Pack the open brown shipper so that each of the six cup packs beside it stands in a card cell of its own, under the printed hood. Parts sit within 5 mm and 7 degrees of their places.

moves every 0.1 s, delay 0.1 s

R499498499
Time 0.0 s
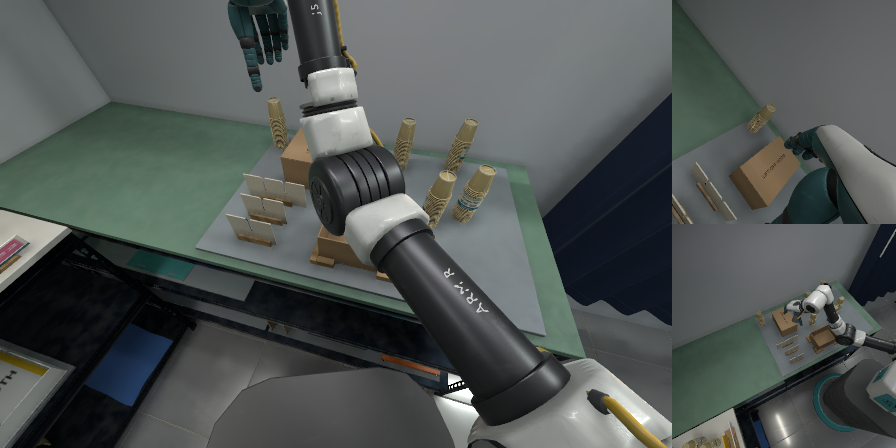C551 R464543372500600500491500600096t515488623i521606624m504606625r487607622l472604602e503554308 E495546

R499496498
R500490498e501491499
R500481497501500500500e502482497
R500473497e502473496
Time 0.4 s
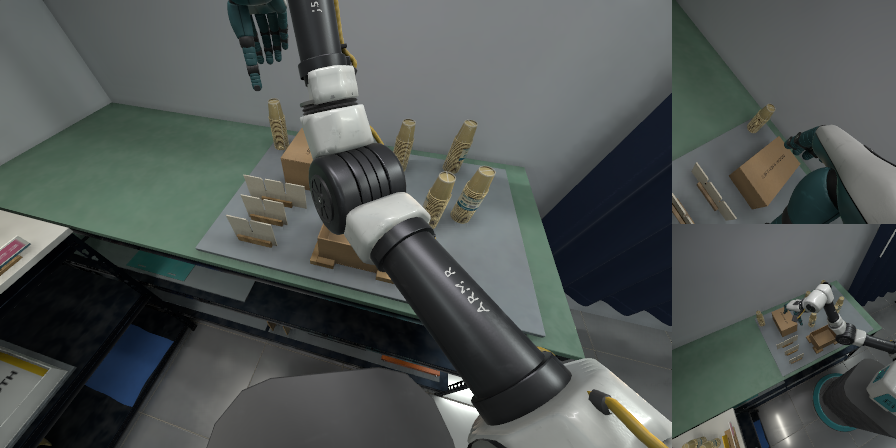C551 R464543372500600500491500600096t515488623i521606624m504606625r487607622l472604602e503555308 E495546

R499471498e503469496
R499469499e504465497
R499473499e503469497
R499476499e502473497
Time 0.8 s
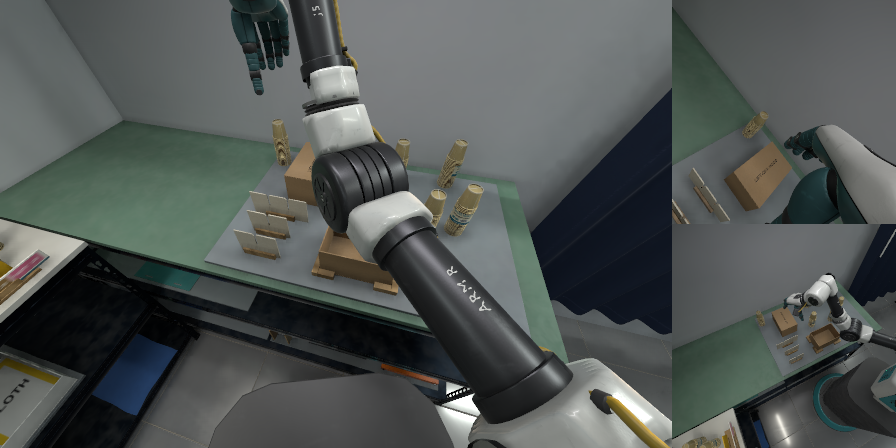C549 R464541375500600500491500600096t515488623i521606624m504606625r487607622l472604602e503553311 E495546

R499478499e501476497
R499477499e501475497
R499477499e501475497
R500477499e501475497
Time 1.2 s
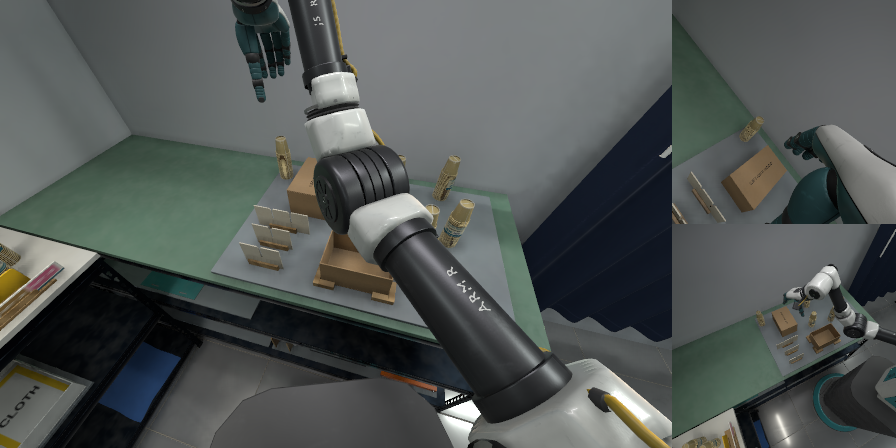C548 R464543378500600500491500600096t515488623i521606624m504606625r487607622l472604602e504553312 E495546

R500479499500501499500e500478497
R499483498e499482497
R498490498e499490498
hold
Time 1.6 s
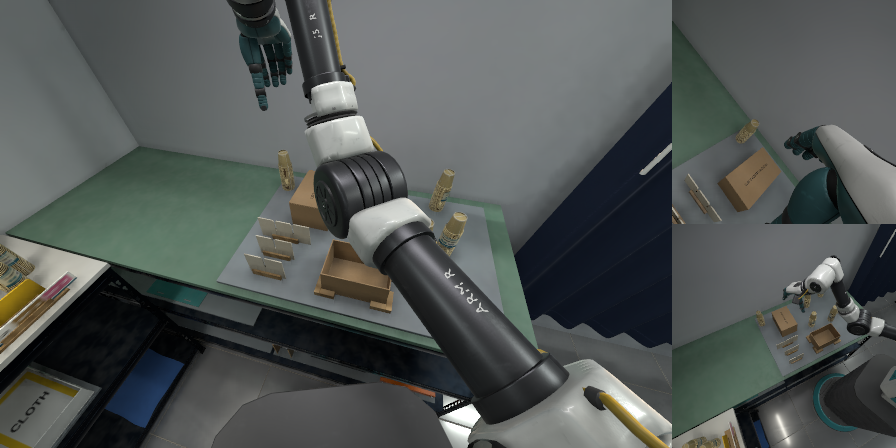C547 R464545380501600500492500600096t515488623i521606624m504606625r487607622l472604602e504553313 E495546

hold
hold
hold
hold
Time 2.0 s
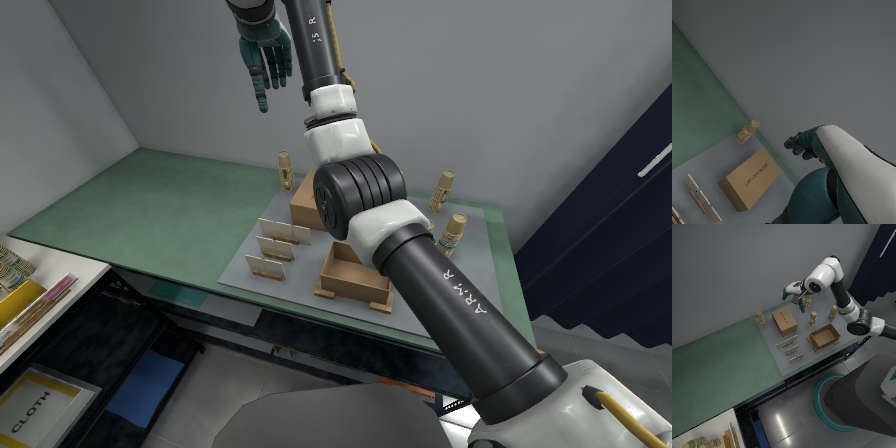C547 R463546380501600500492500600096t515488623i521606624m504606625r487607622l472604602e504553312 E495546

hold
B499504500
B498510501
B497516502
B496522502
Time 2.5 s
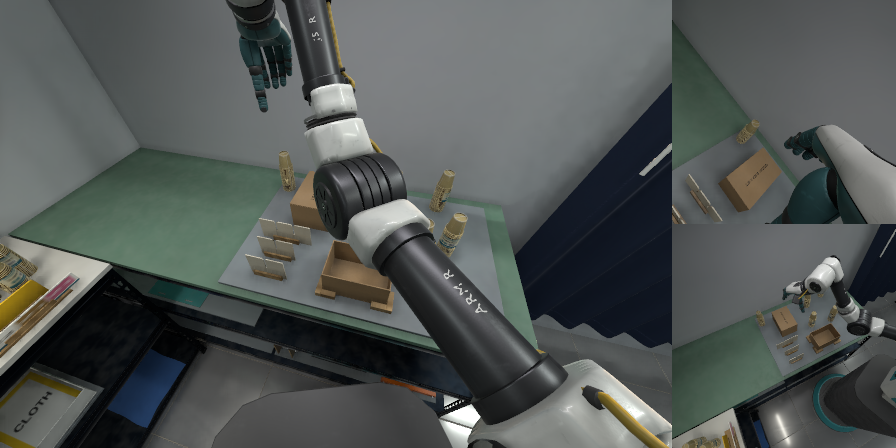C547 R463545380500600500492500600096t515488623i521606624m504606625r487607622l472604602e502553312 E495546

B494528502
B493534503
B492538504
B492543504
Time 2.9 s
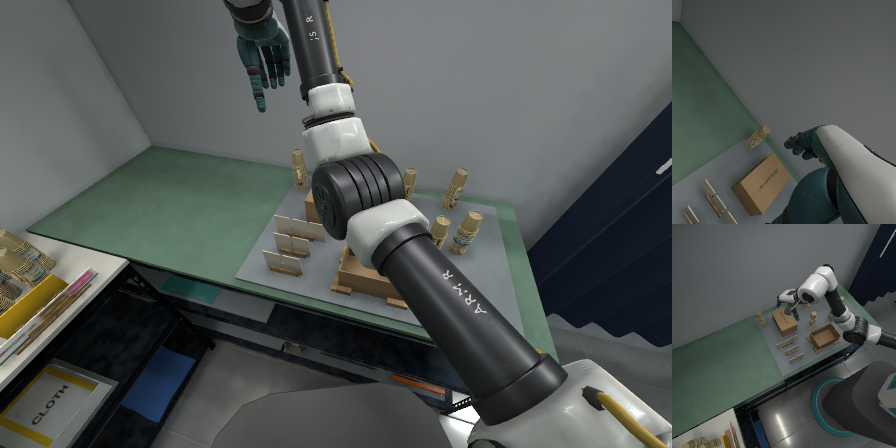C547 R463545380501600500492500600096t515488623i521606624m504606625r487607622l472604602e502553312 E495546

B491547504
B490551504
B489553505
B489555505
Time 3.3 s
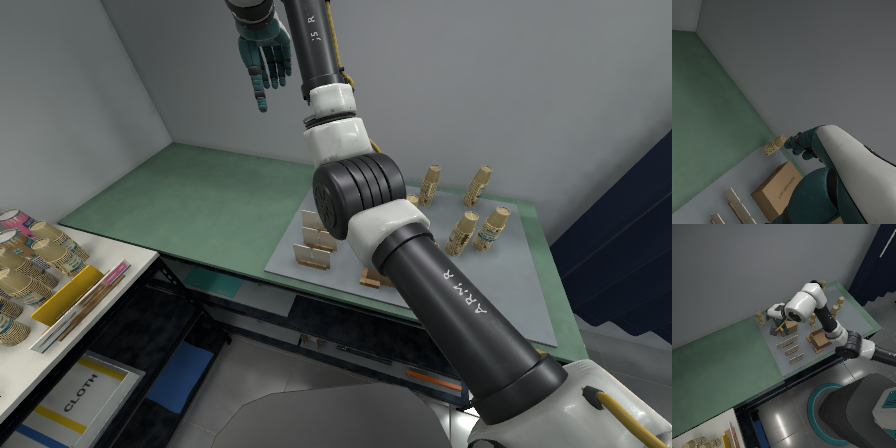C547 R463545380501600500492500600096t515488623i521606624m504606625r487607622l472604602e503553312 E495546

B488557505
R500498499 B488558505
B489558505
B489558505
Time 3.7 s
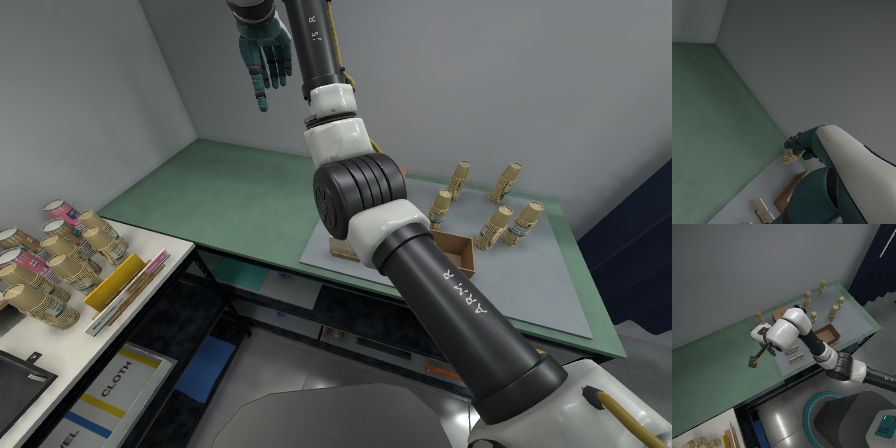C547 R463545380501600500492500600096t515488623i521606624m504606625r487607622l472604602e504553313 E495546

B489555505
B489553505
B490550505
B490547504
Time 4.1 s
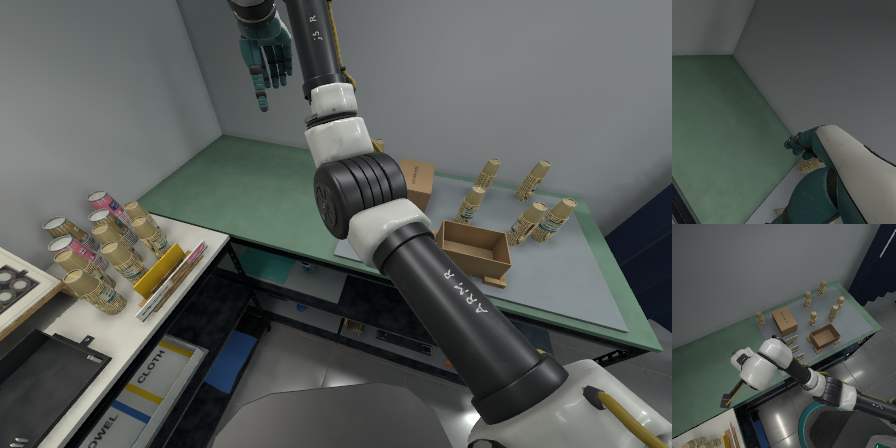C547 R464545380501600500492500600096t515488623i521606624m504606625r487607622l472604602e505553313 E495546

B491543503
B493538503
B494534503
B494528503
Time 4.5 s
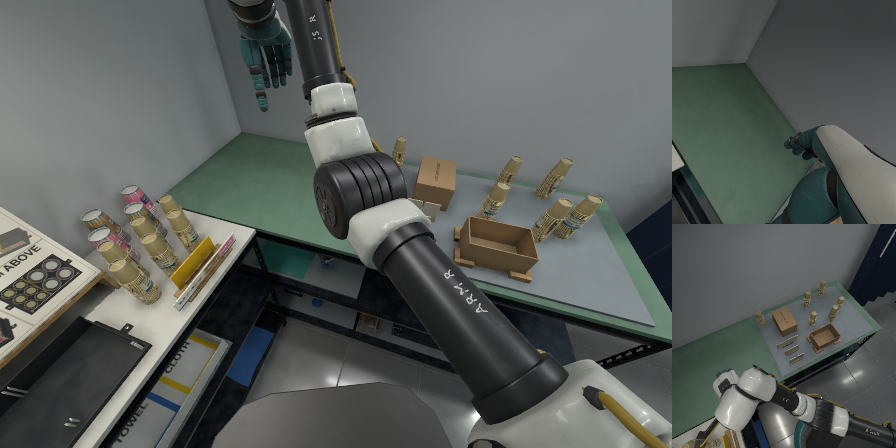C547 R464545380501600500492500600096t515488623i521606624m504606625r487607622l472604602e504553313 E495546

B495522502
B497516501
B498510501
hold
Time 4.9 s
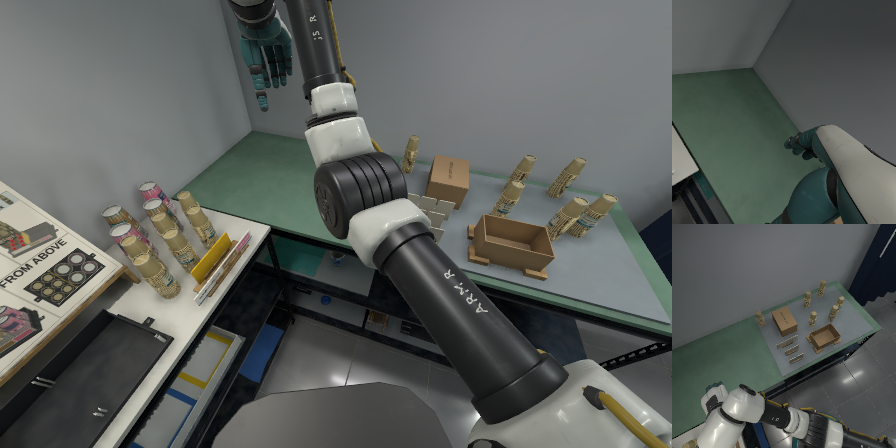C547 R464545380501600500492500600096t515488623i521606624m504606625r487607622l472604602e504553313 E495546

hold
hold
E490498
E465493
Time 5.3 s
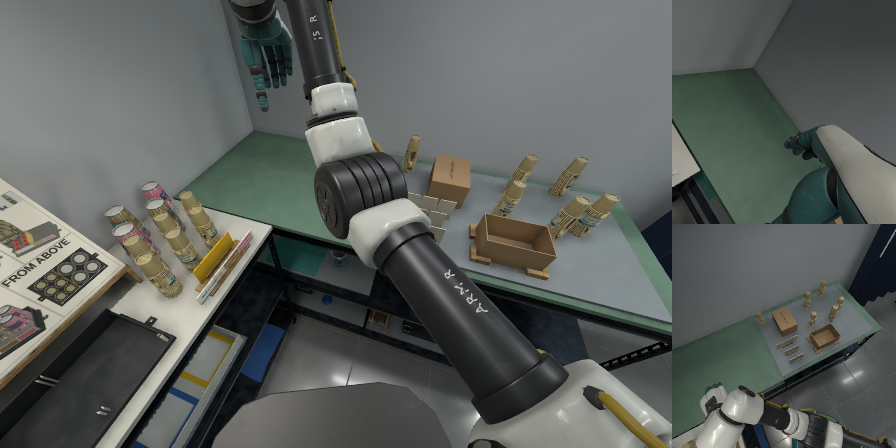C547 R464545380501600500492500600096t515488623i521606624m504606625r487607622l472604602e504553313 E495546

E436486
E418482
E421483
E445489
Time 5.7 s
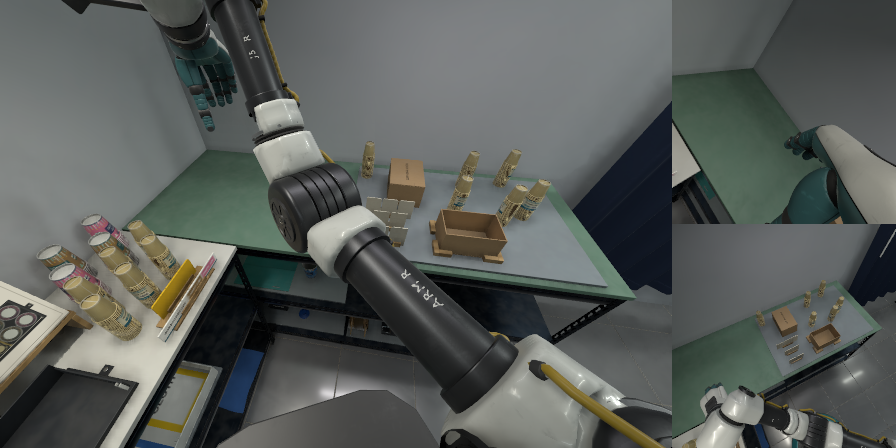C544 R432546369501600500471500596096t515488623i521606624m504606625r487607622l472604602e486554312 E482544

hold
hold
hold
hold
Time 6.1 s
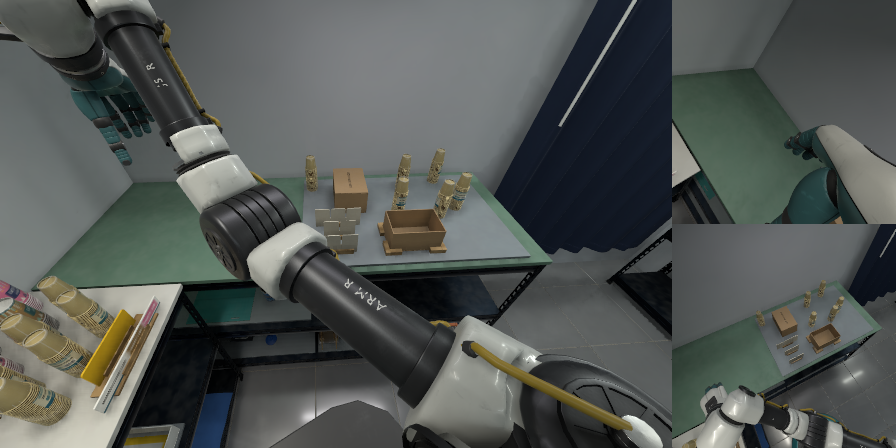C542 R407547354500600500453500588096t515488623i521606624m504606625r487607622l472604602e471554308 E472541

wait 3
Rr500499500
Ri501500500m501500500r500482501l500495503
Ri502500500r501452490l503467506
Rm502500500r502437461l507440489
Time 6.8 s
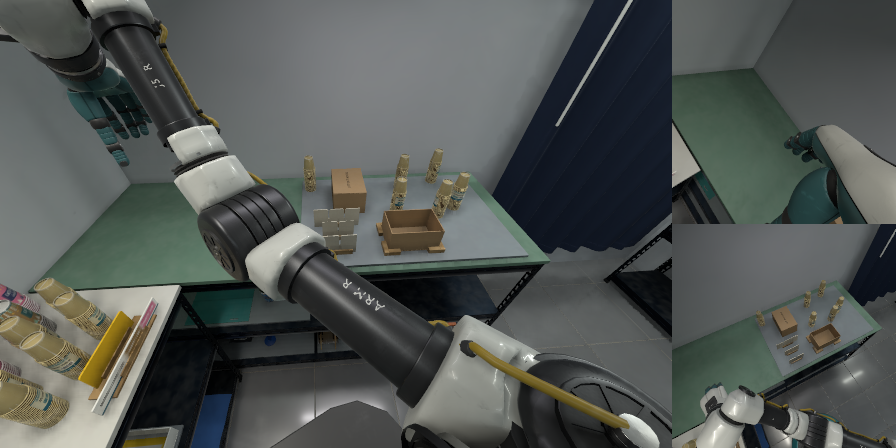C542 R407547354500600500453500588096t515488623i521606624m504606625r487603622l472604603e470554308 E471541

Ri502500500r502454449l507441460
Rr502480458l502468454
Rr501497482l501494468
Rl501501491
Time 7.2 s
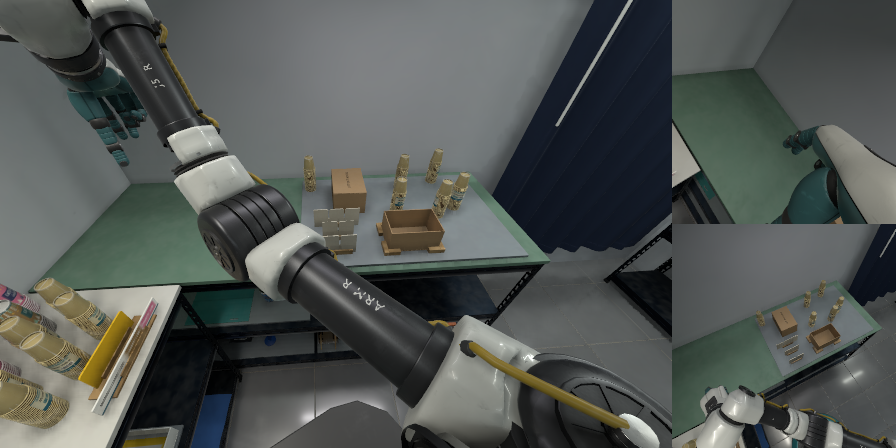C542 R407547354500600500453500588096t515488623i524605624m506606625r490540572l478538567e470554308 E471541

Rr500501495l501500496
R500499499r500501496
R500501503501502500500r500500498
R501503509502504501500r500500499
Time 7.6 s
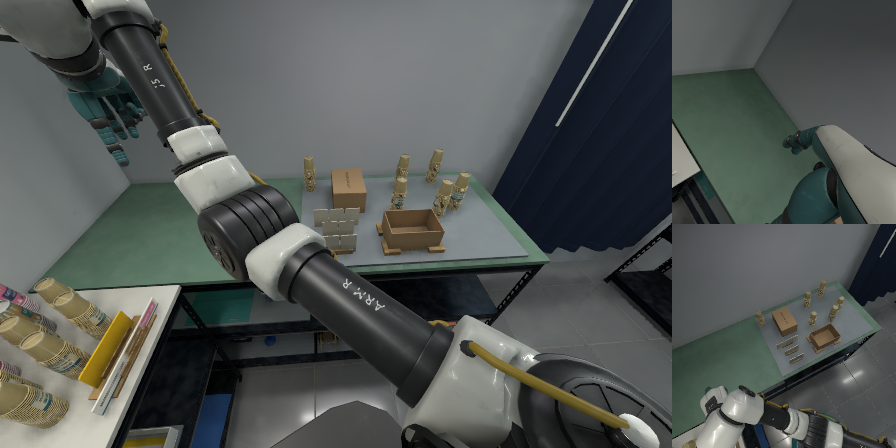C542 R407547354500600501453500588096t515488623i524605624m506606625r490540567l479539560e470554308 E471541

R502505515502506501500
R503508520503508502500
R504510526505510502500
R506513532506512503500
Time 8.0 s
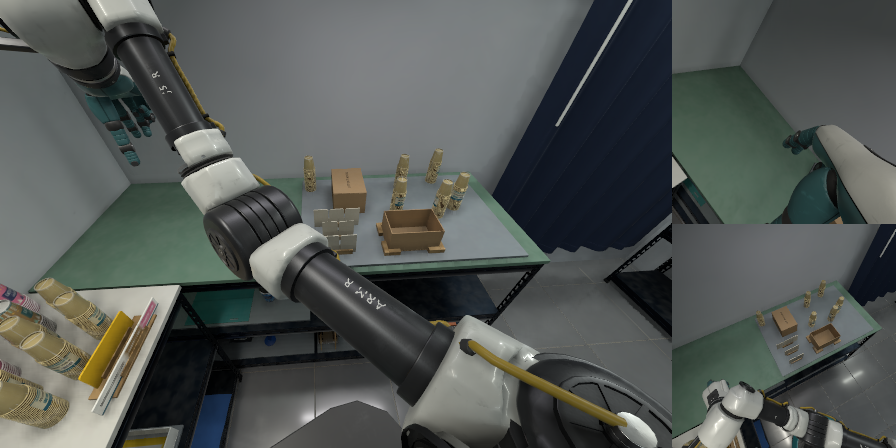C542 R408550361499600504462496592096t515488623i524605624m506606625r490540566l479539560e471555309 E471541

R508514537507514503500
R510517541509515503500
R513519545511516503500
R517521548512516503500
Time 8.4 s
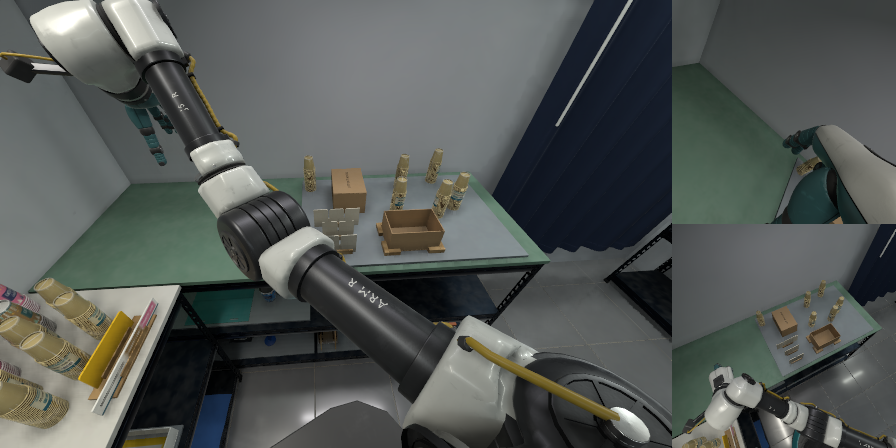C542 R411557377497599515481485597096t515488623i524605624m506606625r490540566l479539560e473559311 E471541

R520523551513516502500
R524523553515516502500
R527525554517515501500
R530525552519514501500
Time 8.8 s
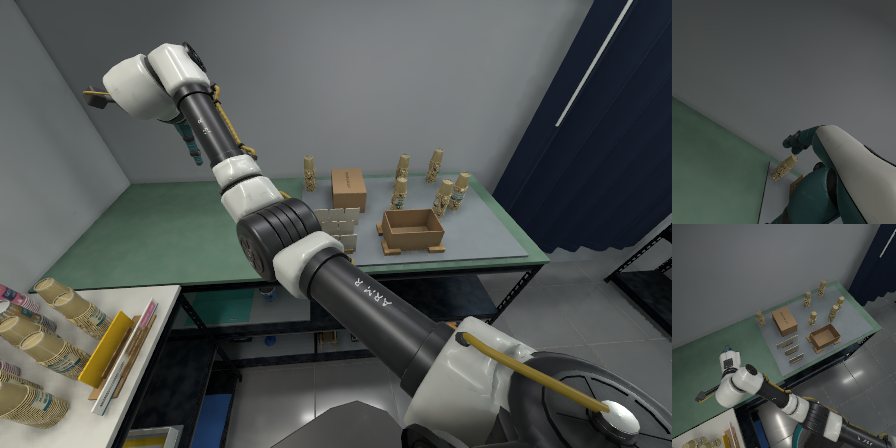C542 R418565397499595530500470595096t515488623i524605624m506606625r490540566l479539560e477564314 E471541

R532526551520511500500
R533527549521508499500
R533529546522505497500
R531531541521502496500
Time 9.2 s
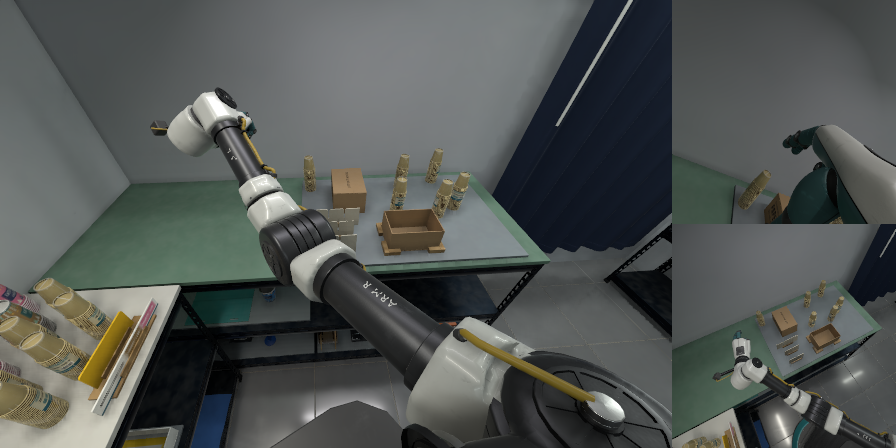C542 R433577422506582557515443581096t515488623i524605624m506606625r490540566l479539560e482571317 E471541

R529533536520498495500
R526536531518494494500
R524542526516490493500
R521546520513486492500
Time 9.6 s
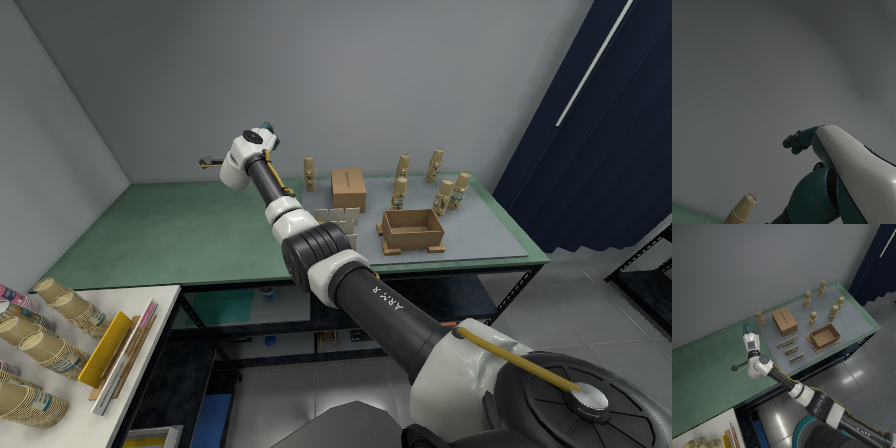C542 R444591437509564576507423564096t515488623i524605624m506606625r490540566l479539560e489580319 E471541

R518549514510482492500
R514547508506480493500
R510541503503478496500
R506528499501477498500
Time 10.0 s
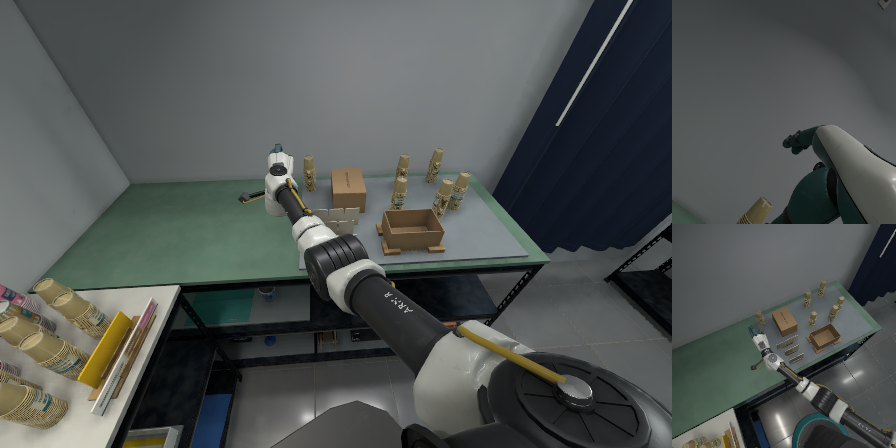C542 R450610444495554584485417553096t515488623i524605624m506606625r490540566l479539560e497588320 E471541

R503516497499476500500e517507504
R502504495496478502500e513504504
R502499494493481502500e511501504
R504496493490483502500
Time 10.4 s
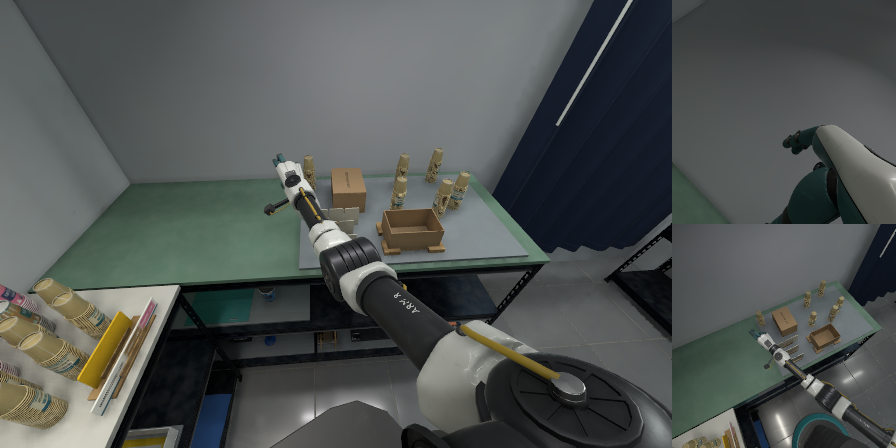C542 R451617443469557576469418548096t515488623i524605624m506606625r490540566l479539560e503591322 E471541

R507497493488486500500
R511499492485489499500
R515501492484492498500
R520504492482495497500
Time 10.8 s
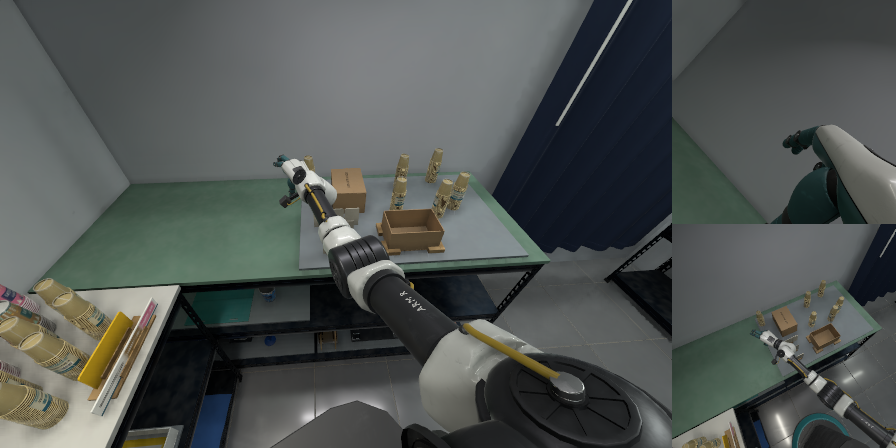C542 R453618440457569558459428556096t515488623i524605624m506606625r490540566l479539560e507592323 E471541

R523506493481499496500
R526506494481502495500
R528505494482505494500
R531504494482507494500
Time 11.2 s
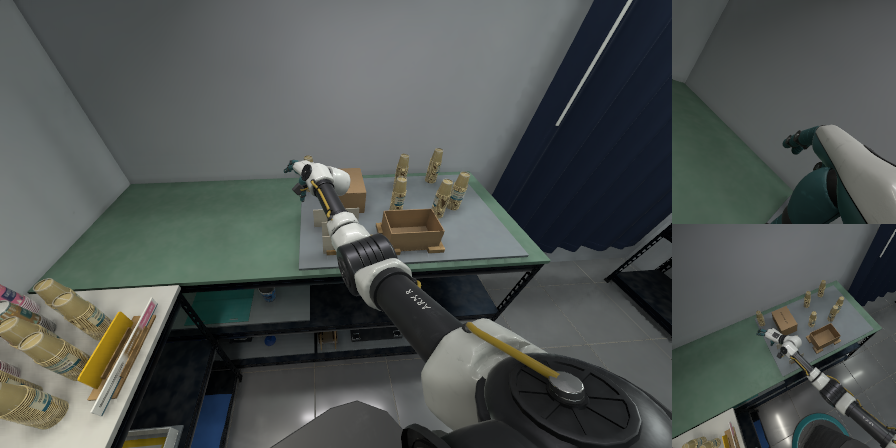C542 R463622438461584537455447572096t515488623i524605624m506606625r490540566l479539560e511592325 E471541

R532504494483509494500
R532502495484511495500
R531500495486512495500
R531499495488513495500
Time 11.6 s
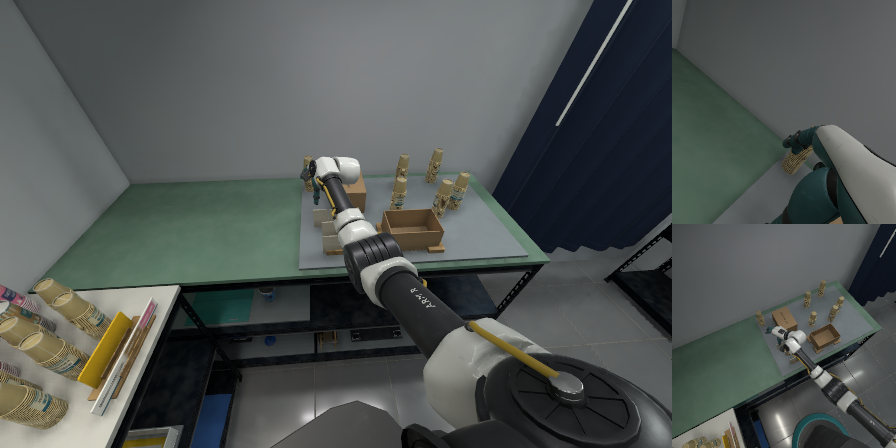C542 R476624435471593521462468587096t515488623i524605624m506606625r490540566l479539560e514591326 E471541

R529499495489513495500
R526498495490512495500
R524496496492512496500
R522496496494511497500
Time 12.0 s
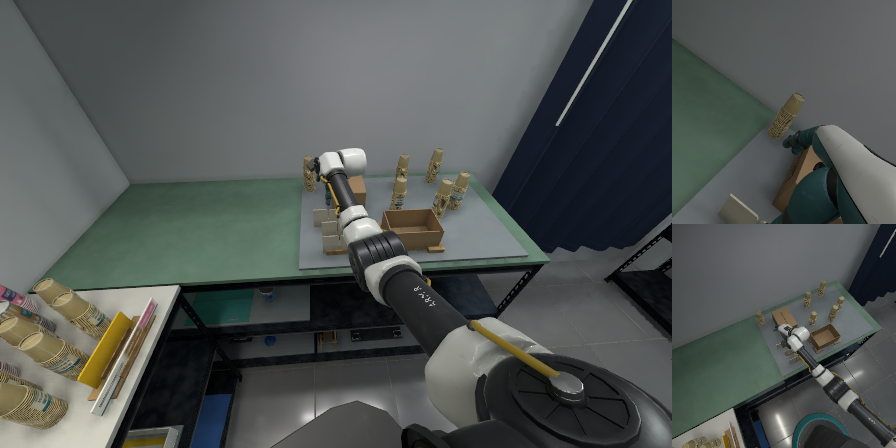C542 R488625434480597511477484596096t515488623i524605624m506606625r490540566l479539560e516591326 E471541

R519496496495510497500
R516497496496508497500
R512496497497506498500
R508497497498504499500
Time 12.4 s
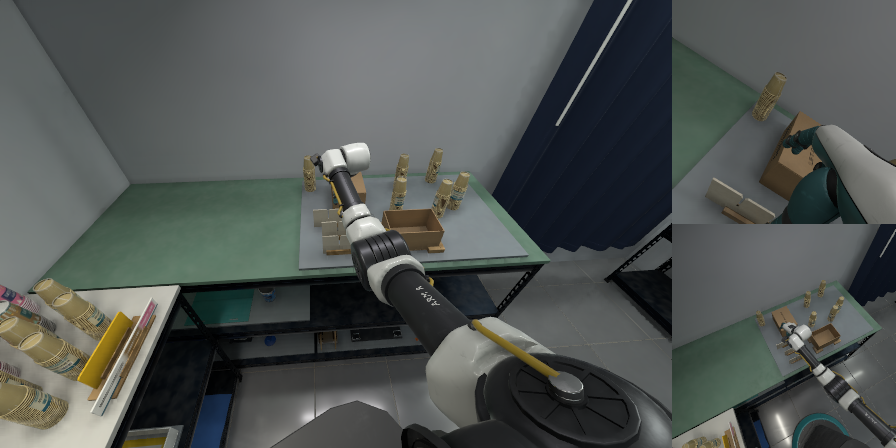C542 R496624433484599507490491599096t515488623i524605624m506606625r490540566l479539560e517591327 E471541

R504497497499503499500
hold
hold
hold
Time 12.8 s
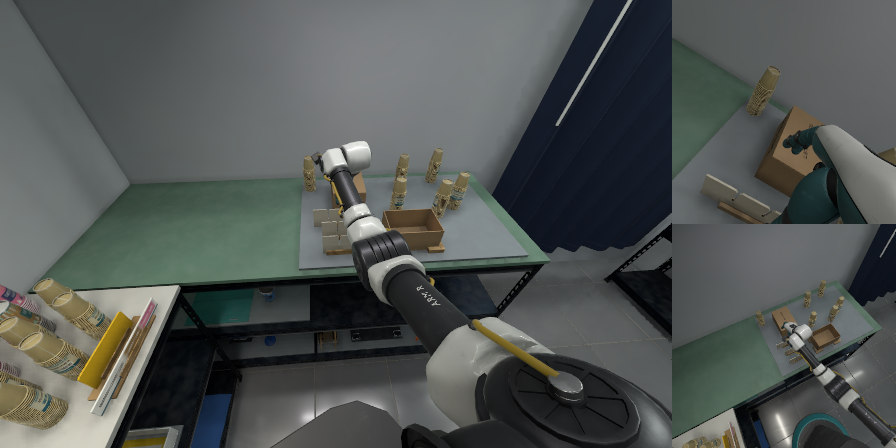C542 R498624432486599506493493600096t515488623i524605624m506606625r490540566l479539560e518591327 E471541

hold
hold
R499496497
R499496496
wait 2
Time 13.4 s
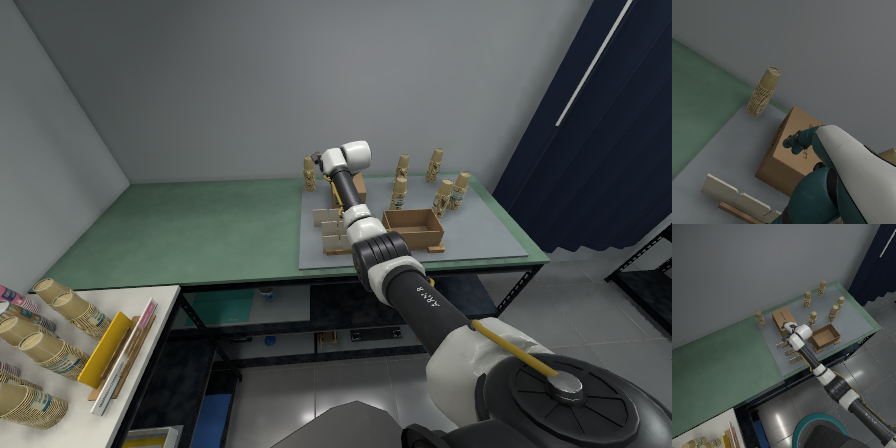C542 R498623432486599506493493600096t515488623i524605624m506606625r490540566l479539560e518592327 E471541

R499497498
hold
Rt500503501i500496501m500496500
R500502499t500512501i500485501m500488500
R500507499m500488500
R499514499t500513500i500489500m500488500
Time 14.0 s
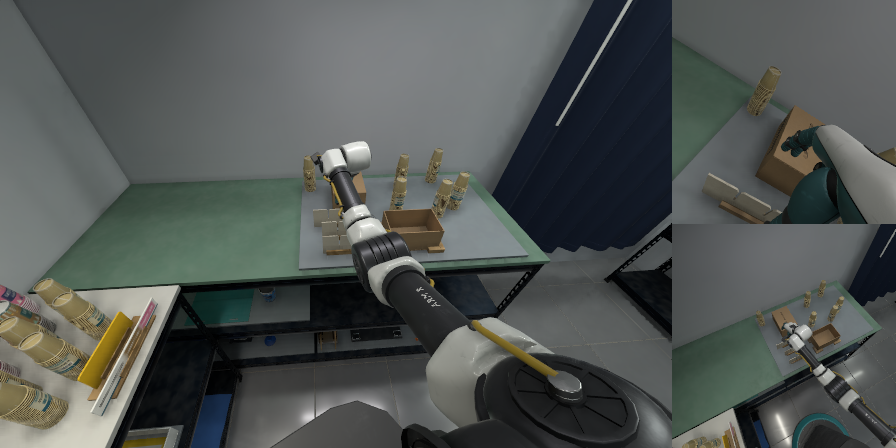C542 R498624432486599506493493600087t515495625i524595626m506599625r490540566l479539560e518592326 E471541

R499518498t500511500i500489500m500488500
R499521498t500513500i500488500m500488500
R500520498500500500500t500514500i500489500m500488500
R500517498t500512500i500488500m500488500
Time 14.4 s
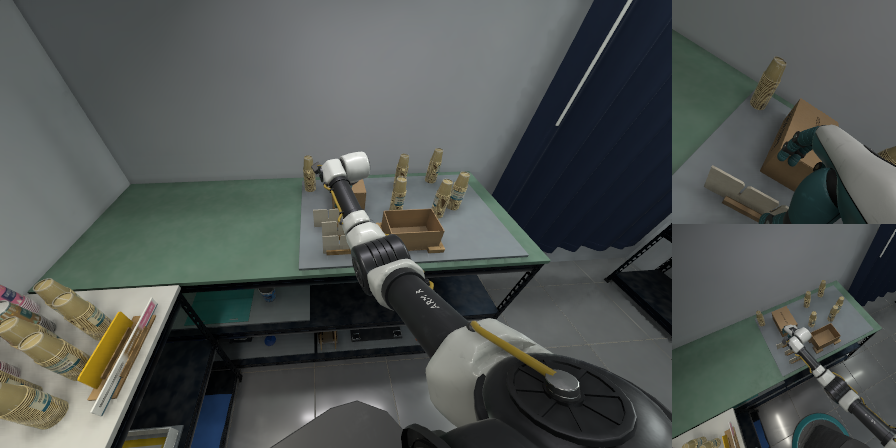C542 R497632432486599506493493600058t515510624i524581626m506584625r490540566l479539560e518593326 E471541

R500511498t500510500i500490500m500488500
R499505498t500509500i500494500m500495500
Rt500502500i500497500m500495500
Rt500503500m500497500
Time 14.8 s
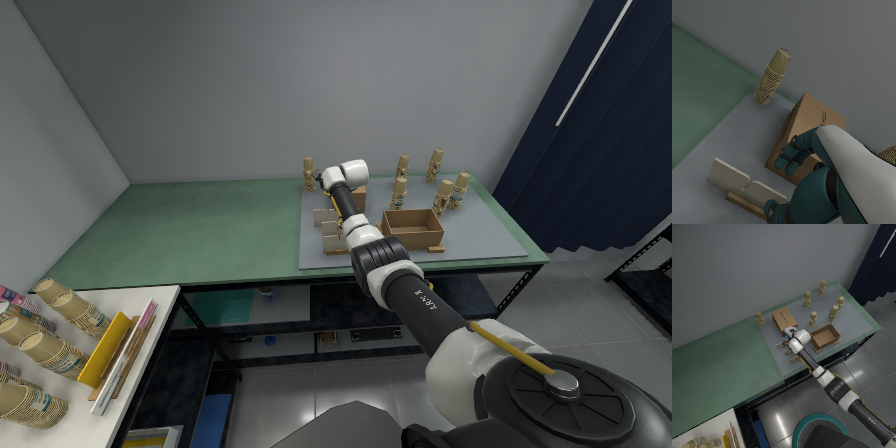C542 R497637432486599506493493600035t515522624i524571626m506573625r490540566l479539560e517594325 E471541

Rt500503499i500496499m500497499
Rt500501500i500499500m500498500
R500499499t500503500i500497500m500498500l500501499
R500502499t500503500i500496500m500496500
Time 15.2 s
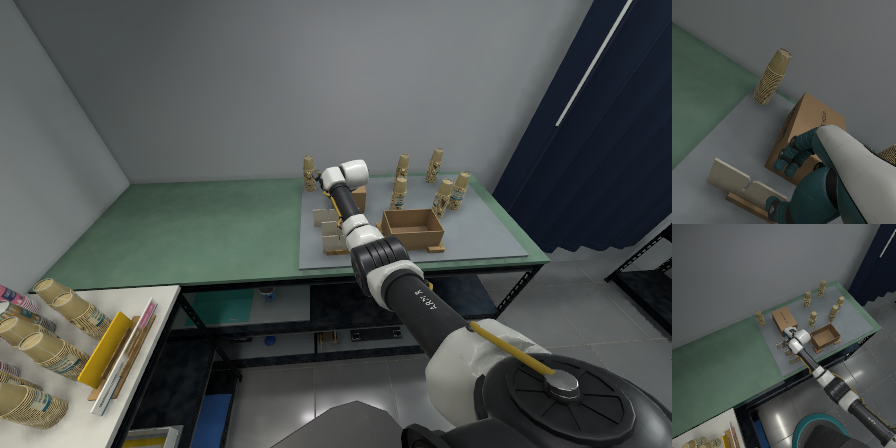C542 R497637432486599506493493600030t515524624i524568625m506569625r490540566l479539560e517594325 E471541

R500506498t500504500i500495500m500495500
R500511498t500504500i500495500m500495500
R500515498t500504500i500495500m500496500l500500501
R500517498t500504500i500495500m500495500
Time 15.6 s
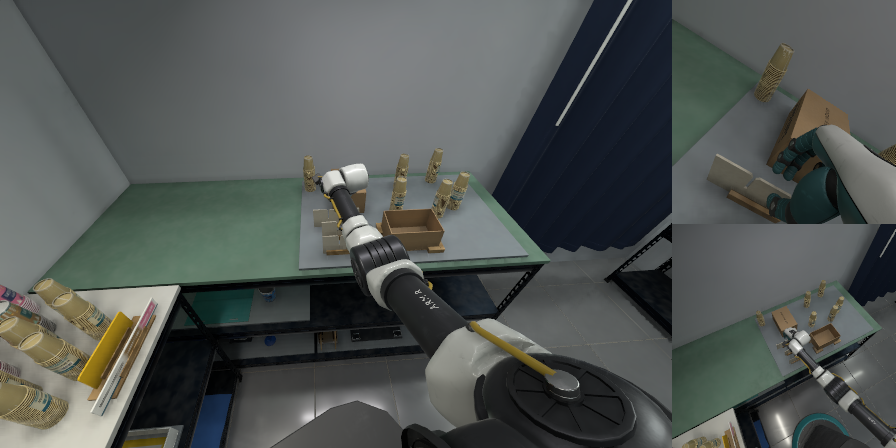C542 R498641432486599506493493600020t515528624i524563626m506564625r490540566l479539559e517593326 E471541

R500515498t500504500i500495500m500495500
R500511498t500504500i500495500m500495500
R500506498t500504500i500494500m500495500
Rt500504500i500494500m500495500
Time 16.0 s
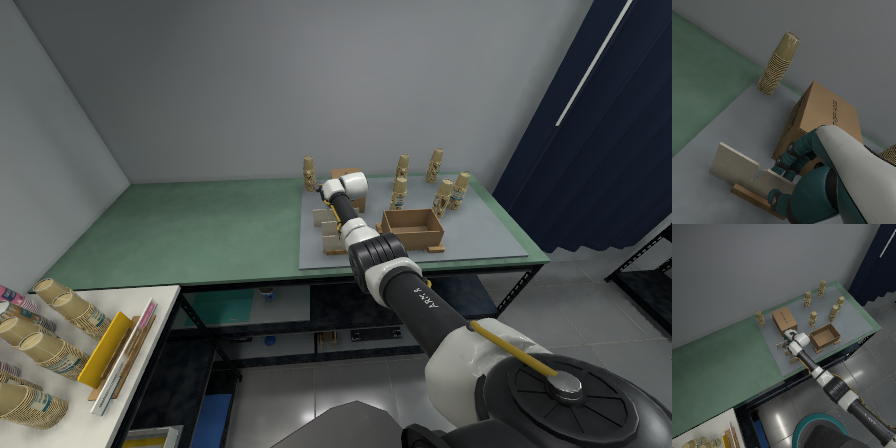C542 R498647432486599506493493600010t515533624i524557626m506558625r490540566l478539560e516592326 E471541

Rt500504500i500494500m500495500
Rt500504500m500495500
Rt499504500
Rt500503499i499497499m500499499
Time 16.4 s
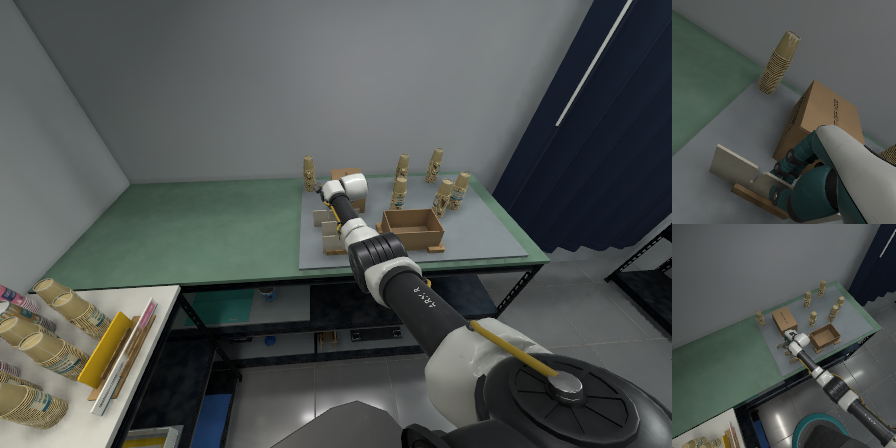C542 R498648432486599506493493600001t515536625i524552626m506552626r490540566l478539560e516592326 E471541

Rt500507497i498495498m500498498r500500498l501500498
Rt501511496i498493497m500496497r500500497
Rl501500497
Ri498493497r500500497l501500497
Rr500500497
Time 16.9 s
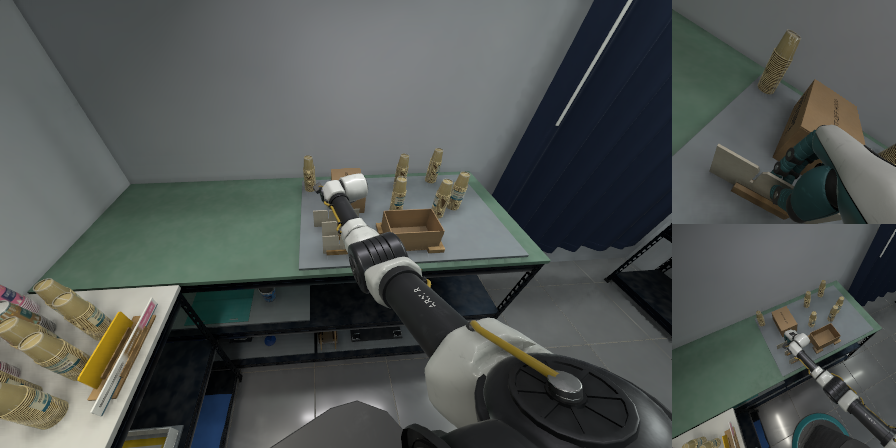C542 R498648432486599506493493600000t515537624i524551626m506552624r490540563l479540557e516592326 E471541

Rl500500498
R500496498t501511497r500500497l500500498
R500494498
R501489497r500501497l500501498
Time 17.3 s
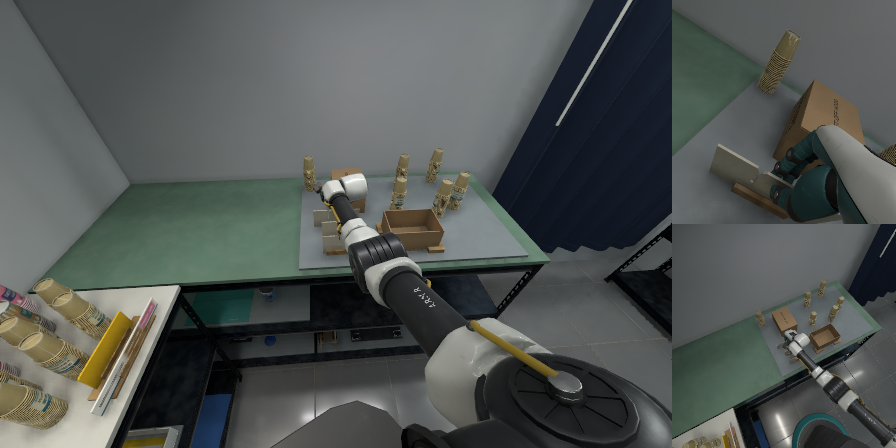C542 R498648432486599506493493600000t515538624i524551626m506552624r490540560l479540555e516592326 E471541

R503483495
R505475493500501500500r500501498l500501498
R509468489500502500500
R513462486500503500500
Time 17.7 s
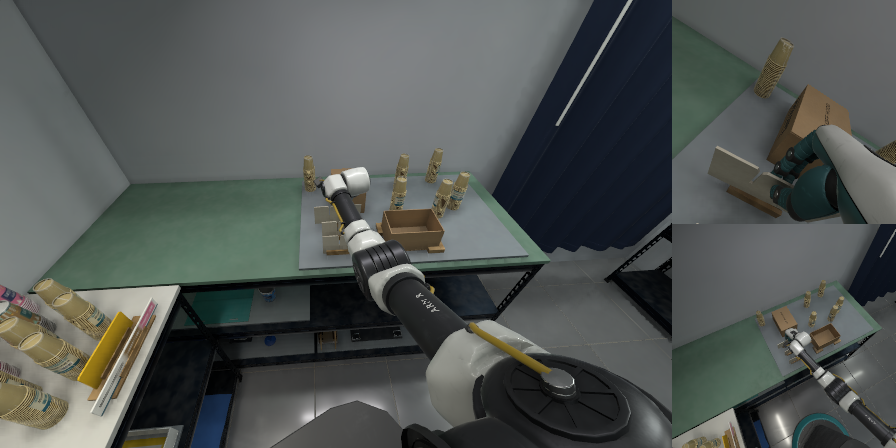C542 R499642431486599506494493600000t515538624i524551626m506552625r490541558l479541553e518596324 E471541

R519460482500504500500r499501499l500501499
R525460481499504500500
R532465482499505500500
R538472484500505500500r500502499
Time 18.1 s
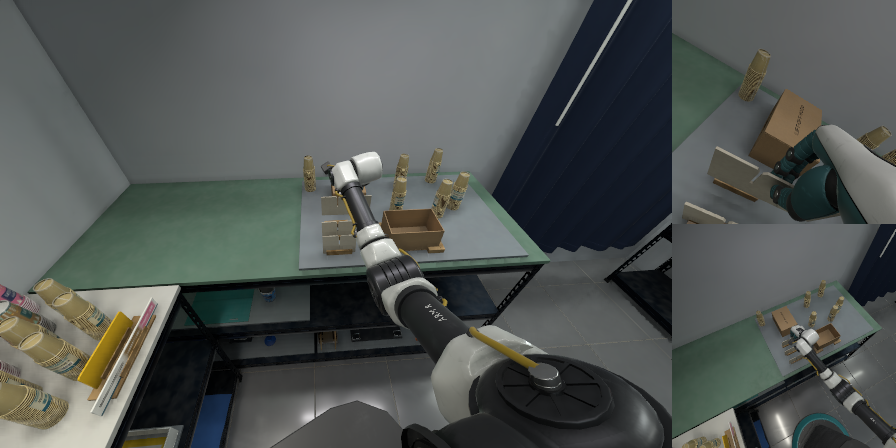C542 R508626425486599507500493600000t515538624i524551626m506552625r490542557l478542551e526603321 E471541

R544481486500505500500
R550488488499505500500
R554493490499505500500
R556496491500505500500
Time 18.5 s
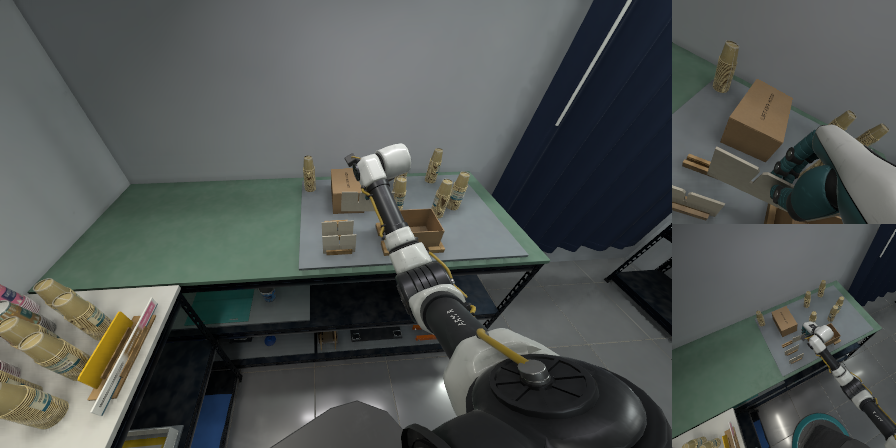C542 R526619420487599508507493600000t515538624i524551626m506552625r490543556l478542551e540606319 E471541

R556498491500505500500
R555498491500505500500
R552500492500504500500
R546502493500504500500
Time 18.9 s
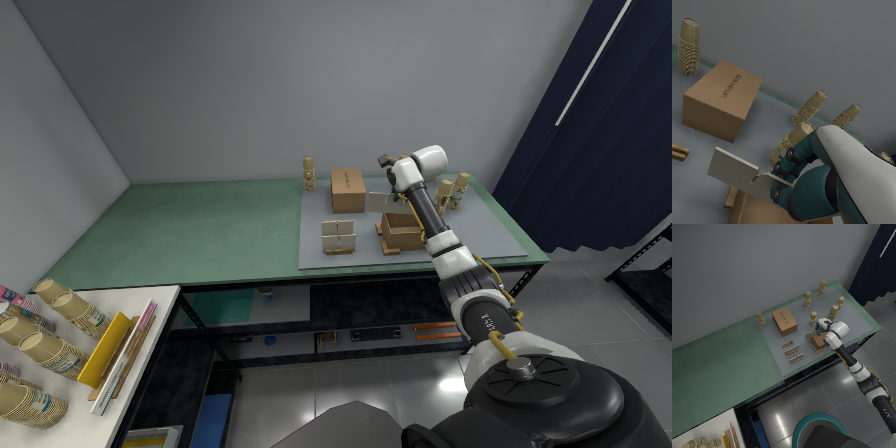C542 R548619417487599509514493599000t515538624i524551626m506552625r490543556l478542551e560604315 E471541

R537503494500504500500
R527503495500503500500
R517503496500502500500
R509503497
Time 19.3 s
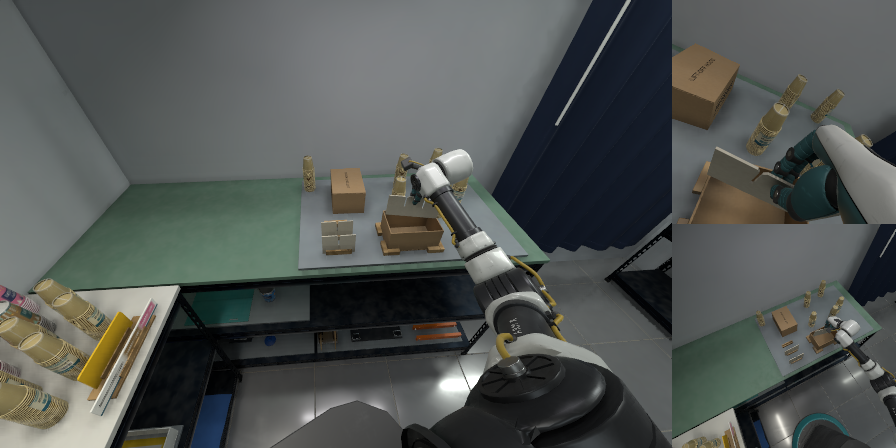C542 R562621415487599509518493598000t515538624i524551626m506552625r490543556l478542551e574600310 E471541

R503501498t502511496
hold
hold
R500499499499501500500
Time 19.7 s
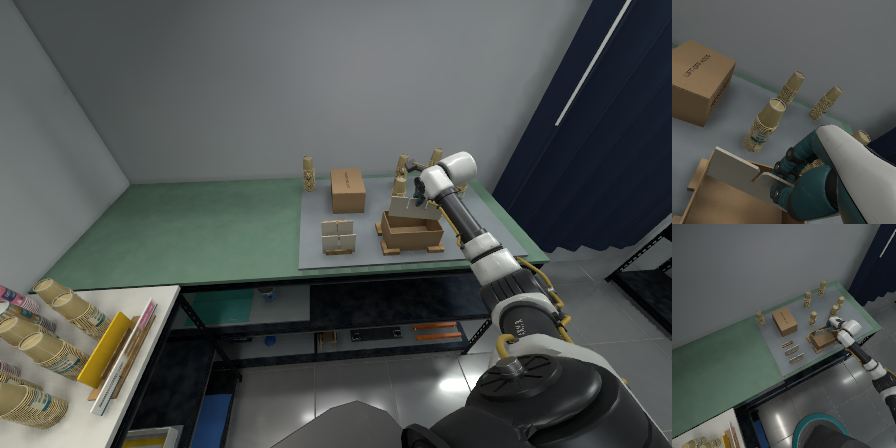C542 R564622415487599509519493598000t515538624i524551626m506552625r490543556l478542551e577599309 E471541

R499499500
R499500501498502500500
R499500501497503499500
R498500501497503499500
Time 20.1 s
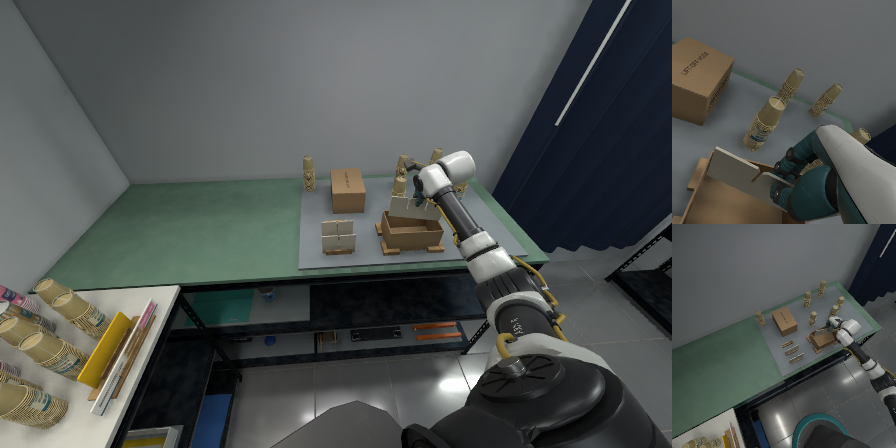C542 R564623415487599507521496598000t515538624i524551626m506552625r490543556l478542551e575599310 E471541

R498500501497503500500
R499502500
R499503500499501500500
R499505499
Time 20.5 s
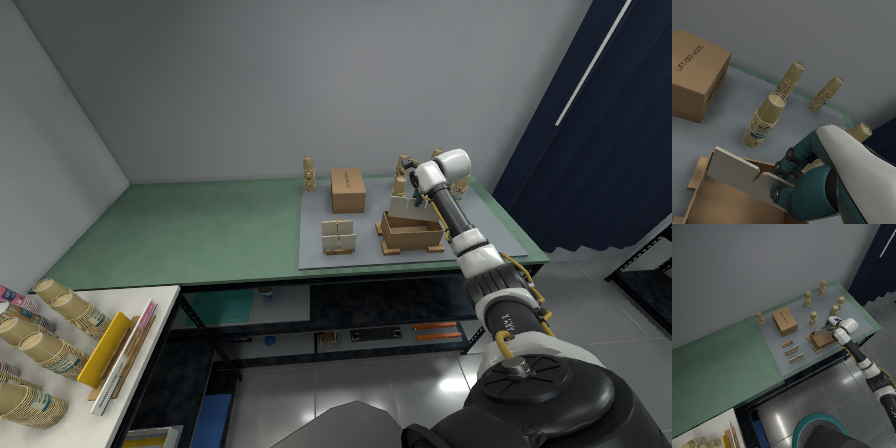C542 R564624416488599504524499597000t515538624i524551626m506552625r490543556l478542551e571600313 E471541

R499505499500497500500
R500506498500493500500
R500506498500488500500
R500507498500486500500
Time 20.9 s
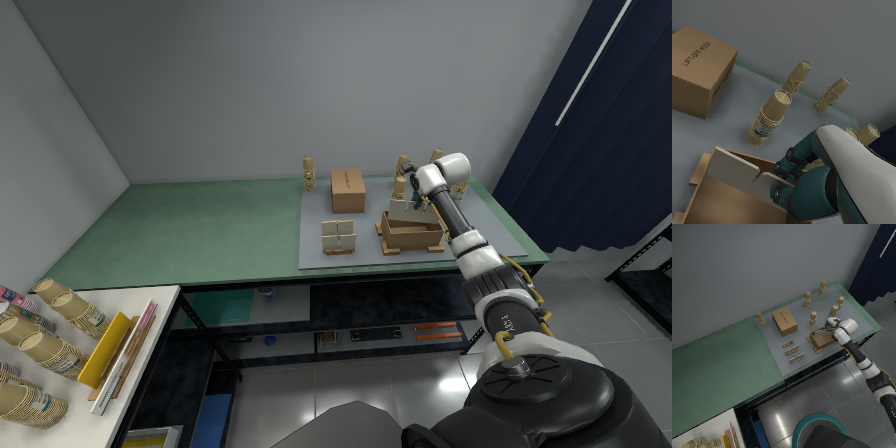C542 R563627416488599503520499598000t515538624i524551626m506552625r490543556l478542551e570600312 E471541

R499507499501486500500
R499507499501489500500t503511496i499494498
R499506499500493500500
R499502499500496500500
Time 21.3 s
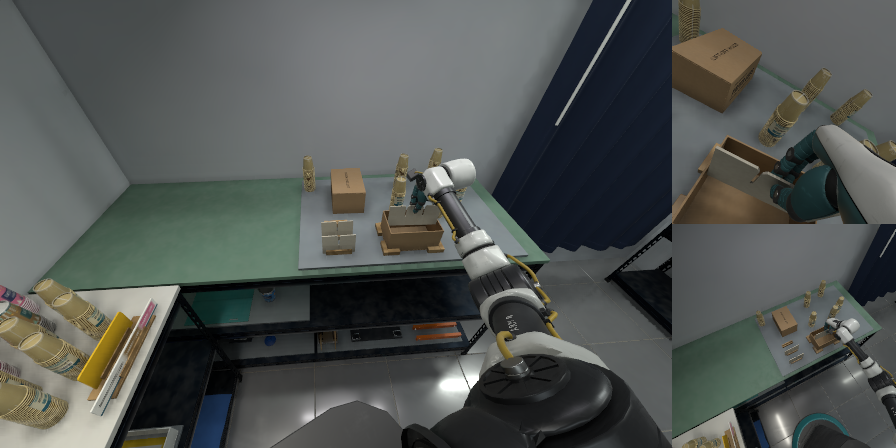C542 R563631416487599501501499600000t516538624i524551626m506552625r490543556l478542551e572599312 E471541

hold
hold
hold
R500501497501500500500
R500504497502500501500
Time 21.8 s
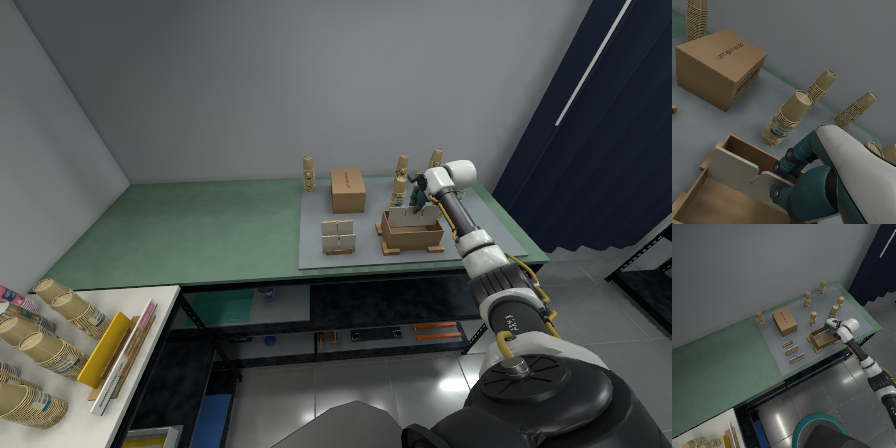C542 R563632416487599501498499600000t516538624i525551626m506552625r490543556l478542551e572599312 E471541

R500508497503500501500
R501511497503500501500
R500513497502499501500
R500515498
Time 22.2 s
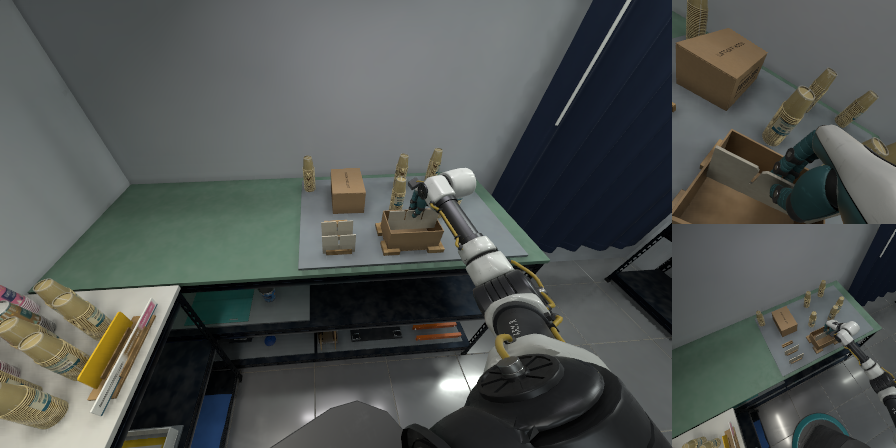C542 R564636416486599504498496600000t516538624i525551626m506552625r490543556l478542551e574601310 E471541

R499517499501500500500
R499519499
R499516498
R500512498
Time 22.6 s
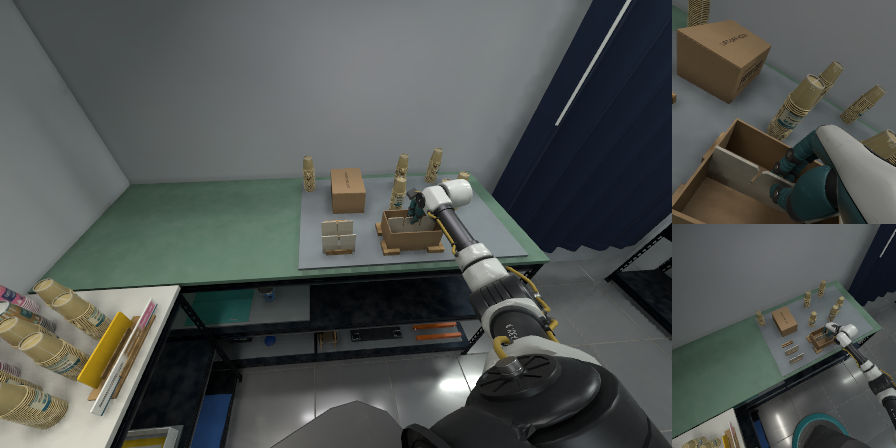C542 R564644416486599505498495600000t516538624i525551626m506552625r490543556l478542551e573603308 E471541

R499507499
R499504499
hold
hold
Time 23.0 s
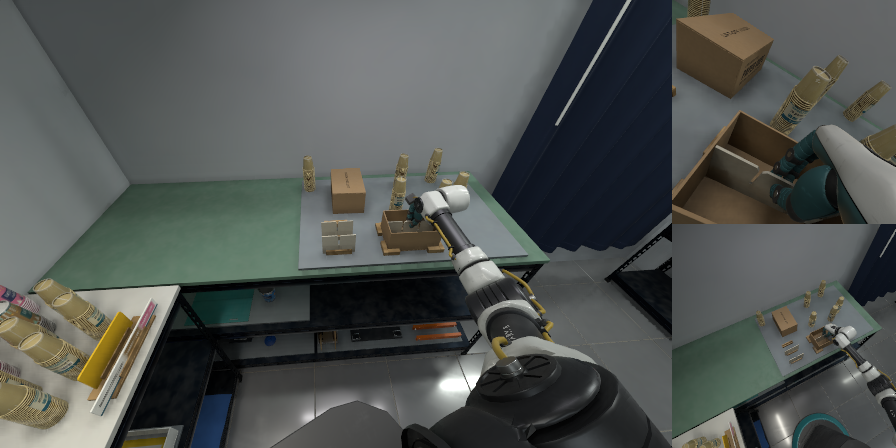C542 R564647416486599505498495600000t516538624i525551626m506552625r490543556l478542551e571604308 E471541

Rt500498500i501502500m500503500
Rt500497500
Rt499496500m501503500
Ri500501501
Rt499500500i499500500m500501500
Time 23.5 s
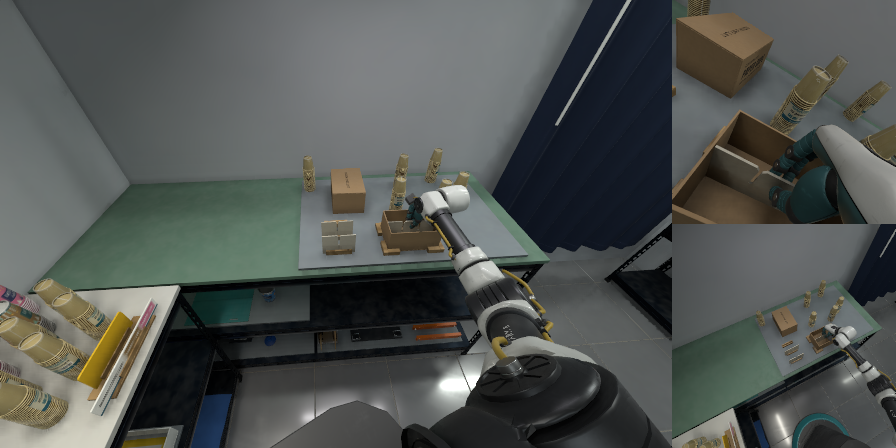C542 R564647416486599505498495600004t516535624i526553626m507555625r490543556l478542551e571604308 E471541

Rt500501500i500503500
Ri500503500
Ri500503500
Ri500503500m499501500
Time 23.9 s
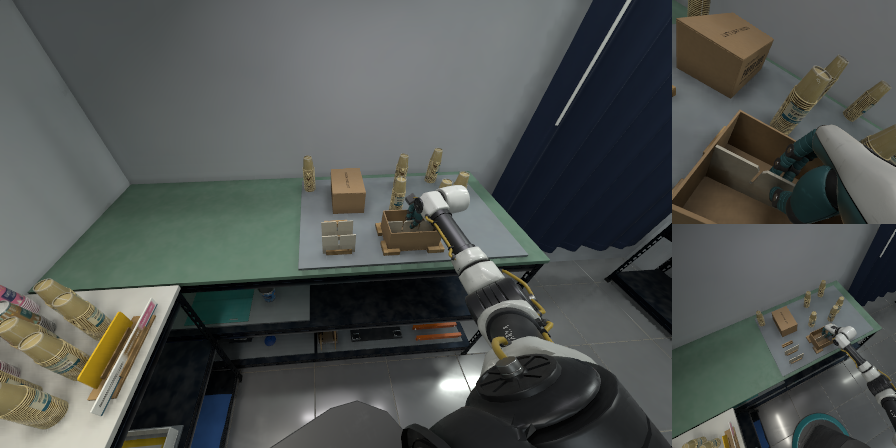C542 R564647416486599505498495600006t515535624i526556626m507556625r490543556l478542551e571604308 E471541

hold
Ri499501500m499501501
Ri499499500
Ri499499499m499500500
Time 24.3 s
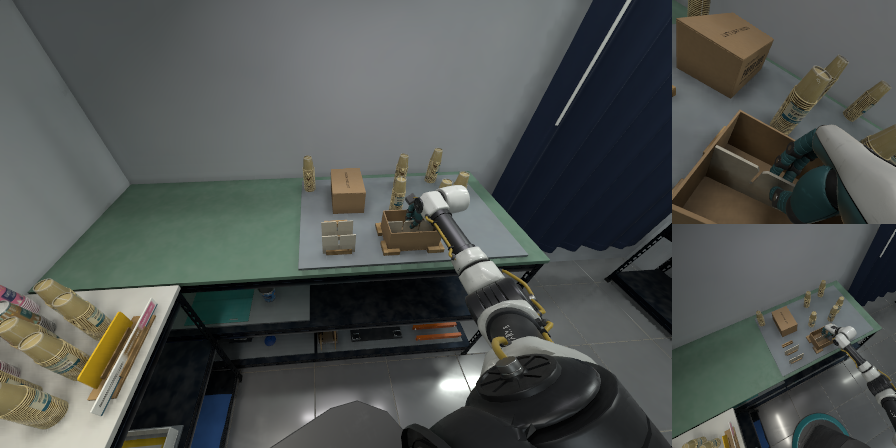C542 R564647416486599505498495600007t515535624i525558626m506557625r490543556l478542551e571604308 E471541

Ri499499500m499500500
Ri499500500
Ri499500500m499500500
Ri499500500
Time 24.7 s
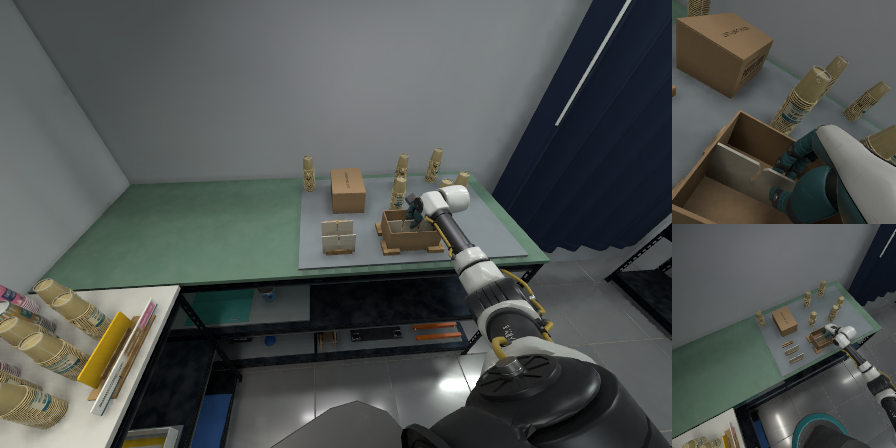C542 R564647416486599505498495600006t515535624i523556626m504557625r490543556l478542551e571604308 E471541

hold
Ri499500500
R499498497
hold
R500498497i499500500
hold
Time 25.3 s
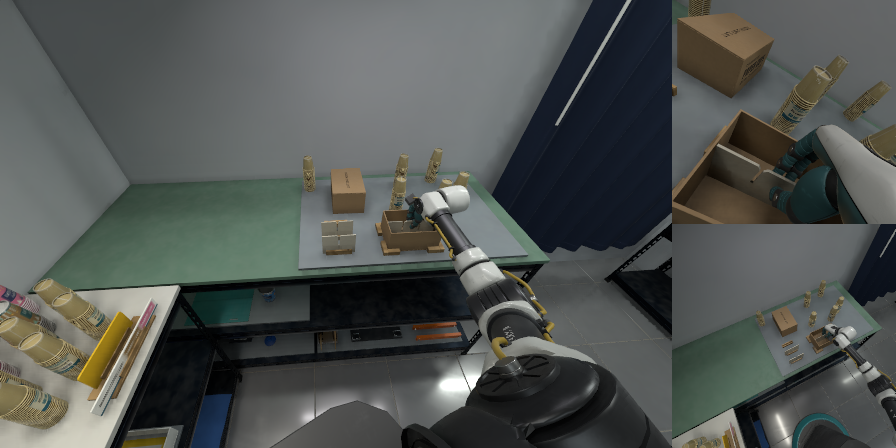C542 R563647415486599505498495600006t515535624i522556626m504557625r490543556l478542551e572605308 E471541

hold
hold
hold
hold
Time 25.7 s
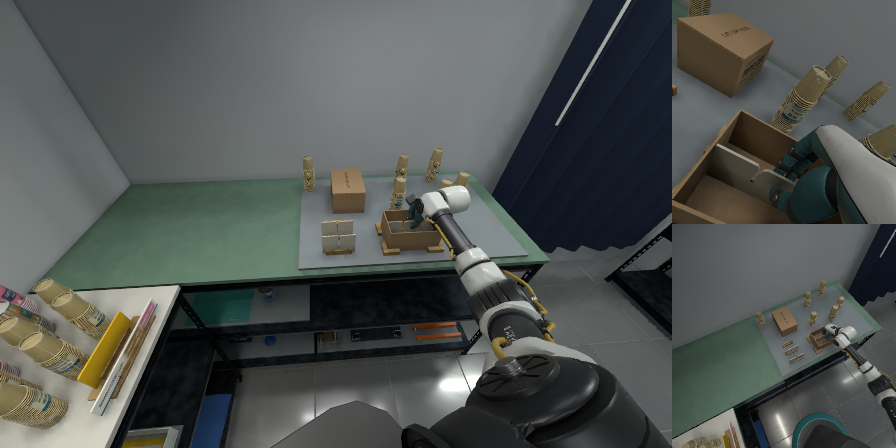C542 R564647415486599505498495600006t515535624i521557626m504557625r490543556l478542551e572604308 E471541

hold
hold
hold
hold
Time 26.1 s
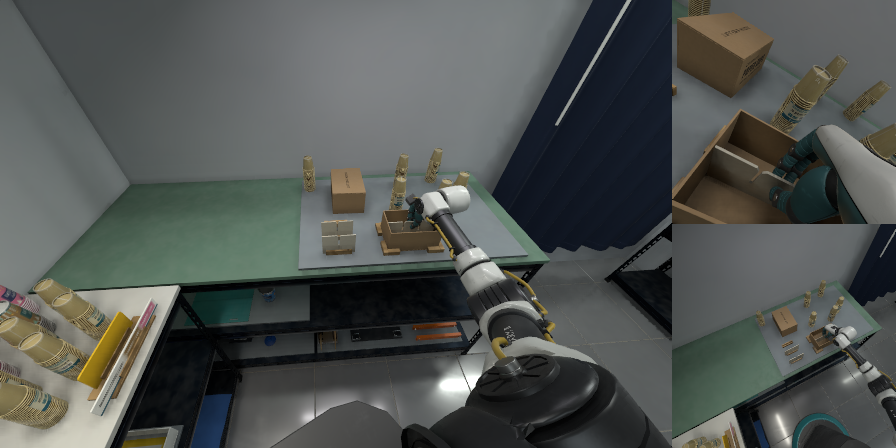C542 R564647415486599505498495600006t515535624i521557626m504557625r490543556l478542551e572604308 E471541

hold
hold
hold
hold
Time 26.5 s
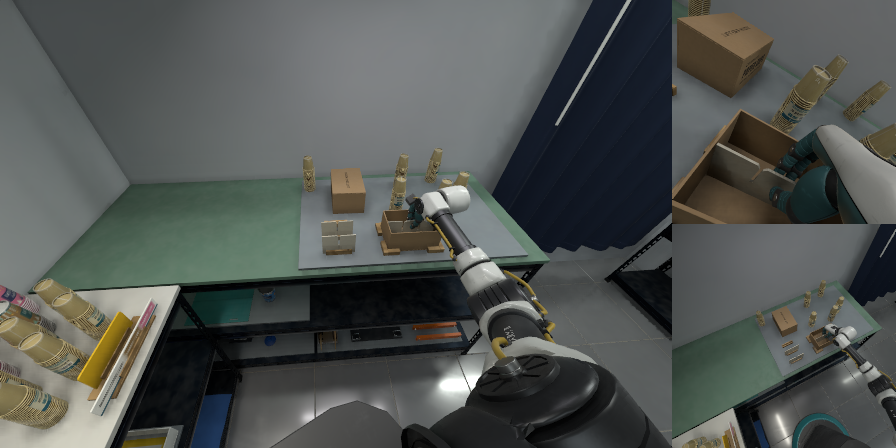C542 R564647415486599505498495600006t515535624i521557626m504557625r490543556l478542551e572604308 E471541

hold
hold
hold
hold
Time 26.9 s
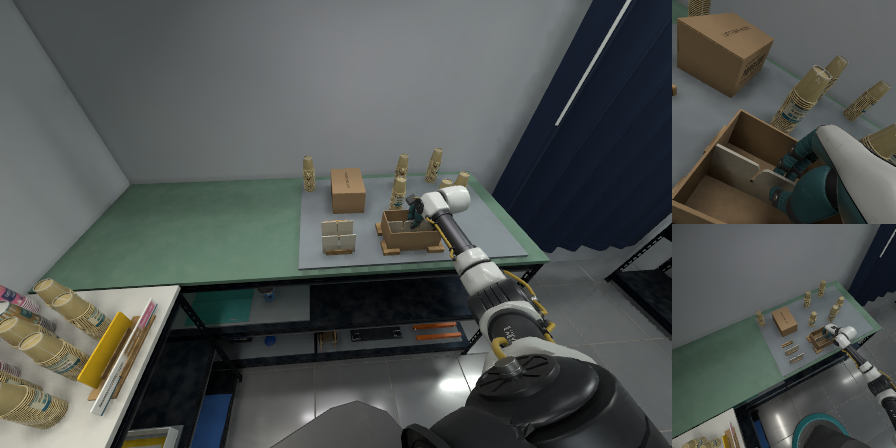C542 R564647415486599505498495600006t515535624i521557626m504557625r490543556l478542551e572604308 E471541

hold
Rt499494501i499503500m500503500
hold
hold
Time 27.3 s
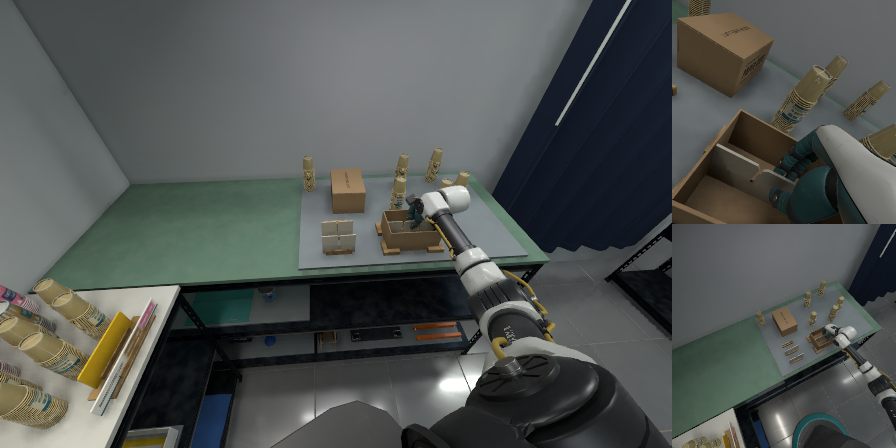C542 R564647415486599505498495600010t515533624i521558626m504558625r490543556l478542551e572604308 E471541

Rt500497500i500502500m500503500
Ri500502500m500503500
Ri500502500m500503500
Ri500502500
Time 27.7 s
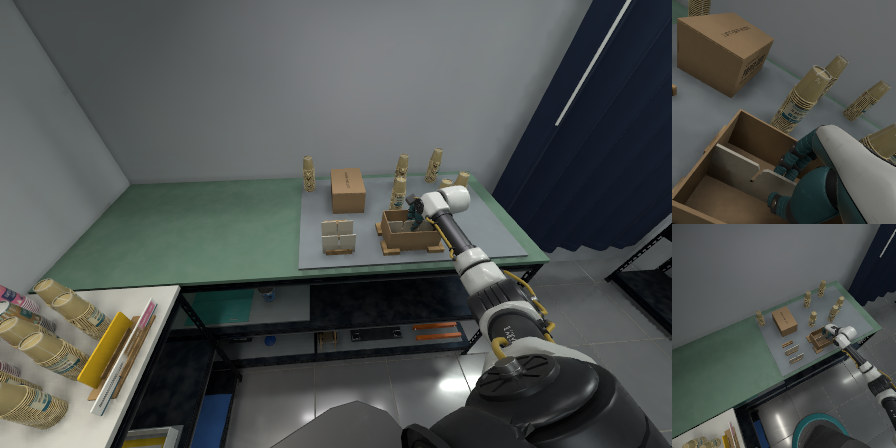C542 R564647415486599505498495600017t514529625i521561626m504562625r490543556l478542551e572604308 E471541

Ri500502500
Ri500502500
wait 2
Rt500495500i503506500m503506500r500497510l501497508
hold
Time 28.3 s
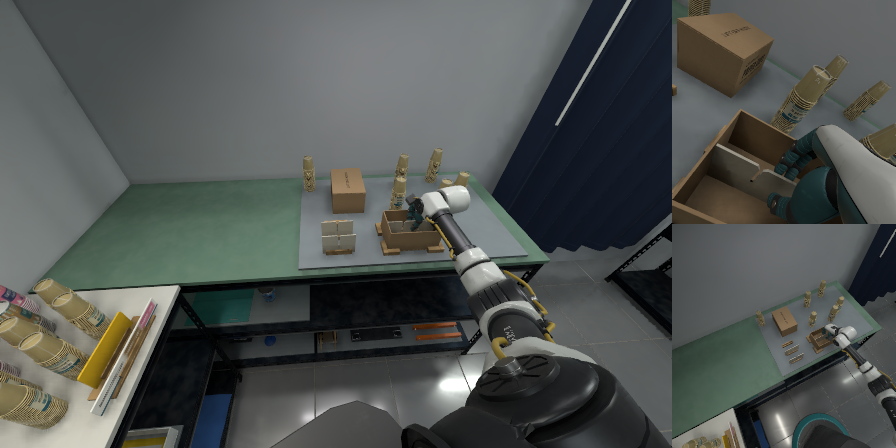C542 R564647415486599505498495600020t515529624i521563626m504563625r490543556l478542551e572604308 E471541

Rm502505500
Rr500500502l500500502
Rr500500501l500500501
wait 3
R499496498
R499493498
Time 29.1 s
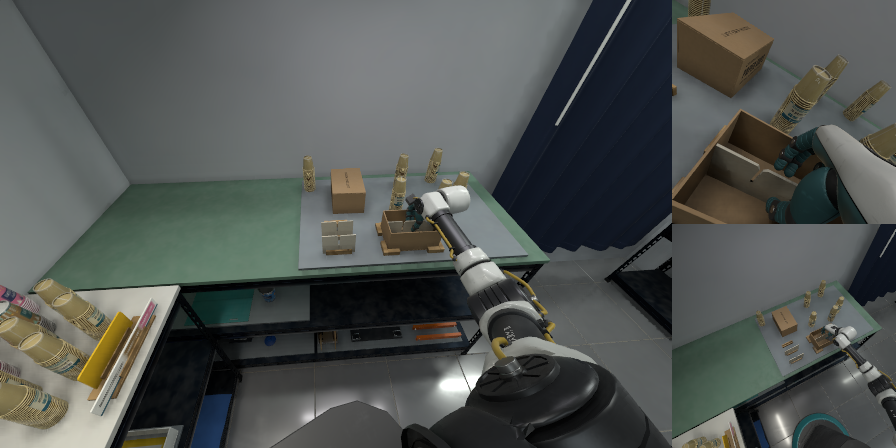C542 R564647415486599505498495600030t514524624i524569626m506569625r490540566l479539560e572604308 E471541

R499490498500500501500
R497486497
R492484496500500503500
R486482494500499507500
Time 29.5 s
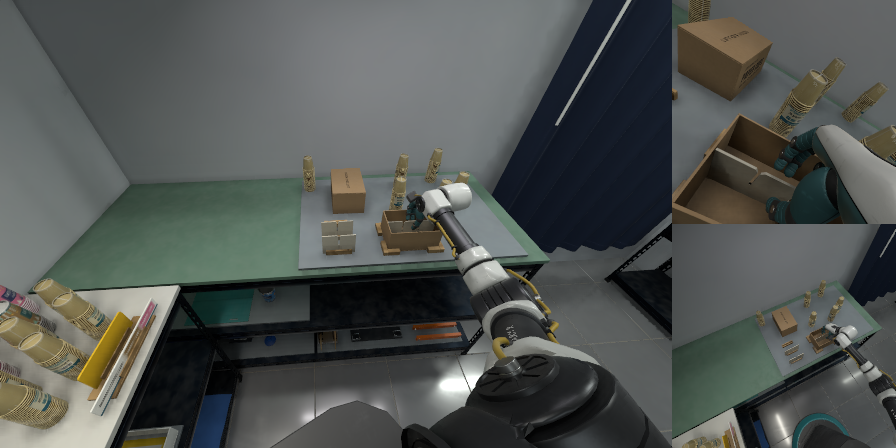C542 R563644415485599505498495600030t514524624i524569626m506569625r490540566l479539560e573604307 E471541

R480484491499499510500
R473487488499499514500
R467491485499499517500
R463494484500499519500
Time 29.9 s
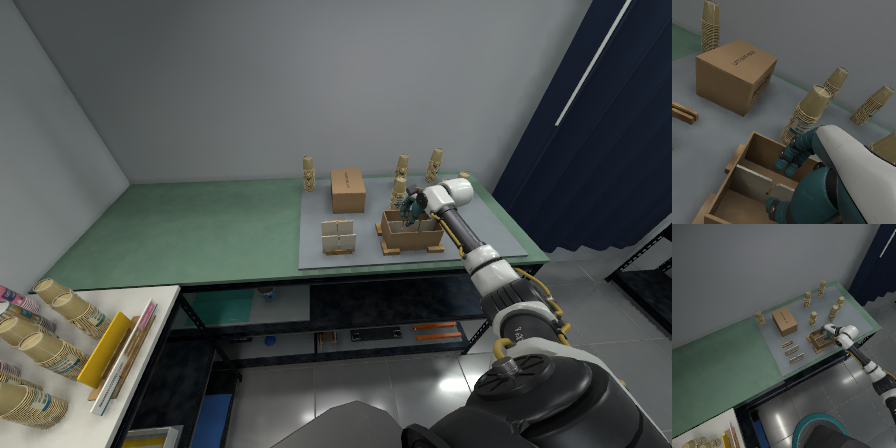C542 R555639412472596504498495600030t514524624i524569626m506569625r490540566l479539560e577602305 E471541

R460496483499499520500
R459497483499499520500
R459499483499499520500
R461501484499499521500
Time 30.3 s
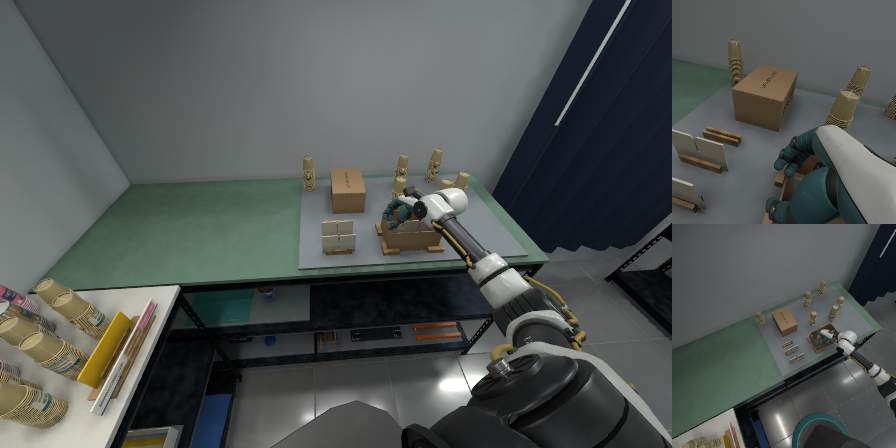C542 R539637406448585503498495600030t514524624i524569626m506569625r490540566l479539560e581603301 E471541

R465504486499499520500
R469507488500500518500
R474510490500500515500
R480510493500499511500
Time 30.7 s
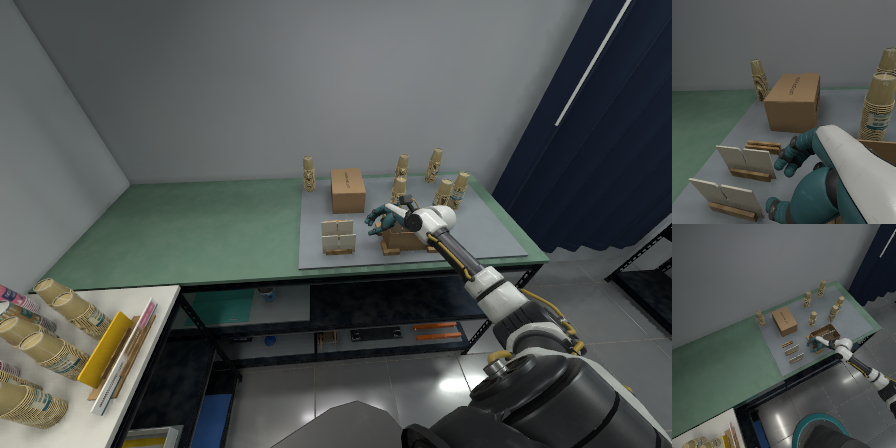C542 R524638401427568501498496600030t514524624i524569626m506569625r490540566l479539560e581608297 E471541

R486510496500499508500
R491508498
R495505498500500502500
hold
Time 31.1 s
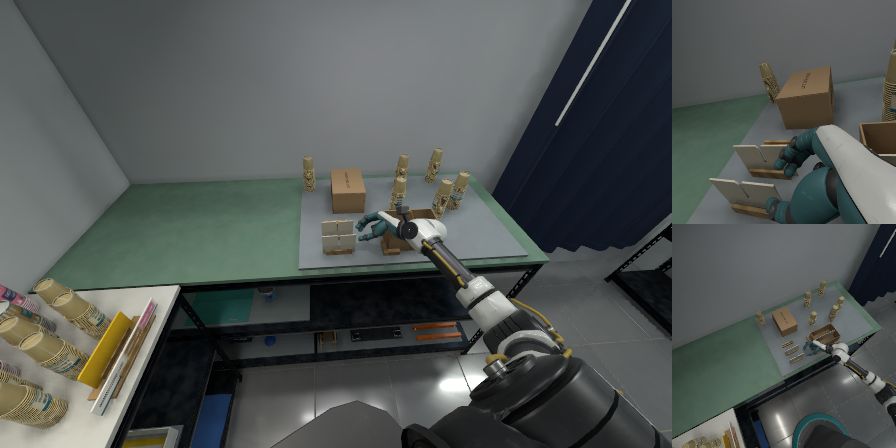C542 R518642399419559501498496600030t514524624i524569626m506569625r490540566l479539560e577612295 E471541

hold
hold
R497500499t501506500i500494500m500495500
R494502499
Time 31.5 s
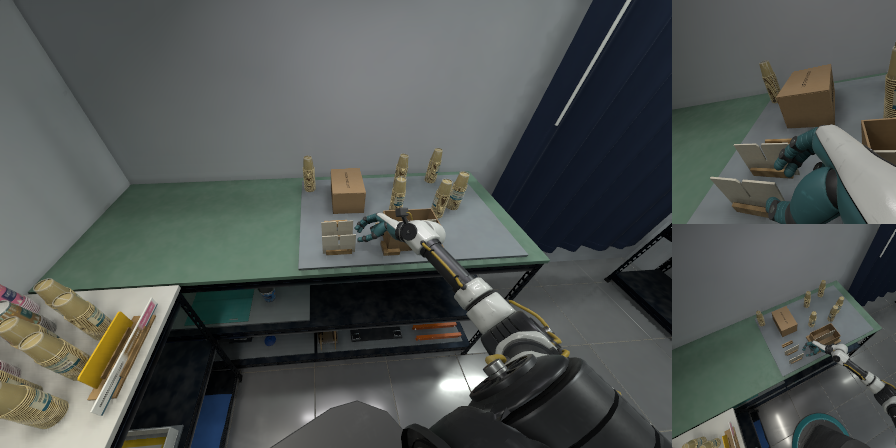C542 R517643399419558501498496600030t514524624i524569626m506569625r490540566l479539560e577612295 E471541

R489505500i500494500m500495500
R486507500t500505500i500494500m500495500
R484508499t500504500i500494500m500495500
R485508499t500504500i500494500m500495500
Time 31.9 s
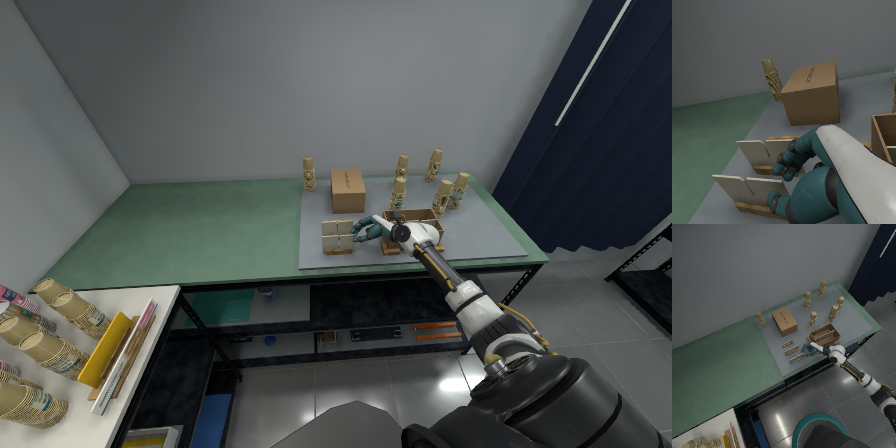C542 R513646399419558501498496600016t515531625i524561626m506562625r490540566l479539560e573615295 E471541

R488506499t500505500i500493500m500495500
R492503499t500505500i500493500m500495500
R496501499t500505500i500494499m500495500
Rt500505500i500496499m500495500
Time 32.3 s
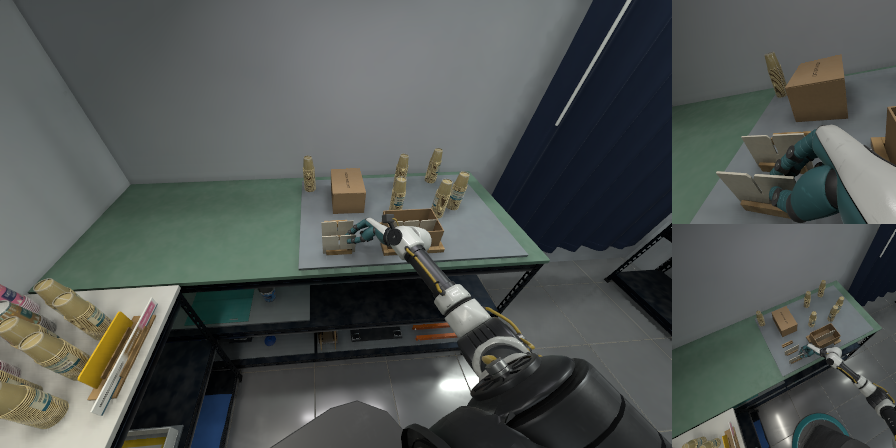C542 R509649399419558501498496600003t515536625i524553626m506556625r490540566l479539560e568618295 E471541

Rt500501500i500497499m500499500
Rt500505498i499495499m500499499r500500499l500500499
Rt500509496i498493497m500497497r500500497l501500498
Rt501512495i498492497m500496497l501500497
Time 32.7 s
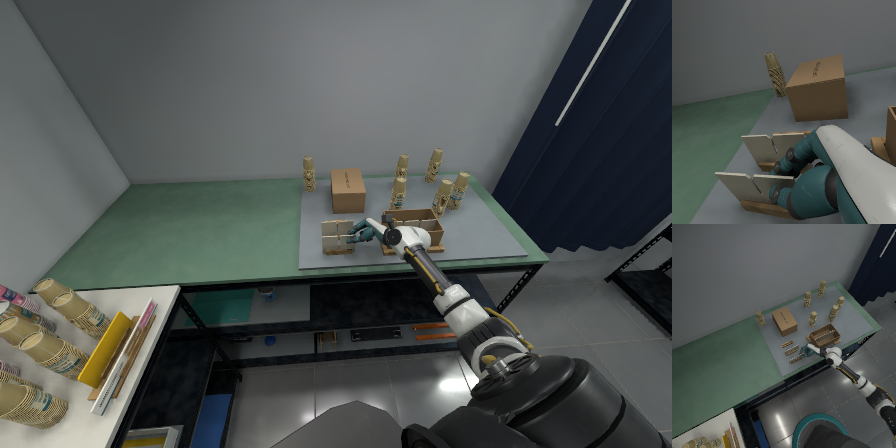C542 R509649399419558501498496600000t516537625i524552626m506554625r490540566l479539559e567618295 E471541

Ri498493497r500500497
Rt501512496m499497499r500500497l501500497
R499498499r500500497
Ri497492497r500500497l501501498
R499496499m500497499r500500497l500500498
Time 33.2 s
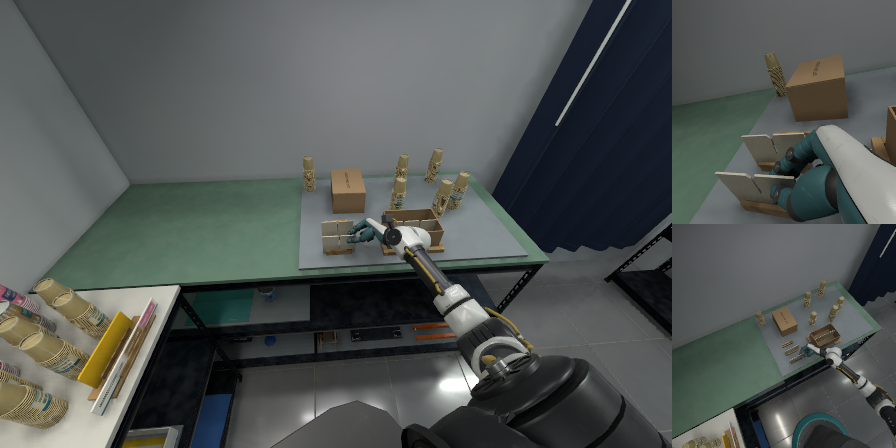C542 R509649399419558501498496600000t515538624i524551626m506553624r490540561l479539555e567618295 E471541

R499493499
R499489499r500501497l500500498
R499485498500500499500
R498479498500500494500
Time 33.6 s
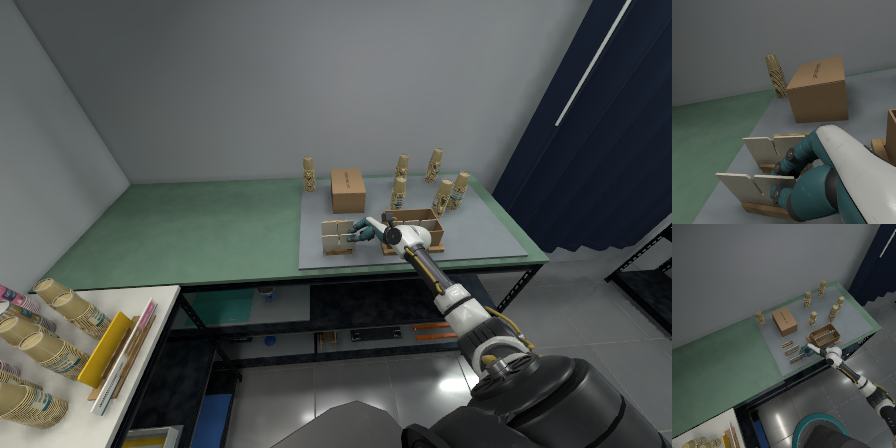C542 R509647399419558501498496600000t515538624i524551626m506552624r490540558l479539553e568618295 E471541

R495475499501500489500r499501499l500501499
R493477499501500485500
R492482498501500483500
R492484499502500483500i499493498r500501499l500501499
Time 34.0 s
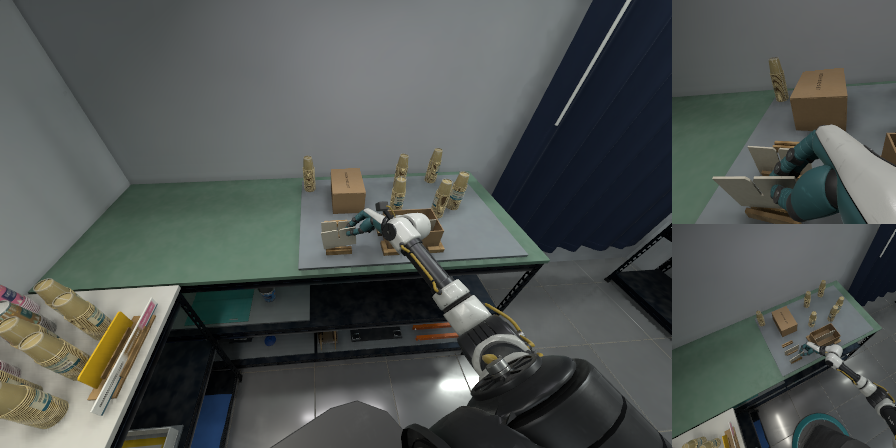C542 R508640399427569501497496600000t515538624i523551626m506553625r490541557l479540552e567617296 E471541

R492485499502500482500
R491486499501500481500
R490487498501500480500
R489488498502500479500
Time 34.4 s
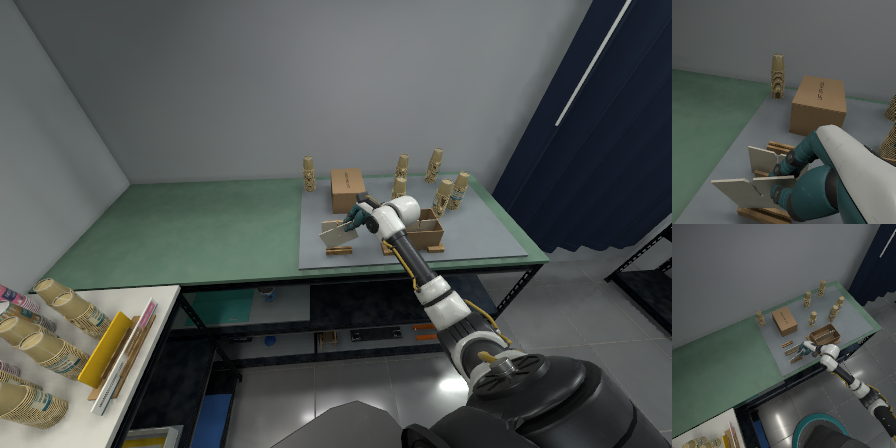C542 R506635399446584503496494600000t515538624i525550626m506553625r490542556l478541551e558620299 E471541

R489489498502500480500
R491491498501500483500
R493494498501500486500
R494496498501500488500
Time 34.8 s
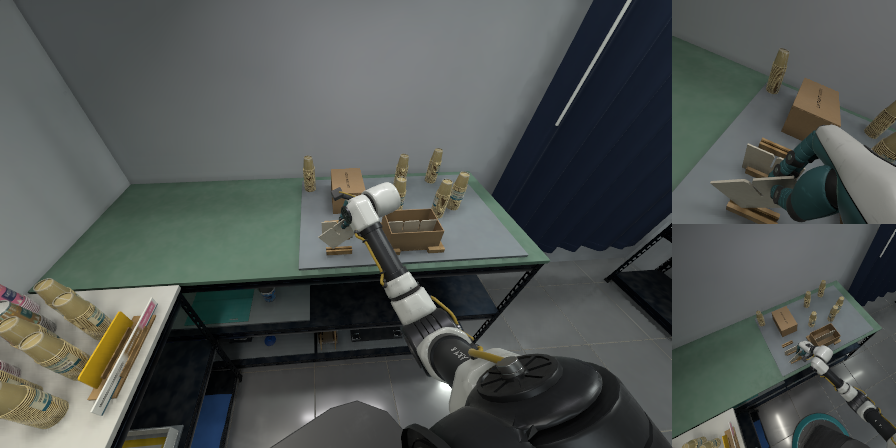C542 R503632399470595505495494600000t515538624i525550626m506553625r490542556l478541551e542621303 E471541

R494497498501500489500
R494496498501500490500t503512497m500495498r500501500l500501500
R494496498501500489500
R494497498501500489500
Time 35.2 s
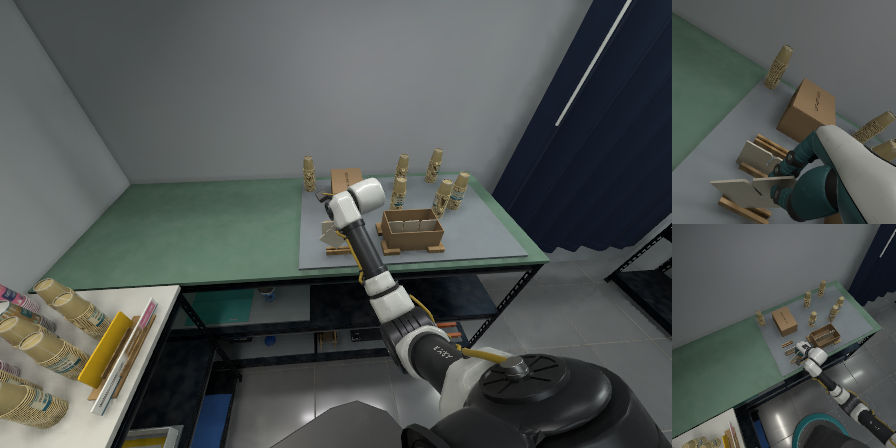C542 R502631398486599506494493600000t515538624i525550626m506553625r490542556l478541551e531621303 E471541

R493498498501499488500
R492499498501500485500
R490499498501500482500
R488501498502500480500
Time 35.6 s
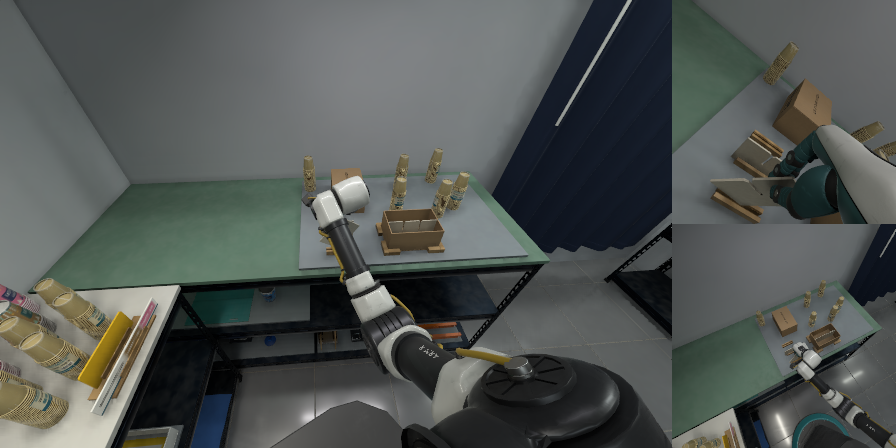C542 R500631398503600507492493599000t515538625i525550626m507553625r490543556l478542551e521620303 E471541

R488502498502500480500
R489504498502500480500
R491505498502500481500
R492507498501500482500
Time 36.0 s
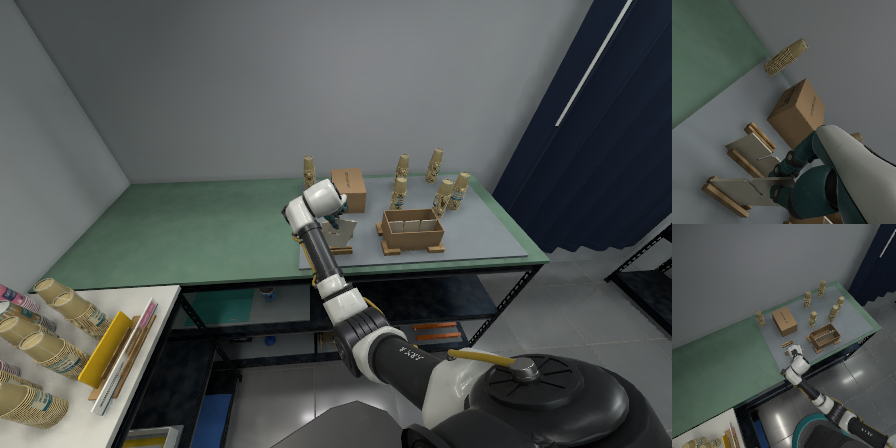C542 R497632398529595509491493599000t515538625i525550626m507553625r490543556l478542551e509618301 E471541

R492506498501500483500
R492506498502500484500
R492507498502499486500
R495504498501499491500
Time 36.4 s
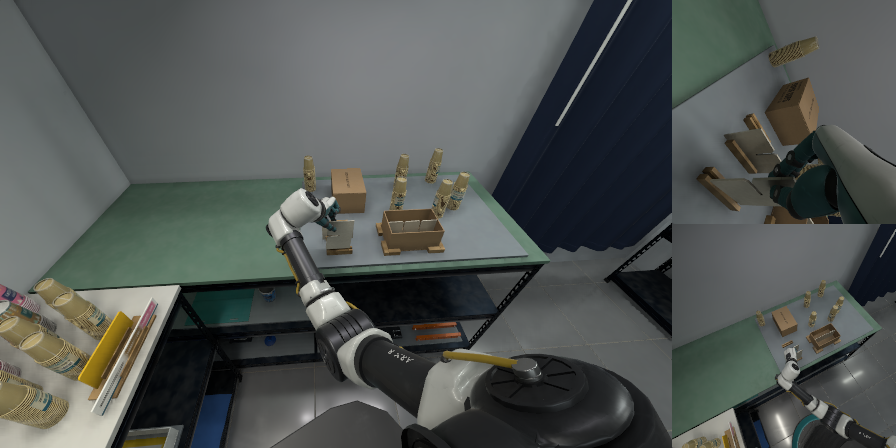C542 R495635398551585510489494599000t515538625i525550626m507553625r490543556l478542551e502616299 E471541

Rt504512496m499495497
hold
hold
hold
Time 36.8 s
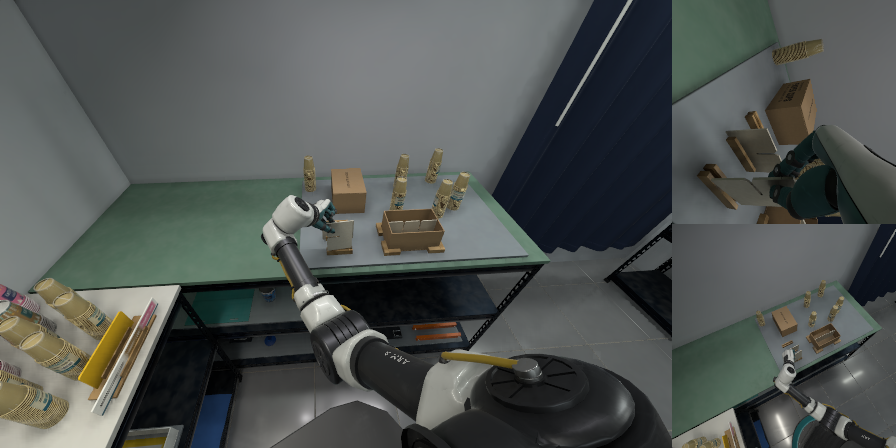C542 R494636398558581511488495599000t516538625i525550626m506553625r490543556l478542551e500616298 E471541

hold
R500499499
R501499499
hold
hold
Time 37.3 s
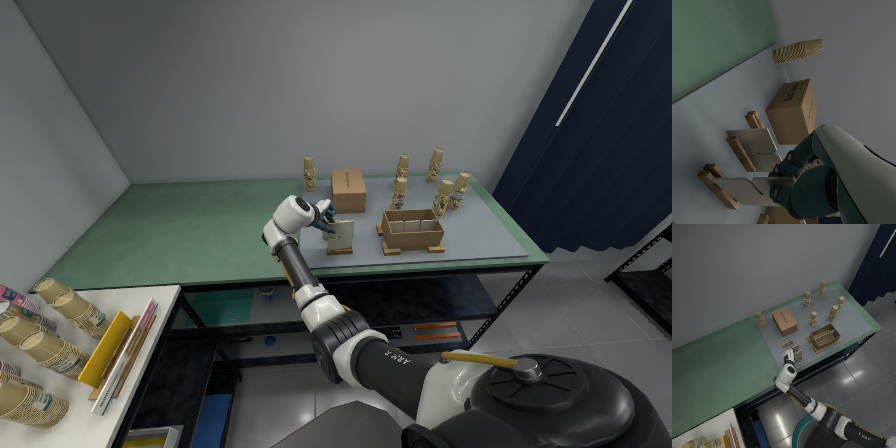C542 R494636398558581511488495599000t516538625i525550626m506553625r490543556l478542551e500616298 E471541

hold
R499498499501501500500
R499498499502502500500
R499498499502503500500
R499498499502504500500
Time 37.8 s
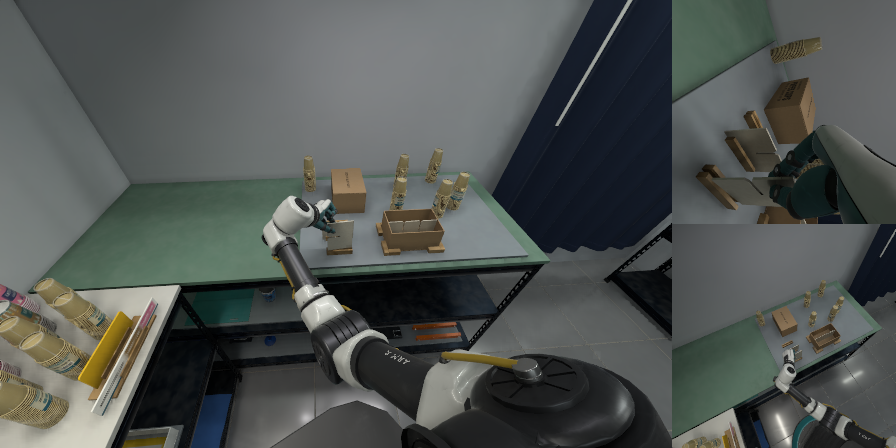C542 R494636398558581512490493599000t516538625i525550626m506553625r490543556l478542551e500616298 E471541

R499499499503504500500
R499499499503504500500
R500498499503504500500
R500498499503504500500
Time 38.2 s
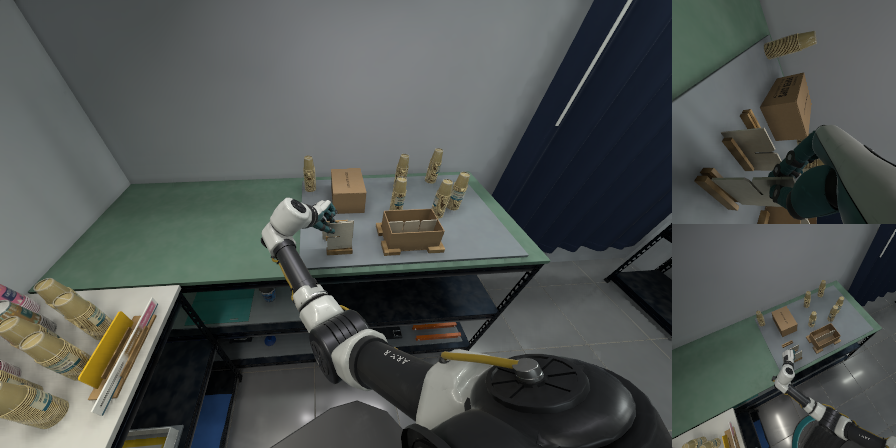C542 R494637398559580511495490599000t516538625i525550626m506553625r490543556l478542551e500616298 E471541

R500499499503504500500
R499501499
R499502499
R500503498
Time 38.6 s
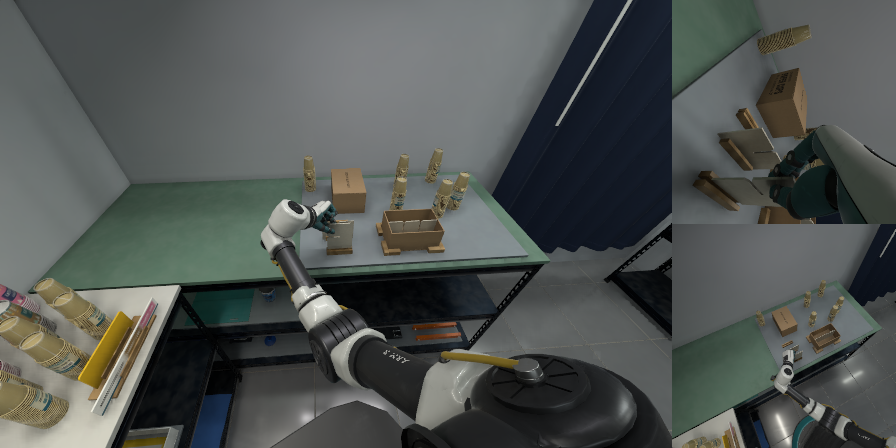C542 R494637398559580511500487599000t516538625i525550626m506553625r490543556l478542551e499615299 E471541

R500504498
R500505499
R500507499
R500508499
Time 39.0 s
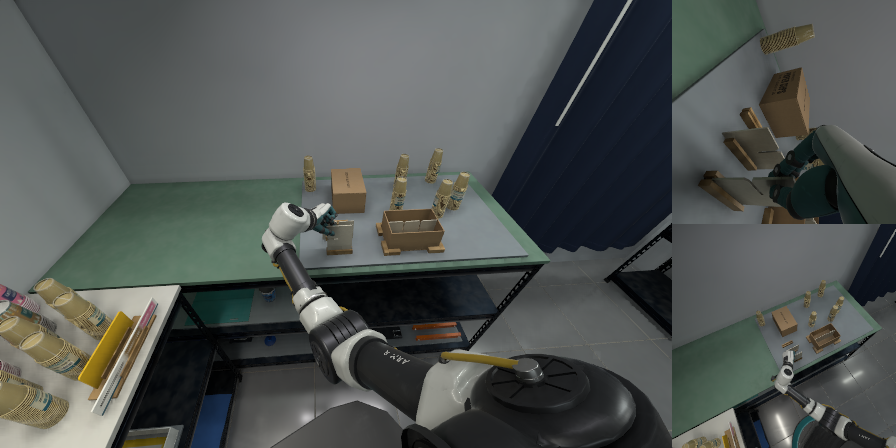C542 R494640398559580511500487599000t516538625i525550626m506553625r490543556l478542551e499616298 E471541

R500506498
R499503499
hold
hold
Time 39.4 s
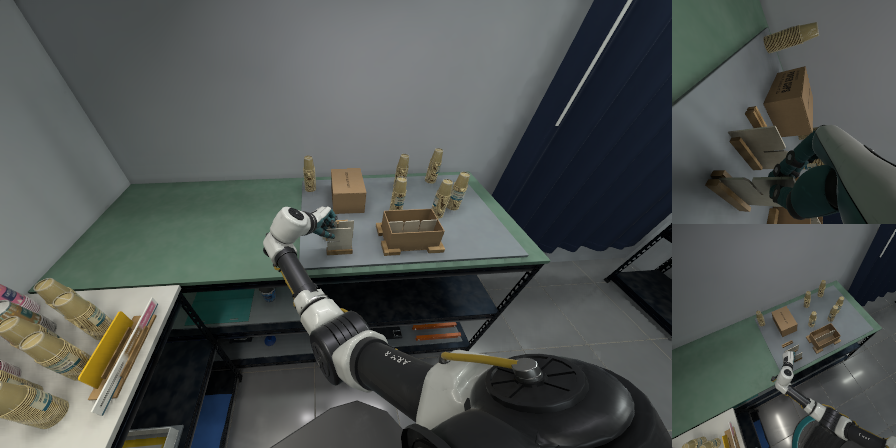C542 R494643398559580511500487599000t516538625i525550626m506553625r490543556l478542551e500616298 E471541

R500498498
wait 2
Rt502507498i499497499m500498499
Rt499500500i500501500m500499500
Rt500498500i500502500m500502500
Rt500496500i500505501m500504500
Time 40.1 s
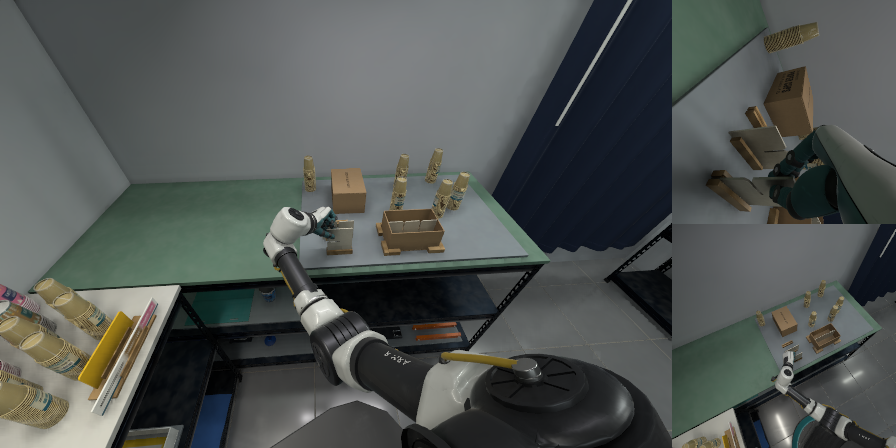C542 R494643398559580511500487599000t516538625i525550626m506553625r490543556l478542551e500616298 E471541

Rt501491499i501514500m500511500r500499502l500499501
Rt500486499i500522500m500512501r500500504l501497503
Rt500491499i500517499m500510500r500499503l500499504
Rt499497500i499508499r500498506l500499503
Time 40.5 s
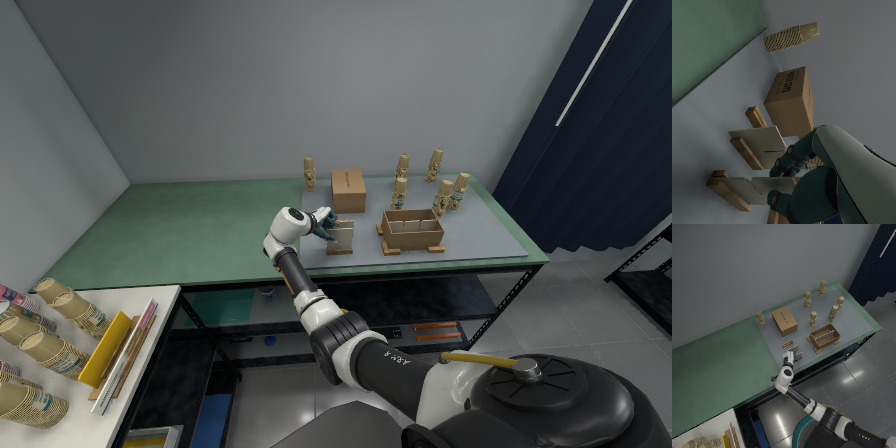C542 R494643398559580511500487599012t516531625i524556627m507560625r490542557l478541551e500616298 E471541

Rt500502500i499500500r500498505l501499505
hold
R500498499500500502500r500500502l501499504
R502497499500500504500i500499500r500500502
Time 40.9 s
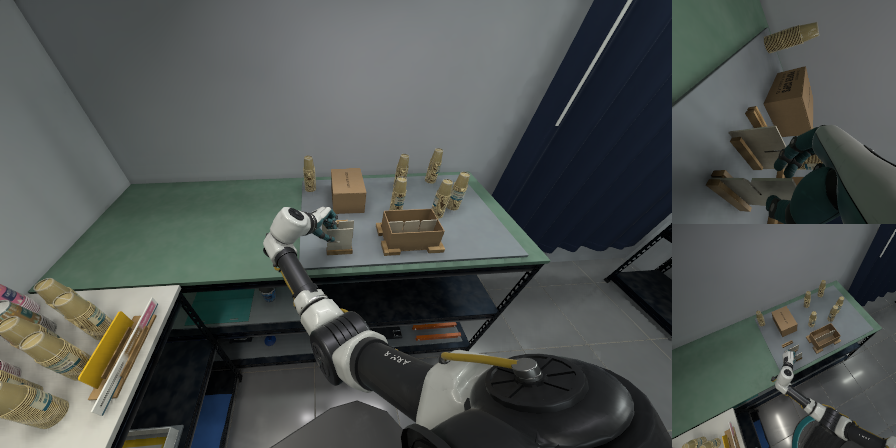C542 R494643398559580511500487599027t515526624i523568626m507568625r490540564l479539557e500616298 E471541

R505495499499499508500
R507494499498497513500
R508492499498496517500
R509491499498496518500
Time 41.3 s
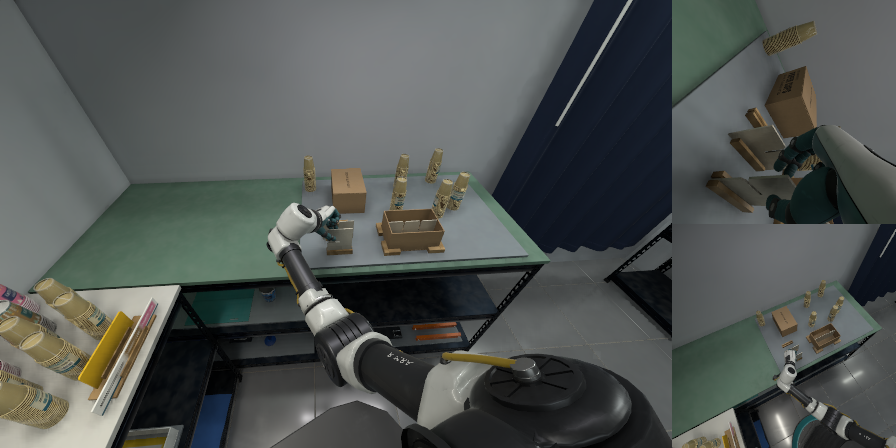C542 R495642398550586511499488599026t515526624i523567626m507568625r490540566l479539559e503618298 E471541

R510492499497496519500
R510492499497496519500
R510492499497496519500
R510493499497496519500
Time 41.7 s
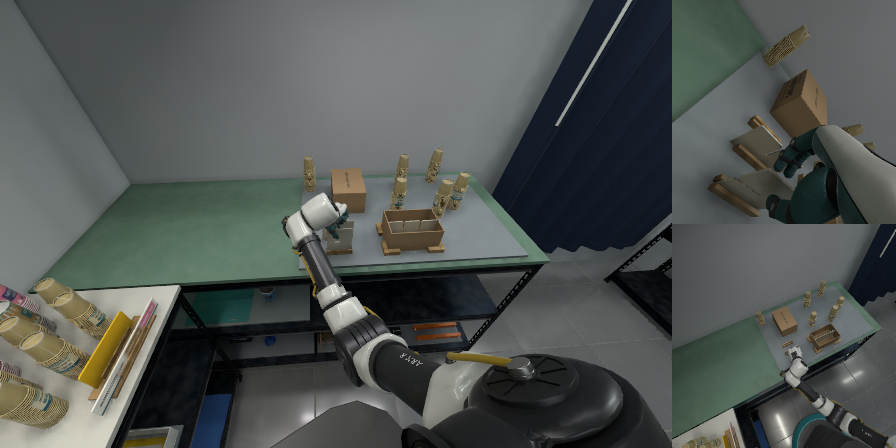C542 R498640399525596510496491600026t515526624i523567626m507568625r490540566l479539559e512621299 E471541

R511494499498497520500
R512497499498498520500
R512499500499499520500
R513500500499500520500
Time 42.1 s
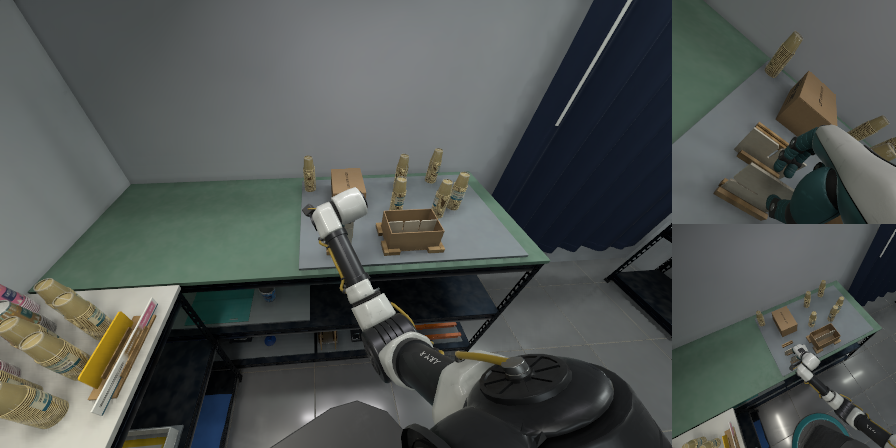C542 R501638399498600507494493600026t515526624i523567626m507568625r490540566l479539559e526623300 E471541

R513501500498500520500
R513501500498500520500
R513502499498500521500
R512502499499500521500
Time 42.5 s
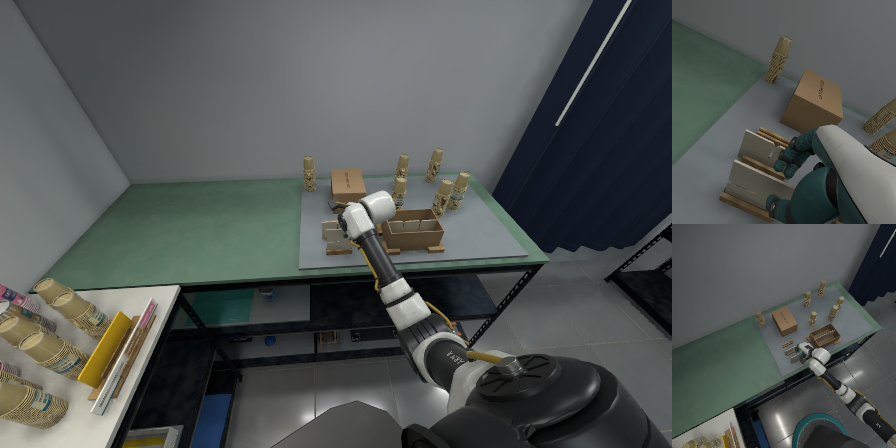C542 R505639399471596505495494600026t515526624i523567626m507568625r490540566l479539559e543623300 E471541

R510504499499500520500
R507505499499500520500
R504507499499500520500
R502509499499500520500
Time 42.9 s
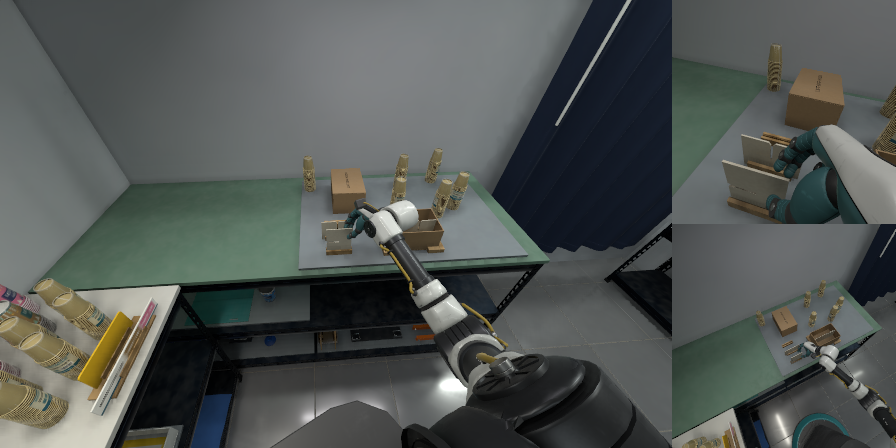C542 R508641399446584503497495600026t515526624i523567626m507568625r490540566l479539559e559620298 E471541

R501509499498500519500
R501509499498500519500
R501507499499500516500
R500505499500500512500
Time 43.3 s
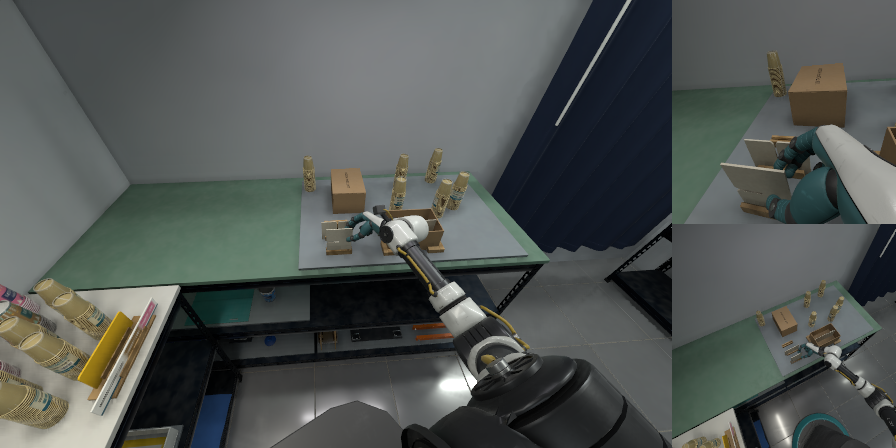C542 R508644399425566501498496600026t515526624i523567626m507568625r490540566l479539559e567618296 E471541

R499502499500500507500
hold
hold
hold
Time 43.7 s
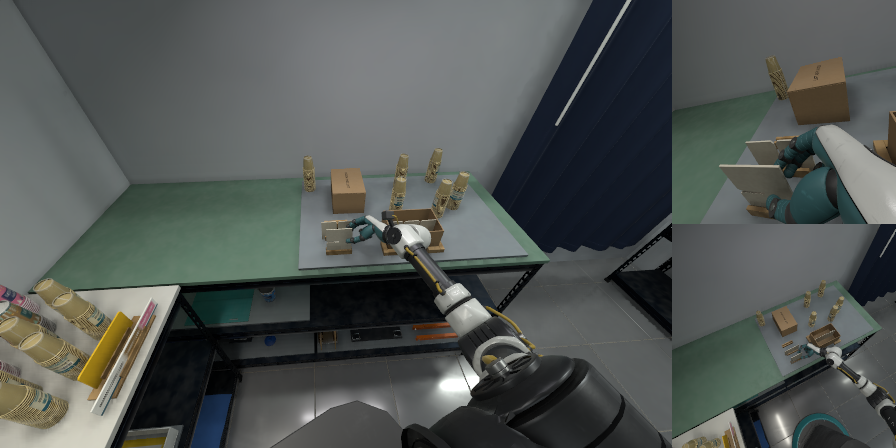C542 R508646399418557501499497600026t515526624i523567626m507568625r490540566l479539559e568618295 E471541

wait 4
Rt500504500i500494500m500496500
hold
Rt500504500i500494499m500496500
Rt500504500i500494499m500496500
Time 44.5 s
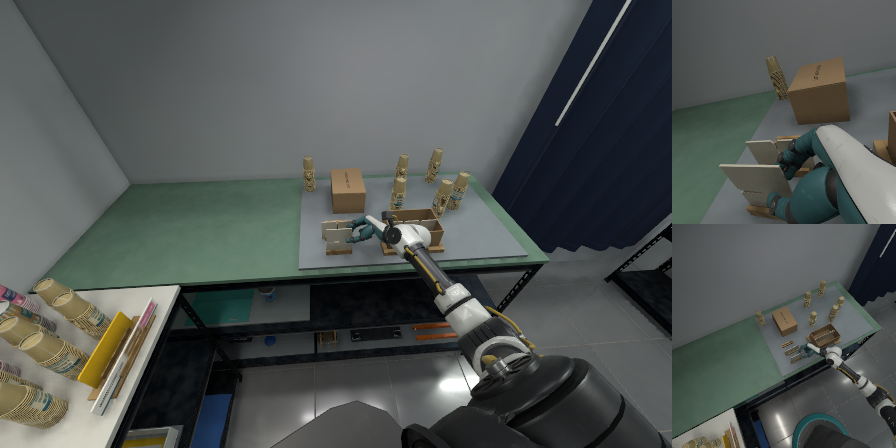C542 R508646399418557501499497600019t515529624i523562626m507564625r490540566l479539559e568618295 E471541

Ri500495500m500496500
Rt500503500m500496500
Rt500504500i500496500m500495500
Ri500495500m500495500
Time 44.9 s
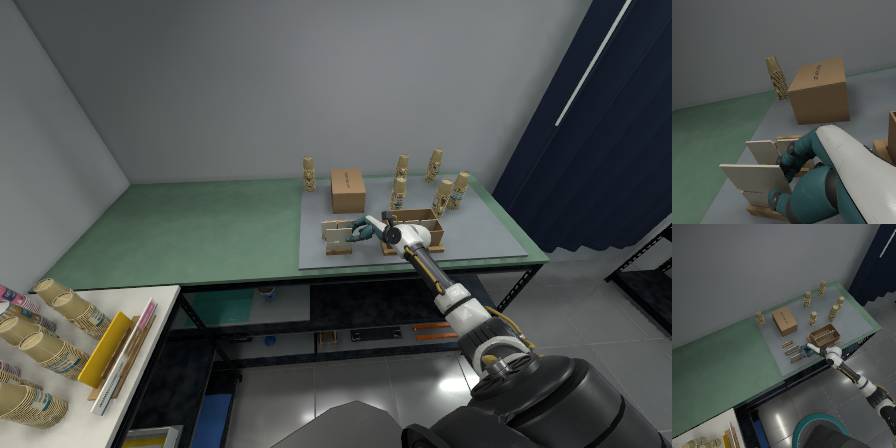C542 R508646399418557501499497600011t516533624i524557626m506560625r490540566l479539559e568618295 E471541

Rt499504500i500495500m500495500
Rt499504500i500495500m500495500
Rt500504500m500495500
Rt500501500i500498500m499500500
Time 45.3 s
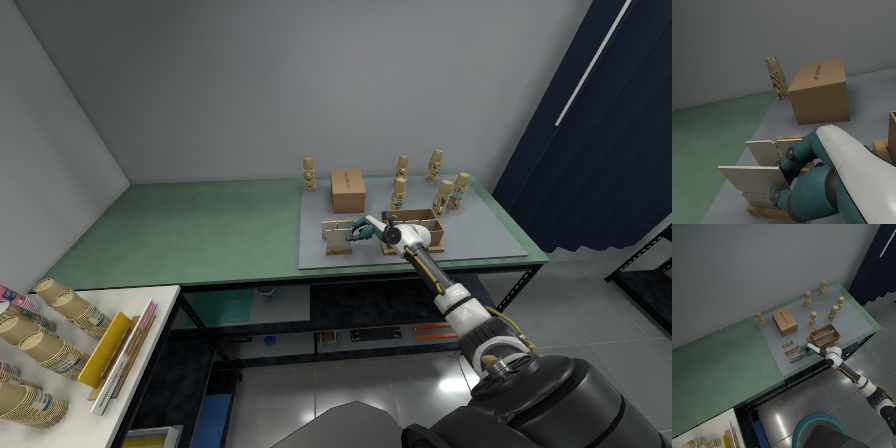C542 R508646399418557501499497600002t515536624i524552626m507554625r490540566l479539559e568618295 E471541

Rt501505498i499497498m500499499r500500499l500501499
Rt501510497i498495498m499498498r500500497l500500498
Rt501512495i498494497m500496497l501500497
R499498499t501511496r500500497l501501497
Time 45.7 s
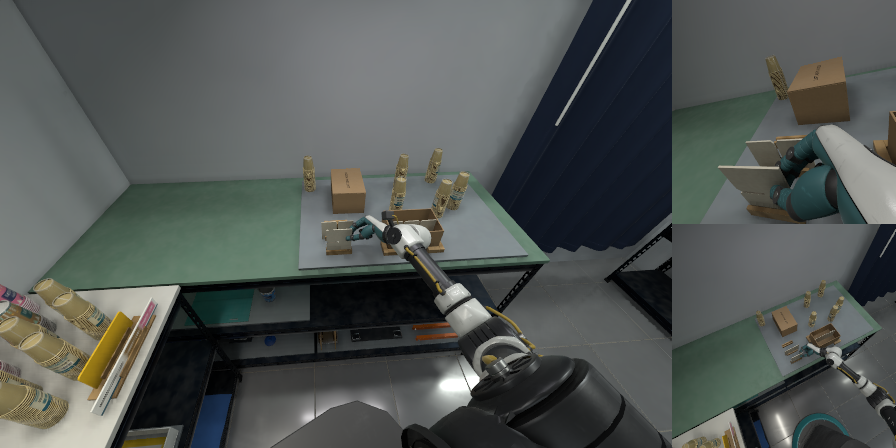C542 R508646399418557501499497600000t515538624i524552626m506553625r490540564l479539558e568618295 E471541

R499495499i499493497m500496498r500500497l501501497
R499492499501500499500r500500497
R500486499502499498500r500500497l500500498
R502482499502498497500
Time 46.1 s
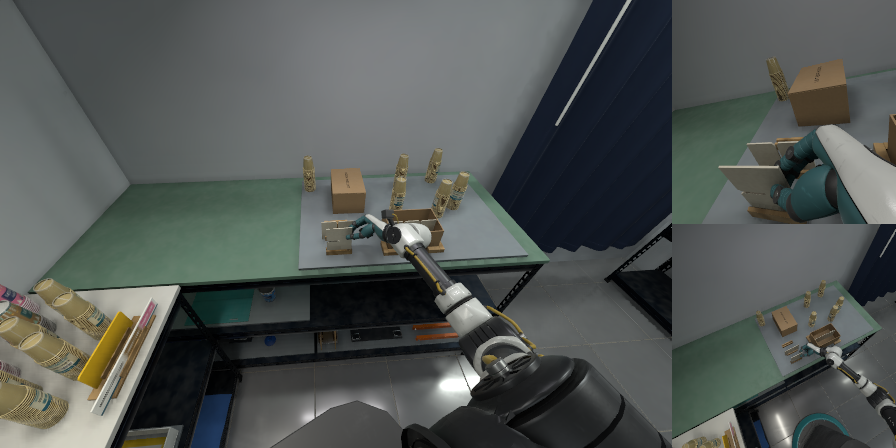C542 R508644399418558501498496600000t515538624i524551625m506552624r490540560l479540555e568617295 E471541

R506477500504496496500r500501497l500500498
R510475501506495493500
R514474502508493491500
R518474503509492489500r499501498l500501499
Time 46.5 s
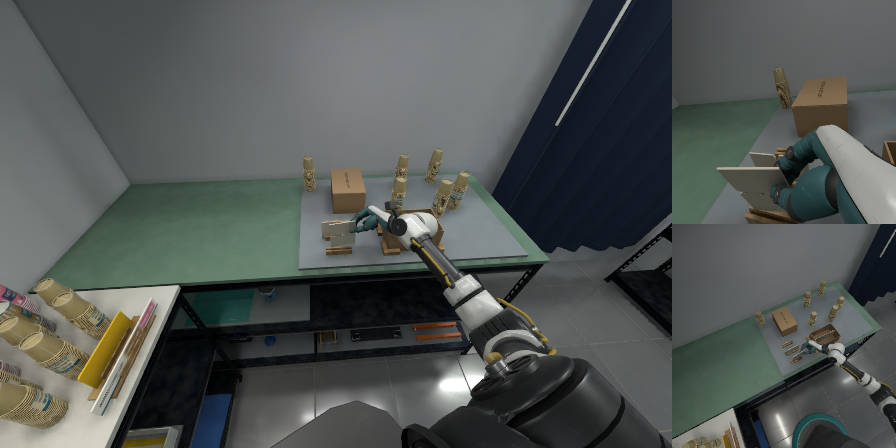C542 R511636400423564500492490599000t515538624i524551625m506553624r490541558l479540553e573614297 E471541

R523476504510491487500
R527478504511490487500
R528479505511490487500r500502499l500501499
R528479505511490487500
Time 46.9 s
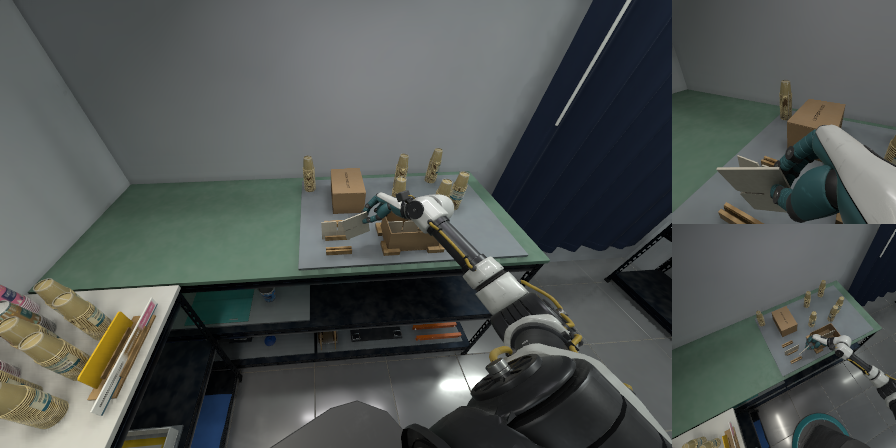C542 R522628402435576501477479595000t515538624i524551625m506553624r490542556l478541552e581605300 E471541

R528479504511490486500
R528479504511490486500
R528479504511490486500
R528479504511490487500
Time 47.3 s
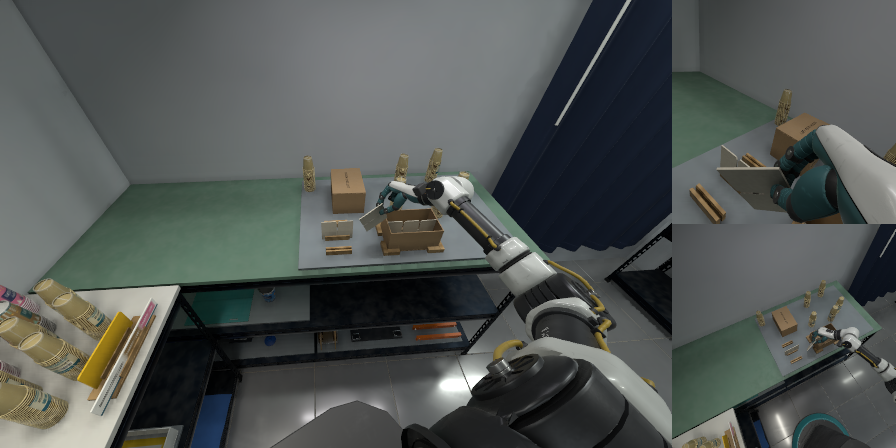C542 R534621404450587506459471587000t515538624i524551625m506553624r490543556l478542551e587594303 E471541

R528480503511490487500
R528480503511491486500
R528480504511491486500
R528480503511490486500
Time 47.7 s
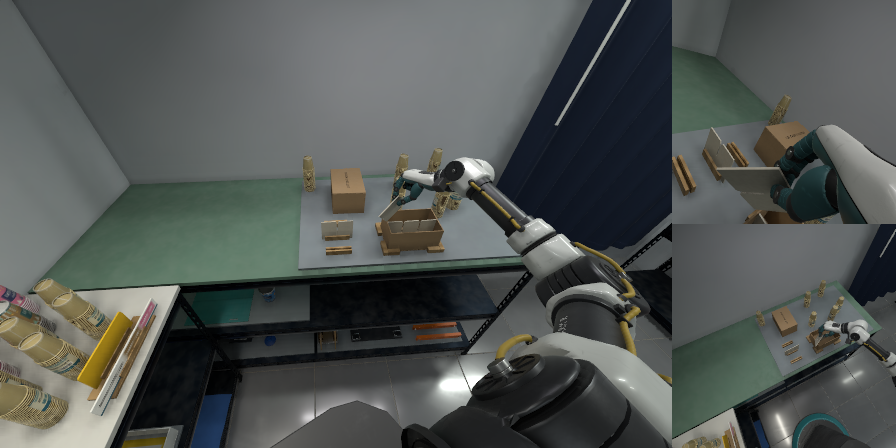C542 R546614406466593514443468575000t515538624i524551625m506553624r490543556l478542551e592585304 E471541

R528480503511490487500
R528481503511490487500
R527482503511490486500
R525485503511490486500
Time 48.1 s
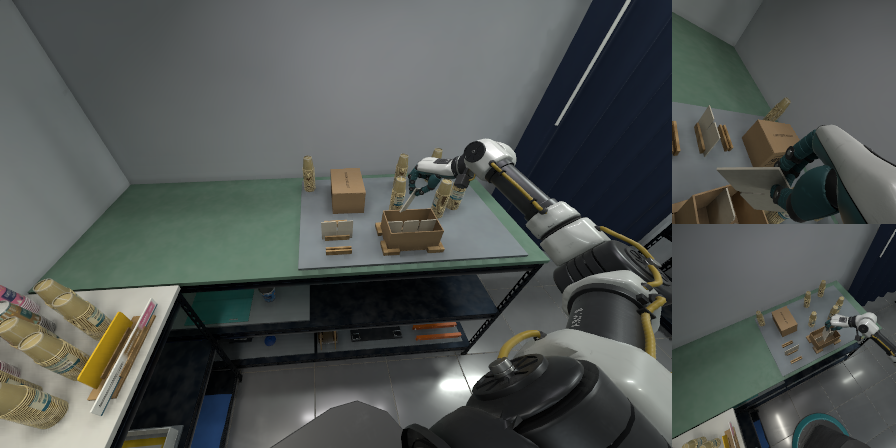C542 R558607409481595525427469561000t515538624i524551625m506553624r490543556l478542551e596576304 E471541

R522492502511491486500
R517500500511491486500
R512509499511490486500
R507517498511490487500
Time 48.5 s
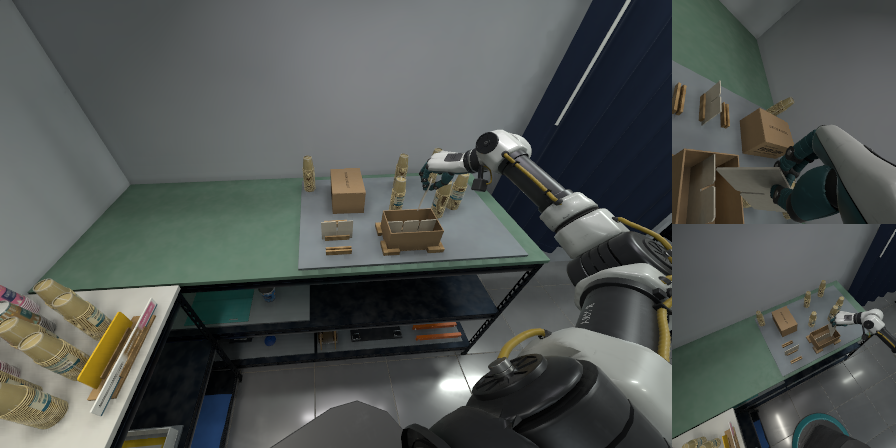C542 R567605410495592538415476546000t515538624i524551625m506553624r490543556l478542551e598571304 E471541

R503525498510491487500
R500529497510491487500
R498527497509492489500
R498522497507494491500
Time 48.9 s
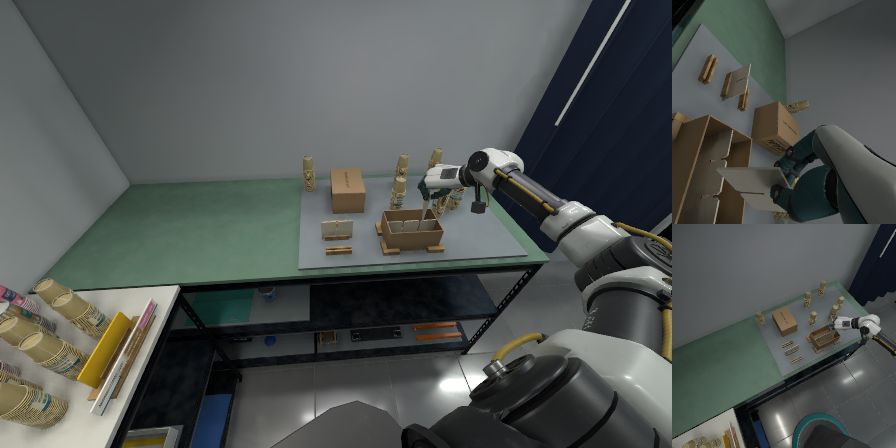C542 R569615410505586551406487532000t515538624i524551625m506553624r490543556l478542551e599572301 E471541

R498515498505496494500
R499510498504497496500
hold
hold
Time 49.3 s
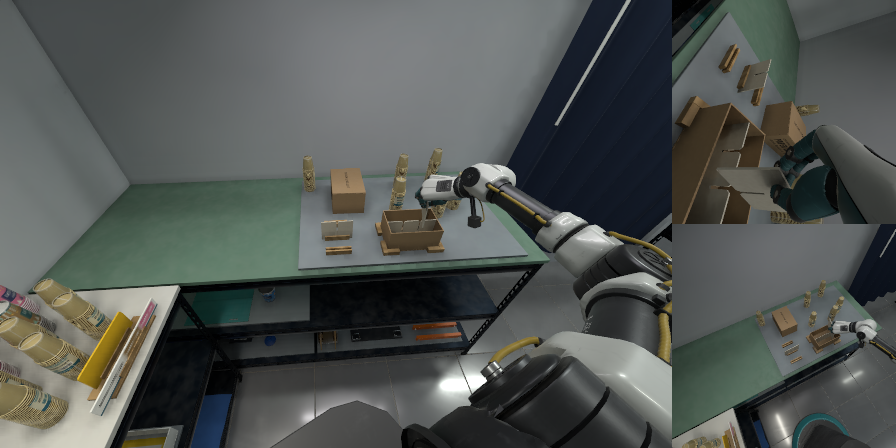C542 R569622410509582557404493525000t515538624i524551625m506553624r490543556l478542551e599574300 E471541

hold
R499499499t502511497i497493498
R498499499501501501500
R498500499501503501500
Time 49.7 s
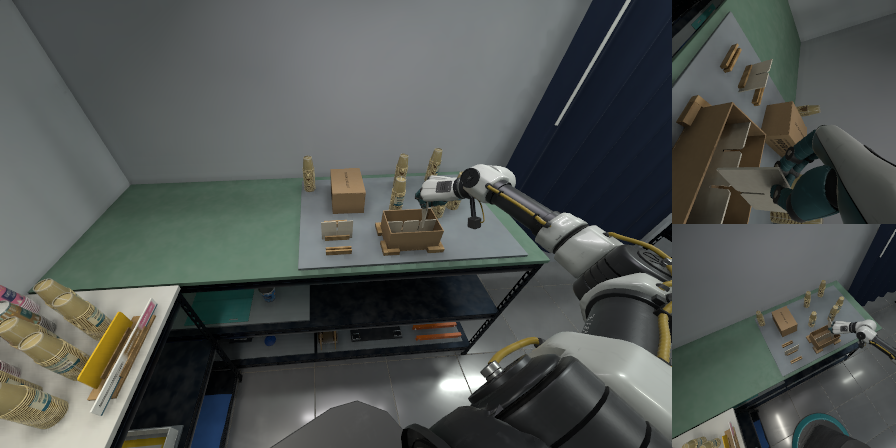C542 R569622410509582557404493525000t515538624i524551626m506553624r490543556l478542551e599575300 E471541

R498500498502504502500
R497502498
R498503499501502501500
R498505499
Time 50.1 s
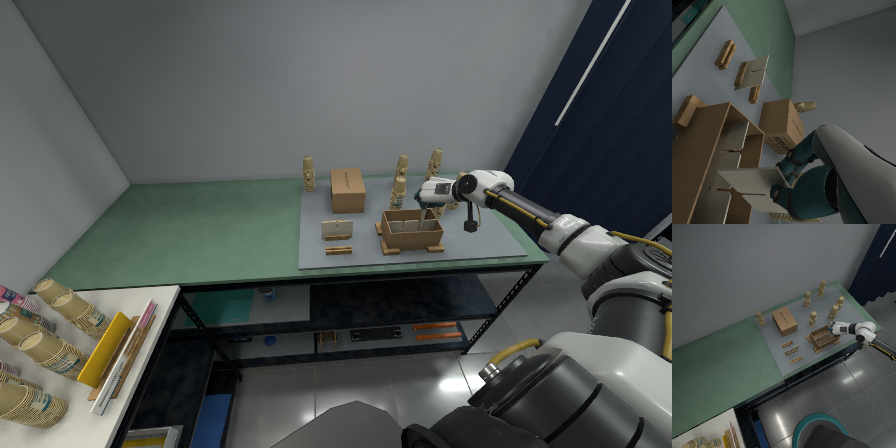C542 R568623411509581558405490529000t515538624i523551626m506553624r490543556l478542551e600573299 E471541

R500506499501500500500
R501505498500495500500
R502505498500491500500
R503504498500487500500
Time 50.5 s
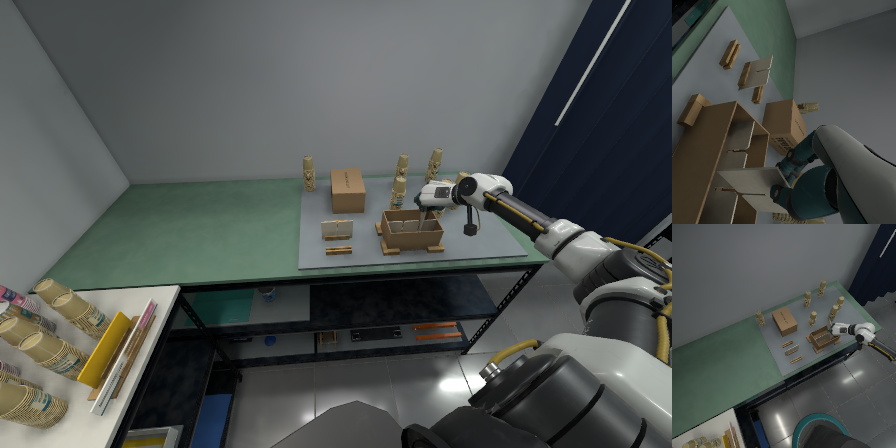C542 R569626411507581559404490526000t515538624i523551626m506553624r490543556l478542551e599576299 E471541

R503505498500484500500
R503505498500483500500
R502507498500484500500
R502506498500488500500
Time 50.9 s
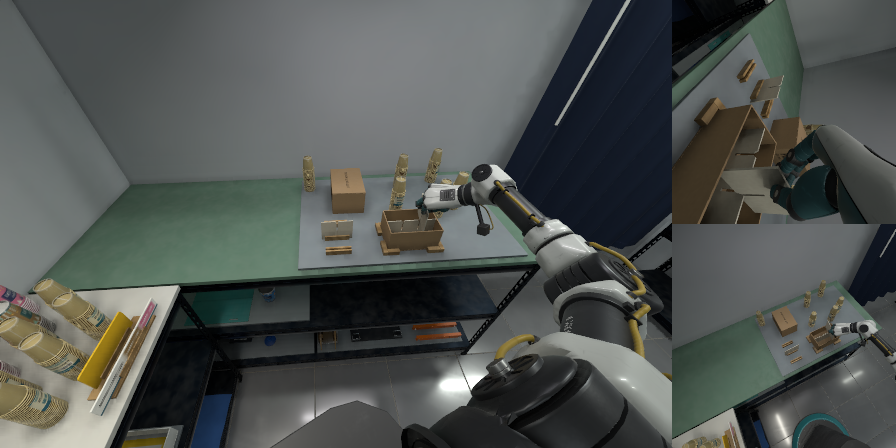C542 R570628410494580559401489505000t515538624i523551626m506553624r490543556l478542551e594582303 E471541

R501505498500491500500
R500502498
hold
hold
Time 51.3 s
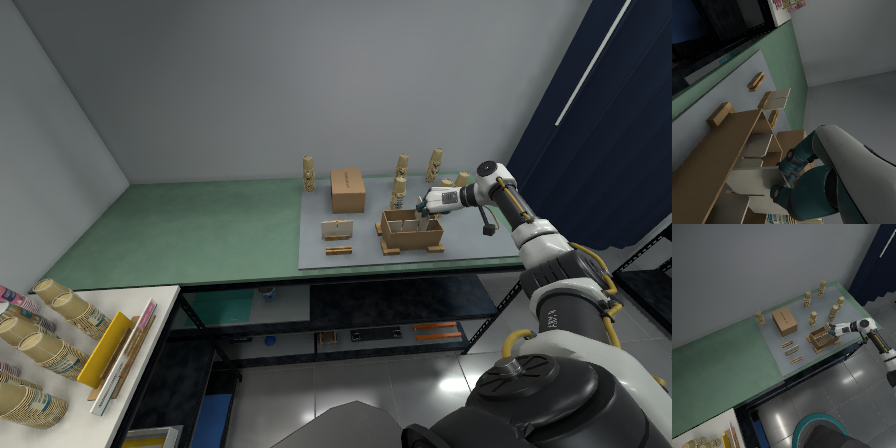C542 R570631410488580558401489494000t515538624i523551626m506553624r490543556l478542551e588586308 E471541

hold
hold
hold
R500501499
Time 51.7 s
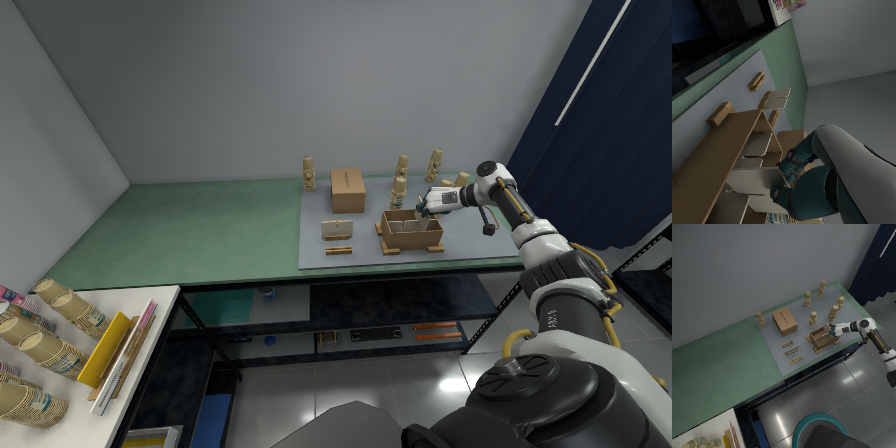C542 R570631410488580558401489494000t515538624i523551626m506553624r490543556l478542551e588586308 E471541

R500504499499499500500
R500508499498498501500
R499511499498498501500
R499513499
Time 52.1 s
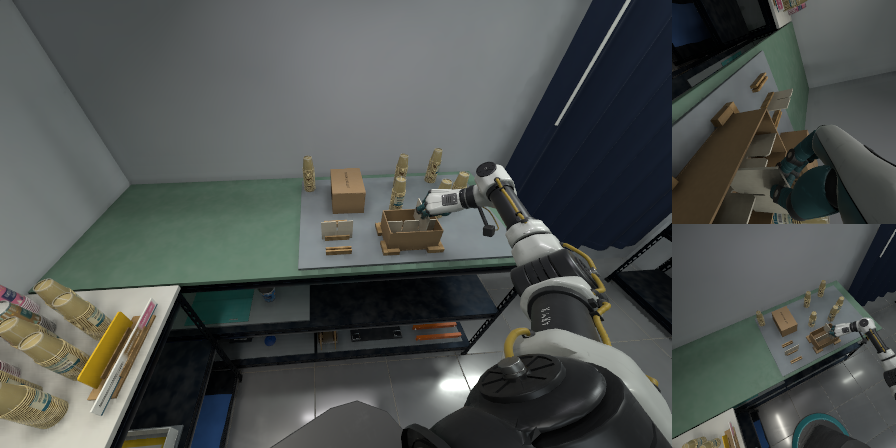C542 R571634410486581557401488493000t515538624i523551626m506553624r490543556l478542551e586587310 E471541

R498515498
R499516498
R498518498
R499516498
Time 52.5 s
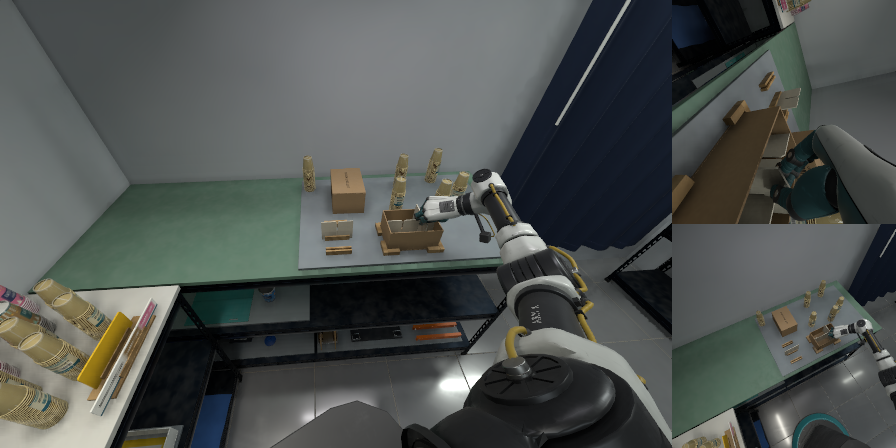C542 R571641411486582556401488493000t515538624i523551626m506553624r490543556l478542551e581589312 E471541

R499512498
R499506498
R498503497
Rt501511496m500497499
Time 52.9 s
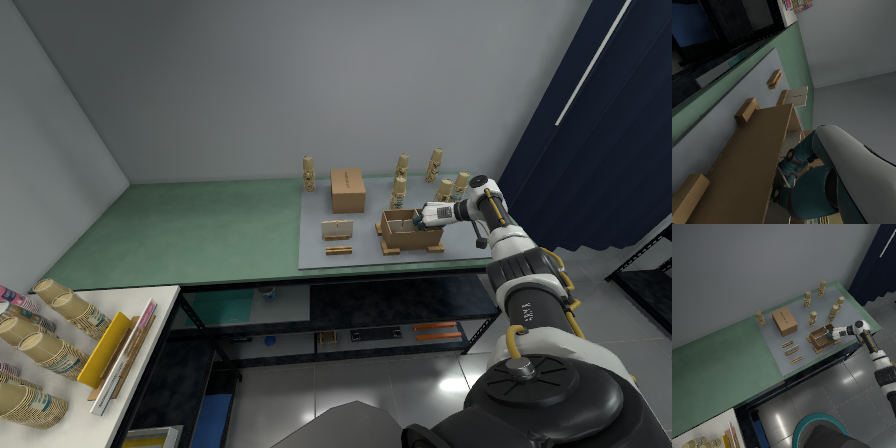C542 R571646411486582556401488493000t515538624i523551626m506553624r490543556l478542551e578590314 E471541

R499499497
hold
hold
hold
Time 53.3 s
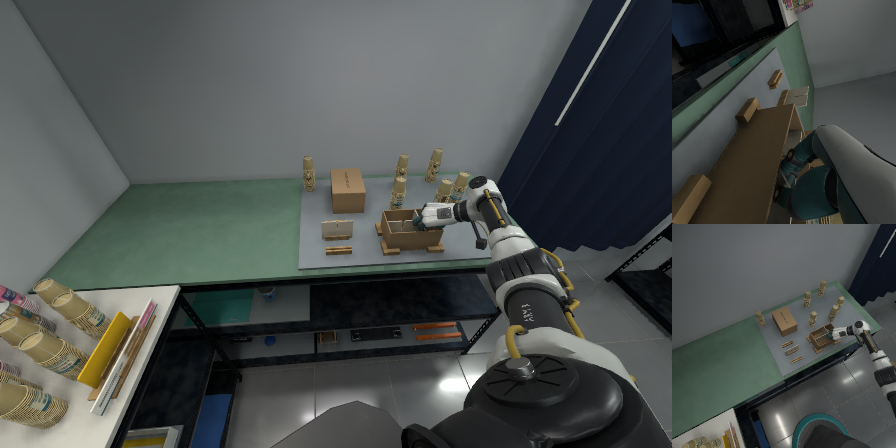C542 R571646411486582556401488493000t515538624i523551626m507553625r490543556l478542551e578590314 E471541

Rt501505498i499496498m500498499
Rt501500500i500499500m500499500
Rt500498500i500502500m500502500
Rt500496500i500505500m500505500
Rt500490500i500513499m500512500r500499502l500499501
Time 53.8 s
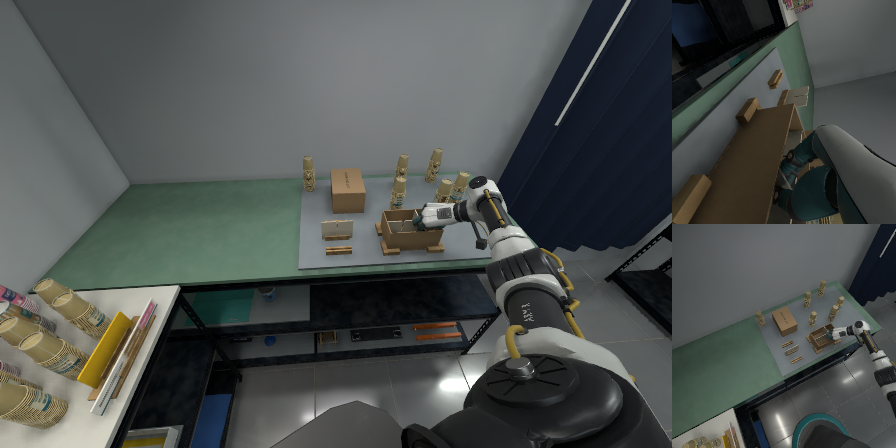C542 R571646411486582556401488493002t514536624i523552626m507554625r490543556l478542551e578590314 E471541

Rt501484500i500521498m500515500r500496504l501497503
Rt501489500i500518498r500499505l501498505
Rt500496500i500509499r500499503
Rt500501500i501501501r500501505l500500502
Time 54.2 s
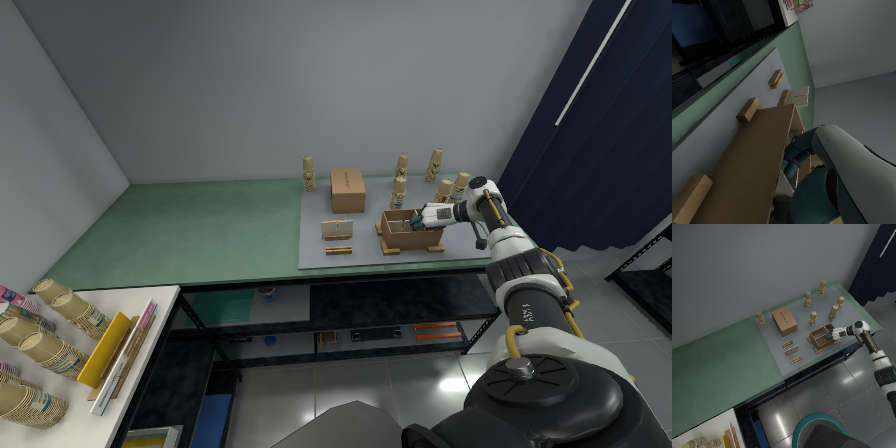C542 R571647410486582556401488493032t515523624i523570625m507569625r490541560l479539555e578590314 E471541

Rl500500502
hold
Rr500500502
R499496498l500500502
R499493498r500499501
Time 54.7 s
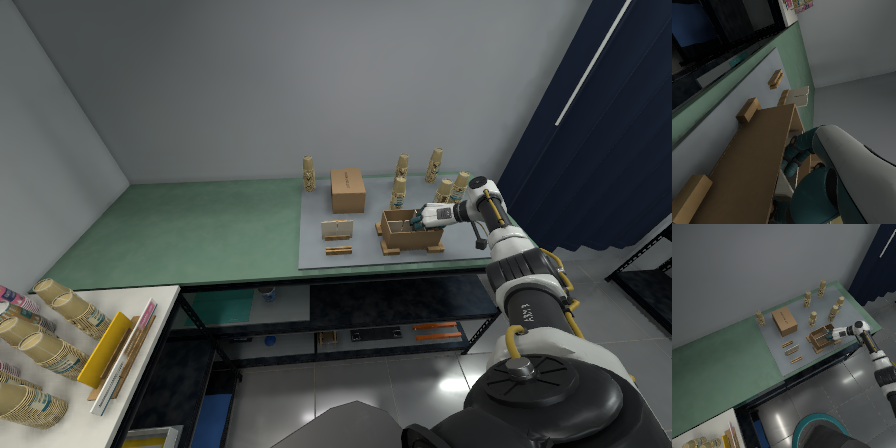C542 R571647410486582556401488493031t515524624i524569626m507570625r490541564l478539557e578590314 E471541

R499488497r500499501
R499484497499501501500l501500501
R498481498498502502500
R496480498496503503500
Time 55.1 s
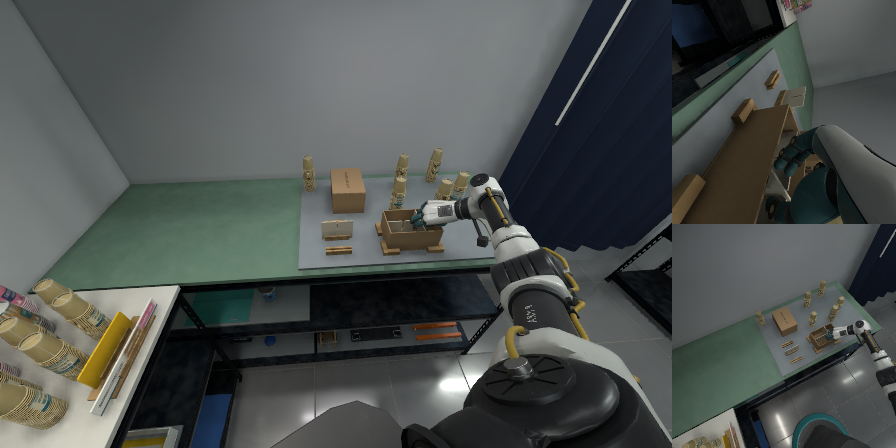C542 R571644410486582556401488493030t515524624i524569626m507570625r490540566l478539559e580590313 E471541

R494481498494505505500
R490483499492507507500
R487487500490509509500
R484491500489511510500
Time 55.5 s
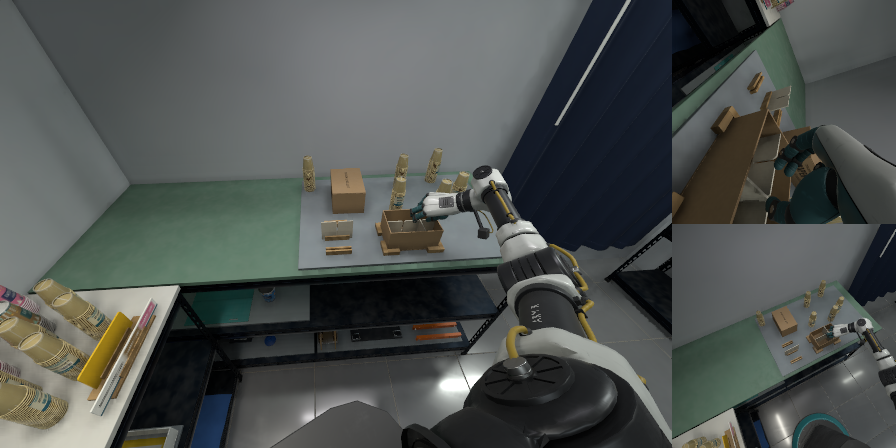C542 R569637410484585551402482499030t515524624i524569626m507570625r490540566l479539559e581588313 E471541

R482495500488511510500
R480497500488511510500
R480497500488511510500
R480498500488512510500
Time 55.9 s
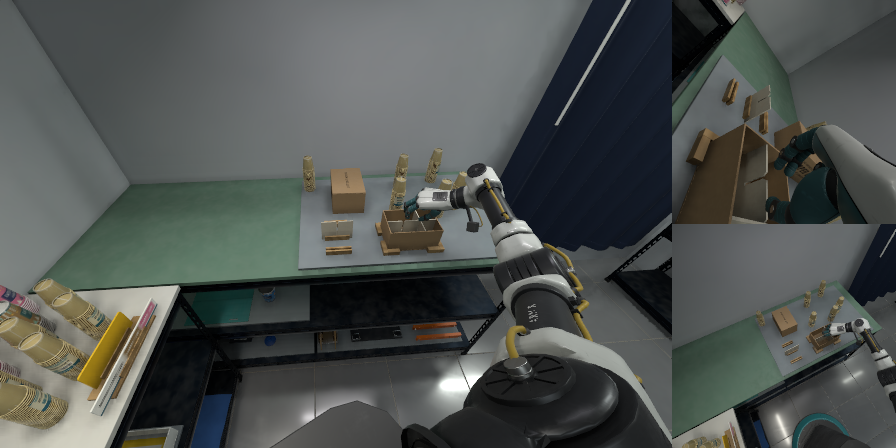C542 R562635411478590538407469519030t515524624i524569626m507570625r490540566l479539559e580589313 E471541

R480498500488511511500
R480498500488511511500
R480497500488511511500
R481498500488511510500
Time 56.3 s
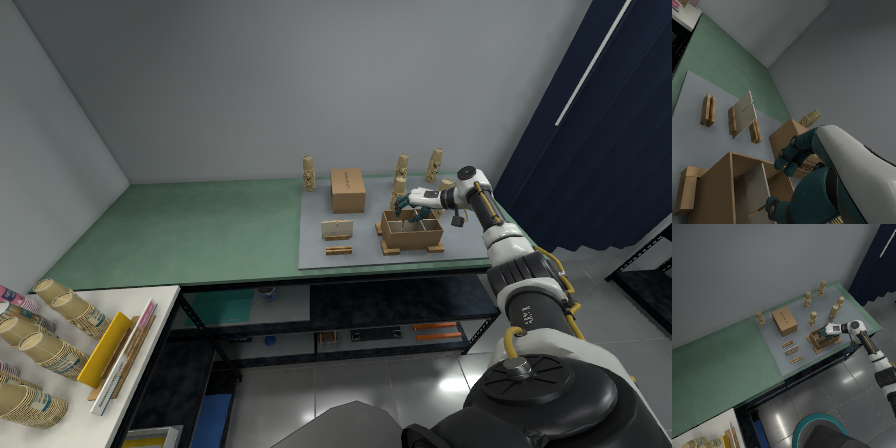C542 R554635411470592526417461540030t515524624i524569626m507570625r490540566l479539559e578592313 E471541

R481498500487511510500
R480498499487511510500
R480498500488512510500
R481499500488512510500
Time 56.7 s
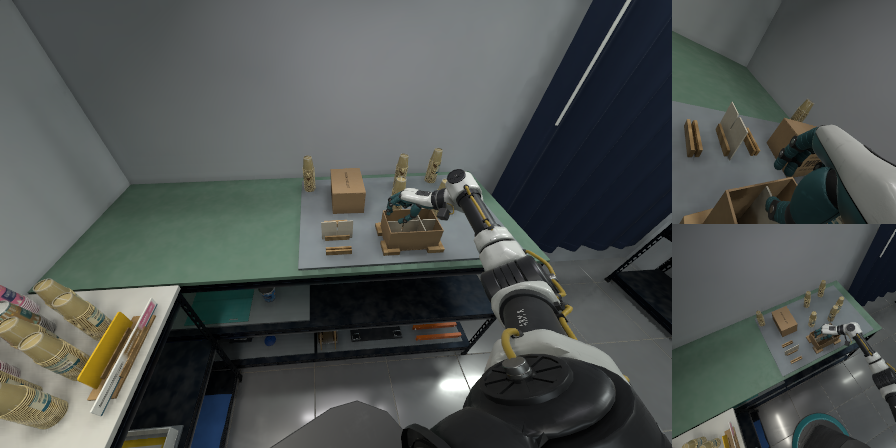C542 R546635411460590515430459559030t515524624i524569626m507570625r490540566l479539559e576595313 E471541

R481499500488511511500
R481498500488511511500
R481499499488511510500
R481499499488511510500
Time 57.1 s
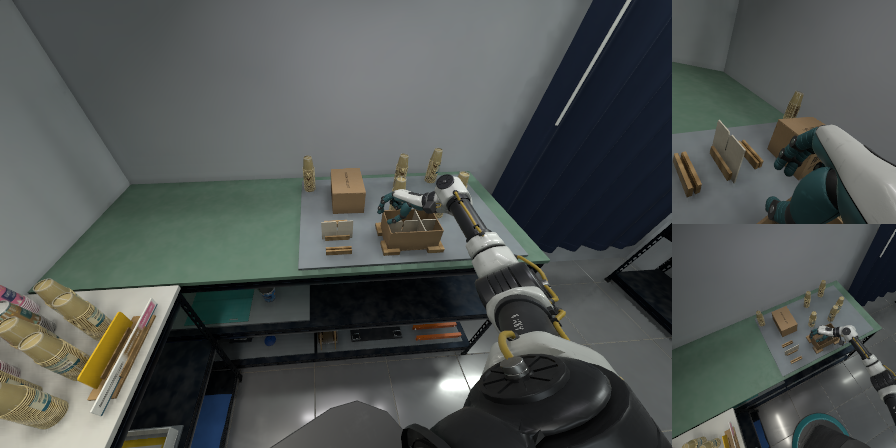C542 R539635412450586508445461574030t515524624i524569626m507570625r490540566l479539559e574598312 E471541

R481499499488512510500
R481498500488512510500
R481500500488511511500
R482502501488511511500
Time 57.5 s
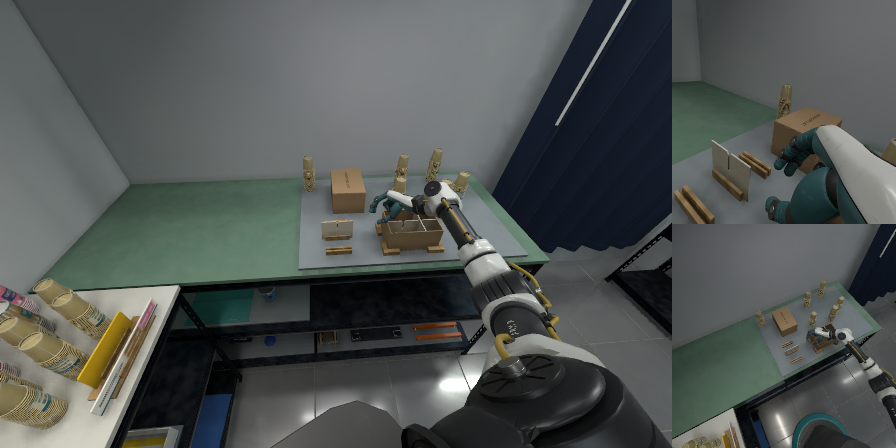C542 R530635412438578502465470589030t515524624i524569626m507570625r490540566l479539559e573602310 E471541

R483504502488511510500
R484506503487511510500
R485507504488511510500
R486509505490510509500
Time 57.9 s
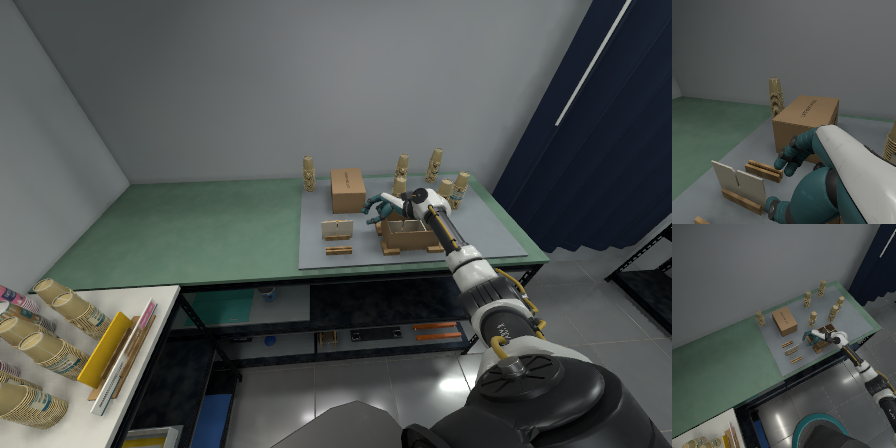C542 R523637413427568500483482597030t515524624i524569626m507570625r490540566l479539559e568605309 E471541

R487510504492508507500
R488509503493506505500
R490506501495504504500
R492504500497503502500
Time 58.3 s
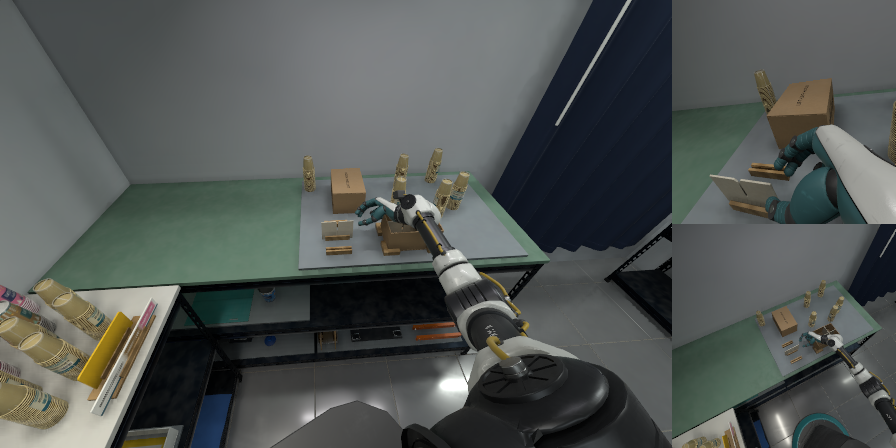C542 R518641416420560500496494600030t515524624i524569626m507570625r490540566l479539559e562608310 E471541

R496502499
hold
R499498498
hold
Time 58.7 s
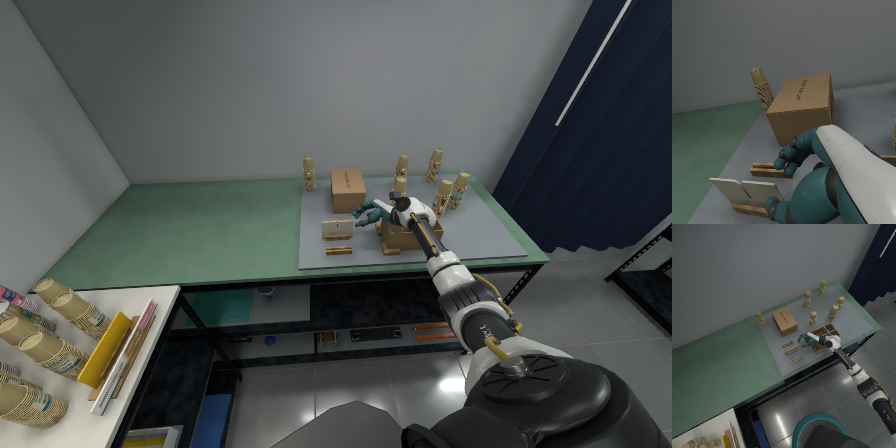C542 R516643416419559501498496600030t515524624i524569626m507570625r490540566l479539559e560609310 E471541

hold
R497500498t500505500i500494500m500496500
R494502498
R490505499i500494500m500496501
R487506499t500504500i500494499m500496500
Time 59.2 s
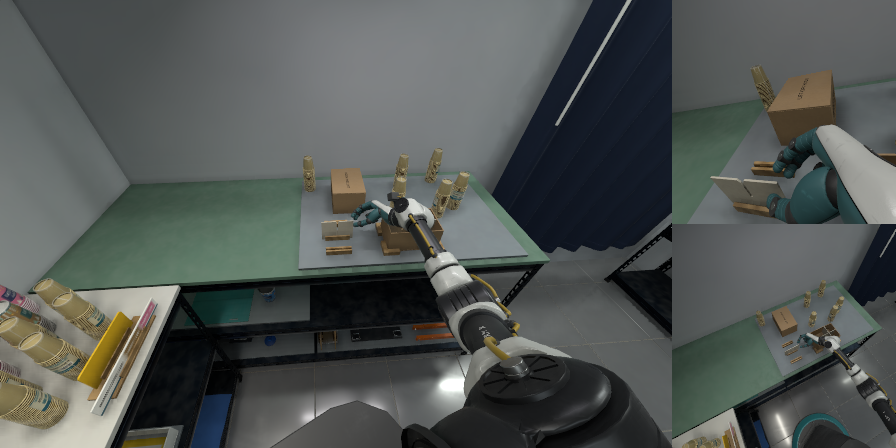C542 R514644416419559501498496600022t515528624i524564626m507566625r490540566l479539559e559610310 E471541

R485508499t500504500i500494500m500495500
R485508499501500500500i500495500m500495500
R488506499t500504500i500495500m500495500
R492504498t500504500i500494500m500495500
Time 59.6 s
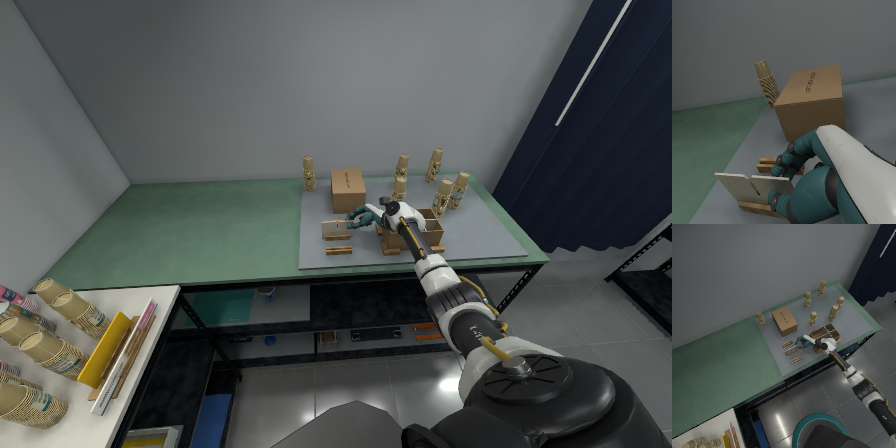C542 R509648416419559501498496600013t515532624i524558626m507561625r490540566l479539559e555611311 E471541

R496500498t500504500i500494500m500495500
Rt500504500i500495500m500495500
Rt500504500m500495500
Rt500505500m500495500
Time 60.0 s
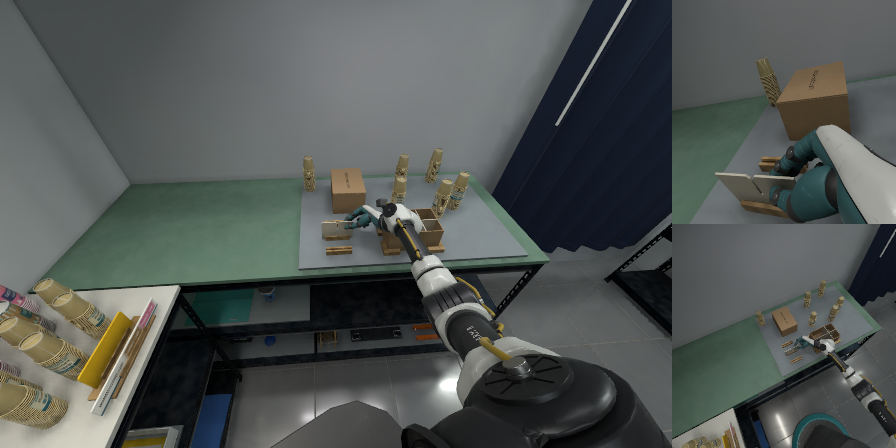C542 R508649416419559501498496600003t515536624i524552626m507555625r490540566l479539559e553611311 E471541

Rt500503499i499497499m499499499
Rt500507497i498495498m499498498r500500498l500500498
Rt501511496i498493497m499497497r500500497
Rl501500497
Ri498493497m500496498r500500497l501501497
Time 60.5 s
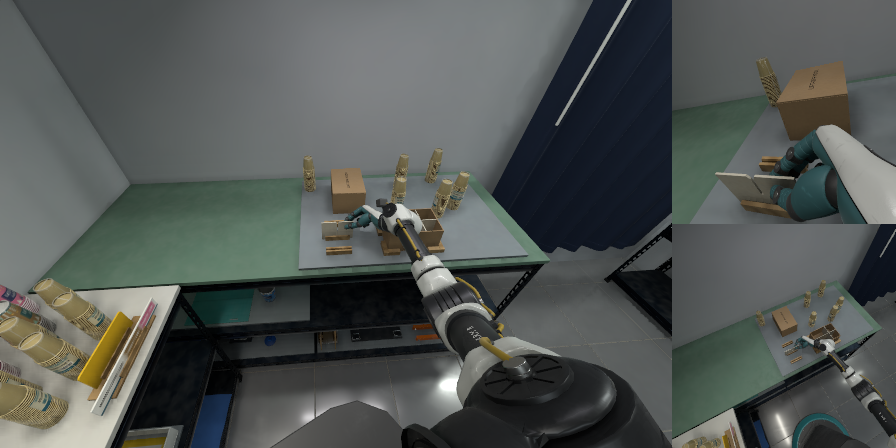C542 R508649416419559501498496600000t515538624i524551626m506553624r490540564l479539558e553612311 E471541

Rr500500497
R499495498l500500498
R499493498i498493498m500497499r500500497l500500498
R500489498
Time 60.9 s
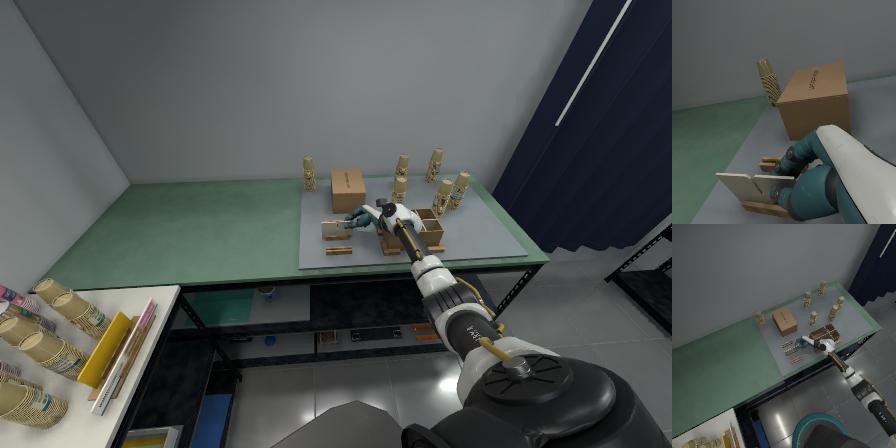C542 R507648416419559501498496600000t515538624i524551625m506552624r490540561l479540555e553612311 E471541

R500485498500500499500r500501497l500501498
R498479498500499495500
R495475499501499489500
R494476499502500485500t501511496r499501498l500501499
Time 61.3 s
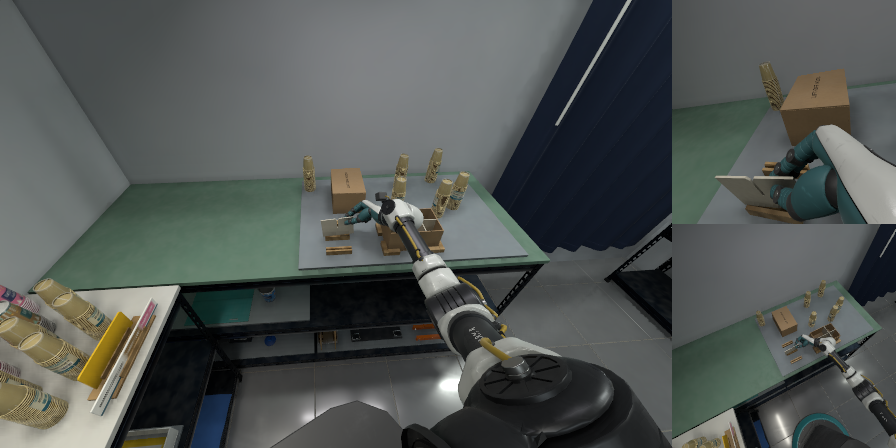C542 R507643416422562501497496600000t515538624i524551626m507553625r490541558l479541552e554612310 E471541

R493481498502500484500
R492485497501500483500
R492485498501500482500
R491485498502500481500r500502499l500500499
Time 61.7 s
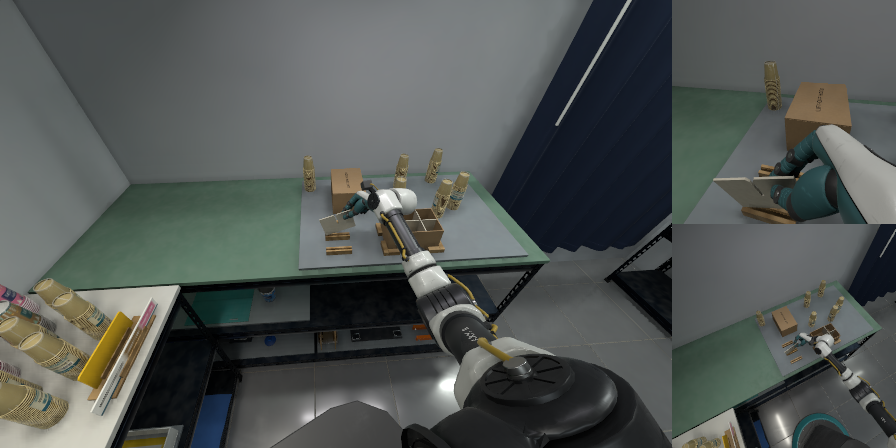C542 R505637416438578502496494600000t515538624i524551626m507553625r490542556l478541551e550613311 E471541

R491486498502500480500
R490487498502500479500
R489489498501500480500
R490492498501500483500
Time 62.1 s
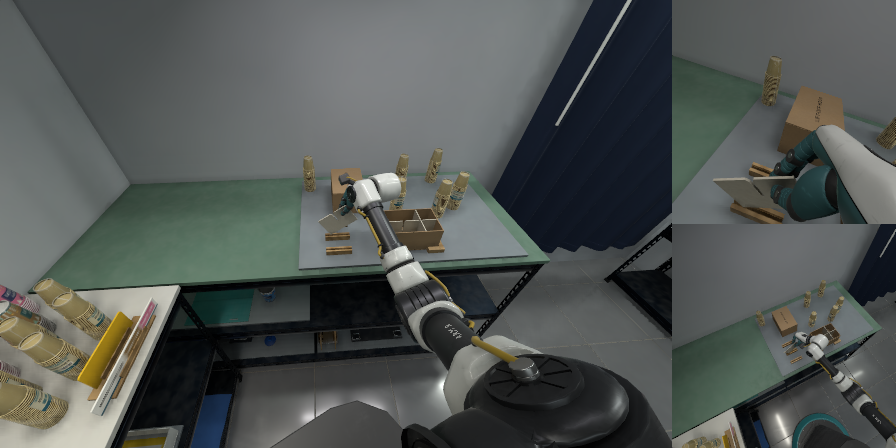C542 R503632416462592504495493600000t515538624i524551626m507553625r490543556l478541551e540613313 E471541

R493494498501500486500
R495495498501500488500
R495495498501500489500
R493496498501500490500
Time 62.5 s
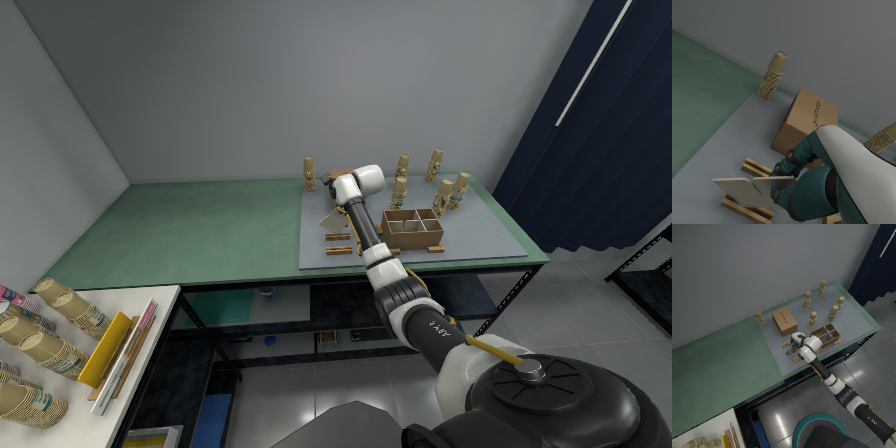C542 R501631416480598505494493600000t515538624i524551626m507553625r490543556l478541551e530611314 E471541

R493497498501500489500
R494498498501500489500
R493497498501500489500
R492498498501500485500
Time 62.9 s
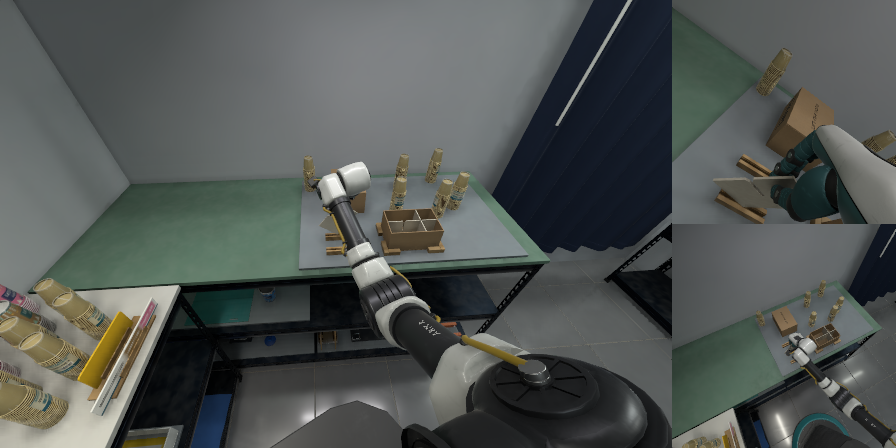C542 R499630416495600507493493599000t515538624i524551626m507553625r490543556l478541551e522610314 E471541

R490499498502500481500
R488501498502500480500
R488502497502500480500
R490504498502500480500
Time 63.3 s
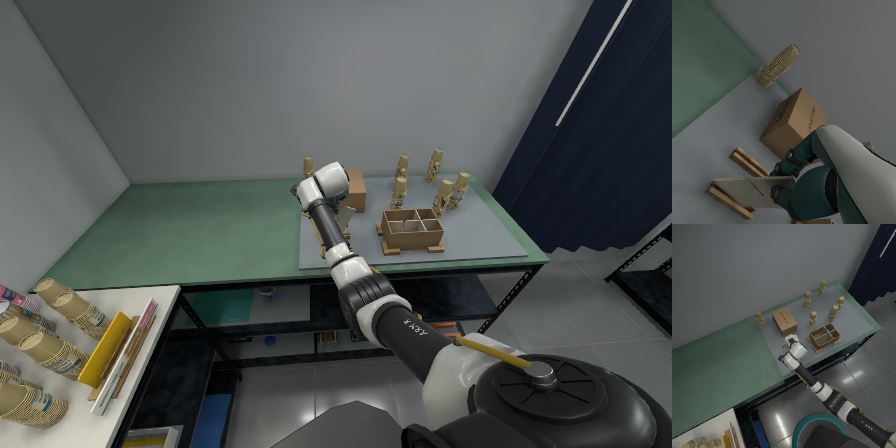C542 R497631415519598508491493599000t515538624i524551626m507553625r490543556l478541551e512608314 E471541

R491505498502500481500
R491506498501500482500
R492506497501500483500
R492507497502500484500
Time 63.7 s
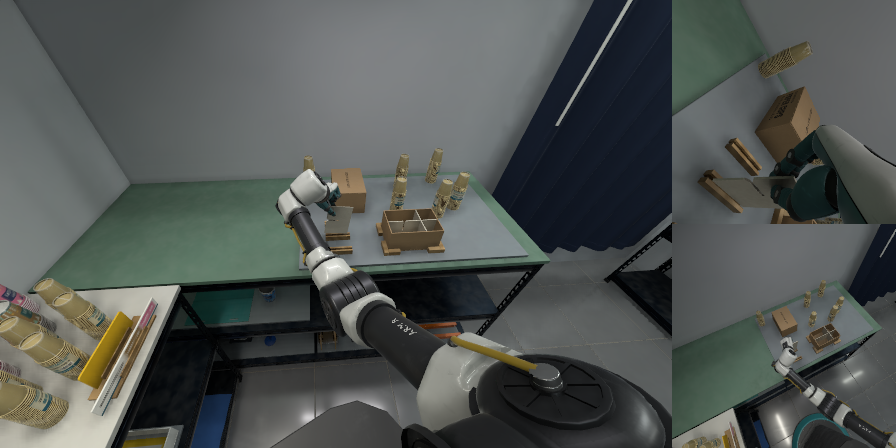C542 R494634415544589510490494599000t515538624i524551626m507553625r490543556l478541551e504605313 E471541

R493507498502500486500
R496504498501499491500
R498500499
hold
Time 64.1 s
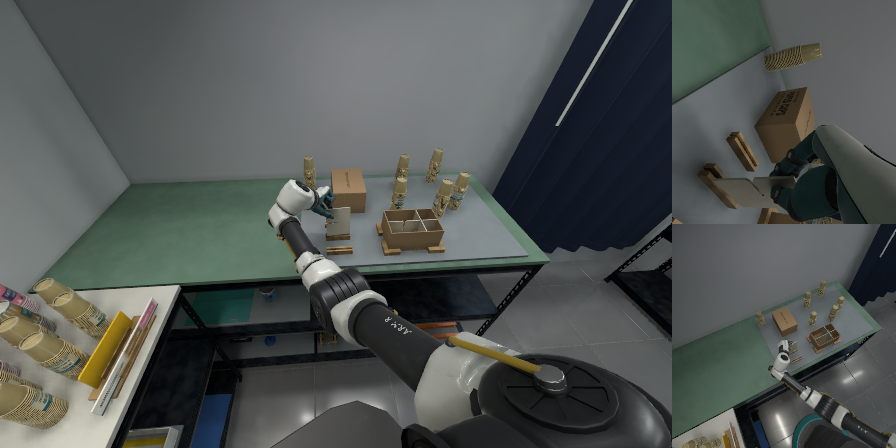C542 R493636415558581512488494599000t515538624i524551626m507553625r490543556l478541551e499602312 E471541

hold
hold
R500498498501501500500
R500498498502502500500
R500499498503503501500
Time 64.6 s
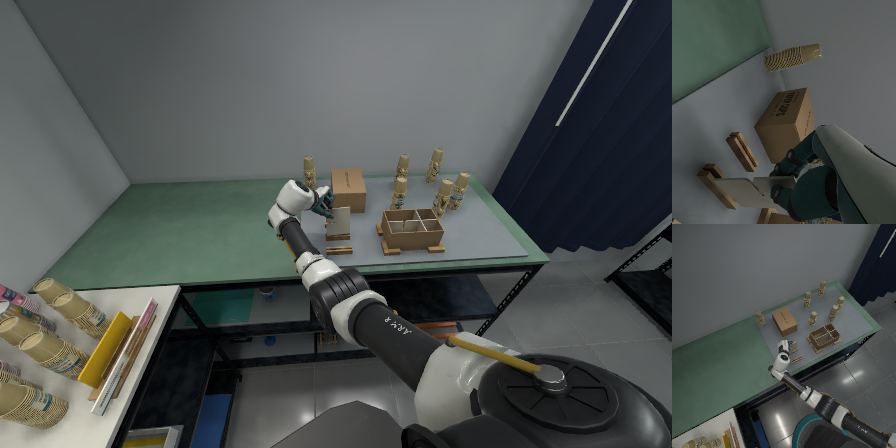C542 R493636415558581512488494599000t515538624i524551626m507553625r490543556l478541551e499602312 E471541

R500499499503503501500
R500499499504504501500
R499499499504504501500
R499499499504503501500
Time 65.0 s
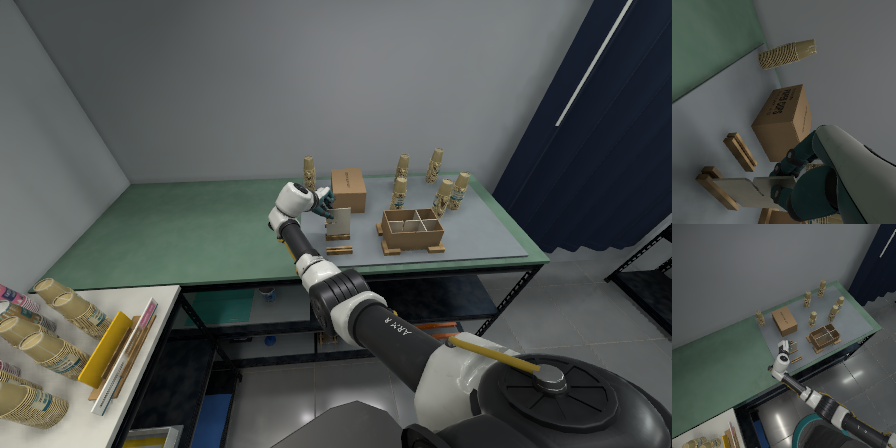C542 R493636415557581513493490599000t515538624i524551626m507553625r490543556l478541551e499603312 E471541

R500500499503503501500
R500502499502502500500
R500503499
R500504498
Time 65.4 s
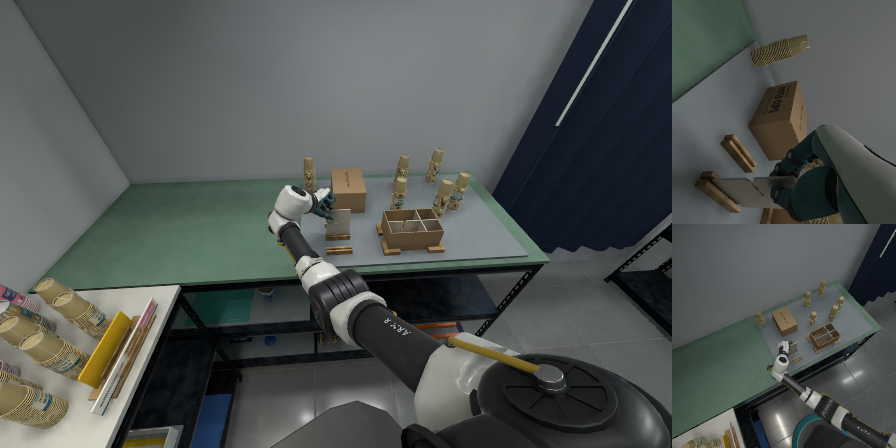C542 R493637415557581514497486599000t515538624i524551626m507553625r490543556l478541551e499603312 E471541

R500505498
R500507498
R500508499
R500506499
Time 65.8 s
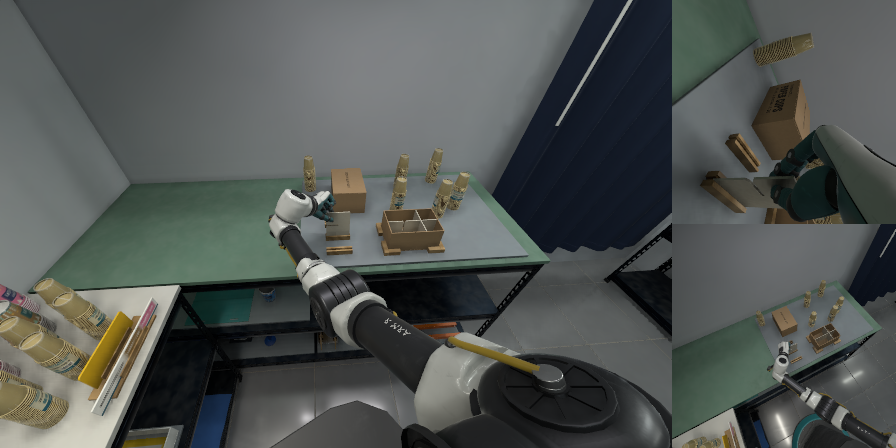C542 R493640415557581514497485599000t515538624i524551626m507553625r490543556l478541551e499603312 E471541

R500504499
hold
hold
hold
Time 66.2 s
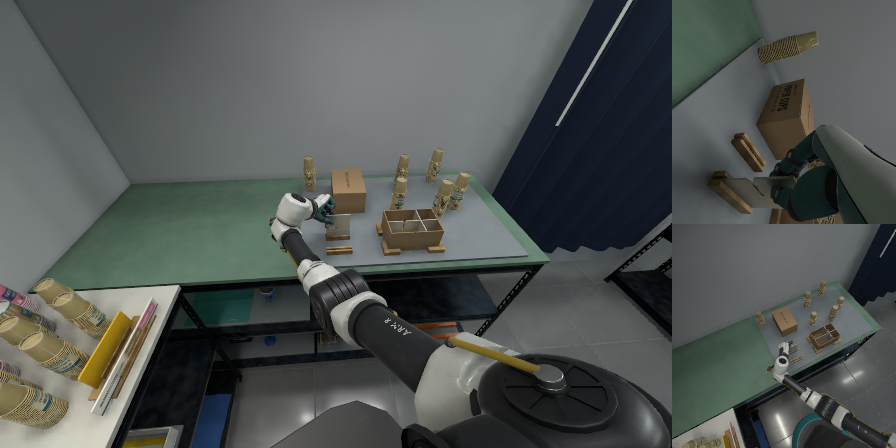C542 R493643415557581514497485599000t515538624i524551626m507553625r490543556l478541551e499603312 E471541

Rt503511496m499497499
Rt502508497i499495498m499498499
Rt501503499i500498499m500499499
Rt500499500i500501500m501501500
Rt500497500i500503500m501503500
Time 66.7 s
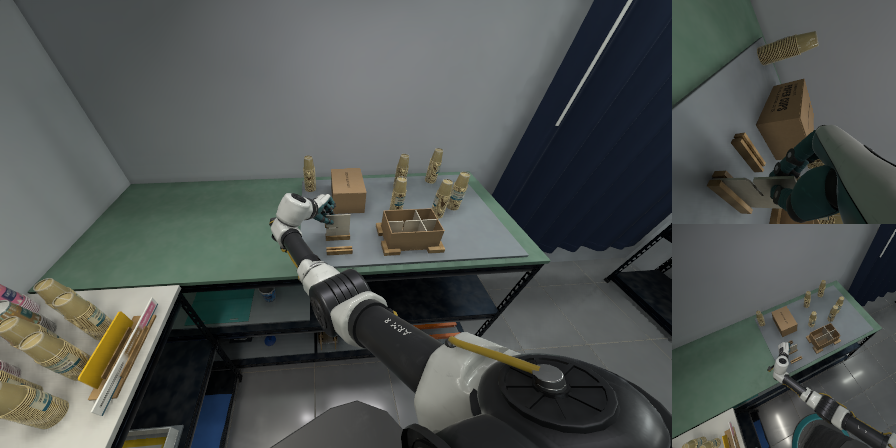C542 R493643415557581514497485599000t515538624i524551626m506553625r490543556l478541551e499603312 E471541

Rt500495500i500505500m500505500
Rt500486500i500517499m500513500r500498504l500499503
Rt500490500i500515500
Rt500494500r500498507l501498506
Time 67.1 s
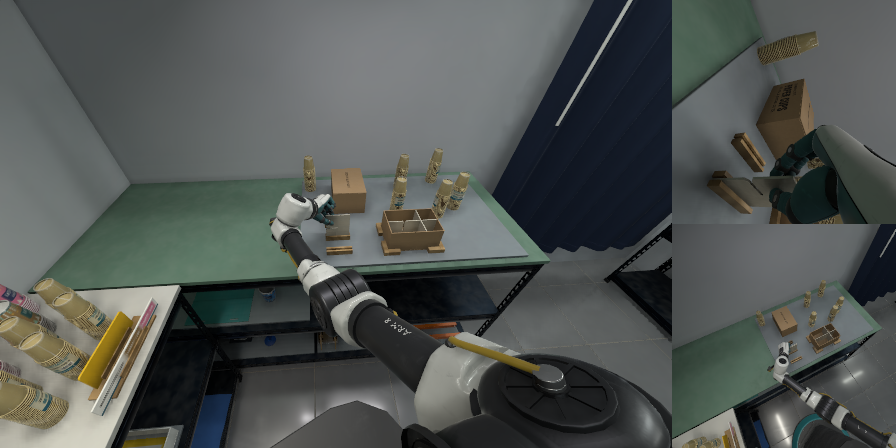C542 R493643415557581514497485599011t515532624i524557625m507559625r490543556l478541551e499603312 E471541

Ri500503500l501499503
Rr500500503
R500498498500500501500r500500502l500500502
R501497498500500503500r500500502
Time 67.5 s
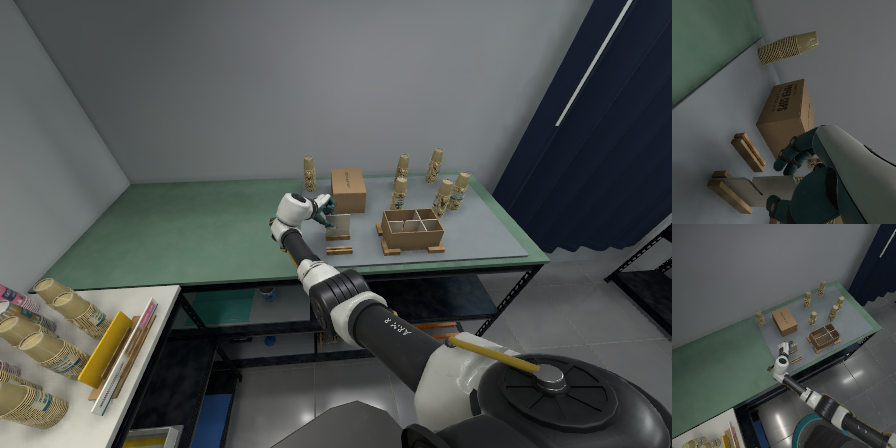C542 R493643415557581514497485599027t515526624i524567625m507567625r490541563l478539556e499603312 E471541

R503496498499499506500r500500502
R506494499498498510500r500500502l501500502
R508492499497497514500
R510491499497497517500r500499501
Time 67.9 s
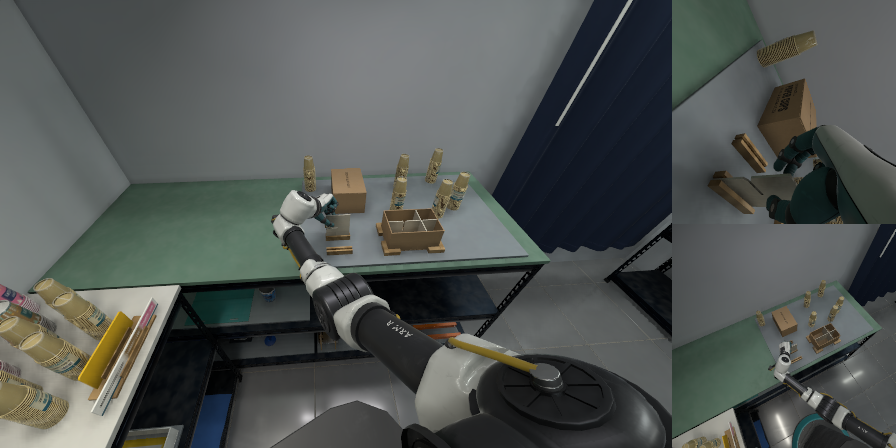C542 R494642415550586513497487599027t515526624i524567625m507568625r490541565l478539558e501605311 E471541

R510491499497497519500
R510491499496497519500
R510491499496496519500
R510492499497496519500
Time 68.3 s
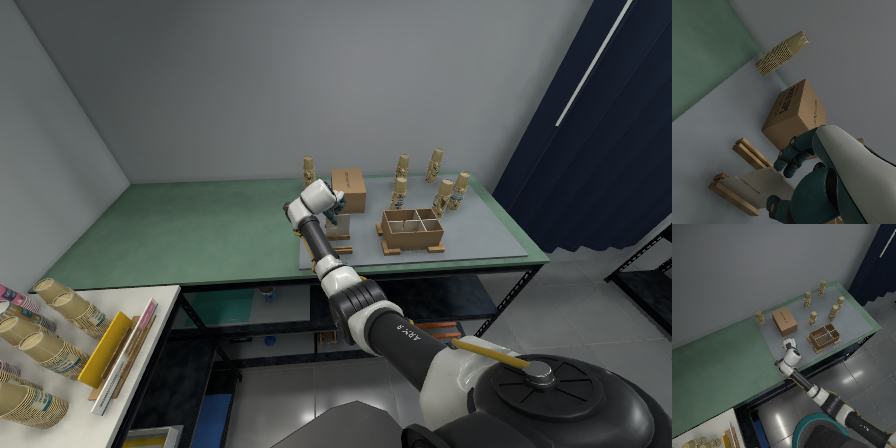C542 R497640415527596511495490599027t515526624i524567625m507568625r490540566l479539559e509609311 E471541

R510494499497497519500
R511496500497498519500
R512498500498499519500
R513499500499500520500
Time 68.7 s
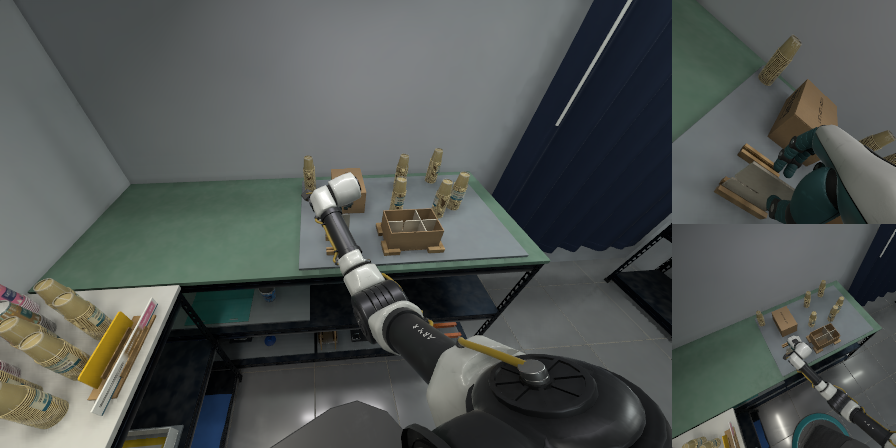C542 R500638415500600507493493600027t515526624i524567625m507568625r490540566l479539559e520612313 E471541

R513501499498500520500
R513501499498500520500
R513501499499500520500
R512502499499500520500
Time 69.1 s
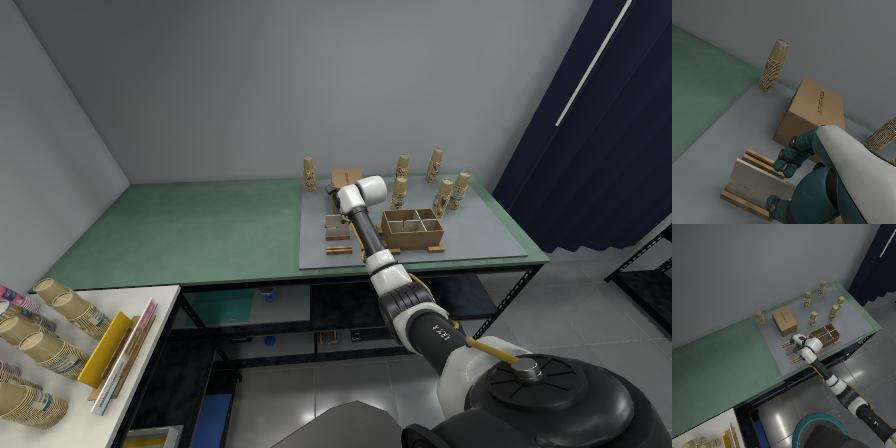C542 R504639416473596505495494600027t515526624i524567625m507568625r490540566l479539559e533613312 E471541

R511503500499500520500
R508504500498500520500
R506507499498500520500
R503507498499500520500
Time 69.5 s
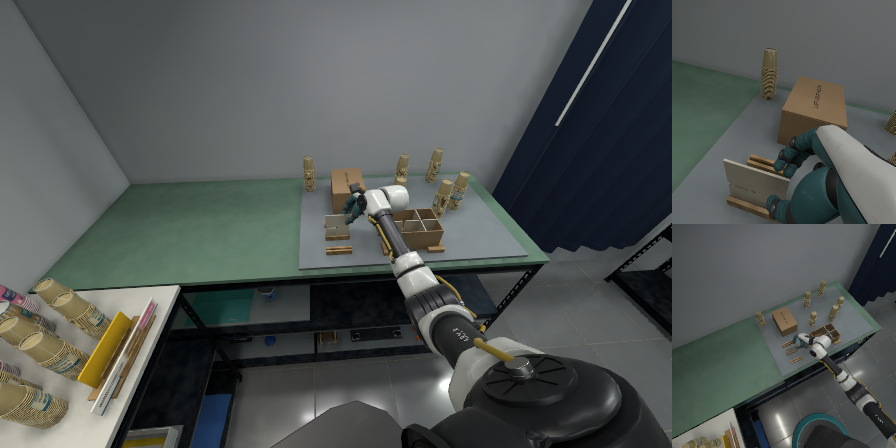C542 R507641416448585503496494600027t515526624i524567625m507568625r490540566l479539559e546613311 E471541

R502509498499500519500
R500508499499500519500
R500508499499500518500
R500506499499501514500
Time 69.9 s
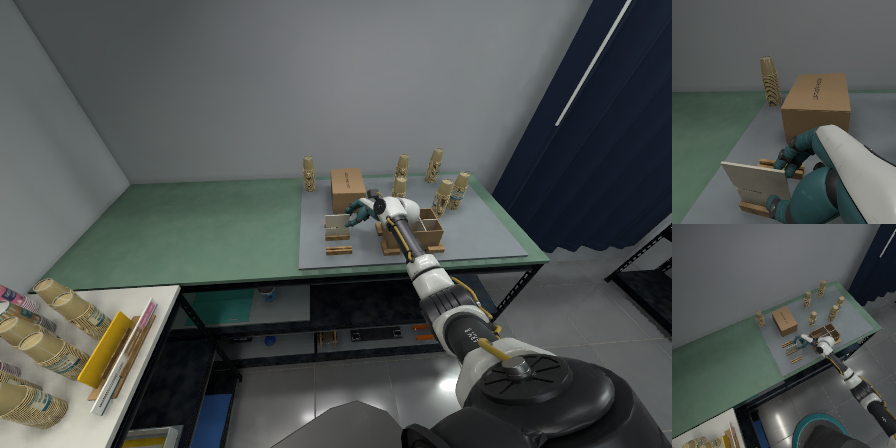C542 R507644416427568501497496600027t515526624i524567625m507568625r490540566l479539559e552612310 E471541

R500503498499501509500
hold
R500499498
hold
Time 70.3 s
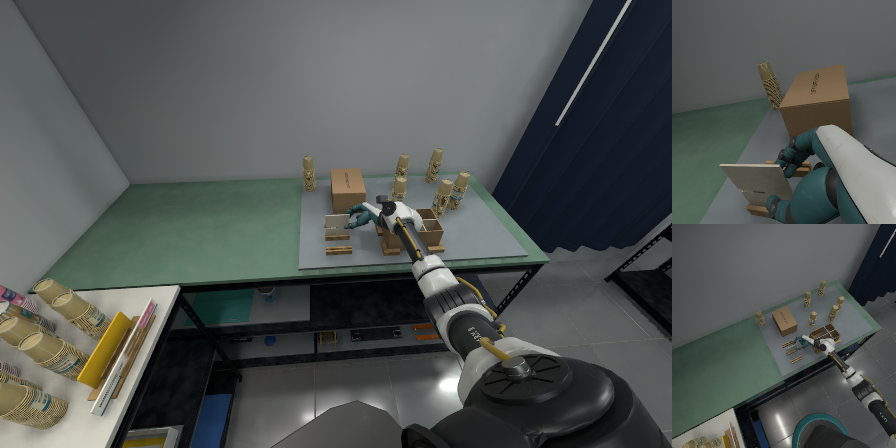C542 R507646416418557501499496600027t515526624i524567625m507568625r490540566l479539559e554612310 E471541

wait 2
Rt500504500i500496500m499495500
hold
R499497499501499501500t500504500i500496500
Rt500504500i500495500m500495500
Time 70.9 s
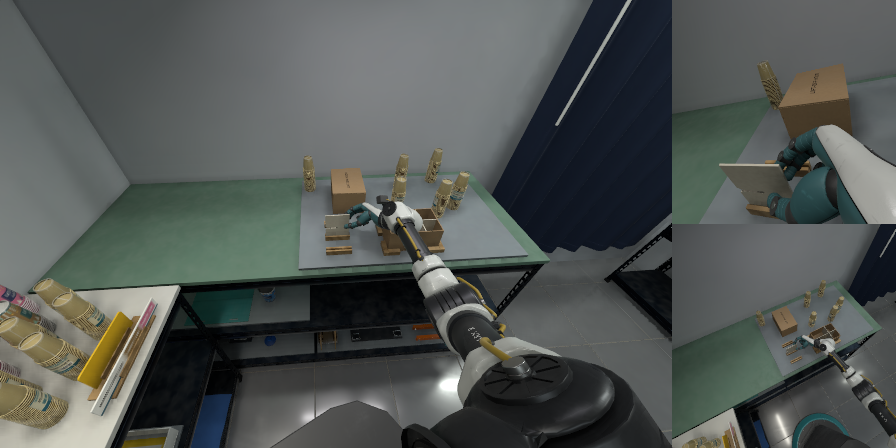C542 R507646416418557501499496600020t515529624i524564625m506563625r490540566l479539559e554612311 E471541

Rm500495500
Rt500503500i500495500
Rt500504500i500495500m500495500
Ri500495500m500495500
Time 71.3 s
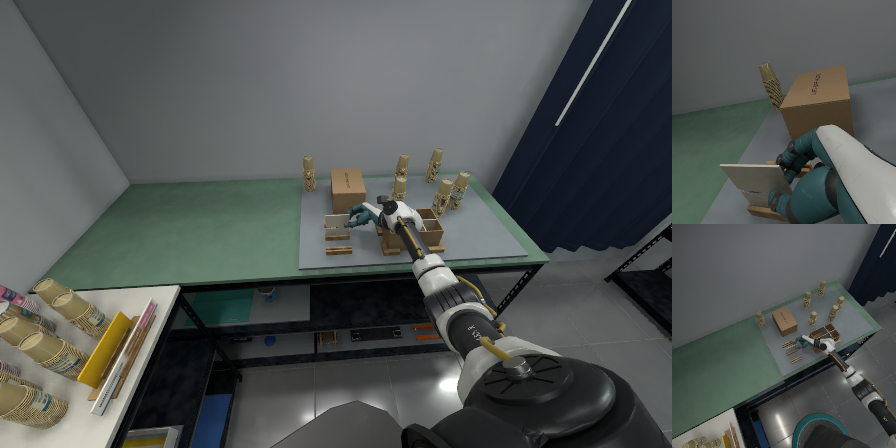C542 R507646416418557501498496600011t515532624i524559625m506558625r490540566l479539559e554611311 E471541

Rt500504500i500495500m500495500
Rt500504500i500495500m500495500
Rt500504500i500495500m500496500
Rt500504500
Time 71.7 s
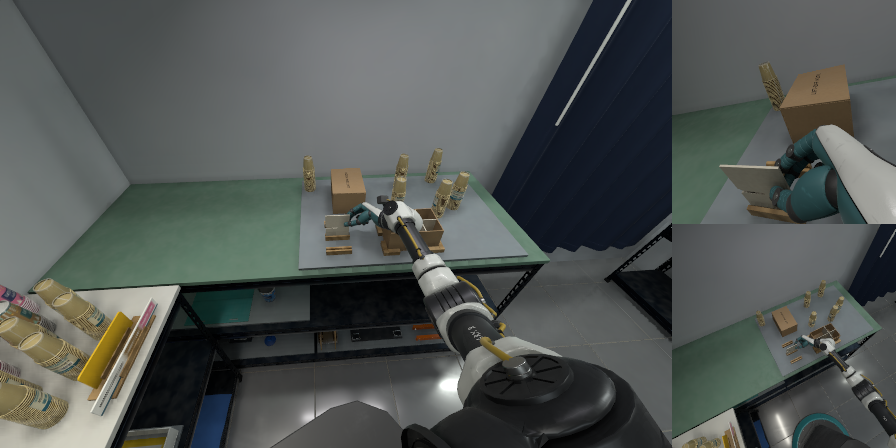C542 R507646416418557501498496600002t515537624i524553626m506553626r490540566l479539559e554611311 E471541

Rt500503499i499498499m500499499
Rt501508497i498497498m500497497r500500498l500500498
Rt501512496i498496498m500495497r500500497
Rt501511496l501500497
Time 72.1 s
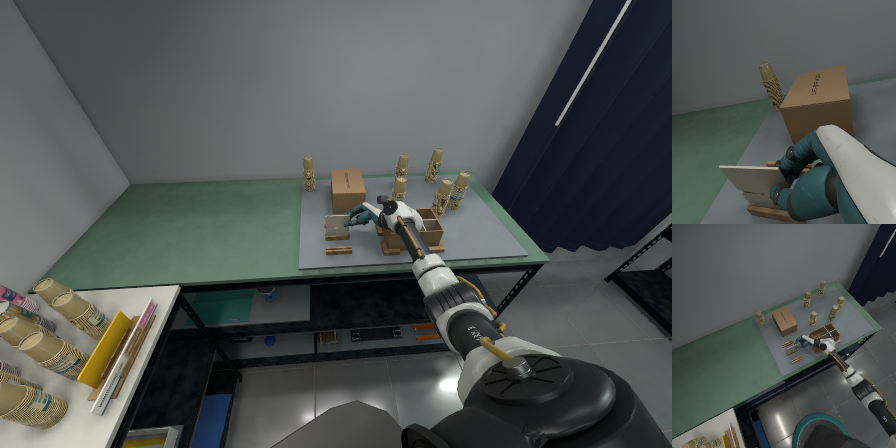C542 R507646416418557501498496600000t515538624i524552625m506552625r490540565l479539558e554611311 E471541

Ri499494498m499494498r500500497
Rr500500497l501501498
R499495498m499494497l500500498
R500492498r500500497l500500498
R501487499501499498500
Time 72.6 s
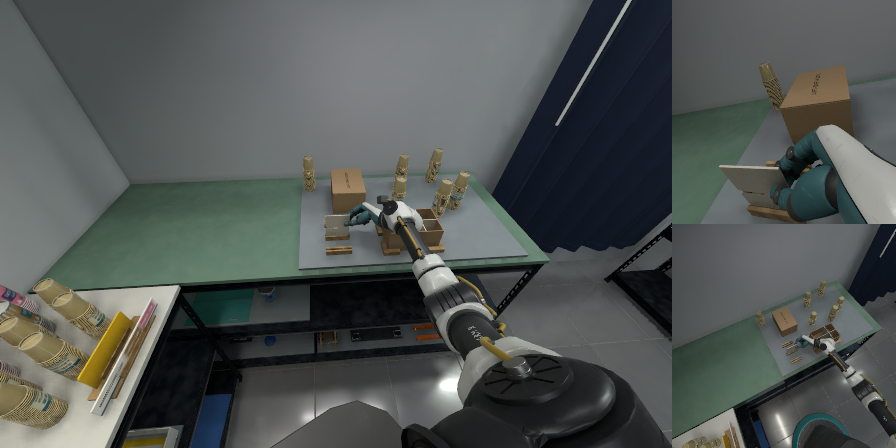C542 R507646416418557501498496600000t515538624i524551625m506552625r490540561l479540555e554611311 E471541

R503484501502498497500t501511496i499496498r500501497l500501498
R506480503504497495500
R509478505506495493500
R512477507508493490500r500501498l500501498
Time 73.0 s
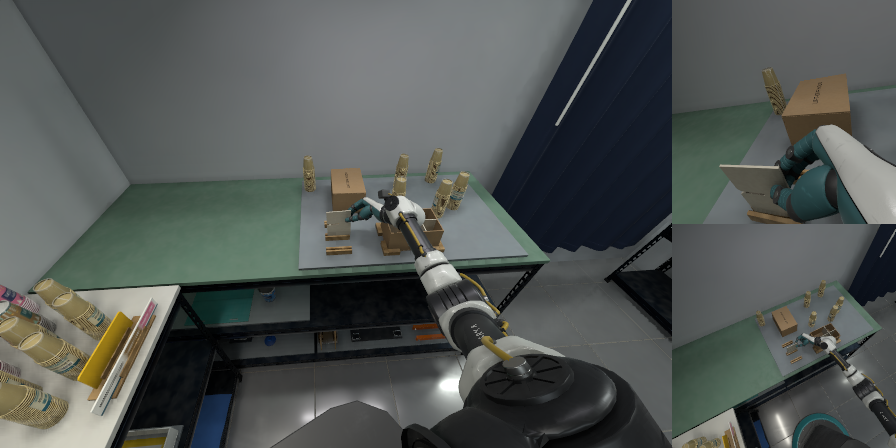C542 R508641417420560500495493600000t515538624i524552625m506551625r490541558l479540553e555610312 E471541

R515479508509492489500
R516480509510491488500
R517481509511490487500r499501499
R517480509511490486500
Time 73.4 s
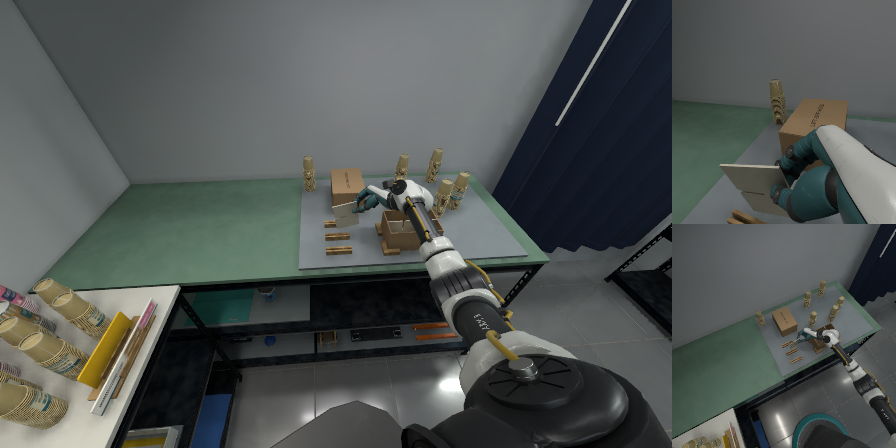C542 R514633421429571500483483597000t515538624i524552625m506551625r490541556l478541551e556604316 E471541

R517481509511490486500
R517480509511490486500
R517481509511490486500
R517481509512490486500
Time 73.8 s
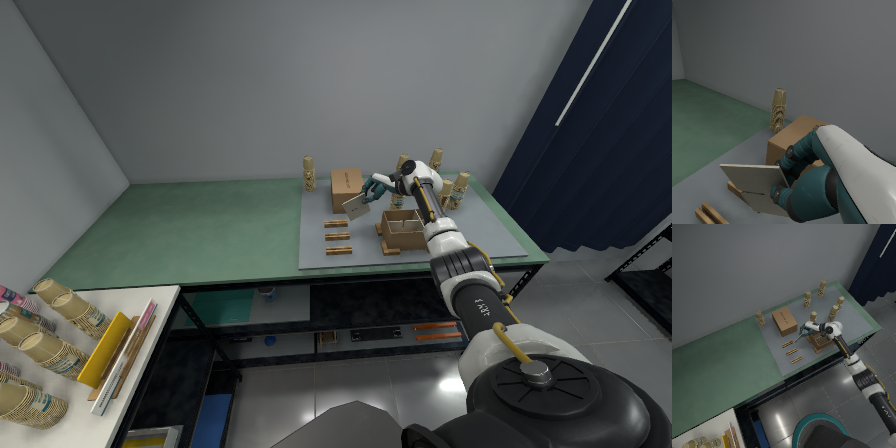C542 R522627425444583503466474590000t515538624i524552625m506551625r490542556l478541551e555596322 E471541

R517481508512491486500
R517482506511491487500
R516484503511490487500
R516487497511490486500
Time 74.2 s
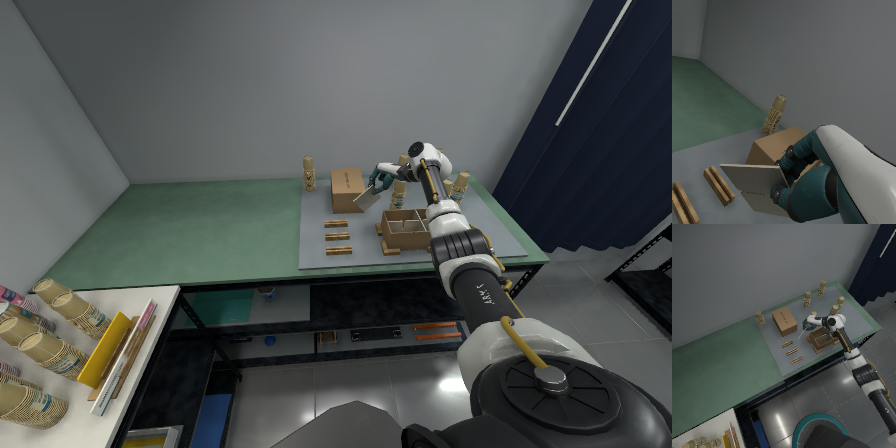C542 R530621430460591511449468580000t515538624i524552625m506551625r490542556l478541551e554588327 E471541

R517490492511490486500
R517493486511491486500
R516495482511491487500
R517497478511490487500
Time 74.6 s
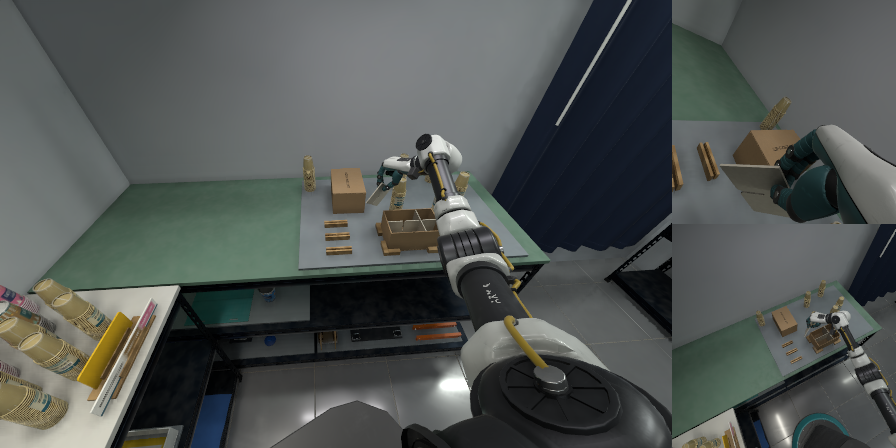C542 R537617428476595520432468566000t515538624i524552625m506551625r490542556l478541551e558589325 E471541

R516497477511490487500
R516498476511490487500
R516499476511490487500
R516499477510490487500
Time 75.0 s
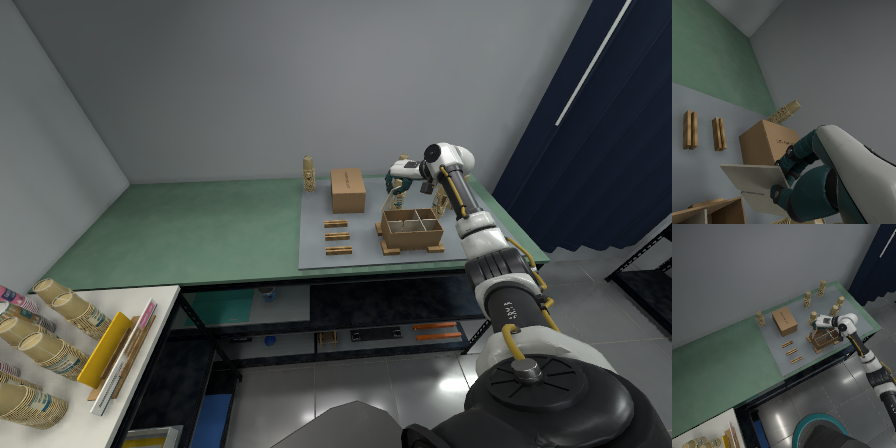C542 R545617421490594533419473552000t515538624i524552625m506551625r490542556l478541551e572594316 E471541

R515500478510490486500
R513502480510491487500
R511505483510491488500
R508506487509492490500
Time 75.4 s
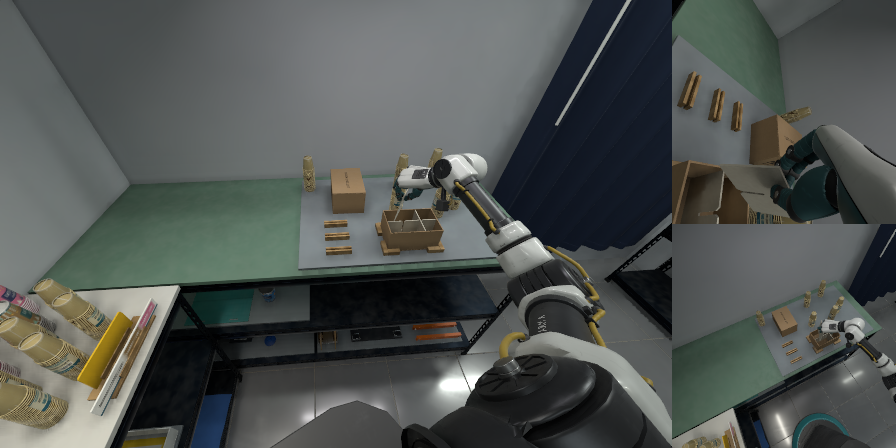C542 R551617413502589546408484537000t515538624i524552625m506551625r490542556l478541551e587590306 E471541

R505507490507493491500
R502506494505495494500
R501505497503497496500
hold
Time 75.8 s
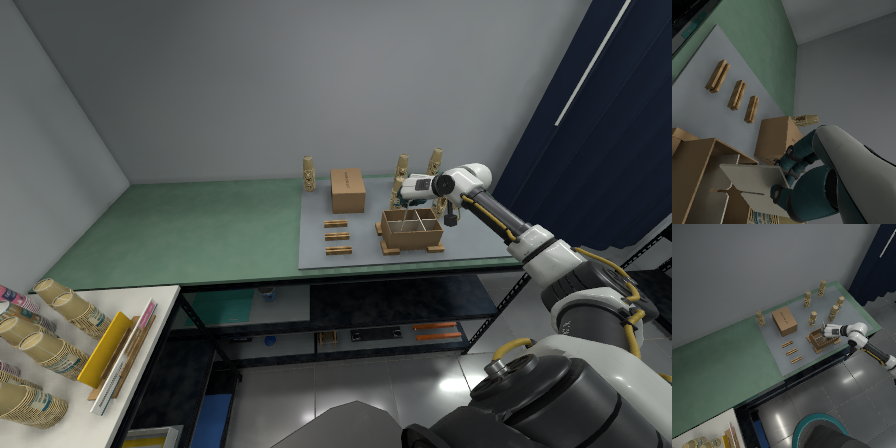C542 R554620410508583556404492526000t515538624i524552625m506551625r490542556l478541551e594585301 E471541

R499500499
hold
hold
hold
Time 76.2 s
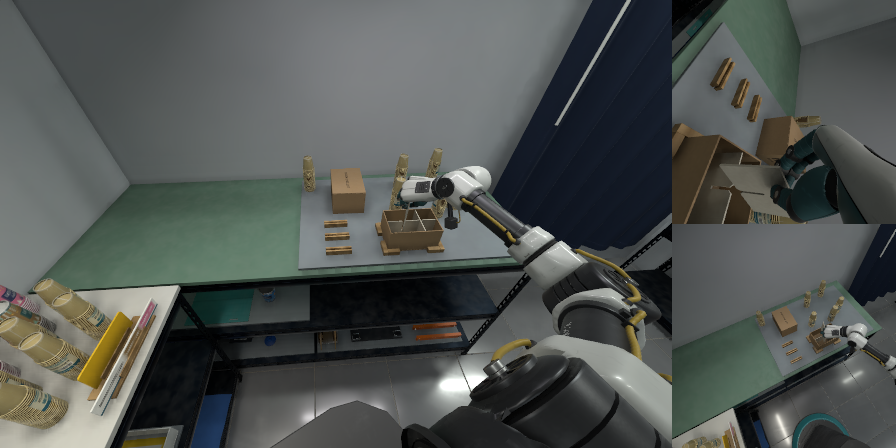C542 R554621409509582556403493525000t515538624i524552625m506551625r490542556l478541551e594585301 E471541

R499499499501499499500
R498501499
R498503499501498499500
R498504499501498499500
R498505499
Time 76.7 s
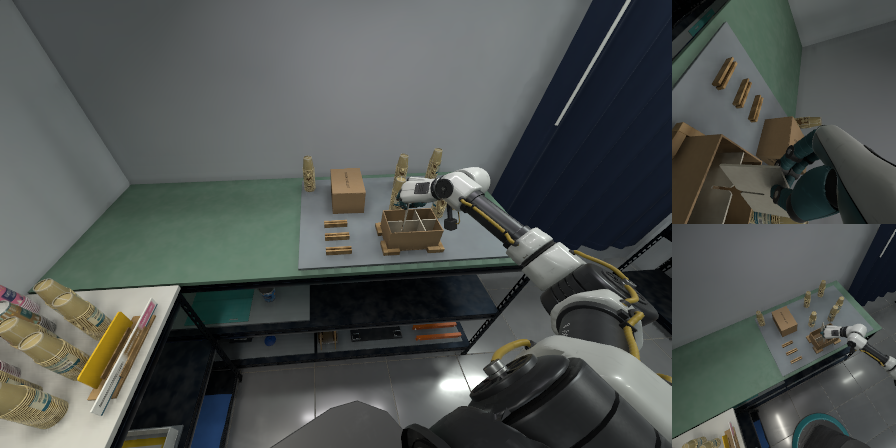C542 R554622409509581557403494524000t515538624i524552625m506551625r490542556l478541551e594586301 E471541

R499506499500498499500
R501506498500494499500
R502505498500490500500
R503504498500487500500
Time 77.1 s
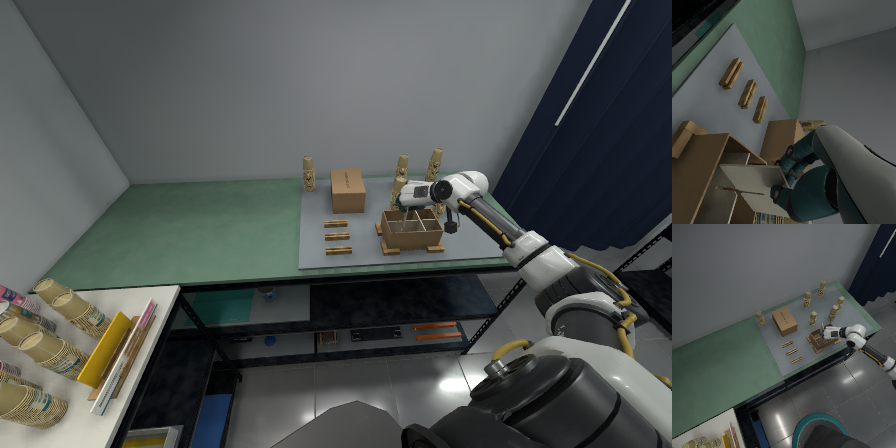C542 R554625410507581558402495519000t515538624i524552625m506551625r490542556l478541551e593588301 E471541

R504504498500485500500
R504505498500484500500
R503507498500484500500
R502507498500487500500
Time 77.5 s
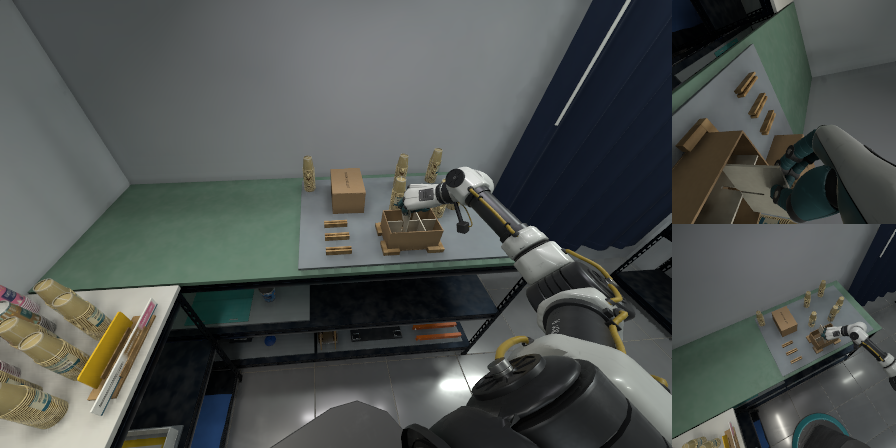C542 R555628409497581559400495502000t515538624i524552625m506551625r490542556l478541551e590588304 E471541

R501505498500491500500
hold
hold
hold
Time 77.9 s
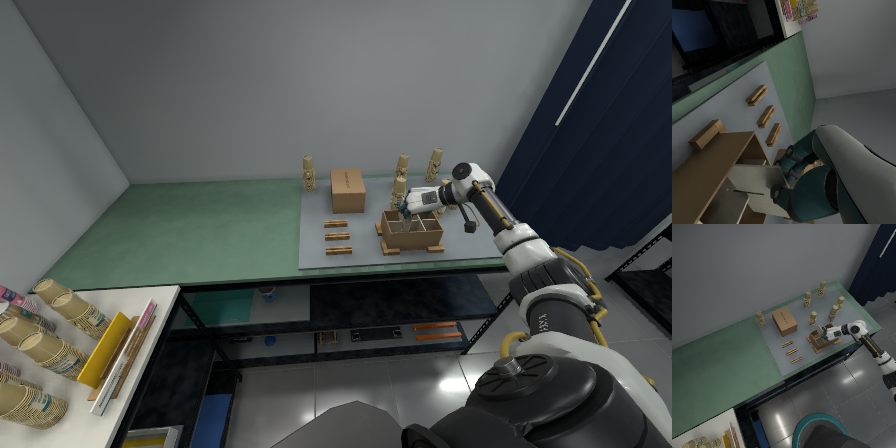C542 R556631409487581557401494486000t515538624i524552625m506551625r490542556l478541551e585590308 E471541

hold
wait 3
R499501499
R500505499
R500509499
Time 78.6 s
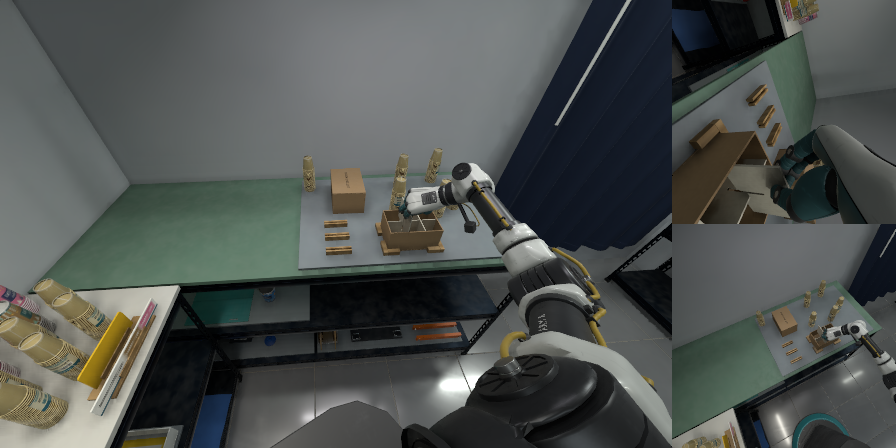C542 R556631409488581557401495486000t515538624i524552625m506551625r490542556l478541551e585590308 E471541

R499511499
R499513499
R500515499
R499517499
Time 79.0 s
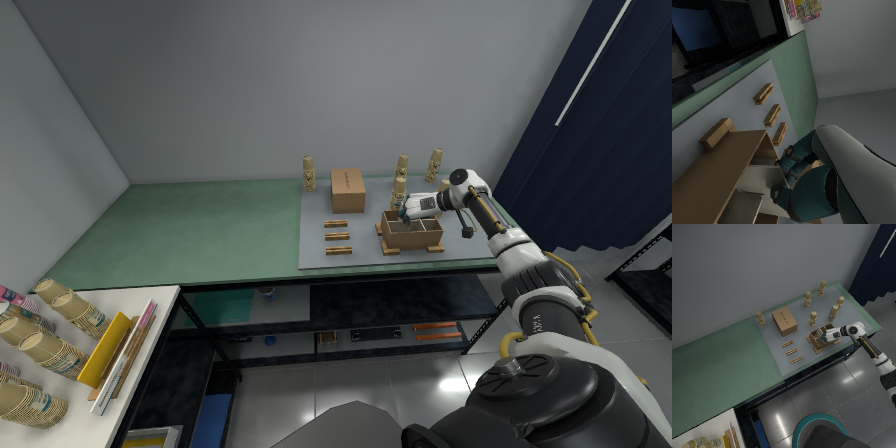C542 R556637409487581557401494486000t515538624i524552625m506551625r490542556l478541551e583592308 E471541

R499519498
R499516498
R499512498
R499507499
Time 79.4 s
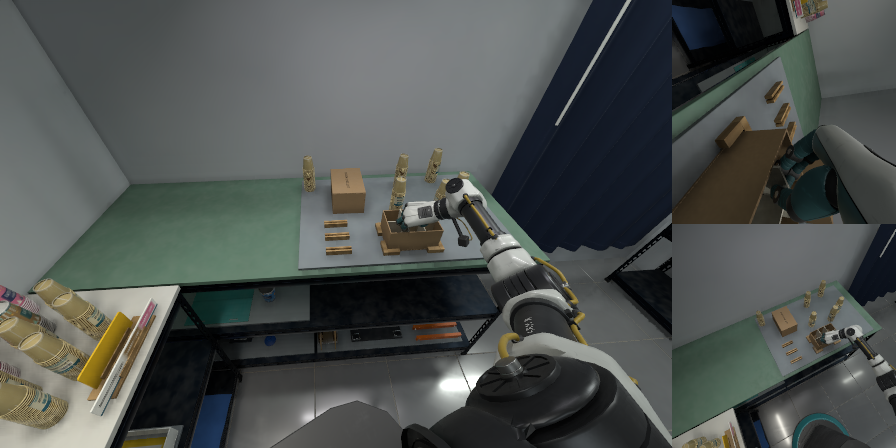C542 R556645409487581557401494486000t515538624i524552625m506551625r490542556l478541551e580596309 E471541

R499504499
hold
R500499498
hold
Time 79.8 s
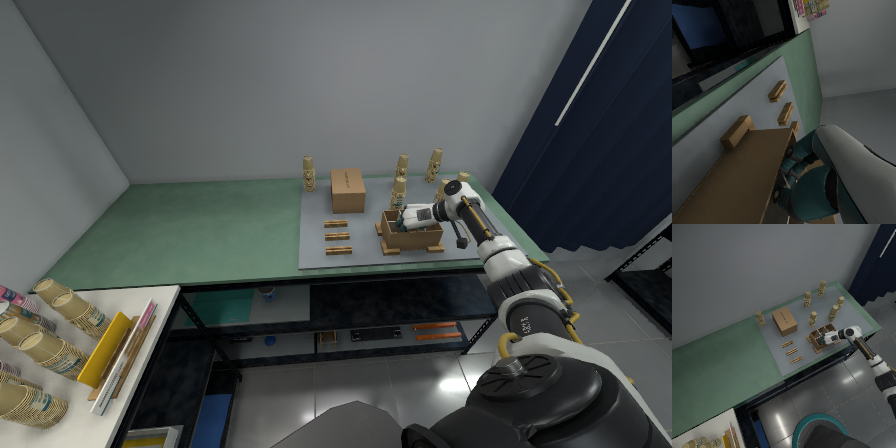C542 R556646409487581558401495486000t515538624i524552625m506551625r490542556l478541551e579596309 E471541

hold
Rt500505499i499498500m500497499
Rt501500500i500499500m500499500
Rt500498500i500502500m500502500
Rt500496500i500504500m500504500
Rt500490500i502513500m500515500r500499502l500499501
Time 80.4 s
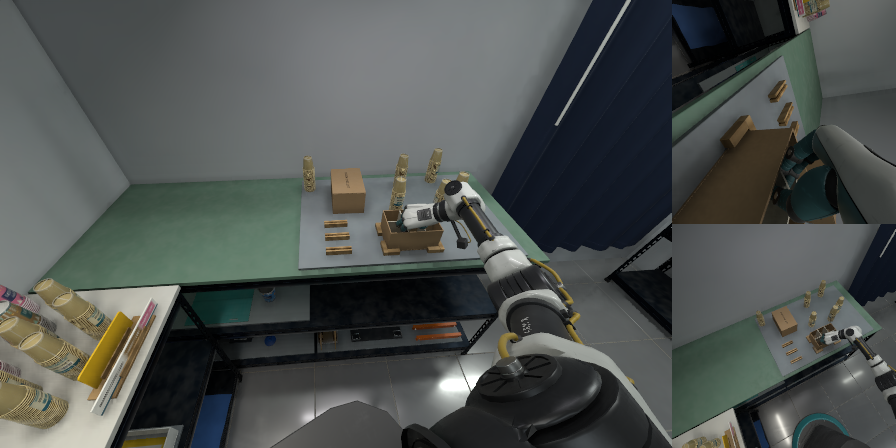C542 R556646409488581557401495486001t515536624i524552625m506552625r490542556l478541551e579596309 E471541

Rt500477500i500523500m500524500r500499506l501497503
Rt500472500i500526500m500526500r500499505l501498505
Rt500480500i499526499m500522500
Ri499514500m500512500r500500502
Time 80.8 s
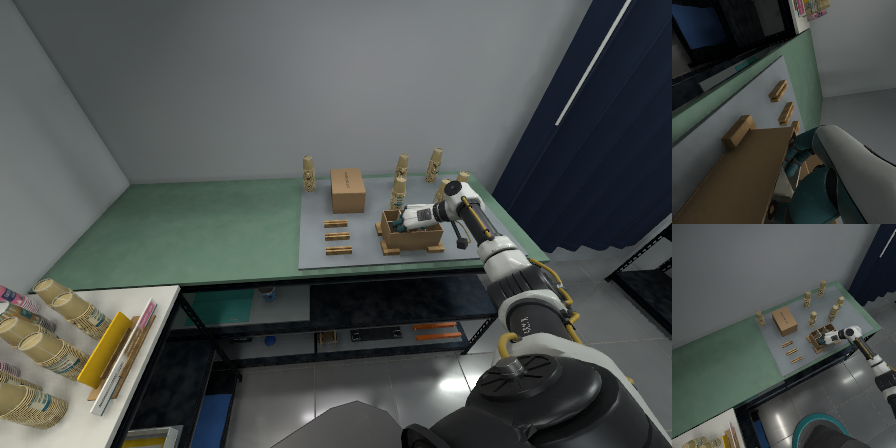C542 R556647409488581557401495486042t515517625i525573626m506574625r490541560l479539554e579596309 E471541

Ri499506500r500500502l500501503
Rl500500504
Ri500499500r500500502l500500503
Rr500500502
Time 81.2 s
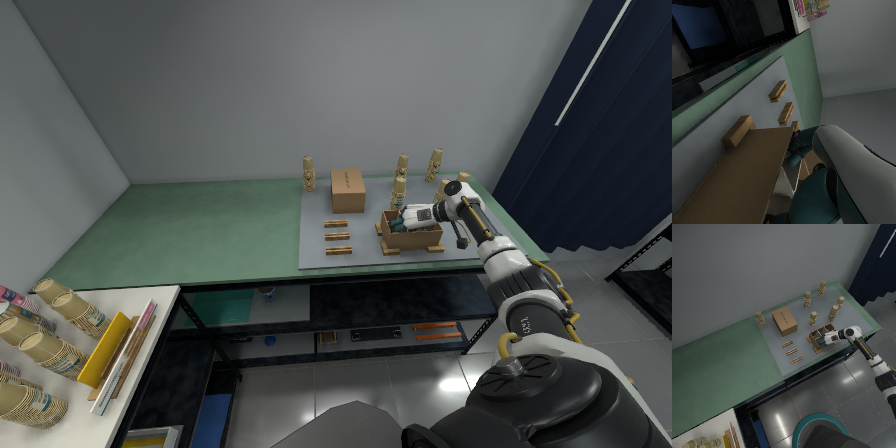C542 R556647409488581557401495486065t515507624i524587625m506586625r490541563l478539558e579596309 E471541

Rr500500502
R499496498
R499494498r500499501
R499490498
R497486499r500500501
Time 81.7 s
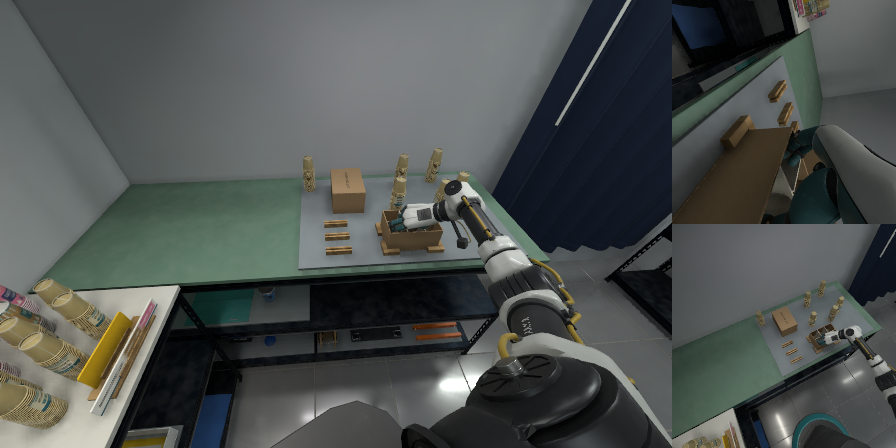C542 R556646409488581557401495486064t515507624i524587625m506586625r490541565l478539559e579596309 E471541

R492481500
R485477501500501500500
R477475503500503500500
R468475504500504501500
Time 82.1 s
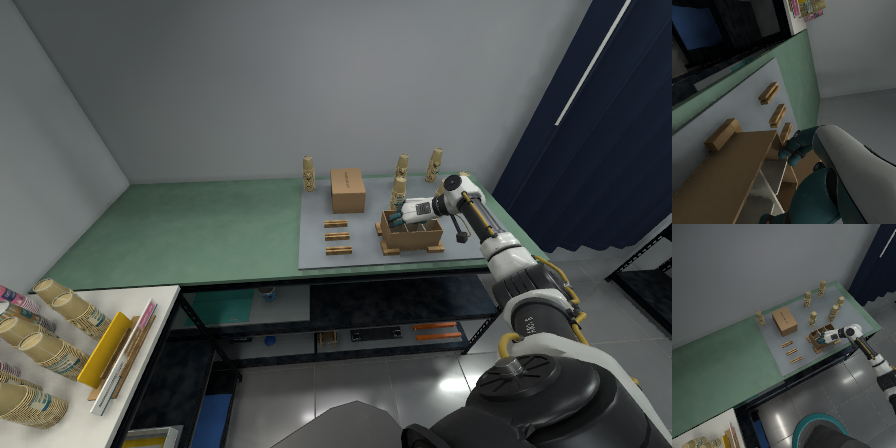C542 R553640410488581557401495487064t515507624i524587625m506586625r490540566l478539559e581595309 E471541

R460477505499505501500
R453477507499505501500
R450478508500506501500
R449477508500506501500
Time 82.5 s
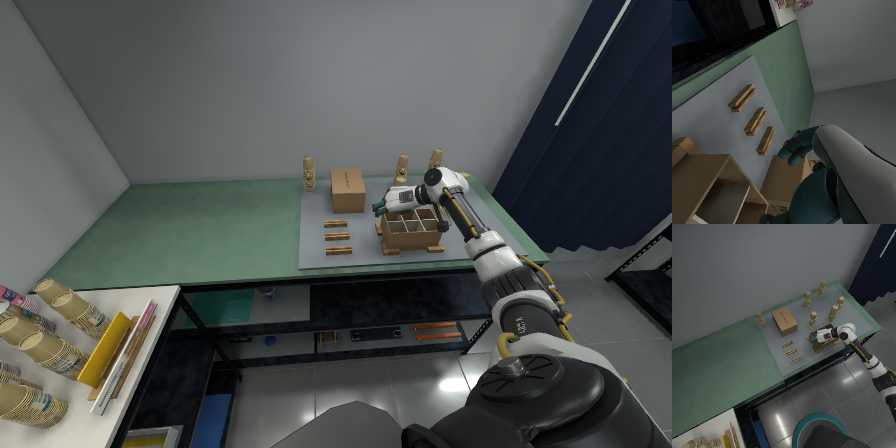C542 R541632412490582557400494492064t515507624i524586625m506586625r490540566l478539559e575599310 E471541

R450478507500506501500
R451478507500506501500
R456481506500506501500
R463483505500505500500
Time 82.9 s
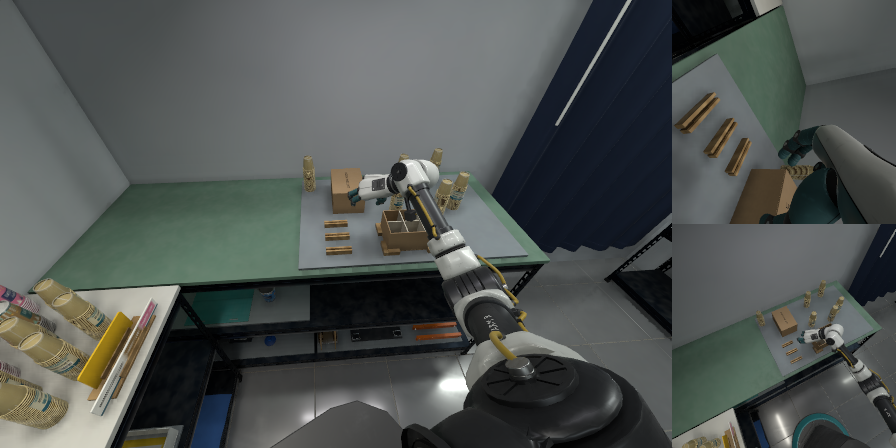C542 R519623416494582557400492501064t515507624i524586625m506586625r490540566l478539559e559604315 E471541

R472487503500503500500
R480490501500502500500
R489493500
R495496499
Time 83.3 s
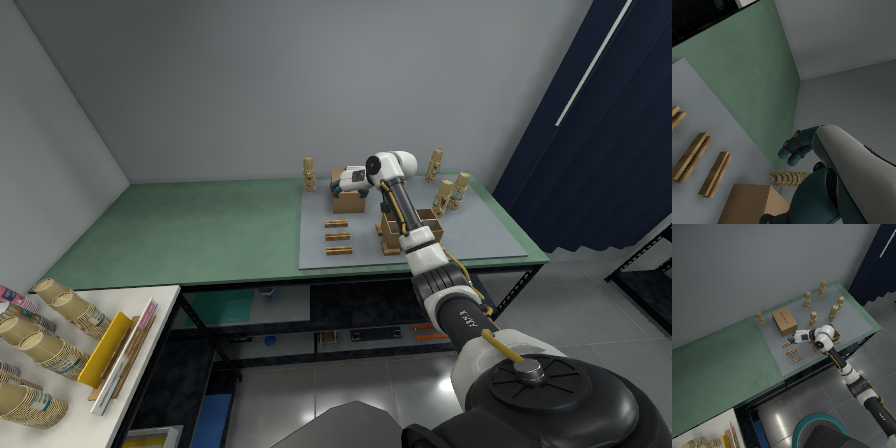C542 R507618418497582557401492507064t515507624i524586625m506586625r490540566l478539559e547605318 E471541

hold
hold
hold
B501500500
B506498499
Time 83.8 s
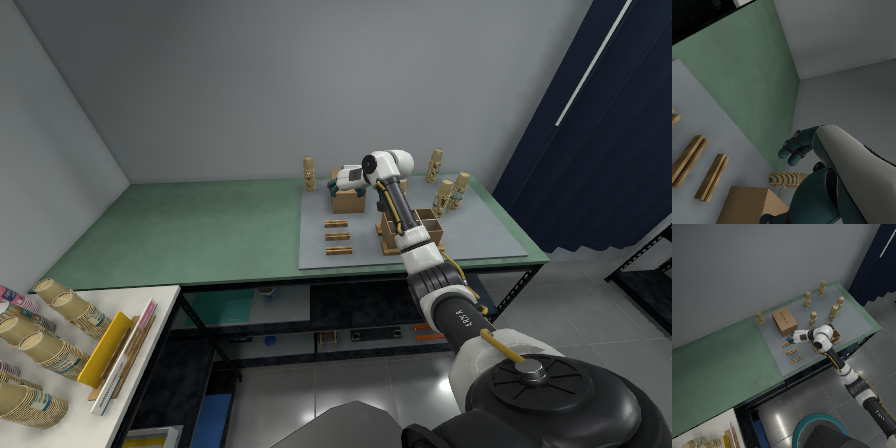C542 R506617418497582557401492507064t515507624i524586625m506586625r490540566l478539559e546605318 E471541

B514494497
B521491496
B528488495
R499501503 B534486494
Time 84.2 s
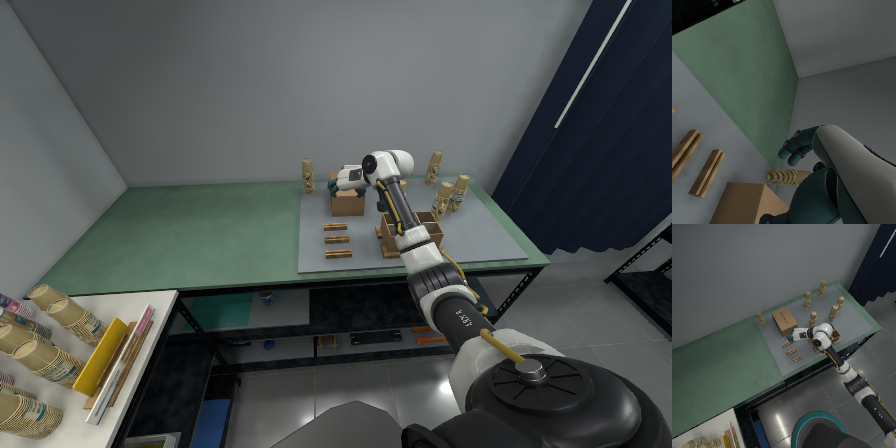C542 R506617419497582558401491507064t515507624i524586625m506586625r490540566l478539559e546605320 E471541

B538484493
B541483493
B543482492
B545481492
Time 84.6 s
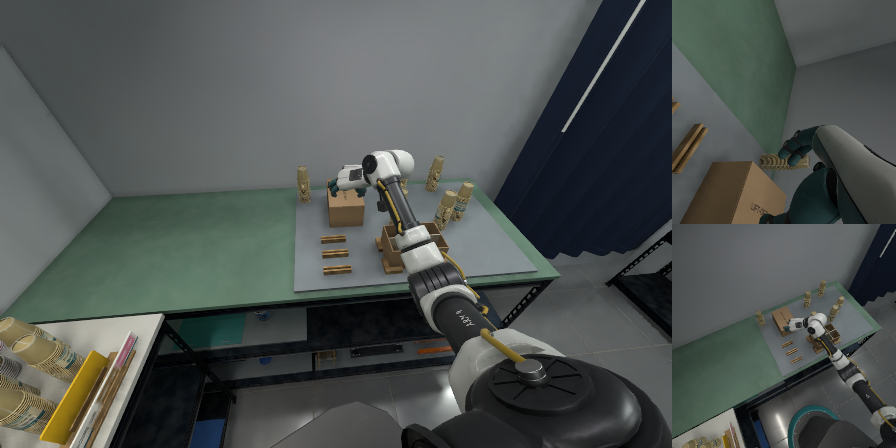C542 R506617418497582557401492507064t515507624i524586625m506586625r490540566l478539559e546605319 E471541

B546480492
B545481492
B543482492
B540483493
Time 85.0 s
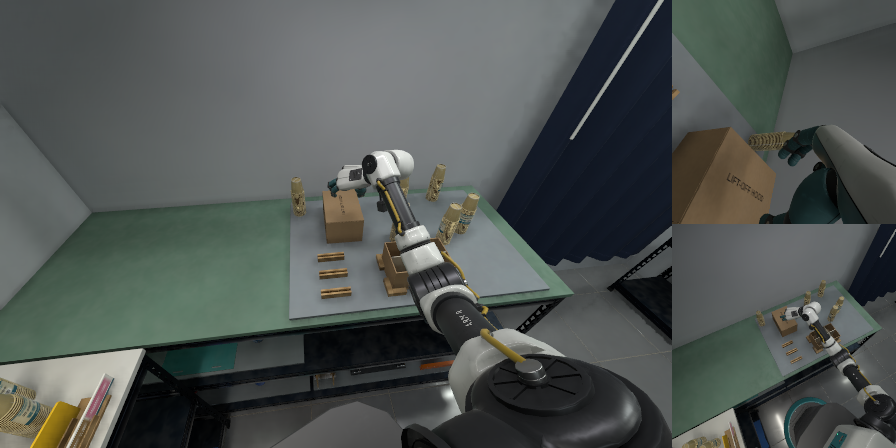C542 R506618418497582557401492507064t515507624i524586625m506586625r490540566l478539559e546605318 E471541

B535485494
B529487495
B523490495
B517493497
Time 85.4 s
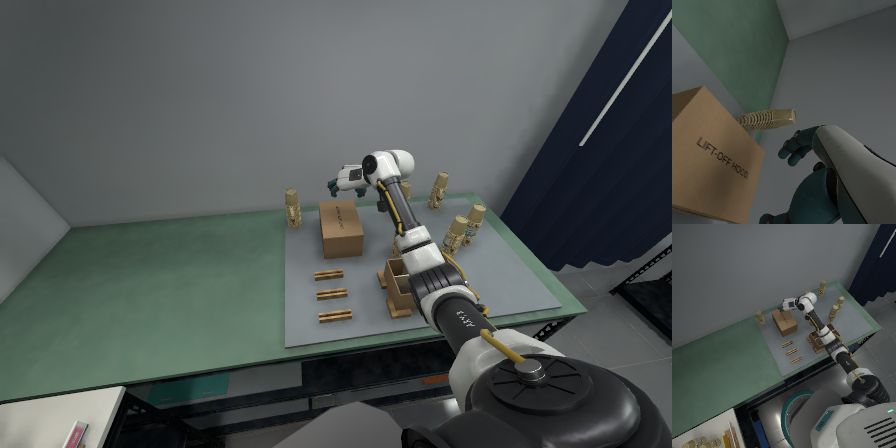C542 R506618417497582557401492507064t515507624i524586625m506586625r490540566l478539559e546606319 E471541

B510496498
hold
hold
hold
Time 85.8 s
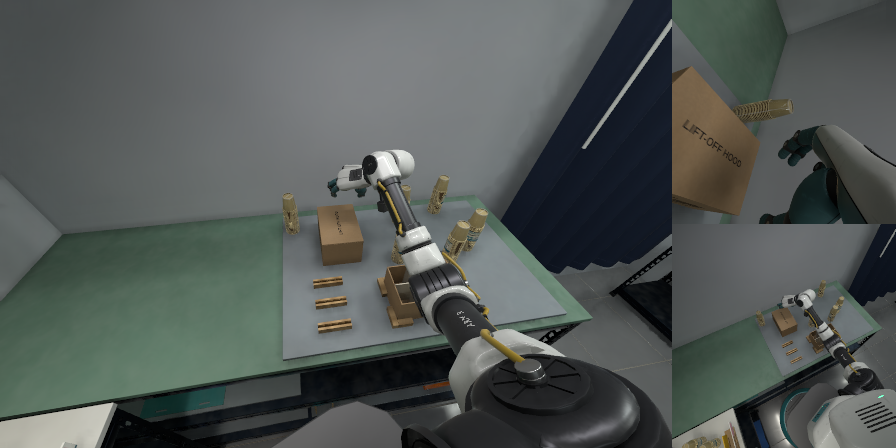C542 R506618417497582557401492507064t515507624i524586625m506586625r490540566l478539559e546606317 E471541

hold
hold
hold
hold
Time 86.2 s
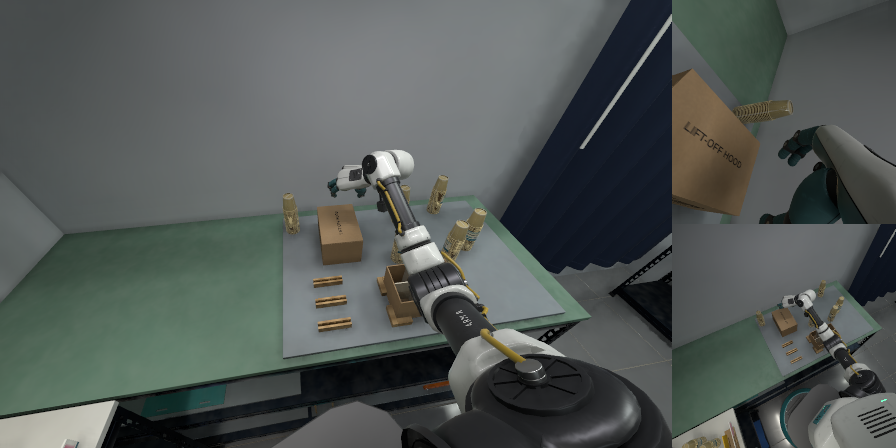C542 R506617418497582557401492507064t515507624i524586625m506586625r490540566l478539559e546605319 E471541

hold
hold
hold
hold
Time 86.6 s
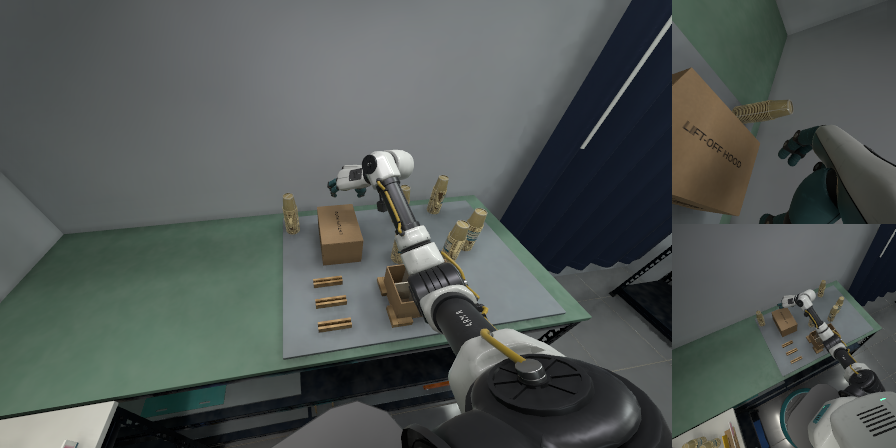C542 R506617418497582557401492507064t515507624i524586625m506586625r490540566l478539559e546605318 E471541

R494498500500501500500
R487498501
R477498502500502500500
R469499503500504501500
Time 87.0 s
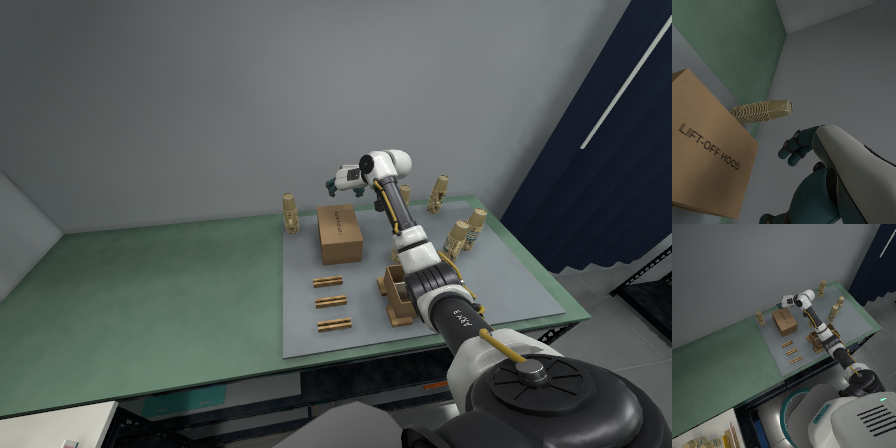C542 R504617419497582557401491508064t515507624i524586625m506586625r490540566l478539559e543605319 E471541

R459499506500505501500
R452499507500506501500
R446499508500507501500
R444500508500507501500
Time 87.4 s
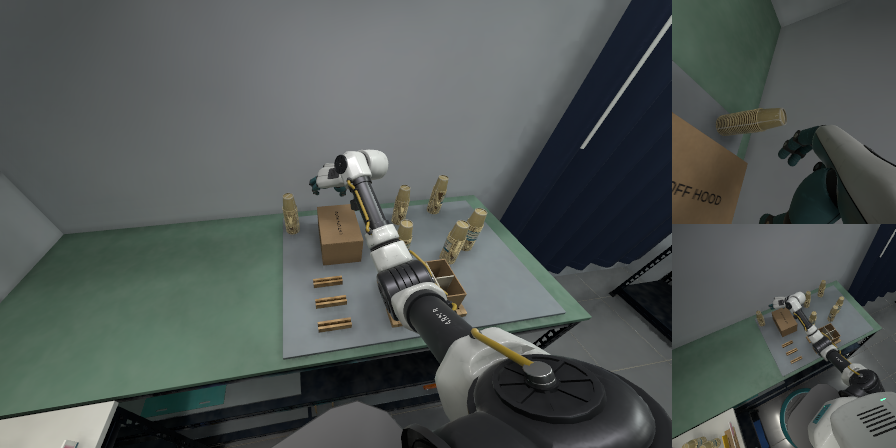C542 R489618421500582557401490514064t515507624i524586625m506586625r490540566l478539559e528605320 E471541

R444499508500507501500
R448498508500507501500
R455498507500506501500
R463499505501505500500
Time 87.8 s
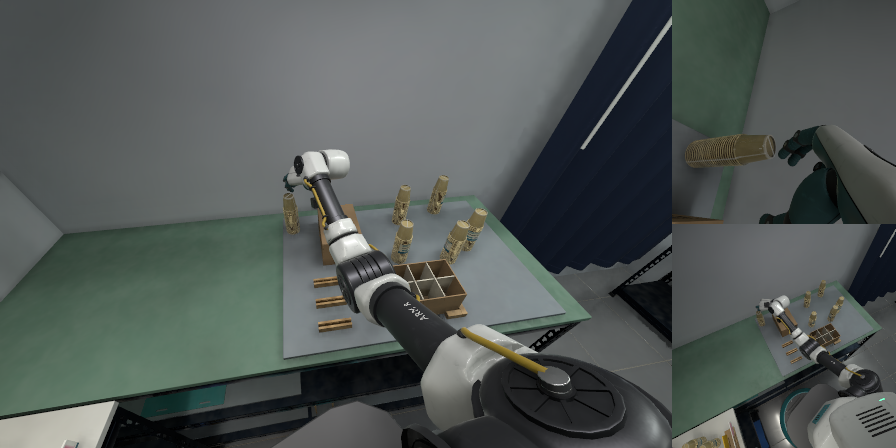C542 R468619425504583555403489524064t515507624i524586625m506586625r490540566l478539559e509598321 E471541

R474499503501503500500
R483498502500502501500
R492498501
hold
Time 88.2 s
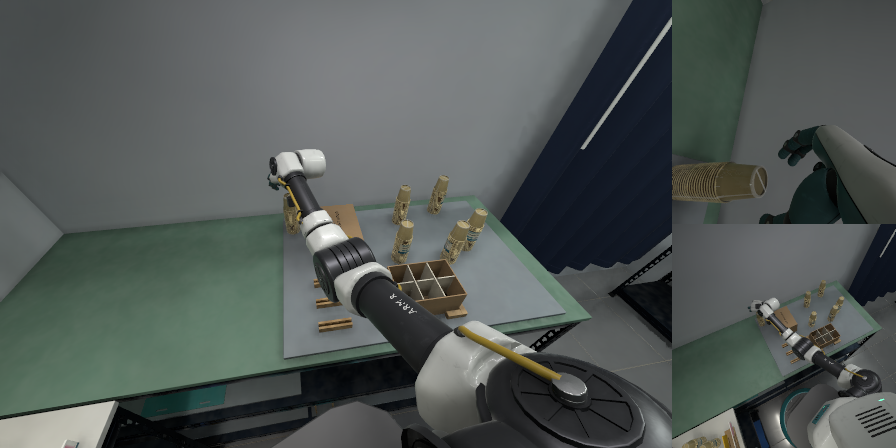C542 R457619428506583555405489528064t515507624i524586625m506586625r490540566l478539559e501590321 E471541

R499498498
hold
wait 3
R501498498
hold
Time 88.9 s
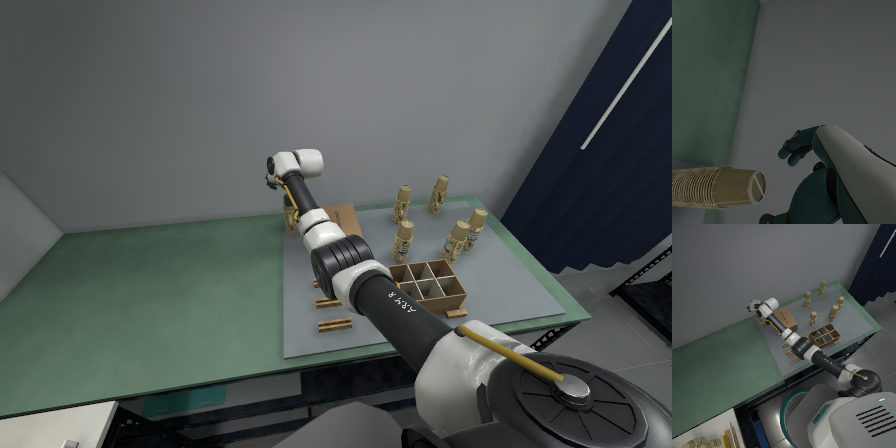C542 R456619428506583555405488529064t515507624i524586625m506586625r490540566l478539559e500589321 E471541

hold
hold
R501501497t500505500i500495500m500495500
R501504496
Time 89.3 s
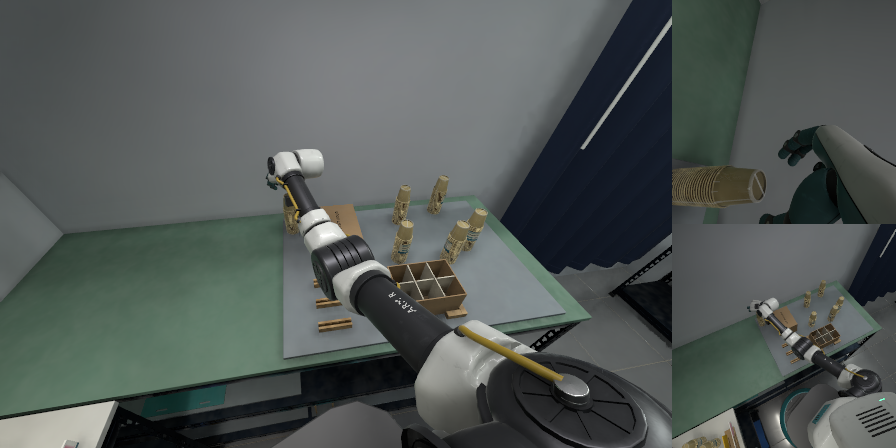C542 R456619428506583555405488529064t515507624i524586625m506586625r490540566l478539559e500589321 E471541

R502510495t500505500i500495500m500495500
R502513495t500504500i500495500m500495500
R501516495t500504500i500495500m500495500
R500515497t500504500i500495500m500495500
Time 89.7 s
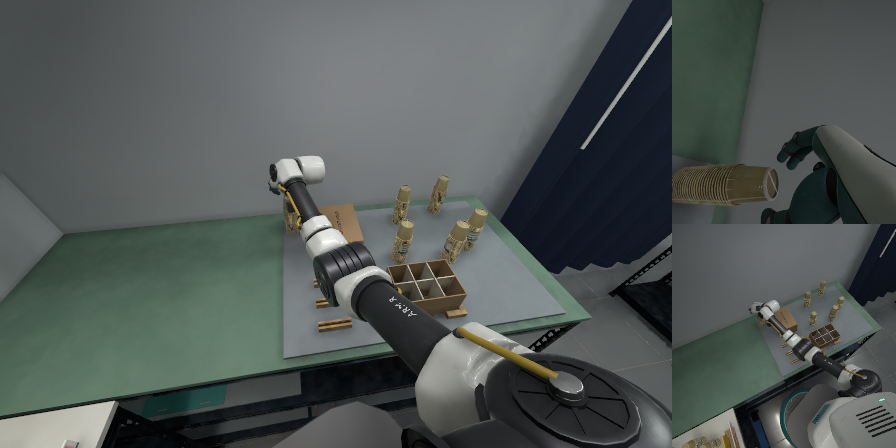C542 R457624427506583555405488529052t515513624i524580625m506579625r490540566l478539559e501592320 E471541

R499512498t500504500i500495500m500495500
R500507498t500504500i500495500m500495500
R500502498t500504500i500495500m500495500
Rt500504500i500495500m500495500
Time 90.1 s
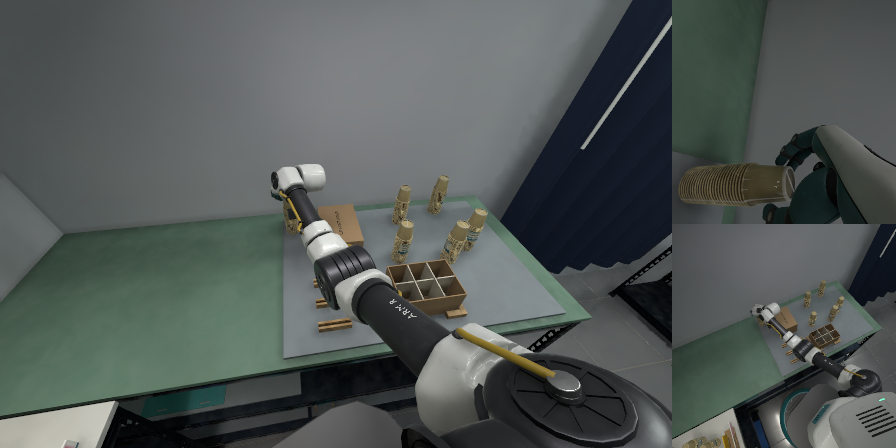C542 R457629426506583555405488529041t515517624i524574625m506573625r490540566l478539559e501594319 E471541

Rt500504500i500495500m500495500
Rt500499500i500499500m500498500
Rt500505499i500498499m500499499r500500499
Rt501510498i499497499m500497498r500500497l501500498
Rt501514498i499495499m500496498
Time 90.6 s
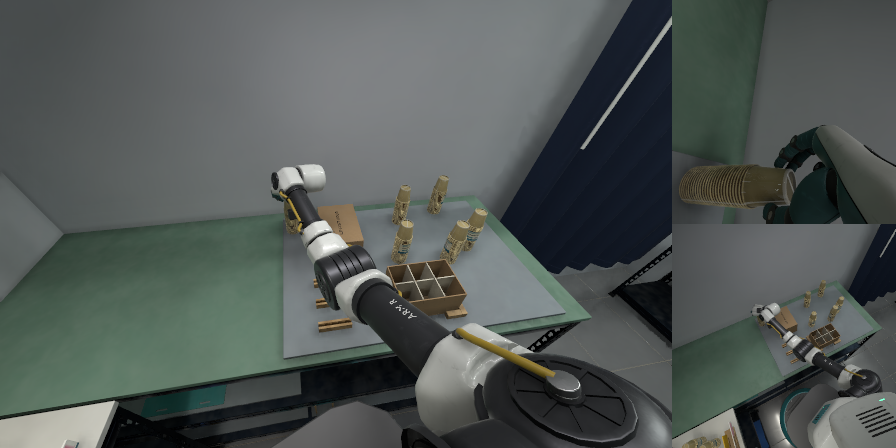C542 R457629426506583555405488529037t515518624i524571625m506570625r490540566l478539559e501594319 E471541

Rt501512498r500500497l501501497
R499495498i499494499m500494499r500500497
R499490498i499493499l501500498
R499481498500500499500r500500497l500500498
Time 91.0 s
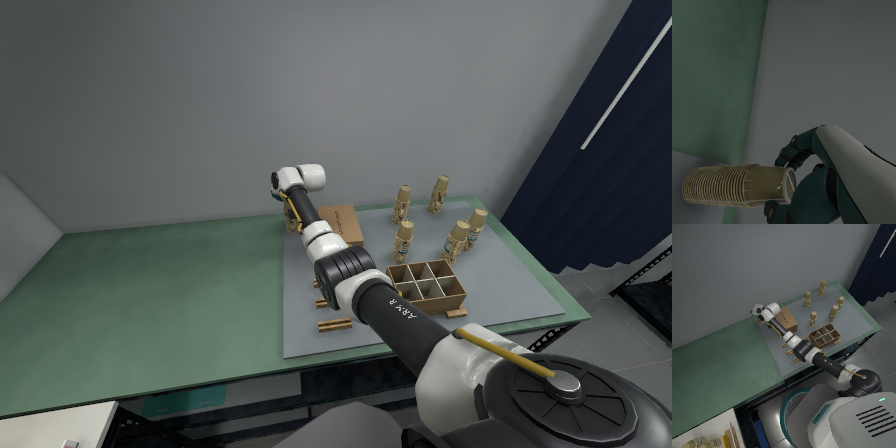C542 R457628426506583555405488529035t515520624i524571625m506570625r490540562l479540556e501594319 E471541

R500472498
R500462498500499499500r500501497l500500498
R501457497500499498500
R505456492499499498500r500501497l500501498
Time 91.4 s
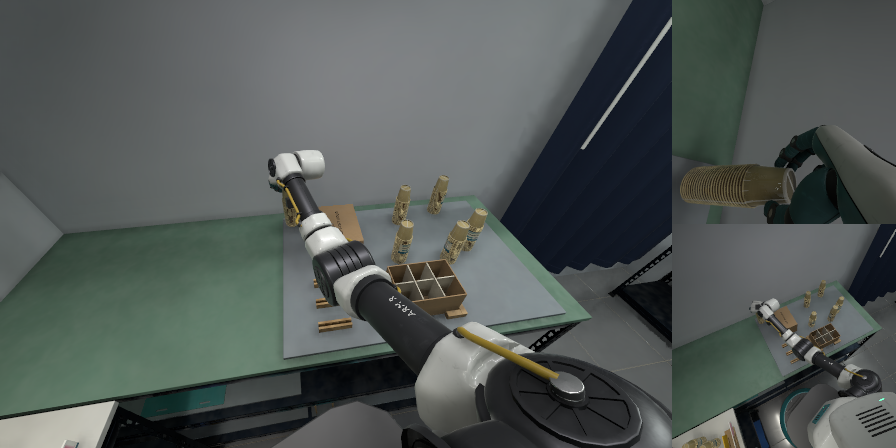C542 R457617426507583555405489528035t515520624i523570626m506569625r490541559l479540554e501592320 E471541

R508459486499499498500
R515467478498499498500
R520475471498499497500r500501499l500501499
R526484463498498497500
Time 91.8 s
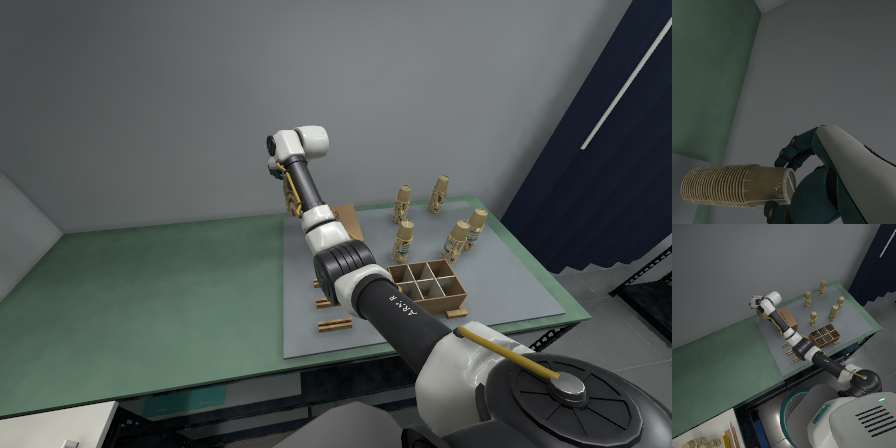C542 R461602420509584554404493527035t515520624i523570626m506569625r490541557l478541552e501592321 E471541

R529492457
R532497454498499498500t500511498r499501499l500500499
R533498452498499497500
R533498452498498497500
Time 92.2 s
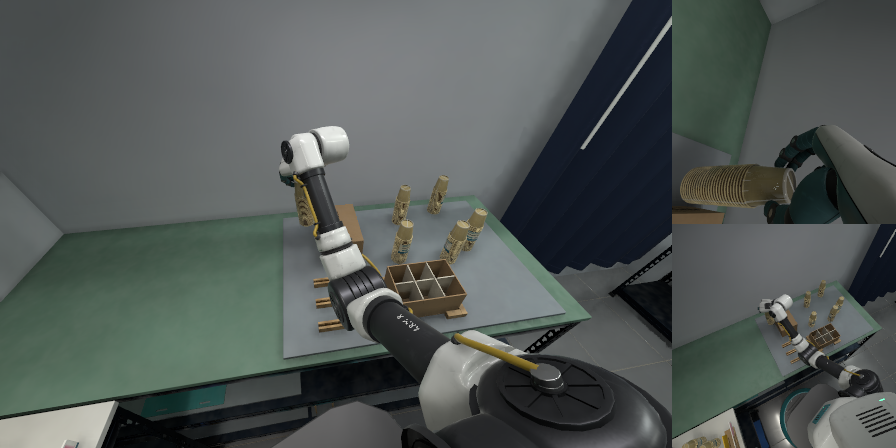C542 R473599403510584553403496525035t515520624i523570626m506569625r490542556l478542551e507604315 E471541

R533499453498498497500
R533499453498499497500
R533498452498499497500
R532498453498499498500
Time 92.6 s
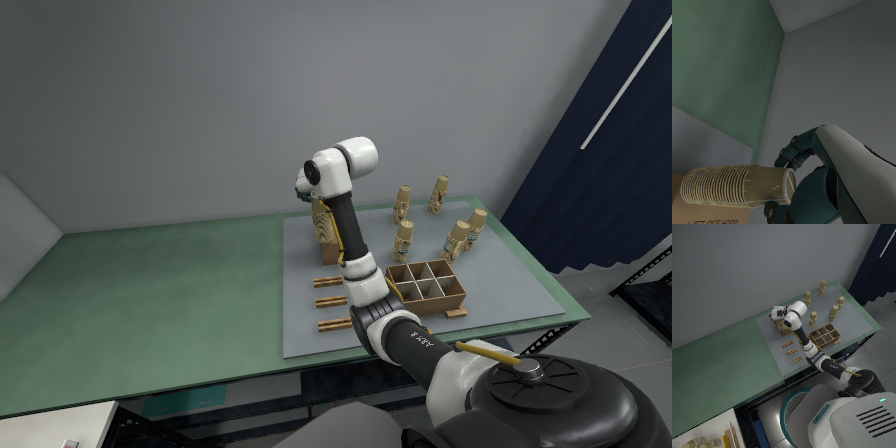C542 R487599385512585552403500523035t515520624i523570626m506569625r489543556l478542551e518615309 E471541

R530498456497499498500
R526499462498499498500
R521499469498499498500
R515499477
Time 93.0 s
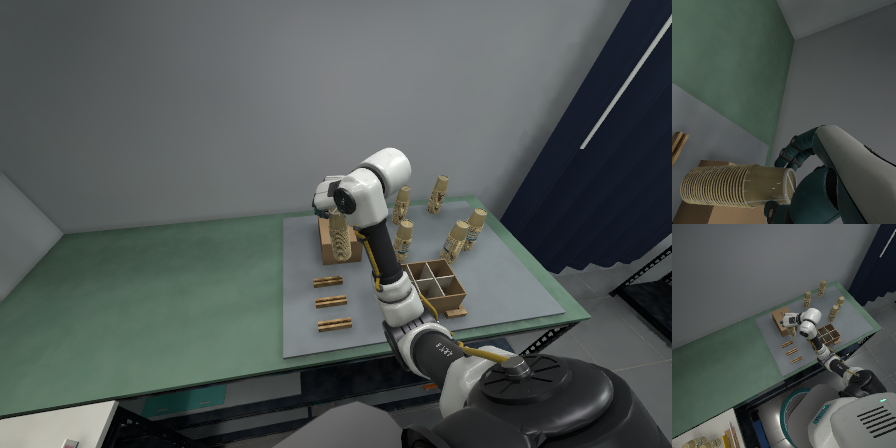C542 R498599369513585551402502522035t515520624i523570626m506569625r489543556l478542551e534620305 E471541

R509498485499499499500
R504498492
R500499496
R498499498499500500500
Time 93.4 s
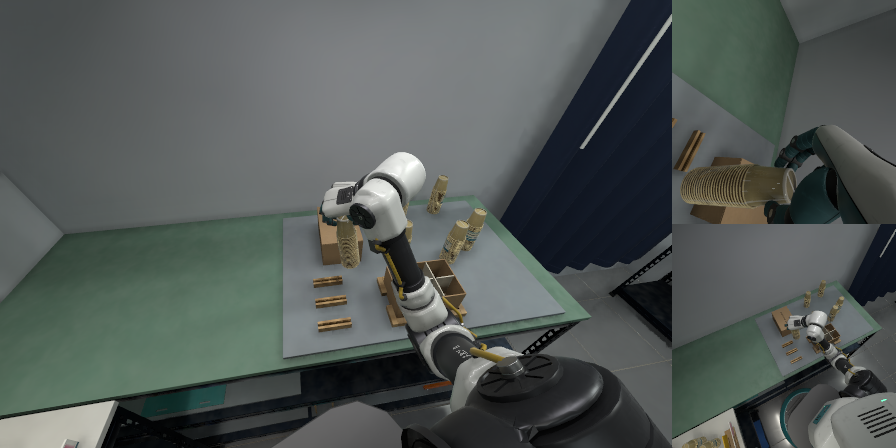C542 R502599364514585550402504521035t515520624i523570626m506569625r489543556l478542551e545620303 E471541

R498499499
hold
B499497495
B496489482
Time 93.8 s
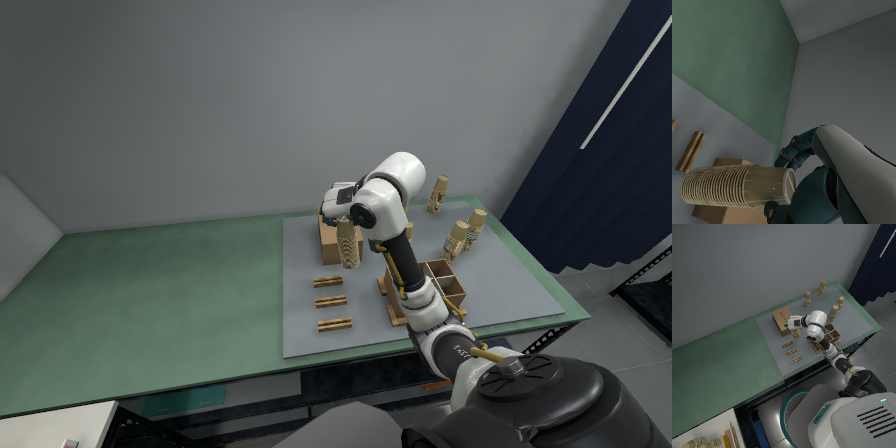C542 R502599364514586549402504521035t515520624i523570626m506569625r489543556l478542551e545620303 E471541

B493480465
B490474454
B490473454
B492478462
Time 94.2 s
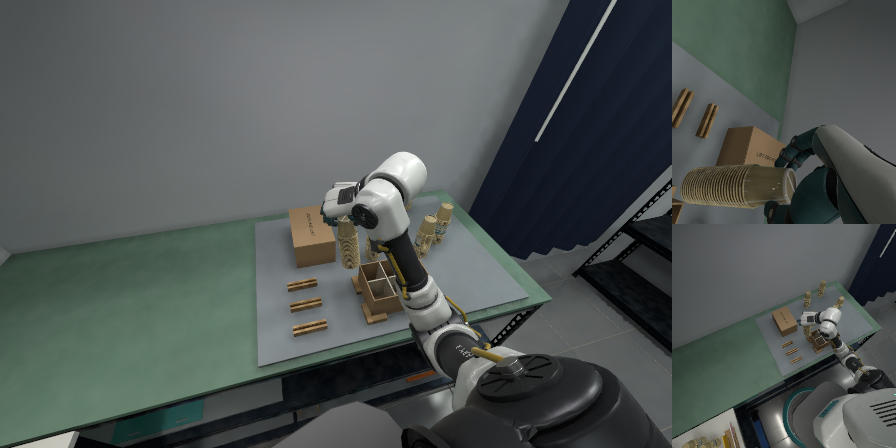C542 R503599364514586549402504521035t515520624i523570626m506569625r489543556l478542551e545620304 E471541

B495487478
hold
hold
hold
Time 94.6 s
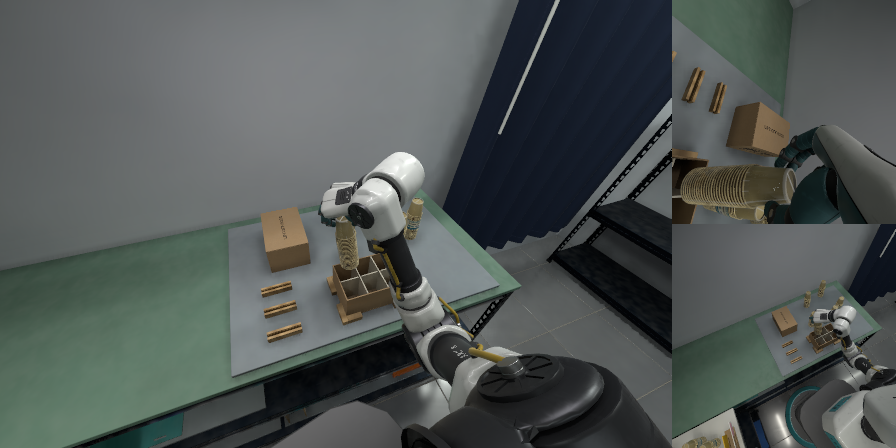C542 R501599363513586549402503520035t515520624i523570626m506569625r489543556l478542551e542621303 E471541

hold
hold
hold
hold
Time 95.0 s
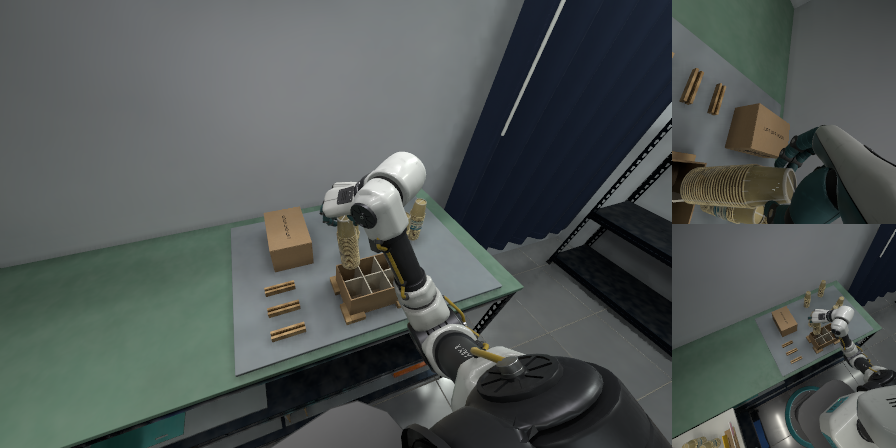C542 R502599364514586549402504521035t515520624i523570626m506569625r489543556l478542551e546620303 E471541

hold
hold
hold
hold
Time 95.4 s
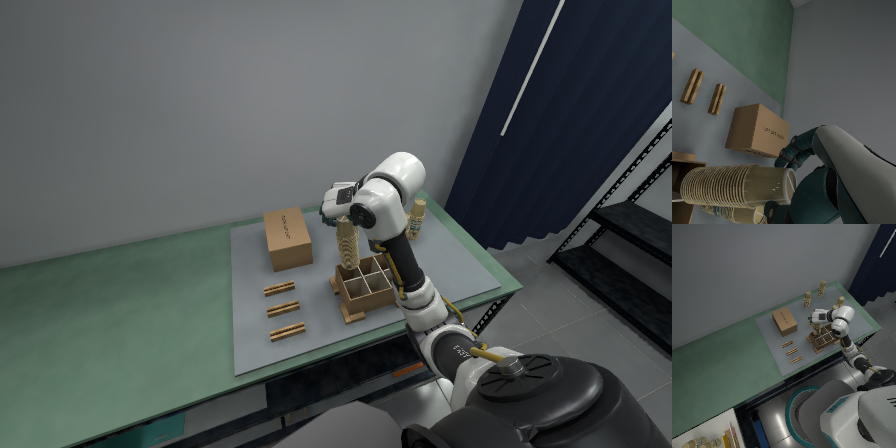C542 R502599364514586549402504521035t515520624i523570626m506569625r489543556l478542551e545620303 E471541

hold
hold
hold
hold
R497498499
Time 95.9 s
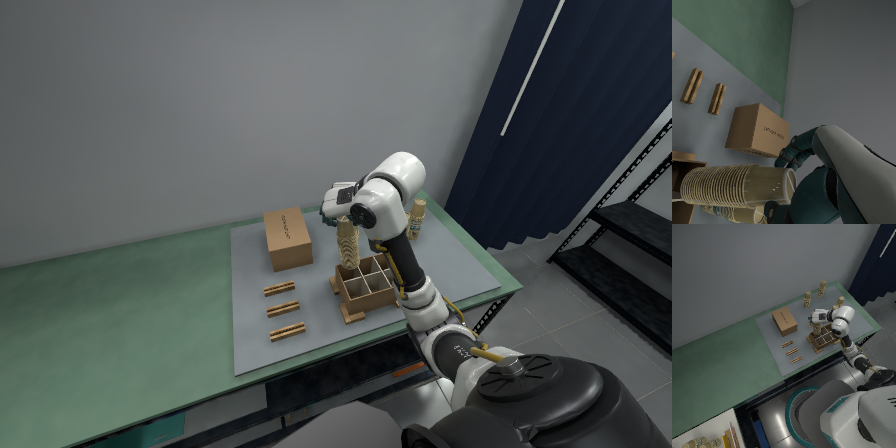C542 R502599364514586549402504521035t515520624i523570626m506569625r489543556l478542551e545620303 E471541

hold
hold
hold
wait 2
R498499499
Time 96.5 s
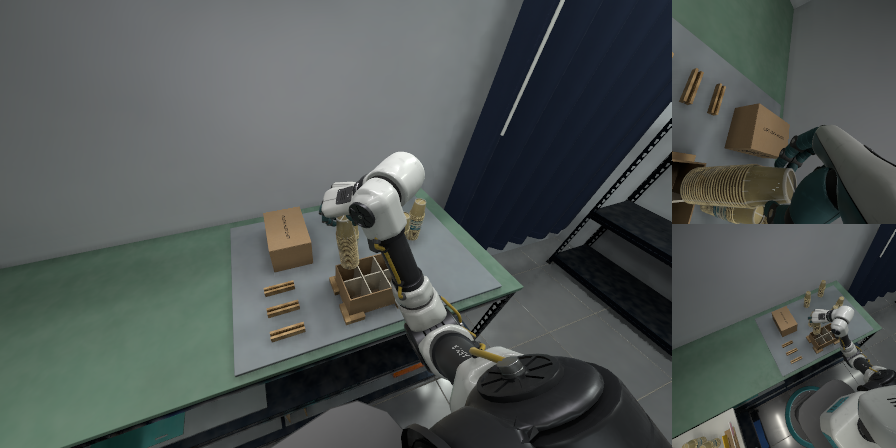C542 R502599364514586549402504521035t515520624i523570626m506569625r489543556l478542551e544620303 E471541

hold
hold
hold
R499501498499500500500
R500504496
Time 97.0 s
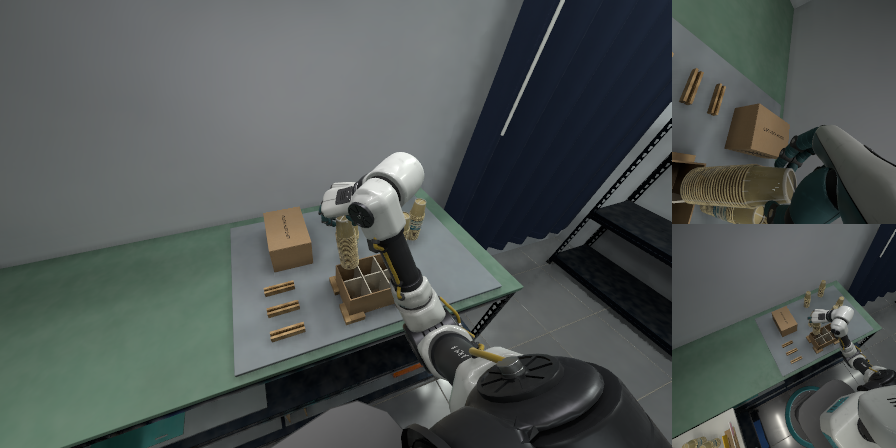C542 R501599364514586549402504521035t515520624i523570626m506569625r489543556l478542551e544621303 E471541

R500508496499500499500
R500510496
R500510497
R500508498
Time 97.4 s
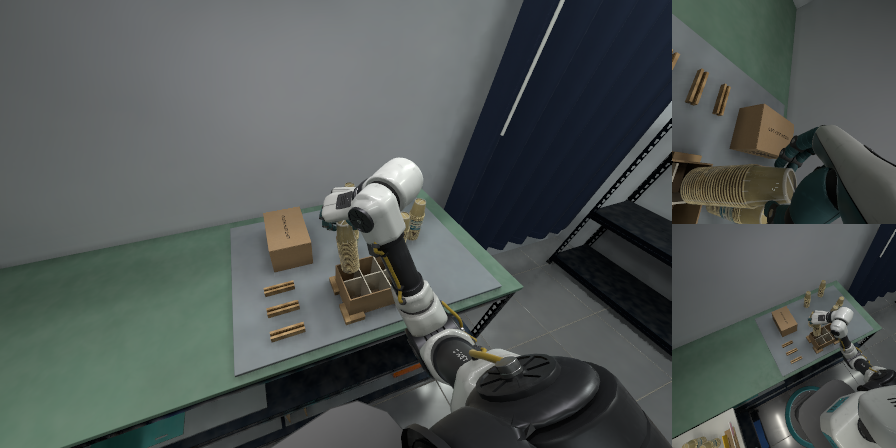C542 R502602363514587548402505520035t515520624i523570626m506569625r489543556l478542551e545622301 E471541

R499507498
R497505499
R496504500
R495503501
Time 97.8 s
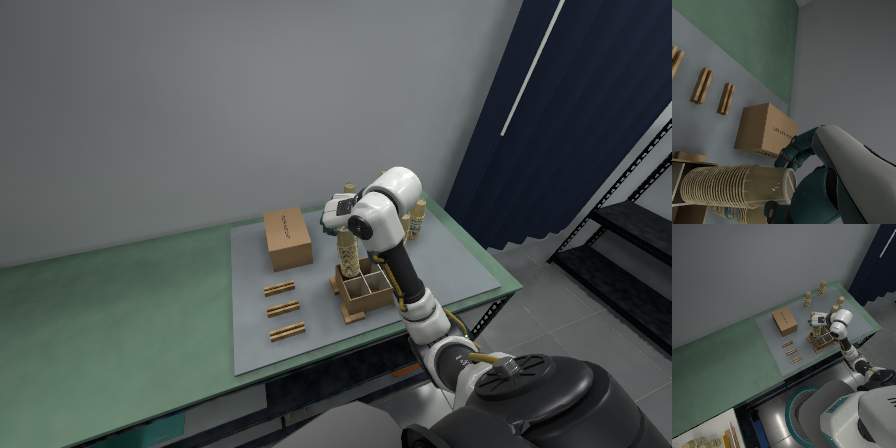C542 R502606363514586548402505520035t515520624i523570626m506569625r489543556l478542551e546624298 E471541

R496503501
R497504500501500501500
R503505499502501503500
R507506496503501505500
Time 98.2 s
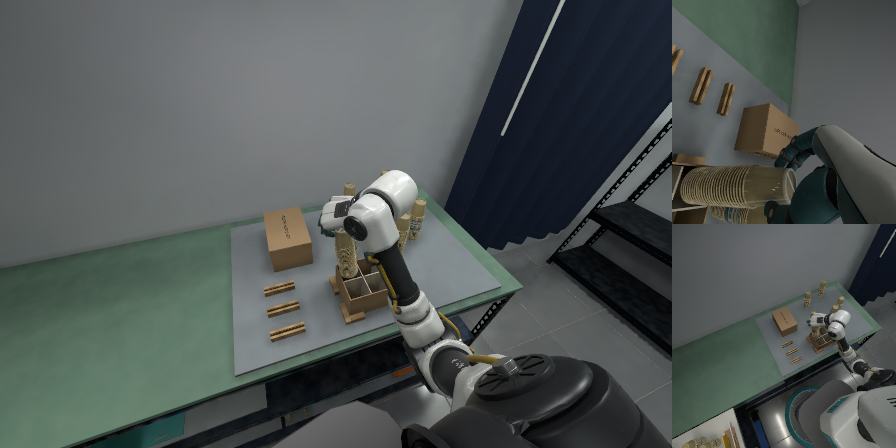C542 R501608363514586548402505520035t515520624i523570626m506569625r489543556l478542551e544625297 E471541

R511508493504500507500
R512509492504499508500
R510508492504500507500
R506506493503500506500
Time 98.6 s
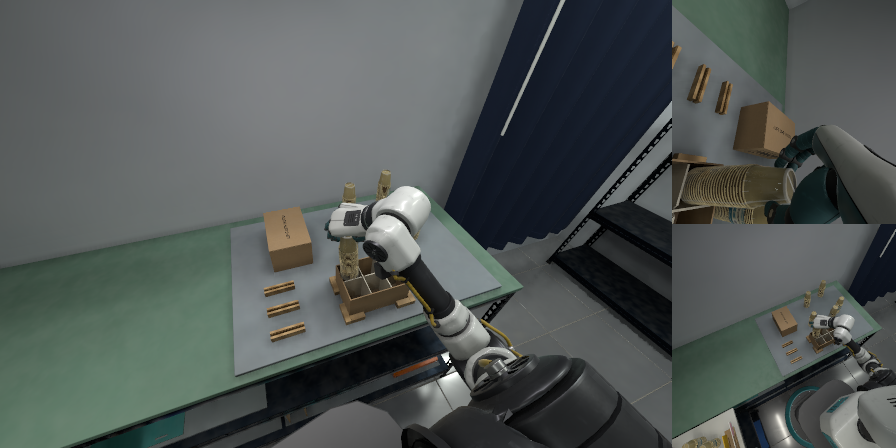C542 R505612362507585552402495521035t515520624i523570626m506569625r489543556l478542551e569620291 E471541

R501503496
R498501499500499501500
hold
hold
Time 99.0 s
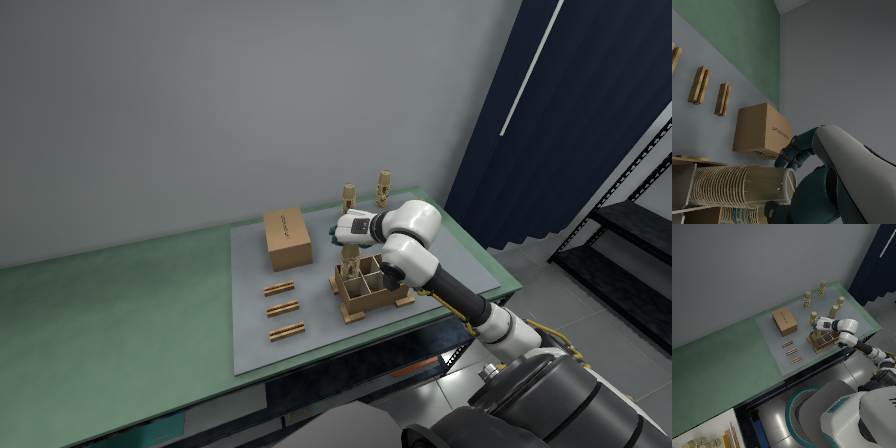C542 R506613360503584555403489521035t515520624i523570626m506569625r489543556l478542551e582612288 E471541

hold
hold
hold
hold
R497499500
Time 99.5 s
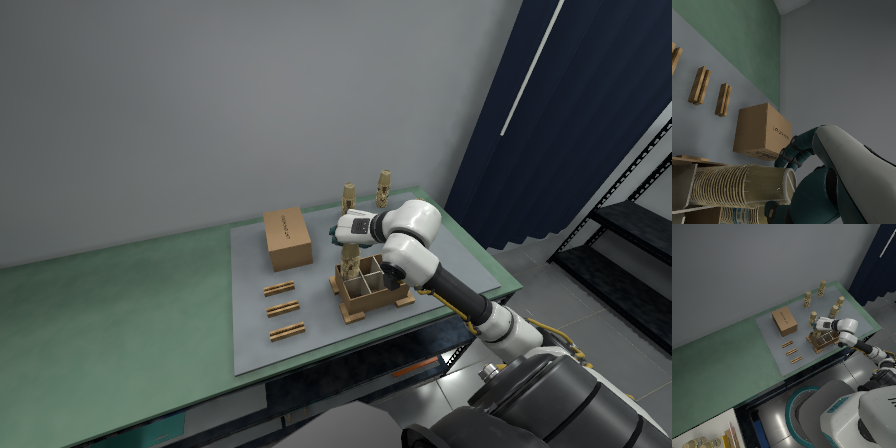C542 R506614360502584554403490520035t515520624i523570626m506569625r489543556l478542551e583612288 E471541

hold
hold
hold
R498505499
R498512499
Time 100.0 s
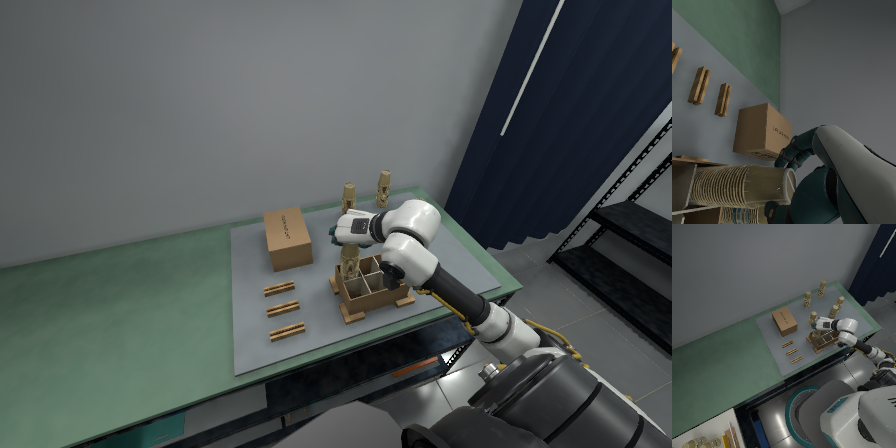C542 R506614361502584554403490520035t515520624i523570626m506569625r489543556l478542551e582613288 E471541

R498520499
R498524499501500500500
R498524500i500494499m499494498
R498520500
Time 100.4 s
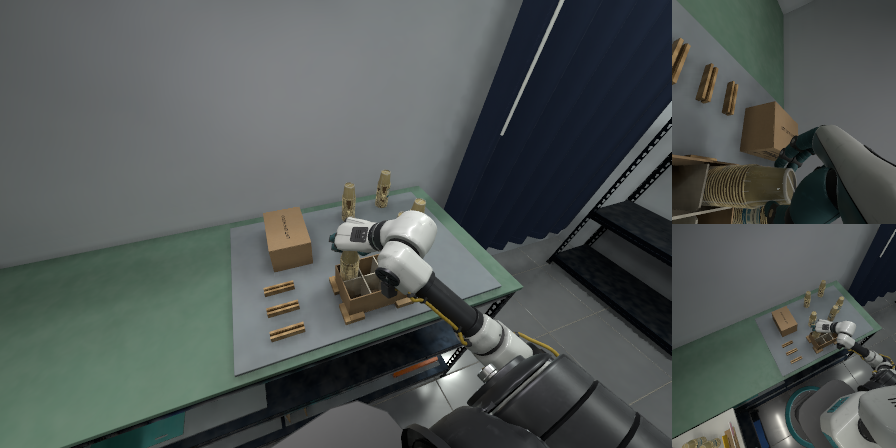C542 R506621360502584554403489520035t515520624i523570626m506569625r489543556l478542551e579618282 E471541

R499513500
R499508499
hold
hold
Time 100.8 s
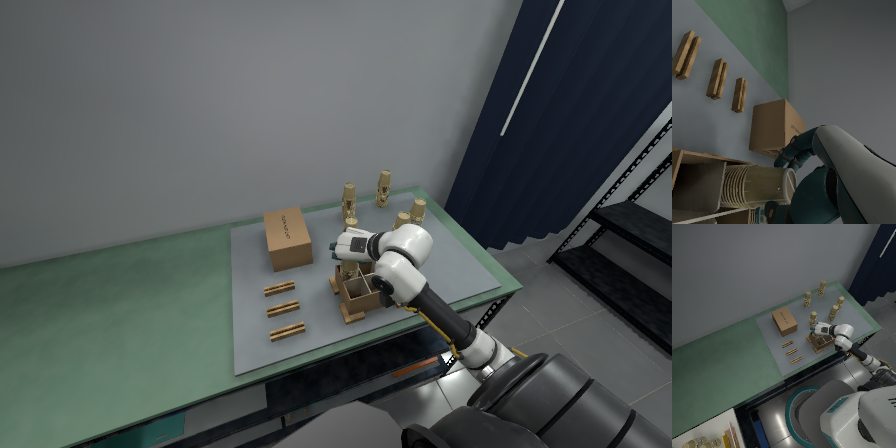C542 R506628361502584555403489520035t515520624i524570626m505569625r489543556l478542551e576622278 E471541

hold
R498499500t501505499i500497499m500497499
Rt499500500i500499500m500499500
Rt500498500i500502500m500502500
Rt500496500i500505500m500505500
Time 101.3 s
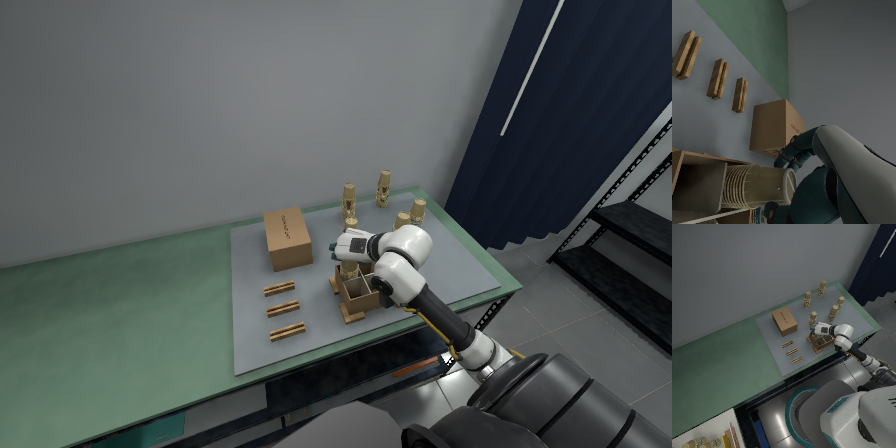C542 R506628361502584555403489520036t514518624i524570626m505569625r489543556l478542551e575622277 E471541

Rt501491500i500513500m500513500r500499502l500499501
Rt501487500i500516500m500516500r501497503l501497503
Rt501492500i500511500m501512500r500498506l500499504
Rr500499504l501499503
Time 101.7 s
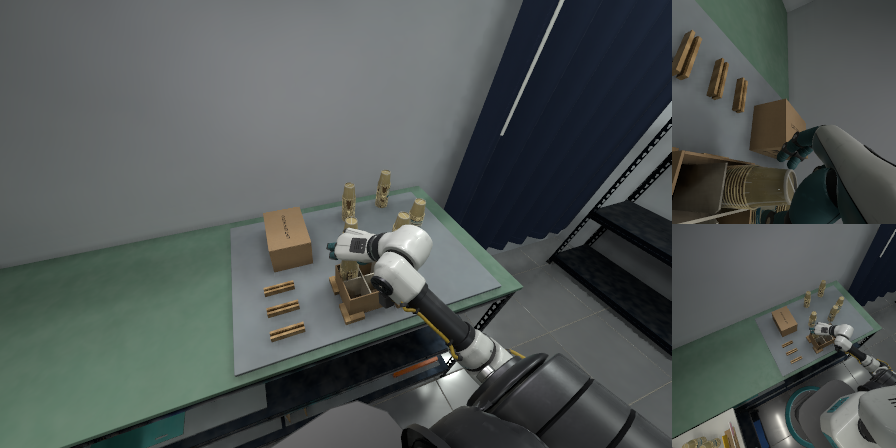C542 R506628361502584555403489520061t515508624i524584626m505583626r490541558l478540553e575622277 E471541

Rr500500503l501500506
Rr500501504
hold
Rr500500502
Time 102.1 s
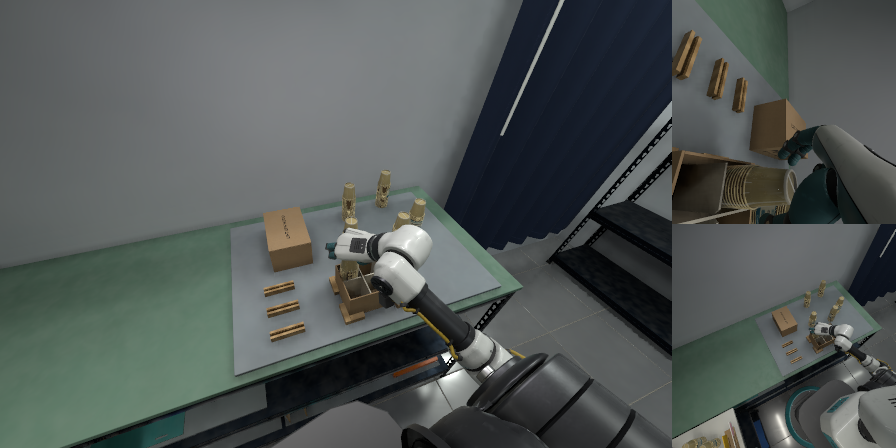C542 R506628361502584555403489520064t515507624i524586626m506586625r490541563l479539559e575622277 E471541

R499497499r500500502
R499495499
R499491500r500500501
R499486501
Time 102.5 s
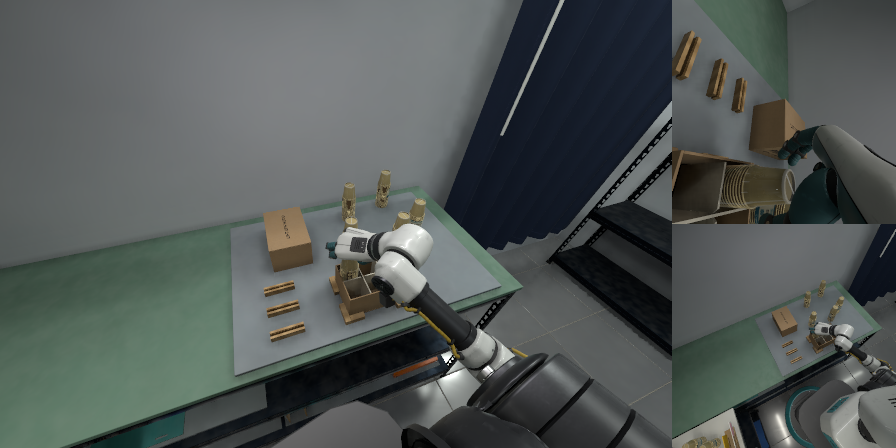C542 R506627361502584555403489520064t515507624i524586626m506586625r490541566l479539559e576621278 E471541

R500482505500501500500
R502482511499503500500
R506483519499505501500
R510486528498507501500
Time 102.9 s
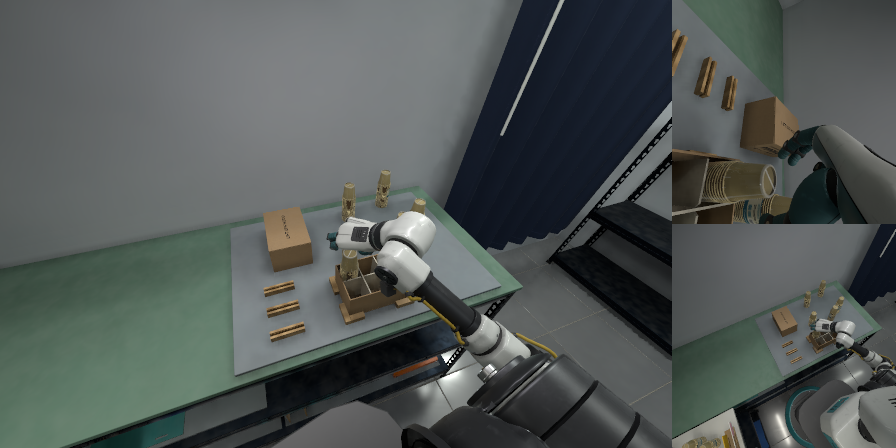C542 R507621364503584554403489523064t515507624i524586626m506586625r490541566l479539559e579618283 E471541

R515490536498510501500
R520494541498512501500
R525497543498513501500
R530498542498513502500
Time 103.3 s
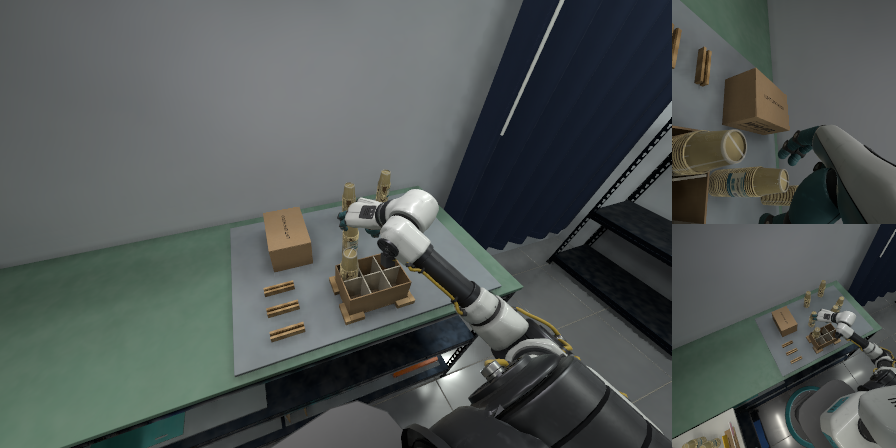C542 R515618378509586551408489536064t515507624i524586626m506586625r490541566l479539559e580612292 E471541

R536499539498513502500
R540499536498513501500
R543499534498514501500
R543500533498514501500
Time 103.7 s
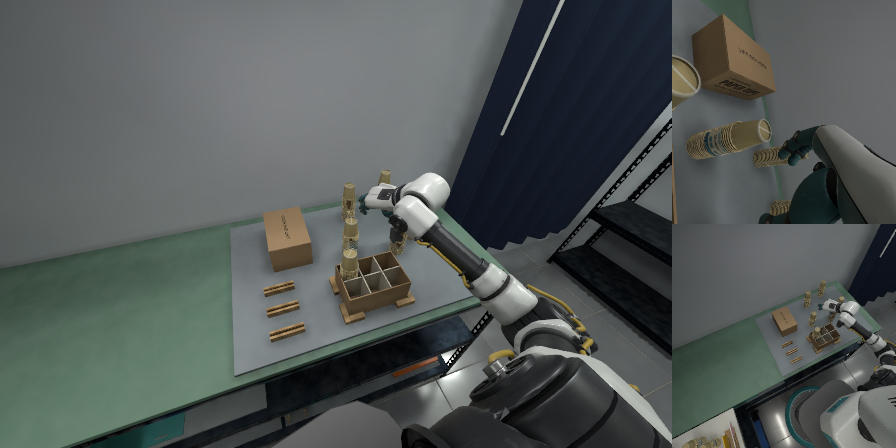C542 R530618394516588545416488553064t515507624i524586626m506586625r490541566l479539559e584604297 E471541

R544500532498513501500
R544499532498513501500
R543499531498513501500
R542499531498513501500
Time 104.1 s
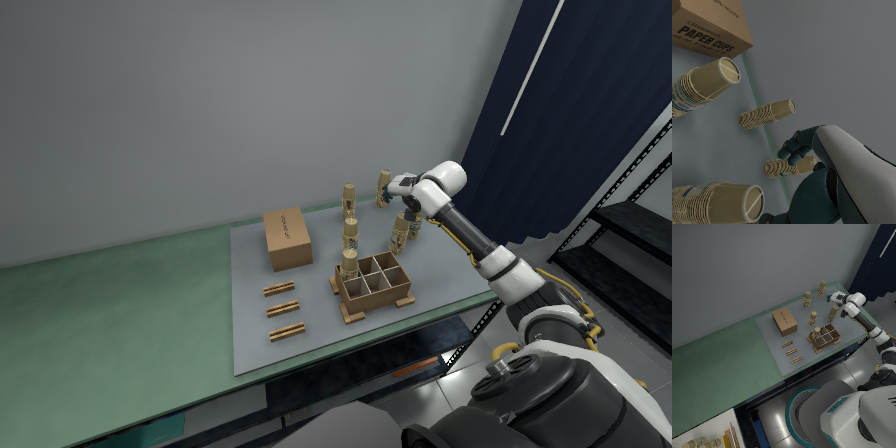C542 R549618407522590538428489568064t515507624i524586626m506586625r490541566l479539559e585599301 E471541

R537500528498512501500
R531500523498510501500
R523499517499507500500
R516498511500505500500
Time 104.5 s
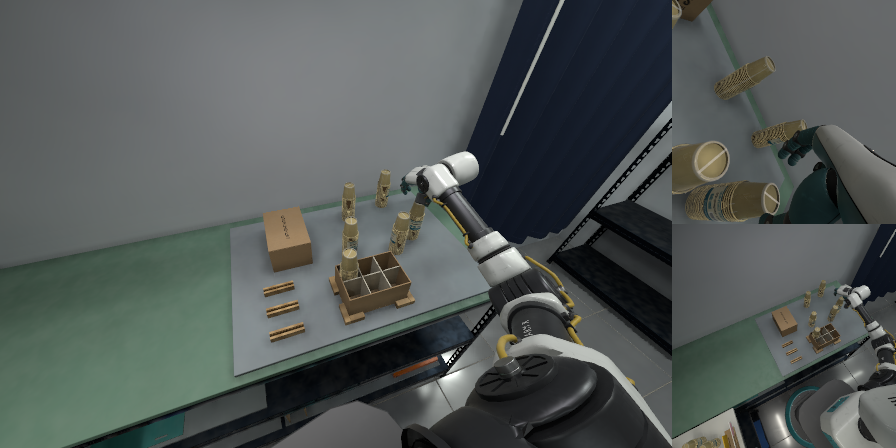C542 R562619417525591532438490578064t515507624i524586626m506586625r490541566l479539559e579597308 E471541

R510498506500503499500
hold
hold
hold
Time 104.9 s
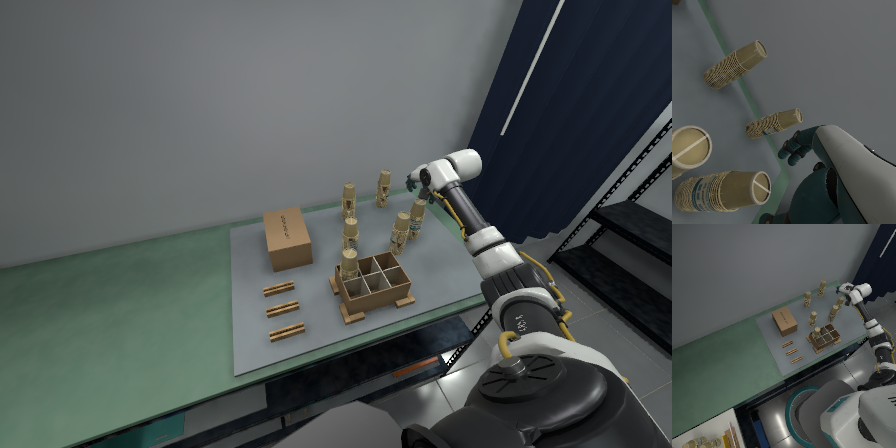C542 R567619420527592530442491581064t515507624i524586626m506586625r490541566l479539559e577597311 E471541

hold
hold
hold
R500497498
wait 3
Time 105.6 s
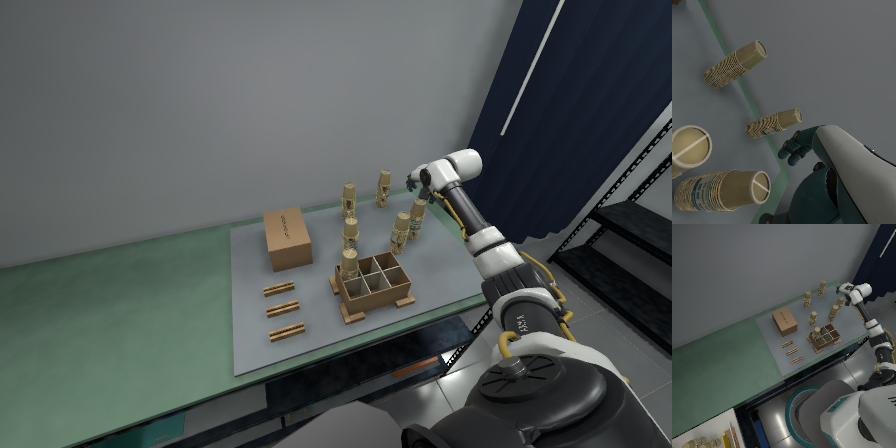C542 R567619420527591530442491581064t515507624i524586626m506586625r490541566l479539559e577597310 E471541

R499501497t500506500i499496500m500495500
R499505496
R499510495i500496500m500495500
R500513496t500505500i500495500m500495500
R499515496m500495500
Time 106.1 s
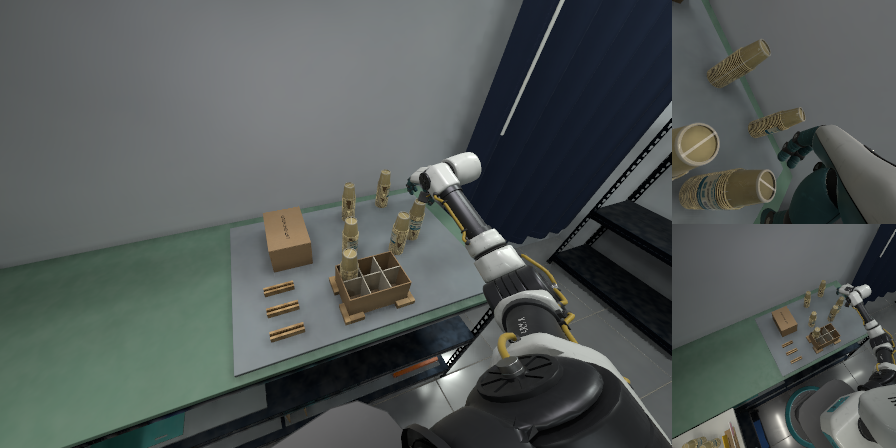C542 R567621419527591530442491581055t515512624i523583626m506582625r490541566l479539559e578598309 E471541

R499515498t500504500i500495500m500495500
R499511498t500504500i500495500m500495500
R500508499i500494500m500495500
Rt499504500i500494500m500495500
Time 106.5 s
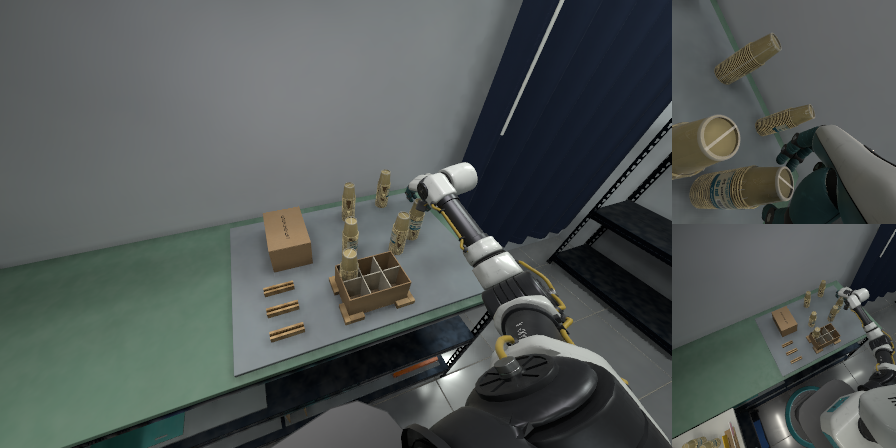C542 R567628419527592530442491581045t516517624i524577626m506576626r490541566l479539559e577600308 E471541

Rt499504500i500494500m500495500
Ri500494500m500495500
R499498498t500499500i500499500m500494500
R499498498t501504499i500497499m500499499
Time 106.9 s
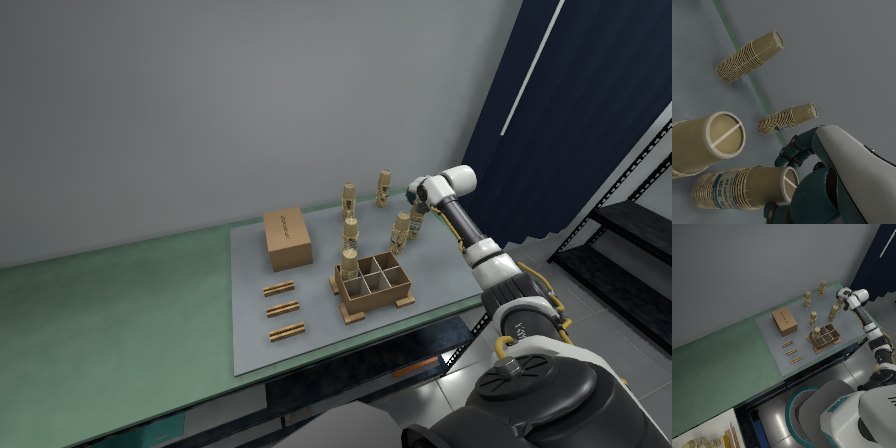C542 R567629419527591530442491581037t515519624i524571626m506571626r490541566l479539559e577600308 E471541

Rt501509499i499496499m500498499r500500498l500500499
Rt501511499r500500497l501500497
hold
R499494499i500494499m500496499r500500497
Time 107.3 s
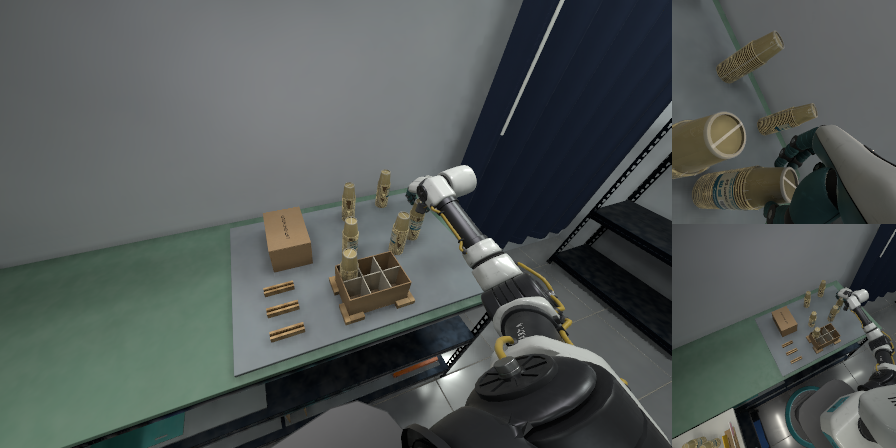C542 R567629419527591530442491581036t515520624i524571626m506570625r490541564l479539558e577600307 E471541

R499489499r500500497l500500498
R499480499500501501500l500500498
R499472498499502501500r500500497l500500498
R500461499499502500500i499495499l500501498
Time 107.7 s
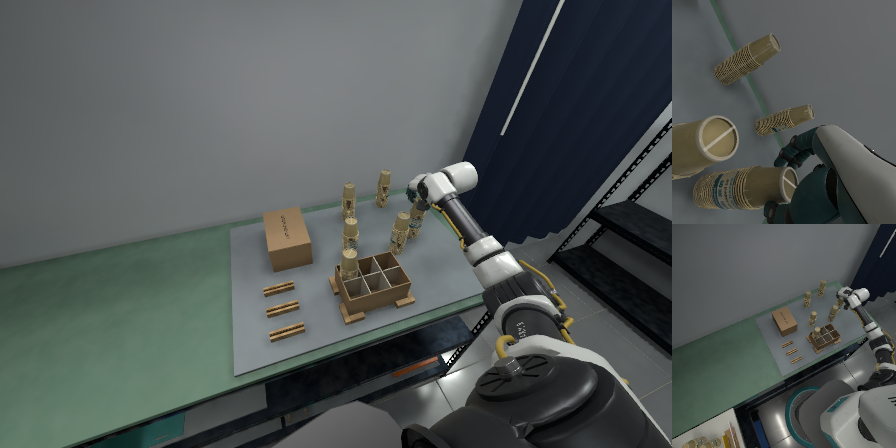C542 R567626419527592530442491581035t515520625i524570626m506570626r490540561l479539555e578599308 E471541

R499452499499503500500
R499445499498504501500r500501498l500501498
R499440499498504501500
R499439498498504501500
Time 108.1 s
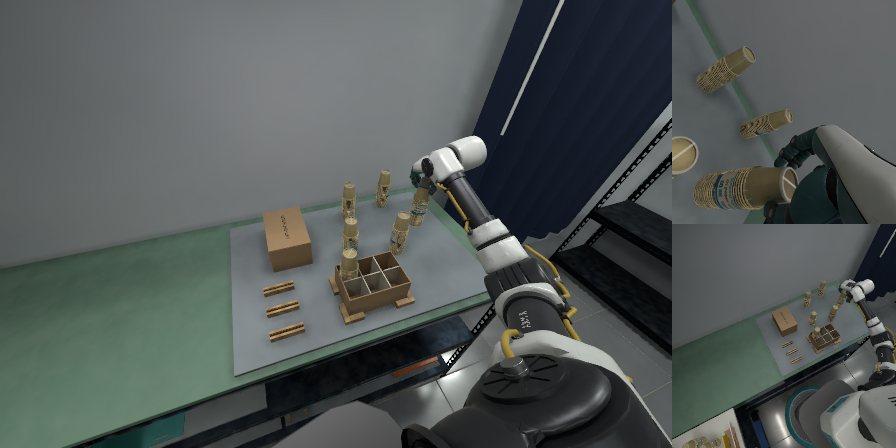C542 R567608419527592527446492584035t515520625i524571626m506570626r490541559l479540553e577593313 E471541

R497442496497504500500r500501499l500501499
R494448489497504500500
R490457482498504500500
R486468472498505501500t500510498i499494499r499501499
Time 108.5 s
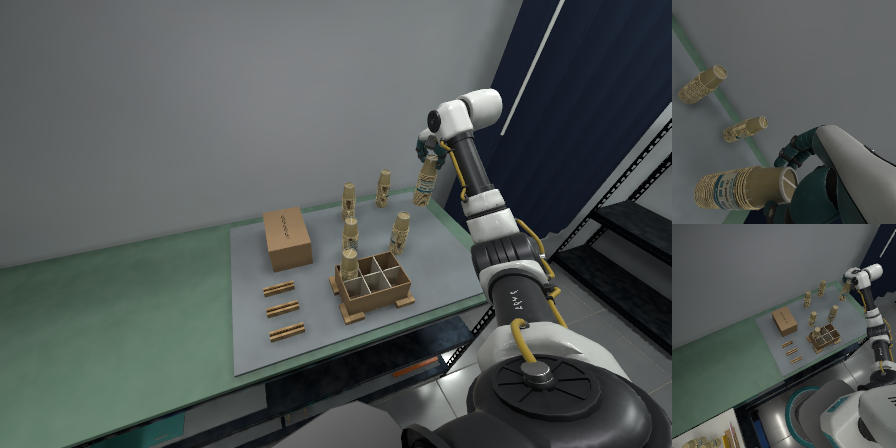C542 R566586417528594522451494587035t515520625i524571626m506570626r490542557l478541552e571586321 E471541

R483477464498505501500
R478486456497505501500t501512497i499493498m500495498
R474493450497504501500t501512498
R472499448497504501500l500500499
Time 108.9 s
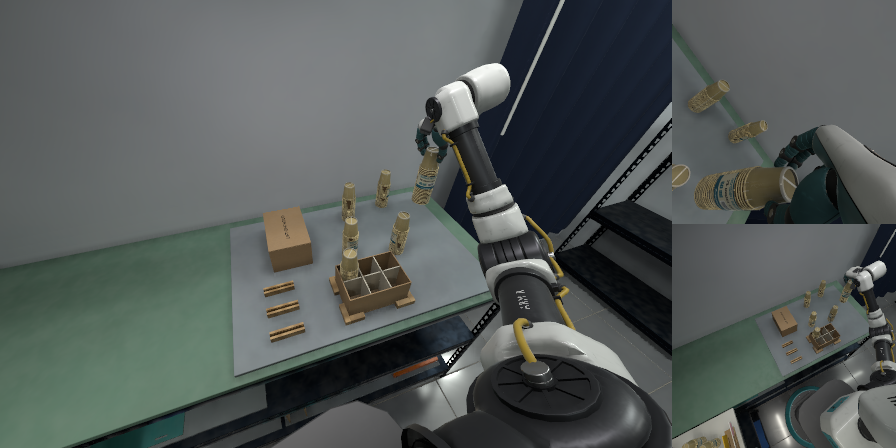C542 R560577404528594518457496590035t515520624i524570626m506570625r490543556l478542551e575585319 E471541

R472504450497504501500
R472511456497504501500
R472519463497504501500
R473528472497504501500
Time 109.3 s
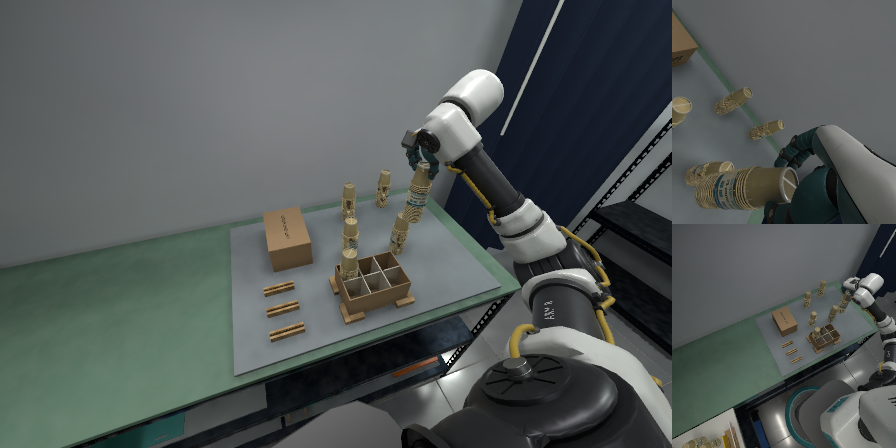C542 R549578385529595514462498592035t515520624i524570625m506569625r489543556l478542551e587583311 E471541

R475534480497504501500
R479534489497504501500
R483531494
R487524496498502500500
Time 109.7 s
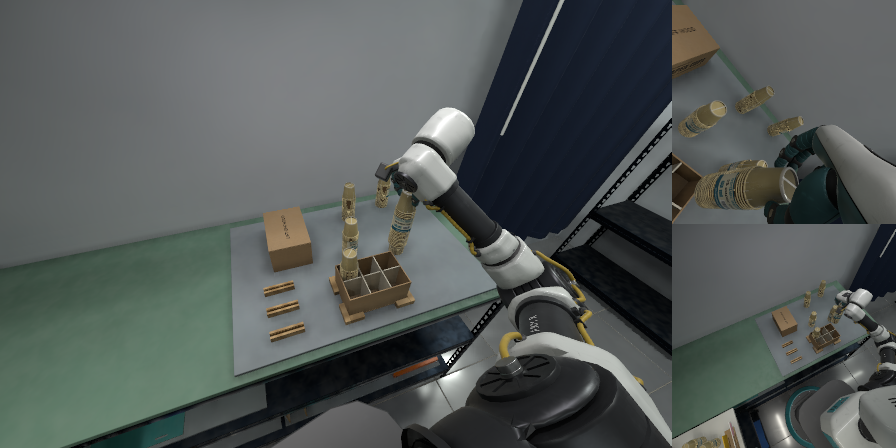C542 R540591376528596509467501594035t515520624i524570625m506569625r489543556l478542551e580596309 E471541

R491516496
R495507498499501500500
hold
hold
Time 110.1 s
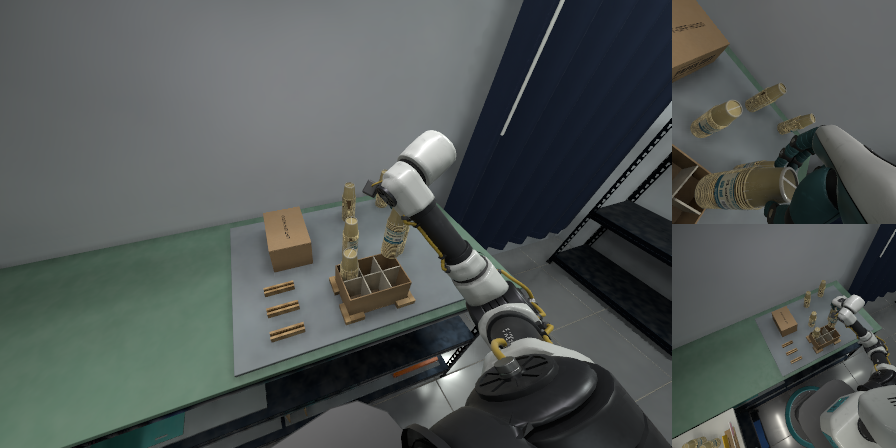C542 R537599375528596507469502595035t515520624i524570625m506569625r489543556l478542551e571606307 E471541

hold
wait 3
R498498500
hold
hold
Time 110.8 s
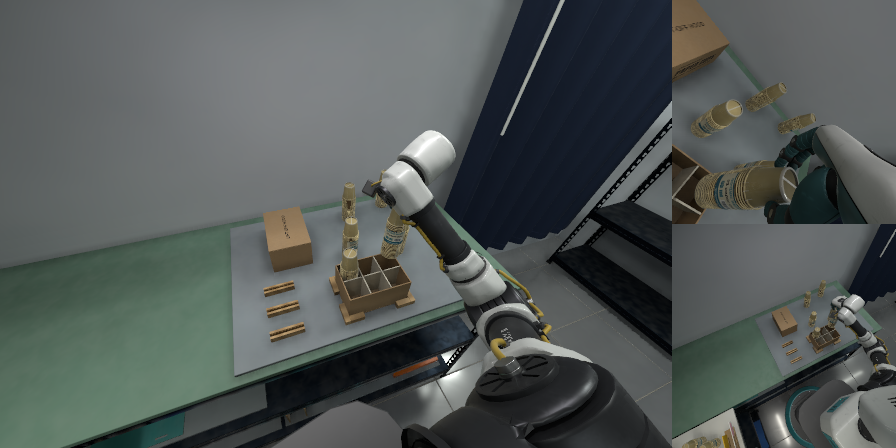C542 R537599375528596506469502595035t515520624i524570625m506569625r489543556l478542551e571606307 E471541

hold
R497501499
R496505499499500500500
R496509498
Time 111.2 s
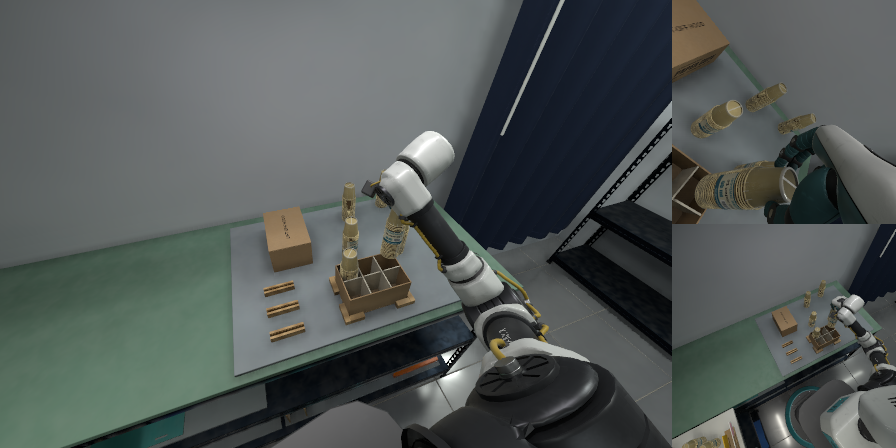C542 R537599375528596506469503595035t515520624i524570625m506569625r489543556l478542551e570607307 E471541

R496511498498500501500
R497511498
R498509498
R499507499
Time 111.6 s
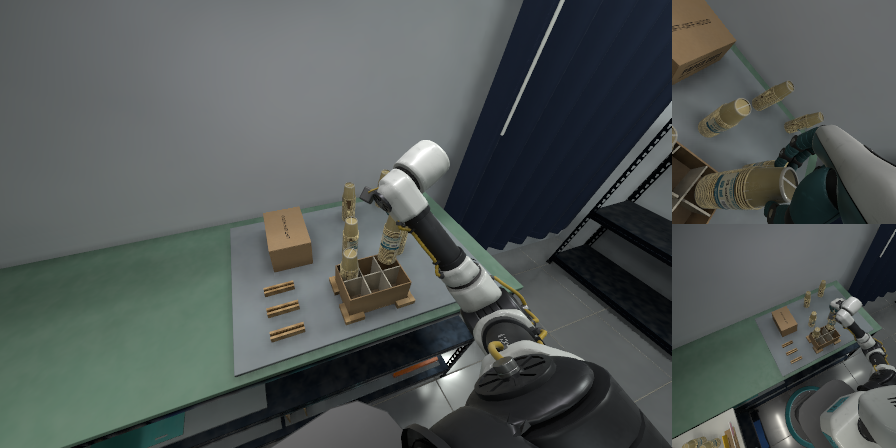C542 R536604375527596504469504595035t515520624i524570625m506569625r489543556l478542551e570609306 E471541

R499505500
R500503502
R500503503
R500503504501500500500
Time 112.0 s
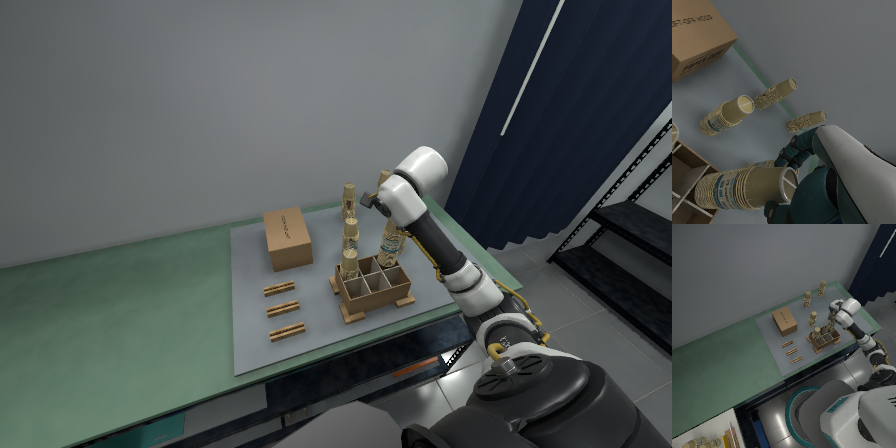C542 R536607375527596504469504595035t515520624i524570625m506569625r489543556l478542551e571609304 E471541

R499503502502500499500
R498504497503500498500
R495506492505500497500
R493508488508500496500t502513498i499494499
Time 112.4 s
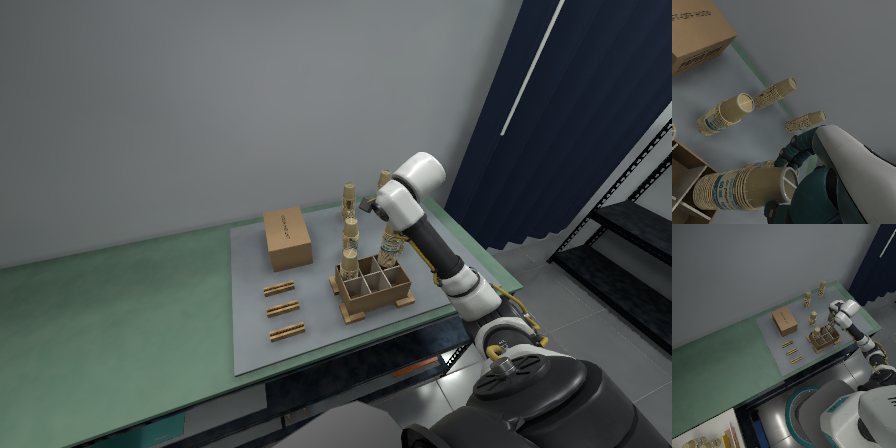C542 R536609376528596507469502595035t515520624i524570625m506569625r489543556l478542551e570611302 E471541

R492510486508500496500
R493509487507500496500
R494507490505500497500
R496503495503500498500
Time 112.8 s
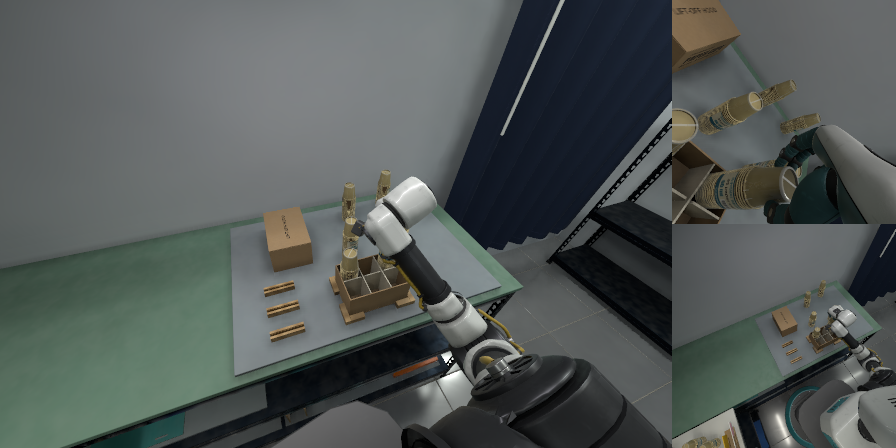C542 R534613372533593517469494595035t515520624i524571626m506569625r489543556l478542551e564620295 E471541

R498500498
hold
hold
hold
R499504499
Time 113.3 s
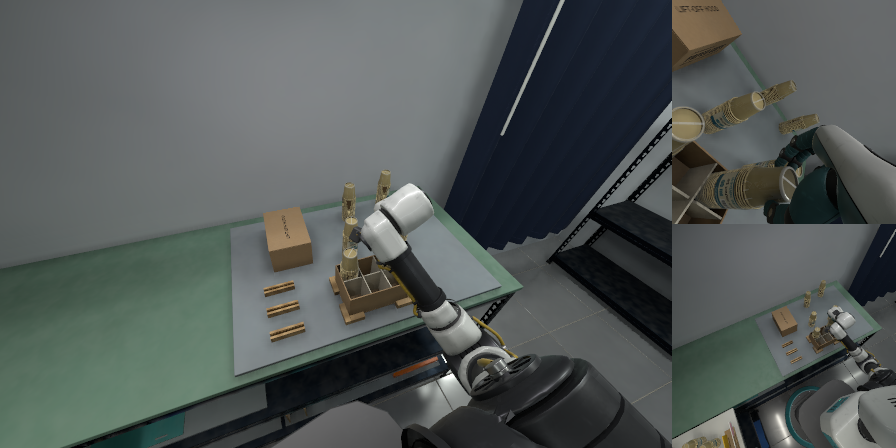C542 R534614371534592518469493595035t515520624i524571626m506569625r489543556l478542551e561623292 E471541

R499511499
R499520498
R498524498500500501500
R498524499
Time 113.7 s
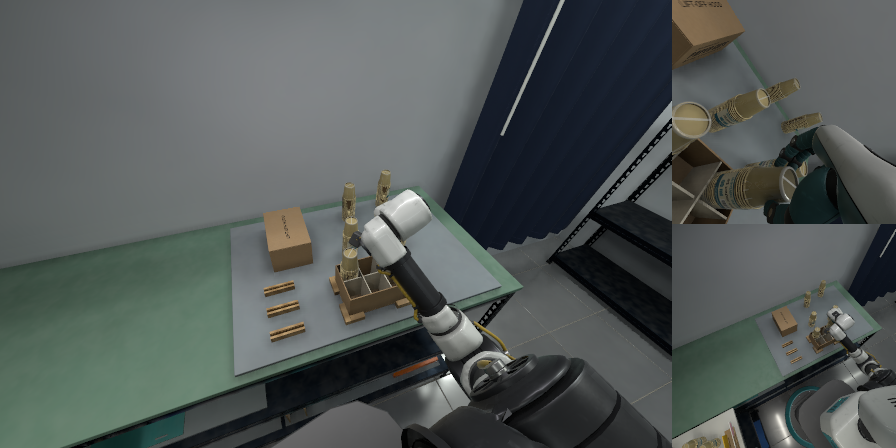C542 R534618371534592518469493595035t515520624i524571626m506569625r489543556l478542551e562624289 E471541

R499520499
R499513499
R499507499
R499502500
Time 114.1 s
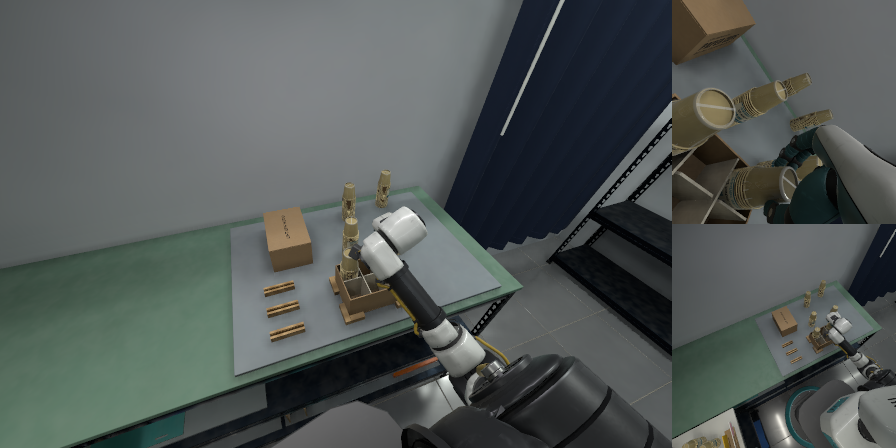C542 R534627371533593518469493595035t515520624i524571626m506569625r489543556l478542551e562626284 E471541

hold
R499499499
hold
Rt500512497m500496499
Rt500506499i500497500m500498500
Rt501500500i500499500m500499500
Rt500498500i500502500m500502500
Rt500496500i500504500m500504500
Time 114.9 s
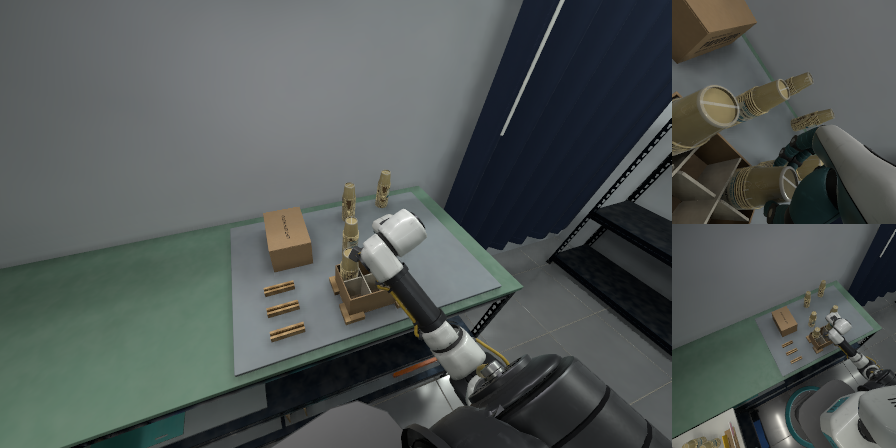C542 R534628371533593518469492595036t515519624i524571626m506570626r489543556l478542551e563626283 E471541

Rt500490500i500512500m500512500r500499502l500499501
Rt500486500i500516500m500517500r500499504l501498505
Rt500491500i500511500m500512500l501499504
Rr500499506l501498504
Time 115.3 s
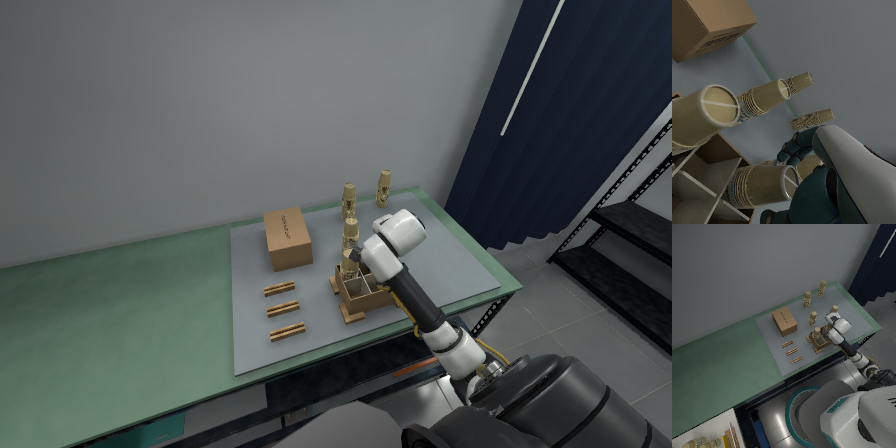C542 R534628371533593518469493595061t515508625i524585626m506584626r490542559l478540553e563626283 E471541

Rl501499504
Rr500499505l501499504
Rl500501503
Rl500500502
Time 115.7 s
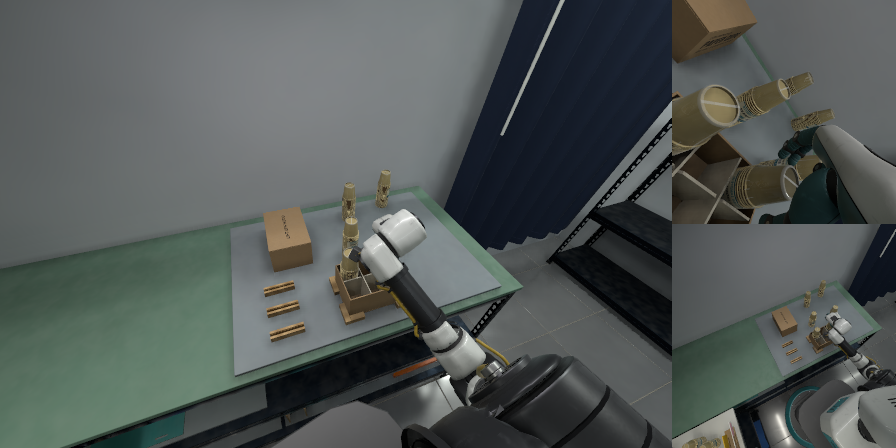C542 R534628371533593518469493595065t515507624i524587626m506586626r490541565l479539558e563626283 E471541

R499497500l500500501
R499494500
R499490499
R498485499
R498480501500499500500
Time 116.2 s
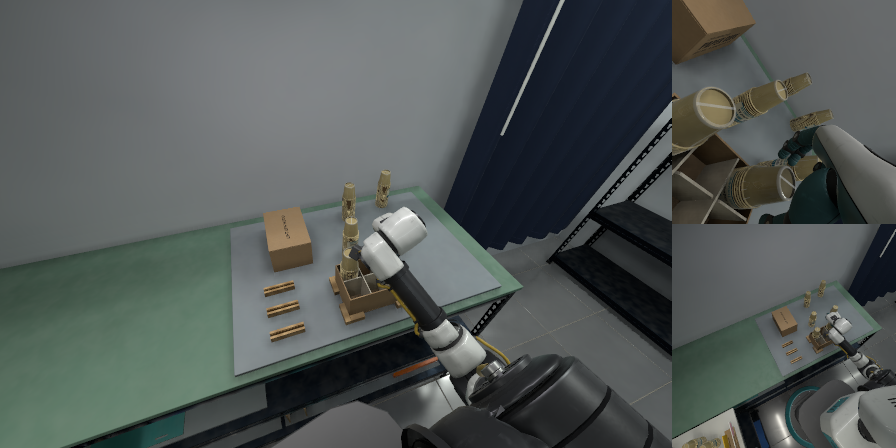C542 R534626371533593518469493595065t515507624i524587626m506586626r490540566l478539559e563626284 E471541

R497475503500498499500
R496475508501496499500
R493477516502494499500
R490482525502493498500
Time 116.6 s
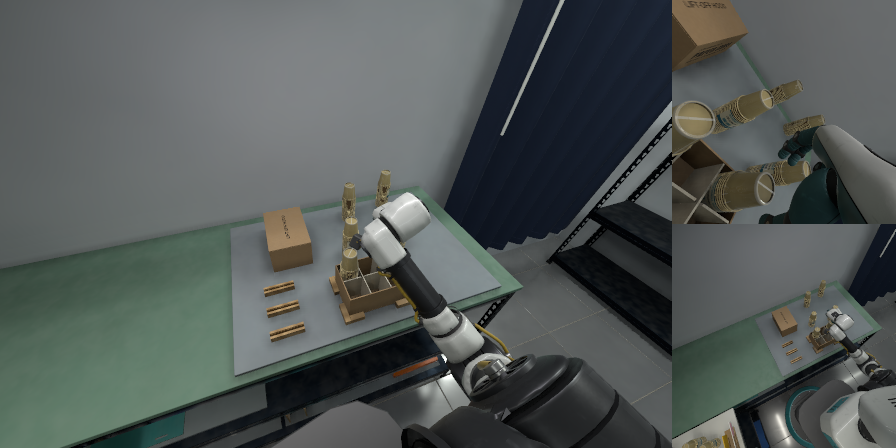C542 R533618372533592520466492594065t515507624i524587626m506586626r490540566l478539559e562623290 E471541

R487488533502491497500
R484495540503490497500
R483500546503489498500
R482503549503489498500
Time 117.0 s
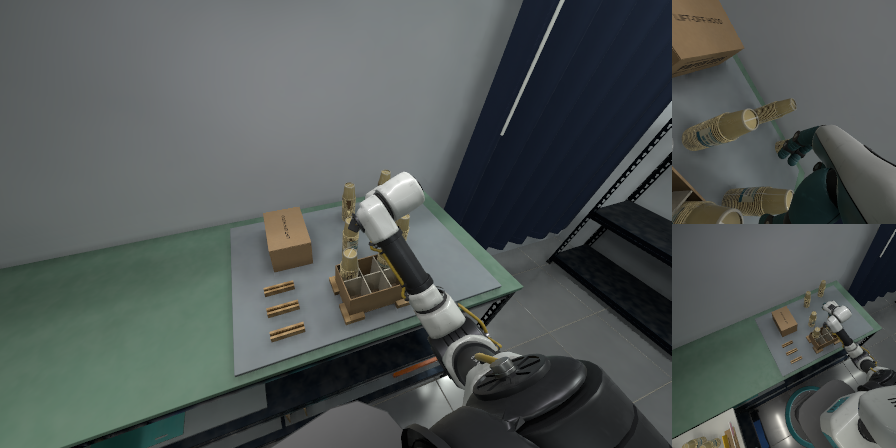C542 R529613385534591526455491589065t515507624i524587626m506586626r490540566l478539559e554621299 E471541

R483504549504489498500
R482504550504489497500
R482504549504489497500
R482503550504489498500
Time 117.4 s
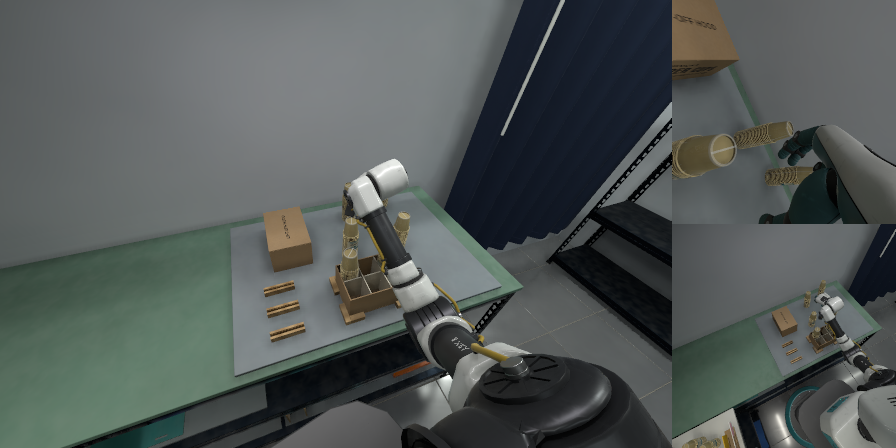C542 R522615406532589534442490581065t515507624i524587626m506586626r490540566l478539559e542617308 E471541

R482504549504489498500
R483503549504489498500
R484503546504490498500
R486502541504491498500
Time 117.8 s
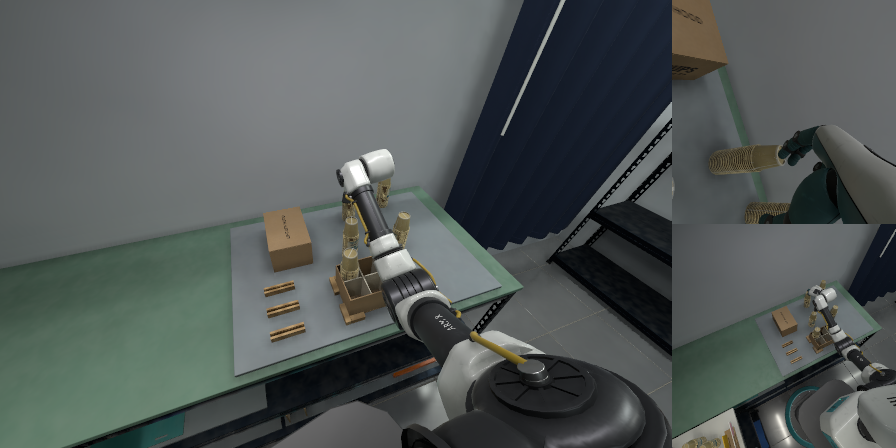C542 R515617426529586542430489571065t515507624i524587626m506586626r490540566l478539559e532607318 E471541

R487502535504492498500
R490501527503493499500
R494500518502495499500
R496500509
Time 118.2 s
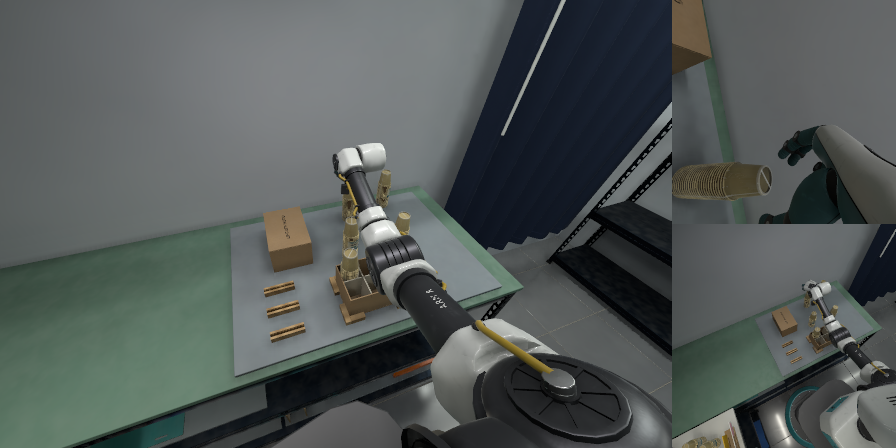C542 R510619442526584548422489562065t515507624i524587626m506586626r490540566l478539559e524592327 E471541

R498499502
R499498499
hold
hold
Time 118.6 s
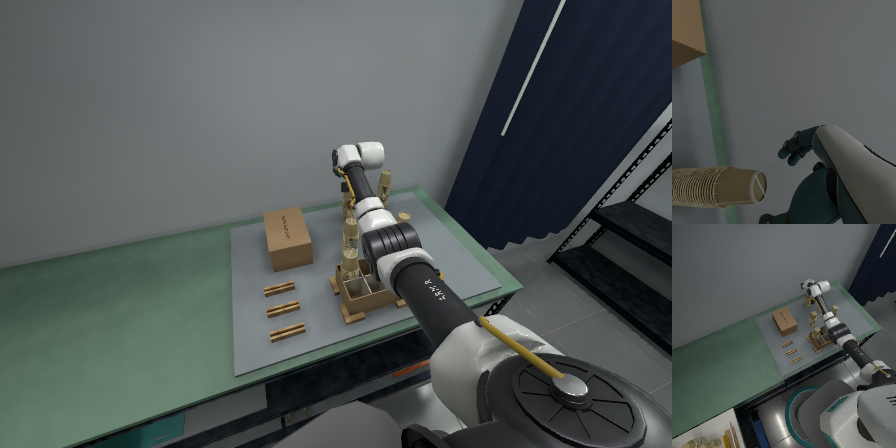C542 R509619445526583549421489560065t515507624i524587626m506586626r490540566l478539559e522588329 E471541

hold
hold
R500498497
R501498496
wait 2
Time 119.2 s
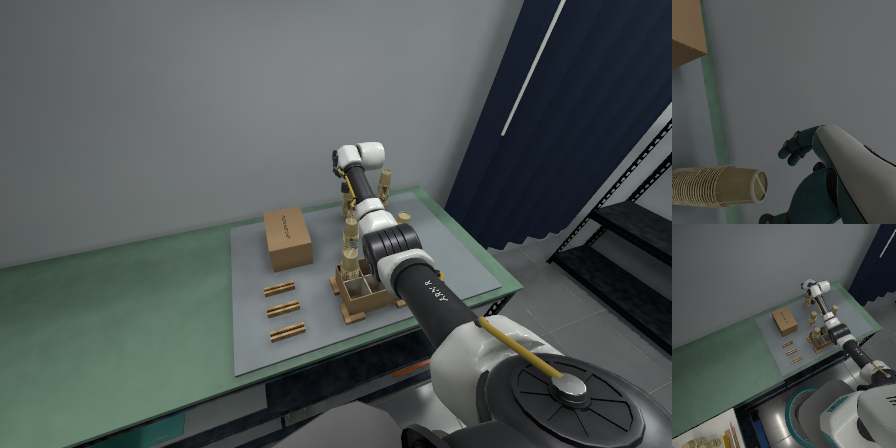C542 R510619444526583549421489560065t515507624i524587626m506586626r490540566l478539559e523589329 E471541

hold
R500500497t500505500i500498500m500495500
R500504496
R500509495t500505500i500497500m500495500
R500512495t500504500i500497500m500495500
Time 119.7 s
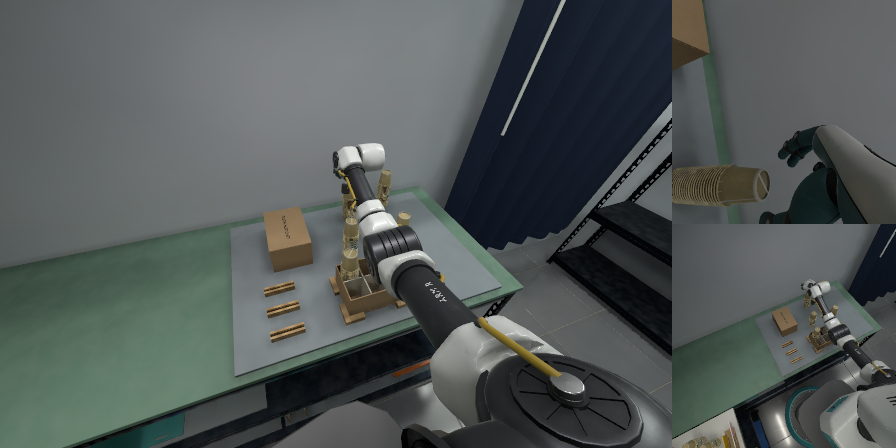C542 R510620444526583549421489560059t515510624i524585626m506583626r490540566l478539559e523590328 E471541

R500515496t500504500m500495500
R500514497t500504500i500496500m500494500
R500511498t500504500i500496500m500494500
R499507498t500504500i500496500m500494500
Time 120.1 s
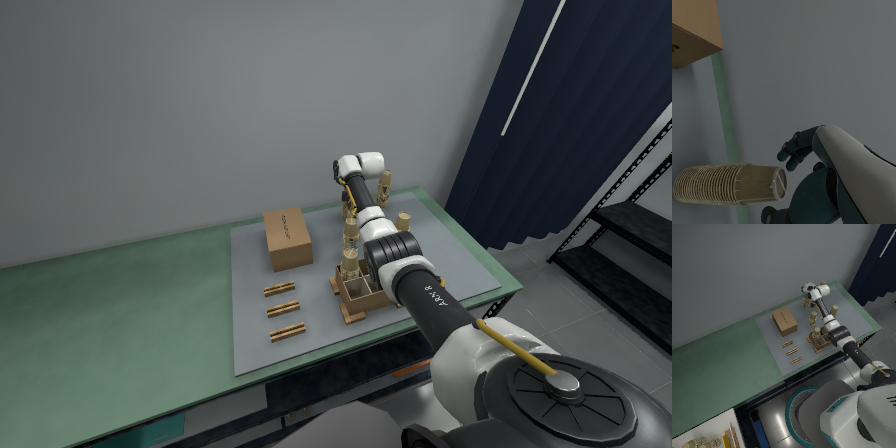C542 R510626443526583549421489560050t515514624i524582626m506577626r490540566l478539559e523592327 E471541

R499502498t500504500i500495500m500494500
Rt500504500i500494500m500494500
Rt500504500i500494500m500494500
Rt500499500i500493500m500499500
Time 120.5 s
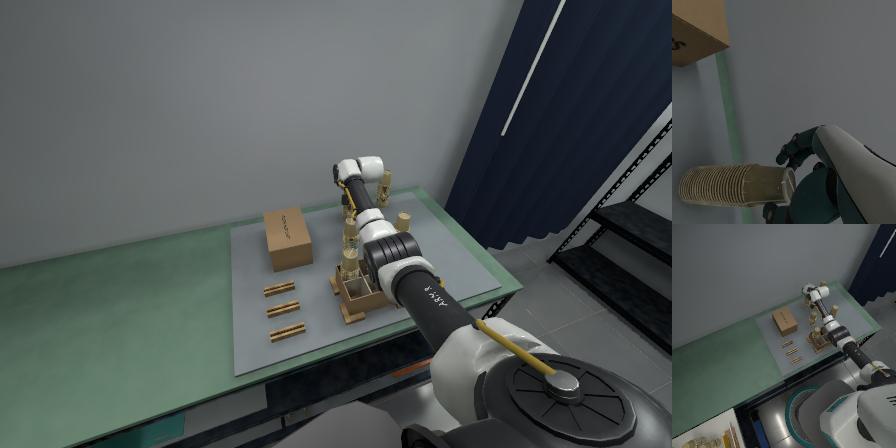C542 R510629443526583549421489560040t515518624i524576626m506570626r490540566l478539559e523592327 E471541

Ri500493499m500500499
Ri500493500
Rt500503499i500498499m500498499
Rt500509499i499498499m500496499r500500499l501500499
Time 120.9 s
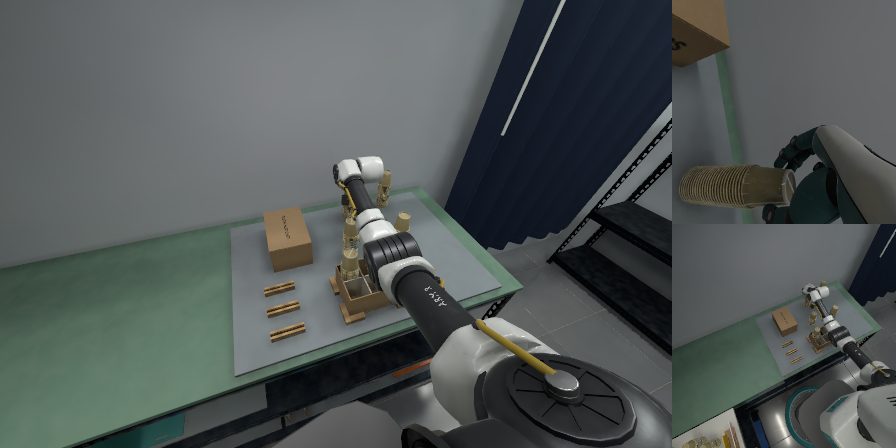C542 R510629443526583549421489560038t515516625i524569626m506570625r490540566l478539559e523592327 E471541

R500495498t501513498i499496498m500494498r500500497l501500497
R500490498t501514498i499494499m500494498
R500481498r500500497
R499472498501501499500t501512498r500500497l501501497
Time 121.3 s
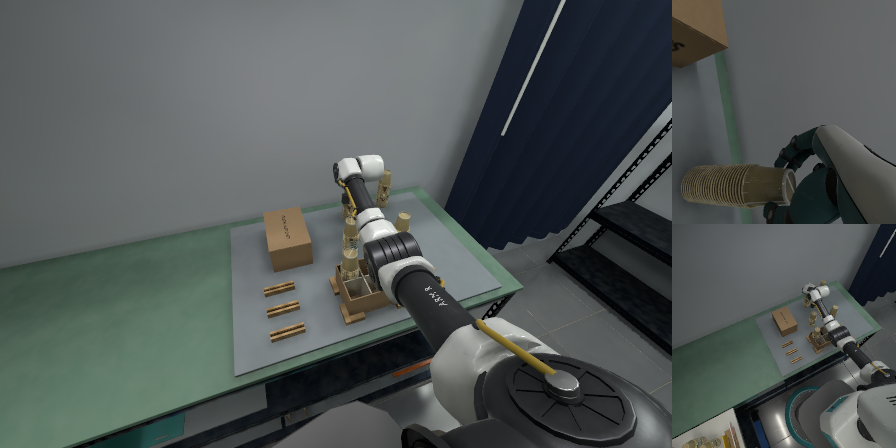C542 R510627443526583549421489560035t515519624i524569625m506568625r490540563l479539557e523592327 E471541

R499462498500502499500
R498454498500503498500r500500497
R499447499500504498500r500501497l500500498
R499444498500504498500
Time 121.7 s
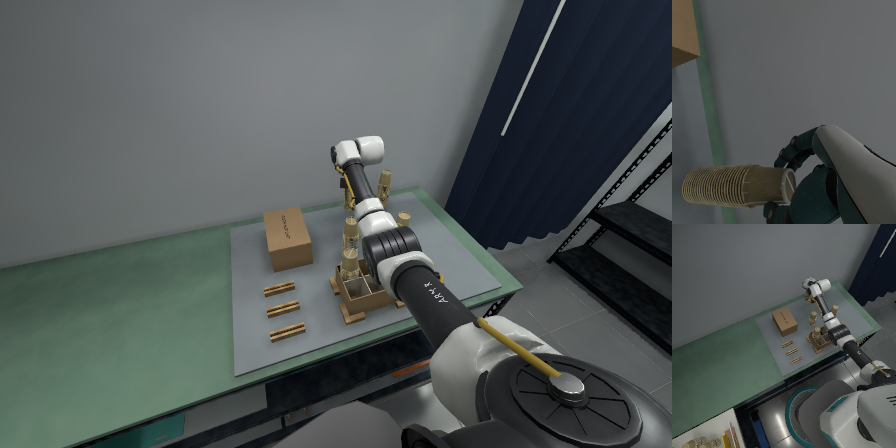C542 R510612443529583549423490563035t515519624i524569626m506568625r490540560l479540554e523590328 E471541

R499441498500504498500
R499443496499504497500r500501498l500501498
R499447491499504497500
R499454485500504498500
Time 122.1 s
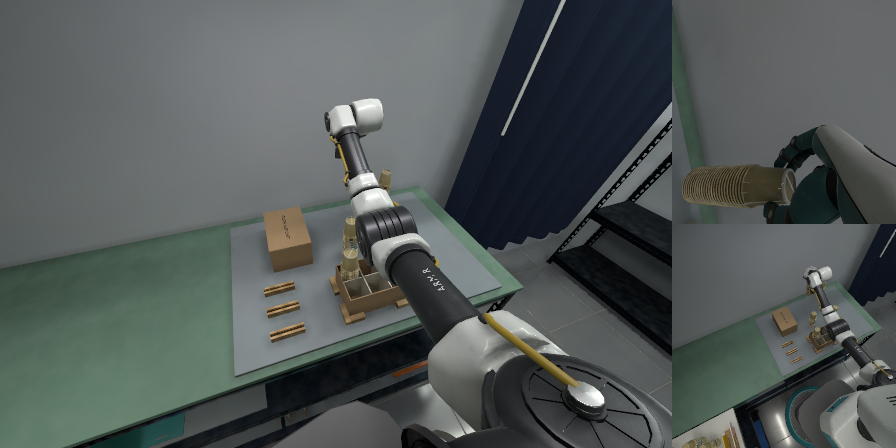C542 R510590443534582546426493567035t515519624i524569626m506568625r490541558l479540552e519580332 E471541

R499465475500504498500r500501499l500501499
R500473467500504498500
R500484457499504497500
R500491449499504497500
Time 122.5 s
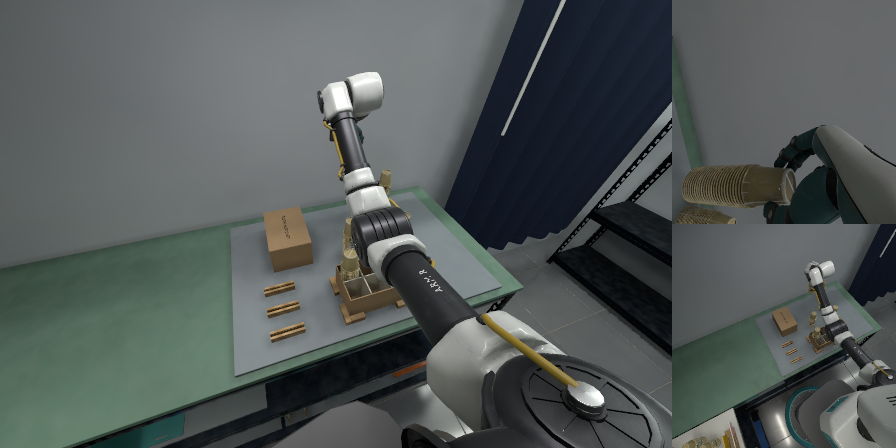C542 R510577433539581544430495571035t515519624i524569626m506568625r490542556l478541551e517580331 E471541

R499497444499505497500
R500499442499505498500
R500500442499504498500
R500500442499504497500
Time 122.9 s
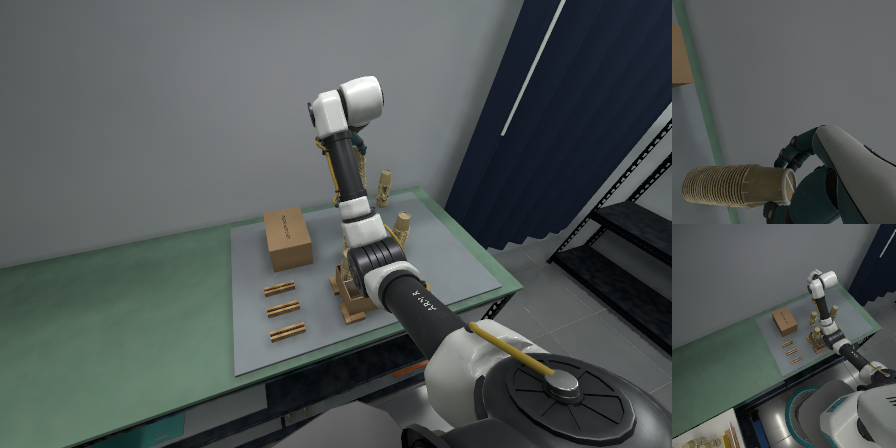C542 R510576411544580542434497575035t515519624i524569626m506568625r490542556l478542551e516594325 E471541

R500504444498504497500
R500509446498505497500
R502517451499505498500
R503524454499504497500
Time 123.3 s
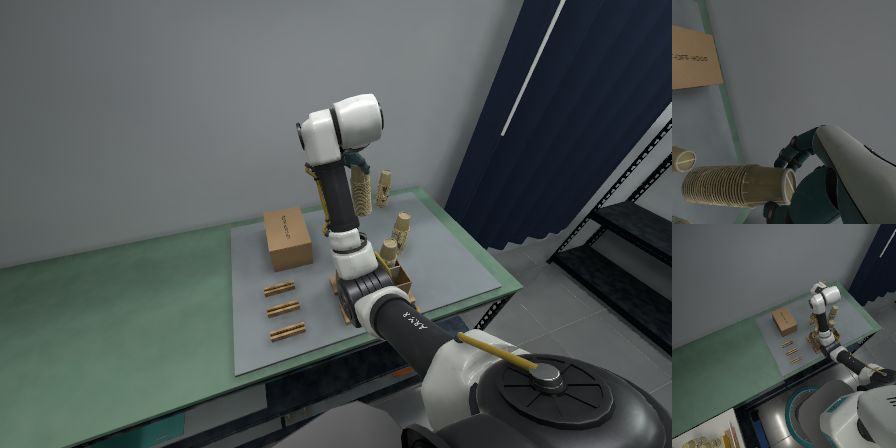C542 R511578389549578539438500579035t515519624i524569626m506568625r490542556l478542551e511604317 E471541

R504530459499504497500
R504533464499504497500
R504532470499503498500
R504527476499503498500
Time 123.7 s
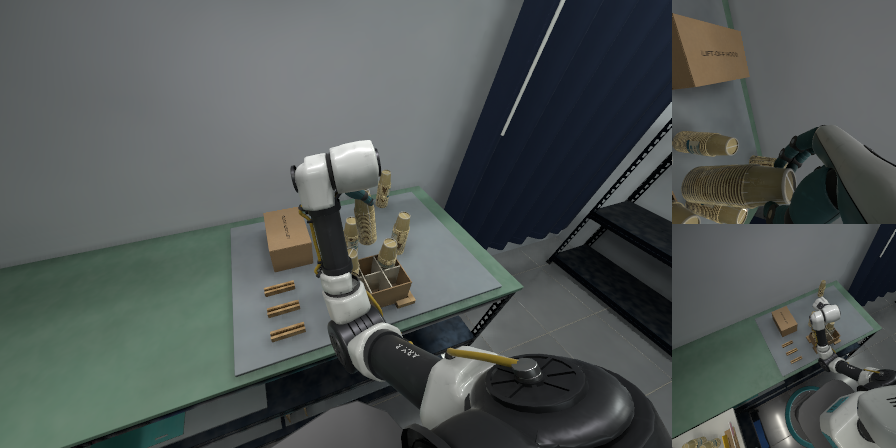C542 R513591374553577536442502582035t515519624i524569626m506568625r490542556l478542551e507617303 E471541

R503519482
R501512488
R500506493499501499500
hold
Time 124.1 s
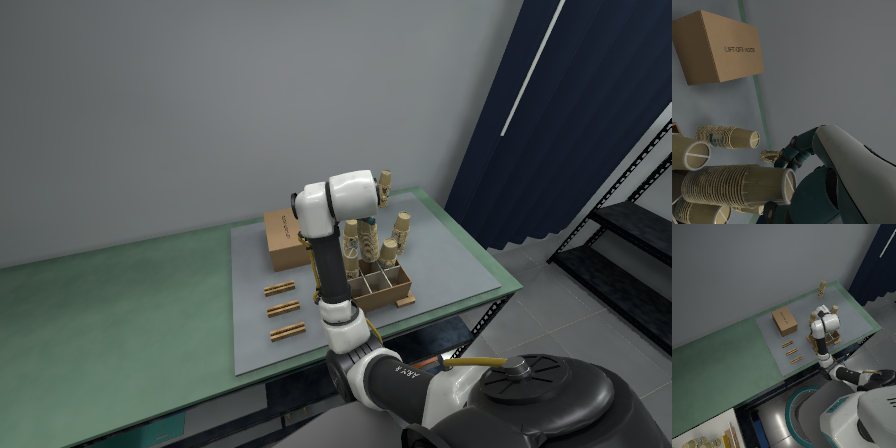C542 R514598368555577534444503583035t515519624i524569626m506568625r490542556l478542551e507623292 E471541

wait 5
R499498499
hold
hold
hold
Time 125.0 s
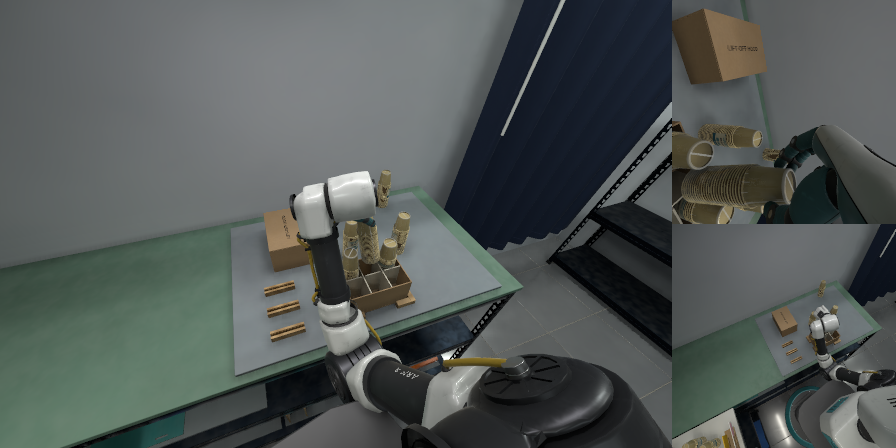C542 R514599368555576533445504583035t515519624i524569626m506568625r490542556l478542551e507623291 E471541

R500502500499500501500
R501505500498500501500
R502509500497501501500
R501511499497501501500
R501511499
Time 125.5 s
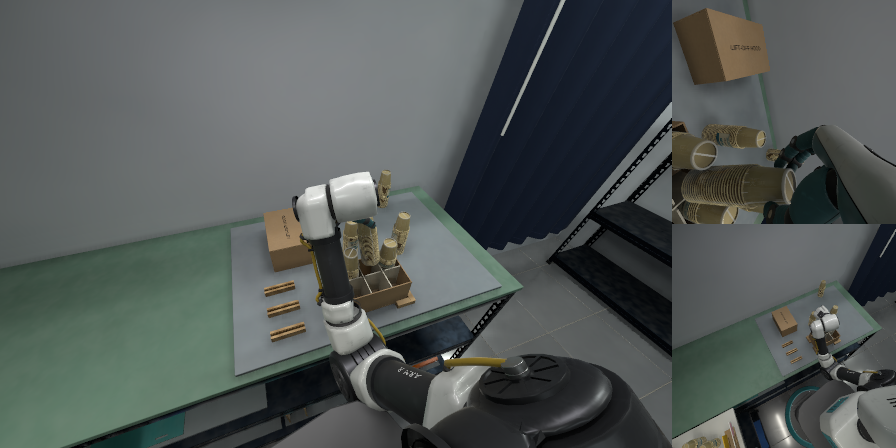C542 R514601368555578531445505583035t515519624i524569626m506568625r490542556l478542551e509624292 E471541

R500510499
R499507499
R498505499
R496504500
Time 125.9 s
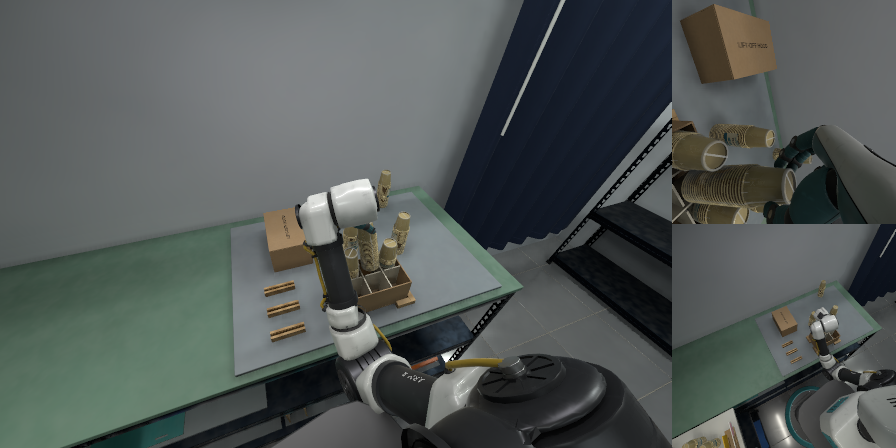C542 R515606368554579529446507584035t515519624i524569626m506568625r490542556l478542551e511626290 E471541

R495503501
R496503500500500501500
R498503500501500502500
R504503498502500504500
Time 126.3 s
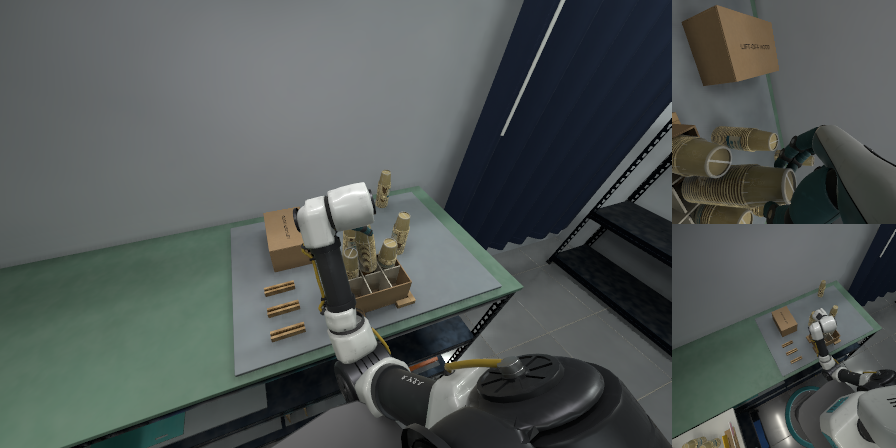C542 R514608369554579529445507584035t515519624i524569626m506568625r490542556l478542551e511627288 E471541

R509504496503500506500
R514507494503500509500
R515508493503499510500
R513507494503499509500
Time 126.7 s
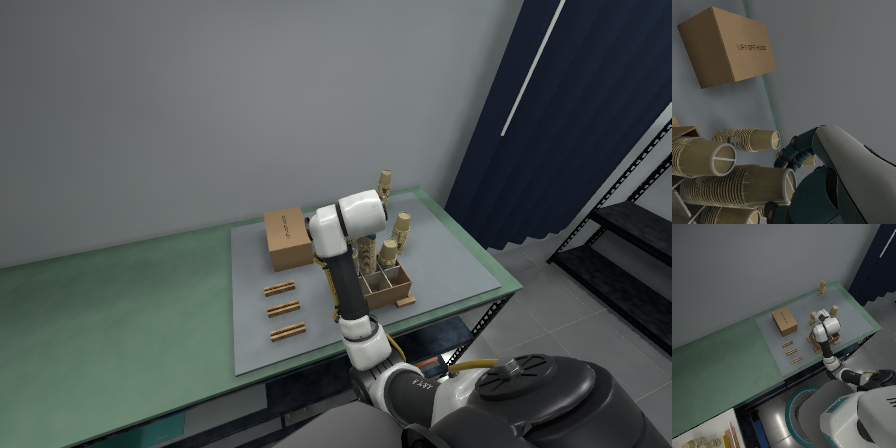C542 R516611368548582531445500584035t515519624i524569626m506568625r490542556l478542551e520630287 E471541

R509505495502500506500
R504503496501500503500
hold
hold
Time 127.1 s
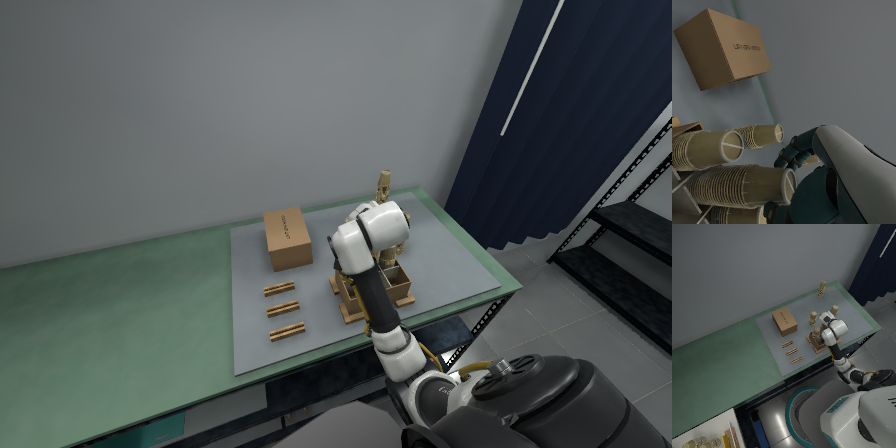C542 R520614367540585534445492583035t515519624i524569626m506568625r490542556l478542551e534632284 E471541

hold
hold
R499504499
R499511499
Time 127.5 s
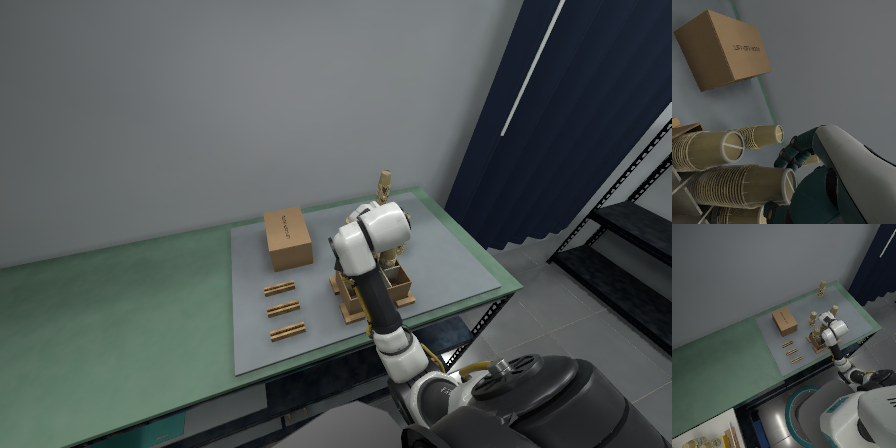C542 R520614367539585534445492583035t515519624i524569626m506568625r490542556l478542551e535632284 E471541

R499520499
R499524499
R498524499
R498519499500500500500
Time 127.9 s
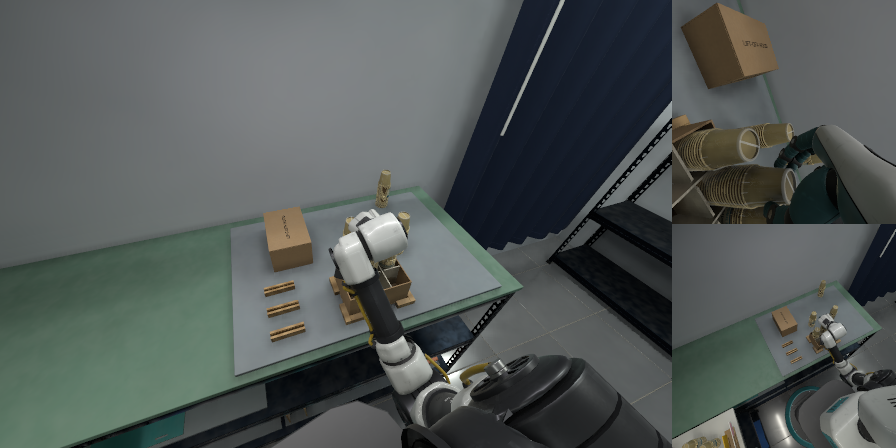C542 R520621367539585534445492583035t515519624i524569626m506568625r490542556l478542551e537634278 E471541

R499513499
R499507499
hold
R499500499
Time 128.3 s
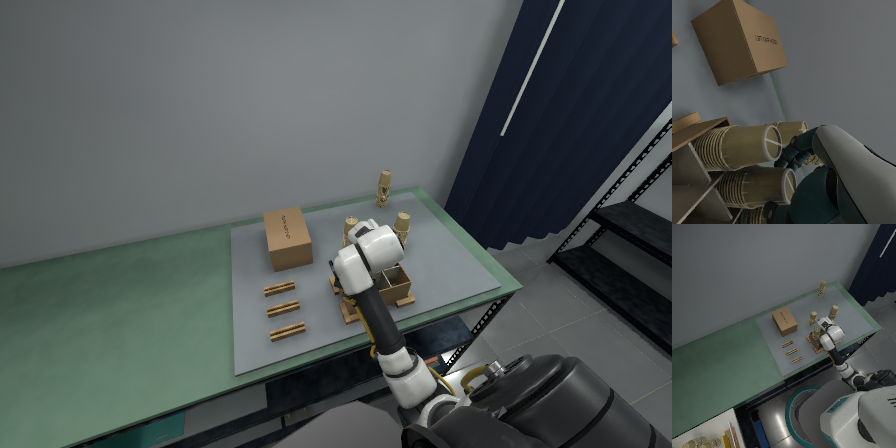C542 R520628367539585534445492583035t515519624i524569626m506568625r490542556l478542551e539635274 E471541

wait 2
Rt501506499i500497499m500497499
Rt501500500i501500500m500499500
Rt500498500i500502500m500502500
Rt500496500i500505500m500505500
Rt500490500i500514500m500514500r500499502l500499501
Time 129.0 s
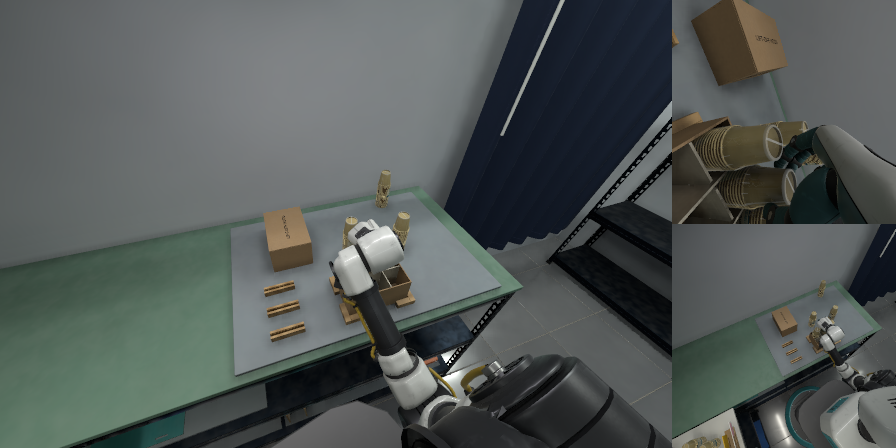C542 R520628367539585534445492583037t515517624i524570626m506569625r490542556l478542551e539635274 E471541

Rt500486500i500516500m500517500r500499504l501498505
Rt500492500i500512500m500513500l500499504
Rt500498500i499505500m500506500r500499507l501498504
Rr500499505l500499504
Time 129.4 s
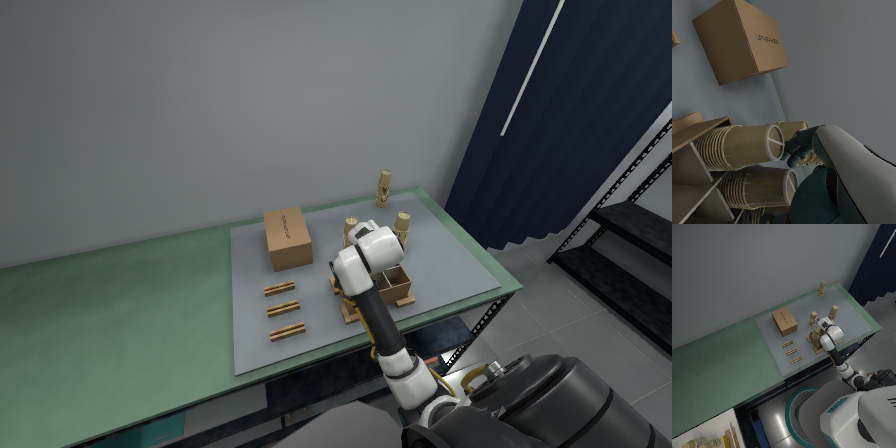C542 R520628367539585534445492583065t515505624i524586626m507585625r490541560l479540554e539635273 E471541

Rr500499505l501499504
hold
hold
R499497499l500500501
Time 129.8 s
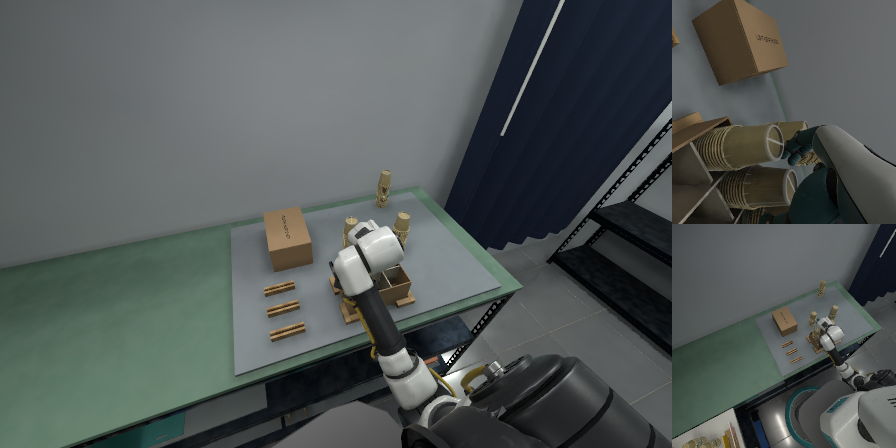C542 R520628367539585534445492583065t515507624i523587626m507586625r490540566l479539559e539635273 E471541

R499494499
R499489500
R500485501
R504481505
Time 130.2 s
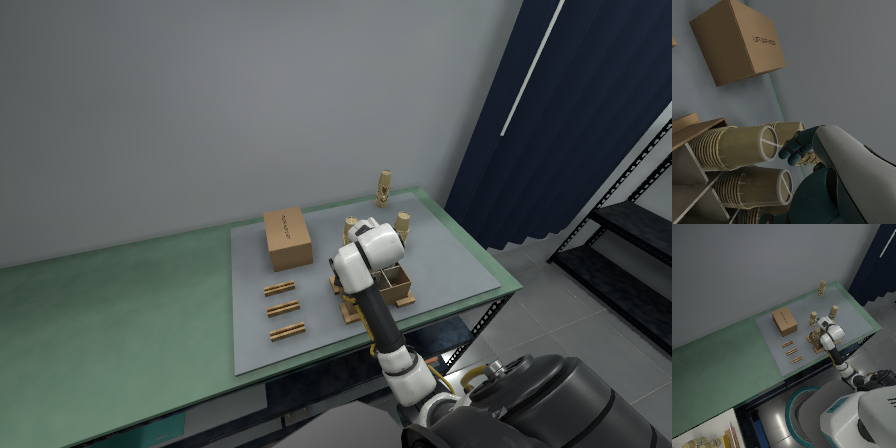C542 R520626367539585534445492583065t515507624i523587626m507586625r490540566l479539559e538635275 E471541

R509479510499500500500
R514478518499500501500
R520479526499501502500
R526482533499501502500
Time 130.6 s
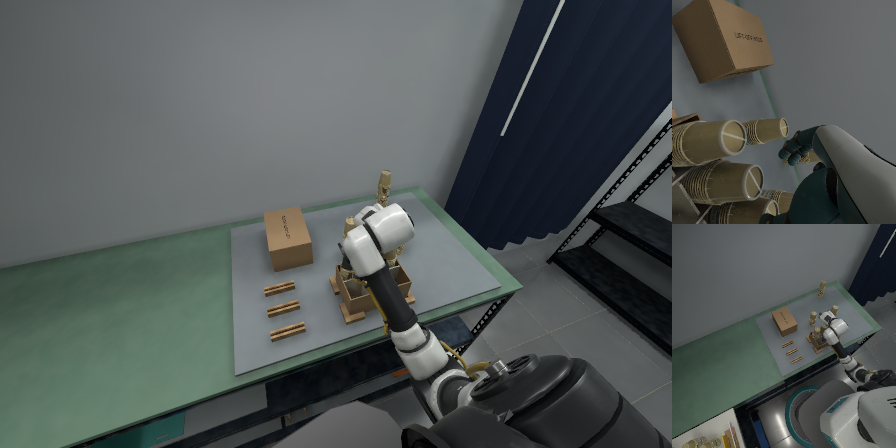C542 R525618372539586533445492583065t515507624i523587626m507586625r490540566l479539560e546631284 E471541

R531485539499500502500
R534487542499500502500
R534487542500500503500
R530488538500501503500
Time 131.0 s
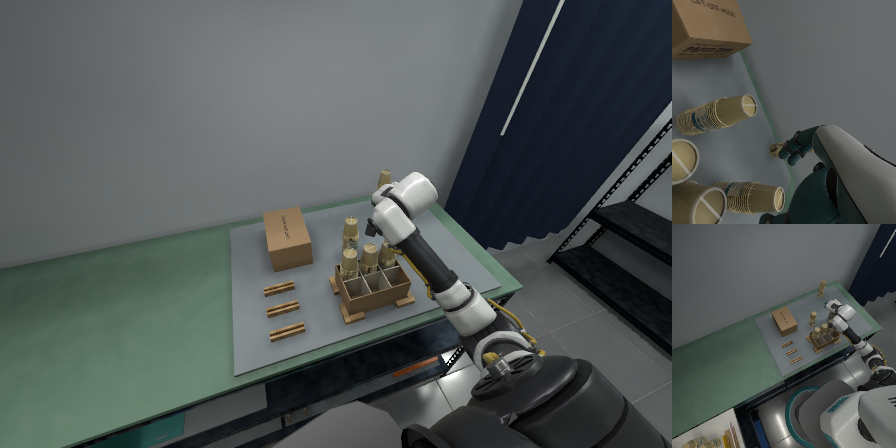C542 R537613388537588531446493584065t515507624i523587626m507586625r490540566l479539560e568616297 E471541

R524490532
R518492525500500501500
R513494518
R508495510
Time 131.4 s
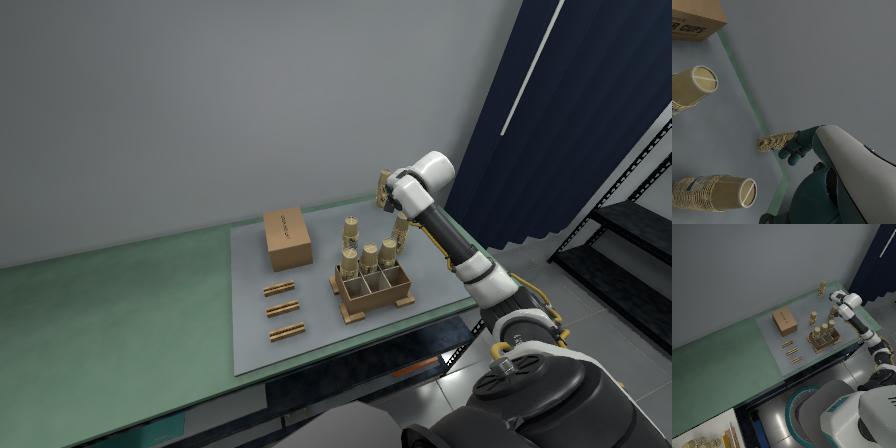C542 R547610400535589530447492584065t515507624i523587626m507586625r490540566l479539560e577605303 E471541

hold
R500498500501500501500
hold
R499498499500500500500
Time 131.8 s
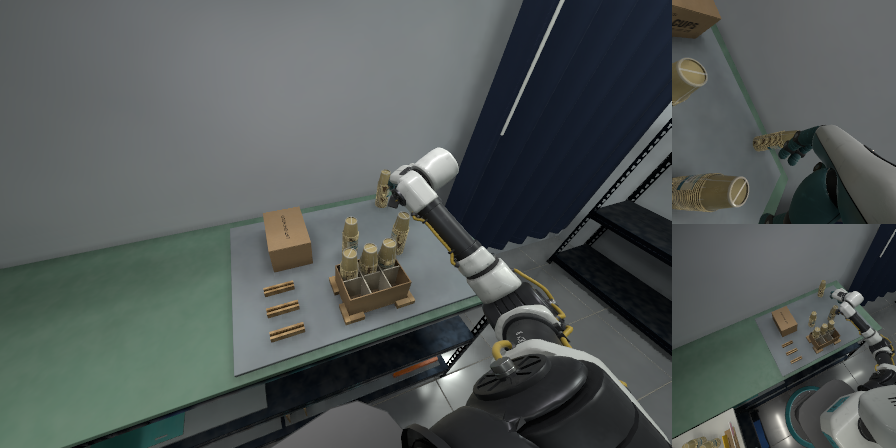C542 R548609402534589531447491584065t515507624i523587626m507586625r490540566l479539560e578603305 E471541

hold
hold
hold
B499496504
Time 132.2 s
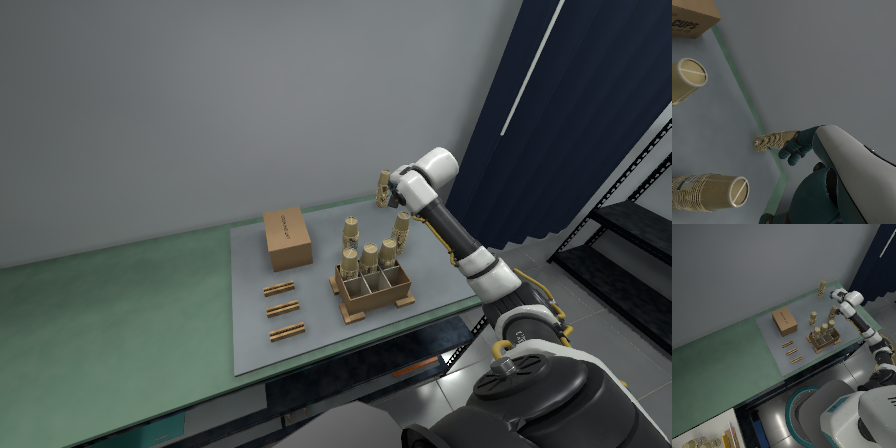C542 R548609402534589530447492584065t515507624i523587626m507586625r490540566l479539560e578603305 E471541

B497490512
B494483520
B492476526
B491470533
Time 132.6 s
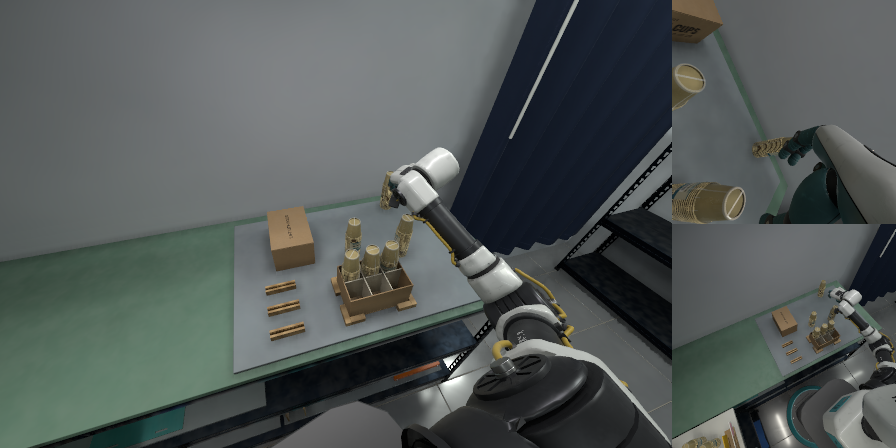C542 R549609403534589530447492584065t515507624i523587626m507586625r490540566l479539560e579603304 E471541

B490466538
B489463542
B489462543
B489462543
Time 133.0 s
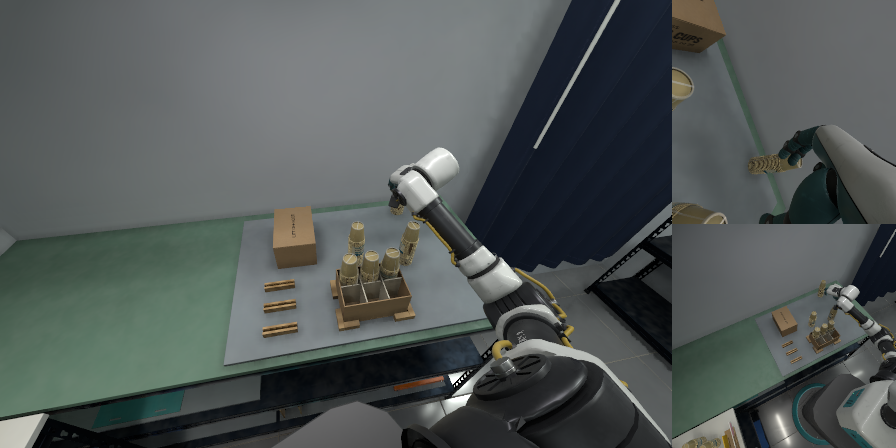C542 R549609403534589530447492584065t515507624i523587626m507586625r490540566l479539560e577603303 E471541

B489463541
B489466538
B491471533
B492475528
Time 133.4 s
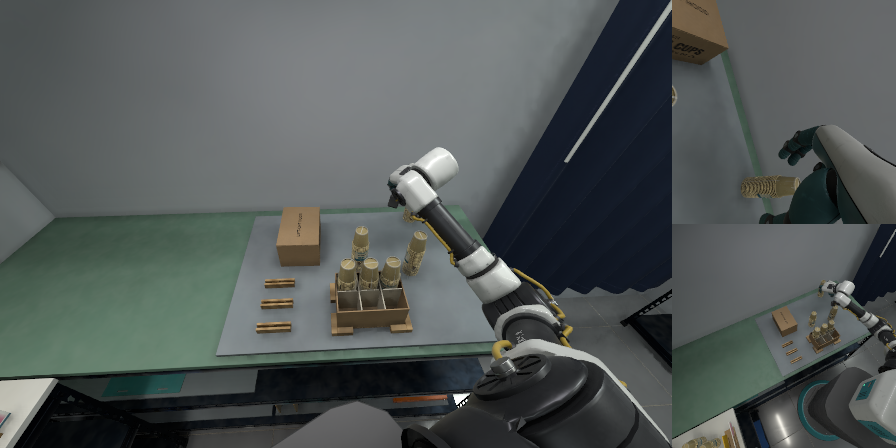C542 R548609402534589530447492584065t515507624i523587626m507586625r490540566l479539560e576603303 E471541

B494482521
B497489513
hold
hold
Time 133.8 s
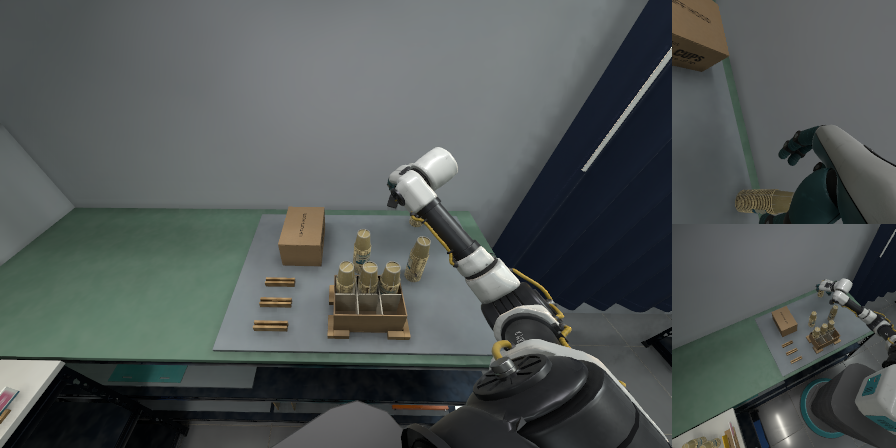C542 R547609402534589530447492584065t515507624i523587626m507586625r490540566l479539560e576603304 E471541

hold
hold
hold
R504500503
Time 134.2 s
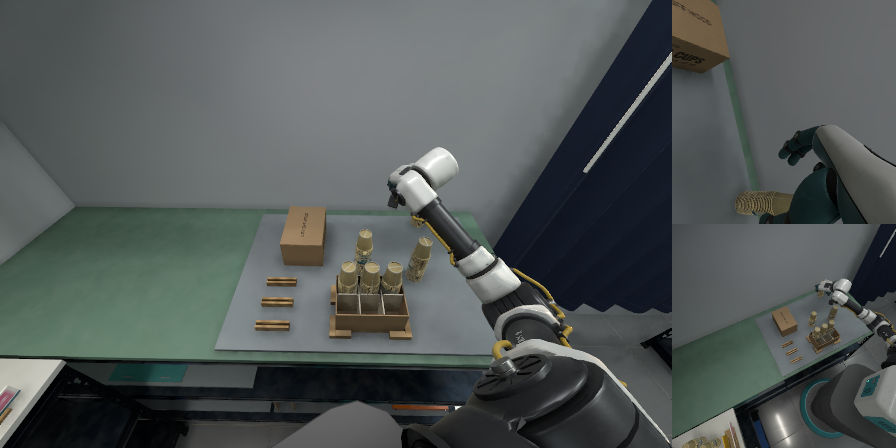C542 R548609402534589530447492584065t515507624i523587626m507586625r490540566l479539560e578603305 E471541

R507500507
R511502514500500501500
R516504520
R521506527500500502500
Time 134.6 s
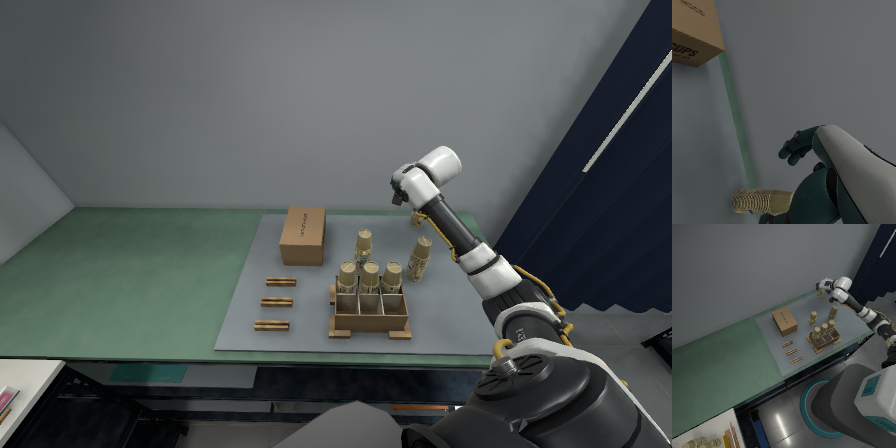C542 R552610407534589530447492584065t515507624i523587626m507586625r490540566l479539560e578602306 E471541

R526507532500501502500
R530508536499501502500
R531508538
R531508538500500502500
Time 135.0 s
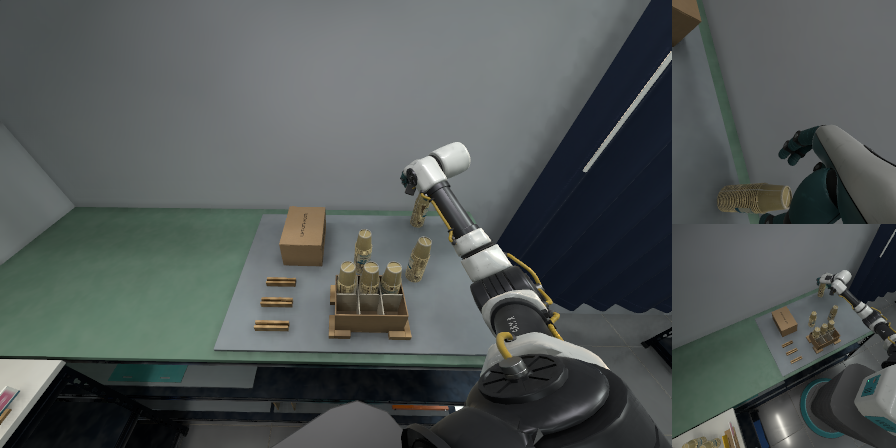C542 R563614420531591528448491585065t515507624i523587626m507586625r490540566l479539560e573600311 E471541

R529508535
R526506529501500501500
R520504523500500501500
R514502516
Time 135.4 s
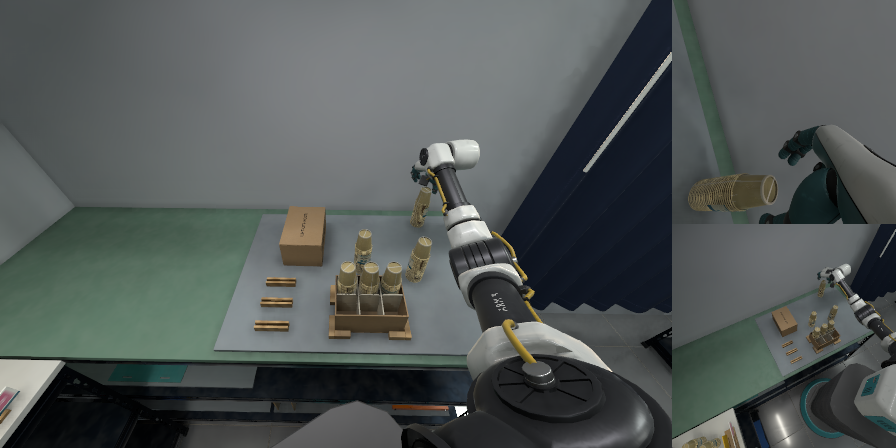C542 R575618434529592528448491585065t515507624i523587626m507586625r490540566l479539560e563592322 E471541

R508501510
hold
R500498499
hold
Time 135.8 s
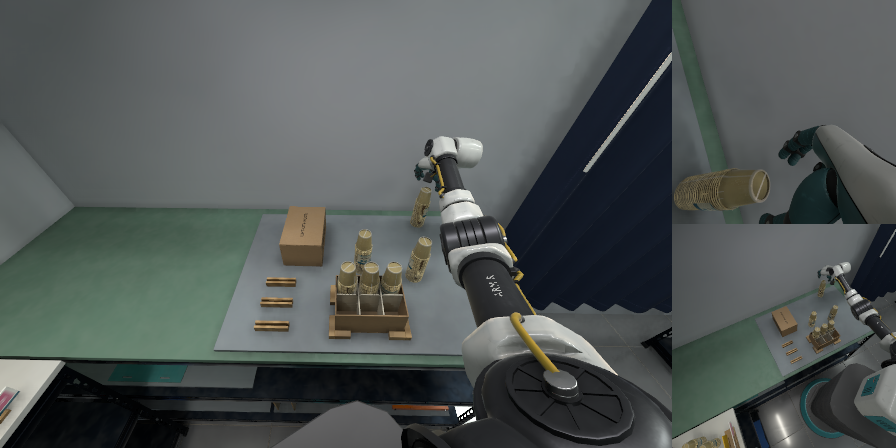C542 R578619438529592528448491585065t515507624i523587626m507586625r490540566l479539560e557583328 E471541

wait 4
R499497497
hold
R499497497
R499497497
hold
R499498497t500505500i500496500m500495500
R499500495
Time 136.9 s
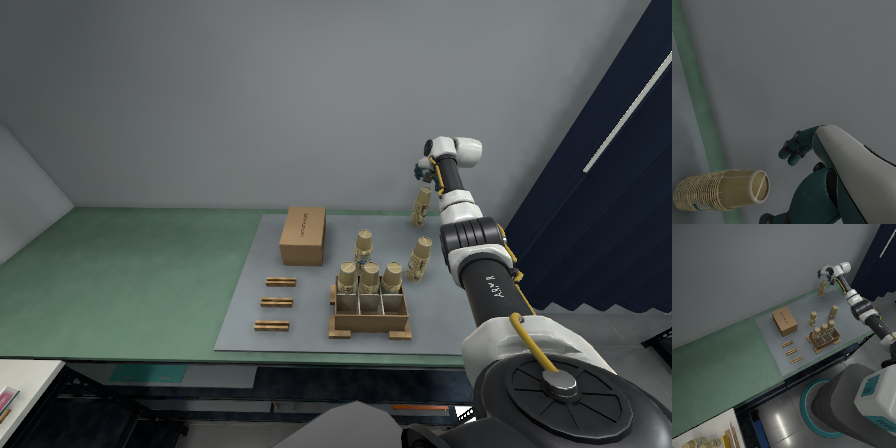C542 R578619438529592528448491585065t515507624i523587626m507586625r490540566l479539560e557583328 E471541

R498503494t500505500m500495500
R498509493t500504500i500496500m500495500
R497513493t500504500i500496500m500495500
R498515494t500504500i500496500m500495500
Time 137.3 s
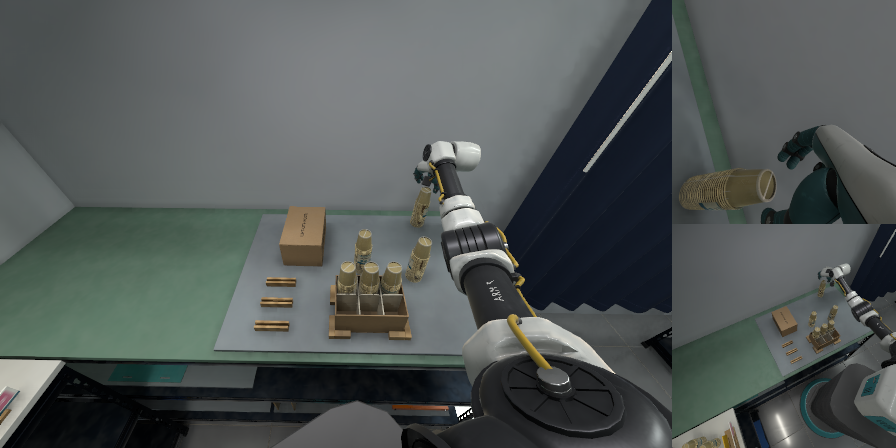C542 R577622437529592528448491585053t515513624i523582626m506580625r490540566l479539560e558586327 E471541

R499514496t500504500i500495500m500495500
R499511497t500504500i500495500m500495500
R499507497t500504500i500494500m500495500
R499502497t500504500i500494500m500495500
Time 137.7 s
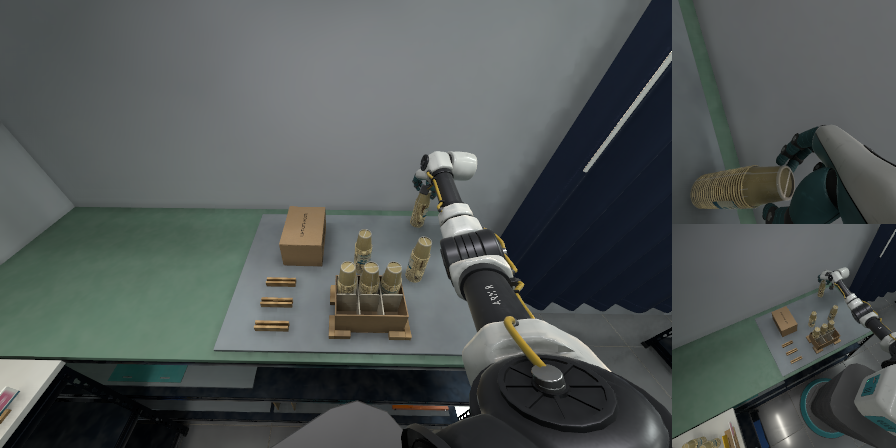C542 R577628436529592528448490585042t515518624i523576626m506574625r490540566l479539560e558589325 E471541

Rt500504500i500494500m500495500
Rt500499500i500494500m500501500
Rt500502500i500498500m500499500
Rt500508499i500497499m500498499r500500498l500501499
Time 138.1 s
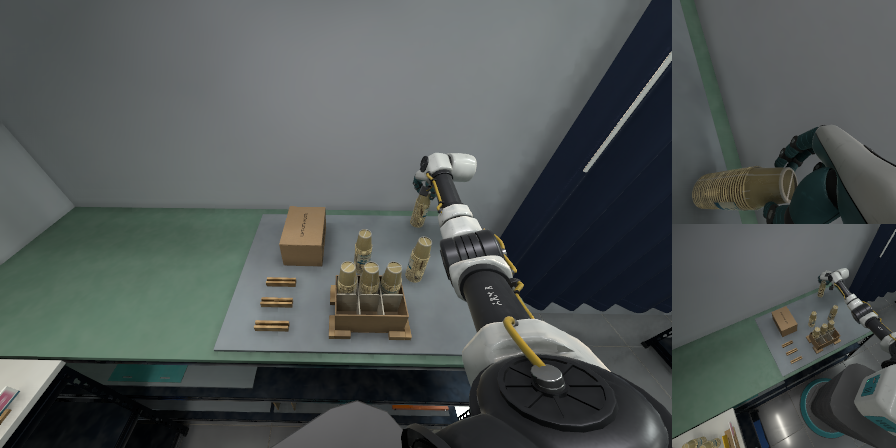C542 R577629436529592528448490585037t515519625i523571626m506570625r490540566l479539560e558589325 E471541

Rt501512498i500497499m500495499r500500497l501500497
Rt501509499m500497499
Rt501509499i500495499m500495499r500500497l501501497
R499495497i499494499r500500497l501500497
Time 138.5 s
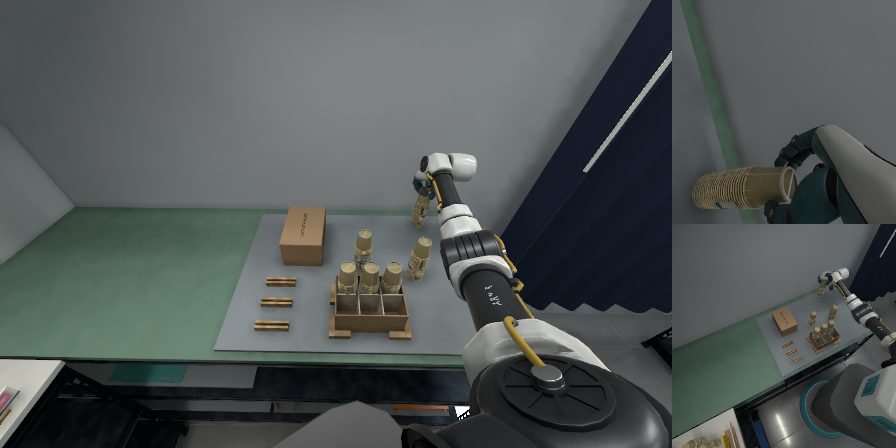C542 R577629436529592528448491585035t515520624i524571626m507571625r490540563l479539557e558589325 E471541

R498491496
R496484494501497500500t501510498r500500497l500500498
R492477490501494501500l500500498
R488469485502491501500r500501497
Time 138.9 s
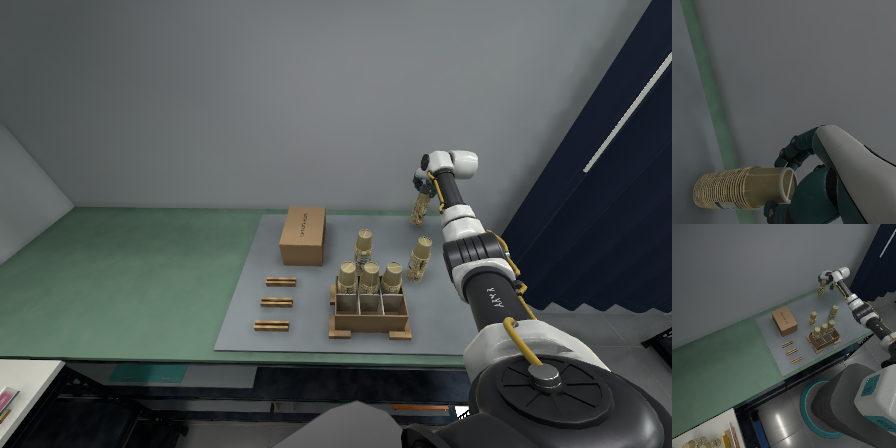C542 R576625435528592529446490584035t515520625i523570626m507570625r491540560l479539554e560590324 E471541

R484463481502489501500t501511498m499495499l500501498
R480458478502487501500t502512498i500494499
R477455475502484501500m500494498r499501498
R475454473502483501500l500501499
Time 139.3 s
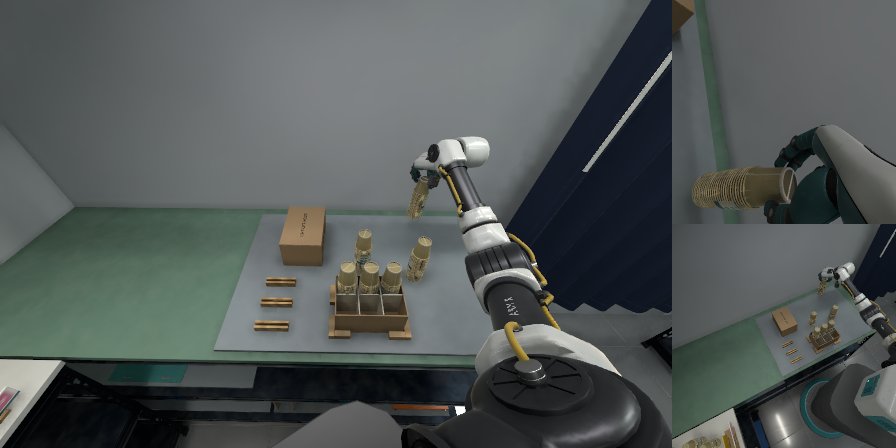C542 R569611428522591535434487574035t515520624i524570626m506570626r491541558l479540552e570591319 E471541

R475454473502482501500i499493498r499501499
R476456475502483501500
R477458476502484502500t500513497r500502499l500501500
R480463479501486502500
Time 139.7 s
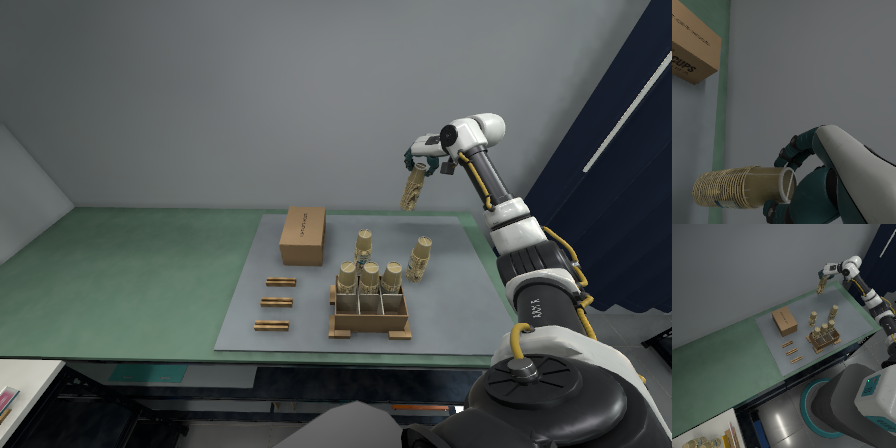C542 R559594419513590543418485556034t516520625i524570625m507569625r490542556l478541551e581586314 E471541

R484469483501488501500
R488477488501492501500
R492484491500495501500
R496491495500497501500
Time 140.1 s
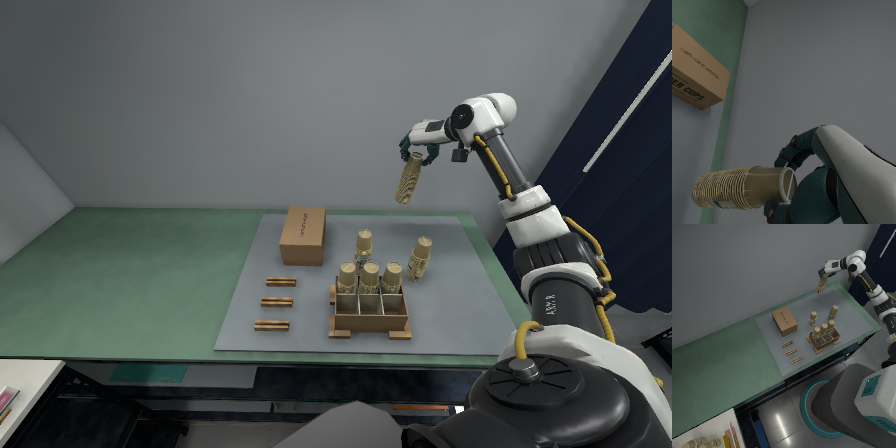C542 R553584413505589545412483544034t515520624i524570625m507569625r490543556l478542551e585580313 E471541

hold
hold
hold
hold
hold
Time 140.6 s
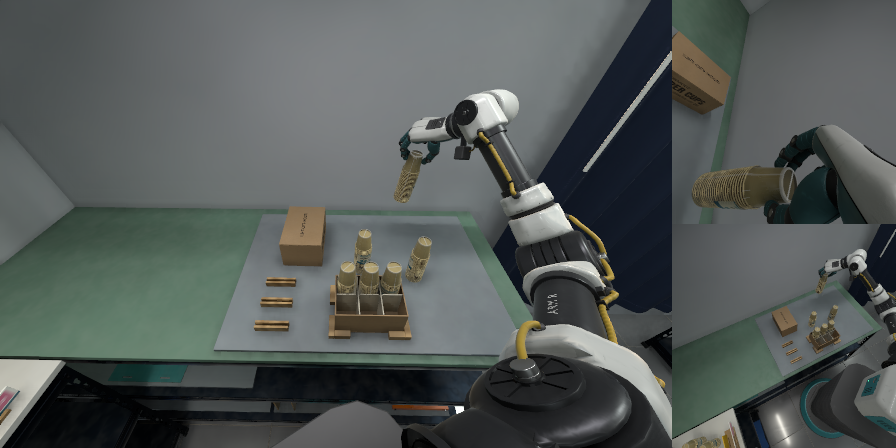C542 R552582412504589545411482542034t515520624i524570625m507569625r490543556l478542551e586579313 E471541

hold
R499498499
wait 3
B498502499
B491508495
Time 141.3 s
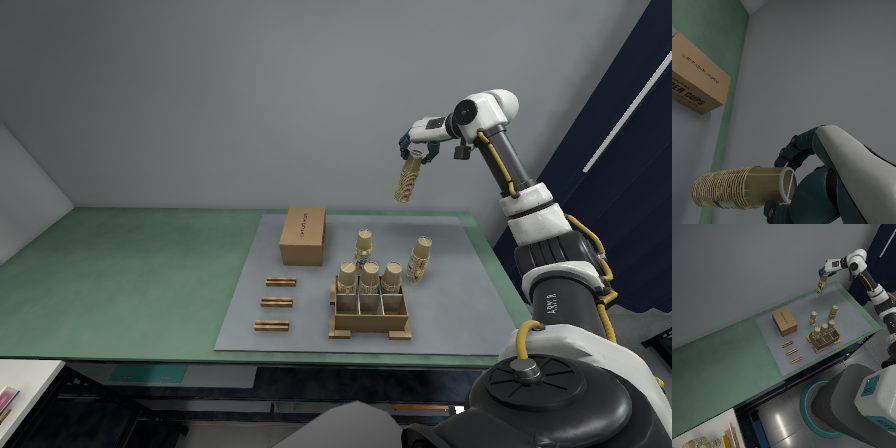C542 R552582413504589545411482542034t515520624i524570625m507569625r490543556l478542551e585580314 E471541

R499497497 B481516489
B472524484
B466530480
B460535477
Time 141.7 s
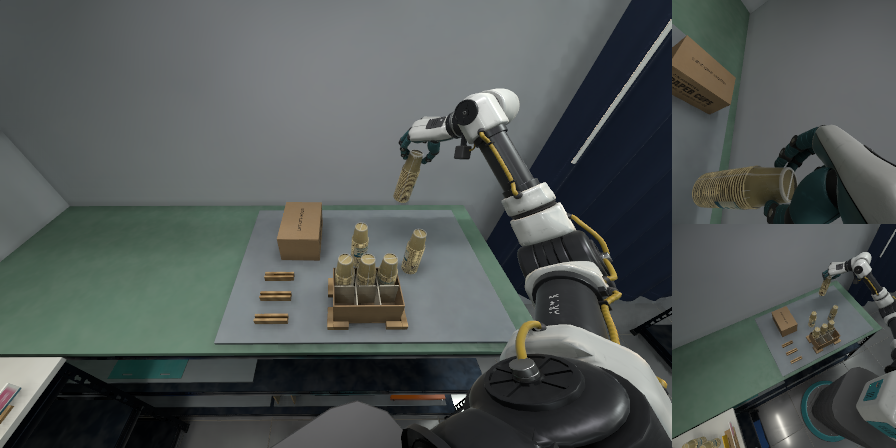C542 R552583411504589545411483542034t515520624i524570625m507569625r490543556l478542551e586579310 E471541

R499499498 B457538475
B456539475
B458537476
B463532478
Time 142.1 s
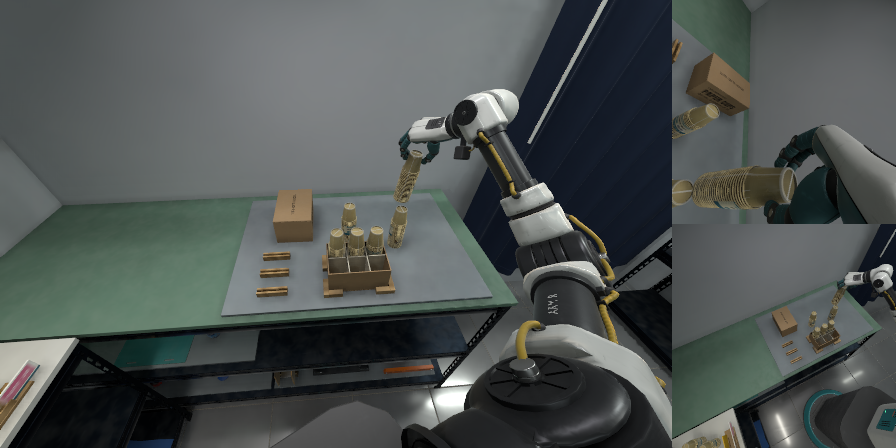C542 R552582412504589545411482542034t515520624i524570625m507569625r490543556l478542551e585580314 E471541

Rt502512498i499494499 B469528481
B477521486
B486512492
hold
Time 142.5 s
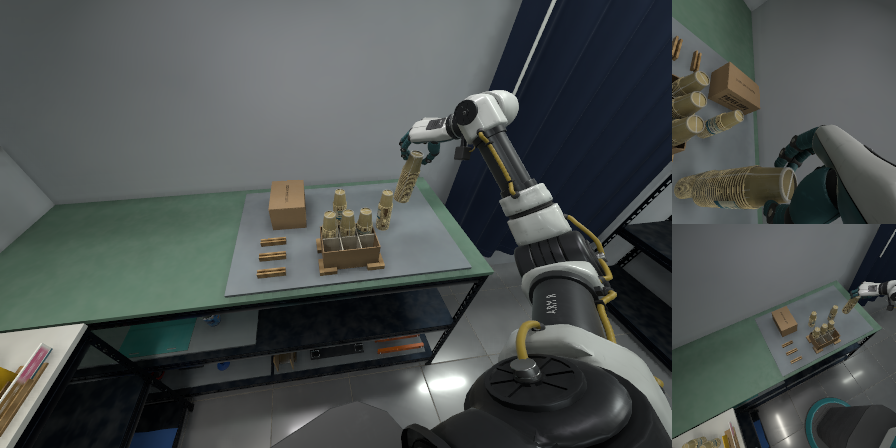C542 R553582413504589546411482542035t516520624i524570625m507569625r490543556l478542551e585580316 E471541

hold
hold
R498497499500500499500
hold
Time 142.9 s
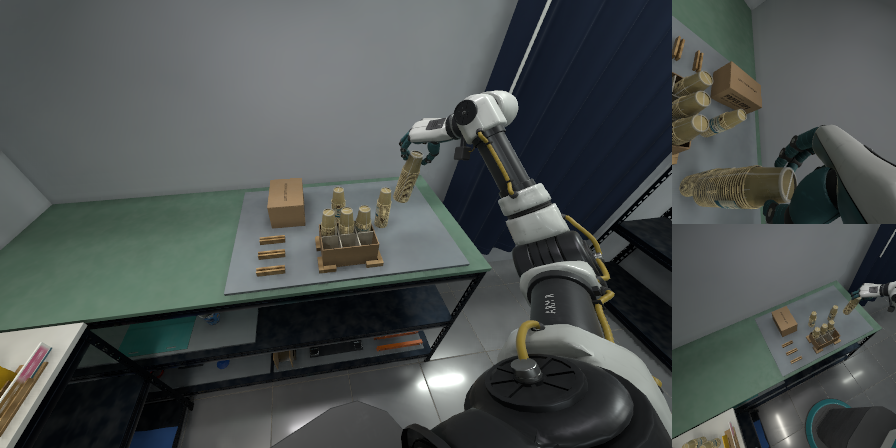C542 R553583413503589545411482542035t516520624i524570625m507569625r490543556l478542551e585580313 E471541

Rt500513498
hold
hold
hold
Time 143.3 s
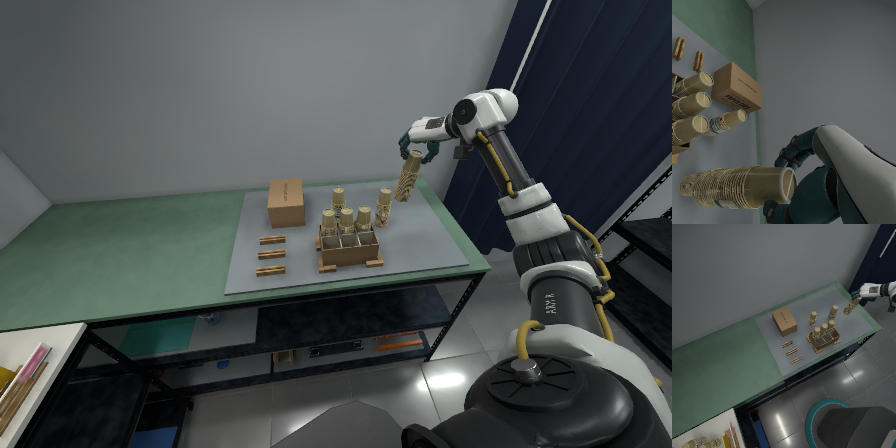C542 R552582413504589545411483542034t516520624i524570625m507569625r490543556l478542551e585580314 E471541

hold
R499498498
R499496498
R498493497500498500500
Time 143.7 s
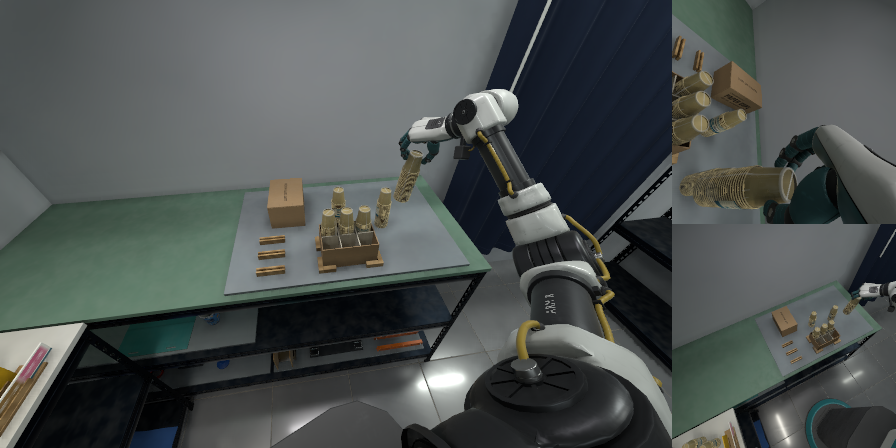C542 R552583413504589545411483542034t516520624i524570625m507569625r490543556l478542551e585580314 E471541

R496490496501496500500
R492490491501494500500
R487491486501492500500
R481493480502489501500
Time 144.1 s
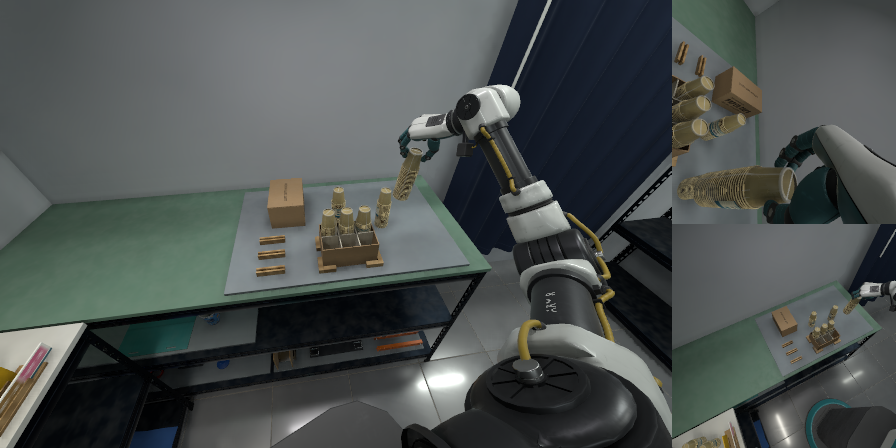C542 R551580412502589546409483537034t516520624i524570625m507569625r490543556l478542551e585579314 E471541

R475495474502487501500
R470500469502485501500
R467506467502485501500
R468513468502484501500
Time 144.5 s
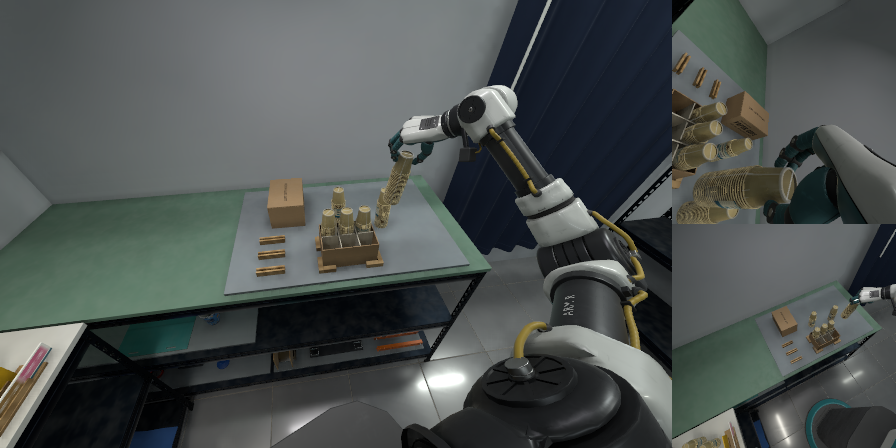C542 R541579403493588548404481521034t516520624i524570625m507569625r490543556l478542551e592574309 E471541

R473519472502484501500
R479524479502485501500
R484527485501486501500
R490527491501488501500
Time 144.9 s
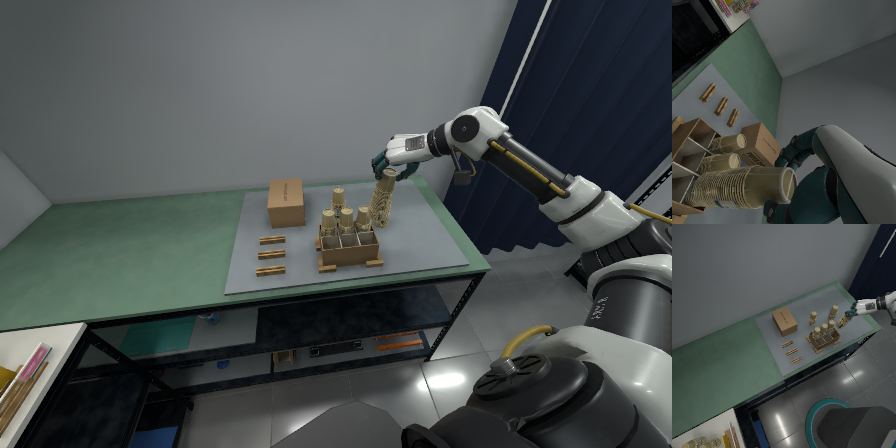C542 R530587392483586548402480500034t516520624i524570625m507569625r490543556l478542551e599565303 E471541

R495525495501491501500
R498520498501494501500
R499513499501496500500
R499505499500497500500
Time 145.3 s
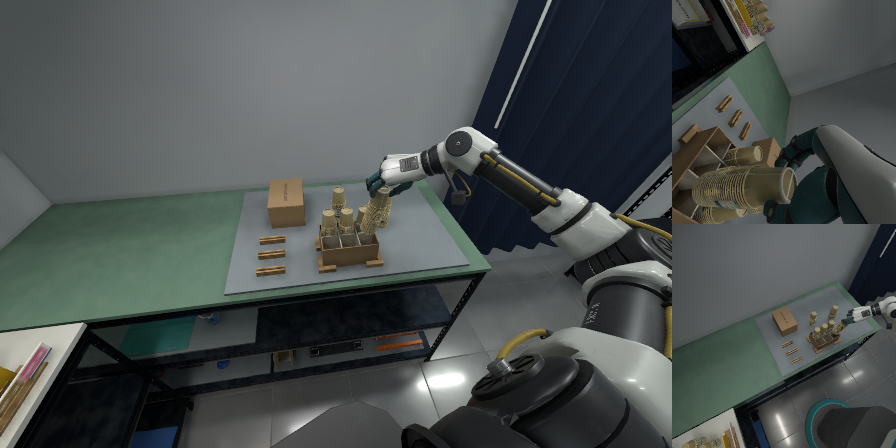C542 R527597389475585547403479486034t516520624i524570625m507569625r490543556l478542551e599570303 E471541

R499500499
hold
hold
R498501499500501499500
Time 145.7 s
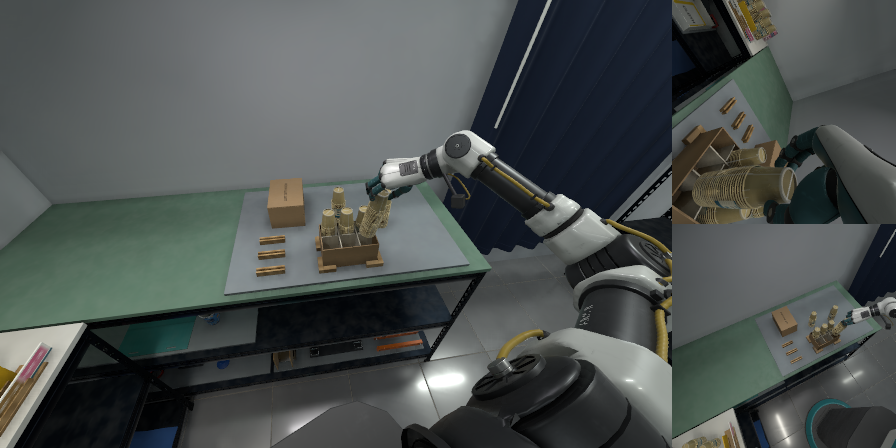C542 R527599389474585546404479484034t516520624i524570625m507569625r490543556l478542551e598573303 E471541

R497504500501501498500
R496508500501500497500
R495510501502500497500
R496511501
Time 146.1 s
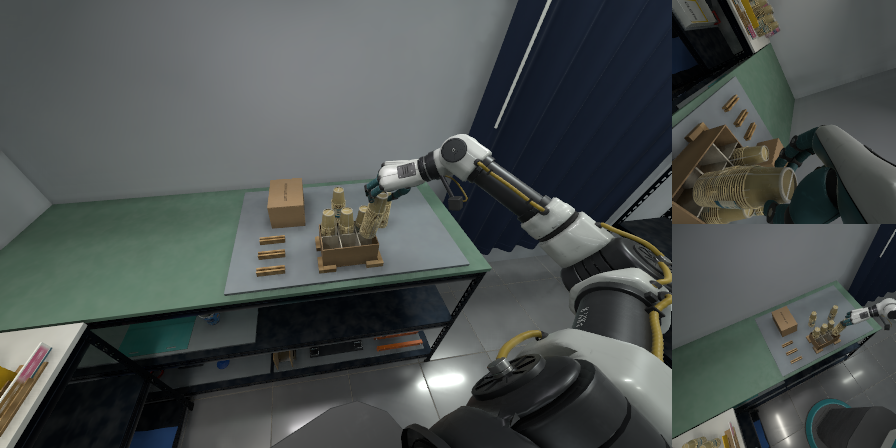C542 R527601390476585547403481484034t516520624i524570625m507569625r490543556l478542551e597575304 E471541

R498510500
R499507499
R500505498
R501503497
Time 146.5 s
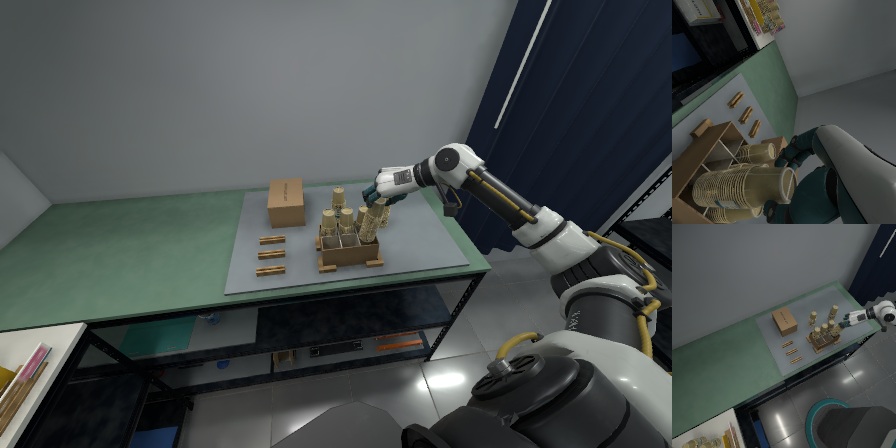C542 R526605390477585548403483484034t516520624i524570625m507569625r490543556l478542551e595579303 E471541

R503503497
R503503497
R501503498499500499500
R497504501498500497500t499513498
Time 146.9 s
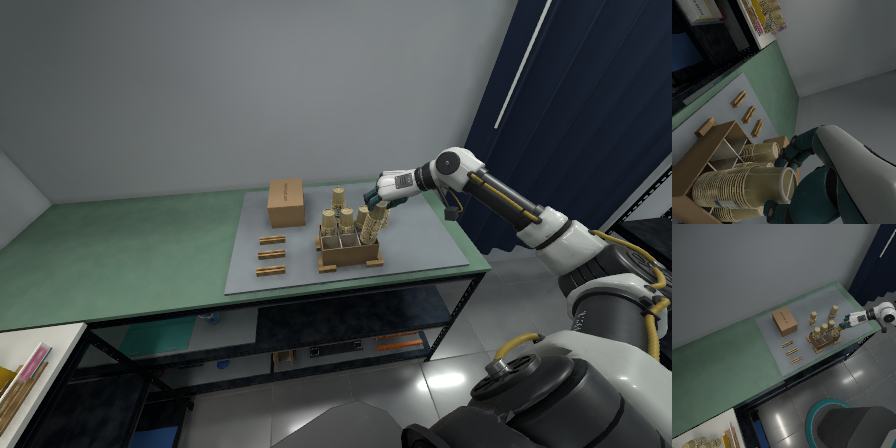C542 R527608389477585548403483484034t516520624i524570625m507569625r490543556l478542551e597577302 E471541

R493505504496500495500
R489508507495500493500
R487509508495500492500
R488508507495500493500
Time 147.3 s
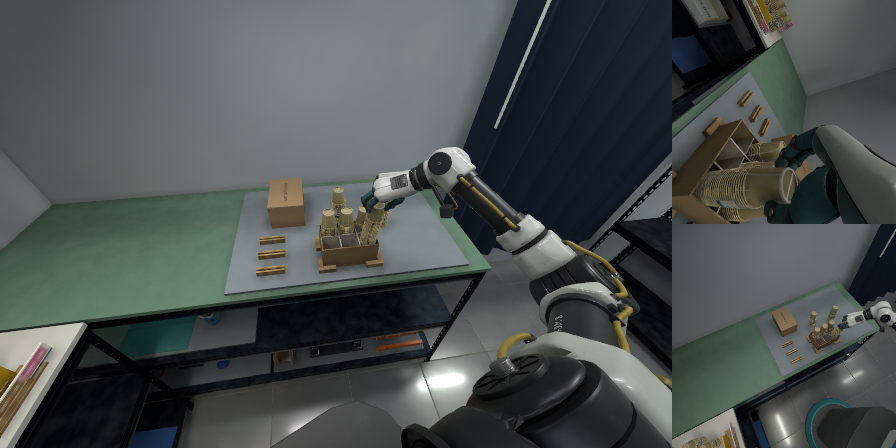C542 R526610391482588543402488485034t515520625i524570625m507569625r490543556l478542551e589588306 E471541

R491506504496500495500
R495502501
hold
hold
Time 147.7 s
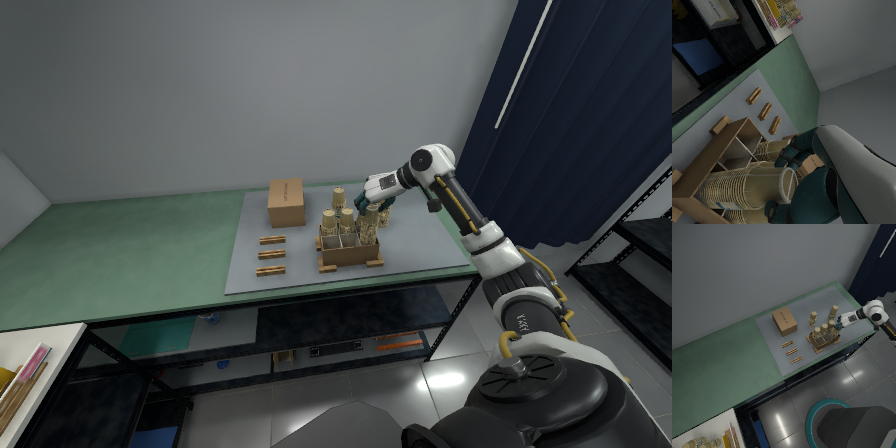C542 R523614393488592538401494485034t514520625i524570625m507569625r490543556l478542551e577596311 E471541

Rt502513497
hold
hold
hold
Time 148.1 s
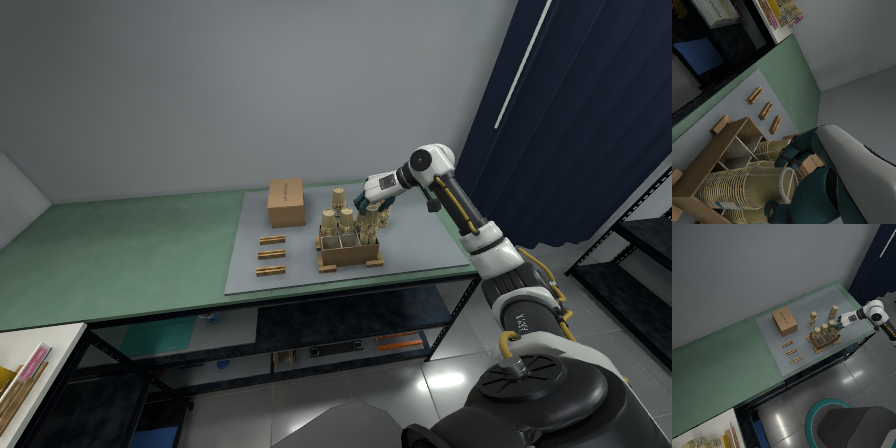C542 R523614393488591539401494485034t515520624i524570625m507569625r490543556l478542551e577596311 E471541

R499504499
R499511499
R499520499
R499524498
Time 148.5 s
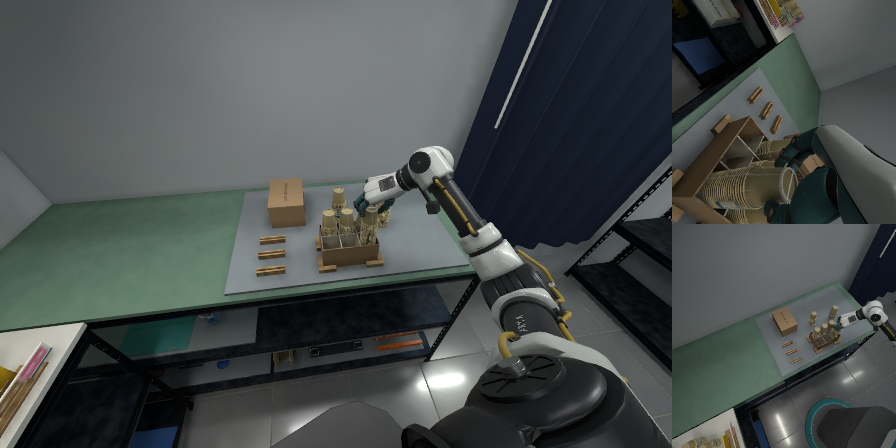C542 R522616393488591539401494485034t515520624i524570625m507569625r490543556l478542551e577597310 E471541

R499524498
R499520499
R499513499
R499506499
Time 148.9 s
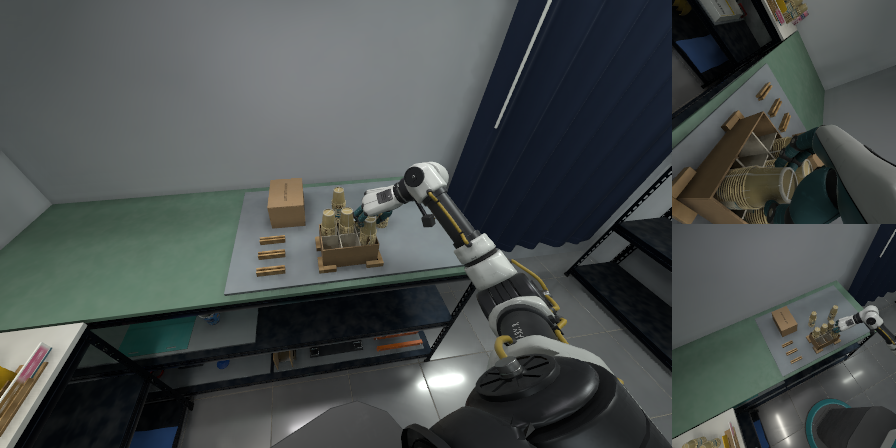C542 R522626393488592539401494485034t515520624i524570625m507569625r490543556l478542551e575601308 E471541

R499502498
hold
hold
hold
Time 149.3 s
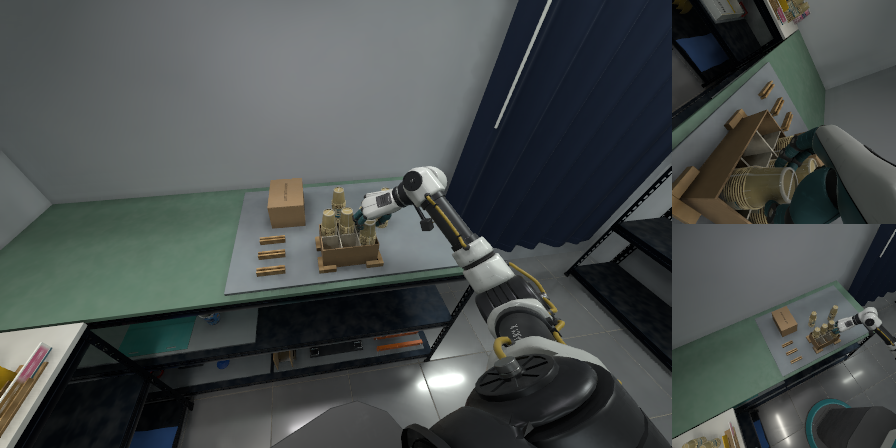C542 R522628393488591539401494485034t515520624i523570625m507569625r490543556l478542551e575602308 E471541

Rt501509498i500496499m500496499
Rt500503500i500499500m500499500
Rt500499500i500501500m500501500
Rt500497500i500503500m500503500
Rt500496500i500505500m500505500
Rt501485500i500517500m500518500r500498504l501498503
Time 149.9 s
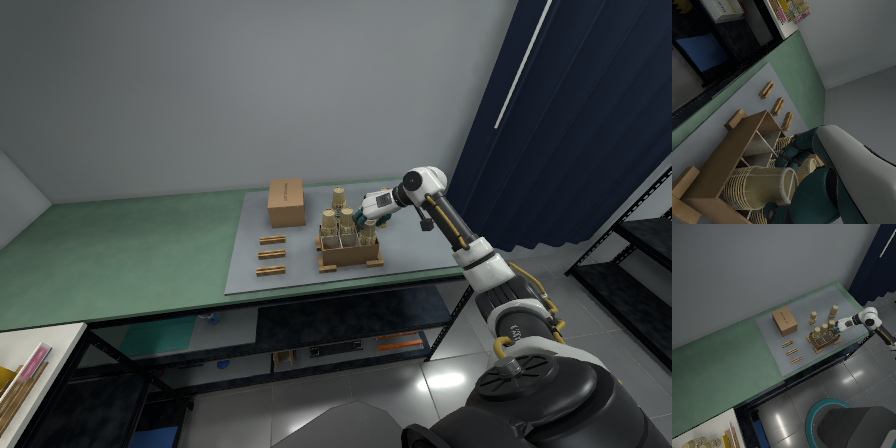C542 R522628393488591539401494485038t514518624i524572626m507571625r490543556l478542551e575602308 E471541

Rt501488500i500514500m500515500l500499503
Rt500493500i500509500m500510500r500498507l501498505
Rr500500504l500499503
Rt500501500r500500503l500500502
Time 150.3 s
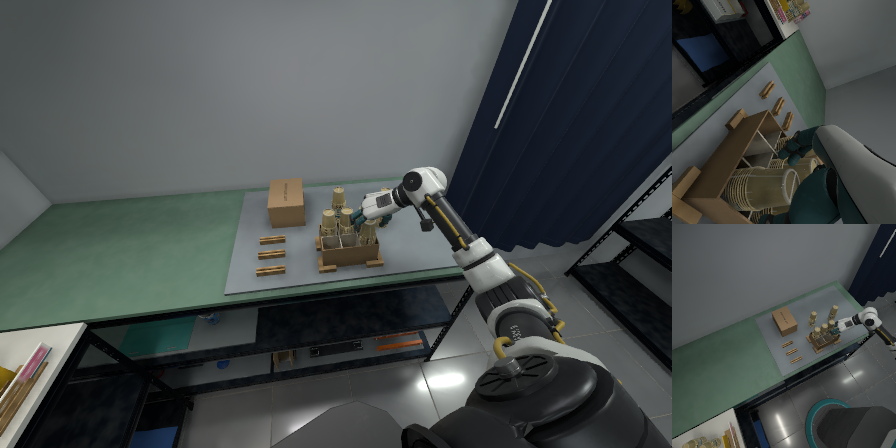C542 R522628393488591539401494485065t515506624i524586626m507587625r490541560l478540554e575602307 E471541

Rr500500502l500500502
Rr500500502
Rr500500502
R500495499r500500502l500500502
R499492499
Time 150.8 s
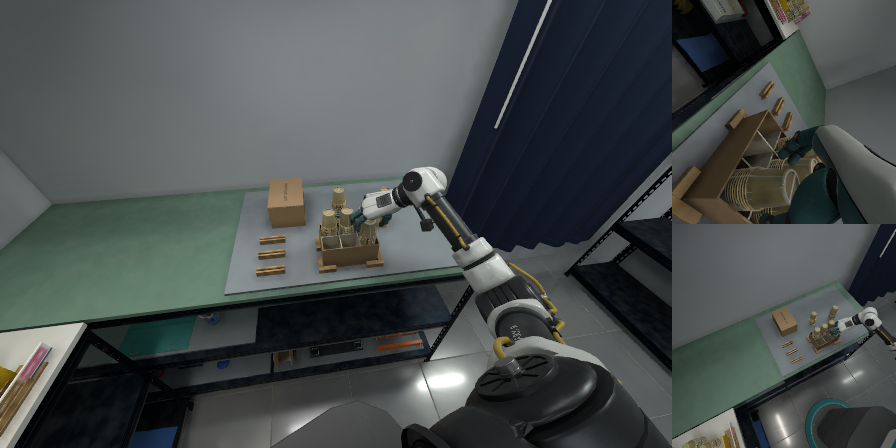C542 R522628393488591539401494485064t515507624i524586626m507586625r490541565l478540558e575602308 E471541

R499487499r500499501
R498484500500501500500l501499501
R496481504500503500500
R493481509500505500500
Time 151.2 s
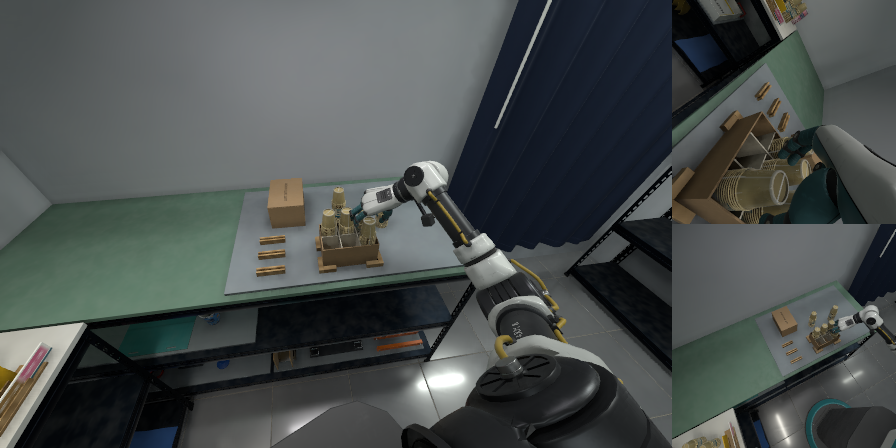C542 R522623393489591539401494486064t515507624i524586626m507586625r490540566l478539560e575601308 E471541

R489484515500508500500
R485487521500512500500
R481492527500515501500
R478495531501517501500
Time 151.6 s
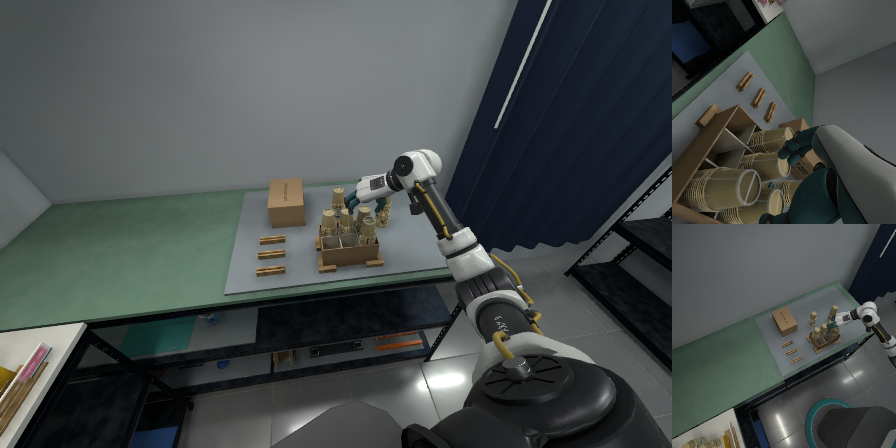C542 R518618401493592540400493499064t515507624i524586626m507586625r490540566l479539560e567602313 E471541

R476497534501518500500
R476498535501519500500
R476498535501519501500
R478499535501519501500
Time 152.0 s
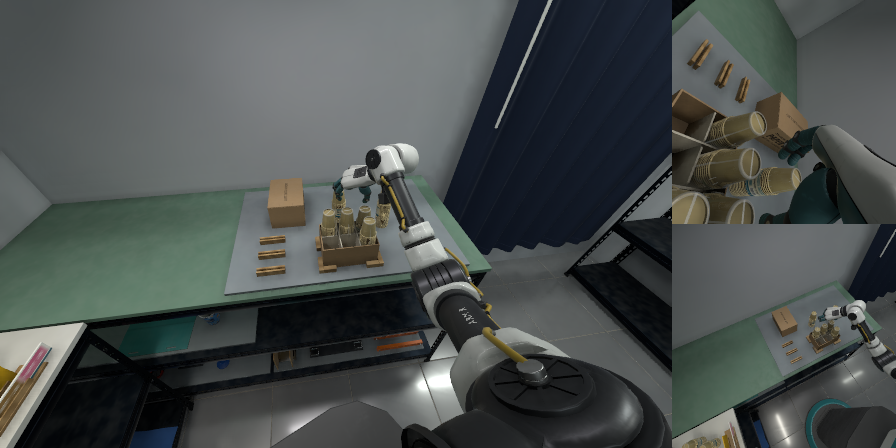C542 R509618415502592540403492523064t515507624i524586626m507586625r490540566l479539560e547604319 E471541

R480499535501518500500
R483500534501517500500
R486500529501515500500
R490500524501513500500
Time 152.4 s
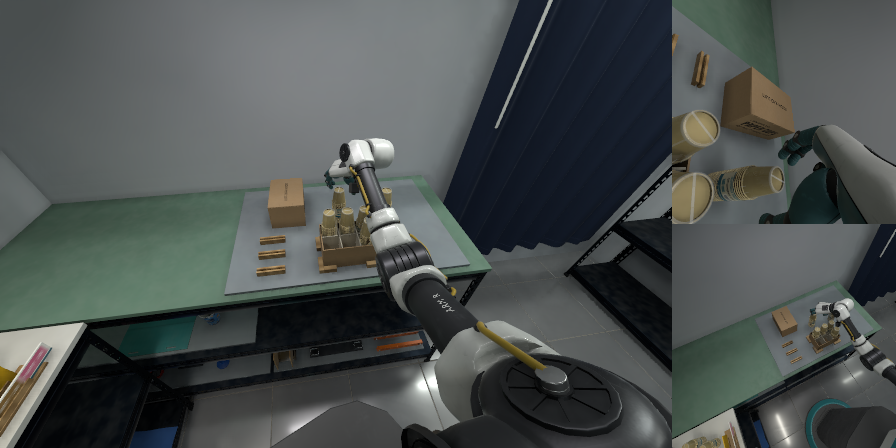C542 R502618429510592538412491546064t515507624i524586626m507586625r490540566l479539560e530597325 E471541

R494500517501509500500
R497500511501506500500
hold
R500499501
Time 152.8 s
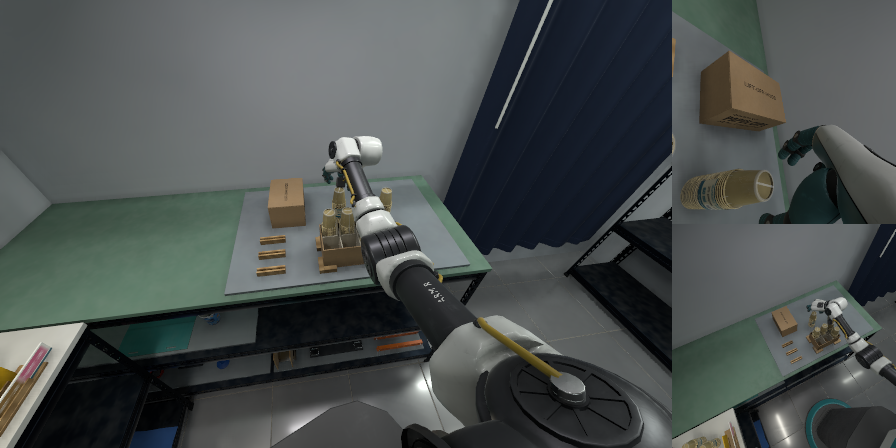C542 R500619436515592537418491556064t515507624i524586626m507586625r490540566l479539560e522589328 E471541

R500498499
hold
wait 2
R500498498
R501498497
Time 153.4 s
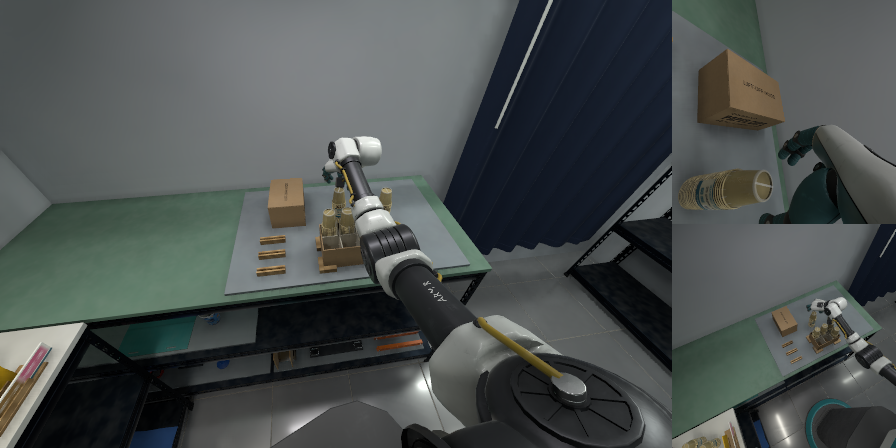C542 R500619436515592537418491556064t515507624i524586626m507586625r490540566l479539560e522589329 E471541

hold
hold
hold
R499501498t500505500i500496500m500495500
R499504498
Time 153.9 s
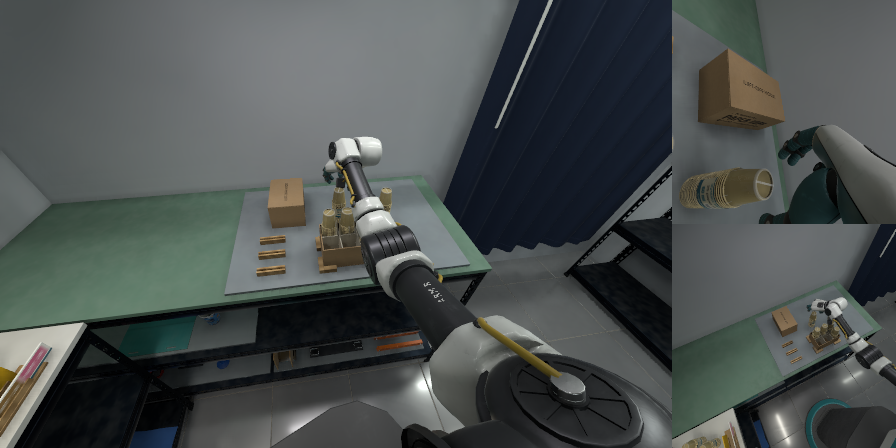C542 R500619436515592537418491556064t515507624i524586626m507586625r490540566l479539560e522589328 E471541

R499510498t500505500m500495500
R499513498t500504500i500496500m500495500
R499515498t500504500i500496500m500495500
R499514498t500504500i500495500m500495500
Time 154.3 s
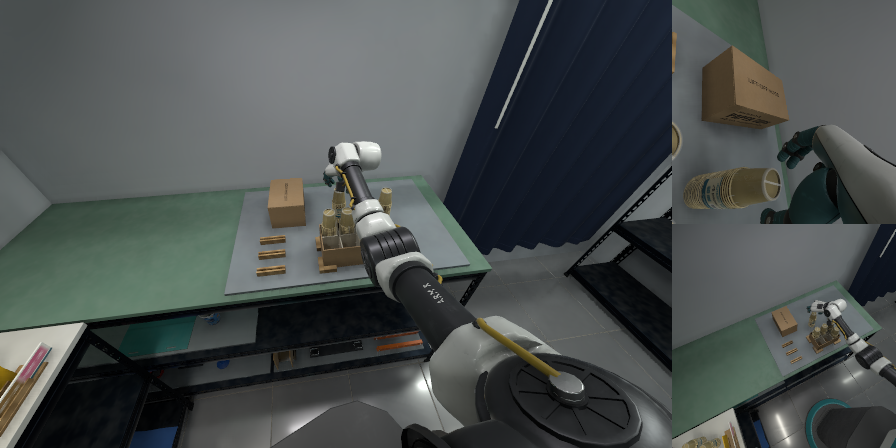C542 R500623436515592537418491556054t515512624i524582626m507581625r490540566l479539560e522590328 E471541

R499511498t500504500i500495500m500495500
R500506498t500504500i500494500m500495500
R500502498t500504500i500494500m500495500
Rt500504500i500494500m500495500
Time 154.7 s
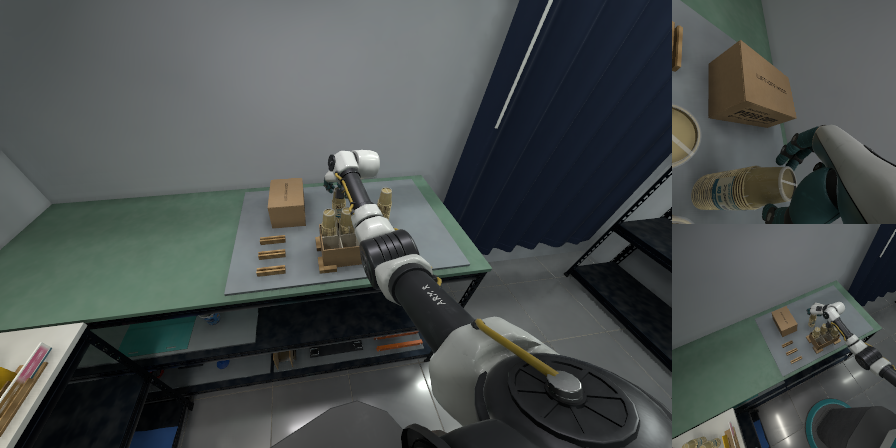C542 R500629436515592537418491556043t515517624i524575626m507574625r490540566l479539560e522591327 E471541

Rt500504500i500494500m500495500
Rt500501500i500498500m500499500
Rt500505499i500497499m500498499r500500499l500500499
Rt500510498i499496498m499497498r500500497l500500497
Rt501513497i499494498m499495498l501500497
R500497498t501512498r500500497
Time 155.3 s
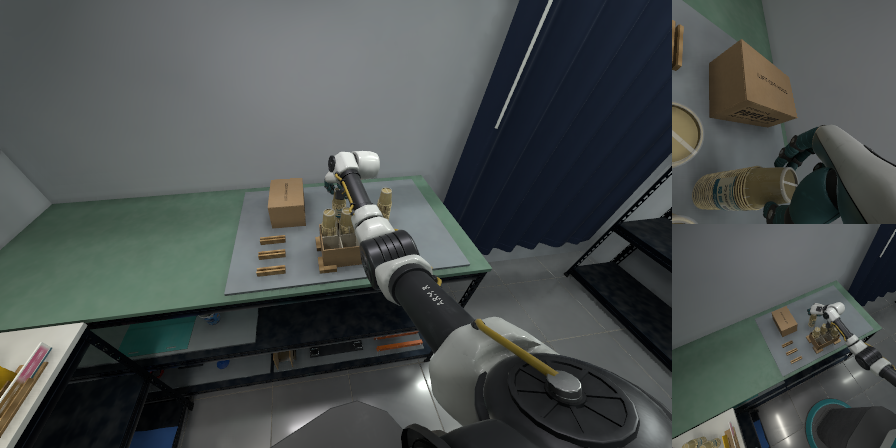C542 R500629436515592537418491556036t515519624i524571625m507570625r490540565l479539559e522591327 E471541

R499494498i499493499m500494499r500500497l501501497
R498490497
R495483493501500499500r500500497
R492477489t501512498r500500497l500500498
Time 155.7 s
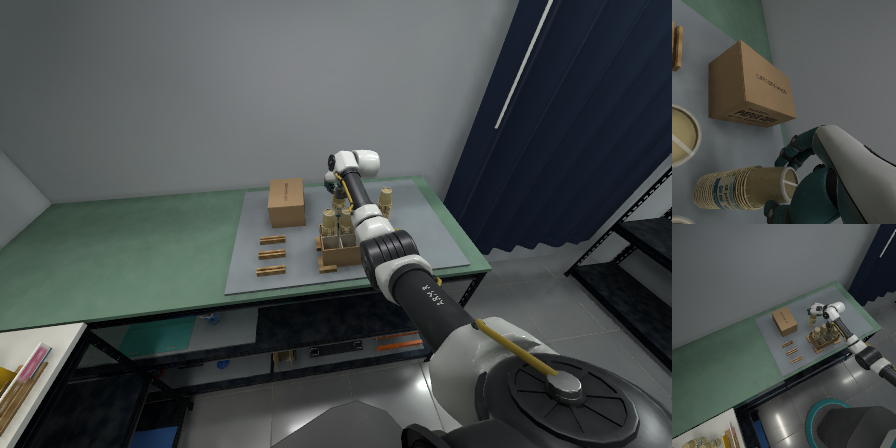C542 R500628436515592537418491556035t515520624i523570625m506570625r490540561l479540555e522591327 E471541

R487469484501499499500
R483463480501498499500r500501497l500500498
R479458476501497499500
R477456474501497498500
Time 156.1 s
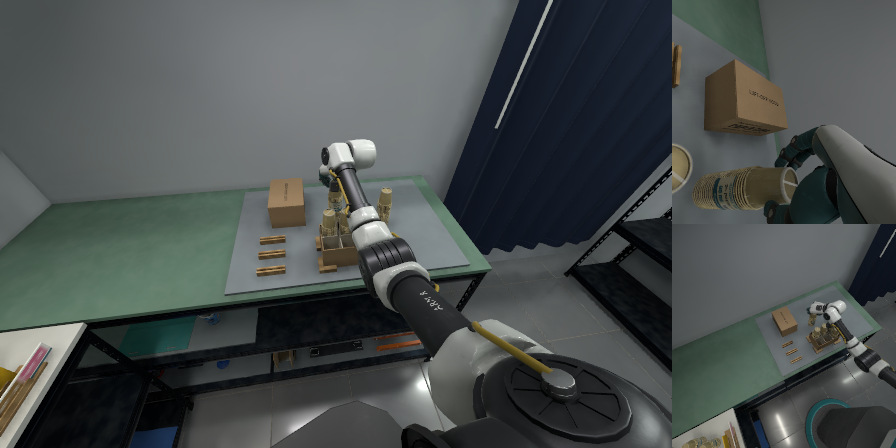C542 R495617431515591539417491555035t515520624i523570625m506569625r490540558l479540553e520595325 E471541

R475454472501497498500m500495498r499501499l500501499
R474454471501497499500
R475454471502497499500
R476454471502497498500t500512498r500502499l500501499
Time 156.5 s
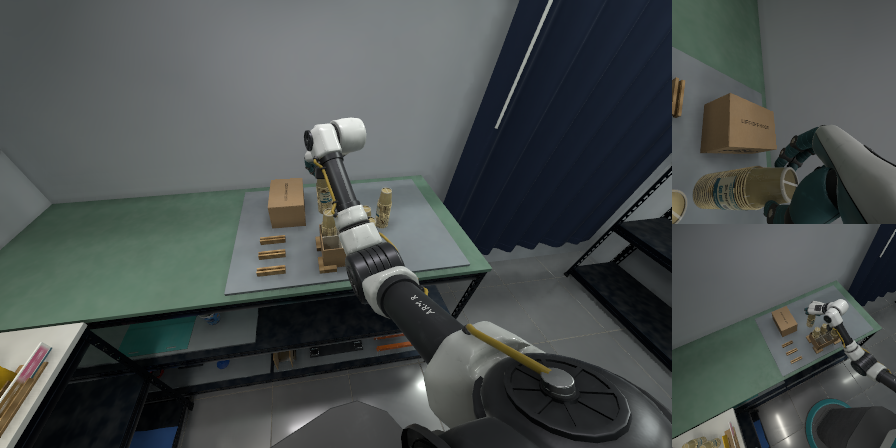C542 R486600420516590541414491551035t515520624i523570625m506569625r490541557l479541552e514596323 E471541

R480457470501496498500
R486461468501496498500
R496469465501497498500
R505476463501497498500
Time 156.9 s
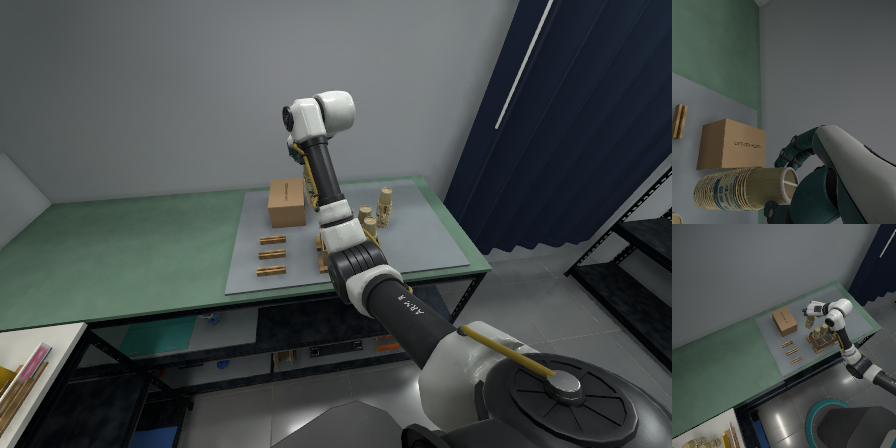C542 R478583409516588544412492546035t515520624i523570625m506569625r490543556l478542551e506594322 E471541

R515486460501497498500
R522496459501497499500
R524508463501497499500
R522518469501497498500
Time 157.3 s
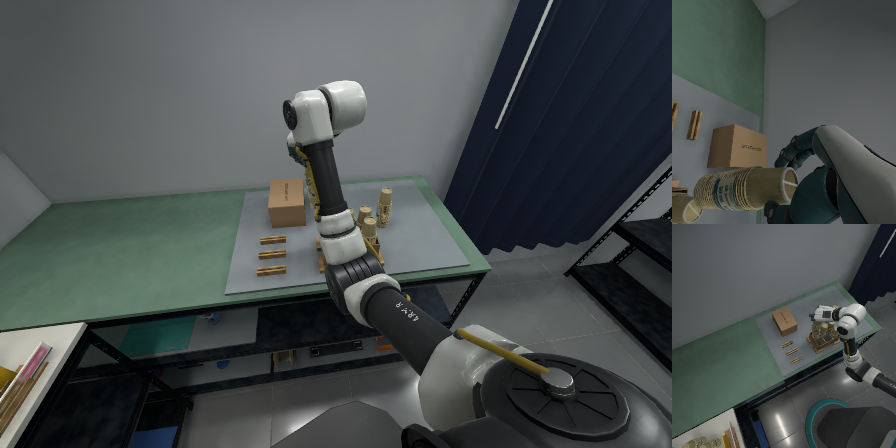C542 R483577394515587547410493543035t515520624i523570625m506569625r490543556l478542551e507599319 E471541

R516527477501497498500
R511533484501497498500
R505534491501497498500
R502532495
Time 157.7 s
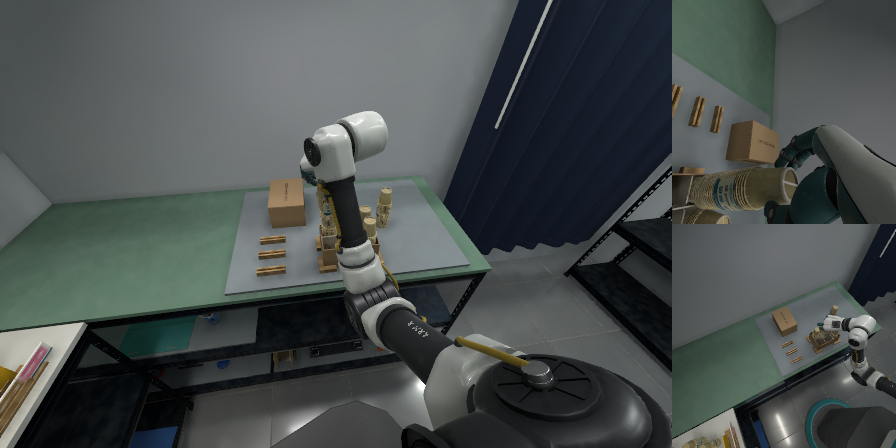C542 R490587384515585550408494539035t515520624i523570625m506569625r490543556l478542551e516611312 E471541

R500524498501499499500
R499517498
R499507498500499500500
R499502498
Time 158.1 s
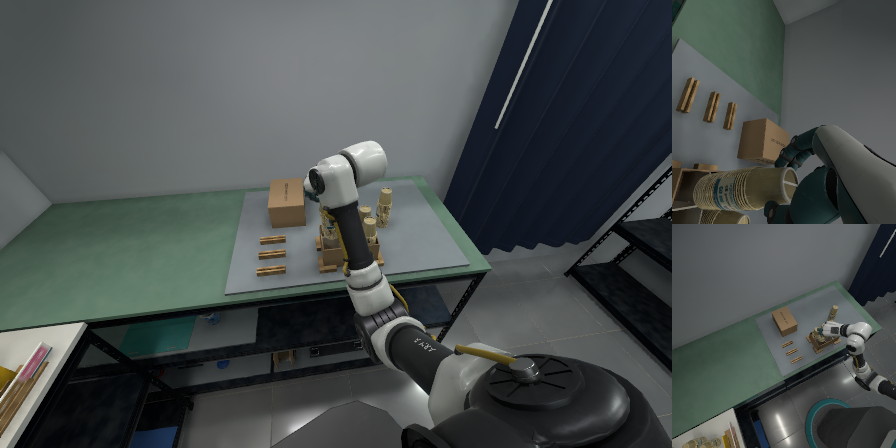C542 R491598384516585551407495537035t515520624i523570625m506569625r490543556l478542551e520618306 E471541

hold
hold
hold
hold
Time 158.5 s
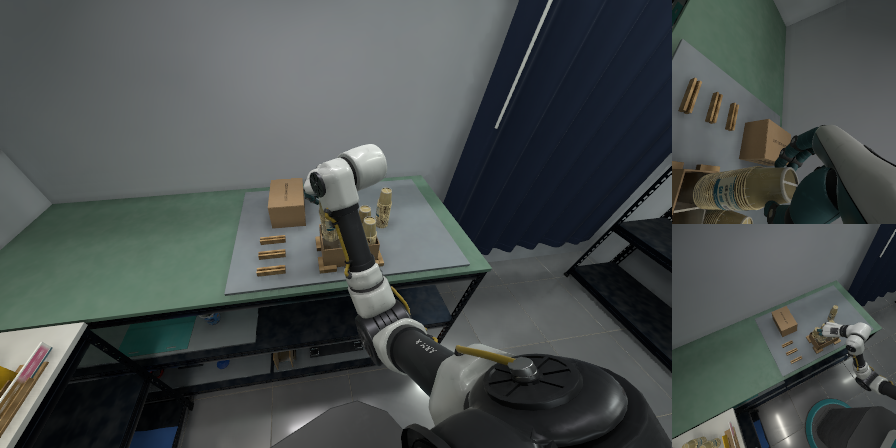C542 R491599384515585551407495536035t515520624i523570625m506569625r490543556l478542551e521618306 E471541

R499498499
hold
R499498499
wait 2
R499501499
R500505500501500499500
R500509500
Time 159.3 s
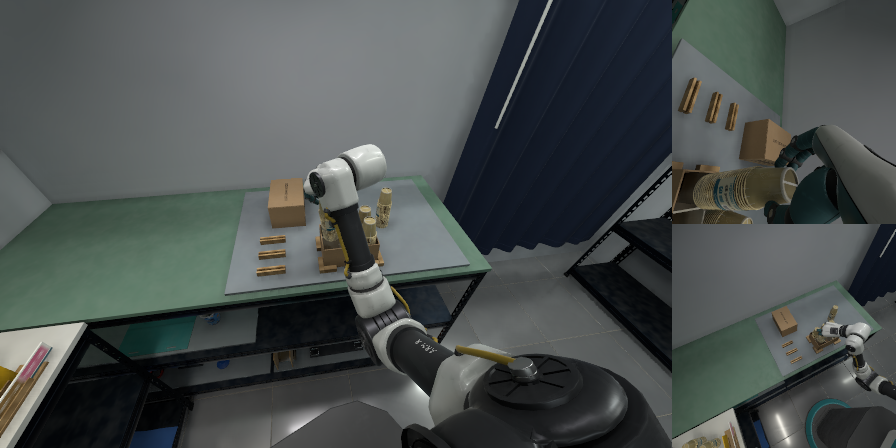C542 R490600384515585551407495536035t515520624i523570625m506569625r490543556l478542551e521618306 E471541

R500510500
R500510500
R500509500
R500507499
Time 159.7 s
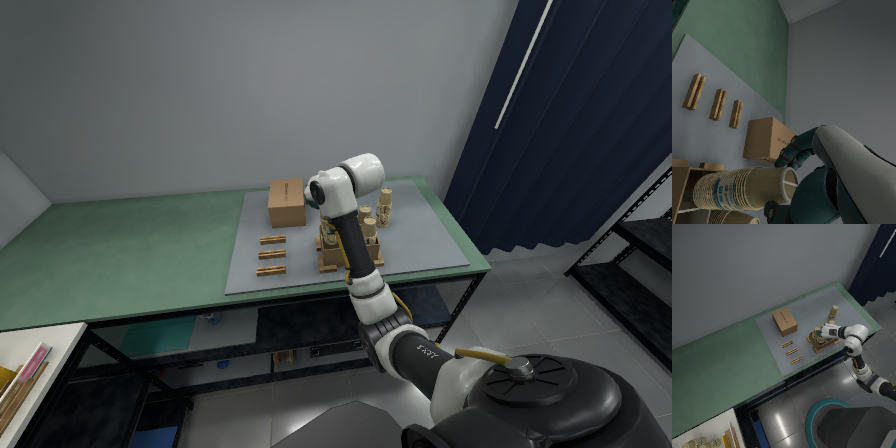C542 R491604385516584551407495536035t515520624i523570625m506569625r490543556l478542551e522620303 E471541

R499505497
R498504496
R497503495
R497502495
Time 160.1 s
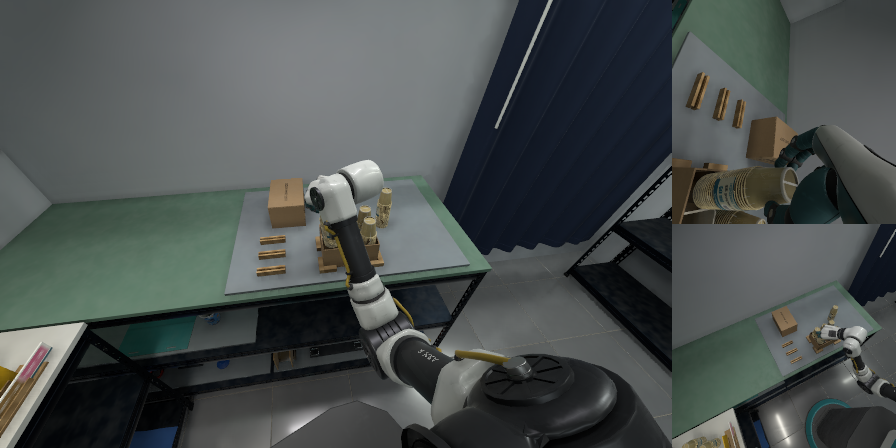C542 R490607384516584551407495536035t515520624i523570625m506569625r490543556l478542551e522622301 E471541

R498502496499500500500
R501504501497500502500
R504505505495500504500
R508507509494500505500
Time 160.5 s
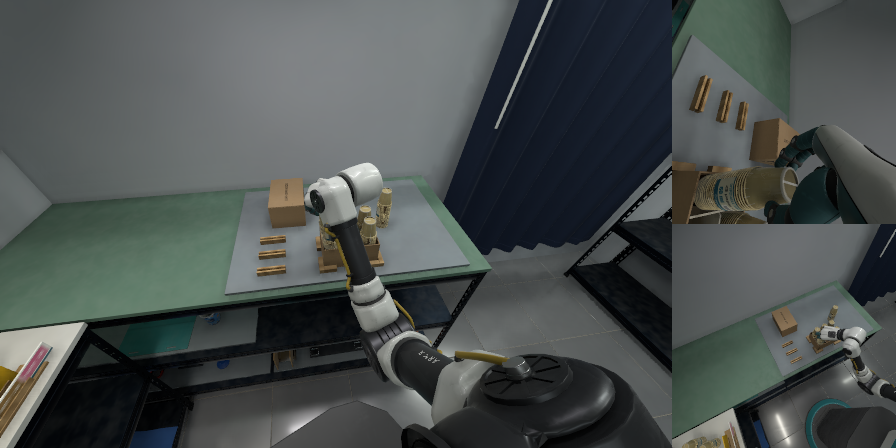C542 R490609384514586549407495536035t515520624i523570625m506569625r490543556l478542551e523622301 E471541

R509509510493500505500
R507508508494500504500
R505505506495500504500
R502502502
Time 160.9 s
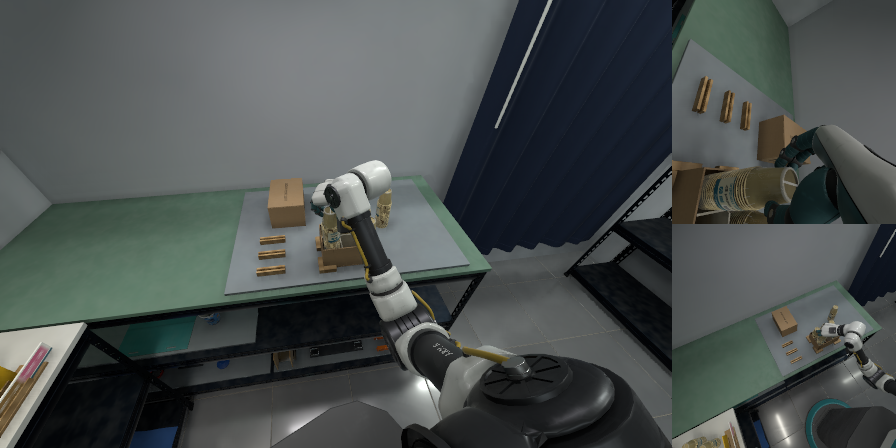C542 R493613388509591541407492537035t515520624i523570625m506569625r490543556l478542551e532620304 E471541

hold
hold
hold
hold
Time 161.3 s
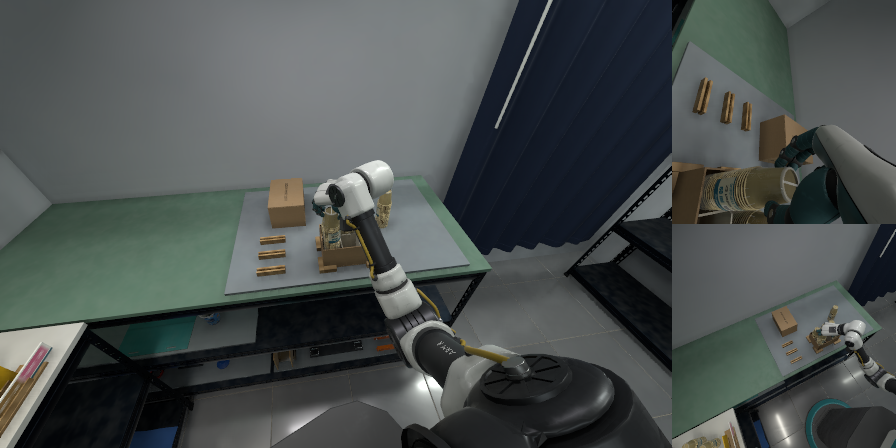C542 R494614388508592540408492537035t515520624i523570625m506569625r490543556l478542551e535620305 E471541

R499504499
R499511499
R499519499
R499523499
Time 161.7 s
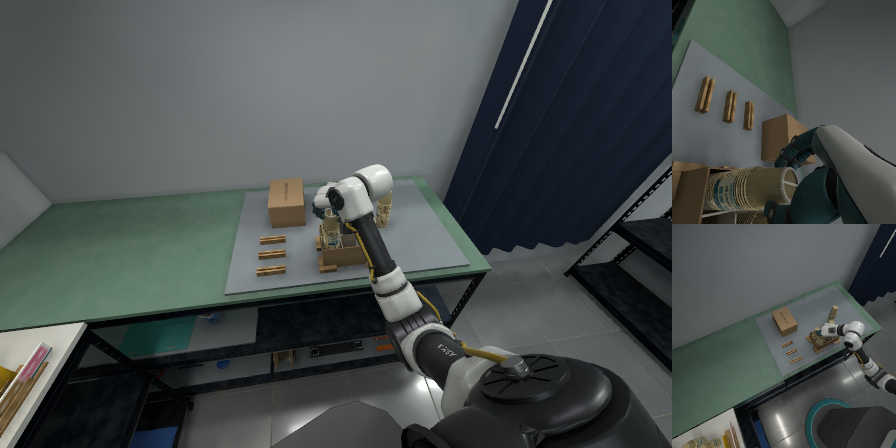C542 R493617388507592540408491537035t515520624i523570625m506569625r490543556l478542551e535621304 E471541

R500524499
R500520499
R500513499
R499506499
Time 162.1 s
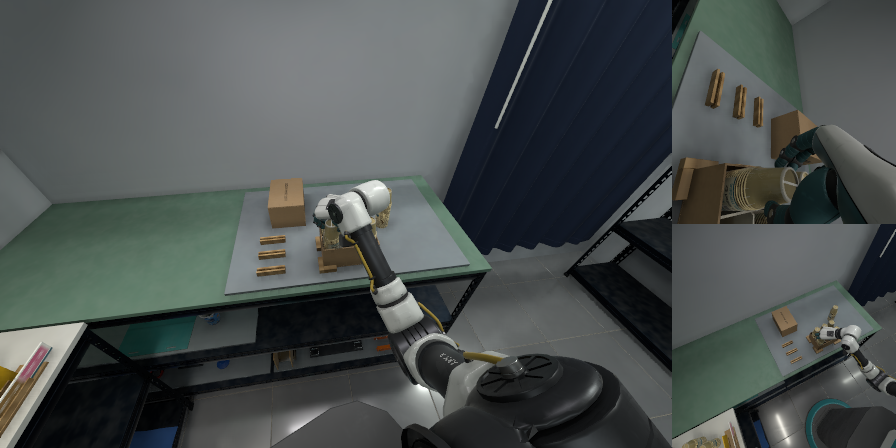C542 R493627389507592540408491537035t515520624i523570625m506569625r490543556l478542551e536624300 E471541

R499502498
hold
hold
Rt501506499i500497499m500498499
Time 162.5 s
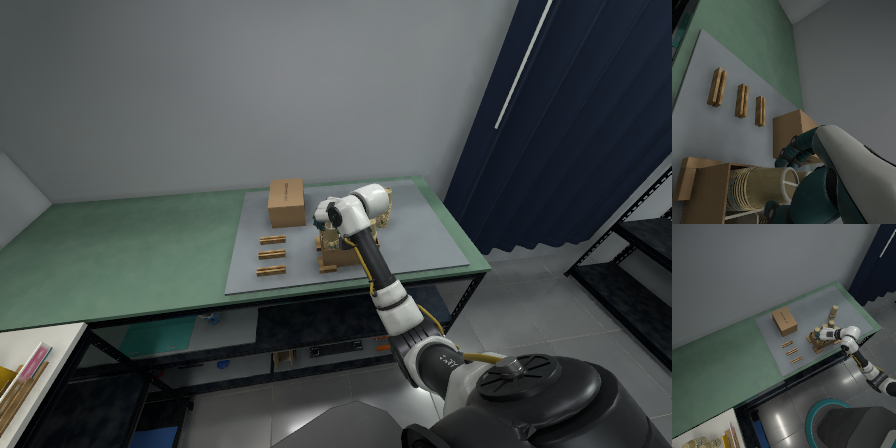C542 R493628389507591540408491537035t514520624i523570625m506569625r490543556l478542551e536624299 E471541

Rt501500500i500499500m500499500
Rt500498500i500502500m500502500
Rt500496500i500504500m500504500
Rt500490500i500512500m500513500r500499502l500499501
Rt500486500i500516500m500517500r500497503l501497503
Rt500491500i500512500m500512500r500498506l501498505
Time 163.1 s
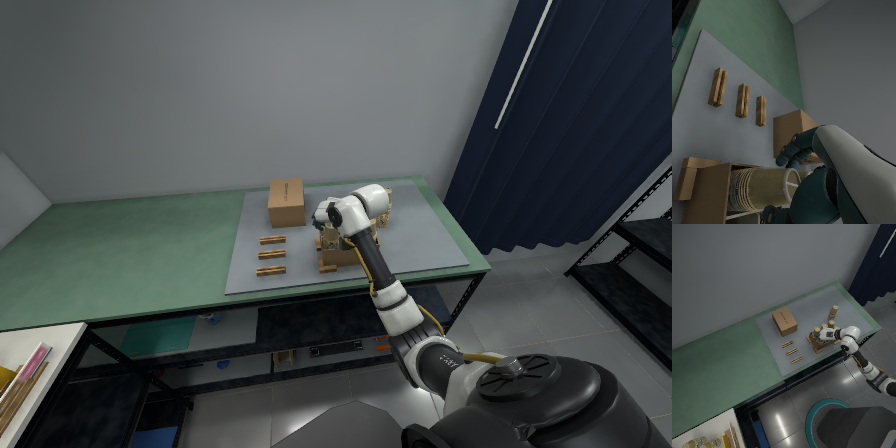C542 R493628389508592540408492537050t514513624i524578626m506578625r490542557l478541551e537624299 E471541

Rt501497500i500505500r500499504
hold
Rr500501504l500501503
hold
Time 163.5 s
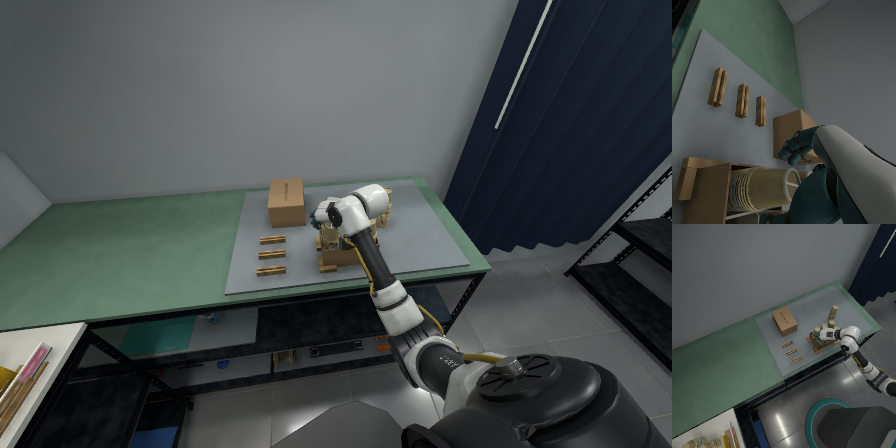C542 R493628389508591540408491537065t515507624i524586626m506587625r490541561l479539556e537624299 E471541

Rr500500502l500500503
R500496499r500500502
R500494499r500499501
R500489499
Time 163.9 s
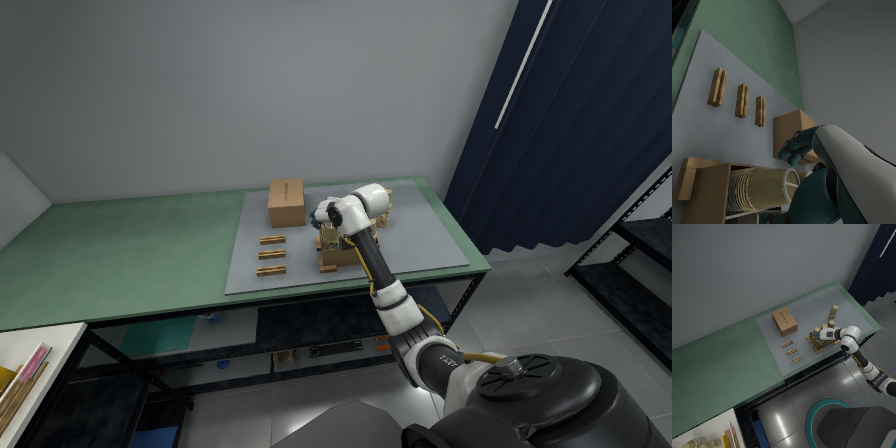C542 R493628389507591540408491537064t515507624i524586626m506587625r490541565l478539559e537624299 E471541

R499485498r500499501
R500480499500501500500
R502475502500502500500
R507473506501504499500
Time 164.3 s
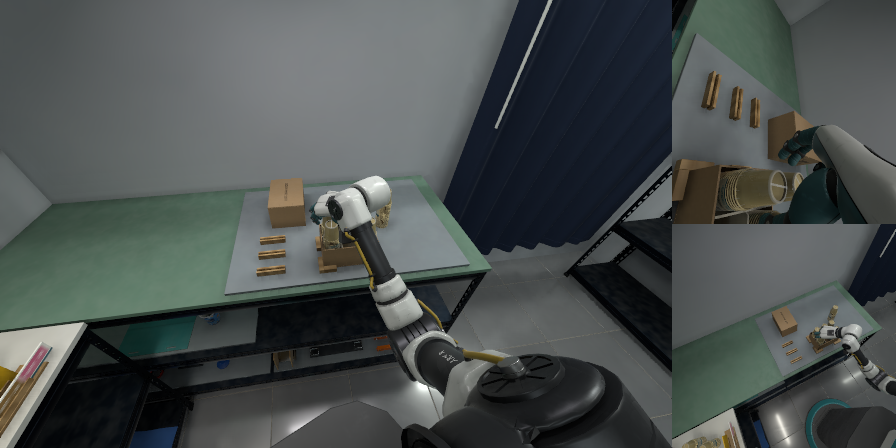C542 R494622389508592540408491538064t515507624i524586626m506587625r490540566l478539559e536623301 E471541

R512476511502505499500
R518482517503507499500
R525489524503508498500
R531495529503509498500
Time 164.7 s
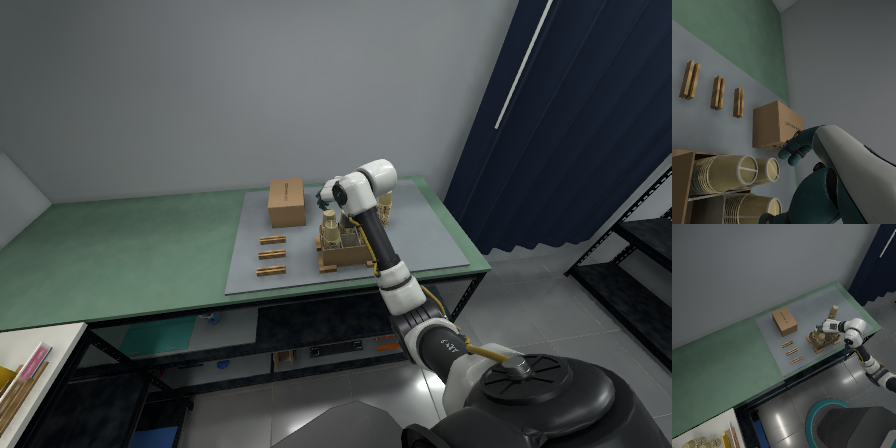C542 R500614395512590541411491545064t515507624i524586626m506587625r490540566l478539559e537619306 E471541

R535500533504510498500
R537503536504510499500
R538505537504510499500
R538504536504510498500
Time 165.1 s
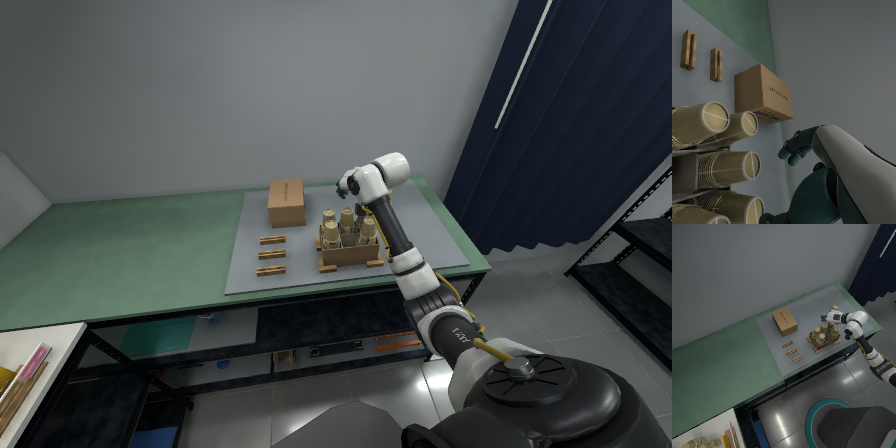C542 R512615407519588543417491555064t515507624i524586626m506587625r490540566l478539559e544614311 E471541

R537504536504510498500
R537504536504509498500
R536504535504509498500
R532504531504508498500
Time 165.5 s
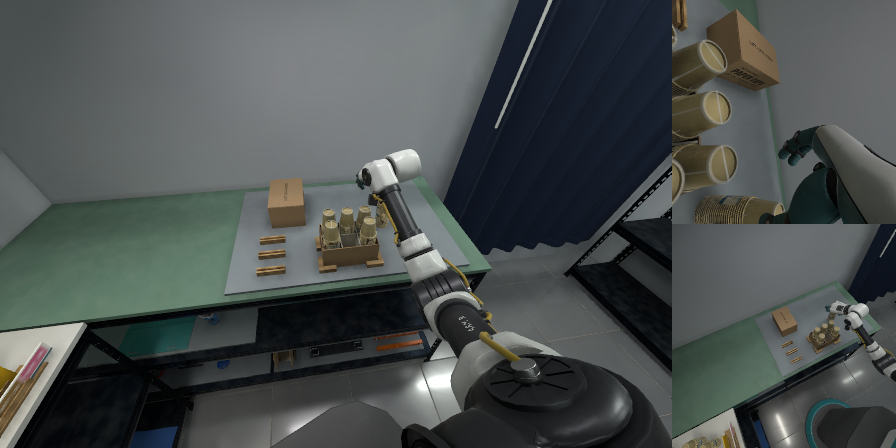C542 R530617424527586543425490566064t515507624i524586626m506587625r490540566l478539559e548608316 E471541

R527503526504507498500
R520501519503506499500
R514500512502504499500
R508499506
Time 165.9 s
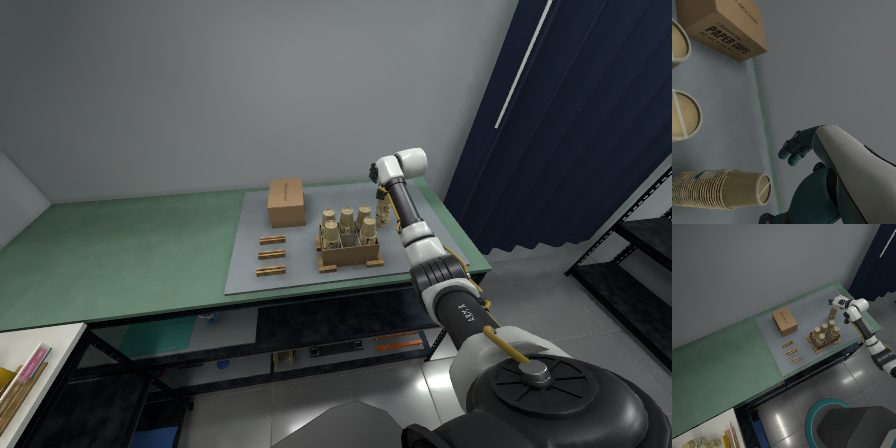C542 R540619434533584544432489572064t515507624i524586626m506587625r490540566l478539559e547602320 E471541

R503499502501501499500
hold
hold
hold
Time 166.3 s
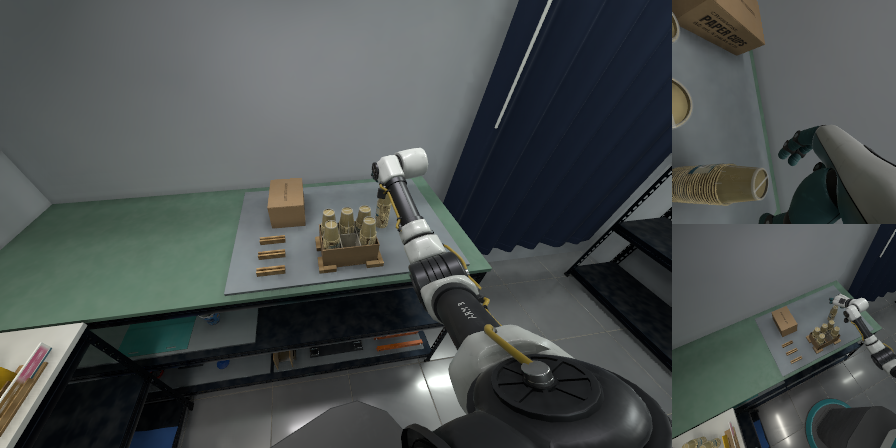C542 R542619436534583544433489573064t515507624i524586626m506587625r490540566l478539559e546601322 E471541

R500501498t500505500i500496500m500495500
R499504497
R499509496t500505500i500496500m500495500
R499513496t500505500i500495500m500495500
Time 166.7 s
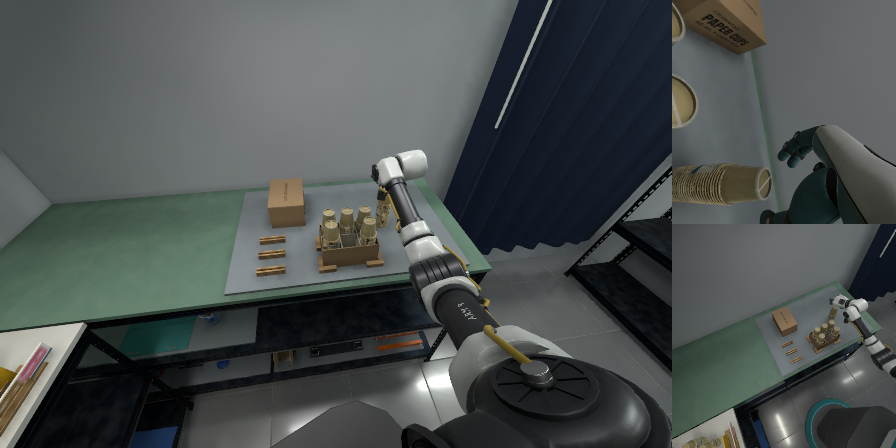C542 R542621435534583544433489573057t515511624i524583626m506582625r490540566l478539559e546602321 E471541

R499515497i500495500m500495500
R499515498t499504500i500495500m500495500
R499510499t499504500i500495500m500495500
R499506498t500504500i500495500m500495500
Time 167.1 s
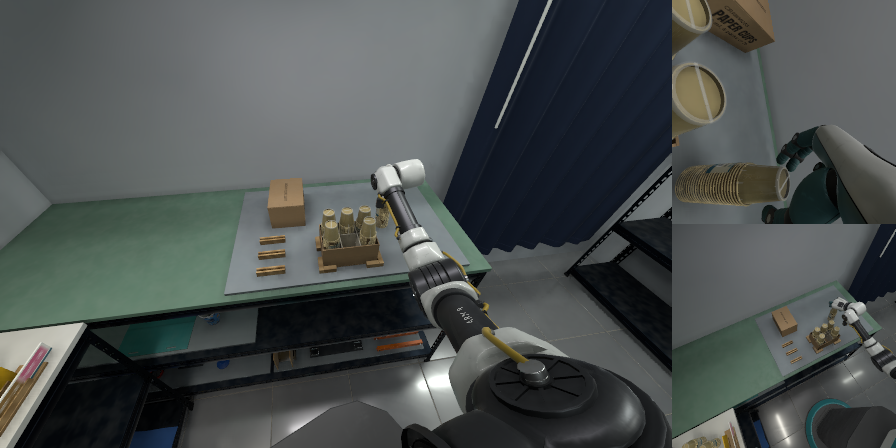C542 R542627435534583544433489573047t515516624i523577626m506577625r490540566l478539559e546604320 E471541

R500502498t500504500i500494500m500495500
Rt500504500i500494500m500495500
Rt500504500i500494500m500495500
Rt500499500i500499500m500495500
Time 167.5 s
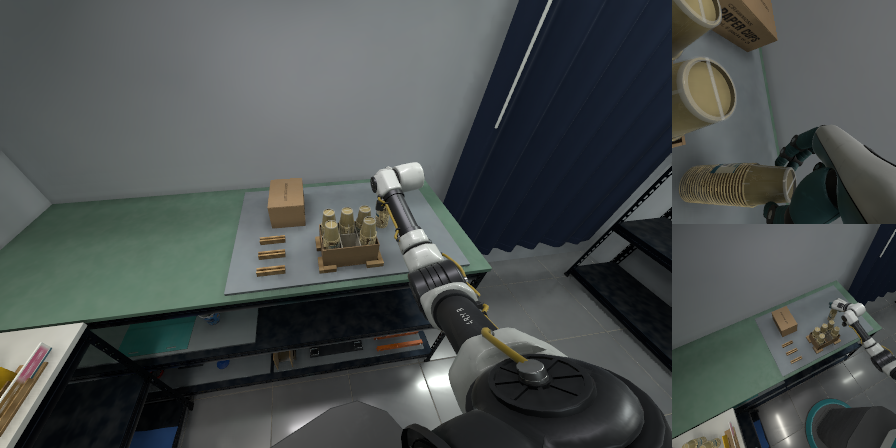C542 R542629435534583544433489573038t515519624i524572626m506571625r490540566l478539559e546604319 E471541

Rt500503500i500498500m500499500
Rt501508499i500496499m500499499r500501498l501500499
Rt501514498i499494499m500498499r500500497l501500497
R499498498i499494498m500496498
R499495498t501513497i499492498m500494498r500500497
R498490498r500500497l500500498
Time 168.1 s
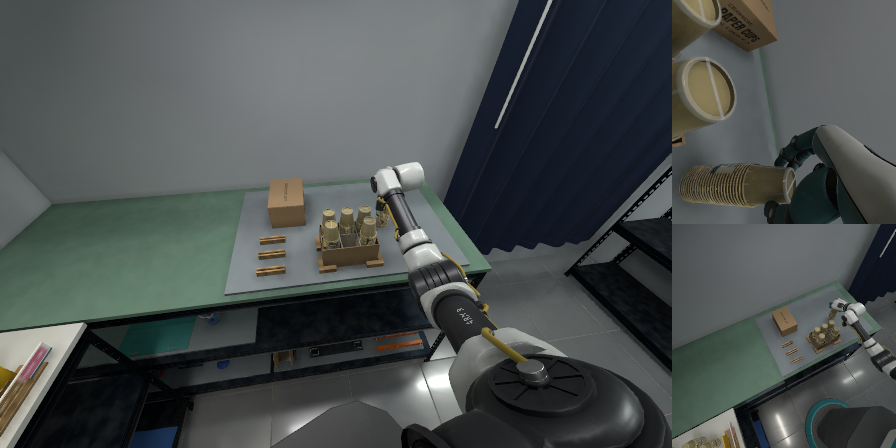C542 R542629435534583544433489573035t515520624i524571626m506570625r490540564l479539557e546604319 E471541

R496481498l500500498
R493474497501500500500r500500497l500501498
R490464496502501499500
R488457494r500501497l500501498
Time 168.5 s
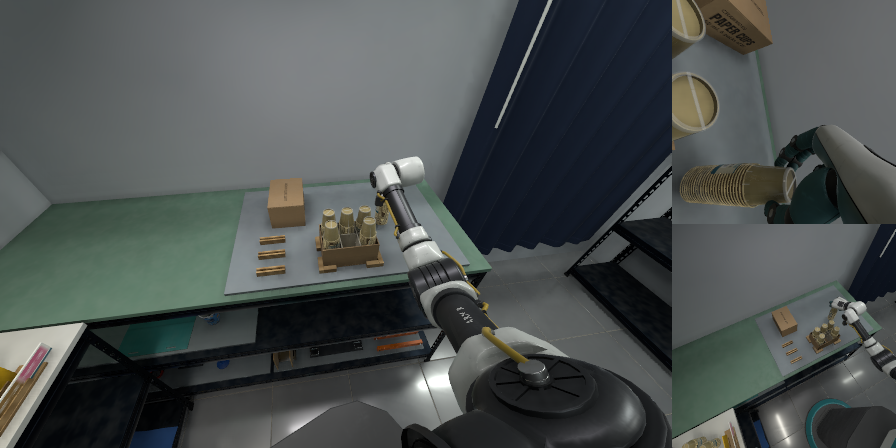C542 R540623435534583544433489573035t515520624i524570625m506569625r490540561l479540555e546603320 E471541

R484450494501501499500
R482447493501501498500
R481445493502501498500r499501498l500501498
R481446492502501498500
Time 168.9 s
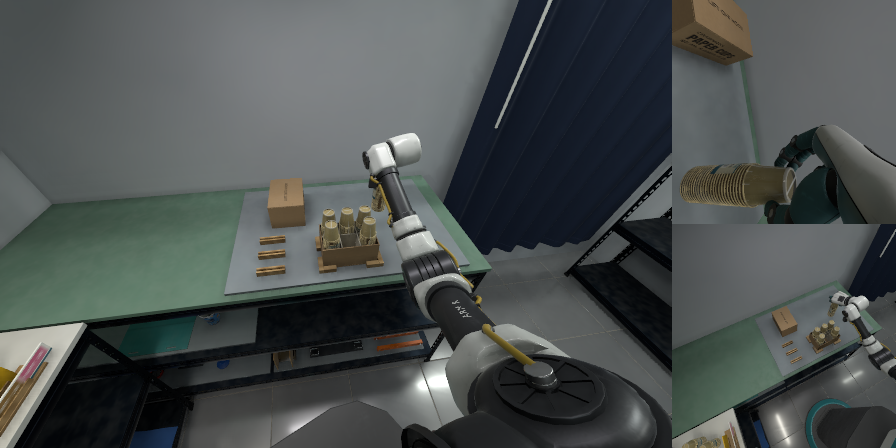C542 R535608433536582545434488574035t515520624i524570625m506569625r490541558l479541553e541600323 E471541

R481448490502501498500
R481453486502501498500r500502499
R480462479
R478470471502501498500
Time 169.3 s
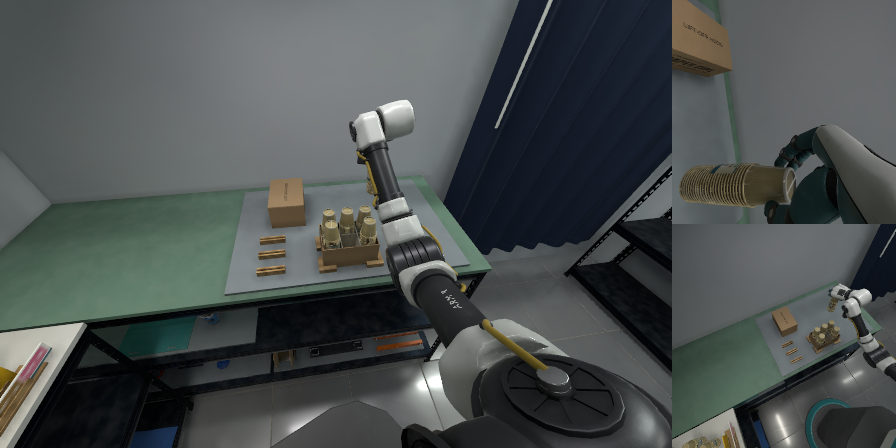C542 R527585430539579547434488574035t515520624i524570625m506569625r490542556l478542551e533594327 E471541

R477480463502501498500
R476488457502501498500
R475494452
R475497449501501499500
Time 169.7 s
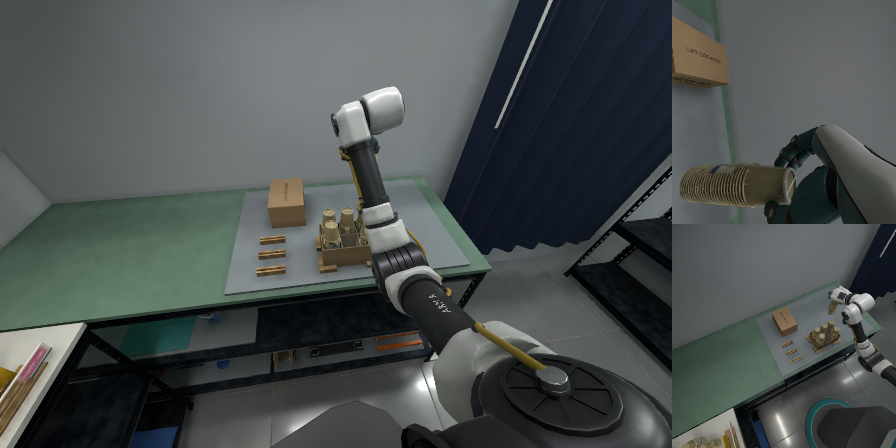C542 R520577419541577549435487575035t515520624i524570625m506569625r490543556l478542551e526598324 E471541

R475501449501501498500
R476505452501502498500
R479512458501502498500
R483519466501501498500
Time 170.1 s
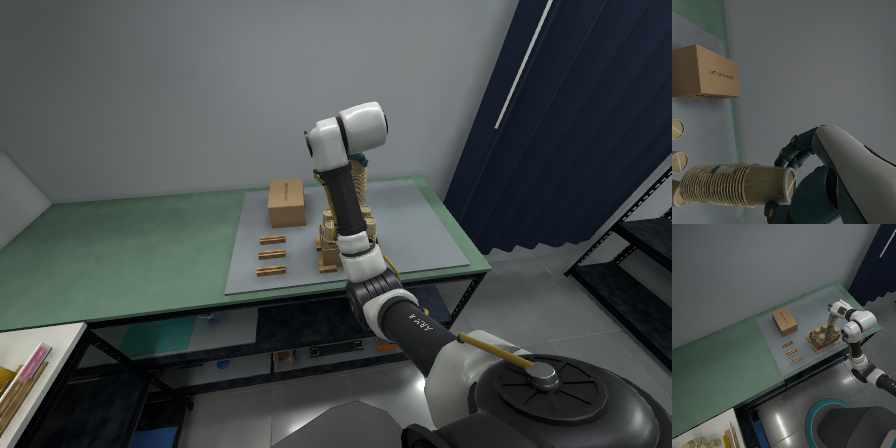C542 R509577397543575550436487575035t515520624i524570625m506569625r490543556l478542551e514607315 E471541

R488528475501501498500
R492533483502501498500
R496535490
R498532495501501499500
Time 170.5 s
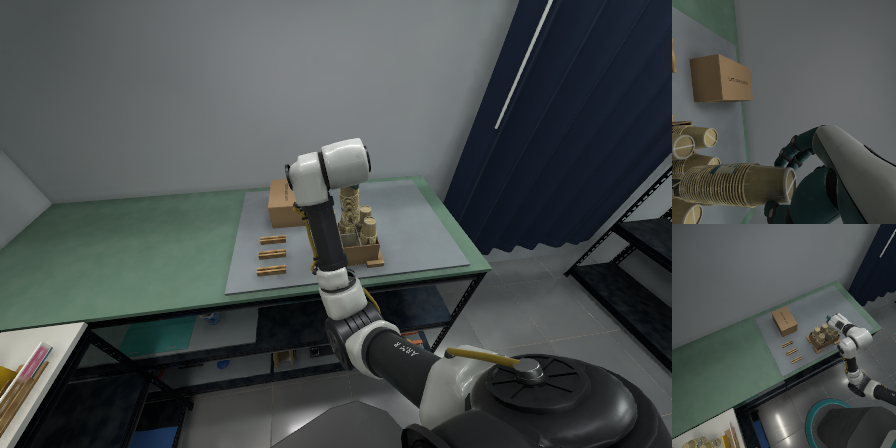C542 R504587387546573551436487576035t515520624i524570625m506569625r490543556l478542551e506617301 E471541

R499525498
R499517499500500499500
R499507498501500499500
R499501498
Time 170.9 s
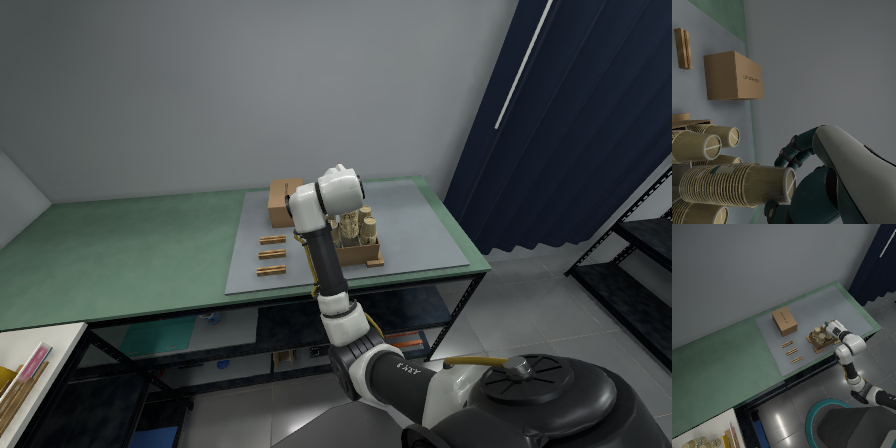C542 R504598386547572551437487576035t515520624i524570625m506569625r490543556l478542551e508623294 E471541

hold
hold
R500501500499500500500
R501505501
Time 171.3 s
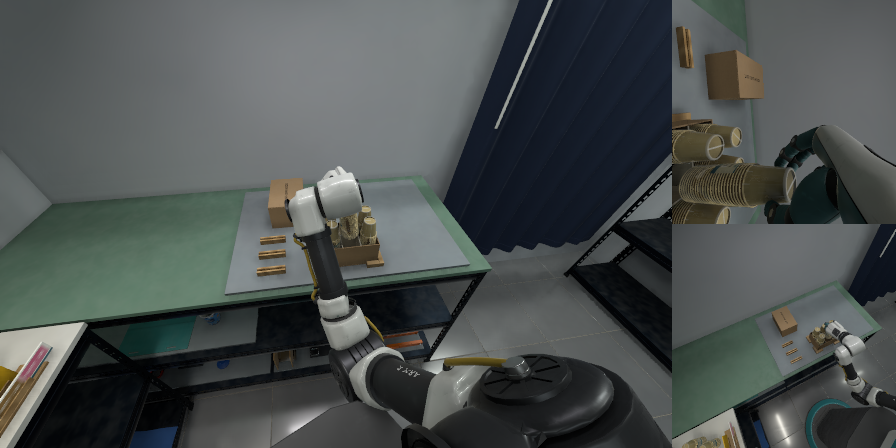C542 R504599386547571552437486576035t515520624i524570625m506569625r490543556l478542551e508623293 E471541

R501509502499500499500
R501511502499500499500
R500510501t502513498
R500509499
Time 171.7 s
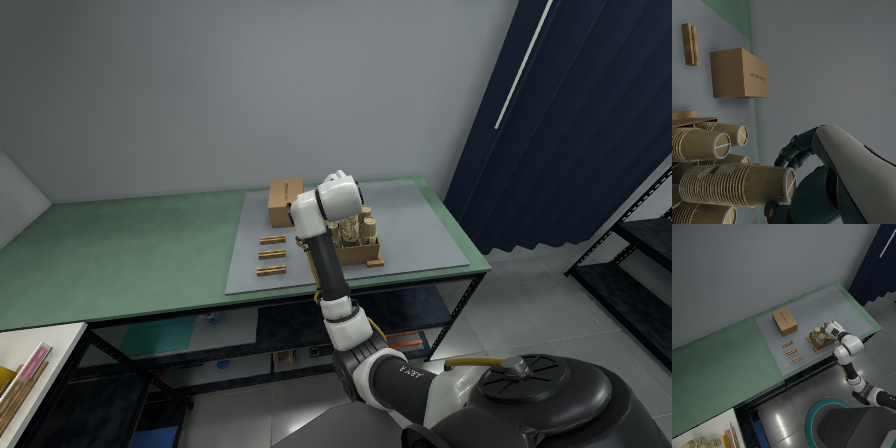C542 R504603387548572551437488577035t515520624i524570625m506569625r490543556l478542551e510624292 E471541

R499507498
R499505498
R498504497
R497504495
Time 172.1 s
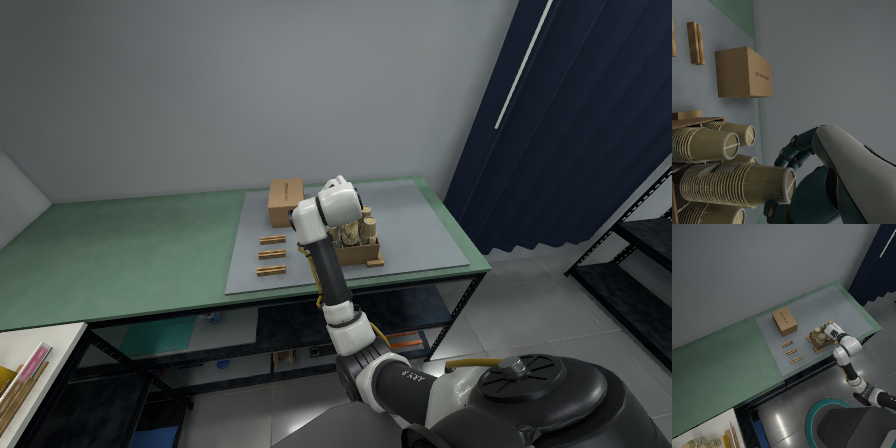C542 R504606387548572551437488577035t516520624i524570625m506569625r490543556l478542551e511626290 E471541

R497503495499500500500
R498502497499500501500
R502503502497500503500
R507505506495500505500
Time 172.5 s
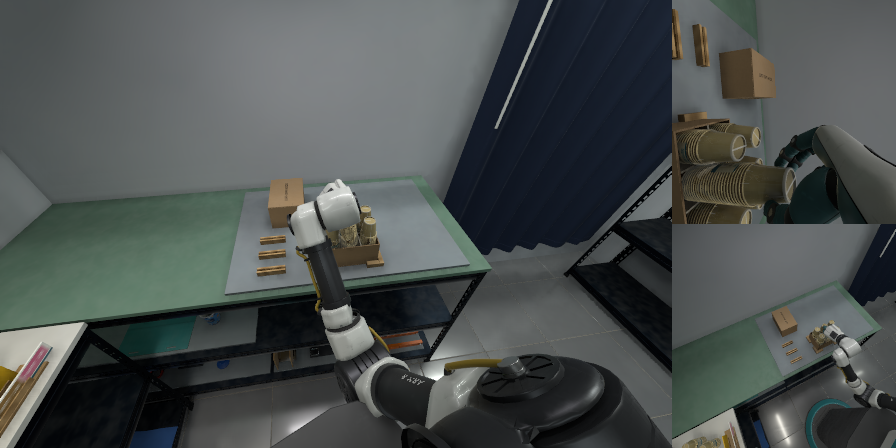C542 R503609386548573550437489577035t516520624i524570625m506569625r490543556l478542551e511626289 E471541

R511506509493500507500
R511507510493500507500
R509506508494500506500
R506505505495500505500
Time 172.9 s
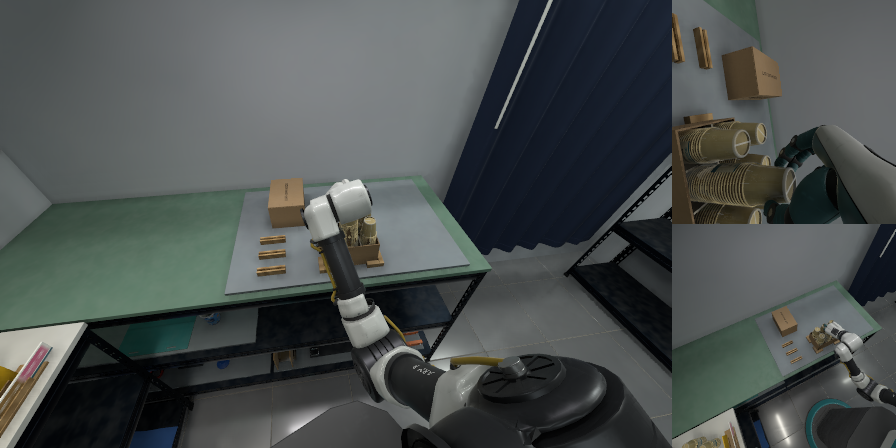C542 R507612390541580543438490578035t516520624i524570625m506569625r490543556l478542551e520625295 E471541

R503502502
hold
hold
R499504498
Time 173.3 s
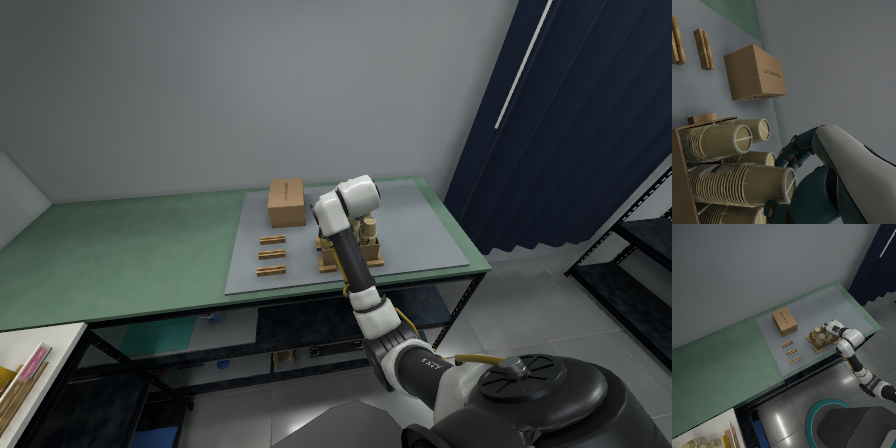C542 R508614391538584540438491578035t516520624i524570625m506569625r490543556l478542551e524625297 E471541

R499511499
R499519499501500500500
R499524498
R499524498
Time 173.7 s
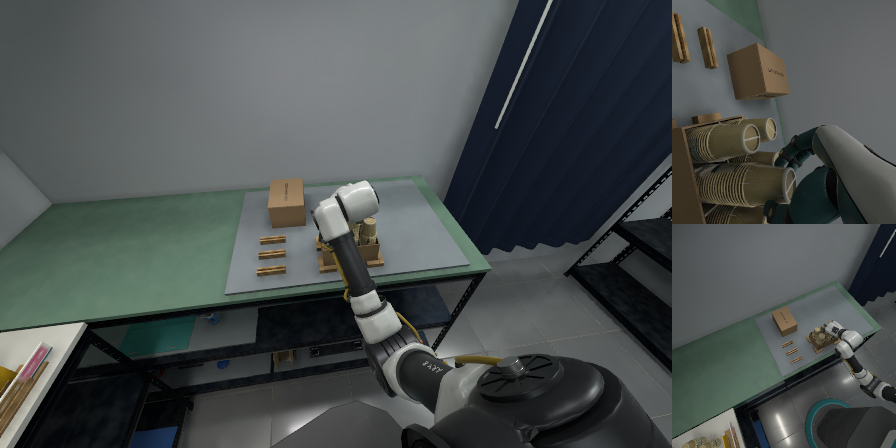C542 R508619391538584540438491578035t516520624i524570625m506569625r490543556l478542551e526626295 E471541

R499520498
R499512499
R499506499
R500502499t500513498m500495499
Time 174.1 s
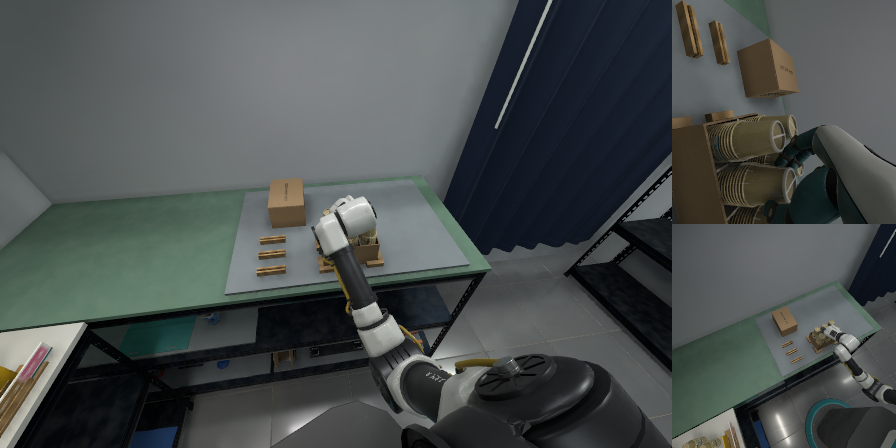C542 R508627391538583540438490578035t516520624i524570625m506569625r490543556l478542551e527629291 E471541

hold
hold
Rt501506499i500496499m500497499
Rt501500500i500499500m500500499
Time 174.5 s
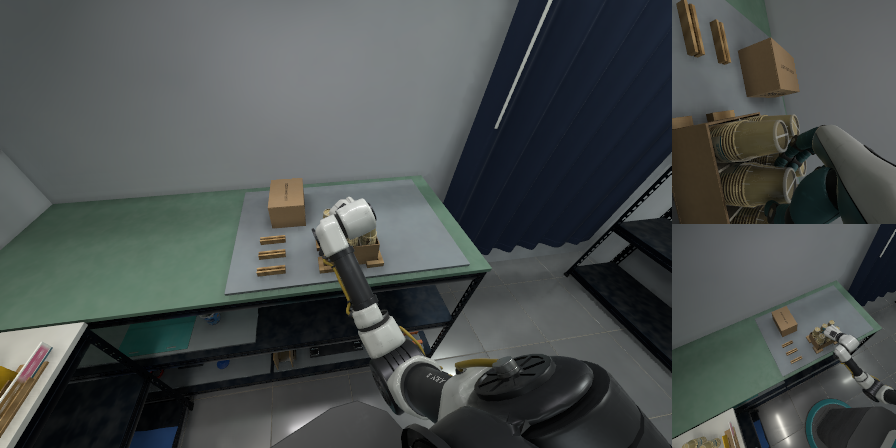C542 R508628391538583541438490578035t515520624i524570625m506569625r490543556l478542551e527629290 E471541

Rt501498500i500502500m500502500
Rt500496500i500504500m500504500
Rt500490500i500512500m500512501r500499502l500499501
Rt500486499i500516499m500516500r500500504l501497503
Rt500491500i500512500m500512500r500499503l500498505
Ri500505500r500498506l500499503
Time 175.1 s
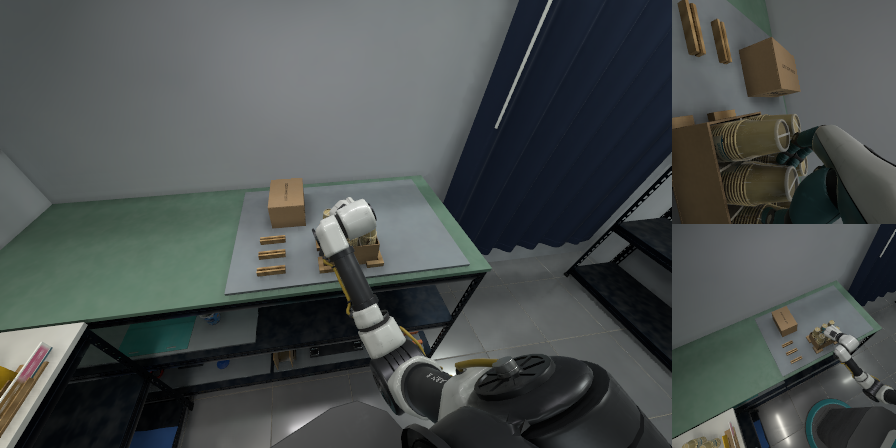C542 R508628391538583540438490578055t515511624i524582625m506581625r490542558l478540552e527629290 E471541

Rr500498505l500500502
Rt500501500r500500504l501500502
Rr500500502
Rr500500502
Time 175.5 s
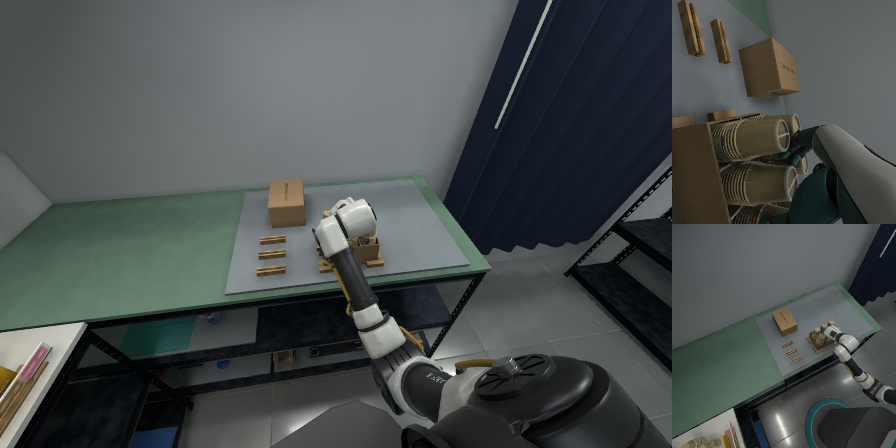C542 R508628391538583540438490578065t515507624i524587625m506586625r490541564l478539556e527629290 E471541

R499497499l500500502
R499494499
R499490499l500500502
R499486498
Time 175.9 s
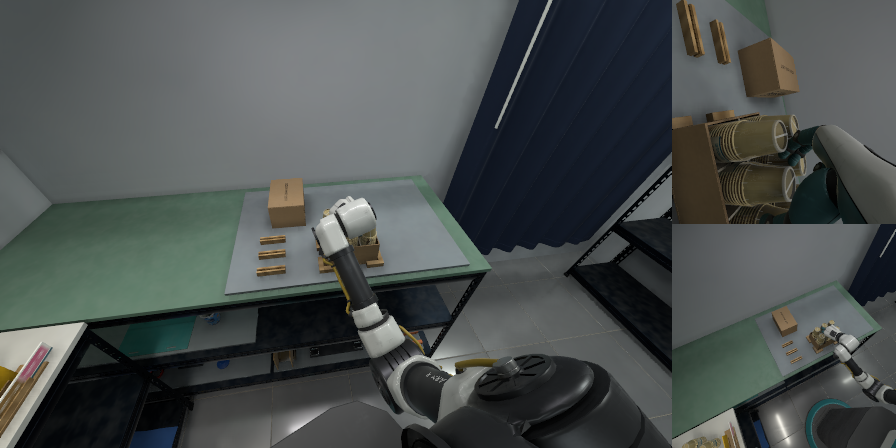C542 R508627391538583540438490578064t515507624i524587625m506586625r490541566l479539558e527629290 E471541

R499483499500499500500
R497480500499497500500
R494479501498495500500
R491479502497493500500
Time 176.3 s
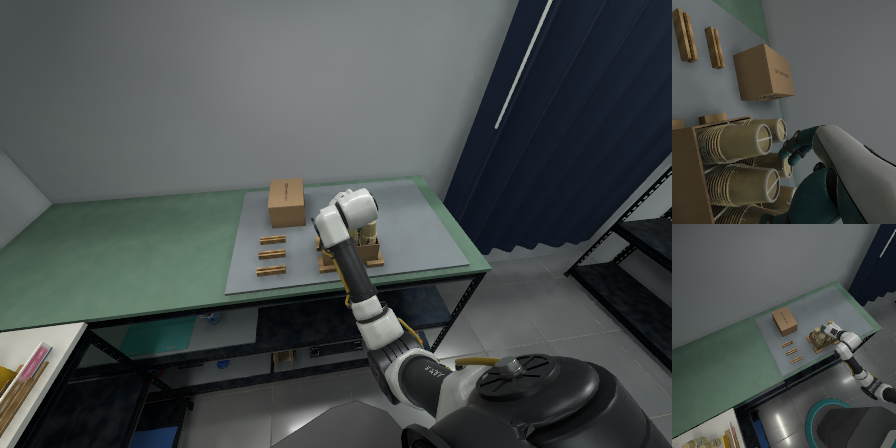C542 R507621392537584541436491576064t515507624i524587625m506586625r490541566l479539559e526627294 E471541

R489482503496490501500
R486485504494487501500
R484487504494485501500
R483488505493484501500
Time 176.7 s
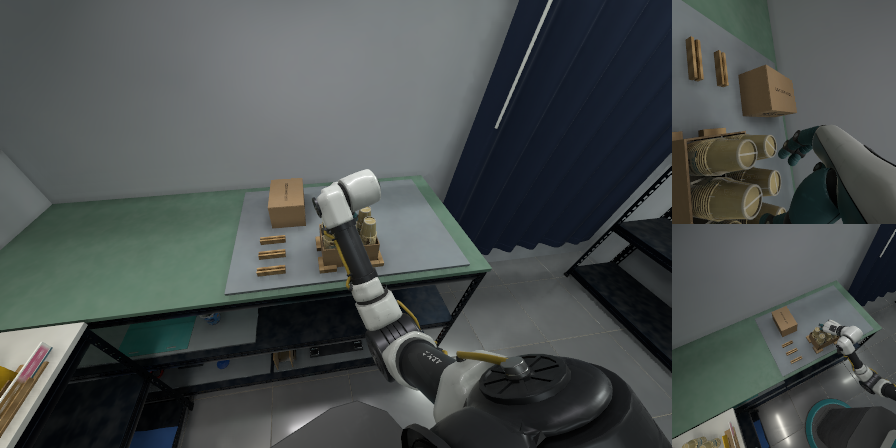C542 R502615393530587540425495566064t515507624i524587625m506586625r490541566l479539559e525623301 E471541

R483488505493484501500
R484488505494485501500
R486490504495487502500
R488491503495489502500
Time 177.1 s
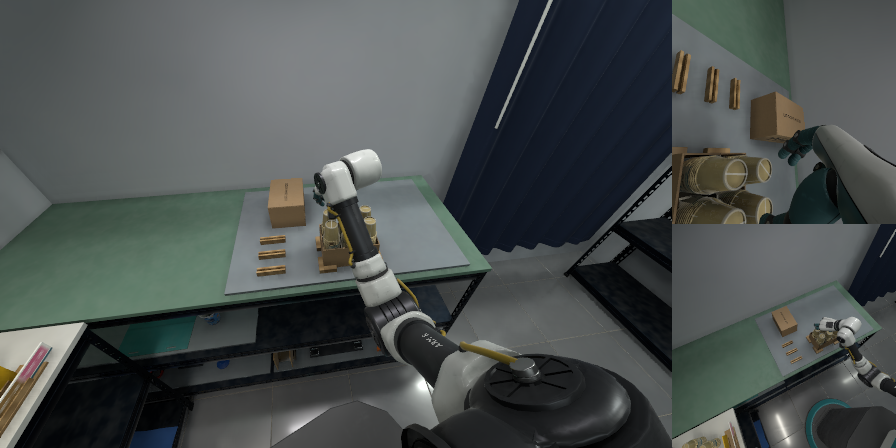C542 R495611396521590538413499549064t515507624i524587625m506586625r490541566l479539559e525616309 E471541

R491493503496491501500
R493494502498493501500
R495496500499496500500
hold
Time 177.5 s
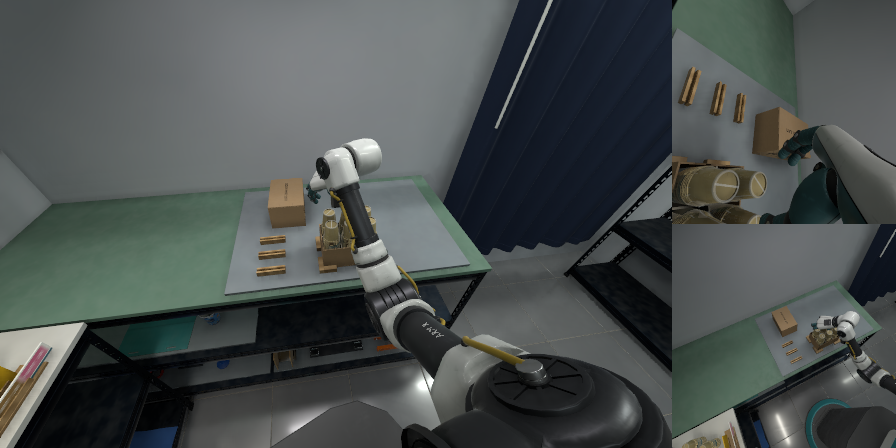C542 R492609397515592535408500539064t515507624i524587625m506586625r490541566l479539559e525612314 E471541

hold
hold
hold
B504500500
B511500500
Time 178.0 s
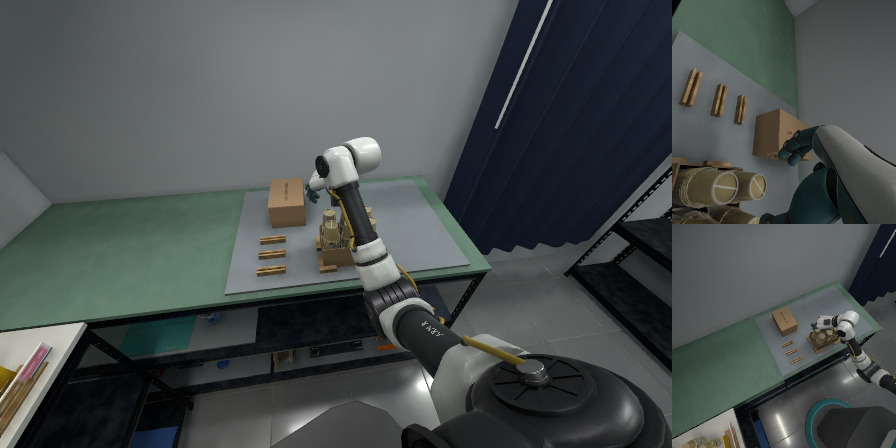C542 R492609397515592535408501538064t515507624i524587625m506586625r490541566l479539559e524611314 E471541

B519499500
B526499500
B533499500
B538498500
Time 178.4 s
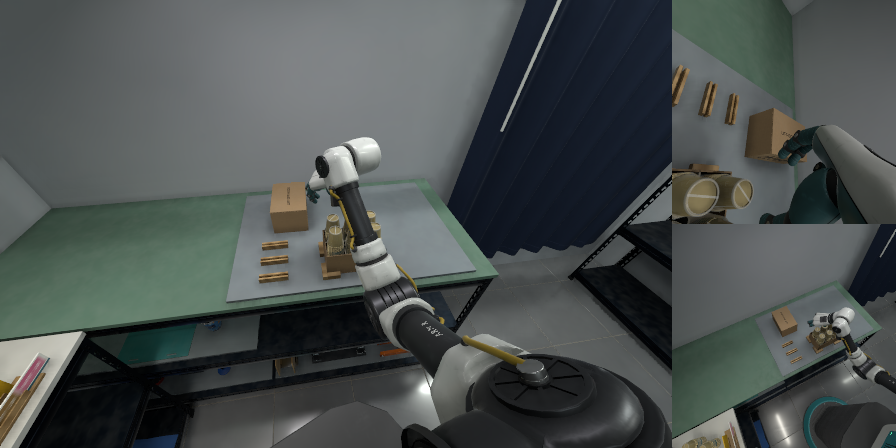C542 R491609398515592535408500538064t515507624i524587625m506586625r490541566l479539559e525611313 E471541

B541498500
B543498501
B545498501
B545498500
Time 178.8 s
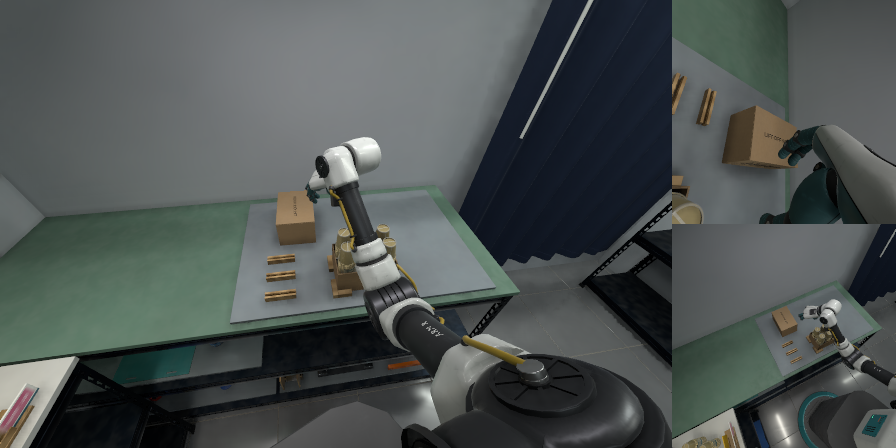C542 R492609397515592535408501538064t515507624i524587625m506586625r490541566l479539559e525611312 E471541

B542499500
B539499500
B534498500
B529498500
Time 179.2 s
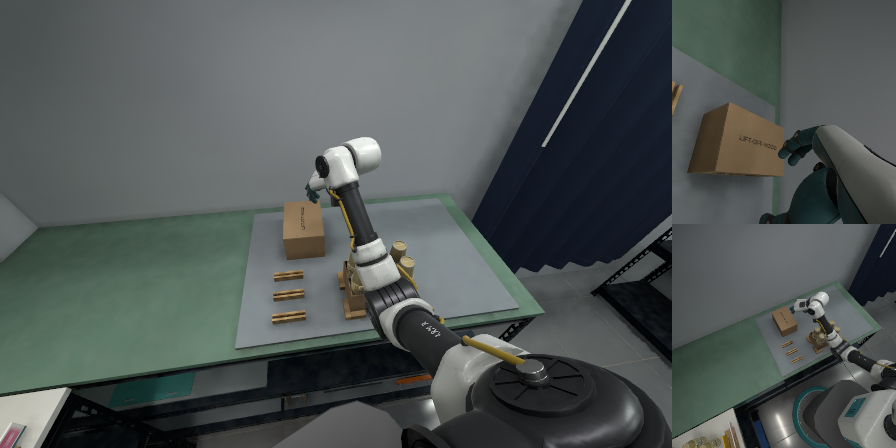C542 R492609397515592535408501538064t515507624i524587625m506586625r490541566l479539559e526611311 E471541

B522499500
B514500500
B506500500
hold
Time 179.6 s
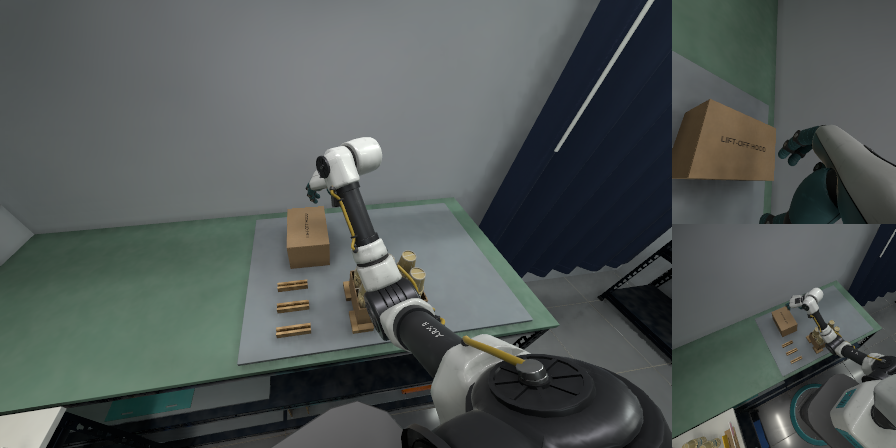C542 R492609396515592535408501538064t515507624i524587625m506586625r490541566l479539559e525611312 E471541

hold
hold
hold
hold
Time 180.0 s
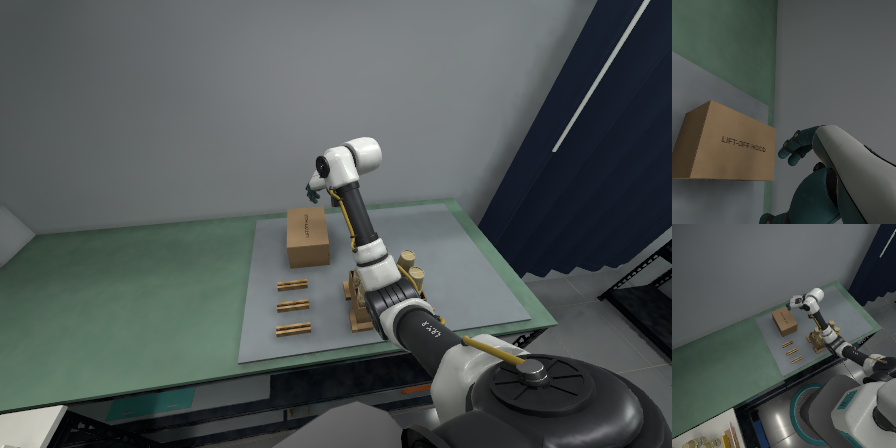C542 R492609397515592535408501538064t515507624i524587625m506586625r490541566l479539559e524611314 E471541

hold
hold
hold
hold
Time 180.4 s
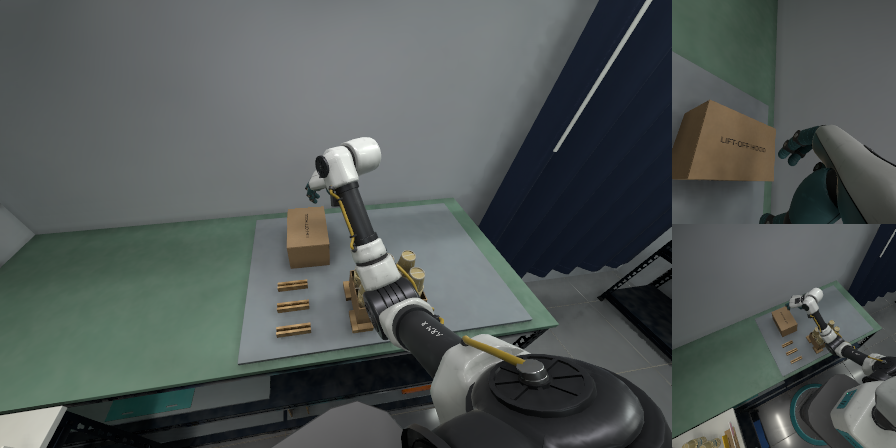C542 R492609397515592535408501538064t515507624i524587625m506586625r490541566l479539559e524611314 E471541

hold
R498499500499498500500
R496500500499497500500
R493501501498494500500
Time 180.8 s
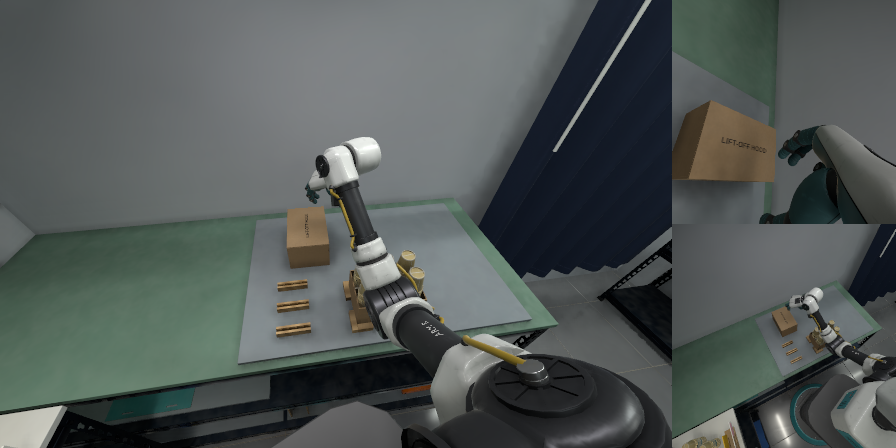C542 R491609398515593535407501537064t515507624i524587625m506586625r490541566l479539559e524611314 E471541

R490502502497491501500
R488502504495488501500
R486504505494487501500
R484505506494485501500
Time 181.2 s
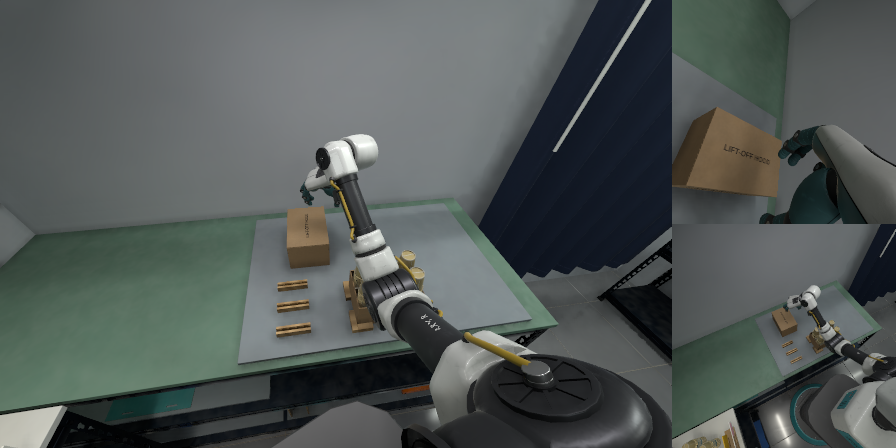C542 R487611399510595531403502524064t515507624i524587625m506586625r490541566l479539559e524608317 E471541

R483506506493484501500
R483505506493484501500
R484505506494485502500
R486504504495487502500
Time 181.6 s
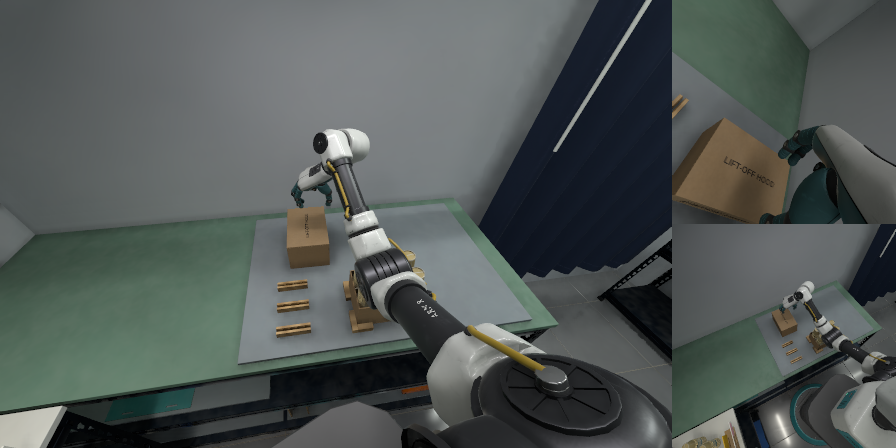C542 R480614402502597523400502502064t515507624i524587625m506586625r490541566l479539559e520599322 E471541

R489502503496490501500
R492501502498493500500
R495500501499495500500
R497499499
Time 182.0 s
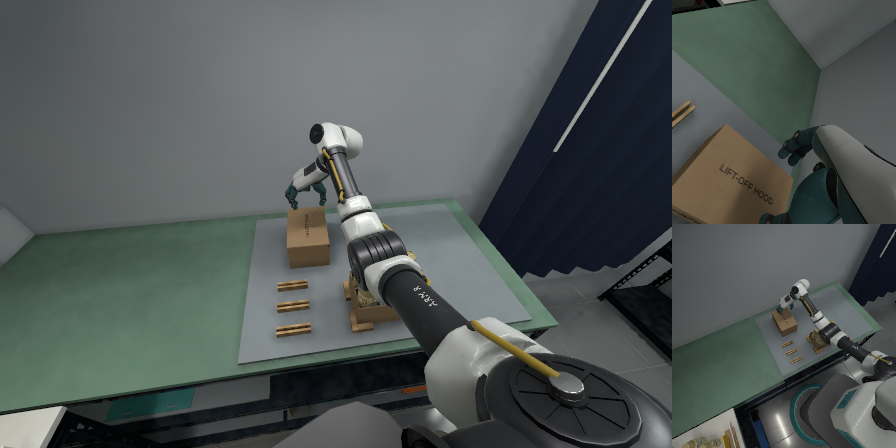C542 R476616403499598518401501489064t515507624i524587625m506586625r490541566l479539559e516591326 E471541

hold
R499498498500500500500
hold
hold
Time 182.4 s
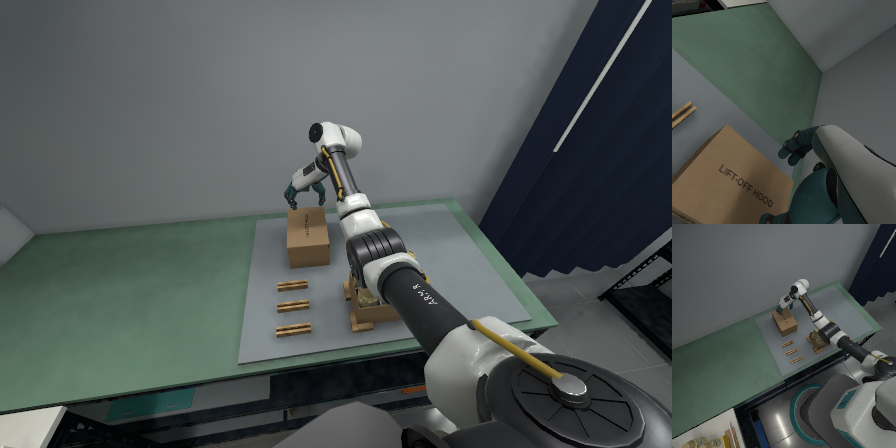C542 R476616404498598517401500487064t515507624i524587625m506586625r490541566l479539559e515590327 E471541

Rt500499500i500502499
Rt500488500i499514497m500508499r500500503l500500502
Rt500472495i498529491m499518497r498509529l501500517
Rt498465488i497533487m498535488r495543548l497519540
Rt499469484i498528486m498535486r494576540l492561539
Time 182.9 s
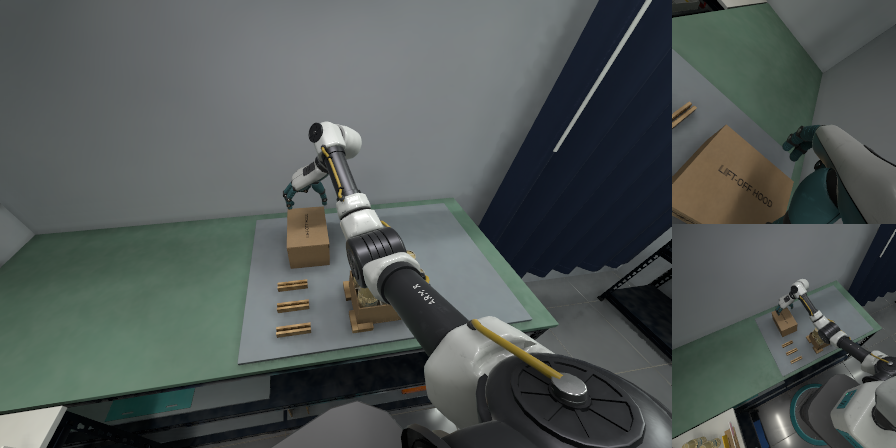C542 R476616404498598517401500488096t515489623i523606621m506598623r490542582l479538569e515589327 E471541

Ri499518489m499523488r498580512l489581511
Rt501491491m499512492r502547494l493565489
Rr503518493l498530482
Rr502509495l501509491
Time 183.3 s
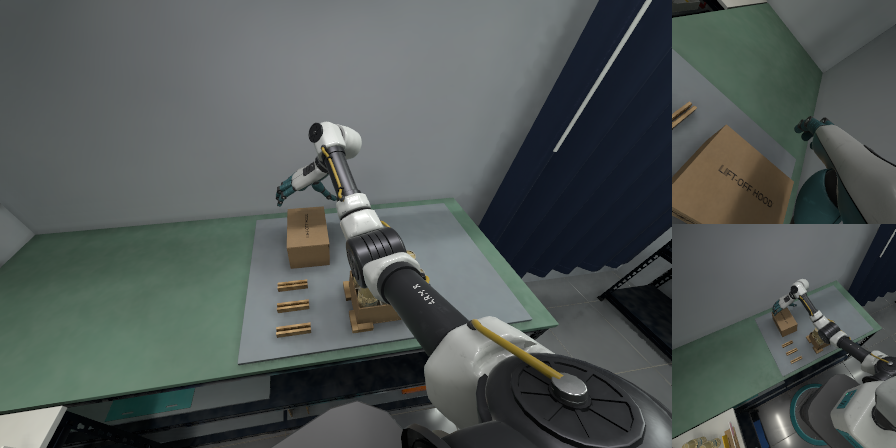C542 R476616404498598517401500488096t514464607i521630607m504628609r487623609l469618591e515589327 E471541

R500499498t501508507i500487510m500489509r500493508l503496504
R500501498t501512510l502495505
R500503499i500487510m500489510r500489508l501494505
R500506499t500508506m500495504l501496503
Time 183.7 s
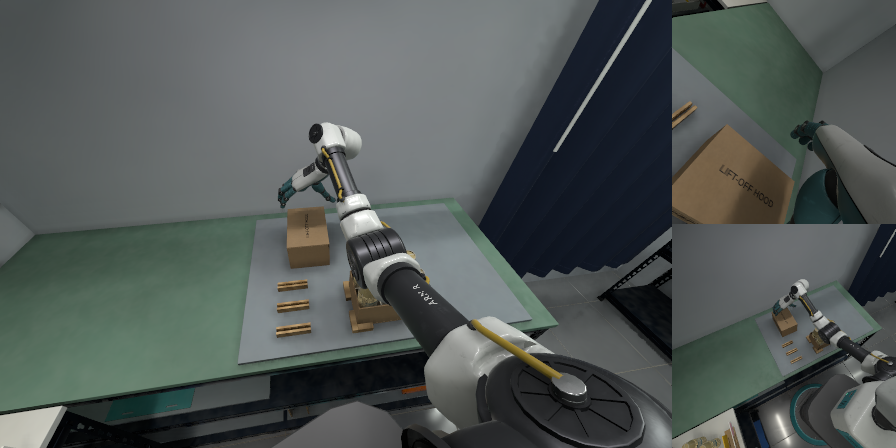C542 R476617403498598517401500488096t515472614i521619616m504620616r487619615l471616593e515590327 E471541

R500508499t500502502i500499500m500500499l500498502
R500511498t500499499i500497501m500499500
R500513498i500499500m500499501
R500515498t500500499i500500501m500498502
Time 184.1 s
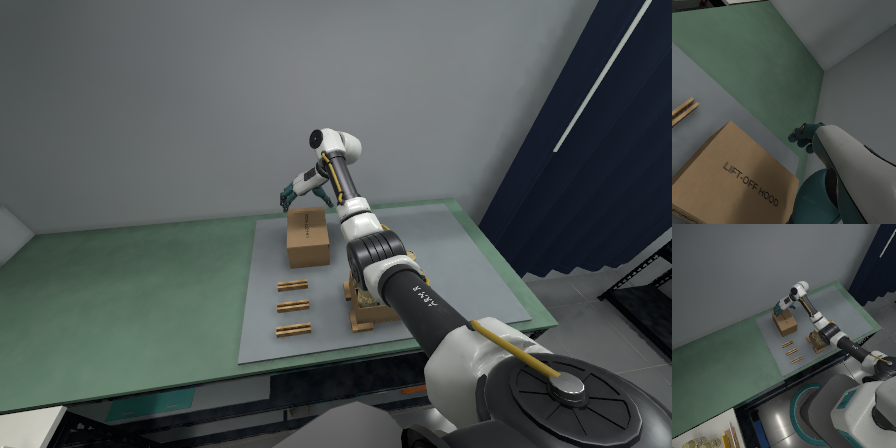C542 R476621404498598517401500488096t515476617i521615618m504618618r488616616l472614595e516591326 E471541

R500515498t500503502i500501500m500501500
R499515498t500505502i500498501m500499500
R499514498t500502501i500499500
R500514498i500501500
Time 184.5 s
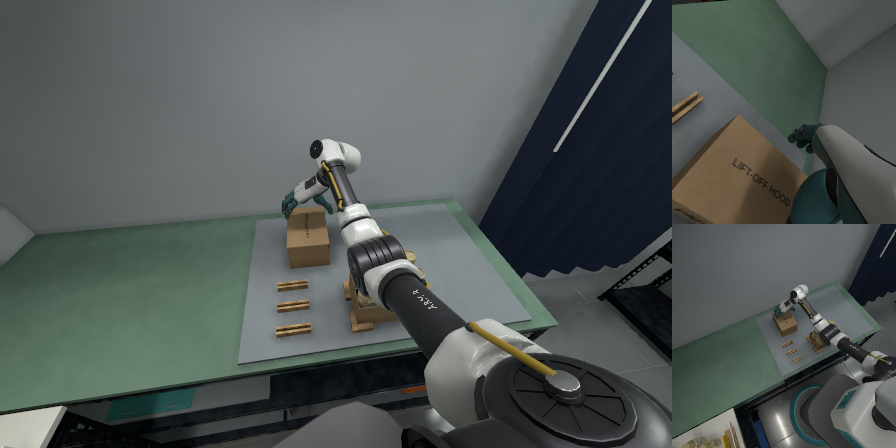C542 R476628404498598517401500488096t515479618i521614619m504617619r488616616l472613596e516593325 E471541

R500512499500500501500
R500510499i500501500
R500507498500500500500
R500504498
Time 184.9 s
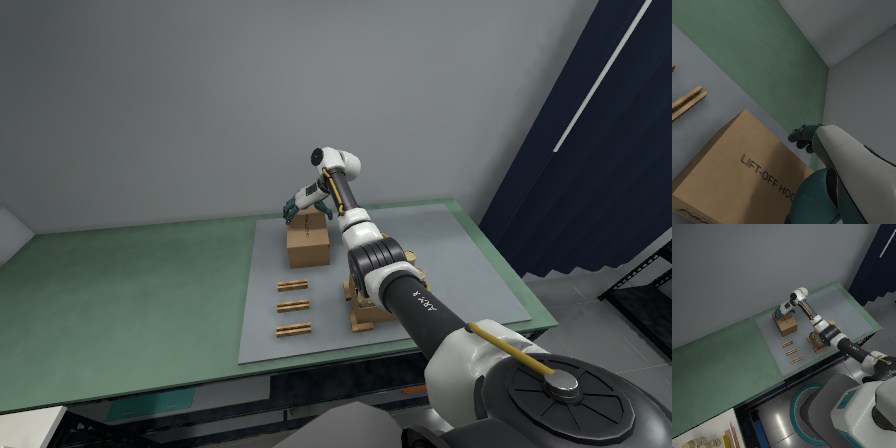C542 R476633404497598517401499488096t515479618i521616619m504616619r488616616l472613596e516594325 E471541

R499502498
hold
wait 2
Ri502504498m500501500r498504498
Rm500503499
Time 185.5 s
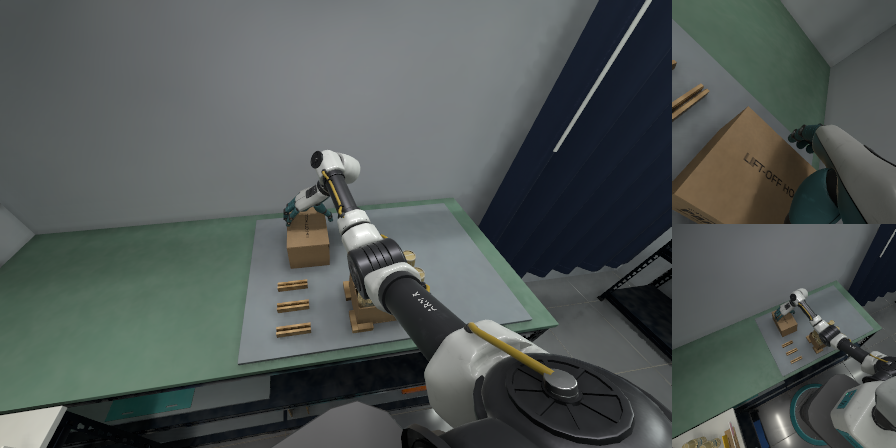C542 R476635404498598517401500488096t515479618i521616619m504616619r488616616l472613596e516594325 E471541

Ri502504498r498504498
Ri501504498r499504498
Ri501504498m500502500
Ri501504498r499503499
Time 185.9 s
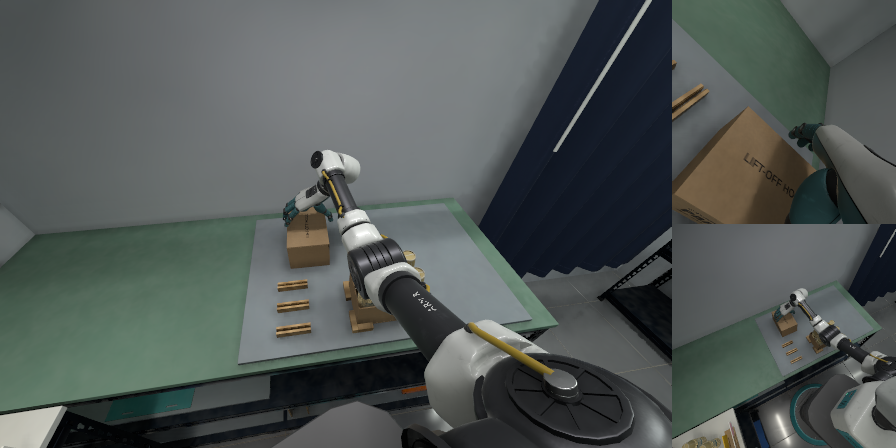C542 R476635404498599517401500488096t515478617i523621616m504619618r485622613l472613596e516594325 E471541

Ri501504497
Ri500504497m500501500r500502499
Ri500504497r500502499
Ri500504497m500501500r500502499
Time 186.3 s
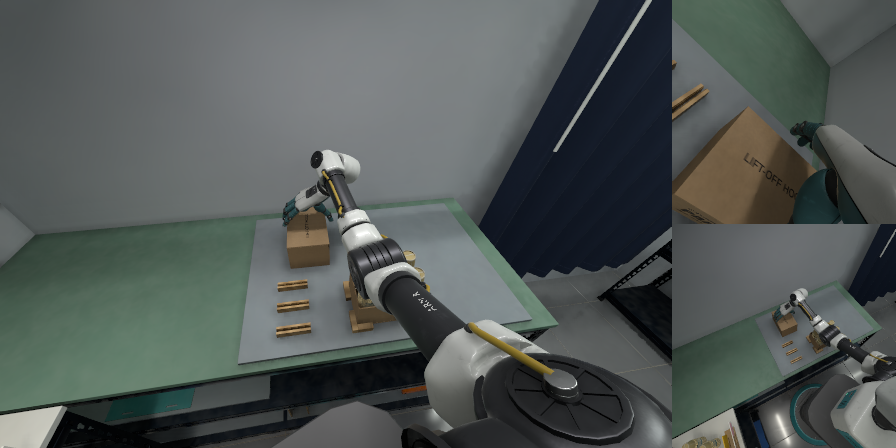C542 R476635404498599517401500488096t515478617i524626613m504621619r485625612l472613596e516594325 E471541

Ri501504497m500501500
Ri501504497r500501500
Ri500504497m500501500r500501500
R500499499m500501500r500501499
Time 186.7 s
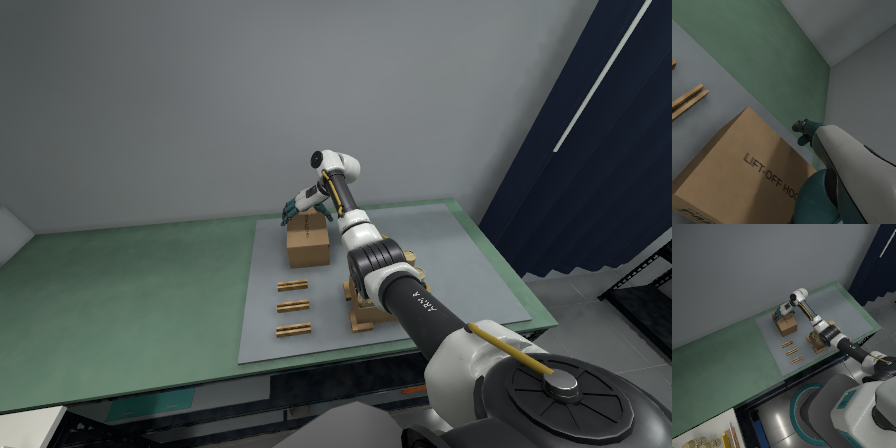C542 R476635404498598517401500488096t515478617i525631609m504622619r485627611l472613596e516594325 E471541

R500502499i500503498r500502499
R500505498m500501500
R499509498i500502498m500501500r500501500
R499511498i500501499r500501500
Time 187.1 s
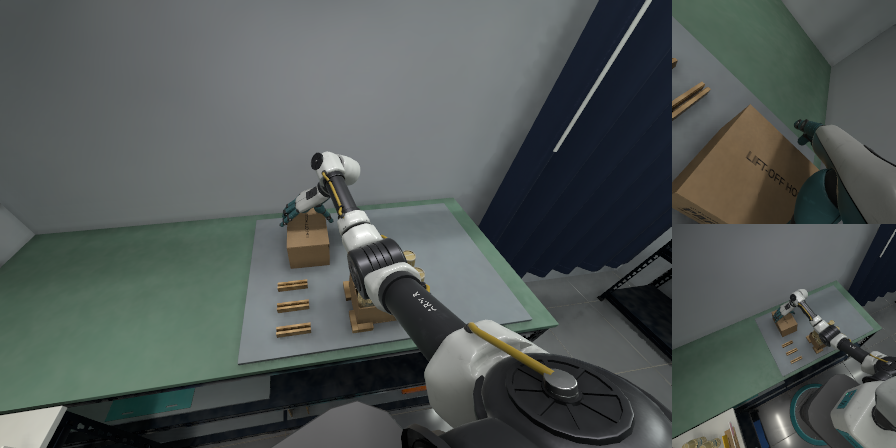C542 R476637404498599517401500488096t515478617i525635607m504623618r485629610l472613596e516595325 E471541

R499511498m500501500
R500509498m500501500r500502499
R500507498m501501500r500502499
R501506498m502499501
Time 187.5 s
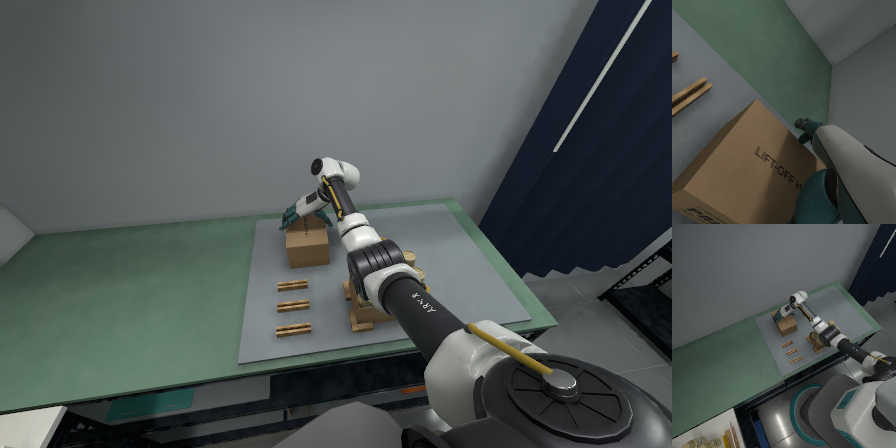C542 R475641404497598517401499488096t515478617i525636606m503627617r485630610l472613596e516595324 E471541

Rm502499502r500502499
Rm503499502r500502499
hold
R501503498m503499502r500502499
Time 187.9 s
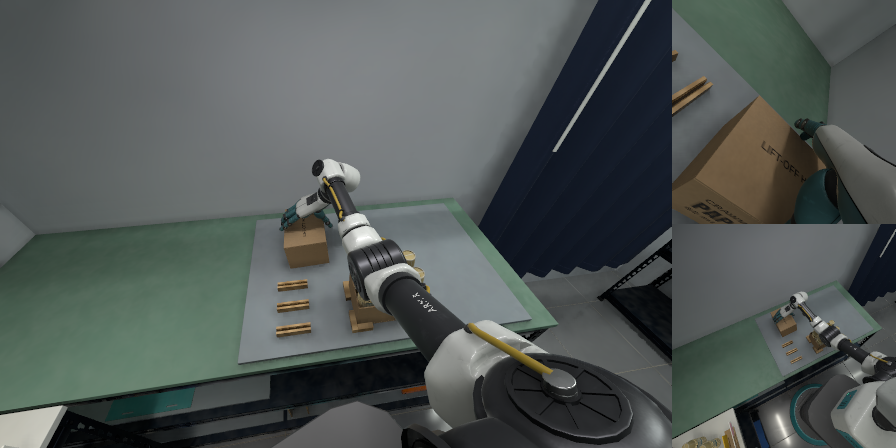C542 R475641404496598517401498488096t515478617i525635606m504632615r484633609l472613596e516595325 E471541

Rr500502499
Rm502499502
Rm502499502
hold
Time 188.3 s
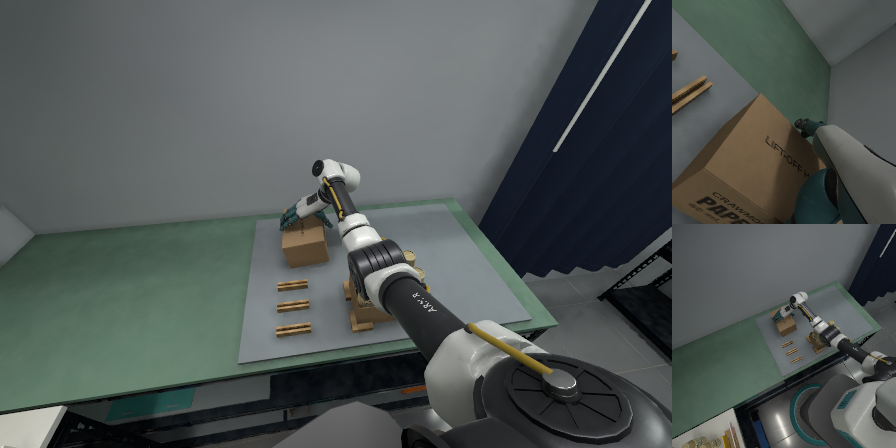C542 R475642404496598517401498488096t515478617i525635606m504636614r484635607l472613596e516595325 E471541

Rm501499502r500500499
Rm501499502
Ri499497502r501496503
Ri498499501m501498501r501496503
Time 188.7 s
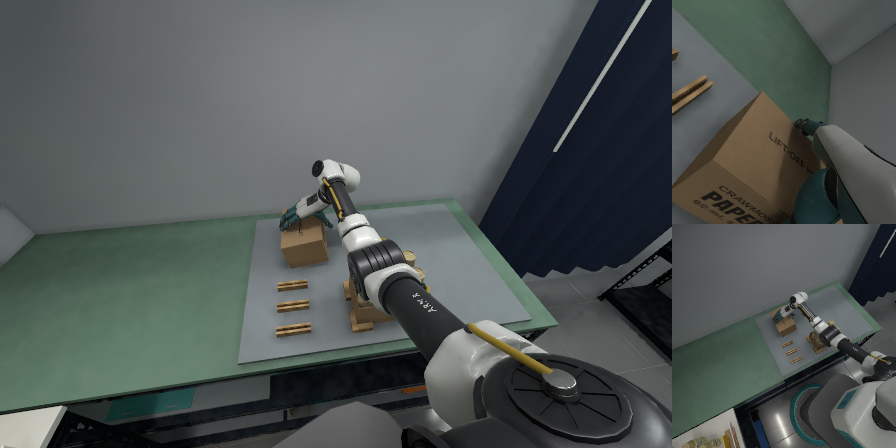C542 R476642404496598517401498488096t515478617i525635606m504640612r484635607l472613596e516595324 E471541

Ri498496503
Ri499496503r500496503
Rr500496503
Ri501496503m501498502r500496503
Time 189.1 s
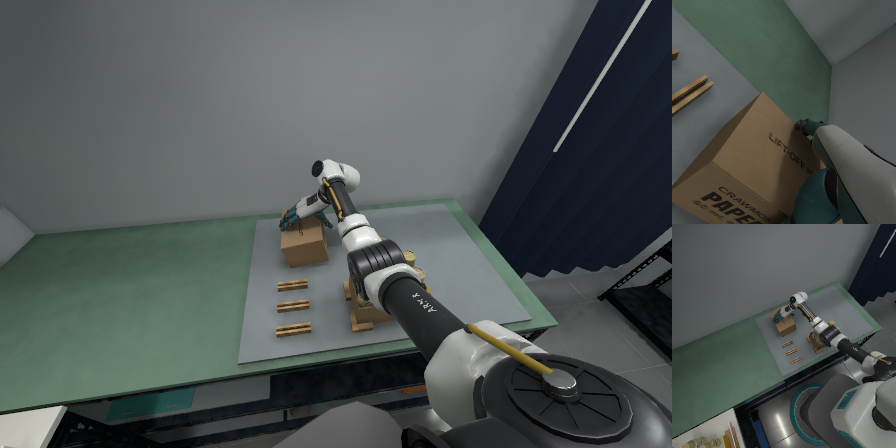C542 R476642404496598517401498488096t515478617i523633607m504640612r485630611l472613596e516595324 E471541

Rr500496503
Rr500496502
Rr500496502
Rr500496502
Rr500496502
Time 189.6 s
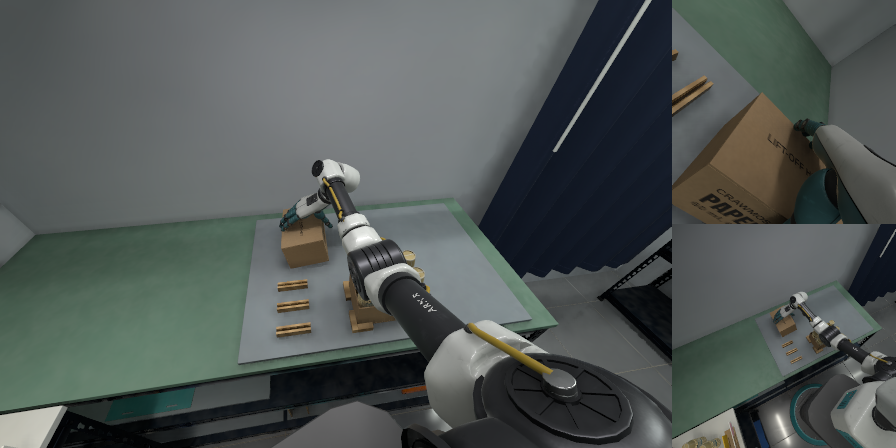C542 R475642404496598517401498488096t515479618i524632608m504639613r485625614l472613596e516595325 E471541

Rr500496502
hold
hold
hold
hold
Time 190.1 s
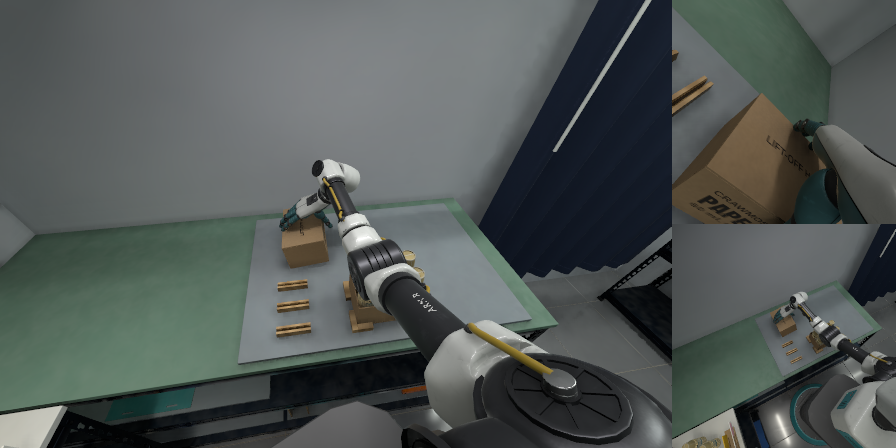C542 R475642404496598517401498487096t515479618i524631609m504639613r485624614l472613596e516595325 E471541

R501499498r500498501
R502496498
R505491498500502498500i501499501m500498501
R510484498500505499500i501498501m500499501r500498502
R516476499500508499500i501498501r500498501
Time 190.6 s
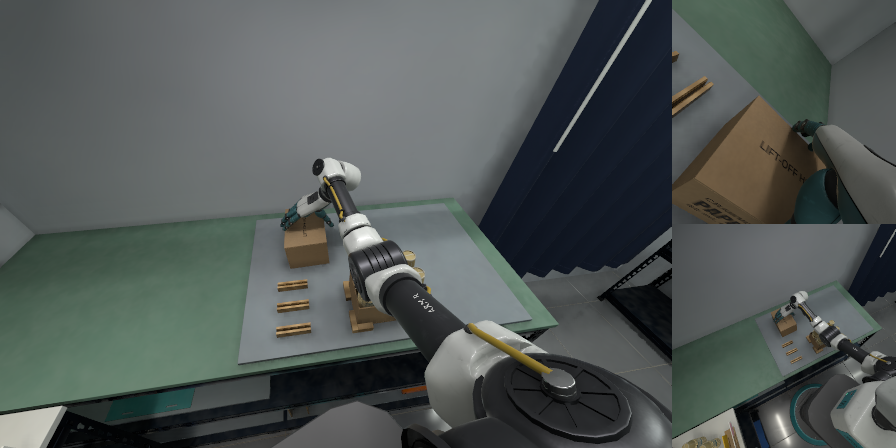C542 R477640404497599517401499489096t515479618i524630610m505637614r485622615l472613596e517595324 E471541

R523471499500511500500
R529467499500514500500
R533464499500517500500
R535462500500518500500
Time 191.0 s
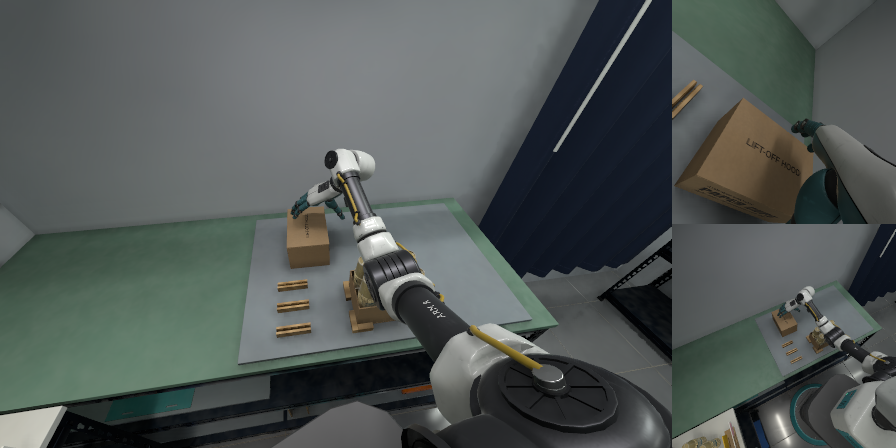C542 R487629404500598517400499506096t515479618i525628611m504637615r485620616l471613596e524600322 E471541

R537462500500519501500
R537463500500518501500
R537463500500518500500
R536463500500518500500
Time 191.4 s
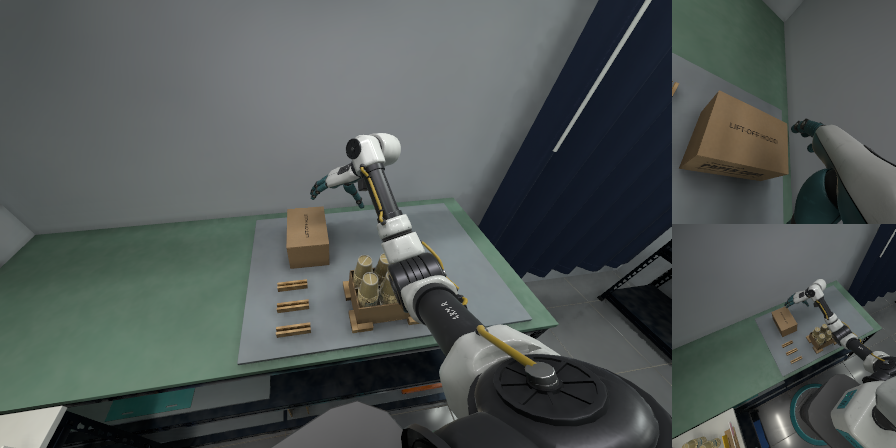C542 R502614405504598517405498531096t515479618i525628611m504637615r485620616l471613596e536602322 E471541

R534465500500518500500
R531468499500516500500
R526472499500513500500
R519479499500510501500
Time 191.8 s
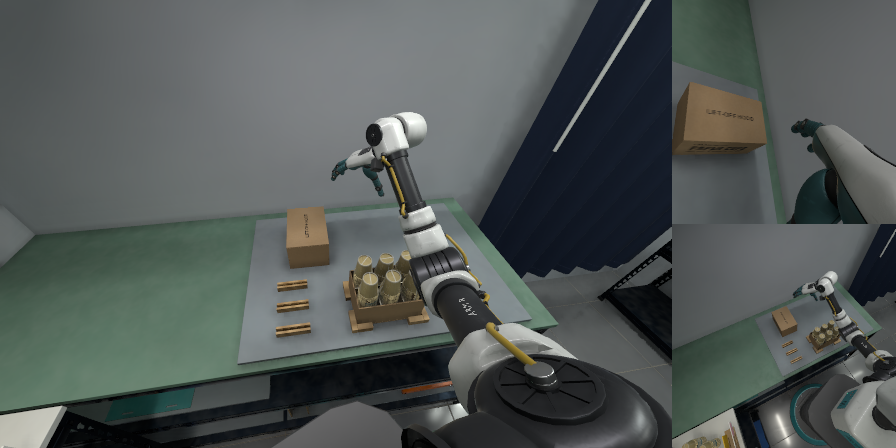C542 R515601405507598516415498553096t515478618i525628611m504637615r485620616l471613596e546599323 E471541

R513485499500507500500
R507491499500504500500
R503495499
hold
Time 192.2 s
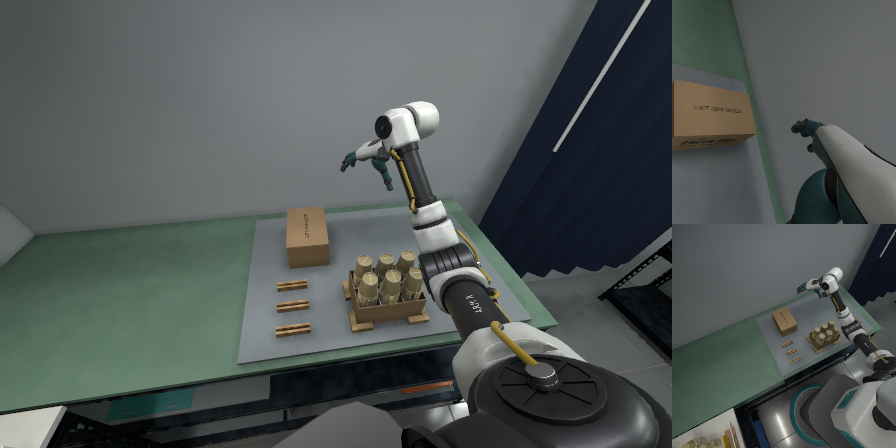C542 R520596405508599515420497560096t515478618i525628611m504637615r485620616l471613596e550597324 E471541

hold
hold
B497505500
B492513500
B487522500
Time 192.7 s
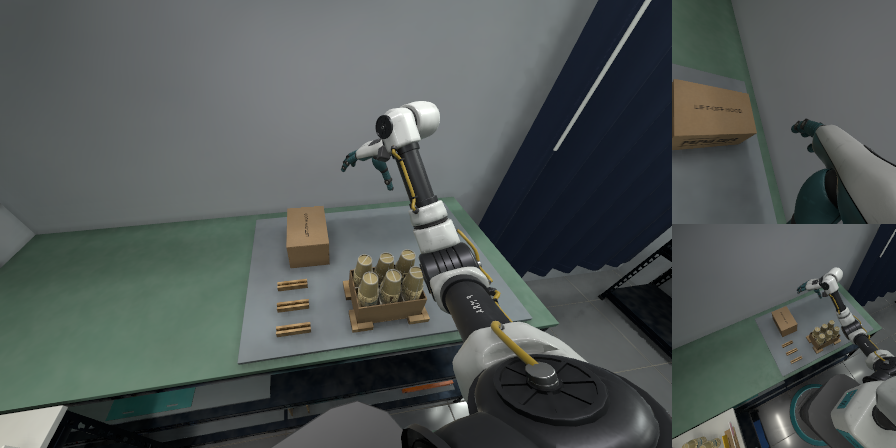C542 R520597405508599515420497560096t515479618i525628611m504637615r485620616l471613596e550596323 E471541

B483530499
B478537499
B475542499
B473546499
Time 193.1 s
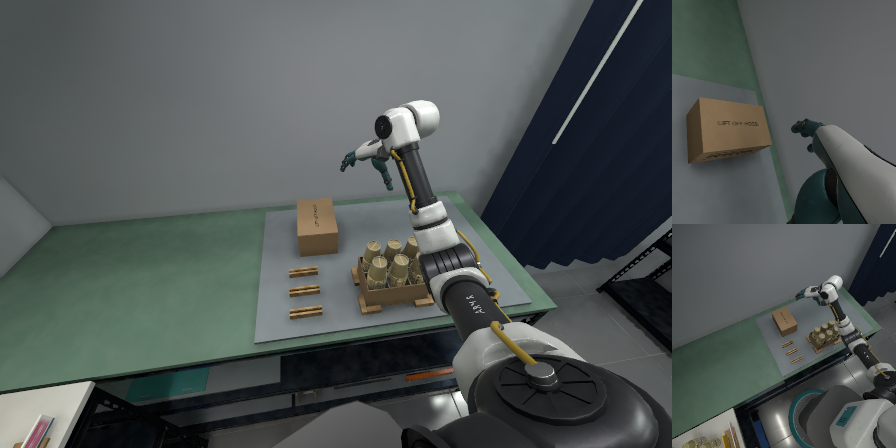C542 R520596404508599515420497560096t515479618i525628611m504637615r485620616l471613596e551597325 E471541

B472548499
B471549500
B472548500
B473546499
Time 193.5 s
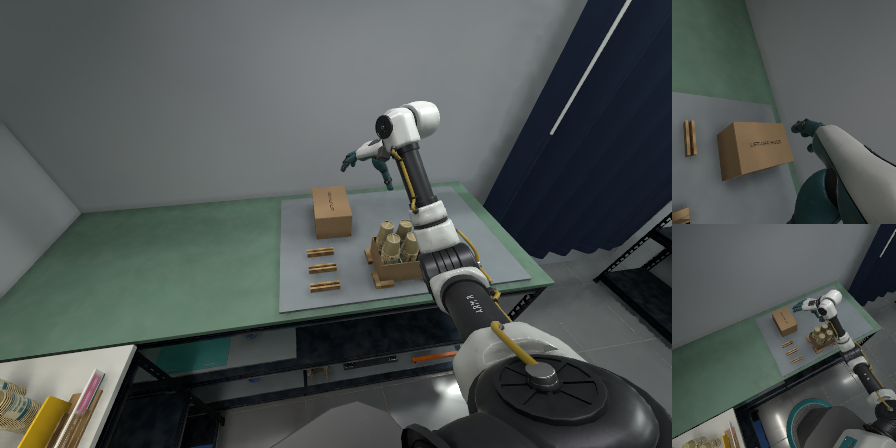C542 R520596405508599515420497560096t515479618i525628611m504637615r485620616l471613596e552596327 E471541

B475542499
B479536499
B482530499
B487522500
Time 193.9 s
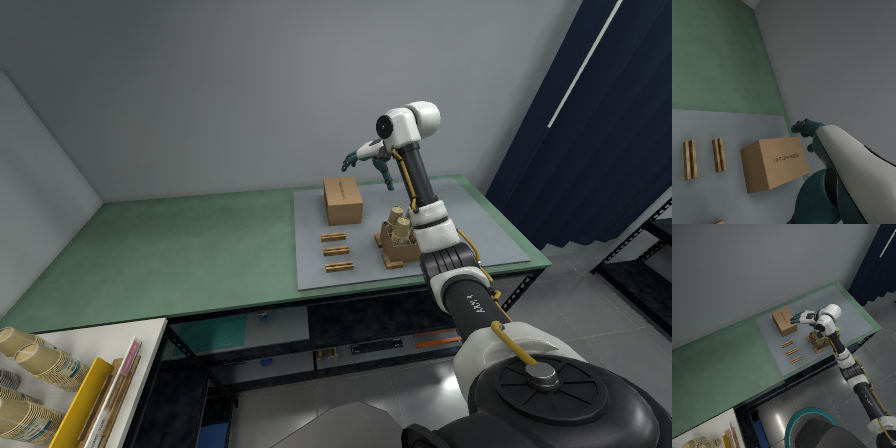C542 R521596406508598515420497560096t515478618i525628611m504637615r485620616l471613596e552596327 E471541

B492513500
hold
hold
hold
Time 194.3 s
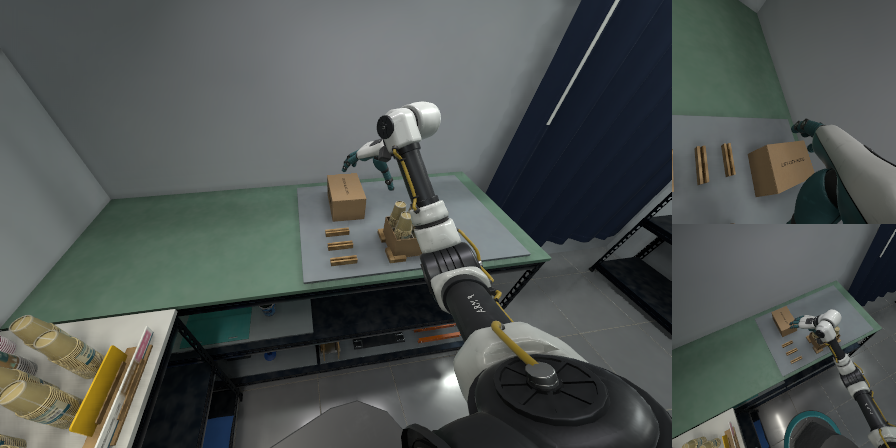C542 R521596406508598515420497560096t515479618i525628611m504637615r485620616l471613596e551596325 E471541

hold
hold
hold
hold
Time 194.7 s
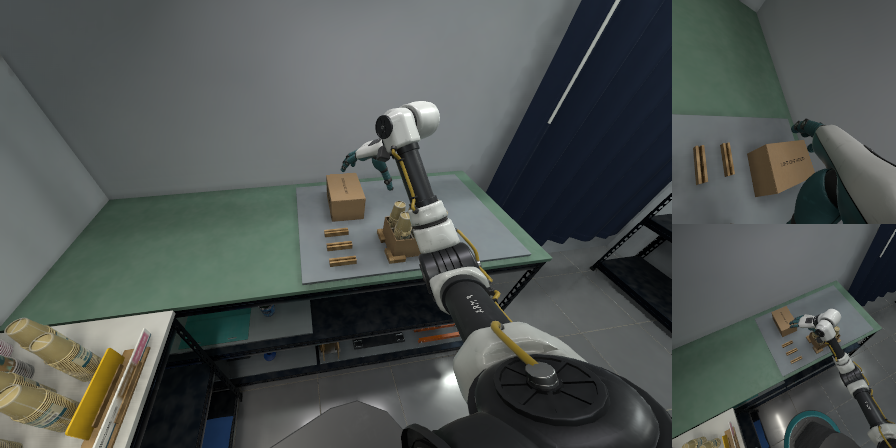C542 R520596405508599515420497560096t515478618i525628611m504637615r485620616l471613596e550596324 E471541

hold
hold
hold
hold
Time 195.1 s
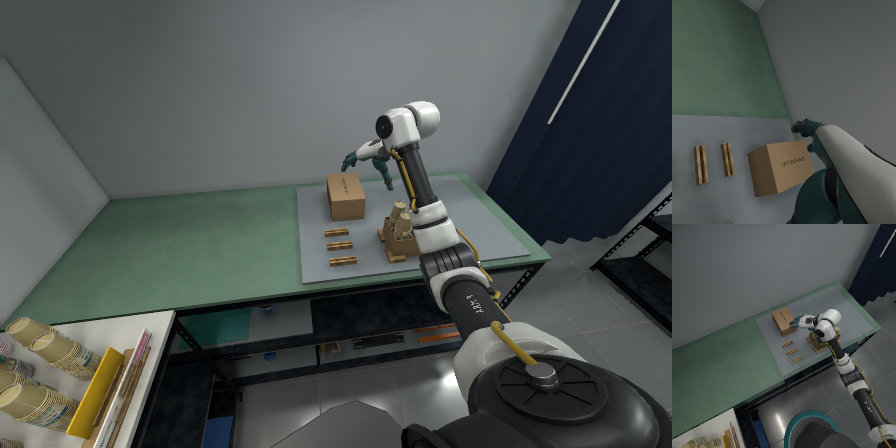C542 R520596405508599515420497560096t515478618i525628611m504637615r485620616l471613596e550596324 E471541

R503497498500502500500
R509496498500504500500
R516495499500507500500
R523494499501510500500
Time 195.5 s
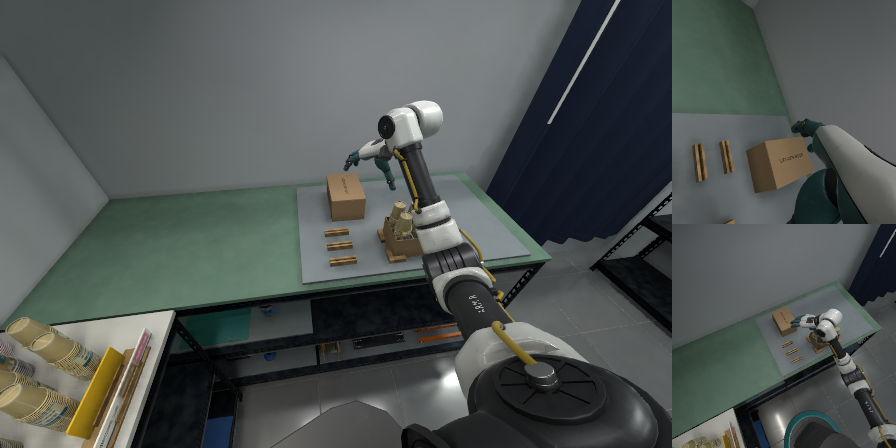C542 R523596405509599515422497563096t515479618i525628611m504637615r485620616l471613596e552596324 E471541

R531493499501514501500
R537492499501516501500
R540491500500518501500
R542490500500519501500
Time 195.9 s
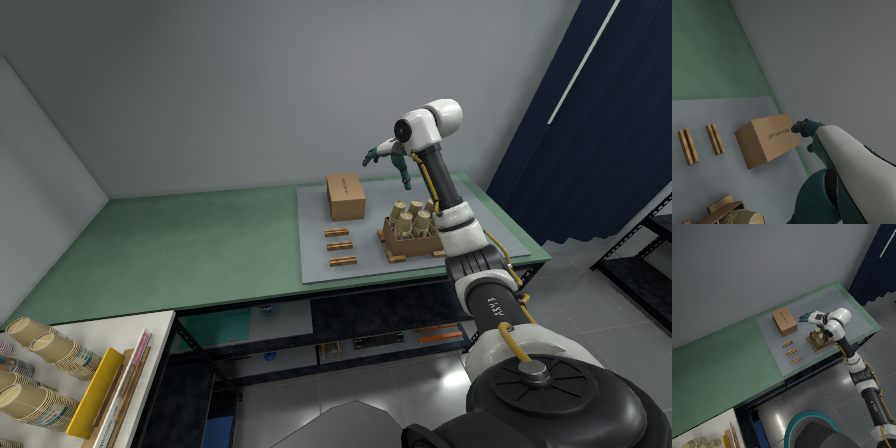C542 R536594406510599514436496577096t515479618i525628611m504637615r485620616l471613596e562595321 E471541

R542491500501520500500
R542492500501519500500
R538496500501519500500
R533501500500518501500
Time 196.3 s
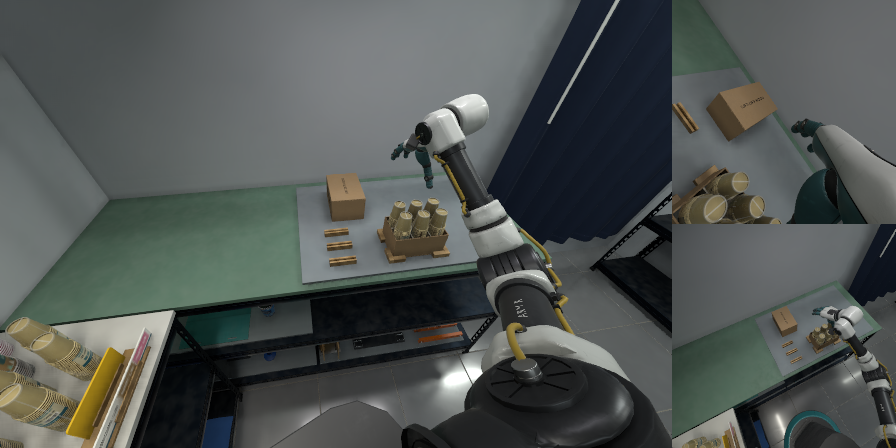C542 R553591406513599511459495591096t515478618i525628611m504637615r485620616l471613596e574590317 E471541

R525509499500516501500
R519514499501513500500
R512521499501510500500
R505524499500507500500
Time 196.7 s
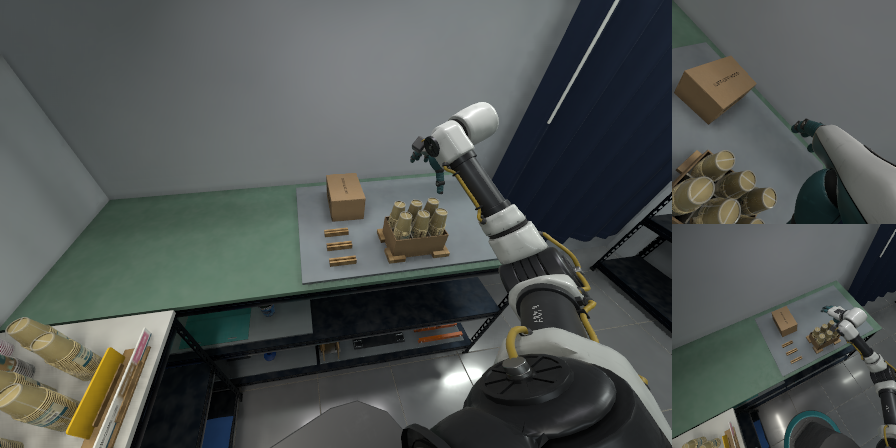C542 R563596406514599509480494598096t515478618i525628611m504637615r485620616l471613596e582588312 E471541

R501523499500504500500
R499518499
R499513499
R499508499
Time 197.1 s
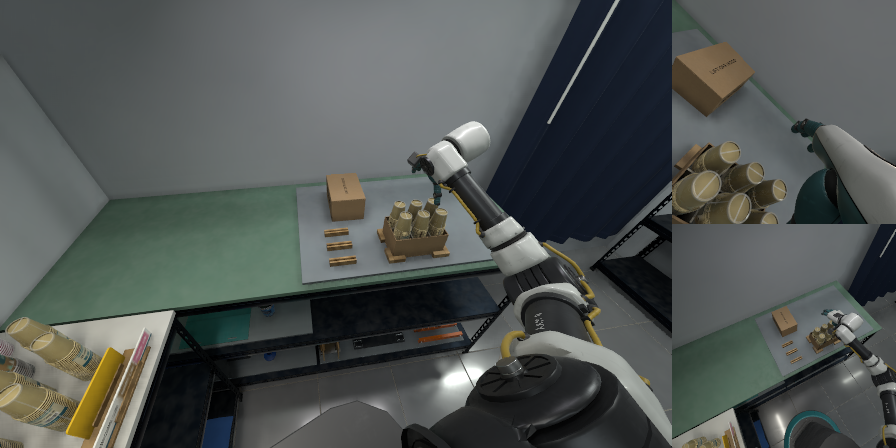C542 R564605406514599508485494599096t515478618i525628611m504637615r485620616l471613596e584591309 E471541

R499503499
hold
hold
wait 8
B500499501
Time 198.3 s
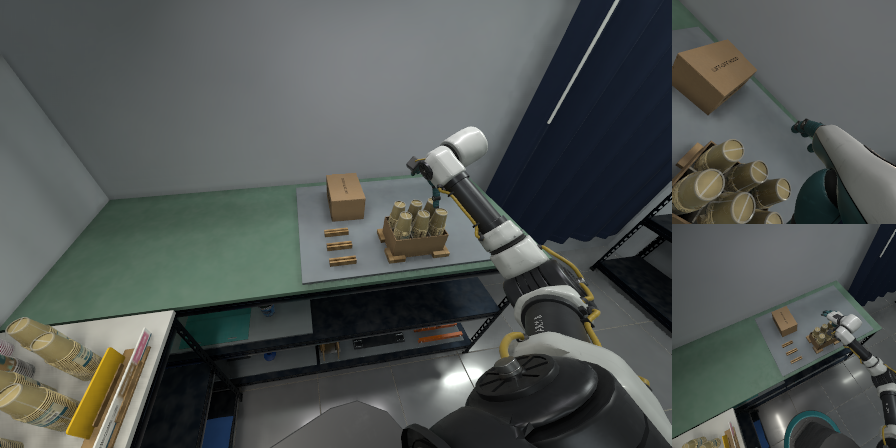C542 R564607406514599508484494599096t515478618i525628611m504637615r485620616l471613596e584592308 E471541

B501494505
B501487510
B502480516
B503474521
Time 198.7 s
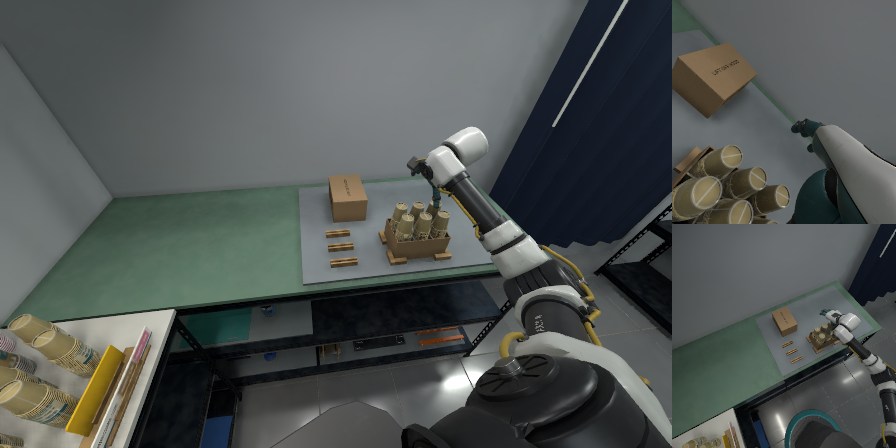C542 R565606407514599508484494599096t515478618i525628611m504637615r485620616l471613596e585592308 E471541

B504469525
B504464529
B505459533
B506456536
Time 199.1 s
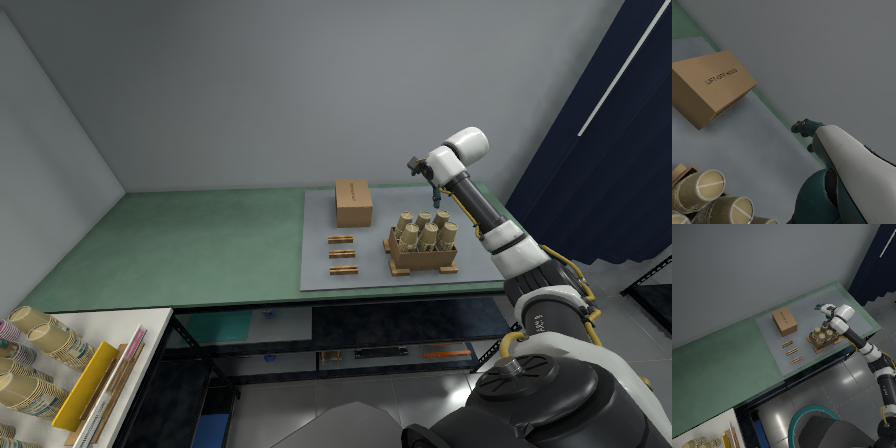C542 R565607407514599508484494599096t515478618i525628611m504637615r485620616l471613596e584592308 E471541

B506453539
B506451541
B506450541
B507449541
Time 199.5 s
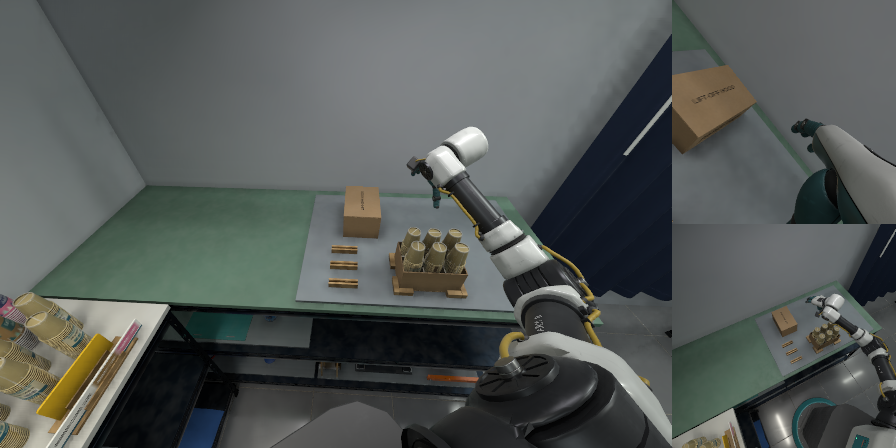C542 R564607407514599508484494599096t515478618i525628611m504637615r485620616l471613596e583592305 E471541

B506450540
B506451540
B506454538
B505458534
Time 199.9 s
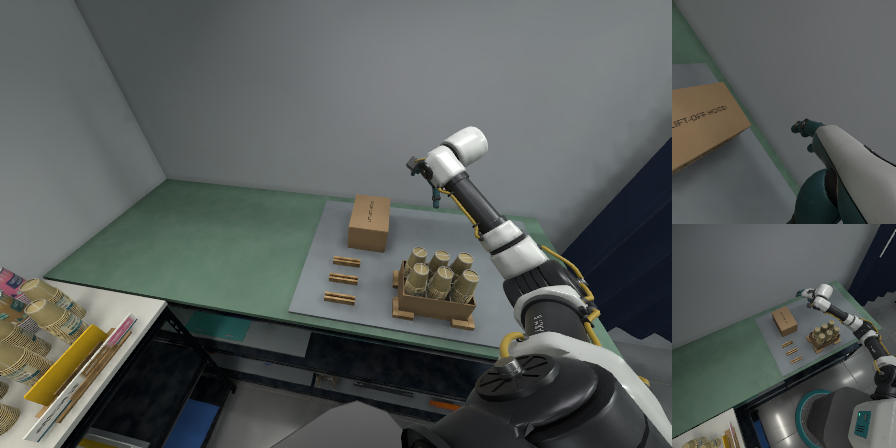C542 R564607406514599508484494599096t515478618i525628611m504637615r485620616l471613596e582592305 E471541

B505462531
B504467527
B503472523
B502478518
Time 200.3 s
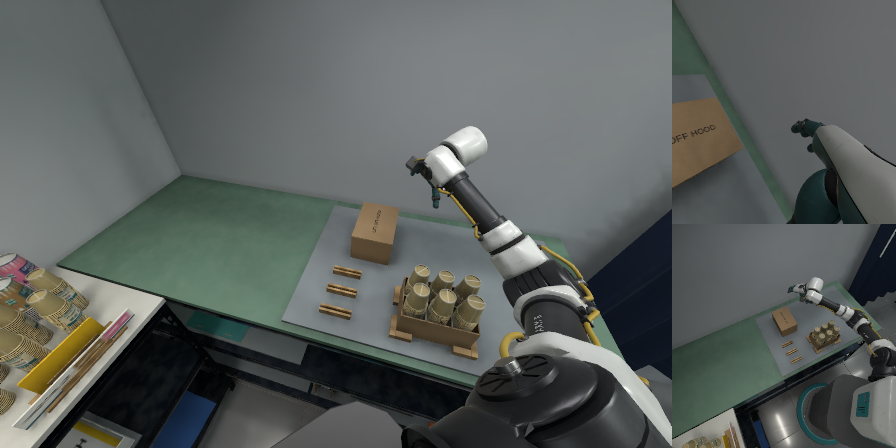C542 R563607406514599508484494599096t515478618i525628611m504637615r485620616l471613596e583592306 E471541

B502485512
B501492507
hold
hold
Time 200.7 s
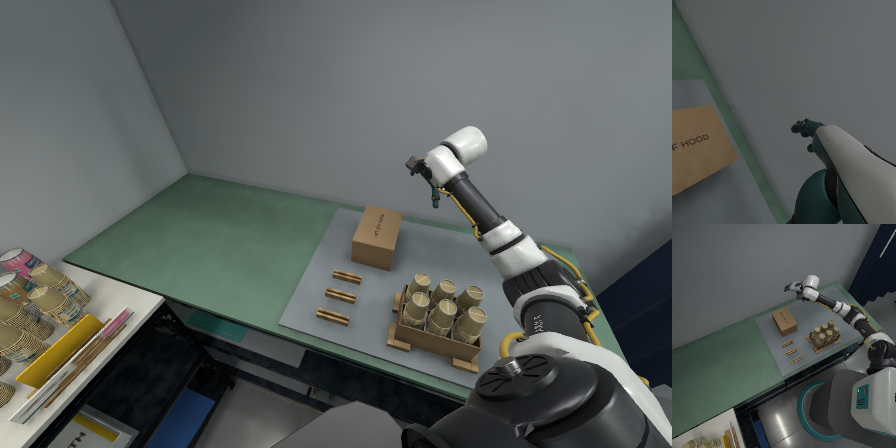C542 R563607406514599508484494599096t515478618i525628611m504637615r485620616l471613596e583592307 E471541

hold
hold
hold
hold
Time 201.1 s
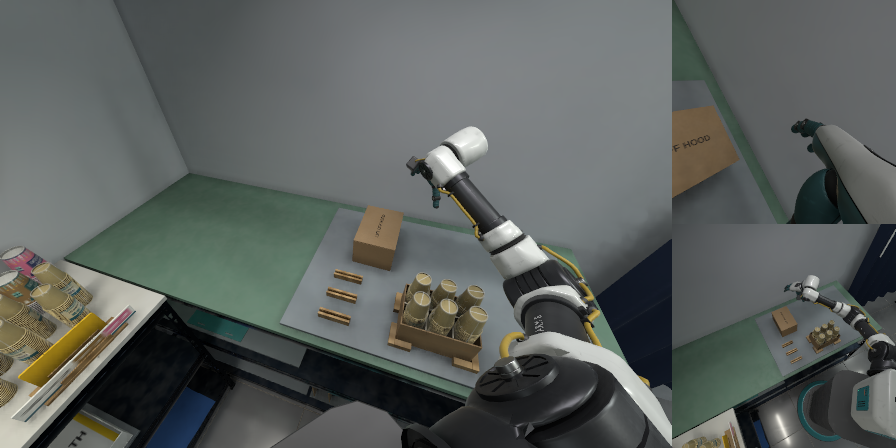C542 R564606407514599508484494599096t515478618i525628611m504637615r485620616l471613596e584592308 E471541

hold
hold
R497499498500498500500
R496501498499496501500
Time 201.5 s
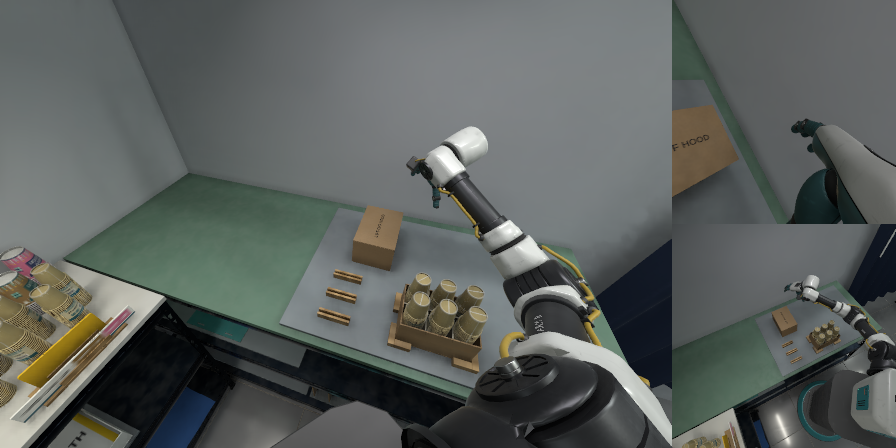C542 R564607406514599508484494599096t515478618i525628611m504637615r485620616l471613596e584592308 E471541

R494503498499493501500
R491505498498491501500
R488507498497488502500
R485509498497485503500
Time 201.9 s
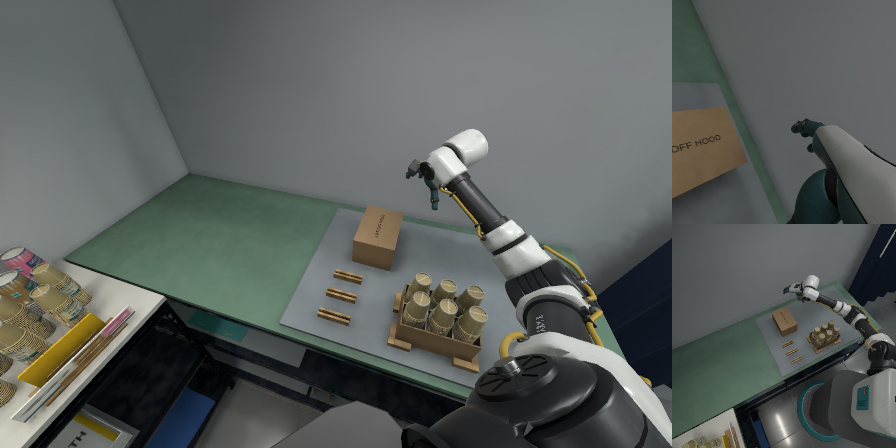C542 R561609406512599507474496597096t515478618i525628611m504637615r485620616l471613596e584591308 E471541

R484510497497483503500
R483511497497483503500
R483511497496483503500
R483511497496482503500
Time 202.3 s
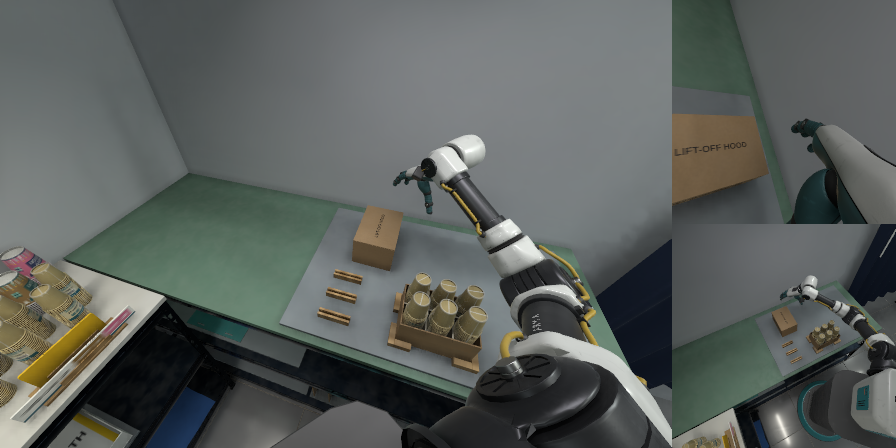C542 R555614405506600505453499588096t515478618i525628611m504637615r485620616l471613596e583592309 E471541

R483511497496482503500
R483511497496482503500
R483511497496482503500
R483511497497482503500
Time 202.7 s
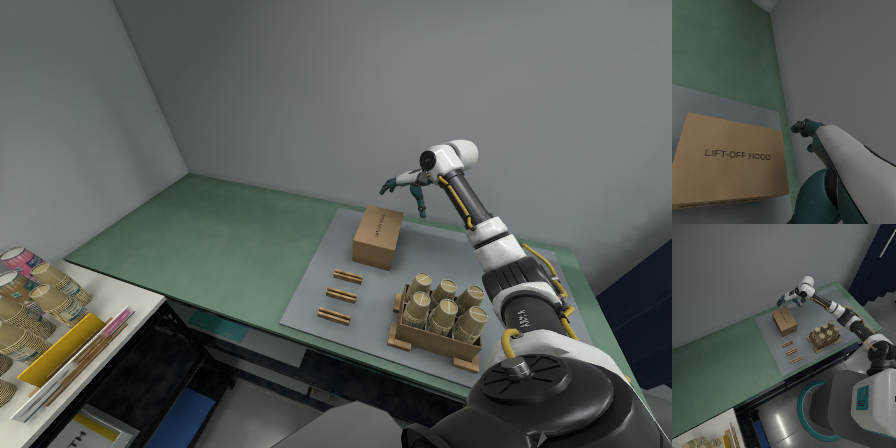C542 R548619404502600500432501573096t515478618i525628611m504637615r485620616l471613596e577594312 E471541

R483511497497483503500
R483511497496483503500
R483511497496483503500
R483512497496483503500
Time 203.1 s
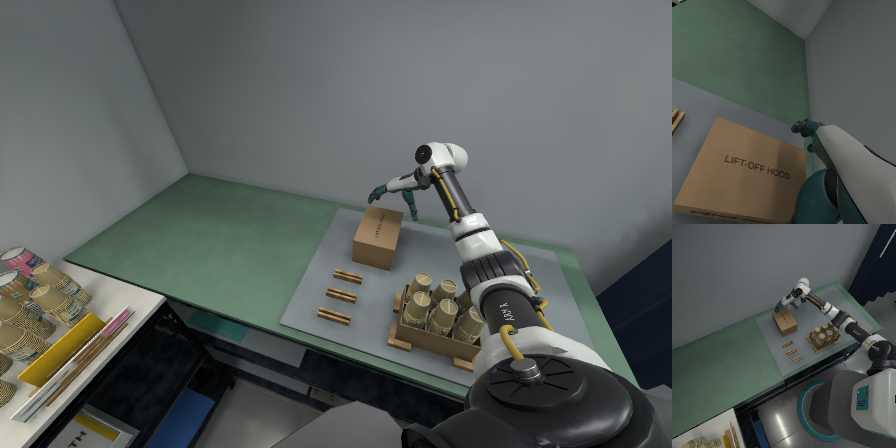C542 R542624404499600495418502557096t515478618i525628611m504637615r485620616l471613596e568595317 E471541

R486513497497485503500
R488513497498488502500
R491512497498491501500
R494511497499494501500
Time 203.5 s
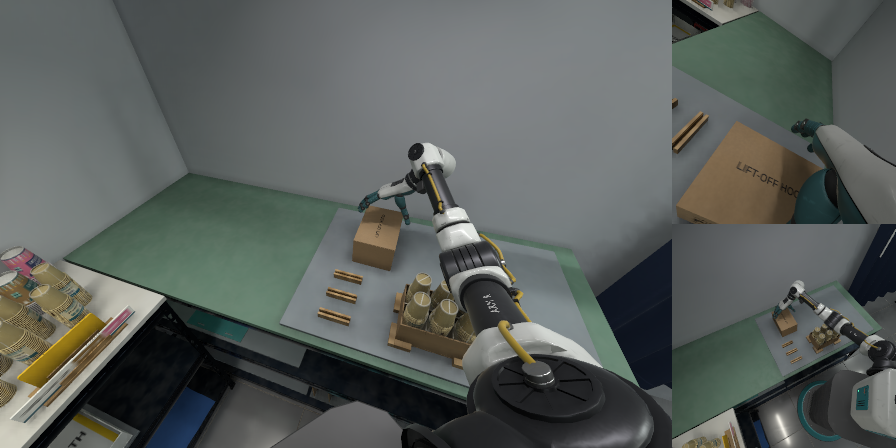C542 R536630403496599490407500537096t515478618i525628611m504637615r485620616l471613596e559594322 E471541

R496508497500497501500
R499506498500499500500
hold
hold
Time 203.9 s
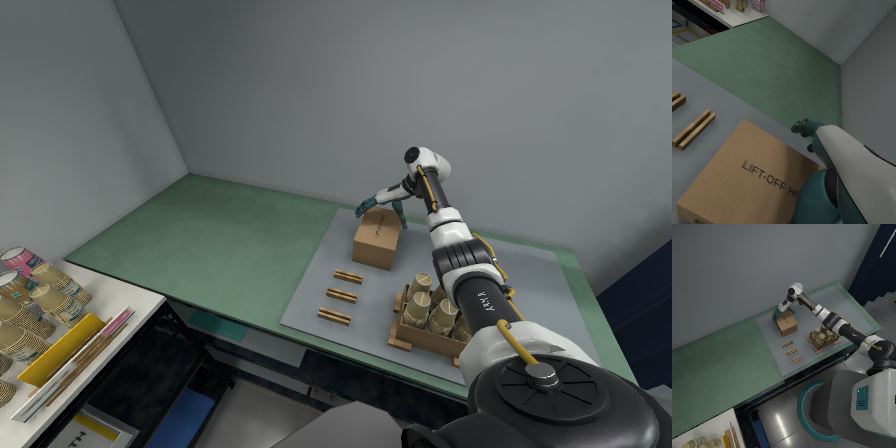C542 R535634403496599489406500533096t515478618i525628611m504637615r485620616l471613596e556594324 E471541

R499498498
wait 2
Ri500502499r499504498
Ri500503498r500504498
Rm500501500r500504498
Ri500503498r500504498
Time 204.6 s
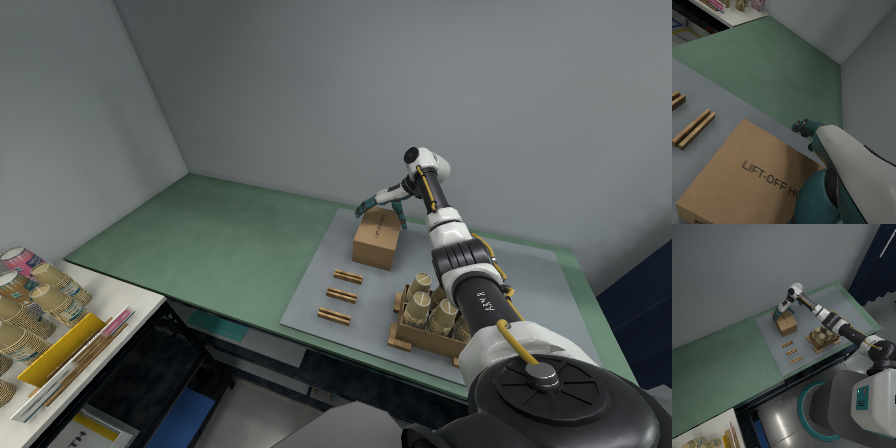C542 R535634403496599489406500533096t515479618i525629610m504637615r485622615l471613596e556594324 E471541

Rr500504498
Rm500501499r500504497
Ri500502498r500504497
Ri500502498r499504497
Rr499504497
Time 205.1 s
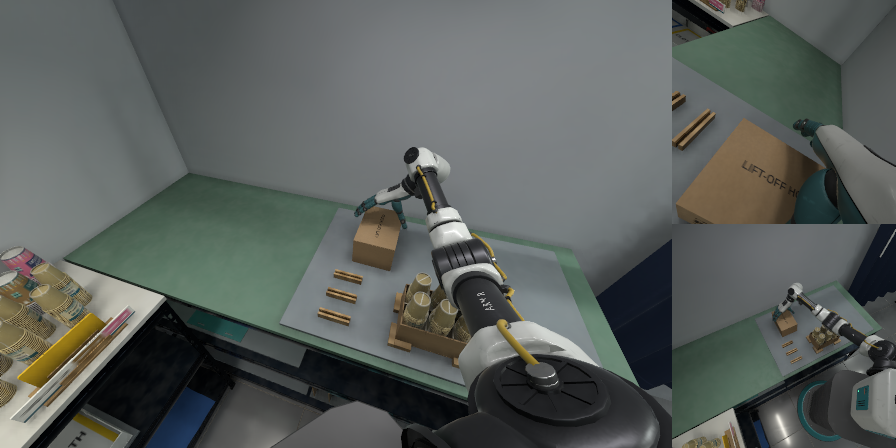C542 R535634403496599489406500533096t515478617i525633608m504639614r485629611l472613596e556594324 E471541

Ri499500500
Rr500502498
Rr500501499
hold
R500499498i501500500r500500501
R500502498
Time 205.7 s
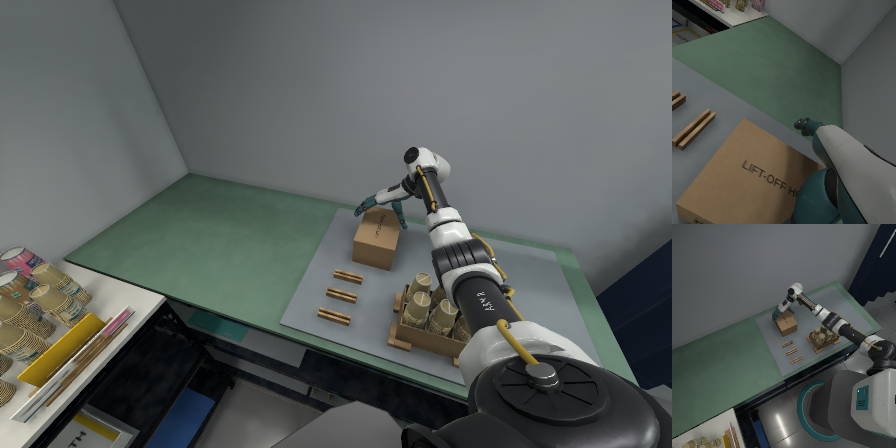C542 R535635403496599489406500533096t515478617i524634607m504639614r484633608l472613596e556594324 E471541

R500506498r500501500
R500510498r500502499
R500512498
R500512498
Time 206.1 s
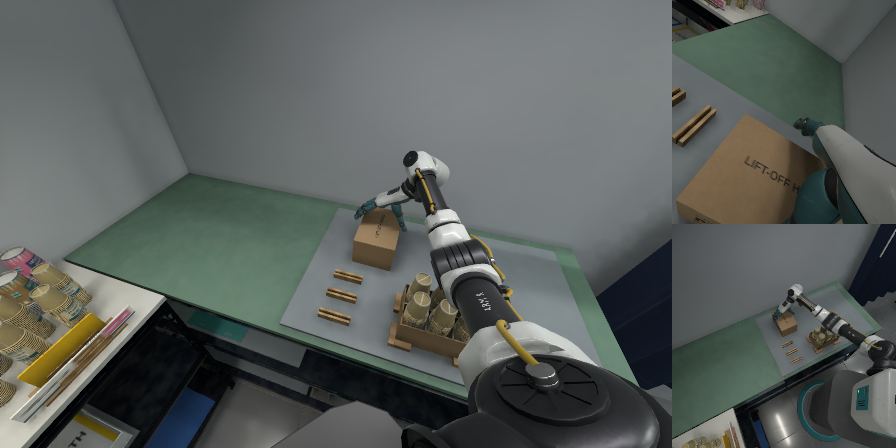C542 R535638403496599489406500533096t515478617i525634607m504639614r484635608l472613596e555594324 E471541

R500509498r500501499
R500505498
R499502498
hold
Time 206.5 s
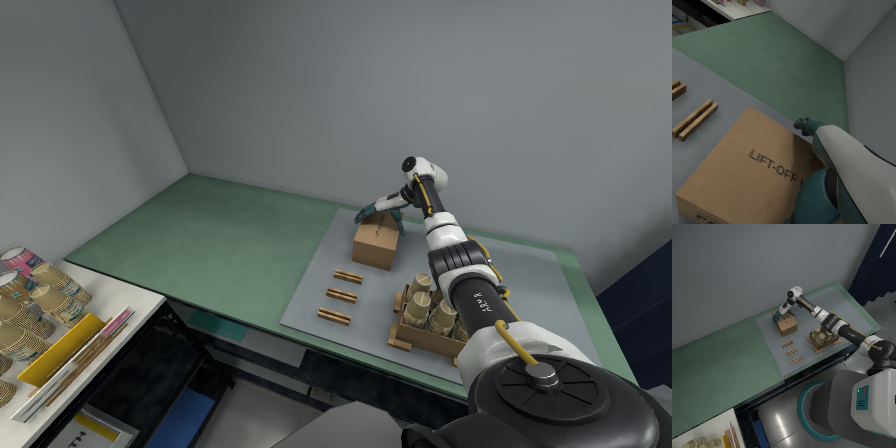C542 R535642403496599488406500533096t515478617i525634607m504639614r484636607l472613596e554594324 E471541

hold
R500498498
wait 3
Ri498499501m499496502r501496503
Rm499496503r502496503
Ri499496503m499496503r501496503
Rm499496503r500496503
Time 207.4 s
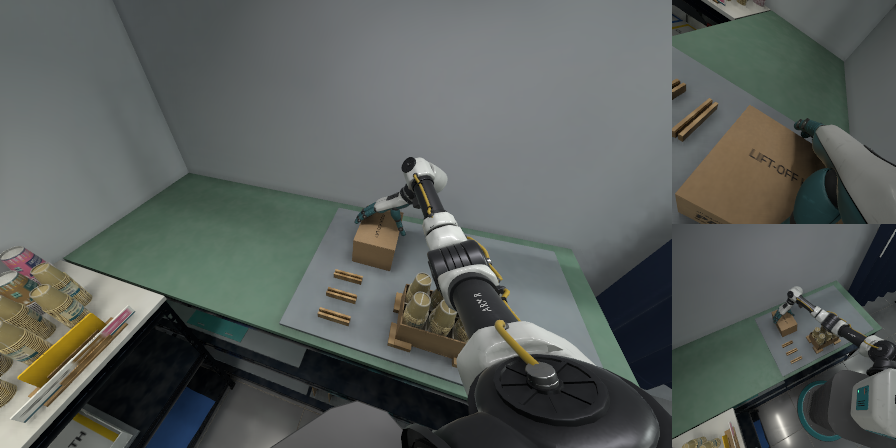C542 R535642403496599489406500533096t515478617i524633608m504636616r485633609l472613596e554595324 E471541

Ri500496503m500496503r499496503
Ri499496502m500496502r500496503
Ri499496502m500496502r500496503
Ri500496502m500496502r500496503
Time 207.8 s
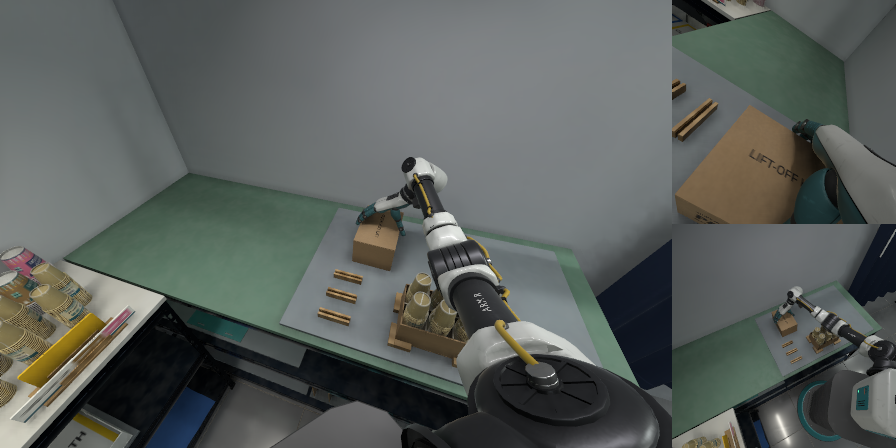C542 R535642403496599489406500533096t515478617i523628611m503631619r485629612l472613596e554595324 E471541

Ri500496502m500496502
Ri500496502m500496502
Ri500496502m500496502
Ri500496502m500496502
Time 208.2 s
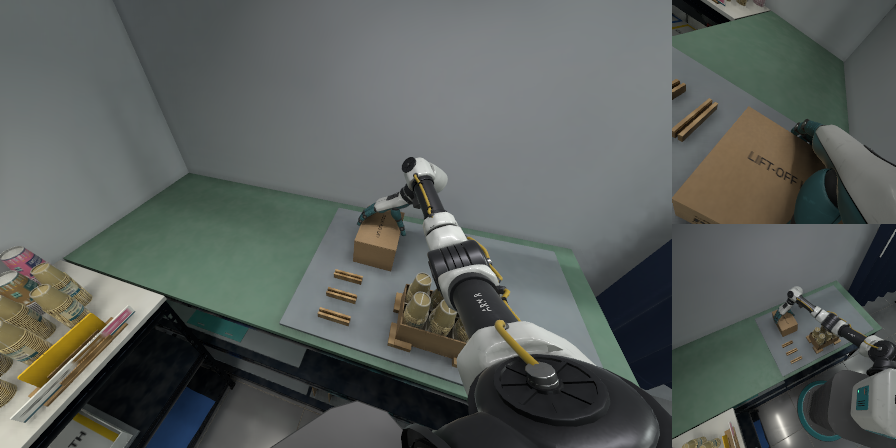C542 R535642403496599489406500533096t515477617i523624613m503626621r485627614l472613596e554595324 E471541

Rm500496502r500499500
Ri499497502m500495502r500499501
Rt500502501r500498501
R500498497m500495502
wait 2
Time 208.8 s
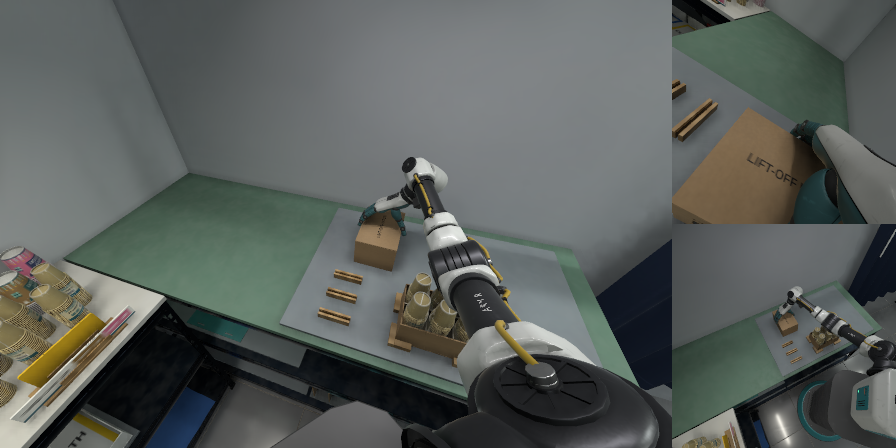C542 R536642403496599489406500533096t515477617i523622614m503622623r485625615l471613596e554595324 E471541

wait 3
R500496497
R500492497
R501486498500503500500
R501480498500505500500
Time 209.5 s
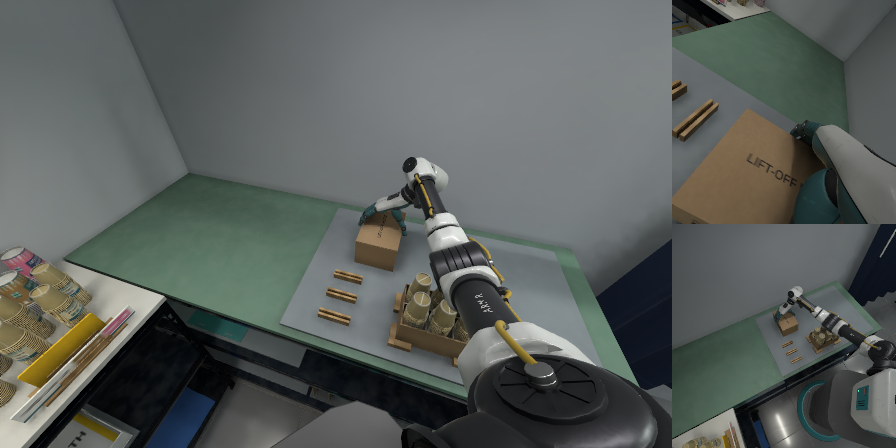C542 R536642402496599489406500533096t515476617i523622614m503621624r485624615l471613596e555595323 E471541

R503473498500508500500i500498501
R504469498500511500500
R506464499500514500500i499497501
R506463498501516501500
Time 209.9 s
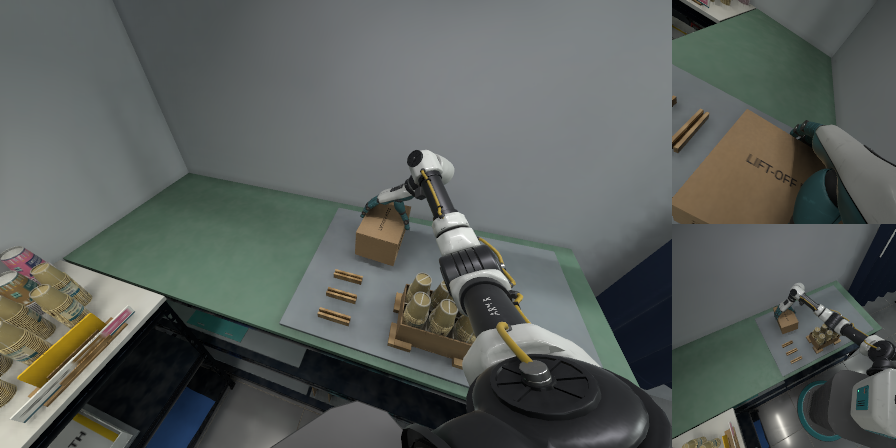C542 R537634402495599489409500541096t515476617i523621614m503621624r485624615l471613596e560595321 E471541

R506462498501517501500
R507462498500518501500
R507461499500518501500
R507462499500517501500
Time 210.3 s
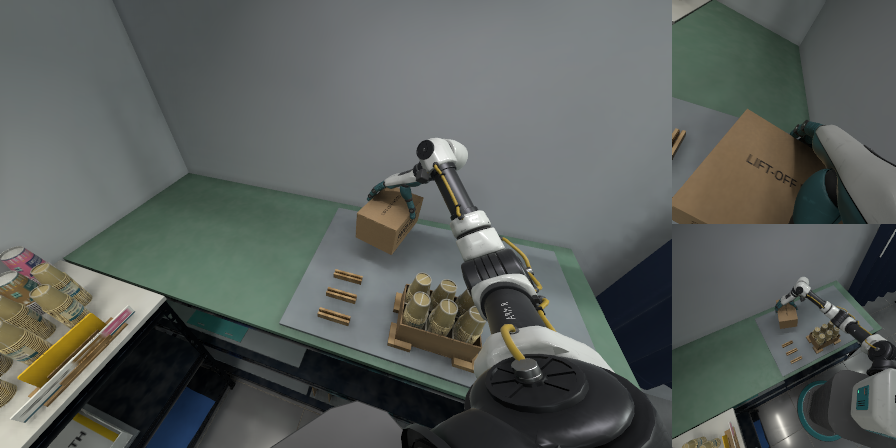C542 R539618403491599491422499563096t515476616i522620614m503621624r485624615l471613596e570594317 E471541

R506463498500517501500
R506465498500516500500
R505469498500514500500
R504475498500511500500
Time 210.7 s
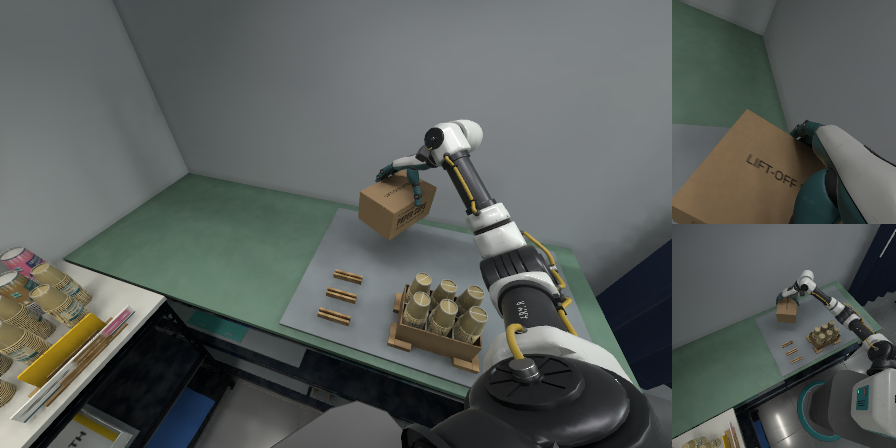C542 R542604403489599494439498580096t515476616i522620614m503621624r485624615l471613596e576590316 E471541

R503481499500508500500
R502487499501505500500
R500492499
R500496498500501500500
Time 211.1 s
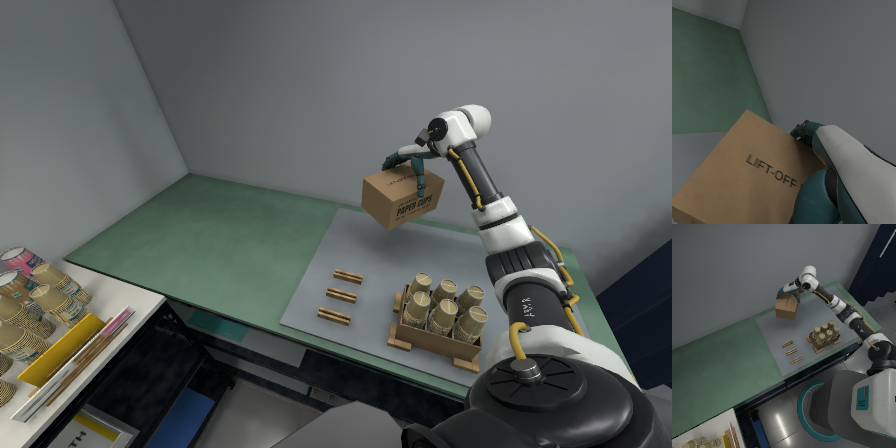C542 R544597403488599496450498586096t515476616i522620614m503621624r485624615l471613596e577588316 E471541

hold
hold
hold
B495504499
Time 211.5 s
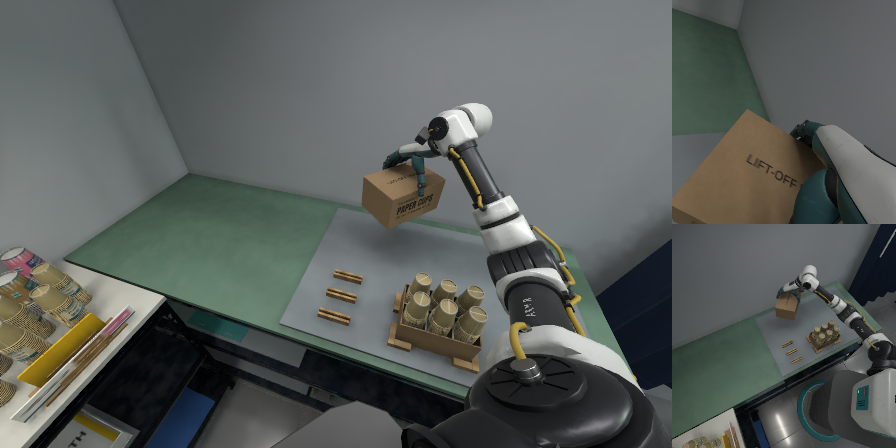C542 R544596403488599496450498587096t515476616i522620614m503621624r485624615l471613596e578587316 E471541

B486510496
B477517493
B468523490
B461529488
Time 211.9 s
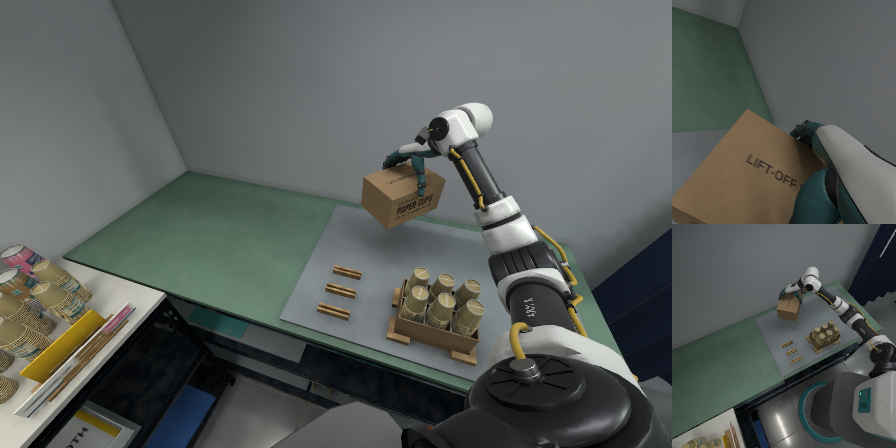C542 R544597401488599495450498587096t515476616i522620614m503621624r485624615l471613596e578587310 E471541

B455533487
B451536486
B450537485
B450537485
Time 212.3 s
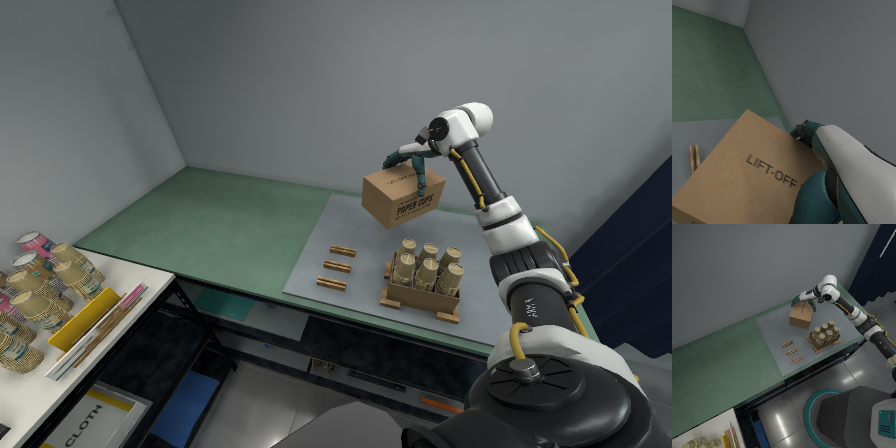C542 R544596402488599496450498587096t515476616i522620614m503621624r485624615l471613596e578587316 E471541

B453535486
B457532487
B463527489
B470522491
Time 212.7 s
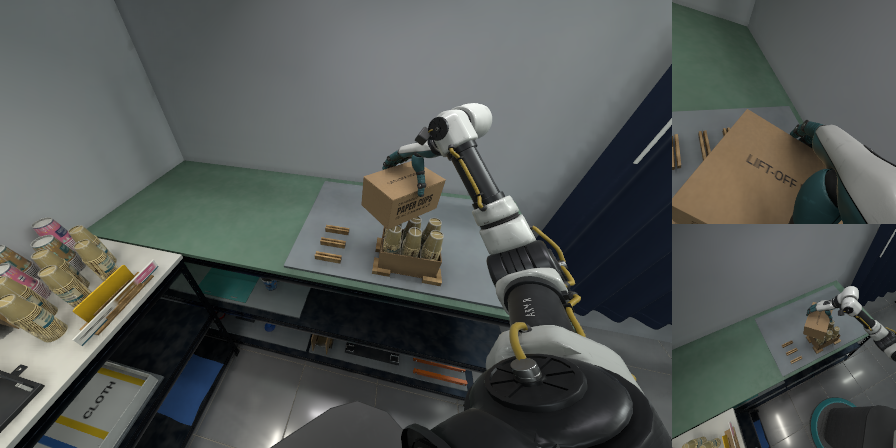C542 R544595403488599496450497587096t515476616i522620614m503621624r485624615l471613596e578588317 E471541

B478516493
B488509496
hold
hold
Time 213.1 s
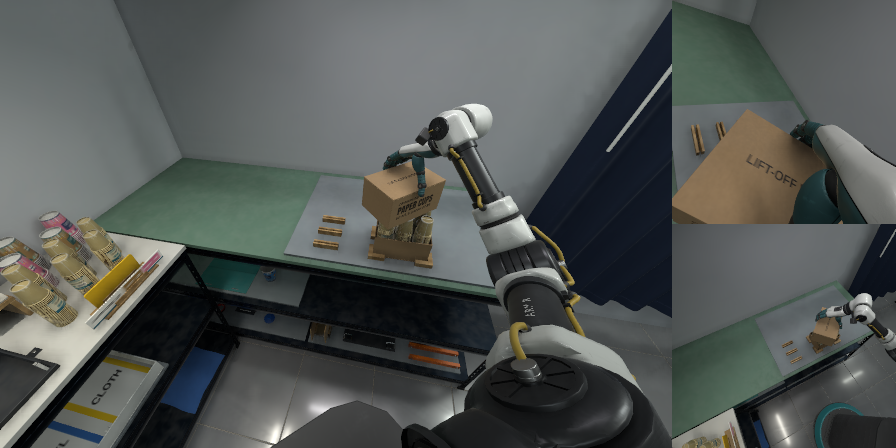C542 R544596404488599496450497587096t515476616i522620614m503621624r485624615l471613596e577588318 E471541

hold
hold
hold
hold
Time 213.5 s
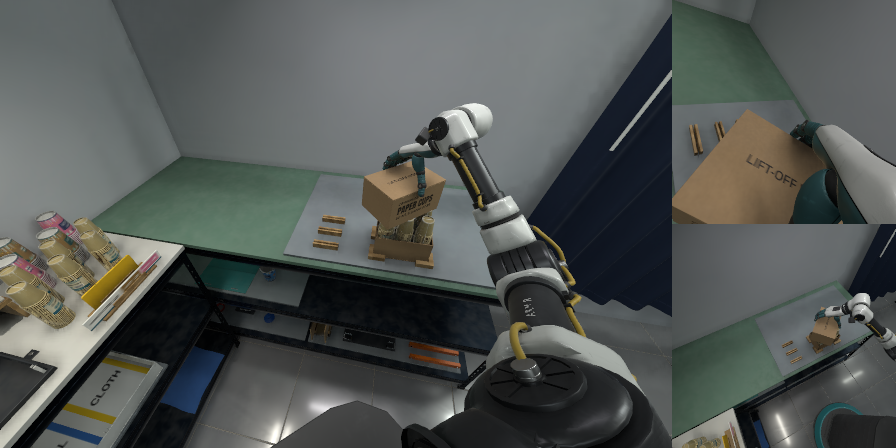C542 R544597402488599495450498587096t515476616i522620614m503621624r485624615l471613596e578587315 E471541

hold
hold
hold
R500498499500502500500
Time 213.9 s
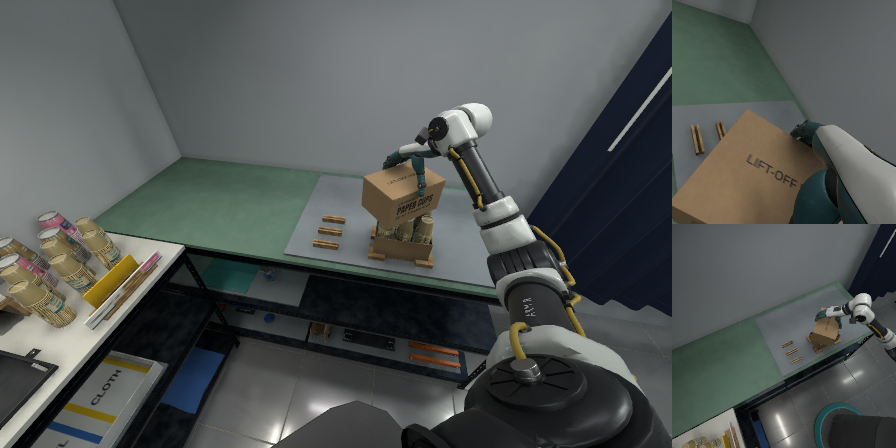C542 R544596403488599496450498587096t515476616i522620614m503621624r485624615l471613596e578588316 E471541

R501498498500504500500
R502498498501507500500
R504497499501510501500
R505497499501513501500
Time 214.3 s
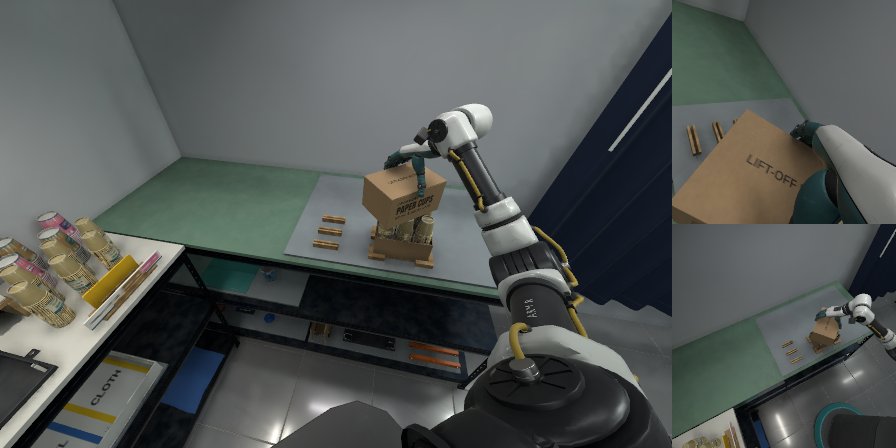C542 R544596403488599496455498589096t515476616i522620614m503621624r485624615l471613596e579588315 E471541

R506498499501515501500
R506499499501517501500
R507498499501518501500
R507498499501518501500
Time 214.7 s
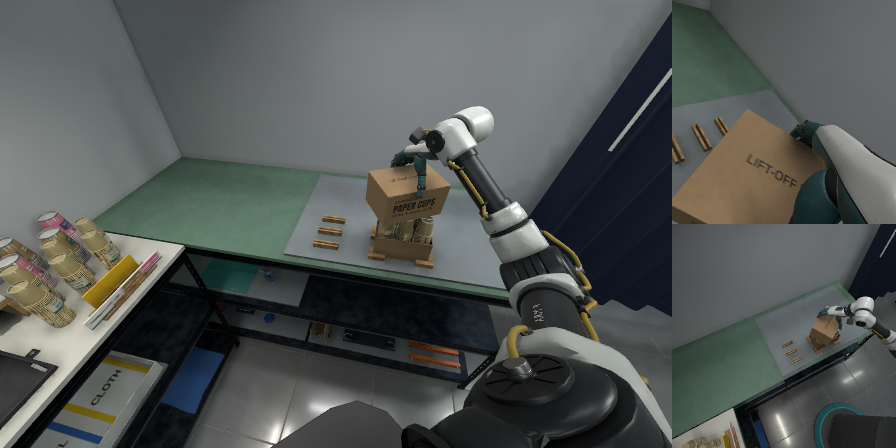C542 R547596403486599500474496596096t515476616i522620614m503621624r485624615l471613596e583588312 E471541

R507498499500518501500
R507499499500518501500
R506500499501518500500
R504504499501515500500
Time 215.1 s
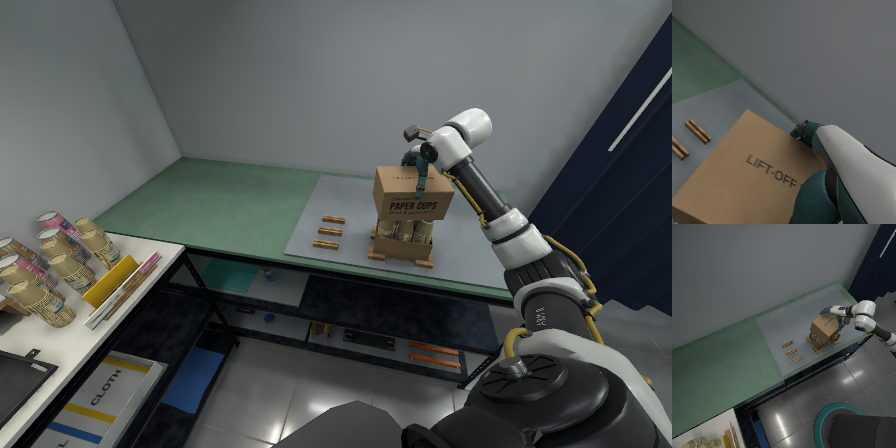C542 R550596403485599505499495600096t515476616i522620614m503621624r485624615l471613596e584589310 E471541

R503508499500512500500
R503513499500509500500
R502516499500506500500
R501516499500503500500
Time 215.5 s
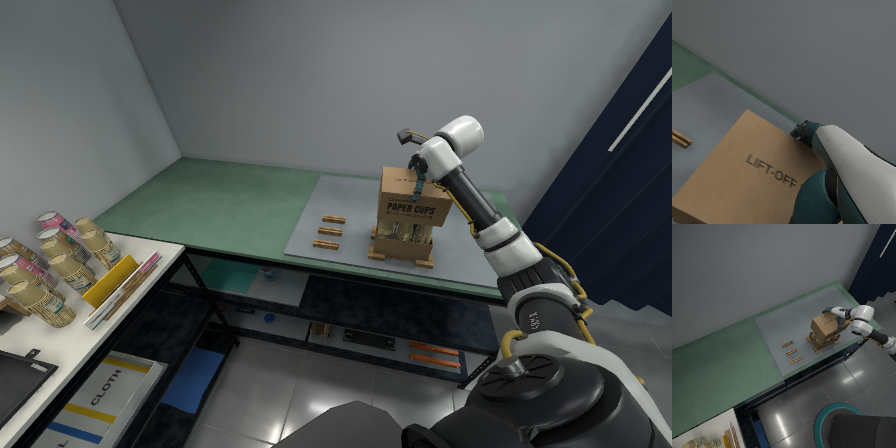C542 R552600404486599508517494598096t515476616i522620614m503621624r485624615l471613596e582593309 E471541

R500514499
R499511499
R499507499
R499502499
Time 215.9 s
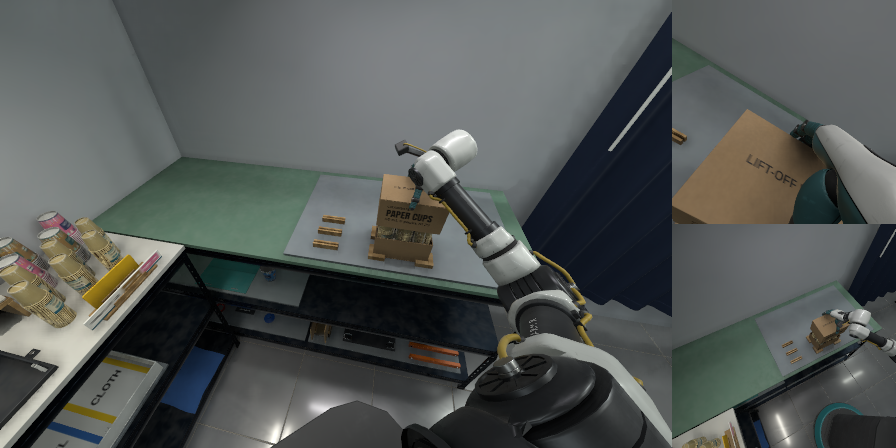C542 R552606404486599508520495598096t515476616i522620614m503621624r485624615l471613596e582595307 E471541

hold
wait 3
R499499499
hold
hold
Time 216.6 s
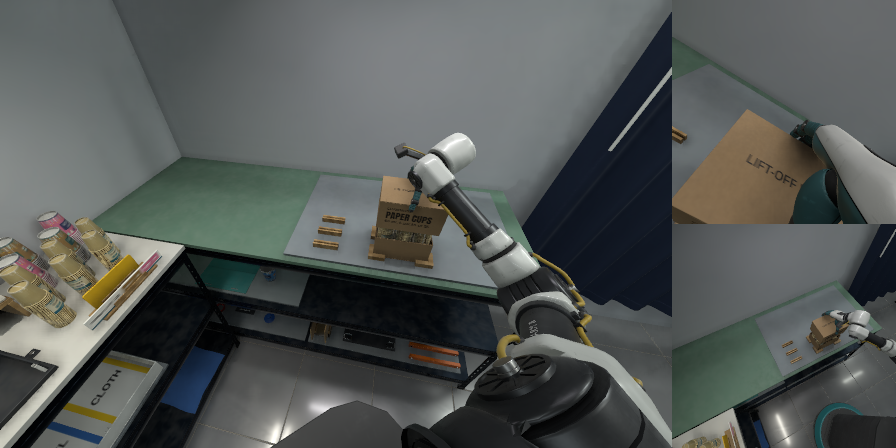C542 R552607404486599508520495598096t515476616i522620614m503621624r485624615l471613596e582595307 E471541

hold
R499501499501500500500
R499504498501500501500
R500509496502500501500
R501511495502500501500
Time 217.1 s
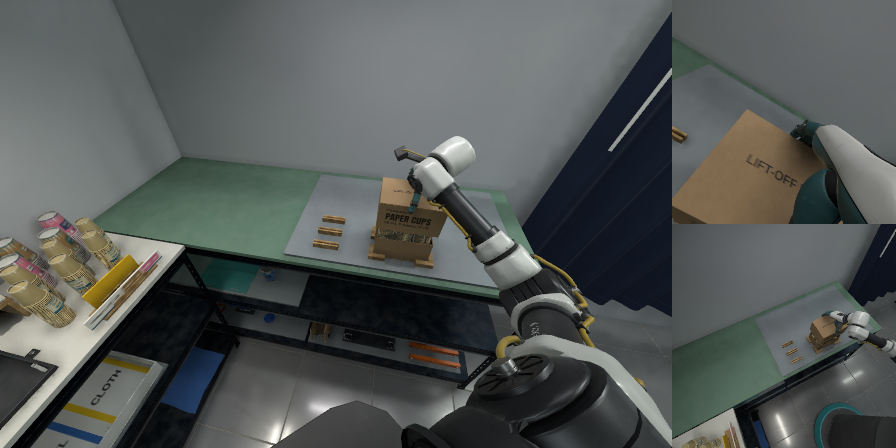C542 R552609404485598509520494598096t515476616i522620614m503621624r485624615l471613596e583596306 E471541

R501513495502500501500
R501512495502500501500
R500510496
R499508498
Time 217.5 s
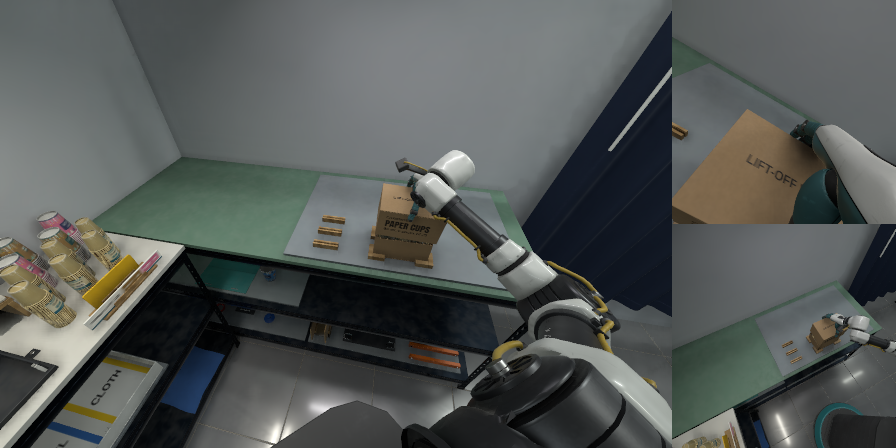C542 R553615402484598512520491598096t515476616i522620614m503621624r485624615l471613596e588594302 E471541

R498506500
R498505501
R498503502
R497503502
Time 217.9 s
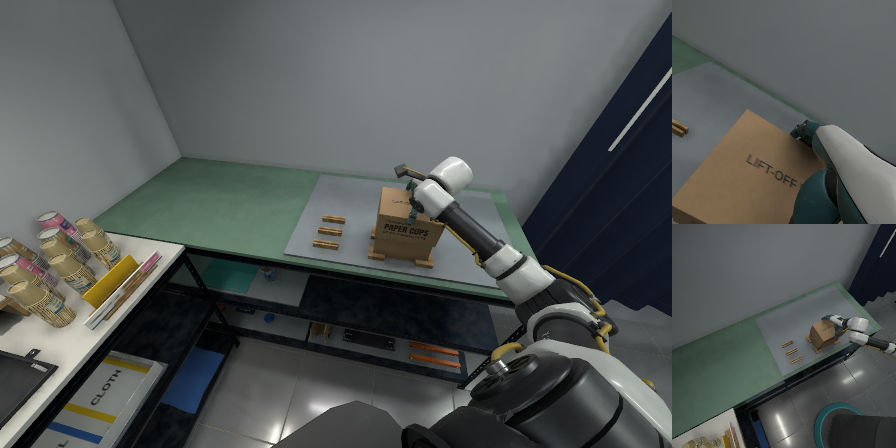C542 R553618402484598512520491598096t515476616i522620614m503621624r485624615l471613596e588596301 E471541

R497503501
R498504501
R499505501498501499500
R498505502496501498500
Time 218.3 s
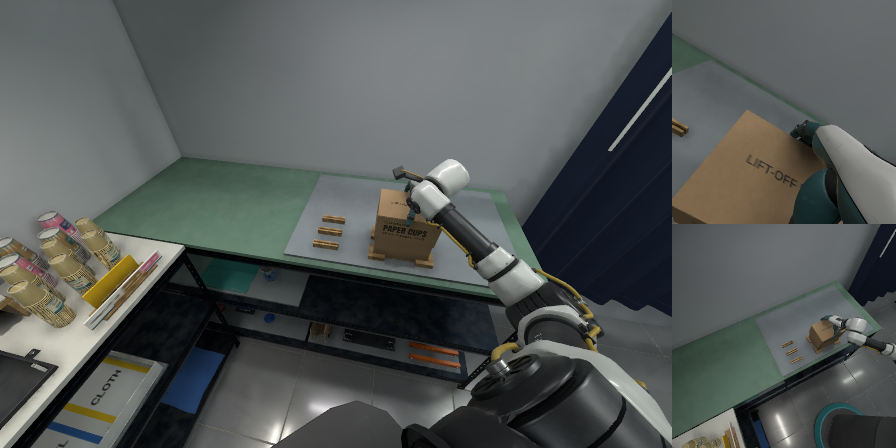C542 R552620403484598512520492598096t515476616i522620615m503621624r485624615l471613596e585599301 E471541

R498504502496500498500
R498503502496500499500
R499501500498500499500
hold
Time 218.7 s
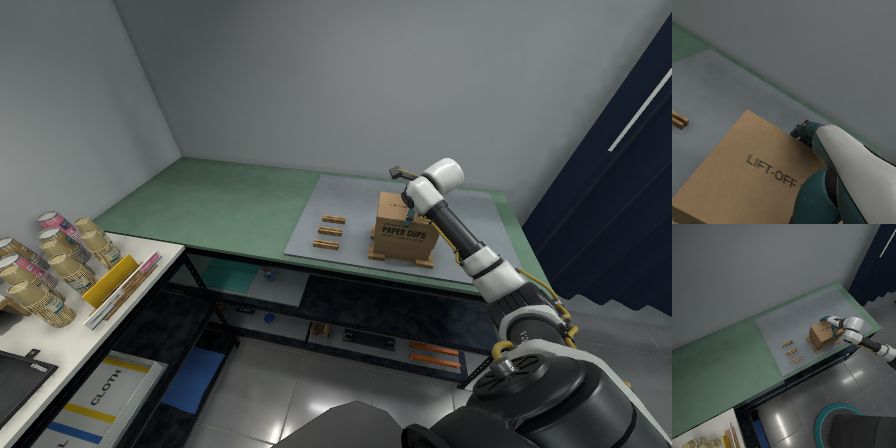C542 R552623404486599506521497598096t515476616i522620614m503621624r485624615l471613596e579602304 E471541

hold
R499498499
hold
R499499499
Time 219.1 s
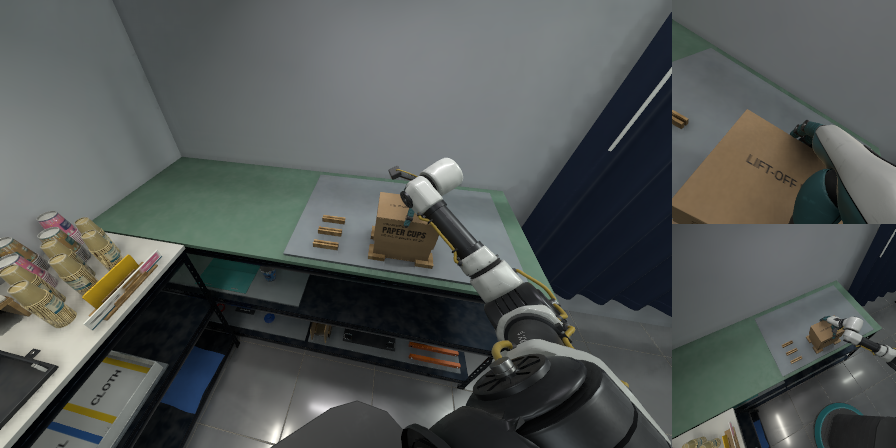C542 R552623404486599506521497598096t515476616i522620614m503621624r485624615l471613596e578603304 E471541

R499501499
R499503499499500500500
R499506498
R499506498499500499500
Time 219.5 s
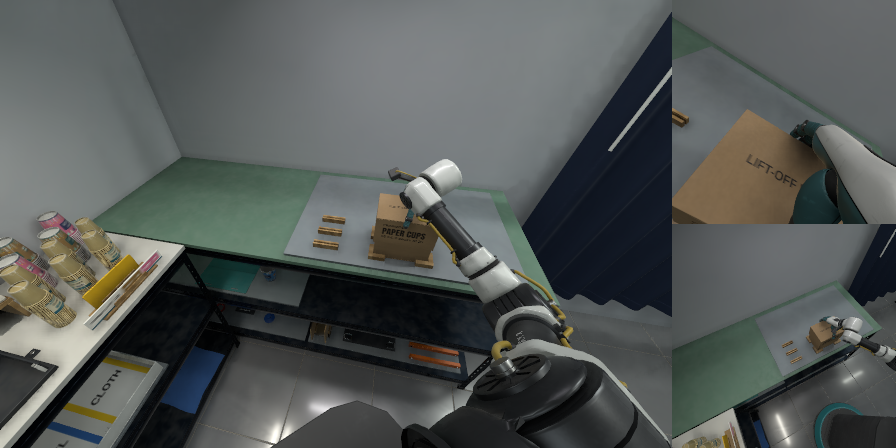C542 R552624404486599505521498598096t515476616i522620614m503621624r485624615l471613596e578603304 E471541

R499505498
R498502499
hold
hold
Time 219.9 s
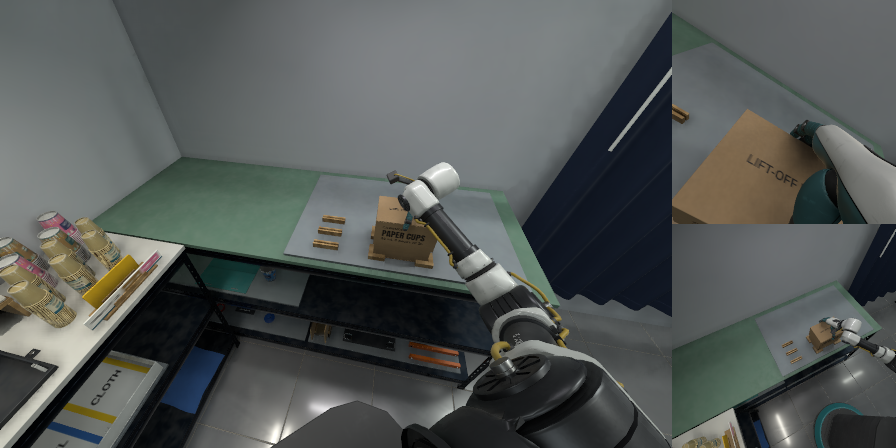C542 R552626404487599505520498598096t515476616i522621614m503621624r485624615l471613596e576605304 E471541

hold
Rt500502501i500499501m500499501
Rt499500500i500499500m500499500
Rt499498498i500502498m500502498r500502498l500502498
Rt499496498i500504496m500504497r500504497l500504496
Rt499492494i500508493m500513488r501512488l499507494
Rt501490492i499507494m501512486r502510488l498509490
R500498499t502493493m501507489r502505492l498508492
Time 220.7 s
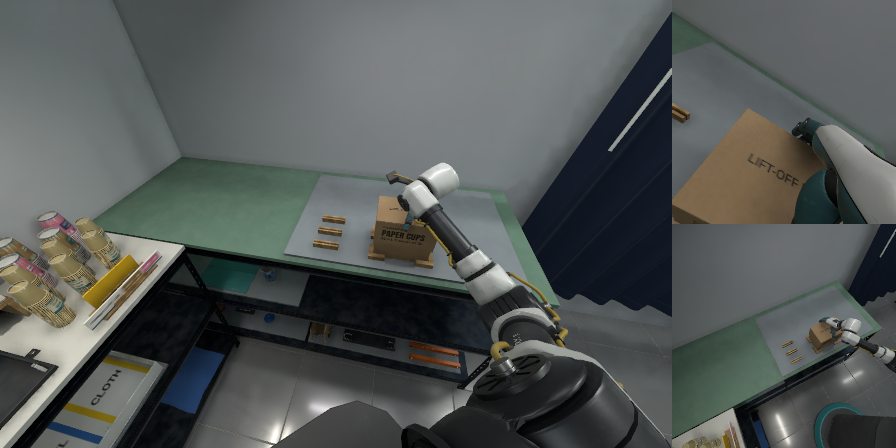C542 R551627404487599505521498598096t514471614i522625610m503626620r485629611l472615594e576605304 E471541

Rt501496496i499502499m501502494r501499498
Rt500499498m500498498r501497501l499504495
Rm500498499l499503496
Rm500498500r501498501
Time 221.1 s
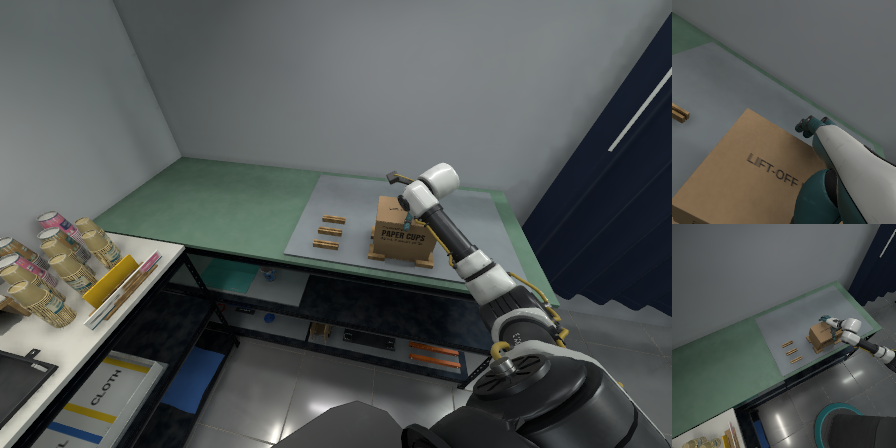C542 R552627404487599505521498598096t515464606i521630607m504632608r487632604l470623587e576605304 E471541

Rm500499500
R499496499
R499493499
R499488498
R499482497
R498474495
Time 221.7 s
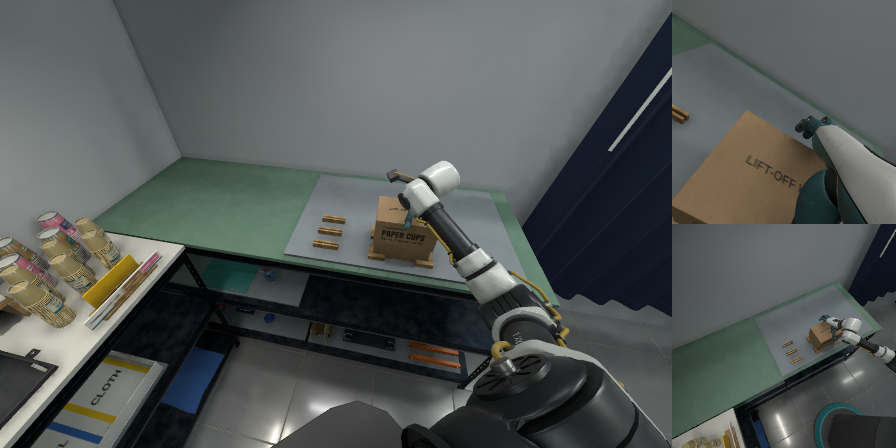C542 R552625404487599505521498598096t515464606i521630607m504631608r488631604l470623586e577604304 E471541

R498467492
R497461488
R497459485
R496460484
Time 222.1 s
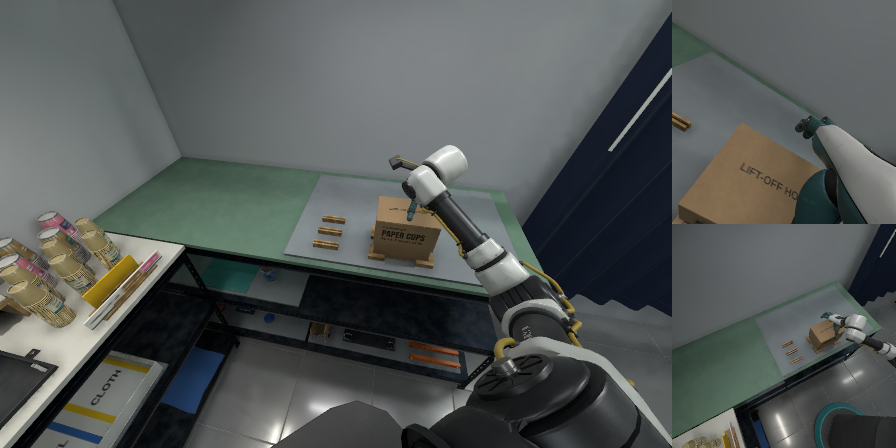C542 R551613401487599505521498598096t515464606i521630607m504631608r488631604l470623586e581599306 E471541

R496465484
R496472486
R497479490
R498487494
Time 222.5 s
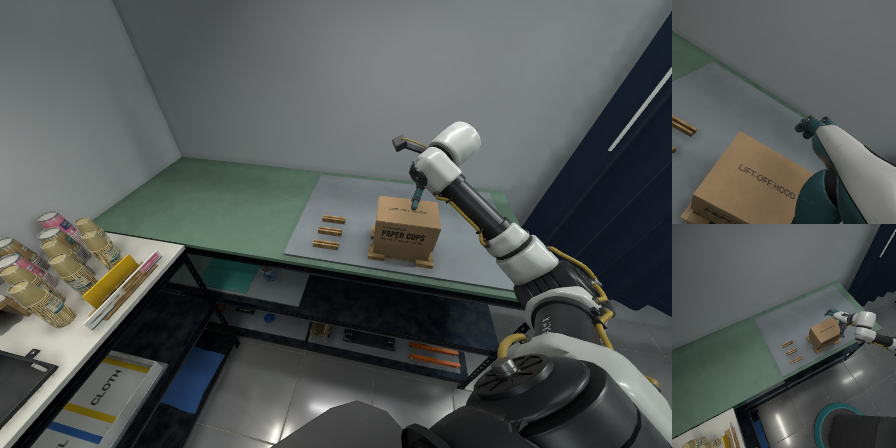C542 R550600396487599505521497598096t515464606i521630607m504631608r488631604l470623586e588589306 E471541

hold
hold
hold
hold
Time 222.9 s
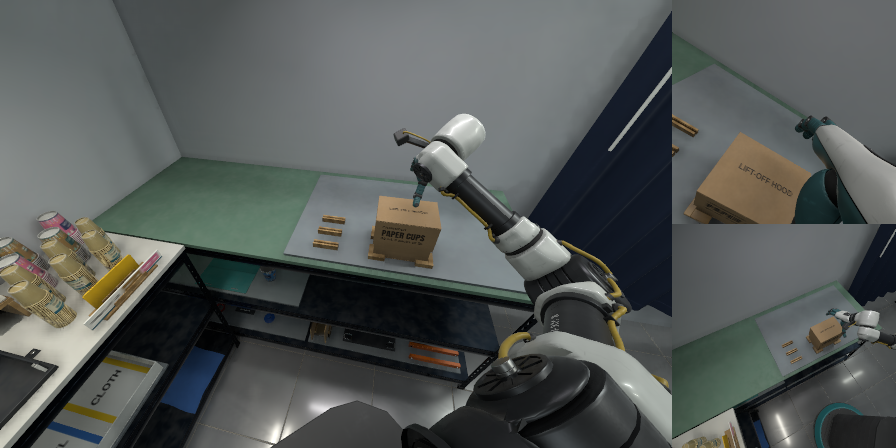C542 R550597394487599505521498598096t515464606i521630607m504631608r488631604l470623586e590586306 E471541

hold
hold
hold
hold
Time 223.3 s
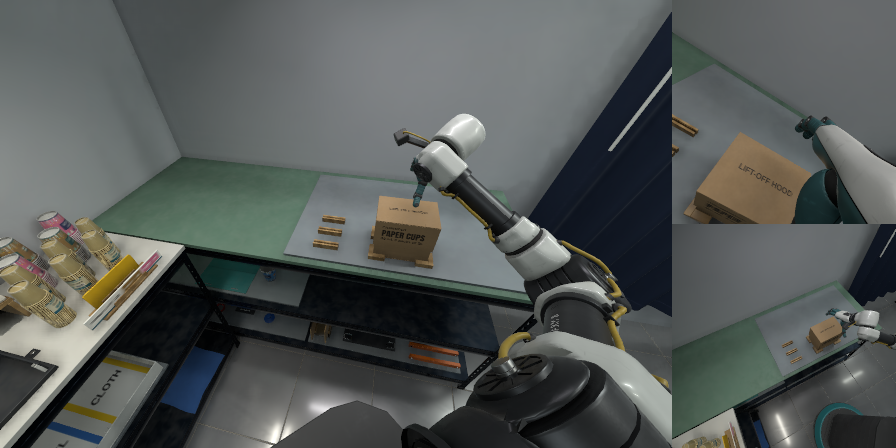C542 R550597394487599505521498598096t515464606i521630607m504631608r488631604l470623586e590586306 E471541

hold
R498498499
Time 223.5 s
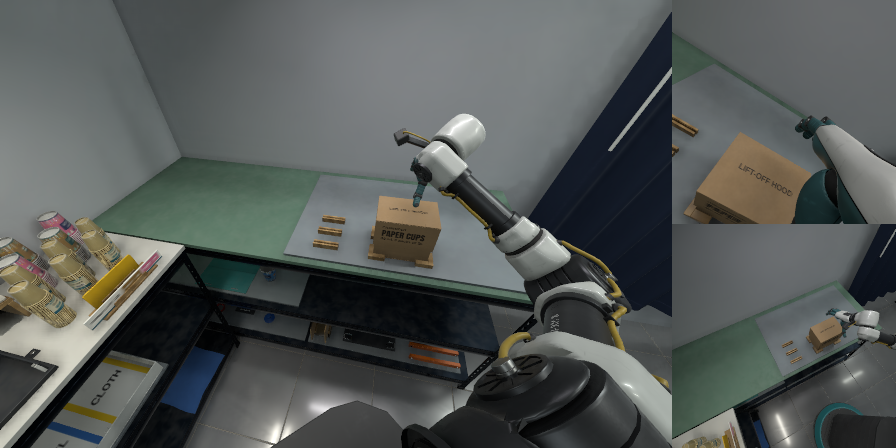C542 R550597394487599505521498598096t515464606i521630607m504631608r488631604l470623586e590586306 E471541

done
